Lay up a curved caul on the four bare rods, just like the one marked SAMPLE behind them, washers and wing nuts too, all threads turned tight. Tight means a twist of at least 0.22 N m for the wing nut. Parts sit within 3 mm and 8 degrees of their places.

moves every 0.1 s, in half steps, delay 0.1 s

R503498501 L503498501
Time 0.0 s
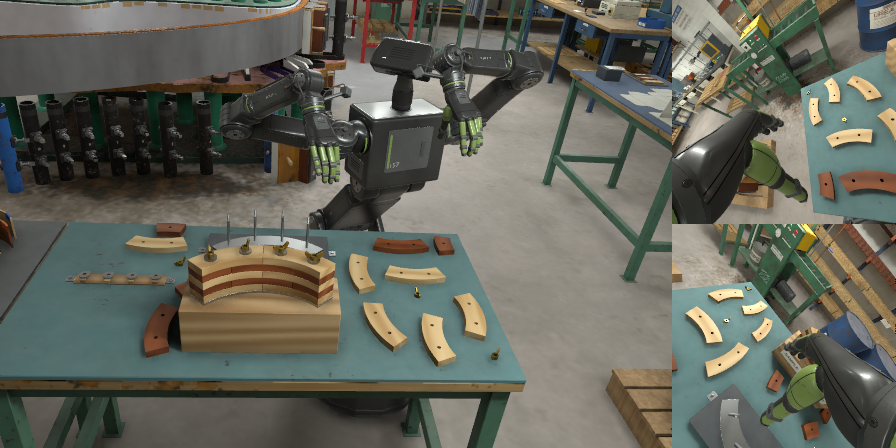C530 R502655580500600499541499409096t515488623i521606624m504606625r487607622l472604602e437647635 L586639599499600499459500591096t515512623i521394624m504394625r487393622l472396602e643603658

R503492501 L503494501
R503480501e500484500 L503482501e497484499
R503466501e498468501 L501468502e497466499
R503454501e500458500 L501454502e497456499
R503448501e501456497 L503450501e497456499
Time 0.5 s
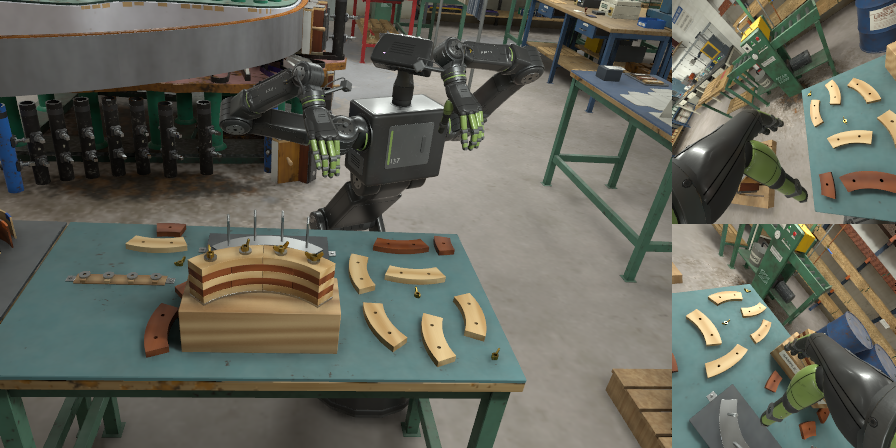C530 R502648580500600499541499409096t515488623i521606624m504606625r487607622l472604602e437641635 L585632599500600499459500591096t515512623i521394624m504394625r487393622l472396602e643597658

R503450501e501456497 L503450501e497456499
R503454501e500458500 L503454501e497456499
R503454501e500458500 L501456502e497458499
R503456501e500460500 L502458504e497460499
R503460503e500462500 L502460504e497460499
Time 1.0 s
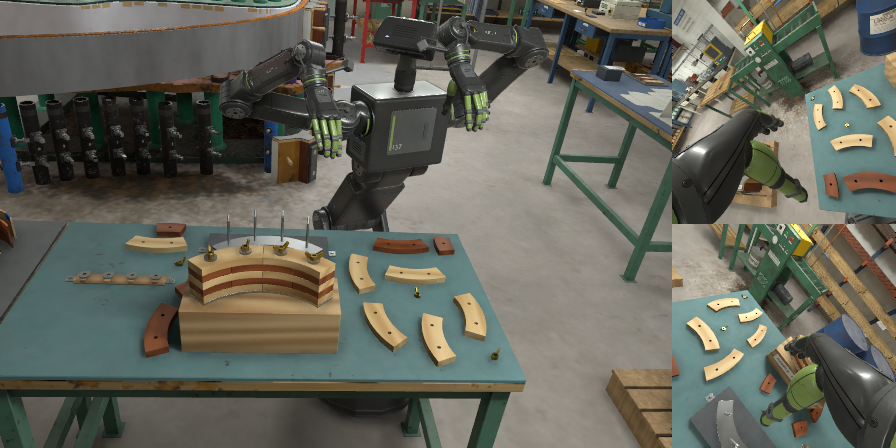C530 R502637580500600499541499409096t515488623i521606624m504606625r487607622l472604602e438631634 L586621599500600500459500591096t515512623i521394624m504394625r487393622l472396602e643587658

R503462503e498464501 L503464501e499460498
R503472501e497470503 L503474501e501464497
hold
hold
hold
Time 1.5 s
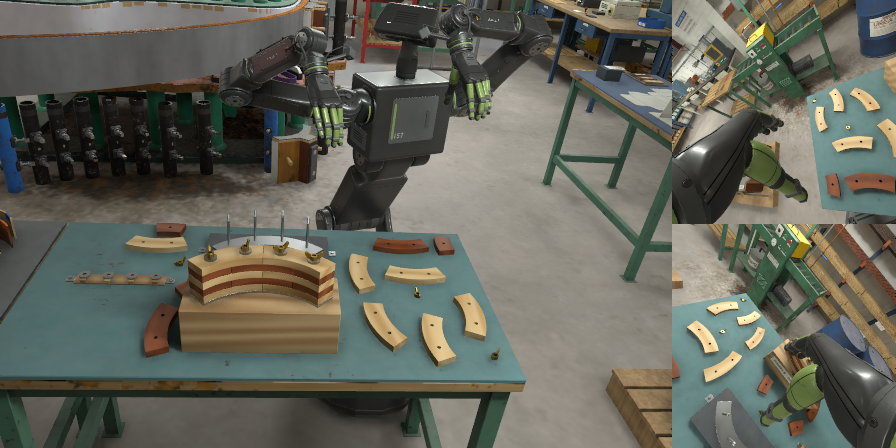C530 R503631579500600499541499409096t515488623i521606624m504606625r487607622l472604602e437623635 L586615598499600500459500591096t515512623i521394624m504394625r487393622l472396602e643578658

hold
hold
hold
R503496501
R504498494499498498500
R504498485499494494500
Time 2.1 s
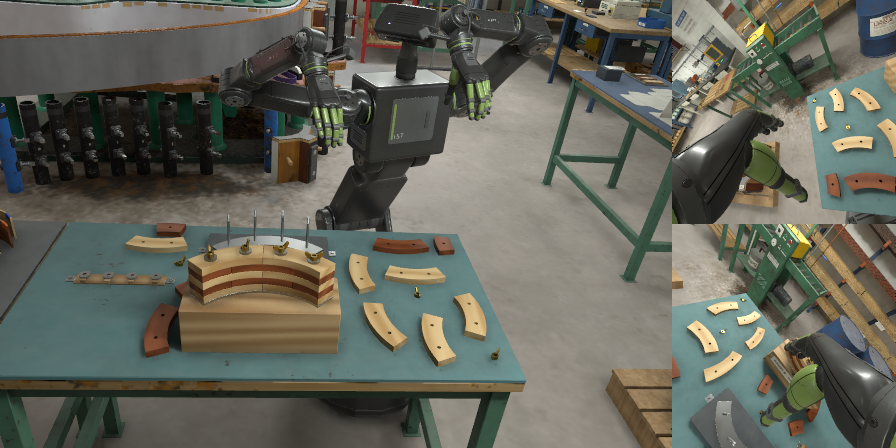C530 R503630579500600499542499409096t515488623i521606624m504606625r487607622l472604602e437623634 L586615599499600500459500591096t515512623i521394624m504394625r487393622l472396602e643578658

R506498473500490491500e501526473
R509500465502488490500e506528460
R512506458501486488500e510534454
R516510447501484487500
R522512440501480487500
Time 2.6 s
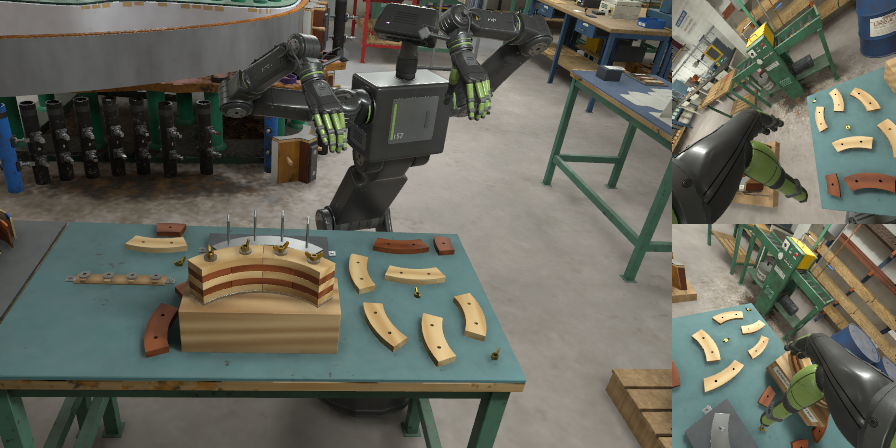C530 R505632569510599501551495414096t515488623i521606624m504606625r487607622l472604602e439632624 L586615599500600500459500591096t515512623i521394624m504394625r487393622l472396602e643578658

R530518434502478486500
R540526428502478486500e536548427
R549534424501476488500e544540430 Le499496498
R560540423500474489500e552536429
R572546426499474492500e561540429
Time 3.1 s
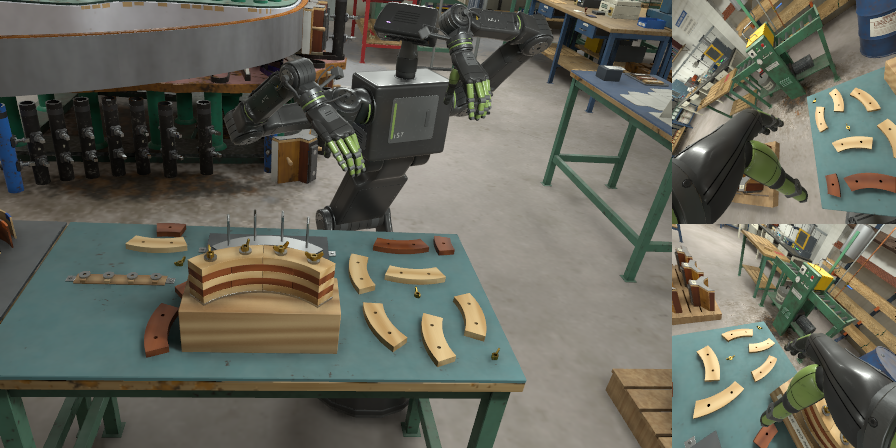C530 R515639549522597507568490427096t515488623i521606624m504606625r487607622l472604602e451644603 L586615598499600500459500591096t515512623i521394624m504394625r487393622l472396602e644578658

R585550430498472495500e571538429
R598554435498470496500e579528432
R610560442497470499500e589524434
R617560453495470502500e596520440
R623560465492470506500e599514447
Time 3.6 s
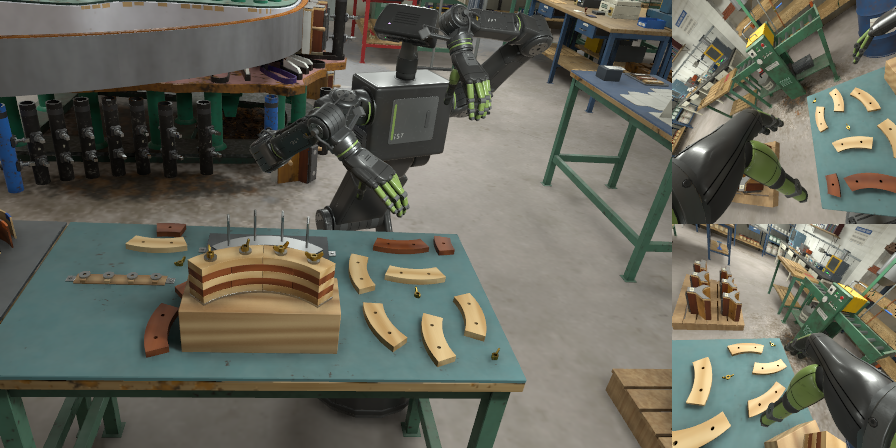C530 R538653532524596513583487446096t515488623i521606624m504606625r487607622l472604602e469650588 L586614598500600500459500591096t515512623i521394624m504394625r487393622l472396602e643578658

R623558476491470509500e601506455
R623554487489468509500e602500464
R618550496487470510500
R610544502486472513500
R600538508486472513500
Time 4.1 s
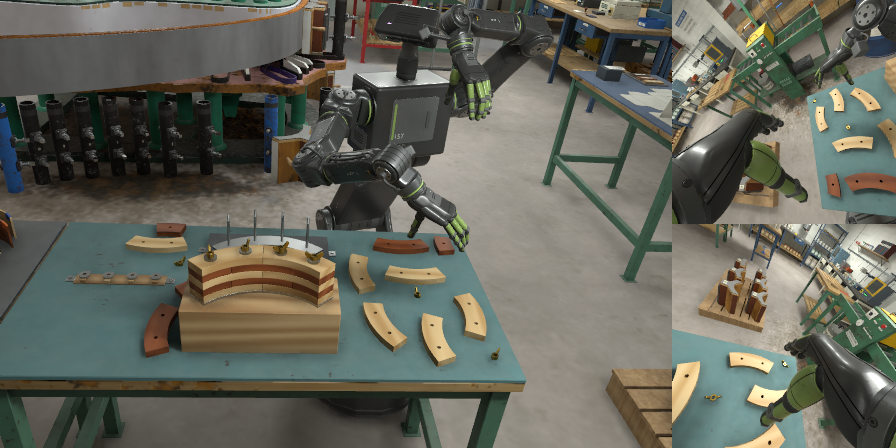C530 R574671525511599510597492477096t515488623i521606624m504606625r487607622l472604602e503652575 L586615598500600500459500591096t515512623i521394624m504394625r487393622l472396602e643578658

R591532512486474513500e583486494
R579528515486478513500e574486498
R567522514485480511500e566488501
R554518513487482510500e556488504 L500498504
R543510514490486507500
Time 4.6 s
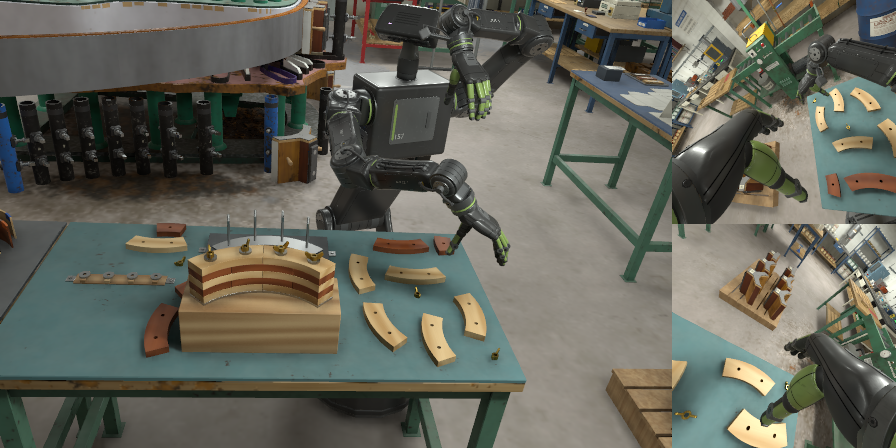C530 R596680527497600498600503500096t515488623i521606624m504606625r487607622l472604602e522648575 L586614599499600500459500591096t515512623i521394624m504394625r487393622l472396602e643578658

R533508511492490506500
R521504508493492505500
R509500505
hold
hold
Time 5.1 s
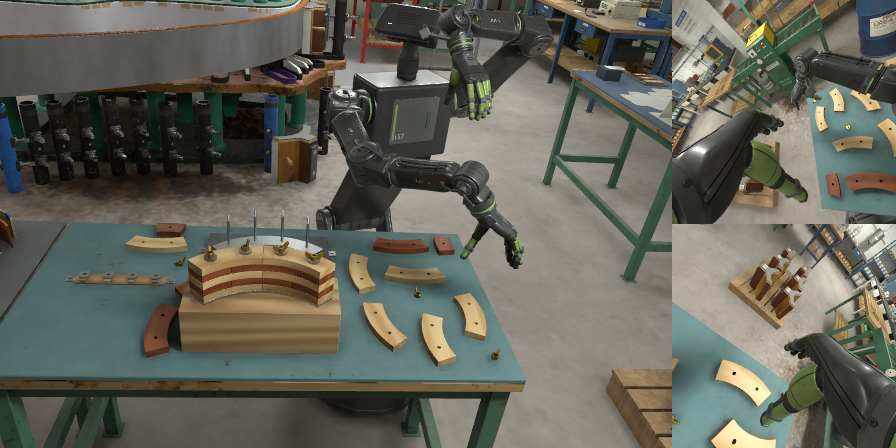C530 R602682528493599493599508507096t515488623i521606624m504606625r487607622l472604602e528647575 L586615599499600500459500591096t515512623i521394624m504394625r487393622l472396602e643578658

hold
hold
R500496504
R501496506
R501496506
hold
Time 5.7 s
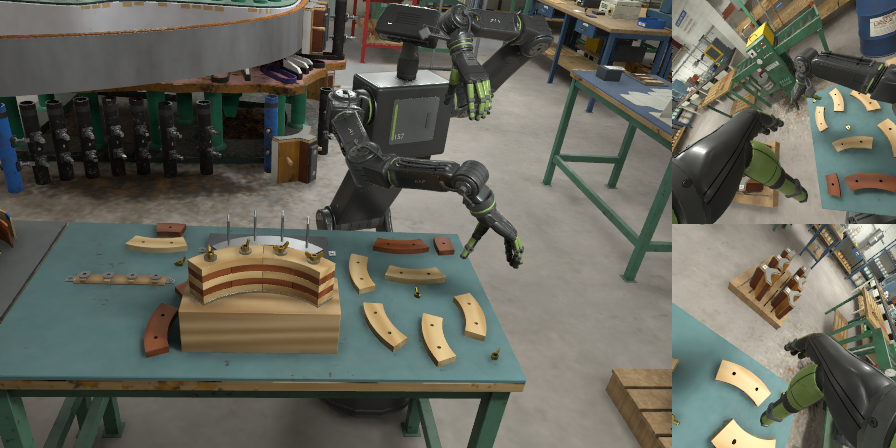C530 R602681528493600493600507507096t515488623i521606624m504606625r487607622l472604602e527648575 L586615599499600500459500591096t515512623i521394624m504394625r487393622l472396602e643578658

hold
R499524503t500509501i500491501m500491500r500491500l500493504 L517514499500514500500t500491501i500509501m500509500r500510500l500507504
R500556504t500512501i500488501m500488500r500488500l500491505 L537532495502530499500t500489501i500512501m500512500r500512500l500509505
R502588504t500514501i500487500m500488500r500488500l501491504 L557550490502544499500t500486501i500513500m500512500r500512500l501509504
R502602504t500503500i500501500m500499500r500494500 L568560485502556499500t500497500i500499500m500501500
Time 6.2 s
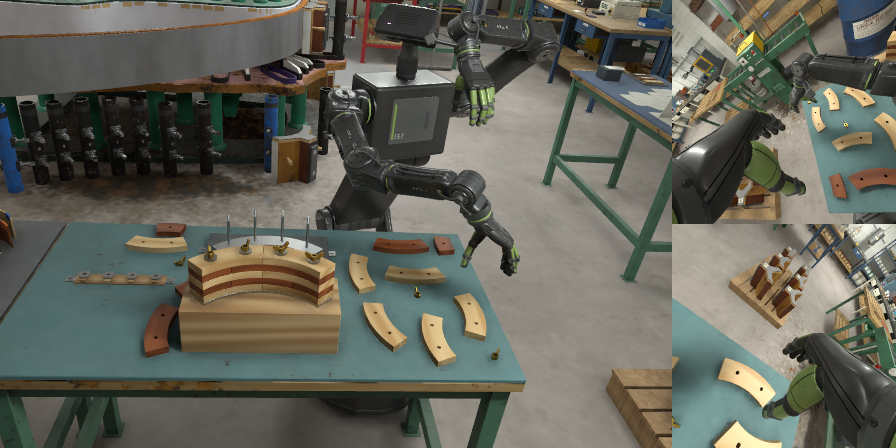C530 R602693528493600493600507507079t515500624i521593625m504595625r488595622l472596607e527654576 L593621597500600501478499598079t515500624i521407625m504405625r487405622l472405607e654585658

R502598505t500513501i500494501m500496500r500494500l500495502 L567562488502556499500t500487501i500506501m500504500r500506500l500505502
R501582506t500504500i500495500m500495500 L557554490502548499500t500496500i500505500m500505500
R498556505i500497500m500495500e505518507 L538536496502534499500i500503500m500505500
R495534504i500502499m500499500e506510504 L522520499500520500500i500497499m500501500
R496514502t501514499i500494500m500496500e507506506 L506506499500510500500t501485499i500506500m500504500
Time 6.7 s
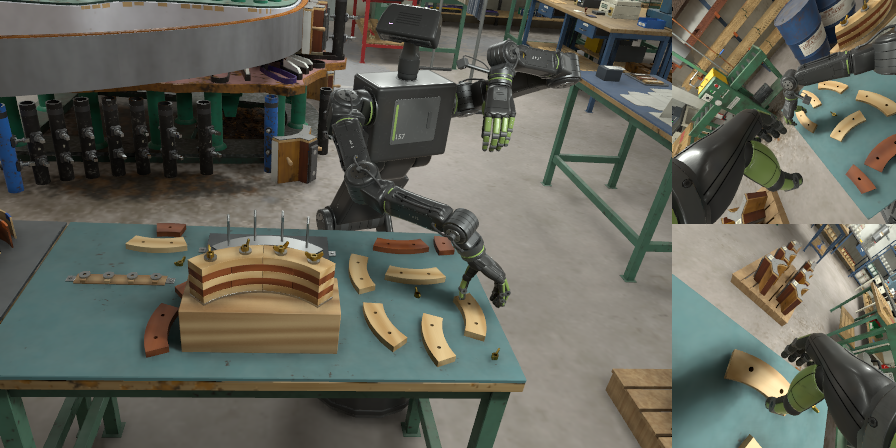C530 R602713529493599493600507507069t515506625i521590626m504590625r488589622l472591609e527663578 L607634594501600502516498599069t515494625i521410626m504410625r488411622l472409609e672602661

Rt500499500i500498500m500498500 L500500500t500501500i500502500m500502500
Rm500499500 L498498501t500504500m500501500
hold
hold
hold
L497496503
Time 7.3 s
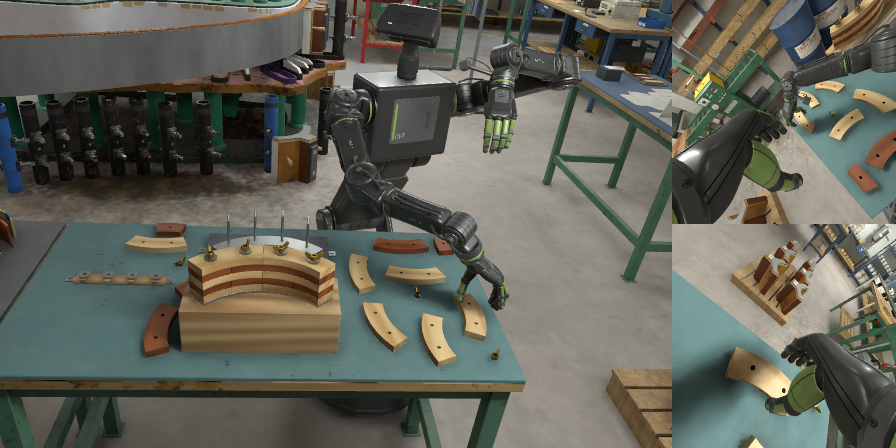C530 R602714529493600493600507507068t515505625i521588626m504588625r488589622l472591609e527663579 L607634594501600502518498598067t515495625i521412626m504412625r488411622l472409609e672603661

L498496505
hold
hold
hold
R498520501
R500542500
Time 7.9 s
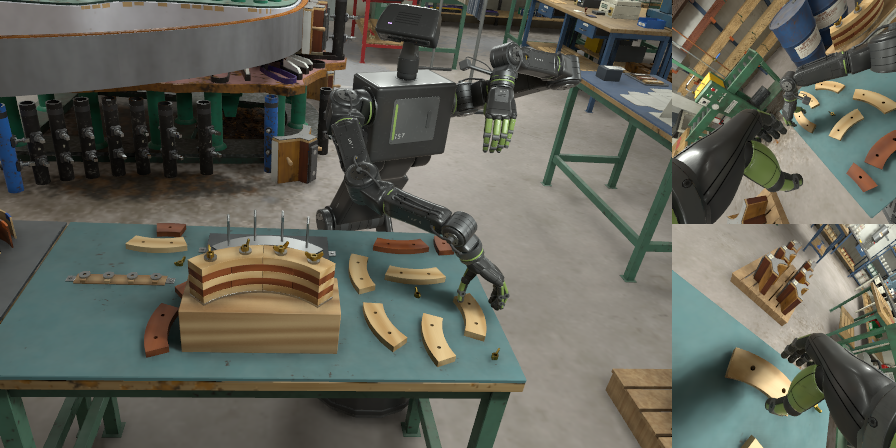C530 R602714529493600493600507507068t515505625i521588626m504588625r488589622l472591609e528664579 L607634594501600502518498598068t515495625i521412626m504412625r488411622l472409609e672602661

R501546502499500498500
R500538500
R499522503
R499504503
hold
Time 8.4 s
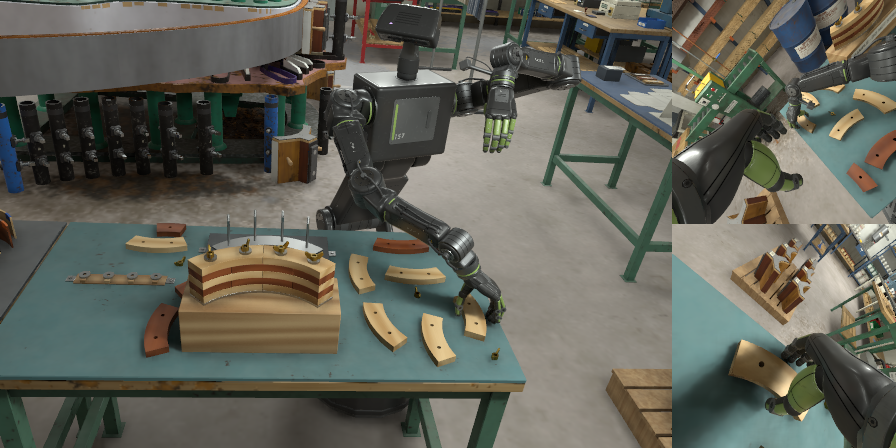C530 R603724528494600493600507506068t515505625i521588626m504588625r488589622l472591609e530667581 L607634594501600502518498598068t515495625i521412626m504412625r488411622l472409609e672602661

hold
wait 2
Rt500511500i500489500m500488500r500488500l500488500
hold
Rt500510500i500490500m500488500r500488500l500489500
Rt500509500i500495500r500495500
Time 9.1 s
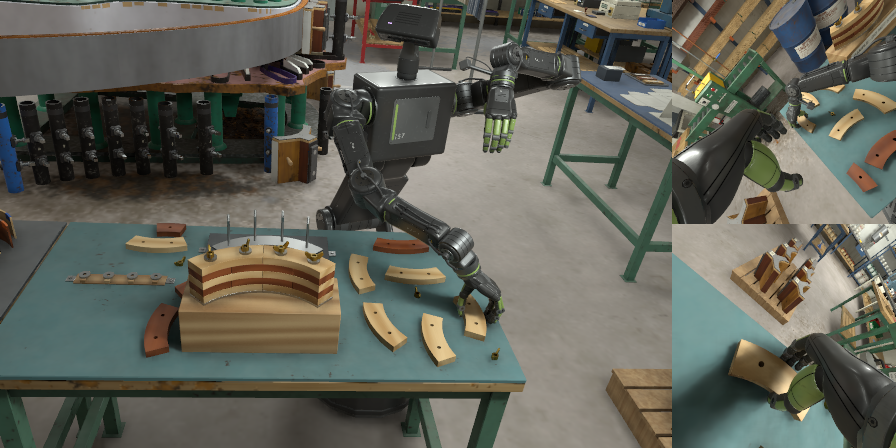C530 R603724528494600492600507506048t515514625i521578626m504577626r488577622l472578609e530667581 L607634594501600502518498598068t515495625i521412626m504412625r488411622l472409609e672602661

Rt500498500i500499500m500499500r500494500l500495500
R497498503t500504499i500496499m500499499
Rt501511498i500493499m500497499
Rt501516498i500492499m500496499
Rt501515498r500497499
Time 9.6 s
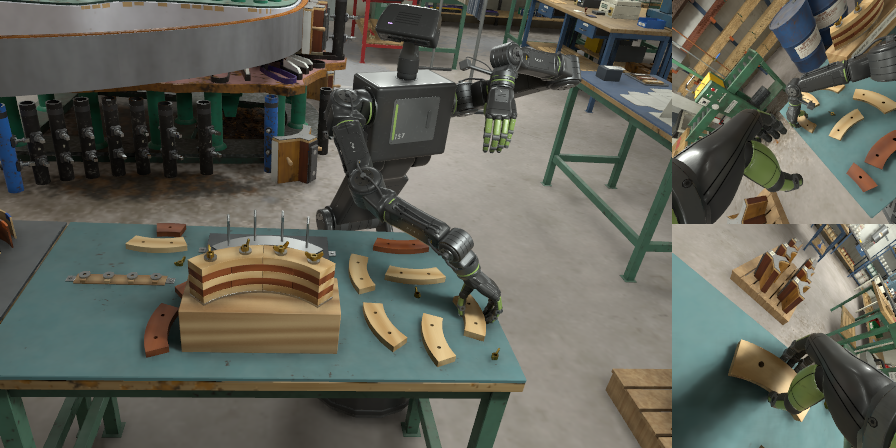C530 R603724528494600492600507506046t515515624i521576626m504575625r488572622l472573609e530667581 L607634594501600502518498598068t515495625i521412626m504412625r488411622l472409609e672602661

Rt500517497i500490498m500494499l500497500
hold
hold
Rr500498500 Le495486509
Le491470519
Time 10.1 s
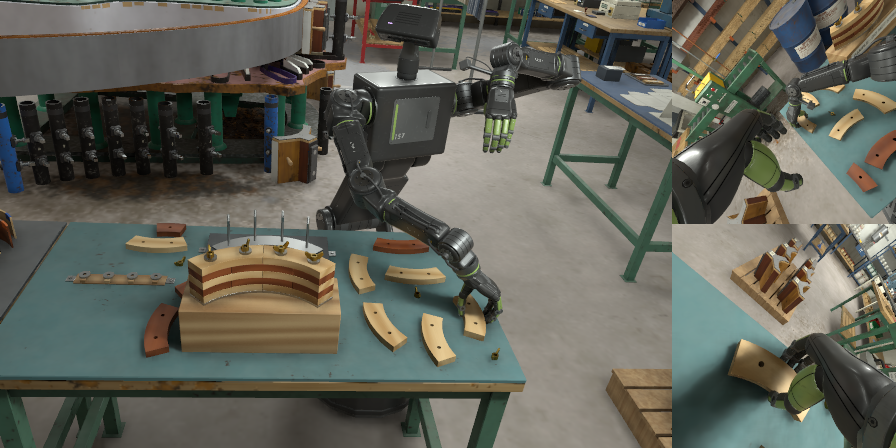C530 R603724528494600493600507506045t516515624i521575625m504574625r487572621l472570609e530667581 L607634594501600502518498598068t515495625i521412626m504412625r488411622l472409609e671601662

Le488464523
Le487464521
Le485466520
hold
hold
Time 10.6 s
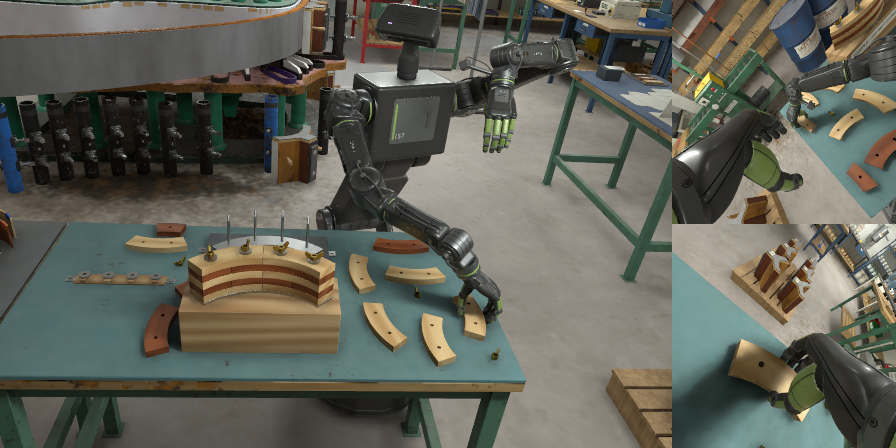C530 R603724528494600492600507506045t515515624i521575625m504574625r487572622l472570609e530667581 L607634594502600502518498598068t515495625i521412626m504412625r488411622l472409609e669592667

hold
L513518510500512500500
L528538518499528498500
L546560521501542497500
L560576522501554497500e558580527
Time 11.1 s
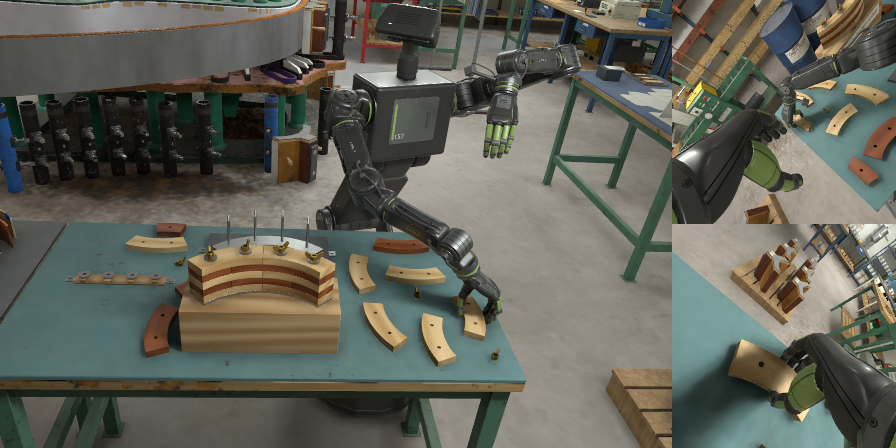C530 R602724528494600492600506506045t515515624i521575625m504574625r487572622l472570609e530667581 L613642596503600502536497593068t515495625i521412626m504412625r488411622l472409609e676601670

L566586517502560499500e553586527
R499492503 L567586508501562497500
R499472503 L568586496499562498500
R498448510500498500500 L569586487499562498500
R503438542500484500500 L571586477498562496500
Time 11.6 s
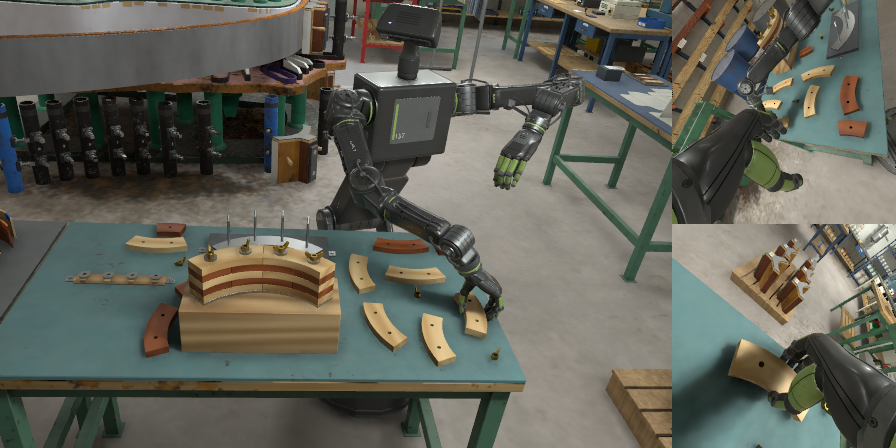C530 R603719529494600492600507507045t515515624i521575625m504574625r487572622l472570609e528666580 L632667597505600499581496559068t515495625i521412626m504412625r488411622l472409609e687624674

R509440579500470500500 L572586470498560496500
R510446603501460502500e473494492 L571582462498558496500e485548447
R512450611503456501500e482492495 L568576457497556497500e476540436
R513452613503456501500 L560564458497548497500e470538432
R514454612503456501500 L547552464498538496500e468532438
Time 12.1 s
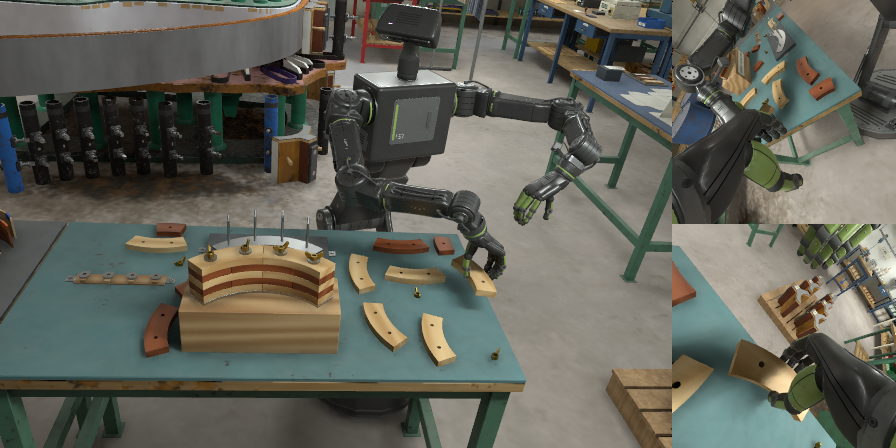C530 R606705555496599490591507542045t515515624i521575625m504574625r487572622l472570609e521664578 L652689586506600495599495510068t515495625i521412626m504412625r488411622l472409609e683637661

R513456614503454501500 L532536473498528496500e471518449
R514460616502454499500 L519520483497518499500
R515462618502454499500i499491499r501497499 L508506492
R515464618501454502500
R516466615501454502500
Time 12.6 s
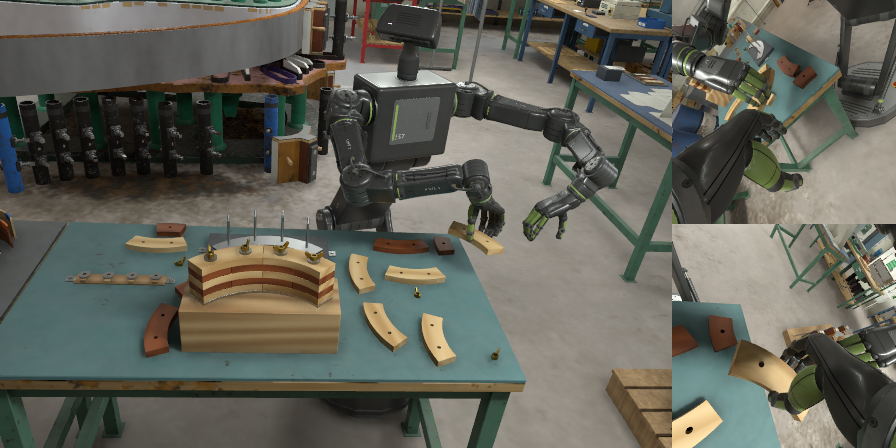C530 R610695586500599489565508576045t515515624i521576625m504575625r488572622l472570609e526664579 L657695581506600493600494496068t515495625i521412626m504412625r488411622l472409609e678640654

R516468611502456499500 L499498503499500498500
R512472595502462499500e545488508 L498498501
R507476576501468502500
R504480553501478502500
R501488537502486499500
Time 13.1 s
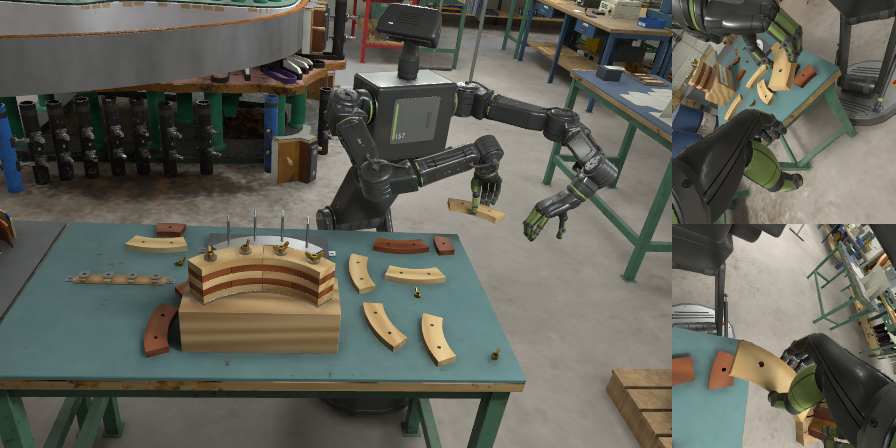C530 R614688609503599490538508592045t515515624i521576626m504575625r488572621l472570609e536661580 L658695581506600493600493496068t515495625i521412626m504412625r488411622l472409609e678640654

R500494520
R498496505
hold
hold
hold
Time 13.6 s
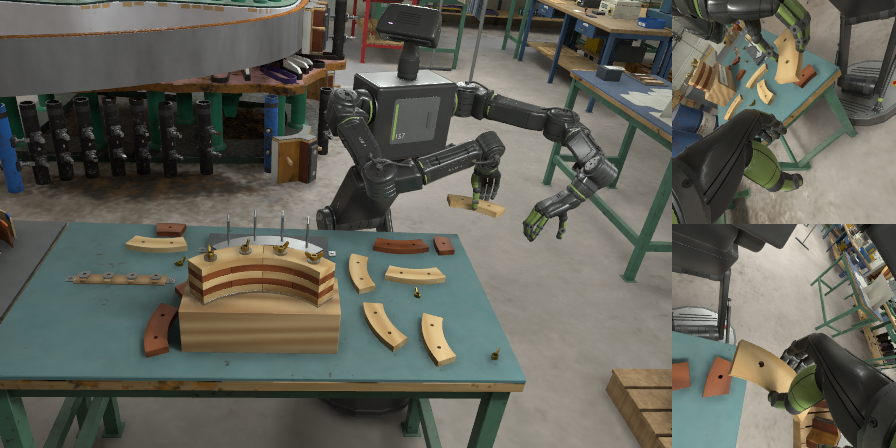C530 R614687612504599491534508594045t515515624i521576626m504575625r488572621l472570609e539661581 L657695581506600493600493496068t515495625i521412626m504412625r488411622l472409609e678640654

hold
R496498500
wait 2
Rt499517498r500498500
R496498502
hold
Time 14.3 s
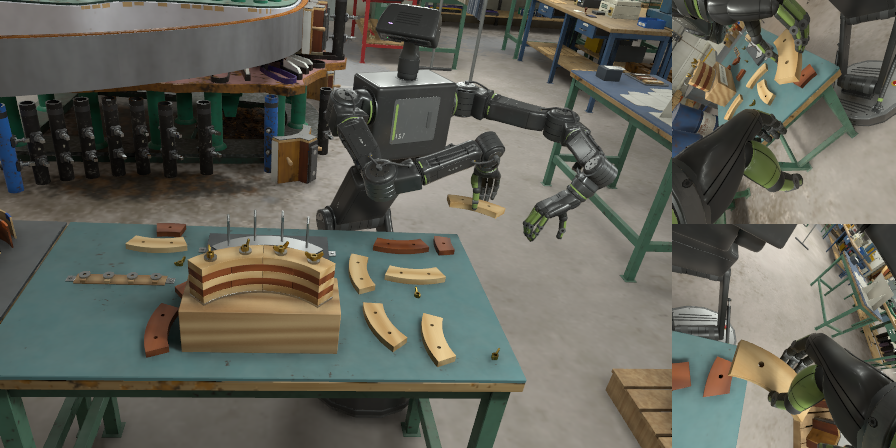C530 R614688612504599491534508594045t515515625i521576626m504575625r488572622l472570609e538661581 L657695581506600493600493496068t515495625i521412626m504412625r488411622l472409609e678640654

B499498500
B498493501
B496486501
B493479502
B490471502
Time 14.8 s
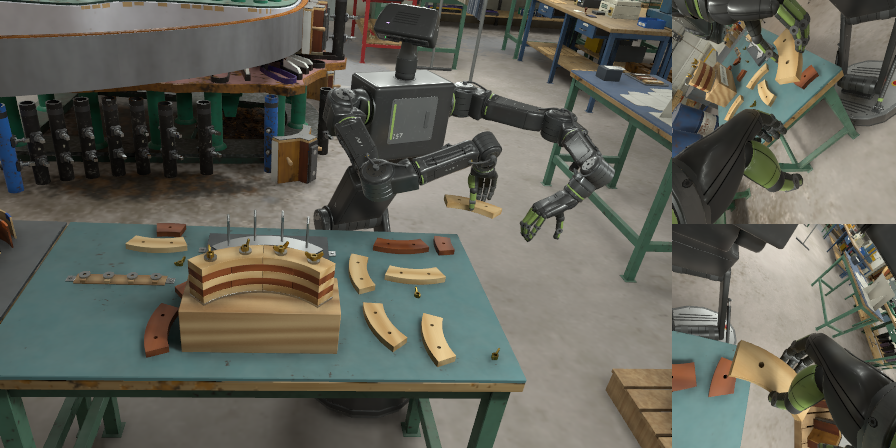C530 R609688611504599491534508594045t515515625i521576626m504575625r488572622l472570609e532661580 L653695581506600493600494496068t515495625i521412626m504412625r488411622l472409609e673640654

B488464503
B486458503
B484453504
B483448504
B482443505
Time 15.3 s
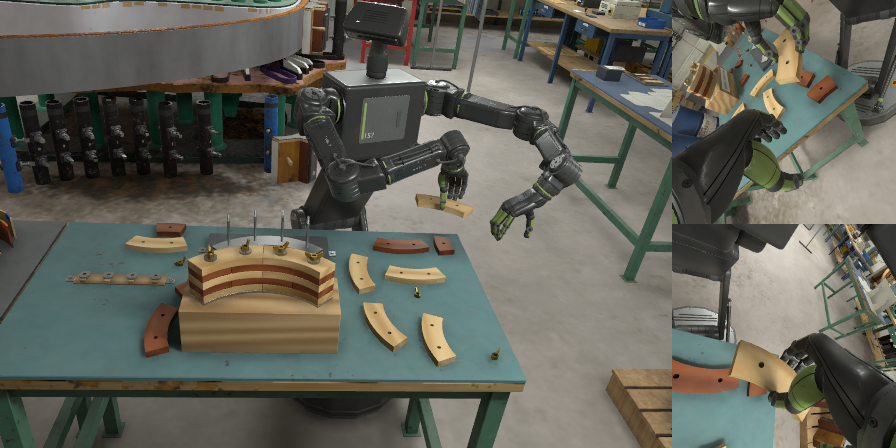C530 R584688609504599491532508594045t515515625i521576626m504575625r488572622l472570609e509661577 L628695579506600493600493497068t515495625i521412626m504412625r488411622l472409609e648640653

B481440505
B479437505
B479435505
B479433506
B478433506
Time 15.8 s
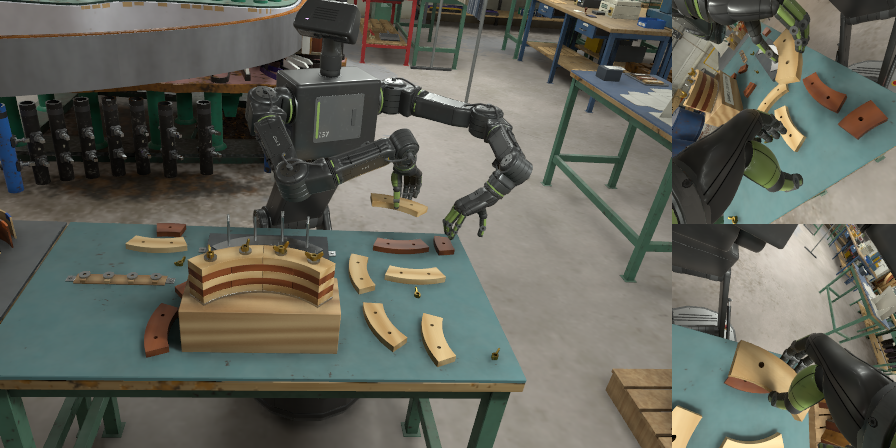C530 R553688606504599491531508595045t515515625i521576626m504575625r488572622l472570609e482661573 L597695577507600493600493499068t515495625i521412626m504412625r488411622l472409609e620640651

B478434506
B479435505
B480438505
B480441505
B481444505
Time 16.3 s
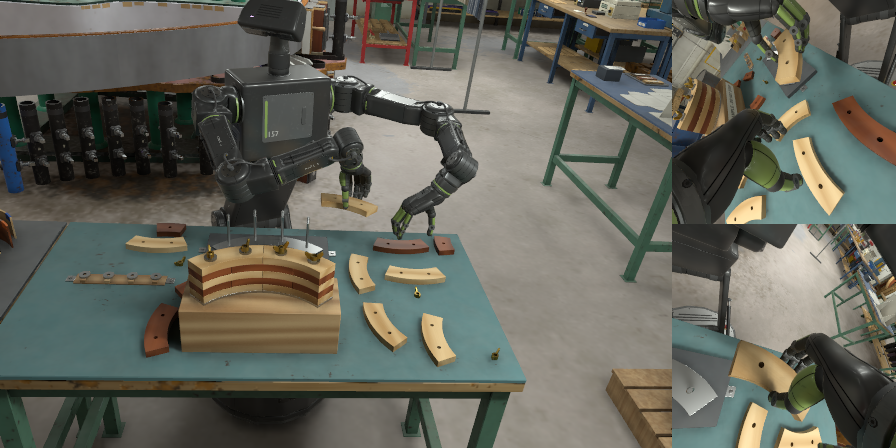C530 R514688601504599491528508596045t515515625i521576626m504575625r488572622l472570609e441661566 L559695573507600493600493502068t515495625i521412626m504412625r488411622l472409609e576640647

B483449504
B485454504
Rt501517497r500497499 B487460503
B489466503
B492473502
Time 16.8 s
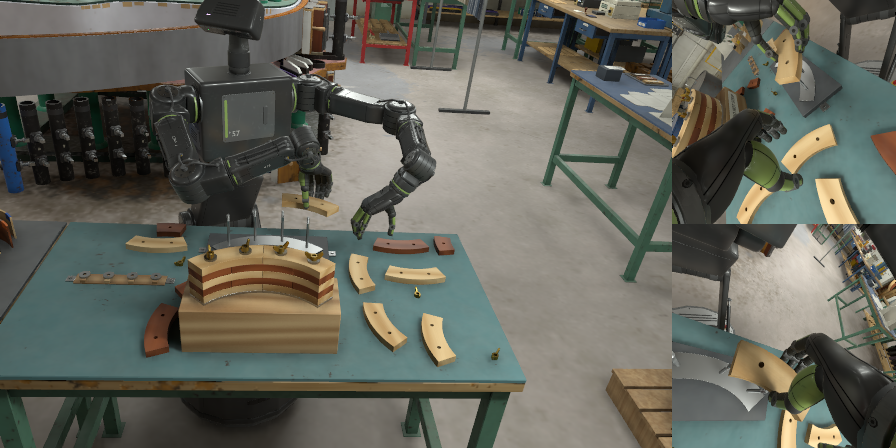C530 R489687597505599491527507596045t515515625i521576626m504575625r488572622l472570609e417661561 L535695570507600493600493503068t515495625i521412626m504412625r488411622l472409609e551640644

B494480502
B496488501
B498495500
hold
hold
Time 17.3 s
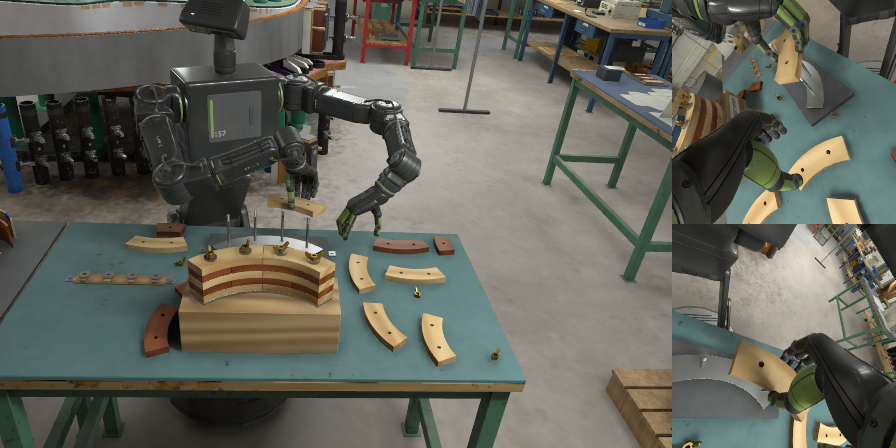C530 R483688596505599491527507596045t515515625i521576626m504575625r487572621l472570609e411661560 L529695569507600493600493503068t515495625i521412626m504412625r488411622l472409609e545640643

hold
hold
hold
R493508499 L494524501
R496518500 L496552502
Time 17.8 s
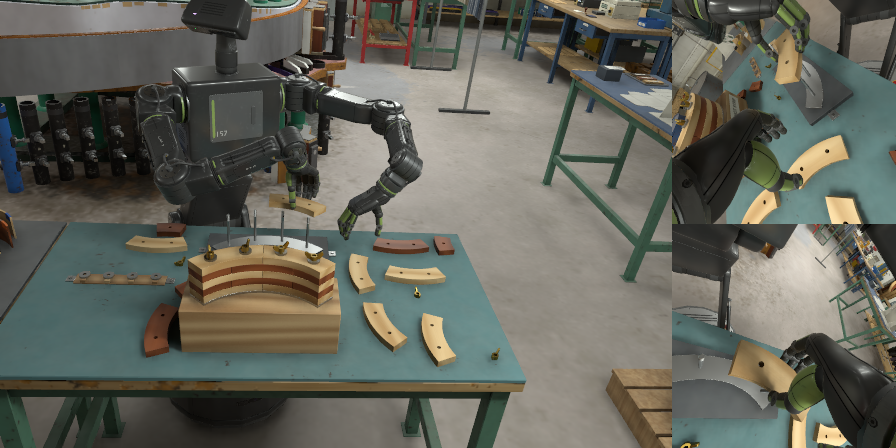C530 R484688596505599491527508596045t515515625i521576626m504575625r487572621l472570609e411662560 L529697569507600493600493503068t515495625i521412626m504412625r488411622l472409609e545641643

R496514500 L496566502
L497566499
L496554500
L495534502
L496516502e495504493
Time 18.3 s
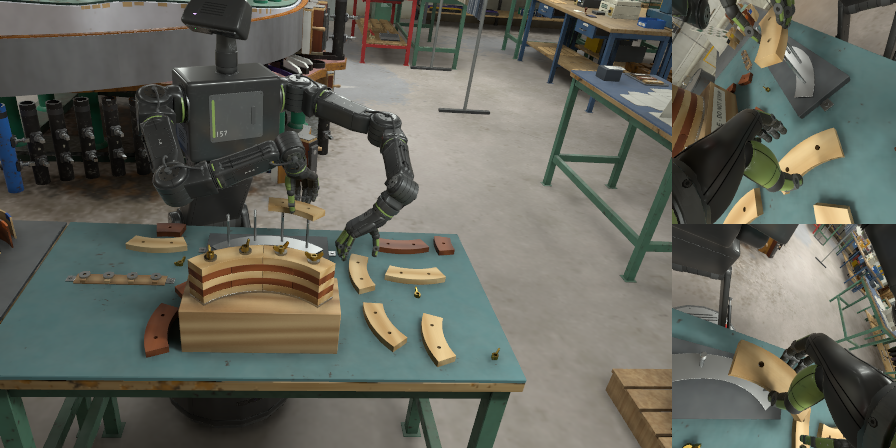C530 R483691596504599491527508596045t515515625i521576626m504575625r487572621l472570609e410663560 L529713569507600493600493503068t515495625i521412626m504412625r488411622l472409609e543650642

hold
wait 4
L496496502
hold
Rt499517497m501494498 L496496502
hold
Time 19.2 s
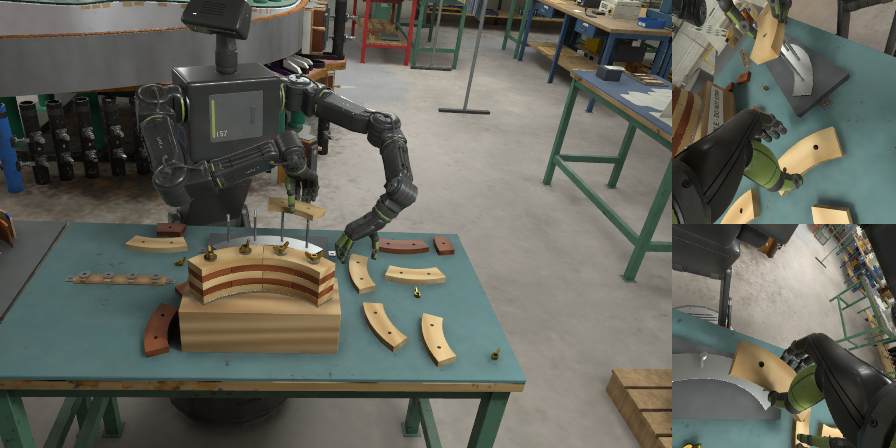C530 R483690596505599491527508596045t515515625i521576626m504575625r487572621l472570609e410663560 L529713569507600493600493503068t515495625i521412626m504412625r488411622l472409609e543649642

hold
R499502503
R502508504502500499500
R501508502
R498504501
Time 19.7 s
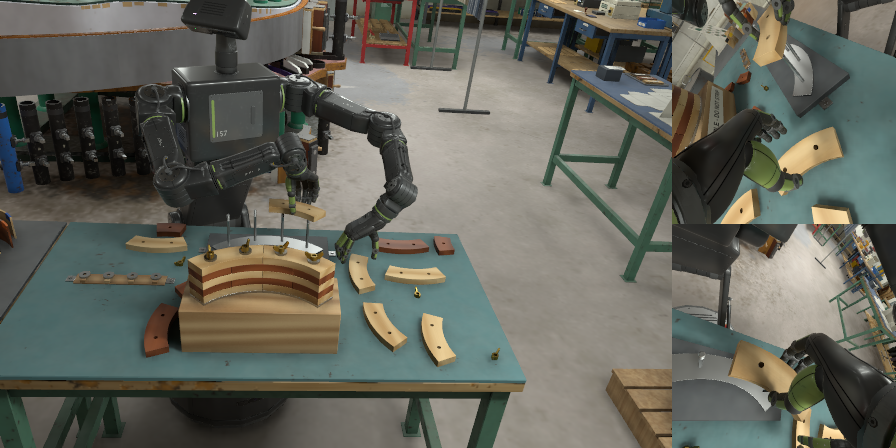C530 R484692596505600492527507596045t515515624i521575626m504574625r487572621l472570609e410664561 L529713569507600493600493503068t515495625i521412626m504412625r488411622l472409609e543649642

R496502502
R496504502
R496504502
R498504501
R498504501
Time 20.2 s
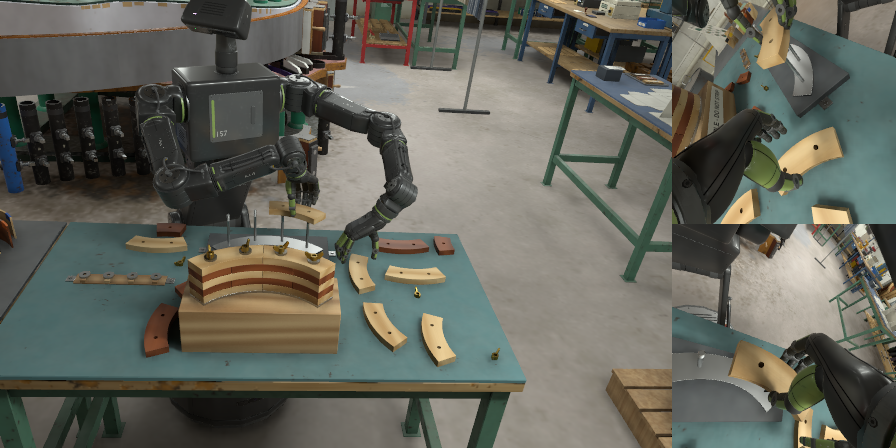C530 R484694596505600492527507596045t515515624i521575626m504574625r487572621l472570609e410665561 L529713569507600493600493503068t515495625i521412626m504412625r488411622l472409609e543649642

R496506502
hold
hold
hold
R498512501499502498500 L497520499500498500500
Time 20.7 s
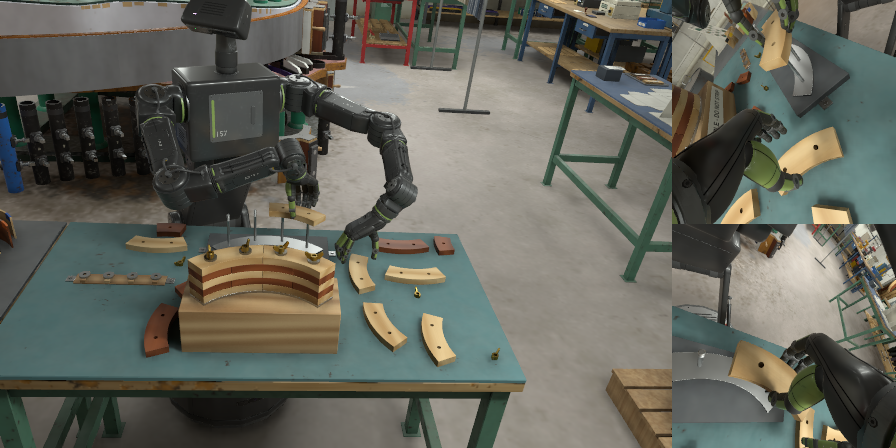C530 R484695596505600492527507596045t515515624i521575626m504574625r487572621l472570609e409666561 L529713569507600493600493503068t515495625i521412626m504412625r488411622l472409609e543649642

R499530503499504498500 L500544496
R497544503 L500552496
R498548501 L498542496
R498552501 L498524501499498498500
R499550503
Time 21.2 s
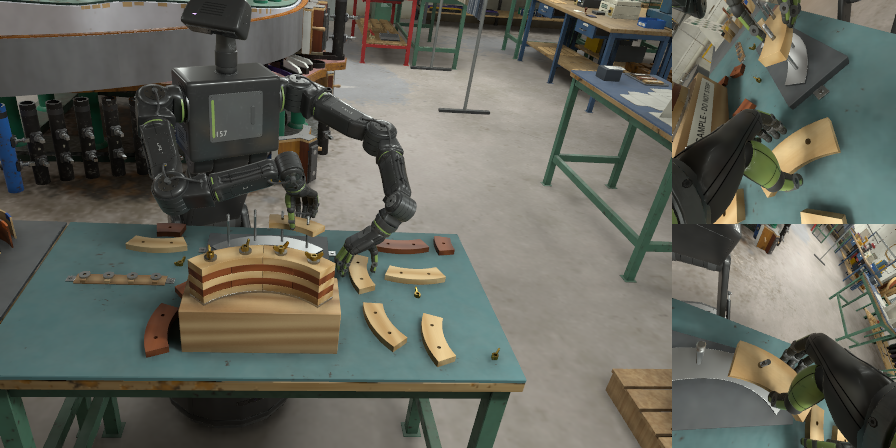C530 R484707596505600492529507596045t515515624i521575626m504574625r488572621l472570609e407672563 L530725568507600493600493505068t515495625i521412626m504412625r488411622l472409609e541655639

R499550503 L497498503
R499548503
R499538503
R499522503
R499508503
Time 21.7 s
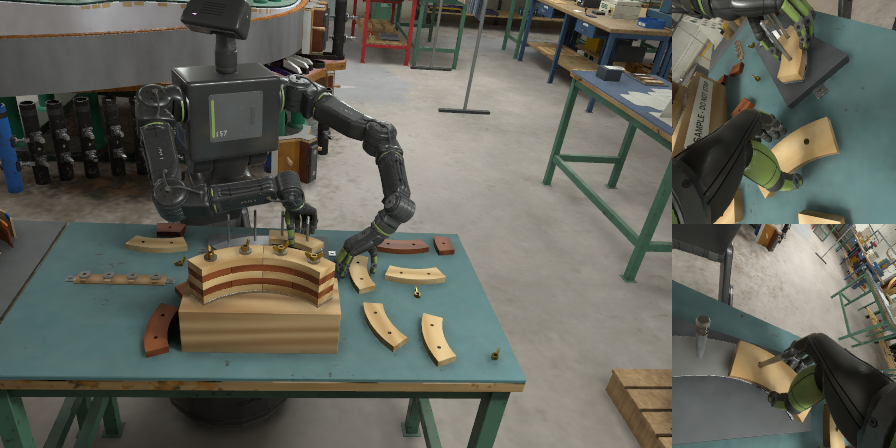C530 R485718596505600491529507595045t515515624i521575626m505574625r488571621l472570609e406677565 L530725568508599493600493505068t515495625i521412626m504412625r488411622l472409609e541655640

hold
hold
Rt500509499i500496499m500498499r500499500 Lt500489500i500511500m500512500r500512500l500512500
Rt500501500i500501500m500501500r500501500
Rt500498500i500502500m500502500r500502500l500502500 Lt500490500i500510500m500512500r500512500l500511500
R496500502t500496500i500504500m500504500r500505500l500505500 Lt499500500i500505500r500505500
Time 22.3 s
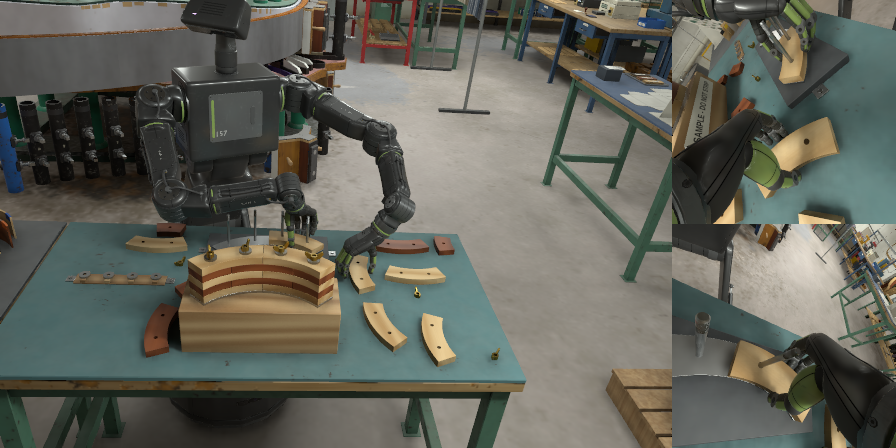C530 R485719597505599491529507595047t515513624i521576625m504575625r487572621l472570609e406677565 L530725568508599493600493505049t515486625i521422626m504423625r488422622l472421609e541655640

Rt500492500i500510500m500510500r500513500l500515500 Lt500502500i500501500m500501500r500506500l500505500
Rt500494500r500512500l500515500 Lt500494499i500503499m500501499
Rt500498500i500505500 Lt501486498i500506499m500501499
Rt500502500l501504500 Lt501483498i500508499m500503499r500502499
Lt500485498r500503499
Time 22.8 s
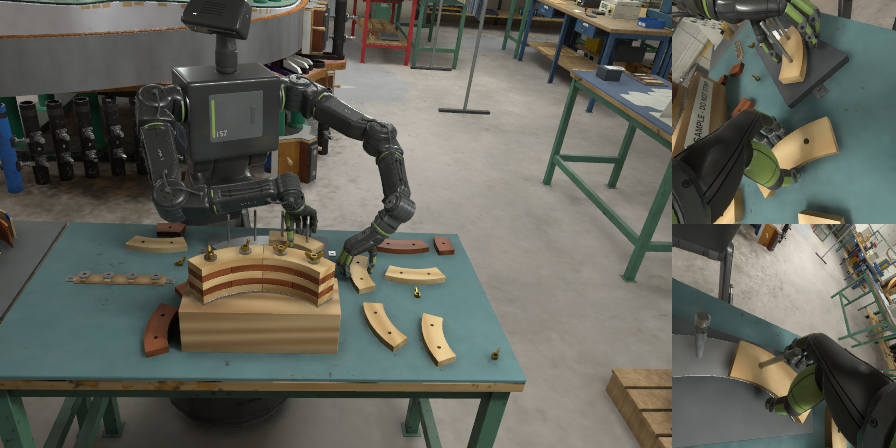C530 R485719597505599491529507596064t515506625i521585625m504585625r487585621l472587609e406678565 L530725568508599493600493505045t516485624i521424625m504424625r487428622l472427609e541655640

Lt500484497i500511498m500506499l500503500
R498498501
hold
hold
R498468501t500497500i500503500m500504501r500503500l500502499
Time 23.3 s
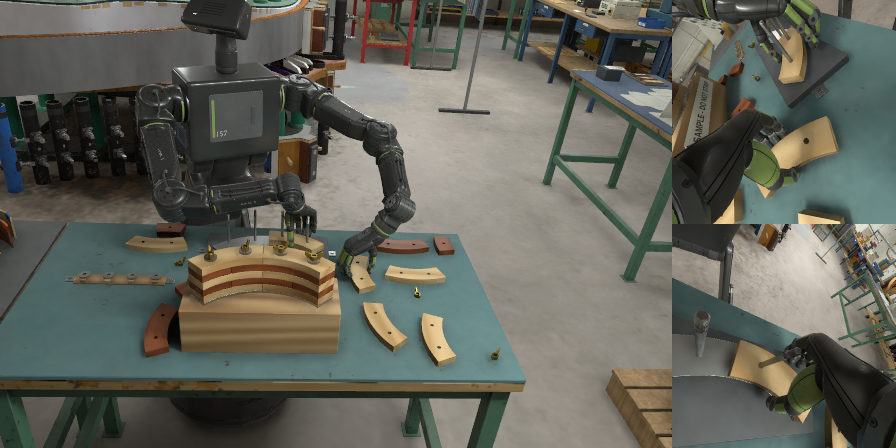C530 R485719597505599491529507596062t515508625i521585625m504585625r487585621l473588609e406678565 L530725568507599493600493505044t516485624i521425625m504425625r487428621l472430609e541655640

R498436501
R498404501e513452481
R492386501r500501500l500501500 L496492502
R469396494501508502500 L496470502
R436424484503516501500 L495442502500502500500e507470497
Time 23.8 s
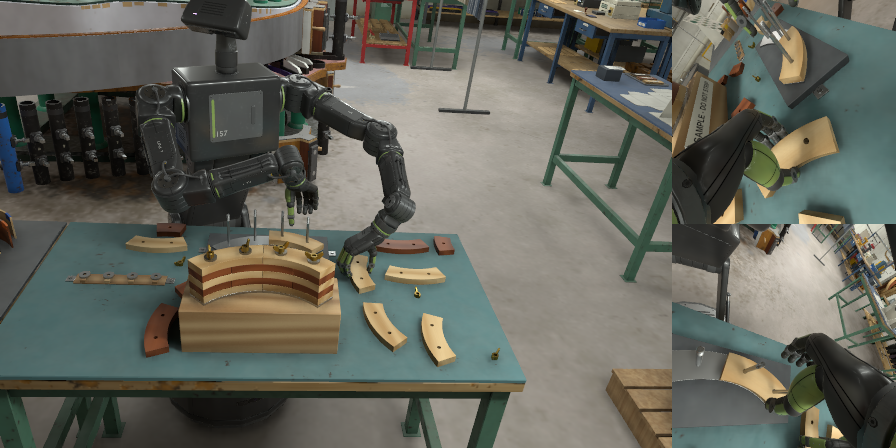C530 R482695596505599491531507595068t515505625i521588625m504588626r487588621l472591609e407666560 L530722568507599493600493505044t516485624i521425625m504425625r487428621l472430609e541654640

R405458472503524501500 L476416506502508499500e509458500
R382486460503530501500 L457398512502516499500e510450509
R377500449503534501500 L445390518500522500500e509450505
R383500443504534500500 L438396523500526500500e503454503
R389500433505534502500 L424416527500532500500e497464493
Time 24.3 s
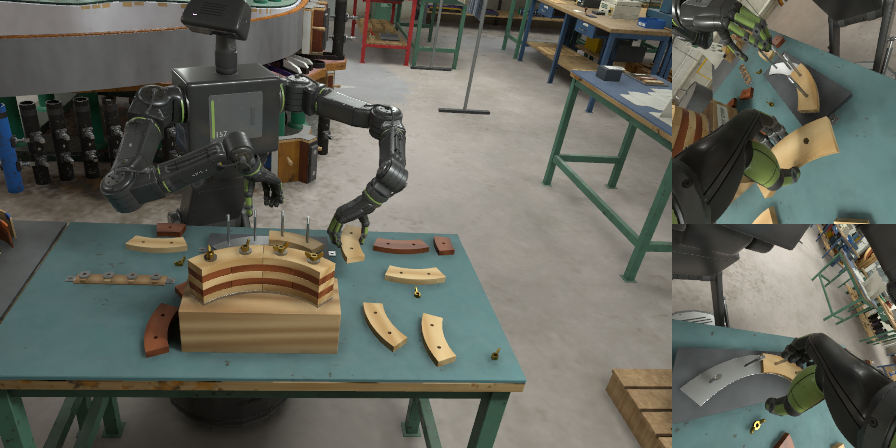C530 R452690584503600493556504583068t515505625i521588625m504588626r487589621l472590609e372666556 L518696571507599492599493489044t516485624i521425625m504425625r487428621l472430609e544641642

R396500423503536503500 L408444530500538500500e488476479
R404502416503536501500 L395472534503544501500e482484473
R411500408503534501500 L387486537503546501500
R417500401503532501500 L384494538500548500500
R425500395503532501500 L385494538500548500500
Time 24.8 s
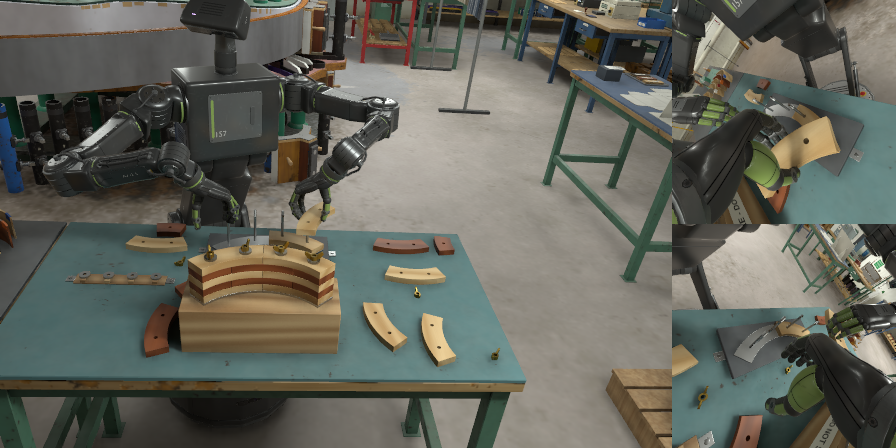C530 R427690560500600496580502560068t515505625i521588625m504588626r487589621l472590609e341661564 L489689580504599490586492449044t516485624i521425625m504425625r487428621l472430609e540637635

R437502392503532501500 L386496539501548502500e453500444
R444502389503532501500 L386494539501550502500e446496443
R451500384502530499500 L388494539501548502500e436496439
R456500382500530500500 L393496539500546500500e430498441
R465500382501528502500 L408496534500538500500e434502450
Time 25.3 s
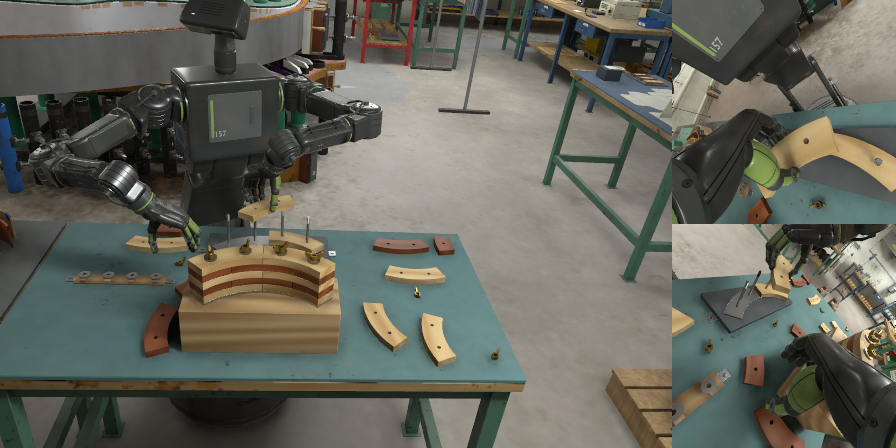C530 R411691527501600499594500534068t515505625i521588625m504589626r487589621l472590609e336658566 L457688590499600490554492416044t516485624i521425625m504425625r487428621l472430609e524636620

R473508385501526502500 L427500528501532502500e441502461
R484536400500522500500 L455506518501520502500e457506473
R489568422498518501500 L476514511498510501500e479510487
R495582450496512502500 L492510506498504501500
R500582476
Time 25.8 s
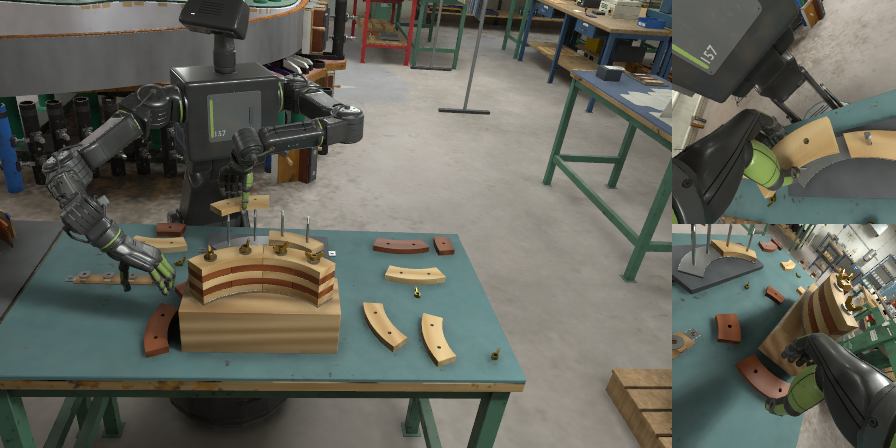C530 R405704502501600500599499515068t515505625i521588625m504589626r487589621l472590609e348662561 L445691594498600491539492408044t516485624i521425625m504425625r487428621l472430609e515637614

R500560491498502501500
R502540499
R503518501
hold
hold
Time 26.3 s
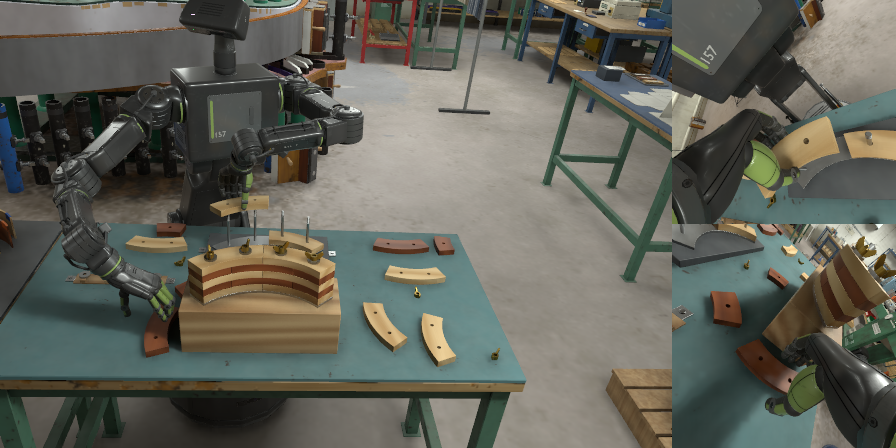C530 R405714500500600500599500514068t515505625i521588625m504589626r487589621l472590609e351665561 L445690594498600491539492408044t516485624i521425625m504425625r487428621l472430609e515637613

hold
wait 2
R504496505 L502500505
R505496507 L504500505
hold
hold
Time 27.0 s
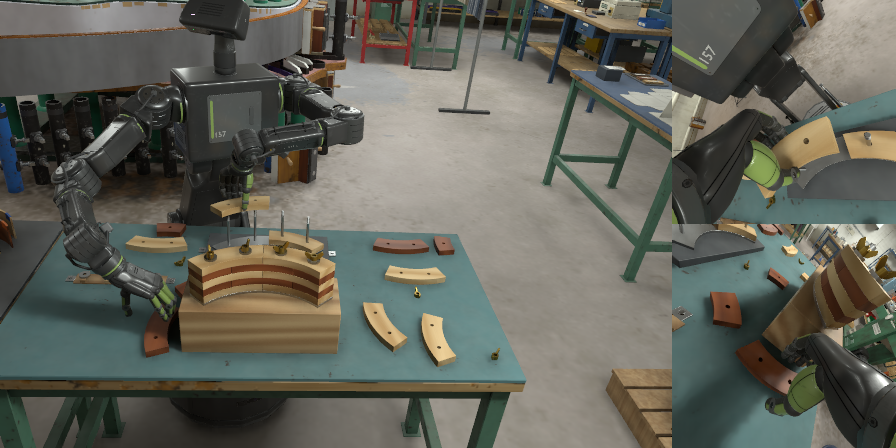C530 R406714500500600500599500514068t515505625i521588625m504589626r487589621l472590609e350665561 L446691594498600491539492408044t516485624i521425625m504425625r487428621l472430609e515638614

hold
L500504500501500502500
L499508498
L500508500
L501504502
L500504504
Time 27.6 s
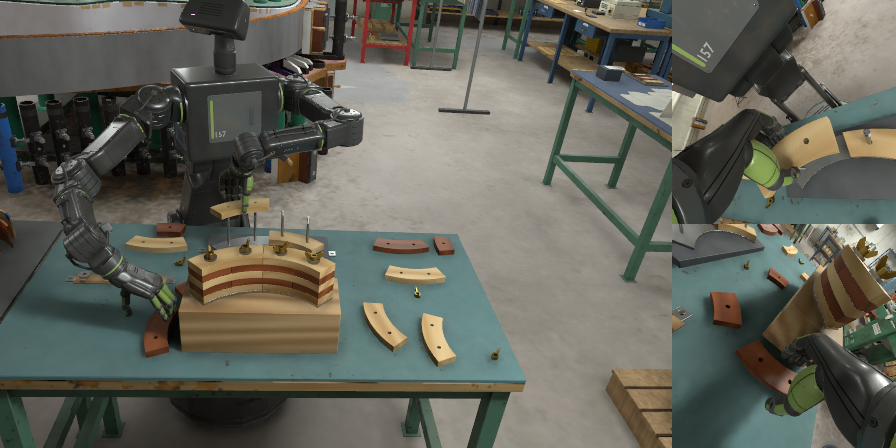C530 R406714500500600500599500514068t515505625i521588625m504589626r487589621l472590609e350665561 L445692593497600491539493408044t516485624i521425625m504425625r487428621l472430609e515639614

L500504504t499483498i499509499
L502504504
L501504502
L501506502
L499506503
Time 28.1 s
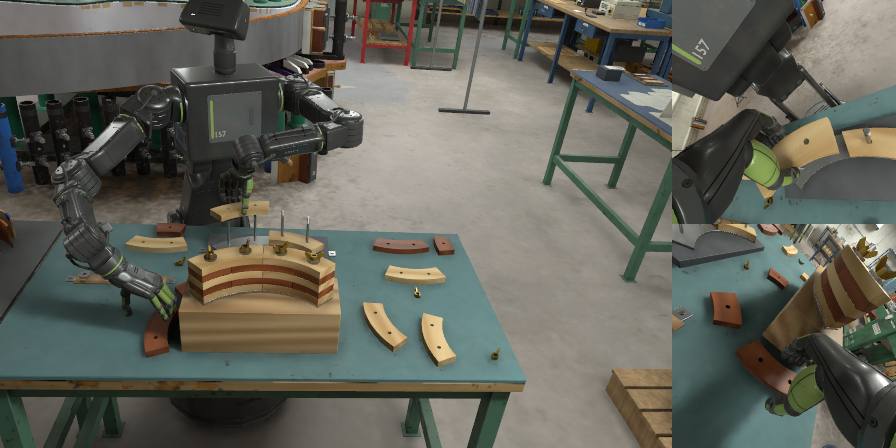C530 R406714500500600500599500514068t515505625i521588625m504589626r487589621l472590609e350665561 L445694593497600491539493408044t515485625i521425626m504425625r487428621l472430609e515640613

hold
hold
hold
R513516501e517500495 L500512504500498500500
R528536499500502500500 L500530504499498498500
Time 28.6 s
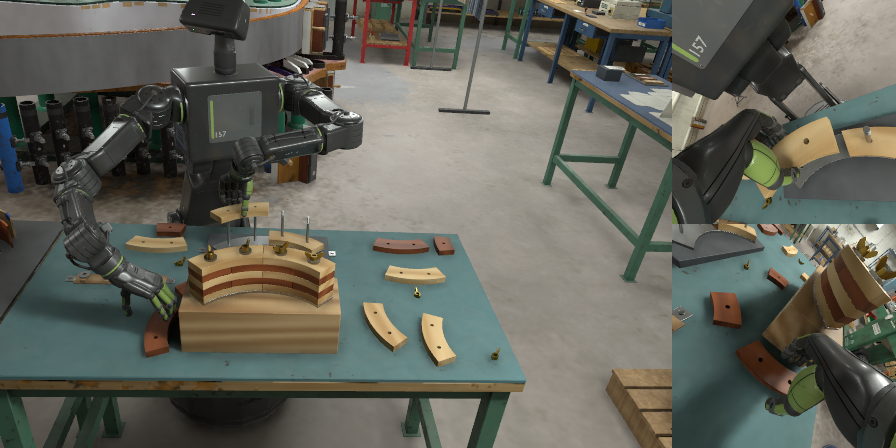C530 R407715500500600500599500514068t515505625i521588625m504589626r487589621l472590609e351665560 L445696593497600491540493408044t515485625i521425626m504425625r487428621l472430609e515641613

R525544498 L502542504
R512542501 L499548503
R503524503 L499550503
Rm499501499 L500552504e493524499
L500552504
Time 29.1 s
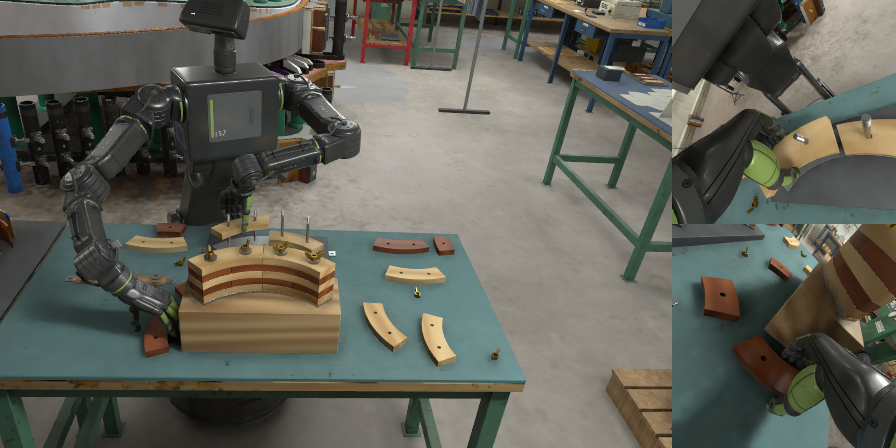C530 R410724499501600500599499513068t515505625i521588625m505588626r487589621l472590609e356669560 L445709593498600491540493409045t515485625i521425626m504426625r487428621l472430609e514647613

L499548503
L499536503
L499522503
Rm500503500 L499510503
hold
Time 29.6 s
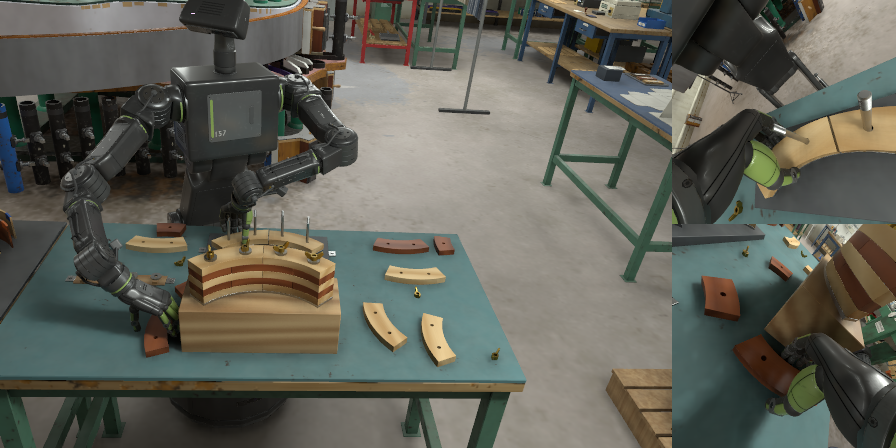C530 R410724499501600500599499513067t515505625i521588625m504587625r487589621l472590609e356669560 L445719593498600491540492409044t515485625i521425626m504426625r487428621l472430609e513653614

hold
Rt500511500i500488500m500489500r500488500l500489500 Lt499491499i500505499m500502499r500501500
Rm500488500l500488500 Lt499500500i500501500m500501500r500501500
Rt500511500i500489500m500488500r500488500l500490500 Lt500502500i500498500m500498500r500498500l500498500
Rt500510500i500501500m500495500r500495500l500496500 Lt500504500i500496500m500496500r500495500l500495500
Rt500501500i500499500m500500499r500498500l500495500 Lt500508500i500489500m500489500r500488500l500484500
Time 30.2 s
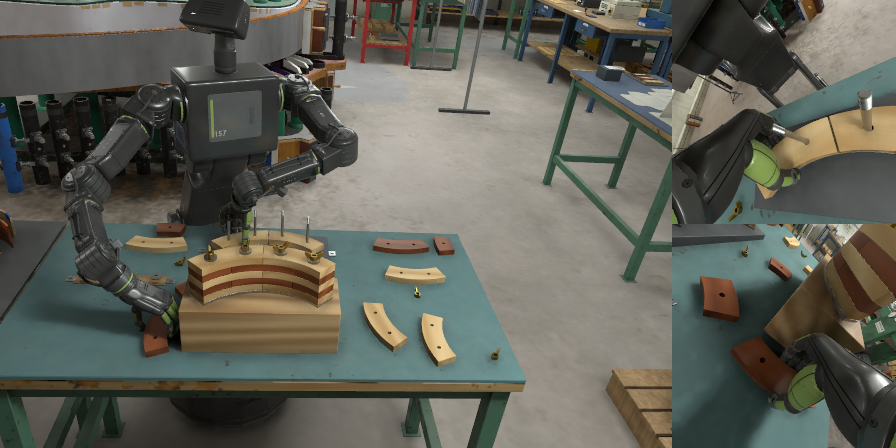C530 R410724500501600500599499513048t515514625i521577626m504576626r487576622l473578609e356669560 L445719593498600491540492409048t516488625i521424626m504425625r487427621l472429609e512653614

Rt500507499i500495499m500499499 Lt500507500i500491500r500488500l500485500
Rt500512498i500491499m500496499 L502498504t500502500i500495500m500494500
Rt500515498r500498500 Ll501497500
Rt500517497i500490499m500494499l500498500
Rm500494499
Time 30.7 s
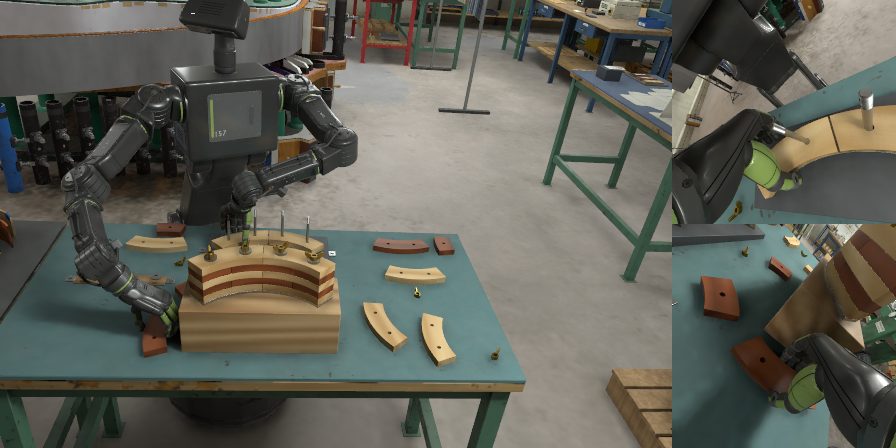C530 R410724499500600500599500513046t515516625i521577626m504576625r487576622l472573609e356669560 L445719593498600491540492409063t515493625i521414626m504415625r487414621l472412609e513653614

Rr500497499l500498500
hold
Lt500499500
R502482504 L502484504t500502500i500497500m500497500r500497500l500497499
R502454504 L502458504
R501420502 L501426502e505460496
R501390502 L501400502e507442497
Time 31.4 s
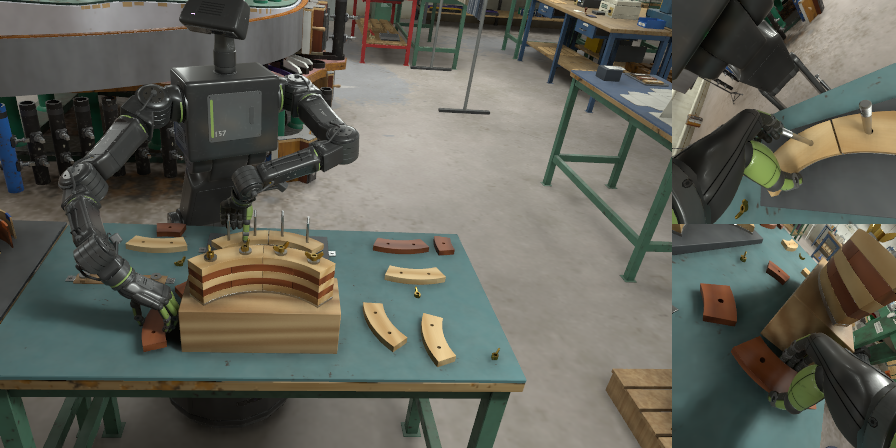C530 R410715499500600500599500513046t515515624i521576626m504575625r487576621l472571609e354666560 L445711593498600491540492409067t515494625i521412626m504412625r487412621l473409609e514649613

R502374504 L508390499500494500500e512438501
R502368504 L520398491502482499500
R503368507501502502500 L539426479504466498500
R507370510501504502500e507446486 L555462467504450498500
R512374517500508500500e500446491 L565484460503440501500
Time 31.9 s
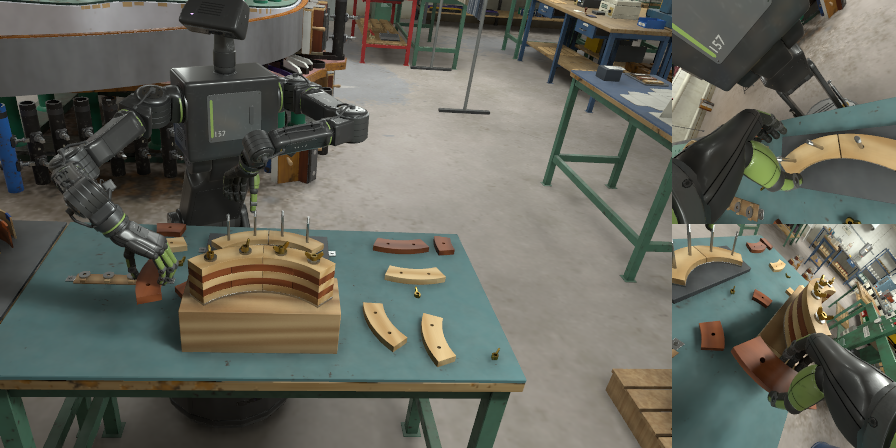C530 R410684500500600500599500512046t515515624i521576626m504575625r487576621l472571609e352655557 L451689589500600492556493417067t515494625i521412626m504412625r487412621l473409609e519637616

R517380528500512500500 L567490459503438501500
R526412548500520500500 L564490463503440501500e542492536
R539458574500532500500 L557490466502444499500
R548494593500542500500 L555488467502448499500
R554514603500546500500 L560488463503446501500
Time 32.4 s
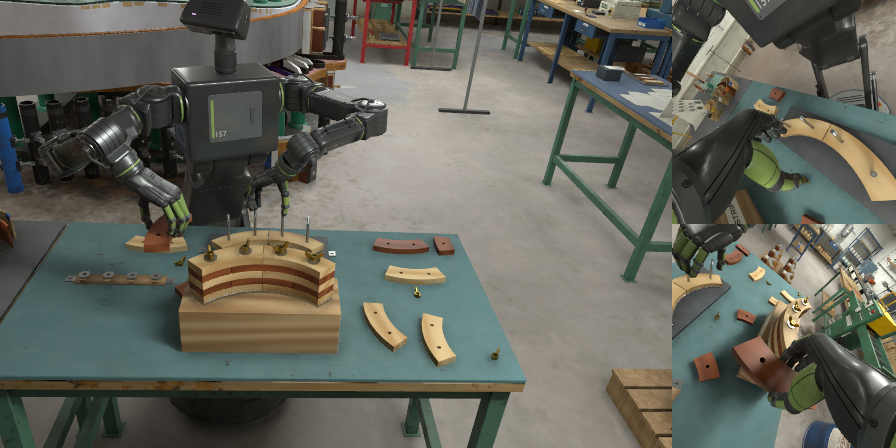C530 R419663516500600499599500487046t515515624i521576626m504575625r487576621l472571609e344648559 L470686577503600496594496465067t515494625i521412626m504412625r487412621l473409609e533635628

R559526608500548500500 L565488460501440502500
R562530610500550500500 L569490458501438502500e529492535
R565530611500550500500 L568490461501440502500e521484528
R563530612501550497500 L565490460501440502500
R561530613501550497500 L562490462501442502500
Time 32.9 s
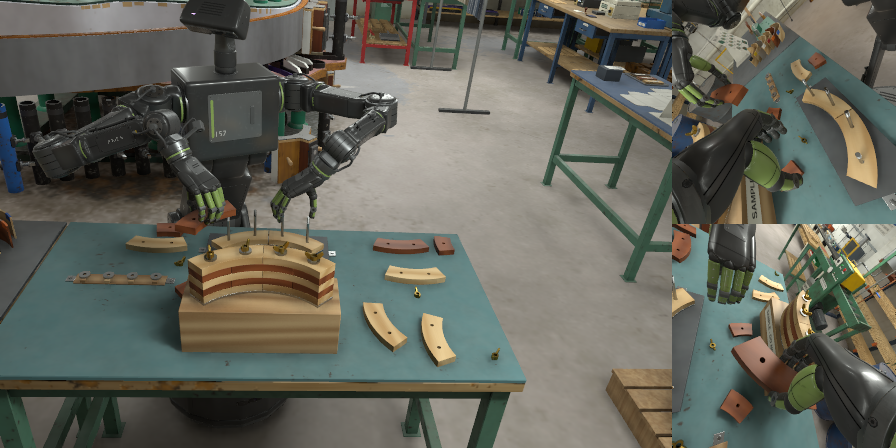C530 R436672546500600500583500444046t515515624i521576626m504575625r487576621l472571609e345651560 L489683566502600500598498522067t515494625i521412626m504412625r487412621l473409609e540633637

R560528611500550500500 L555488467499450503500
R562530610500550500500e632508461 L546492475498460501500
R565530611500550500500e656480468 L534492483500470500500
R563528612498550501500e675452480 L521494488500480500500
R559530609497548499500t499516497r501498500e680438501 L509498496
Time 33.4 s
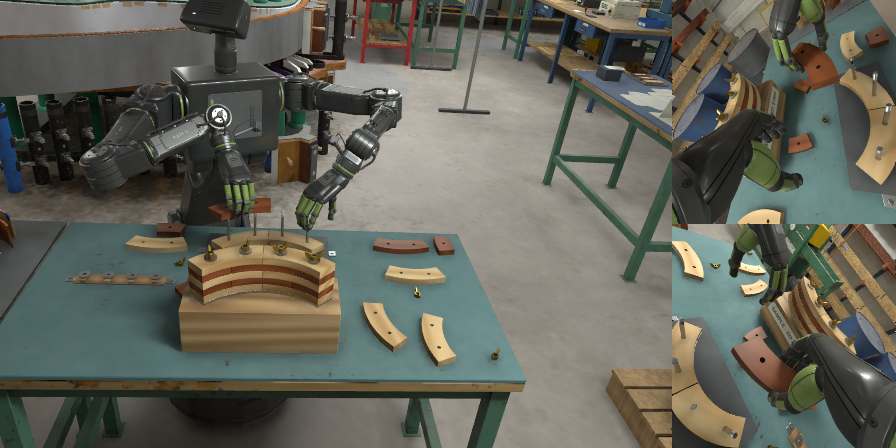C530 R452681576500600500549500413046t515515624i521576626m504575625r487576621l472571609e382648551 L500681558500600501584500554067t515494625i521412626m504412625r487412621l473409609e543631641

R557528604499546498500e675432525
R549526592499542498500e651440540
R537524573499534498500e618454549
R522522545499520498500e567464534
R508522523502510499500e530478518 L495500502500500500500
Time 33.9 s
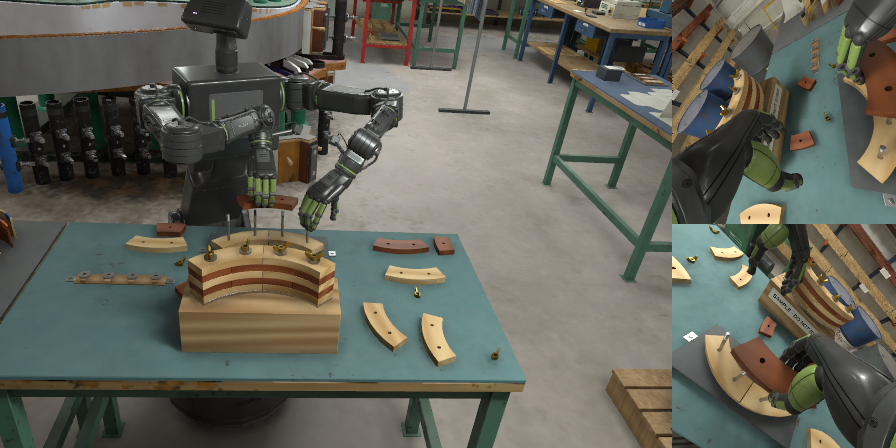C530 R464689597500600499517499401046t515515624i521576626m504575625r488576622l472571609e418634561 L501682559500600500584500555067t515494625i521412626m504412625r487412621l473409609e543631641

R500510509e510488507
L496496500
hold
hold
hold
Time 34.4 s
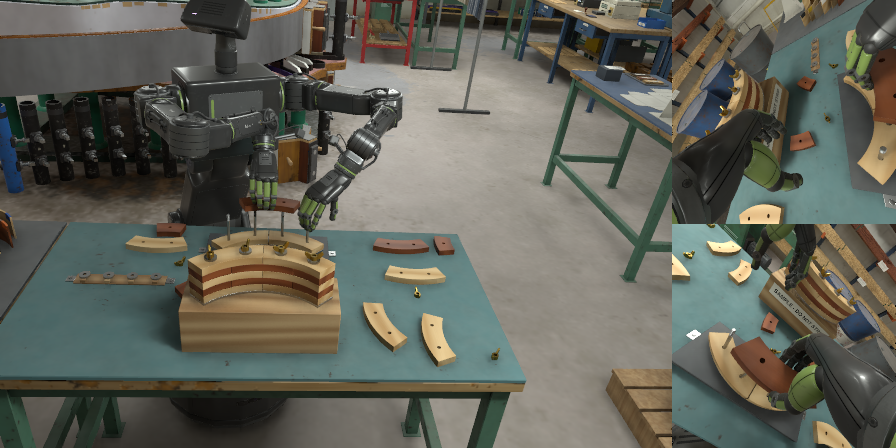C530 R465691598501600500515500401046t515515624i521576626m504575625r488576622l472571609e420632562 L500681558500600500584500555067t515494625i521412626m504412625r487412621l473409609e543631641

hold
R496498500 L496498500
L494498501
R496498500 L494498501
hold
Rt501517497
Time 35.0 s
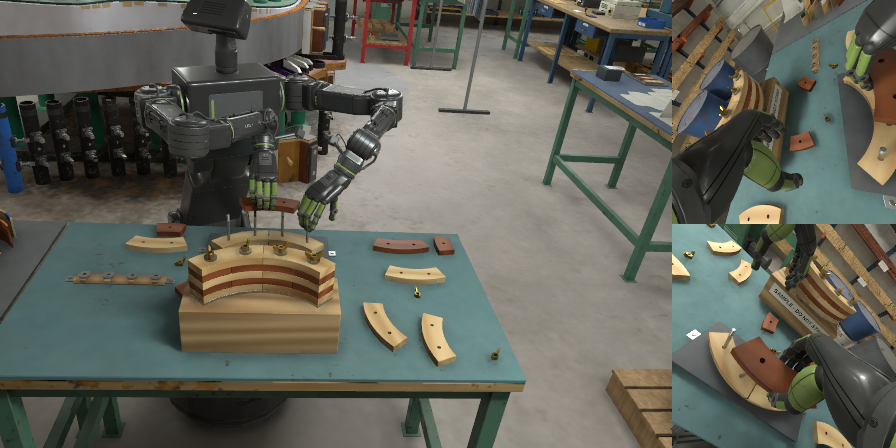C530 R464691598501600500516500401046t515515624i521576626m504575625r488576622l472571609e420632561 L500681558500600500584500555067t515494625i521412626m504412625r487412621l473409609e543631641

hold
R496502502499502498500
R495508502501504497500e497494499
R495508502501502497500e498486501
R497504503e501484502
R498502501e502482504
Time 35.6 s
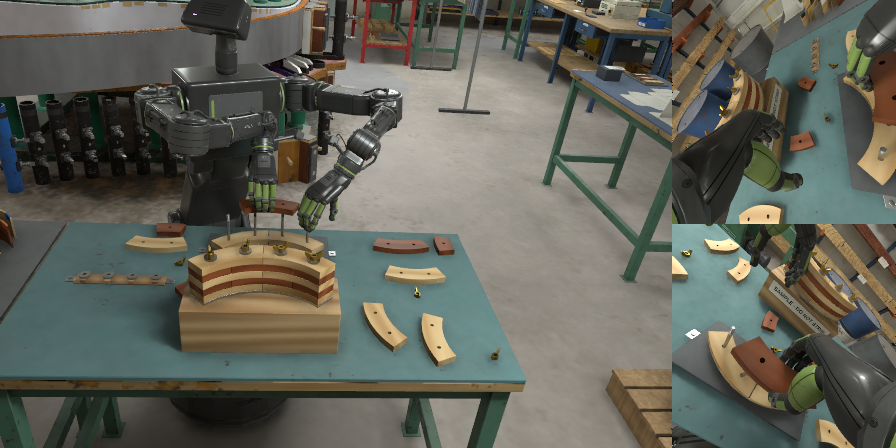C530 R464693599502600500514500401046t515515624i521576626m504575625r488576622l472571609e420630562 L500681558500600500584500555067t515494625i521412626m504412625r487412621l473409609e543631641

R498504501e502484505
R496504502e502486505
R498504501e502486505
R498504501e502484505
R498506501e502484505
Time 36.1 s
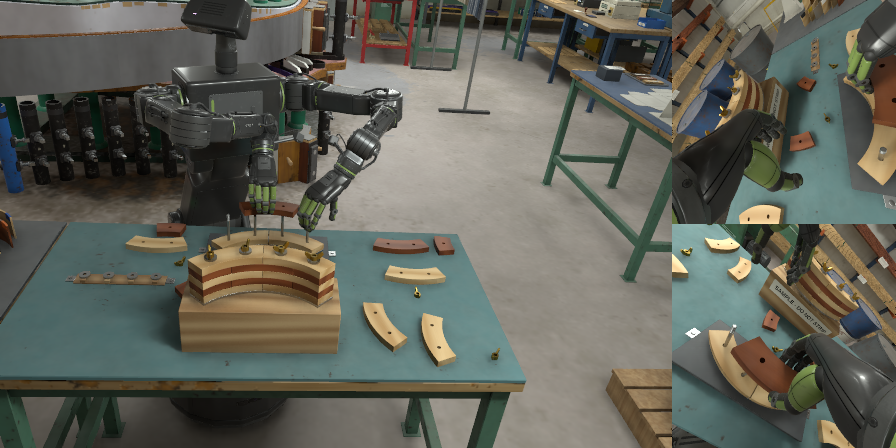C530 R464695599502600501514500401046t515515624i521576626m504575625r488576622l472571609e421626563 L500681558500600500584500555067t515494625i521412626m504412625r487412621l473409609e543631641

R496504500e499490503
Re498496501
hold
hold
R498500501
R498512501499500498500
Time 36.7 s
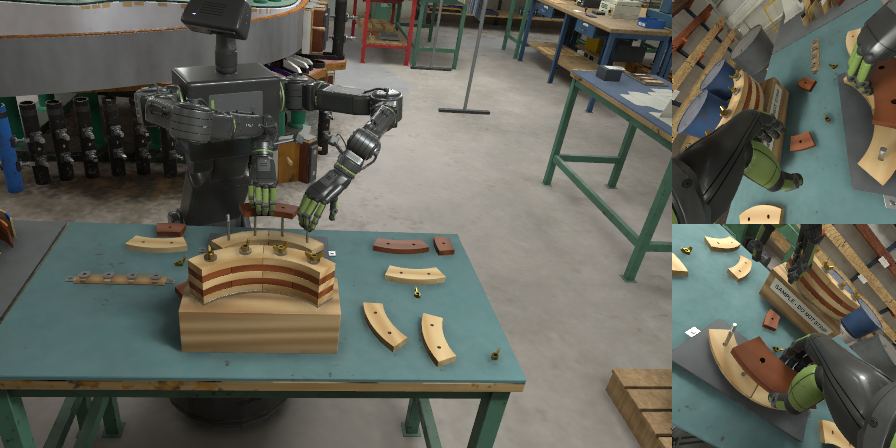C530 R464695599502600501514500401046t515515624i521576626m504575625r488576622l472571609e421624564 L500681558500600500584500555067t515494625i521412626m504412625r487412621l473409609e543631641

R499528503
R498544501499500498500
R498554501
R498558501
R498554501e507546501
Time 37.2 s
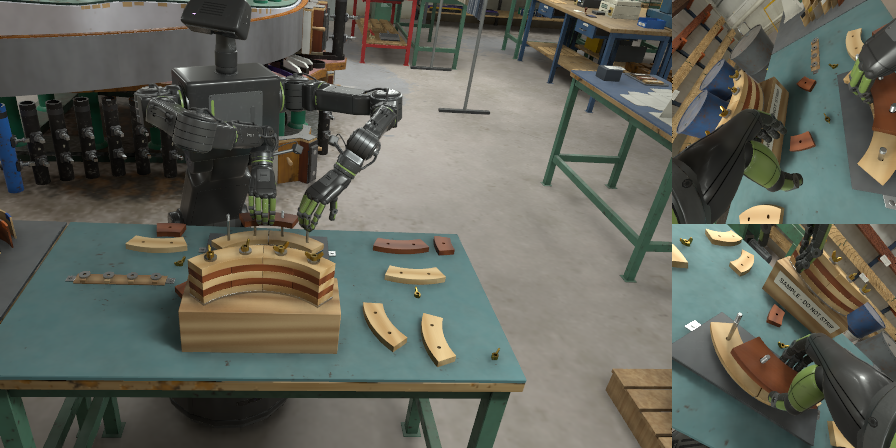C530 R464707599503600500514500401046t515515624i521576626m504575625r488576622l472571609e424633564 L500681558500600500584500555067t515494625i521412626m504412625r487412621l473409609e543631641

R499540503t502517498i499491498r500498499e501544497
R499524503e498534495
R498510501499498498500e494520496 Le499506498
hold
R498500501500500500500
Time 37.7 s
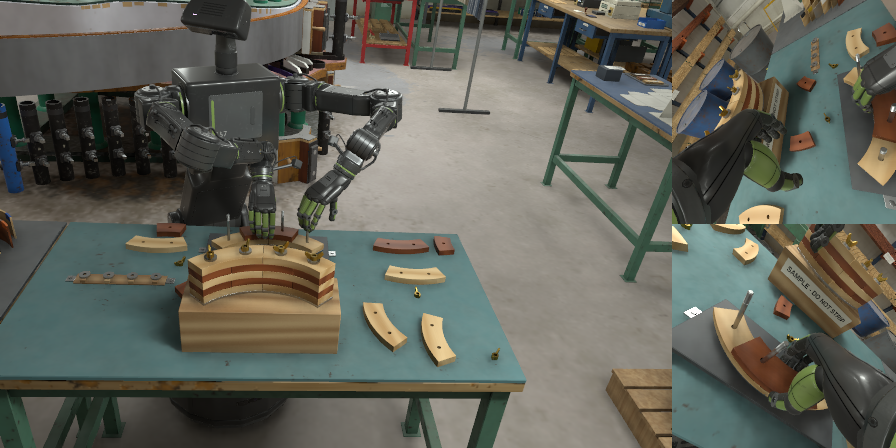C530 R464715599503600500515500401046t515515624i520576625m504575625r488576621l472571609e424640564 L500681558500600500584500555067t515494625i521412626m504412625r487412621l473409609e543631641

hold
Rt501513498i500493499m501496499r500499500
Rt500504500i500498500m500499500
Rt500499500i500501500m500501500r500501500l500501500
Rt500497500i500503500m500503500r500503500l500504500
Rt500495500i500505500m500505500r500506500l500506500
Rt500490500i500512500m500512500r500511500l501516500
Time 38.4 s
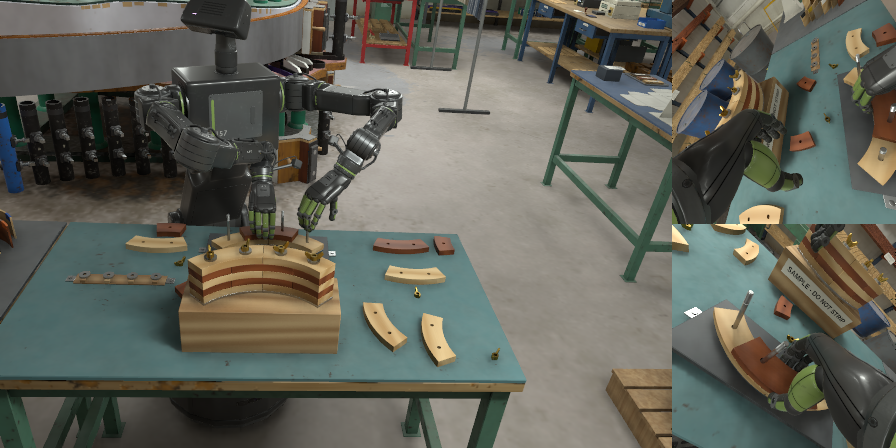C530 R464715599503600501514500401051t515512624i520578625m504577625r488578621l472574609e424641564 L500681558500600500584500555067t515494625i521412626m504412625r487412621l473409609e543631641

Rt500493500i500509500m500510500l501513500
Rr500506500
hold
Rt500501500l500501500
Ri501500500
Rl499502500
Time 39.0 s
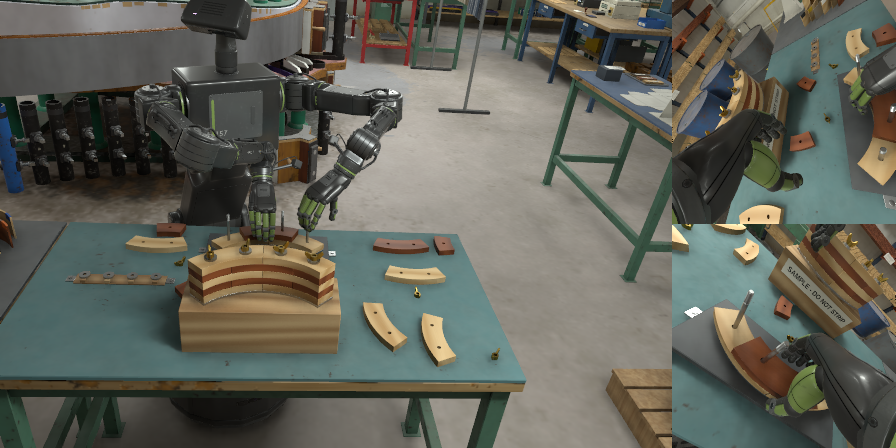C530 R464715599503600500514500401069t515505624i520588625m504588625r488588621l473588609e424641564 L500681558500600500584500555067t515494625i521412626m504412625r487412621l473409609e543631641

hold
R498494501
R498488501
R496470502
R496446502 L496500500
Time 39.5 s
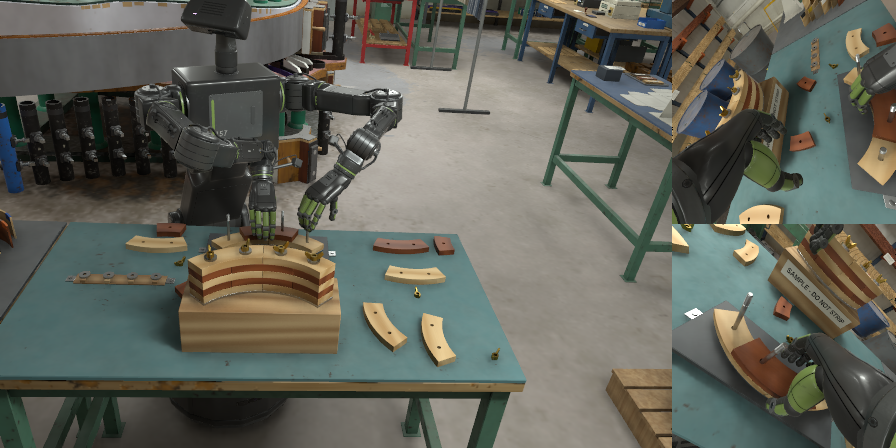C530 R464712599503600500514500401068t515506624i521588625m504588625r488588621l472589609e423639563 L500681558500600500584500555067t515494625i521412626m504412625r487412621l473409609e543631641

R498412501e488444497 L484512488500508500500
R497392493500498500500e478406499 L469530474500518500500
R491414454501488502500e434406479 L454550459500530500500
R483452411501478502500e390446459 L444566448500538500500
R471480386501470502500 L440576443500538500500
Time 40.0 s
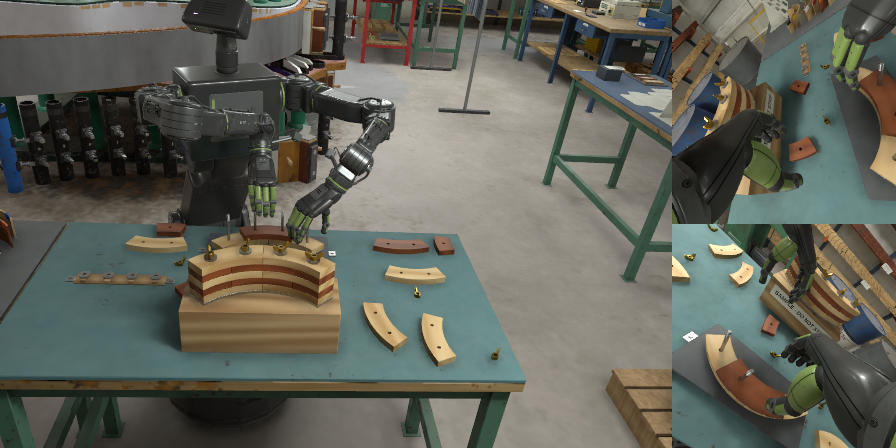C530 R464692592503600500521500402068t515506624i521588625m504588625r488588621l472589609e416622561 L493690552500600500592500540067t515494625i521412626m504412625r487412621l473409609e537636632

R459494378501464502500e339508458 L447578449497532499500
R446502384501462502500 L466576473497520499500
R438508394499462503500 L489566496
R433506414498464501500 L501548506e485526491
R436506434498470501500 L502530505e489516494
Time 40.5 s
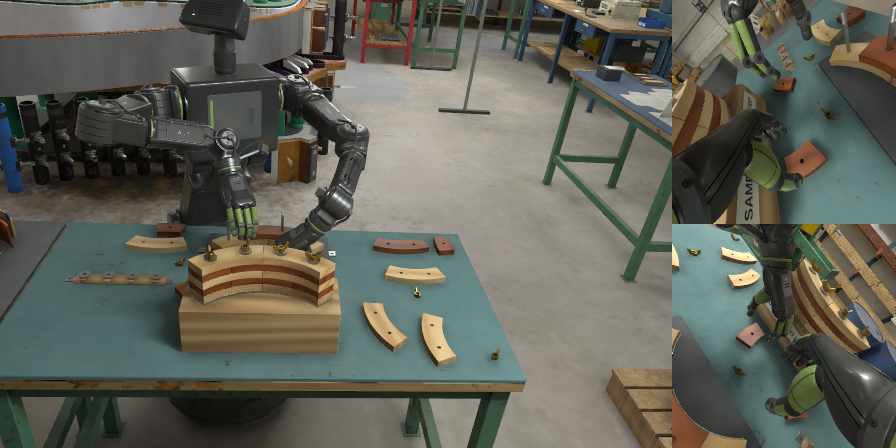C530 R451692561501600501552501415068t515506624i521588625m504588625r488588621l472589609e373623552 L484711542500600500598500521067t515494625i521412626m504412625r487412621l473409609e520650617

R452504456498478501500 L502514504e490510493
R470504472498486501500 L501504502500500500500e491504495
R488500488 Le494500496
hold
R502498504
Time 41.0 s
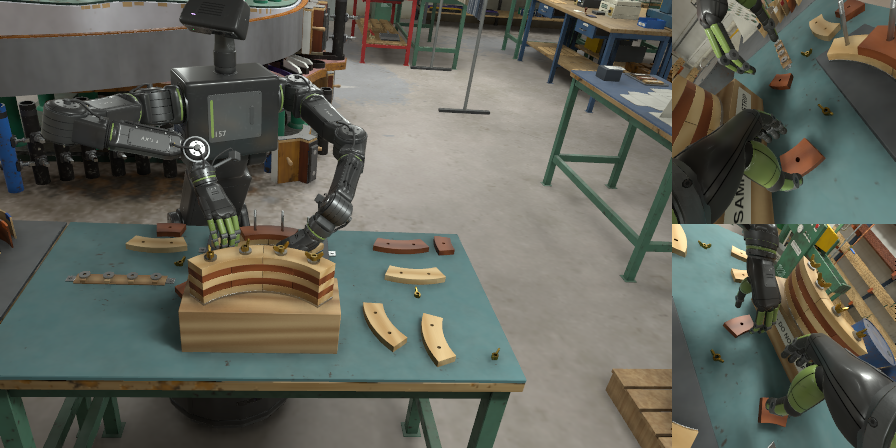C530 R441693551501600500564499423068t515506624i521588625m504588625r488588621l472589609e351626557 L484714542500600500598500521067t515494625i521412626m504412625r487412621l473409609e519652617

hold
L500498504
hold
R502498504
R503498503
hold
R502498504
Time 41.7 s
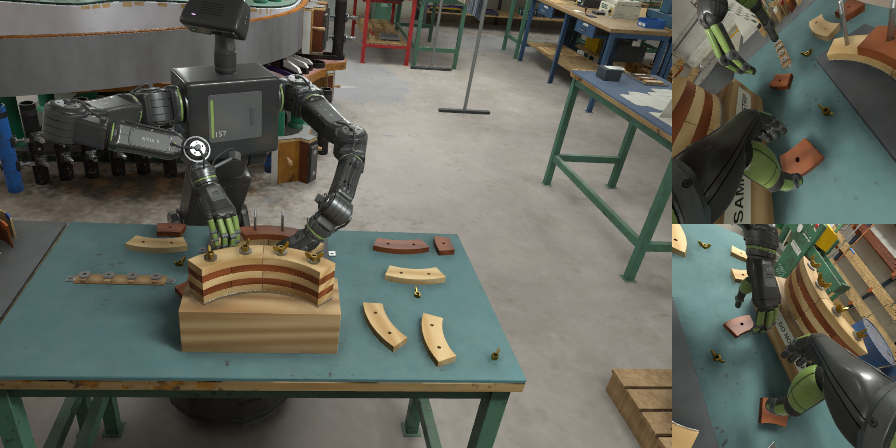C530 R442693551501600500564499423068t515506624i521588625m504588625r488588621l472589609e352626557 L484714542500600500598500521067t515494625i521412626m504412625r487412621l473409609e519652617

hold
hold
L503520501
L505542498
L503548497
L502542499498498501500
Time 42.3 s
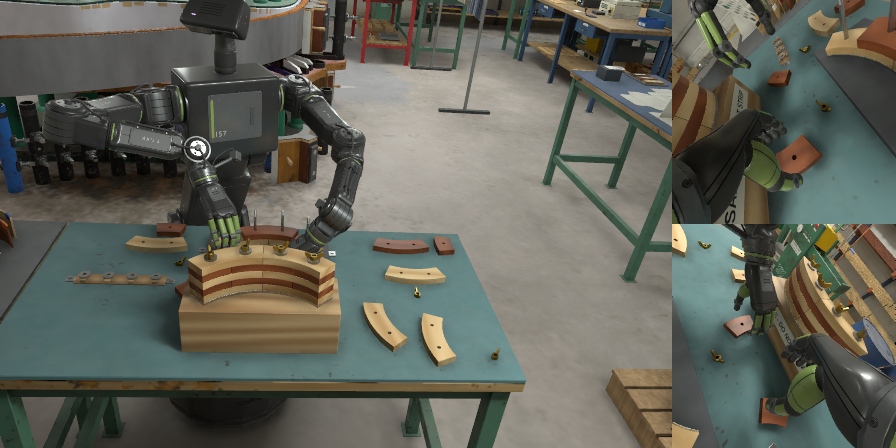C530 R442693551501600500564499423068t515506624i521588625m504588625r488588621l472589609e352626557 L484720542500600500598500521067t515494625i521412626m504412625r487412621l473409609e515657616

L500524504
L502506504500500500500
hold
hold
hold
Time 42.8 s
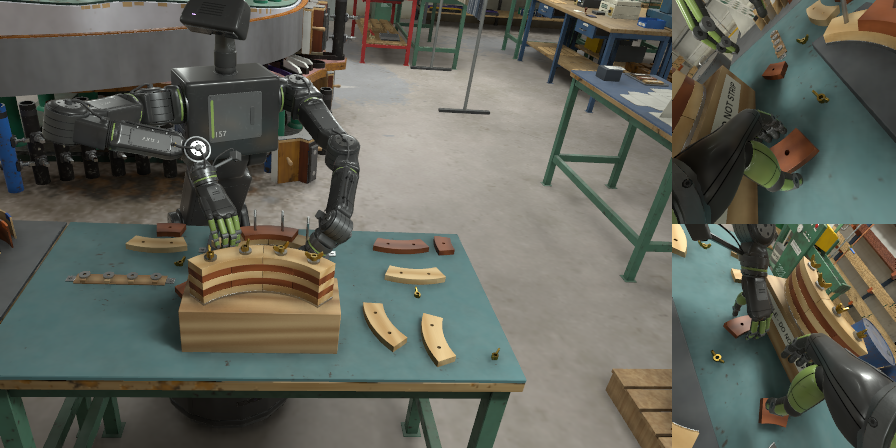C530 R442693551501600500564499423068t515506624i521588625m504588625r488588621l472589609e352626557 L485725541500600500598500521067t515494625i521412626m504412625r487412621l473409609e513659615

hold
L502496505
hold
hold
hold
Lt500490500i500511500m500512501r500512500l500514501
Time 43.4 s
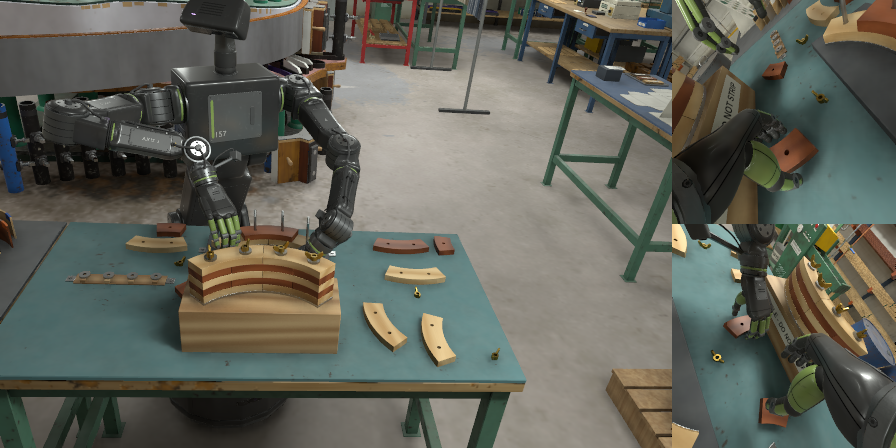C530 R442693551501600500564499423068t515506624i521588625m504588625r488588621l472589609e352626557 L485725542500600500598500521067t515494625i521412626m504412625r487412621l473409609e514659616

Lm500512501
Lt500490500i500510500m500512500r500512500l500511500
Lt500491499i500505499m500506499r500505500l500502499
Lt499501499i500501499m500501499l500504500
Lt500495499i500503499m500502499r501500500
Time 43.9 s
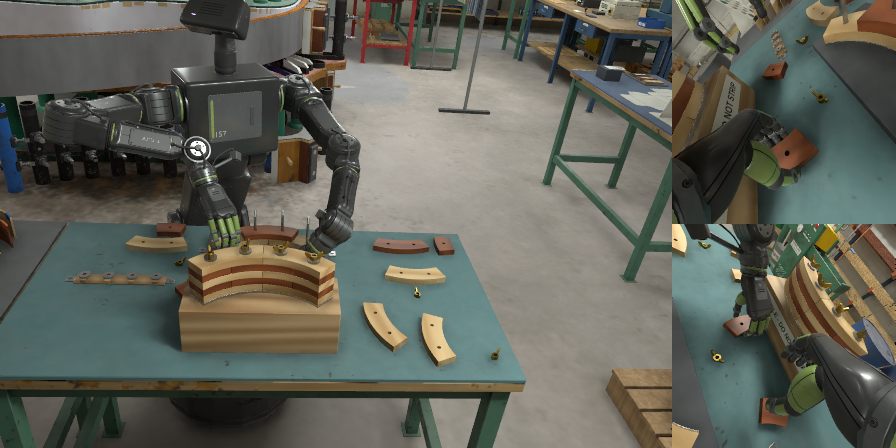C530 R442693551501600500564499423068t515506624i521588625m504588625r488588621l472589609e352626557 L485725542500600500598500521048t516486625i521423625m504424626r487424622l472424609e514659616

Lt500488498i500506499m500503499r500501500
Lt501483498i500508499m500504499r500501500
Lt500485498
Lt500484498i500509499m500506499r500502500l500502500
hold
hold
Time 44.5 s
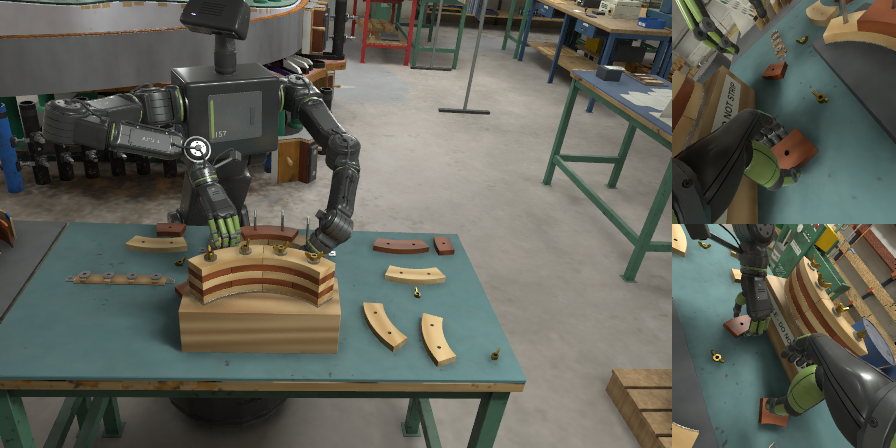C530 R442693551501600500564499423068t515506624i521588625m504588625r488588621l472589609e352626557 L485725542500600500598500521046t516485624i521423625m504425625r487424622l472429610e514659616

Lr500503499
R490498498501496502500 L502484504
R468500488501488502500 L502462504
R441504476500480500500 L500432504e519462503
R417506465500474500500 L497402503e521446502
R417522465501474502500 L500388509500498500500e527438506
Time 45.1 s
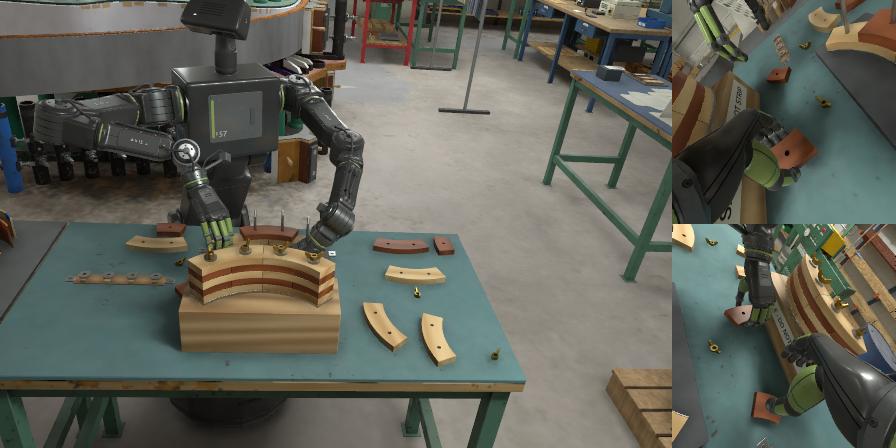C530 R433694547500600500572500431068t515506624i521588625m504588625r488588621l472589609e336629564 L485714542500600500598500521046t516485624i521424625m503425625r487425621l472429610e518651617

R440552474501480502500 L503390521500494500500e538438522
R468566486498486501500 L512414541500484500500e559448539
R489560496498494501500 L519452562500474500500e577460564
R500552504 L517482582502468499500
R502536505 L514478596500460500500
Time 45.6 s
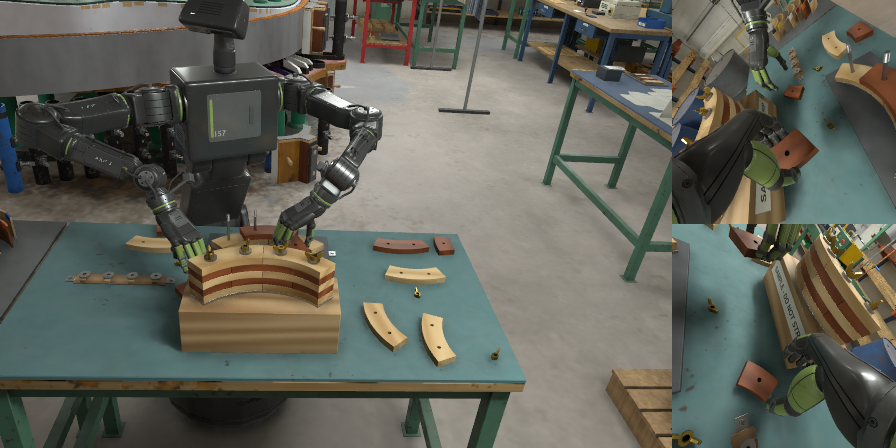C530 R421708541500600500581500441068t515506624i521588625m504588625r488588621l472589609e331635568 L487693552501600500593499536046t516485624i521424625m503425625r487425621l472429610e536637631

R499532503 L514480612500456500500
R499518503 L514482616500454500500e557450608
L515486614503454501500
R499498503 L512490602503458501500
L510496583503466501500
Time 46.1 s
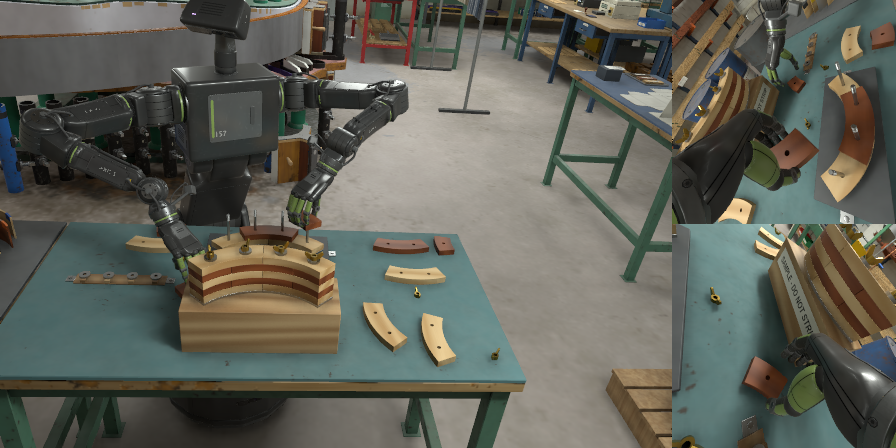C530 R421714542500600500581500441068t515506624i521588625m504588625r488588621l472589609e331637567 L491689581501600500571499571046t516485624i521424625m503425625r487425621l472429610e551626661

L508506558503478501500
L504514533502488499500
L500512515502494499500
hold
hold
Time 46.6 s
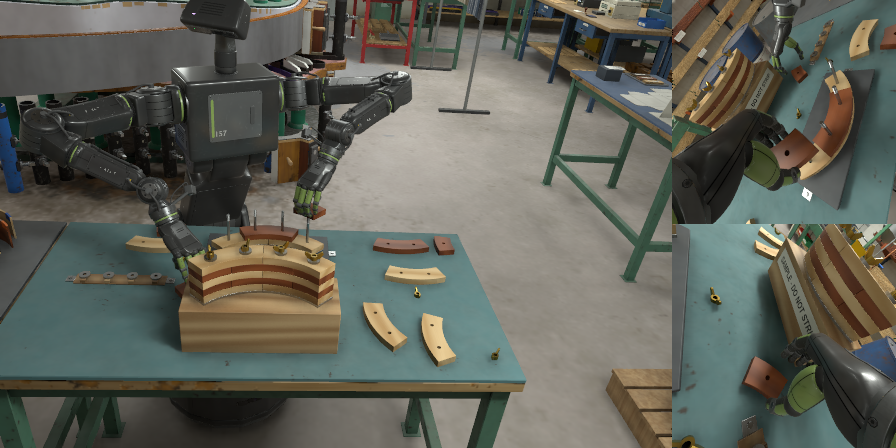C530 R421714541500600500581500441068t515506624i521588625m504588625r488588621l472589609e332637567 L493691592501600501559499581046t516485624i521424625m503425625r487425621l472429610e553626668

hold
L501502497498500501500
L501506493496500502500
L502506495
L502504499
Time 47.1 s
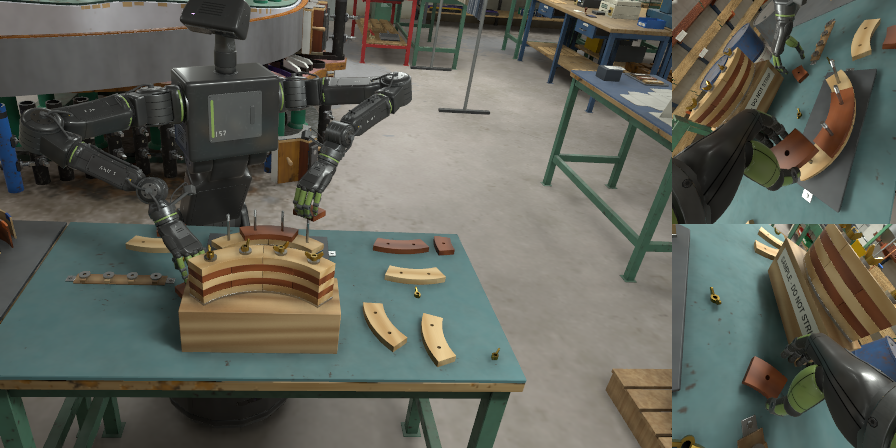C530 R421714541500600500581500441068t515506624i521588625m504588625r488588621l472589609e331637567 L493692591500600500559500581046t516485624i521424625m503425625r487425621l472429610e553627668

L499504503
L499504503
L499504503
L501504502
L501506502
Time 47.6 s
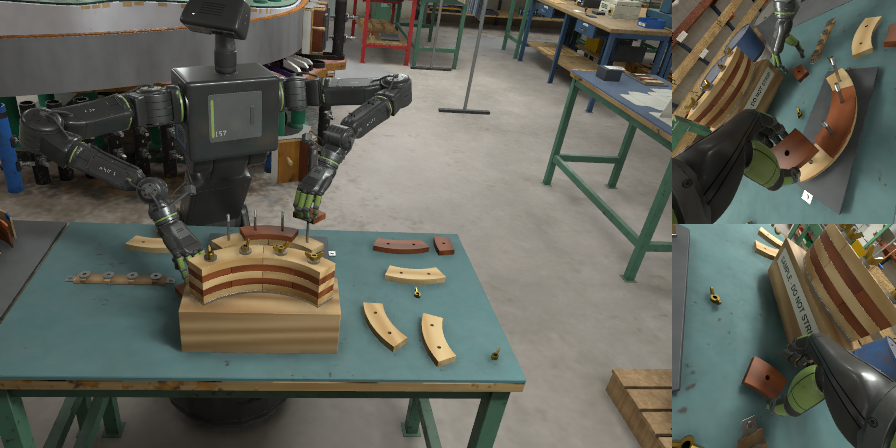C530 R421714541500600500581500441068t515506624i521588625m504588625r488588621l472589609e331637567 L493694590500600500559500581046t516485624i521424625m503425625r487425621l472429610e553628668

L499506503t499484497m501505499
hold
L499500503
hold
hold
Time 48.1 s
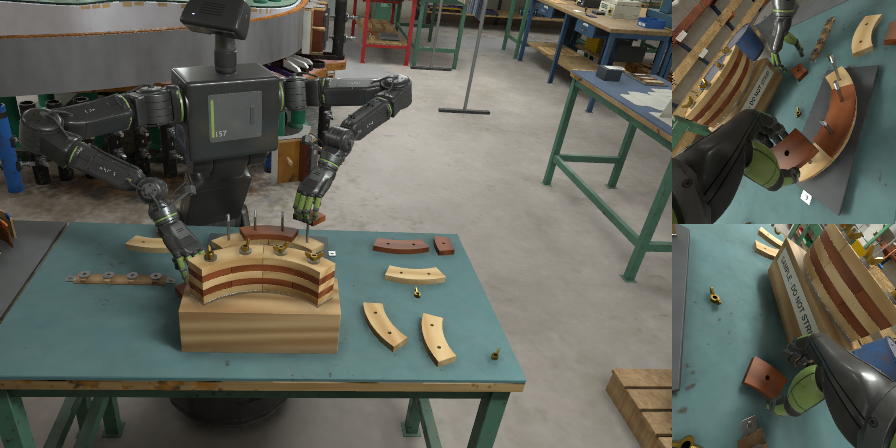C530 R421714541500600500581500441068t515506624i521588625m504588625r488588621l472589609e331637567 L493695590500600500559500581046t515485624i521424625m504425625r487425621l472429610e553628667

R503520503 L501512502501498502500e501502497
R508542503 L501530502e502508495
R507550501 L501544502499498503500e501518493
R503542503 L501554502
R500522504 L499556503
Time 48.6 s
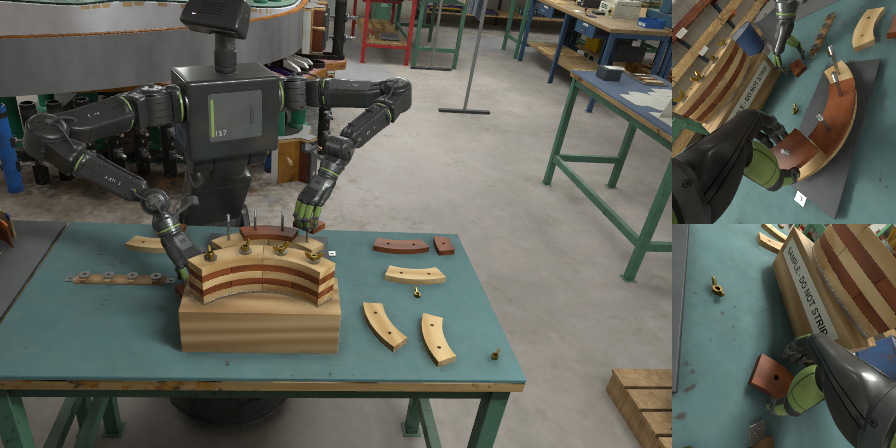C530 R422723541500600500581501441068t515506624i521588625m504588625r488588621l472589609e335640565 L493703590499600500558501582046t515485624i521424625m504425625r487425621l472429610e553630666

R500504504 L499554503
L499540503
L499524503
hold
L501500502
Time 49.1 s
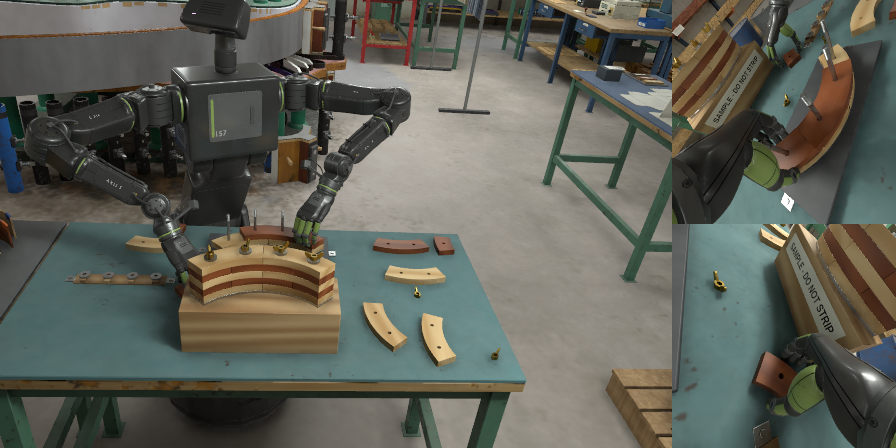C530 R422725542500600500581500441068t515506624i521588625m504588625r488588621l472589609e335641564 L493714590499600500558501582046t515485624i521424625m504425625r487425621l472429610e553637663

L501498502
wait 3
R500498500
L500500500
hold
Lt501484498
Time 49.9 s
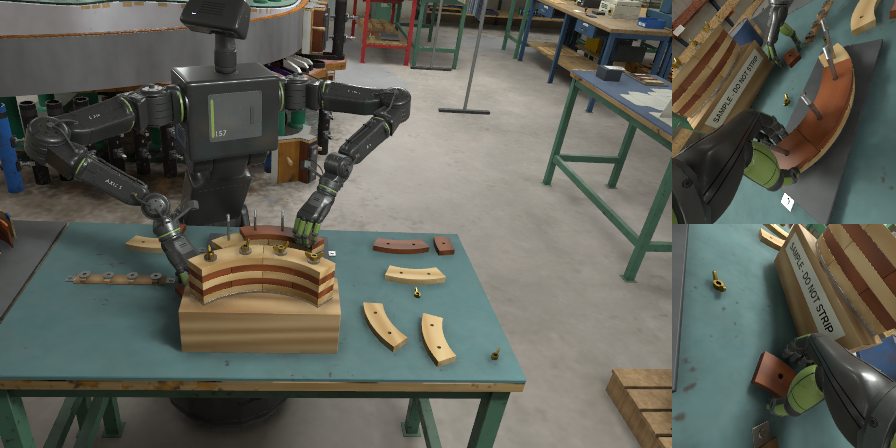C530 R422725542500600500581500441068t515506624i521588625m504588625r488588621l472589609e335641564 L493714590499600500558501582046t515486624i521424625m504425625r487425621l472429610e553637663

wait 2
Rt500512500i500488500m500488500r500488500l500490500 Lt500492500i500504500m500502500r500501500
Lt499500500i499500500m500500501r500499500
Rt500511500i500488500m500488500r500488500l500491499 Lt500502500i500498500m500498500r500498500l500498500
Rt500509500m500495500r500495500l500498499 Lt500504500i500496500m500496500r500496500l500495500
Rt500499500i500499500m500500499r500495500l500495500 Lt500507500i500492500m500489499r500491500l500486500
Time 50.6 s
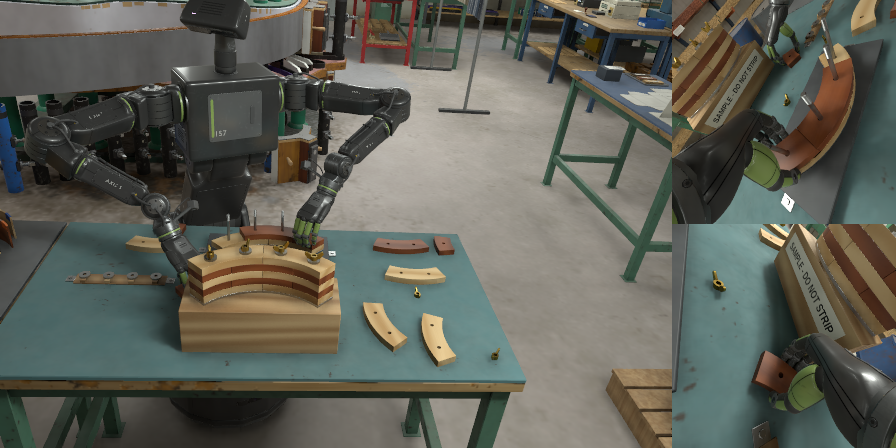C530 R422725541500600500581500441047t515515625i521577626m504577625r488577621l473578609e335641564 L493714590499600500558501582049t516488624i521423625m504424626r487424621l472429610e553637663

Rt501505499i499497499m500499499 Lt499505500m500491500r500492500l500485500
Rt501512498i499494499m500497499 Lt499502500r500494500
Rt501517498i499492499m500496500r500499500 Lt500499500m500499500
Rt501515498i500492499 Lt500499500
Rt501516497i500490498m500494499r500498500l500498500 Ll500498499
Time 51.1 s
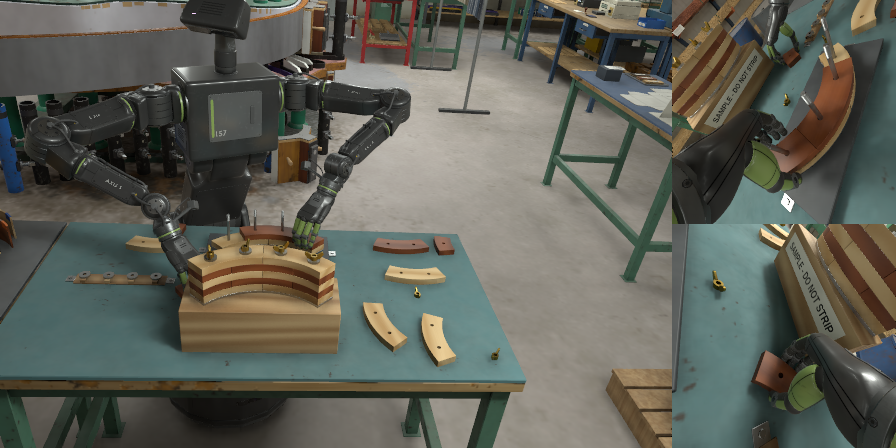C530 R422725541500600500581500441045t515516625i521577625m504576625r487573622l473573609e335641564 L493715590499600500558501582062t515492624i521415625m504414626r487414621l472412610e553637663

Rt500516497
Ll500500499
Ri500490499 Ll500502500
R501482502 L499482503t500503500i500497500m500497500r500497500l501501501
R501458502 L499454503
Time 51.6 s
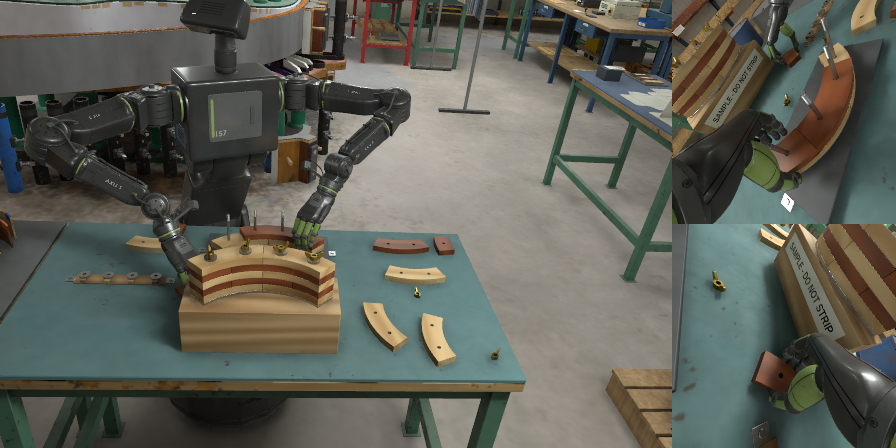C530 R422723541500600500581500441045t515516624i521576625m504575625r487573622l472572609e335641564 L493713590499600500558501582063t515493624i521414625m504414626r487413621l472412609e553637663

R501426502e487466510 L501422502t500502500e499456512
R501398502e479454516 L502394504i500499500l500498499
R501388506500494500500 L528400494502494499500
R504394514500482500500 L573438481502484499500
R508424523503466501500 L605480471500476500500l500500501
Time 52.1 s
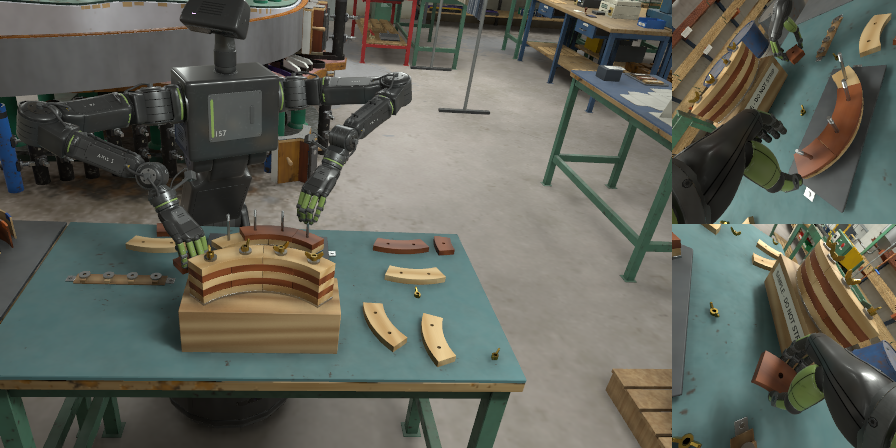C530 R422698542500600499584499446045t515516624i521576626m504575625r487573622l472572609e329632569 L501691588499600500553501585068t515495624i521412625m504412626r487411621l473409608e553626671

R514460531503450501500 L621508466500474500500
R513484534501440502500 L621528468502474499500l500501500
R512490536500438500500 L620538469500472500500l500499500e502518499
R512490536502438499500 L617540468499472498500
R510490537502436499500 L615540469499474498500
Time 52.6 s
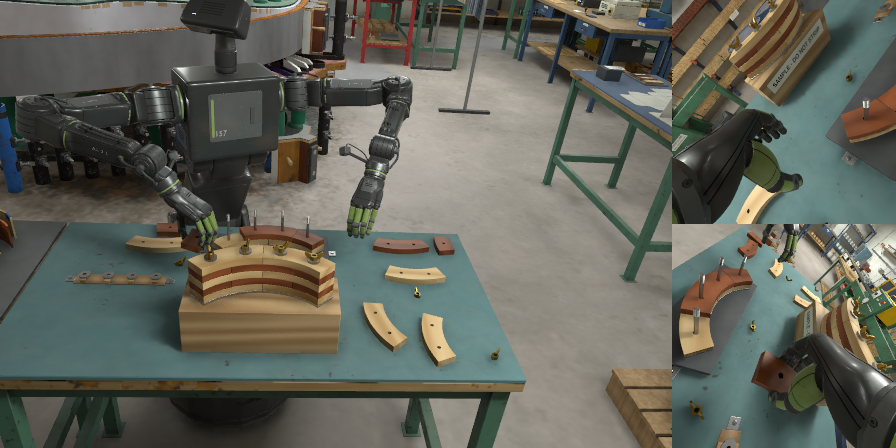C530 R425692550500600499600500490045t515516624i521576626m504575625r487573622l472572609e329630569 L531697579498600500532501595068t515495624i521412625m504412626r487411621l473412609e554631674

R510490537500436500500e527492482 L615540469499474498500
R512490536500438500500 L615542469499472498500
R513490538500438500500 L607538470499476498500e494526461
R510492537500438500500t499516498r500497499 L591532473499480498500e492520458
R509494535500438500500 L565528480498484496500
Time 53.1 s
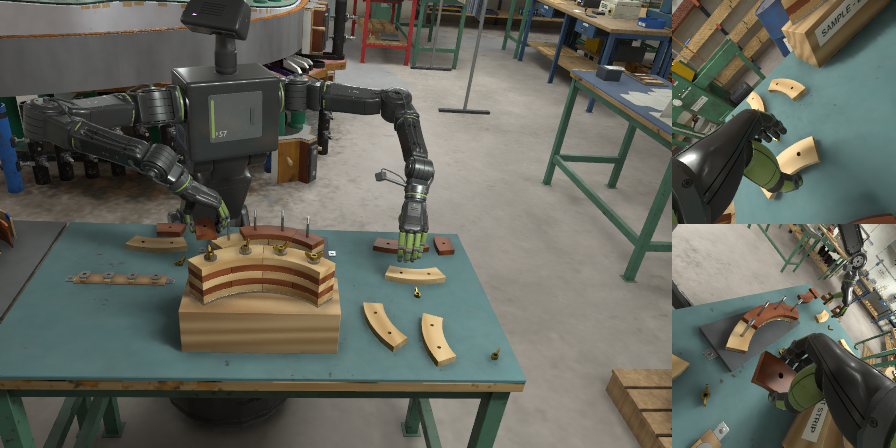C530 R429690560500600498588501548045t515516624i521576626m504575625r487573622l472572609e336629564 L562708571499600500508500600068t515495624i521412625m504412626r487411621l473410609e554638667

R510494537502438499500 L537526490500490496500
R510494537502438499500 L515518495499496498500
R510496537500438500500
R511496535500440500500e559496476
R511496535500440500500e565492478
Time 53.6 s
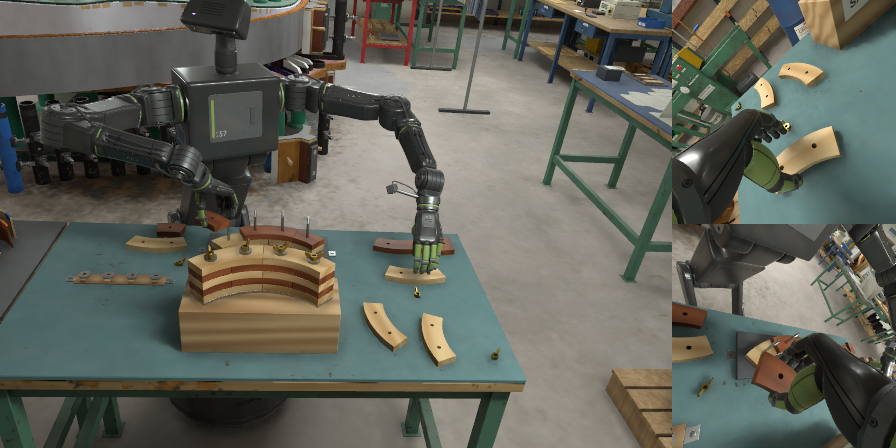C530 R432689570501600499540500591045t514515625i521575626m504575625r487572621l472572609e352629556 L570714568500600500502500600068t515495624i521412625m504412626r487411621l473410609e553642662

R509496535500440500500e564496481 L499498503
R510496537500438500500e564498482
R510496537500438500500e568498485
R509496535500440500500e569496489
R509496535500440500500e568498492
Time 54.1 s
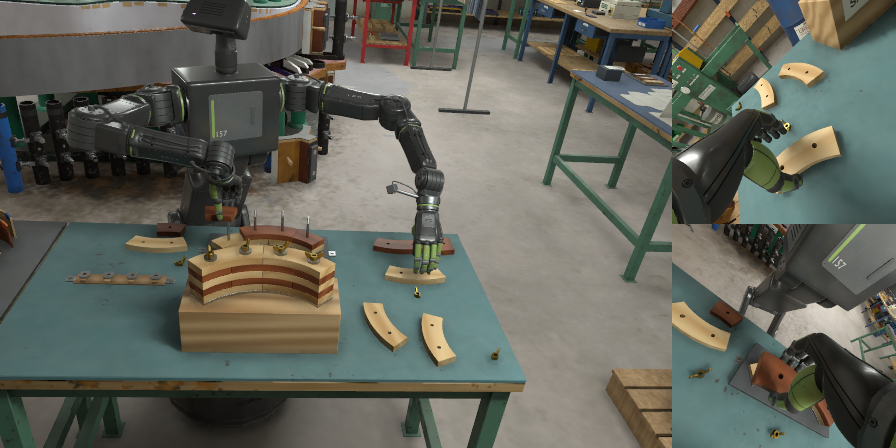C530 R435689580502600499483501598045t514515625i521575626m504575625r487572621l472572609e370628552 L570714568500600500502500600068t515495624i521412625m504412626r487411621l473410609e553642662

R511496535500440500500e567498494
R509498531500446500500e565502498
R505500526502454499500e553500501
R503506521502466499500
R499512513500478500500
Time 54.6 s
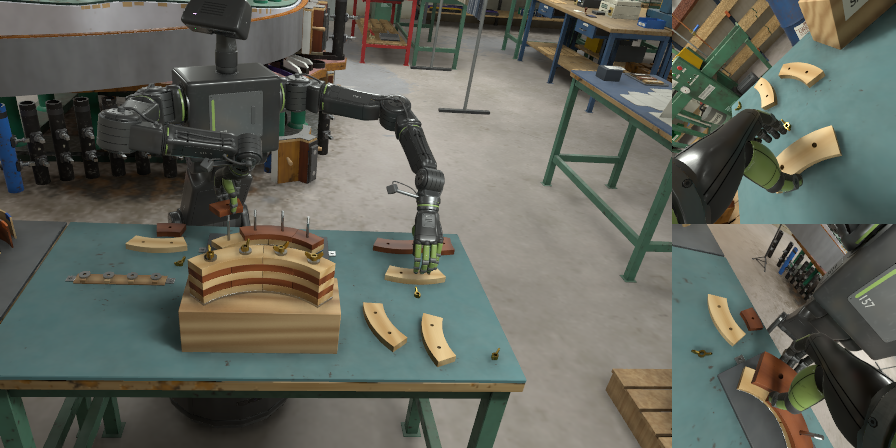C530 R438689588503600501440501580045t514515625i521575626m504575625r487572621l472572609e385627552 L570714568500600500502500600068t515495624i521412625m504412626r487411621l473410609e553642662

R499512507500488500500
R497506503
hold
Rt501518497i500492499r501499500
hold
R498498501
hold
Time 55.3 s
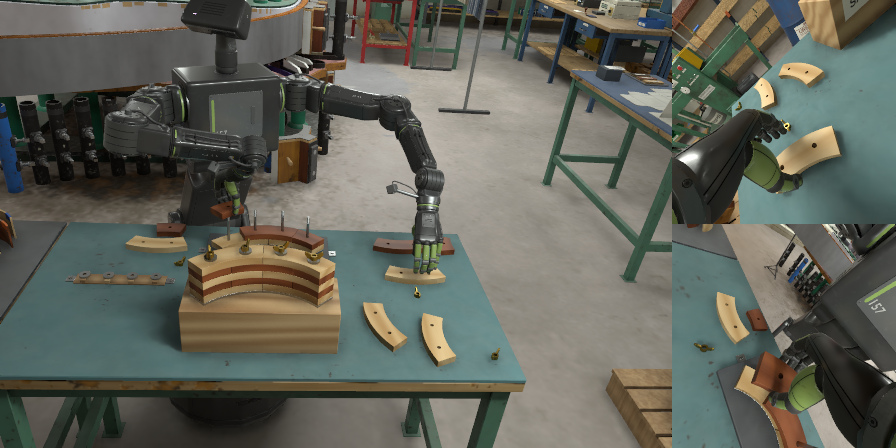C530 R438691589503600501435501576045t514516625i521576626m504575625r488573622l472572609e386629552 L570714568500600500502500600068t515495624i521412625m504412626r487411621l473410609e553642662

R496500500 L494496501
hold
hold
hold
R496500506498502501500
R498502510497506499500
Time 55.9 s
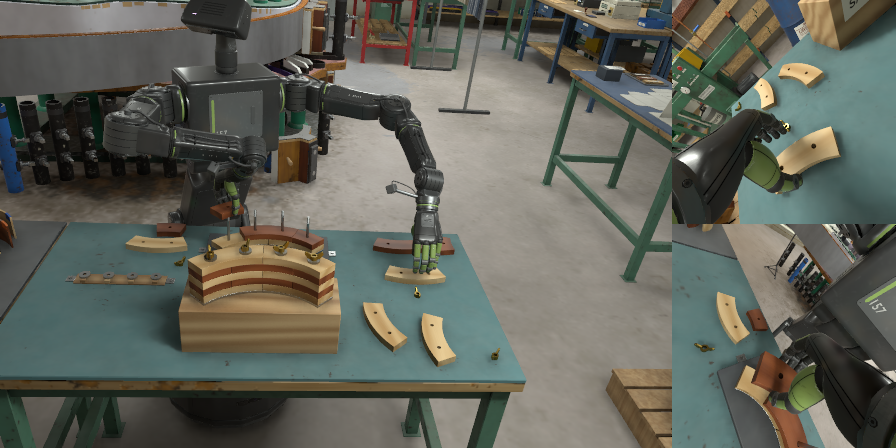C530 R437692588503600501436501577045t514516625i521576626m504575625r488573622l472572609e386629551 L569714568500600500502500600068t515495624i521412625m504412626r487411621l473410609e553642662

R497504508
R495504504
R496504502
R498504501
R498504501
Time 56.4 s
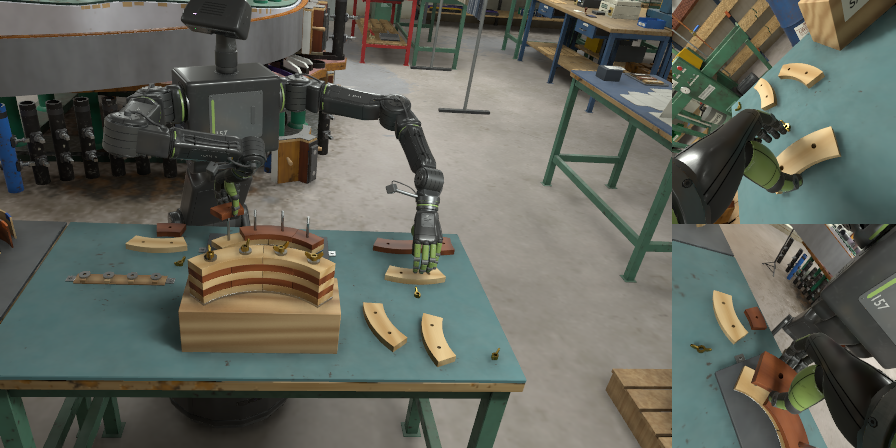C530 R437693590503600500438502578045t514516625i521576626m504575625r488573622l472572609e386630551 L569714568500600500502500600068t515495624i521412625m504412626r487411621l473410609e553642662

R498506501
R496506502
R496506502
hold
hold
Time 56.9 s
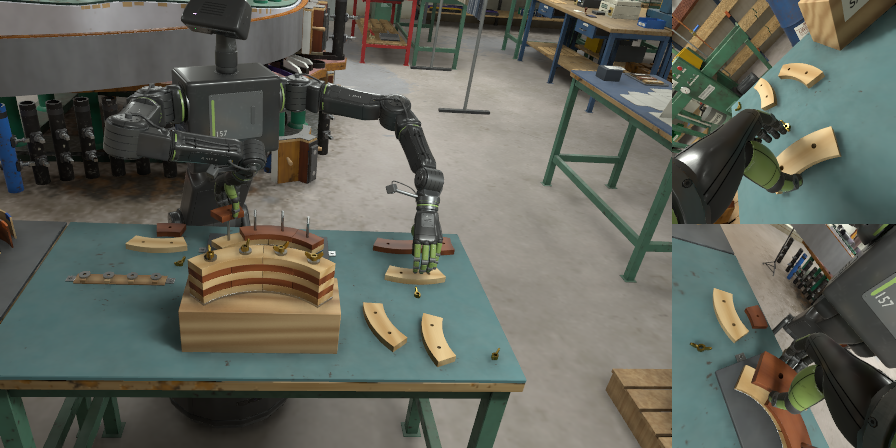C530 R437695590503600500438502578045t514516625i521576626m504575625r488573622l472572609e386631551 L569714568500600500502500600068t515495624i521412625m504412626r487411621l473410609e553642662

hold
R497514499 L499518498
R497532499 L503540497502498499500
R496546500e511522500 L501548497
R496554500e511524500 L497538499
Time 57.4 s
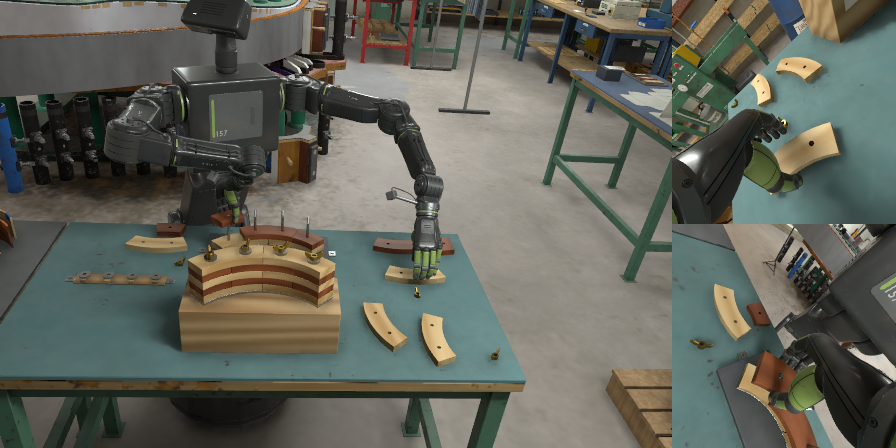C530 R437702589503600500438502578045t514516625i521576626m504575625r488573622l472572609e387634551 L570721568500600501501499600068t515495624i521412625m504412626r487411621l473410609e551646659

R496558502e511532500 L496520502
R496554502e509532500 L496504502
R496540502
R496524502
hold
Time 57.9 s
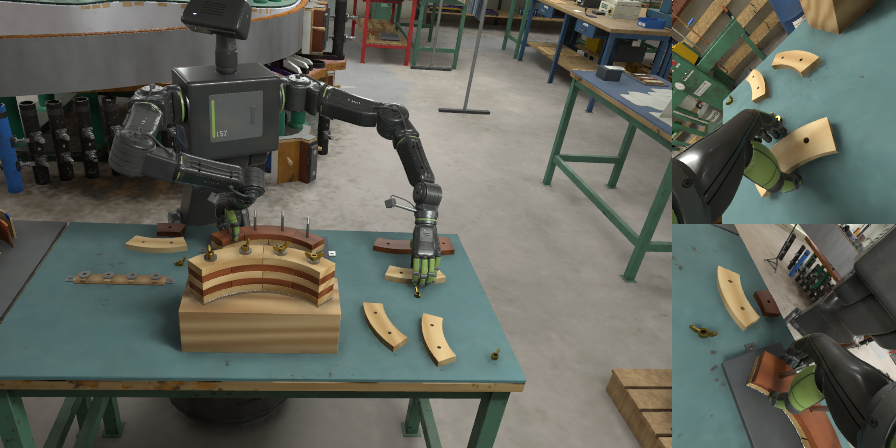C530 R437714590503600500438502578045t514516625i521576626m504575625r488573622l472572609e389641551 L570724568500600500501500600068t515495624i521412625m504412626r487411621l473410609e551648659

R496502500t502517497r499498499
hold
hold
Rt501512498i499493499m500496499r500499500 Lt500494500i500507500m500506500r500506500l500504500
Rt500504500i500498500m500499500 Lt500488500i500513500m500512500r500513500l500511500
Rt500499500i500501500m500501500r500501500l500501500 Lt500488500i500512500m500512500r500512500
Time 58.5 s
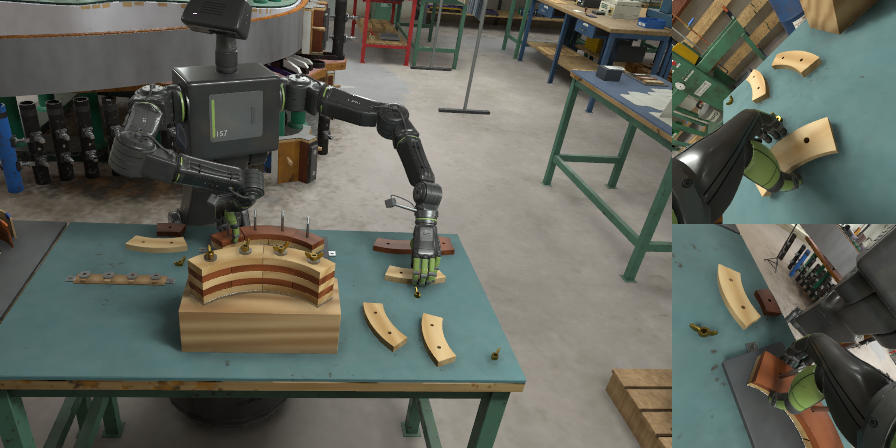C530 R437715590503600500438502578046t514515624i521576626m504575625r487573621l472572609e389641551 L570724568500600500501500600056t515489624i521419625m504418626r487418621l473416611e551648659

R498500501t500497500i500503500m500503500r500503500l500504500 Lt500489500i500510500m500512500r500511500l499506499
Rt500496500i500505500m500505500r500506500l500506500 Lt500502500i500499500m500506500r500505500
Rt501492500i500509500m500510500r500511500l500515500 Lt500498499i500502499m500500499r500504500l500505500
Rt501495500i500507500m500507500 Lt501490499i500504500m500500499
Lt501483498i500508499m500501499
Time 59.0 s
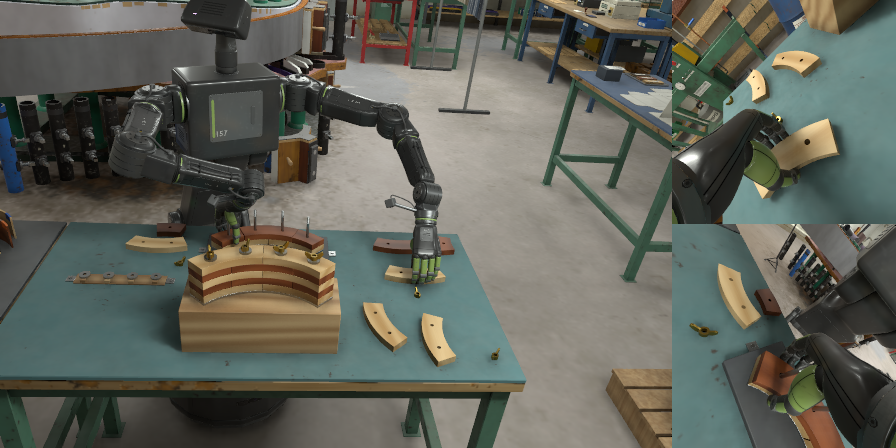C530 R437715589503600500438502578062t515508625i521585626m504584625r487584621l472587610e389641551 L570724568500600501501499600046t515486624i521424625m504424625r487428621l473426609e551648659

Rt500501500 Lm500503499
Lt500483497i500510498m500506499r501502500l500503500
hold
Lr501503499
Ri500499500r501501500 Lr500503499
R496494502t500497500i500503500m500503500r501504500l500502499 L496494502
R496472502 L496474502
R498444501l500501500 L492452501500504500500
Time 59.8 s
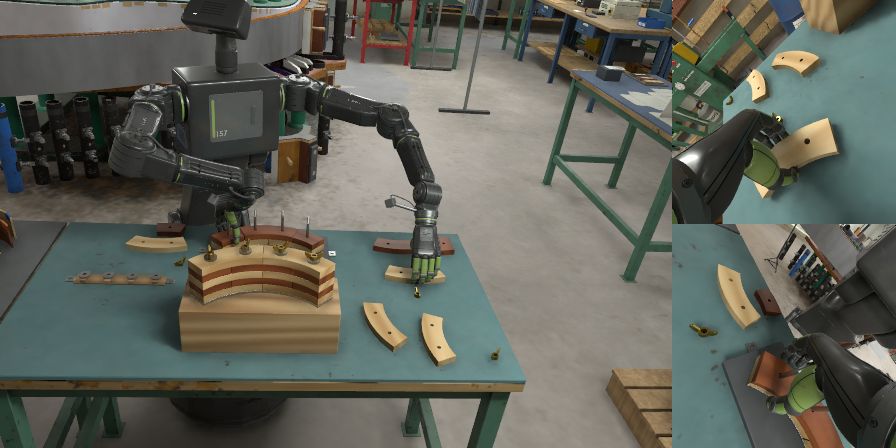C530 R437712589503600500438502578066t515506625i521588626m504587625r488588621l472589609e388640551 L570723568500600501501499600044t516484624i521425625m504425625r487428621l473429609e551647659

R498412501l501499501e489452500 L468440501500516500500
R496394500500504500500l501500500e484438503 L443436504500530500500
R489414490500524500500l500501500 L423436504500542500500e502474505
R481448478501544502500 L414440503500548500500
R475476469501556502500 L407444502500550500500
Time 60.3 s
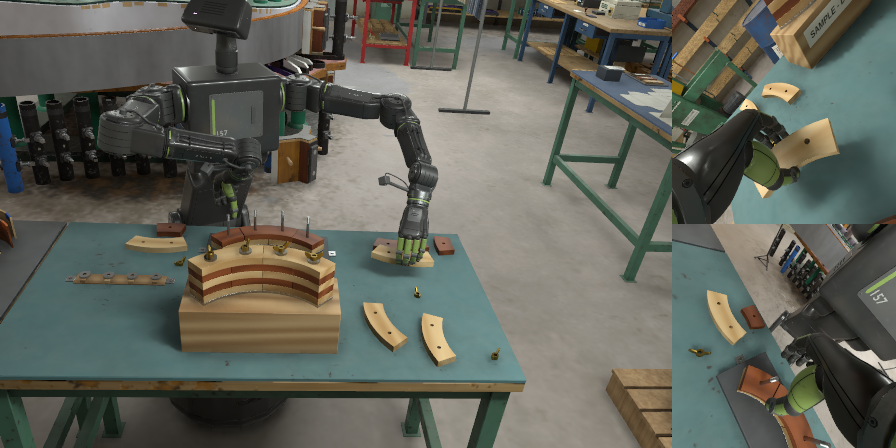C530 R436692588503600499448502585068t515506625i521589626m504588625r488589621l473591609e383629551 L557708568500600500526499596044t515484624i521425625m504425625r487428621l473429609e553641662

R473494468500560500500 L405448503501552502500
R474498470500562500500 L405444503501554502500
R474498470500562500500 L406446505500552500500e490482474
R474500470498560501500e426500520 L404450505500552500500e492482466
R474500470498562501500e427496523 L405456507501552502500e487490462
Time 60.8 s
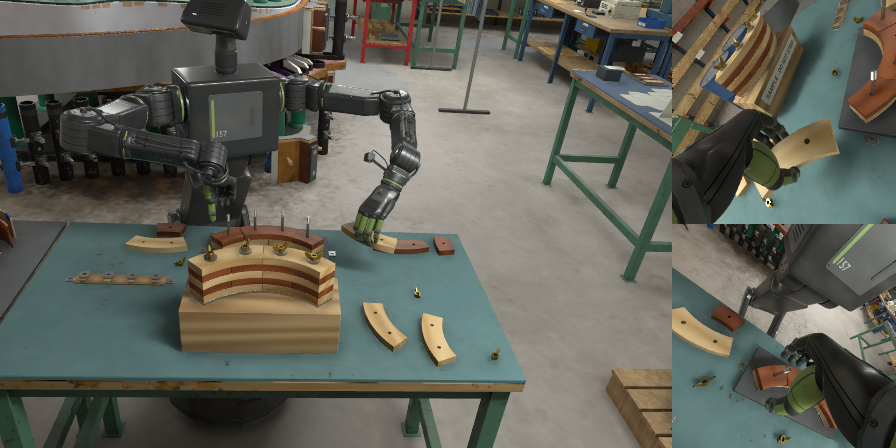C530 R430691579501600499503501600068t515506625i521589626m504588625r488589621l473590609e362630553 L532695569501600500569499572044t515484624i521425625m504425625r487428621l473429609e552637659

R475496469499562498500e428500525 L406468505501552502500e480494454
R475500469500560500500e430508529 L408486504501552502500e479498448
R475500469500560500500e435508531 L408492504501552502500
R475498469500560500500e438506534 L406494505500552500500
R475498469498560501500 L407494506500552500500
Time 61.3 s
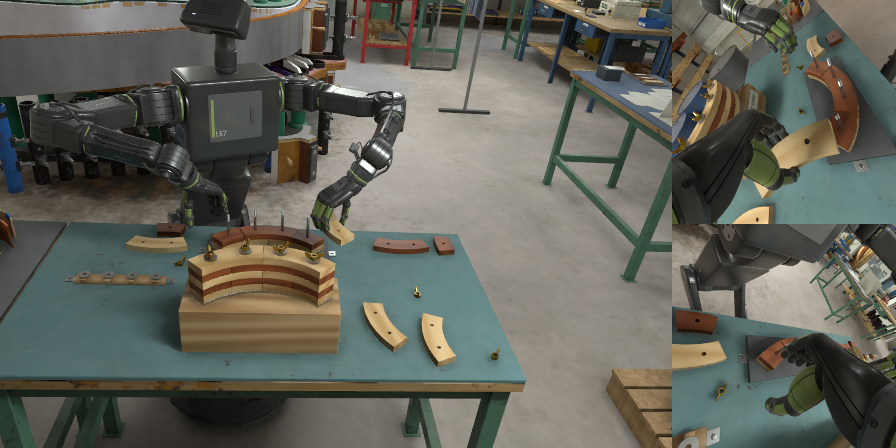C530 R423690569500600499563501578068t515506625i521589626m504588625r488589621l473590609e338630563 L503689569501600500597499525044t515484624i521425625m504425625r487428621l473429609e545635644

R476500471498562501500 L409496507500552500500
R476506471499562498500 L408494506500552500500
R476514471500560500500 L408494504501552502500
R476520471500560500500 L408494506501552502500e439500431
R478524470498562501500e464514533 L413496506500550500500
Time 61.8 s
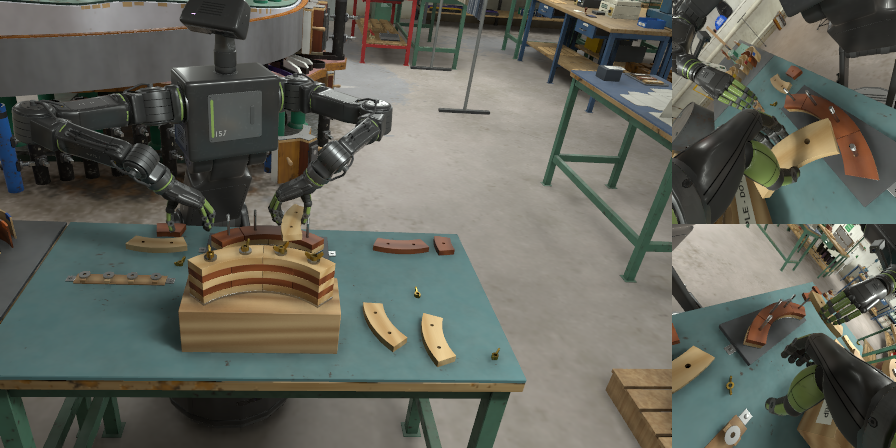C530 R416694560500600499595501530068t515506625i521589626m504588625r488589621l473590609e324635574 L477688570501600500597499475044t515484624i521425625m504425625r487428621l473429609e532636627

R476526471498562501500e471506533 L417496506500548500500
R477526473498560501500e473510527 L422494506500544500500
R479526472498562501500e478516525 L433498506500538500500
R478524470498562501500 L445494505498532501500
R478524470497562499500 L460496504498522501500
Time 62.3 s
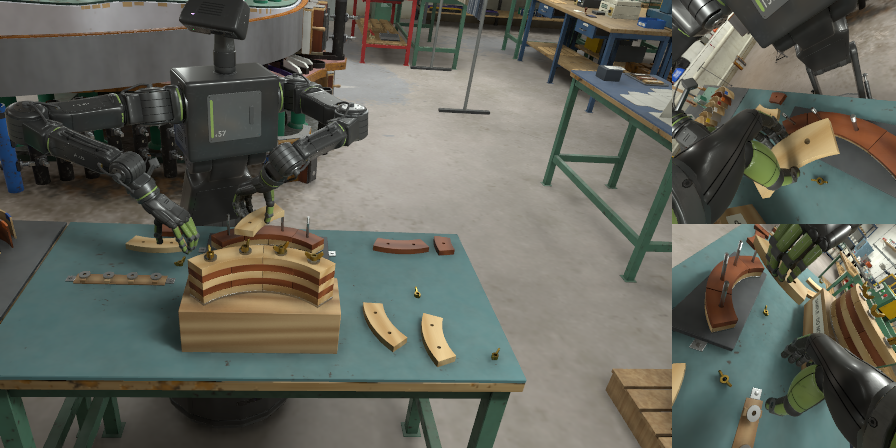C530 R409701551499600500596501472068t515506625i521589626m504588625r488589621l473590609e317638581 L457688571501600499579499439044t515484624i521425625m504425625r487428621l473429609e516636614

R479526472497562499500 L476496504500514500500
R479524472497562499500 L488496503500508500500
R479524472498560501500 L497498503
R481520476498552501500
R485516480497544499500
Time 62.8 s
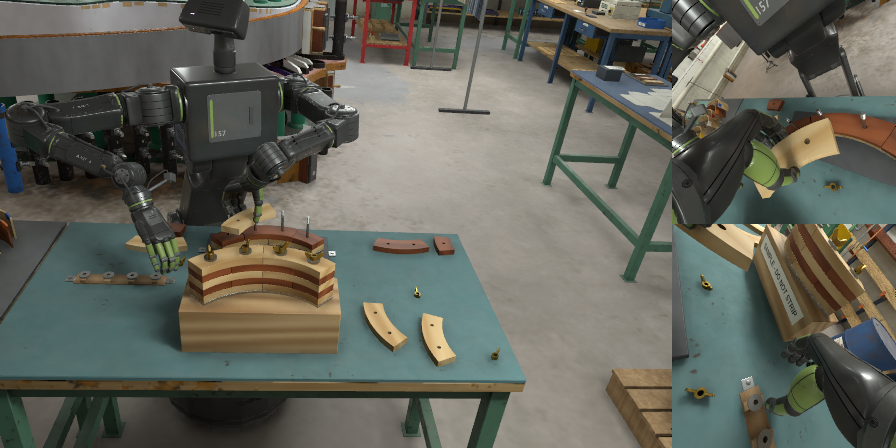C530 R404708543500600500570501428068t515506625i521589626m504588625r488589621l473590609e316640582 L453688571501600499575499434044t515484624i521425625m504425625r487428621l473429609e512636612

R489510485497532499500
R494506492500520500500
R497502497500510500500
hold
hold
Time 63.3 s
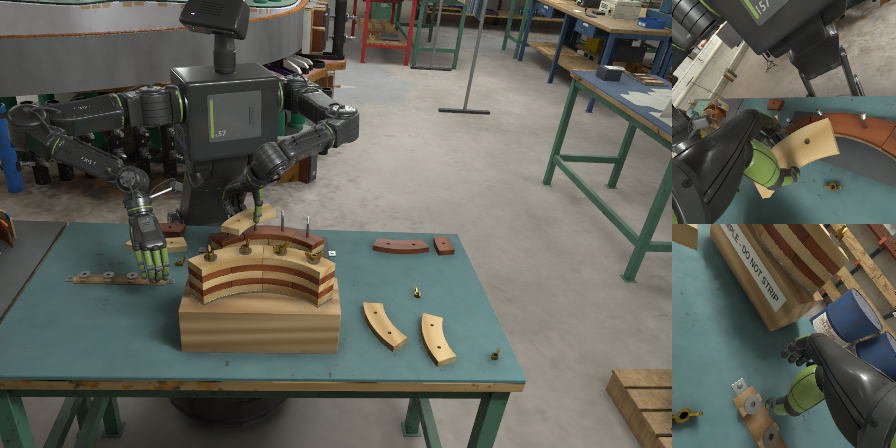C530 R402711540500600500553500415068t515506625i521589626m504588625r488589621l473590609e318640580 L453688571501600499575499434044t515484624i521425625m504425625r487428621l473429609e512636612

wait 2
Lt499483497
R502496505 L503498503
L504498505
hold
R502498504
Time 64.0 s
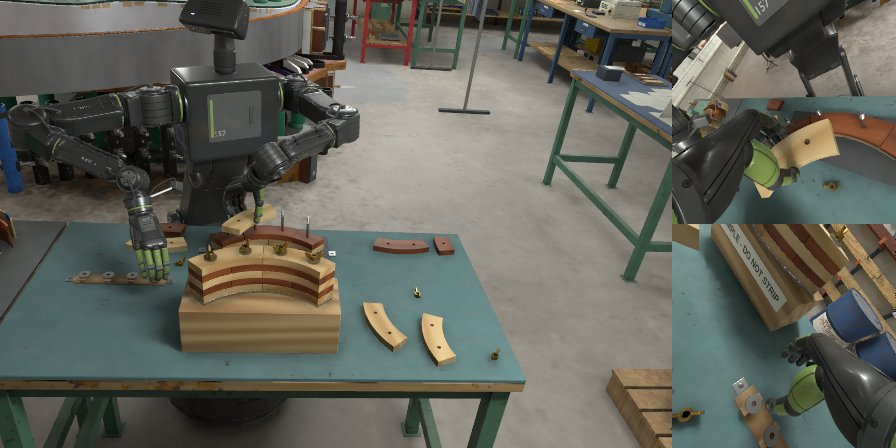C530 R402711540500600500553500415068t515506625i521589626m504588625r488589621l473590609e318640580 L454688571501600499575499434044t515484624i521425625m504425625r487428621l473429609e512636612

hold
hold
R501498502 B498505493
B495514479
B492525464
B489534451
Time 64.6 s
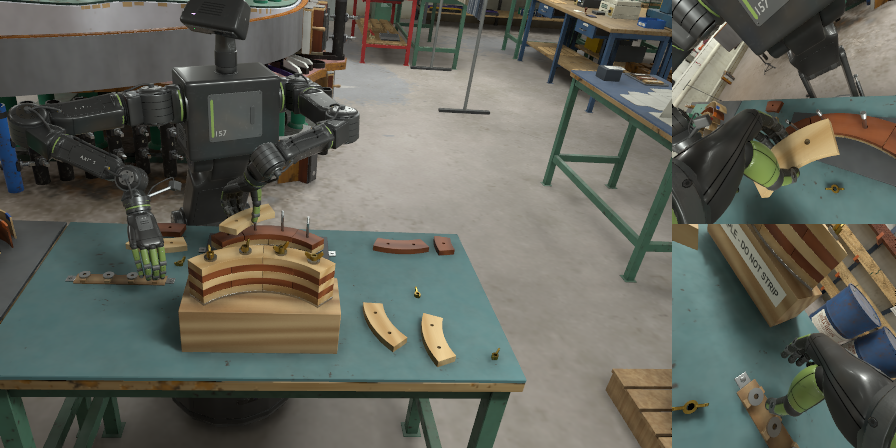C530 R398711546500600501548500412068t515506625i521589626m504588625r488589621l473590609e317640591 L451688573501600500571499429044t515484624i521425625m504425625r487428621l473429609e514636612

B487541440
B486546433
B485548431
B486546433
B487542438
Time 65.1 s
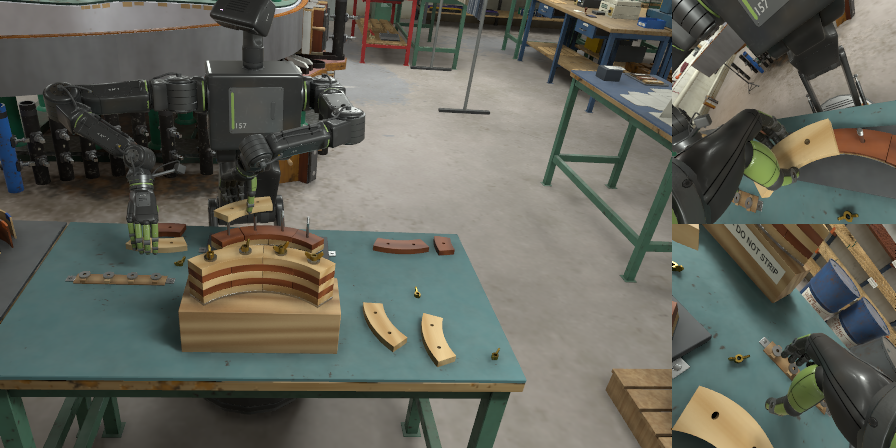C530 R390710574500600500525500403068t515506625i521589626m504588625r488589621l473590609e321640636 L448687587501600499551499414044t515484624i521425625m504425625r487428621l473429609e516636608

B489536446
B491529458
B494519472
B497508488
hold
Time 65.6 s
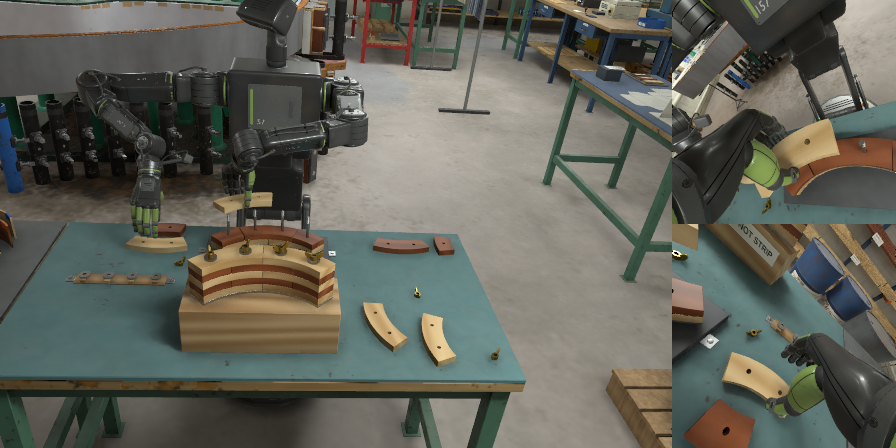C530 R388710589500600500511500401068t515506625i521589626m504588625r488589621l473590609e328640661 L447688594500600499539499408044t515484624i521425625m504425625r487428621l473429609e517636606

hold
hold
hold
hold
hold
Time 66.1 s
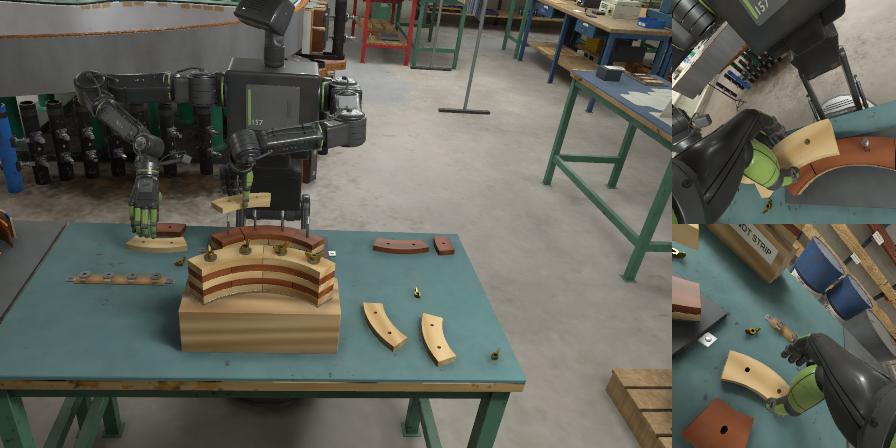C530 R387711589500600500511500401068t515506625i521589626m504588625r488589621l473590609e328640661 L446688594501600499539499408044t515484624i521425625m504425625r487428621l473429609e517636606

Lt501483497i499510498m501504499
hold
hold
R499508503 L499508503
R496518502 L498518501
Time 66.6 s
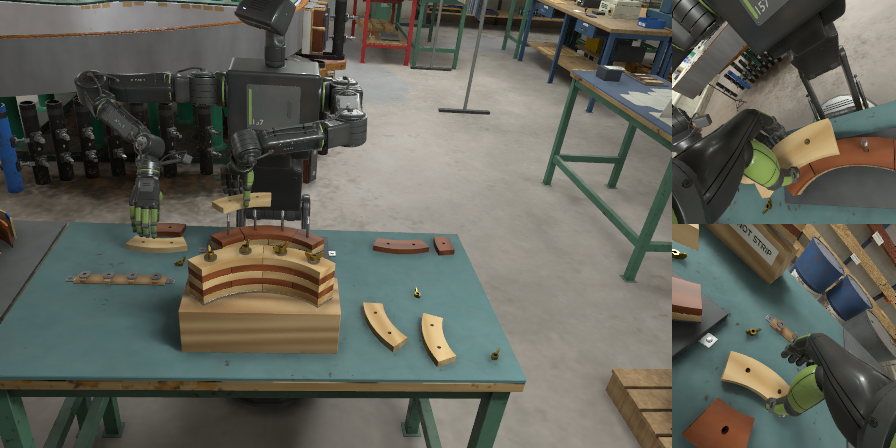C530 R387712588500600500511500401068t515506625i521589626m504588625r488589621l473590609e328640660 L446688594501600499539499408044t515484624i521425625m505425625r487428621l473429609e517637606

R498514501 L498514501
R501502502
hold
hold
hold
hold
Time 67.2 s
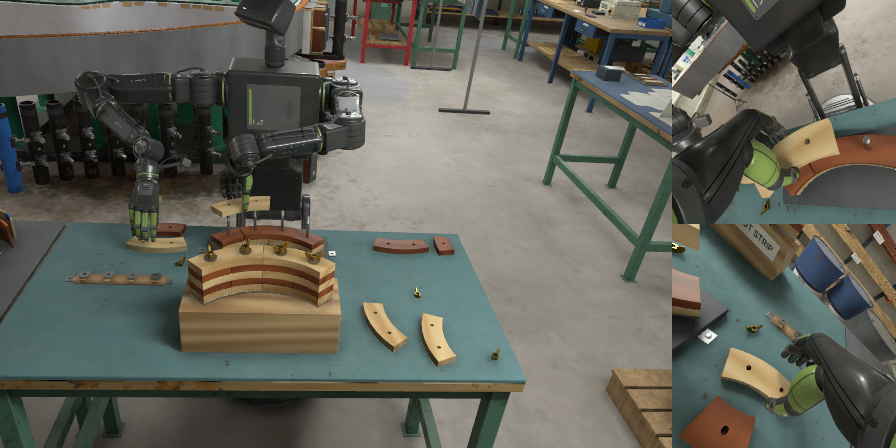C530 R386714588500600500511500401068t515506625i521589626m504588625r488589621l473590609e328640660 L446691594501600499539499408044t515484624i521425625m505425625r487428621l473429609e516638606

L502502499498500501500
L499508498497498499500
L499508498
L501504502
L502502504
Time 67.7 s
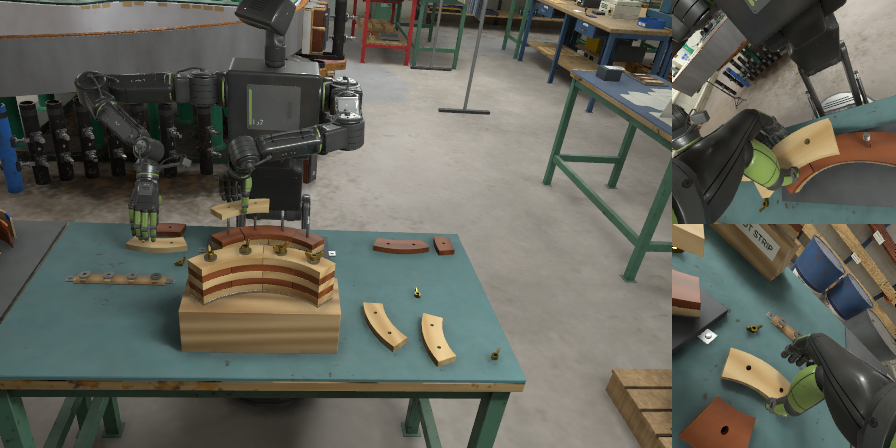C530 R386714588500600500511500401068t515506625i521589626m504588625r488589621l473590609e328640660 L445692593501600498540497408044t515484624i521425625m505425625r487428621l473429609e516639606

L503502503
L503504503
L502506504
L501506502
L501504502
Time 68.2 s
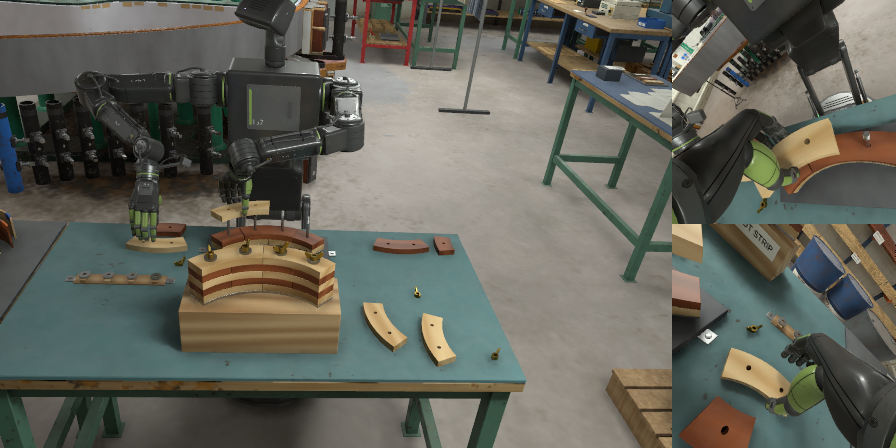C530 R386714588500600500511500401068t515506625i521589626m504588625r488589621l473590609e328640660 L445694593501600498540498408044t515484624i521425625m505425625r487428621l473429609e516640606

hold
L503498503
L503498503
hold
R503502501 L501500502
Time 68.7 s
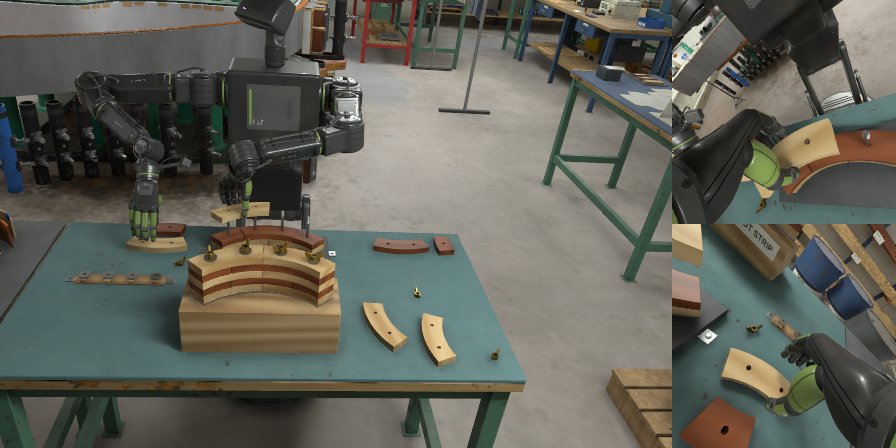C530 R386714588500600500511500401068t515506625i521589626m504588625r488589621l473590609e328640660 L445695593501600498540497408044t515484624i521425625m505425625r487428621l473429609e516640606

R506520499 L501512502
R510540498 L501526502498500501500
R510546498498502501500 L501534502e496516502
R506540499 L501536502e492518501
R503522501 L501538502e489518500
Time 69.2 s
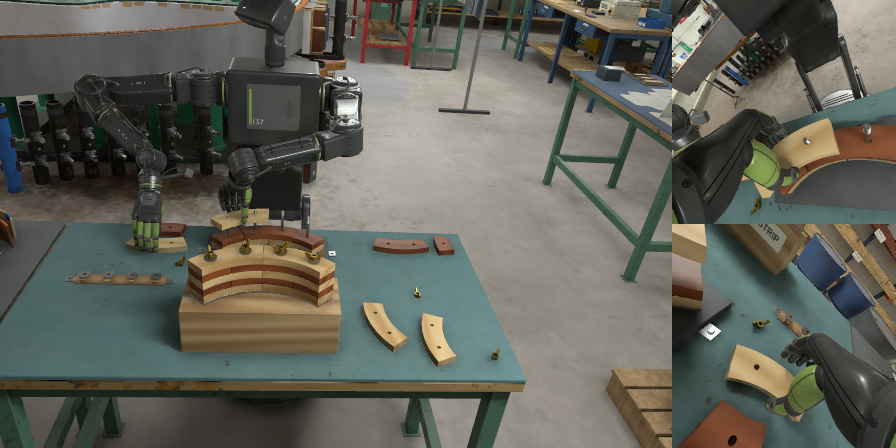C530 R388723587500600500510500401068t515506625i521589626m504588625r488589621l473590609e330642654 L445702593501600497540497408044t515484624i521425625m505425625r487428621l473429609e515644606

L500536504
L500528504
L501518502
L501510502
hold
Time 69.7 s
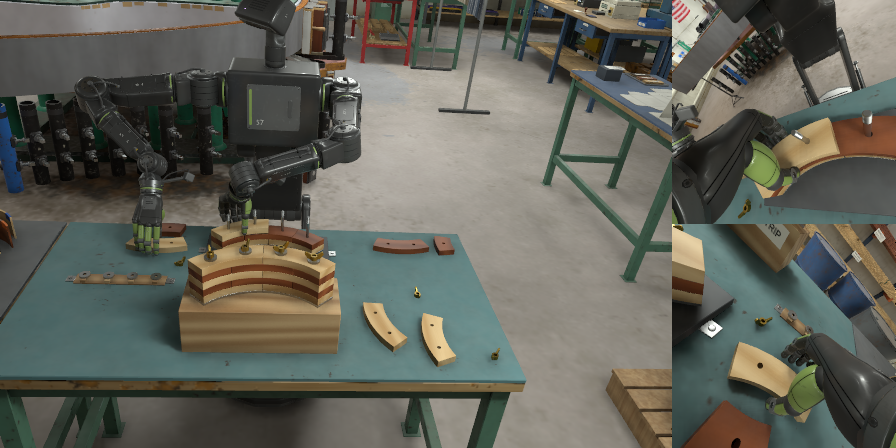C530 R388724588500600500510500401068t515506625i521589626m504588625r488589621l473590609e330642654 L445710593501600497540497408044t516485624i521425625m505425625r487428621l473429609e514648606

hold
R502498504t500505500i500496500m500494500r500494500l500496500 Lt500487498i500507499m500503499r500501500
Rt500511500i500490500m500488500r500488500l500489500 Lt500496500i500502500m500501500
Rt500511500i500490500m500488500r500488500 Lt500501500i500499500m500499500r500499500l500499500
Rt500511500i500489500m500489500r500488500l500494498 Lt500503500i500497500m500497500r500497500l500496500
Rt500497500i500494500m500495500r500495500 Lt500504500i500495500m500495500r500494500l500494500
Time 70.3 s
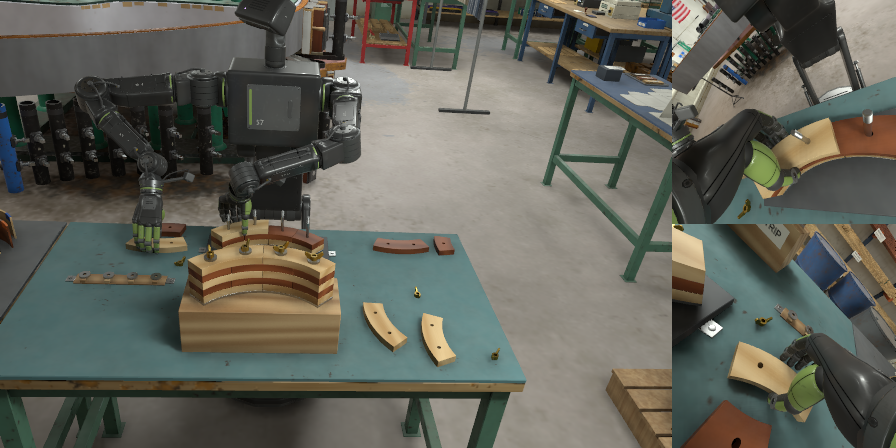C530 R388724588500600500510500401050t515514625i521580626m504577625r488578621l473579610e330642654 L445710593501600497540497408046t516486624i521424625m505425625r487428621l473429609e514648606

Rt500499500i500499500m500499500r500495500l500495500 Lt499507500i500491500m500491500r500488500l500485500
Rt500507499i500498499m501499499 Lt499505500i500493500
Rt501515498i500496499 Lt499502500
Rt501518497i500492498m500497499 Lm499498500l500498500
Rt500516498 Lt500499500r500499500l500499500
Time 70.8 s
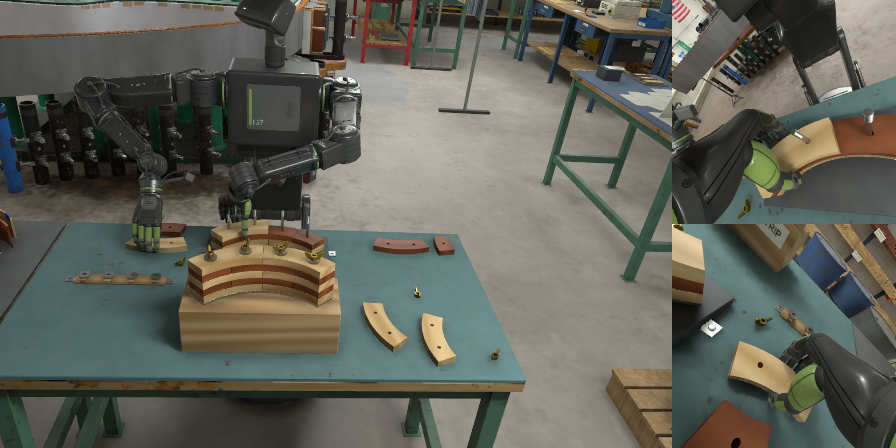C530 R387724588500600500510500401046t515515624i521576625m504575625r488572622l473573609e330642654 L445710593501600497540497408062t515493624i521415625m505415625r487415621l472413609e514648606

Rt500516497i499489498m500494499l500497500
Rr500497499
hold
Ri500490499
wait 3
R503470501501498502500 L503470503t500503500i500497500m500497500r500497500l500497499
R507442501501494502500 L503438503
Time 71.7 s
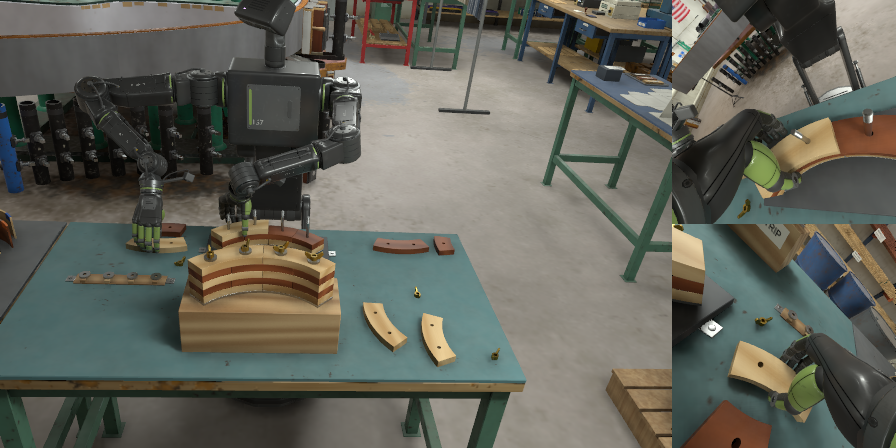C530 R387724588500600500510500401045t516515624i521575626m504574625r488572621l473570609e330642655 L445709593501600497540497408062t515492624i521415625m504414625r487414621l472412609e515647606

R530422504500476500500 L512412503500492500500e521452497
R555414506502458499500 L528404505500482500500
R573414507502446499500 L560436506500464500500
R579420506500440500500t499517497i500491498r500498500 L585478510500446500500
R579422505500438500500e513468466 L600496513503436501500e634484535
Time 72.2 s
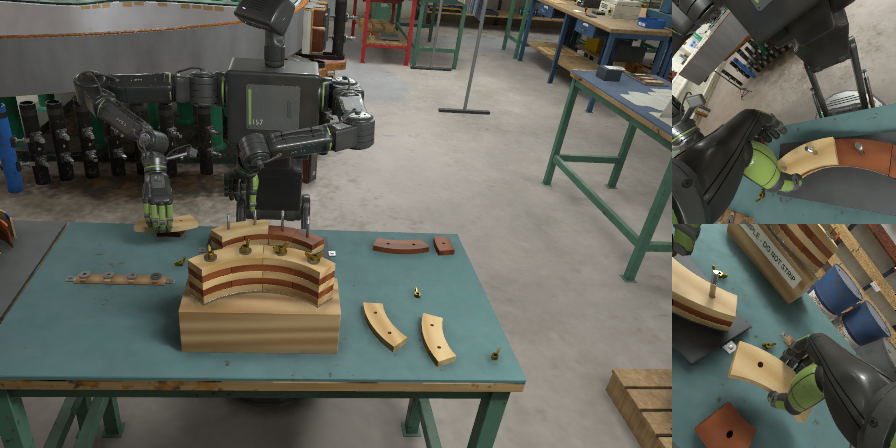C530 R397705589500600500538500407045t516515624i521575626m504574625r488572621l473570609e329638656 L451690594502600497553496415067t515494624i521412625m504412625r487412621l472409609e527638607

R579428506502438499500 L600498513503436501500e635480552
R576448508502438499500 L596498514501436502500e621486560
R574472509500438500500 L594500515500436500500e615492572
R575486506500438500500 L595498513500436500500e606488582
R576496508502438499500 L597500512500436500500
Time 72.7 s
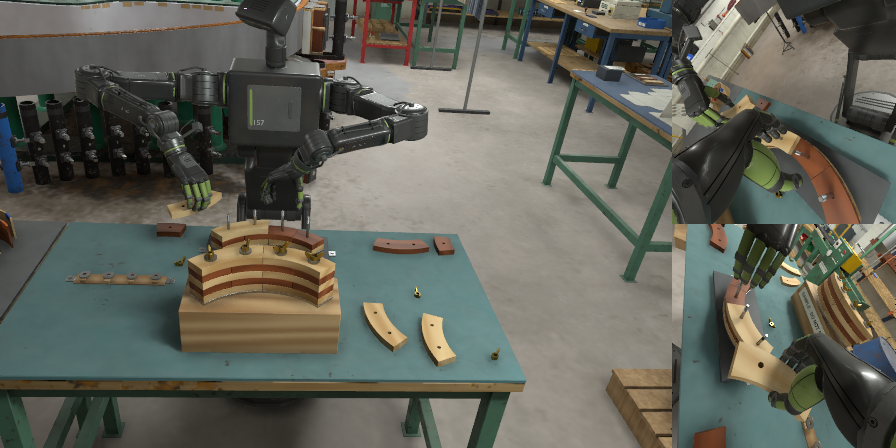C530 R420689590499600499586500449045t515515624i521575625m504574625r488572622l473570609e337629639 L481690597502600499594498467067t515494624i521412625m504412625r487412621l472409609e568633627

R578496509499438498500 L599498511500436500500
R577496510499438498500 L598498514500436500500
R574496509500438500500 L596498514500436500500
R574496509500438500500e571504429 L595500513500436500500e553504605
R574496509500438500500e578506430 L594504511500436500500e539508603
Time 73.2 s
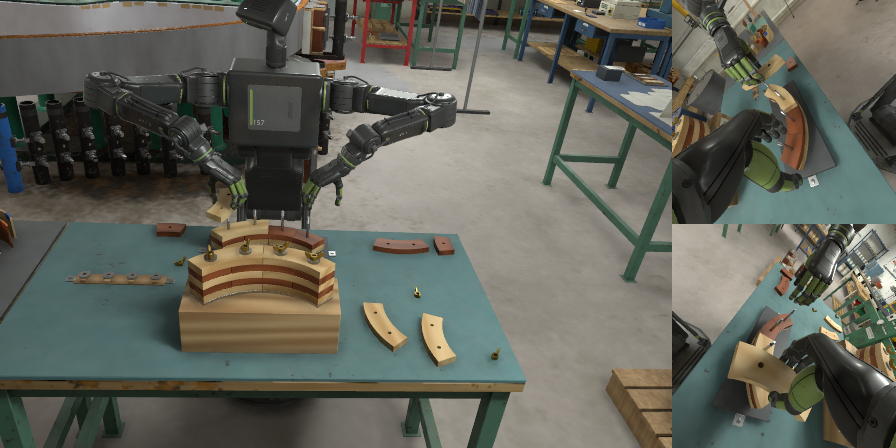C530 R441689592500600499600500506045t515515624i521575625m504574625r488572622l473570609e353630620 L508690600501600500596499528067t515494624i521412625m504412625r487412621l472409609e589633656

R574496509500438500500e585510436 L594512511500436500500
R574496509501440497500e588518441 L595526513500436500500
R574496509499440498500e597518446 L595536513500436500500
R573496507499438498500e608510452 L593542512500438500500
R571498508500438500500 L593544512499438498500
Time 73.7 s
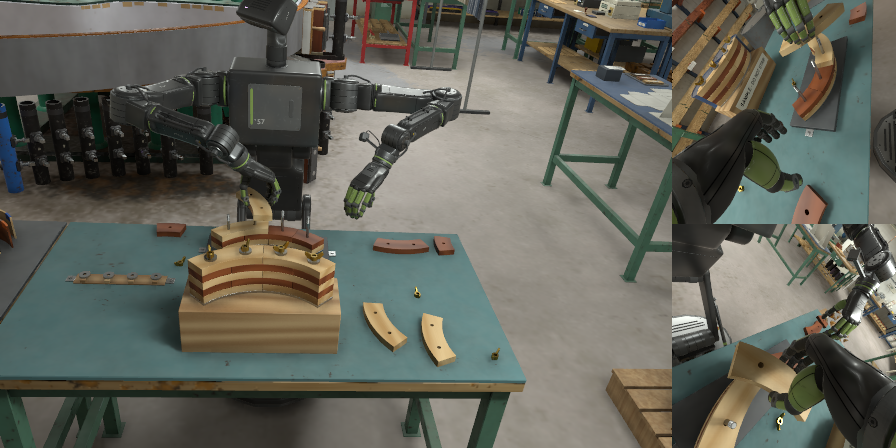C530 R462688594501600499580500561045t515515624i521575625m504574625r488572622l473570609e379633604 L535697603500600500562500579067t515494624i521412625m504412625r487412621l472409609e594640684

R569494509500440500500 L593542512499436498500
R568494509500442500500 L590540510499438498500
R558498507500450500500 L578536509499446498500
R546502506497460499500 L565532508499454498500
R530510504497474499500e564500500 L540528506499470498500
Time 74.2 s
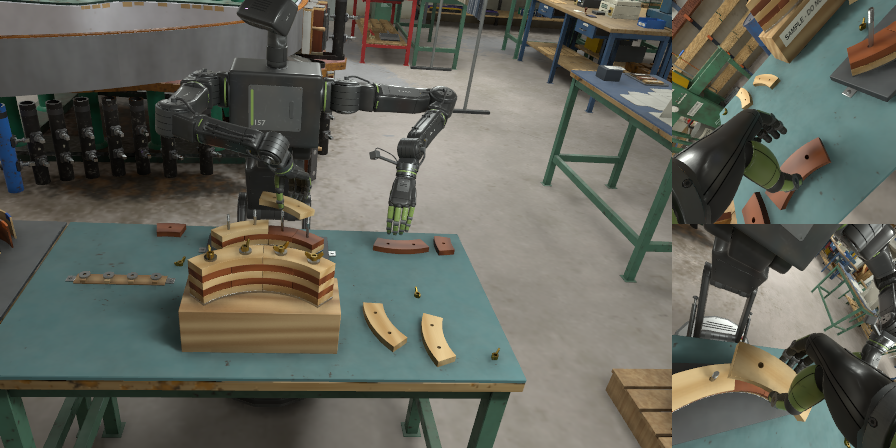C530 R479688596501600500541500591045t515515624i521575625m504574625r488572622l473570609e404636600 L557708605500600500515500599067t515494624i521412625m504412625r487412621l472409609e593643696

R517514503500484500500e538506503 L521522504500484500500
R505508502500492500500e522506501 L508512503500492500500
Rt501517498r501497499
hold
hold
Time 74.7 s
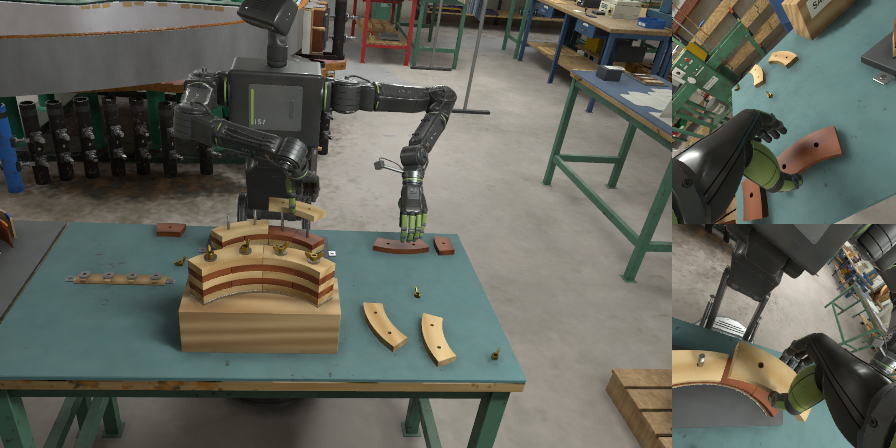C530 R484691596502600500527500596045t515515624i521575625m504574625r488572621l473570609e413637600 L564714606500600500499500600067t515494624i521412625m504412625r487412621l472409609e593642697

hold
hold
R495498502 L496496502
R494498501 L494496501
hold
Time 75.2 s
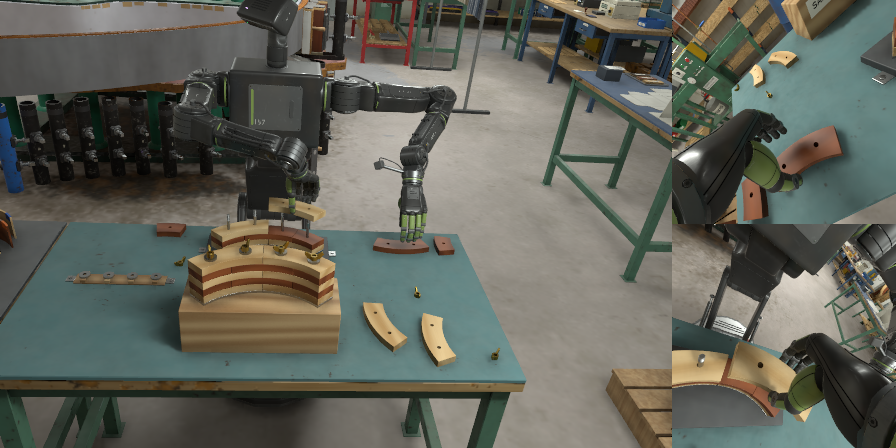C530 R484691596502600499527500596045t515515624i521575625m504574625r488572621l473570609e412637600 L564714606500600500499500600067t515494624i521412625m504412625r487412621l472409609e593642697

hold
hold
R501500506499502498500
R501504508499504498500
R501506506499504498500
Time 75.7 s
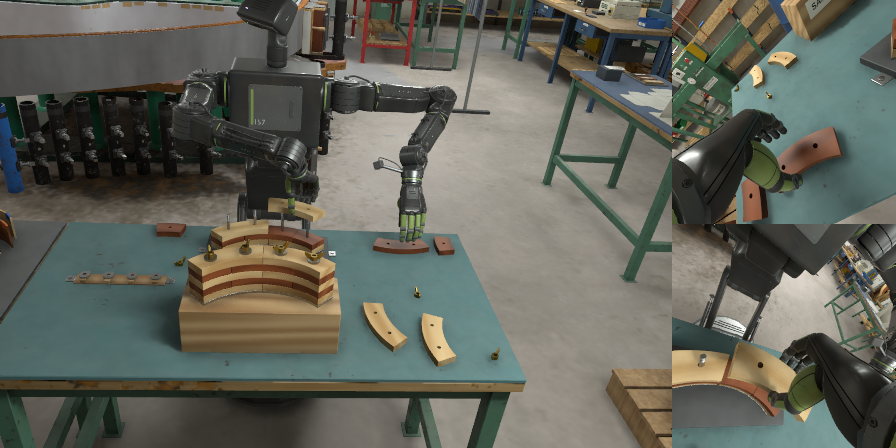C530 R484691596502600499528500596045t515515624i521575625m504574625r488572621l473570609e412637600 L564714606500600500499500600067t515494624i521412625m504412625r487412621l472409609e593642697

R497504503
R496502502
R498504501
R499504503
R497504503
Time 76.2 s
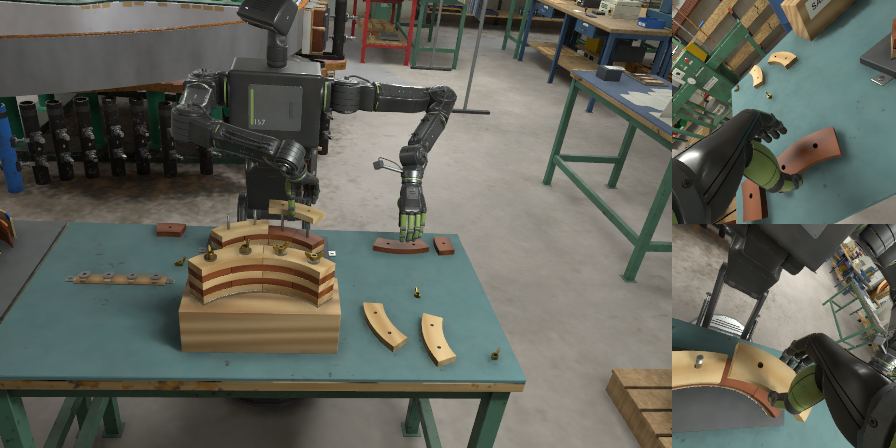C530 R484693596503600499530500596045t515515624i521575625m504574625r488572621l473570609e411639600 L563714606500600500499500600067t515494624i521412625m504412625r487412621l472409609e593642697

R497506503
R496506502
hold
hold
R499498503
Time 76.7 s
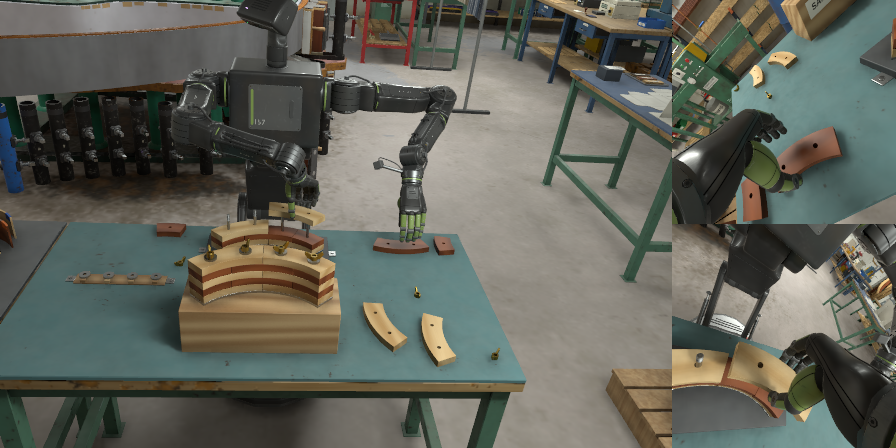C530 R485695597503600499530500596045t515515624i521575625m504574625r488572621l473570609e411640600 L564714606500600500499500600067t515494624i521412625m504412625r487412621l472409609e593642697

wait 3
R497512503 L499520498
R497528503 L499544494
R498536501 L498550496
R500536500 L497544499
R499536503e505516502 L498524501
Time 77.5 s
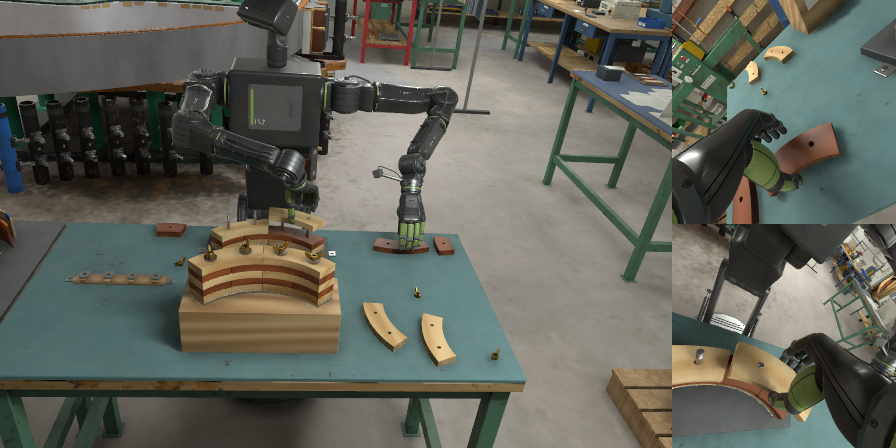C530 R485702596503600499530500596045t515515624i521575625m504574625r488572621l473570609e412644600 L564723605500600500499500600067t515494624i521412625m504412625r487412621l472409609e594642691

R498536505e505514502 L497506503
R497528503
R499518503
R499510503
hold
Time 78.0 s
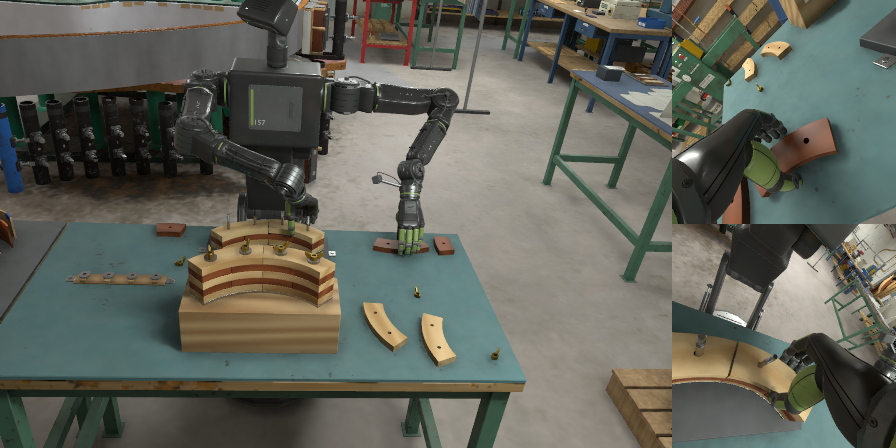C530 R485710597503600499530500595045t515515624i521575625m504574625r488572621l473570609e413648600 L564725605500600500499500600067t515494624i521412625m504412625r487412621l472409609e594642691

hold
Rt501509499i500496499m500498499r500499500 Lt500488500i500513500m500512500r500512500l500514501
Rt500501500i500500501m500499500r500500501
Rt500498500i500502500m500502500r500502500l500502500 Lt500489500i500512500m500512500r500512500l500511500
R496500502t500496500i500504500m500504500r500504500l500505500 Lt500491500m500505500r500505500l500503499
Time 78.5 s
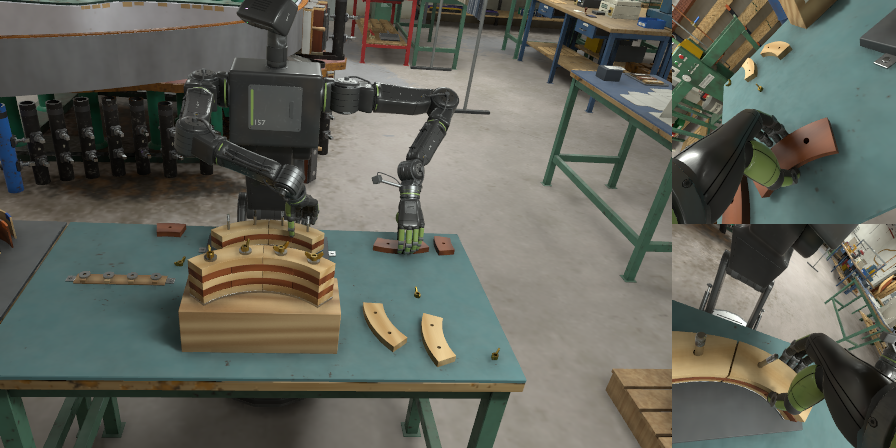C530 R485710597503600499530500596047t516513625i522576626m504574625r488572622l473570609e413648600 L564725605500600500499500600048t515485625i521423625m504422625r487422621l472422610e594642691

Rt500492500i500509500m500512500r500513500l500515500 Lt500502500i499500500m501500500r500505500l500504500
Rt500494500m500510500l500515500 Lt500496499i499503499m500501499
Rt500498500m500506500 Lt501489498i500506499m500503499
Ri499502500r499502500 Lt501483497i500508499m500504499
Rr499501500 Lt501485498
Lt500484498i500510499m500506499r500502500l500502500
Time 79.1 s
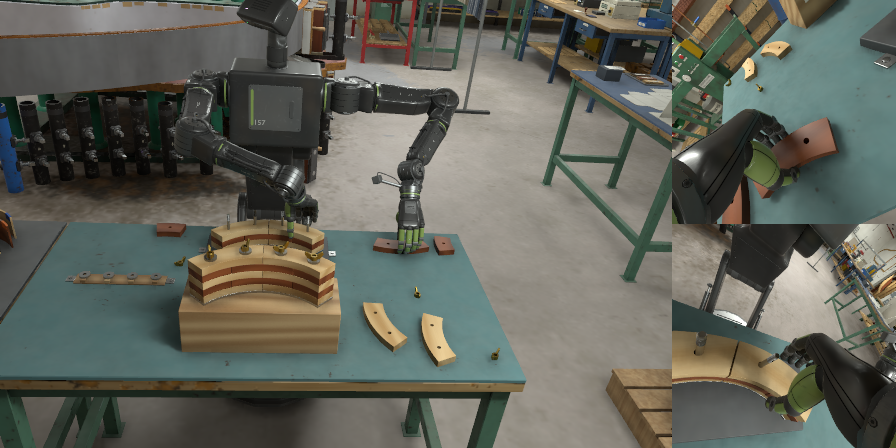C530 R485710597503600499530500595063t515508625i521585626m504586625r487586622l473588609e413648600 L564725605500600500499500600044t516484624i521424625m504425625r487427622l472428610e594642691

hold
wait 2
R499468503t500498500i500503500m500503500r500503500l500501500 L496468502500502500500
R496436502 L492442501500506500500
R485410505500498500500e483450497 L468434501500528500500
R465406509500496500500l500501500e468446497 L443440499500550500500e501496502
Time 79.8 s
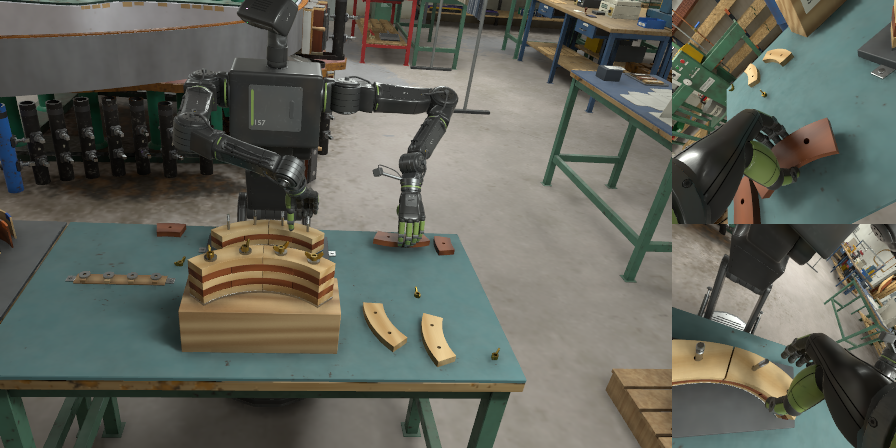C530 R484698597503600499529500596067t515506625i521588626m504588625r487588622l472589609e410641600 L561716605500600500509500600044t515484625i521425626m504425625r487427622l472429610e594642694

R424436512500492500500e435464501 L431448498500560500500e501498493
R386478515503486501500l500502500e406488505 L429456497500564500500e505498467
R368496519503484501500e394496512 L426458496500566500500e501494478
R367500522503484501500e395498520 L427460497500564500500e501490449
R368500523501484502500e398498527 L429460498500564500500e499484439
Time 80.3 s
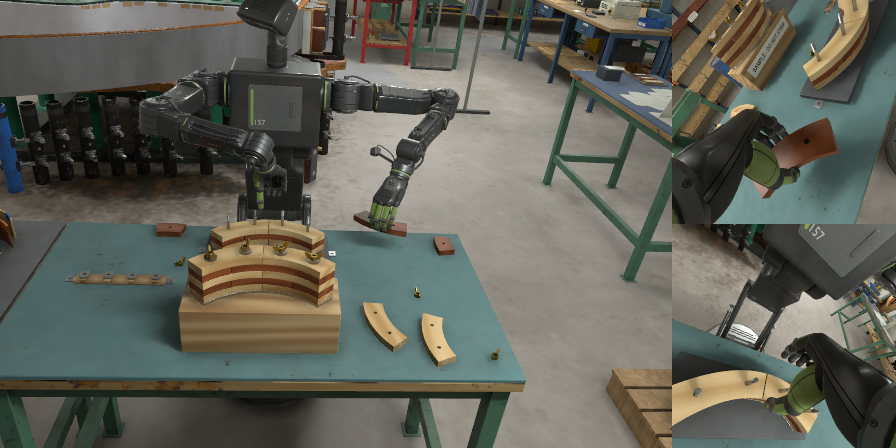C530 R458690600503600499519500598068t515506625i521588626m504588625r487589622l473589609e391636601 L544705603500600499558501581044t515484625i521425626m504425625r487427622l472429610e594642689

R370500523501484502500e402498535 L429460498502564499500e498484431
R369502521502484504500e406500544 L429460498500564500500e495484424
R369506521503484503500e410502549 L429460498501564502500e486482419
R374526521503484501500e416510552 L431462498501564502500e479484413
R380552520501484502500 L431466498500564500500
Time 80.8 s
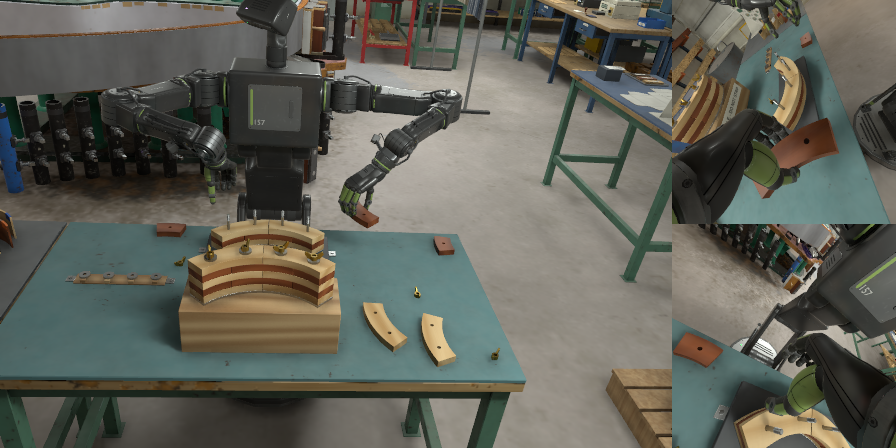C530 R420693606502600500503500600068t515506625i521588626m504588625r487589622l473589609e358636615 L523693602500600500596500527044t515484625i521425626m504425625r487427622l472429610e592636665

R384564521502486504500 L429474498500564500500
R391564520502486504500 L429484498500564500500
R405558518501488502500 L431492498501564502500
R425550513501490502500e470512537 L431494498501564502500e442492408
R449540509e485508520 L431496498500562500500
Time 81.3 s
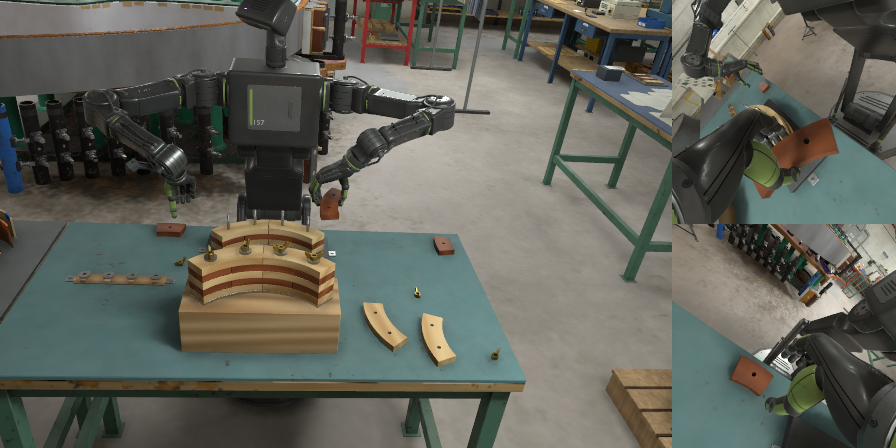C530 R395708610501600500492500600068t515506625i521588626m504588625r487589622l473589609e345643627 L505689601500600500596500472044t515484625i521425626m504425625r487427622l472429610e583635645

R475528507e493508510 L433496497500562500500t499483497r501503499
R491516504500498500500e497504503 L434496499500564500500
L434494499498564501500
L432496499500562500500
L431496498500562500500
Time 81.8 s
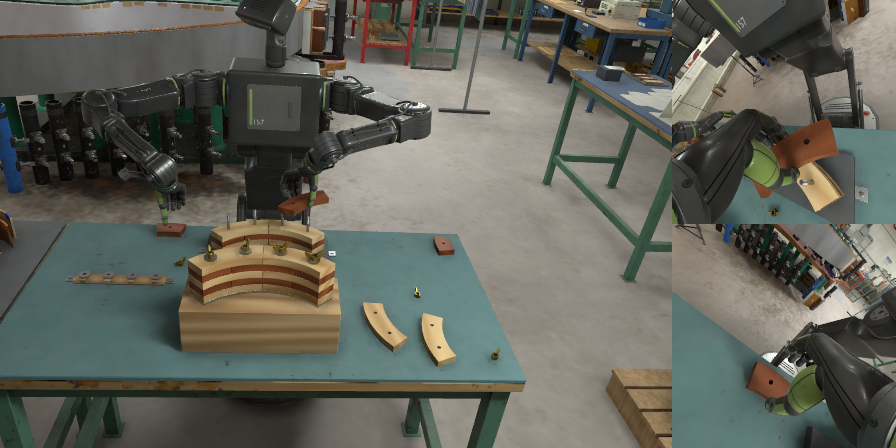C530 R389714611500600500489500599068t515506625i521588626m504588625r487589622l473589609e343644631 L484689600500600500558500418044t515484624i521425626m504425625r488428621l472429610e557634618

L433494497500562500500e391500446
L436496498500560500500e394500457
L445498498498554501500e406502470
L454502501498544501500e419504479
L470508500500530500500e442506488
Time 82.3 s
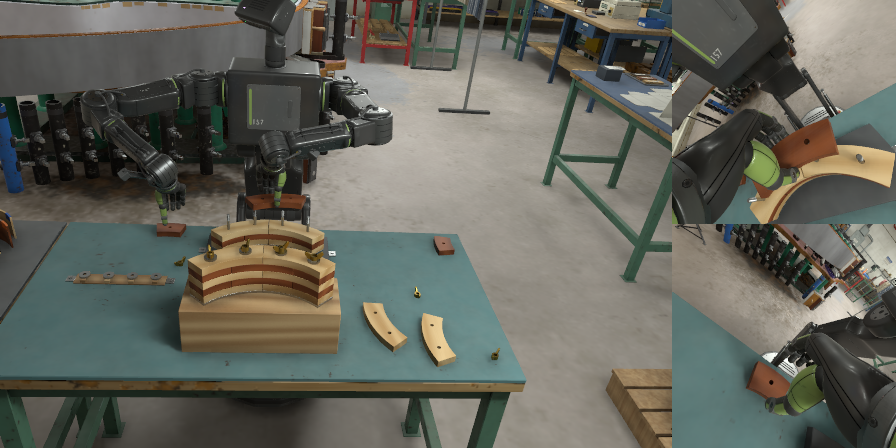C530 R389714611500600500489500599068t515506625i521588626m504588625r487589622l473589609e343644631 L467689599500600500508500400044t515484624i521425626m504425625r488428621l472429610e530635608

R503496503 L483514501500518500500e462508493
L495510502498508501500e484502498
hold
hold
hold
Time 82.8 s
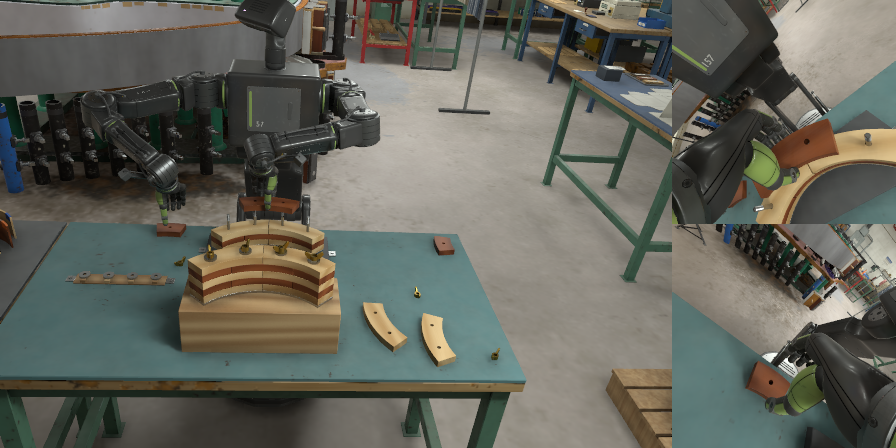C530 R389714611500600500489500599068t515506625i521588626m504588625r487589622l473589609e342645631 L464691599500600500499500400044t515484624i521425626m504425625r488428621l472429610e526635607

L503500501t501484497r500502500
hold
R503498503
R505498502
hold
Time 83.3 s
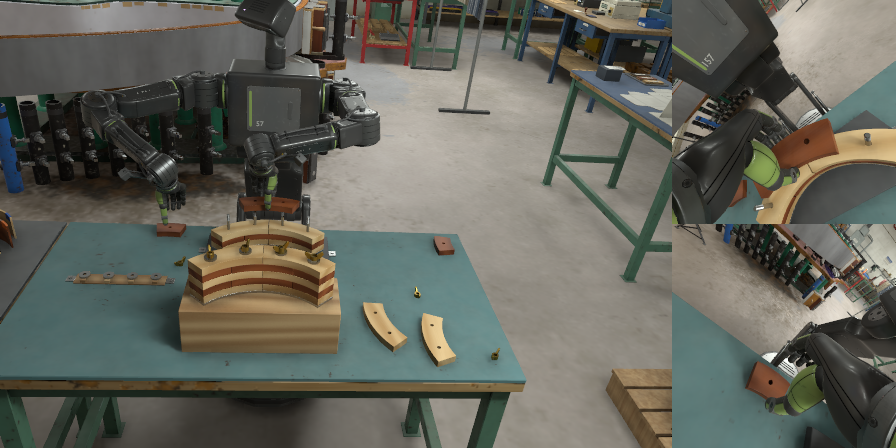C530 R390714611500600500489500599068t515506625i521588626m504588625r487589622l473589609e343645631 L464691599500600500499500400044t515484624i521425626m504425625r488427622l472429610e526635607

hold
hold
L502502499500498500500
L501504497500496500500
L502504499
L503504501
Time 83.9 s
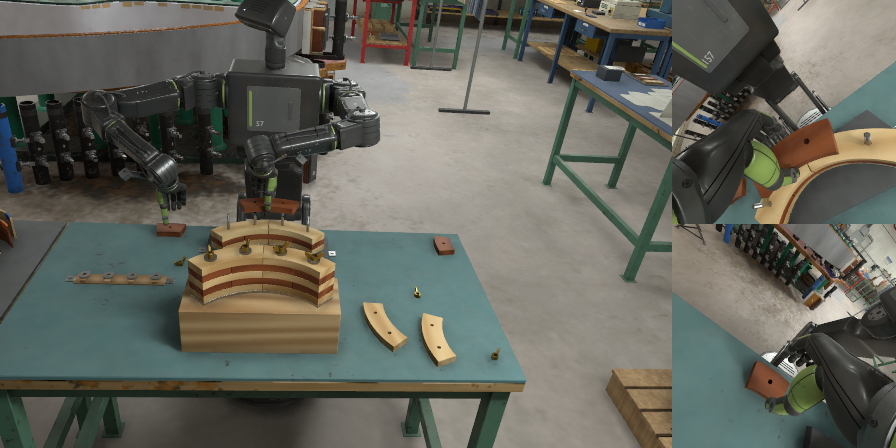C530 R390714611500600500489500599068t515506625i521588626m504588625r487589622l473589609e343645630 L464692598500600500501500400044t515484624i521425626m504425625r488427622l472429610e526636607

L503504503
L502504504
L502504504
L501504502
L503504501
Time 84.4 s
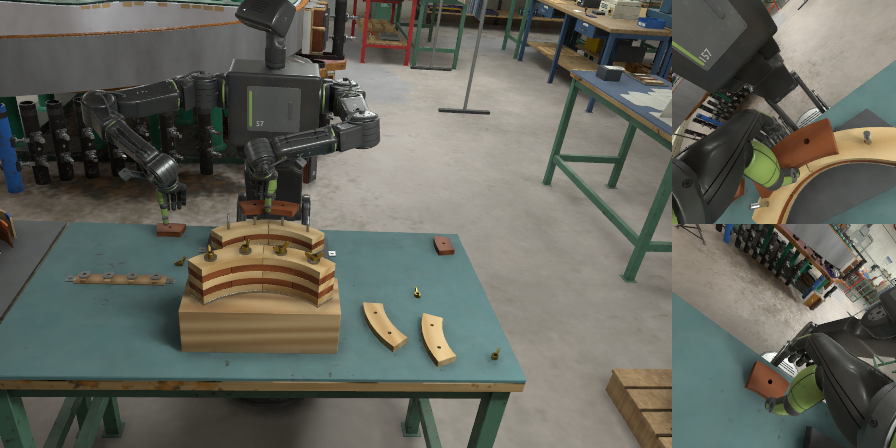C530 R390714611500600500489500599068t515506625i521588626m504588625r487589622l473589609e343645630 L464694598500600500501500400044t515484624i521425626m504425625r488427622l472429610e526637607

L503506503
hold
hold
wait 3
L503498503
L505498502
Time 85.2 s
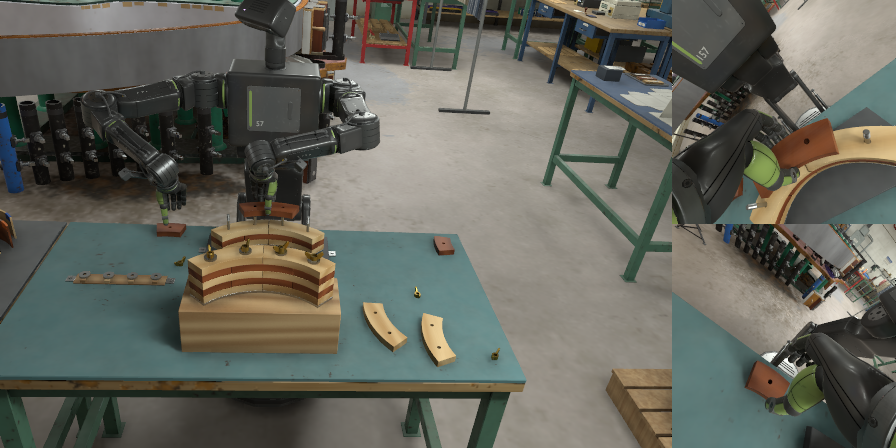C530 R390714611500600500489500599068t515506625i521588626m504588625r487589622l473589609e343645630 L464695598500600500501500400044t515484624i521425626m504425625r488427622l472429610e526638607

hold
hold
R503522503498500501500 L502512504
R506546504 L500528504500498500500
R505550502 L501536502
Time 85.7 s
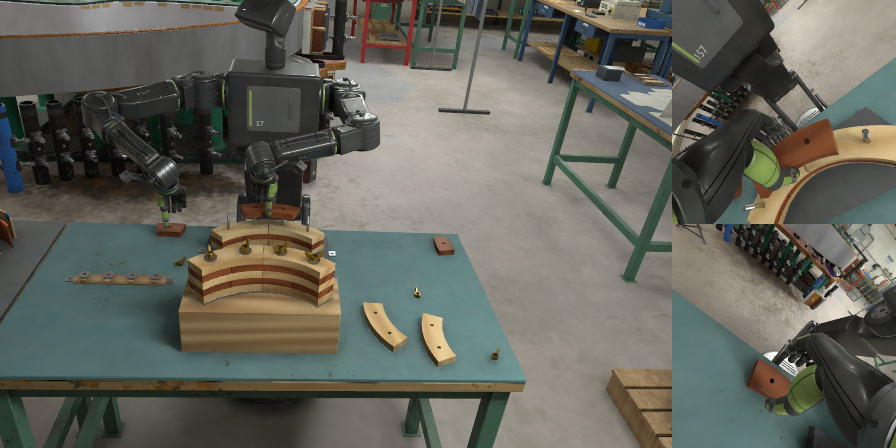C530 R390719611500600500489500599068t515506625i521588626m504588625r487589622l473589609e343647630 L464698598500600500502500400044t515485624i521425626m504425625r488428622l472429610e526640607

R503542503 L501536502e493512499
R502524504500502500500e504514498 L502528504e493510499
Re503498497 L502518504
R501498502498500501500 L502508504498500501500
hold
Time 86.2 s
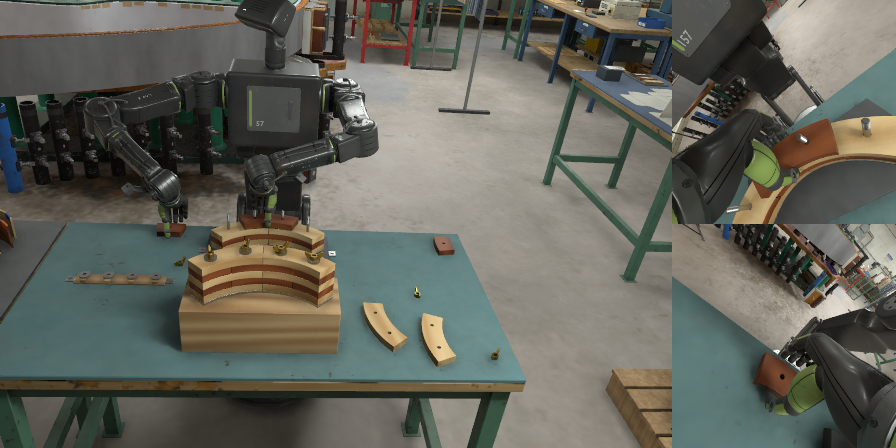C530 R390725611500600500490500599068t515506625i521588626m504588625r487589622l473589609e345649629 L464706598500600499502499400044t515485624i521425626m504425625r488428622l472429610e526643607

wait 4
R503496501
hold
R501496502
hold
hold
hold
Rt500511500i500490500m500488500r500489500l500490500 Lt501491499i500504499m501502499
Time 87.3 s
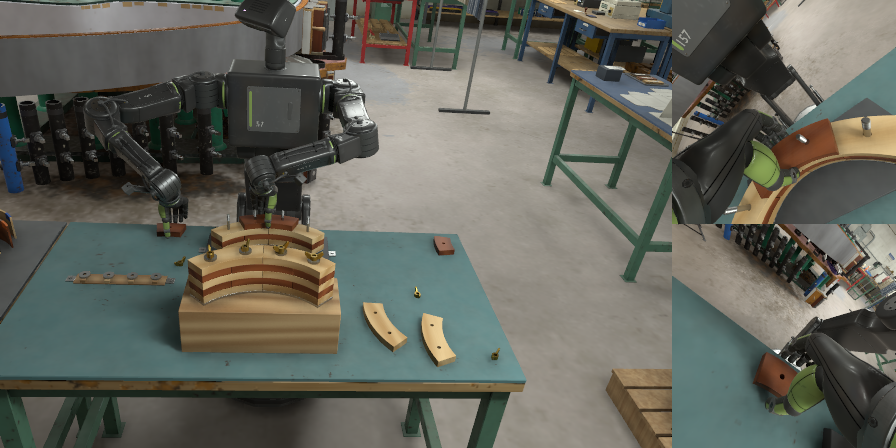C530 R390725611500600500490500599068t515506625i521588626m504588625r487589622l473589609e344649629 L464706598500600499502499400044t515485624i521425626m504425625r488428622l472429610e526643607

Lt501500500i500501500m500501500r500501500
Rt500511500i500490500m500488500r500488500l500491499 Lt500502500i500498500m500498500r500498500l500498500
Rt500509500i500493500m500495500r500495500 Lt500504500i500496500m500496500r500495500l500495500
Rt500497500i500494500m500500499r500495500l500496500 L503500501t500508500i500489500m500489500r500486500l500485500
Rt500503499i500497499m500498499r500496500l500496500 Li500491500m500491500r500488500l501488500
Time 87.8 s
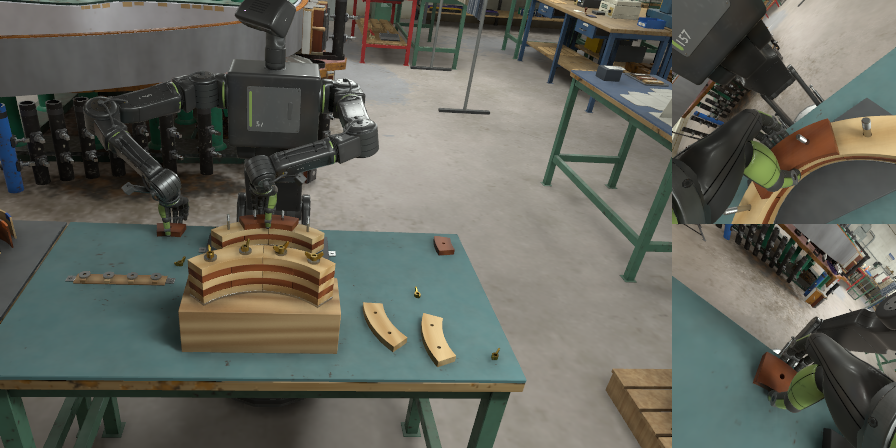C530 R390725611500600500490500599047t515515625i521577626m504577625r487575622l473577609e344649629 L464706598500600499502499400055t515490624i522419626m504420625r487421622l472422610e526643607

Rt500510498i500495499m500497499 Lt500502500i500495500r500493500
Rt501518497i500494499m500496500 Ll500496499
Rt501516498r500497499
Rt500517497i500491498m500494499l500497500
Rm500493499
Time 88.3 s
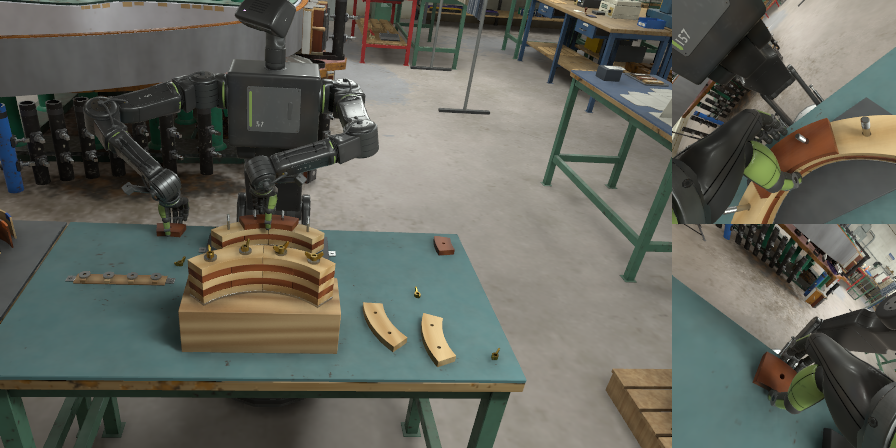C530 R390725611500600500490500599044t516516624i521576626m504576625r487573622l473573609e344649629 L464706598500600499502499400063t515492624i522414626m504415625r487414622l472412609e526643607

hold
Ri500491499
R503484503 L501482502t500503500i499497500m500497500r500497500l501500501
R503460503 L501454502
R519436498500504500500e495490504 L519434504500494500500t500502500l501500500e521462504
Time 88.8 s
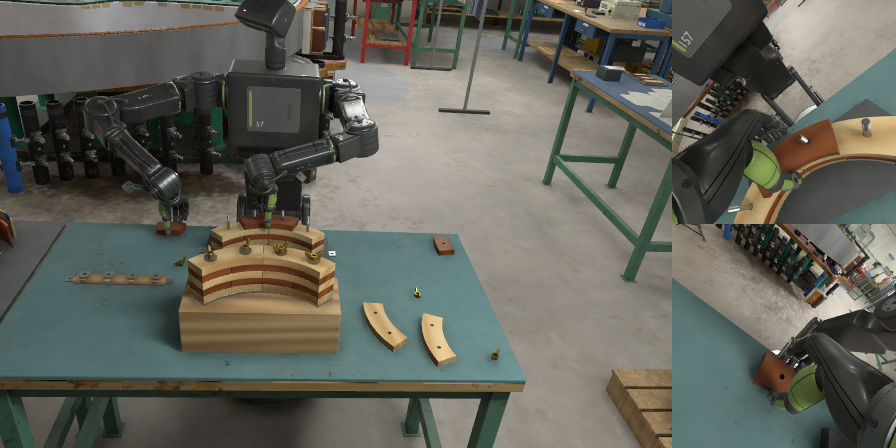C530 R390721611500600499490501599044t516516624i521576625m503575625r487572622l473571609e344648629 L464701598500600499502499400067t515494624i521412626m504412625r487412622l473411609e526641607

R548420494500508500500e513474481 L549428507500484500500l500498499
R574416489500510500500 L583444509500474500500
R589418484501512502500 L615474513500464500500e621488541
R595420482501514502500 L629494515500458500500e627494555
R593422483500514500500 L631500514502458499500e622500568
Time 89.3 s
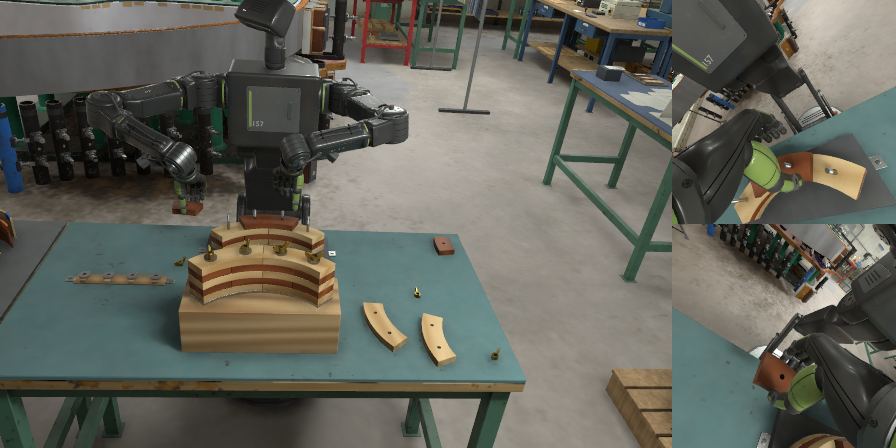C530 R410700607499600500500500600044t516516624i521576625m503575625r487572622l473571609e353640620 L488690600500600499529499404068t515495624i521412626m504412625r487411622l473410608e553634616

R596436484499516498500 L627504516502458499500e614504581
R605458484499518498500 L625512517500458500500e606508591
R612478481498518501500t499516497m501494498 L625520517500458500500e592516595
R616490479498518501500 L626526514502458499500e577518595
R617494479499518498500 L626526514502458499500e564516594
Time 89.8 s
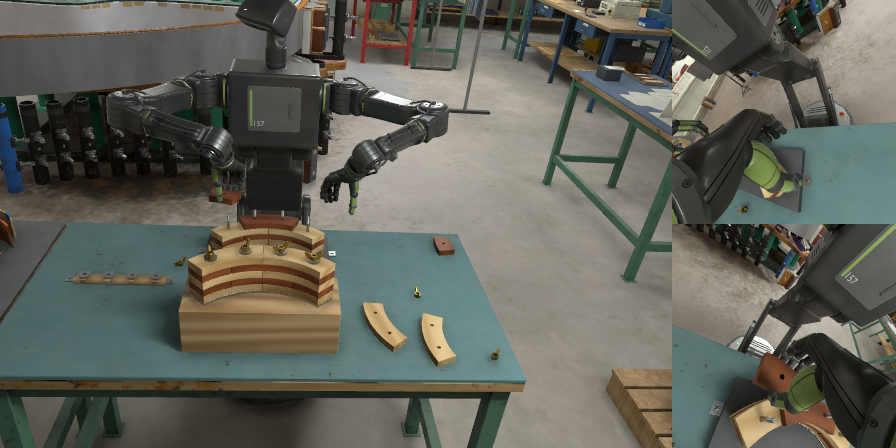C530 R439689602499600500516500599044t516516624i521575625m504575625r487572622l473571609e373635607 L524695604500600499565500424068t515495624i521412626m504412625r487411622l473410608e581637641

R617498479499518498500 L625528515502458499500e549512590
R616498481497518499500 L624526513499458498500
R615498482497518499500e602500479 L622524514499458498500
R611496479499518498500e601500486 L622524514499458498500
R610498477497518499500e602506494 L622526514500460500500
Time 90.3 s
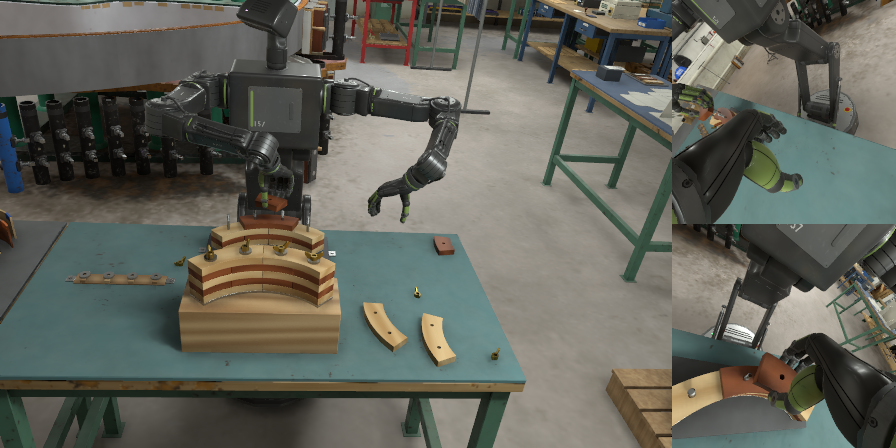C530 R472688596498600501533499594044t516516624i521575625m504575625r487572622l473571609e400636600 L559703608500600500590500456068t515495624i521412626m504412625r487411622l473410608e592640665

R600500480497516499500e595506502 L622526514500460500500
R583502485497514499500 L621526516501458497500
R559504489497510497500 L610520512501462497500
R531516495499506498500e537528504 L593520512499468498500
R512514497 L567518508499476498500
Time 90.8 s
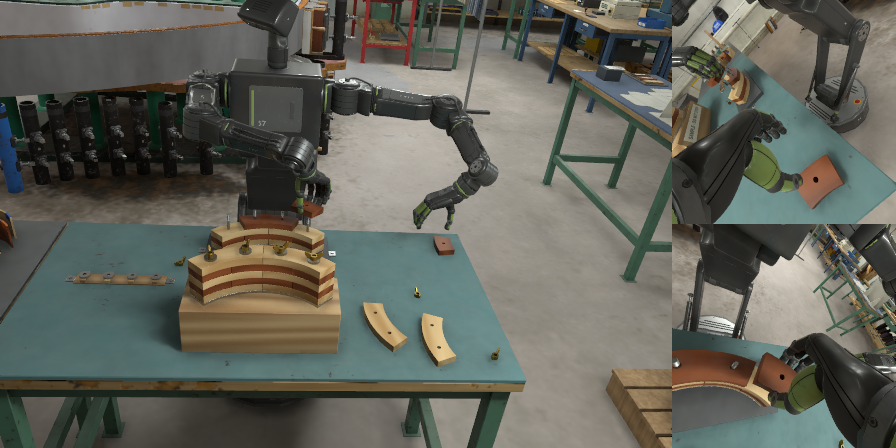C530 R493690592499600501544500590044t516516624i521575625m504575625r487572622l473571609e419640601 L591710611499600500600501491068t515495624i521412626m504412625r487411622l473410608e593642673

L539520505499486498500
R498500501497500499500 L519516503499494498500
hold
R497498503
hold
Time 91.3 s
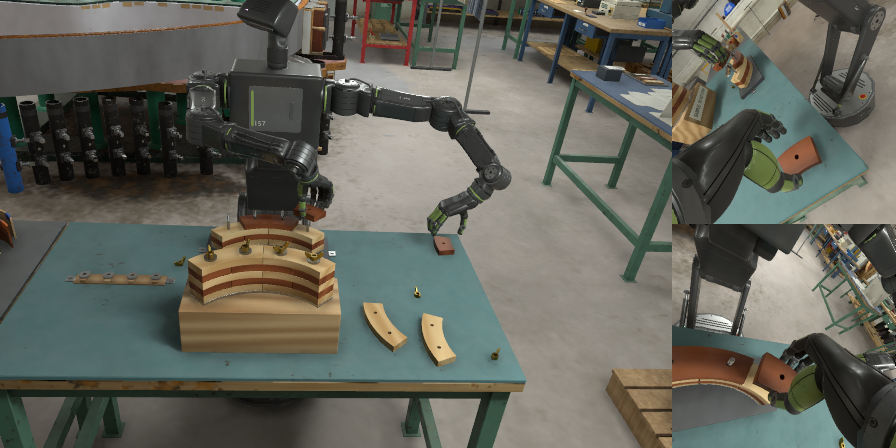C530 R493691592499600500544500590044t516516624i521575625m504575625r487572622l473571609e420641601 L598714612500600500600500498068t515495624i521412626m504412625r487411622l473410608e593643672

hold
hold
L496498502
R495498502 L494496501
R493498503 L492496501
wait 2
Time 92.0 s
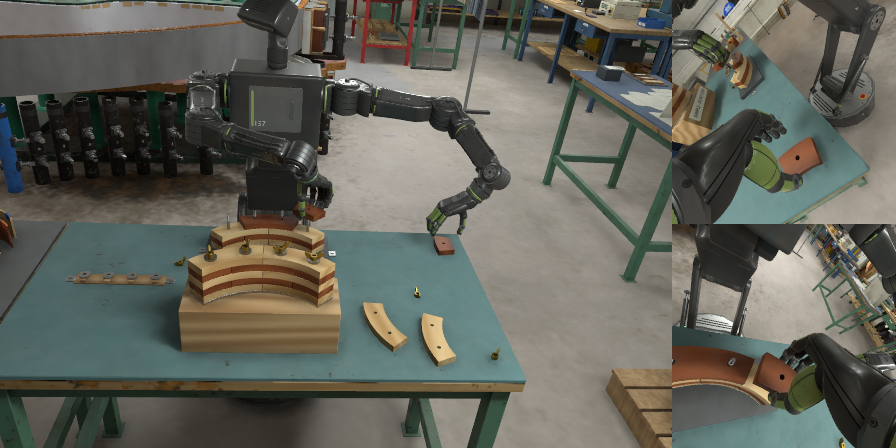C530 R493691592499600500544500590044t516516624i521575625m504575625r487572622l473571609e419641601 L597714611500600500600500498068t515495624i521412626m504412625r487411622l473410608e593643672

hold
R500502504501502497500
R501504506501504497500
R498504505500504500500
R497502503
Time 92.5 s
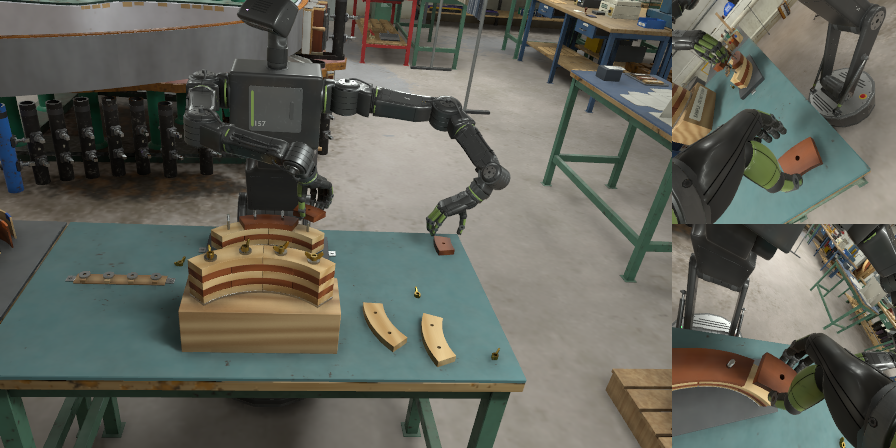C530 R493692592500600501546499589044t516516624i521575625m504575625r487572622l473571609e418642601 L597714611500600500600500498068t515495624i521412626m504412625r487411622l473410608e593643672

R498504501
R498504501
R497504503
R497504503
R497506503
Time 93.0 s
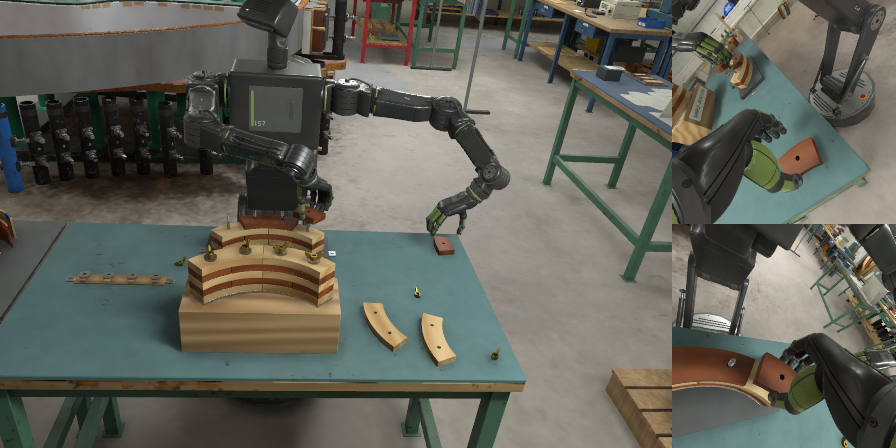C530 R493694592500600501546500589044t516516624i521575625m504575625r487572622l473571609e418642601 L597714611500600500600500498068t515495624i521412626m504412625r487411622l473410608e593643672

R497506503
hold
hold
hold
R496514502499500498500 L497520499
R498528501 L498544496502498499500
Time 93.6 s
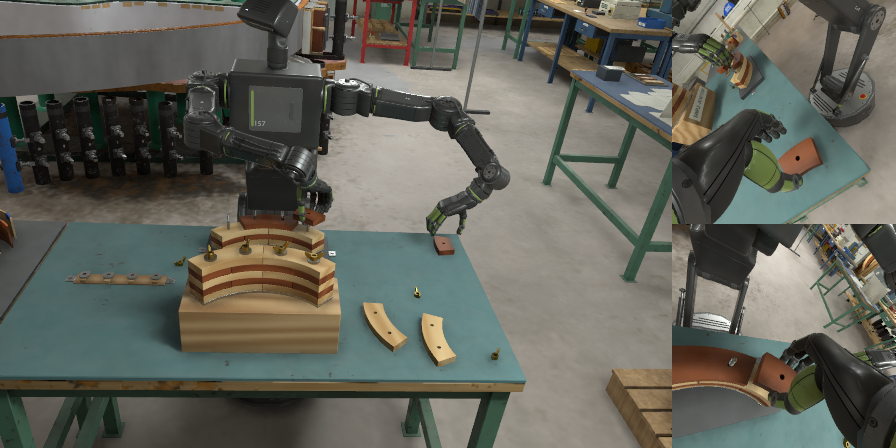C530 R493695592500600501546500589044t516516624i521575625m504575625r487572622l473571609e418643601 L597714611500600500600500498068t515495624i521412626m504412625r487411622l473410608e593643672

R498526501 L497550497
R501518502 L497540499
R499516503 L498522501
R497518503
R497518503 L497496503
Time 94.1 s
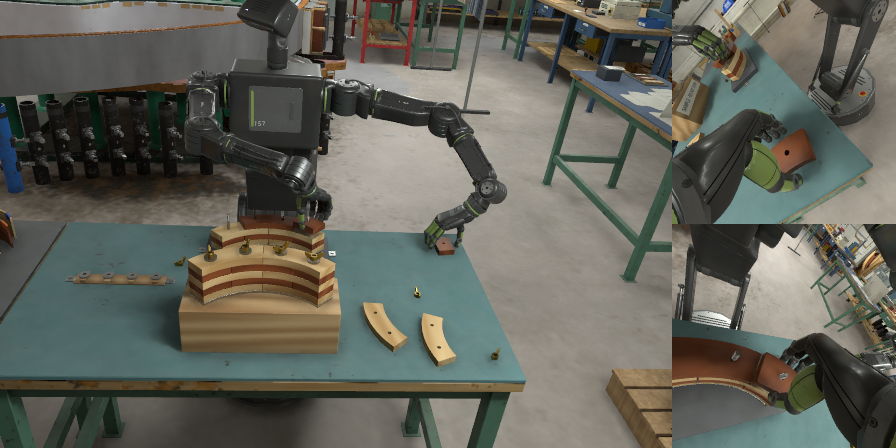C530 R493702592500600500546499589044t516516624i521575625m504575625r487572622l473571609e419648601 L597725610500600501600500498068t515495624i521412626m504412625r487411622l473410608e592647667

R499518503 L497496503
R498510501
Re509494500
hold
hold
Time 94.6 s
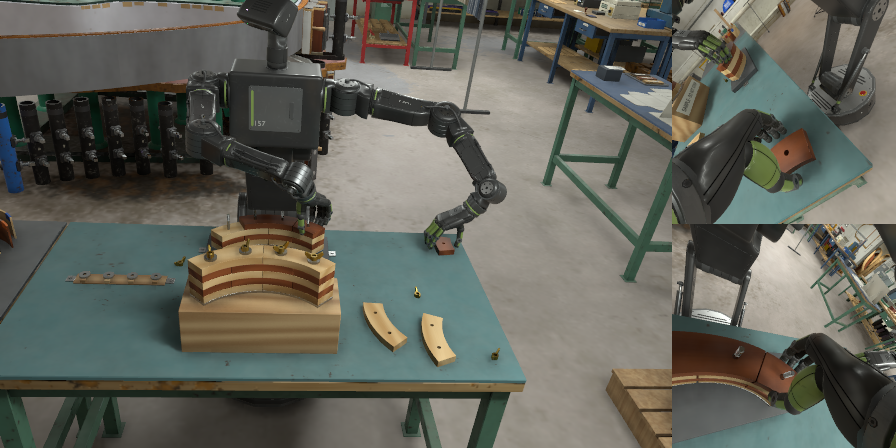C530 R493705592501600501546499589044t516516624i521575625m504574625r487572622l473571609e419649601 L597725611500600500600500498068t515495624i521412626m504412625r487411622l473410608e592646667

Rt500513498i499494499m500495498r501498500 Lt500494500i500505500m500506500r500505500l500507501
Rt500504500i500498500m500498500r500499500 Lt500487500i500511500m500512500r500511500l500515501
Rt500499500i500501500m500501500r500501500l500501500 Lt500488500i500511500m500512500r500511500
Rt500497500i500503500m500503500r500503500l500504500 Lt500489500i500511500m500511500r500512500l500509500
Rt500495500i500505500m500505500r500505500l500506500 Lt500499500i500501500m500500499r500505500l500501500
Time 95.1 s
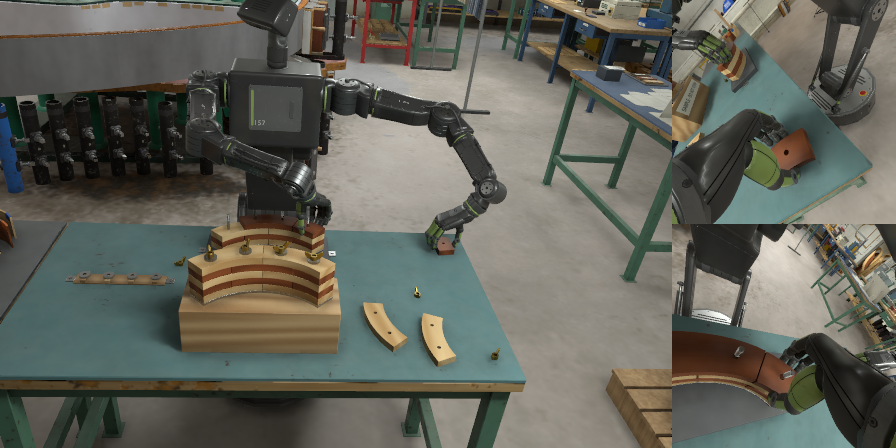C530 R493706592500600500546499589047t516514624i521577626m504576625r487573622l473571609e419648601 L597725611500600501600500498047t515484624i521422626m504423625r487422622l473424609e592646667

Rt500492500i500509500m500510500r500513500l500515500 Lt500493499i500502499m500500499
Rt499495500i500507500m500508500r500511500l500512500 Lt501486498i500505499m500501499
Rt499498500l501506500 Lt501485498i500507499m500503500r500502499
Rl500503500 Lt500485498i500510499m500506500r500503499l500503500
Rt500501500 Lt500485497m500507499
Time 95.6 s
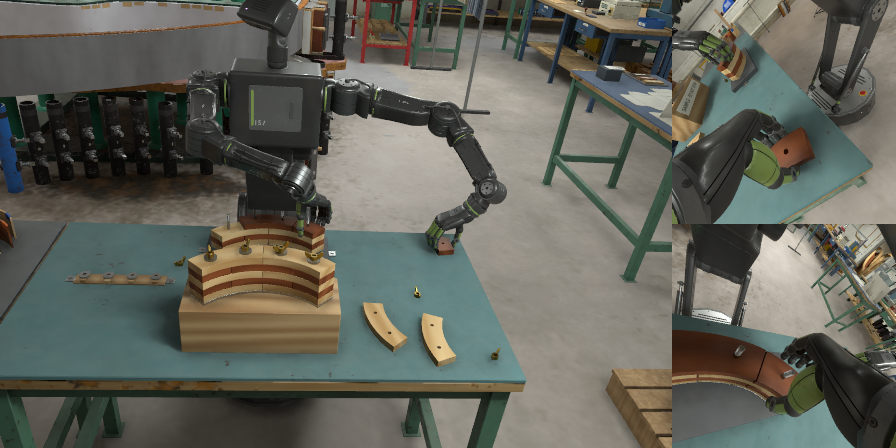C530 R493706592500600500546499589063t515507624i521585625m504586625r487586622l473588609e419649601 L597725611500600500600500498044t516483625i521423625m504423625r487426622l473426609e592646667

hold
Lt500484497
hold
R497494503 L496492502
R497470503 L496468502
R495444502500502500500 L487444501498502501500
R471428498500508500500 L452438495500508500500
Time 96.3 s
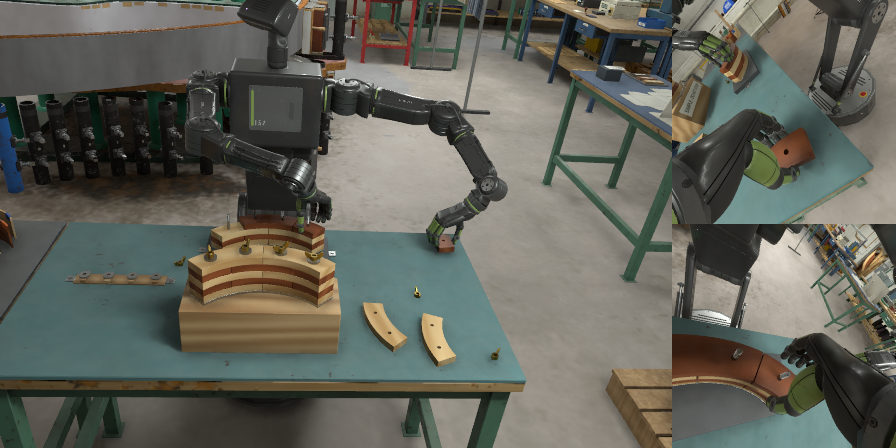C530 R493702592500600500546500589062t515508624i521585625m504586625r487586622l472588609e419647601 L597721610500600500600500498044t516483624i521423625m504424625r487426622l473427609e592645668

R442426493500512500500 L411442491500516500500
R408450486500520500500e405470494 L387448487500520500500
R383478482500526500500e381482502 L380454485500520500500e499496494
R374490482502528499500 L377458484500520500500
R375490483502528499500 L378458486500520500500
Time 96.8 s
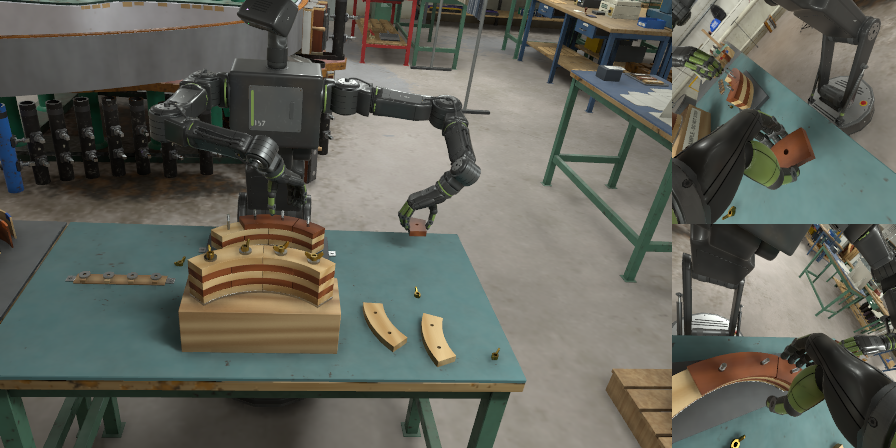C530 R468689588501600500563499578062t515508624i521585625m504586625r487586622l472588609e389640601 L567706606501600500598499480044t516483624i521423625m504424625r487426622l473427609e593642670

R376488483500528500500 L380458485500520500500
R376490483501528502500 L382460486501520502500
R374490482501528502500 L381460487501522502500
R374490482501528502500 L380458485500522500500
R374490482500528500500 L380458485498520501500
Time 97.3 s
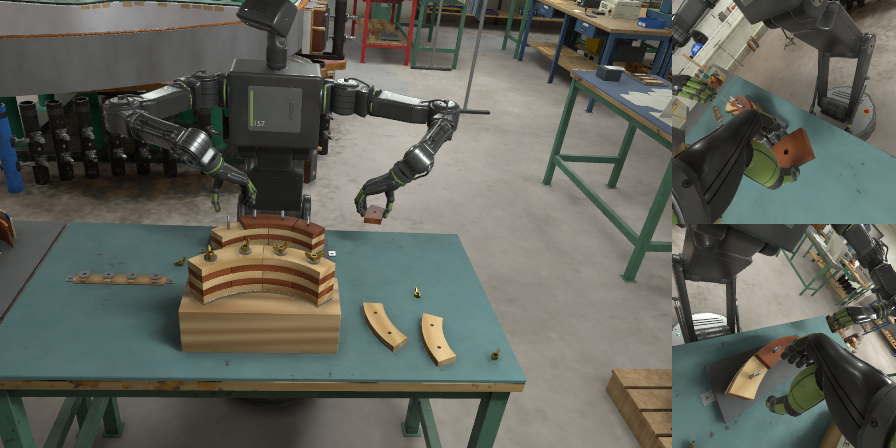C530 R437686583500600500580500560062t515508624i521585625m504586625r487586622l472588609e365641611 L537696602501600501593499463044t516483624i521423625m504424625r487426622l473427609e590641658

R374490482500528500500 L378462486499520503500t499484497
R375490483501528502500 L375474485501522502500e442452408
R375488483501528502500e446472557 L375486485500522500500e430450406
R374488482500528500500e455474553 L377492484498520501500e421476410
R376488483500528500500e464496547 L376496487501522502500
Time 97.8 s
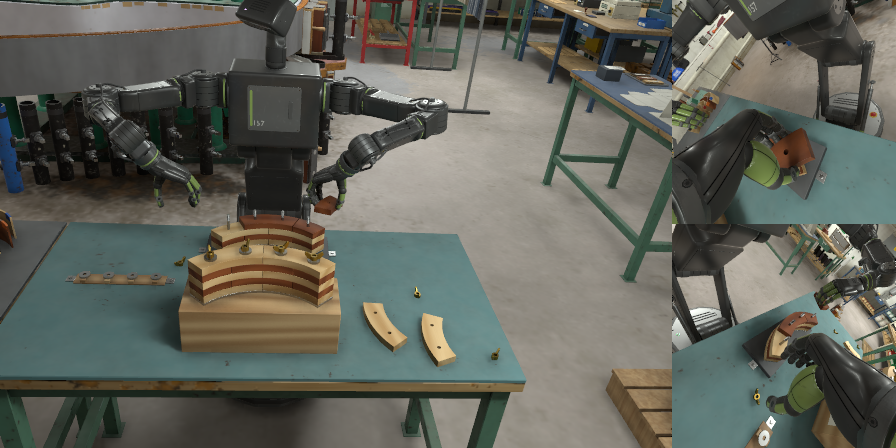C530 R399684576501600500594499533062t515508624i521585625m504586625r487586622l472588609e343638630 L499689597501600501582500443044t515483624i521423625m504424625r487426622l473427609e571634630

R381488483501528502500e473502538 L377494484498522501500
R383490484501528502500e480498533 L377496484498522501500
R398490486500524500500e487494521 L377496484501522502500
R417490491499520503500e492496512 L377494484501522502500
R444492492499514503500 L380494485498522501500
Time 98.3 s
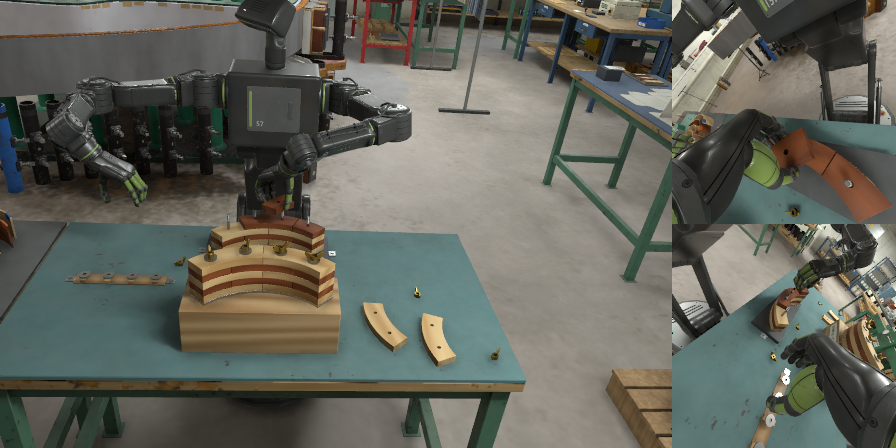C530 R371682572501600500599499511062t515508624i521585625m504586625r487586622l472588609e338638638 L468689592501600501570500428044t515483624i521423625m504424625r487426622l473427609e548633613

R465494496501508502500 L383496488498520501500
R487496499 L398498488498518501500
L417500491498514501500
R503496503498500501500 L447508495498510501500
L475514498
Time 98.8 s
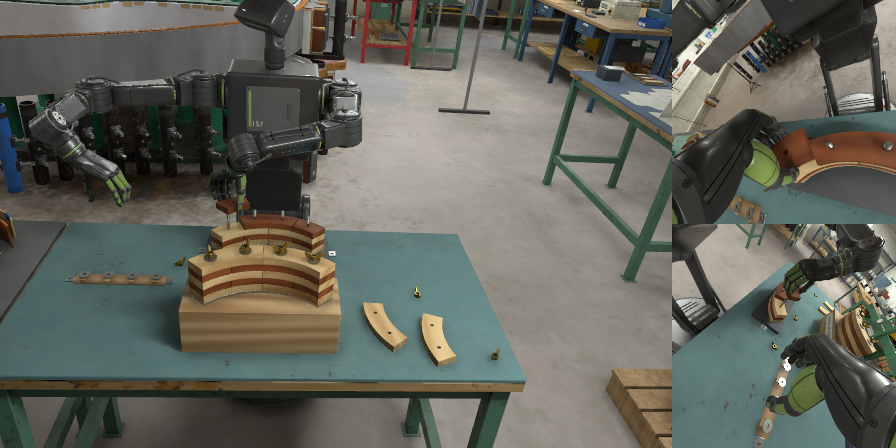C530 R363681571500600500600500506062t515508624i521585625m504586625r487586622l472588609e337637639 L439689589501600501557500418044t515483624i521423625m504424625r487426622l473427609e514637606

L492510501
hold
hold
hold
hold
hold
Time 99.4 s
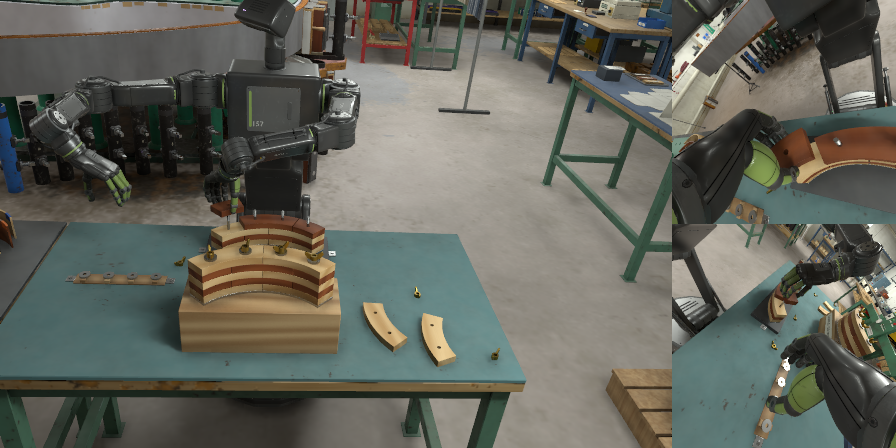C530 R363681571500600500600500506062t515508624i521585625m504586625r487586622l472588609e337637639 L437691588501600500556499417044t515483624i521423625m504424625r487426622l473427609e510638606

R506498504 L505498502
R508496503 L508498503
hold
R503496503
hold
hold
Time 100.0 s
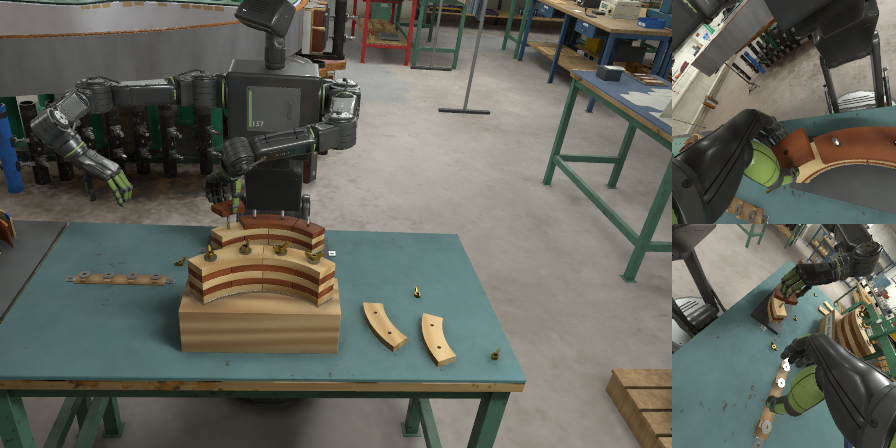C530 R364681571500600500600500506062t515508624i521585625m504586625r487586622l472588609e337637639 L438691588501600500556499417044t515483624i521423625m504424625r487426622l473427609e510638606

hold
Rt500497501i500504501m500502501r500497499l500499500 L503498503
Rt500490501i501510501m501508501r501478493l502488501
Rt500484500i502516500m501515501r501462476l505464492
Rt500484498i502515498m502517500r502461454l507452468
Rm502512499r503479457l504468455
Rm501506499r501494475l501491464
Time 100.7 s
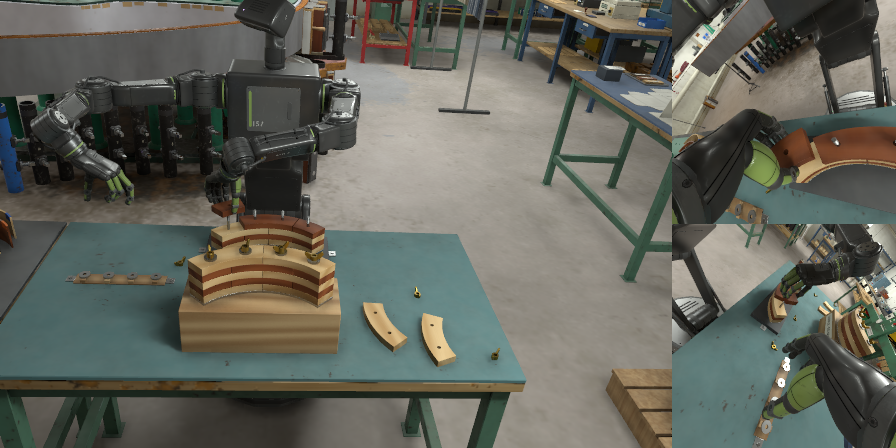C530 R364681571500600500600500506096t515490624i523604625m506603626r490542584l478541589e337637639 L438691588501600500556499417044t515483624i521423625m504424625r487426622l473427609e511639606

Rr500499493l499501482
Rr500500498l500500494
Rt500507501i500492501m500491500r500500496l501500497 L501500502
Rt500511501i500488501m500488500 L500504500
Rt500514501i501487500m500488500 L497506499502498499500
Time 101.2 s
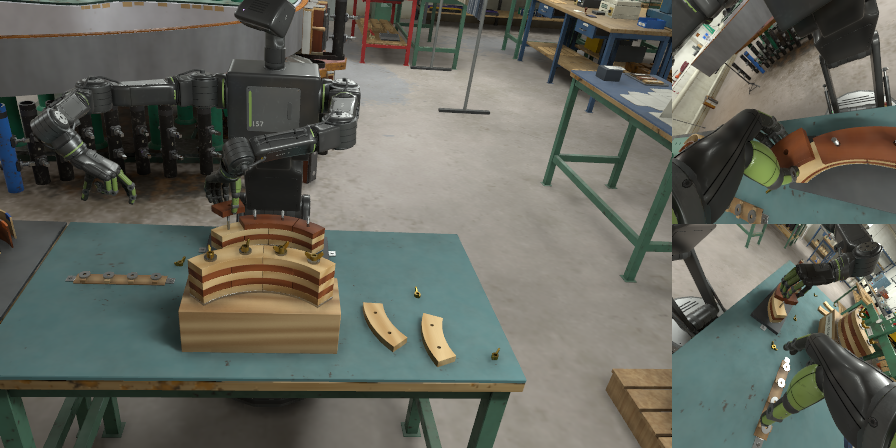C530 R364681571500600500600500506093t515492624i523600626m506601625r490540567l478539560e337637639 L438691588501600500556499417044t515483624i521423625m504424625r487426622l473427609e510639606

Rt500512500i501489500m500488500 L500504500
Rt500512500i500488500m500488500 L501502502
Rt500513500i500488500m500488500 L503504501
Rt500502500i500498500m500496500 L502504504
Rt500506500i500499500m500498500r500500499l500500499 L502504504
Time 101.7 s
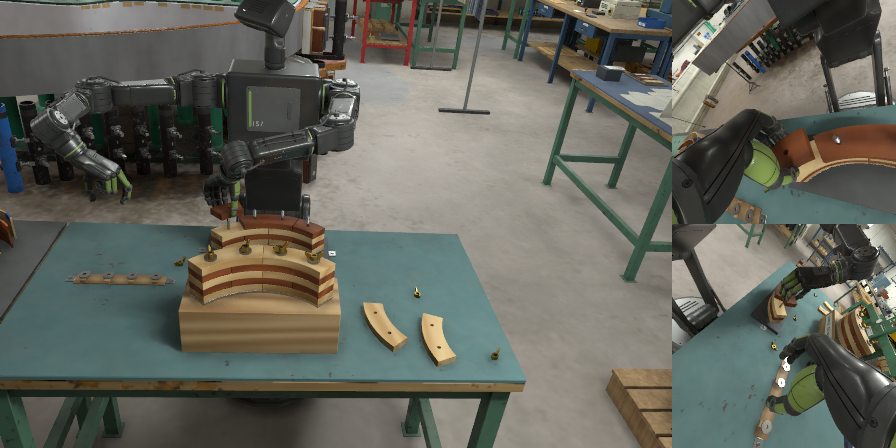C530 R364681571500600500600500506054t515512624i524580625m506582625r490540566l479539560e337637639 L437693587502600501556500417044t515483624i521423625m504424625r487426622l473427609e509640606

Rt500503500i500496500m500495500r500501500 L502504504
Ri500495500m500495500r500501500 L503506503
Ri500499500m500499500r500500501 L503506503
Rt500508499i500497499m500497499r500500499
Rt500501500i500499500m500499500r500499500
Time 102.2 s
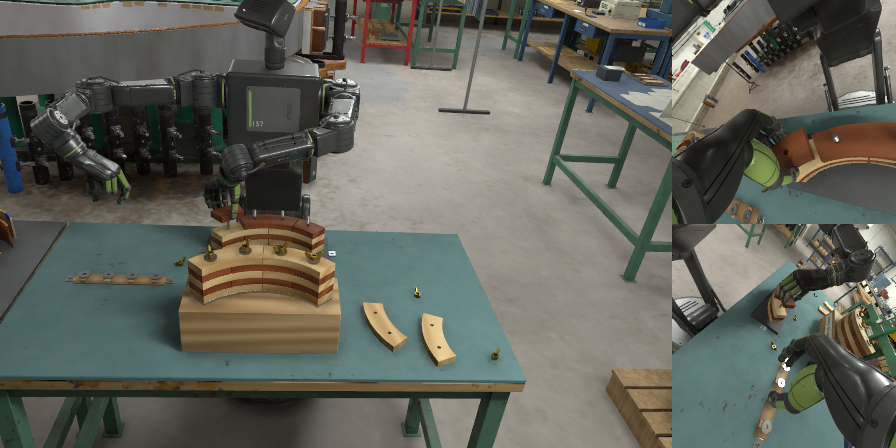C530 R364681571500600500600500506048t515515625i524578625m506578625r490541566l478539559e337637639 L437695588502600501556500417044t515483624i521423625m504424625r487426622l473427609e509641606

Rt500505500i500496500m500496500r500500499
Rt500498500i500500501m500500501r500500501
L502502504
Ri500501500m500501500 L501514502497500499500
L501524502e489526500
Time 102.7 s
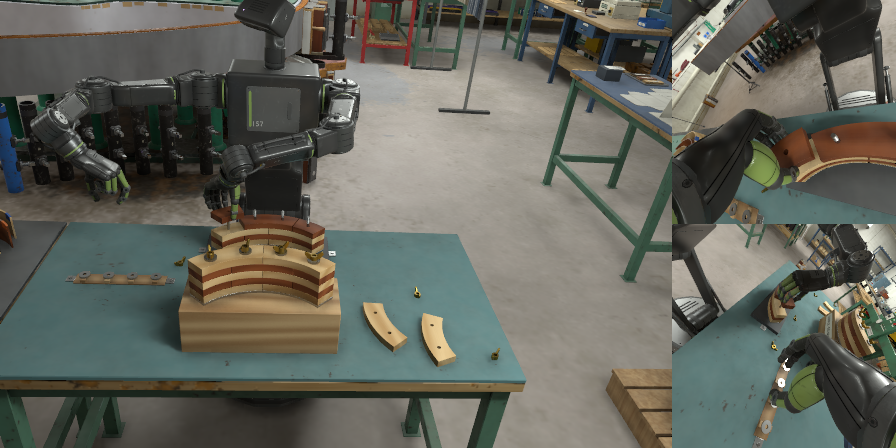C530 R364681571500600500600500506043t515518624i524576626m506576626r490540566l478539559e337637639 L437697588502600500556499417044t515483624i521423625m504424625r487426622l473427609e509642606

L501522502e489532500
L501518502500498500500e489526500
L501516502
L502520504
L502520504
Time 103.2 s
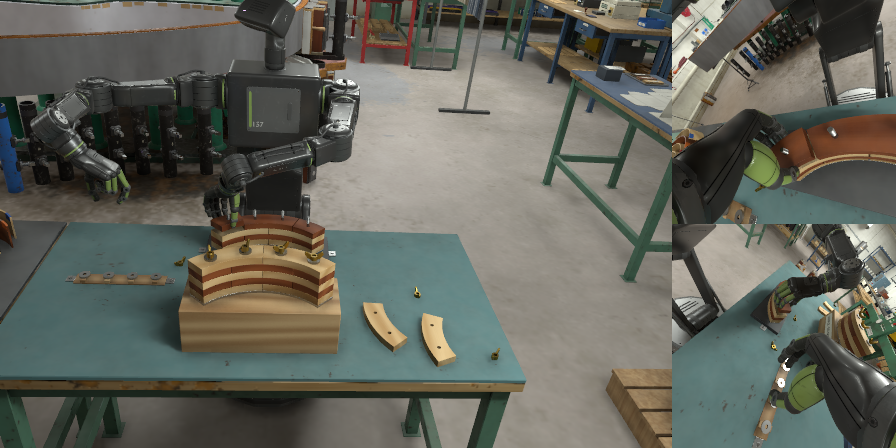C530 R364681571500600500600500506044t515517624i524576625m506576625r490540567l478539559e337638639 L437703587502600500557499418044t515483624i521423625m504424625r487426622l473427609e508648606

L501516502
hold
L502500504
Lt500483497i499509499m501505499r501501500
hold
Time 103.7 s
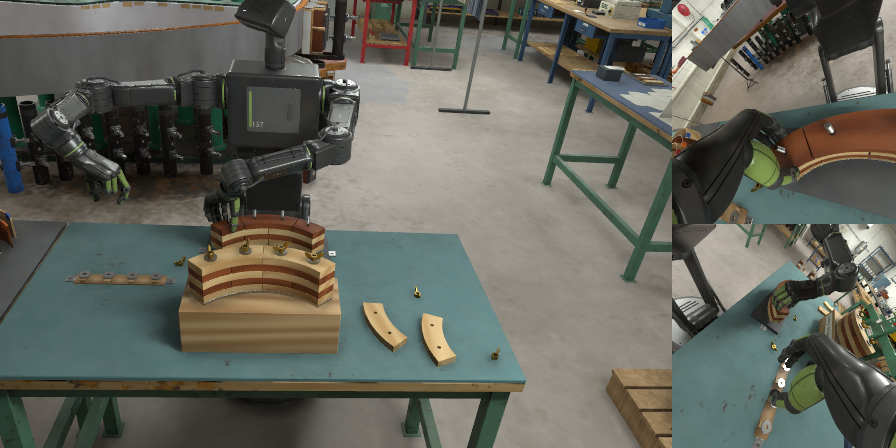C530 R364681571500600500600500506044t515517624i524576625m506576625r490540567l478539559e337638639 L437705587502600500557499418045t515484624i520423625m504424625r487426622l473427609e508650607

Lt500489498i499506499m501504499r500501500
Lt500497500i500501500m500501500r499500500
Lt500501500i501498500m499498500r499499500l500498500
Lt500503500i501496500m499496500r500496500l500496500
Lt500506500i500493500m500493500r500491500l500491500
Lt500511500i500490500m500490500r500487500l500485499
Lt500508500
Li500496500l500493499
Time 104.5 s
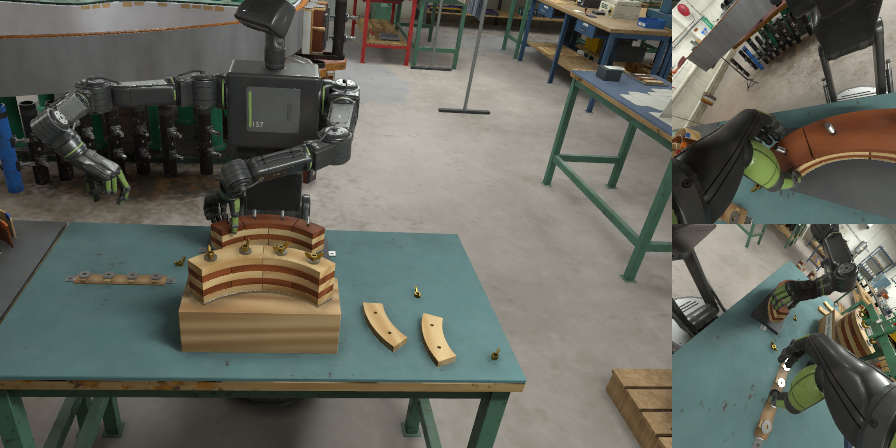C530 R364681571500600500600500506044t515517624i524576625m506576625r490540567l478539559e337638639 L437706587502600500557499418064t515493625i521414626m504414625r487414622l472413609e508650607

hold
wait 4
L503494501
L503486501
L502464504
L510446502500498500500
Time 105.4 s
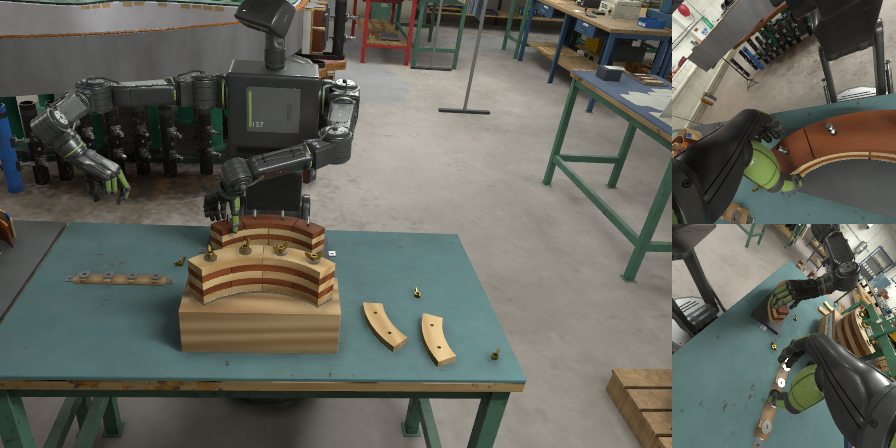C530 R364681571500600500600500506044t515517624i524576625m506576625r490540567l478539559e337638639 L437702587502600500557499418068t515495624i521411626m504412625r487412622l472410609e509648606

L536434497500492500500e535462495
L566438491500484500500e569460498
L598464485500474500500
L621488481500468500500
L627498481501466502500
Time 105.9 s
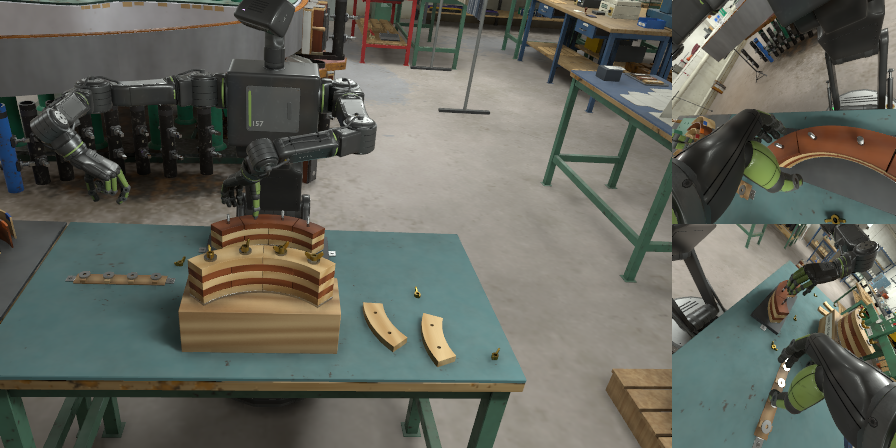C530 R364681571500600500600500506044t515517624i524576625m506576625r490540567l478539559e337637639 L453690584502600500569498428068t515495624i521411626m504412625r487412622l472410609e524641606

L625500482501466502500e611500534
L623500481500466500500e601492541
L623498481500466500500e593496546
L625498480500466500500e584502550
L626498479500466500500e576502554
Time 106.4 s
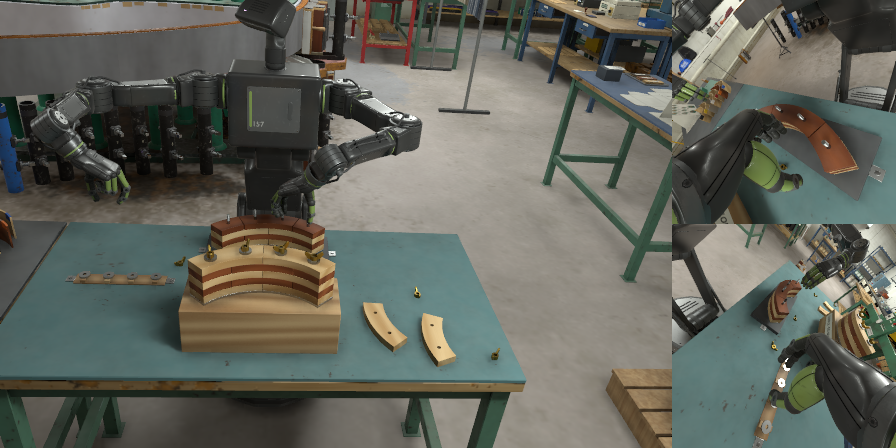C530 R364681571500600500600500506044t515517624i524576625m506576625r490540567l478539559e337637639 L491690578501600500590500457068t515495624i521411626m504412625r487412622l472410609e560641620

L626500479500468500500e564500550
L625506480500468500500e554502548
L620518480500468500500
L616534481500468500500
L616544481499468498500
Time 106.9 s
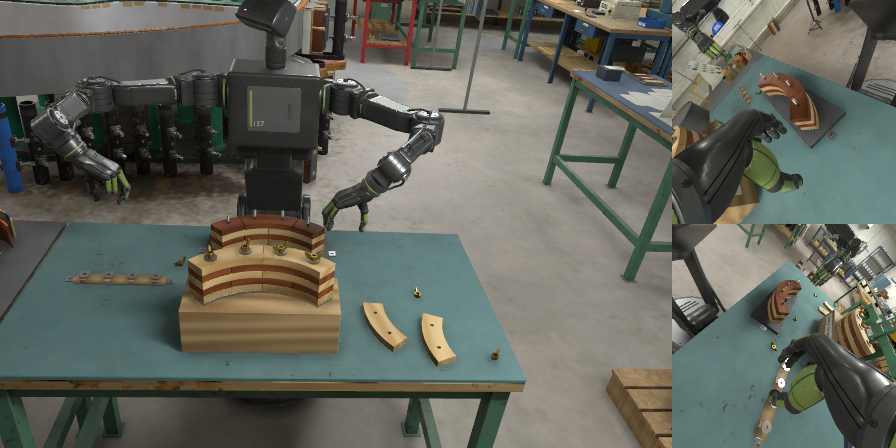C530 R364681571500600500600500506044t515517624i524576625m506576625r490540567l478539559e337637639 L525695572500600501599500487068t515495624i521411626m504412625r487412622l472410609e576643634

L615546482499468498500e523516532
L613546483500470500500e515512524
L606544484500472500500
L592540486499476498500
L574528489497480499500
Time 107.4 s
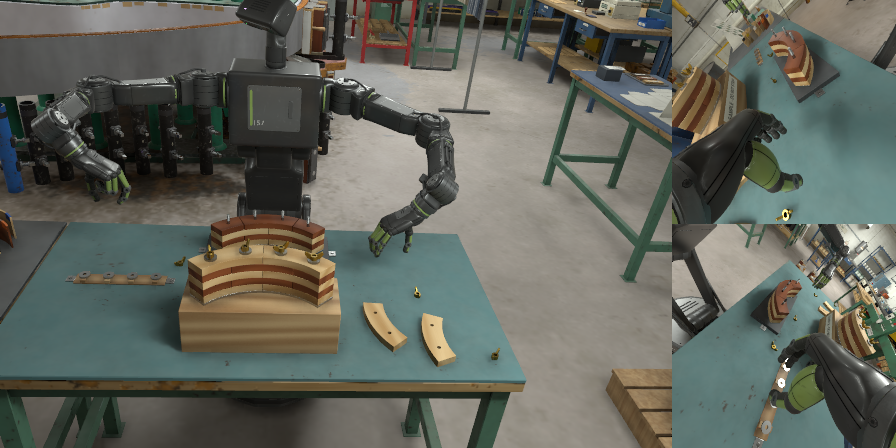C530 R364681571500600500600500506044t515517624i524576625m506576625r490540567l478539559e337637639 L555708567500600501599500515068t515495624i521411626m504412625r487412622l472410609e580648640

L551520493497486499500
L531512497499490498500
L513502499
L503498501
hold
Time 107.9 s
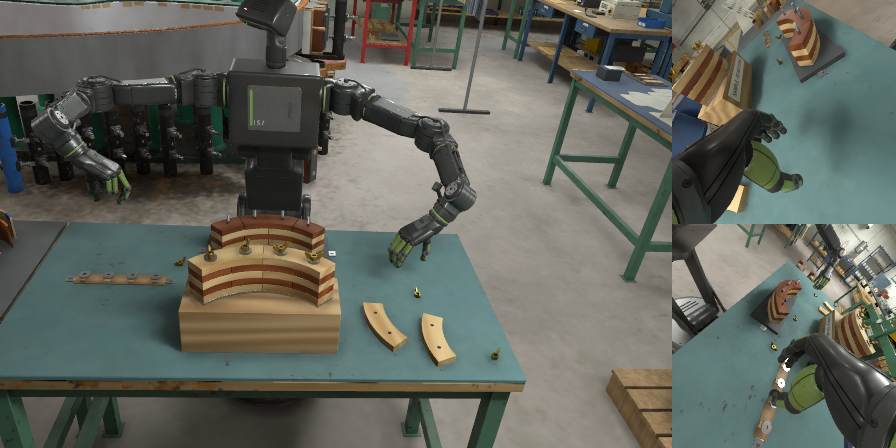C530 R364681571500600500600500506044t515517624i524576625m506576625r490540567l478539559e337637639 L563711565500600500597500523068t515495624i521411626m504412625r487412622l472410609e580650640

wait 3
L499498503
L498498501
hold
L499498503
hold
hold
B503503498
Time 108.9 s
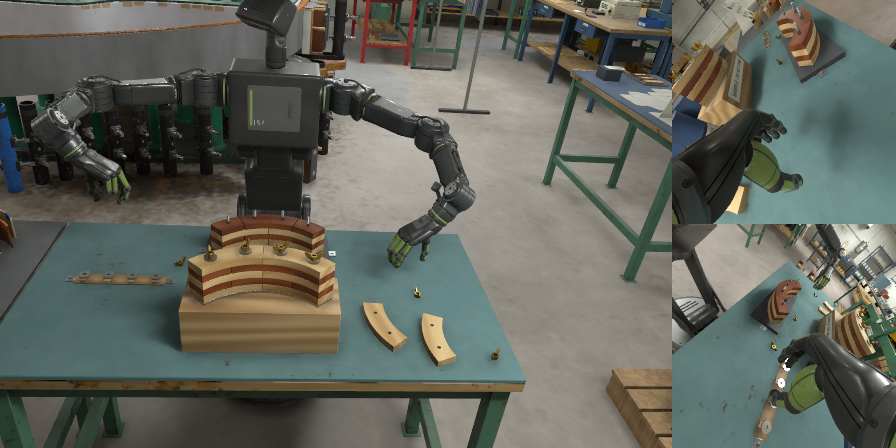C530 R364681571500600500600500506044t515517624i524576625m506576625r490540567l478539559e337637639 L562711565500600500597500522068t515495624i521411626m504412625r487412622l472410609e579650640

B510511492
B520521484
L507504495501500502500 B529530477
B535537472
B540542468
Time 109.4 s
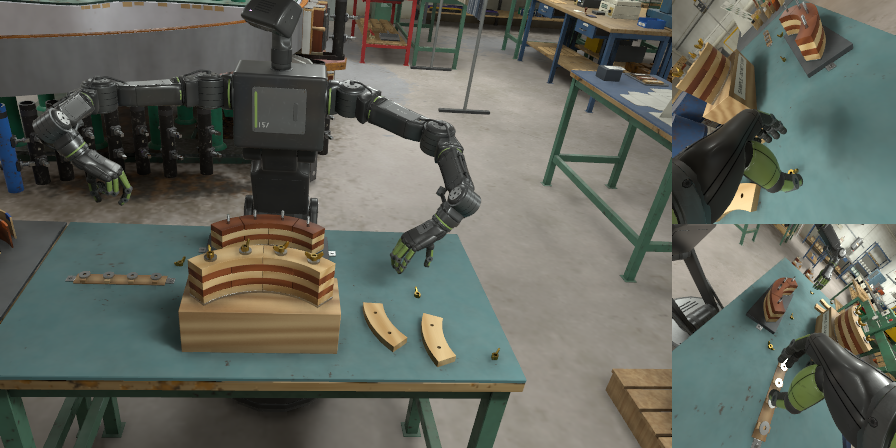C530 R368681567500600500600500500044t515517624i524576625m506576625r490540567l478539559e347637635 L566710551500600500599500517068t515495624i521411626m504412625r487412622l472410609e588650620

B543544467
L497496503 B543543467
B540540468
B534535472
B528529478
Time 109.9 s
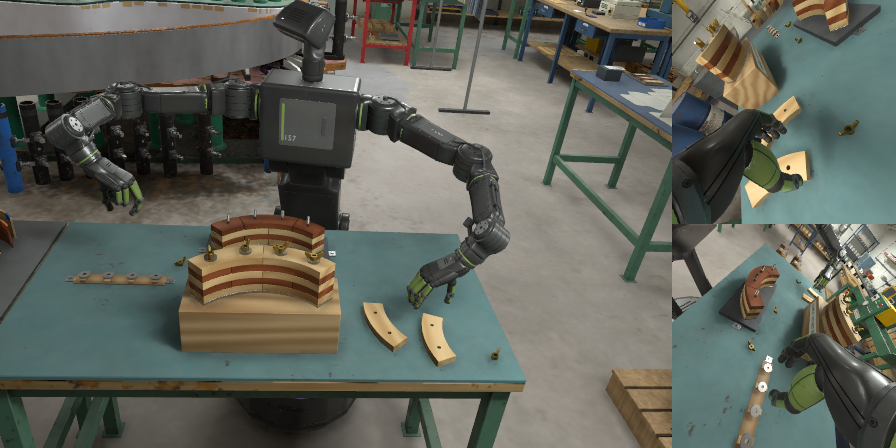C530 R378681556500600500599500488044t515517624i524576625m506576625r490540567l478539559e364637629 L572711516500600500600500505068t515495624i521411626m504412625r487412622l472410609e602650584

B520521484
B511511491
hold
hold
hold
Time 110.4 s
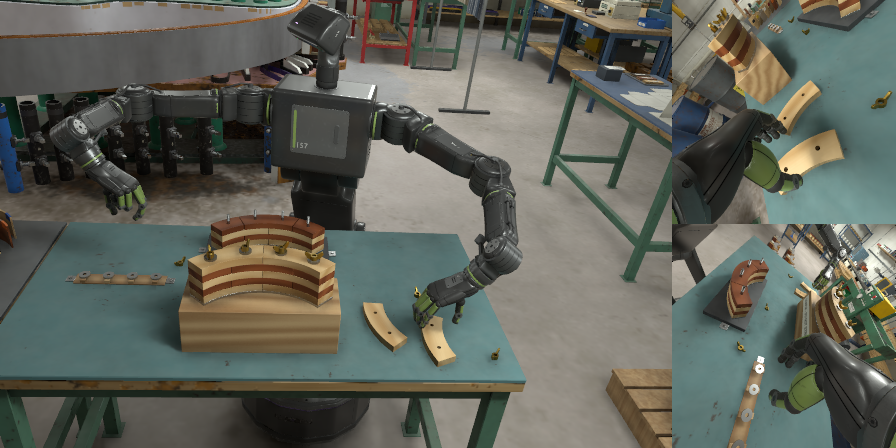C530 R381681553500600500599500484044t515517624i524576625m506576625r490540567l478539559e368637627 L573711504500600500600500501068t515495624i521411626m504412625r487412622l472410609e606650575

hold
hold
hold
hold
hold
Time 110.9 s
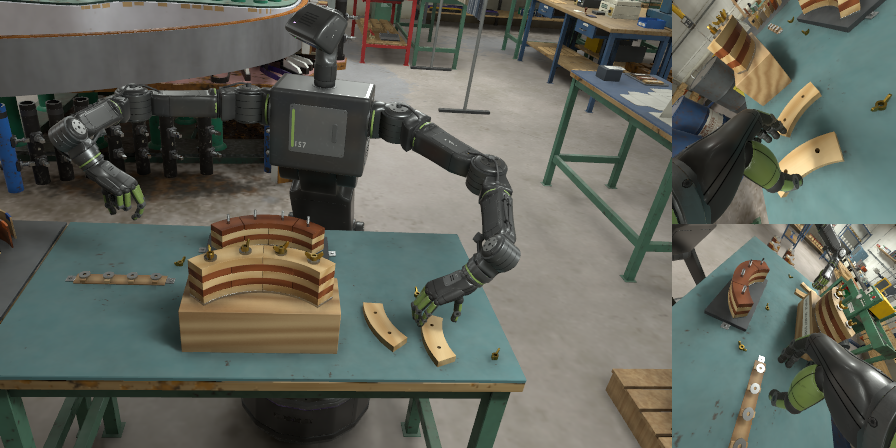C530 R380681553500600500599500484044t515517624i524576625m506576625r490540567l478539559e368637626 L572711505500600500600500501068t515495624i521411626m504412625r487412622l472410609e605650574

hold
L502508504
L503518503
L502514504
L501502502
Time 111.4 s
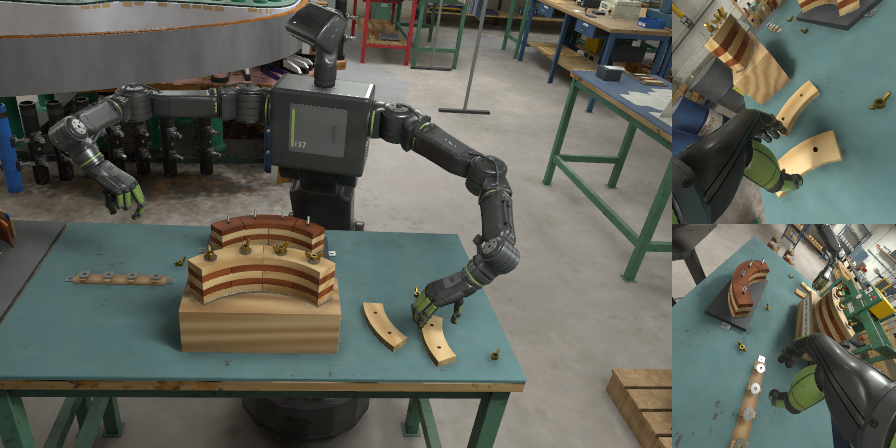C530 R380681554500600500599500484044t515517624i524576625m506576625r490540567l478539559e368637626 L572714505500600500600500501068t515495624i521411626m504412625r487412622l472410609e605651574

hold
hold
L499520498
L498542495
L498550496
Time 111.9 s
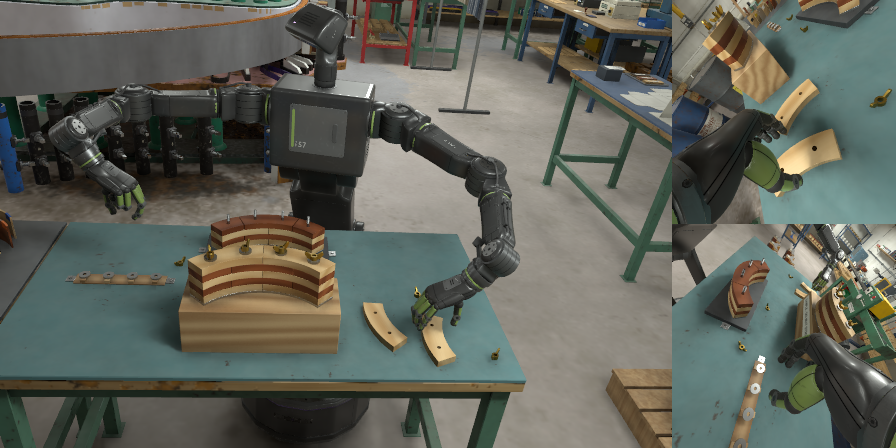C530 R380681554500600500599500484044t515517624i524576625m506576625r490540567l478539559e368637626 L572717505500600500600500501068t515495624i521411626m504412625r487412622l472410609e603654573

L502542499
L501524502
hold
hold
R501498502
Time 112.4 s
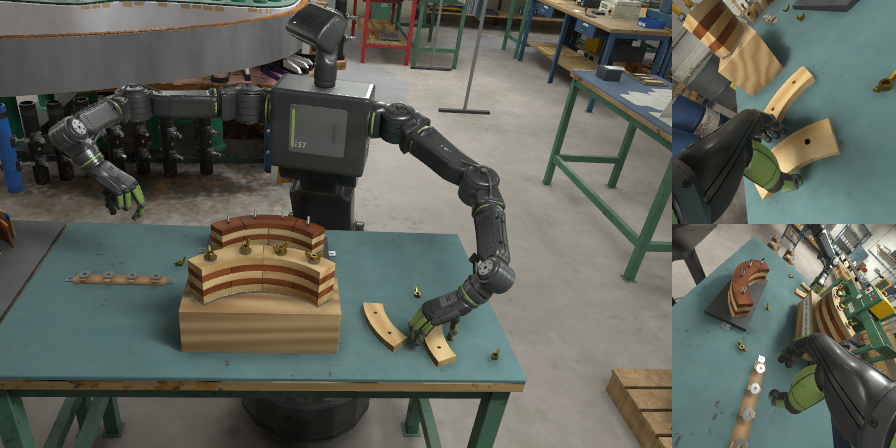C530 R380681554500600500599500484044t515517624i524576625m506576625r490540567l478539559e368637626 L572725504500600500600500501068t515495624i521411626m504412625r487412622l472410609e601657572

L501498502t500493500i500505500m500506500r501506500l500506501
Lt500487500i500511500m500512500r501512500l500514501
Lt500488500i500511500m500512500r500512500l500513500
Lt500489500i500511500m500511500r500511500l500510500
Lt500501500i500499500m500498500r500503500l500501500
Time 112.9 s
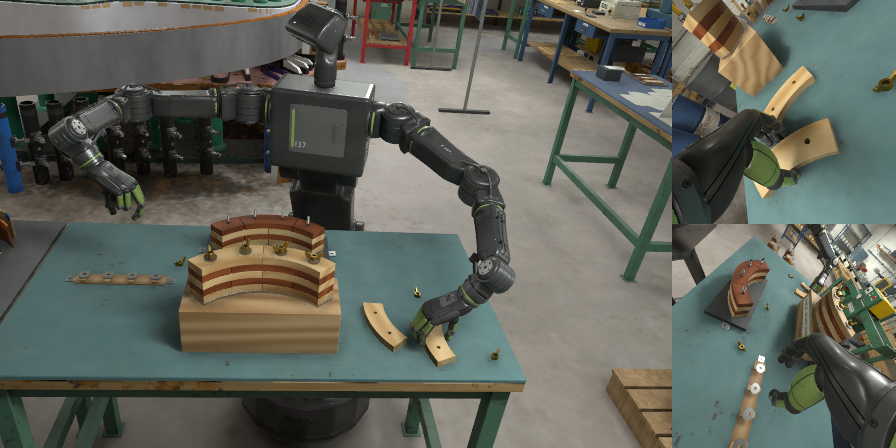C530 R380681554500600500599500484044t515517624i524576625m506576625r490540567l478539559e368637626 L572725504500600500600500501047t515484625i521422626m504423625r488424622l472424609e601657572

Lt500495499i500501499m500499499l500498500
Lt501488498i500503499m500500499r500498500
Lt501487498i500506499m500502499
Lt501485498i500510499m501507499r500503500l500502500
Li500511499r500505500l500504500
Lm500507499r500503499l500504500
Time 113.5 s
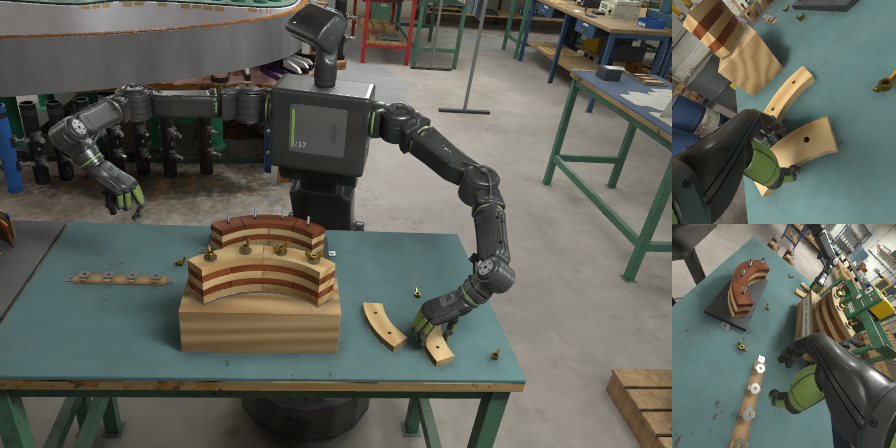C530 R380681554500600500599500484044t515517624i524576625m506576625r490540567l478539559e368637626 L572725504500600500600500501044t516483624i521423625m504423625r488426622l472425609e601657572

Lt500485497r500502499
Lt500484497
L501494502
L501472502
L495446509500502500500
L470438535500518500500e524468515
L444444562500538500500e522470514
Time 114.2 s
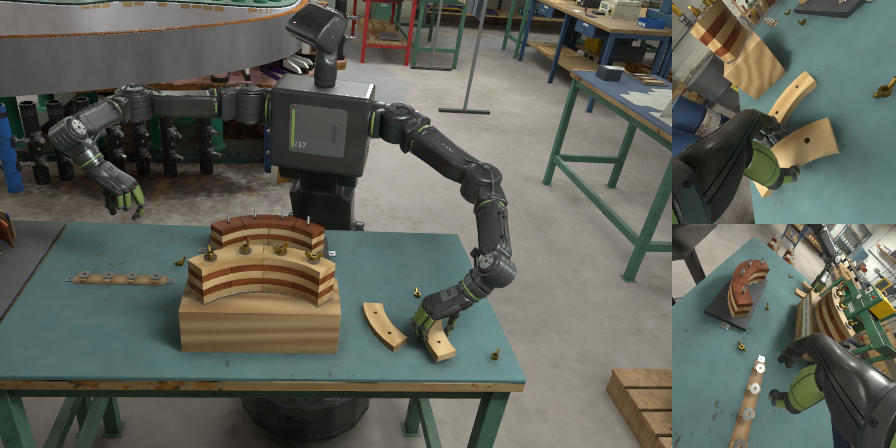C530 R380681553500600500599500484044t515517624i524576625m506576625r490540567l478539559e368637626 L572719504500600500600500500044t515483624i521423625m504424625r487426621l472427609e603654573

L428454580500548500500e516480511
L420460586500552500500e510482507
L418464587500552500500
L421464588502554499500
L421462588503554501500
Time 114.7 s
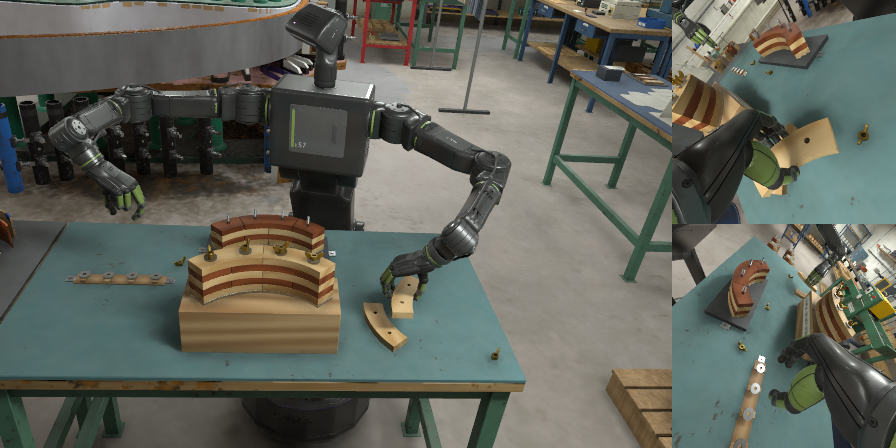C530 R380681554500600500599500484044t515517624i524576625m506576625r490540567l478539559e368637626 L550706527501600499589499454044t515483624i521423625m504424625r487426621l472427609e607647576

L419464588501554502500
L419466588500554500500e467488471
L418464587502552499500e458486464
L418464587503552501500e447492460
L418466587501554502500e434490455
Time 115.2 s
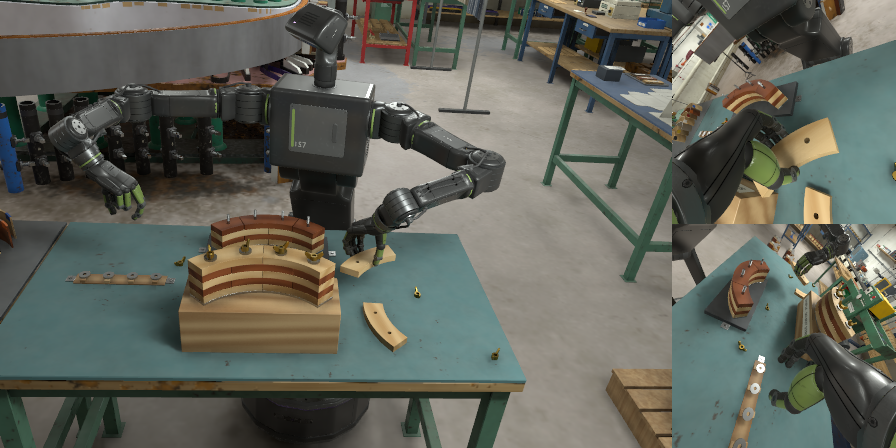C530 R380681554500600500599500484044t515517624i524576625m506576625r490540567l478539559e368637626 L529697548501600499559498419044t515483624i521423625m504424625r487426621l472427609e600645570

L421466588500554500500
L421470588502552499500
L419474588501552502500
L419486588501554502500
L421490588500554500500e371492470
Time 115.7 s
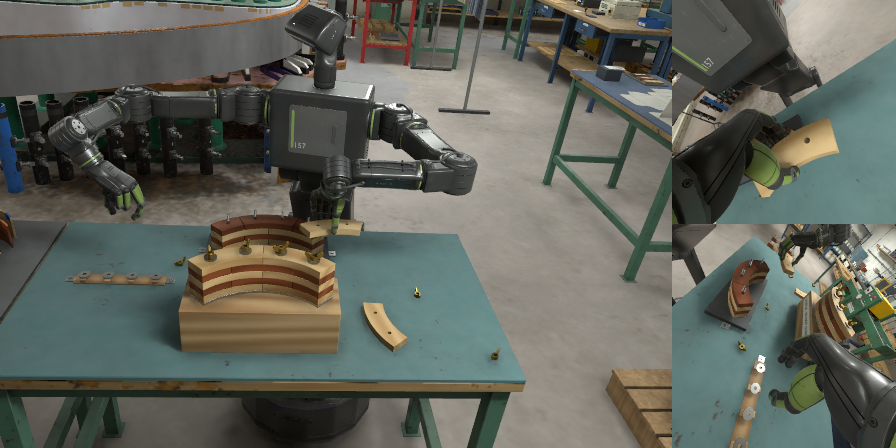C530 R380681554500600500599500484044t515517624i524576625m506576625r490540567l478539559e368638626 L504689575501600498506498400044t515483624i521423625m504424625r487426621l472427609e571643556

L424492584500552500500
L432494574501544502500
L446498561501536502500
L468506541501524502500
L486514522501512502500
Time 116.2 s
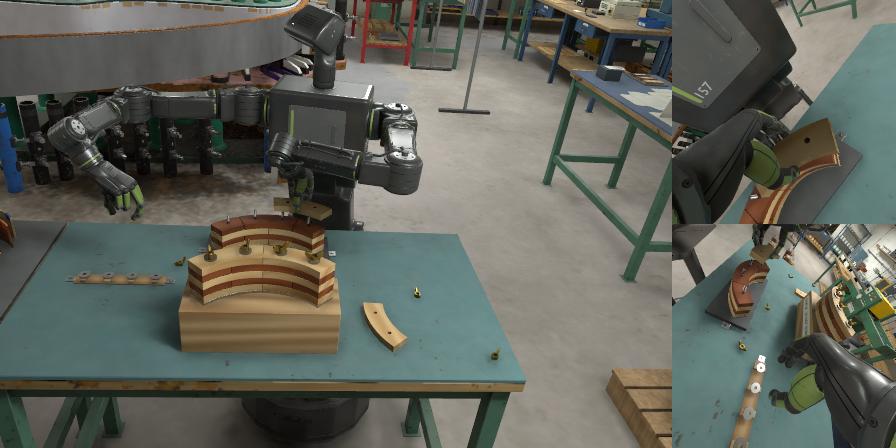C530 R379681554500600500599500484044t515517624i524576625m506576625r490540567l478539559e368638626 L485689594501600498464498407044t515483624i521423625m504424625r487426621l472427609e542643554

L497510508
hold
hold
hold
L500504500499498498500
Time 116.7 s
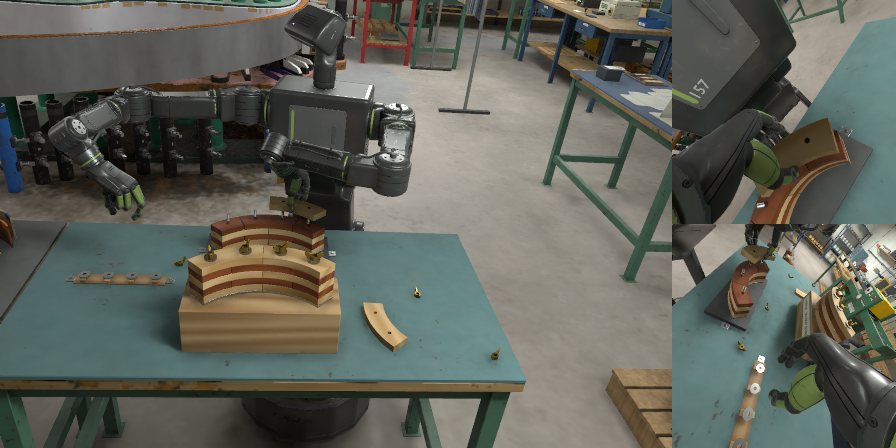C530 R380681553500600500599500484044t515517624i524576625m506576625r490540567l478539559e368638626 L483691596500600498462499408044t515483624i521423625m504424625r487426621l472427609e541644554

L499508498500498496500
L501506497
L502504499
L503504503
L503504503
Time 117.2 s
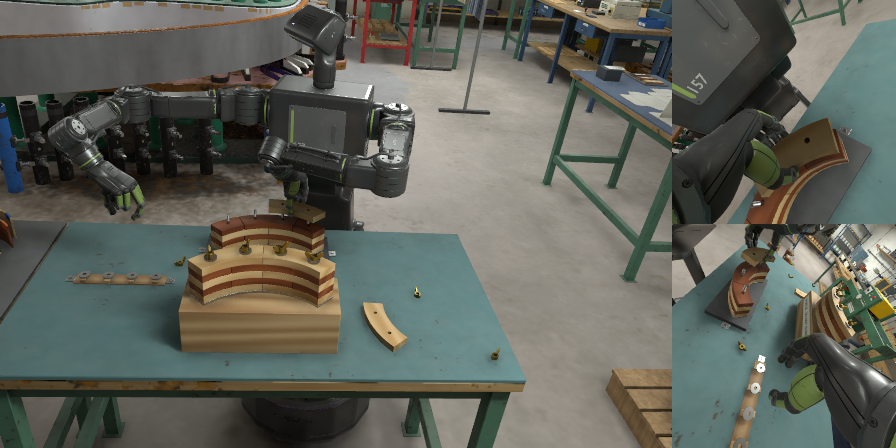C530 R380681554500600500599500484044t515517624i524576625m506576625r490540567l478539559e368638626 L483693595502600499462500407044t515483624i521423625m504424625r487426621l472427609e540645554

L503504501e498498501
L503504501e498498501
L503506501e500500500
L503508503
hold
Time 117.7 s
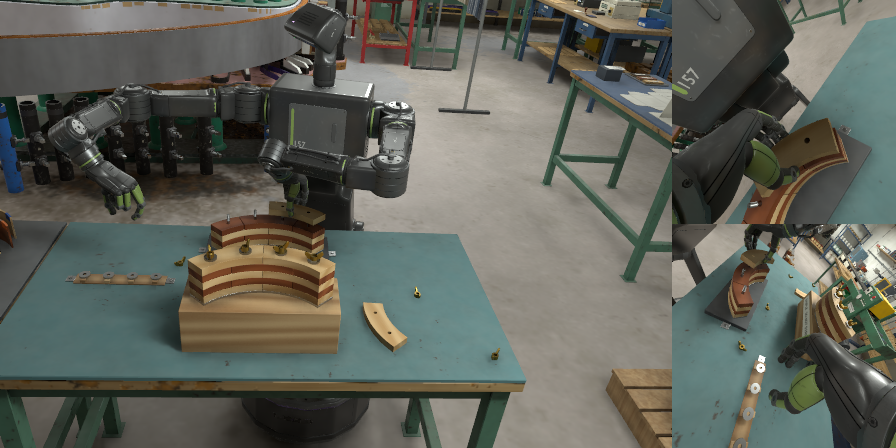C530 R380681554500600500599500484044t515517624i524576625m506576625r490540567l478539559e368637626 L483695595502600499462500407044t515483624i521423625m504424625r487426621l472427609e540646554

hold
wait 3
L503498501
L504498500
hold
hold
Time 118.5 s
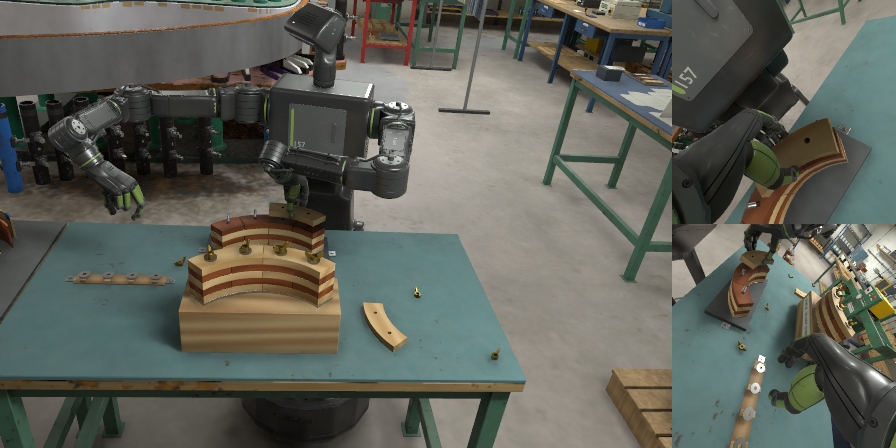C530 R380681554500600500599500484044t515517624i524576625m506576625r490540567l478539559e368637626 L483695595502600499462499407044t515483624i521423625m504424625r487426621l472427609e541646554

hold
L501512502t499484497i499509498r501501500
L501526502501500502500
L503526503
L503518503
L503508503
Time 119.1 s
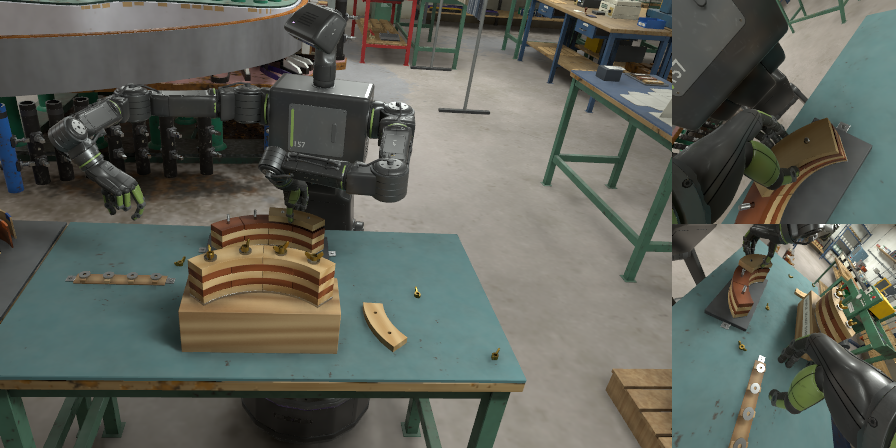C530 R380681554500600500599500484044t515517624i524576625m506576625r490540567l478539559e368637626 L483700595501600499462500407044t514483624i521423625m504424625r488426622l472427609e541649554

hold
L503498501
hold
Lt500488498i500507499m501504499r500501500
Lt500496500i500502500m500501500
Lt500501500i500499500m500499500r500499500l500499500
Lt500503500i500497500m500497500r500497500l500496500
Lt500505500i500495500m500495500r500494500l500494500
Lt500512500i500489500m500489500r500487500l501486500
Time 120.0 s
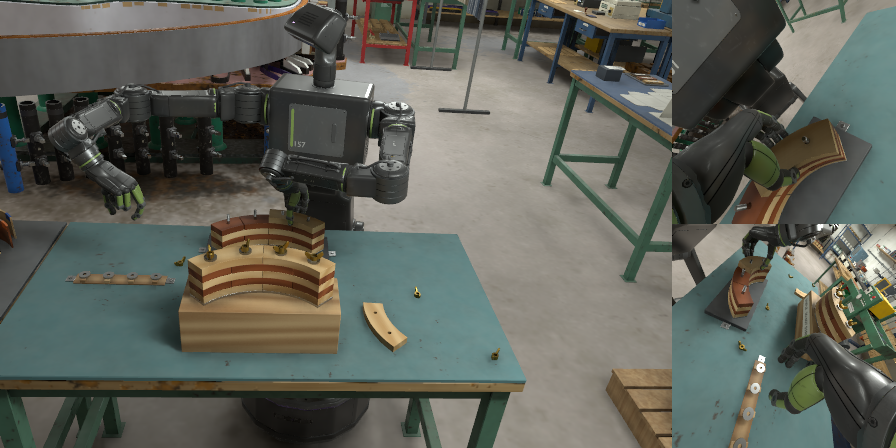C530 R380681554500600500599500484044t515517624i524576625m506576625r490540567l478539559e368637626 L483701595501600499462500407051t514487624i521420625m504421625r488422622l472423609e541649554

Lt501509500i500492500
Lt501505500
Li500499500l500497499
Lr499499500
hold
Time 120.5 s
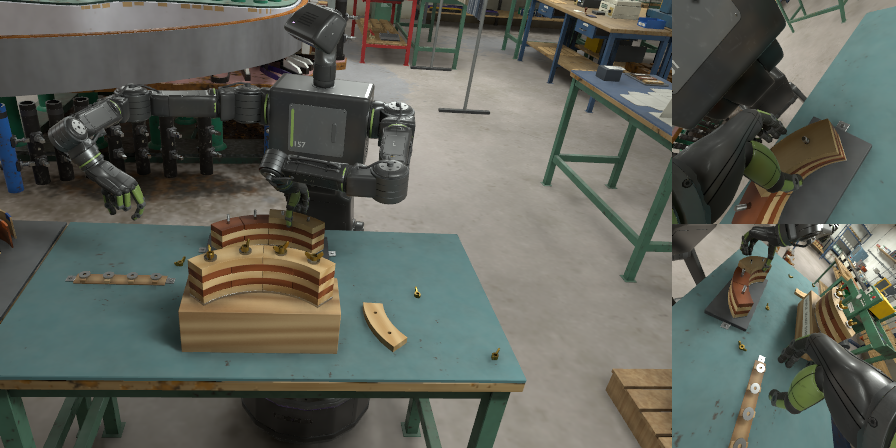C530 R380681554500600500599500484044t515517624i524576625m506576625r490540567l478539559e368637626 L483701595501600499462500407068t515495625i521412625m504412625r488412622l473410609e541649554

Lt500499500
hold
L503496503
L503490503
L503470501
L505452496500496500500
L523454472500476500500e547468492
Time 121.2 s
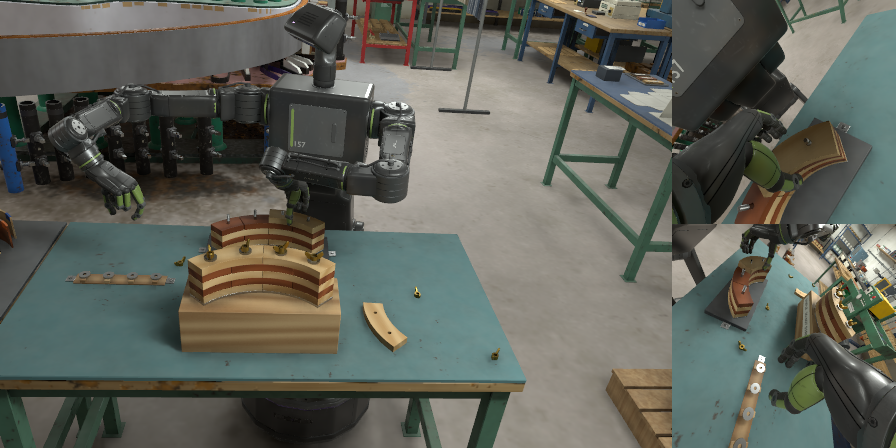C530 R380681554500600500599500484044t515517624i524576625m506576625r490540567l478539559e368637626 L483697595501600499463500407068t515495624i521412625m504412625r487411622l472410609e542647554

L542466446500454500500
L554480430500442500500
L559492426500440500500
L558500424500438500500
L555500426500436500500e598496524
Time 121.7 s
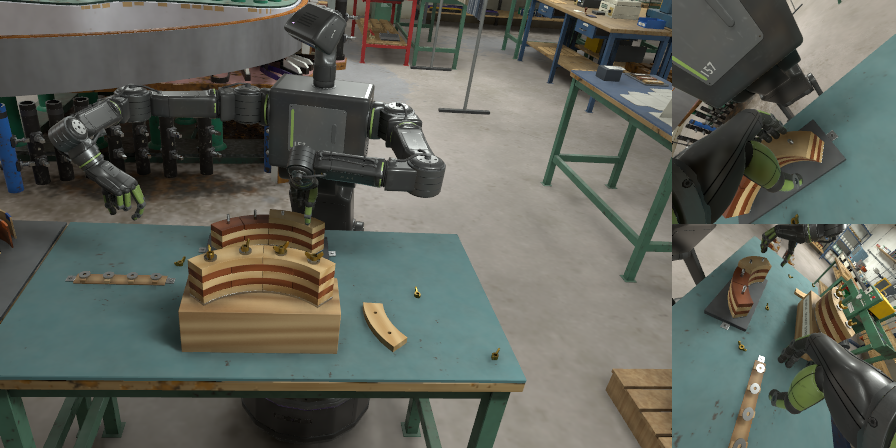C530 R380681553500600500599500484044t515517624i524576625m506576625r490540567l478539559e368637626 L496690578501600500509500400068t515495624i521412625m504412625r487411622l472410609e571644555

L555500426500438500500e592492529
L556500425498438501500
L557502427497438499500
L557500427499438498500
L556500425500438500500
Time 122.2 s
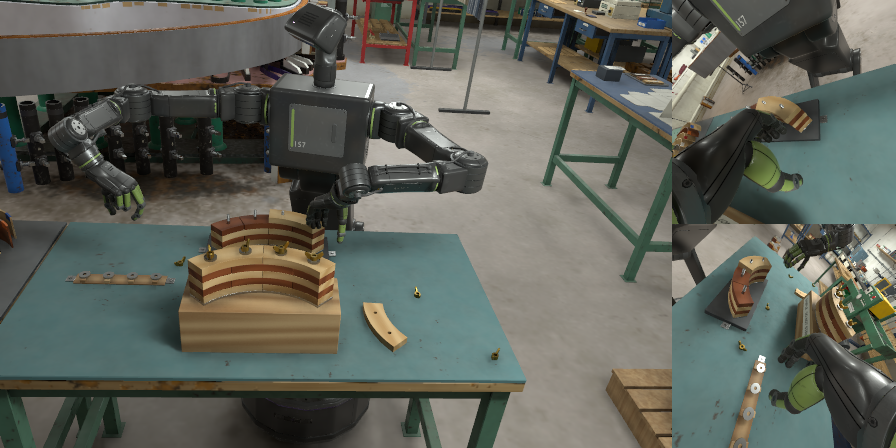C530 R380681554500600500599500484044t515517624i524576625m506576625r490540567l478539559e368637626 L511691557501600500564500423068t515495624i521412625m504412625r487411622l472410609e594643565

L556500425498438501500e556494538
L555500426498438501500e546492534
L556502425497438499500e538496531
L556508425497438499500e532496527
L555518426498438501500
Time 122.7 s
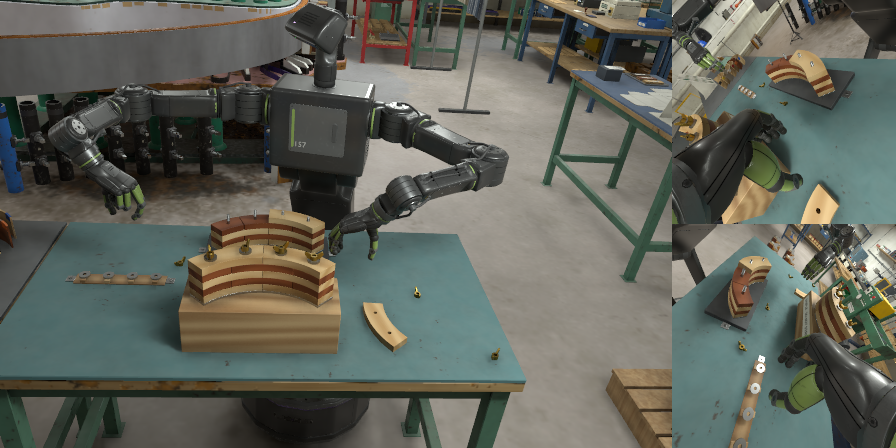C530 R380681554500600500599500484044t515517624i524576625m506576625r490540567l478539559e368637626 L526691535501600501596500473068t515495624i521412625m504412625r487411622l473410609e606642575

L552546431498440501500
L550572434497444499500
L542578446499454498500
L532568458500464500500
L519550474498478501500
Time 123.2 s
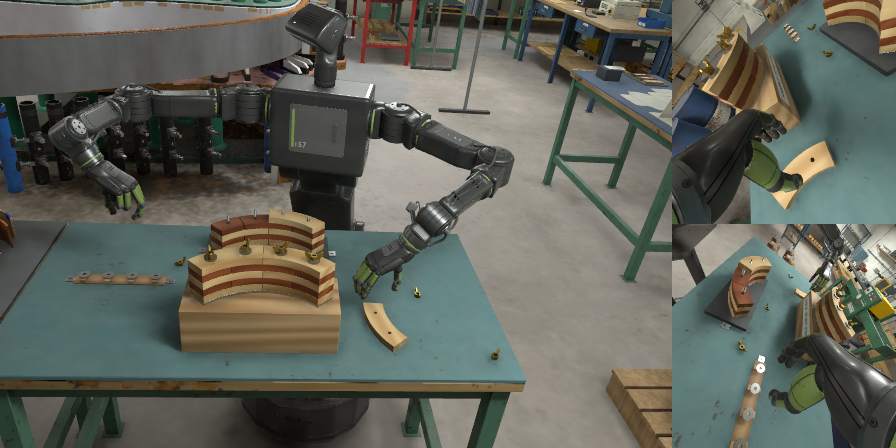C530 R380681554500600500599500484044t515517624i524576625m506576625r490540567l478539559e368637626 L539707517500600501597499524068t515495624i521412625m504412625r487411622l473410609e609647578

L510534489497488499500
L504516498
L501504502
hold
hold
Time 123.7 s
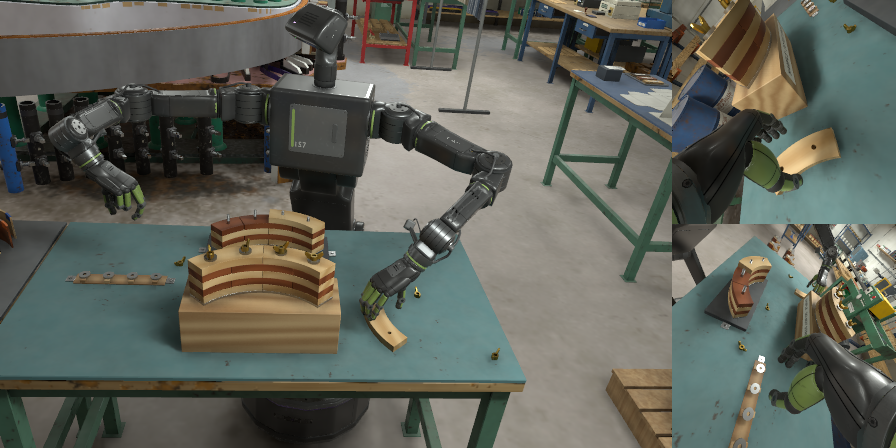C530 R380681554500600500599500484044t515517624i524576625m506576625r490540567l478539559e368637626 L541714514501600500595499532068t515495624i521412625m504412625r487411622l473410609e609649578

hold
hold
L499498503
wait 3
L501520497e493504494
L499542494501498502500e486514489
L500548496e488520492
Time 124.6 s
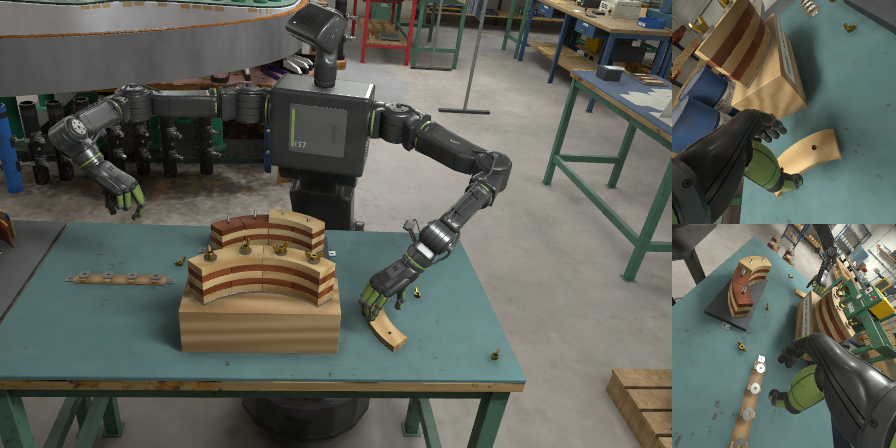C530 R380681554500600500599500484044t515517624i524576625m506576625r490540567l478539559e368637626 L541717514501600500595499532068t515495624i521412625m504412625r487411622l473410609e608650577

L500542500e488520492
L503524501
hold
hold
hold
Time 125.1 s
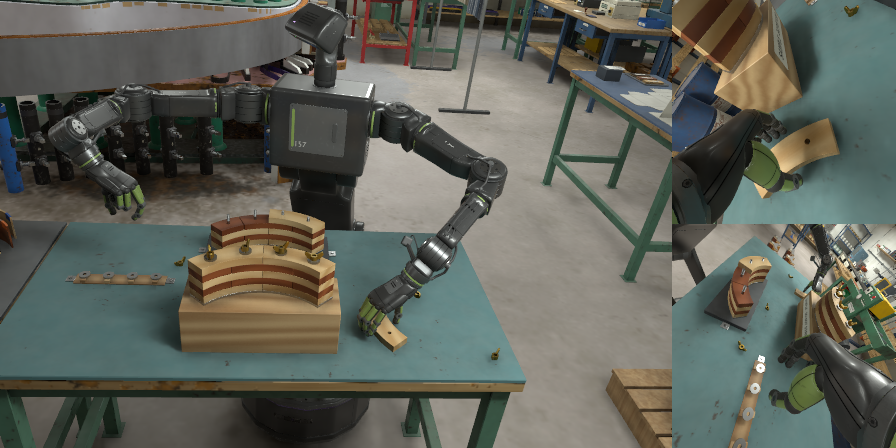C530 R380681554500600500599500484044t515517624i524576625m506576625r490540567l478539559e368637626 L541725513500600501594500533068t515495624i521412625m504412625r487411622l473410609e606653576

L501498502t500494500i500506500m500506500r500506500l500506501
Lt500488500i500512500m500512500r500512500l500514501
Lt500489500i500512500m500512500r500512500l500513500
Lt500490500i500511500m500512500r500511500l500510499
Lt500503500i500501500m500505500r500505500l500503500
Lt500499500i500501500m501500500r500504500l500502500
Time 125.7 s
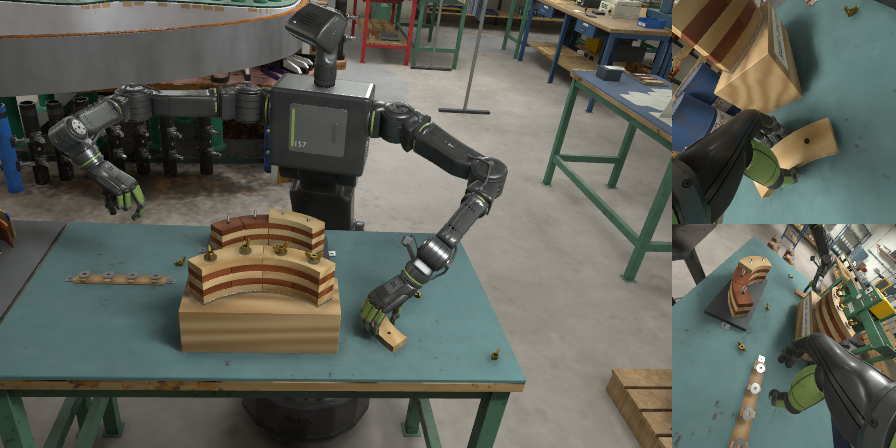C530 R380681554500600500599500484044t515517624i524576625m506576625r490540567l478539559e368637626 L541725513500600500594500533046t515485625i521424626m504425626r487426622l473426609e606653576

Lt500491498i500503499
Lt501483498i500507499m500501499
Lt501484498i500507499m500504499r500503499
Lt500484498i500510499m500507499l500502500
hold
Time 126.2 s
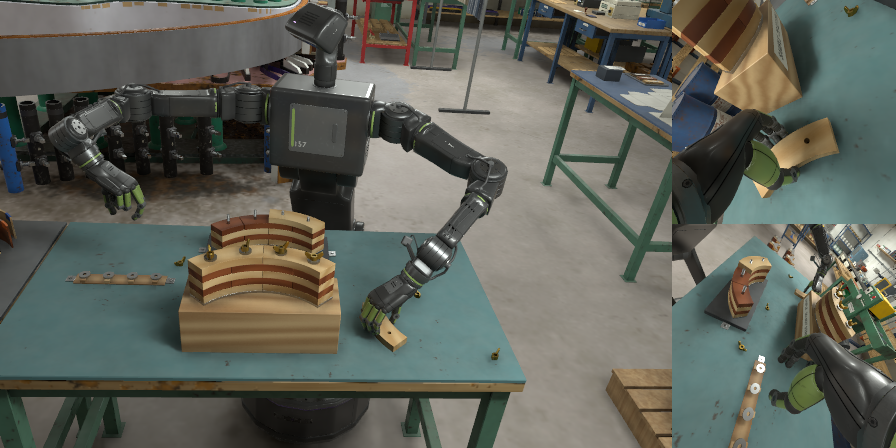C530 R380681554500600500599500484044t515517624i524576625m506576625r490540567l478539559e368637626 L541725513500600500594500533044t516484624i521424625m504425625r487428622l473427609e606653576

hold
hold
R503522503 L501472502
R503550503 L498444505498502501500
R502578504 L487418515498510501500
R499592503 L473404527500520500500
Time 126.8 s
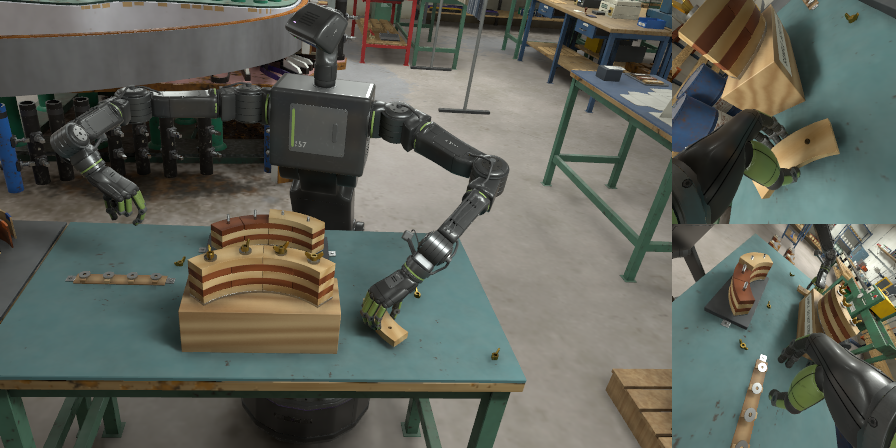C530 R380687554500600500599500484044t515517624i524576625m506576625r490540567l478539559e368639626 L541719513500600500595500532044t516485625i521425626m504425626r487428621l472429609e608651577

R499590503 L462394537502526499500e496462491
R501574502 L456398544502532499500e489462485
R502552504 L444418556500540500500e483472481
R502532504 L431444568500548500500e470484472
R501514502 L422468576502554499500e460494465
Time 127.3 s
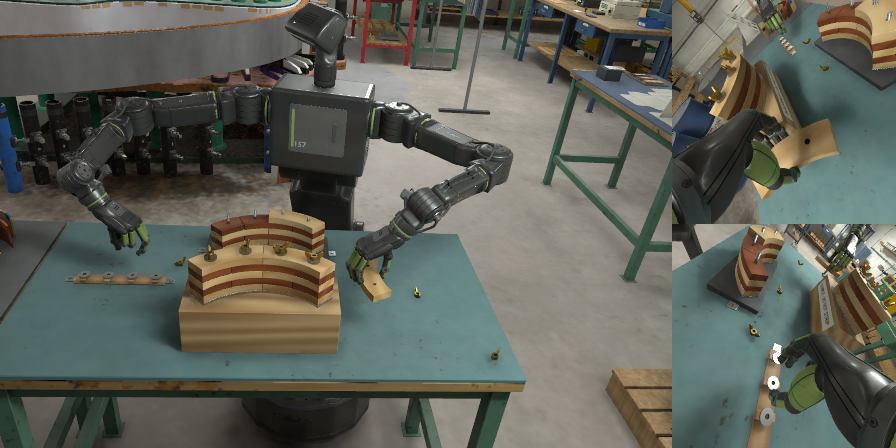C530 R380709554500600500599500484044t515517624i524576625m506576625r490540567l478539559e369646625 L527693526500600500600500501044t516485625i521425626m504425626r487428621l472429609e605641574

R503502501 L417486580502558499500e446500456
L416496581502560499500e439506455
L416494583501560502500e432504456
L416494583501560502500e421500454
Re501498497 L418494582500558500500
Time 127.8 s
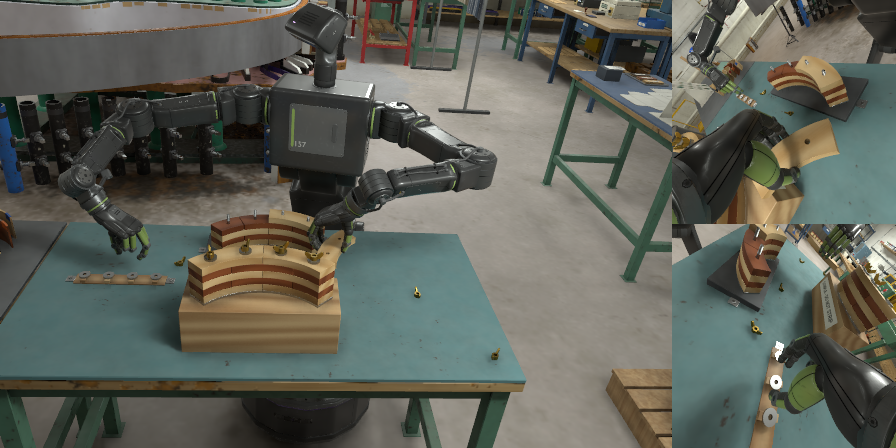C530 R380711553500600500599500484044t515517624i524576625m506576625r490540567l478539559e369646625 L506690545501600500588499452044t516485625i521425626m504425626r487428621l472429609e592641564

L418494582500558500500
L417492580500558500500
L419496579502558499500
L422494576500556500500
L433494567500548500500t499483497r501502500
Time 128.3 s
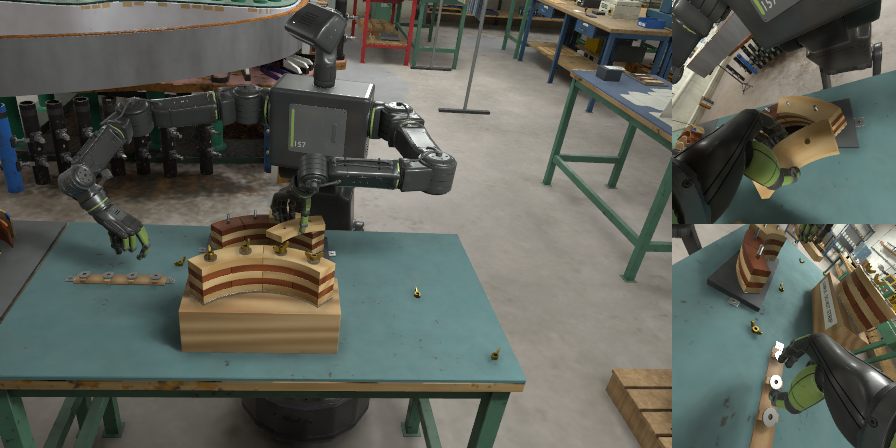C530 R380711554500600500599500484044t515517624i524576625m506576625r490540567l478539559e369646625 L480689569502600499544499410044t516485625i521425626m504425626r487428621l472429609e558642553

L446494557501538502500e412494499
L463494540501526502500e438494503
R503496503 L478496525498516501500
L492498512500508500500
L500500504
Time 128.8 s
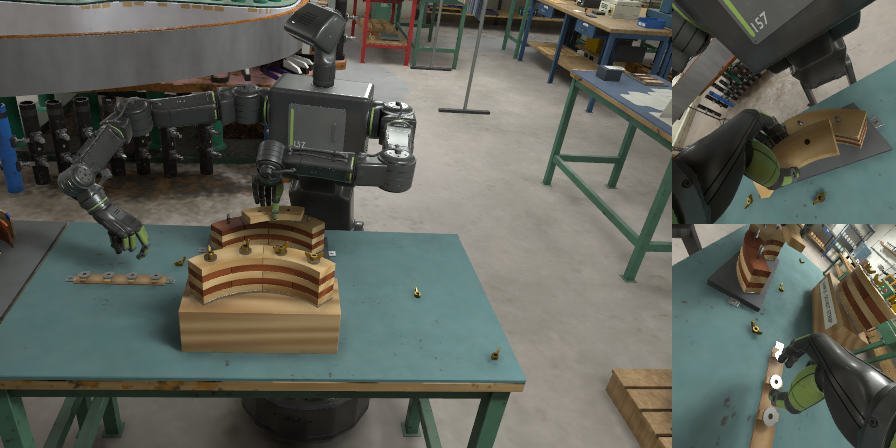C530 R380710554500600500599500484044t515517624i524576625m506576625r490540567l478539559e369646625 L468688581501600498518498402044t515484625i521425626m504425626r488427622l472429609e543641554

hold
hold
hold
B497493506
B493482515
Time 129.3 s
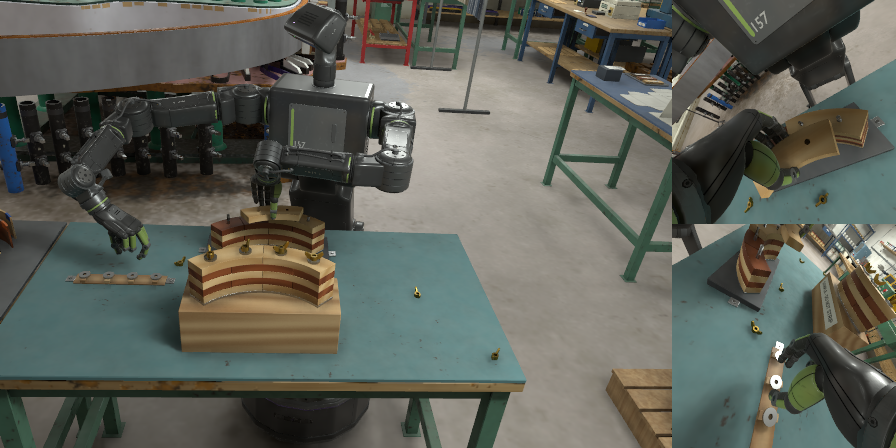C530 R380711553500600500599500484044t515517624i524576625m506576625r490540567l478539559e368646624 L468688581502600499518499402044t515484625i521425626m504425626r488427622l472429609e541642555

L498498505498500501500 B488471525
B485461532
B483454537
B482452539
B482454539
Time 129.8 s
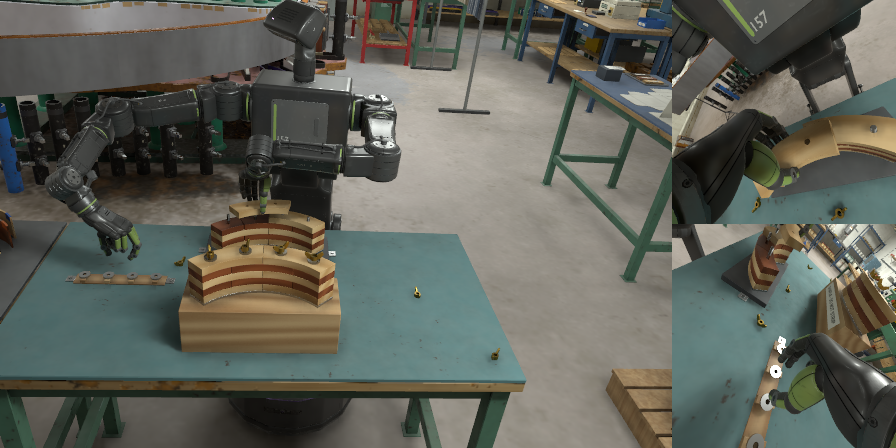C530 R373711551500600500600500495044t515517624i524576625m506576625r490540567l478539559e356646621 L457688588501600499528498404044t515484625i521425626m504425626r488427622l472429609e535641567

B484458535
Lt501483497i499509498 B487466529
B490476520
B495488510
hold
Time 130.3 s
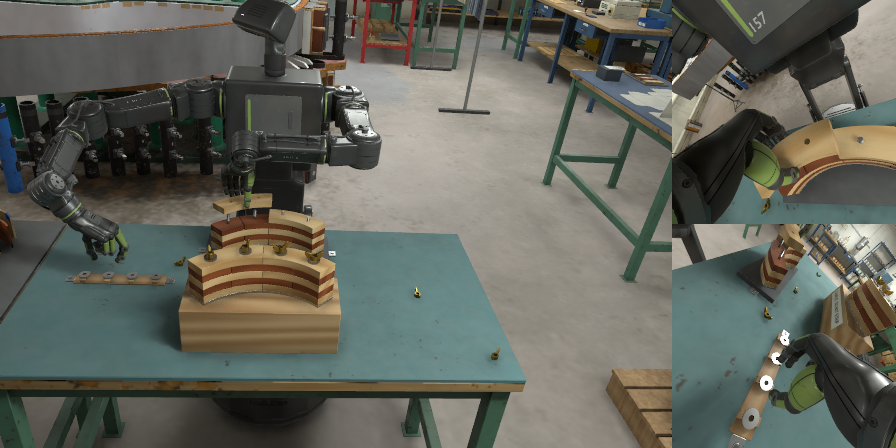C530 R367711548500600500600500506044t515517624i524576625m506576625r490540567l478539559e342646614 L447688594502600499538498408044t515484625i521425625m504425626r488428622l472429609e527642583

hold
hold
hold
hold
hold
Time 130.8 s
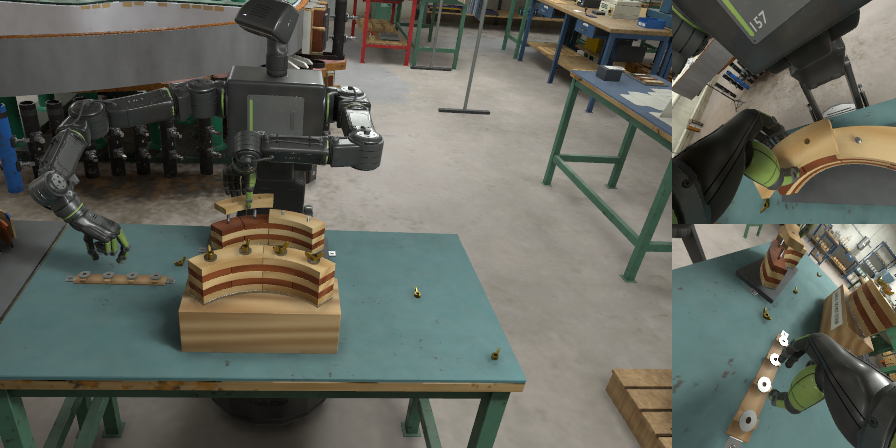C530 R367711547500600500600500506044t515517624i524576625m506576625r490540567l478539559e341646614 L447688593502600499538498408044t515484625i521425625m504425626r488428622l472429609e526642583

hold
hold
R499508503 L499510503
R491518504 L493518503
L493514503502502499500
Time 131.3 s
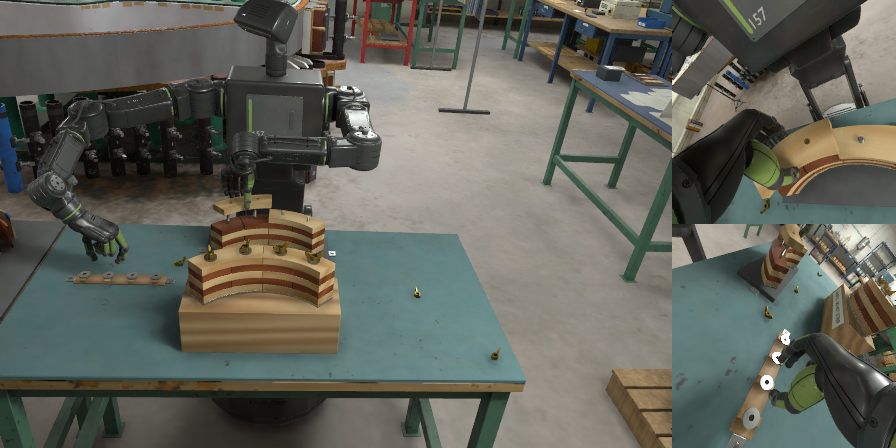C530 R366713548500600500600500506044t515517624i524576625m506576625r490540567l478539559e341647614 L446690594502600499538498408044t515484625i521425625m504425626r488428622l472429609e525643583

R499502503
hold
hold
hold
hold
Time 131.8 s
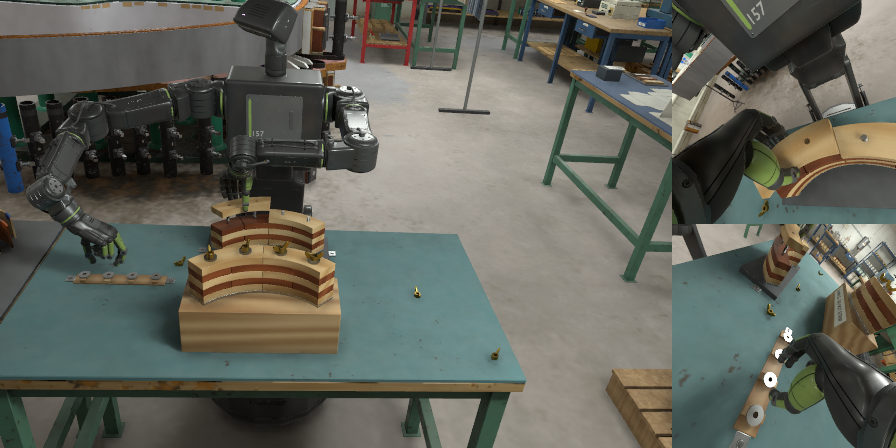C530 R366714548500600500600500506044t515517624i524576625m506576625r490540567l478539559e341647614 L446691594502600500538499407044t515484625i521425625m504425626r488428622l472429609e524644583

L503498501
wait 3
L501500502498498501500
L498502501497496503500
L498504501
L501504502
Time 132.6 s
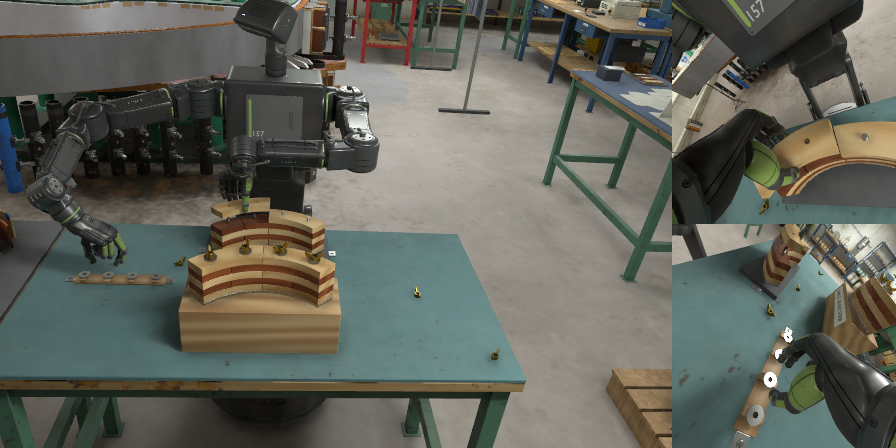C530 R366714548500600500600500506044t515517624i524576625m506576625r490540567l478539559e341647614 L445692593501600499539499408044t515484625i521425625m504425626r488428622l472429609e524644583

L501504502
L501504502
L502504504
L503504503
L503504501
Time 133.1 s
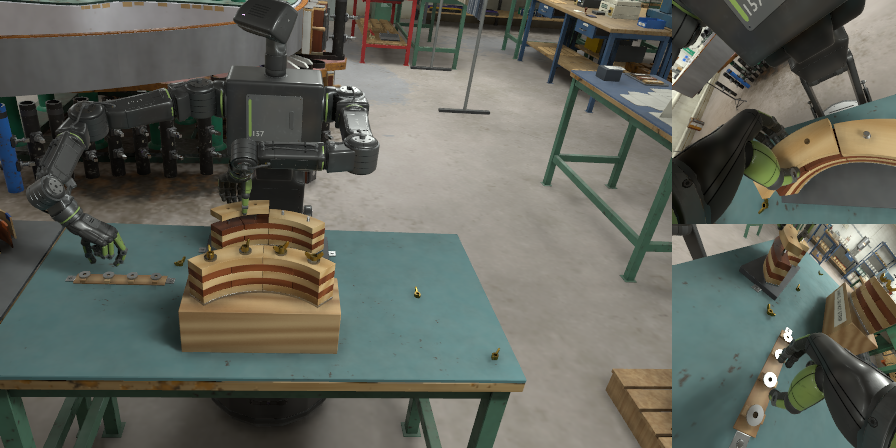C530 R366714548500600500600500506044t515517624i524576625m506576625r490540567l478539559e341647614 L445694593501600499539499408044t515484625i521425625m504425626r488428622l472429609e524645584

L503504501
L502502504
hold
hold
hold
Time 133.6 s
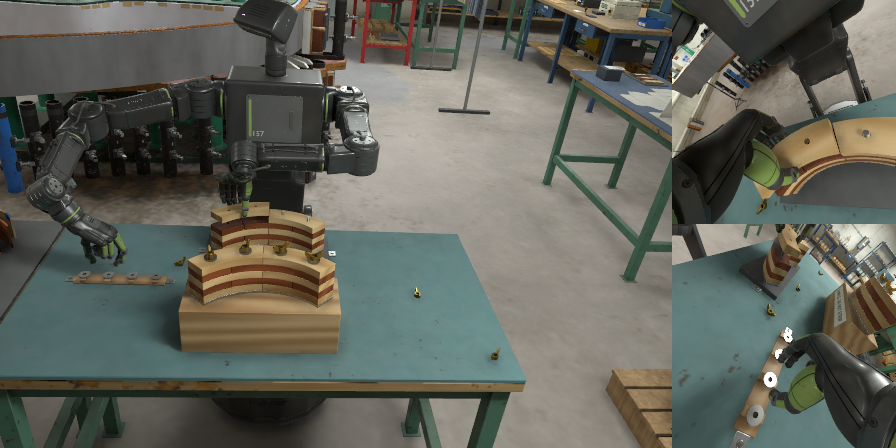C530 R366714548500600500600500506044t515517624i524576625m506576625r490540567l478539559e341647614 L445695593501600499539498408044t515484625i521425625m504425626r488428622l472429609e524646584

R504518500 L501512502
R505540498501502502500 L501526502499500498500
R504548498 L501528502
R503542501 L501518502
R503522503 L502508504
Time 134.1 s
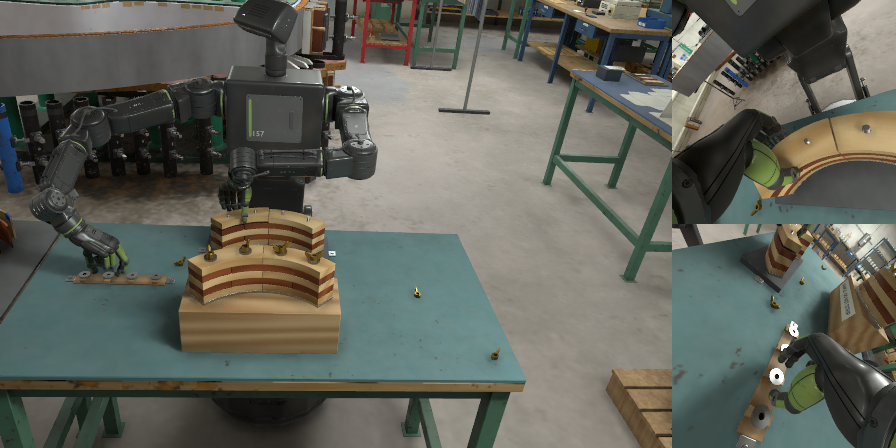C530 R366724547500600501600500505044t515517624i524576625m506576625r490540567l478539559e343651612 L445701593502600498539498408044t515484624i521425625m504425626r488428622l472429609e524649584

hold
L503498503
hold
R501498502t500506500i500494500m500494500 Lt500487498i500507499m500504498r500502500
Rt500512500i500488500m500488500 Lt500496500i500502500m500501500r500501500
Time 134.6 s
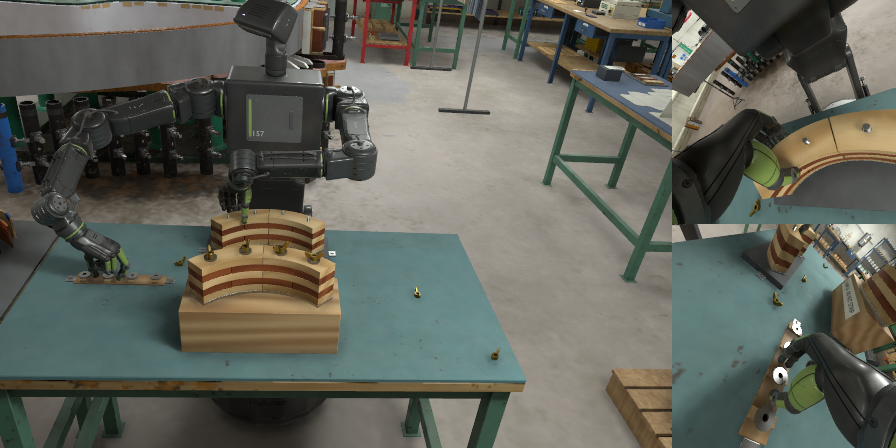C530 R366724547499600500600501505041t515518624i524575626m506575625r490540567l478539559e343652612 L445701593501600498539498408044t515485624i521425625m504426625r488428622l472429609e524649584

Ri500488500m500488500 Lt500501500i500499500m500499500r500499500l500499500
Rt500510500i500488500m500488500 Lt500503500i500497500m500497500r500496500l500496500
Ri500496500m500495500 Lt500505500i500495500m500495500r500494500l500494500
Rt500502499i499498499m500500499r500500499 Lt500508500i500491500m500490500r500487500l500485500
Rt501507498i499497498m500499498r500500497l500500499 Lt500505500i500493500m500492500r500490500
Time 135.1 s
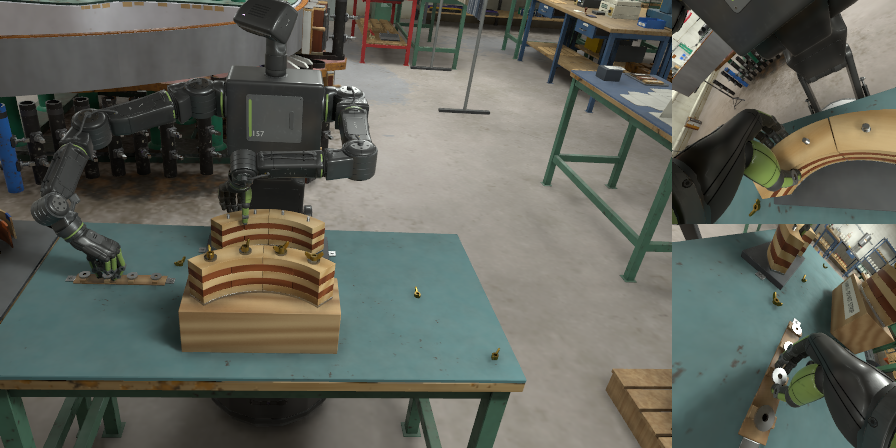C530 R366724547499600500600501505022t515527625i524564626m506563626r490540566l478539559e343652611 L445701593502600498539498408057t515491625i521419625m504419625r488420622l472420610e524649584

Rt501508497m500498498l501500497 Lt500501500
Rr500500497
Rt501509498i499494499m500495499r500500497l501501497
Rt501508499r500500497
Rr500500497l500500498
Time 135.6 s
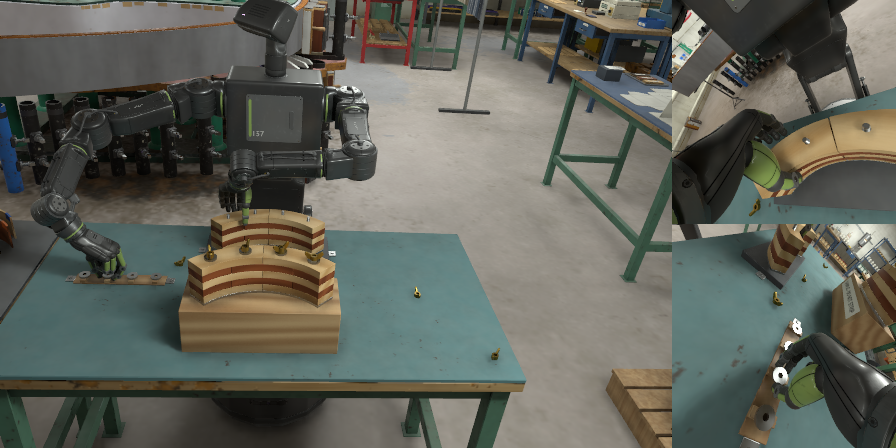C530 R366725547499600500600501505020t515528624i524564626m506563625r490540562l479540555e343652611 L445701593502600498539498408062t515492625i521415625m504414625r488414622l472412609e524649584

Rr500500497l500500498
R502492504 L501494502
R503470503t501509498m500497499r500501498l500501498 L503472501e499480498
R511448506500498500500 L511448500500498500500e505468498
R539436524500494500500 L545448489500488500500e547470503
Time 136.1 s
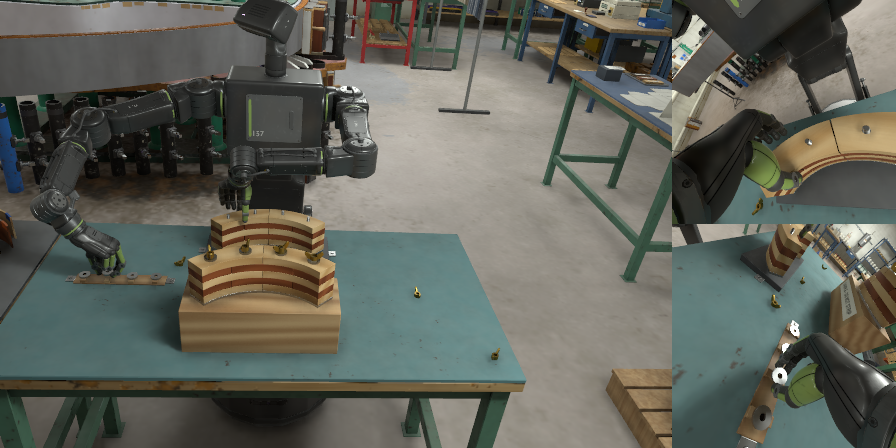C530 R367719547500600500600500506020t515527625i524563626m507562625r490541558l479541552e342649613 L446695593502600498540498408062t515492625i521415625m504414625r488414622l472412609e525645584

R571436543500490500500r499501499l500501499 L585464474500476500500e589482513
R591438552500488500500 L611480464501466502500e617492527
R595440552500486500500 L620494460501464502500e620498539
R594444555503486501500t501511497i499494498r500501499 L622500459502464499500e611504547
R592442555502486499500t501512497m500496498 L617496459500464500500e600498554
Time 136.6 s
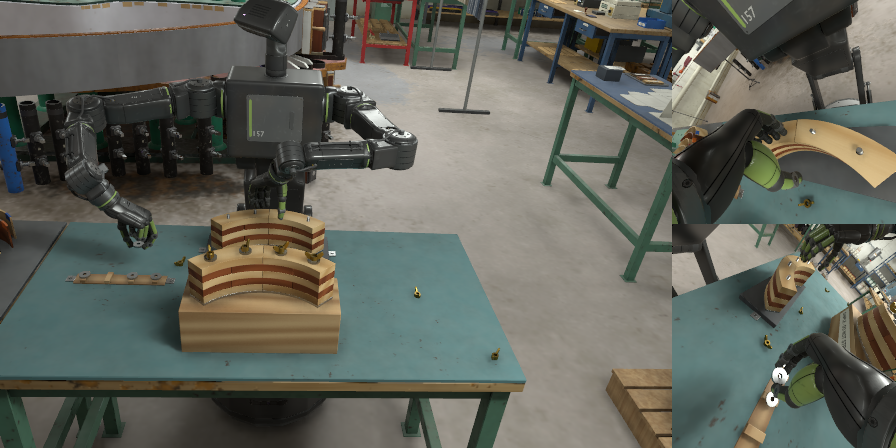C530 R390703561499600500598501517020t515528624i524563626m507562626r490542557l478542551e338643619 L474690583501600499565499424062t515492625i521415625m504414625r488414622l472412609e555643592

R592444555500486500500i499493498r500501499e502480495 L618500461500464500500e595496561
R594446555500488500500m499495498 L618500461500464500500
R599456557502486499500t501510497i499494498m499496498r500501499 L620498460499462498500
R603472559502486499500t501511497i499493498 L622502459501462497500
R603486559500486500500t501512497 L617514459502464499500e548500555
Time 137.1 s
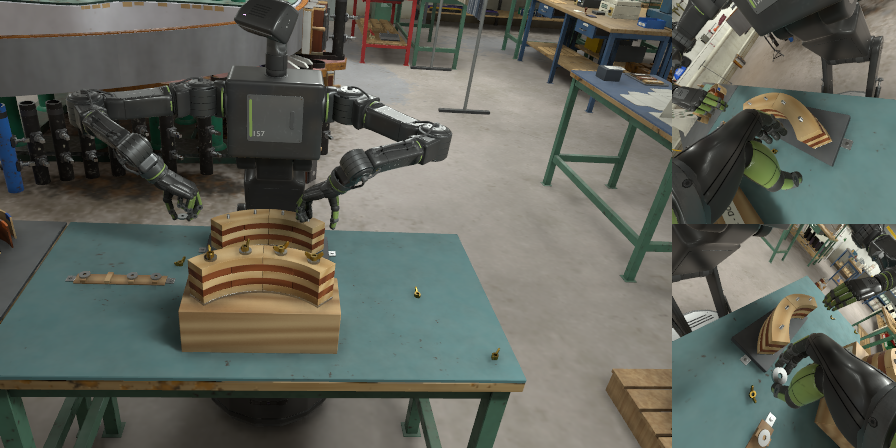C530 R416691576498600500595502530020t515528624i524563626m506562625r490543556l478542551e340640615 L507690571501600500588499452062t515492625i521415625m504414625r488414622l472412609e577643610

R599496557500486500500e535492450 L614526461500466500500
R585502550502486499500 L612534461498466501500
R569504542502490499500 L612542461500466500500
R543514527499494498500 L610544462499466498500
R517520514t500508498i499495498m500497499 L607542461499466498500
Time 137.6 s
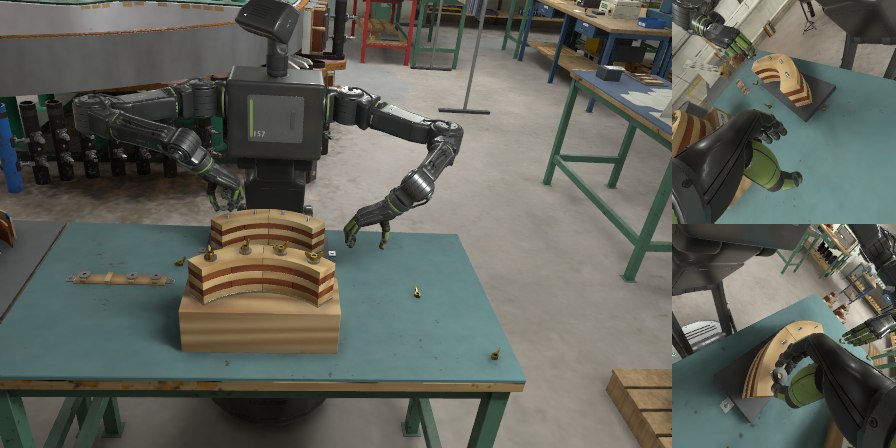C530 R437692588498600500591502540020t515528624i524563626m506562625r490543556l478542551e349639603 L539701560500600500599500483062t515492625i521415625m504414625r488414622l472412609e586646622

R502514505 L607542461499466498500e503510507
L602542464499466498500e499508503
L591536468497470499500
L573532477500478500500
L546528484499486498500
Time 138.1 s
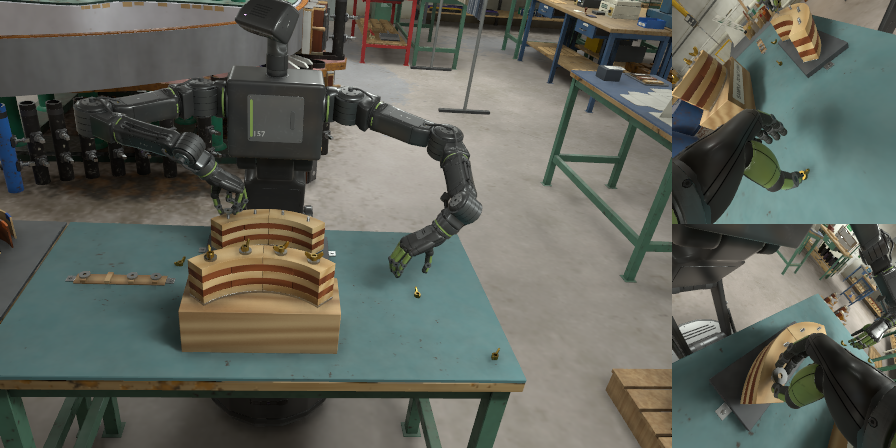C530 R438694589498600500591501540020t515528624i524563625m506562625r490543556l478542551e349640603 L566712551499600500599501512062t515492625i521415625m504414625r488414622l472412609e585650622

L522522490499492498500
L507510497
L498502501
hold
R499498503
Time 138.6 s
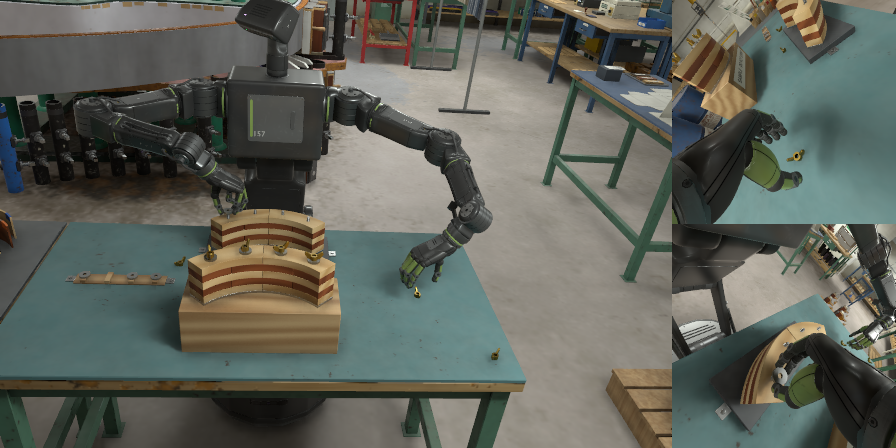C530 R438694589498600500591501540020t515528624i524563625m506562625r490543556l478542551e349640603 L570716549500600500599500516062t515492625i521415625m504414625r488414622l472412609e584651621

hold
hold
R496498502 L496496502
L495496502
R496500502
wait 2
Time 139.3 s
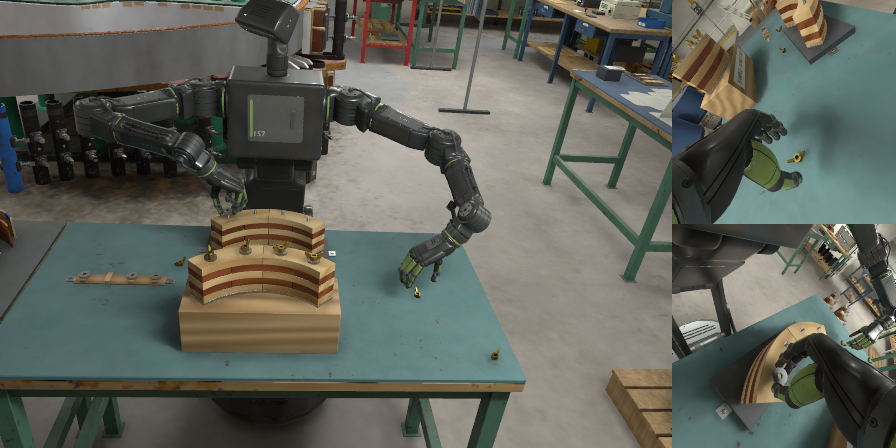C530 R438694589498600500591501540020t515528624i524563625m506562625r490543556l478542551e349640603 L569716549500600500599500515062t515492625i521415625m504414625r488414622l472412609e584651621

hold
Li500499500
Lt499504500i501494501m500497500r500505499l500501500
Lt499511500i502488501m501491501r500524491l502516501
Lt500517499i502486500m502484500r502543468l506540489
Lt500516498i502489498m502483499r503537452l507546466
Li501492498r502518460l503528455
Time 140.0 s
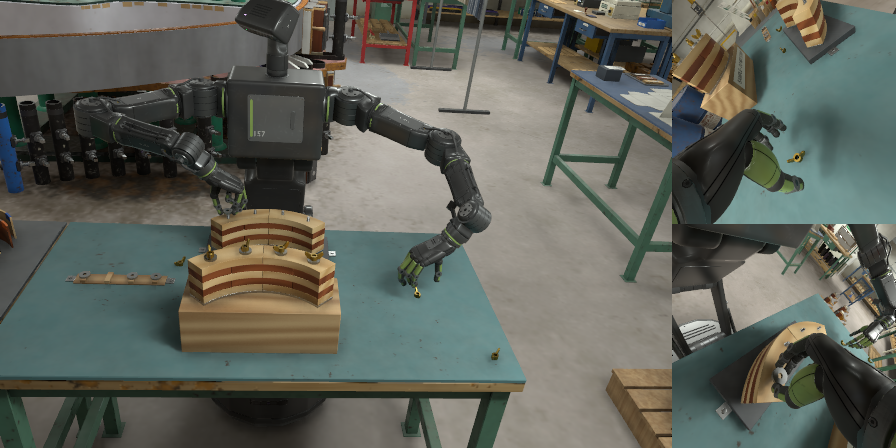C530 R438694588498600500591501540020t515528624i524563625m506562625r490543556l478542551e349640603 L569716549500600500599500516090t515506624i523400626m505402626r489452600l477444604e584651621

Ll501508466
Lr500500495l500500486
Lr500500498l500499494
Rm501498500 Lt500485501i500511501m500512500r500499496
R501500502 Lt500483501i500512501m500513500
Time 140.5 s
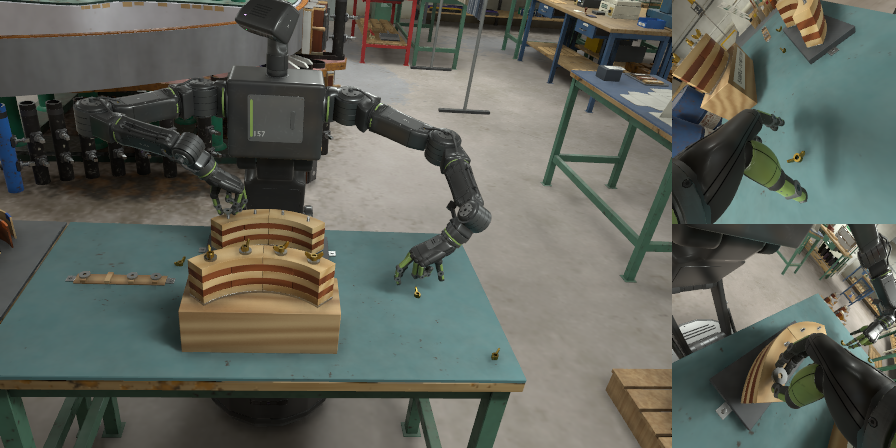C530 R438694588498600500591501540020t515528624i524563625m506562625r490543556l478542551e349640603 L569716549500600500599500516096t515512623i524394624m506394625r490460569l478462562e584651621

R502502504 Lt500486500i500513500m500513500l501500499
R499504503500502500500 L498496501t500488500i500511500m500513500
R499504503 Lt500485500i500512500m500512500
R499504503 Lt500486500i500512500m500512500
R499504503 Lt500489500i500512500m500512500
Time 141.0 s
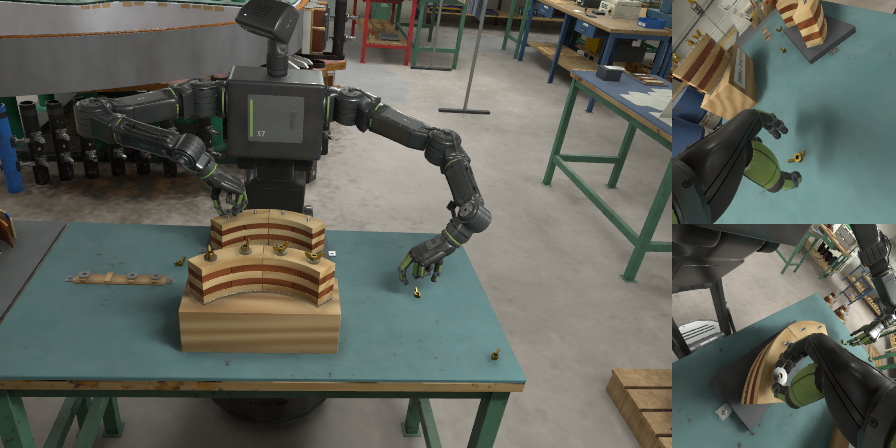C530 R438695589498600500592501540020t515528624i524564625m507563626r490543556l478542551e349641603 L569715549500600500599500516054t515486624i523417625m506417625r490460566l479461559e584651621

R498504501t502508498m499496498 Lt500491500i500512500m500512500
R498504501 Lt500501500i500501500m501500500
R499504503 Lt501496499i500502499m500502499r500500499l500500499
Lt500502500i500501500m500501500r500501500l500500501
Lt500496500i500504500m500504500r500500499l500499500
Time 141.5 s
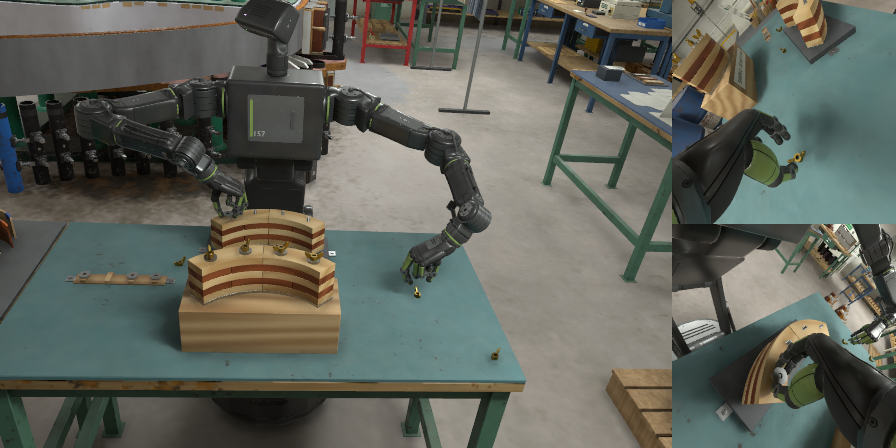C530 R438697589498600500592501540020t516528624i524564625m506562625r490543556l478542551e349642603 L569715549500600500599500516035t515477624i524427625m506427625r490460565l479461559e584651621

Lt501493499i500505500m500504500r500500497l500499498
Lt500498500i500503500m500502500r500500501l501500500
Lt500499500i500501500r500500501l500501501
Rt500505499i499497500m500499500 Lt500502500r500500502
Rt500501500i500499500m500499500 Lt500496500i500502500m500502500r500500499l500500499
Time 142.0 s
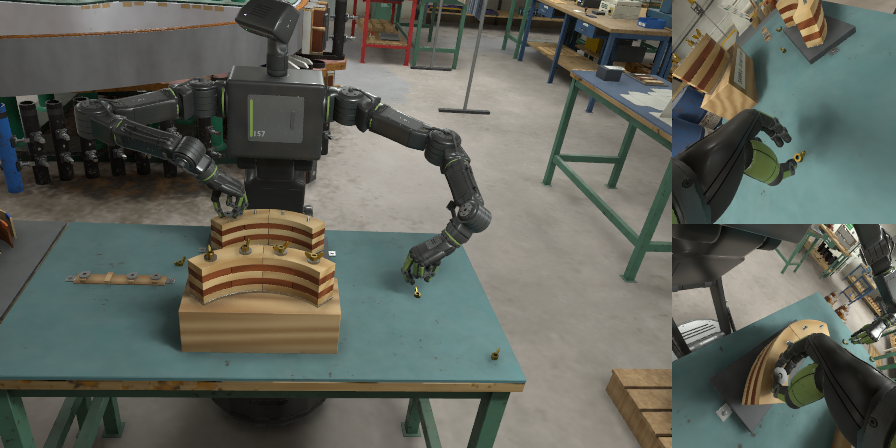C530 R438697589498600500592501540020t516528624i524564625m506562625r490543556l478542551e349642603 L569715549500600500599500516027t515474624i524432625m506431625r490460565l479461559e584651621

Rt500498500i500502500m500502500 Lt500500501i500501500m500500501r500500501l501500500
Rt500496500i500504500m500504500 Lt500496500i500502500m500502500r500500499l501500499
Rt500491500i500510500m500512500r500499502l500499501 Lt500503500i500499500m500500501r500500501l500500501
Rt500491500i500510500m500512500r500498504l501498503 Lm500501500
Rt500494500r500497505l501498506 Lm500499500
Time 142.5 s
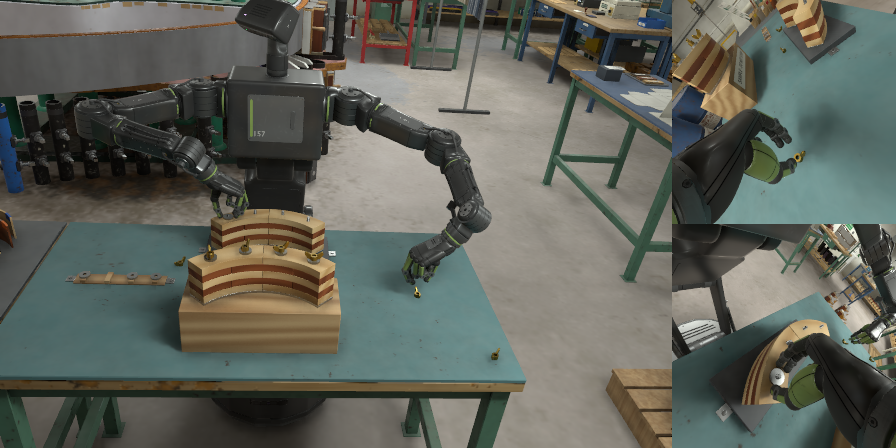C530 R438697589498600500592501540035t515521624i524571626m506571626r490542557l478541552e349642603 L569715549500600500599500516025t515473624i524433625m506432626r490460566l479461559e584651621

Rr500499506l500500504
Rl500500502
Rr500500504l500500502
Rr500500502
Ri499500500r500500502
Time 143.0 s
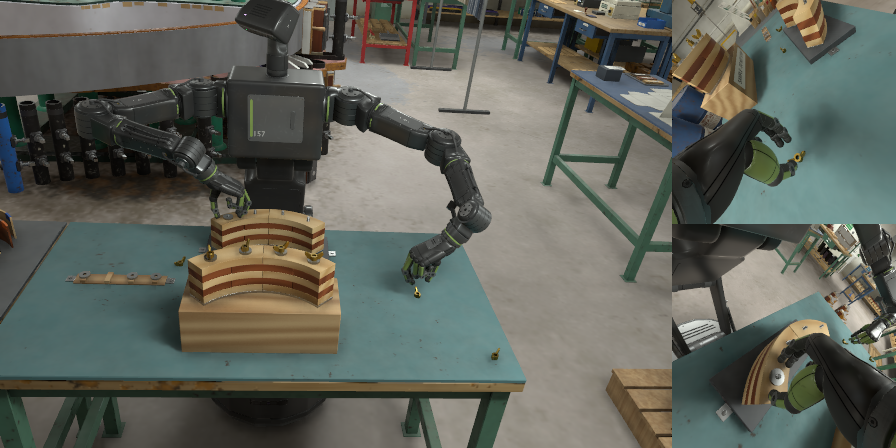C530 R438697589498600500592501540044t515517624i524576626m506577625r490540565l478540557e349642603 L569715549500600500599500516028t515475624i524432625m506431625r490460566l478461560e584651621

Rl500500501
R499496503
R494484501l501500501
R486464498
R462460484500504500500
R421476465500510500500e461490546
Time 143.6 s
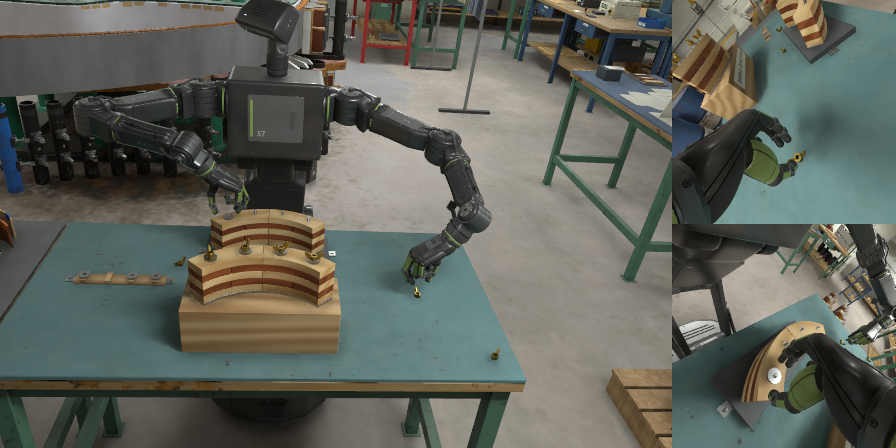C530 R434691587498600500592502539045t515517624i523576626m506577625r490541566l479539559e347640606 L569715549500600500599500516028t515475624i524432625m506431625r490460566l478461560e584651621

R391492452499512498500e455498561
R379500449500512500500e461502559
R381510448500514500500e470506551
R385520448500514500500e479506538
R388532449500512500500e488510527
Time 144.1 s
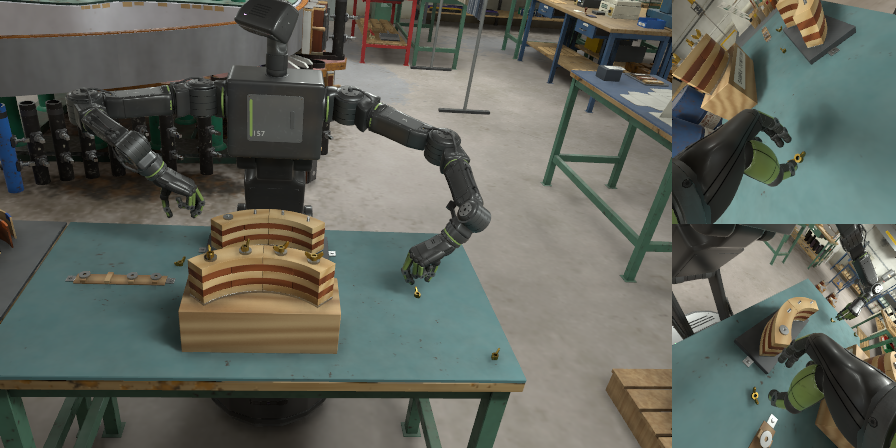C530 R403693572500600500596500526045t515517624i523576626m506577625r490541566l479539559e337640621 L569715549500600500599500516028t515475624i524432625m506431625r490460566l478461560e584651621

R389536451500512500500e493508514
R389538451501512502500e499506503
R388538449501514502500
R390536450500514500500
R390536450498512501500
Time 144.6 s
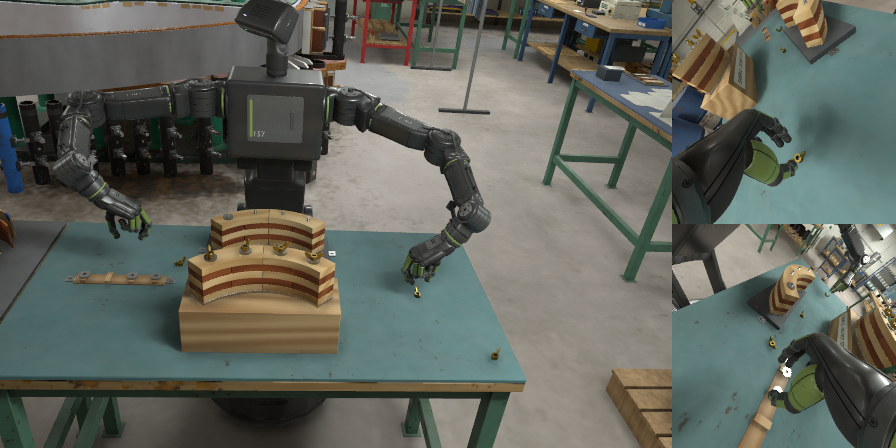C530 R372703557501600501599499514045t515517624i523576626m506577625r490541566l479539559e337643621 L569715549500600500599500516028t515475624i524432625m506431625r490460566l478461560e584651621

R398534453499510503500
R414530459499510503500
R436526469498508501500
R463526481
R483520492499502503500
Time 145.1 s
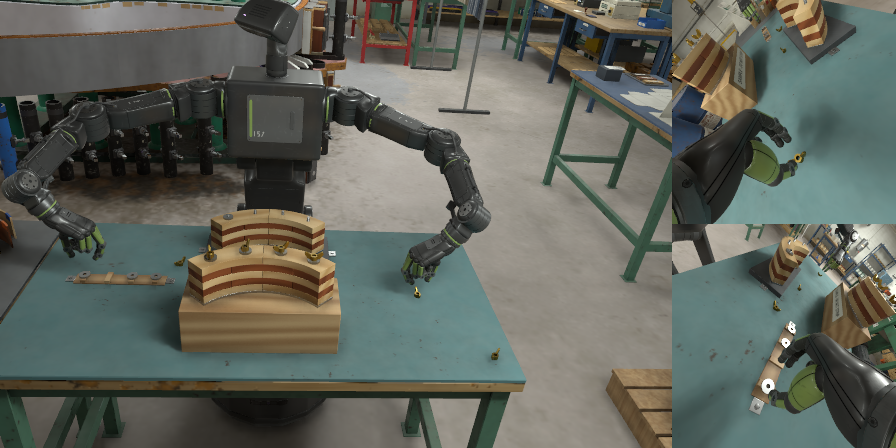C530 R351712547501600500600499506045t515517624i523576626m506577625r490541566l479539559e343648612 L569715549500600500599500515028t515475624i524432625m506431625r490460566l478461560e584651621

hold
hold
hold
hold
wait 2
R503498501
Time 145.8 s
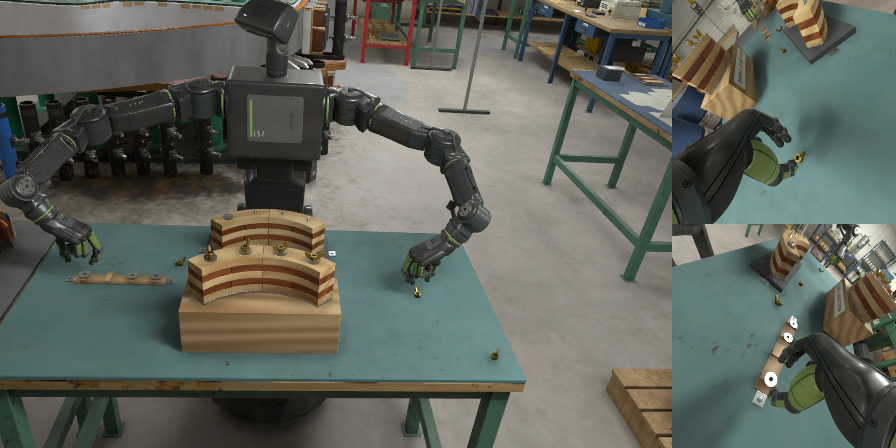C530 R350713547500600500600500506045t515517624i523576626m506577625r490541566l479539559e343649611 L569715549500600500599500516028t515475624i524432625m506431625r490460566l478461560e584651621

hold
hold
hold
R504520500e509504485
R505544498
R504548498
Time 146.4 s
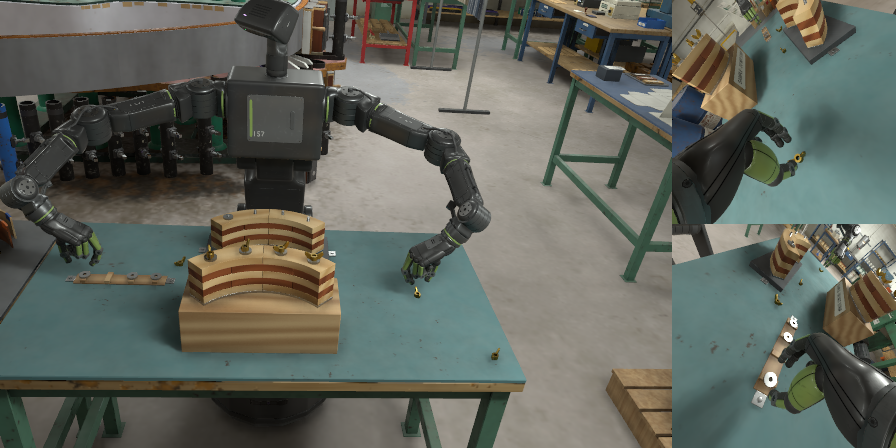C530 R351717547500600500600500506045t515517624i523576626m506577625r490541566l479539559e345650609 L569715549500600500599500516028t515475624i524432625m506431625r490460566l478461560e584651621

R502542499
R501524502
hold
hold
hold
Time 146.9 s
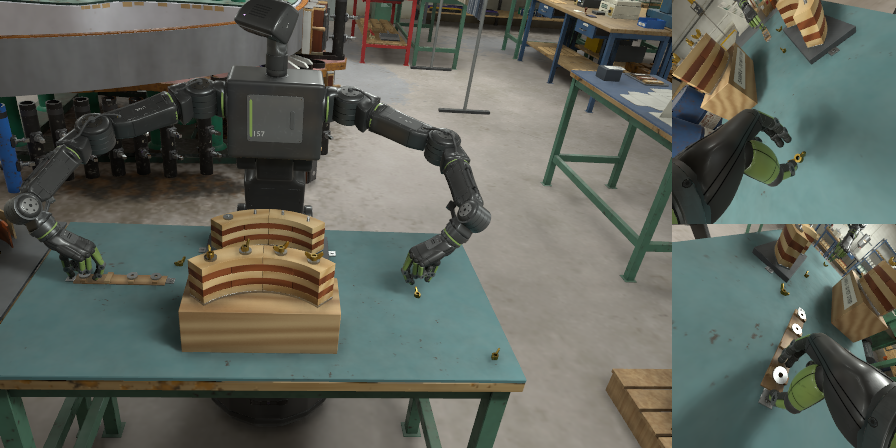C530 R351725546500600500600500506045t515517624i523576626m506577625r490541566l479539559e346653608 L569715549500600500599500515028t515475624i524432625m506431625r490460566l478461560e584651621

Rt500506500i500494500m500494500
Rt500512500i500487500m500488500
Rt500512500i500487500m500488500
Rt500511500i500488500m500488500
Rt500503500i500498500m500494500
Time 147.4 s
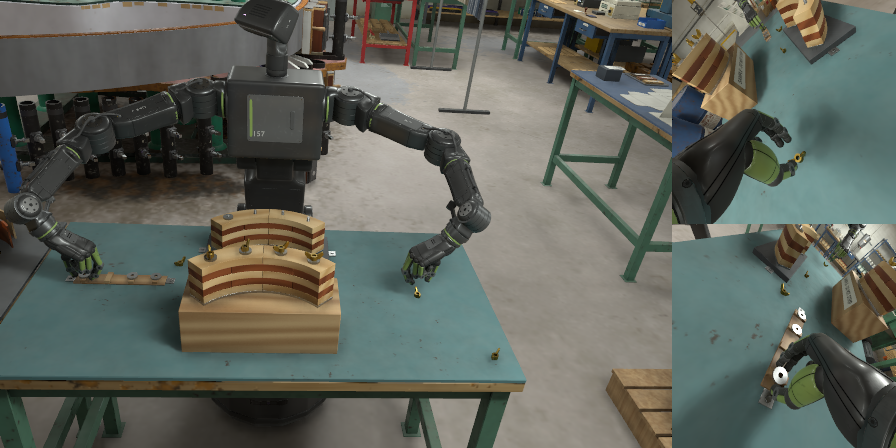C530 R351725546500600500600500506023t515527625i524565626m506565626r490541566l479539559e346653608 L569715549500600500599500516028t515475624i524432625m506431625r490460566l478461560e584651621

Rt500502499i500497499m500499499
Rt501507498i499496498m500499498r500500499l500500499
Rt501512497i499494498m500497498r500500497l500500497
Rt501509498
Rt501510498m500496499r500500497l501500498
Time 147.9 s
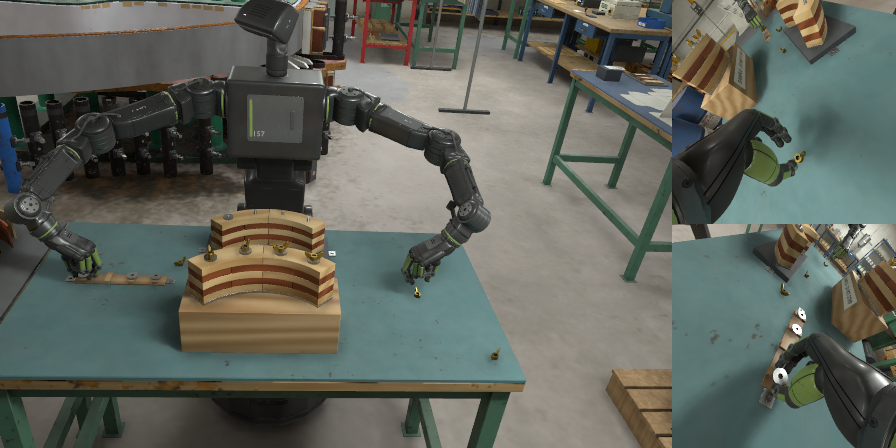C530 R351725546500600500600500506021t515527624i524563626m506563625r490541564l479540557e346653608 L569715549500600500599500516028t515475624i524432625m506431625r490460566l478461560e584651621

Ri499494499r500500497l501501498
Rl501501498
Ri499493498r500500497l500500498
R501494502t501510497l500500498
R503472503t501511497m500495498r500501497l500500498
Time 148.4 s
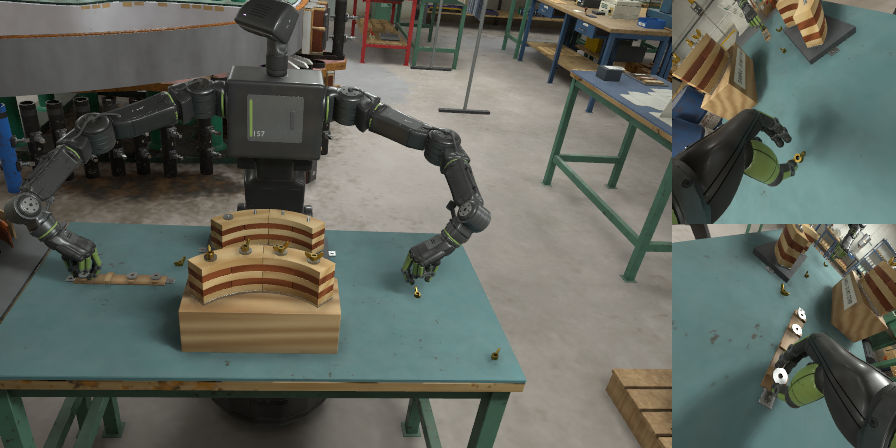C530 R351725546500600500600500506021t515527625i524563626m506563626r490540560l479540554e346653608 L569715549500600500599500516028t515475624i524432625m506431625r490460566l478461560e584651621

R510448507l500501498
R540440522499496498500r500501498
R571444536500492500500r500501498l500501499
R590450545500490500500t502512497i499493498l500501499e471470543
R601452551500490500500t502513497r499501499e478474538
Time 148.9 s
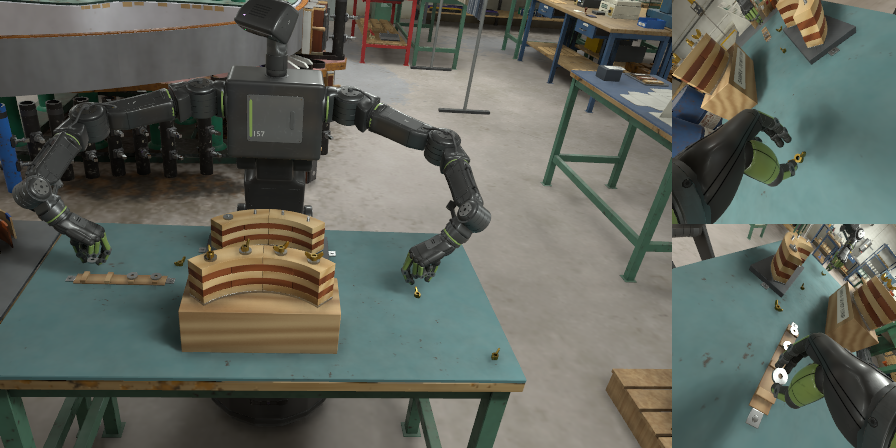C530 R362712551499600500600501510020t515527624i524563626m506563625r490542557l478541551e339645618 L569715549500600500599500516028t515475624i524432625m506431625r490460566l478461560e584651621

R606452552502490499500r499501499e485482526
R605452550502490499500e492488517
R606454552502490499500e496490506
R606454552499490498500e499486498
R605454554499490498500
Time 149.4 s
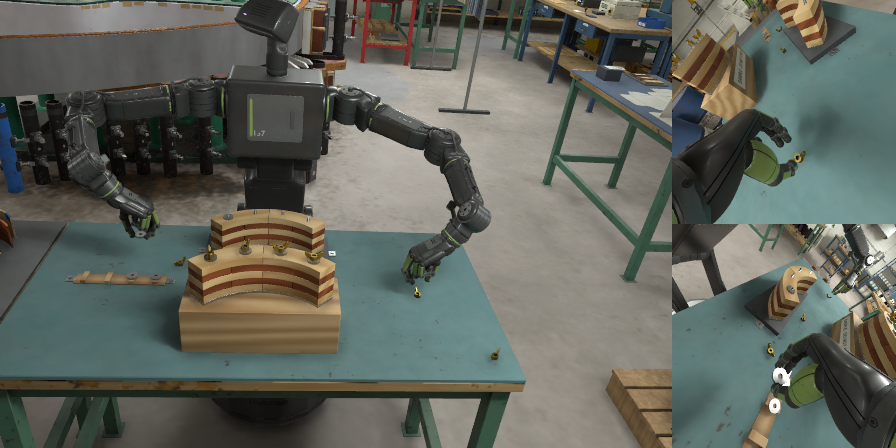C530 R391699565499600500598501519020t515528624i524563626m506563625r490543556l478542551e336641623 L569715549500600500599500516028t515475624i524432625m506431625r490460566l478461560e584651621

R605454554502488499500
R609464553502488499500
R610478552500490500500
R611490554500490500500e535494445
R612496555500488500500e543490435
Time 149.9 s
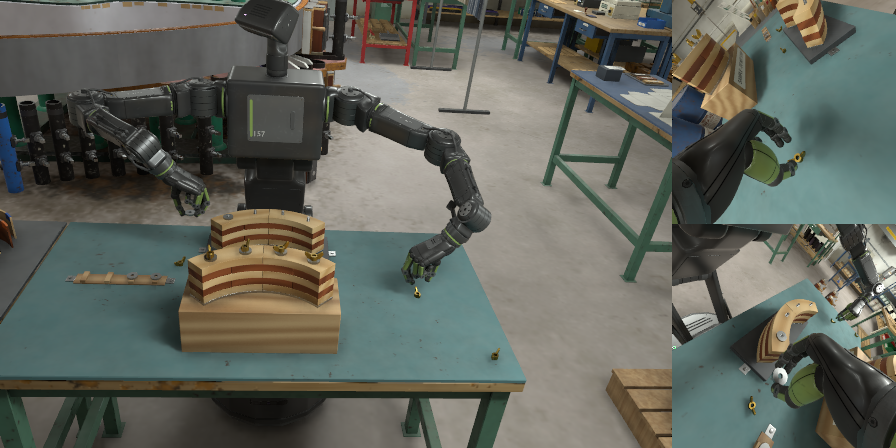C530 R421690580498600500596502530020t515528624i524563626m506563625r490543556l478542551e342639613 L569715549500600500599500516028t515475624i524432625m506431625r490460566l478461560e584651621

R610498556499488498500e554492430
R608498555499490498500e562492429
R596498549500490500500
R580500541499492498500
R553508527499496498500
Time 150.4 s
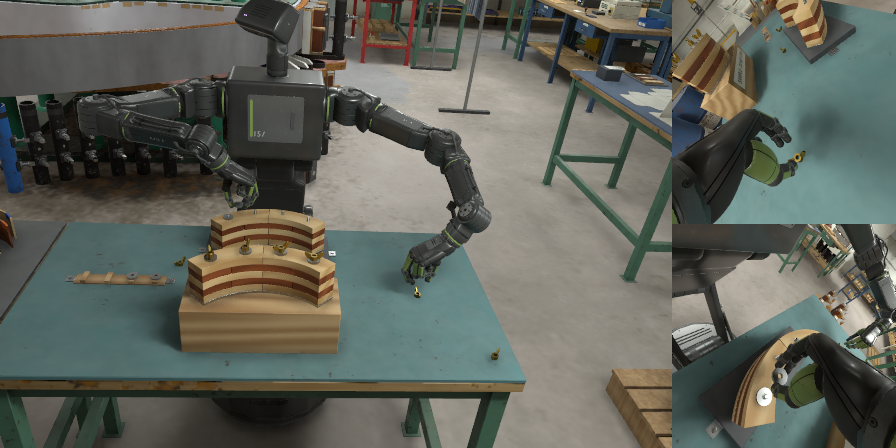C530 R449690594497600500592502540020t515528624i524563626m506563625r490543556l478542551e358637594 L569715549500600500599500516028t515475624i524432625m506431625r490460566l478461560e584651621

R527516516499498498500
R508514508
hold
hold
R499498503
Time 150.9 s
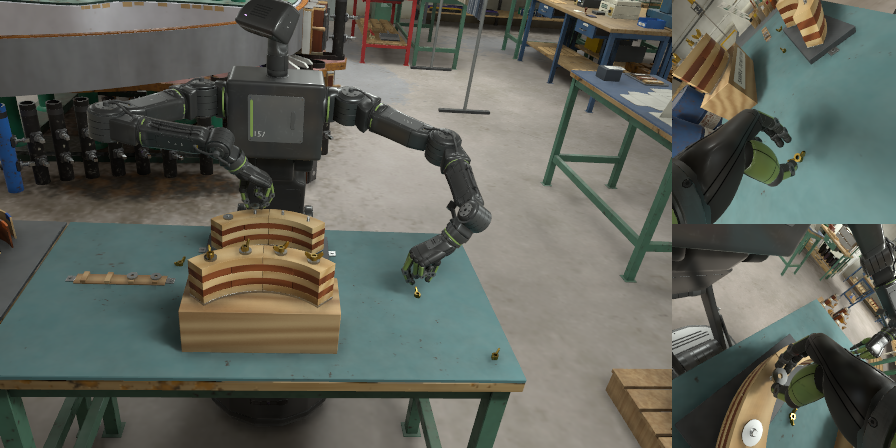C530 R455693597498600500591502541020t515528624i524563626m506563625r490543556l478542551e361638592 L569715549500600500599500515028t515475624i524432625m506431625r490460566l478461560e584651621

L499498503
R499504503504500498500
R499510503505500498500
R499508503
R499504503
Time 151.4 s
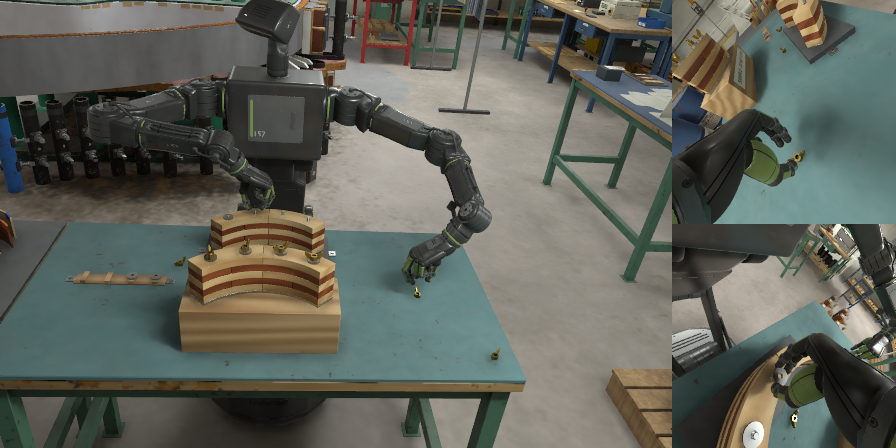C530 R456694597499600503591500541020t515528624i524563626m506563625r490543556l478542551e361640592 L569716549500600500599500516028t515475624i524432625m506431625r490460566l478461560e584651621

R499504503
R496506502
R496506502
R498504501
R499504503
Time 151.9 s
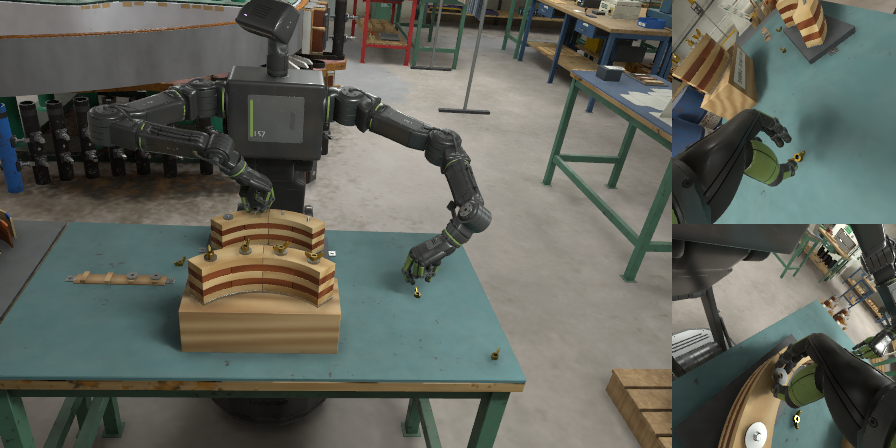C530 R456696597499600503591500541020t515528624i524563626m506563625r490543556l478542551e361641592 L569715549500600500599500516028t515475624i524432625m506431625r490460566l478461560e584651621

R499504503
R499502503
R498500501
hold
hold
Rt501508498i499495499m500497499
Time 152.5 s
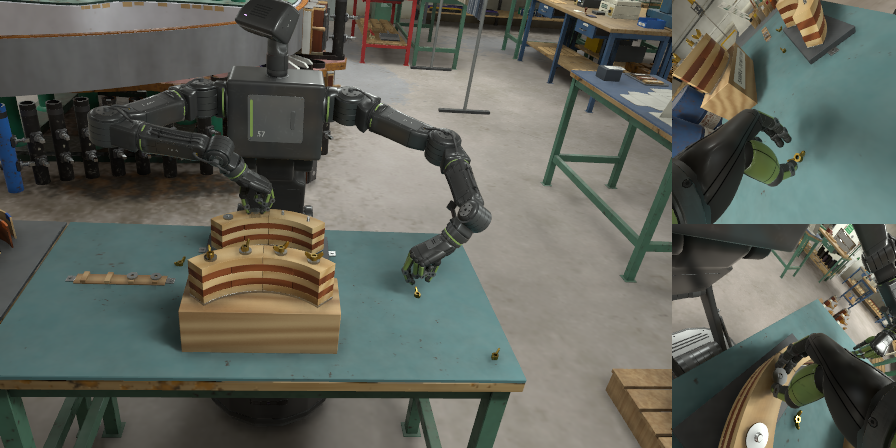C530 R456697597499600503591500541020t516528624i524563626m506563625r490543556l478542551e361641592 L569715549500600500599500516028t515475624i524432625m506431625r490460566l478461560e584651621

Rt500501500i500499500m500499500
Rt500498500i500502500m500502500
Rt500497500i500504500m500504500
Rt500493500i500511500m500509500r500499501l500499501
Rt500489500i500516499m500512500r500497503l500500503
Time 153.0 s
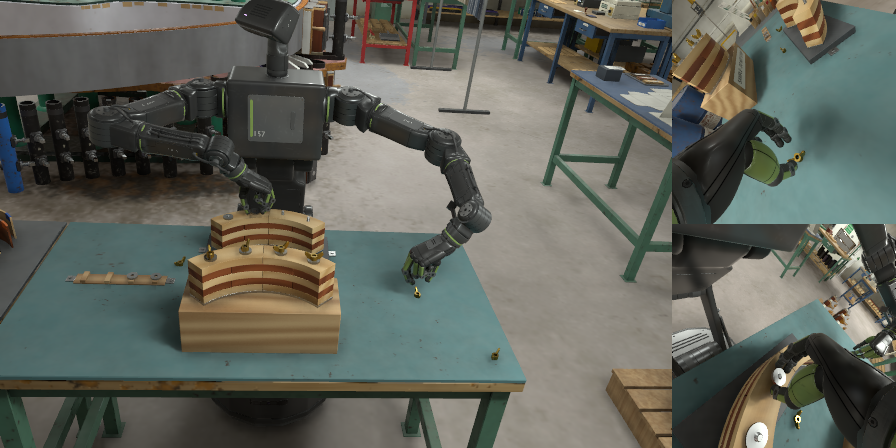C530 R456697597499600503591500541029t515523625i524567626m507567625r490542556l478542551e361641592 L569715549500600500599500516028t515475624i524432625m506431625r490460566l478461560e584651621

Rt500494500i499515499m500511500r500498506l500499504
Ri499508499m500508500r500499504l501497504
Ri500499500m500505500r500500503l501498505
Ri500496501r500500502
Rr500500502
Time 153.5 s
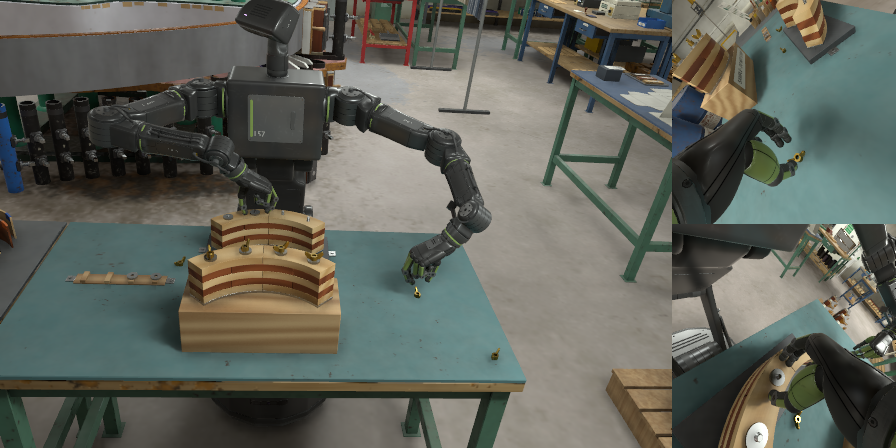C530 R456697597499600503591500541047t515517625i524579625m507578625r490540562l479539557e361641592 L569715549500600500599500516028t515475624i524432625m506431625r490460566l478461560e584651621

Ri500498500r500500502l500500502
Rr500500502
R497496503m499499501r500500502
R496486502
R492466497m500498500r500500501
R472458486500504500500m500498500e478480519
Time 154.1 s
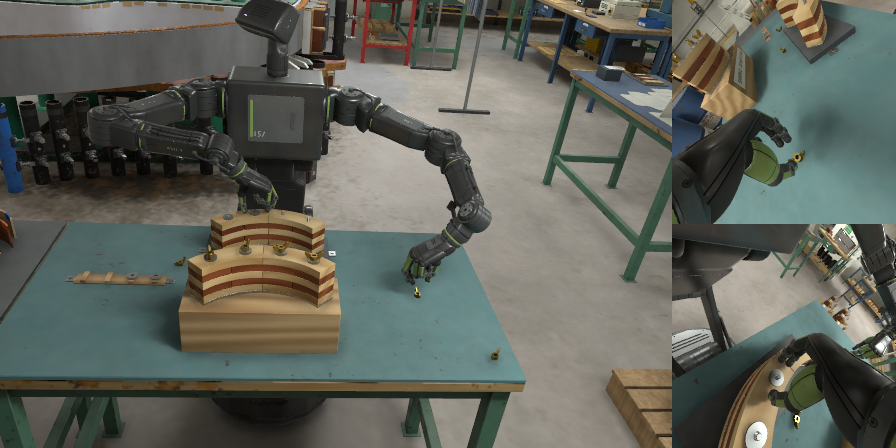C530 R455694597499600502591500541045t515517625i524576625m506578626r490540566l478539560e361640592 L569716549500600500599500516028t515475624i524432625m506431625r490460566l478461560e584651621

R435472463500510500500e447490543
R405488444499512498500m500499500e435502561
R393498436500514500500e441506563
R392500434500514500500e449506558
R395500435500514500500e459504551
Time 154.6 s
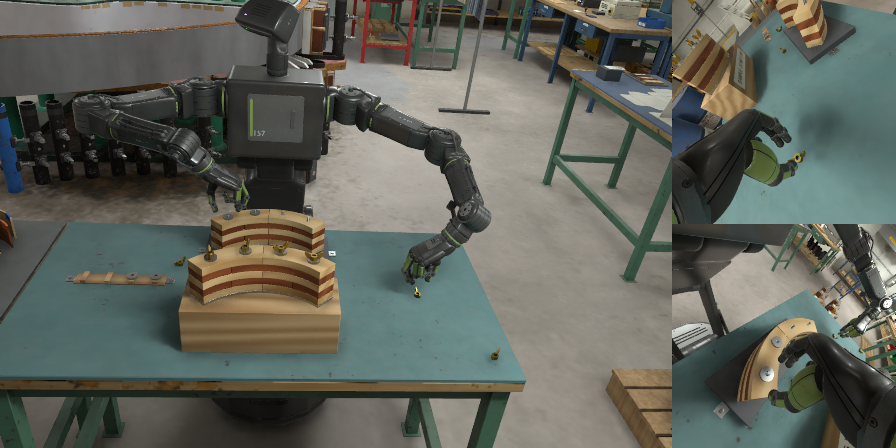C530 R434690584500600502595499531045t515517625i524576625m506577626r490540566l478539560e348639604 L569715549500600500599500515028t515475624i524432625m506431625r490460566l478461560e584651621

R397504436500514500500e468502542
R398516438499514503500e480506533
R399530440499514503500e486512524
R403544440498514501500e491510515
R407552443498512501500
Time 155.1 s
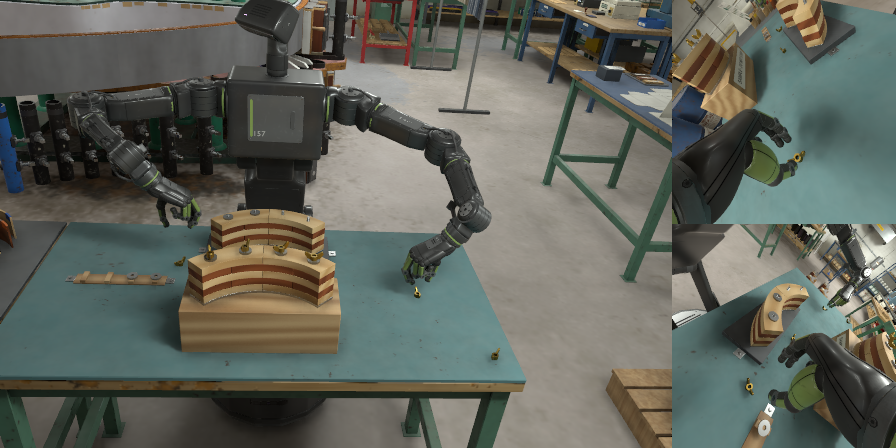C530 R404697564501600501599499517045t515517625i524576625m506577626r490540566l478539560e339642617 L569715549500600500599500516028t515475624i524432625m506431625r490460566l478461560e584651621

R410554444498512501500
R416552450498512501500
R429544457499510503500
R446536467499506503500
R467528480498504501500
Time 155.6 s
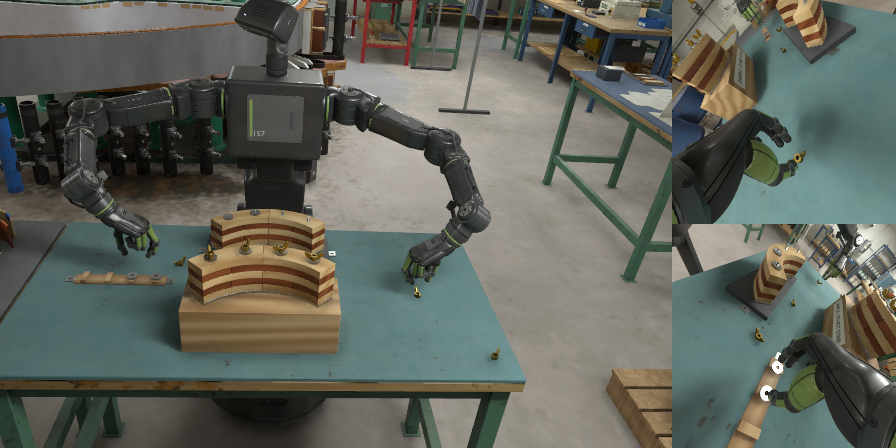C530 R384710551500600501600500507045t515517625i524576625m506577626r490540566l478539560e340646615 L569715549500600500599500515028t515475624i524432625m506431625r490460566l478461560e584651621

R485520491
R497510499
hold
hold
hold
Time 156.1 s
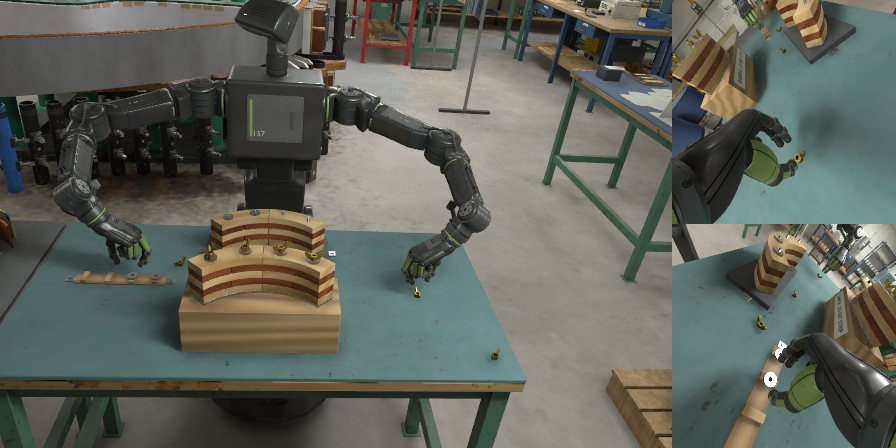C530 R381714549500600500600500506045t515517625i524576625m506577626r490540566l478539560e342648613 L569715549500600500599500516028t515475624i524432625m506431625r490460566l478461560e584651621

R502520499
R504542498498502501500
R504548500
R503540501e510510487
R501524502
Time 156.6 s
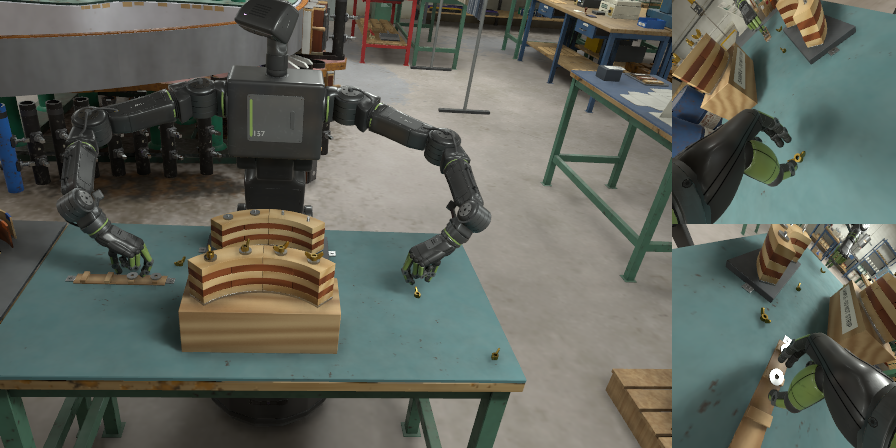C530 R381723548500600500600500505045t515517625i524576625m506577626r490540566l478539560e343651611 L569715549500600500599500516028t515475624i524432625m506431625r490460566l478461560e584651621

hold
R499498503
hold
Rt500506500i500494500m500494500
Rt500512500i500488500m500487500
Rt500512500i500488500m500487500
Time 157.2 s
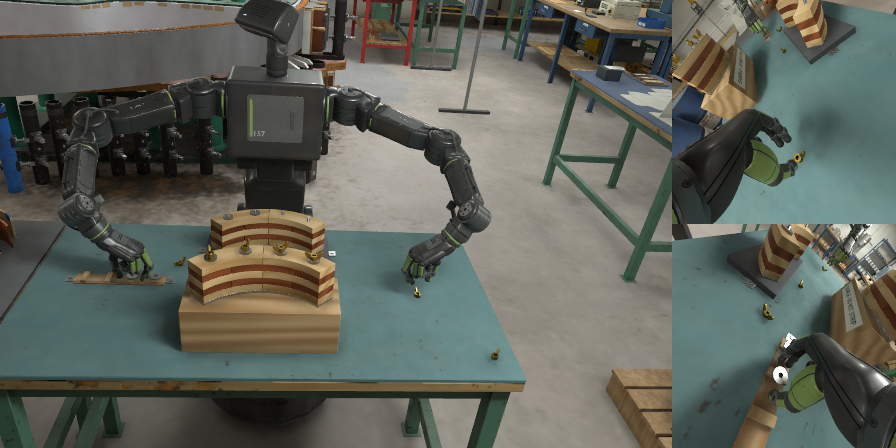C530 R381724548500600500600500505042t515518625i524575625m506575626r490540566l478539560e343651611 L569715549500600500599500516028t515475624i524432625m506431625r490460566l478461560e584651621

Rt500512500i500488500m500488500
Rt500501500i500494500m500494500
Rt500504498i499499499m500498498
Rt501509496i499498498m500498497r500501498l501500498
Rt501515495i499497498m500497497r500500497
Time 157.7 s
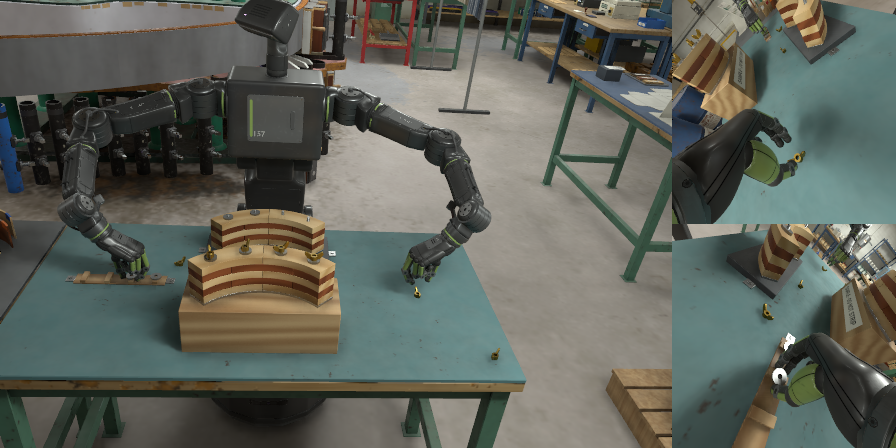C530 R381724548500600500600500505022t515527625i524564626m506563626r490540566l478539560e343651611 L569715549500600500599500516028t515475624i524432625m506431625r490460566l478461560e584651621

Rt501512497i499495498r500500497l501500497
Ri499494498m500495498r500500497
Rt500508499i499494499m500496499r500500497l501500497
Rt500506499i499495499m500497499r500500497
Rr500500497l500500498
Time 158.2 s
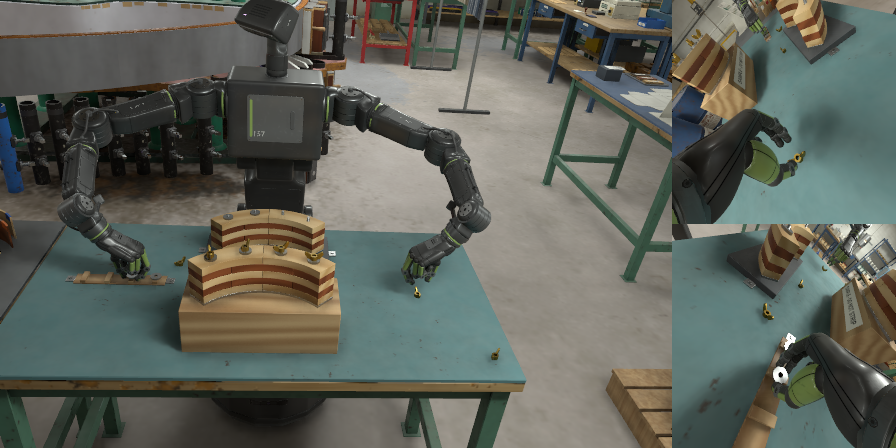C530 R381724548500600500600500505020t515529624i524565625m506563625r490540561l479539555e343651611 L569715549500600500599500515028t515475624i524432625m506431625r490460566l478461560e584651621

R501494502t500507498i500496499r500501497l500500498
R503470503l500501498
R512442508500498500500
R544428524501494502500
R575426541503492501500r500501499l500501499
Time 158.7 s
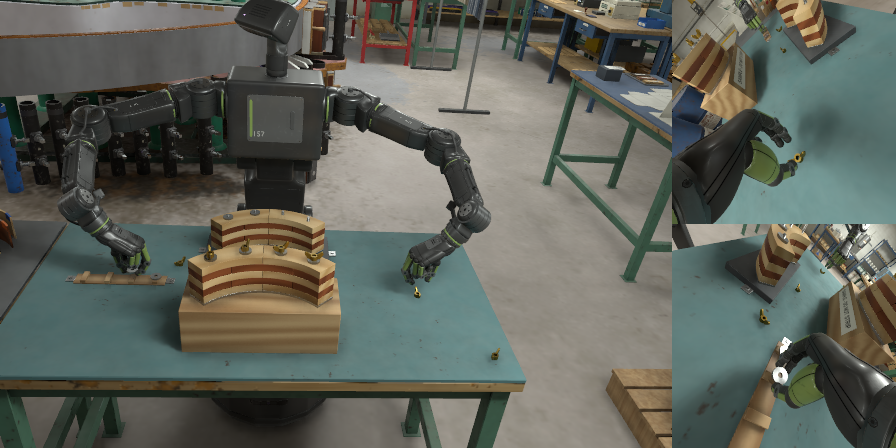C530 R382718548500600500600500506020t515528624i524564625m506563625r490541558l479540553e342649613 L569715549500600500599500516028t515475624i524432625m506431625r490460566l478461560e584651621

R592426549502490499500
R598428553502490499500t501509498i499495499r500501499l500501499e499476498
R598430553502490499500t501508498r499501499e507474486
R598434553502488499500t501509498m500496499e513478479
R603448555502488499500t501510498i499494498r500501499e520484467
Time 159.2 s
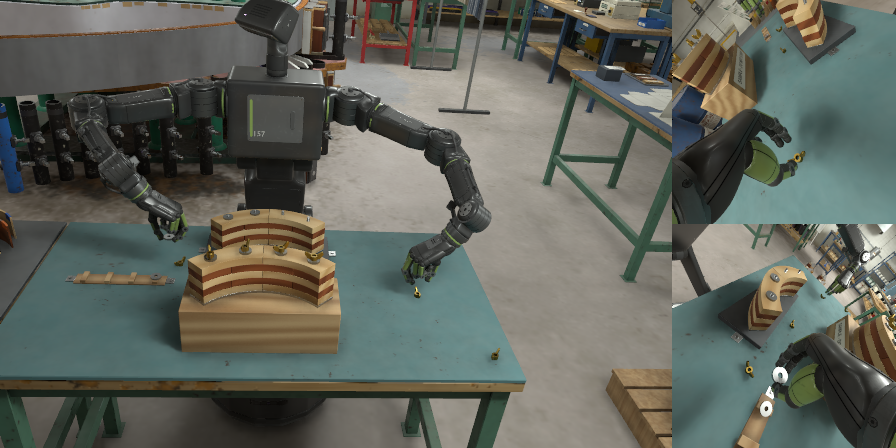C530 R409697563499600501599501516020t515528624i524564626m506563625r490542556l478542551e341641613 L569715549500600500599500516028t515475624i524432625m506431625r490460566l478461560e584651621

R608464557502488499500t501511497e530486458
R612480560503488501500e540492447
R614492561502488499500e550496441
R615498563502486499500e561496436
R613498564502486499500e571494434
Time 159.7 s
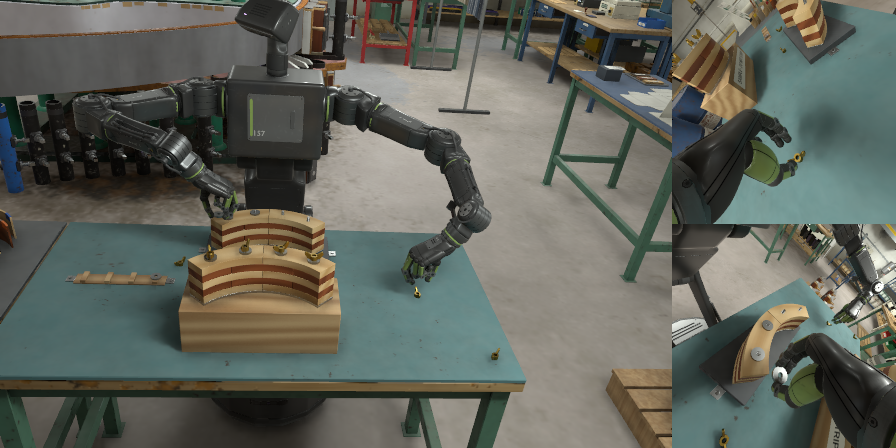C530 R440690579498600503596501528020t515529624i524565625m506563625r490543556l478542551e354638598 L569715549500600500599500516028t515475624i524432625m506431625r490460566l478461560e584651621

R613498562500488500500e580490434
R610498561500488500500e591490438
R596500554501490497500e589490450
R577504545502492499500e577502462
R550506528499494498500e555504476
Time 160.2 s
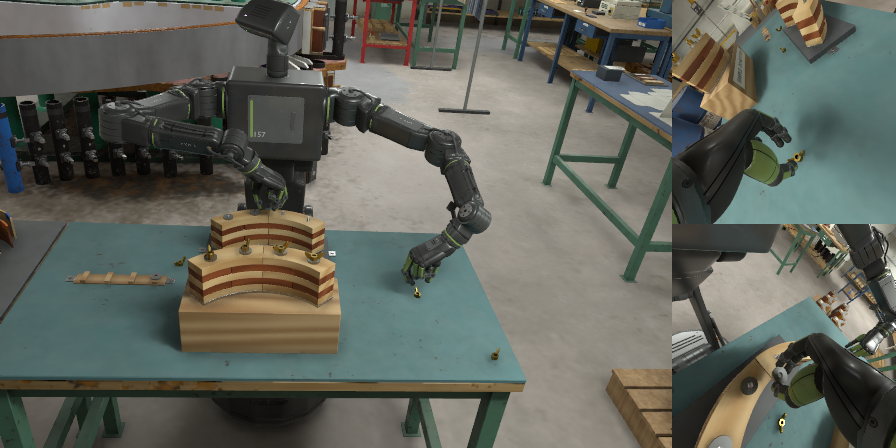C530 R467691594497600504592501538020t515529624i524565625m506563625r490543556l478542551e373636585 L569716549500600501599500515028t515475624i524432625m506431625r490460566l478461560e584652621

R524520515e527508488
R508516508e511510495
R499502503
hold
hold
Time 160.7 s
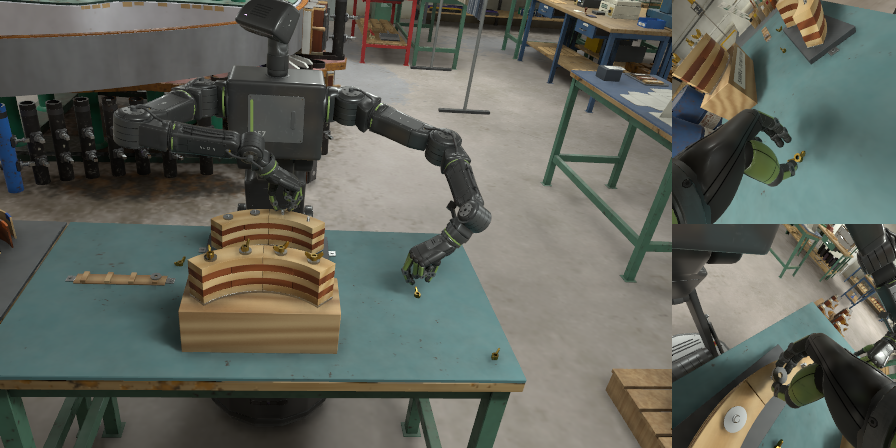C530 R475693598497600504591501541020t515529624i524565625m506563625r490543556l478542551e381637581 L569715549500600500599500515028t515475624i524432625m506431625r490460566l478461560e584651621

hold
hold
R496498502
R495498502
hold
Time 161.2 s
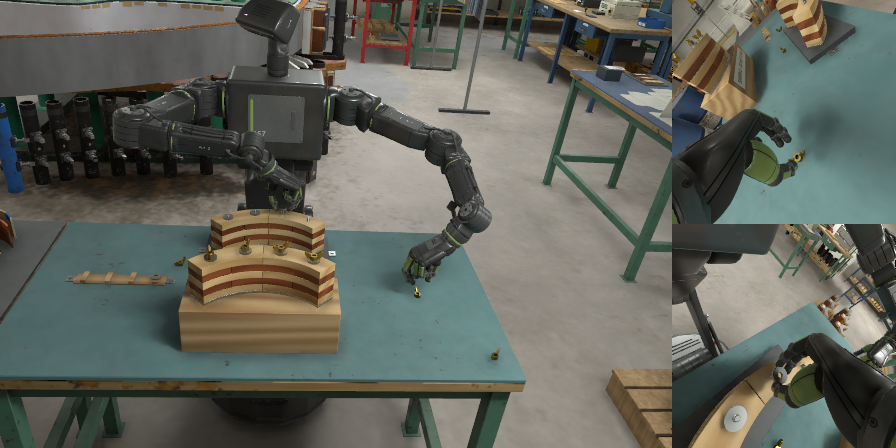C530 R474693598497600504591501541020t515529624i524565625m506563625r490543556l478542551e380637582 L569716549500600500599500516028t515475624i524432625m506431625r490460566l478461560e584651621

hold
hold
R499506503498494496500
R502512504497490493500
R499508503497494493500
R498504501
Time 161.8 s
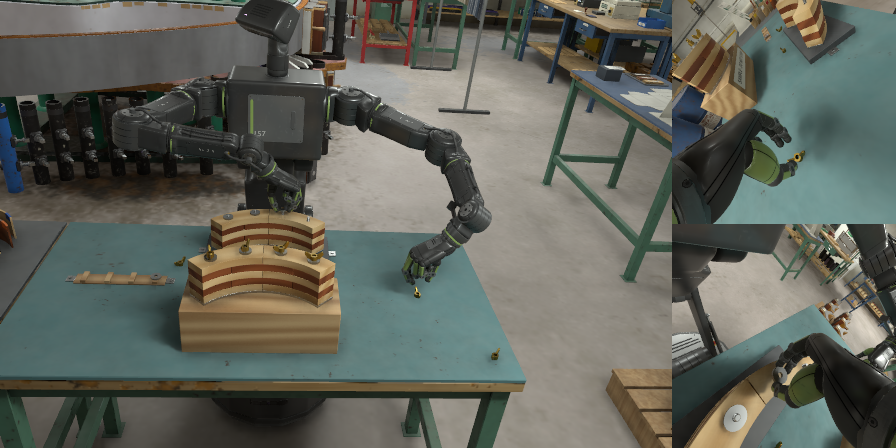C530 R475695598500600503589498545020t515529624i524565625m506563625r490543556l478542551e380639582 L569716549500600500599500516028t515475624i524432625m506431625r490460566l478461560e584651621

R499504503
R499506503
R497506503
R496504502
R496504502
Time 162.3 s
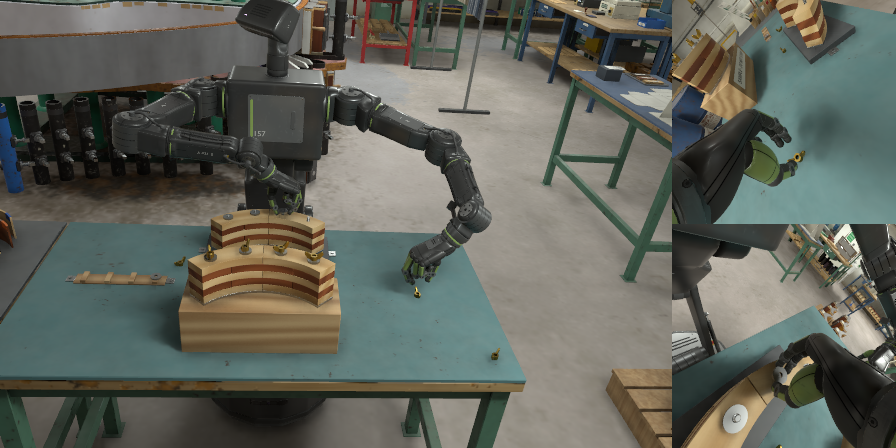C530 R475697598501600502589498545020t515529624i524565625m506563625r490543556l478542551e380640582 L569715549500600500599500515028t515475624i524432625m506431625r490460566l478461560e584651621

R499504503
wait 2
Rt501507499i499495499m500497499
Rt500502500i500498500m500499500
Rt500499500i500501500m500501500
Rt500497500i500503500m500503500
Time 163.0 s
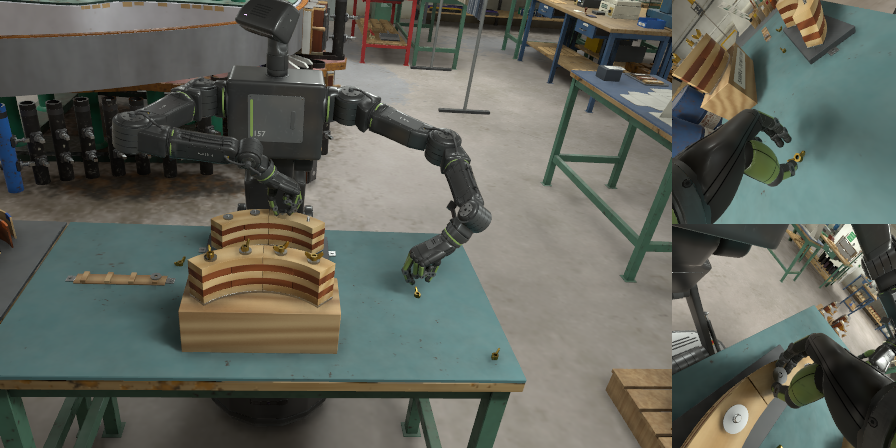C530 R475697598501600502589498545021t516528624i524565626m506563625r490543556l478542551e380640582 L569715549500600500599500516028t515475624i524432625m506431625r490460566l478461560e584651621

Rt500495500i500505500m500505500
R496502502t500488500i500512500m500514500r500500503l500499501
Rt499486500i500513500m500515500r500499504l501498505
Rt499486500i499512499m500514499r500498507l500499504
Rr500499504l500499503
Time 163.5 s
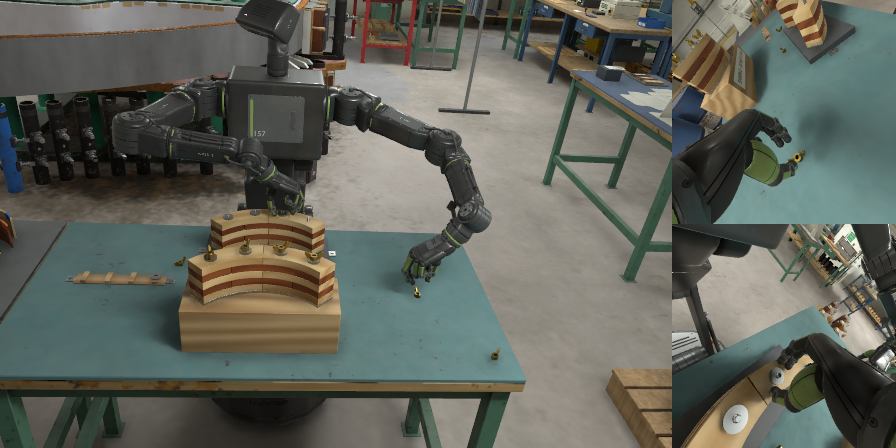C530 R475697598501600502589498545045t515517624i524577625m506577625r490542559l479540554e380640582 L569715549500600500599500516028t515475624i524432625m506431625r490460566l478461560e584651621

Rt500494500i499500500m500503500r499501503l500500502
Rt500501501i500496501m500498501r500499504l501499504
Rt500503501i501495501m500496501
Rt500504500
Rt500501500i501500500m500499500
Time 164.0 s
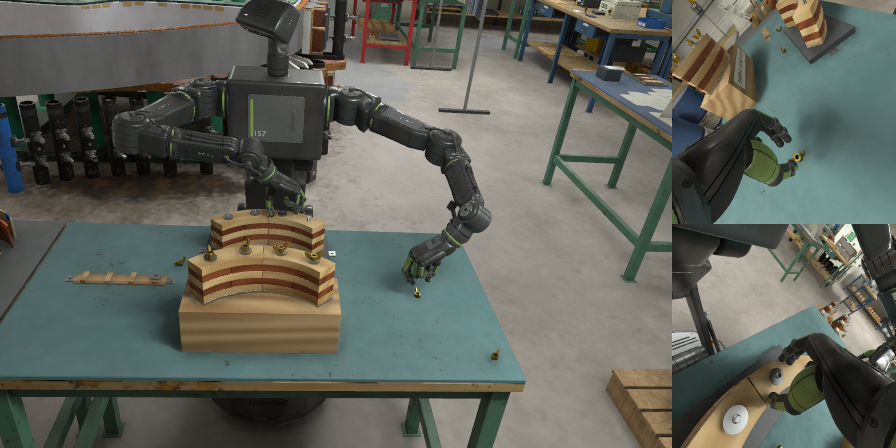C530 R475697598501600502589498545050t515514624i524577626m506580625r490540566l479539559e380640582 L569715549500600500599500516028t515475624i524432625m506431625r490460566l478461560e584651621

Rt500505500i500498500m500498500r500500499
Rt501510499i499496499m500496499r500500497l500500498
Rt501513498i499494499m500495499l501500497
Rt501513498m500495499r500500497
Rt499496501i500504501m500500501r500500502l500500502
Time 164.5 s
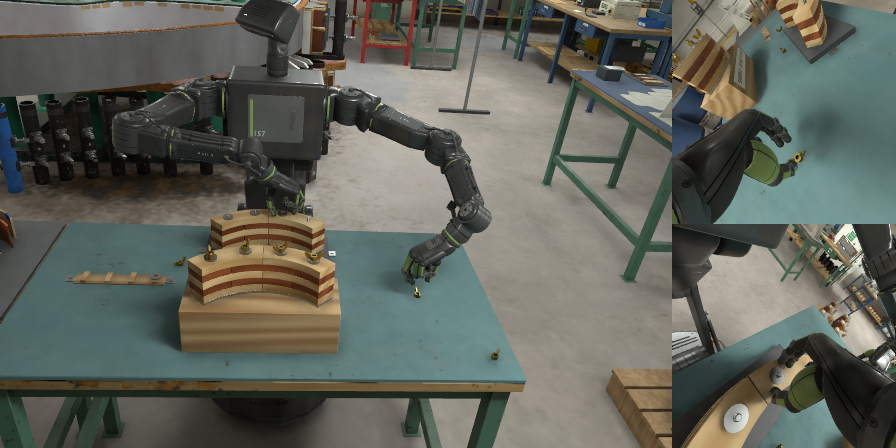C530 R475697598501600502589498545033t516525623i523572625m506574624r490540563l479539557e380640582 L569715549500600500599500516028t515475624i524432625m506431625r490460566l478461560e584651621

R497498503t499491502m500502501r500500502l500500502
R496492502i501507501
R490472498t500493500i501503500r500500501l500500501
R481454491500502500500t500498500i501500500
R446464471500508500500t500501500i500499500e445486524
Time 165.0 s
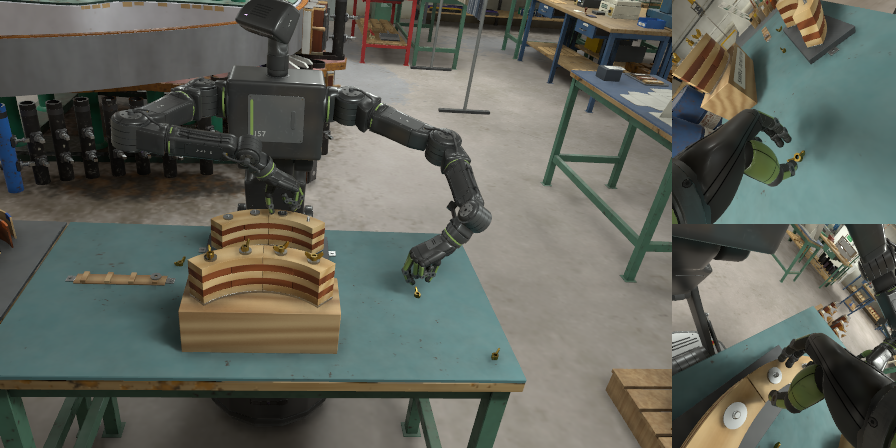C530 R474694597501600502590498544046t515516624i524578626m506576625r490540565l479539559e379639582 L569716549500600500599500516028t515475624i524432625m506431625r490460566l478461560e584651621

R407484449500514500500e415496544 Le498496495
R389496437500516500500e409502556
R384498435500516500500
R386496435500516500500
R388500436501516502500
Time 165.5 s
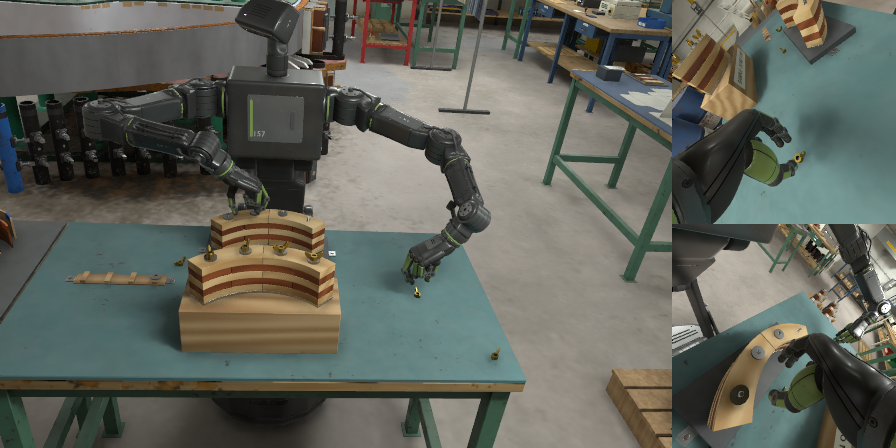C530 R445690580502600502595498530044t515517625i524577626m506576625r490540566l479539560e354639598 L569715549500600500599500515028t515475624i524432625m506431625r490460566l478461560e584651621

R390500435499516503500
R390506435499516503500e462500543
R394526438499514503500e473504534
R400548442499514503500e484514523
R404562446499514503500e489520516
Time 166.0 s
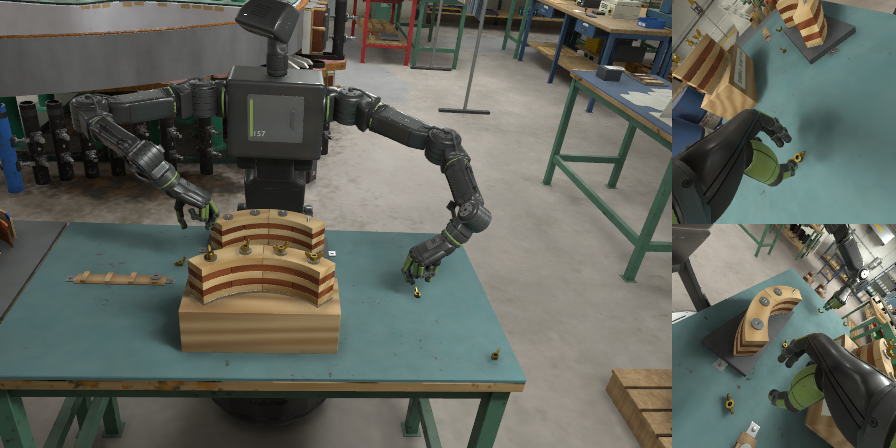C530 R416696562501600501599499516044t515517625i524577626m506576625r490540566l479539560e343642610 L569715549500600500599500516028t515475624i524432625m506431625r490460566l478461560e584651621

R409564448498514501500
R421558456498512501500
R436548465499508503500
R460538478499506503500
R480530489
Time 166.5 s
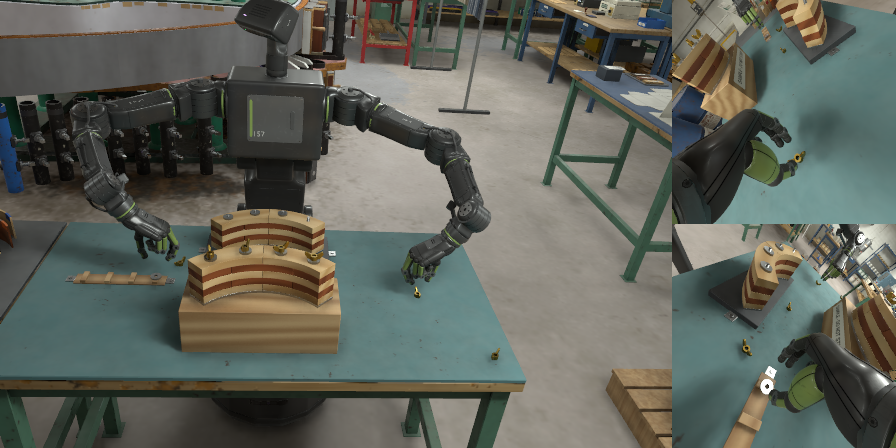C530 R396712550500600501600500506044t515517625i524577626m506576625r490540566l479539560e343647611 L569715549500600500599500516028t515475624i524432625m506431625r490460566l478461560e584651621

R492514497
R498502501
hold
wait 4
R501496502
hold
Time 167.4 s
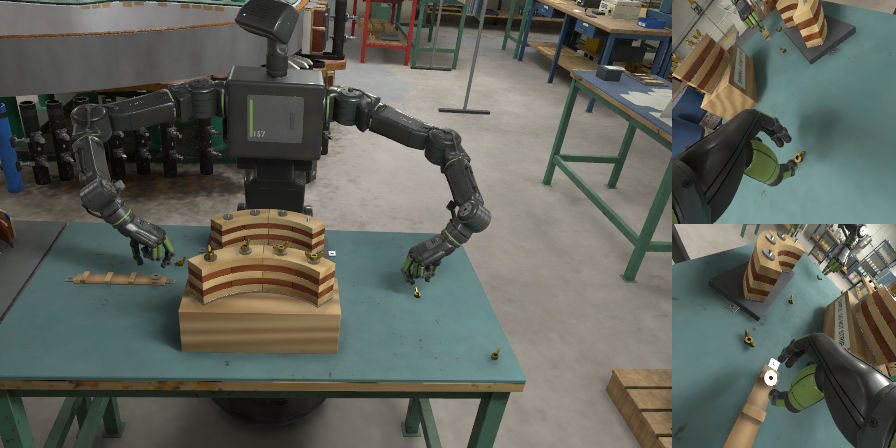C530 R395714549500600500600500506044t515517625i524577626m506576625r490540566l479539560e343648611 L569715549500600500599500516028t515475624i524432625m506431625r490460566l478461560e584651621

R501498502
hold
hold
R503520501
R506542499499500498500
R504548500
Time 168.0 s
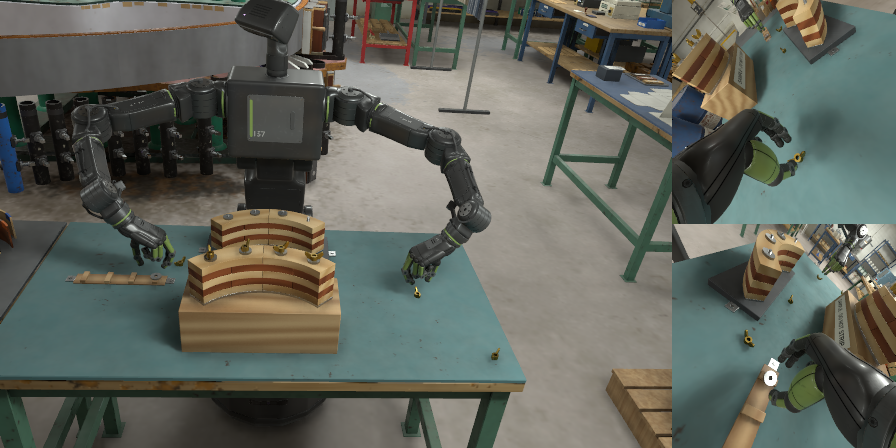C530 R396717549500600500600500506044t515517625i524577626m506576625r490540566l479539560e344650610 L569715549500600500599500516028t515475624i524432625m506431625r490460566l478461560e584651621

R503542501e510512489
R501524502
hold
hold
hold
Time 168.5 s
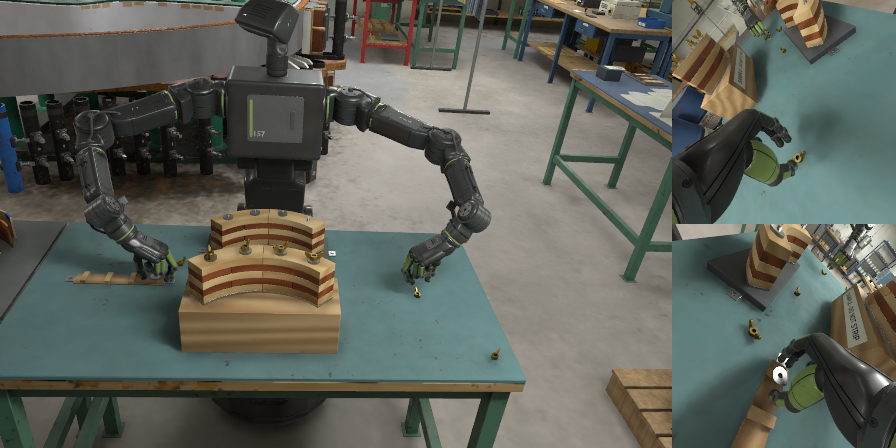C530 R397724549500600500600500506044t515517625i524577626m506576625r490540566l479539560e345652609 L569715549500600500599500515028t515475624i524432625m506431625r490460566l478461560e584651621

R499498503t500507500i500493500m500494500
Rt500513500i500487500m500488500
Rt500512500i500487500m500488500
Rt500512500i500488500m500488500
Rt501503499i499497499m500499500
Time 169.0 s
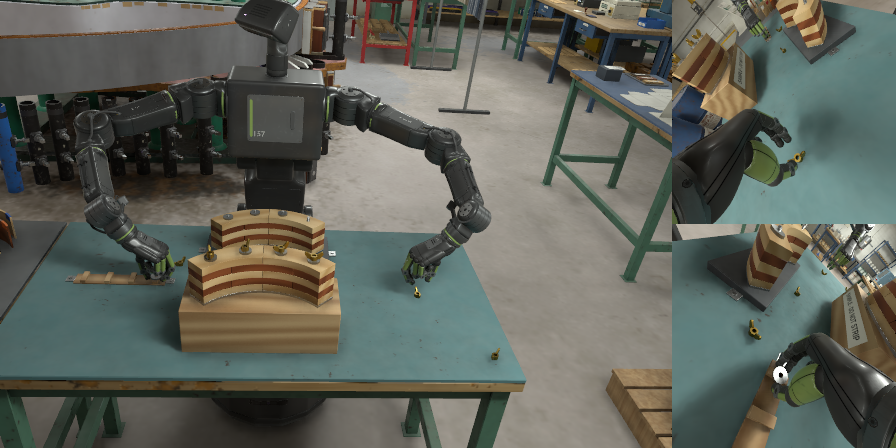C530 R397724549500600500600500506021t514528625i524564626m506564626r490540566l479539560e345652609 L569715549500600500599500516028t515475624i524432625m506431625r490460566l478461560e584651621

Rt501508497i499497498m500500498r500501498l500501498
Rt502511496i499496498m500499498r500500497l501500497
Rt501508498i499496499m500499499l501500497
Ri499493498m500496499r500500497l501500497
Rr500500497
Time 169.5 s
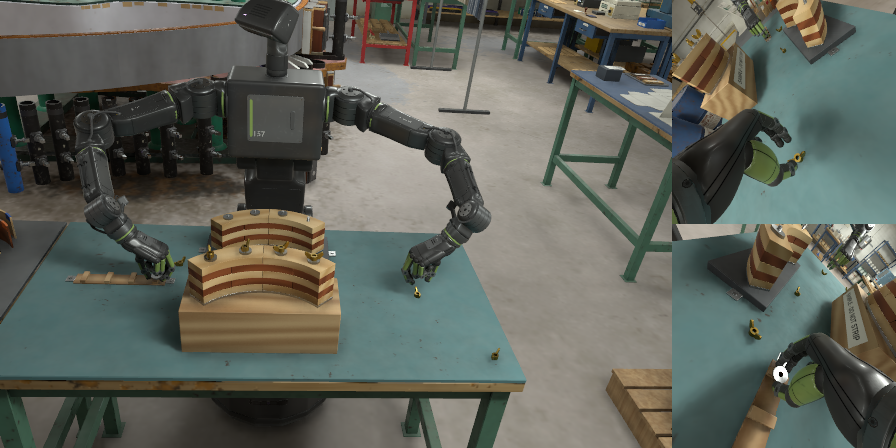C530 R396724549500600500600500506021t515530624i524565626m506565625r491540562l479539556e345652609 L569715549500600500599500516028t515475624i524432625m506431625r490460566l478461560e584651621

Rt501507498l500500498
R501492502t501508498i499494499m500498500r499500497l500500498
R503470503
R511444506
R545432522500504500500r500501498l500501499
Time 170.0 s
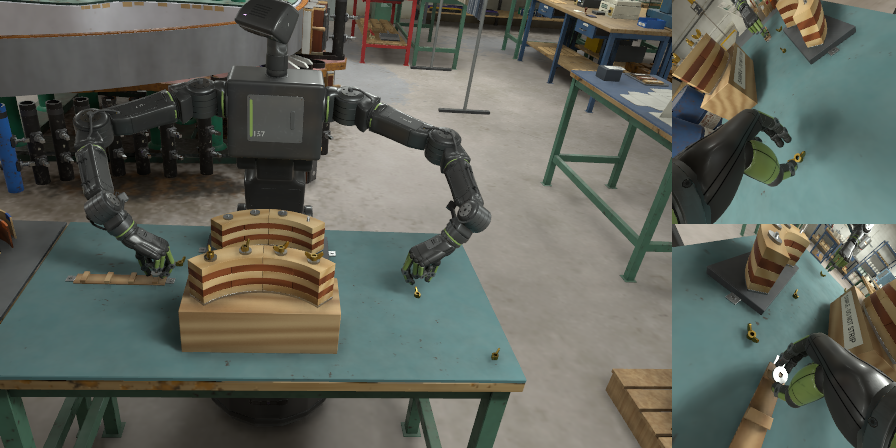C530 R398718549500600500600500506020t515529624i524565626m506564625r490540559l479539553e344649609 L569715549500600500599500515028t515475624i524432625m506431625r490460566l478461560e584651621

R580432537
R600436543501504502500e503476492
R605438545501506502500r500502499l500501499e510470483
R606440547502506499500e517474475
R604440548502504499500e523472468
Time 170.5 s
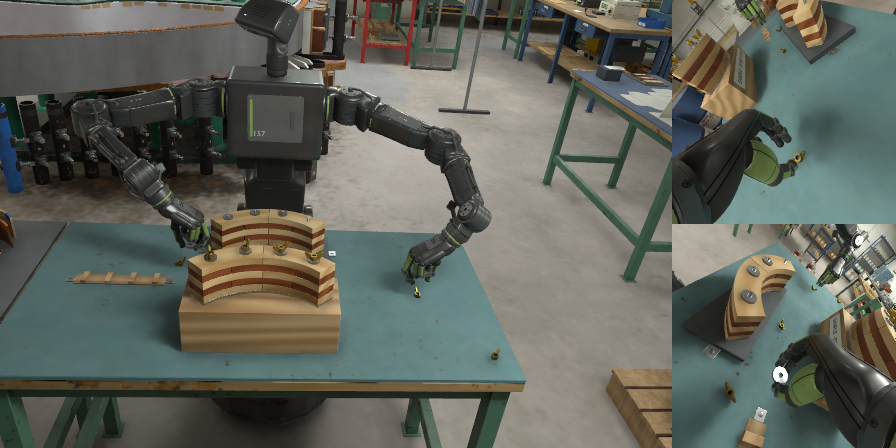C530 R424701561500600501600500501020t515529624i524565626m506564625r490542557l478541552e346642607 L569715549500600500599500516028t515475624i524432625m506431625r490460566l478461560e584651621

R604440548502504499500
R606448547500506500500
R611468549500506500500
R615486552499506498500e568478441
R617496553501506497500e583474439
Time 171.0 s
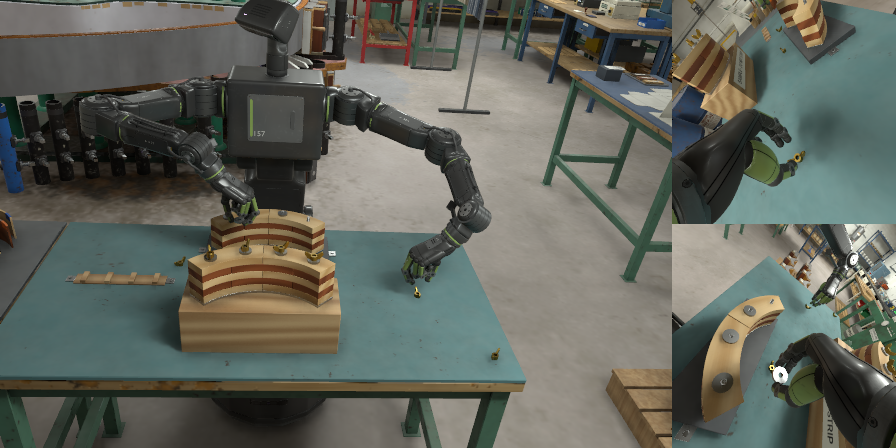C530 R451691573499600501600501498020t515529624i524565626m506564625r490542557l478541552e355636597 L569715549500600500599500516028t515475624i524432625m506431625r490460566l478461560e584651621

R617498553501508497500t501510498i499493498m500497499r499501499e596480440
R616498554500508500500t501511497m500496498l500501499e602488444
R612496551499506498500t501512497e606484453
R597500547499506498500
R579504540i498492498
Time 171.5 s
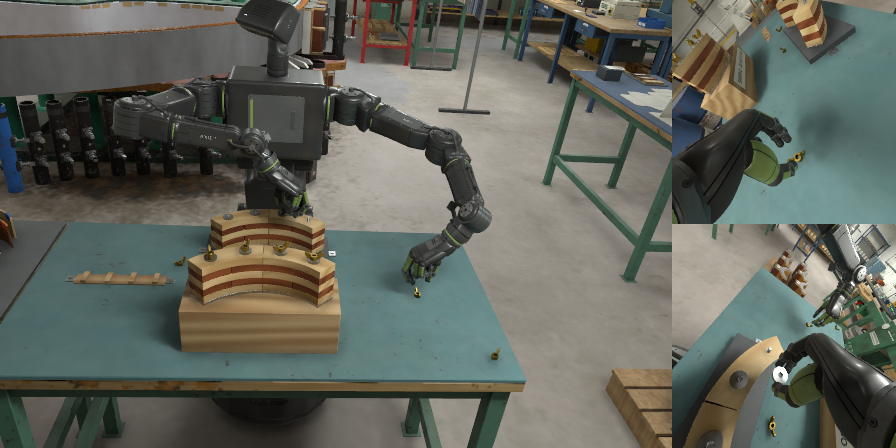C530 R483691587500600502600501492020t515529624i524565626m506564625r489543556l478542551e382630582 L569716549500600500599500516028t515475624i524432625m506431625r490460566l478461560e584651621

R550510524
R522520510t501509498i499493498m500497499
R504514505t501508498i499494498m500498499
hold
hold
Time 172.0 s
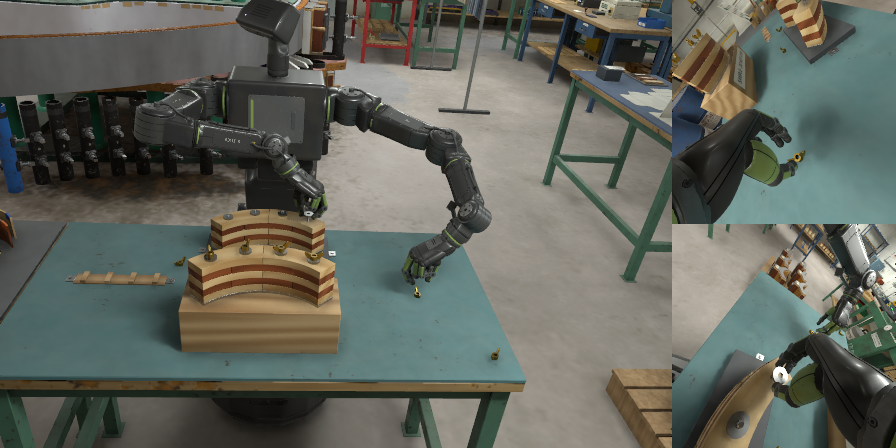C530 R493694592500600503600500491020t515529624i524564626m506564625r489543556l478542551e395632578 L569715549500600500599500516028t515475624i524432625m506431625r490460566l478461560e584651621

R499498503500502500500m500498500
hold
hold
R496498502
hold
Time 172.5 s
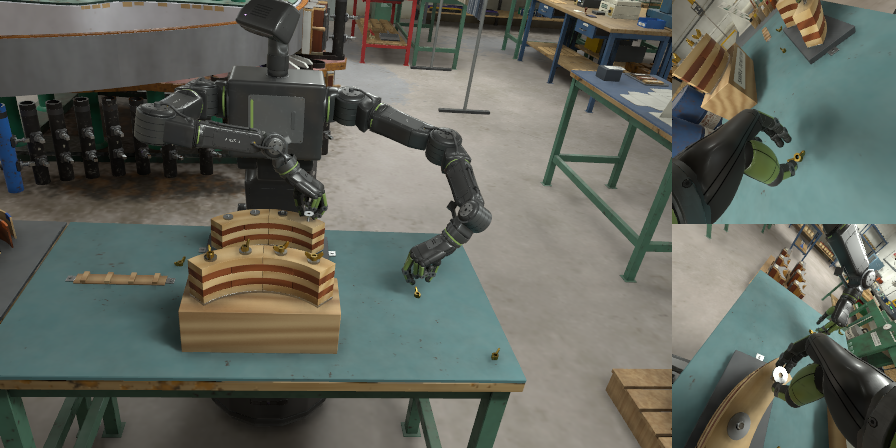C530 R493694592500600503600500490020t515529624i524565626m506564625r489543556l478542551e395632578 L569715549500600500599500516028t515475624i524432625m506431625r490460566l478461560e584651621

R495498502
R495498502
hold
hold
R498500505497500497500 L497520499
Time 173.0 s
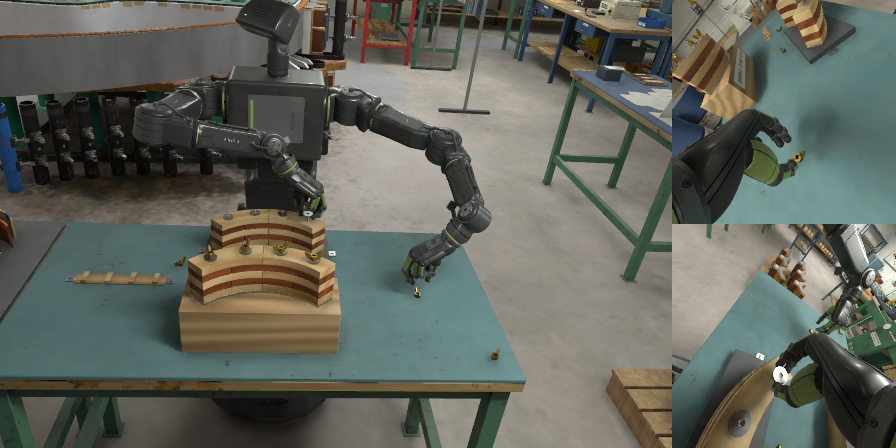C530 R492694592500600503600500490020t515529624i524565626m506564625r489543556l478542551e395632578 L569715549500600500599500515028t515475624i524432625m506431625r490460566l478461560e584651621

R500502509495498493500 L496542495498502501500
R499504507 L497548497
R499504503499500498500 L497540499
R499504503 L496522502
R497504503 L497506503
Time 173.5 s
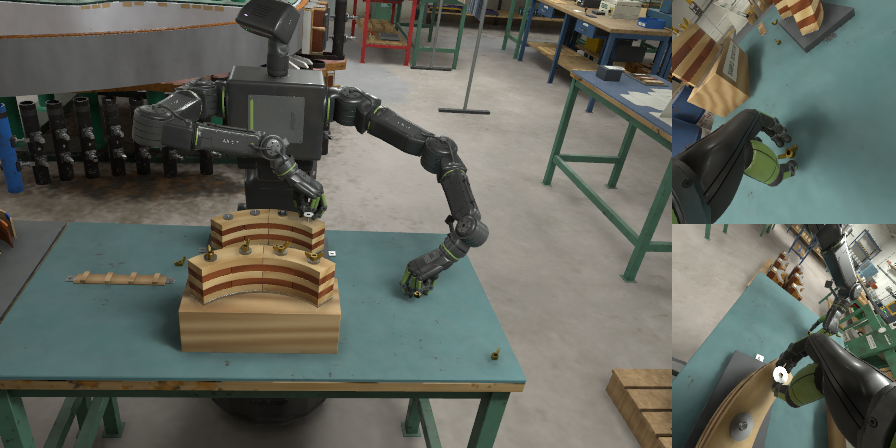C530 R493695592503600500600497491020t515529624i524565626m506564625r489543556l478542551e394634578 L569726548500600500599500515028t516475624i524432625m506431625r490460566l478461560e581656618

R497504503
R497506503 Lt499499500
R498508501
R498508501 Lt500500501m500501500
R499504503
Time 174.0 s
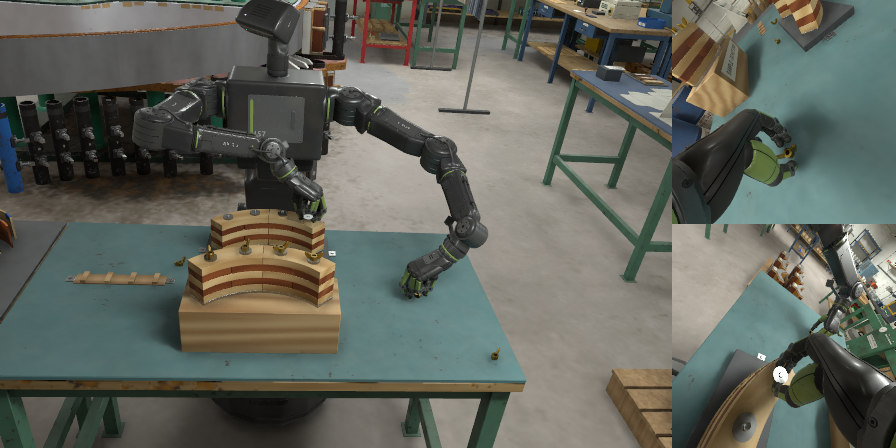C530 R493697593503600500600497491020t515529624i524565626m506564625r489543556l478542551e394635578 L569726548500600499599500515028t515475624i524432625m506431625r490460566l478461560e581656618

Rt502509498m499497499
Rt502510497i499493498m499496498
R498504501t502512497
Lm500499500
R498494501
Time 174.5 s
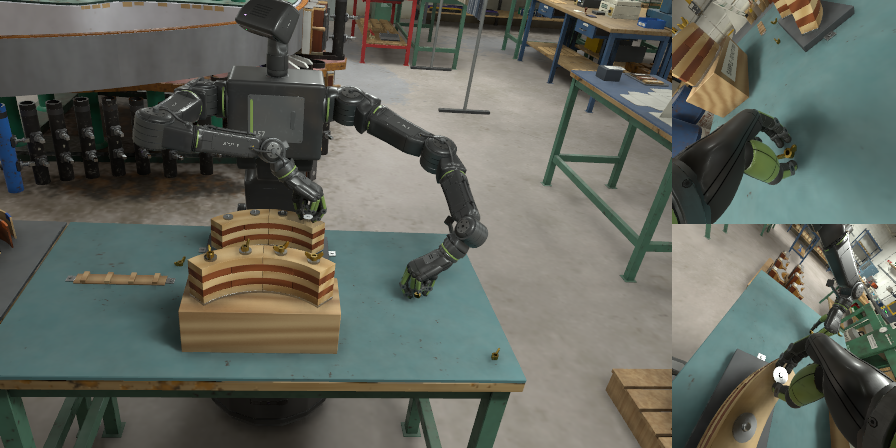C530 R493697593503600500600497491020t514529624i524564625m506563625r489543556l478542551e394635578 L569726548500600499599500515027t515475625i524432625m506432625r490460566l478461560e581656618

R498484501
R499484503t502509498m500497499
R497492503t501507499i499494499m500498500
Lt499500499
Rt501508498
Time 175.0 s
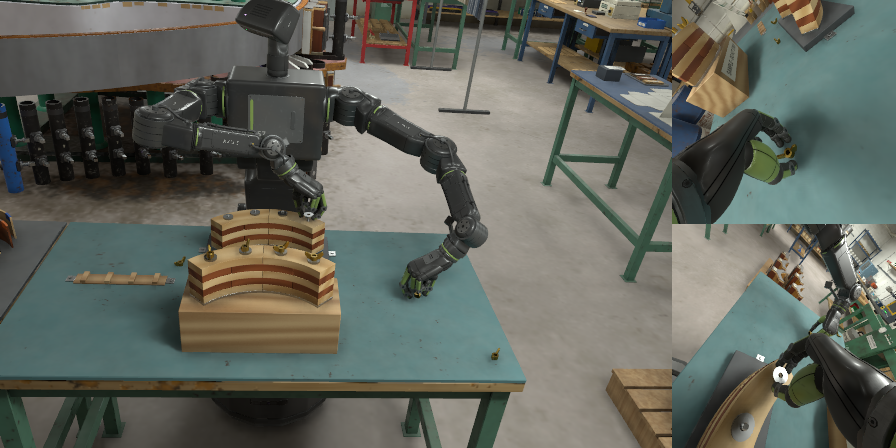C530 R493695593503600500600497491020t515529624i524565626m506563625r489543556l478542551e394634578 L569726548500600499599500515028t515474625i524432625m506431625r490460566l478461560e581656618

hold
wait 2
R499498503 Lt500498500i500501500m500501500
Lt500494499i500503499m500503499r500499498l501499498
Lt501489498i500505499m500505498r500500497l501500497
R498498501 Lt501491498m500504499r500500497l501500497
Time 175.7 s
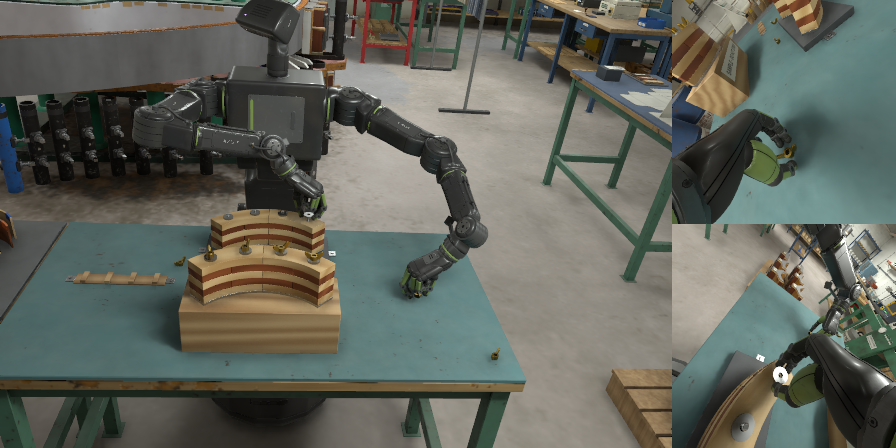C530 R493695593503600500600497491020t515529624i524565626m506564625r489543556l478542551e394634578 L569726548500600499599500515026t515474624i524433625m506432625r490460566l479461559e581656618

Lt500505501i500497501m500497501r500500502l500500501
Li500495501r500500502l500500502
R499496503503500501500 Li500494501r500500502
Lt499505501i500496501l500500501
R498498501502500499500 Li500497501
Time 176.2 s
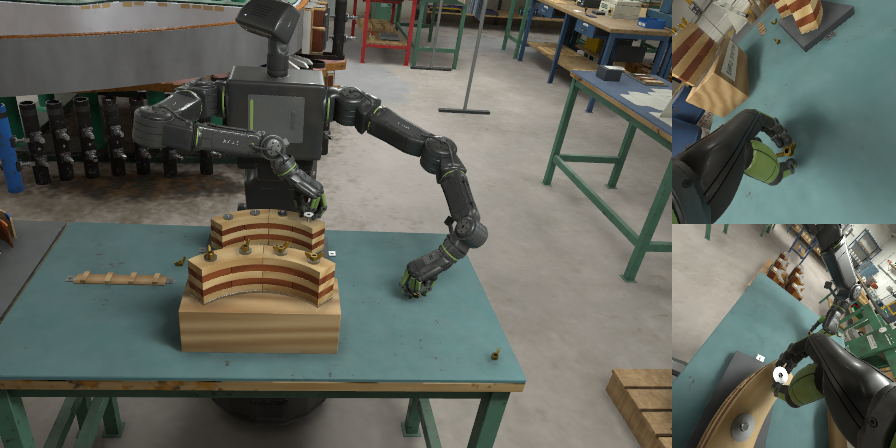C530 R493695593502600502600498491020t515529624i524565626m506564625r489543556l478542551e395634578 L569726548500600499599500515026t515473624i523432625m506432625r490460566l479461559e581656618

R496502502 Lt500504501
R496506502
R498506501t500508498 Lt500503501
R498504501 Li501499500
R499506503
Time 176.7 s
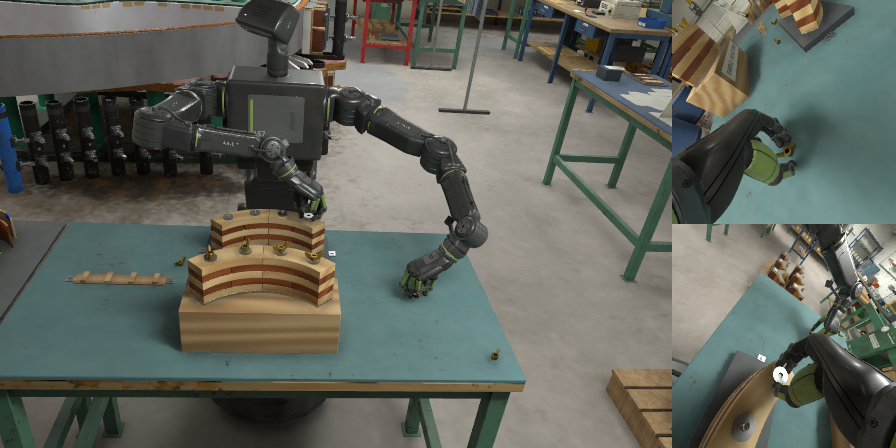C530 R493696593503600502600497491020t515529624i524565626m506564625r489543556l478542551e394635578 L569726548500600499599500515029t515475625i523430626m506431625r490460566l479461560e581656618

R499508503 Li500501499
hold
Li500501500
R496504502t501509498i499493498m501497498
Rt501511498 Li500501500
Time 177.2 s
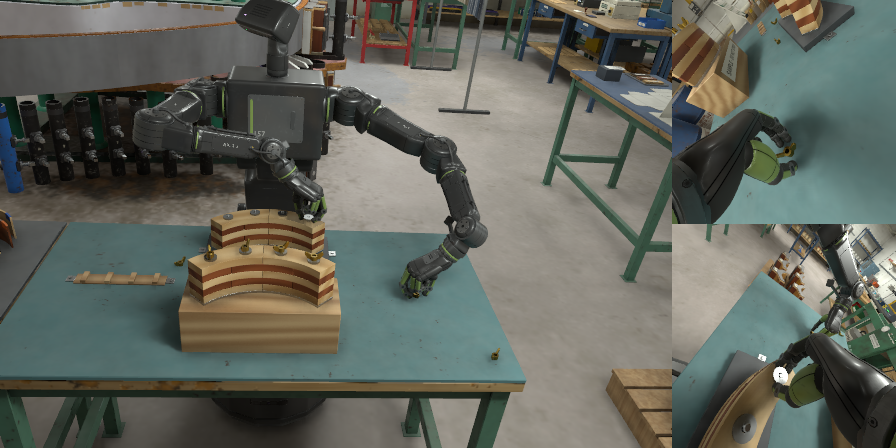C530 R493697593503600502600497491020t514529624i524564626m506563625r489543556l478542551e394636578 L569726548500600499599500515029t515475625i524431625m506431625r490460566l479461560e581656618

Rt501511497m500496498
Rt500505499i500496499m500498500 Lt500495500i500505500m500504500
Rt500499500i499500500m499500500 Lt500494499
Rt500497500i500502500m500502500 Lt500494499i500505500m500505500
Rt500495500i500504500m500504500 L496500502t500494499i500505500m500505500
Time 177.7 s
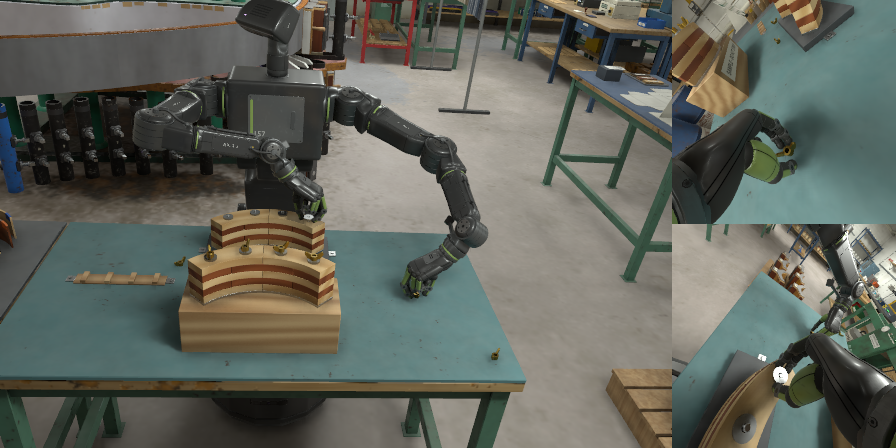C530 R493697593503600502600497491022t514528624i523565626m506565625r489543556l478542551e394636578 L569726548500600499599500515021t515472624i524436625m506436625r490460566l479461560e581656618

Rt500491500i500510500m500509500r500499502l500499501 Li500505500m500505500
Rt501490500i500511499r500500504l501498505 Lt500496500i500505500m500505500
Rt501490500i500510499r500499504l500499503 Lt500497500i500506500m500505500
R497502503t501492500i500504499r500498506l501499505 Lt500497500i500506500m500505500
Rt500493501i500499501l500500503 Lt500501500i499507500m500505500
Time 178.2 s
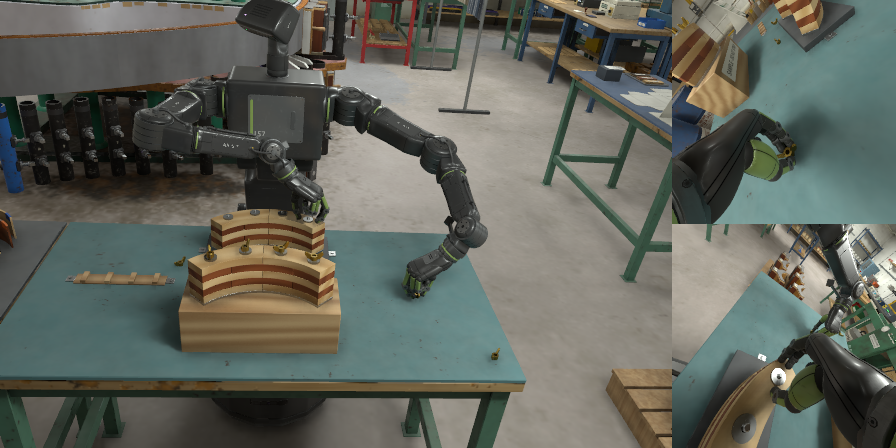C530 R493697593503600502600497491040t515520623i524577625m506573625r490541561l478540555e394636578 L569726548500600499599501515010t515468624i525443626m506443626r490460566l479461560e581656618

Rt500497501i500497501r500499505l501499505 Lt500496499i499502499m500501499
Rt500503500i500500501m501499500l501499503 Lt501490497i498503498m500502498r500499498l500500498
Rt501509499i500499499m500497499r501500500l501499500 Lt501486496i499504497m500503498r500500497l501500497
Rt501513498i500497499m500495499r500500497l501500497 Lm500504498r500500497
Rt501512498i500496499r500500497 Li499507497m500505498r500500497l501499497
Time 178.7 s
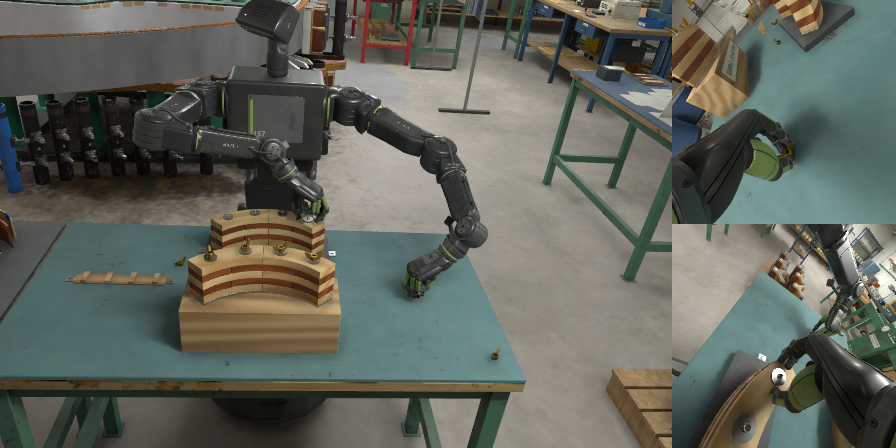C530 R493697593503600502600498491033t516525623i524574625m506570624r490540564l479539558e394636578 L569726548500600499599500515007t515466624i524443626m507443625r490460563l479461557e581656618

Rt499495501i500499500m500503501r500500502l500500502 Li498508498r500500497
Ri500500501r500500502l500500502 Lm499505498r500500497l500500498
Rt499490502r500500502 Li498507498r500500497l500500498
R496488500t500499501i500496500m500496500r500500501l500500501e498482501 L499486503
R493464499t500500501i500499500m500499500e497470503 L499464503r500499497l500499498
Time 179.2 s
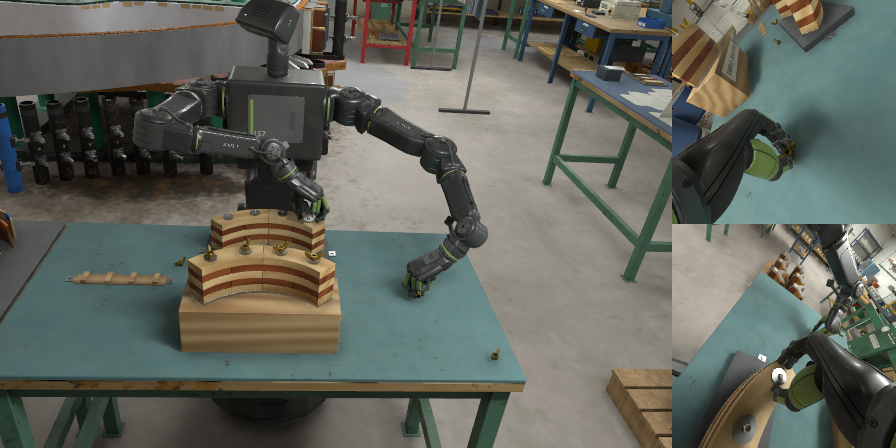C530 R493697593502600502600498491035t515522624i524572626m506572625r490540566l479539559e394634578 L569725548500600500599500515007t515466624i524443626m506444625r491460559l479460553e582656618

R473450484500496500500t501507499i500497499m500497499r500500499l500500499 L478442505
R438458459500488500500t501511498i500495499m500496499r500500497l501500497 L446434511
R412468440500478500500t500501500i500499500m500500501r500500501l501500500 L414438514r499499499l500499499
R402474432500470500500t500502500i500498500m500499500r500501500l501500500 L395450516e509480511
R401478430501462502500t499495501i500500501m500500501r500500502l500500502 L390458518501500502500e504482505
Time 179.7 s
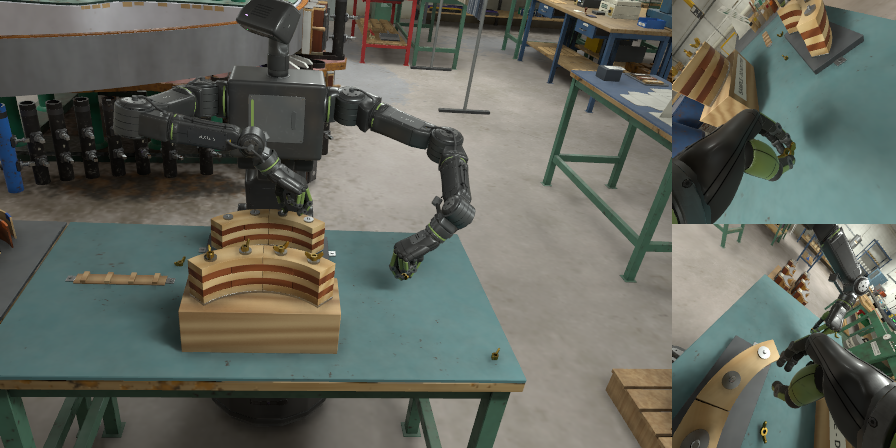C530 R476687580502600502600498505025t516529624i524568625m506569625r490540565l479539559e377632583 L552711550500600499599500515007t515466624i524443626m506444625r490458556l478458551e586649623

R404480431501454502500 L392460517499502503500t500490497r500498499e499482494
R406480432501448502500 L392462517
R407478434501442502500 L391460520499500503500
R411478437500440500500 L390456518
R414482440498440501500e525498487 L390460518
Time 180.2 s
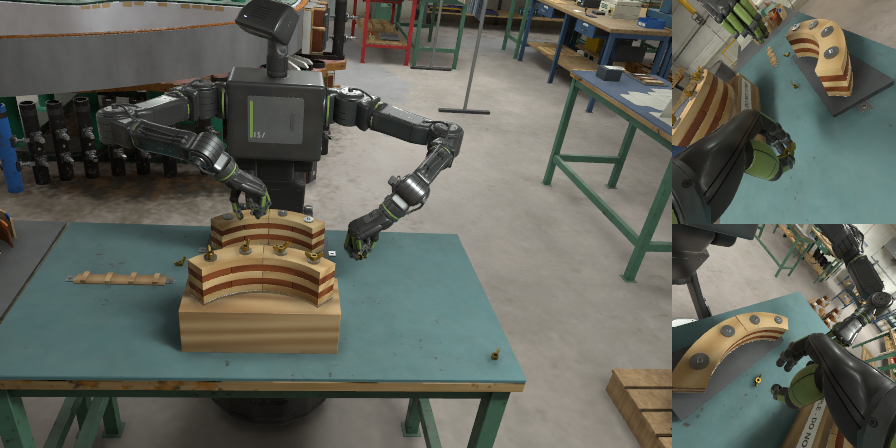C530 R450681560501600501586498551028t515526624i524568626m506568626r490540566l479539560e370639586 L522700555499600499599502514007t515466624i524443626m506444625r490457556l478458551e584645620

R426484445499444503500e533490485 L390460518499500503500
R441484456499454503500e539488480 L394462518
R457490471499464503500 L407466517
R472490482499474503500 L421468513499500503500
R483496490499486503500 L439478511
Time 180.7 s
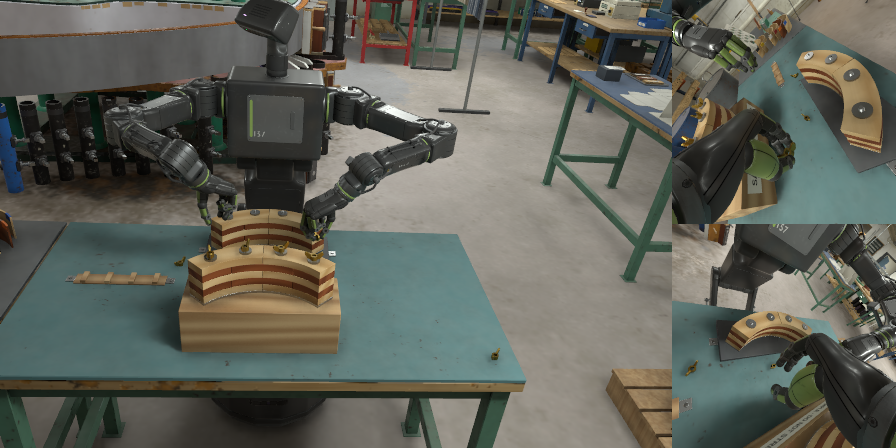C530 R436678549501600501561499579028t515526624i524568626m506568626r490540566l479539560e376637583 L497691558497600498599503514007t515466624i524443626m506444625r490457556l478458551e578642611

R494496496499494503500 L458484510
L476490506
L491494504
hold
hold
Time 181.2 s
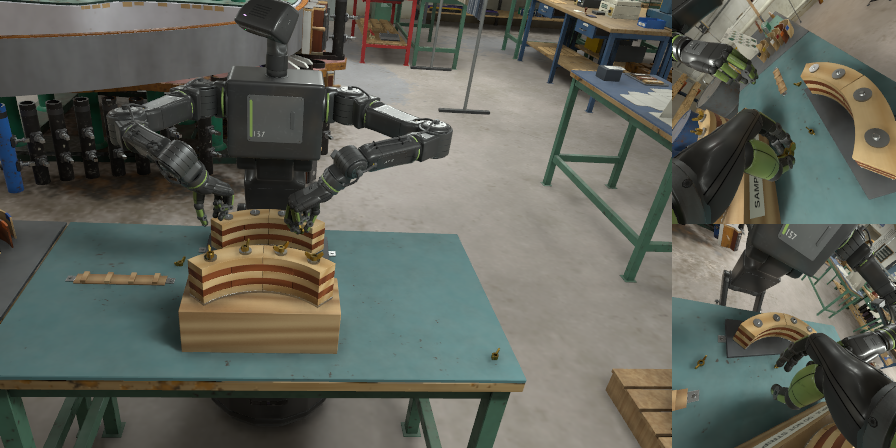C530 R435678548500600501557499582028t515526624i524568626m506568626r490540566l479539560e378637582 L489689559497600498599504514007t515466624i524443626m506444625r490457556l478458551e574640607

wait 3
L501500502
L502500504
Le499494498
hold
hold
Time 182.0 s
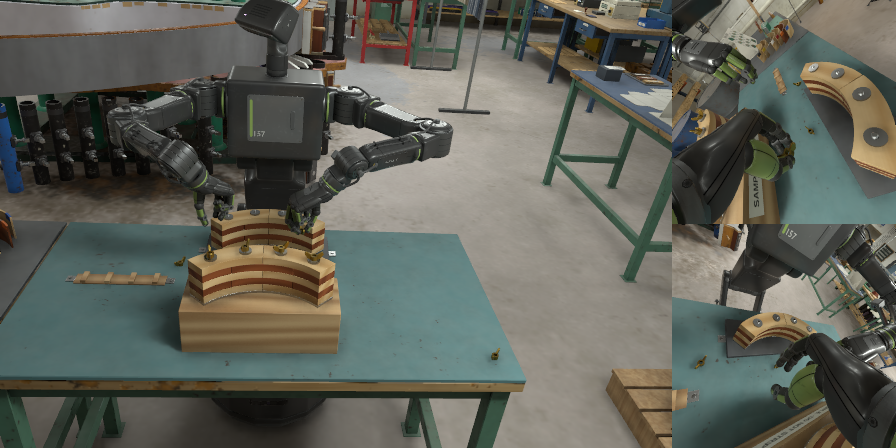C530 R435678548500600500557500582028t515526624i524568626m506568626r490540566l479539560e378636582 L489689559497600498599504514007t515466624i524443626m506444625r490457556l478458551e574639607

B500499501
B497495508
B492487522
R496498506 B487478538
B484469552
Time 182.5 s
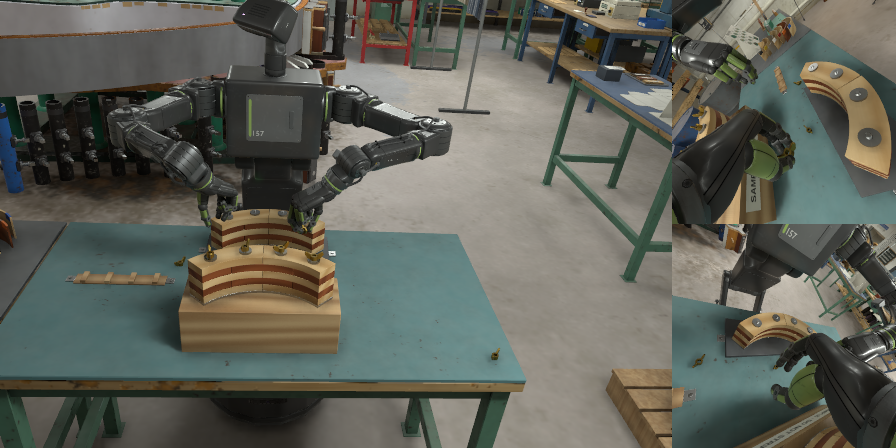C530 R438678549500600501552500585028t515526624i524568626m506568626r490540566l479539560e378636580 L492689564496600498598504520007t515466624i524443626m506444625r490457556l478458551e573639617

B481463561
B479460567
B478459568
B479460566
B482465560
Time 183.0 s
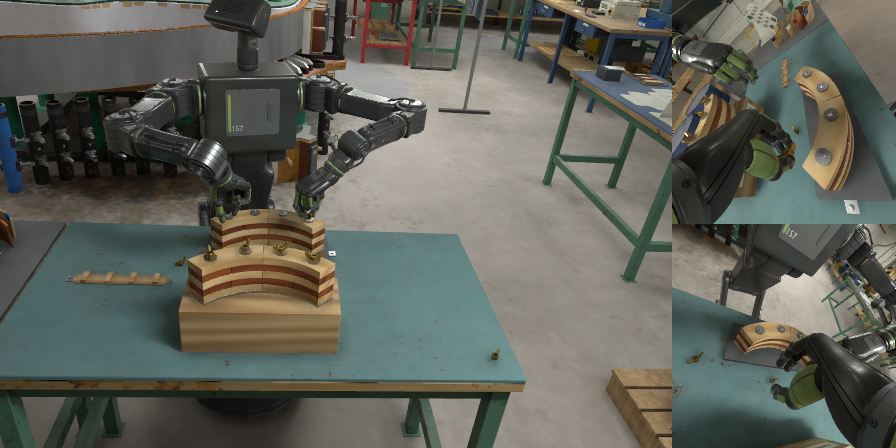C530 R444678556500600500529500596028t515526624i524568626m506568626r490540566l479539560e380636570 L493689583497600497590504544007t515466624i524443626m506444625r490457556l478458551e559640654

B485471550
B488478537
B493487522
Lt499490497m500504498
hold
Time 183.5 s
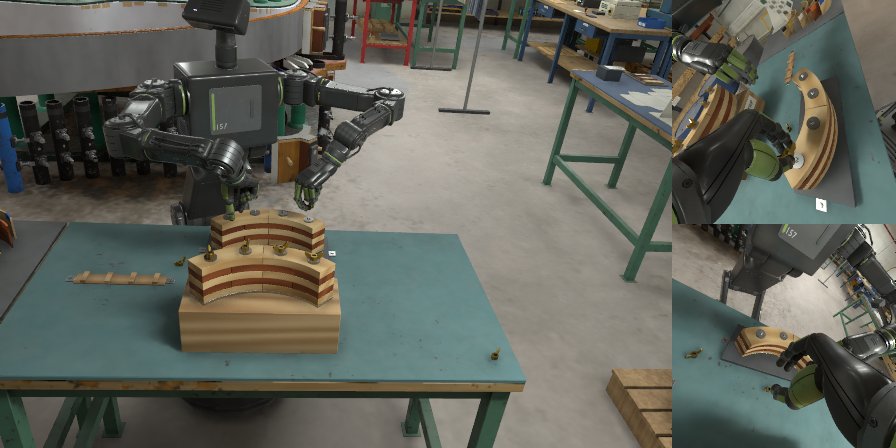C530 R447678558500600501518499598028t515526624i524568626m506568626r490540566l479539560e382637566 L492689592498600497584503554007t515466624i524443626m506444625r490457556l478458551e550640671

hold
hold
hold
L495496502
hold
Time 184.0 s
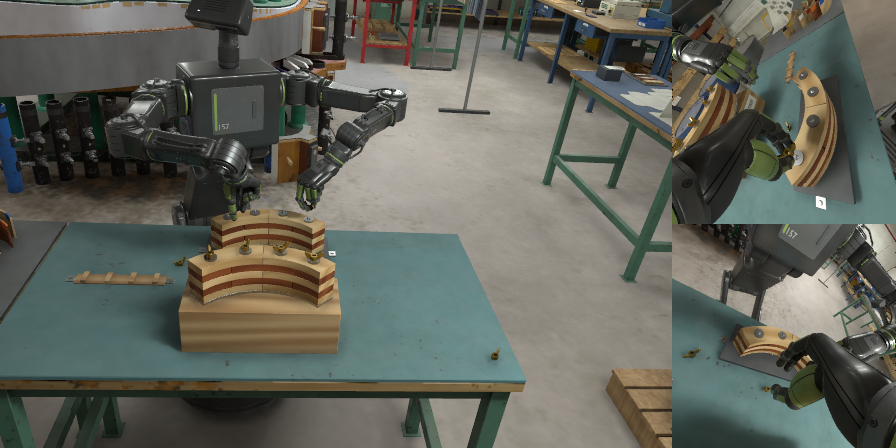C530 R448678559500600500518500598028t515526624i524568626m506568626r490540566l479539560e382636566 L493689592498600497584504554007t514466624i524444626m506444625r490457556l478458551e550639671

hold
hold
hold
L500512504500498500500
L502524505
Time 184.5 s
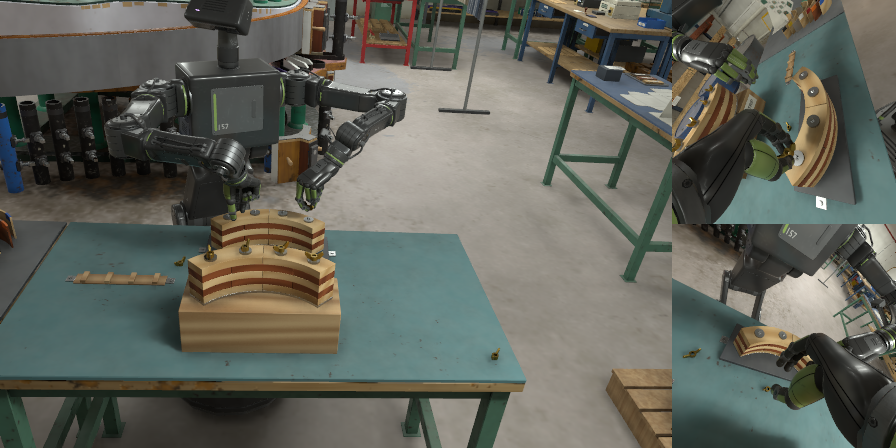C530 R448678558500600500518500598028t515526624i524568626m506568626r490540566l479539560e382636566 L493690592498600497584504555007t514466624i524444626m506444625r490457556l478458551e550640671

L502518505
hold
hold
hold
L497500497494500501500t501490497i499507497
L498502495487502499500
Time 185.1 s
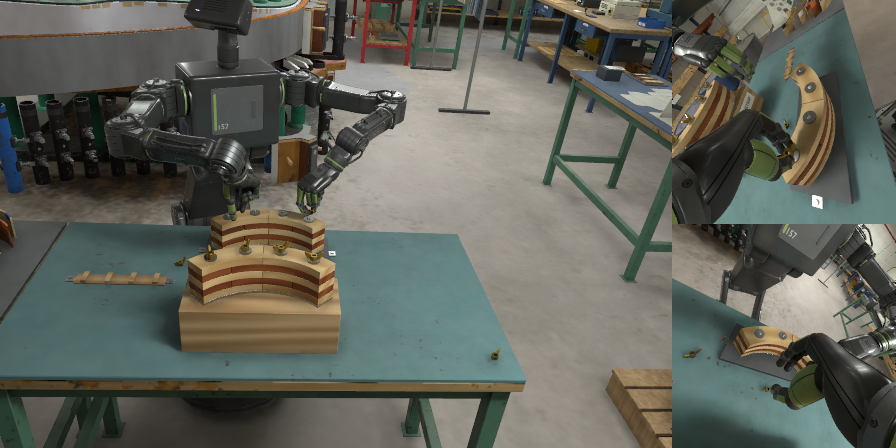C530 R448678558500600500518500598028t515526624i524568626m506568626r490540566l479539560e382636566 L493693592498600496584504555007t514466624i524444626m506444625r490457556l478458551e550642672

L498504496
L498504501
L498506501498500501500
L498506501
L498504501
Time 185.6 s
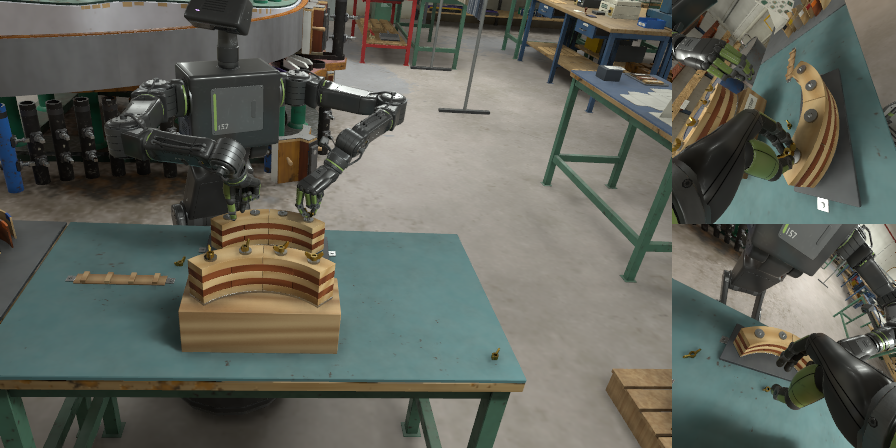C530 R448678558500600500518500598028t515526624i524568626m506568626r490540566l479539560e382636566 L493694591498600491584507554007t514466624i525444625m506444625r490457556l478458551e551643672

L499504503500506500500
L500502500500540500500
L500502500502578499500
L500500500500598500500
L502500499501606502500
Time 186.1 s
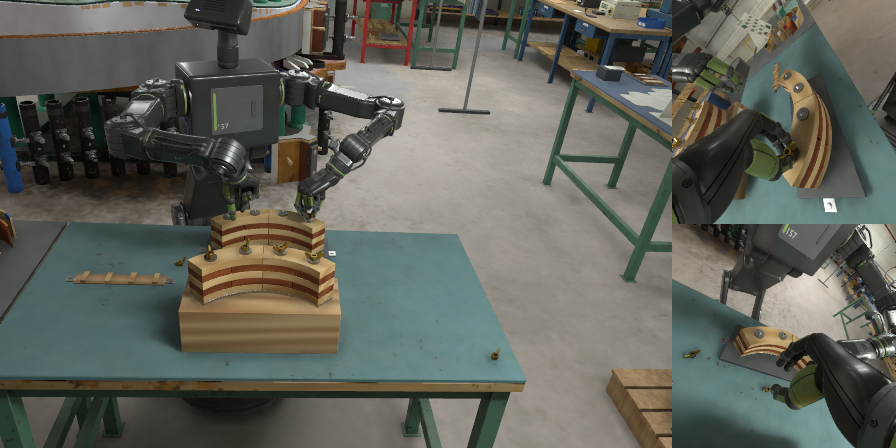C530 R448678559500600500518500598028t515526624i524568626m506568626r490540566l479539560e382636566 L493695591495600492596506527007t515466624i525444625m506444625r490457556l478458551e548646667

L502500499501608502500
L499500498500606500500e431494404
L500494500500572500500
L500488500500530500500
hold
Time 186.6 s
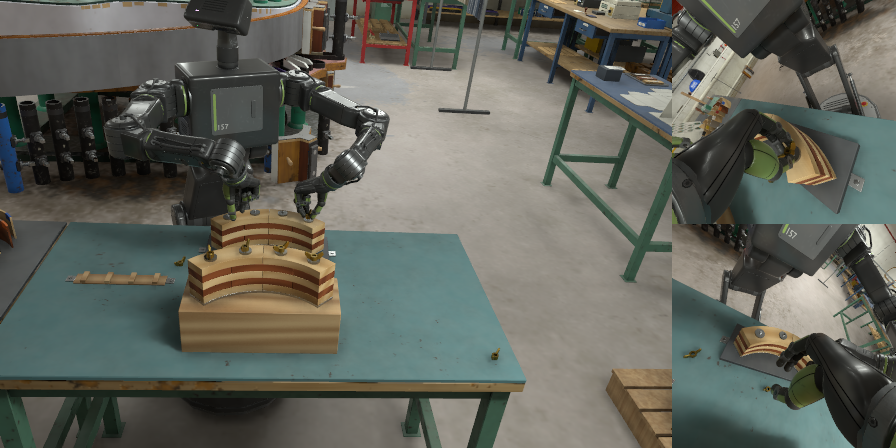C530 R448678558500600501518500598028t515526624i524568626m506568626r490540566l479539560e382637566 L493695590490600499580508441007t515465624i525443626m506444625r490457556l478458551e534648644

Lt500492498i497509497
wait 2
Lt500495499i499506498m500503499
L500494500t500499500i500501500m500501500
Lt500502500i500498500m500498500
L499492503499500498500t500504500i500496500m500496500
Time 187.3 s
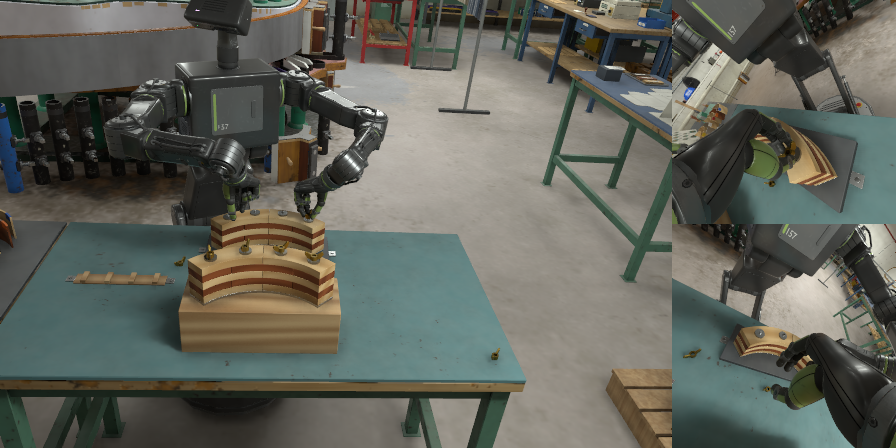C530 R448678558500600500518500598028t515526624i524568626m506568626r490540566l479539560e382637566 L493695590490600499579507439009t515466624i525441626m506442626r490457556l478458551e534647644

L497486503500500496500t500506499i500492499m500492499r500501501l500501501
L496480502500500491500t500504500m500493500r500501502l500500503
L495474502501500488500i499496499m500496500r500502506l500501504
L495472502501494487500i499500500r500501504l501503504
L496480502500460491500r500503504l501502504
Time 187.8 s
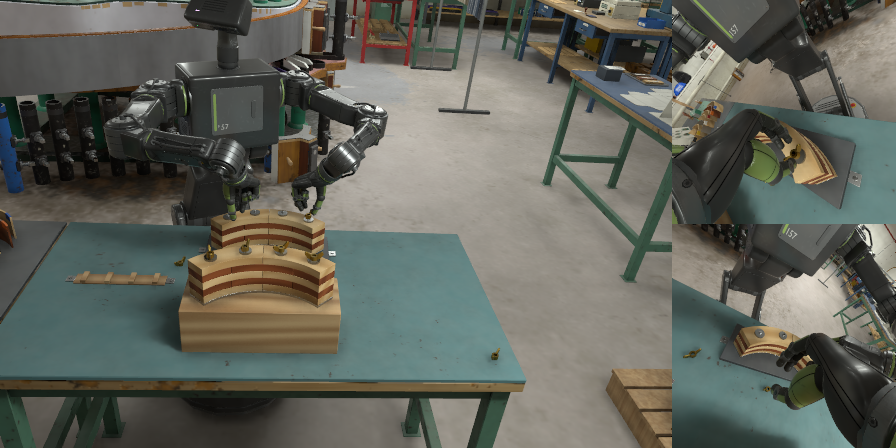C530 R448678558500600501518500598028t515526624i524568626m506568626r490540566l479539560e382637566 L493690590497600500580502440022t515471624i524434625m506435625r490459560l478459555e533645643

L499490503500424496500r500502504l501501504e542496551
L504496505500406500500e553498571
L504498505498404501500
L502500504498404501500r500499501e545494576
L500500504500404500500r500499501
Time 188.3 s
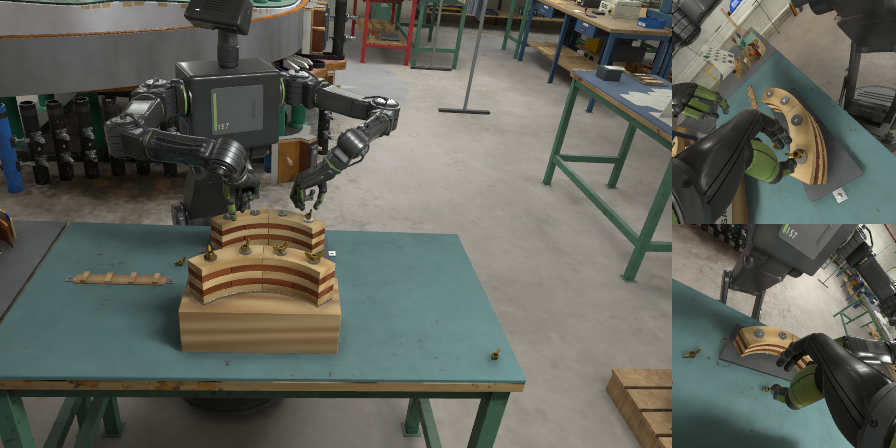C530 R448678558500600500518500598028t515526624i524568626m506568626r490540566l479539560e382636566 L493689590501600500598499519022t515471624i524434625m506435625r490461565l479461559e546642660

L499498503500408500500r500499501
L499498503498414501500e518470547
L499498503498420501500
L500496504498424501500
L500496504498424501500e501488508
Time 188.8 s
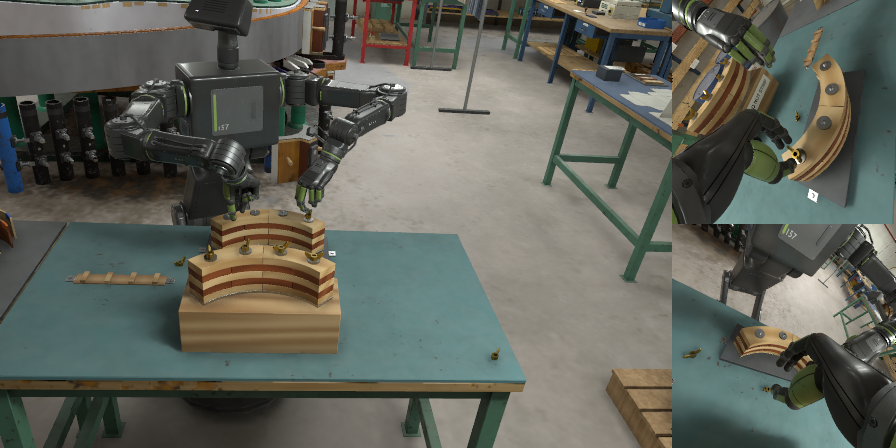C530 R448678558500600500518500598028t515526624i524568626m506568626r490540566l479539560e382637566 L494688591501600500555500584022t515471624i524434625m506435625r490460566l479461559e551634672

L499498503500422500500
L501498502500420500500
L499498503500414500500
L499498503499408498500
L496498502499406498500
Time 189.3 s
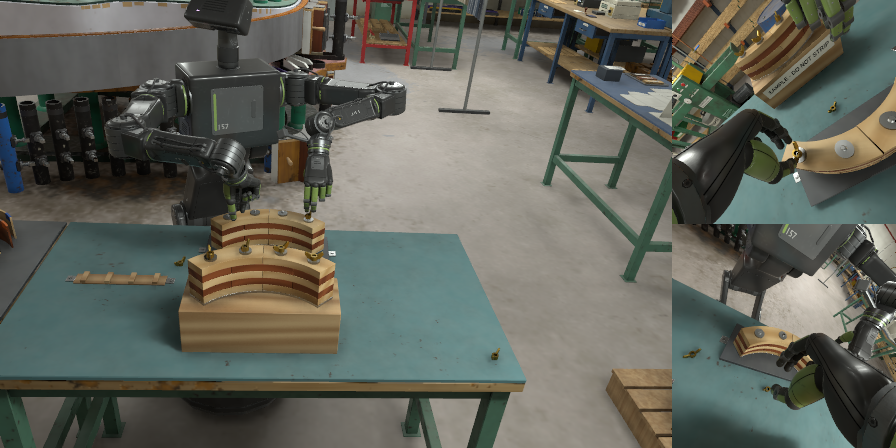C530 R448678558500600500518500598028t515526624i524568626m506568626r490540566l479539560e382637566 L494689591500600500480500598022t515471624i524434625m506435625r490460566l479461559e548634665

L496498502499404498500e454492415
L499498503501432497500
L499496503502472499500
hold
hold
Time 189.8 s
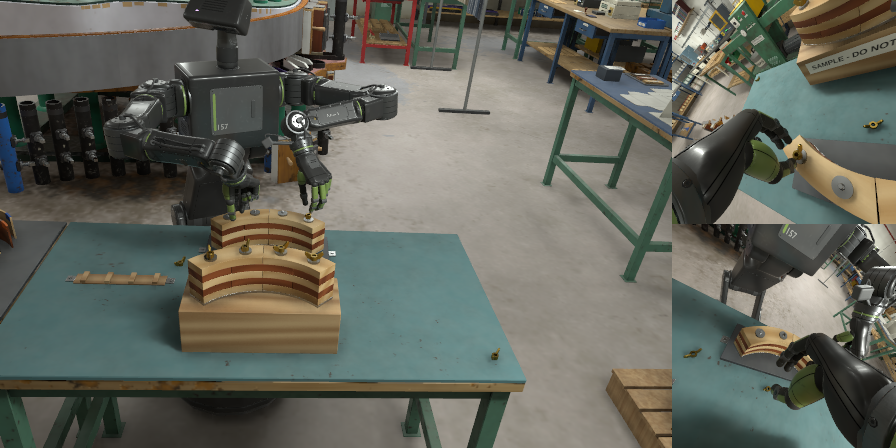C530 R448678558500600501518500598028t515526624i524568626m506568626r490540566l479539560e382636566 L493688591500600500436500577022t515471624i524434625m506435625r490460566l479461559e541632654

hold
hold
Lt501500500i500499500
Lt520496500i502483501m501491503r500500502
Lt542474490i503454495m501471505r499498524l500501510
Lt547455474i503441484m500440496r495465552l495488534
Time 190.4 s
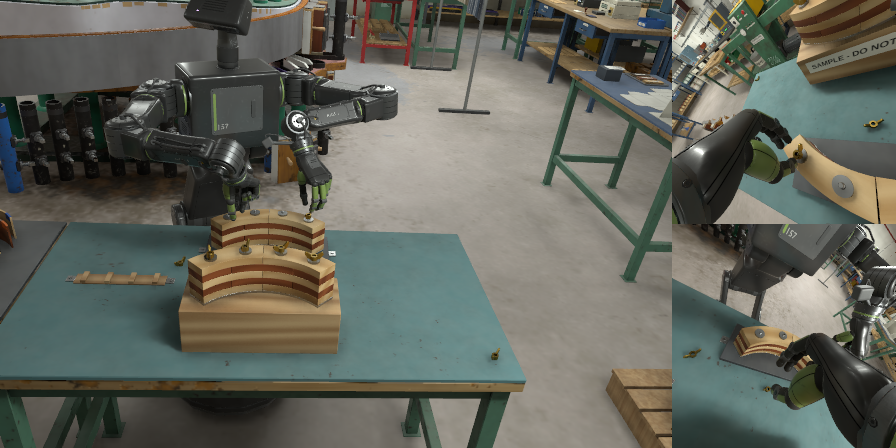C530 R448678558500600500518500598028t515526624i524568626m506568626r490540566l479539560e382636566 L493688591500600500437500577028t528469625i525423627m507429627r490460568l479461560e541632654

Lt528443460i501447474m498432481r493411539l485449542
Lt501449459i500468477m497446472r494406508l478422516
Lt489468474i500486487r497435479l484435492
Lt497489489i499498498m499494494r500486491l494473488
Lt499502502i495516515m500512510r500501501l499494495
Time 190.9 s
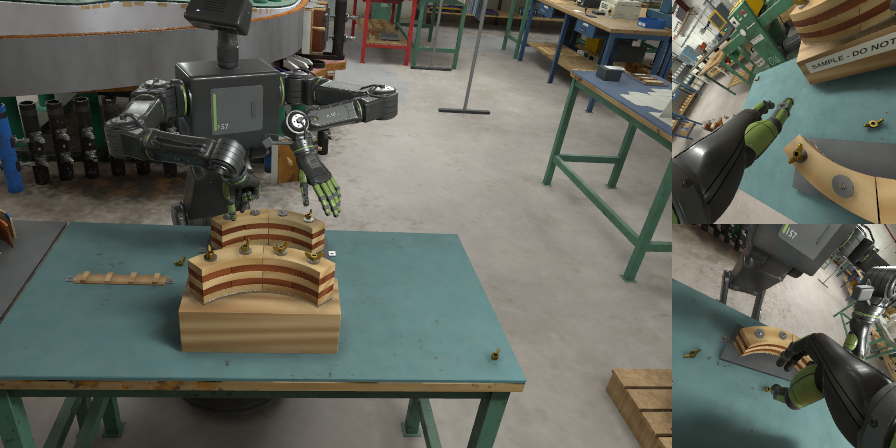C530 R448678558500600500518500598028t515526624i524568626m506568626r490540566l479539560e382636566 L493688591500600500437500577031t563401577i527360600m504350605r483364606l459389595e541632654

Lt496518512i490546528m499559522r501528515l501509506
Lt483531514i492574524m501595496r504575505l509546512
Lt471541505i496571509m502585461r507589467l518573488
Lt468539493i500542499m501544455r506561450l516560463
Li500516497l514525459
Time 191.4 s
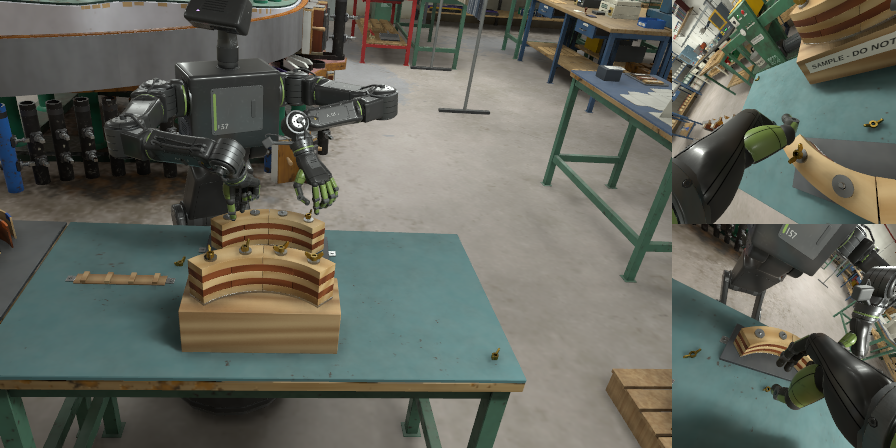C530 R448678558500600500518500598028t515526624i524568626m506568626r490540566l479539560e382636566 L493688591500600501437499577000t538436588i516440627m505452593r489453594l468451592e541632654

Lt489513497i500504499l504504482
Lt496504498i500505499m501501494r500500494l501501494
L503500501t498502498m501499496l500500497
L514502498t499501498i501503499m500500496r500500497
L523506498
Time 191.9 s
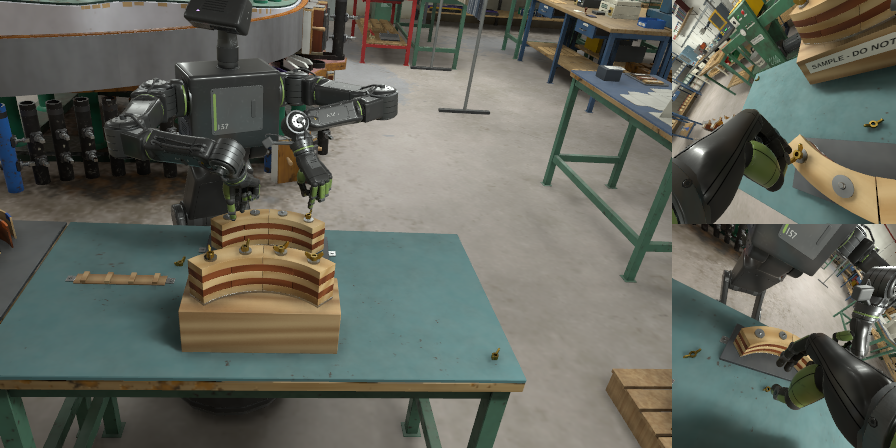C530 R448678558500600500518500598028t515526624i524568626m506568626r490540566l479539560e382636566 L494689591500600500437500577000t521455580i517451625m506456575r490460567l478461560e542633654

L522512499i500501500
L513520499i500501500
L503524497i500501500
L491520491
L477510484
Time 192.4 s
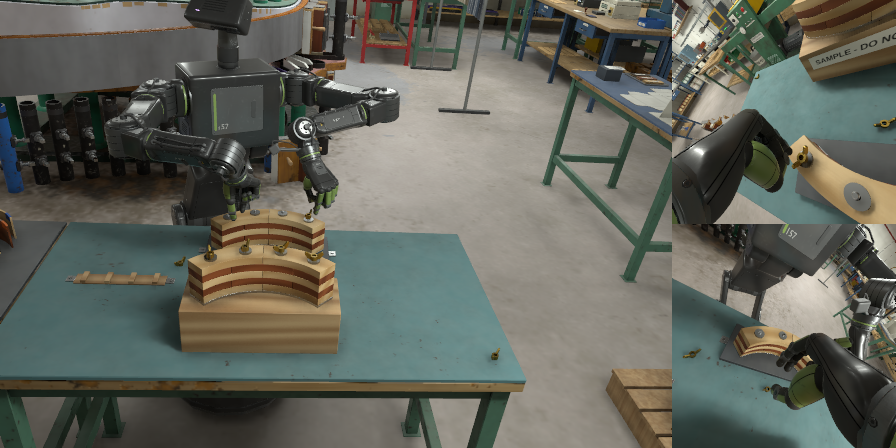C530 R448678558500600500518500598028t515526624i524568626m506568626r490540566l479539560e382636566 L498693590500600501437499577000t521456580i517452625m506457574r490460566l478461560e543635656

L467502484
L460498498
L462498517
L474498535e496496495
L491498543
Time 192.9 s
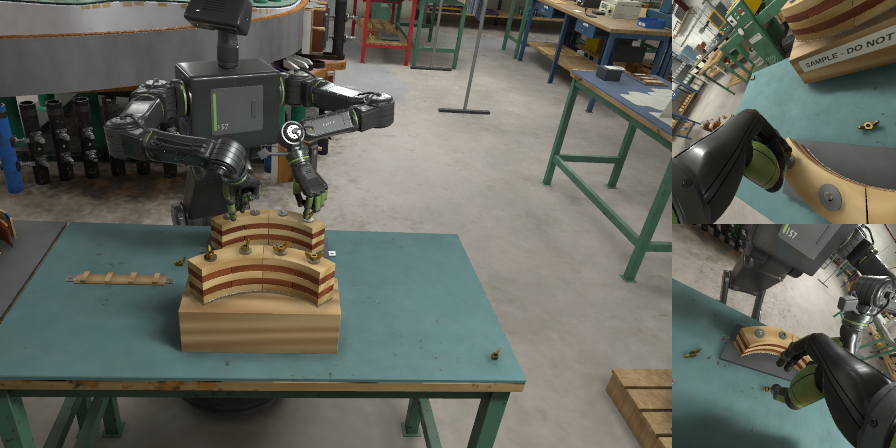C530 R448678558500600501518500598028t515526624i524568626m506568626r490540566l479539560e382637566 L489695589500600500436500577000t521456580i517449625m506457574r490460566l478461560e539636649

L514498542i500504499
L531498530i500505499
L542500510
L541500488
L528500470i500499500
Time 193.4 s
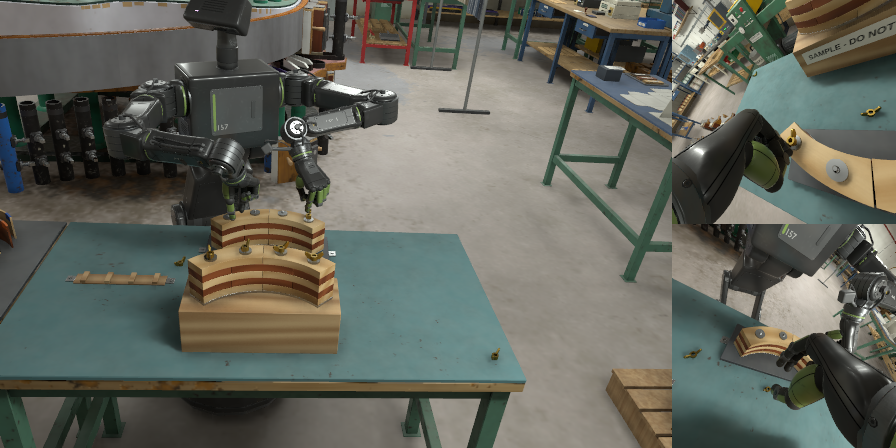C530 R448678558500600500518500598028t515526624i524568626m506568626r490540566l479539560e382637566 L495695595500600500437500577000t521456580i518456623m506457574r490460566l478461560e544637657

L511500460i500499500
L487498462i499496502e476496467
L469498470i499494502
L457498491i499497501
L456498513
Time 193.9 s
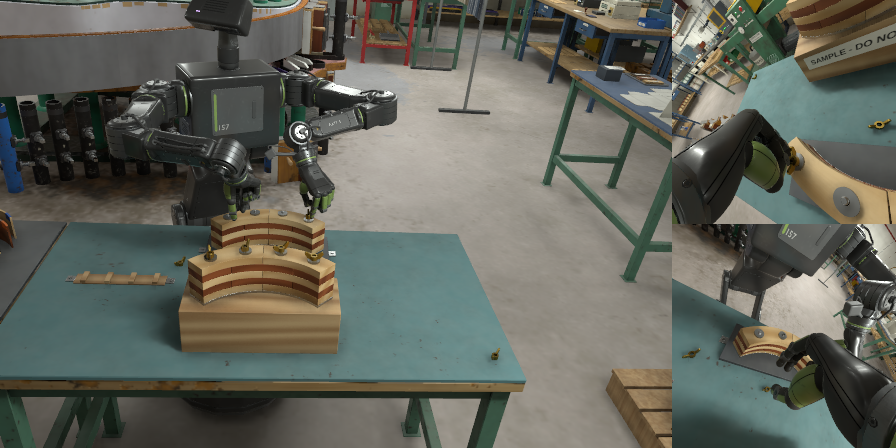C530 R448678558500600500518500598028t515526624i524568626m506568626r490540566l479539560e382637566 L494695587500600501436499577000t521456580i517451625m506457574r490460566l478461560e539636650

L469498533i499500500
L488498542i500502499
L513498540
L533500531i501506498
L542500512i501505499e522494534
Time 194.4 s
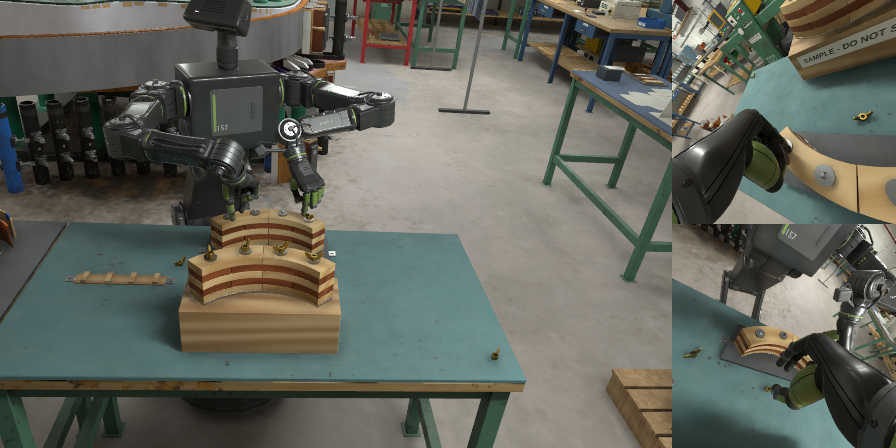C530 R447678558500600501518499598028t515526624i524568626m506568626r490540566l479539560e382637566 L490695595500600500437500578000t521456580i517450625m506457574r490460566l478461560e542637654

L542498490i499498501
L531498471i500499500
L513500459i499498501
L489500461i499496502
L470500472i498492503
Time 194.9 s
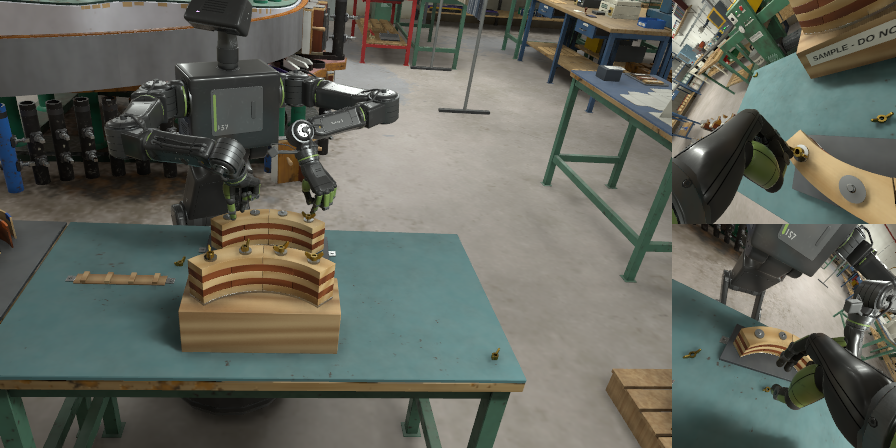C530 R448678559500600500518500598028t515526624i524568626m506568626r490540566l479539560e382637566 L497695591500600501437499577000t521456580i519459621m506457574r490460566l478461560e543636655

L458502490i498493503
L456502509
L467498530i499498500
L486498541e505494507
L510498543i501505499
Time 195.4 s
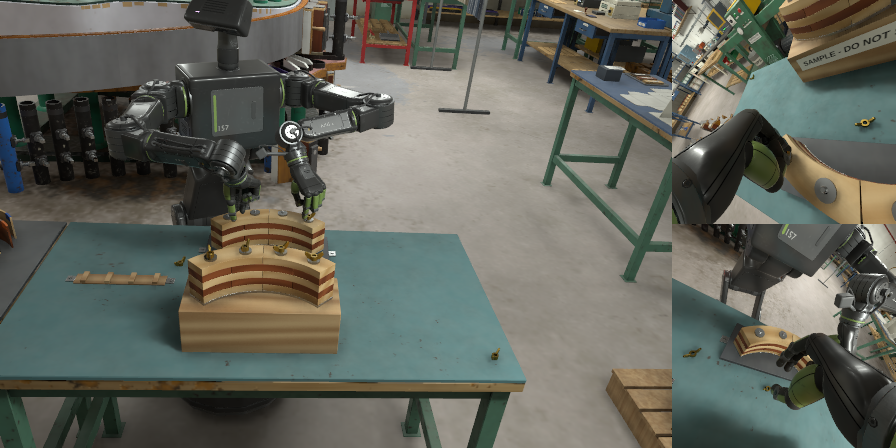C530 R448679558500600501518499598028t515526624i524568626m506568626r490540566l479539560e382637566 L489695591500600500437500577000t521456580i516446626m506457574r490460566l478461560e539637650

L532498534
L545500513i500505499
L543500490
L530500469i499499500
L513500459
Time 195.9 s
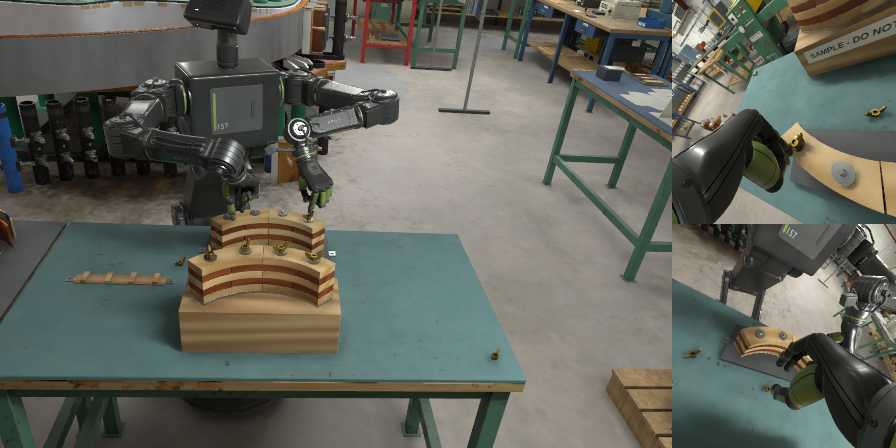C530 R448678559500600500518500598028t515526624i524568626m506568626r490540566l479539560e382636566 L496695594500600500437499577000t521456580i518456623m506457574r490460566l478461560e543637656

L489498461i499498501
L471498469
L458498490i499497501
L457498510i499498501e480496474
L467498530
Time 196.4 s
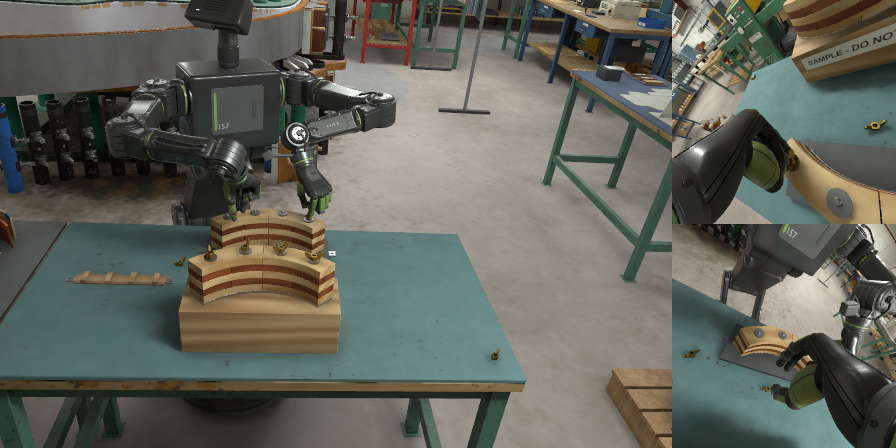C530 R448679558500600501518500598028t515526624i524568626m506568626r490540566l479539560e382637566 L492696588500600501436499577000t521456580i517449625m506457574r490460566l478461560e539637649

L486498541
L510496542i500503499
L530498533i500504499
L542500512
L542500490
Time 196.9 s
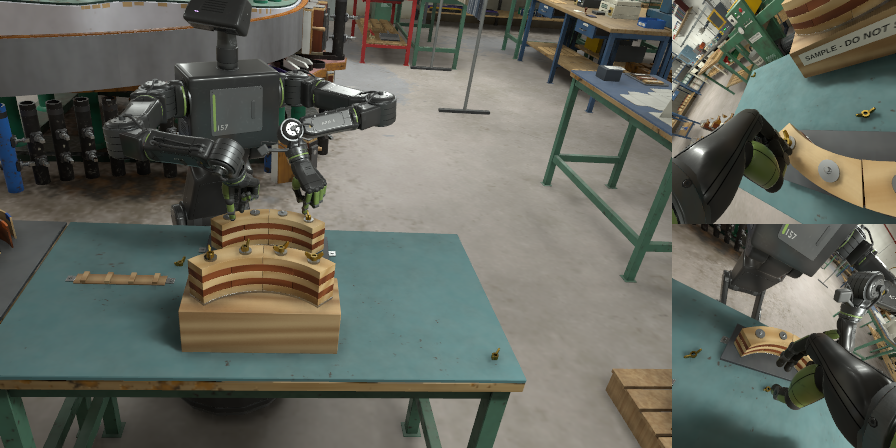C530 R447678558500600500518500598028t515526624i524568626m506568626r490540566l479539560e382637566 L492695596500600500437500577000t521456580i517454624m506457574r490460566l478461560e543637655

L531500471
L513500461i499496501
L489500461e480496470
L477498468i499494502
L480496480i498493503
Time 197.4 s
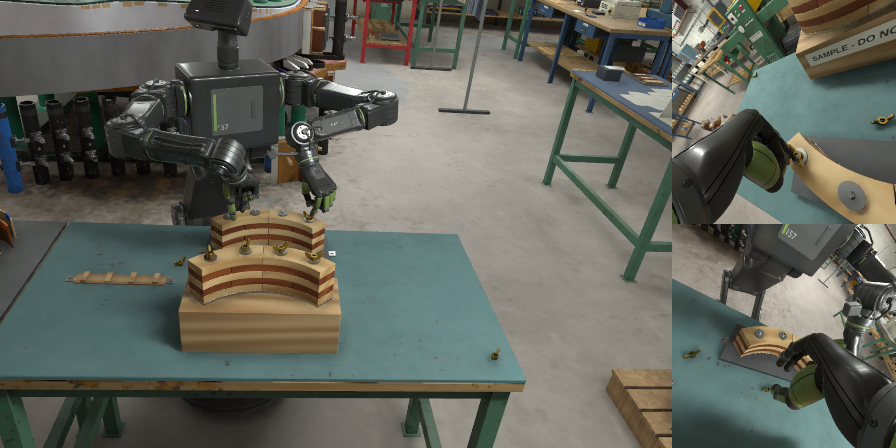C530 R448678559500600500518500598028t515526624i524568626m506568626r490540566l479539560e382637566 L496695589500600501436499577000t521456580i518459622m506457574r490460566l478461560e541636653

L487490486
L491476489i498491503
L495470493i498490503
L501476506i498491502
L505482515i499497501
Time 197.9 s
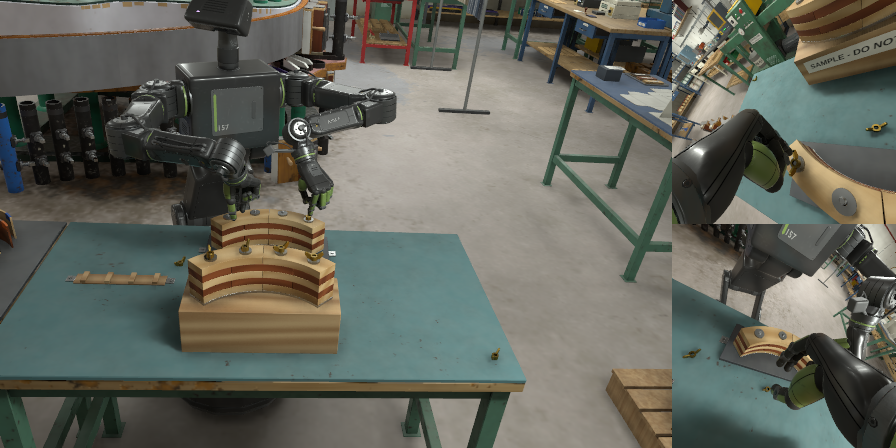C530 R448678558500600501518500598028t515526624i524568626m506568626r490540566l479539560e382637566 L495692587500600501437499577000t521456580i517453624m506457574r490460566l478461560e541635652

L505490515i500498501
Li500501500
L499498503
hold
hold
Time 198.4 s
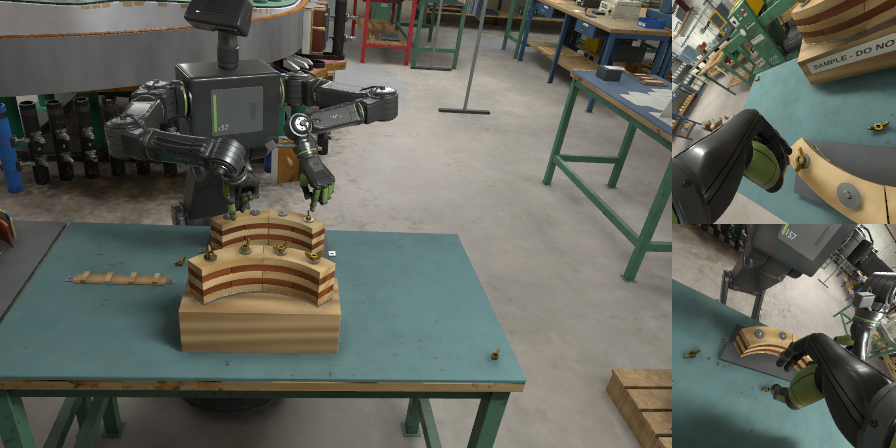C530 R448678558500600500518500598028t515526624i524568626m506568626r490540566l479539560e382637566 L495690589500600500437500577000t521456580i517453624m506457574r490460566l478461560e542634654

Lt500496503
Lt501486508
Lt501486508
Lt500497513
Lt497511518
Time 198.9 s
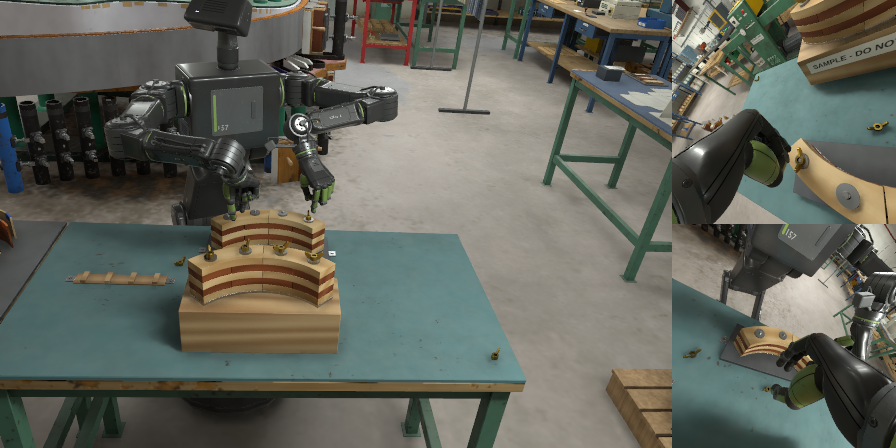C530 R448678558500600500518500598028t515526624i524568626m506568626r490540566l479539560e382637566 L495690589500600500437500577000t521449588i516443627m506457574r490460566l478461560e542634654

Lt497513518
Lt497513516
Lt497513513
Lt497513512
Lt498512509
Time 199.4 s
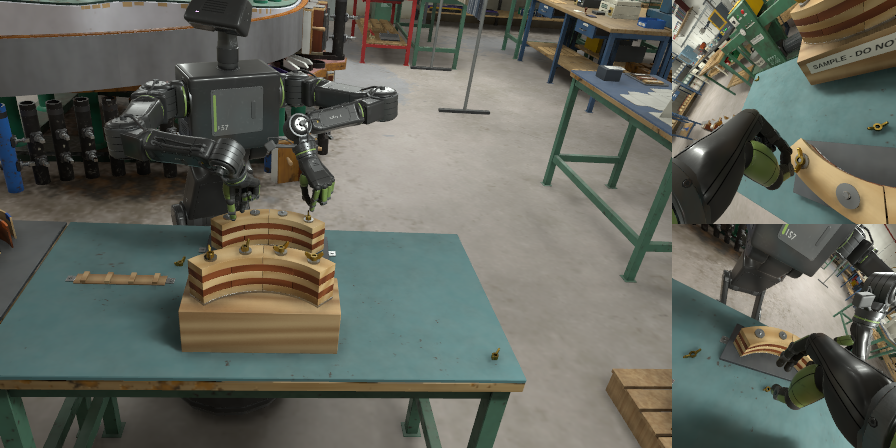C530 R448678558500600500518500598028t515526624i524568626m506568626r490540566l479539560e382637566 L495690589500600500437500577000t517467613i517453624m506457574r490460566l477461560e542634654

Lt498510507
Lt498508505
L501498502500496500500t498507504
L504498498499478498500
L505502498499462498500
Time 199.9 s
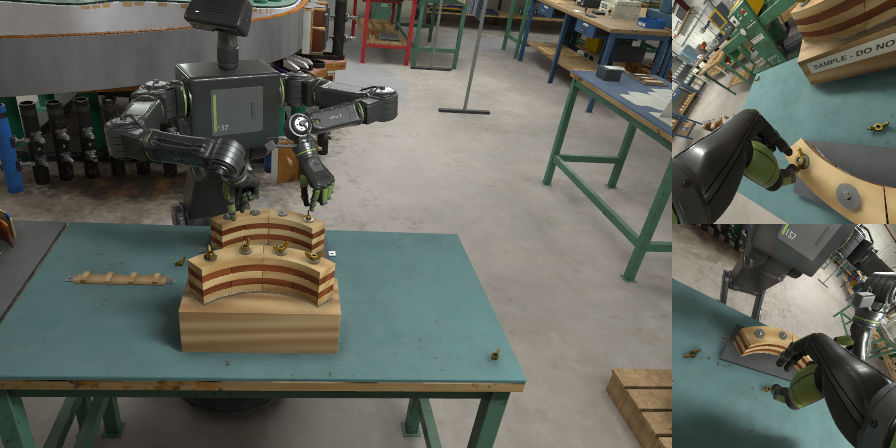C530 R448678558500600500518500598028t515526624i524568626m506568626r490540566l479539560e382637566 L496690589500600500434500575012t513482623i517453624m506457574r490460566l478461560e540634652

L503520497500466500500t500501501e481510471
L501536497
L497526497500530500500
L494510496500572500500
L492498497498590501500e537494560
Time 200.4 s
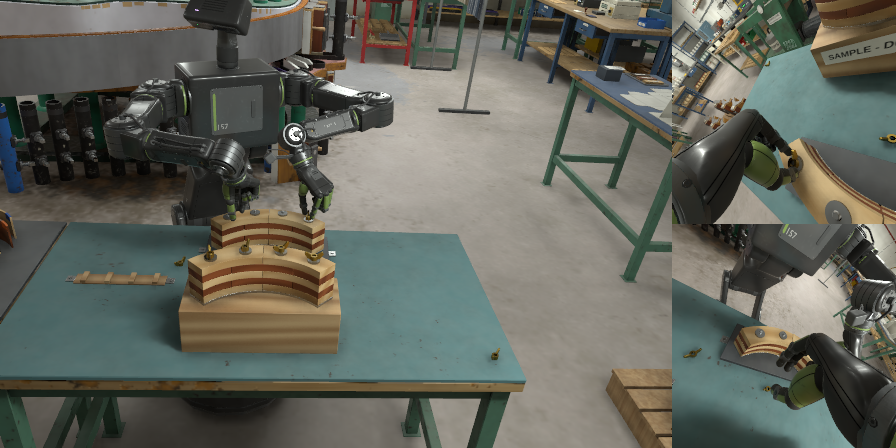C530 R448679558500600501518499598028t515526624i524568626m506568626r490540566l479539560e382637566 L496695587500600501433499574014t514485625i517453624m506457574r490460566l478461560e541637653

L488498499498594501500t499498499
L487498501500594500500t497498499
L487500501501592502500t495500500e524494549
L488500503499586503500t494501500e512484532
L487498506499580503500t492500500e505482517
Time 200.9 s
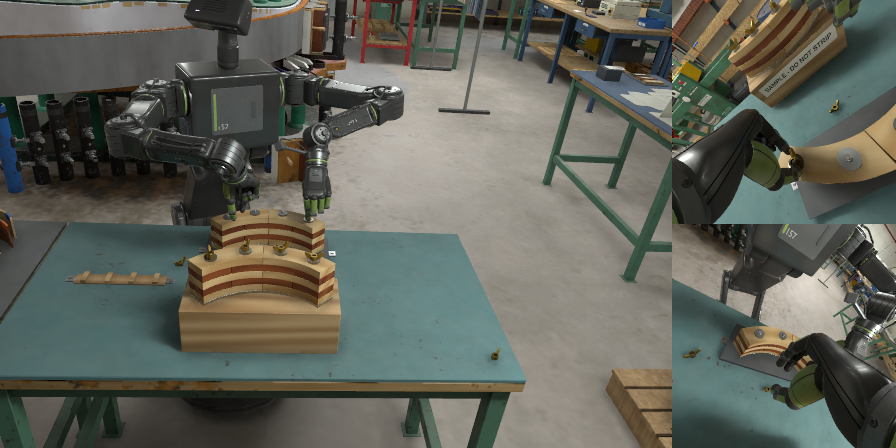C530 R448678558500600500518500598028t515526624i524568626m506568626r490540566l479539560e382637566 L493695587500600501512499599016t518485625i517451625m506457574r490460566l478461560e548634666

L488498507499578503500t491499500e504498509
L489500509498576501500
L491500509498574501500e499532492
L490500511501580502500e491562480
L490500513501588502500t489498498
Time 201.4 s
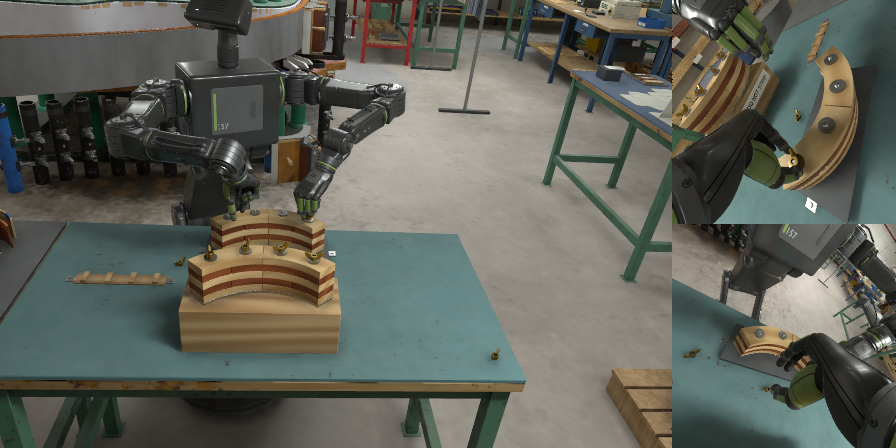C530 R448678558500600500518500598028t515526624i524568626m506568626r490540566l479539560e382636566 L491695587501600500568500573016t520485625i517450625m506457574r490460566l478461560e549636667

L493500514501592502500t487498497
L494500516500592500500t483500497
L495498513500566500500t480502498
L498498510501530502500t477502498
Lt477497498
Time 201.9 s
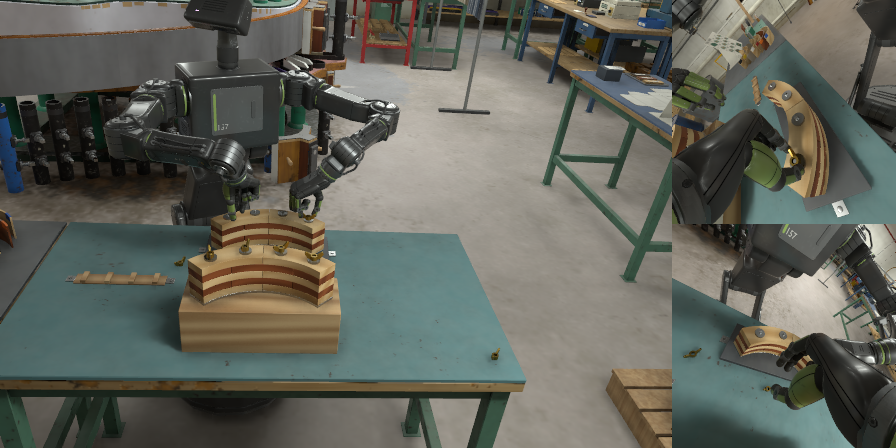C530 R448679558500600501518499598028t515526624i524568626m506568626r490540566l479539560e382637566 L489695590500600500600500507019t523486624i516447626m506457574r490460566l478461560e543646657

Lt483495500
L505498491499498498500t486492500
L505498482499464498500t488491500
L506498478498424496500t488490499e525476541
L508492479497428497500t489491498
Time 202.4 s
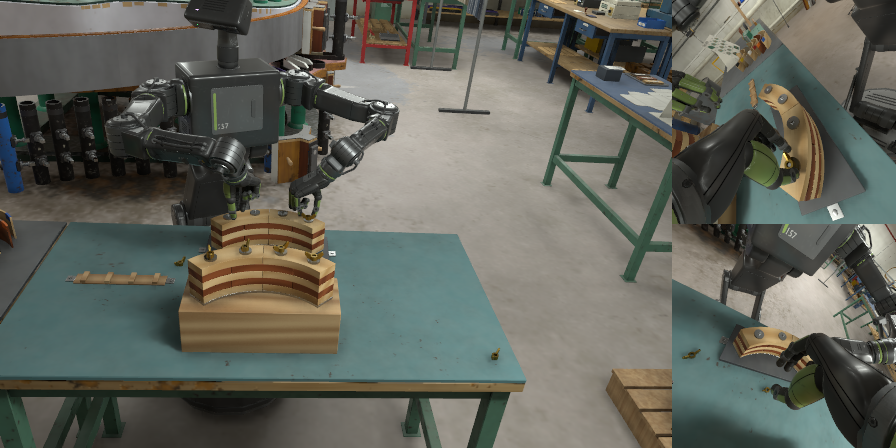C530 R448678559500600500518500598028t515526624i524568626m506568626r490540566l479539560e382637566 L489696591500600501597500524018t512484625i516446626m506457574r490460566l478461560e546644661

L507484486496454500500t489494498
L505470491496478502500
L501456497t492499497
L499460498t492500496
L496482502499500498500t498502497
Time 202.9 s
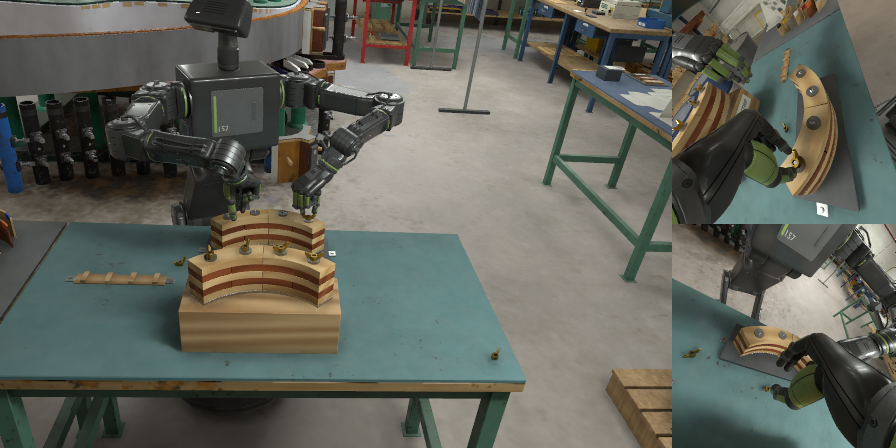C530 R448678558500600501518500598028t515526624i524568626m506568626r490540566l479539560e382637566 L490690589500600500586500552011t504481623i517453624m506457574r490460566l478461560e548640665

Lt500501500
hold
Lt503493499
Lt512476482
Lt516474461
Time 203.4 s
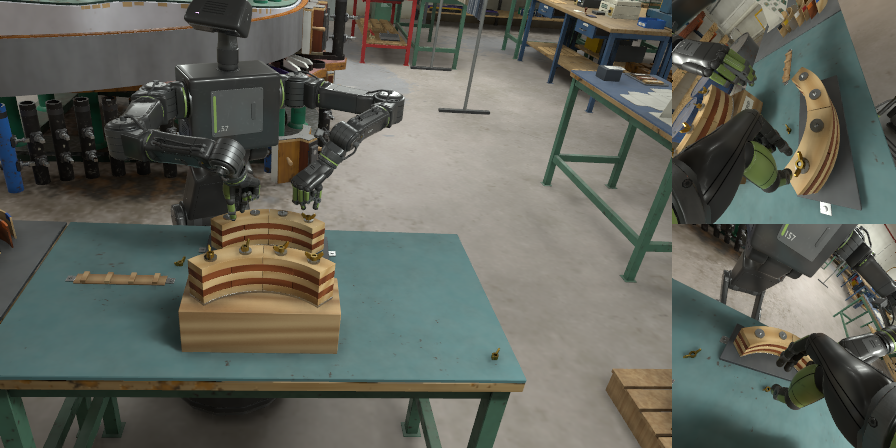C530 R448678558500600500518500598028t515526624i524568626m506568626r490540566l479539560e382637566 L490689589500600500585500552008t506478621i517453624m506457574r490460566l478461560e548639665

Lt513484463
Lt506496476
Lt502499493
Lt500499498
Lt500499498
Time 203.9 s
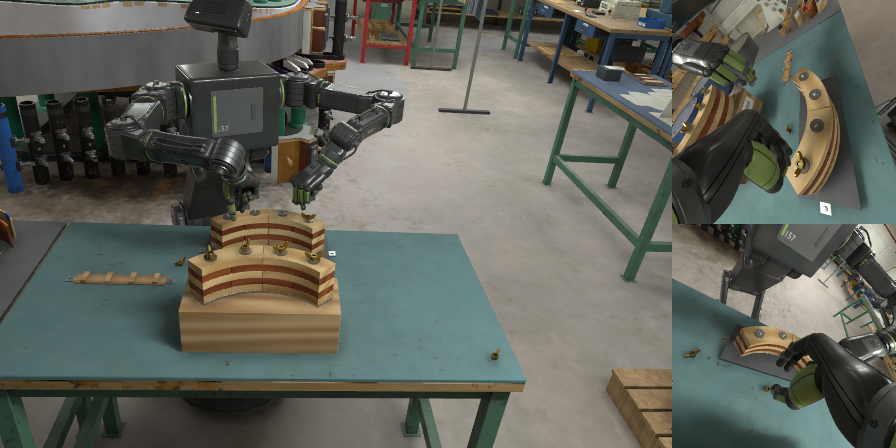C530 R448678558500600500518500598028t515526624i524568626m506568626r490540566l479539560e382637566 L490689589500600500585500552000t521456583i517453624m506457574r490460566l478461560e548639665

Lt500500498
Lt501494503
Lt501486508
Lt501486508
Lt499499514
Lt497512518
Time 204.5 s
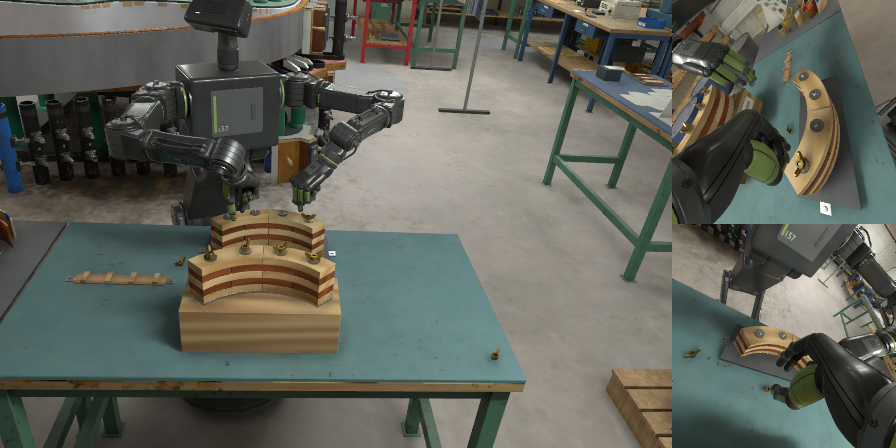C530 R448678558500600500518500598028t515526624i524568626m506568626r490540566l479539560e382637566 L490689589500600500585500552000t521449591i516442627m506457574r490460566l478461560e548639665

Lt497515518
Lt497515515
Lt497514513
Lt498512510
Lt498510508
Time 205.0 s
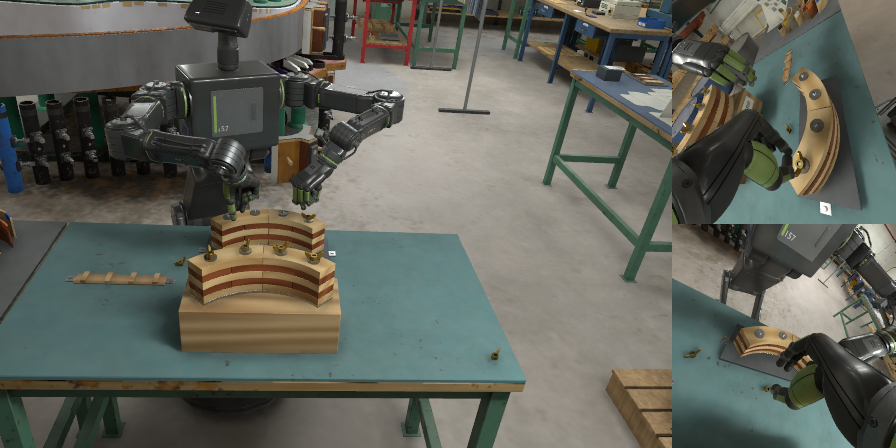C530 R448678558500600500518500598028t515526624i524568626m506568626r490540566l479539560e382637566 L490689589500600500585500552002t516472617i517453624m506457574r490460566l477461560e548639665

Lt498508506
Lt498507505
Lt499506504
L498498501500498500500
L499500498500482500500
L500504496500464500500t500501500
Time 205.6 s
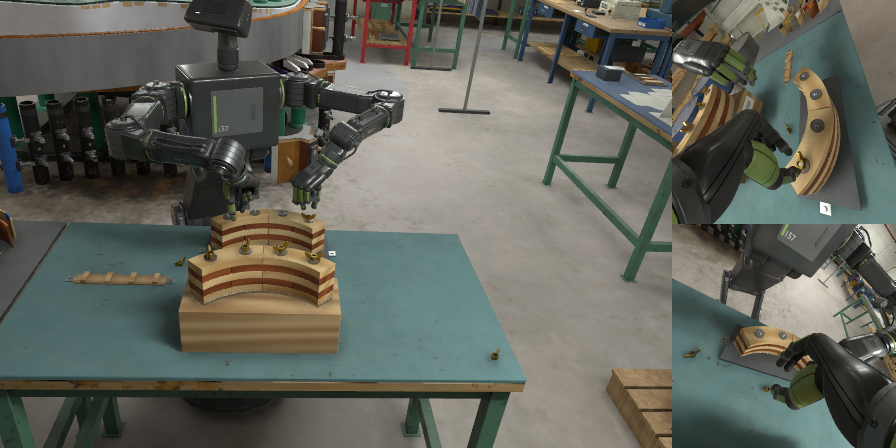C530 R448678558500600500518500598028t515526624i524568626m506568626r490540566l479539560e382637566 L490689588500600500584500554013t513483625i517453624m506457574r490460566l478461560e548639665

L501520497500464500500
L501536497500478500500
L499530503500516500500e497536493
L494512507500558500500
L493500510498580501500
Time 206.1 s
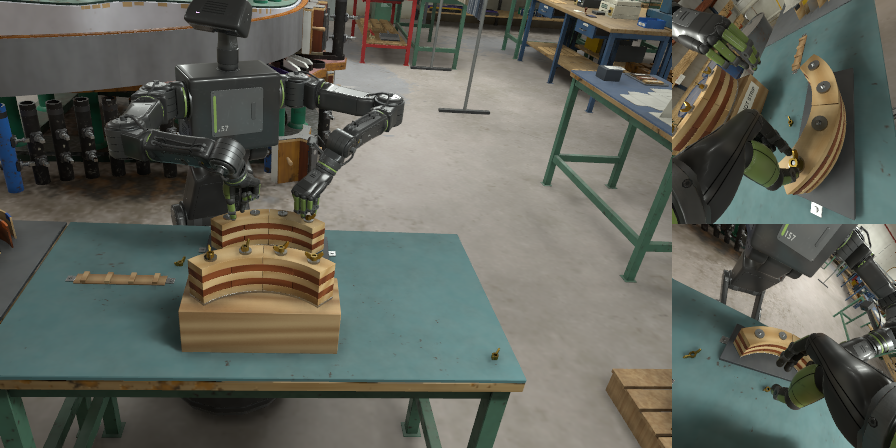C530 R448678558500600500518500598028t515526624i524568626m506568626r490540566l479539560e382637566 L490695588500600501580499560014t514485625i517453624m506457574r490460566l478461560e548642666

L492498512498588501500
L495498513500592500500
L496498515501590502500t492499500
L496498515501564502500t485501500e472500456
L496500515502530499500t477501500e486494478
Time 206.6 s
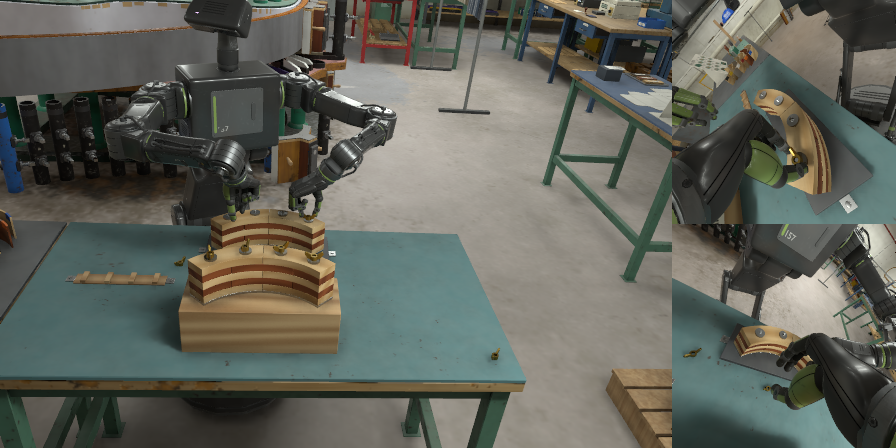C530 R448679558500600501518499598028t515526624i524568626m506568626r490540566l479539560e382638566 L489695589499600499599500484017t530486625i517450625m506457574r490460566l478461560e540648652

Lt474502499e493498490
Lt473503499
L500500511
L501500506502474499500
L500500500502432499500
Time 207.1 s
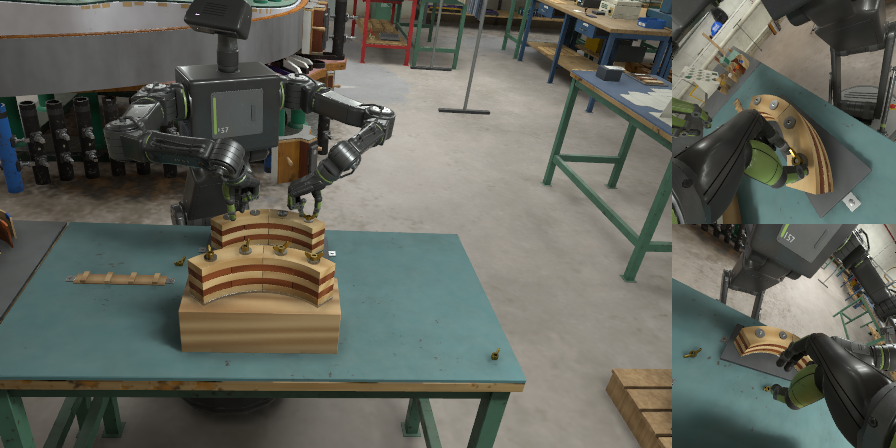C530 R448678558500600501518499598028t515526624i524568626m506568626r490540566l479539560e382638566 L489695590500600500600500491019t525488625i517451625m506457574r490460566l478461560e541647653

L501496497500428500500e529488546
L501488497498454501500t486492497
L499474498498480501500t489489496
L498458501t491489496
L496464502t492488497
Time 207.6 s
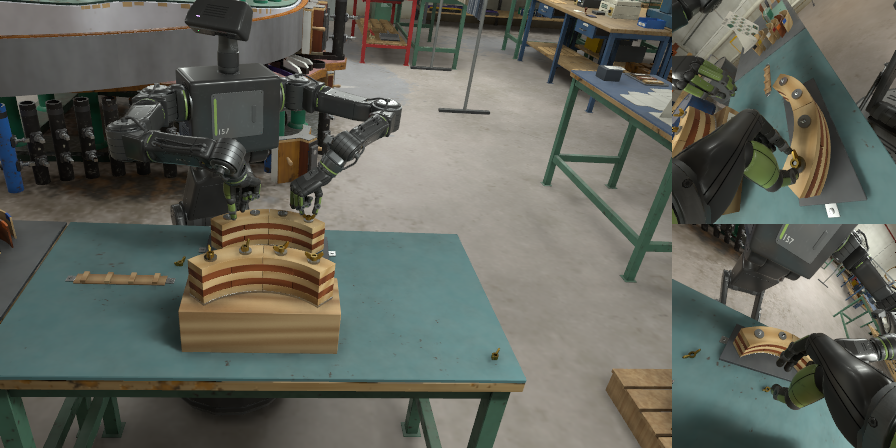C530 R448678558500600500518500598028t515526624i524568626m506568626r490540566l479539560e382638566 L489691589500600500596500529010t507480622i517453624m506457574r490460566l478461560e546644661

L497484503t499498500
Lt501504502
L499498503500500500500t501506502
Lt501505501
hold
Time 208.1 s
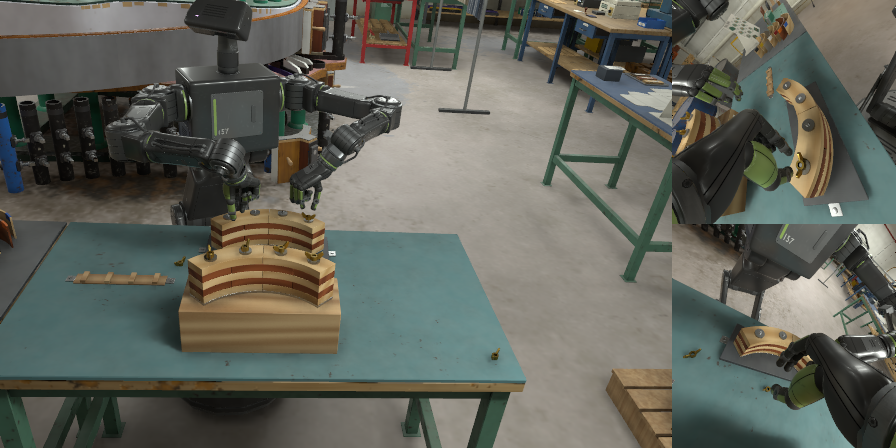C530 R448678558500600500518500598028t515526624i524568626m506568626r490540566l479539560e382638566 L489689589500600500596500529012t506482623i517453624m506457574r490460566l478461560e546643661

Lt501503501i499494502m500500502
Lt502508502i499482505m499499515
Lt505519502i500463505m499482538
Lt507523500i505452499m500450546l501500500
Lt507517499i505466498m501442532
Lt504511498i505480497m501457511
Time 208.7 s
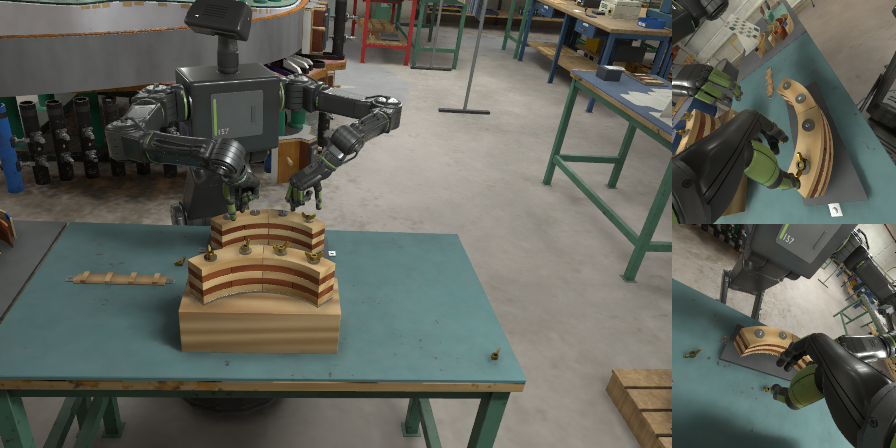C530 R448678558500600500518500598028t515526624i524568626m506568626r490540566l479539560e382638566 L489689589500600500596500529058t511501625i518417629m505438615r490460566l478461560e546643661

Li503491497m501481500
hold
Lt500497501i501500500m500502500
R507510506500490500500 L512494501500490500500t500485501i501516501m500512500
R519528509500476500500 L528486499500478500500m500512500
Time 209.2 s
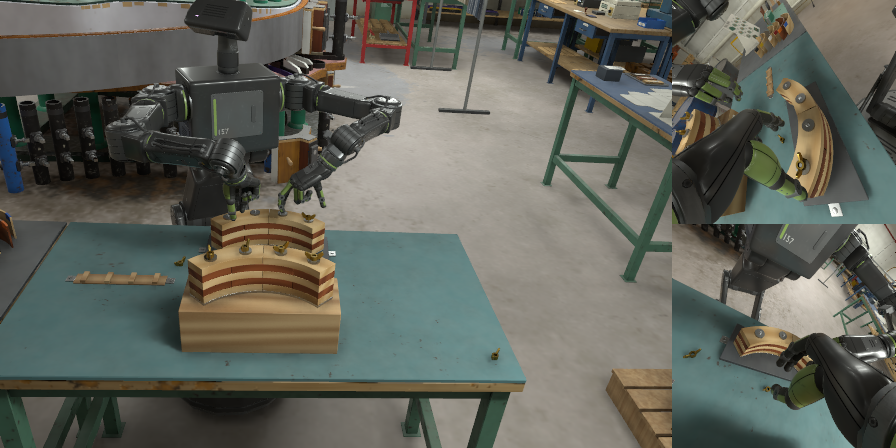C530 R448679558500600500517500599028t515526624i524568626m506568626r490540566l479539560e383639566 L489689589500600500596500530096t515509624i523397625m506397625r490460566l478461560e546643662

R537550514500462500500 L549486498500464500500t500489500i500511500m500511500
R551568517500448500500 L566490497500450500500t500491500i500511500m500512500
R555582520500444500500 L575494497500442500500t500488500i500512500m500512500
R550590519500446500500e597532531 L575494497499440498500t500488500i500511500m500512500e518480551
R535590515497458499500 L569492498499444498500t500490500i500512500m500512500
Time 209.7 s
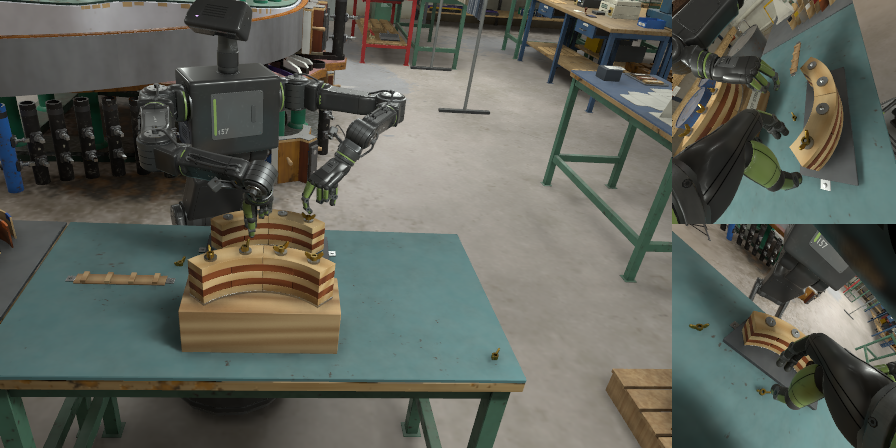C530 R458694561500600501479499598028t515526624i524568626m506568626r490540566l479539560e401646569 L503686588500600500578500562058t515490625i524419626m506416625r490460566l478461560e550641671

R519580509497472499500 L560492497499452498500t500491500i500505500m500512500
R506564504500486500500 L542494497500464500500t500492500i500506500m500505500
R503544501499494498500 L525496498500476500500t500496500m500505500
R501522502499498498500 L511498500499488498500i500502500m500502500
L503498501499496498500t501492498i499505499m500506499r500499499l501500499
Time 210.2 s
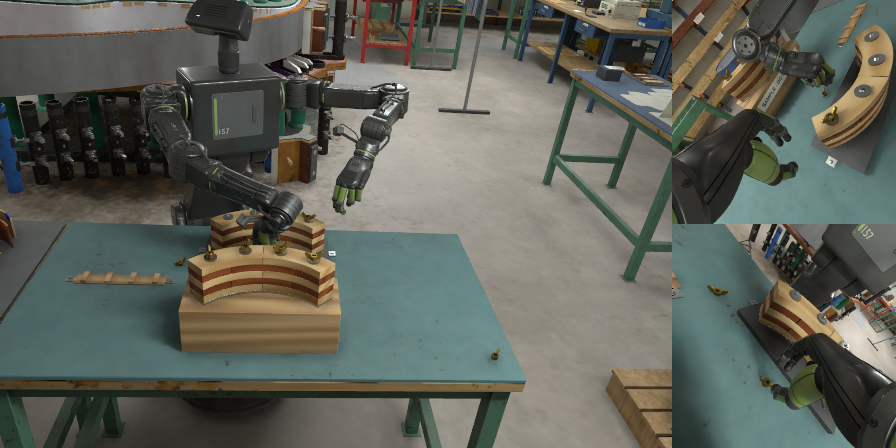C530 R465714563500600500457500590028t515526624i524568626m506568626r490540566l479539560e415655575 L518685587499600500547500588031t515477625i524431626m506429626r490460566l478461560e553638680

R496498502 Lt500498500i500501500m500501500r500499500l501500500
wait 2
Li500499500
L496496500
L494496501
hold
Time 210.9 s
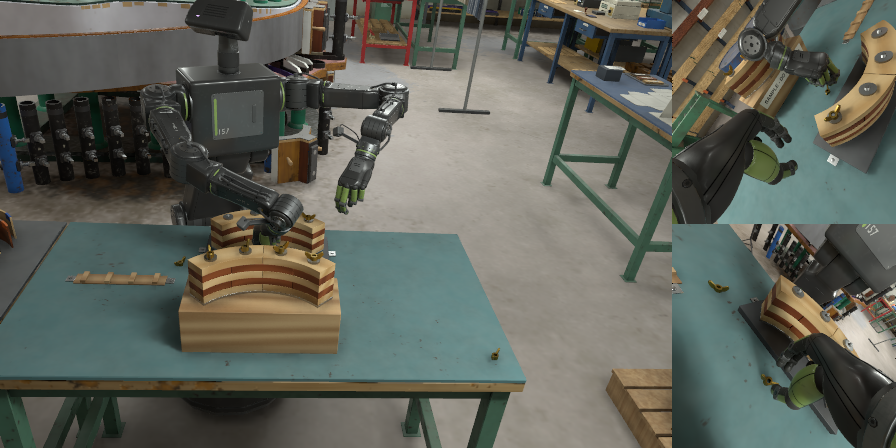C530 R465716563500600500457500590028t515526624i524568626m506568626r490540566l479539560e415655575 L519685587500600500546500589027t515475625i524432626m506432625r490459566l479461560e553638681

hold
R497522503
R495544504
R495552504500498500500
R496544502
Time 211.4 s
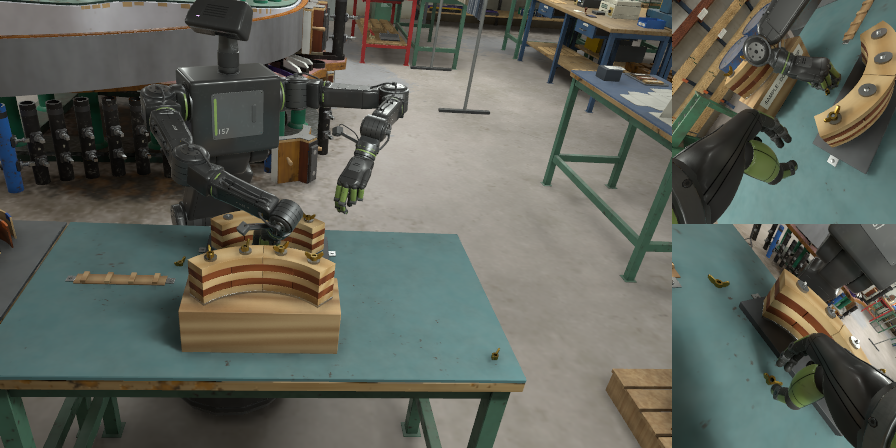C530 R465722564500600500457500590028t515526624i524568626m506568626r490540566l479539560e417659577 L519685587500600500546500589027t515475625i524432626m506432625r490459566l479461560e553638680

R497524503
R496506502
hold
hold
Rt500505500i500494500m500495500
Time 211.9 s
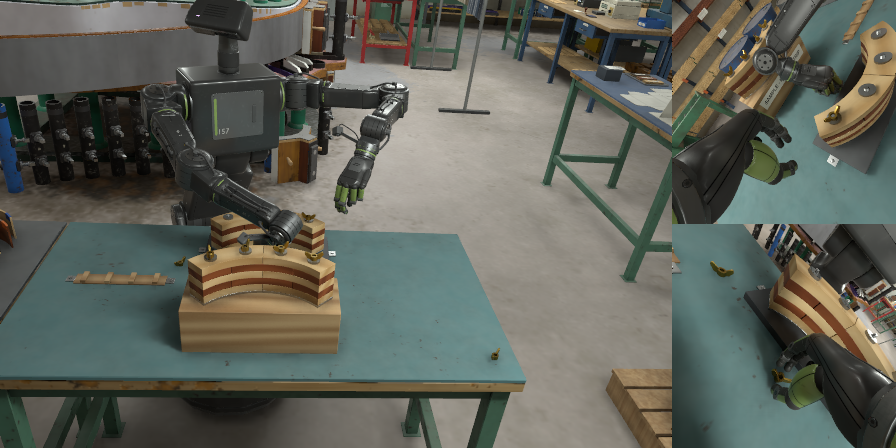C530 R465727564500600500456500590028t515526624i524568626m506568625r490540566l479539560e418661578 L519685588500600500546500589027t515475625i524432626m506432625r490459566l479461560e553638680

hold
Ri500493500m500495500
Rt500504500i500492499m500494500
Rt500503500i500492499m500495500
Rt500504500i500492499m500494499
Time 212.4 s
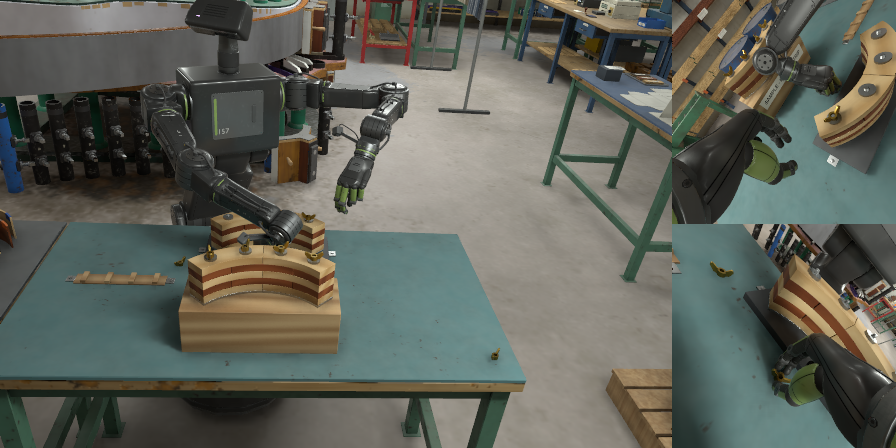C530 R465727564500600500456500590012t515532624i524558626m506560626r490540566l479539560e418661578 L519685587500600500546500589027t515475625i524432626m506432625r490459566l479461560e553638680

Rt500504500i500495500m500495500
Rt500499500i499500500m500497500
Rt500504499i499498499m500499499r500500499
Rt501509497i499496498m500497498r500500497l500500498
Rt501513496i499494498m500496497l501500497
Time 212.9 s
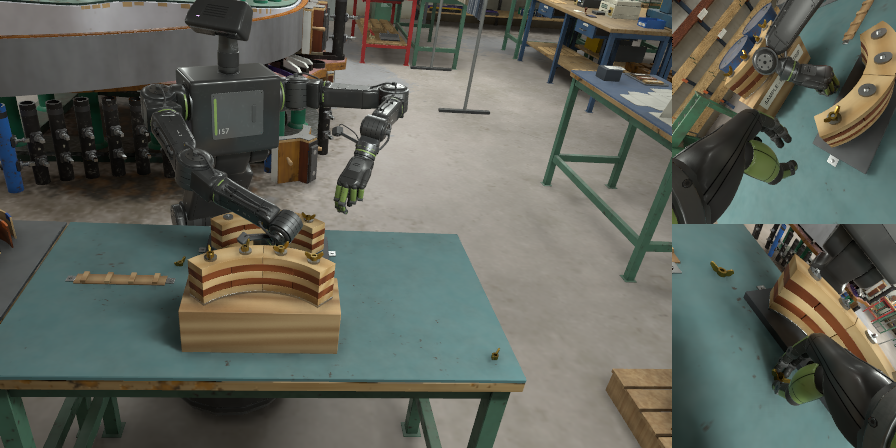C530 R465727563500600500456500590009t515532624i524556625m506557625r490540565l479539559e418661578 L519685587500600500546500589027t515475625i524432626m506432625r490459566l479461560e553638680

Ri499495498r500500497
R495500504i499494498m500495498r500500497l501501497
Rm500494498r500500497
Rr500500497l500500498
R497494503i498496499r500500497l500500498 L500498500500498500500
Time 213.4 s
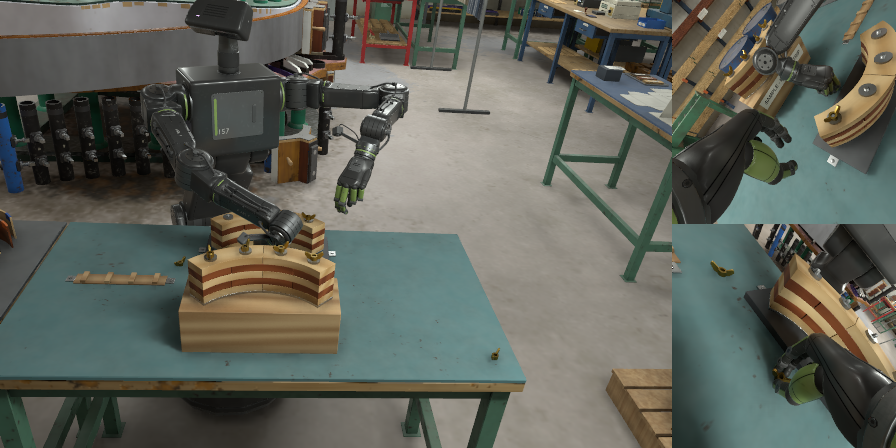C530 R465727564500600500456500590007t515534624i524555625m506557625r490540561l479540555e417661578 L519685587500600500546500589027t515475625i524432626m506432625r490459566l479461560e553638680

R496472502 L515496500500486500500
R497440503500504500500t500509498i499496499m499495498r500501498l500501498e487466486 L534496498500470500500
R499406513500516500500t500507498i499496498m499496498l500501498e472452475 L556494497500454500500
R503384523500530500500t500508498e460448474 L570492495501444497500
R505376531500542500500t500509498m500495498r499501499l500501499e458450475 L577492496501438497500
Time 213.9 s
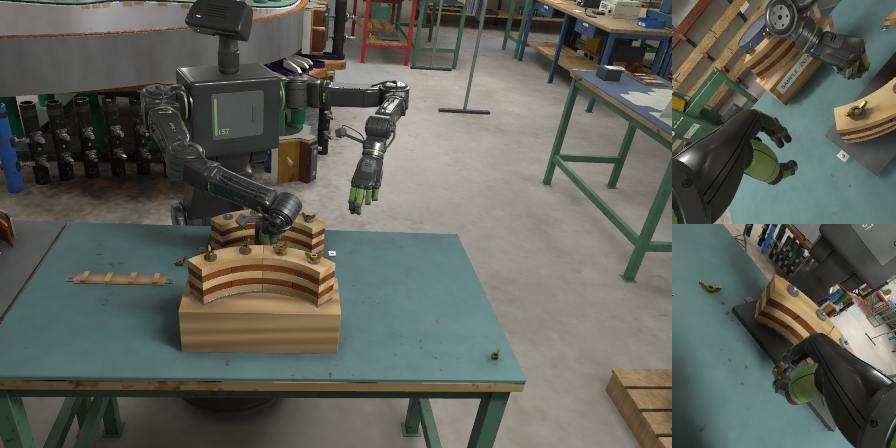C530 R466708566500600500467500594008t515534624i523555625m506557625r491541558l479541552e411652573 L531685587500600500515500599027t515475625i524432626m506432625r490459566l479461560e553636684

R506382534500550500500t501510497i499495499e454454479 L578492494499436498500
R506410539501558502500t501511497m500494498e448464481 L580494493499436498500
R508444542503564501500i499494498r500501499 L580494493499436498500
R510474543502566499500m500493497 L579492496500436500500e496488480
R510490543502566499500r500501499 L578490494500436500500
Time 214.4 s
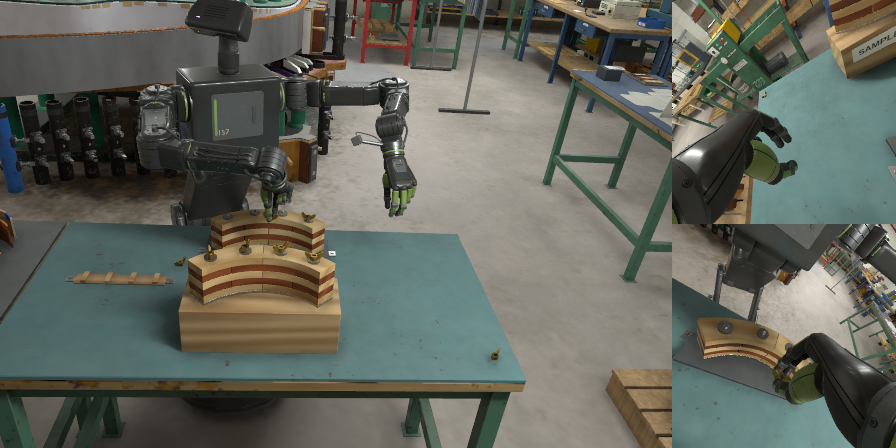C530 R468687577499600500521500598007t515534624i524554625m506557626r490542556l478542551e395643567 L554683585499600500456500590027t515475625i524432626m506432625r490459566l479461560e553634684

R510498543502564499500 L580492493501436497500
R510500543501564497500 L578496494501436497500
R510500543499566498500e450486496 L579492496501436497500
R509500544499566498500e455474498 L577492496501438497500
R509500544501566497500 L566492495499444498500
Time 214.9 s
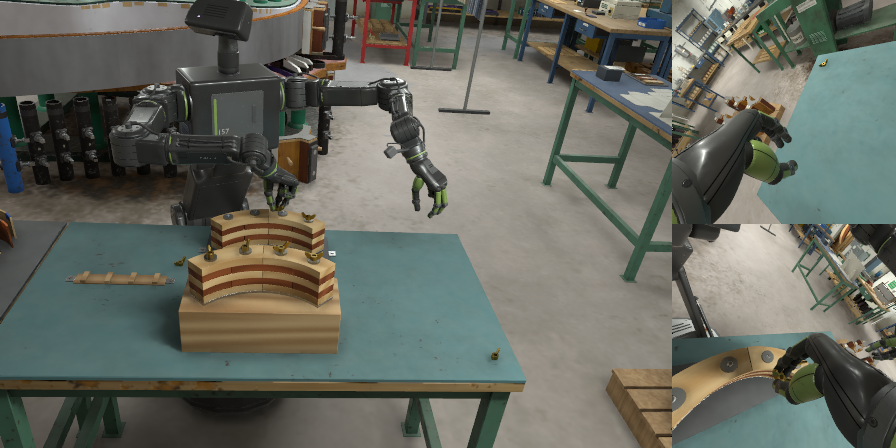C530 R472687589500600502574499567007t515534624i524554625m506557626r490542556l478542551e382640566 L577682583499600500412499548027t515475625i524432626m506432625r490459566l479461560e550632673

R510500542501564497500 L555494495499454498500
R509504535499556498500 L538496496502468499500e482496453
R507510530499546498500 L523498498502478499500
R503520521501528497500i499496499 L511496500
R498528510502512499500
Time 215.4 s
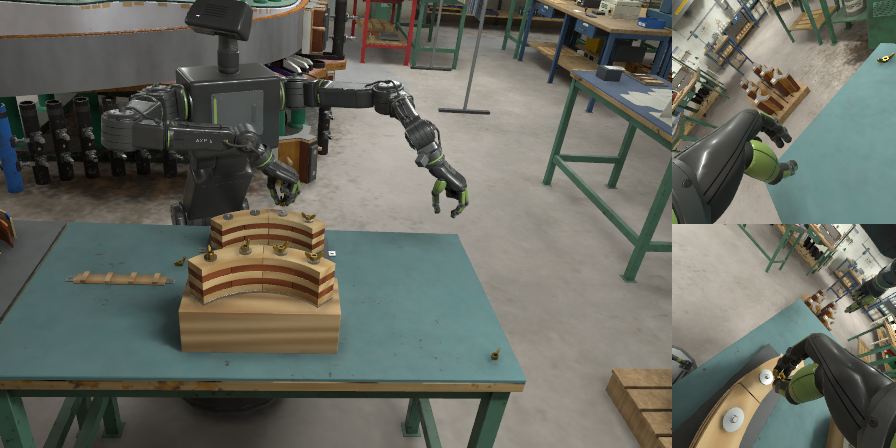C530 R474689598502600502596498529007t515534624i524554625m506557626r490542556l478542551e379633566 L587681583499600501402499522027t515475625i524432626m506432625r490459566l479461560e547632665

R497518503t500510497i499497499m500494497 L496496502499500498500
Rt499508498m500495498
R498498501
Ri500497499
R496500502499500498500i500498499
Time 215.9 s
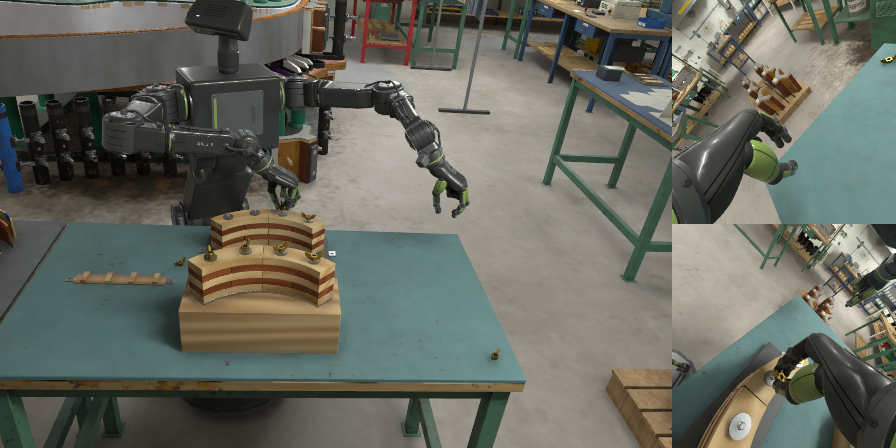C530 R474692598502600503596498527008t515533625i524555625m507557626r490542556l478542551e380634566 L587681583500600500402500522027t515475625i524432626m506432625r490459566l479461560e547632664

R498504505498500496500
R500506509498502496500
R499506507498502496500
R497506503499500498500 L498498501
R496506502
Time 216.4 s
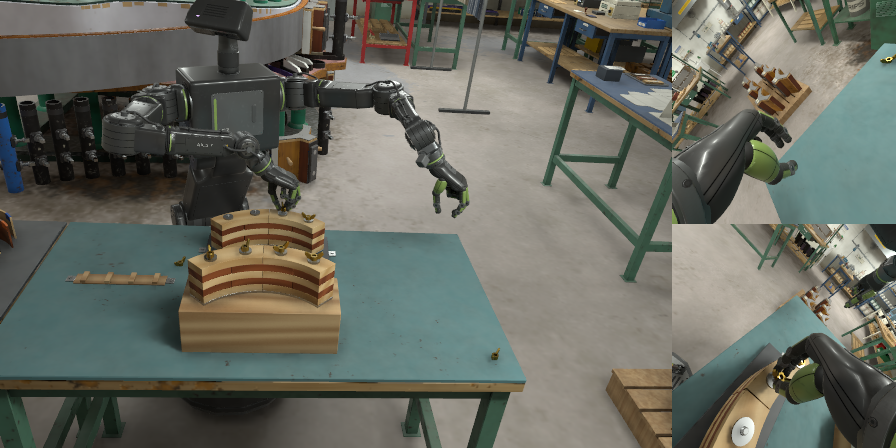C530 R475694599504600502597495526008t515533624i524555625m507558626r490542556l478542551e379635566 L587681583500600500402500522027t515475625i524432626m506432625r490459566l479461560e547632664

R496506502
R498506501t501510497m499494497
R498506501500504500500t501512496i499497499
R498506501500528500500t501513496m499494497
R500506500498554501500t501512496e508506499
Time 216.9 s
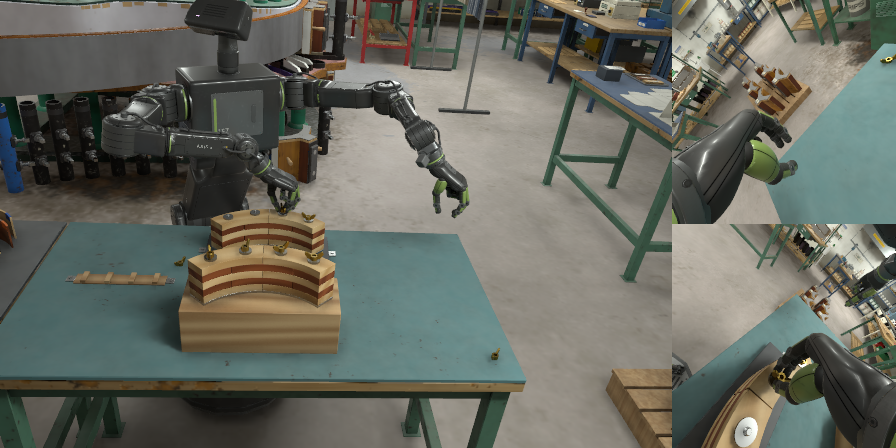C530 R474695600505600502598495517007t515533624i524554625m506557625r490542556l478542551e379635566 L587681583500600500402500522027t515475625i524432626m506432625r490459566l479461560e547632664

R500504500498566501500i499497499
R500502500499578498500
R500500500499588498500
R502500499499596498500e580510508
R502500499497604497500
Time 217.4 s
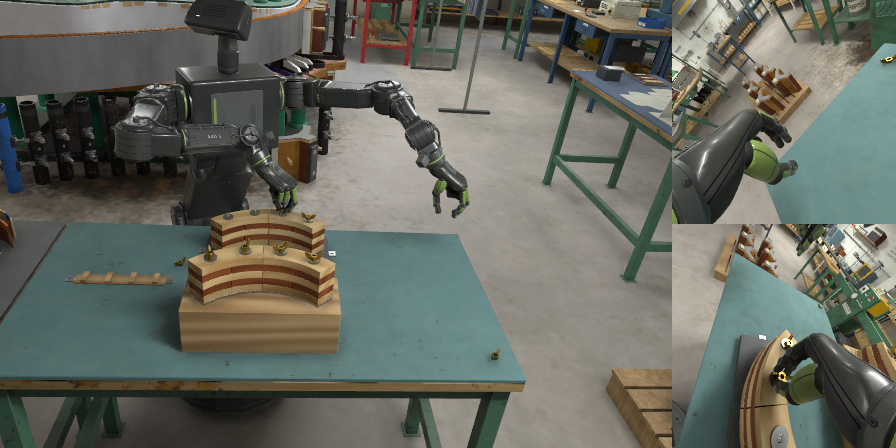C530 R475696599504600499584496446007t514533624i524554625m506557625r490542556l478542551e391639567 L587681583500600500402500522027t515475625i524432626m506432625r490459566l479461560e547632664

R500496500497584497500
R500490500497542499500t504512497
R498488501e516486506
Re503488501
hold
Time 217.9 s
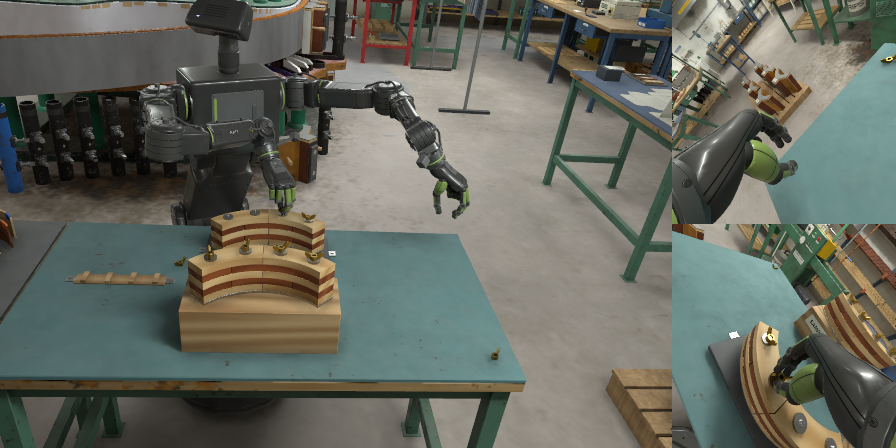C530 R475695599503600497557496418007t514533624i524554625m506557625r490542556l478542551e403639569 L587682582500600500402500522027t515475625i524432626m506432625r490459566l479461560e547632664

hold
R500492500
R500494500t502506498i500498499m500497498
R500496500t500501500i500501500m500501500
Rt500498500i500503500m500503500
R498496501t500497499i500505500m500505500
R496492500501500502500t501495499i500509500m500507500r500499502l500499501
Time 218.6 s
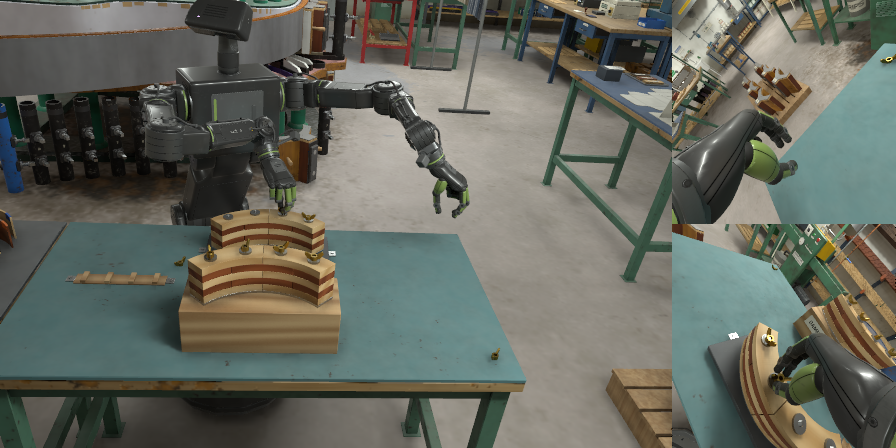C530 R475695599504600496557495418012t514531625i524556625m506559625r490542556l478542551e403639570 L587681583500600500402500522027t515475625i524432626m506432625r490459566l479461560e547632664

R493484499503500503500t501495499i500508500r500497503l500498504
R491476500503500503500t501499500r500499506l500499503
R490470498504500505500r500499504l501499505
R492472497504478505500m501500500
R497486497503436503500r500500502l501499504
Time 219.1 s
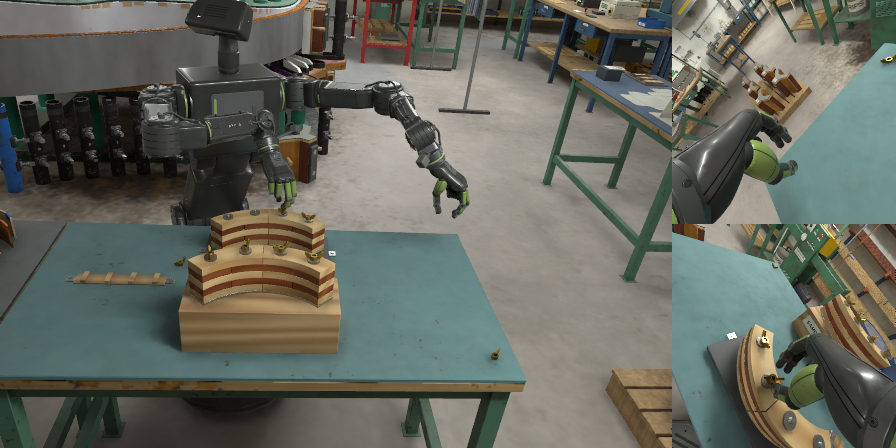C530 R474689598500600499559499420022t515528624i524565625m506565625r490540562l479540556e401636569 L587681583500600500402500522027t515475625i524432626m506432625r490459566l479461560e547632664

R497496497503410501500r500500502l500500502e414506483
R497500497501404502500r500500502l500500502
R497500499500406500500r500500502e439496496
R501500502502412499500r500500502
R501498502504420498500
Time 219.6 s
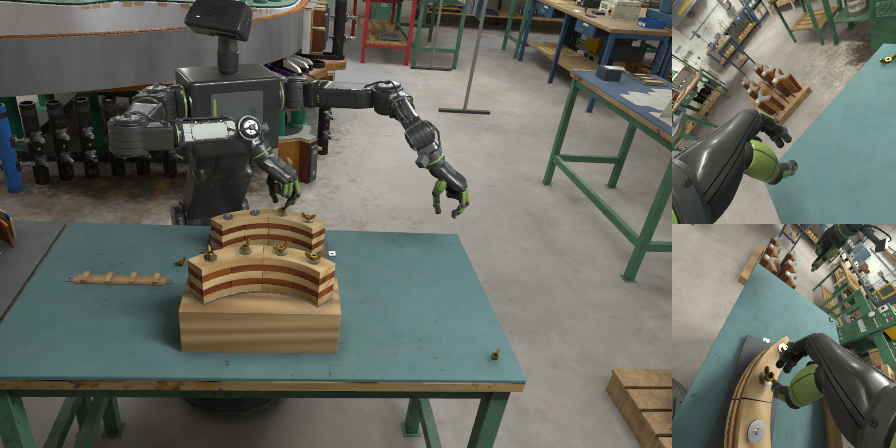C530 R474689598499600499599501488022t515528624i524565625m507565625r490540565l479539560e383636566 L587681582500600500402500522027t515475625i524432626m506432625r490459566l479461560e547632664

R499498503504422500500
R499500503503422501500e513520499
R500500504502420499500
R500498504502412499500e544536500
R500498504502404499500
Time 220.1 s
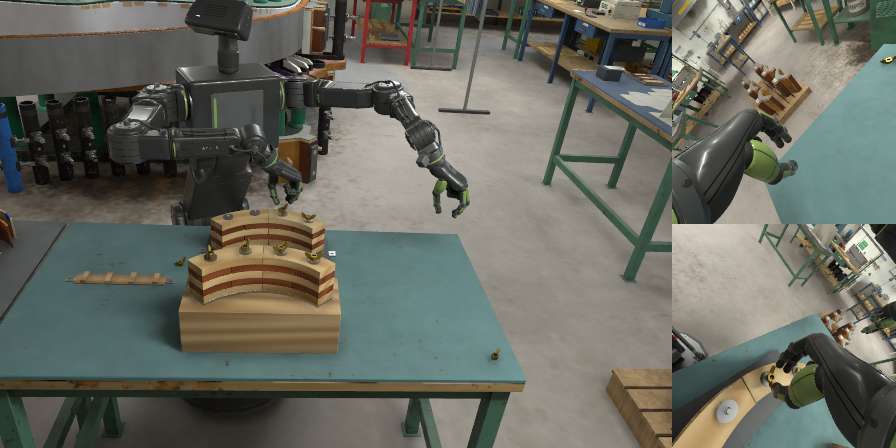C530 R474688598500600500575500566022t515528624i524565625m507565625r490540566l479539560e385642566 L587681582500600500402500522027t515475625i524432626m506432625r490459566l479461560e547632664

R500498504502400499500e575522511
R498498505500398500500
R498496505500398500500
R498496505501410502500
R497498503500446500500e552494519
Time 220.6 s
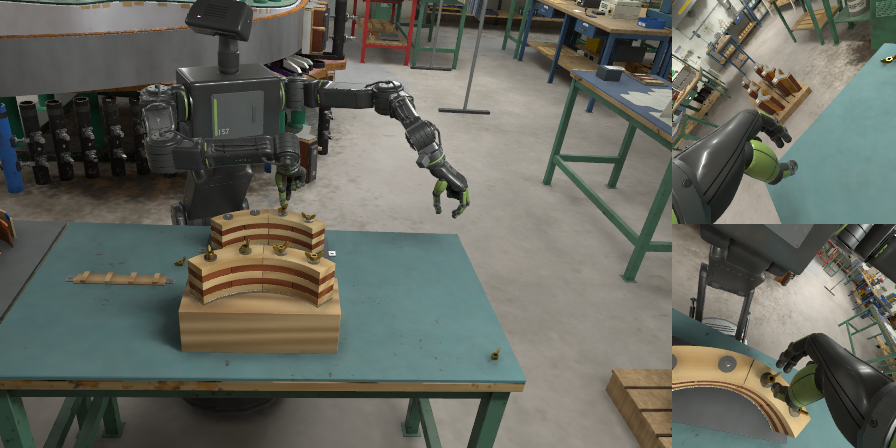C530 R475688599500600501493499600022t515528624i524565625m507565625r490540566l479539560e407647571 L587681583500600500402500522027t515475625i524432626m506432625r490459566l479461560e547632664

R496498500498482501500
hold
L494496501
R496500502
hold
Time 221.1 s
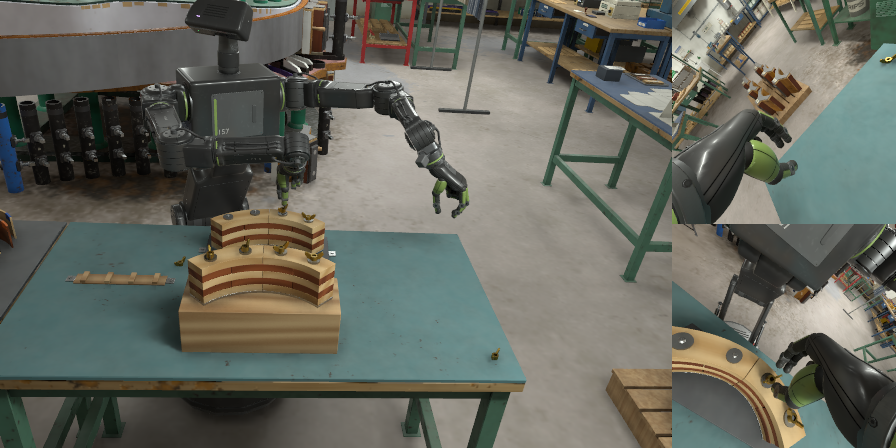C530 R475688599500600500485500599022t515528624i524565625m507565625r490540566l479539560e409645572 L587681582500600500402500522027t515475625i524432626m506432625r490459566l479461560e547632664

Rt506503501i501506501m500502501
Rt529516497i502528501m500517504r500499508l500500501
Rt546534484i503552491m500540504r498512538l499501519
Rt543549468i501559479m499567489r493557553l492525541
Rt517555458i501548473m498568472r493600523l482569532
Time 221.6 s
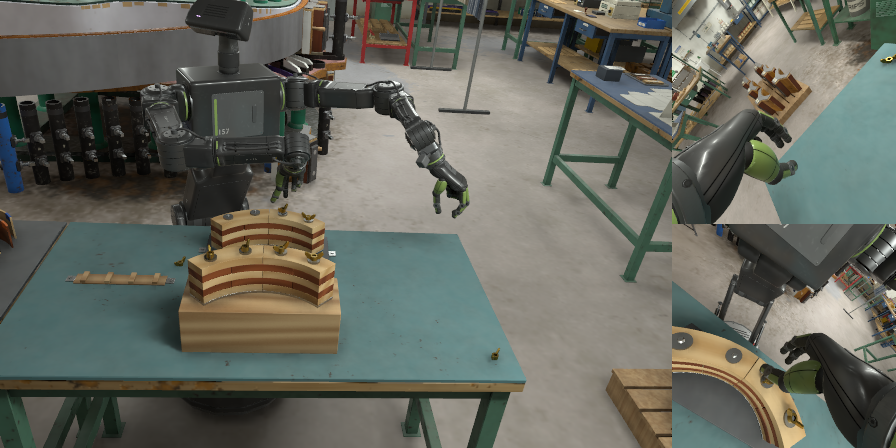C530 R475688599500600500485500599038t563560609i527616618m507609629r488555608l478542583e409645572 L587681583500600500402500522027t515475625i524432626m506432625r490459566l479461560e547632664

Rt493545463i500525481r495588491l482580503
Rt487524481i500508493m498511492r500537486l490548490
Rt491508495i498496504m499498502r500508494l498516490
Rt498492507i492473521m499475516r500489508l500500499
Rt494478513i491442528m500425512r502452515l503476512
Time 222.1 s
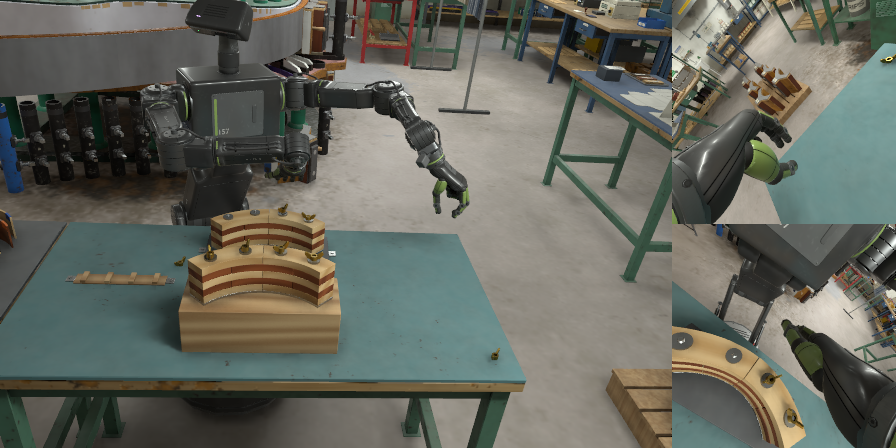C530 R475688599500600500485500599024t558602575i525637604m504646609r483637605l461617591e409645572 L587681583500600500402500522027t515475625i524432626m506432625r490459566l479461560e547632664

Rt484464511i493422518m501404477r506413492l511437505
Rt472457501i497440505m502430455r506420455l516428476
Rt473464494i500470497m501473458r503457451l512451459
Rm501495482r501491472l508486466
Rt492492496i501496499r501499492
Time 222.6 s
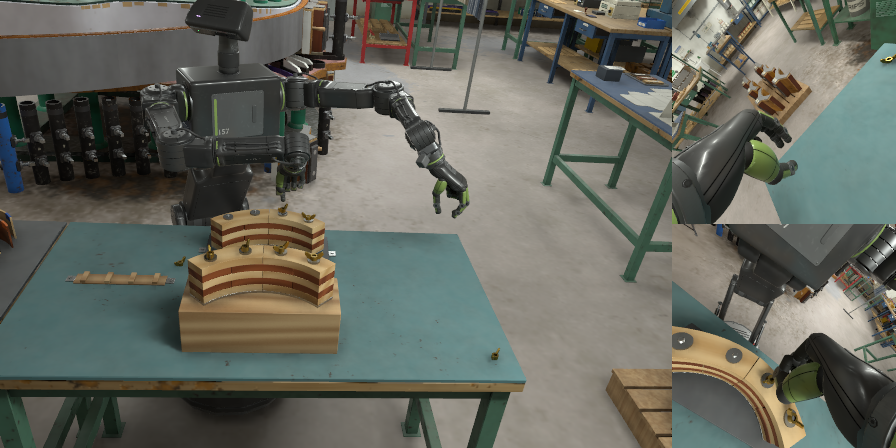C530 R475688599500600500485500599000t527547584i516553626m506544577r490540571l477538565e409645572 L587681583500600500402500522027t515475625i524432626m506432625r490459566l479461560e547632664

Rt495497497i501496499m500499497r500500495l500501495
R488500503t497499498m500500498
R475502507t499499499i500498499r500501498
R472508506t499499499
R478516505
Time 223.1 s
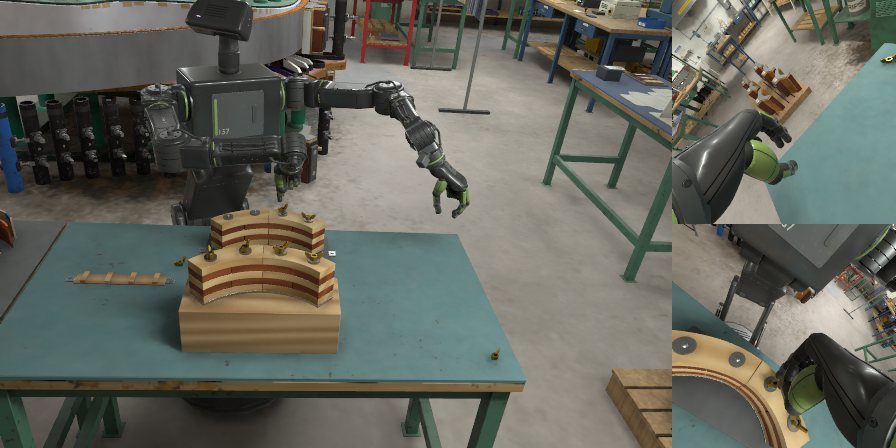C530 R471689600500600500485500599000t522545581i517548624m506544574r490540566l477539560e406646570 L587681583500600500402500522027t515475625i524432626m506432625r490459566l479461560e547632664

R488522507i500499500
R498524510i500498500
R512518512i500499500
R529506516i500501500
R536500506
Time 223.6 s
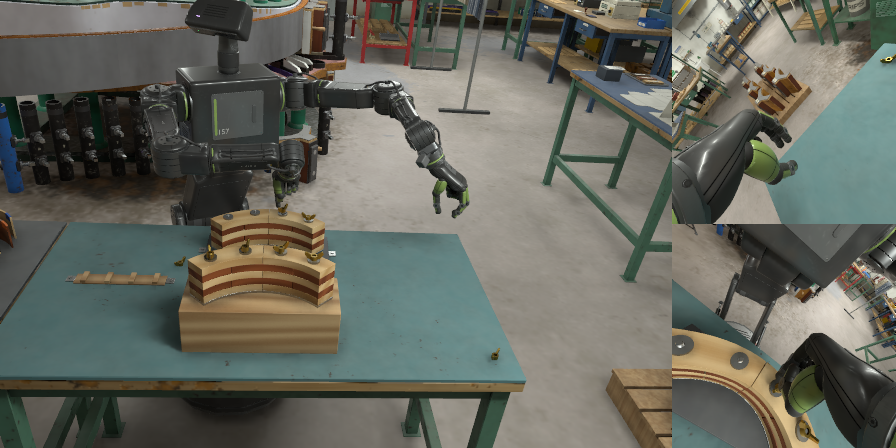C530 R474695602500600500485500599000t521544581i517547624m506544574r490540566l477539560e408650572 L587681583500600500402500522027t515475625i524432626m506432625r490459566l479461560e547632664

R535498489
R523498472
R506498460i499502501e511490504
R487498460499500498500i499502501
R467498469
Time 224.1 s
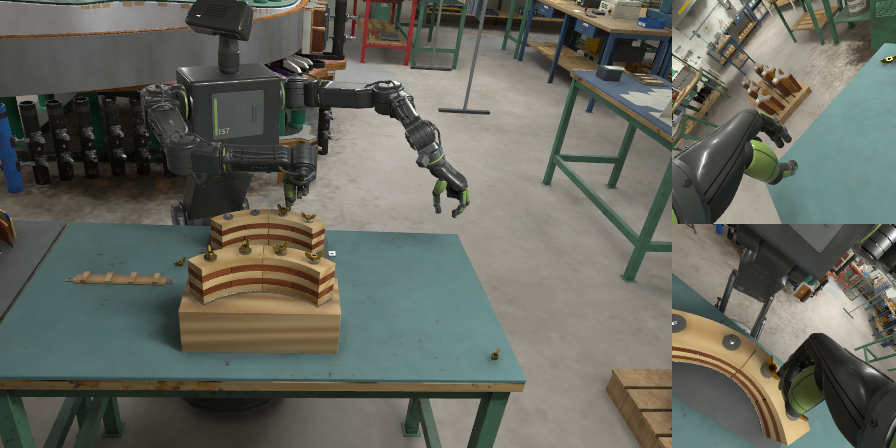C530 R478695596500600500485500599000t521544580i517551625m506544574r490540566l477539560e412648573 L587681583500600500402500522027t515475625i524432626m506432625r490459566l479461560e547632664

R456498489i500498499
R448500510
R463498530i500498499
R485498544
R510500542i500501501
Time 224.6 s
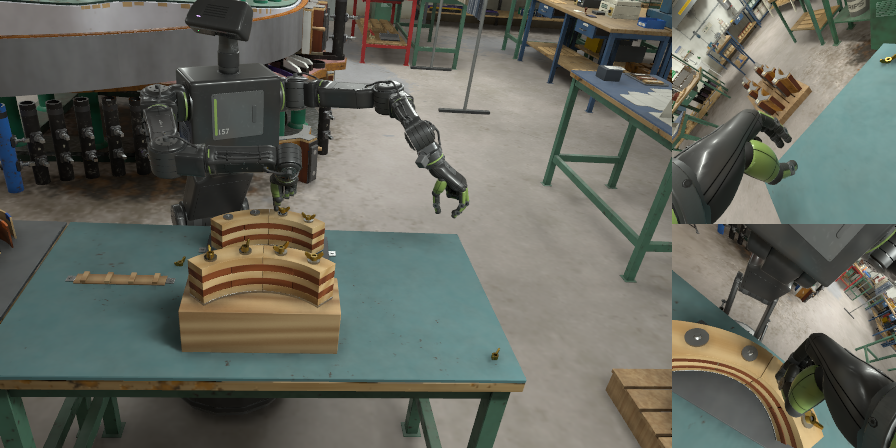C530 R470695599500600500485500599000t521544580i518545623m506544574r490540566l477539560e404650570 L586681582500600500402500522027t515475625i524432626m506432625r490459566l479461560e547632664

R531500530e539496513
R540500511i500501501
R537498490i499504501
R525498472i499504501
R506498458i499501500
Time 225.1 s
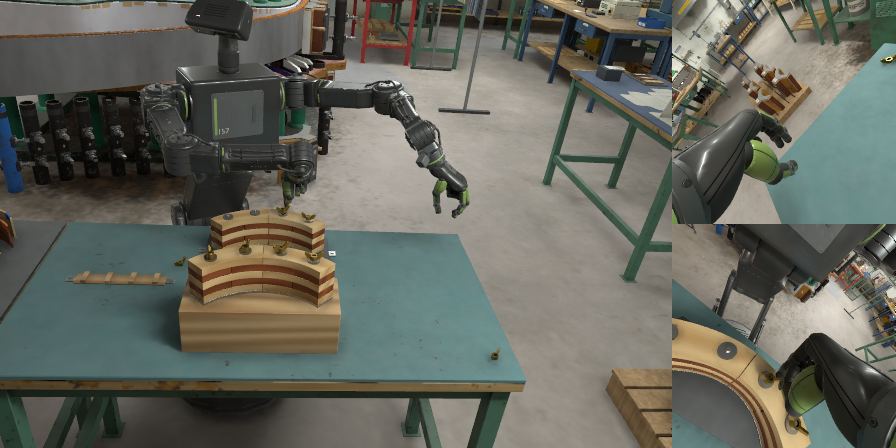C530 R478695601500600500485500599000t521544580i517549625m506544574r490540566l477539560e412649573 L587681583500600500402500522027t515475625i524432626m506432625r490459566l479461560e547632664

R484498459i499503501
R465498470i500499500
R454500490
R446500511e460498485
R459498531i501496499
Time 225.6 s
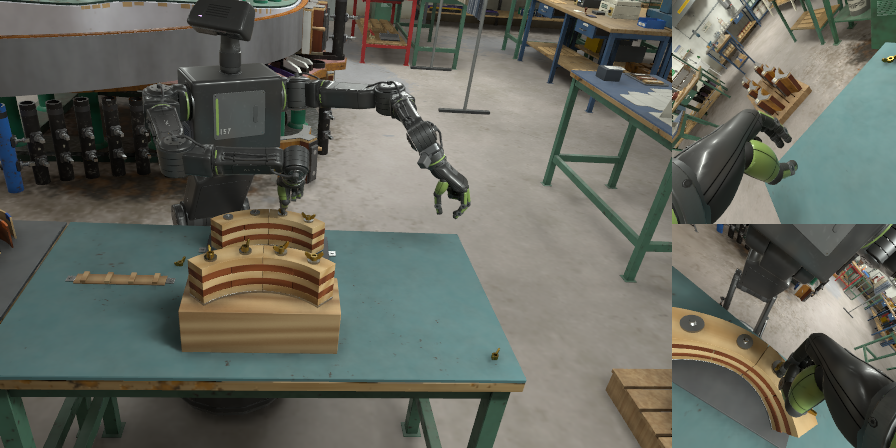C530 R474695594501600500485500599000t521544580i517550625m506544574r490540566l477539560e408649571 L588682583500600500402500522027t515475625i524432626m506432625r490459566l479461560e547632665

R483498545i500496499
R510500543i500498499
R533500531
R542500510i499504501
R539498489
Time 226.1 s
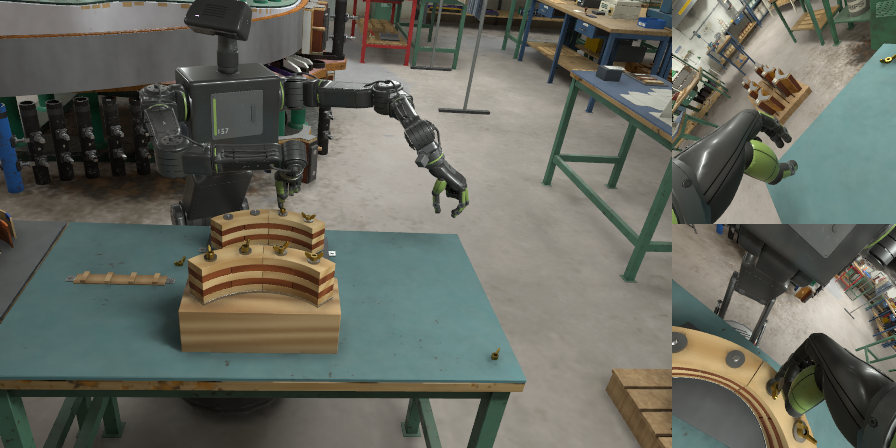C530 R475695602500600500485500599000t521544580i518545623m506544574r490540566l477539560e410650572 L587681583500600500402500522027t515475625i524432626m506432625r490459566l479461560e547632664

R524498470i499503501
R504498459i499504501
R482498460i500498499
R465500470i501495498e475494487
R455500492i501492497
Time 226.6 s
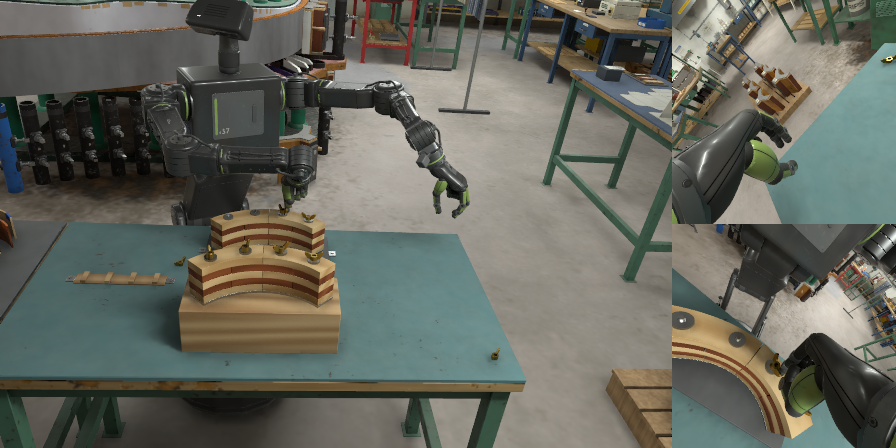C530 R477695594501600500485500599000t521544580i516552625m506544574r490540566l477539560e410649572 L587682583500600500402500522027t515475625i524432626m506432625r490459566l479461560e547632664

R447500513i501493498
R464498531i500501501
R486500543i500501501
R512500543i500499500
R533500531i500497499
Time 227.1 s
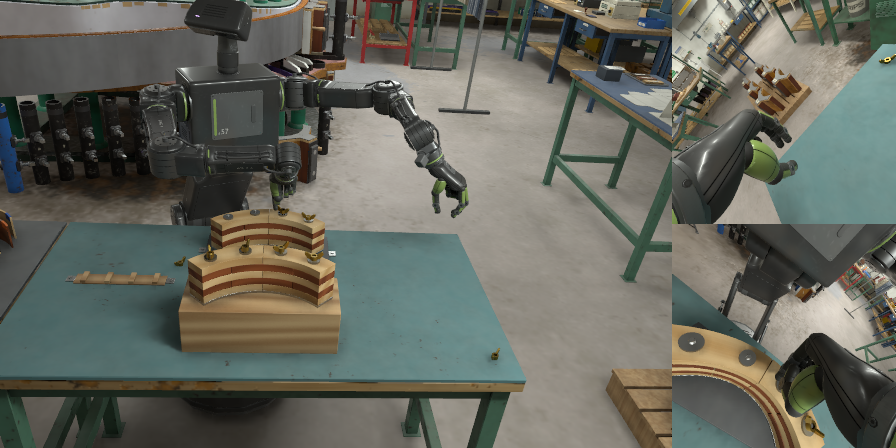C530 R471695601500600500485500599000t521544580i518544623m506544574r490540566l477539560e406650571 L586681582500600500402500522027t515475625i524432626m506432625r490459566l479461560e547632664

R540498511i500498499
R538498487i500500499e538492516
R525498467
R505498456i500498499
R482498460
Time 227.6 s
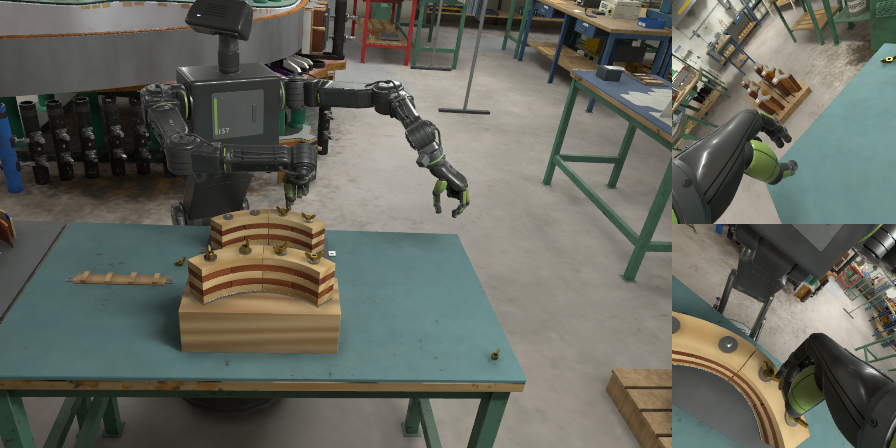C530 R479696597500600500485500599000t521544580i517547624m506544574r490540566l477539560e413649574 L587681583500600500402500522027t515475625i524432626m506432625r490459566l479461560e547632664

R464498472i500499500
R456498493i500497499
R454500514i501496498
R468500532i501495498
R491500543i501496498e500500500
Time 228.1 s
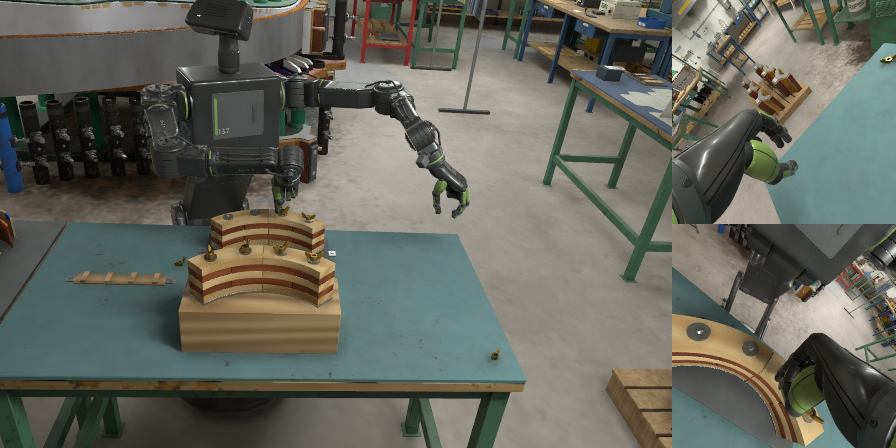C530 R470696596500600500485500599000t521544580i519540621m506544574r490540566l477539560e404650570 L587681582500600500402500522027t515475625i524432626m506432625r490459566l479461560e547631664

R514500542e523496507
R531498530
R529496516i499503502
R524490509
R512484503i499503502
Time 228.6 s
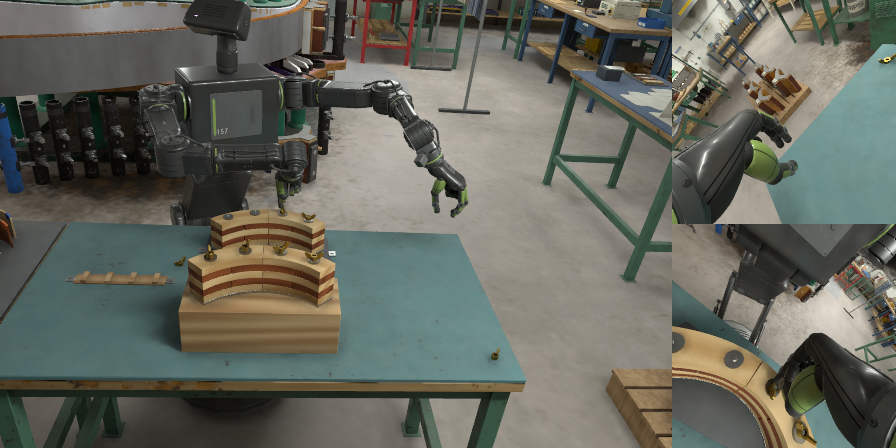C530 R474695603500600500485500599000t521544580i519538620m506544574r490540566l477539560e409649572 L586681582500600500402500522027t515475625i524432626m506432625r490459566l479461560e547632664

R503470501i499504501
R497468497i499502501
R492476492i499502500
R491486491i499505502
Ri499505502
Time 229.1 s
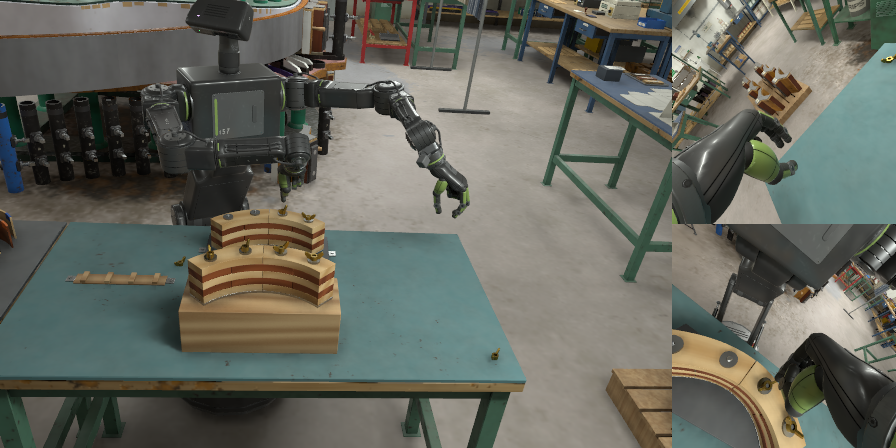C530 R475690602500600500485500599000t521544580i518543622m506544574r490540566l477539560e409647572 L587681583500600500402500522027t515475625i524432626m506432625r490459566l479461560e547632665

hold
hold
Rt500502501
Rt501514508
hold
Rt500504513
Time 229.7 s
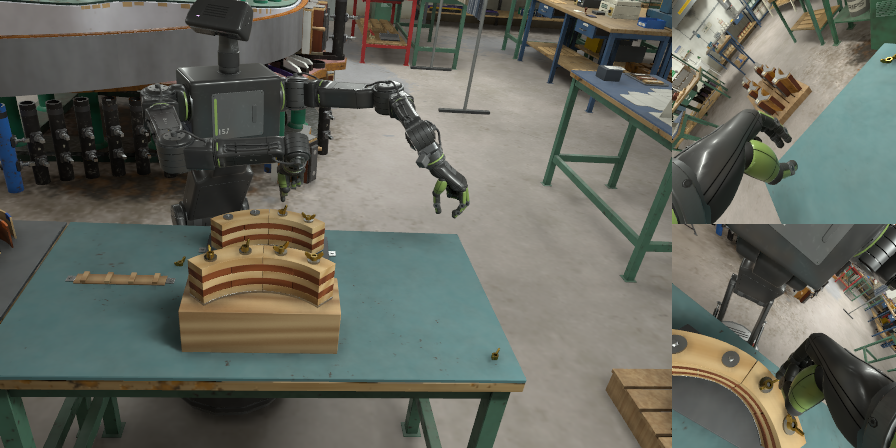C530 R475689601500600500485500599000t521550585i517551625m506544574r490540566l477539560e409647572 L587681583500600500402500522027t515475625i524432626m506432625r490459566l479461560e547632664

Rt497488518
Rt497486518
Rt497485516
Rt497486513
Rt497486511
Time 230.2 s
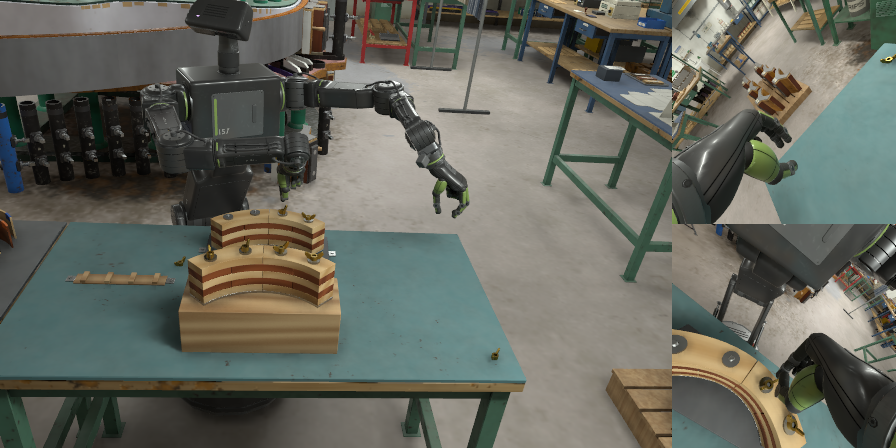C530 R475689601500600500485500599000t518537609i517548624m506544574r490540566l477539560e409647572 L587681583500600500402500522027t515475625i524432626m506432625r490459566l479461560e547632664

Rt498489509
Rt498491507
Rt498491506
Rt498493504
R496500502
R494508507500502500500t500498501
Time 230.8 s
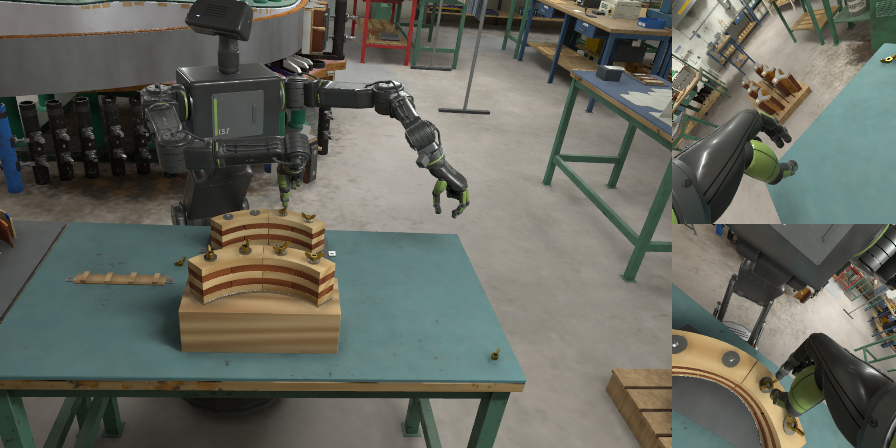C530 R475689601500600500485500599013t513518623i517548624m506544574r490540566l477539560e409647572 L587681583500600500402500522027t515475625i524432626m506432625r490459566l479461560e547632664

R492518512500504500500
R493524510500504500500
R496524502500510500500
R502514499499540498500e474504490
R508506499499576498500e444498481
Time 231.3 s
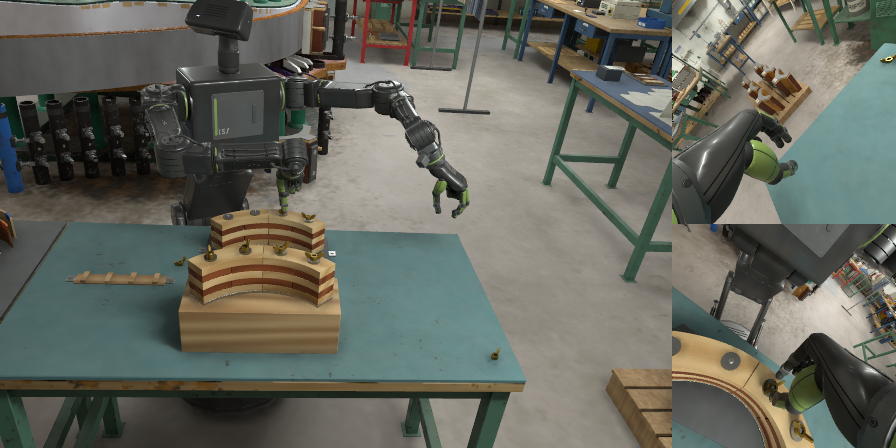C530 R474695603500600500494500600015t513516624i517548624m506544574r490540566l477539560e405650570 L587681583500600500402500522027t515475625i524432626m506432625r490459566l479461560e547632664

R507500497497594499500e432492480
R508498494497598499500t501501500e434488483
R508498492499596498500e440476487
R506498489498596496500t504501500
R505498487498590496500t505500501
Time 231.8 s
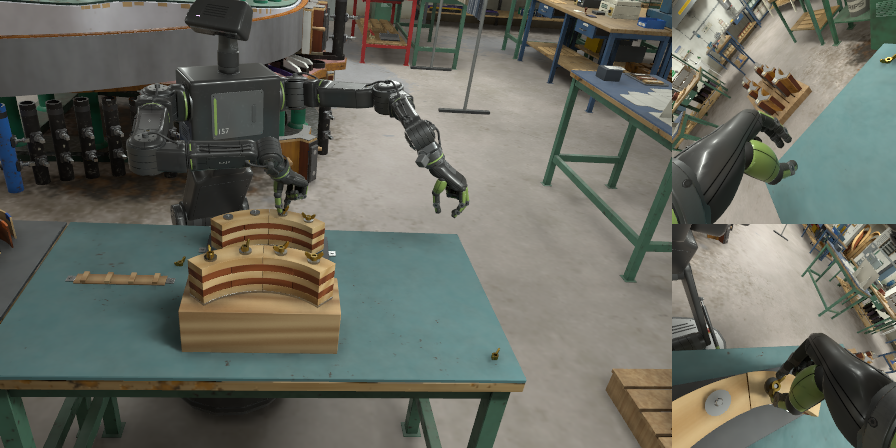C530 R477695602499600500572501570015t510516624i517548625m506544574r490540566l477539560e388644566 L587681583500600500402500522027t515475625i524432626m506432625r490459566l479461560e547632664

R502498486499582498500t507498501
R500498485499580498500t508498501e489484500
R498498486497582499500e497528497
R497498484497586499500e509536500 Le498500496
R495498483497592497500t510501500
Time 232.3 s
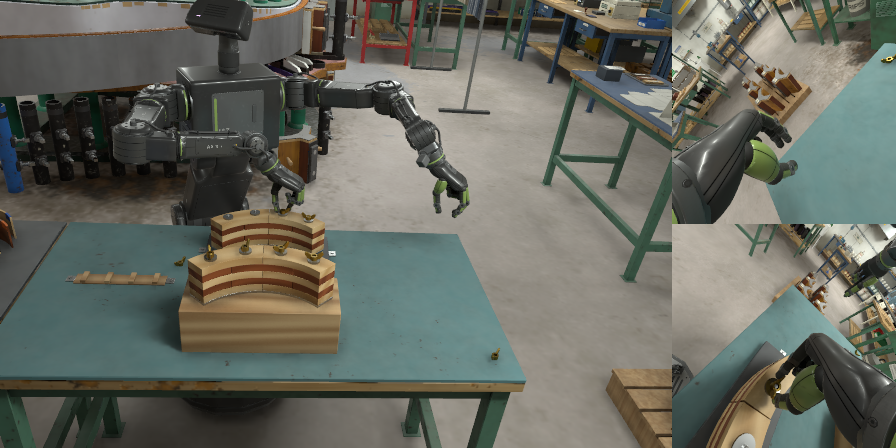C530 R478695599499600501600501501016t507515624i518548624m506544574r490540566l477539560e386644566 L587682583500600500402500522027t515475625i524432626m506432625r490459566l479461560e547632664

R492498482495588498500t513503500
R492496486497556499500t517502500
R493496490497524499500t521502500
Rt524502501
R492496492t524503501
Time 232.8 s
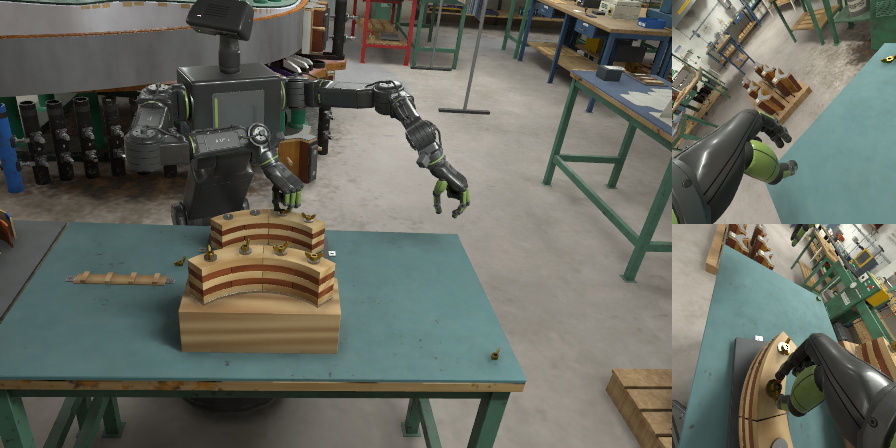C530 R478696598501600501589500455015t504516623i518547624m506544574r490540566l477539560e391645567 L587681583500600500402500522027t515475625i524432626m506432625r490459566l479461560e547632664

R493496494498494501500
R496498500499458503500
R497498503499428503500e469480494
R497492503498438501500
R497484503500464500500t511500501
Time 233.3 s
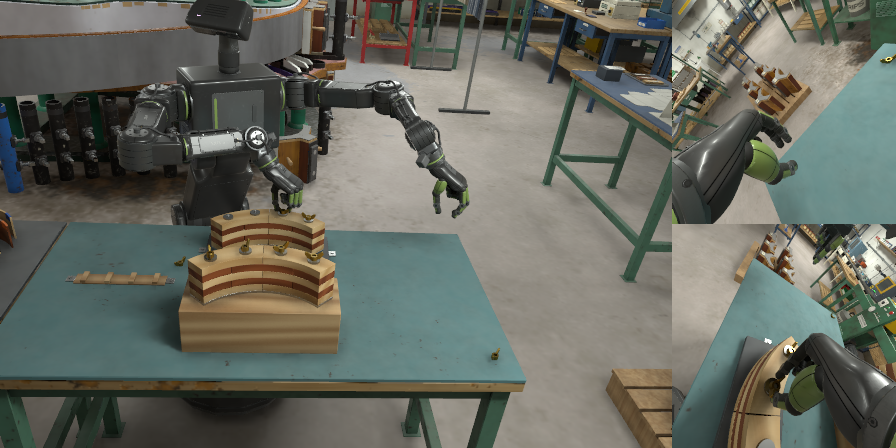C530 R478695598500600500599500490015t516516624i517549625m506544574r490540566l477539560e385642566 L587681582500600500402500522027t515475625i524432626m506432625r490459566l479461560e547631664

R499468503500484500500
R498454501t506498500e498472501
R497468499t504499500e498476501
Rt501500500
R497498499
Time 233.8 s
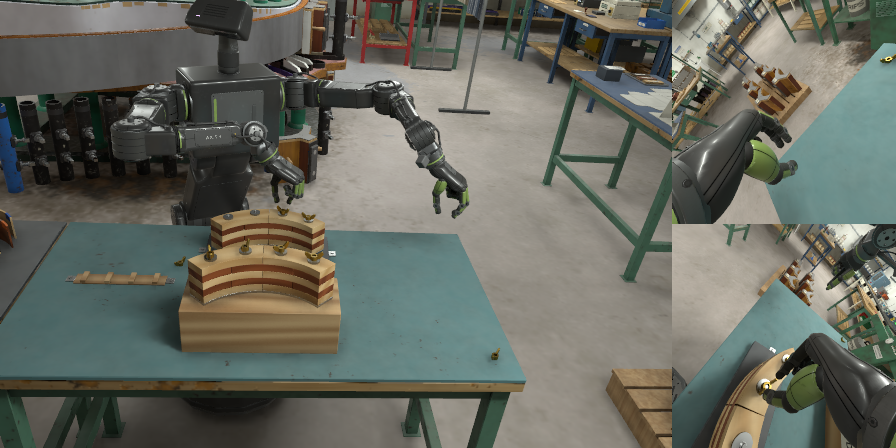C530 R478689598500600499600500501017t524514625i517548624m506544574r490540566l477539560e384638566 L587681583500600500402500522027t515475625i524432626m506432625r490459566l479461560e547632664

hold
hold
Rt499498500i499509502m500500504
Rt497490501i500528505m499505523
Rt494480500i502544503m499522542
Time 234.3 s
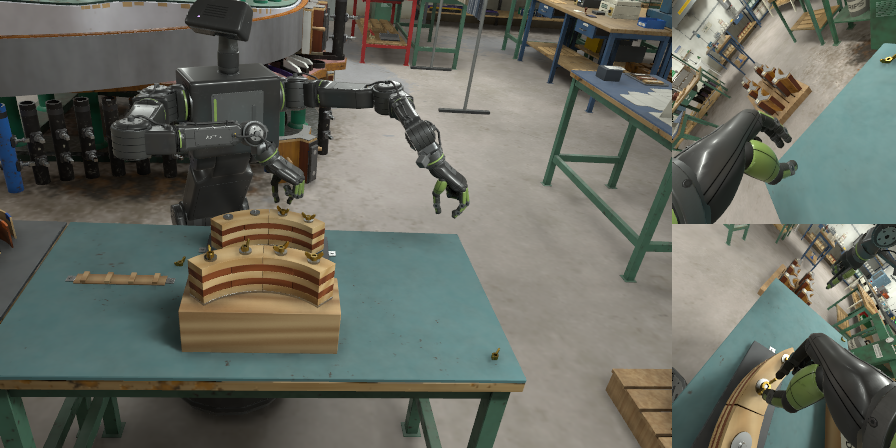C530 R478689598500600500600500501018t524514625i517549625m506544575r490540566l477539560e385638566 L587681582500600500402500522027t515475625i524432626m506432625r490459566l479461560e547632664

Rt492478498i504541499m500554543l501500500
Rt494484497i506528496m501551526
Ri504516496m501534508
Ri503508498m501516500l501500500
hold
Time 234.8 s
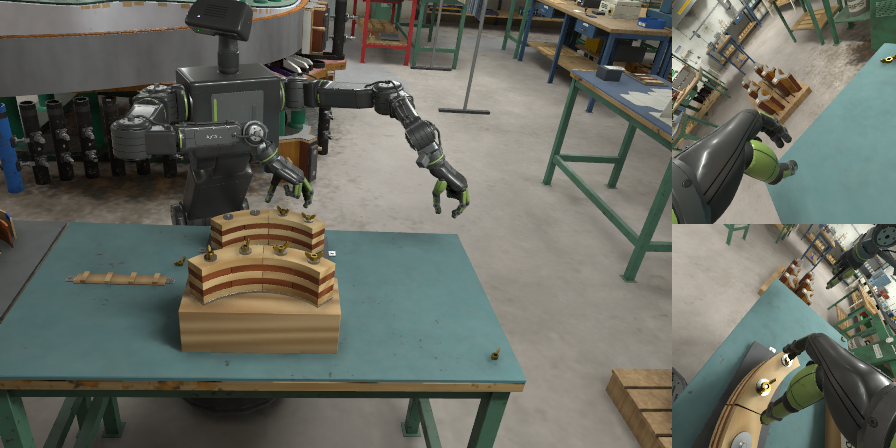C530 R478689598500600500600500501096t515489623i522602626m506598626r490540566l478539560e385638566 L587681583500600500402500522027t515475625i524432626m506432625r490459566l479461560e547632664

R496496500t500505501i501495500m500496499 L496500502
R485484485500504500500t500512501i500486501m500490499 L496522502
R470470467500508500500t500515501i500487500m500489499 L496550502
R452460445500514500500t500513500i500488500m500488500 L497580503
R436456425500518500500t500512500i500488500m500488500 L499598503e500544489
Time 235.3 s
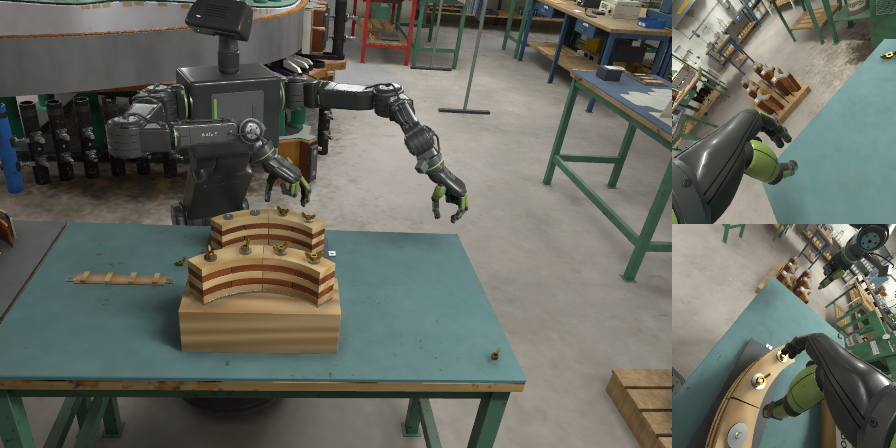C530 R474685593500600500600500496076t515501624i523591625m506594625r490540566l479539560e376636566 L587689583500600500402500522027t515475625i524432626m506432625r490459566l479461560e547637664

R428454416502520499500t500513500i500488500m500488500 L497594503e497538488
R425454415502520499500t500513500i500488500m500488500 L496578502
R428452416500520500500t500511500i500488500m500488500 L496554502
R428454416498522501500t500509500i500495500m500489500 L496534502
R428454416500522500500t500504500i500495500m500495500e442486521 L499514503
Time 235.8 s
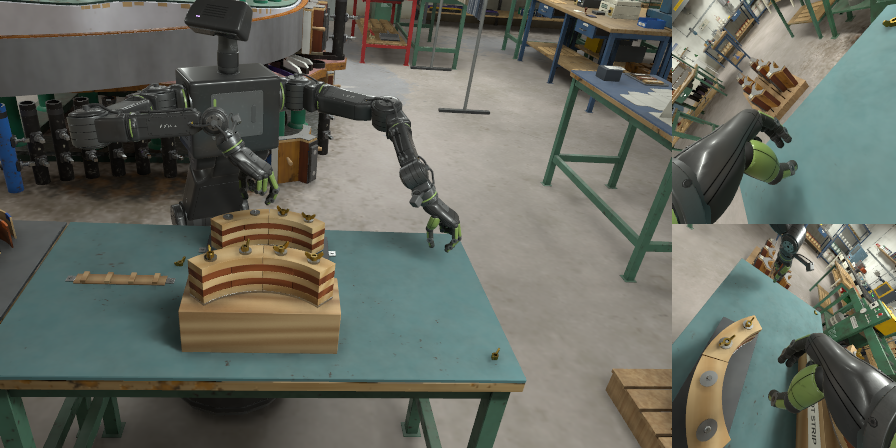C530 R457674572500600500598500479041t515518624i523573625m506576625r490540566l479539560e358634569 L587710583500600501402500522027t515475625i524432626m506432625r490459566l479461560e547644662

R428454416501520502500t500503500m500496500
R430454417501520502500t500499500i500499500m500499500
R432456421500520500500t500508498i500496499m500495499r500500499l500500499
R441462430498518501500t500502500i500499500m500499500r500499500l501500500
R452468445498514501500t500507499i500496499m500497499r500500499l500500499
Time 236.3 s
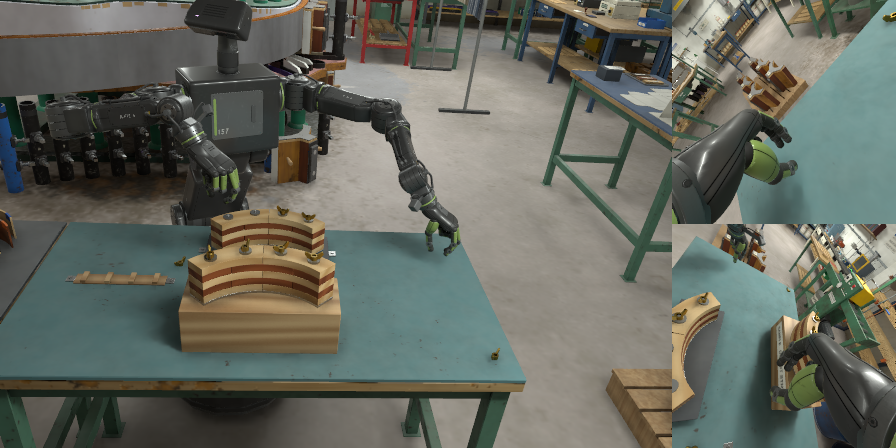C530 R436661546500600500591500459026t515526624i523567625m506567625r490540566l479539559e343631575 L587713583500600500402500522027t515475625i524432626m506432625r490459566l479461560e547645662

R468478462500510500500t500498501i500501501m500502501r500500501l500500501
R479484477500506500500i500502500
R489492490
R497496499498502501500t500499500
Rr500500499
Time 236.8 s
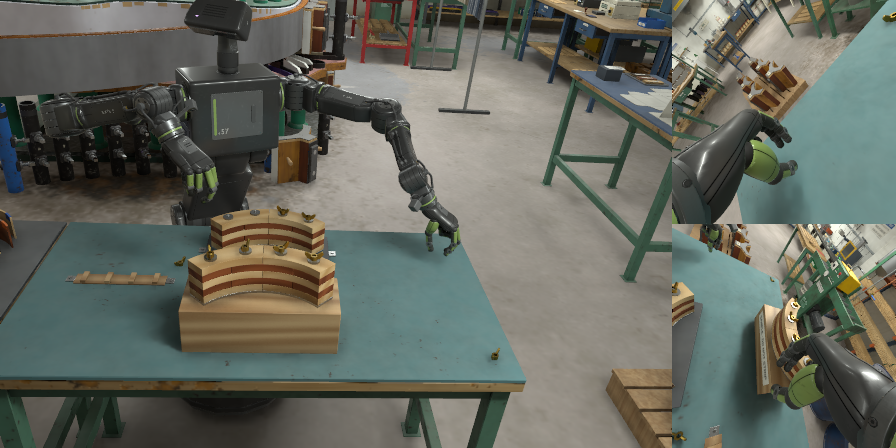C530 R430657538500600500588500453028t515525624i523568625m506568626r490540567l479539560e342631576 L587712583500600500402500522027t515475625i524432626m506432625r490459566l479461560e547645662

hold
hold
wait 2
R502498504 L502498504
hold
L499498503
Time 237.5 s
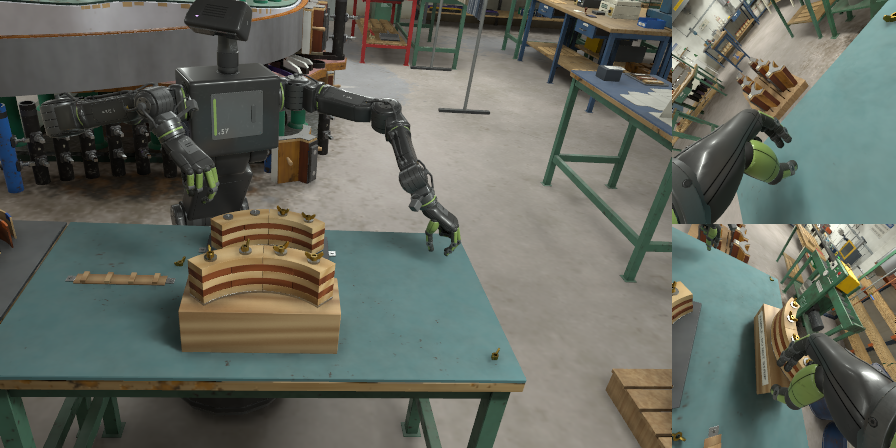C530 R430657538500600500588500452028t515525624i523569625m506569626r490540566l479539560e342631576 L587712583500600500402500522027t515475625i524432626m506432625r490459566l479461560e547645662

hold
hold
B502502498
B506508492
B513517484
B520526475
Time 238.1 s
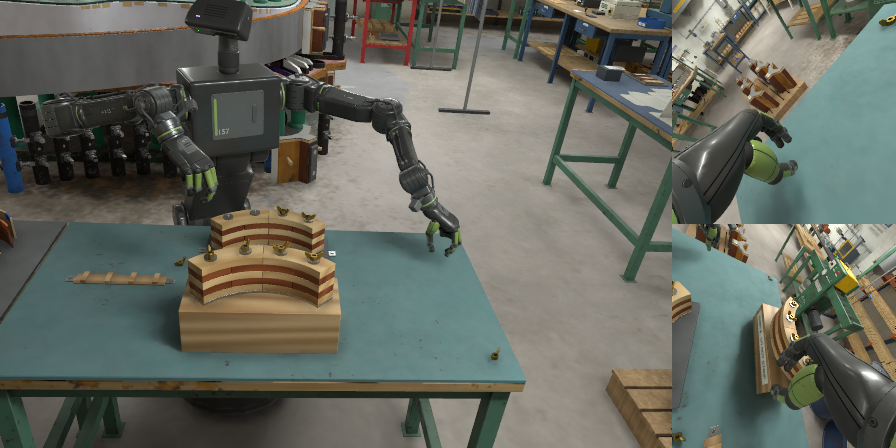C530 R430656537501600500587499450028t515525624i523569625m506569626r490540566l479539560e344631577 L588712578501600500403501524027t515475625i524432626m506432625r490459566l479461560e551646658

B526533468
B532540461
B536545456
B539548452
B541549451
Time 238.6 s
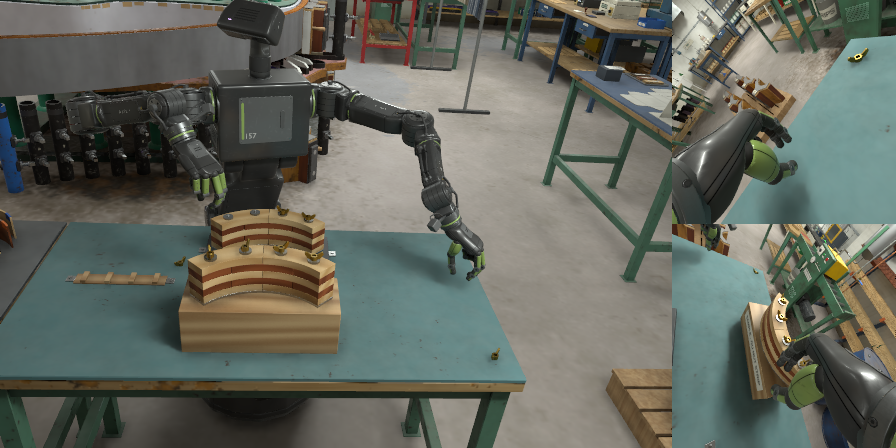C530 R437657532500600500579500439028t515525624i523569625m506569626r490540566l479539560e354631582 L599713552500600500407500537027t515475625i524432626m506432625r490459566l479461560e568646639

B542550450
R499498503 B540549451
B538547453
B535543457
B530538463
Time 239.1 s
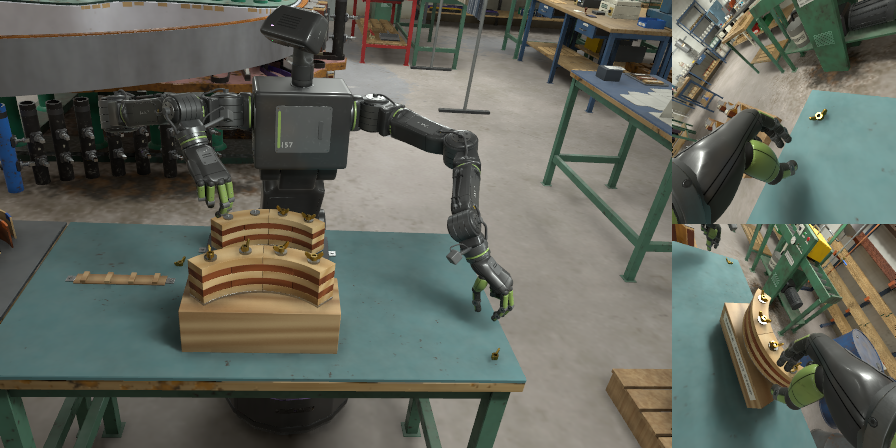C530 R443657524500600500566500425028t515525624i523569625m506569626r490540566l479539560e371631589 L606713513500600500416500554027t515475625i524432626m506432625r490459566l479461560e592645604

B525531469
B519523477
B512515485
B505507494
hold
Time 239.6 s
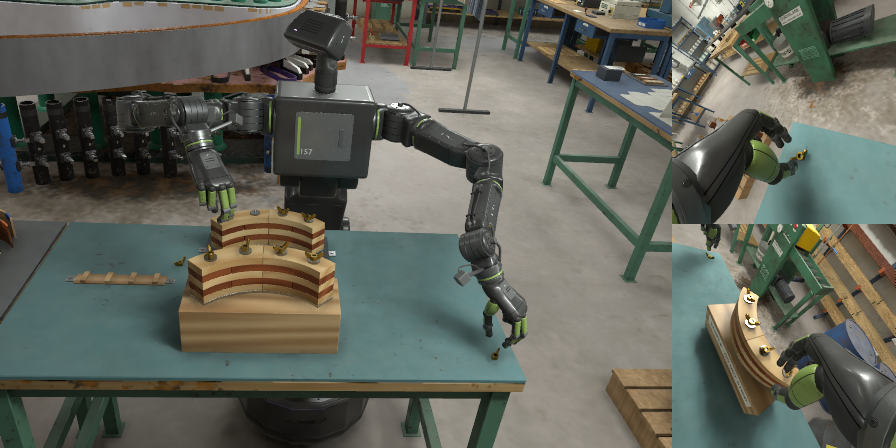C530 R445657519500600500559500419028t515525624i523569625m506569626r490540566l479539560e380631591 L606713493500600501421500561027t515475625i524432626m506432625r490459566l479461560e603645583

hold
hold
hold
hold
hold
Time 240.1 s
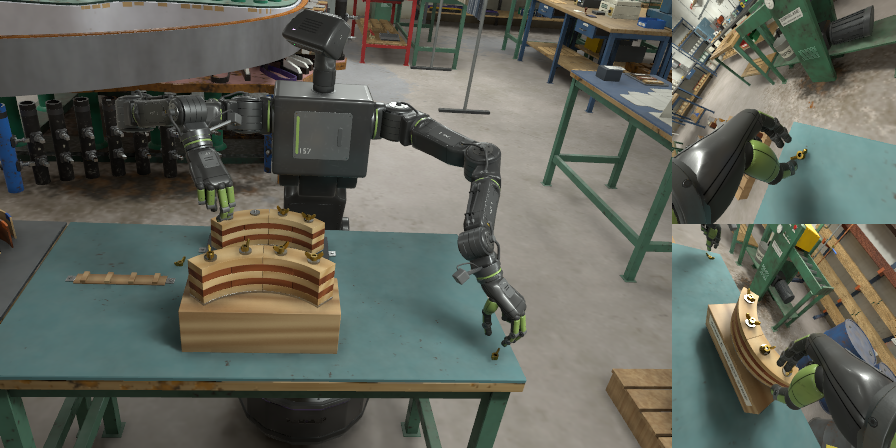C530 R445657519500600500559500420028t515525624i523569625m506569626r490540566l479539560e381631590 L606713493500600500421500561027t515475625i524432626m506432625r490459566l479461560e603645582

hold
hold
hold
L504510505
L509520505
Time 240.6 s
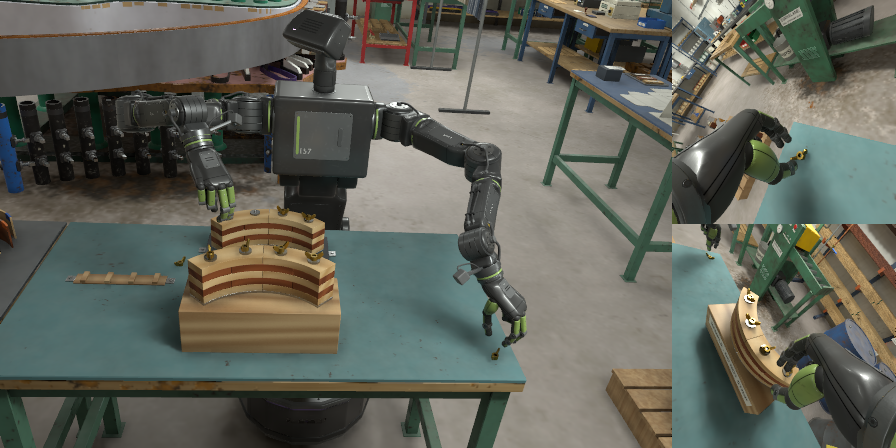C530 R445656519500600500559500419028t515525624i523569625m506569626r490540566l479539560e381631591 L606713493500600500421500561027t515475625i524432626m506432625r490459566l479461560e603646582

L507514506
hold
hold
hold
L500520500
L503542497
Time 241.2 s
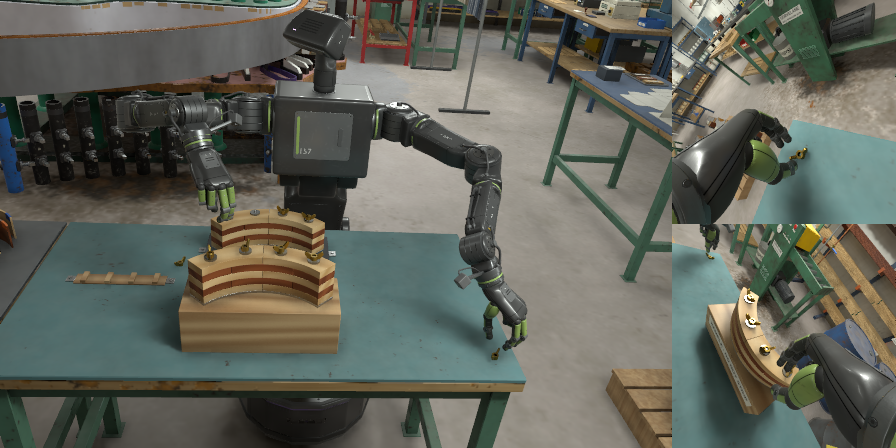C530 R445657519500600500559500420028t515525624i523569625m506569626r490540566l479539560e381631591 L607716494500600500421500561027t515475625i524432626m506432625r490459566l479461560e603648582

L503550497
L502542499498502501500
L499522503
L500504504
hold
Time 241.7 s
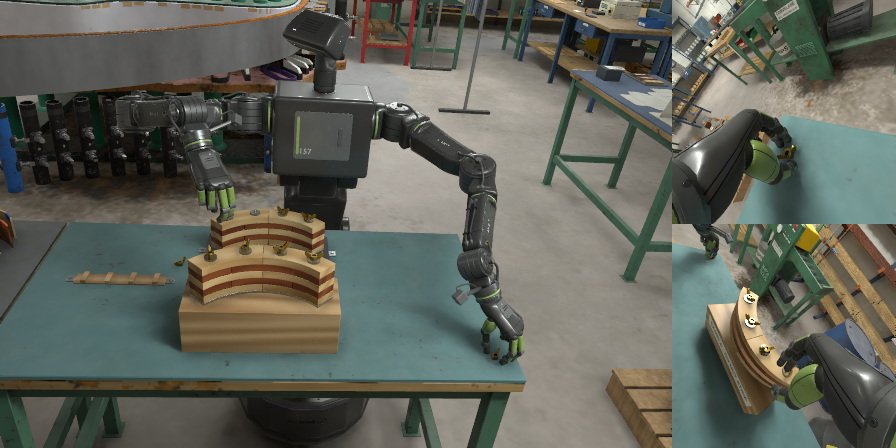C530 R445657519500600500559500420028t515525624i523569625m506569626r490540566l479539560e381631591 L608726493500600500421500562027t515474625i524432625m506432625r490459566l479461560e601653581

L502502504
Lt500494500i500505500m500505500
hold
Lt500493500i500506500m500505500
Lt500492499i500506500m500505500
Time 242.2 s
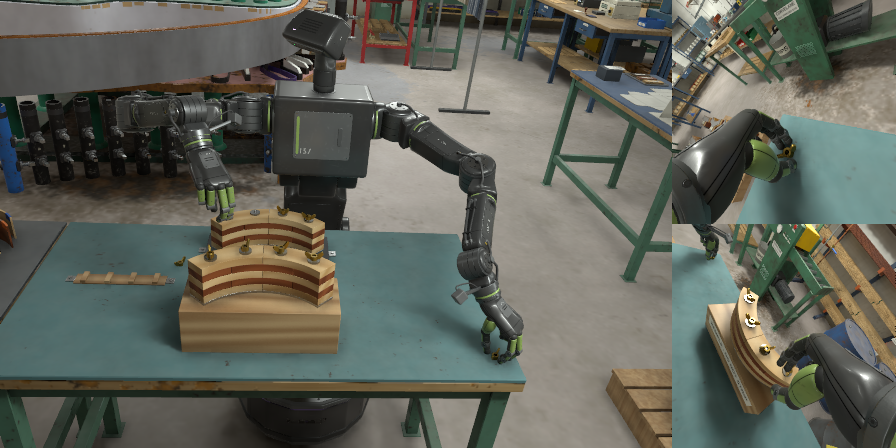C530 R445657519500600500559500419028t515525624i523569625m506569626r490540566l479539560e381631591 L607726493500600500421500562020t515471625i524436626m506436626r490459566l479461560e601653581

Lt500493499i500506500m500505500
Lt500493499i500506500m500506500
Lt500494500i500506500m500506500
Lt500497499i500502499m500501499
Lt501492497i499503498m500502498r500500499l500500499
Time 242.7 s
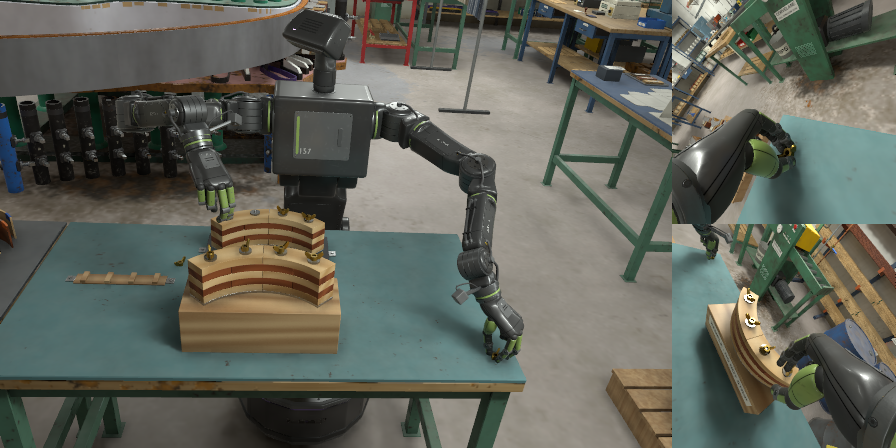C530 R445657519500600500559500420028t515525624i523569625m506569626r490540566l479539560e381631590 L608726493500600499421500562009t515467626i524444626m506442626r490459566l479461560e601653581

Lt501488496i499504498m500504497r500500497l500500497
Lt501486495i499505498m500505497
Lt501487496m500506497r500500497l501500497
Lr500500497
Lr500500497l501499498
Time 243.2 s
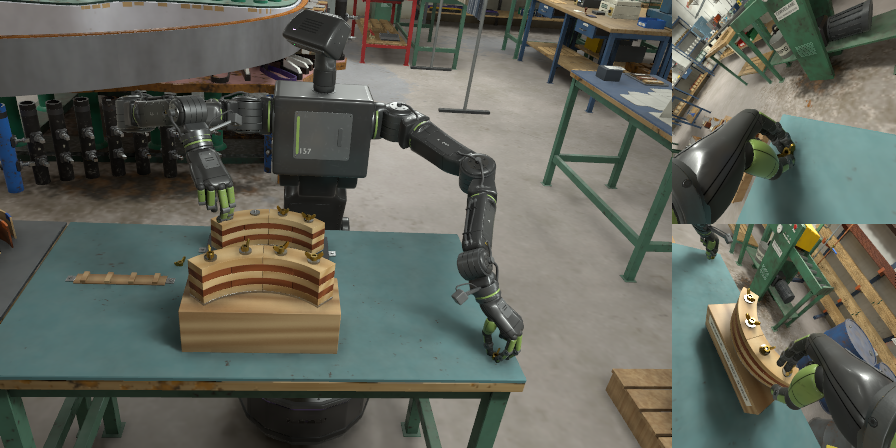C530 R445657519500600500559500420028t515525624i523569625m506569626r490540566l479539560e381631590 L608726493500600500421500562007t515465624i524444625m506442625r490460562l479461556e601653581

Lr500500497l500500498
L502496504
L502472504r500499497l500500498
L493444505500504500500t500490497m499506498l500499498
L461426515500520500500t500492498i499504499m499505498e524452514
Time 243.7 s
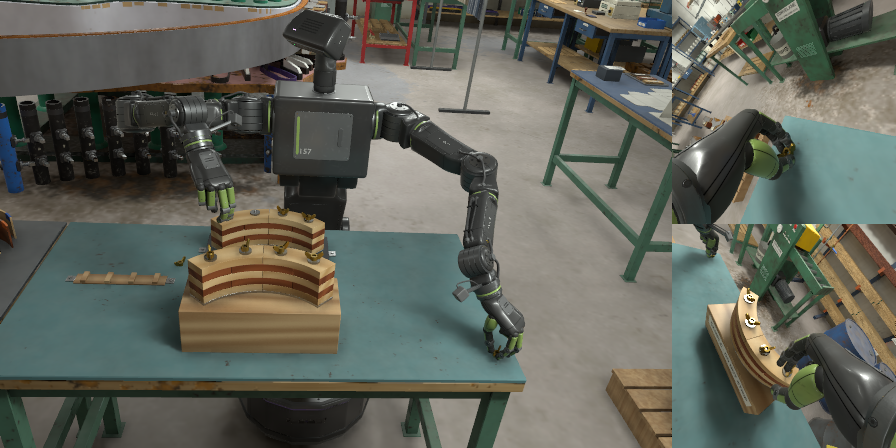C530 R445657519500600500559500420028t515525624i523569625m506569626r490540566l479539560e381631591 L607720493500600500422500563007t515465624i524444625m506442625r490459558l479460553e603650582

L426420526500536500500r499499498l500499499
L405424531500548500500m500505498l500499499
L395430534500554500500t501490497
L393432534500556500500t501488496i499505498m500506497r500499499
L393434534501556502500e506468508
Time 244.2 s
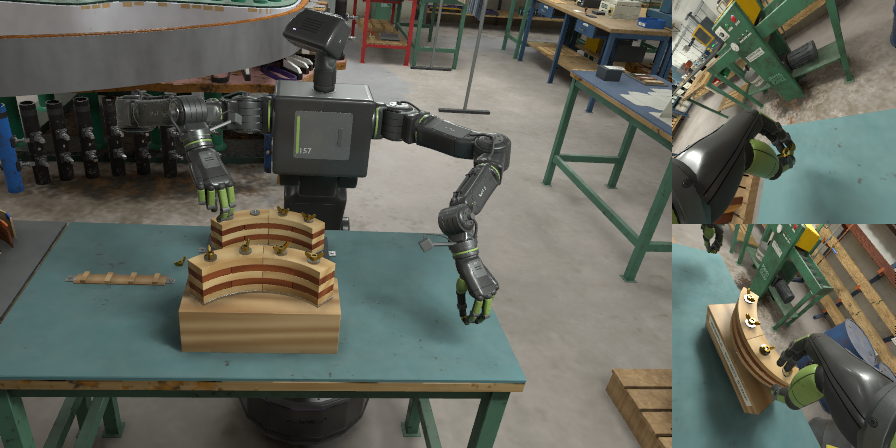C530 R445657519500600500559500419028t515525624i523569625m506569626r490540566l479539560e381631591 L582701501501600499456501590007t515465624i524444625m506442625r490458556l478459551e611639589

L393434534501556502500
L391432535501556502500i498505498
L393432534501556502500
L393432534500556500500e484472489
L393432534500554500500e477470484
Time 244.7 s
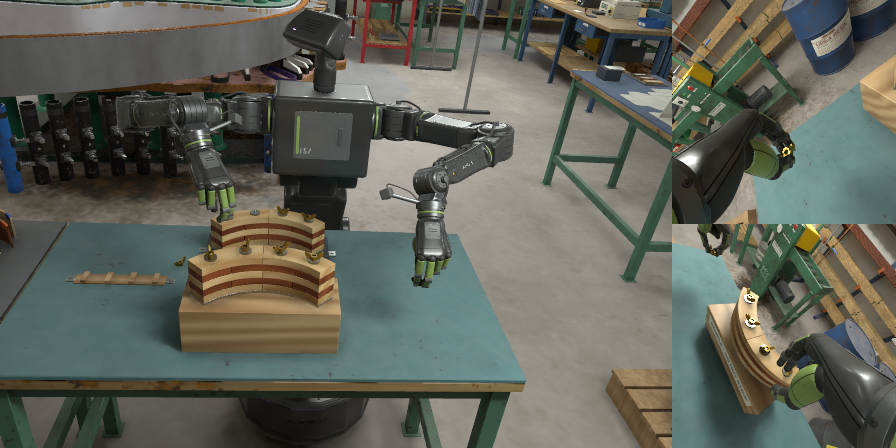C530 R445657519500600500559500420028t515525624i523569625m506569626r490540566l479539560e381631590 L553683510500600499508501600007t515465624i523444625m506442625r490457556l478459551e609631589

L393432534501554502500e471472480
L394434536501556502500e468476477
L395436535501556502500e462478473
L395438534501556502500
L395448534501554502500
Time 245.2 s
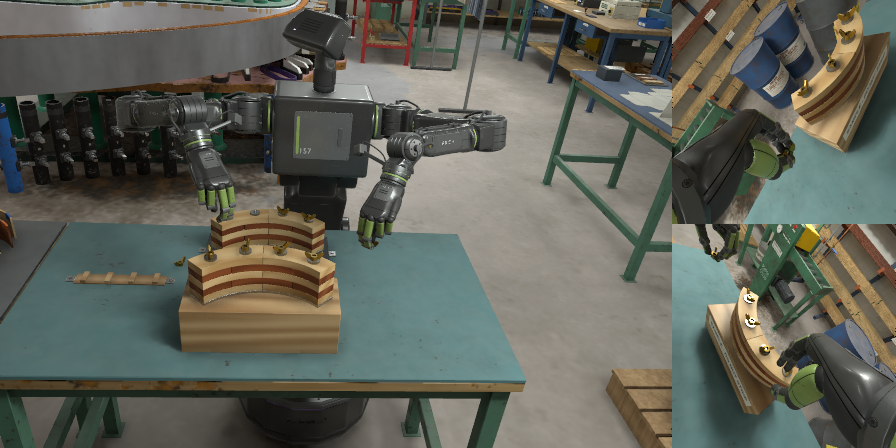C530 R445657519500600500559500420028t515525624i523569625m506569626r490540566l479539560e381631590 L523666519500600499557501582007t515465624i523444625m506442625r490457556l478459551e600624583

L403466532501550502500t500492498i499504499m500505499
L418484527501544502500
L442492521499532503500t500491498m500505498
L465494515498520501500t500492498
L486498508
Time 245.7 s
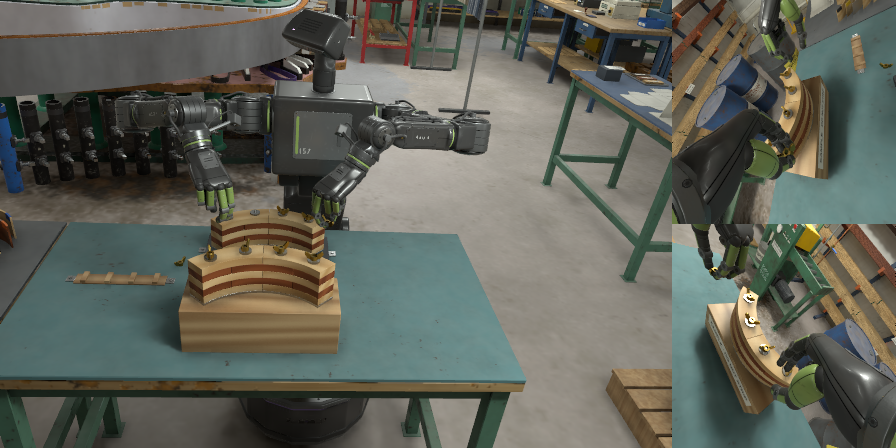C530 R445657519500600500559500419028t515525624i523569625m506569626r490540566l479539560e381631590 L503661525499600499582501557008t515466625i523443626m506442626r490457556l478459551e589625575

L497498503501502502500
Lm500504498
hold
hold
hold
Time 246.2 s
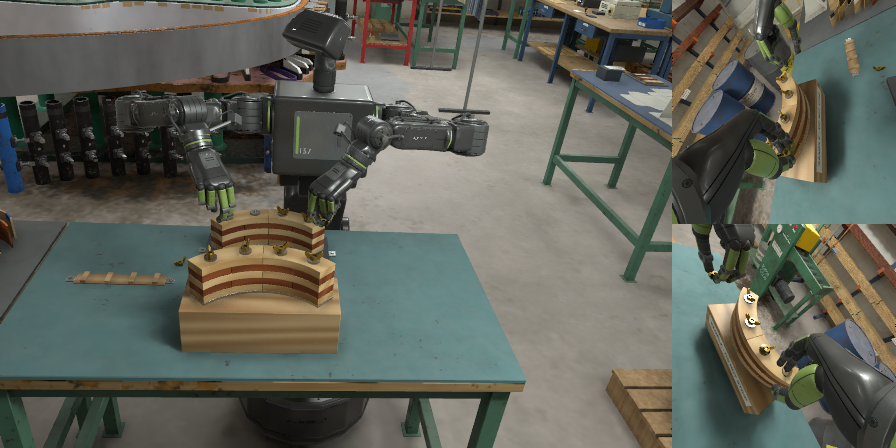C530 R445657519500600500559500420028t515525624i523569625m506569626r490540566l479539560e381631590 L502661525498600500583501556008t515466625i523443626m506442625r490457556l478459551e588625575

L503498503
L506498504
Le501494502
hold
hold
hold
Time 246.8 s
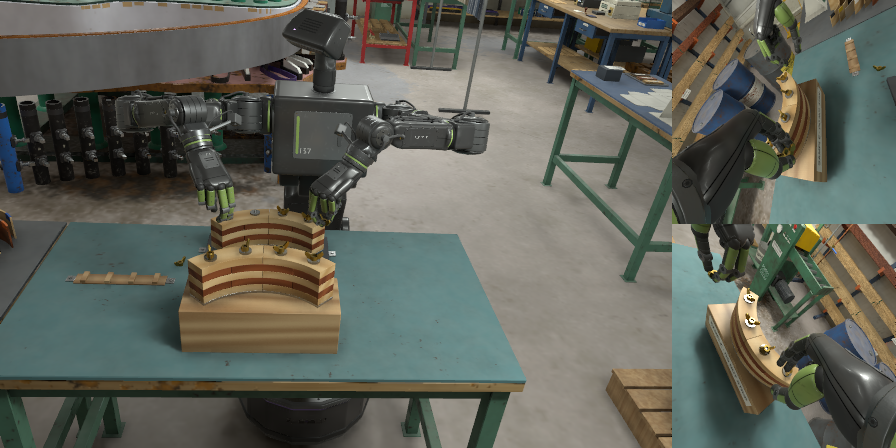C530 R445657519500600500559500420028t515525624i523569625m506569626r490540566l479539560e381631591 L502661525498600500583501556008t515466625i523443626m506442625r490457556l478459551e589624576

B498498500
B493494500
B485487500
Lt499492497i500504499 B477480500
B470473500
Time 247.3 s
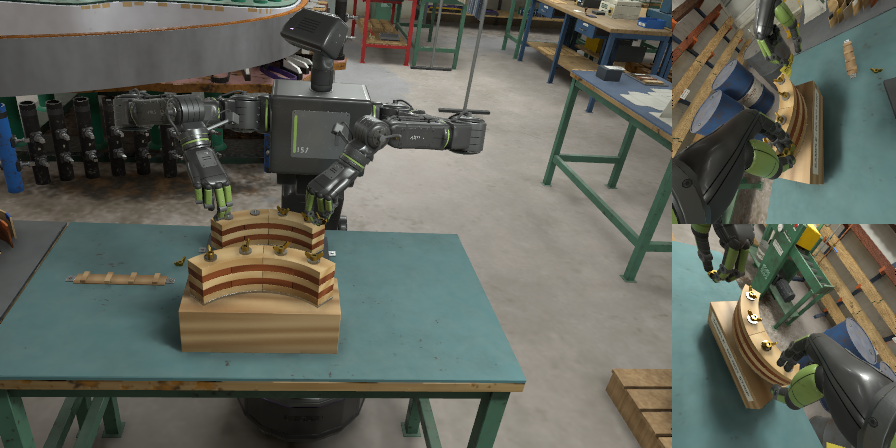C530 R440657524499600500559500420028t515525624i523569625m506569626r490540566l479539560e375631597 L498661530498600500583502556008t515466625i524443626m506442625r490457556l478459551e583624581

B464468500
L495498502499500498500 B459463500
B456460500
L500500500 B453458500
B451457500
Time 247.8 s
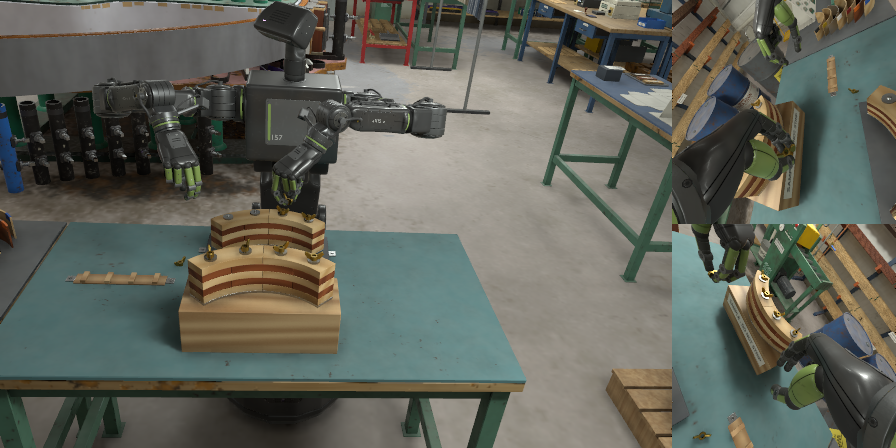C530 R420656544500600500559500420028t515525624i523569625m506569626r490540566l479539560e358631613 L478661550499600500583501556008t514466624i524444626m506442625r490457556l478459551e566624598

B450456500
B452456500
B454459500
B457462500
B462466500
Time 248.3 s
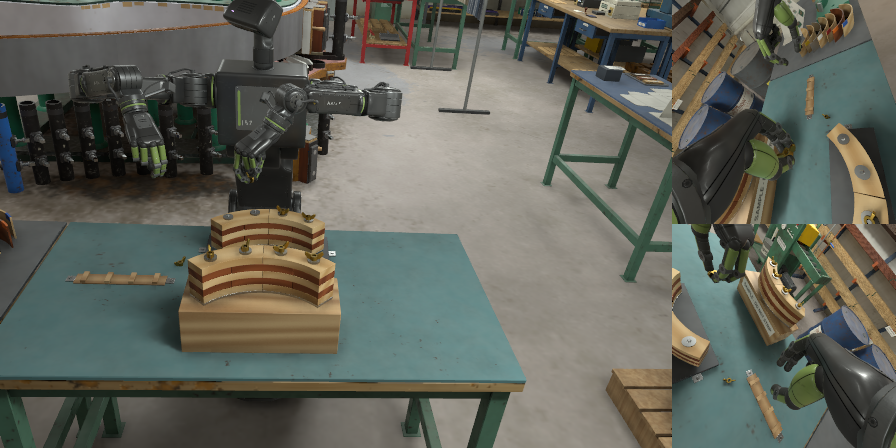C530 R392657571500600500559500420028t515525624i523569625m506569626r490540566l479539560e329631642 L450661577499600499583501556008t514466624i524444626m506442625r490457556l478459551e536624628

B468471500
B474477500
Lt501492498m500505498 B481484500
B489490500
hold
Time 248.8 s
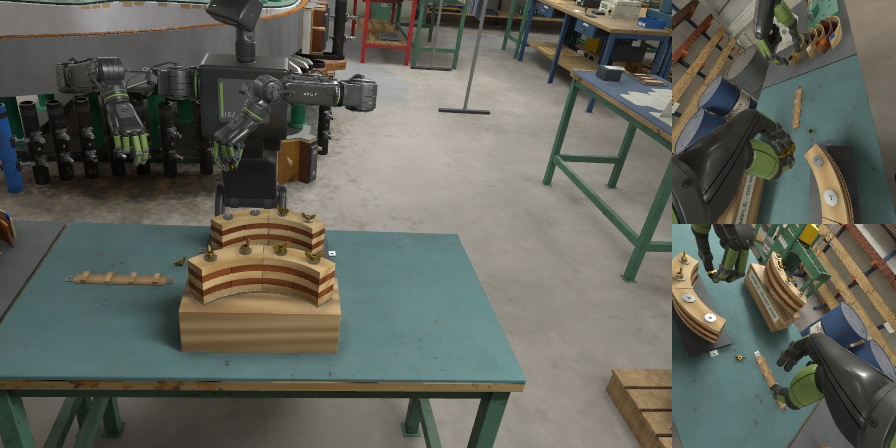C530 R380656584500600499559500419028t515525624i523569625m506569626r490540566l479539560e317631654 L438661589499600499583501556008t515466624i524444626m506442625r490457556l478459551e525624640

hold
L504528498 B500500500
L501558502
L497578508
L495584509
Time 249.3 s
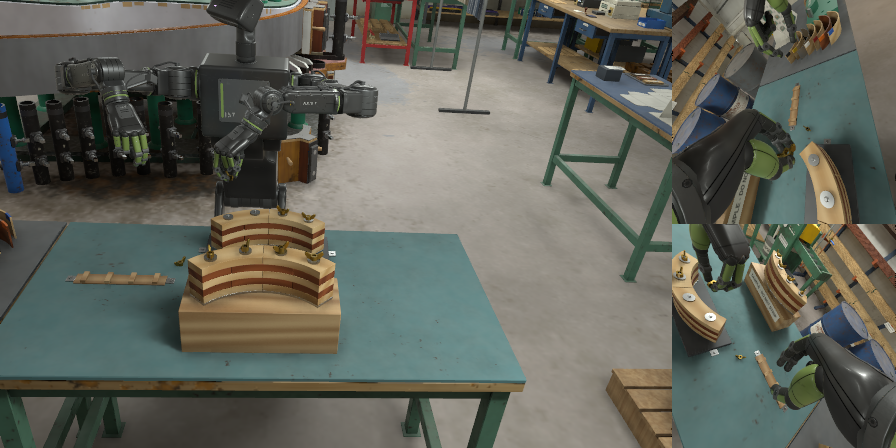C530 R380657583500600500559500420028t515525624i523569625m506569626r490540566l479539560e316631655 L438672589499600500583501556008t515466624i524444626m506442625r490457556l478459551e525630639

L500586504e502540495
L504580500499500503500e500534496
L504562500
L503542503
L502520504
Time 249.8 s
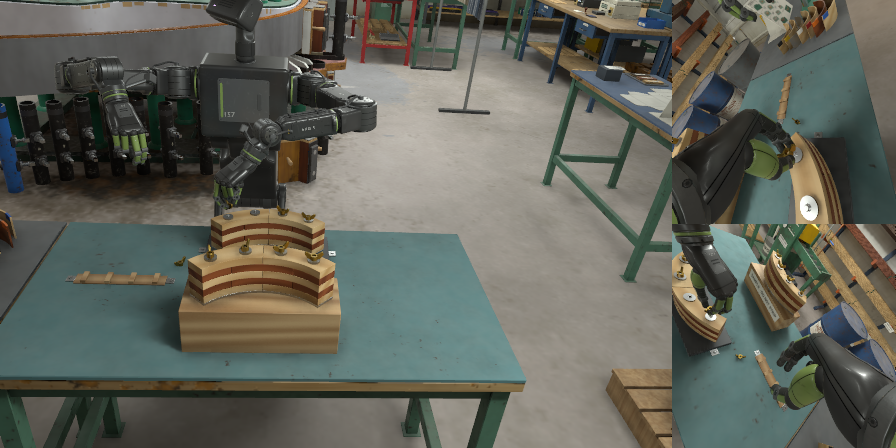C530 R381657583500600500559500420028t515525624i523569625m506569626r490540566l479539560e316631655 L438692589498600500583502556008t515466624i524444626m506442625r490457556l478459551e526639638

hold
hold
hold
L501502497498500505500
L499504494497498508500
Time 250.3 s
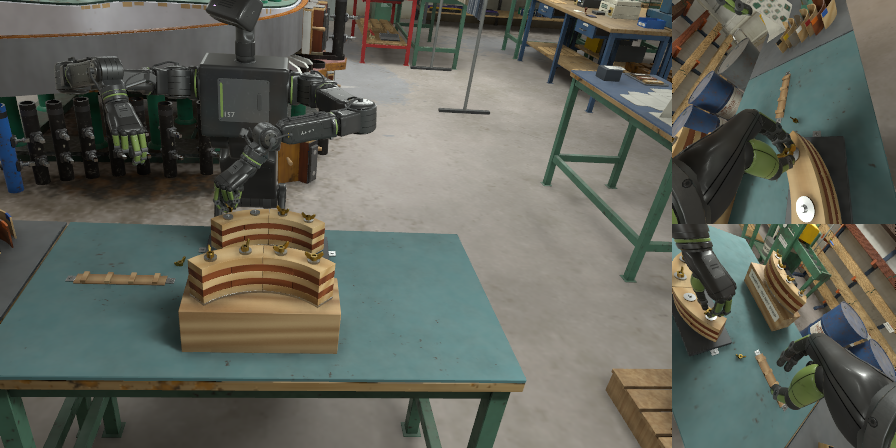C530 R380657583500600500559500420028t515525624i523569625m506569626r490540566l479539560e316631655 L437693588497600499583503556008t515466624i524444626m506442625r490457556l478459551e526640638

L501506497498498505500
L501504502
L502506504
L501504502
L501504502t502492498
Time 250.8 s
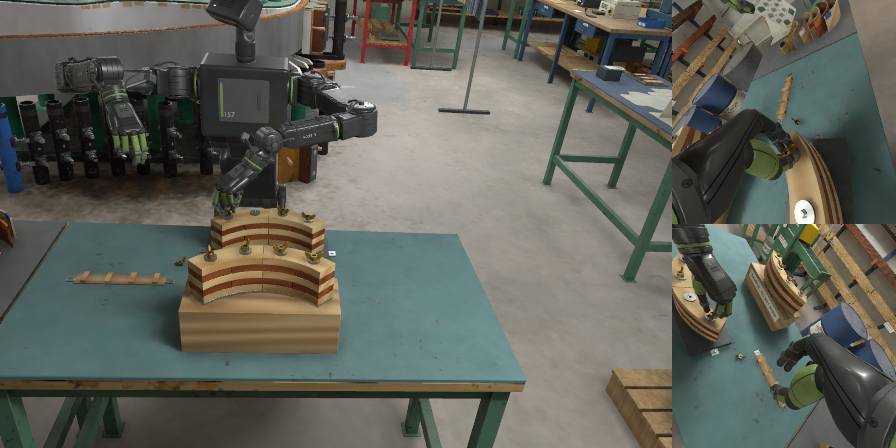C530 R380657583500600500559500420028t515525624i523569625m506569626r490540566l479539560e316631655 L437695588495600498582506557008t515466624i524444626m506442625r490457556l478459551e527641639

L501504502500504500500
L503502501500528500500t501490497i499504498
L503502501500554500500t501489497m499505498
L503502501500566500500t501488497i498506498
L503500501501576502500t500488496
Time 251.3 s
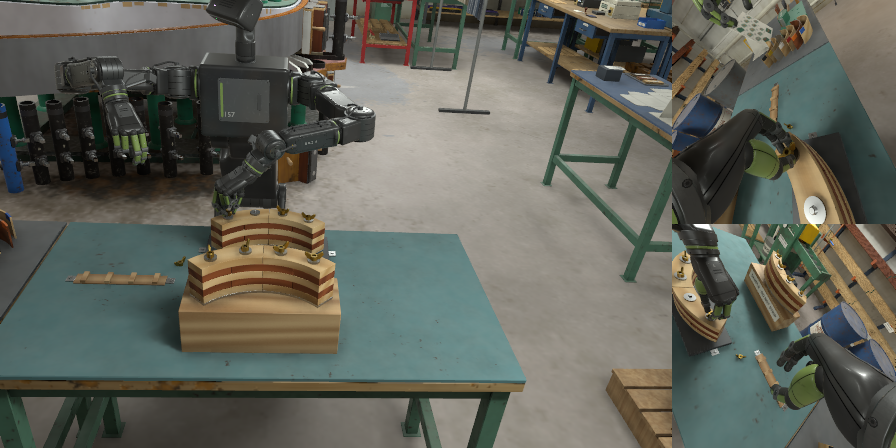C530 R380657583500600500559500420028t515525624i523569625m506569626r490540566l479539560e316631655 L437695587495600499594505533007t517466624i524443625m506443625r490457556l478459551e525645638

L503500501501586502500
L502500499501590502500t499489497i498508497
L502500499500594500500
L502500499500586500500
L502494499501552502500t497490497i499509497
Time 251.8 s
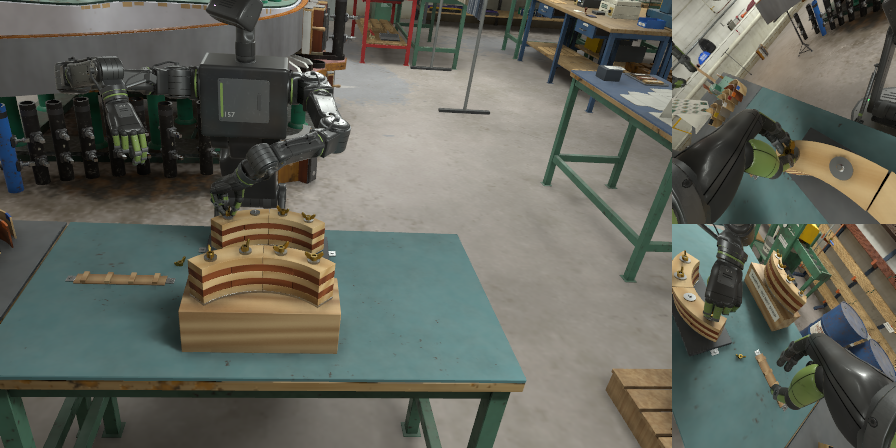C530 R380657583500600500559500420028t515525624i523569625m506569626r490540566l479539560e316631655 L437695587496600504586506449007t517465624i523441626m505444625r490457556l478459551e501651630

L503490501
L503490501
hold
hold
hold
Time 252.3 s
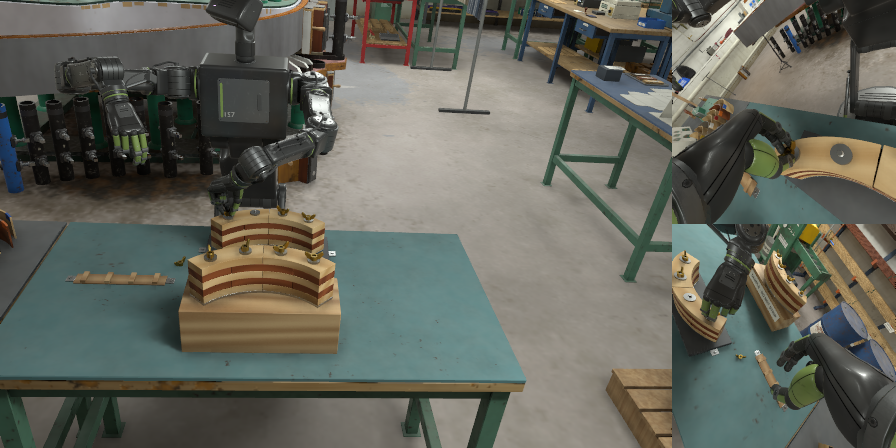C530 R380657583500600500559500420028t515525624i523569625m506569626r490540566l479539560e316631655 L437695587496600505581506442007t516464624i524441626m505443625r490457556l478459551e498651630

Lt498493498i498507498m500503499
L503494501t500498500i500502500m500501500
Lt500501500i500499500m500499500
L502492504t500503500i500497500m500497500
L502486504497500497500t500505499i500494499m500495499r500500501
L499480503496500495500t500507500i499493499m500493500r500503503l501502503
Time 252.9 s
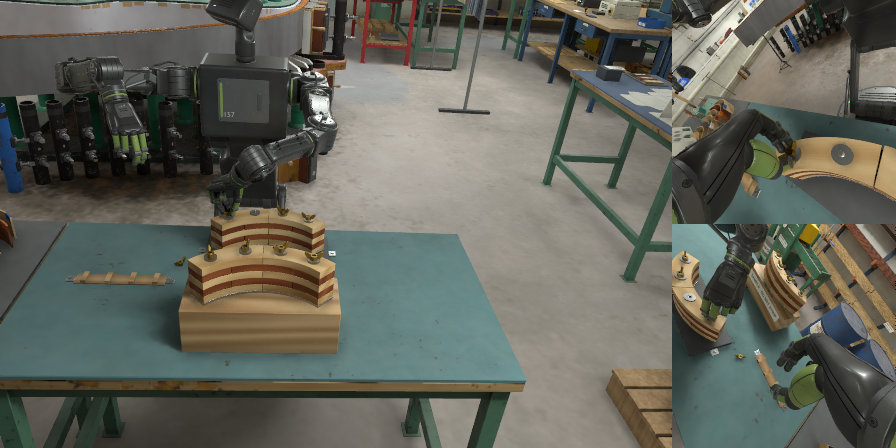C530 R380657583500600500559500420028t515525624i523569625m506569626r490540566l479539560e316631655 L437694587497600504581505442014t516468624i524438626m506440625r490457556l478459551e498650630

L497474503496500495500t499504500i499496499r500502506l500502505
L497470503494494496500m501497500r500501504
L502478504496456495500i500501500r500500503e554488509
L505490502498416496500r500500502l501500502e594494520
L508498503500400500500r500500502e599492526
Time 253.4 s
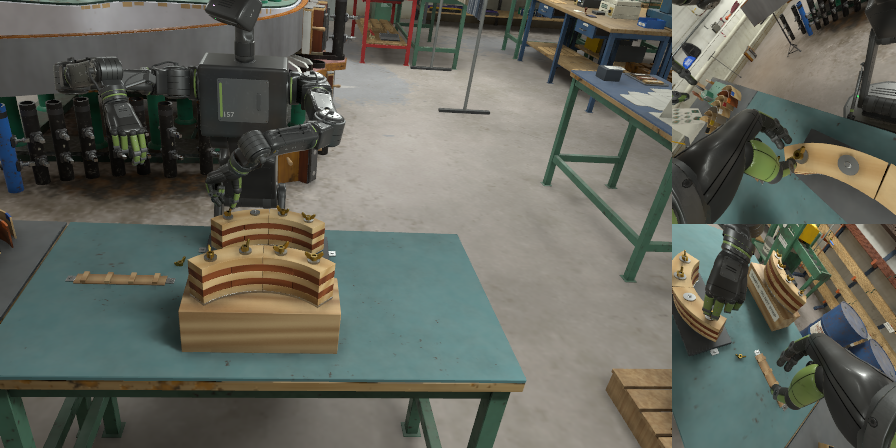C530 R380657583500600500559500419028t515525624i523569625m506569626r490540566l479539560e316631655 L437689587501600500593499462022t515472624i524434625m506435625r490460562l478461556e503647630

L504498505498400501500r500500502l501500502e584472526
L502496504498408501500r500500502l500500502
L502498504499418503500r500500502e536454517
L502500504499424503500r500500502l500500501
L502498505500424500500
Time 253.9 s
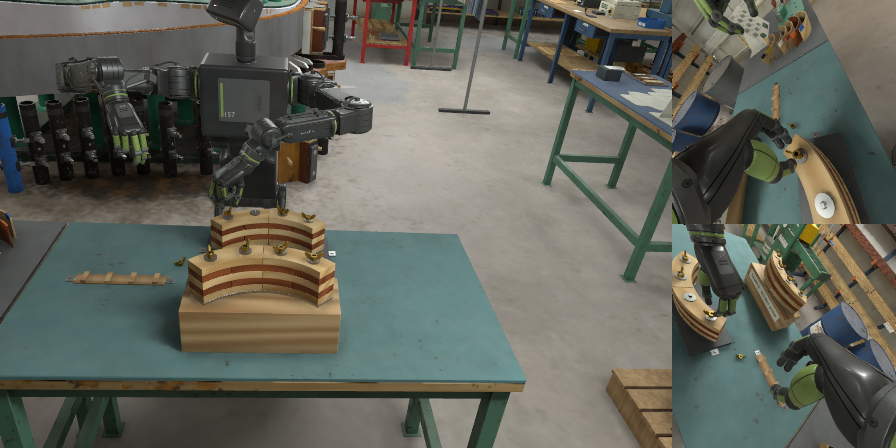C530 R380657583500600500559500419028t515525624i523569625m506569626r490540566l479539560e316631655 L437689587500600500586500551022t515472624i524435625m506435625r490460565l479461559e524636637

L504498505500424500500e494474501
L503498503498422501500e484490494
L503498503498416501500
L502496504500408500500
L500496504500402500500
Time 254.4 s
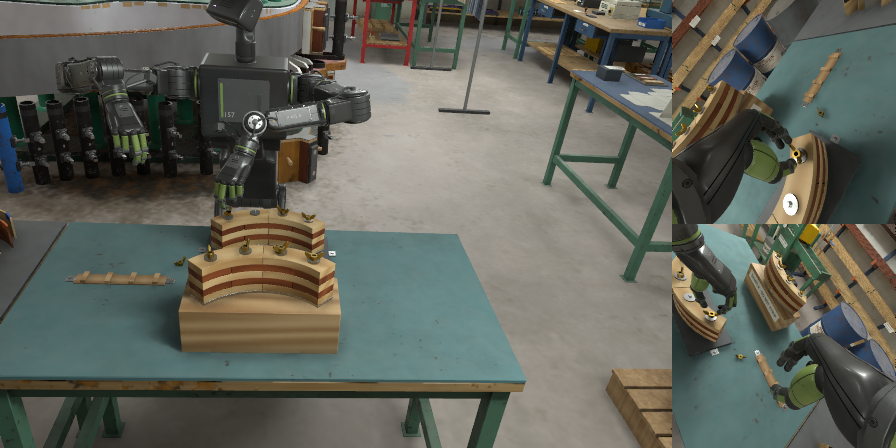C530 R380657583500600500559500420028t515525624i523569625m506569626r490540566l479539560e317631655 L438689587500600500534500594022t515472624i524435625m506435625r490460566l479461559e521631637

L499496503499396498500e417490476
L501496502499394498500
L502498505499402498500e409498483
L501498506501438497500
L502498505
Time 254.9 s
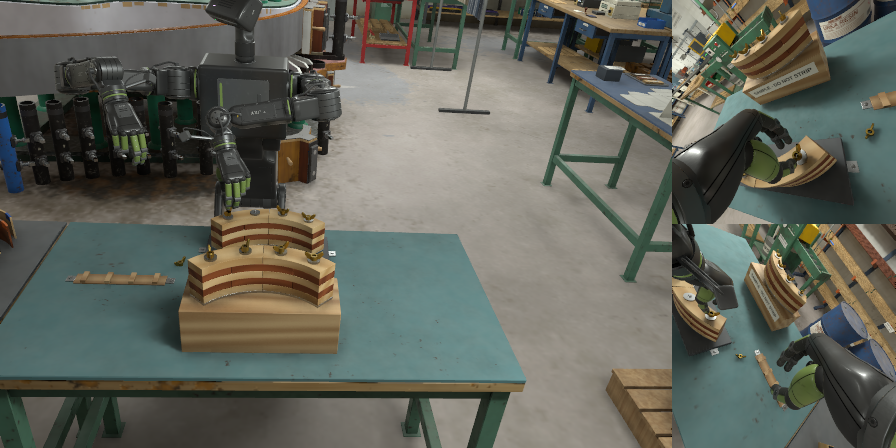C530 R380657583500600500559500420028t515525624i523569625m506569626r490540566l479539560e317631655 L437688588500600499447501585022t515472624i524435625m506435625r490460566l479461559e499629631

L504500505502496499500
hold
Li500499500
Lt515494500i501487501m500495502r500500501
Lt539477492i503462498m500481505r500500517l501502505
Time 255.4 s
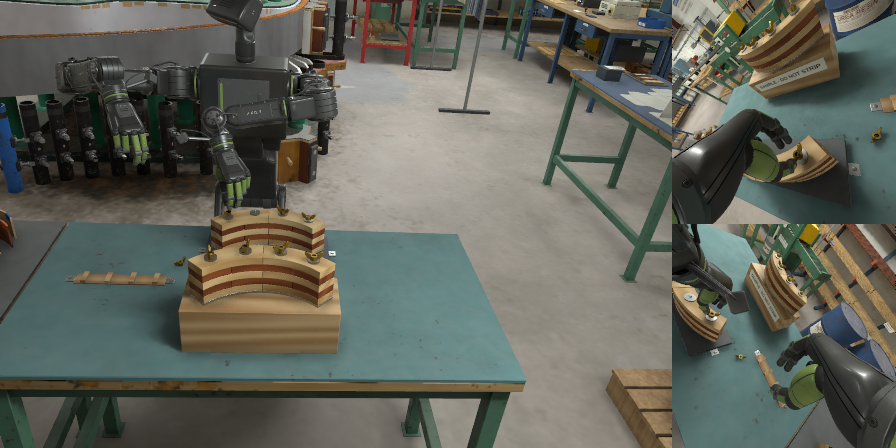C530 R381657583500600500559500420028t515525624i523569625m506569626r490540566l479539560e317631655 L438688588500600500443500582022t516472625i524434626m507435625r490460566l479461559e496629631

Lt548458477i503440485m499448500r496473548l497493529
Lt534446462i502441473m498425480r493422545l487458544
Lt502445457i500466479m498443478r493403513l478424523
Lt490465471i499486487r497426483l485427495
Lt491487490i499494494m499490491r500475487l494464487
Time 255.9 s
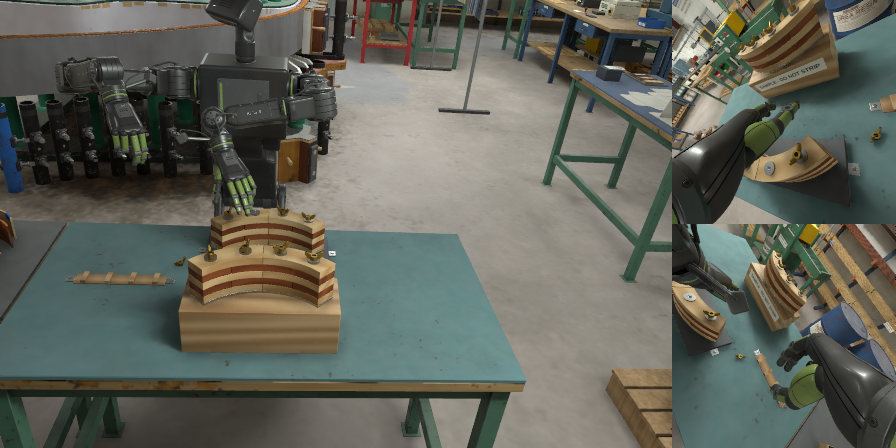C530 R380657583500600500559500420028t515525624i523569625m506569626r490540566l479539560e317631655 L438689588500600500443500582027t563400576i527361602m505354610r483365607l460392597e496629631

Lt498501502i496507507m499502501r500497498l499490492
Lt497515510i491537525m499539518r501526515l500504503
Lt488528513i491570528m500587505r504569511l507539513
Lt476540507i495574515m502592468r506591475l516572495
Lt468540495i500554500m503558450r505566449l517567466
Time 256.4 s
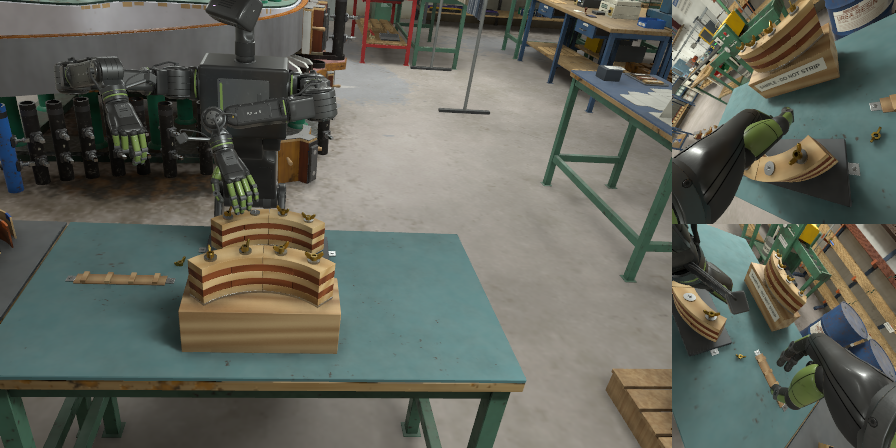C530 R380657583500600500559500420028t515525624i523569625m506569626r490540566l479539560e317631655 L438688588500600500443500582000t546425589i516425629m504439611r487435613l473426602e496629631

Lt477527493m502518464r503526457l504536461
Lt488515495l505507474
Lt492506497i500499500r501500494l503500491
L505498502t495502497m500500499r500499496
L516500502
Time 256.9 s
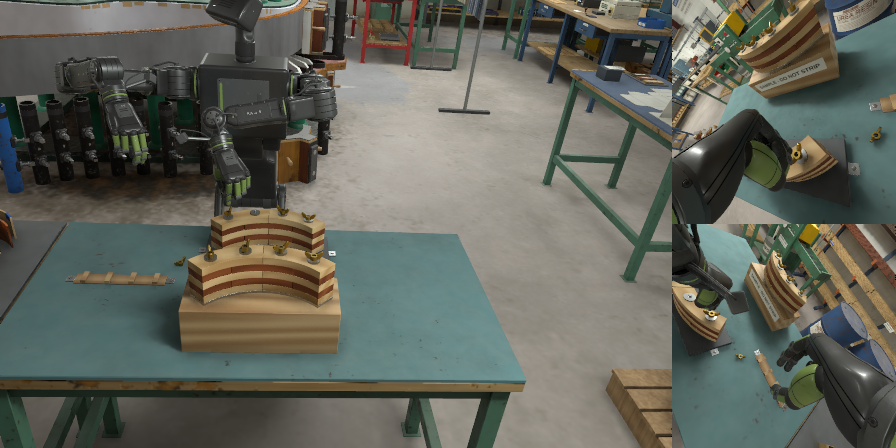C530 R380657583500600500559500420028t515525624i523569625m506569626r490540566l479539560e317631655 L438688588500600500443500582000t523456583i518452624m506457575r490460568l477462561e496629631

L527502501t499500498
L527510501t499499498i499498501
L518518501i499498501
L507522497
L497522493
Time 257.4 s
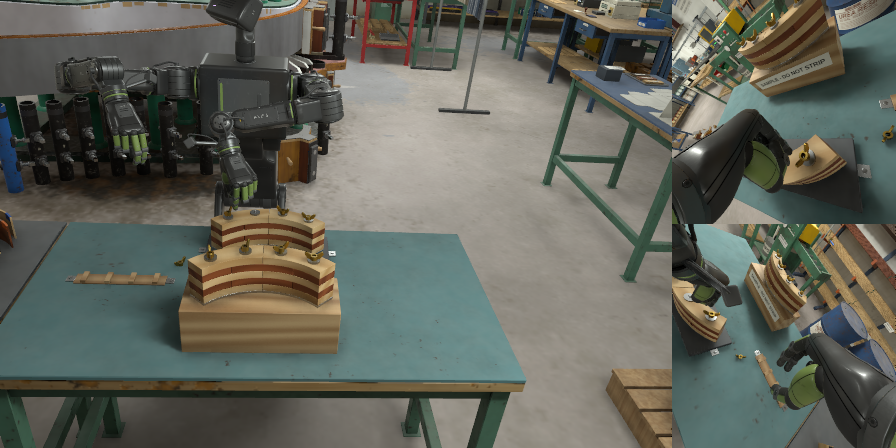C530 R381657583500600500559500420028t515525624i523569625m506569626r490540566l479539560e317631655 L443692588500600500443500582000t521456581i517452625m506456575r490459566l478462560e501630631

L485514485
L474504481
L464498492
L461498511
L472498530i500501500e476494500
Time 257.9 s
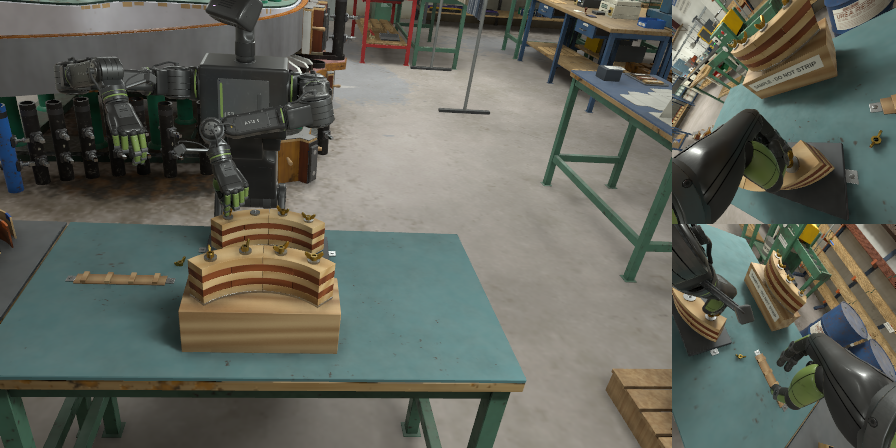C530 R380657583500600500559500420028t515525624i523569625m506569626r490540566l479539560e317631655 L435695585501600500443500582000t521456580i517450625m506456575r490459566l478462560e493634630

L488498542
L509498544i501503499
L530498537
L544498515
L547498492i500504499
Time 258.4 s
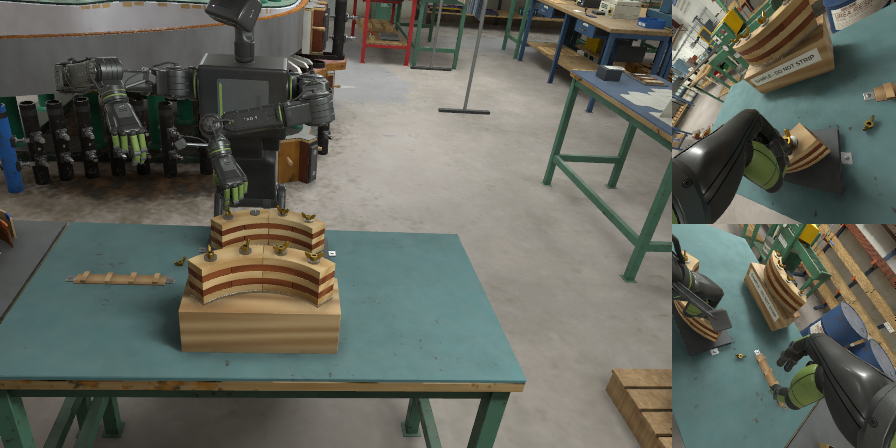C530 R380657583500600500559500419028t515525624i523569625m506569626r490540566l479539560e317631655 L436695593500600500443500582000t521456580i518453624m506456575r490459566l478462560e495632630

L534498474
L518500461i499499501
L496500460i500499500
L475498469i499496502
L461500487i498491504
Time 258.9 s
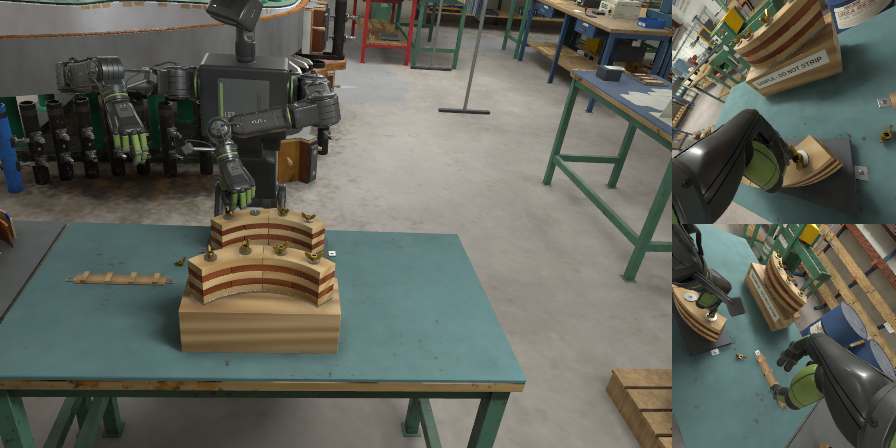C530 R381656584500600500559500420028t515525624i523569625m506569626r490540566l479539560e317631655 L440694585501600501443500582000t521456580i519460621m506456575r490459566l478462560e497633630

L457502506i498490504
L466504526i499494502e473498499
L486500541e494492501
L510496543
L530496537
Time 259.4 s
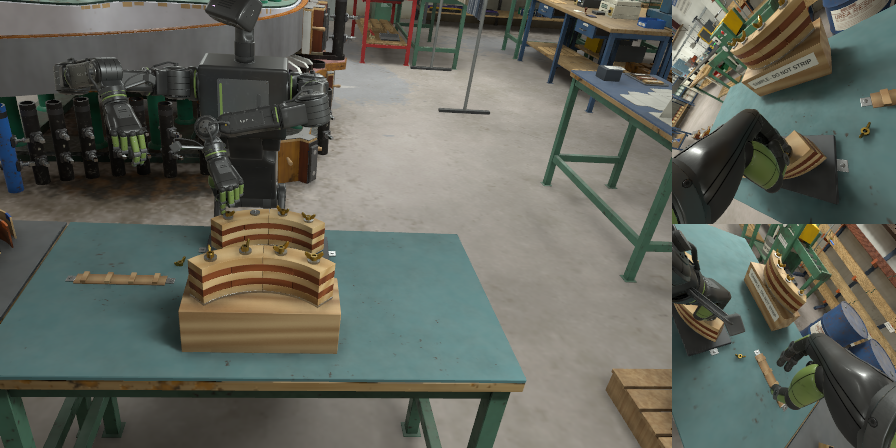C530 R380657583500600500559500419028t515525624i523569625m506569626r490540566l479539560e316631655 L433695590500600500443500582000t521456580i517448626m506456575r490459566l478462560e493633630

L545498517i500503499
L548498494
L534498472i499499500
L517500460i499498501
L493500459i499498501
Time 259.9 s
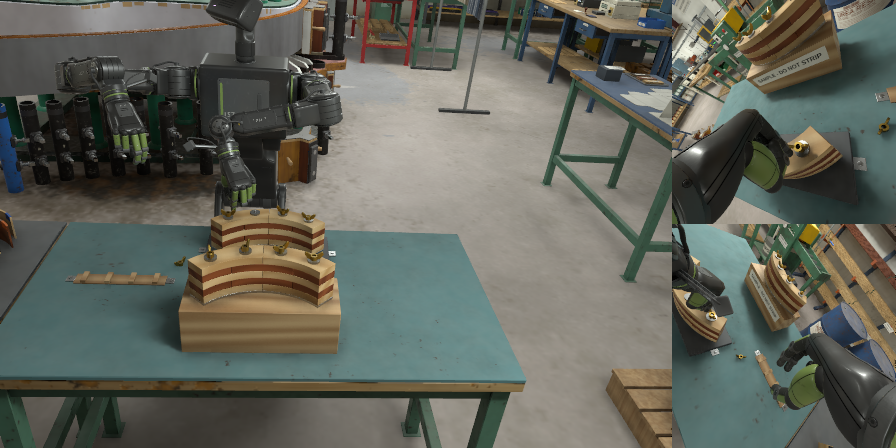C530 R381656584500600500559500420028t515525624i523569625m506569626r490540566l479539560e317631655 L442695588500600500443500582000t521456580i518456623m506456575r490459566l478462560e500633630

L475500467
L462498488i499495502
L459498512i499496501e464498498
L470498531e476494500
L488498542i499500500
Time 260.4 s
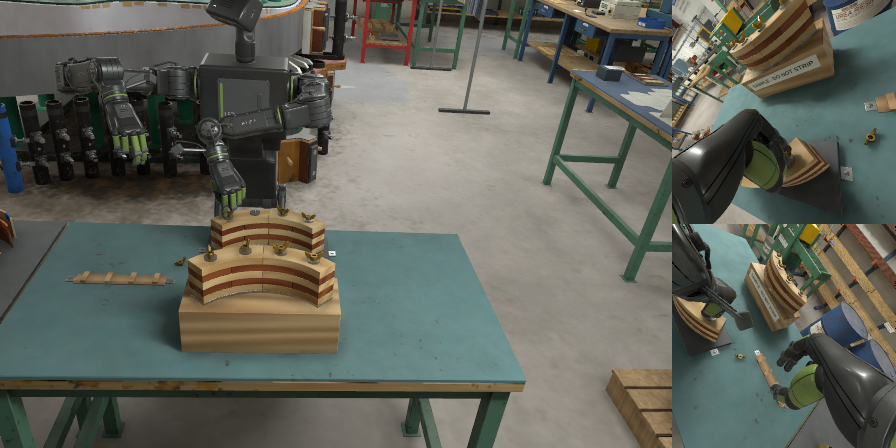C530 R380657583500600500559500420028t515525624i523569625m506569626r490540566l479539560e317631655 L434695586501600500443500582000t521456580i516446626m506456575r490459566l478462560e492633630

L512498543i501507498
L533498536
L549498518
L548496494i500502500
L534498474i499498501
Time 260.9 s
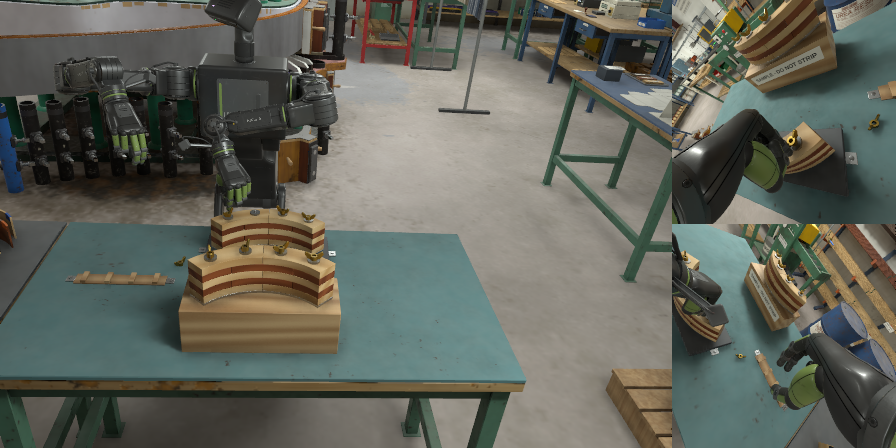C530 R381656584500600500559500420028t515525624i523569625m506569626r490540566l479539560e317631655 L440695592500600500443500582000t521456580i518456623m506456575r490459566l478462560e499633630

L515500460
L493500459
L475500467
L462500488i499494502e459500496
L459498512i499497501
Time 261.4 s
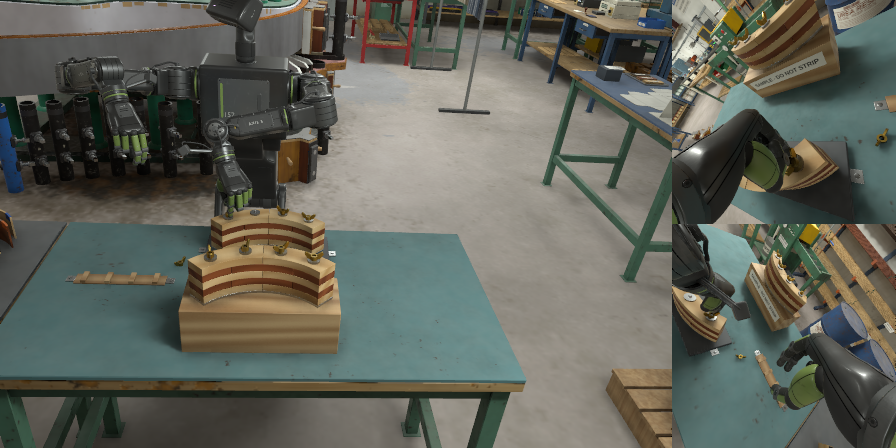C530 R381657583500600500559500420028t515525624i523569625m506569626r490540566l479539560e317631655 L438695584501600501443500582000t521456580i517451625m506456575r490459566l478462560e497634630

L470496531i499499500
L488498542i500502499
L512500543i500503499
L533500536i500503499
L544498515i500501500
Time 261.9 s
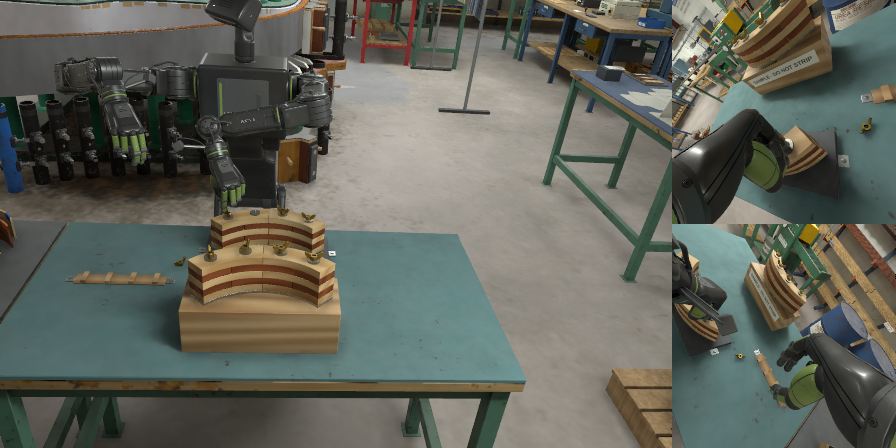C530 R380657583500600500559500419028t515525624i523569625m506569626r490540566l479539560e316631655 L435696592500600500443500582000t521456580i517453624m506456575r490459566l478462560e495633630

L545498493
L531498471i499498501
L514500459i499496501e498496501
L494500461e477500497
L477498468i499496501e470508496
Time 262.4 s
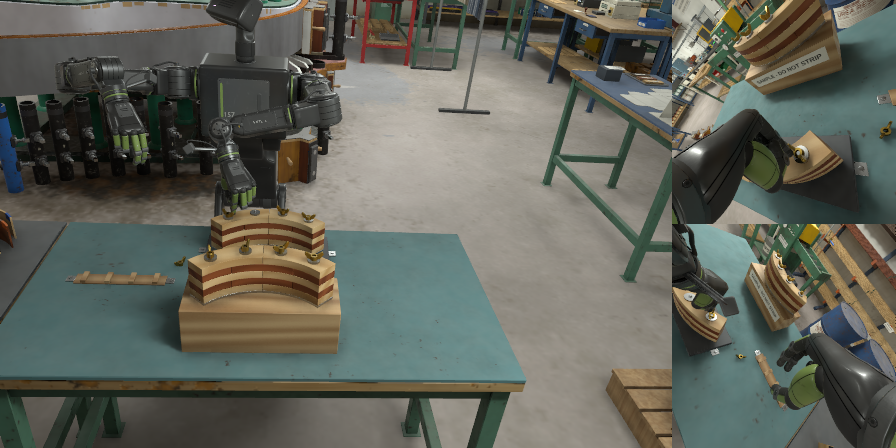C530 R380657583500600500559500420028t515525624i523569625m506569626r490540566l479539560e317631655 L441696586501600500443500582000t521456580i518455623m506456575r490459566l478462560e498633630

L479494483i499496501e477504497
L490488493i499496501e489494500
L498476501i499496501
L501466506i499496501
L506468513
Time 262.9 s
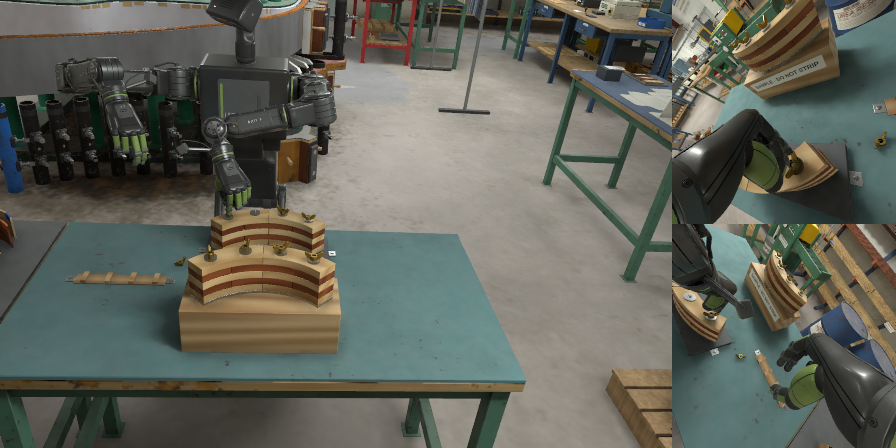C530 R380657583500600500559500420028t515525624i523569625m506569626r490540566l479539560e317631655 L439693583501600500443500582000t521456580i517452625m506456575r490459566l478462560e496632630

L510482517i499498501
L509492511i500499501
Li500501500
hold
hold
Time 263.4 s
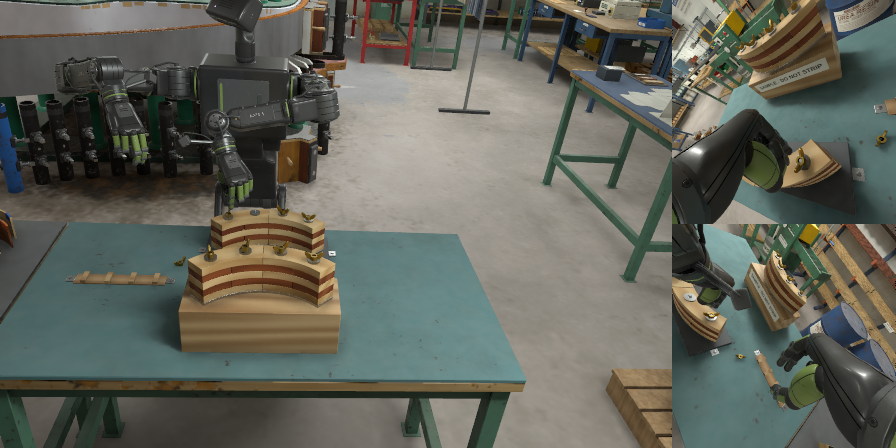C530 R380657583500600500559500420028t515525624i523569625m506569626r490540566l479539560e317631655 L440690586500600500443500582000t521456580i517453624m506456575r490459566l478462560e498630631

hold
L502496504
L502496504
L502496504
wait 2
Lt501490506
Lt501486508
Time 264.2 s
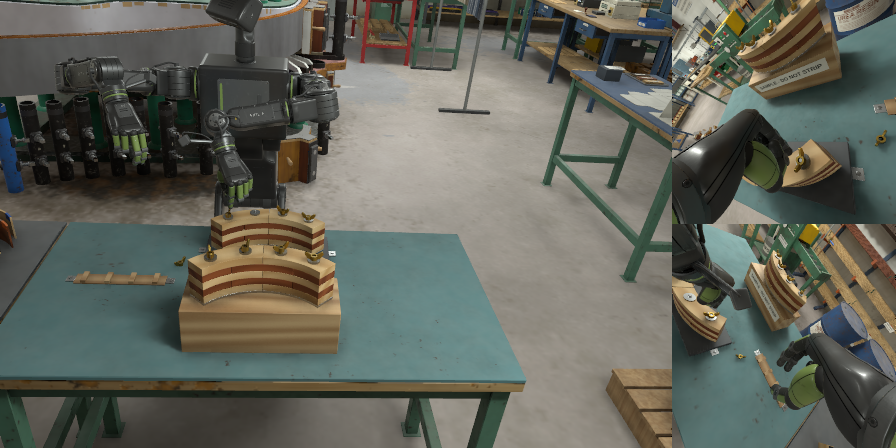C530 R380657583500600500559500420028t515525624i523569625m506569626r490540566l479539560e317631655 L439689586500600500443500582000t521454582i517452624m506456575r490459566l478462560e498630631

L502498504t501486508
Lt498505516
Lt497514518
Lt497516518
Lt497515515i501506498
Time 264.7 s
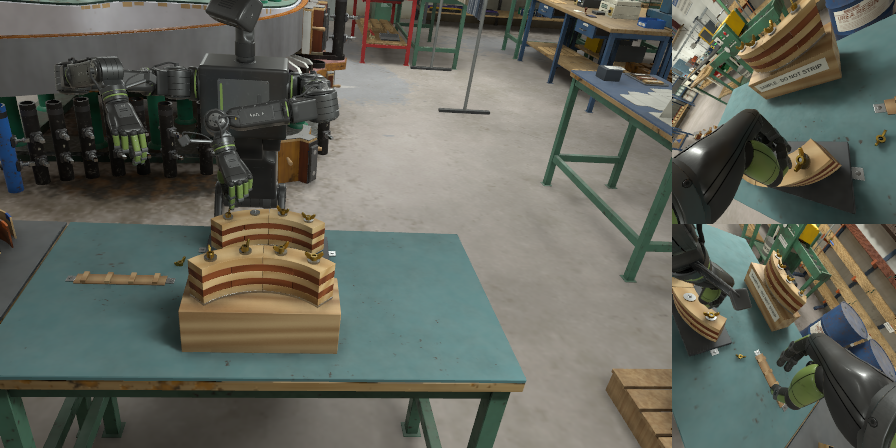C530 R380657583500600500559500420028t515525624i523569625m506569626r490540566l479539560e317631655 L439689586500600500443500582000t518460605i517450625m506456575r490459566l478462560e498630631

Lt497514513
Lt497512510
Lt498509507
Lt498508505
Lt499509505
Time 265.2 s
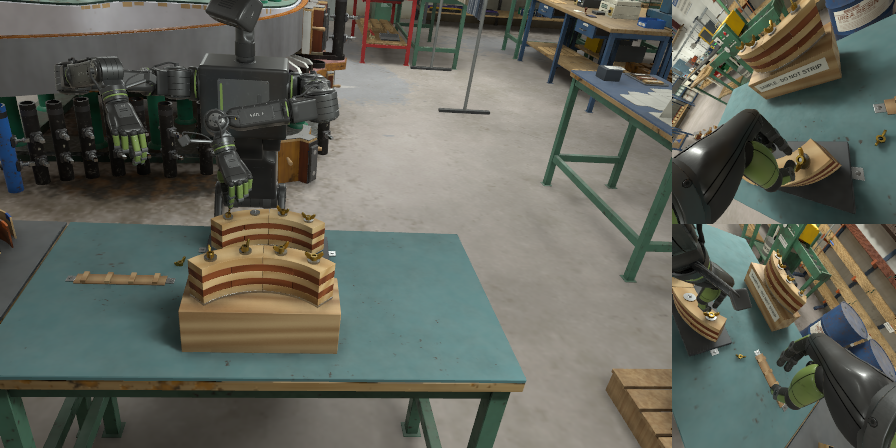C530 R380657583500600500559500420028t515525624i523569625m506569626r490540566l479539560e317631655 L439689586500600500443500582013t514482623i517452624m506456575r490459566l478462560e498630631

hold
hold
L503498501
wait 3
L505500498498484501500
L507506495498470501500
L505522496500476500500
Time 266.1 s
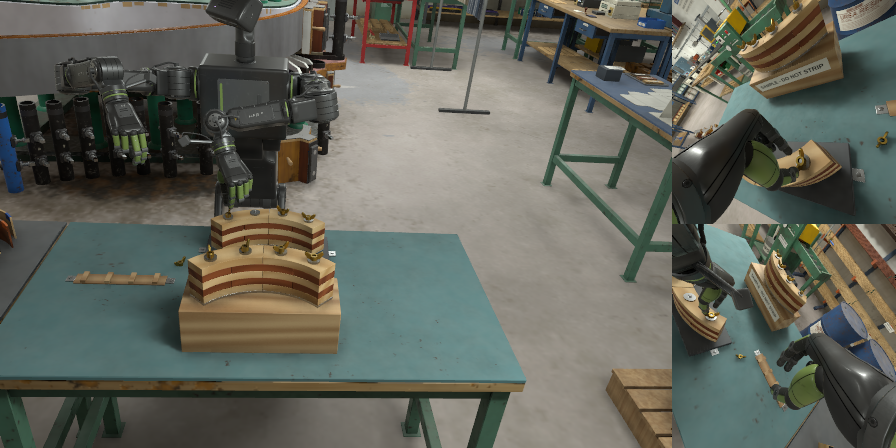C530 R380657583500600500559500420028t515525624i523569625m506569626r490540566l479539560e317631655 L440690585500600499436500577015t514484624i517452624m506456575r490459566l478462560e495631630

L502534499500496500500
L499524498500534500500e522506501
L495506498501570502500e551494506
L493498499501586502500
L493498499500590500500t499499500e565498513
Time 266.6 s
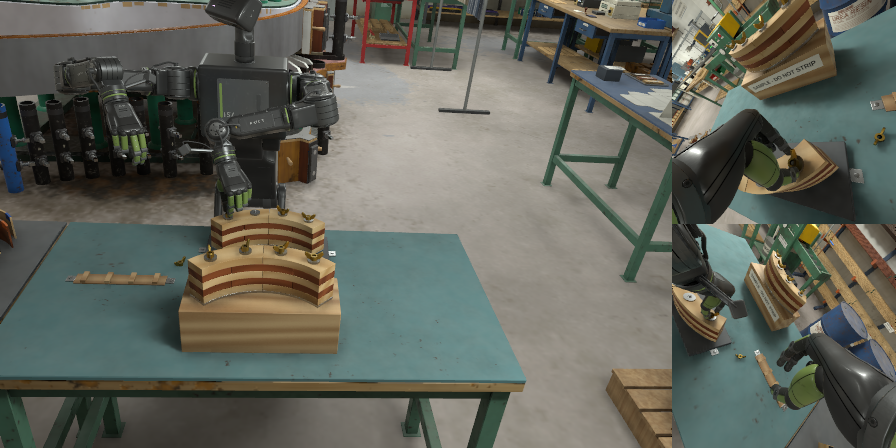C530 R380657583500600500559500420028t515525624i523569625m506569626r490540566l479539560e317631655 L439695584500600500460500592016t516485624i517451625m506456575r490459566l478462560e503633631

L491498500500590500500
L490498502501592502500t495499500e557504516
L489498505501592502500t493500500e553510516
L491498509499590503500t492499500e543514514
L491500510499584503500t491498500e528508509
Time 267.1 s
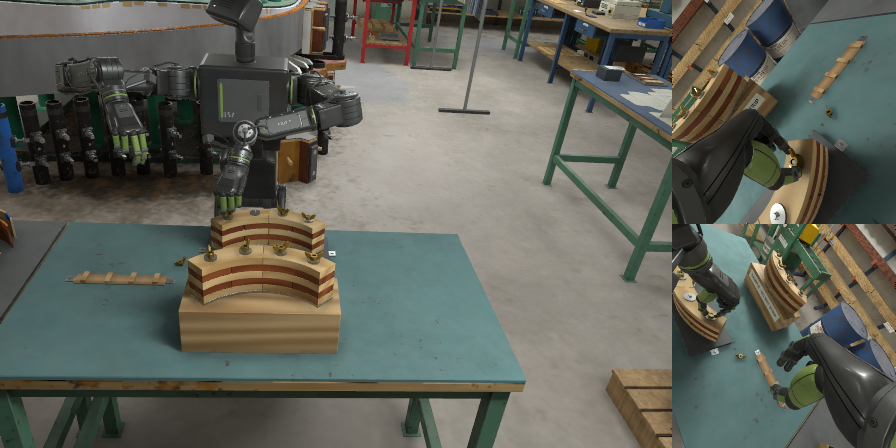C530 R380657583500600500559500420028t515525624i523569625m506569626r490540566l479539560e317631655 L436695584501600501542499591017t518485625i517450625m506456575r490459566l478462560e518634635

L493500510501578502500e516508506
L493500510501576502500
L494500511501576502500t491499498
Re501500497 L495498513501578502500t489499497e490572491
L496500515502584504500t485501497e474580490
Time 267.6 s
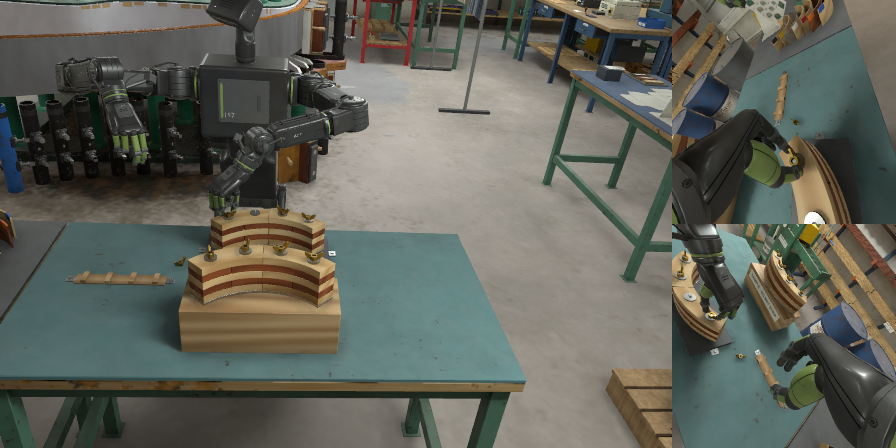C530 R380657583500600500559500420028t515525624i523569625m506569626r490540566l479539560e317631655 L434695585501600500591499541017t522484625i516448626m506456575r490459566l478462560e519643635

L497498517502582504500t482501497e459554487
L498498516501554502500t479502498e467524490
L500498511t477498498
hold
hold
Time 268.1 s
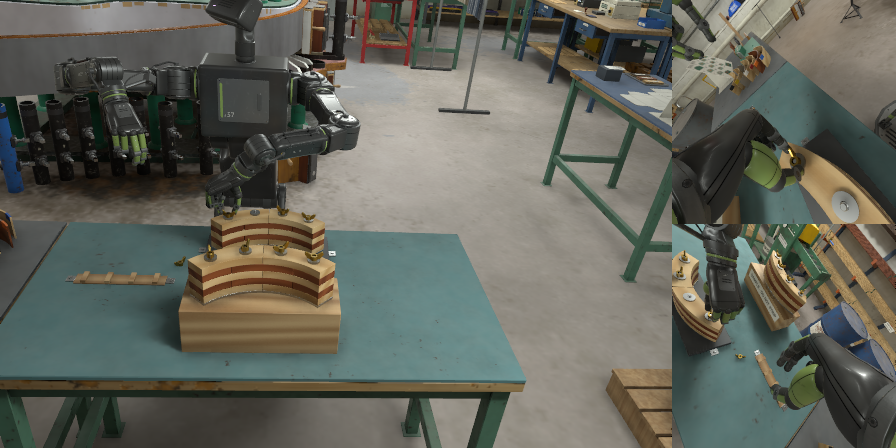C530 R380657583500600500559500419028t515525624i523569625m506569626r490540566l479539560e316631655 L433695587499600500600501498017t523485623i517448625m506456575r490459566l478462560e514649633

L503498503499468498500
L504498498499434498500e533464510
L505496496500434500500
L504490494500456500500t488497500
L502476495500476500500t491497501
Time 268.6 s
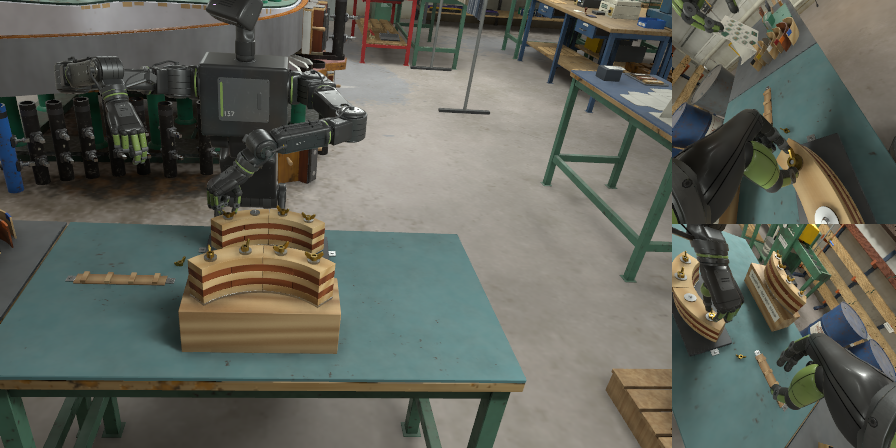C530 R380656584500600500559500420028t515525624i523569625m506569626r490540566l479539560e316631655 L434695586500600501592500539016t511484623i517449625m506456575r490459566l478462560e520642635

L501460497t493494501e501472502
L502460499t495493500
hold
L502492504t500501499
Lt500502499
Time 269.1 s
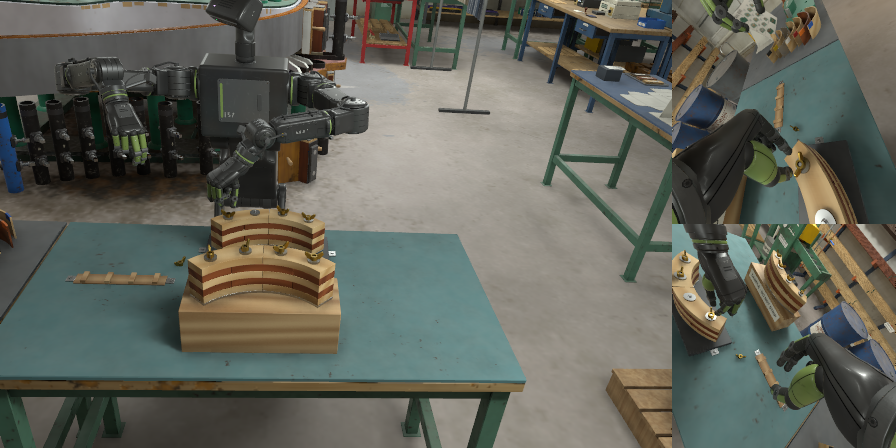C530 R380657583500600500559500420028t515525624i523569625m506569626r490540566l479539560e317631655 L434689585500600500589500545010t504479624i517452624m506456575r490459566l478462560e520638636

Lt499503499
Lt500503500i500497501m500500501
Lt502508501i499483504m499499511
Lt506518502i500466505m499491532
Lt509525500i504455500m499462546
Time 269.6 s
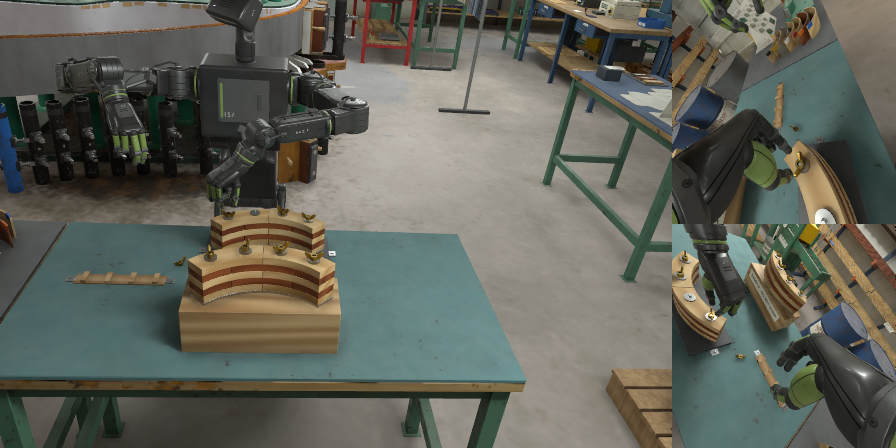C530 R380657583500600500559500420028t515525624i523569625m506569626r490540566l479539560e317631655 L434689586500600500590500544023t505486624i516441627m506457582r490459566l478462560e520638636

Lt509522498i506463496m501441536
Li505477496m501457517
Li504486497m501473502
hold
Lm500493499
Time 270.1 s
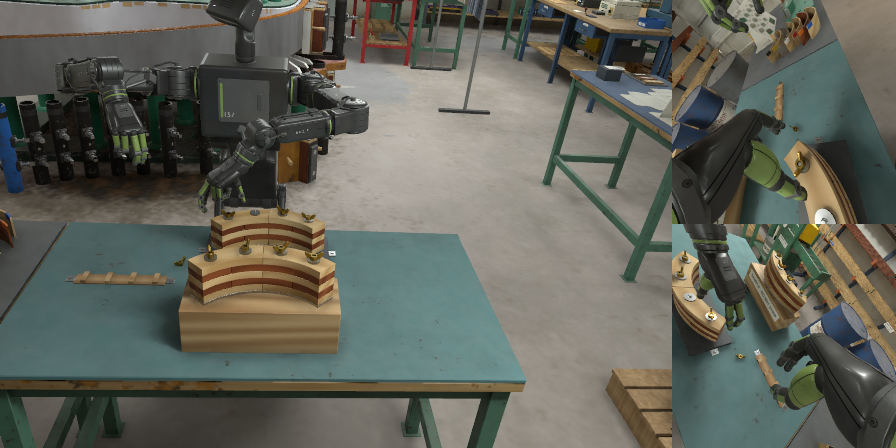C530 R380657583500600500559500420028t515525624i523569625m506569626r490540566l479539560e317631655 L434689586500600500590500544096t515512623i523396625m506398626r490459566l478462560e520638636

R507508501500498500500 L512494508
R515528495500494500500 L533488516500498500500
R528552490500490500500 L563484523500496500500
R540574482500484500500 L592486534500494500500
R548590479500482500500e522528471 L608490542500494500500e589496559
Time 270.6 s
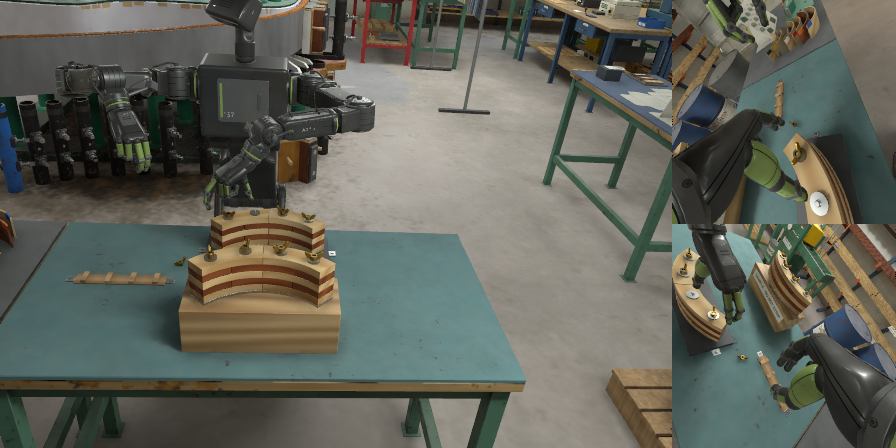C530 R383663582500600500563500422028t515525624i523569625m506569626r490540566l479539560e318634653 L440687588500600500589500546096t515512623i524394624m506393625r490459566l478462560e527638639

R549596478498480501500e525530467 L613490544500494500500e588494570
R548598479498480501500e530538465 L613490544500494500500
R547600477500480500500e538542461 L614492546500496500500
R547598477500480500500 L614490546502496499500
R546596480499480498500 L614490546502494499500
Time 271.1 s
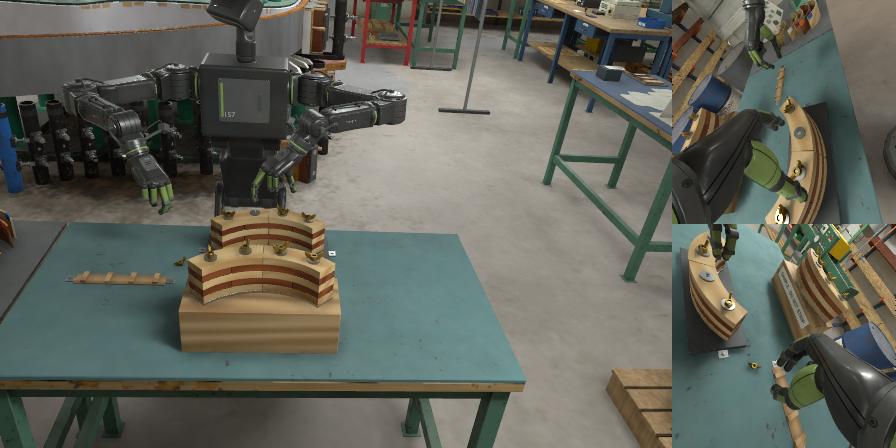C530 R398693574500600500577501437028t515525624i523569625m506569626r490540566l479539560e328646642 L474685601499600499586501551096t515512623i524394624m506393625r490459566l478462560e555638665

R540588482497482499500 L613490544502494499500
R533574485498486501500 L613492544502494499500
R524556489500490500500 L612492545502496499500
R512538497 L609490544502496499500
R504522500497498499500 L600490539500494500500
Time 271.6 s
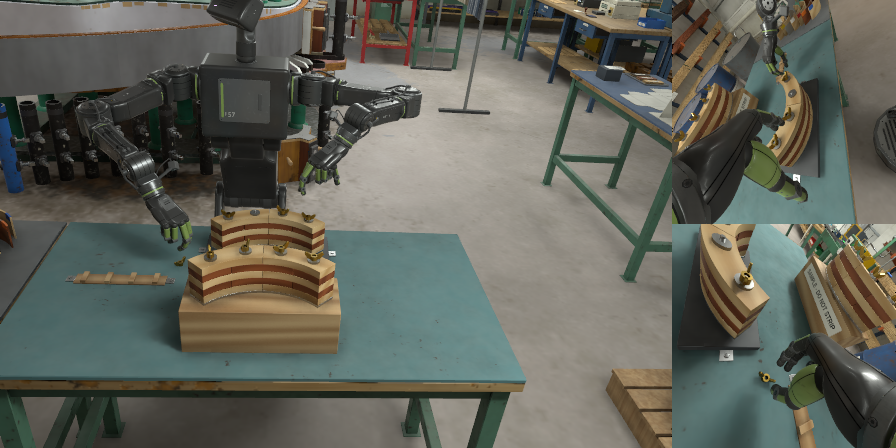C530 R407714569500600501585501448028t515525624i523569625m506569626r490540566l479539560e337656636 L506683613499600500583501556096t515512623i524394624m506393625r490459566l478462560e566641691

R500508500 L584492533
L564494526501498497500
L545496517501498497500
L525496511502498499500
L509496505
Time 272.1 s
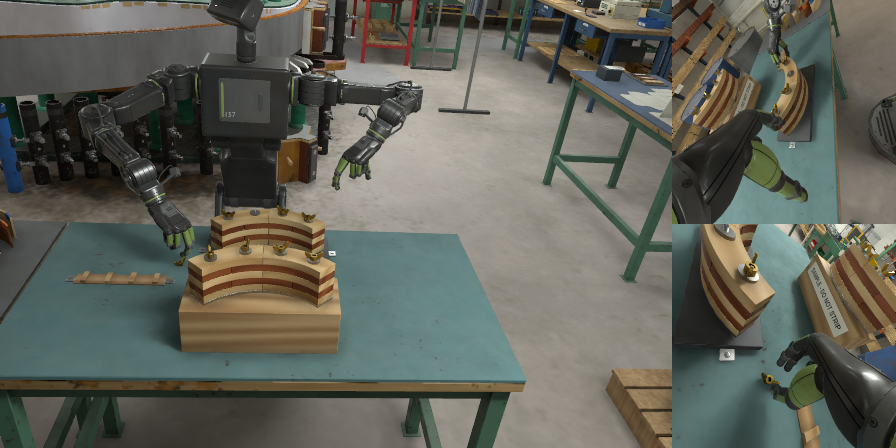C530 R407716569500600499585500448028t515525624i523569625m506569626r490540566l479539560e337657636 L525681620500600500581500558096t515512623i524394624m506393625r490459566l478462560e568642703

hold
hold
hold
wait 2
R496496502 L495496502
hold
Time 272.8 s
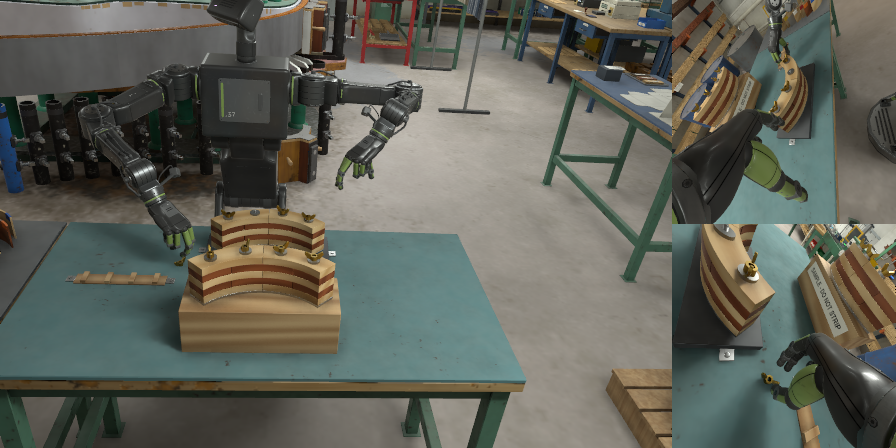C530 R407716569500600500585500448028t515525624i523569625m506569626r490540566l479539560e337657636 L525681620500600500581500559096t515512623i524394624m506393625r490459566l478462560e568642703

R496498502 L496498502
hold
hold
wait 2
R501520502e508502494
R502542499502498499500
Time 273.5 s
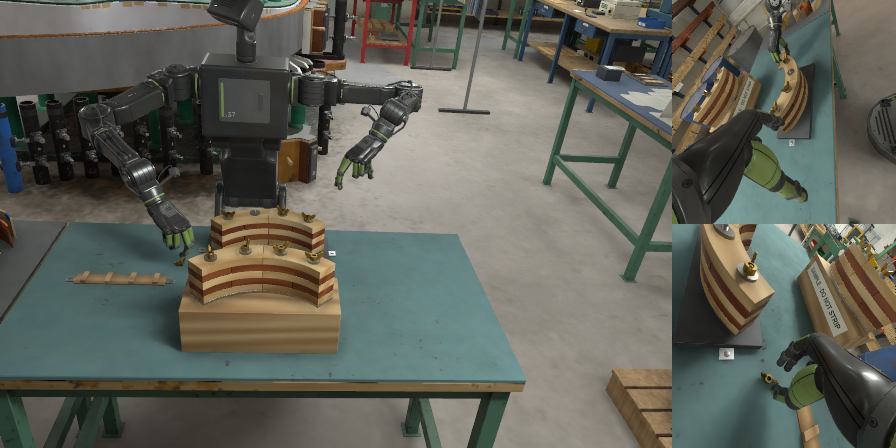C530 R407717569500600500585500448028t515525624i523569625m506569626r490540566l479539560e337657636 L525681620500600500581500559096t515512623i524394624m506393625r490459566l478462560e568642703

R502546499
R500542500
R498524501
hold
R497502503
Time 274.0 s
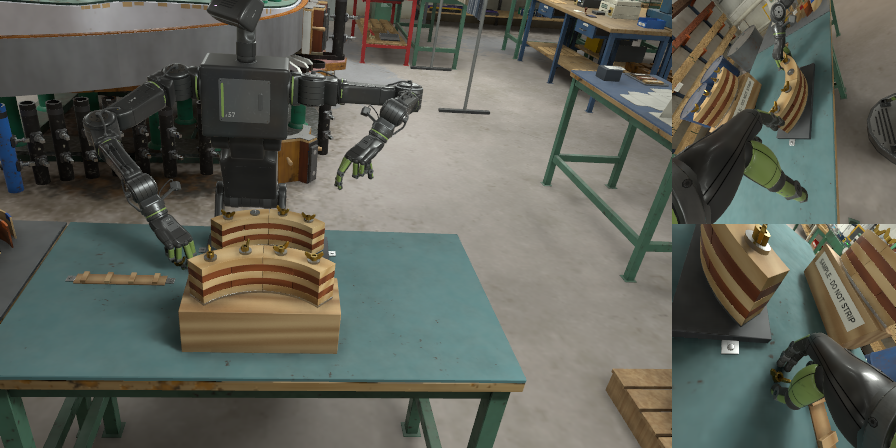C530 R408726569501600500586500449028t515525624i523568625m506568625r490540566l479539560e340661636 L525681620500600500581500559096t515512623i524394624m506393625r490459566l478462560e568642703

hold
Ri501500501
Rt500504500i501497501m500496500
Rt500505500i500496500m500495500
Ri500494500m500495500
Rt500504500i500494500m500495500
Rt500504500i500494500m500495500
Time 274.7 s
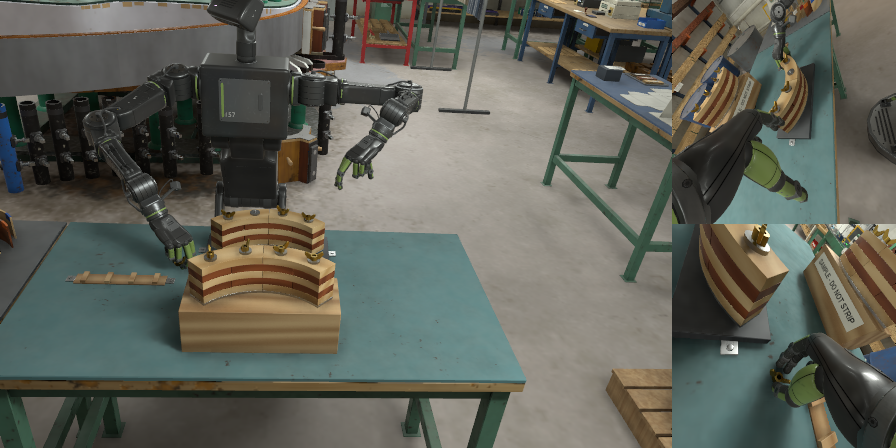C530 R408726568501600500586499449020t515529624i524565626m506563625r490540566l479539560e340661636 L525681620500600500581500559096t515512623i524394624m506393625r490459566l478462560e568642703

Rt500504500i500493500m500495500
Rt500504500i500493499m500495500
Rt500504500i500492499m500495500
Rt500499500i499497499m500495500
Rt500502499i499497499
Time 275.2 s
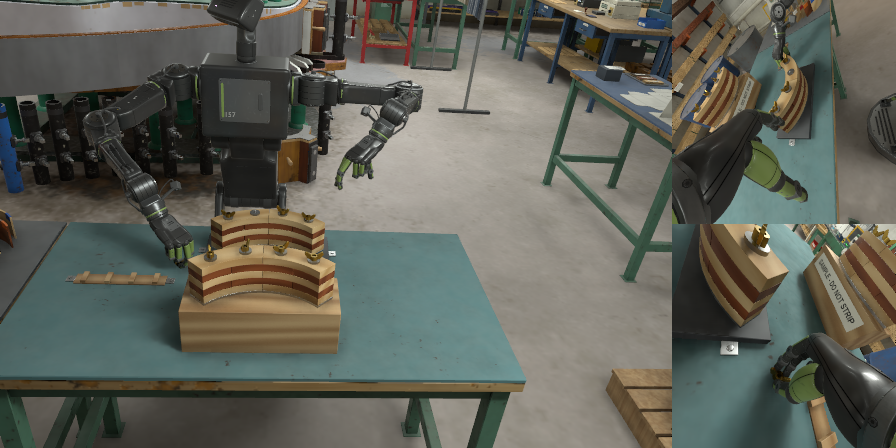C530 R408725568501600500586499449009t515533625i525558626m506555626r490540566l479539560e340661636 L525681620500600500581500559096t515512623i524394624m506393625r490459566l478462560e568642703

Rt501507498i498496499m500499499l500500499
Rt501513497i499494498m500498498r500500497l500500497
Rt501515496i499493498m500497498l501500497
Rt501513496m500496497r500500497
Ri498492497m500495497r500500497l501501497
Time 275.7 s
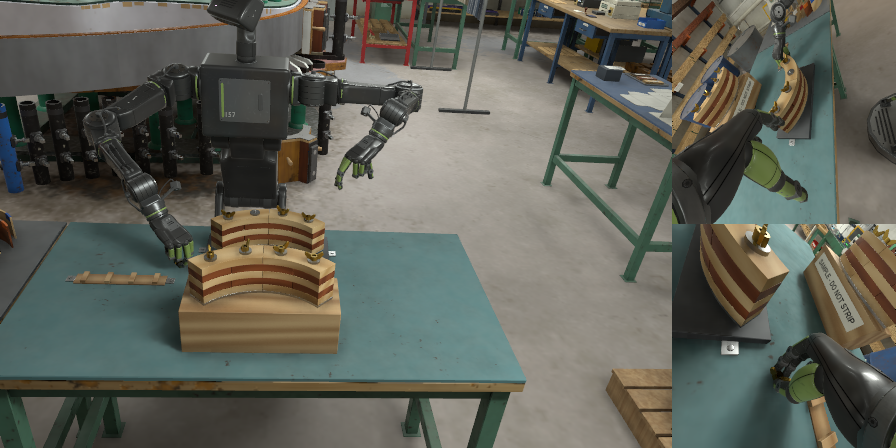C530 R408725568501600500586499449006t514535624i525558626m506555625r490540563l479539557e340661636 L525681620500600500581500559096t515512623i524394624m506393625r490459566l478462560e568642703

hold
Rr500500497l500500498
Rr500500497l500500498
R495492504
R495466504t502511496m499496498r500501498l500501498
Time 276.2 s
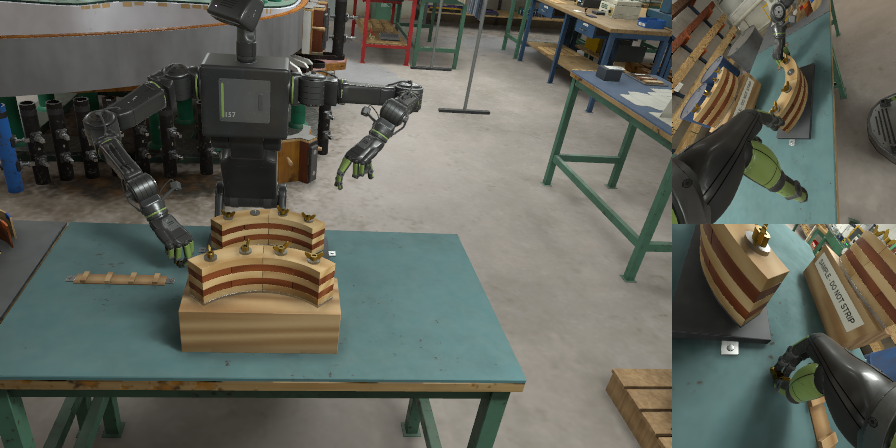C530 R408725569501600500586500449006t514535624i524558626m507554625r490540559l479540554e339661636 L525681620500600500581500559096t515512623i524394624m506393625r490459566l478462560e568642703

R504430505t502510497m499497499r500501498l500501498
R518402512500502500500t502508498i499493498 L497496503
R530388519r499501499l500501499e497442493
R537384523500502500500t502509498r499502499e504438489
R546394530502502499500t502511497
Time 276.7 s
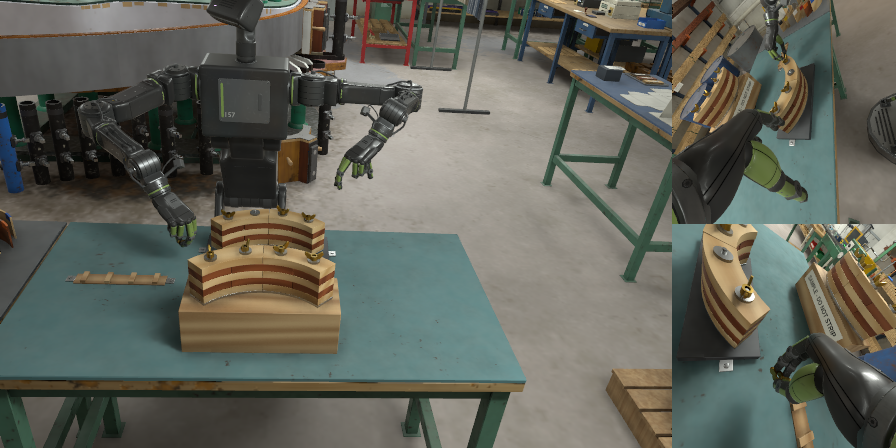C530 R412703572500600500585500448007t515534624i525558626m506554625r490541557l478541551e338648635 L525681620500600500581500559096t515512623i524394624m506393625r490459566l478462560e568642703

R561414539502502499500t502510497i498494498
R576444547502504499500i498493498
R592472555502506499500
R602492562501504497500t501508498m500498499e550484476
R602498562501504497500t501509497e555486476
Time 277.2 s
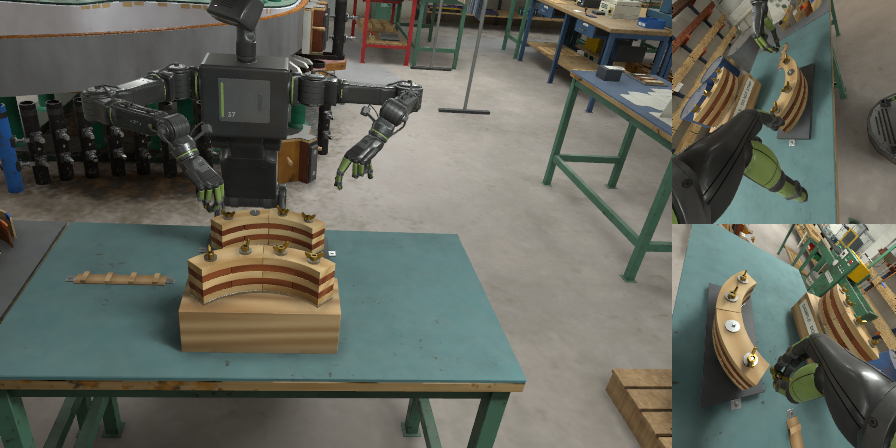C530 R433687584501600502584500445007t515535624i524558626m506554625r490542556l478542551e347640630 L525681620500600500581500559096t515512623i524394624m506393625r490459566l478462560e568642703

R593502557503504497500e560488478
R576508549501504497500e555496482 Le499502498
R551516536e538508487
R525518517e519508494
R505526507
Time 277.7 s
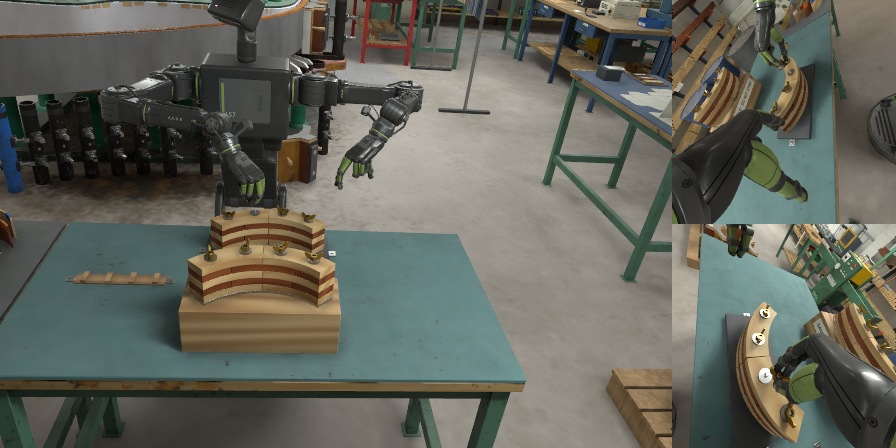C530 R454690597503600503582500443007t515535624i524558626m506555625r490543556l478542551e358640625 L525681620500600500581500559096t515512623i524394624m506393625r490459566l478462560e568642703

R498508501
hold
R497498503
hold
hold
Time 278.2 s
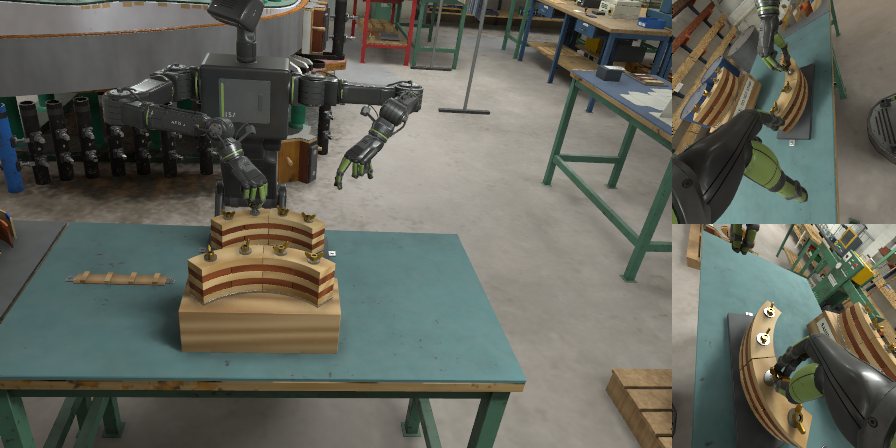C530 R455692597503600503582499443007t515535624i524558626m506555625r490543556l478542551e359641625 L525681620500600500581500559096t515512623i524394624m506393625r490459566l478462560e568642703

hold
hold
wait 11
R499502503499502494500t503509498
R499504503497502488500
R497504503
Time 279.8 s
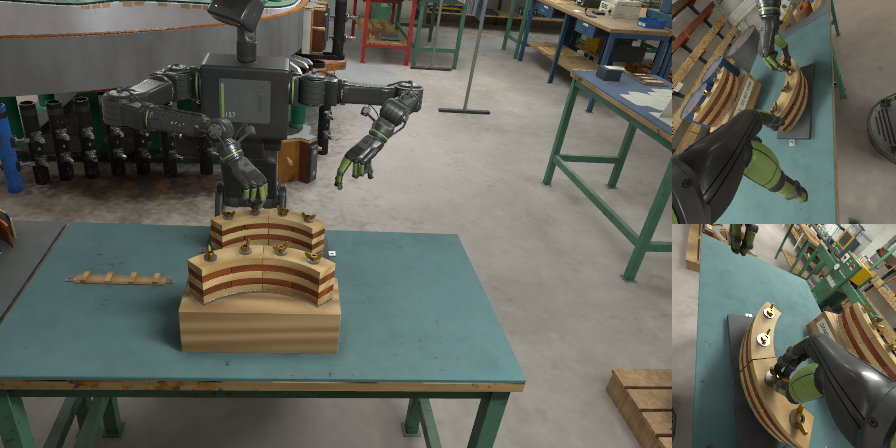C530 R455693597506600503582497442007t515534624i524558626m506555625r490543556l478542551e358641626 L525681620500600500581500559096t515512623i524394624m506393625r490459566l478462560e568642703

R497504503
R499504503
R499504503
R499504503
R499504503500506500500
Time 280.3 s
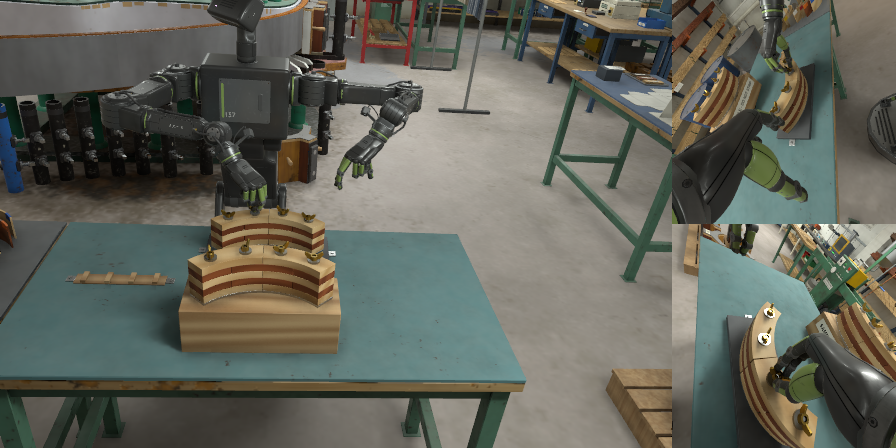C530 R455695597508600502581495442007t515534625i524558626m506554625r490543556l478542551e356643626 L525681620500600500581500559096t515512623i524394624m506393625r490459566l478462560e568642703

R497504503500534500500t501510497i498492497e510514498 Le499498498
R498502505498564501500t502512496
R500500504497586499500i498492497m500496499
R500500504497600499500
R500498504497606499500e596502486
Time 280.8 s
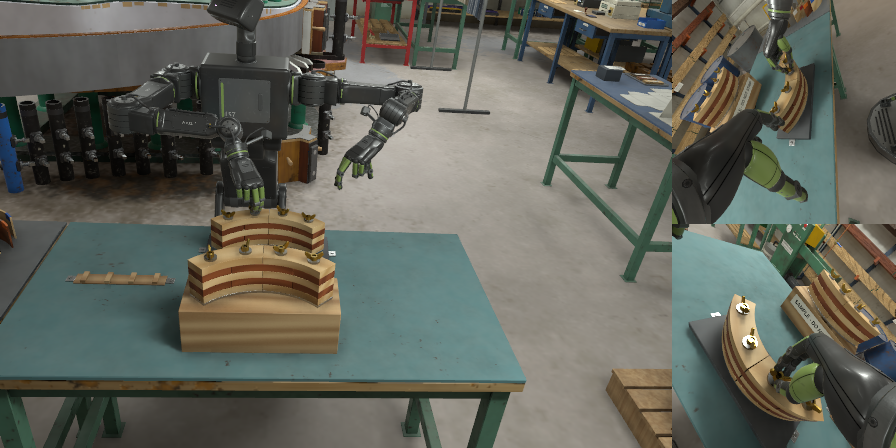C530 R455695597508600497533495406007t513534624i524557626m506555626r490543556l478542551e366646624 L525681620500600500581500559096t515512623i524394624m506393625r490459566l478462560e568642703

R500498504496608500500
R501494506496588502500
R502490504498546501500
R501488502t505512496m499495497
R499488503
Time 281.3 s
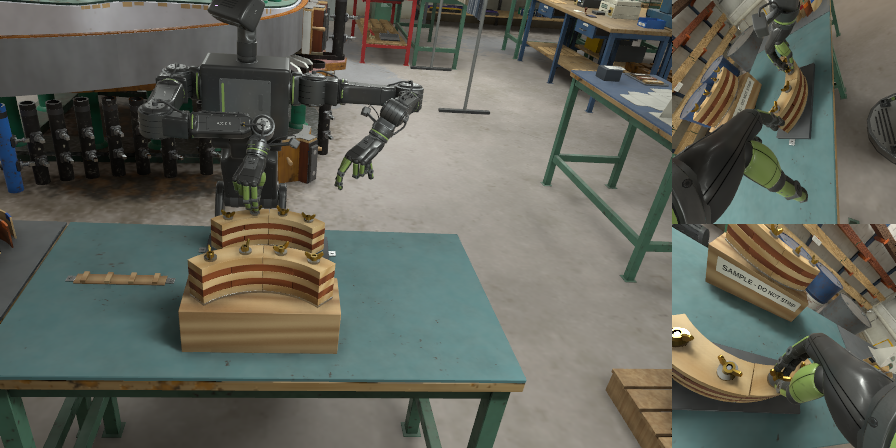C530 R455695598504600493474495404007t513535624i524557626m506555626r490543556l478542551e383647623 L525681620500600500581500559096t515512623i524394624m506393625r490459566l478462560e568642703

hold
hold
hold
hold
Rt505509498
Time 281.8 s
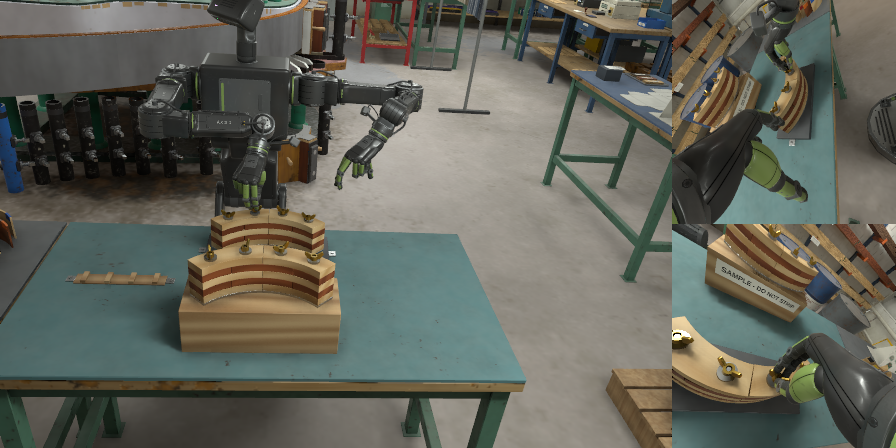C530 R455694598505600493474494404000t516540622i523553624m505555625r490543556l478542551e383646623 L525681621500600500581500559096t515512623i524394624m506393625r490459566l478462560e568642703

Rt500506498i500497499
hold
Rm500494497
Ri499497499
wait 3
R498496501
R498492501500492500500
R498494501500456500500t500505499i500498500m500495498e458484499
R498496501502414499500t501506498i500498499
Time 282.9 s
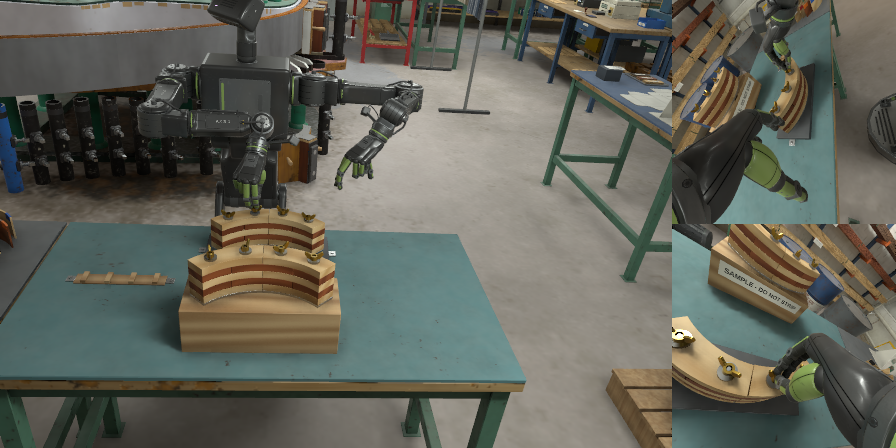C530 R455693597505600494488494401000t516540623i523553625m506554625r490543556l478542551e379645623 L525681620500600500581500559096t515512623i524394624m506393625r490459566l478462560e568642703

R496498502503396501500t500506498
R496498502502396499500t500504499i500499499m500497498
R498500501502404499500t500504499i499497499e430492514
R499500503502414499500t500505498m500497498
R499500503502432499500t499502499i499497499m500498499r500500501e475492507 Le501500497
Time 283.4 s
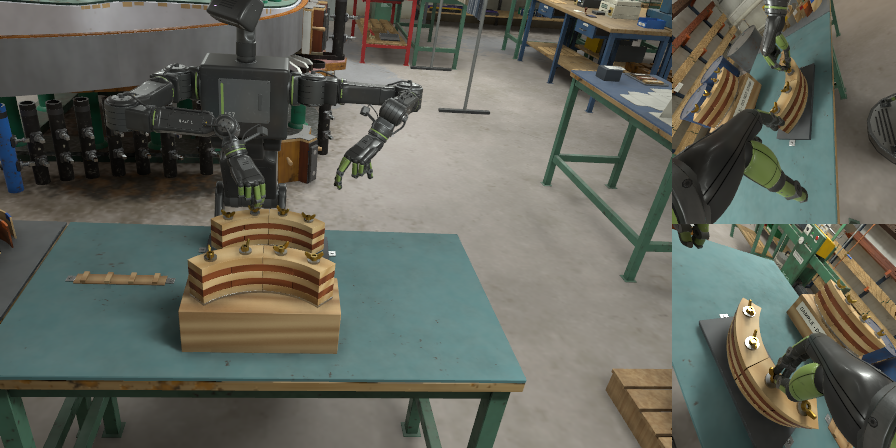C530 R455693597508600500566495425000t516541623i523554625m506552624r490543556l478542551e360644625 L525681620500600500581500559096t515512623i524394624m506393625r490459566l478462560e568642703

R497502503501464497500t499501500r500500502l501499501
Rl501499502
Rr500500502
Rt500502499i500497499m500499500
Rt500503499i500496499m500498500r500500499
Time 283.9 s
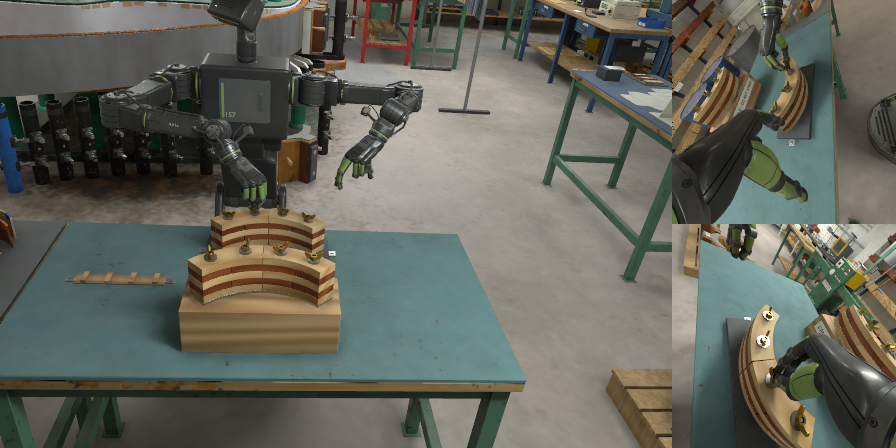C530 R455693597509600501582494442000t516542623i523554625m506551624r490542559l479541553e356643626 L525681620500600500581500559096t515512623i524394624m506393625r490459566l478462560e568642703

R497500503501500502500t500504498m500498499l500500499
Rt500505498i499495498l500501499
Rm500497498r500501498l500501499
Rm500497499l500501499
hold
hold
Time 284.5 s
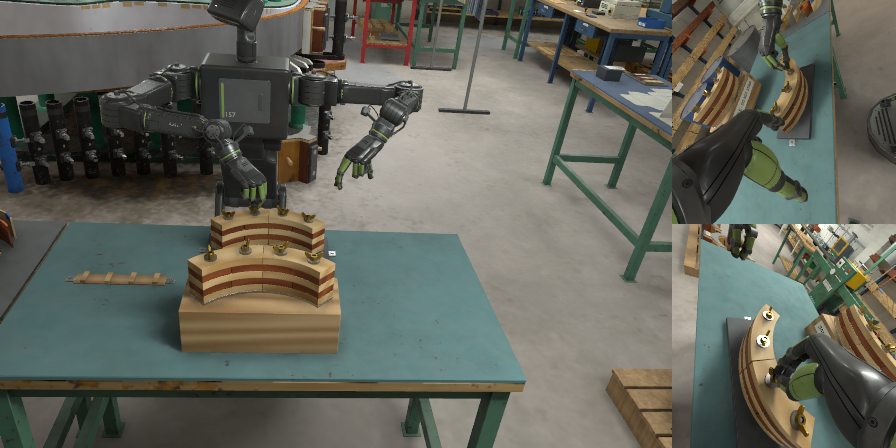C530 R455692597508600501582494443000t516543622i523553624m506551624r490543556l478542551e356643626 L525681620500600500581500559096t515512623i524394624m506393625r490459566l478462560e568642703

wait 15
R498502505501538502500e514522496 Le501500497
R498502505500574500500
R498500505497590499500
R499500507497594499500
R499498507498594501500
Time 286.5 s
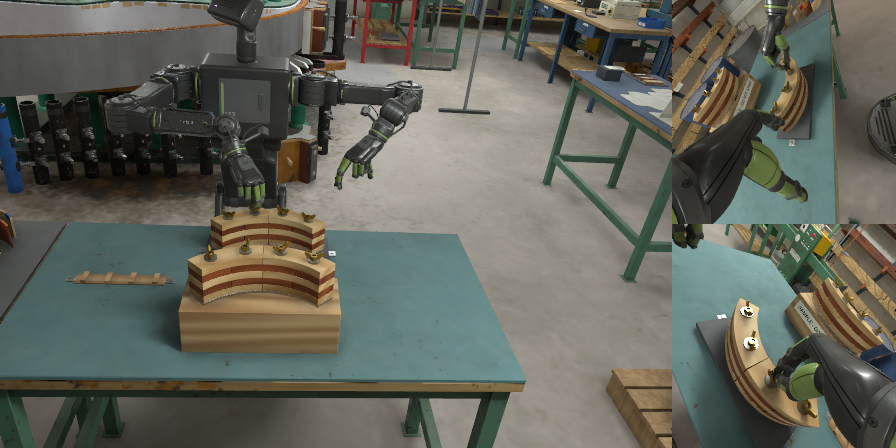C530 R455693597508600498550494414000t516543622i523552624m506552624r490543556l478542551e362645625 L525681620500600500581500559096t515512623i524394624m506393625r490459566l478462560e568642703

R499498507498594501500e594486489
R500498504498594501500
R501496506498590501500t500504499i500497499m500497498e599480502 Le499500498
R499496507498560501500t500498501i500500501m500499500
R498496505496524502500m500499500r500499501l501499501
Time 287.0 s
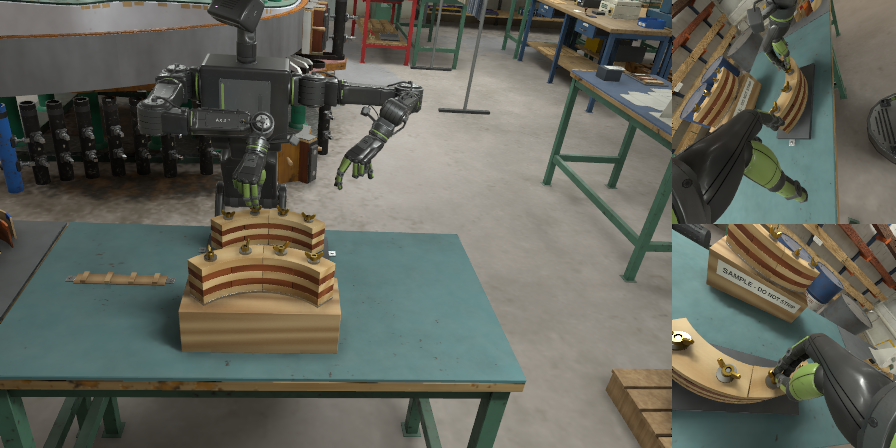C530 R455693597504600493462495407000t516543622i524552624m507552624r490543556l478542551e387642623 L525681620500600500581500559096t515512623i524394624m506393625r490459566l478462560e568642703

Rr500499502l501499502
R495498502500502500500t500501500i500498499m499498499r500499503l501499503e504496500
Rt500506498i499496498m499496498l500499502e507492501
Rt500508497i499496498m499495497r500500499l500500499
Rt500504499i499497499m500497499r500501497
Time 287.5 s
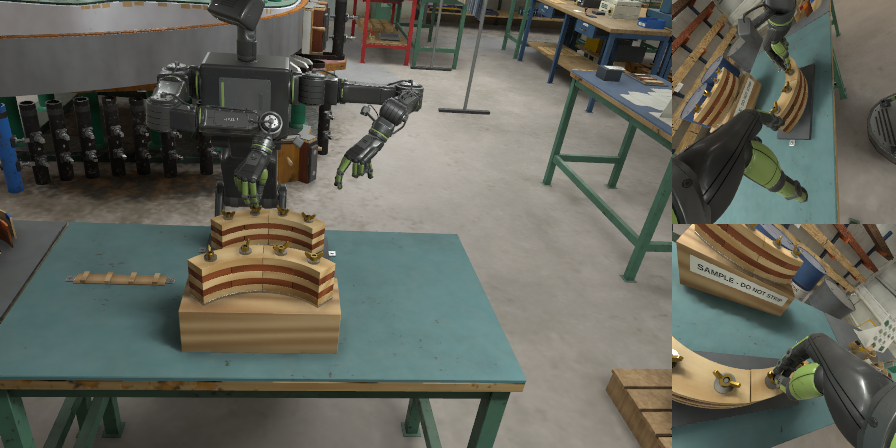C530 R455693597503600492458494410000t515542623i523552625m506552624r490542559l478540554e388641623 L525682620500600500581500559096t515512623i524394624m506393625r490459566l478462560e568643703

Rt500499500i500499500m500499500r500501498
Ri500499500m500499500r500500501l501500500
Rt500499500i500499500l500500501
R497500503t500497501i500503500m500502500l500500502
Rt500491502i501509501m500509501r500500502l500499504
Rt500488502i501513501m500512501r500497504l500499502
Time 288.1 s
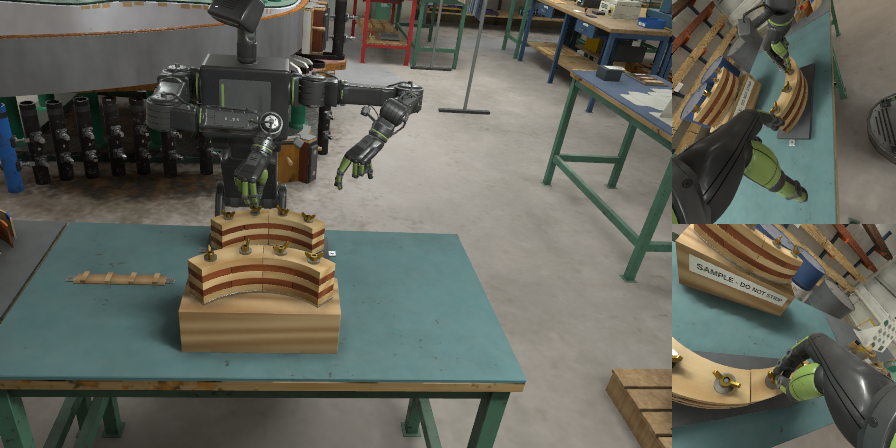C530 R455693597503600492458494410000t515540623i523553625m506553624r490542559l478541554e388641623 L525681620500600500581500559096t515512623i524394624m506393625r490459566l478462560e568643703

Rt500490501m500511501r500498504l501498504
Rr500498504
Rm500502500r500500502
Rr500500502l500500501
Rl500501501
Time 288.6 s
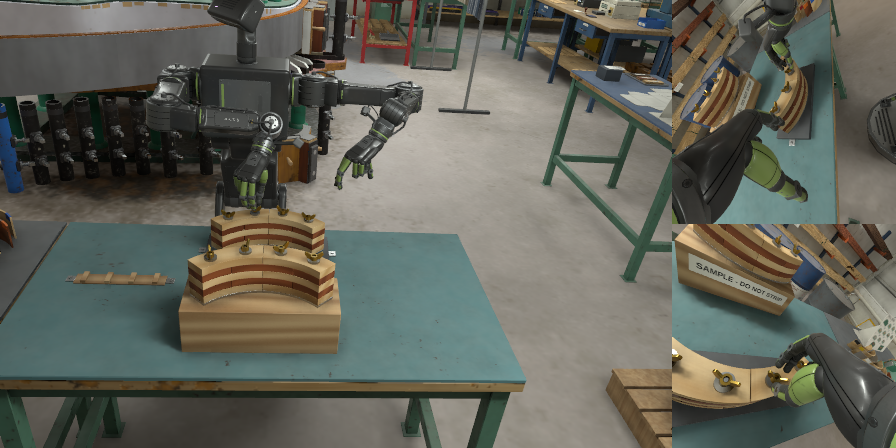C530 R455693598503600492457494410022t515528625i524565626m506566625r490540565l479538559e388641623 L525681620500600500581500559096t515512623i524394624m506393625r490459566l478462560e568643703

hold
Rr500501501
hold
R498494501e503486501
R496488502503500501500
R496482502507500501500
R496480502511500504500
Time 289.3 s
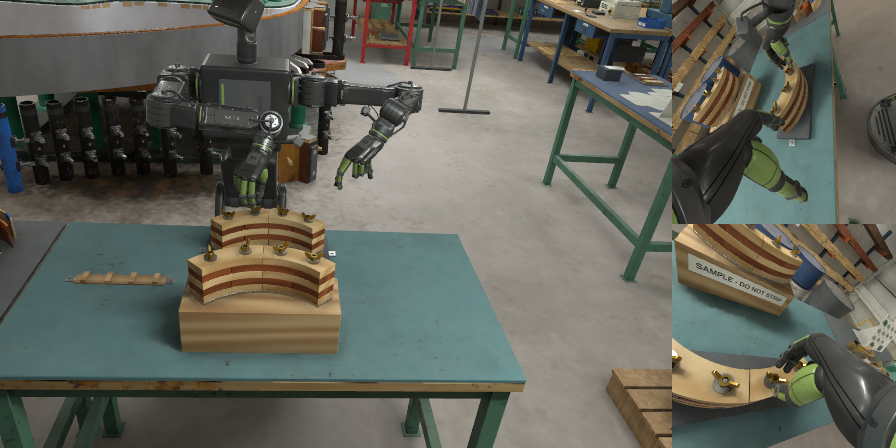C530 R455691598502600495458496409022t515528625i524565626m506566625r490540566l479539559e388639623 L525681620500600500581500559096t515512623i524394624m506393625r490459566l478462560e568643703

R496478500511494504500
R497484499508456503500
R497492497503416501500e429488497
R495498498502398499500e410492500
R495500498502396499500
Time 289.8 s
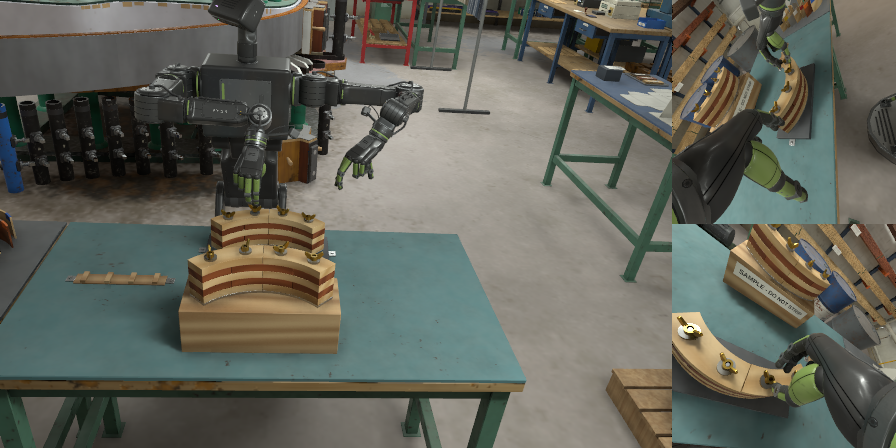C530 R455688597500600500509500400022t515528625i524565626m506566625r490540566l479539559e375636623 L525681620500600500581500559096t515512623i524394624m506393625r490459566l478462560e568642703

R497500499502396499500
R500498500502398499500
R501500502502406499500
R501500502502416499500e472516506
R500500500501418497500
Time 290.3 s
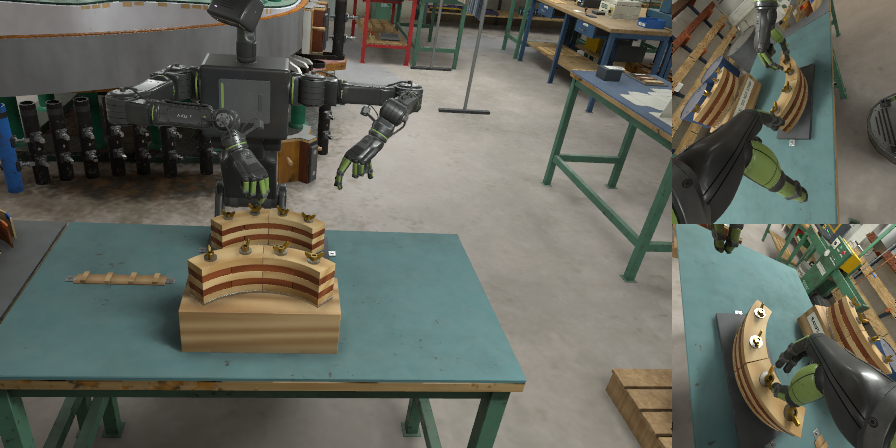C530 R455688597499600500584501446022t515528625i524565626m506566625r490540566l479539559e360640625 L525681620500600500581500559096t515512623i524394624m506393625r490459566l478462560e568642703

R500498500503418497500
R499500503504418498500
R500498504502416499500e540520491
R502498504500414500500
R502494504500410500500
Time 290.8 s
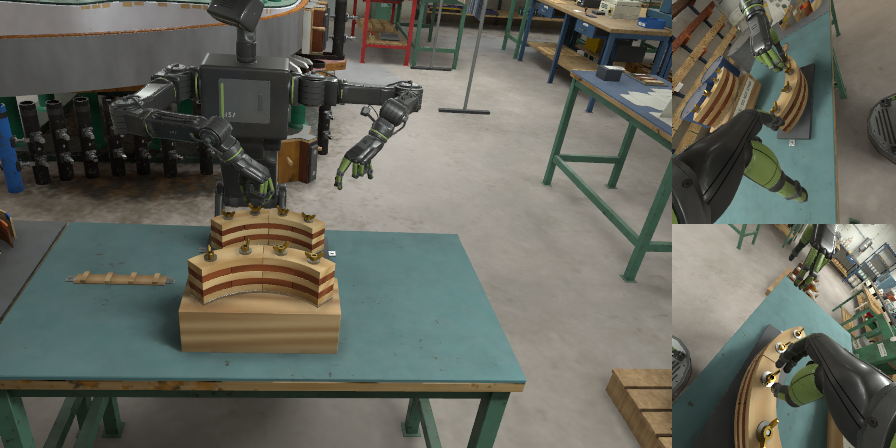C530 R455688596499600500598501521022t515528625i524565626m506566625r490540566l479539559e367647624 L525682620500600500581500559096t515512623i524394624m506393625r490459566l478462560e568643703

R501494506502402499500
R501498506502412499500e596494499
R500500504502452499500
R496498502500486500500
hold
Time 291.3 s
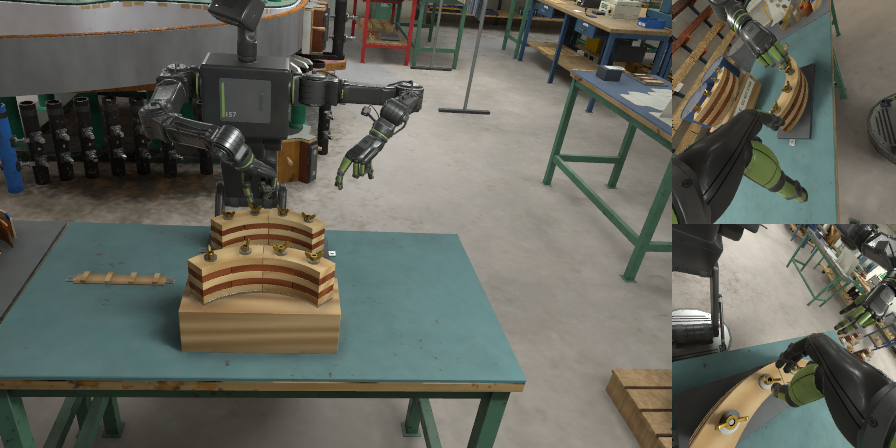C530 R456688597500600501571499571022t515528625i524565626m506566625r490541566l479539559e384647623 L526681620500600500581500559096t515512623i524394624m506393625r490459566l478462560e568642703

hold
hold
hold
R499500503
hold
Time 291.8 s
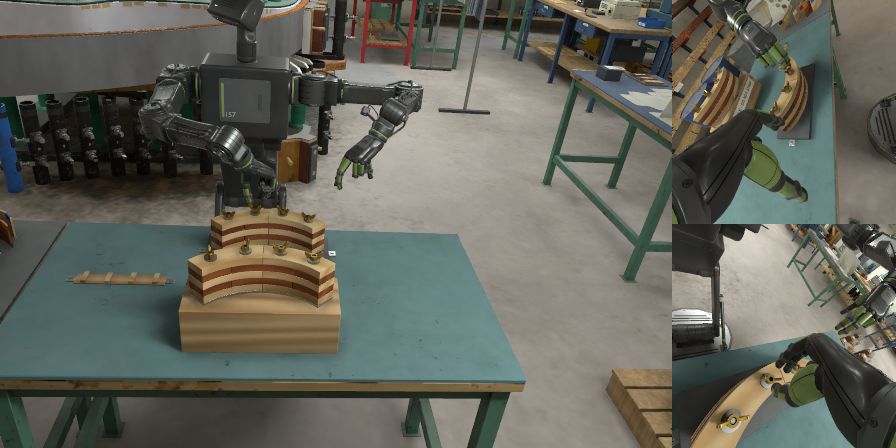C530 R456688597500600501571500571022t515528625i524565626m506566625r490540566l479539559e384647623 L525681620500600500581500559096t515512623i524394624m506393625r490459566l478462560e568642703

hold
hold
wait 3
Rt512505500i501511501m500504501r500500501
Rt537522492i502537498m500523505r500499513l500499503
Rt549540478i502557487m500555499r496522546l497505527
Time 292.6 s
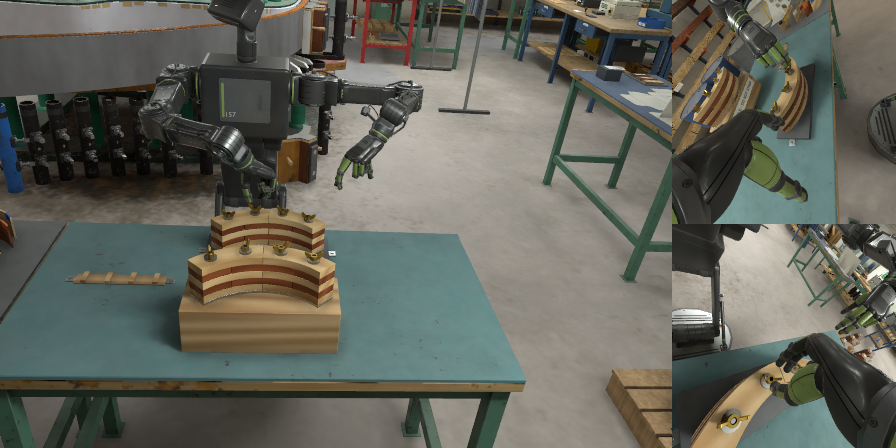C530 R456688597500600501571500571027t531535624i525580627m506573628r490540570l479539560e384647623 L525681620500600500581500559096t515512623i524394624m506393625r490459566l478462560e568642703

Rt536553463i501557476m498568485r493573548l488537544
Rt504556456i500539475m498556476r492602513l477572527
Rt489538469r497574489l482572499
Rt490517486i500507493l495541486
R498498501t496501501i497494506m499496503r501503497l500514489
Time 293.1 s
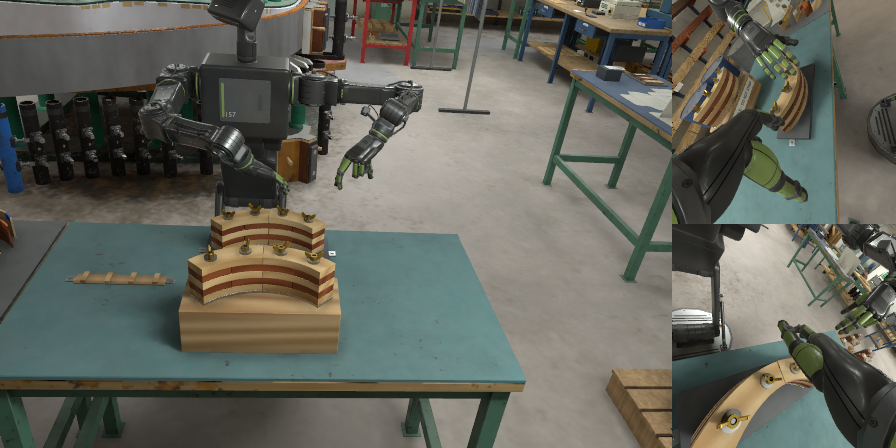C530 R456688597500600501571500571027t559602574i526641599m505648607r483638604l458615592e384647623 L525681620500600500581500559096t515512623i524394624m506393625r490459566l478462560e568642703

Rt499487510i491464525m499462518r501480511l502500500
Rt491473514i490430528m500415505r503435513l507466514
Rt479461508i495421515m502409469r506409480l515429499
Rt467455495i499448502m502441451r506430454l516430470
Rt476468493i501478497m502481464r504470453l506460460
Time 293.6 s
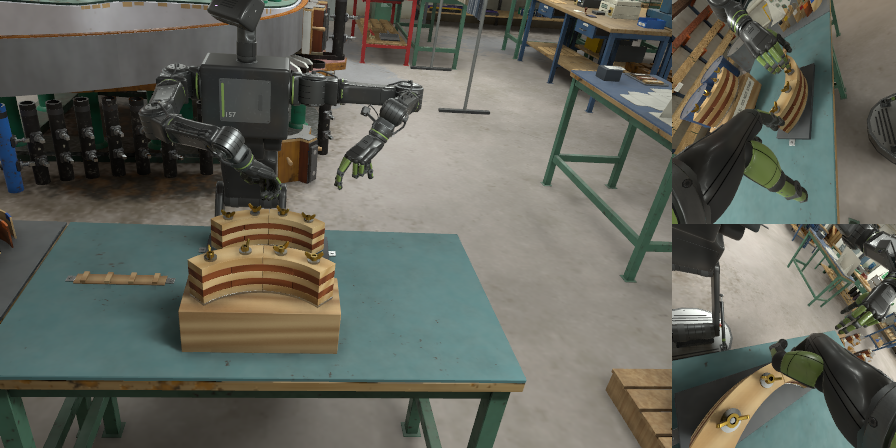C530 R456688597500600500571500571000t536563587i516557627m505547589r489545591l472547589e384647623 L525681620500600500581500559096t515512623i524394624m506393625r490459566l478462560e568642703

Rt487485495l505491472
Rt494496497i500497499m500500495r500500492l503500492
Rt498498499i500497499m500500498l501501496
R497500512t498497499i501495499
R497504523r500500499
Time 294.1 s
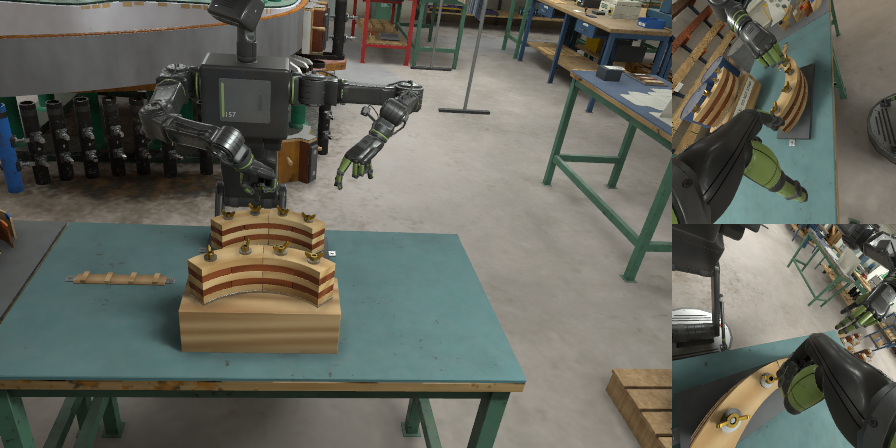C530 R456688597500600501571500571000t522546581i517551625m506544575r490540567l477539561e384647623 L525681620500600500581500559096t515512623i524394624m506393625r490459566l478462560e568642703

R498512525
R500518520
R502522510
R505524502
R511516491
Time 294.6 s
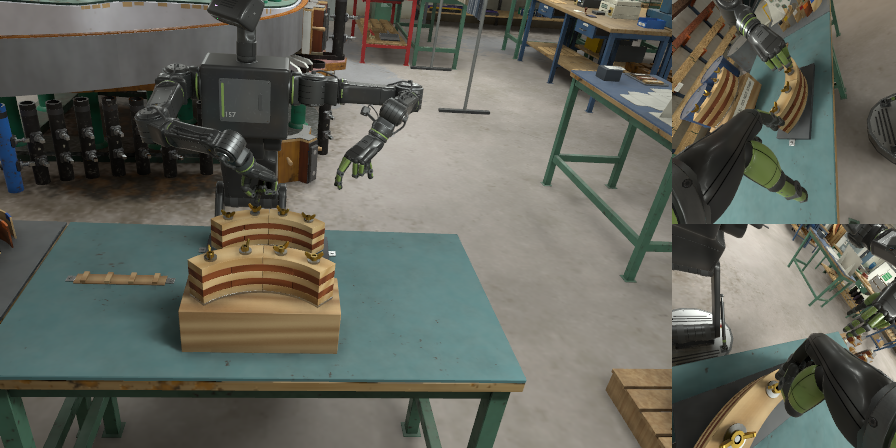C530 R457693601500600501571500571000t521544580i518546624m506544574r490540566l478539560e381650623 L525681620500600500581500559096t515512623i524394624m506393625r490459566l478462560e568642703

R520504476
R511498467
R495498463e537484504
R474498470i499501500e509486500
R459498481e483490497
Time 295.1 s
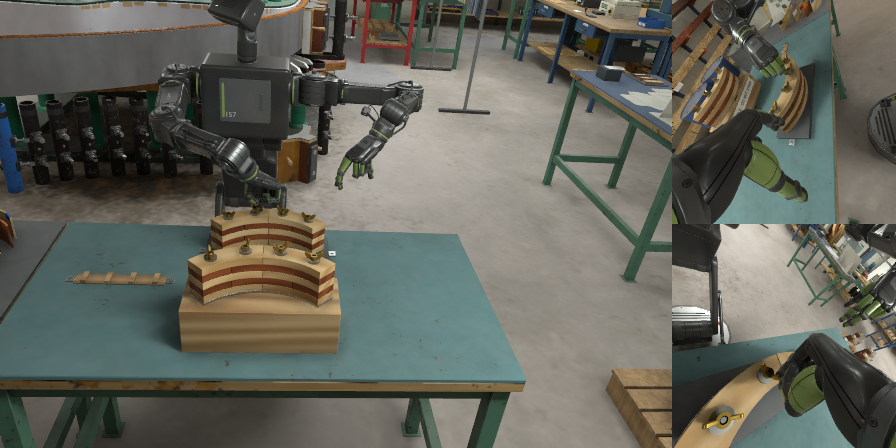C530 R458695593500600501571500571000t521544580i517549625m506544574r490540566l478539560e390649624 L526681621500600500581500559096t515512623i524394624m506393625r490459566l478462560e568642703

R455498502i499500500e459502496
R460498522e445510498
R478498538e453508499
R497500547i500499500e471506500
R520498539
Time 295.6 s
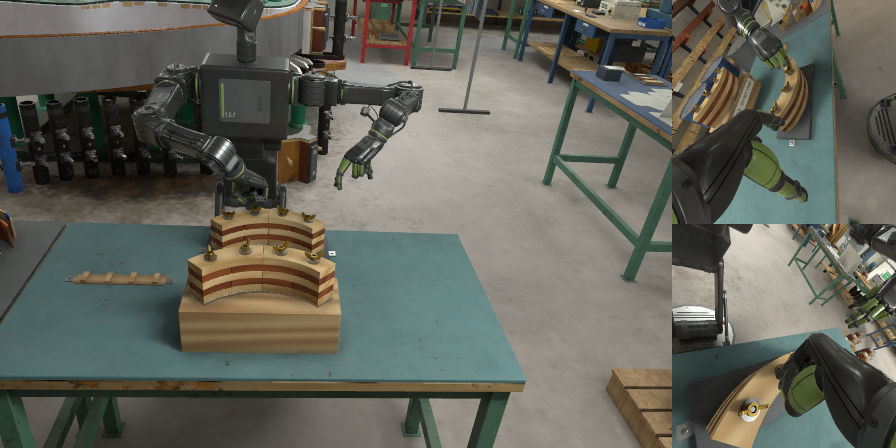C530 R451695598500600500571500571000t521544580i517546624m506544574r490540566l478539560e378650623 L525681620500600500581500559096t515512623i524394624m506393625r490459566l478462560e568642703

R535500526
R541500504
R536498482i499505502
R520498467i499505502
R499498459
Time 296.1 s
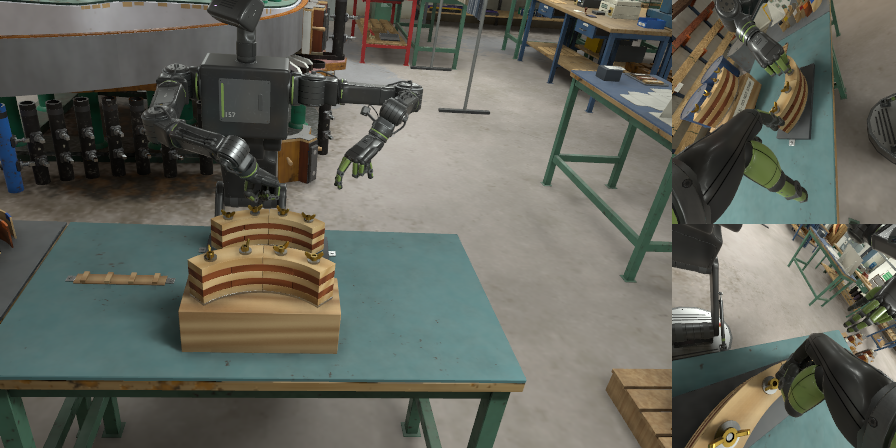C530 R460695597500600501571500571000t521544580i517550625m506544574r490540566l478539560e388650623 L525681621500600500581500559096t515512623i524394624m506393625r490459566l478462560e568642703

R476498467
R461498480i500499500
R454498501
R459500520e446504497
R473500538i500496499e453502497
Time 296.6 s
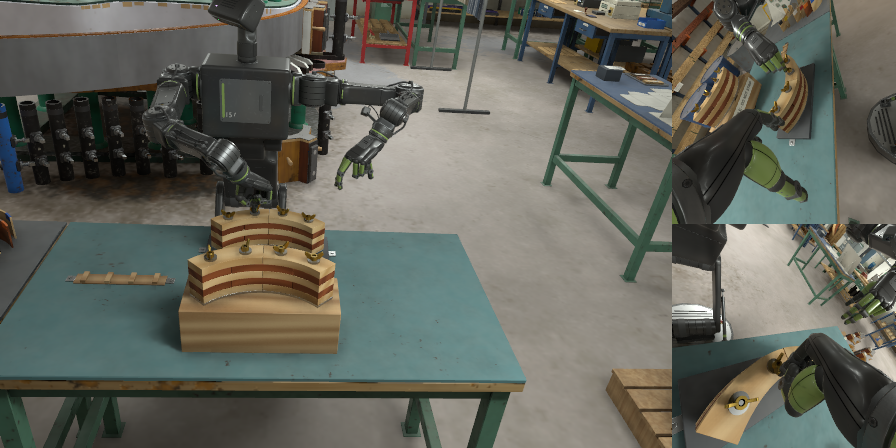C530 R453695592500600500571500571000t521544580i516553626m506544574r490540566l478539560e386650623 L525681620500600500581500559096t515512623i524394624m506393625r490459566l478462560e568642703

R493498549i501495499e467502499
R517498543
R534498528i500499500
R542500506i499502501
R539500485i499504501
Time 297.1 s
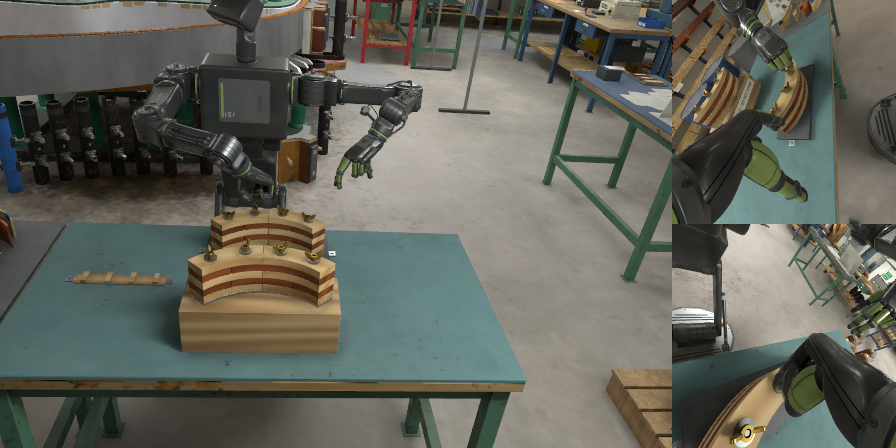C530 R456695600500600501571500571000t521544580i518543623m506544574r490540566l478539560e382650623 L525681621500600500581500559096t515512623i524394624m506393625r490459566l478462560e568642703

R524498470i499503501
R501498458i499503501
R479498463i499502501
R462498478i500499500
R455498498
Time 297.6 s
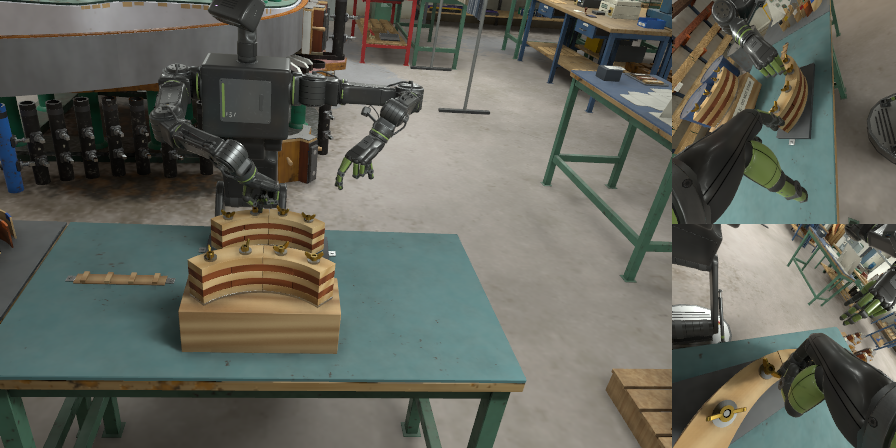C530 R456695592500600501571499571000t521544580i516552626m506544574r490540566l478539560e389649623 L525681620500600500581500559096t515512623i524394624m506393625r490459566l478462560e568642703

R458500519
R472500534e451502498
R490500546i500496499
R513498544i500497499
R533498531
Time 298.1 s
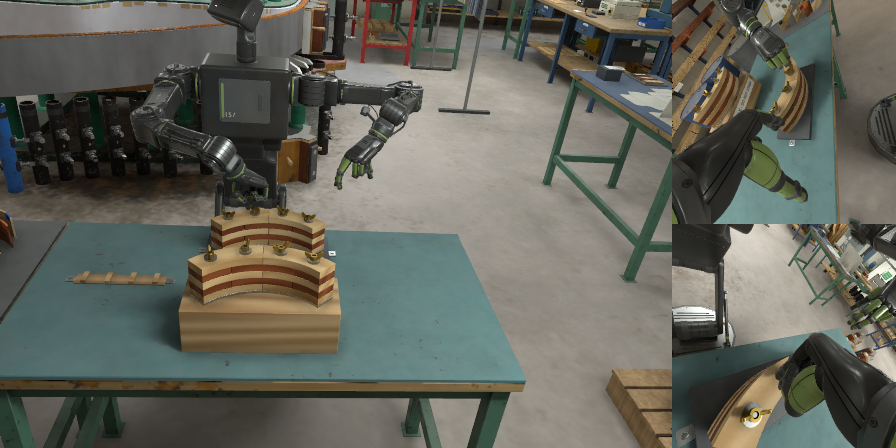C530 R452696599500600500571500571000t521544580i518545623m506544574r490540566l478539560e378650623 L525681620500600500581500559096t515512623i524394624m506393625r490459566l478462560e568642703

R542498510
R539498489
R525498472i499503501
R506498458i499504501
R483498462i499503501
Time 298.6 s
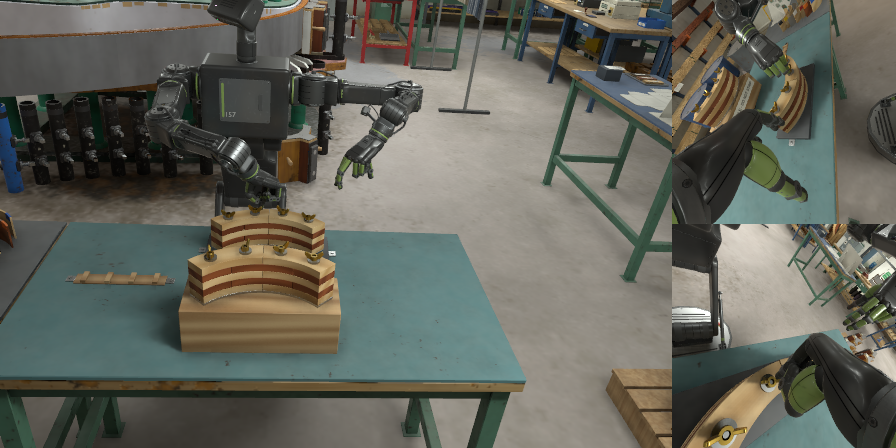C530 R460696597500600501571500571000t521544580i517547624m506544574r490540566l478539560e388650623 L525681621500600500581500559096t515512623i524394624m506393625r490459566l478462560e568642703

R464498472i499503501
R456498493
R454500516i500498499e447500495
R469500533
R487498545i500498499
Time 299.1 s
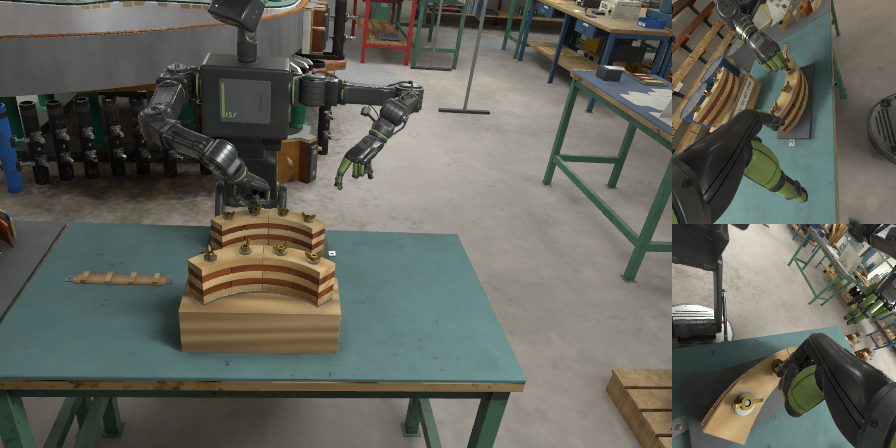C530 R451696594500600500571500571000t521544580i517549625m506544574r490540566l478539560e380650623 L525681620500600500581500559096t515512623i524394624m506393625r490459566l478462560e568642703

R510500543i499502501
R531500535i499503501
R541500513i499502501
R541498493i499500500
R527494488i499500500
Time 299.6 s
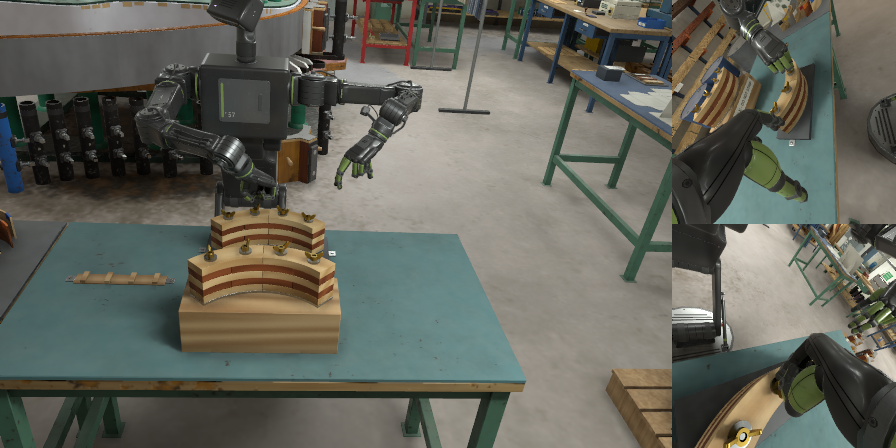C530 R457696600499600501571500571000t521544580i517547624m506544574r490540566l478539560e381651623 L525681621500600500581500559096t515512623i524394624m506393625r490459566l478462560e568642703

R512490493i500501500
R499480498
R495468502
R490468502i499502500
R487478501i500499500
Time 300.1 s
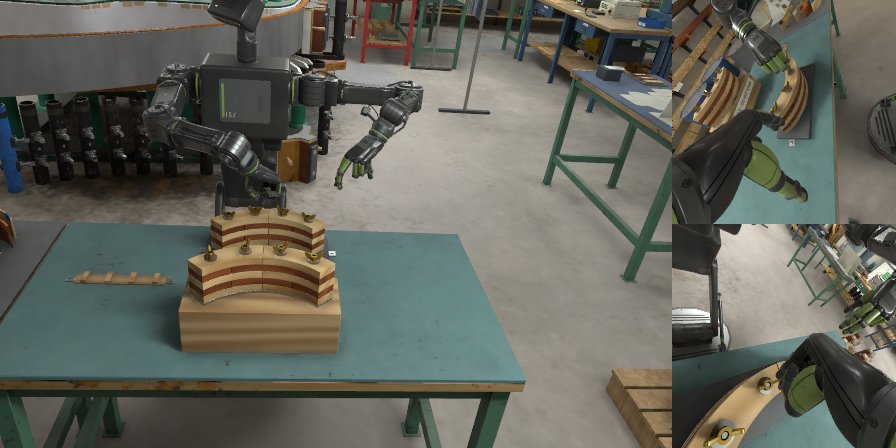C530 R459691598500600501571500571000t521544580i517548624m506544574r490540566l478539560e386648623 L525681620500600500581500559096t515512623i524394624m506393625r490459566l478462560e568642703

R489488500
hold
Ri500499500
hold
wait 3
R495498504
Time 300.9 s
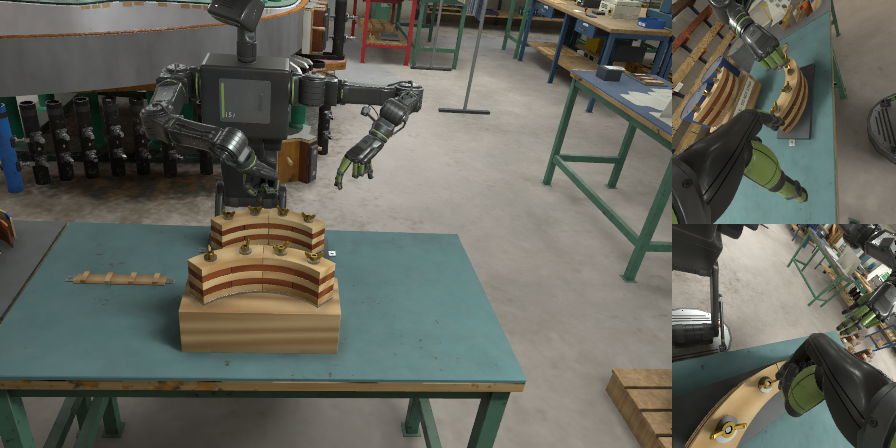C530 R458690598500600501571500571000t521544580i517547624m506544574r490540566l478539560e385648623 L525681620500600500581500559096t515512623i524394624m506393625r490459566l478462560e568642703

hold
hold
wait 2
Rt501514508
hold
Rt501510510
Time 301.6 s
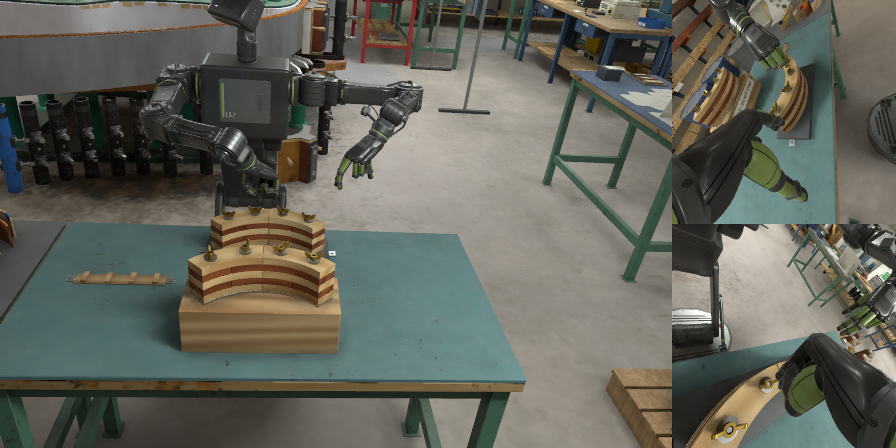C530 R458690598500600501571500571000t521548584i517552626m506544574r490540566l478539560e384648623 L525681620500600500581500559096t515512623i524394624m506393625r490459566l478462560e568642703

Rt498491517
Rt497487518
Rt497486517
Rt497487514
Rt497487512
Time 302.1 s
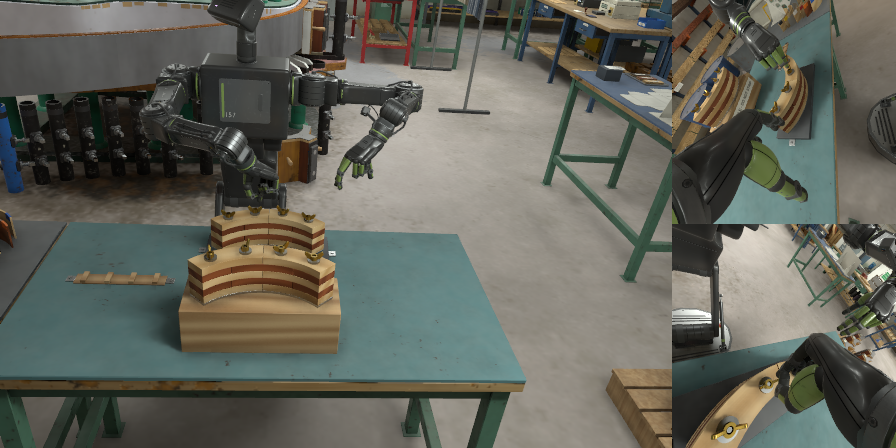C530 R458690598500600501571500571000t518538607i517548624m506544574r490540566l478539560e384648623 L525681620500600500581500559096t515512623i524394624m506393625r490459566l478462560e568642703

Rt497488510
Rt498490507
Rt498492506
Rt499493504
Rt499495503
R501506506500508500500
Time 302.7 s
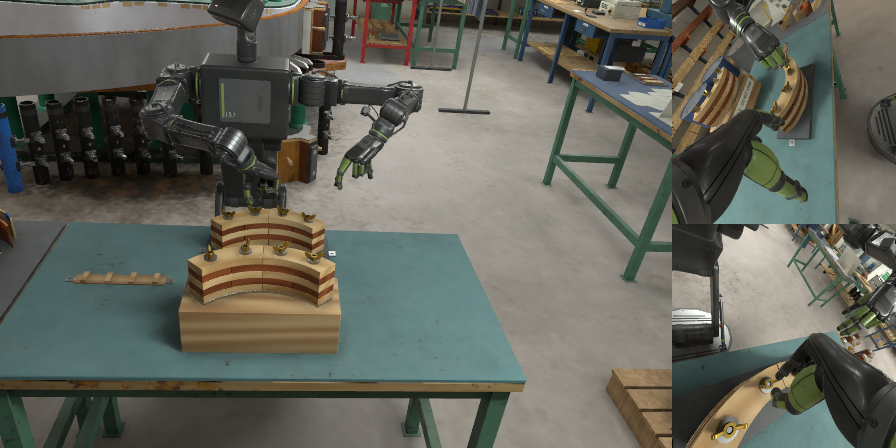C530 R458690598500600501571500571012t514518623i517547624m506544574r490540566l478539560e384648623 L525681620500600500581500559096t515512623i524394624m506393625r490459566l478462560e568642703

R504516509498514501500e488502499
R503524507497512499500 Le500498500
R500526504499510498500
R499518498500536500500
R500508491498572501500
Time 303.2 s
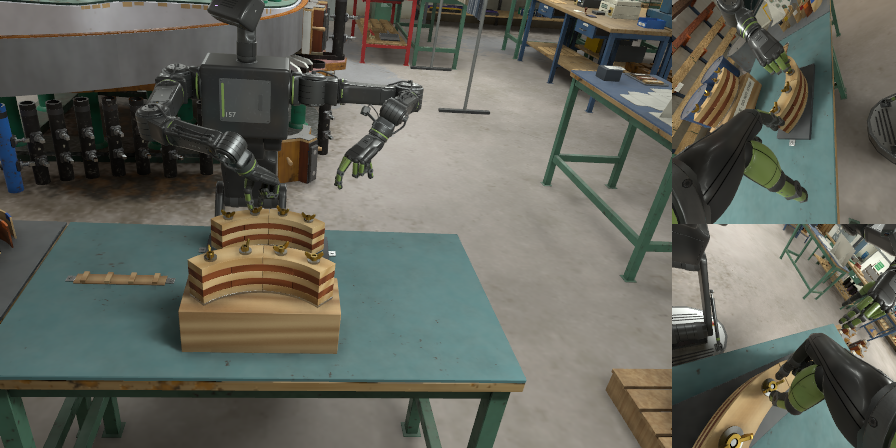C530 R459695599500600500579500561014t513517624i517547624m506544574r490540566l478539560e379650623 L525681620500600500581500559096t515512623i524394624m506393625r490459566l478462560e568642703

R500498489497590499500t500499500
R499498487497594499500
R499498487497588499500e458460503
R496498486497580499500t502498501
R493498488497576499500t503501501
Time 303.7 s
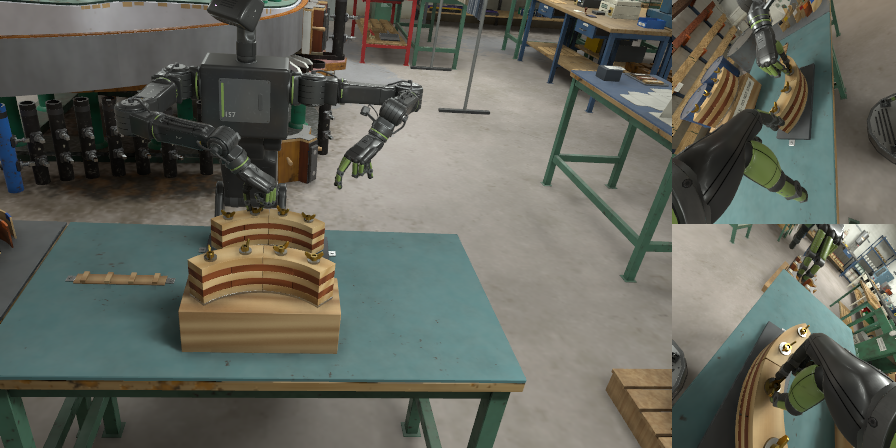C530 R459696597499600500599501485015t512515624i517547624m506544574r490540566l478539560e365642624 L525681621500600500581500559096t515512623i524394624m506393625r490459566l478462560e568643703

R491498489497576499500t504503501e492494501
R491498489497578499500t505503501e505526498
R488498488497584499500e520518496
R484498489498592501500e534500494
R483496492498596501500e551494493
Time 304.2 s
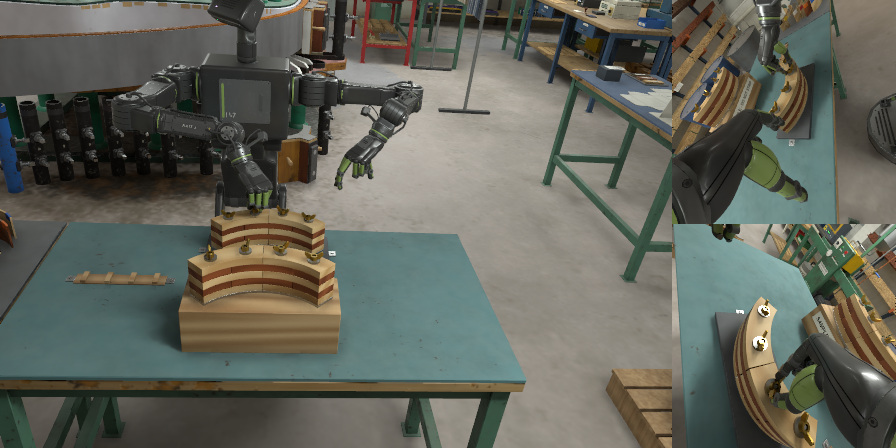C530 R458696594500600501563500422016t509515625i518546624m506544574r490540566l478539560e367643624 L525681620500600500581500559096t515512623i524394624m506393625r490459566l478462560e568642703

R482496493496592502500t509502499e558490494
R485496496496562502500t513502498
Rt516502499
Rt520503499
R489494500499504503500t522505501
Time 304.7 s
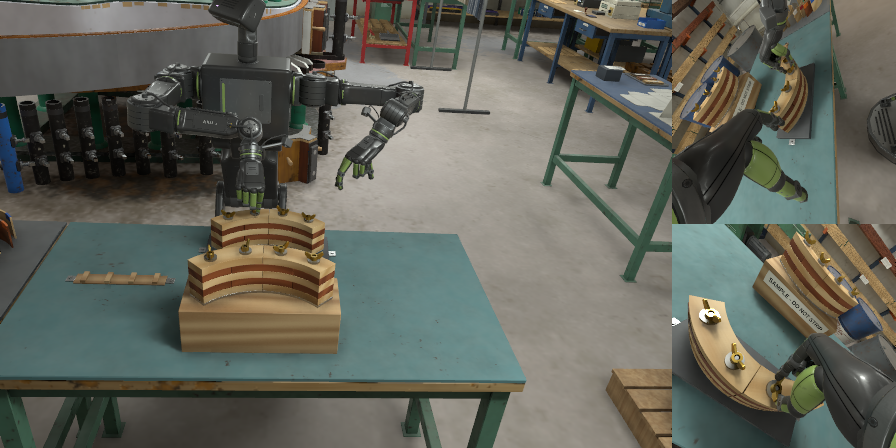C530 R457696593501600500516500401015t504515622i518544623m506544574r490540566l478539560e375642623 L525681620500600500581500559096t515512623i524394624m506393625r490459566l478462560e568642703

Rt523507502
R492494501501502502500
R496496502501468502500
R503498501501428502500
R503494501501430502500
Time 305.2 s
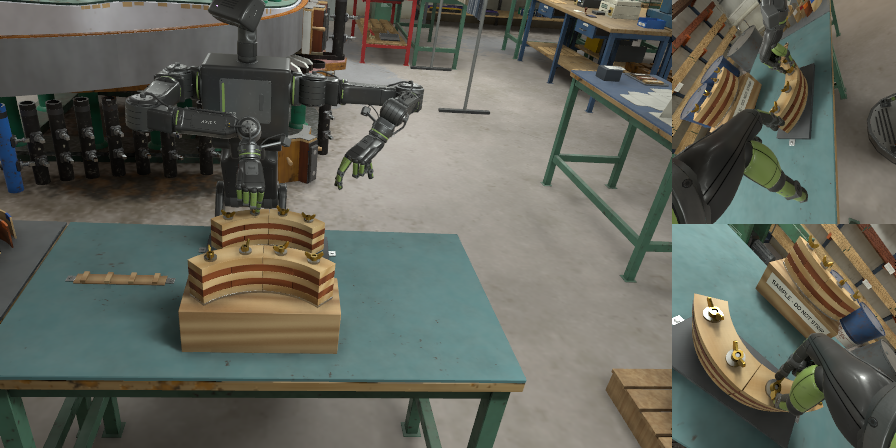C530 R457696594500600500534500406015t511515624i518546624m506544574r490540566l478539560e369643623 L525681620500600500581500559096t515512623i524394624m506393625r490459566l478462560e568642703

R503486501501456502500t510500500
R503472501500480500500t507500499e492484501
R500456500t505498499e498474501
R497464503502498499500t503499500e498480501
Rt501500500e504492500
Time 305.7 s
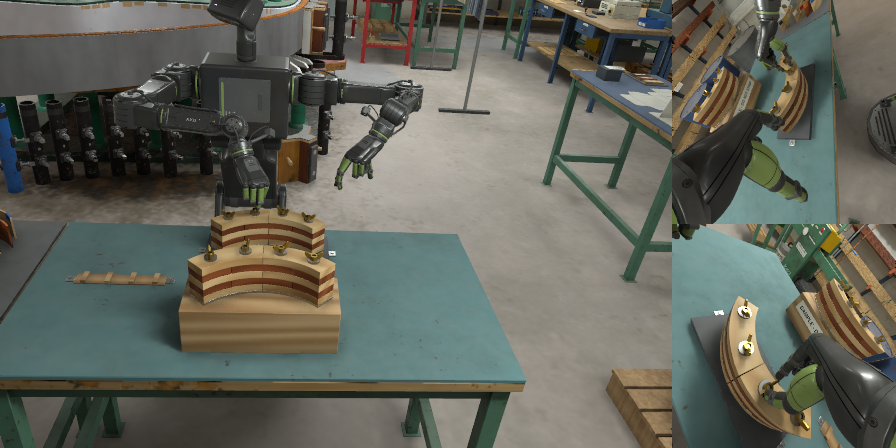C530 R457690593500600499560499420016t523514624i517547624m506544574r490540566l478539560e366639624 L525681620500600500581500559096t515512623i524394624m506393625r490459566l478462560e568642703

R496496502500500500500
hold
hold
hold
hold
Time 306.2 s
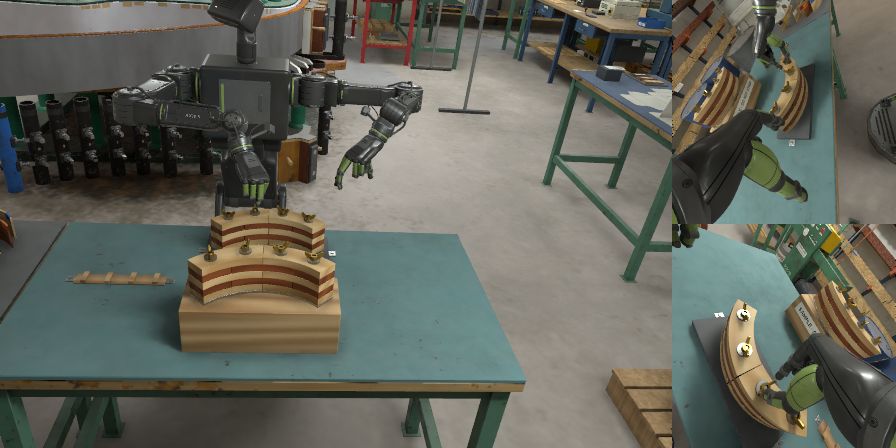C530 R457689594500600500560500420016t523514624i517547624m506544574r490540566l478539560e366639624 L525681620500600500581500559096t515512623i524394624m506393625r490459566l478462560e568643703

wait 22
Rt500498501i499507502m500500502
Rt498491502i499525505m499503518
Rt495482501i500544504m499521540
Rt493478498i503543500m500544545l501500500
Rt494483497i506533496m501553529
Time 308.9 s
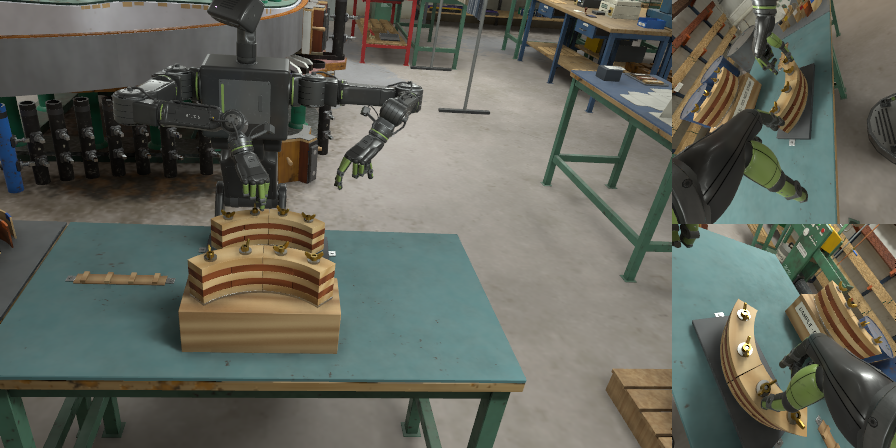C530 R457689594500600500560500420063t519497625i518586629m505564616r490540566l478539560e366639624 L525681620500600500581500559096t515512623i524394624m506393625r490459566l478462560e568643703

Ri505520496m501536511
Ri504511497m501522500
hold
hold
R483492505m500502500
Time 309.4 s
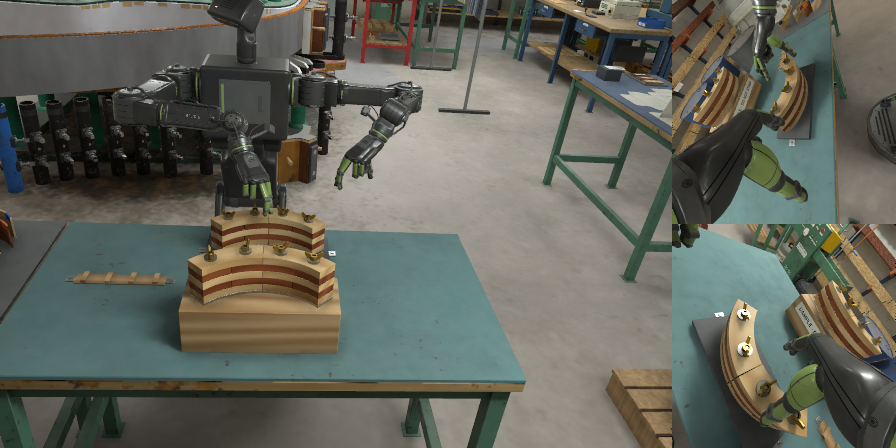C530 R457689594500600500560500420096t515488623i523606624m506606625r490540566l478539560e366639624 L525681620500600500581500559096t515512623i524394624m506393625r490459566l478462560e568643703

R458484510
R428482516
R403484523
R387488526
R383490528e396494551
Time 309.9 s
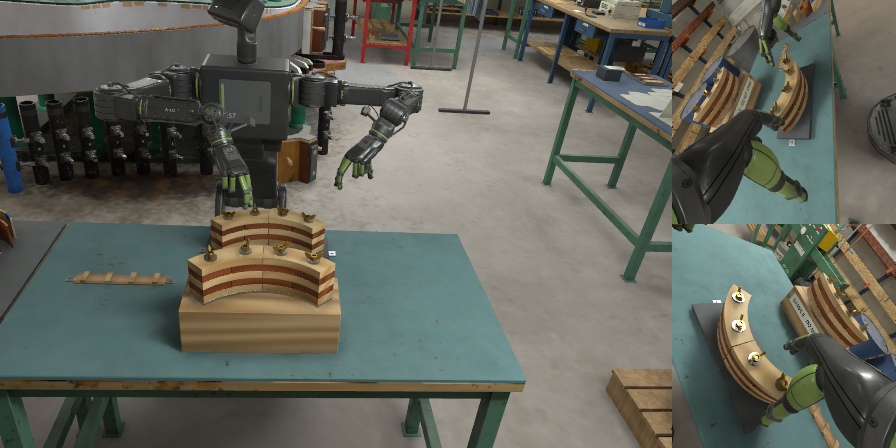C530 R440686597500600499560499420096t515488623i524606624m506607625r490540566l478539560e352638628 L525681620500600500581500559096t515512623i524394624m506393625r490459566l478462560e568643703

R382490530
R381488528503500501500
R383490528
R383490528
R383490528e417500600
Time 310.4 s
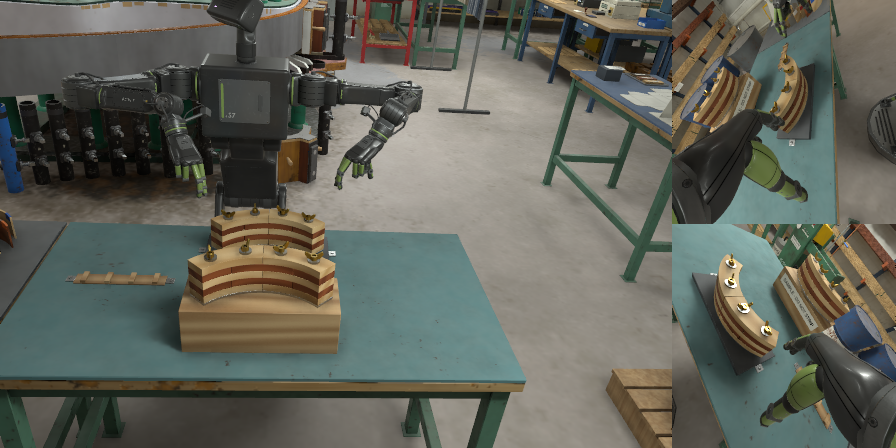C530 R405683605500600499560500420096t515488623i524606624m506607625r490540566l478539560e318639651 L525681620500600500581500559096t515512623i524394624m506393625r490459566l478462560e568643703

R386490529502500499500
R399492525
R418494521
R439494516
R458496510
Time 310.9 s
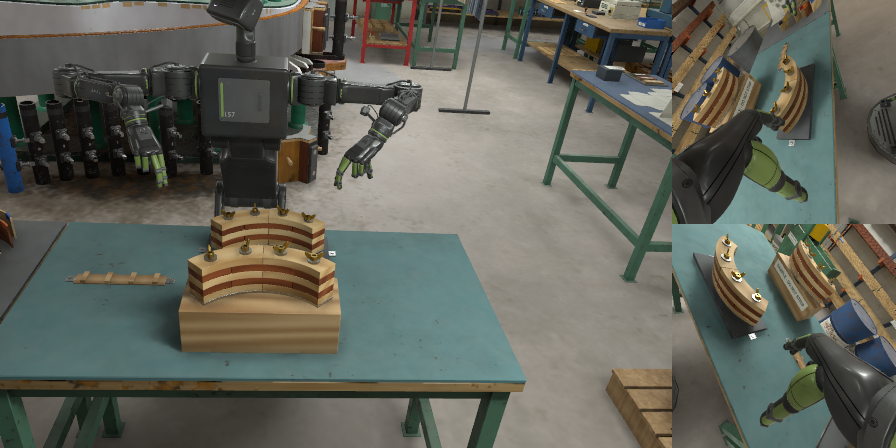C530 R380682611500600499560499420096t515488623i524606624m506607625r490540566l478539560e304641675 L525681620500600500581500559096t515512623i524394624m506393625r490459566l478462560e568642703

R478496505
hold
hold
hold
hold
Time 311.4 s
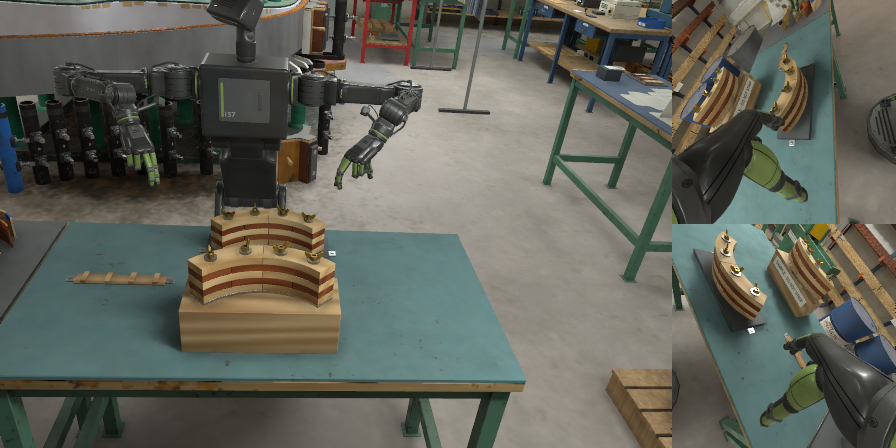C530 R377681611500600500560500420096t515488623i524606624m506607625r490540566l478539560e304641678 L525681620500600500581500559096t515512623i524394624m506393625r490459566l478462560e568642703

hold
R501498502
hold
hold
hold
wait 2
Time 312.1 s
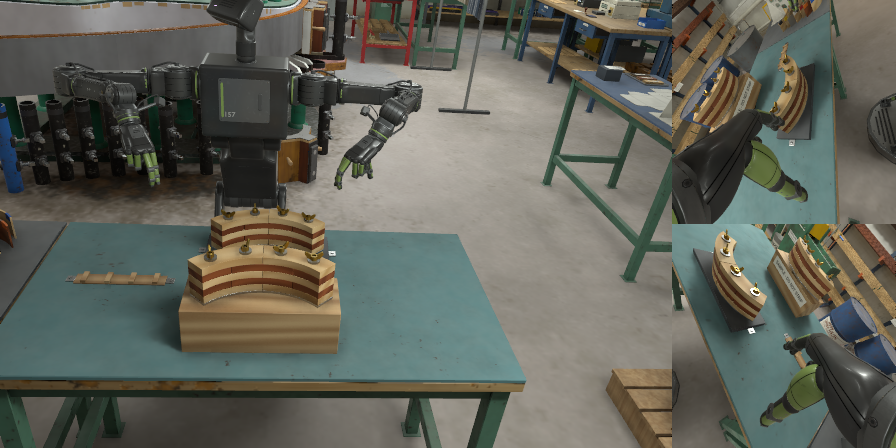C530 R377681611500600500560500420096t515488623i524606624m506607625r490540566l478539560e304641677 L525681620500600500581500559096t515512623i524394624m506393625r490459566l478462560e568642703

hold
hold
hold
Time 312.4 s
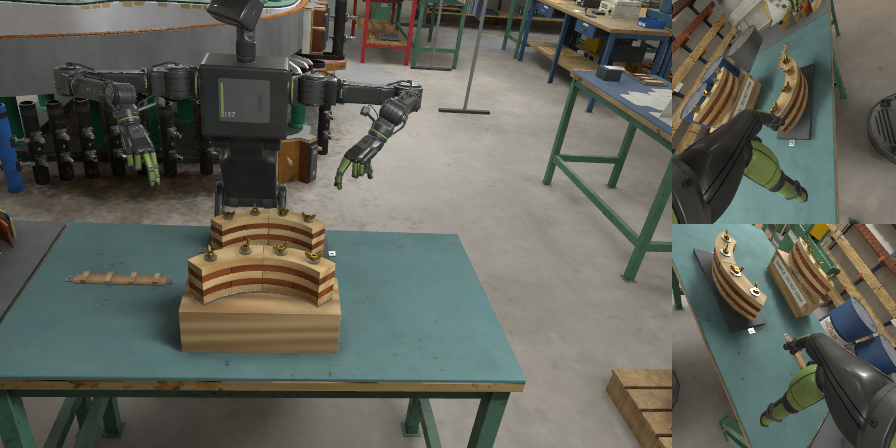C530 R377681611500600500560500420096t515488623i524606624m506607625r490540566l478539560e304641677 L525681620500600500581500559096t515512623i524394624m506393625r490459566l478462560e568642703

hold
hold
hold
hold
hold
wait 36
done
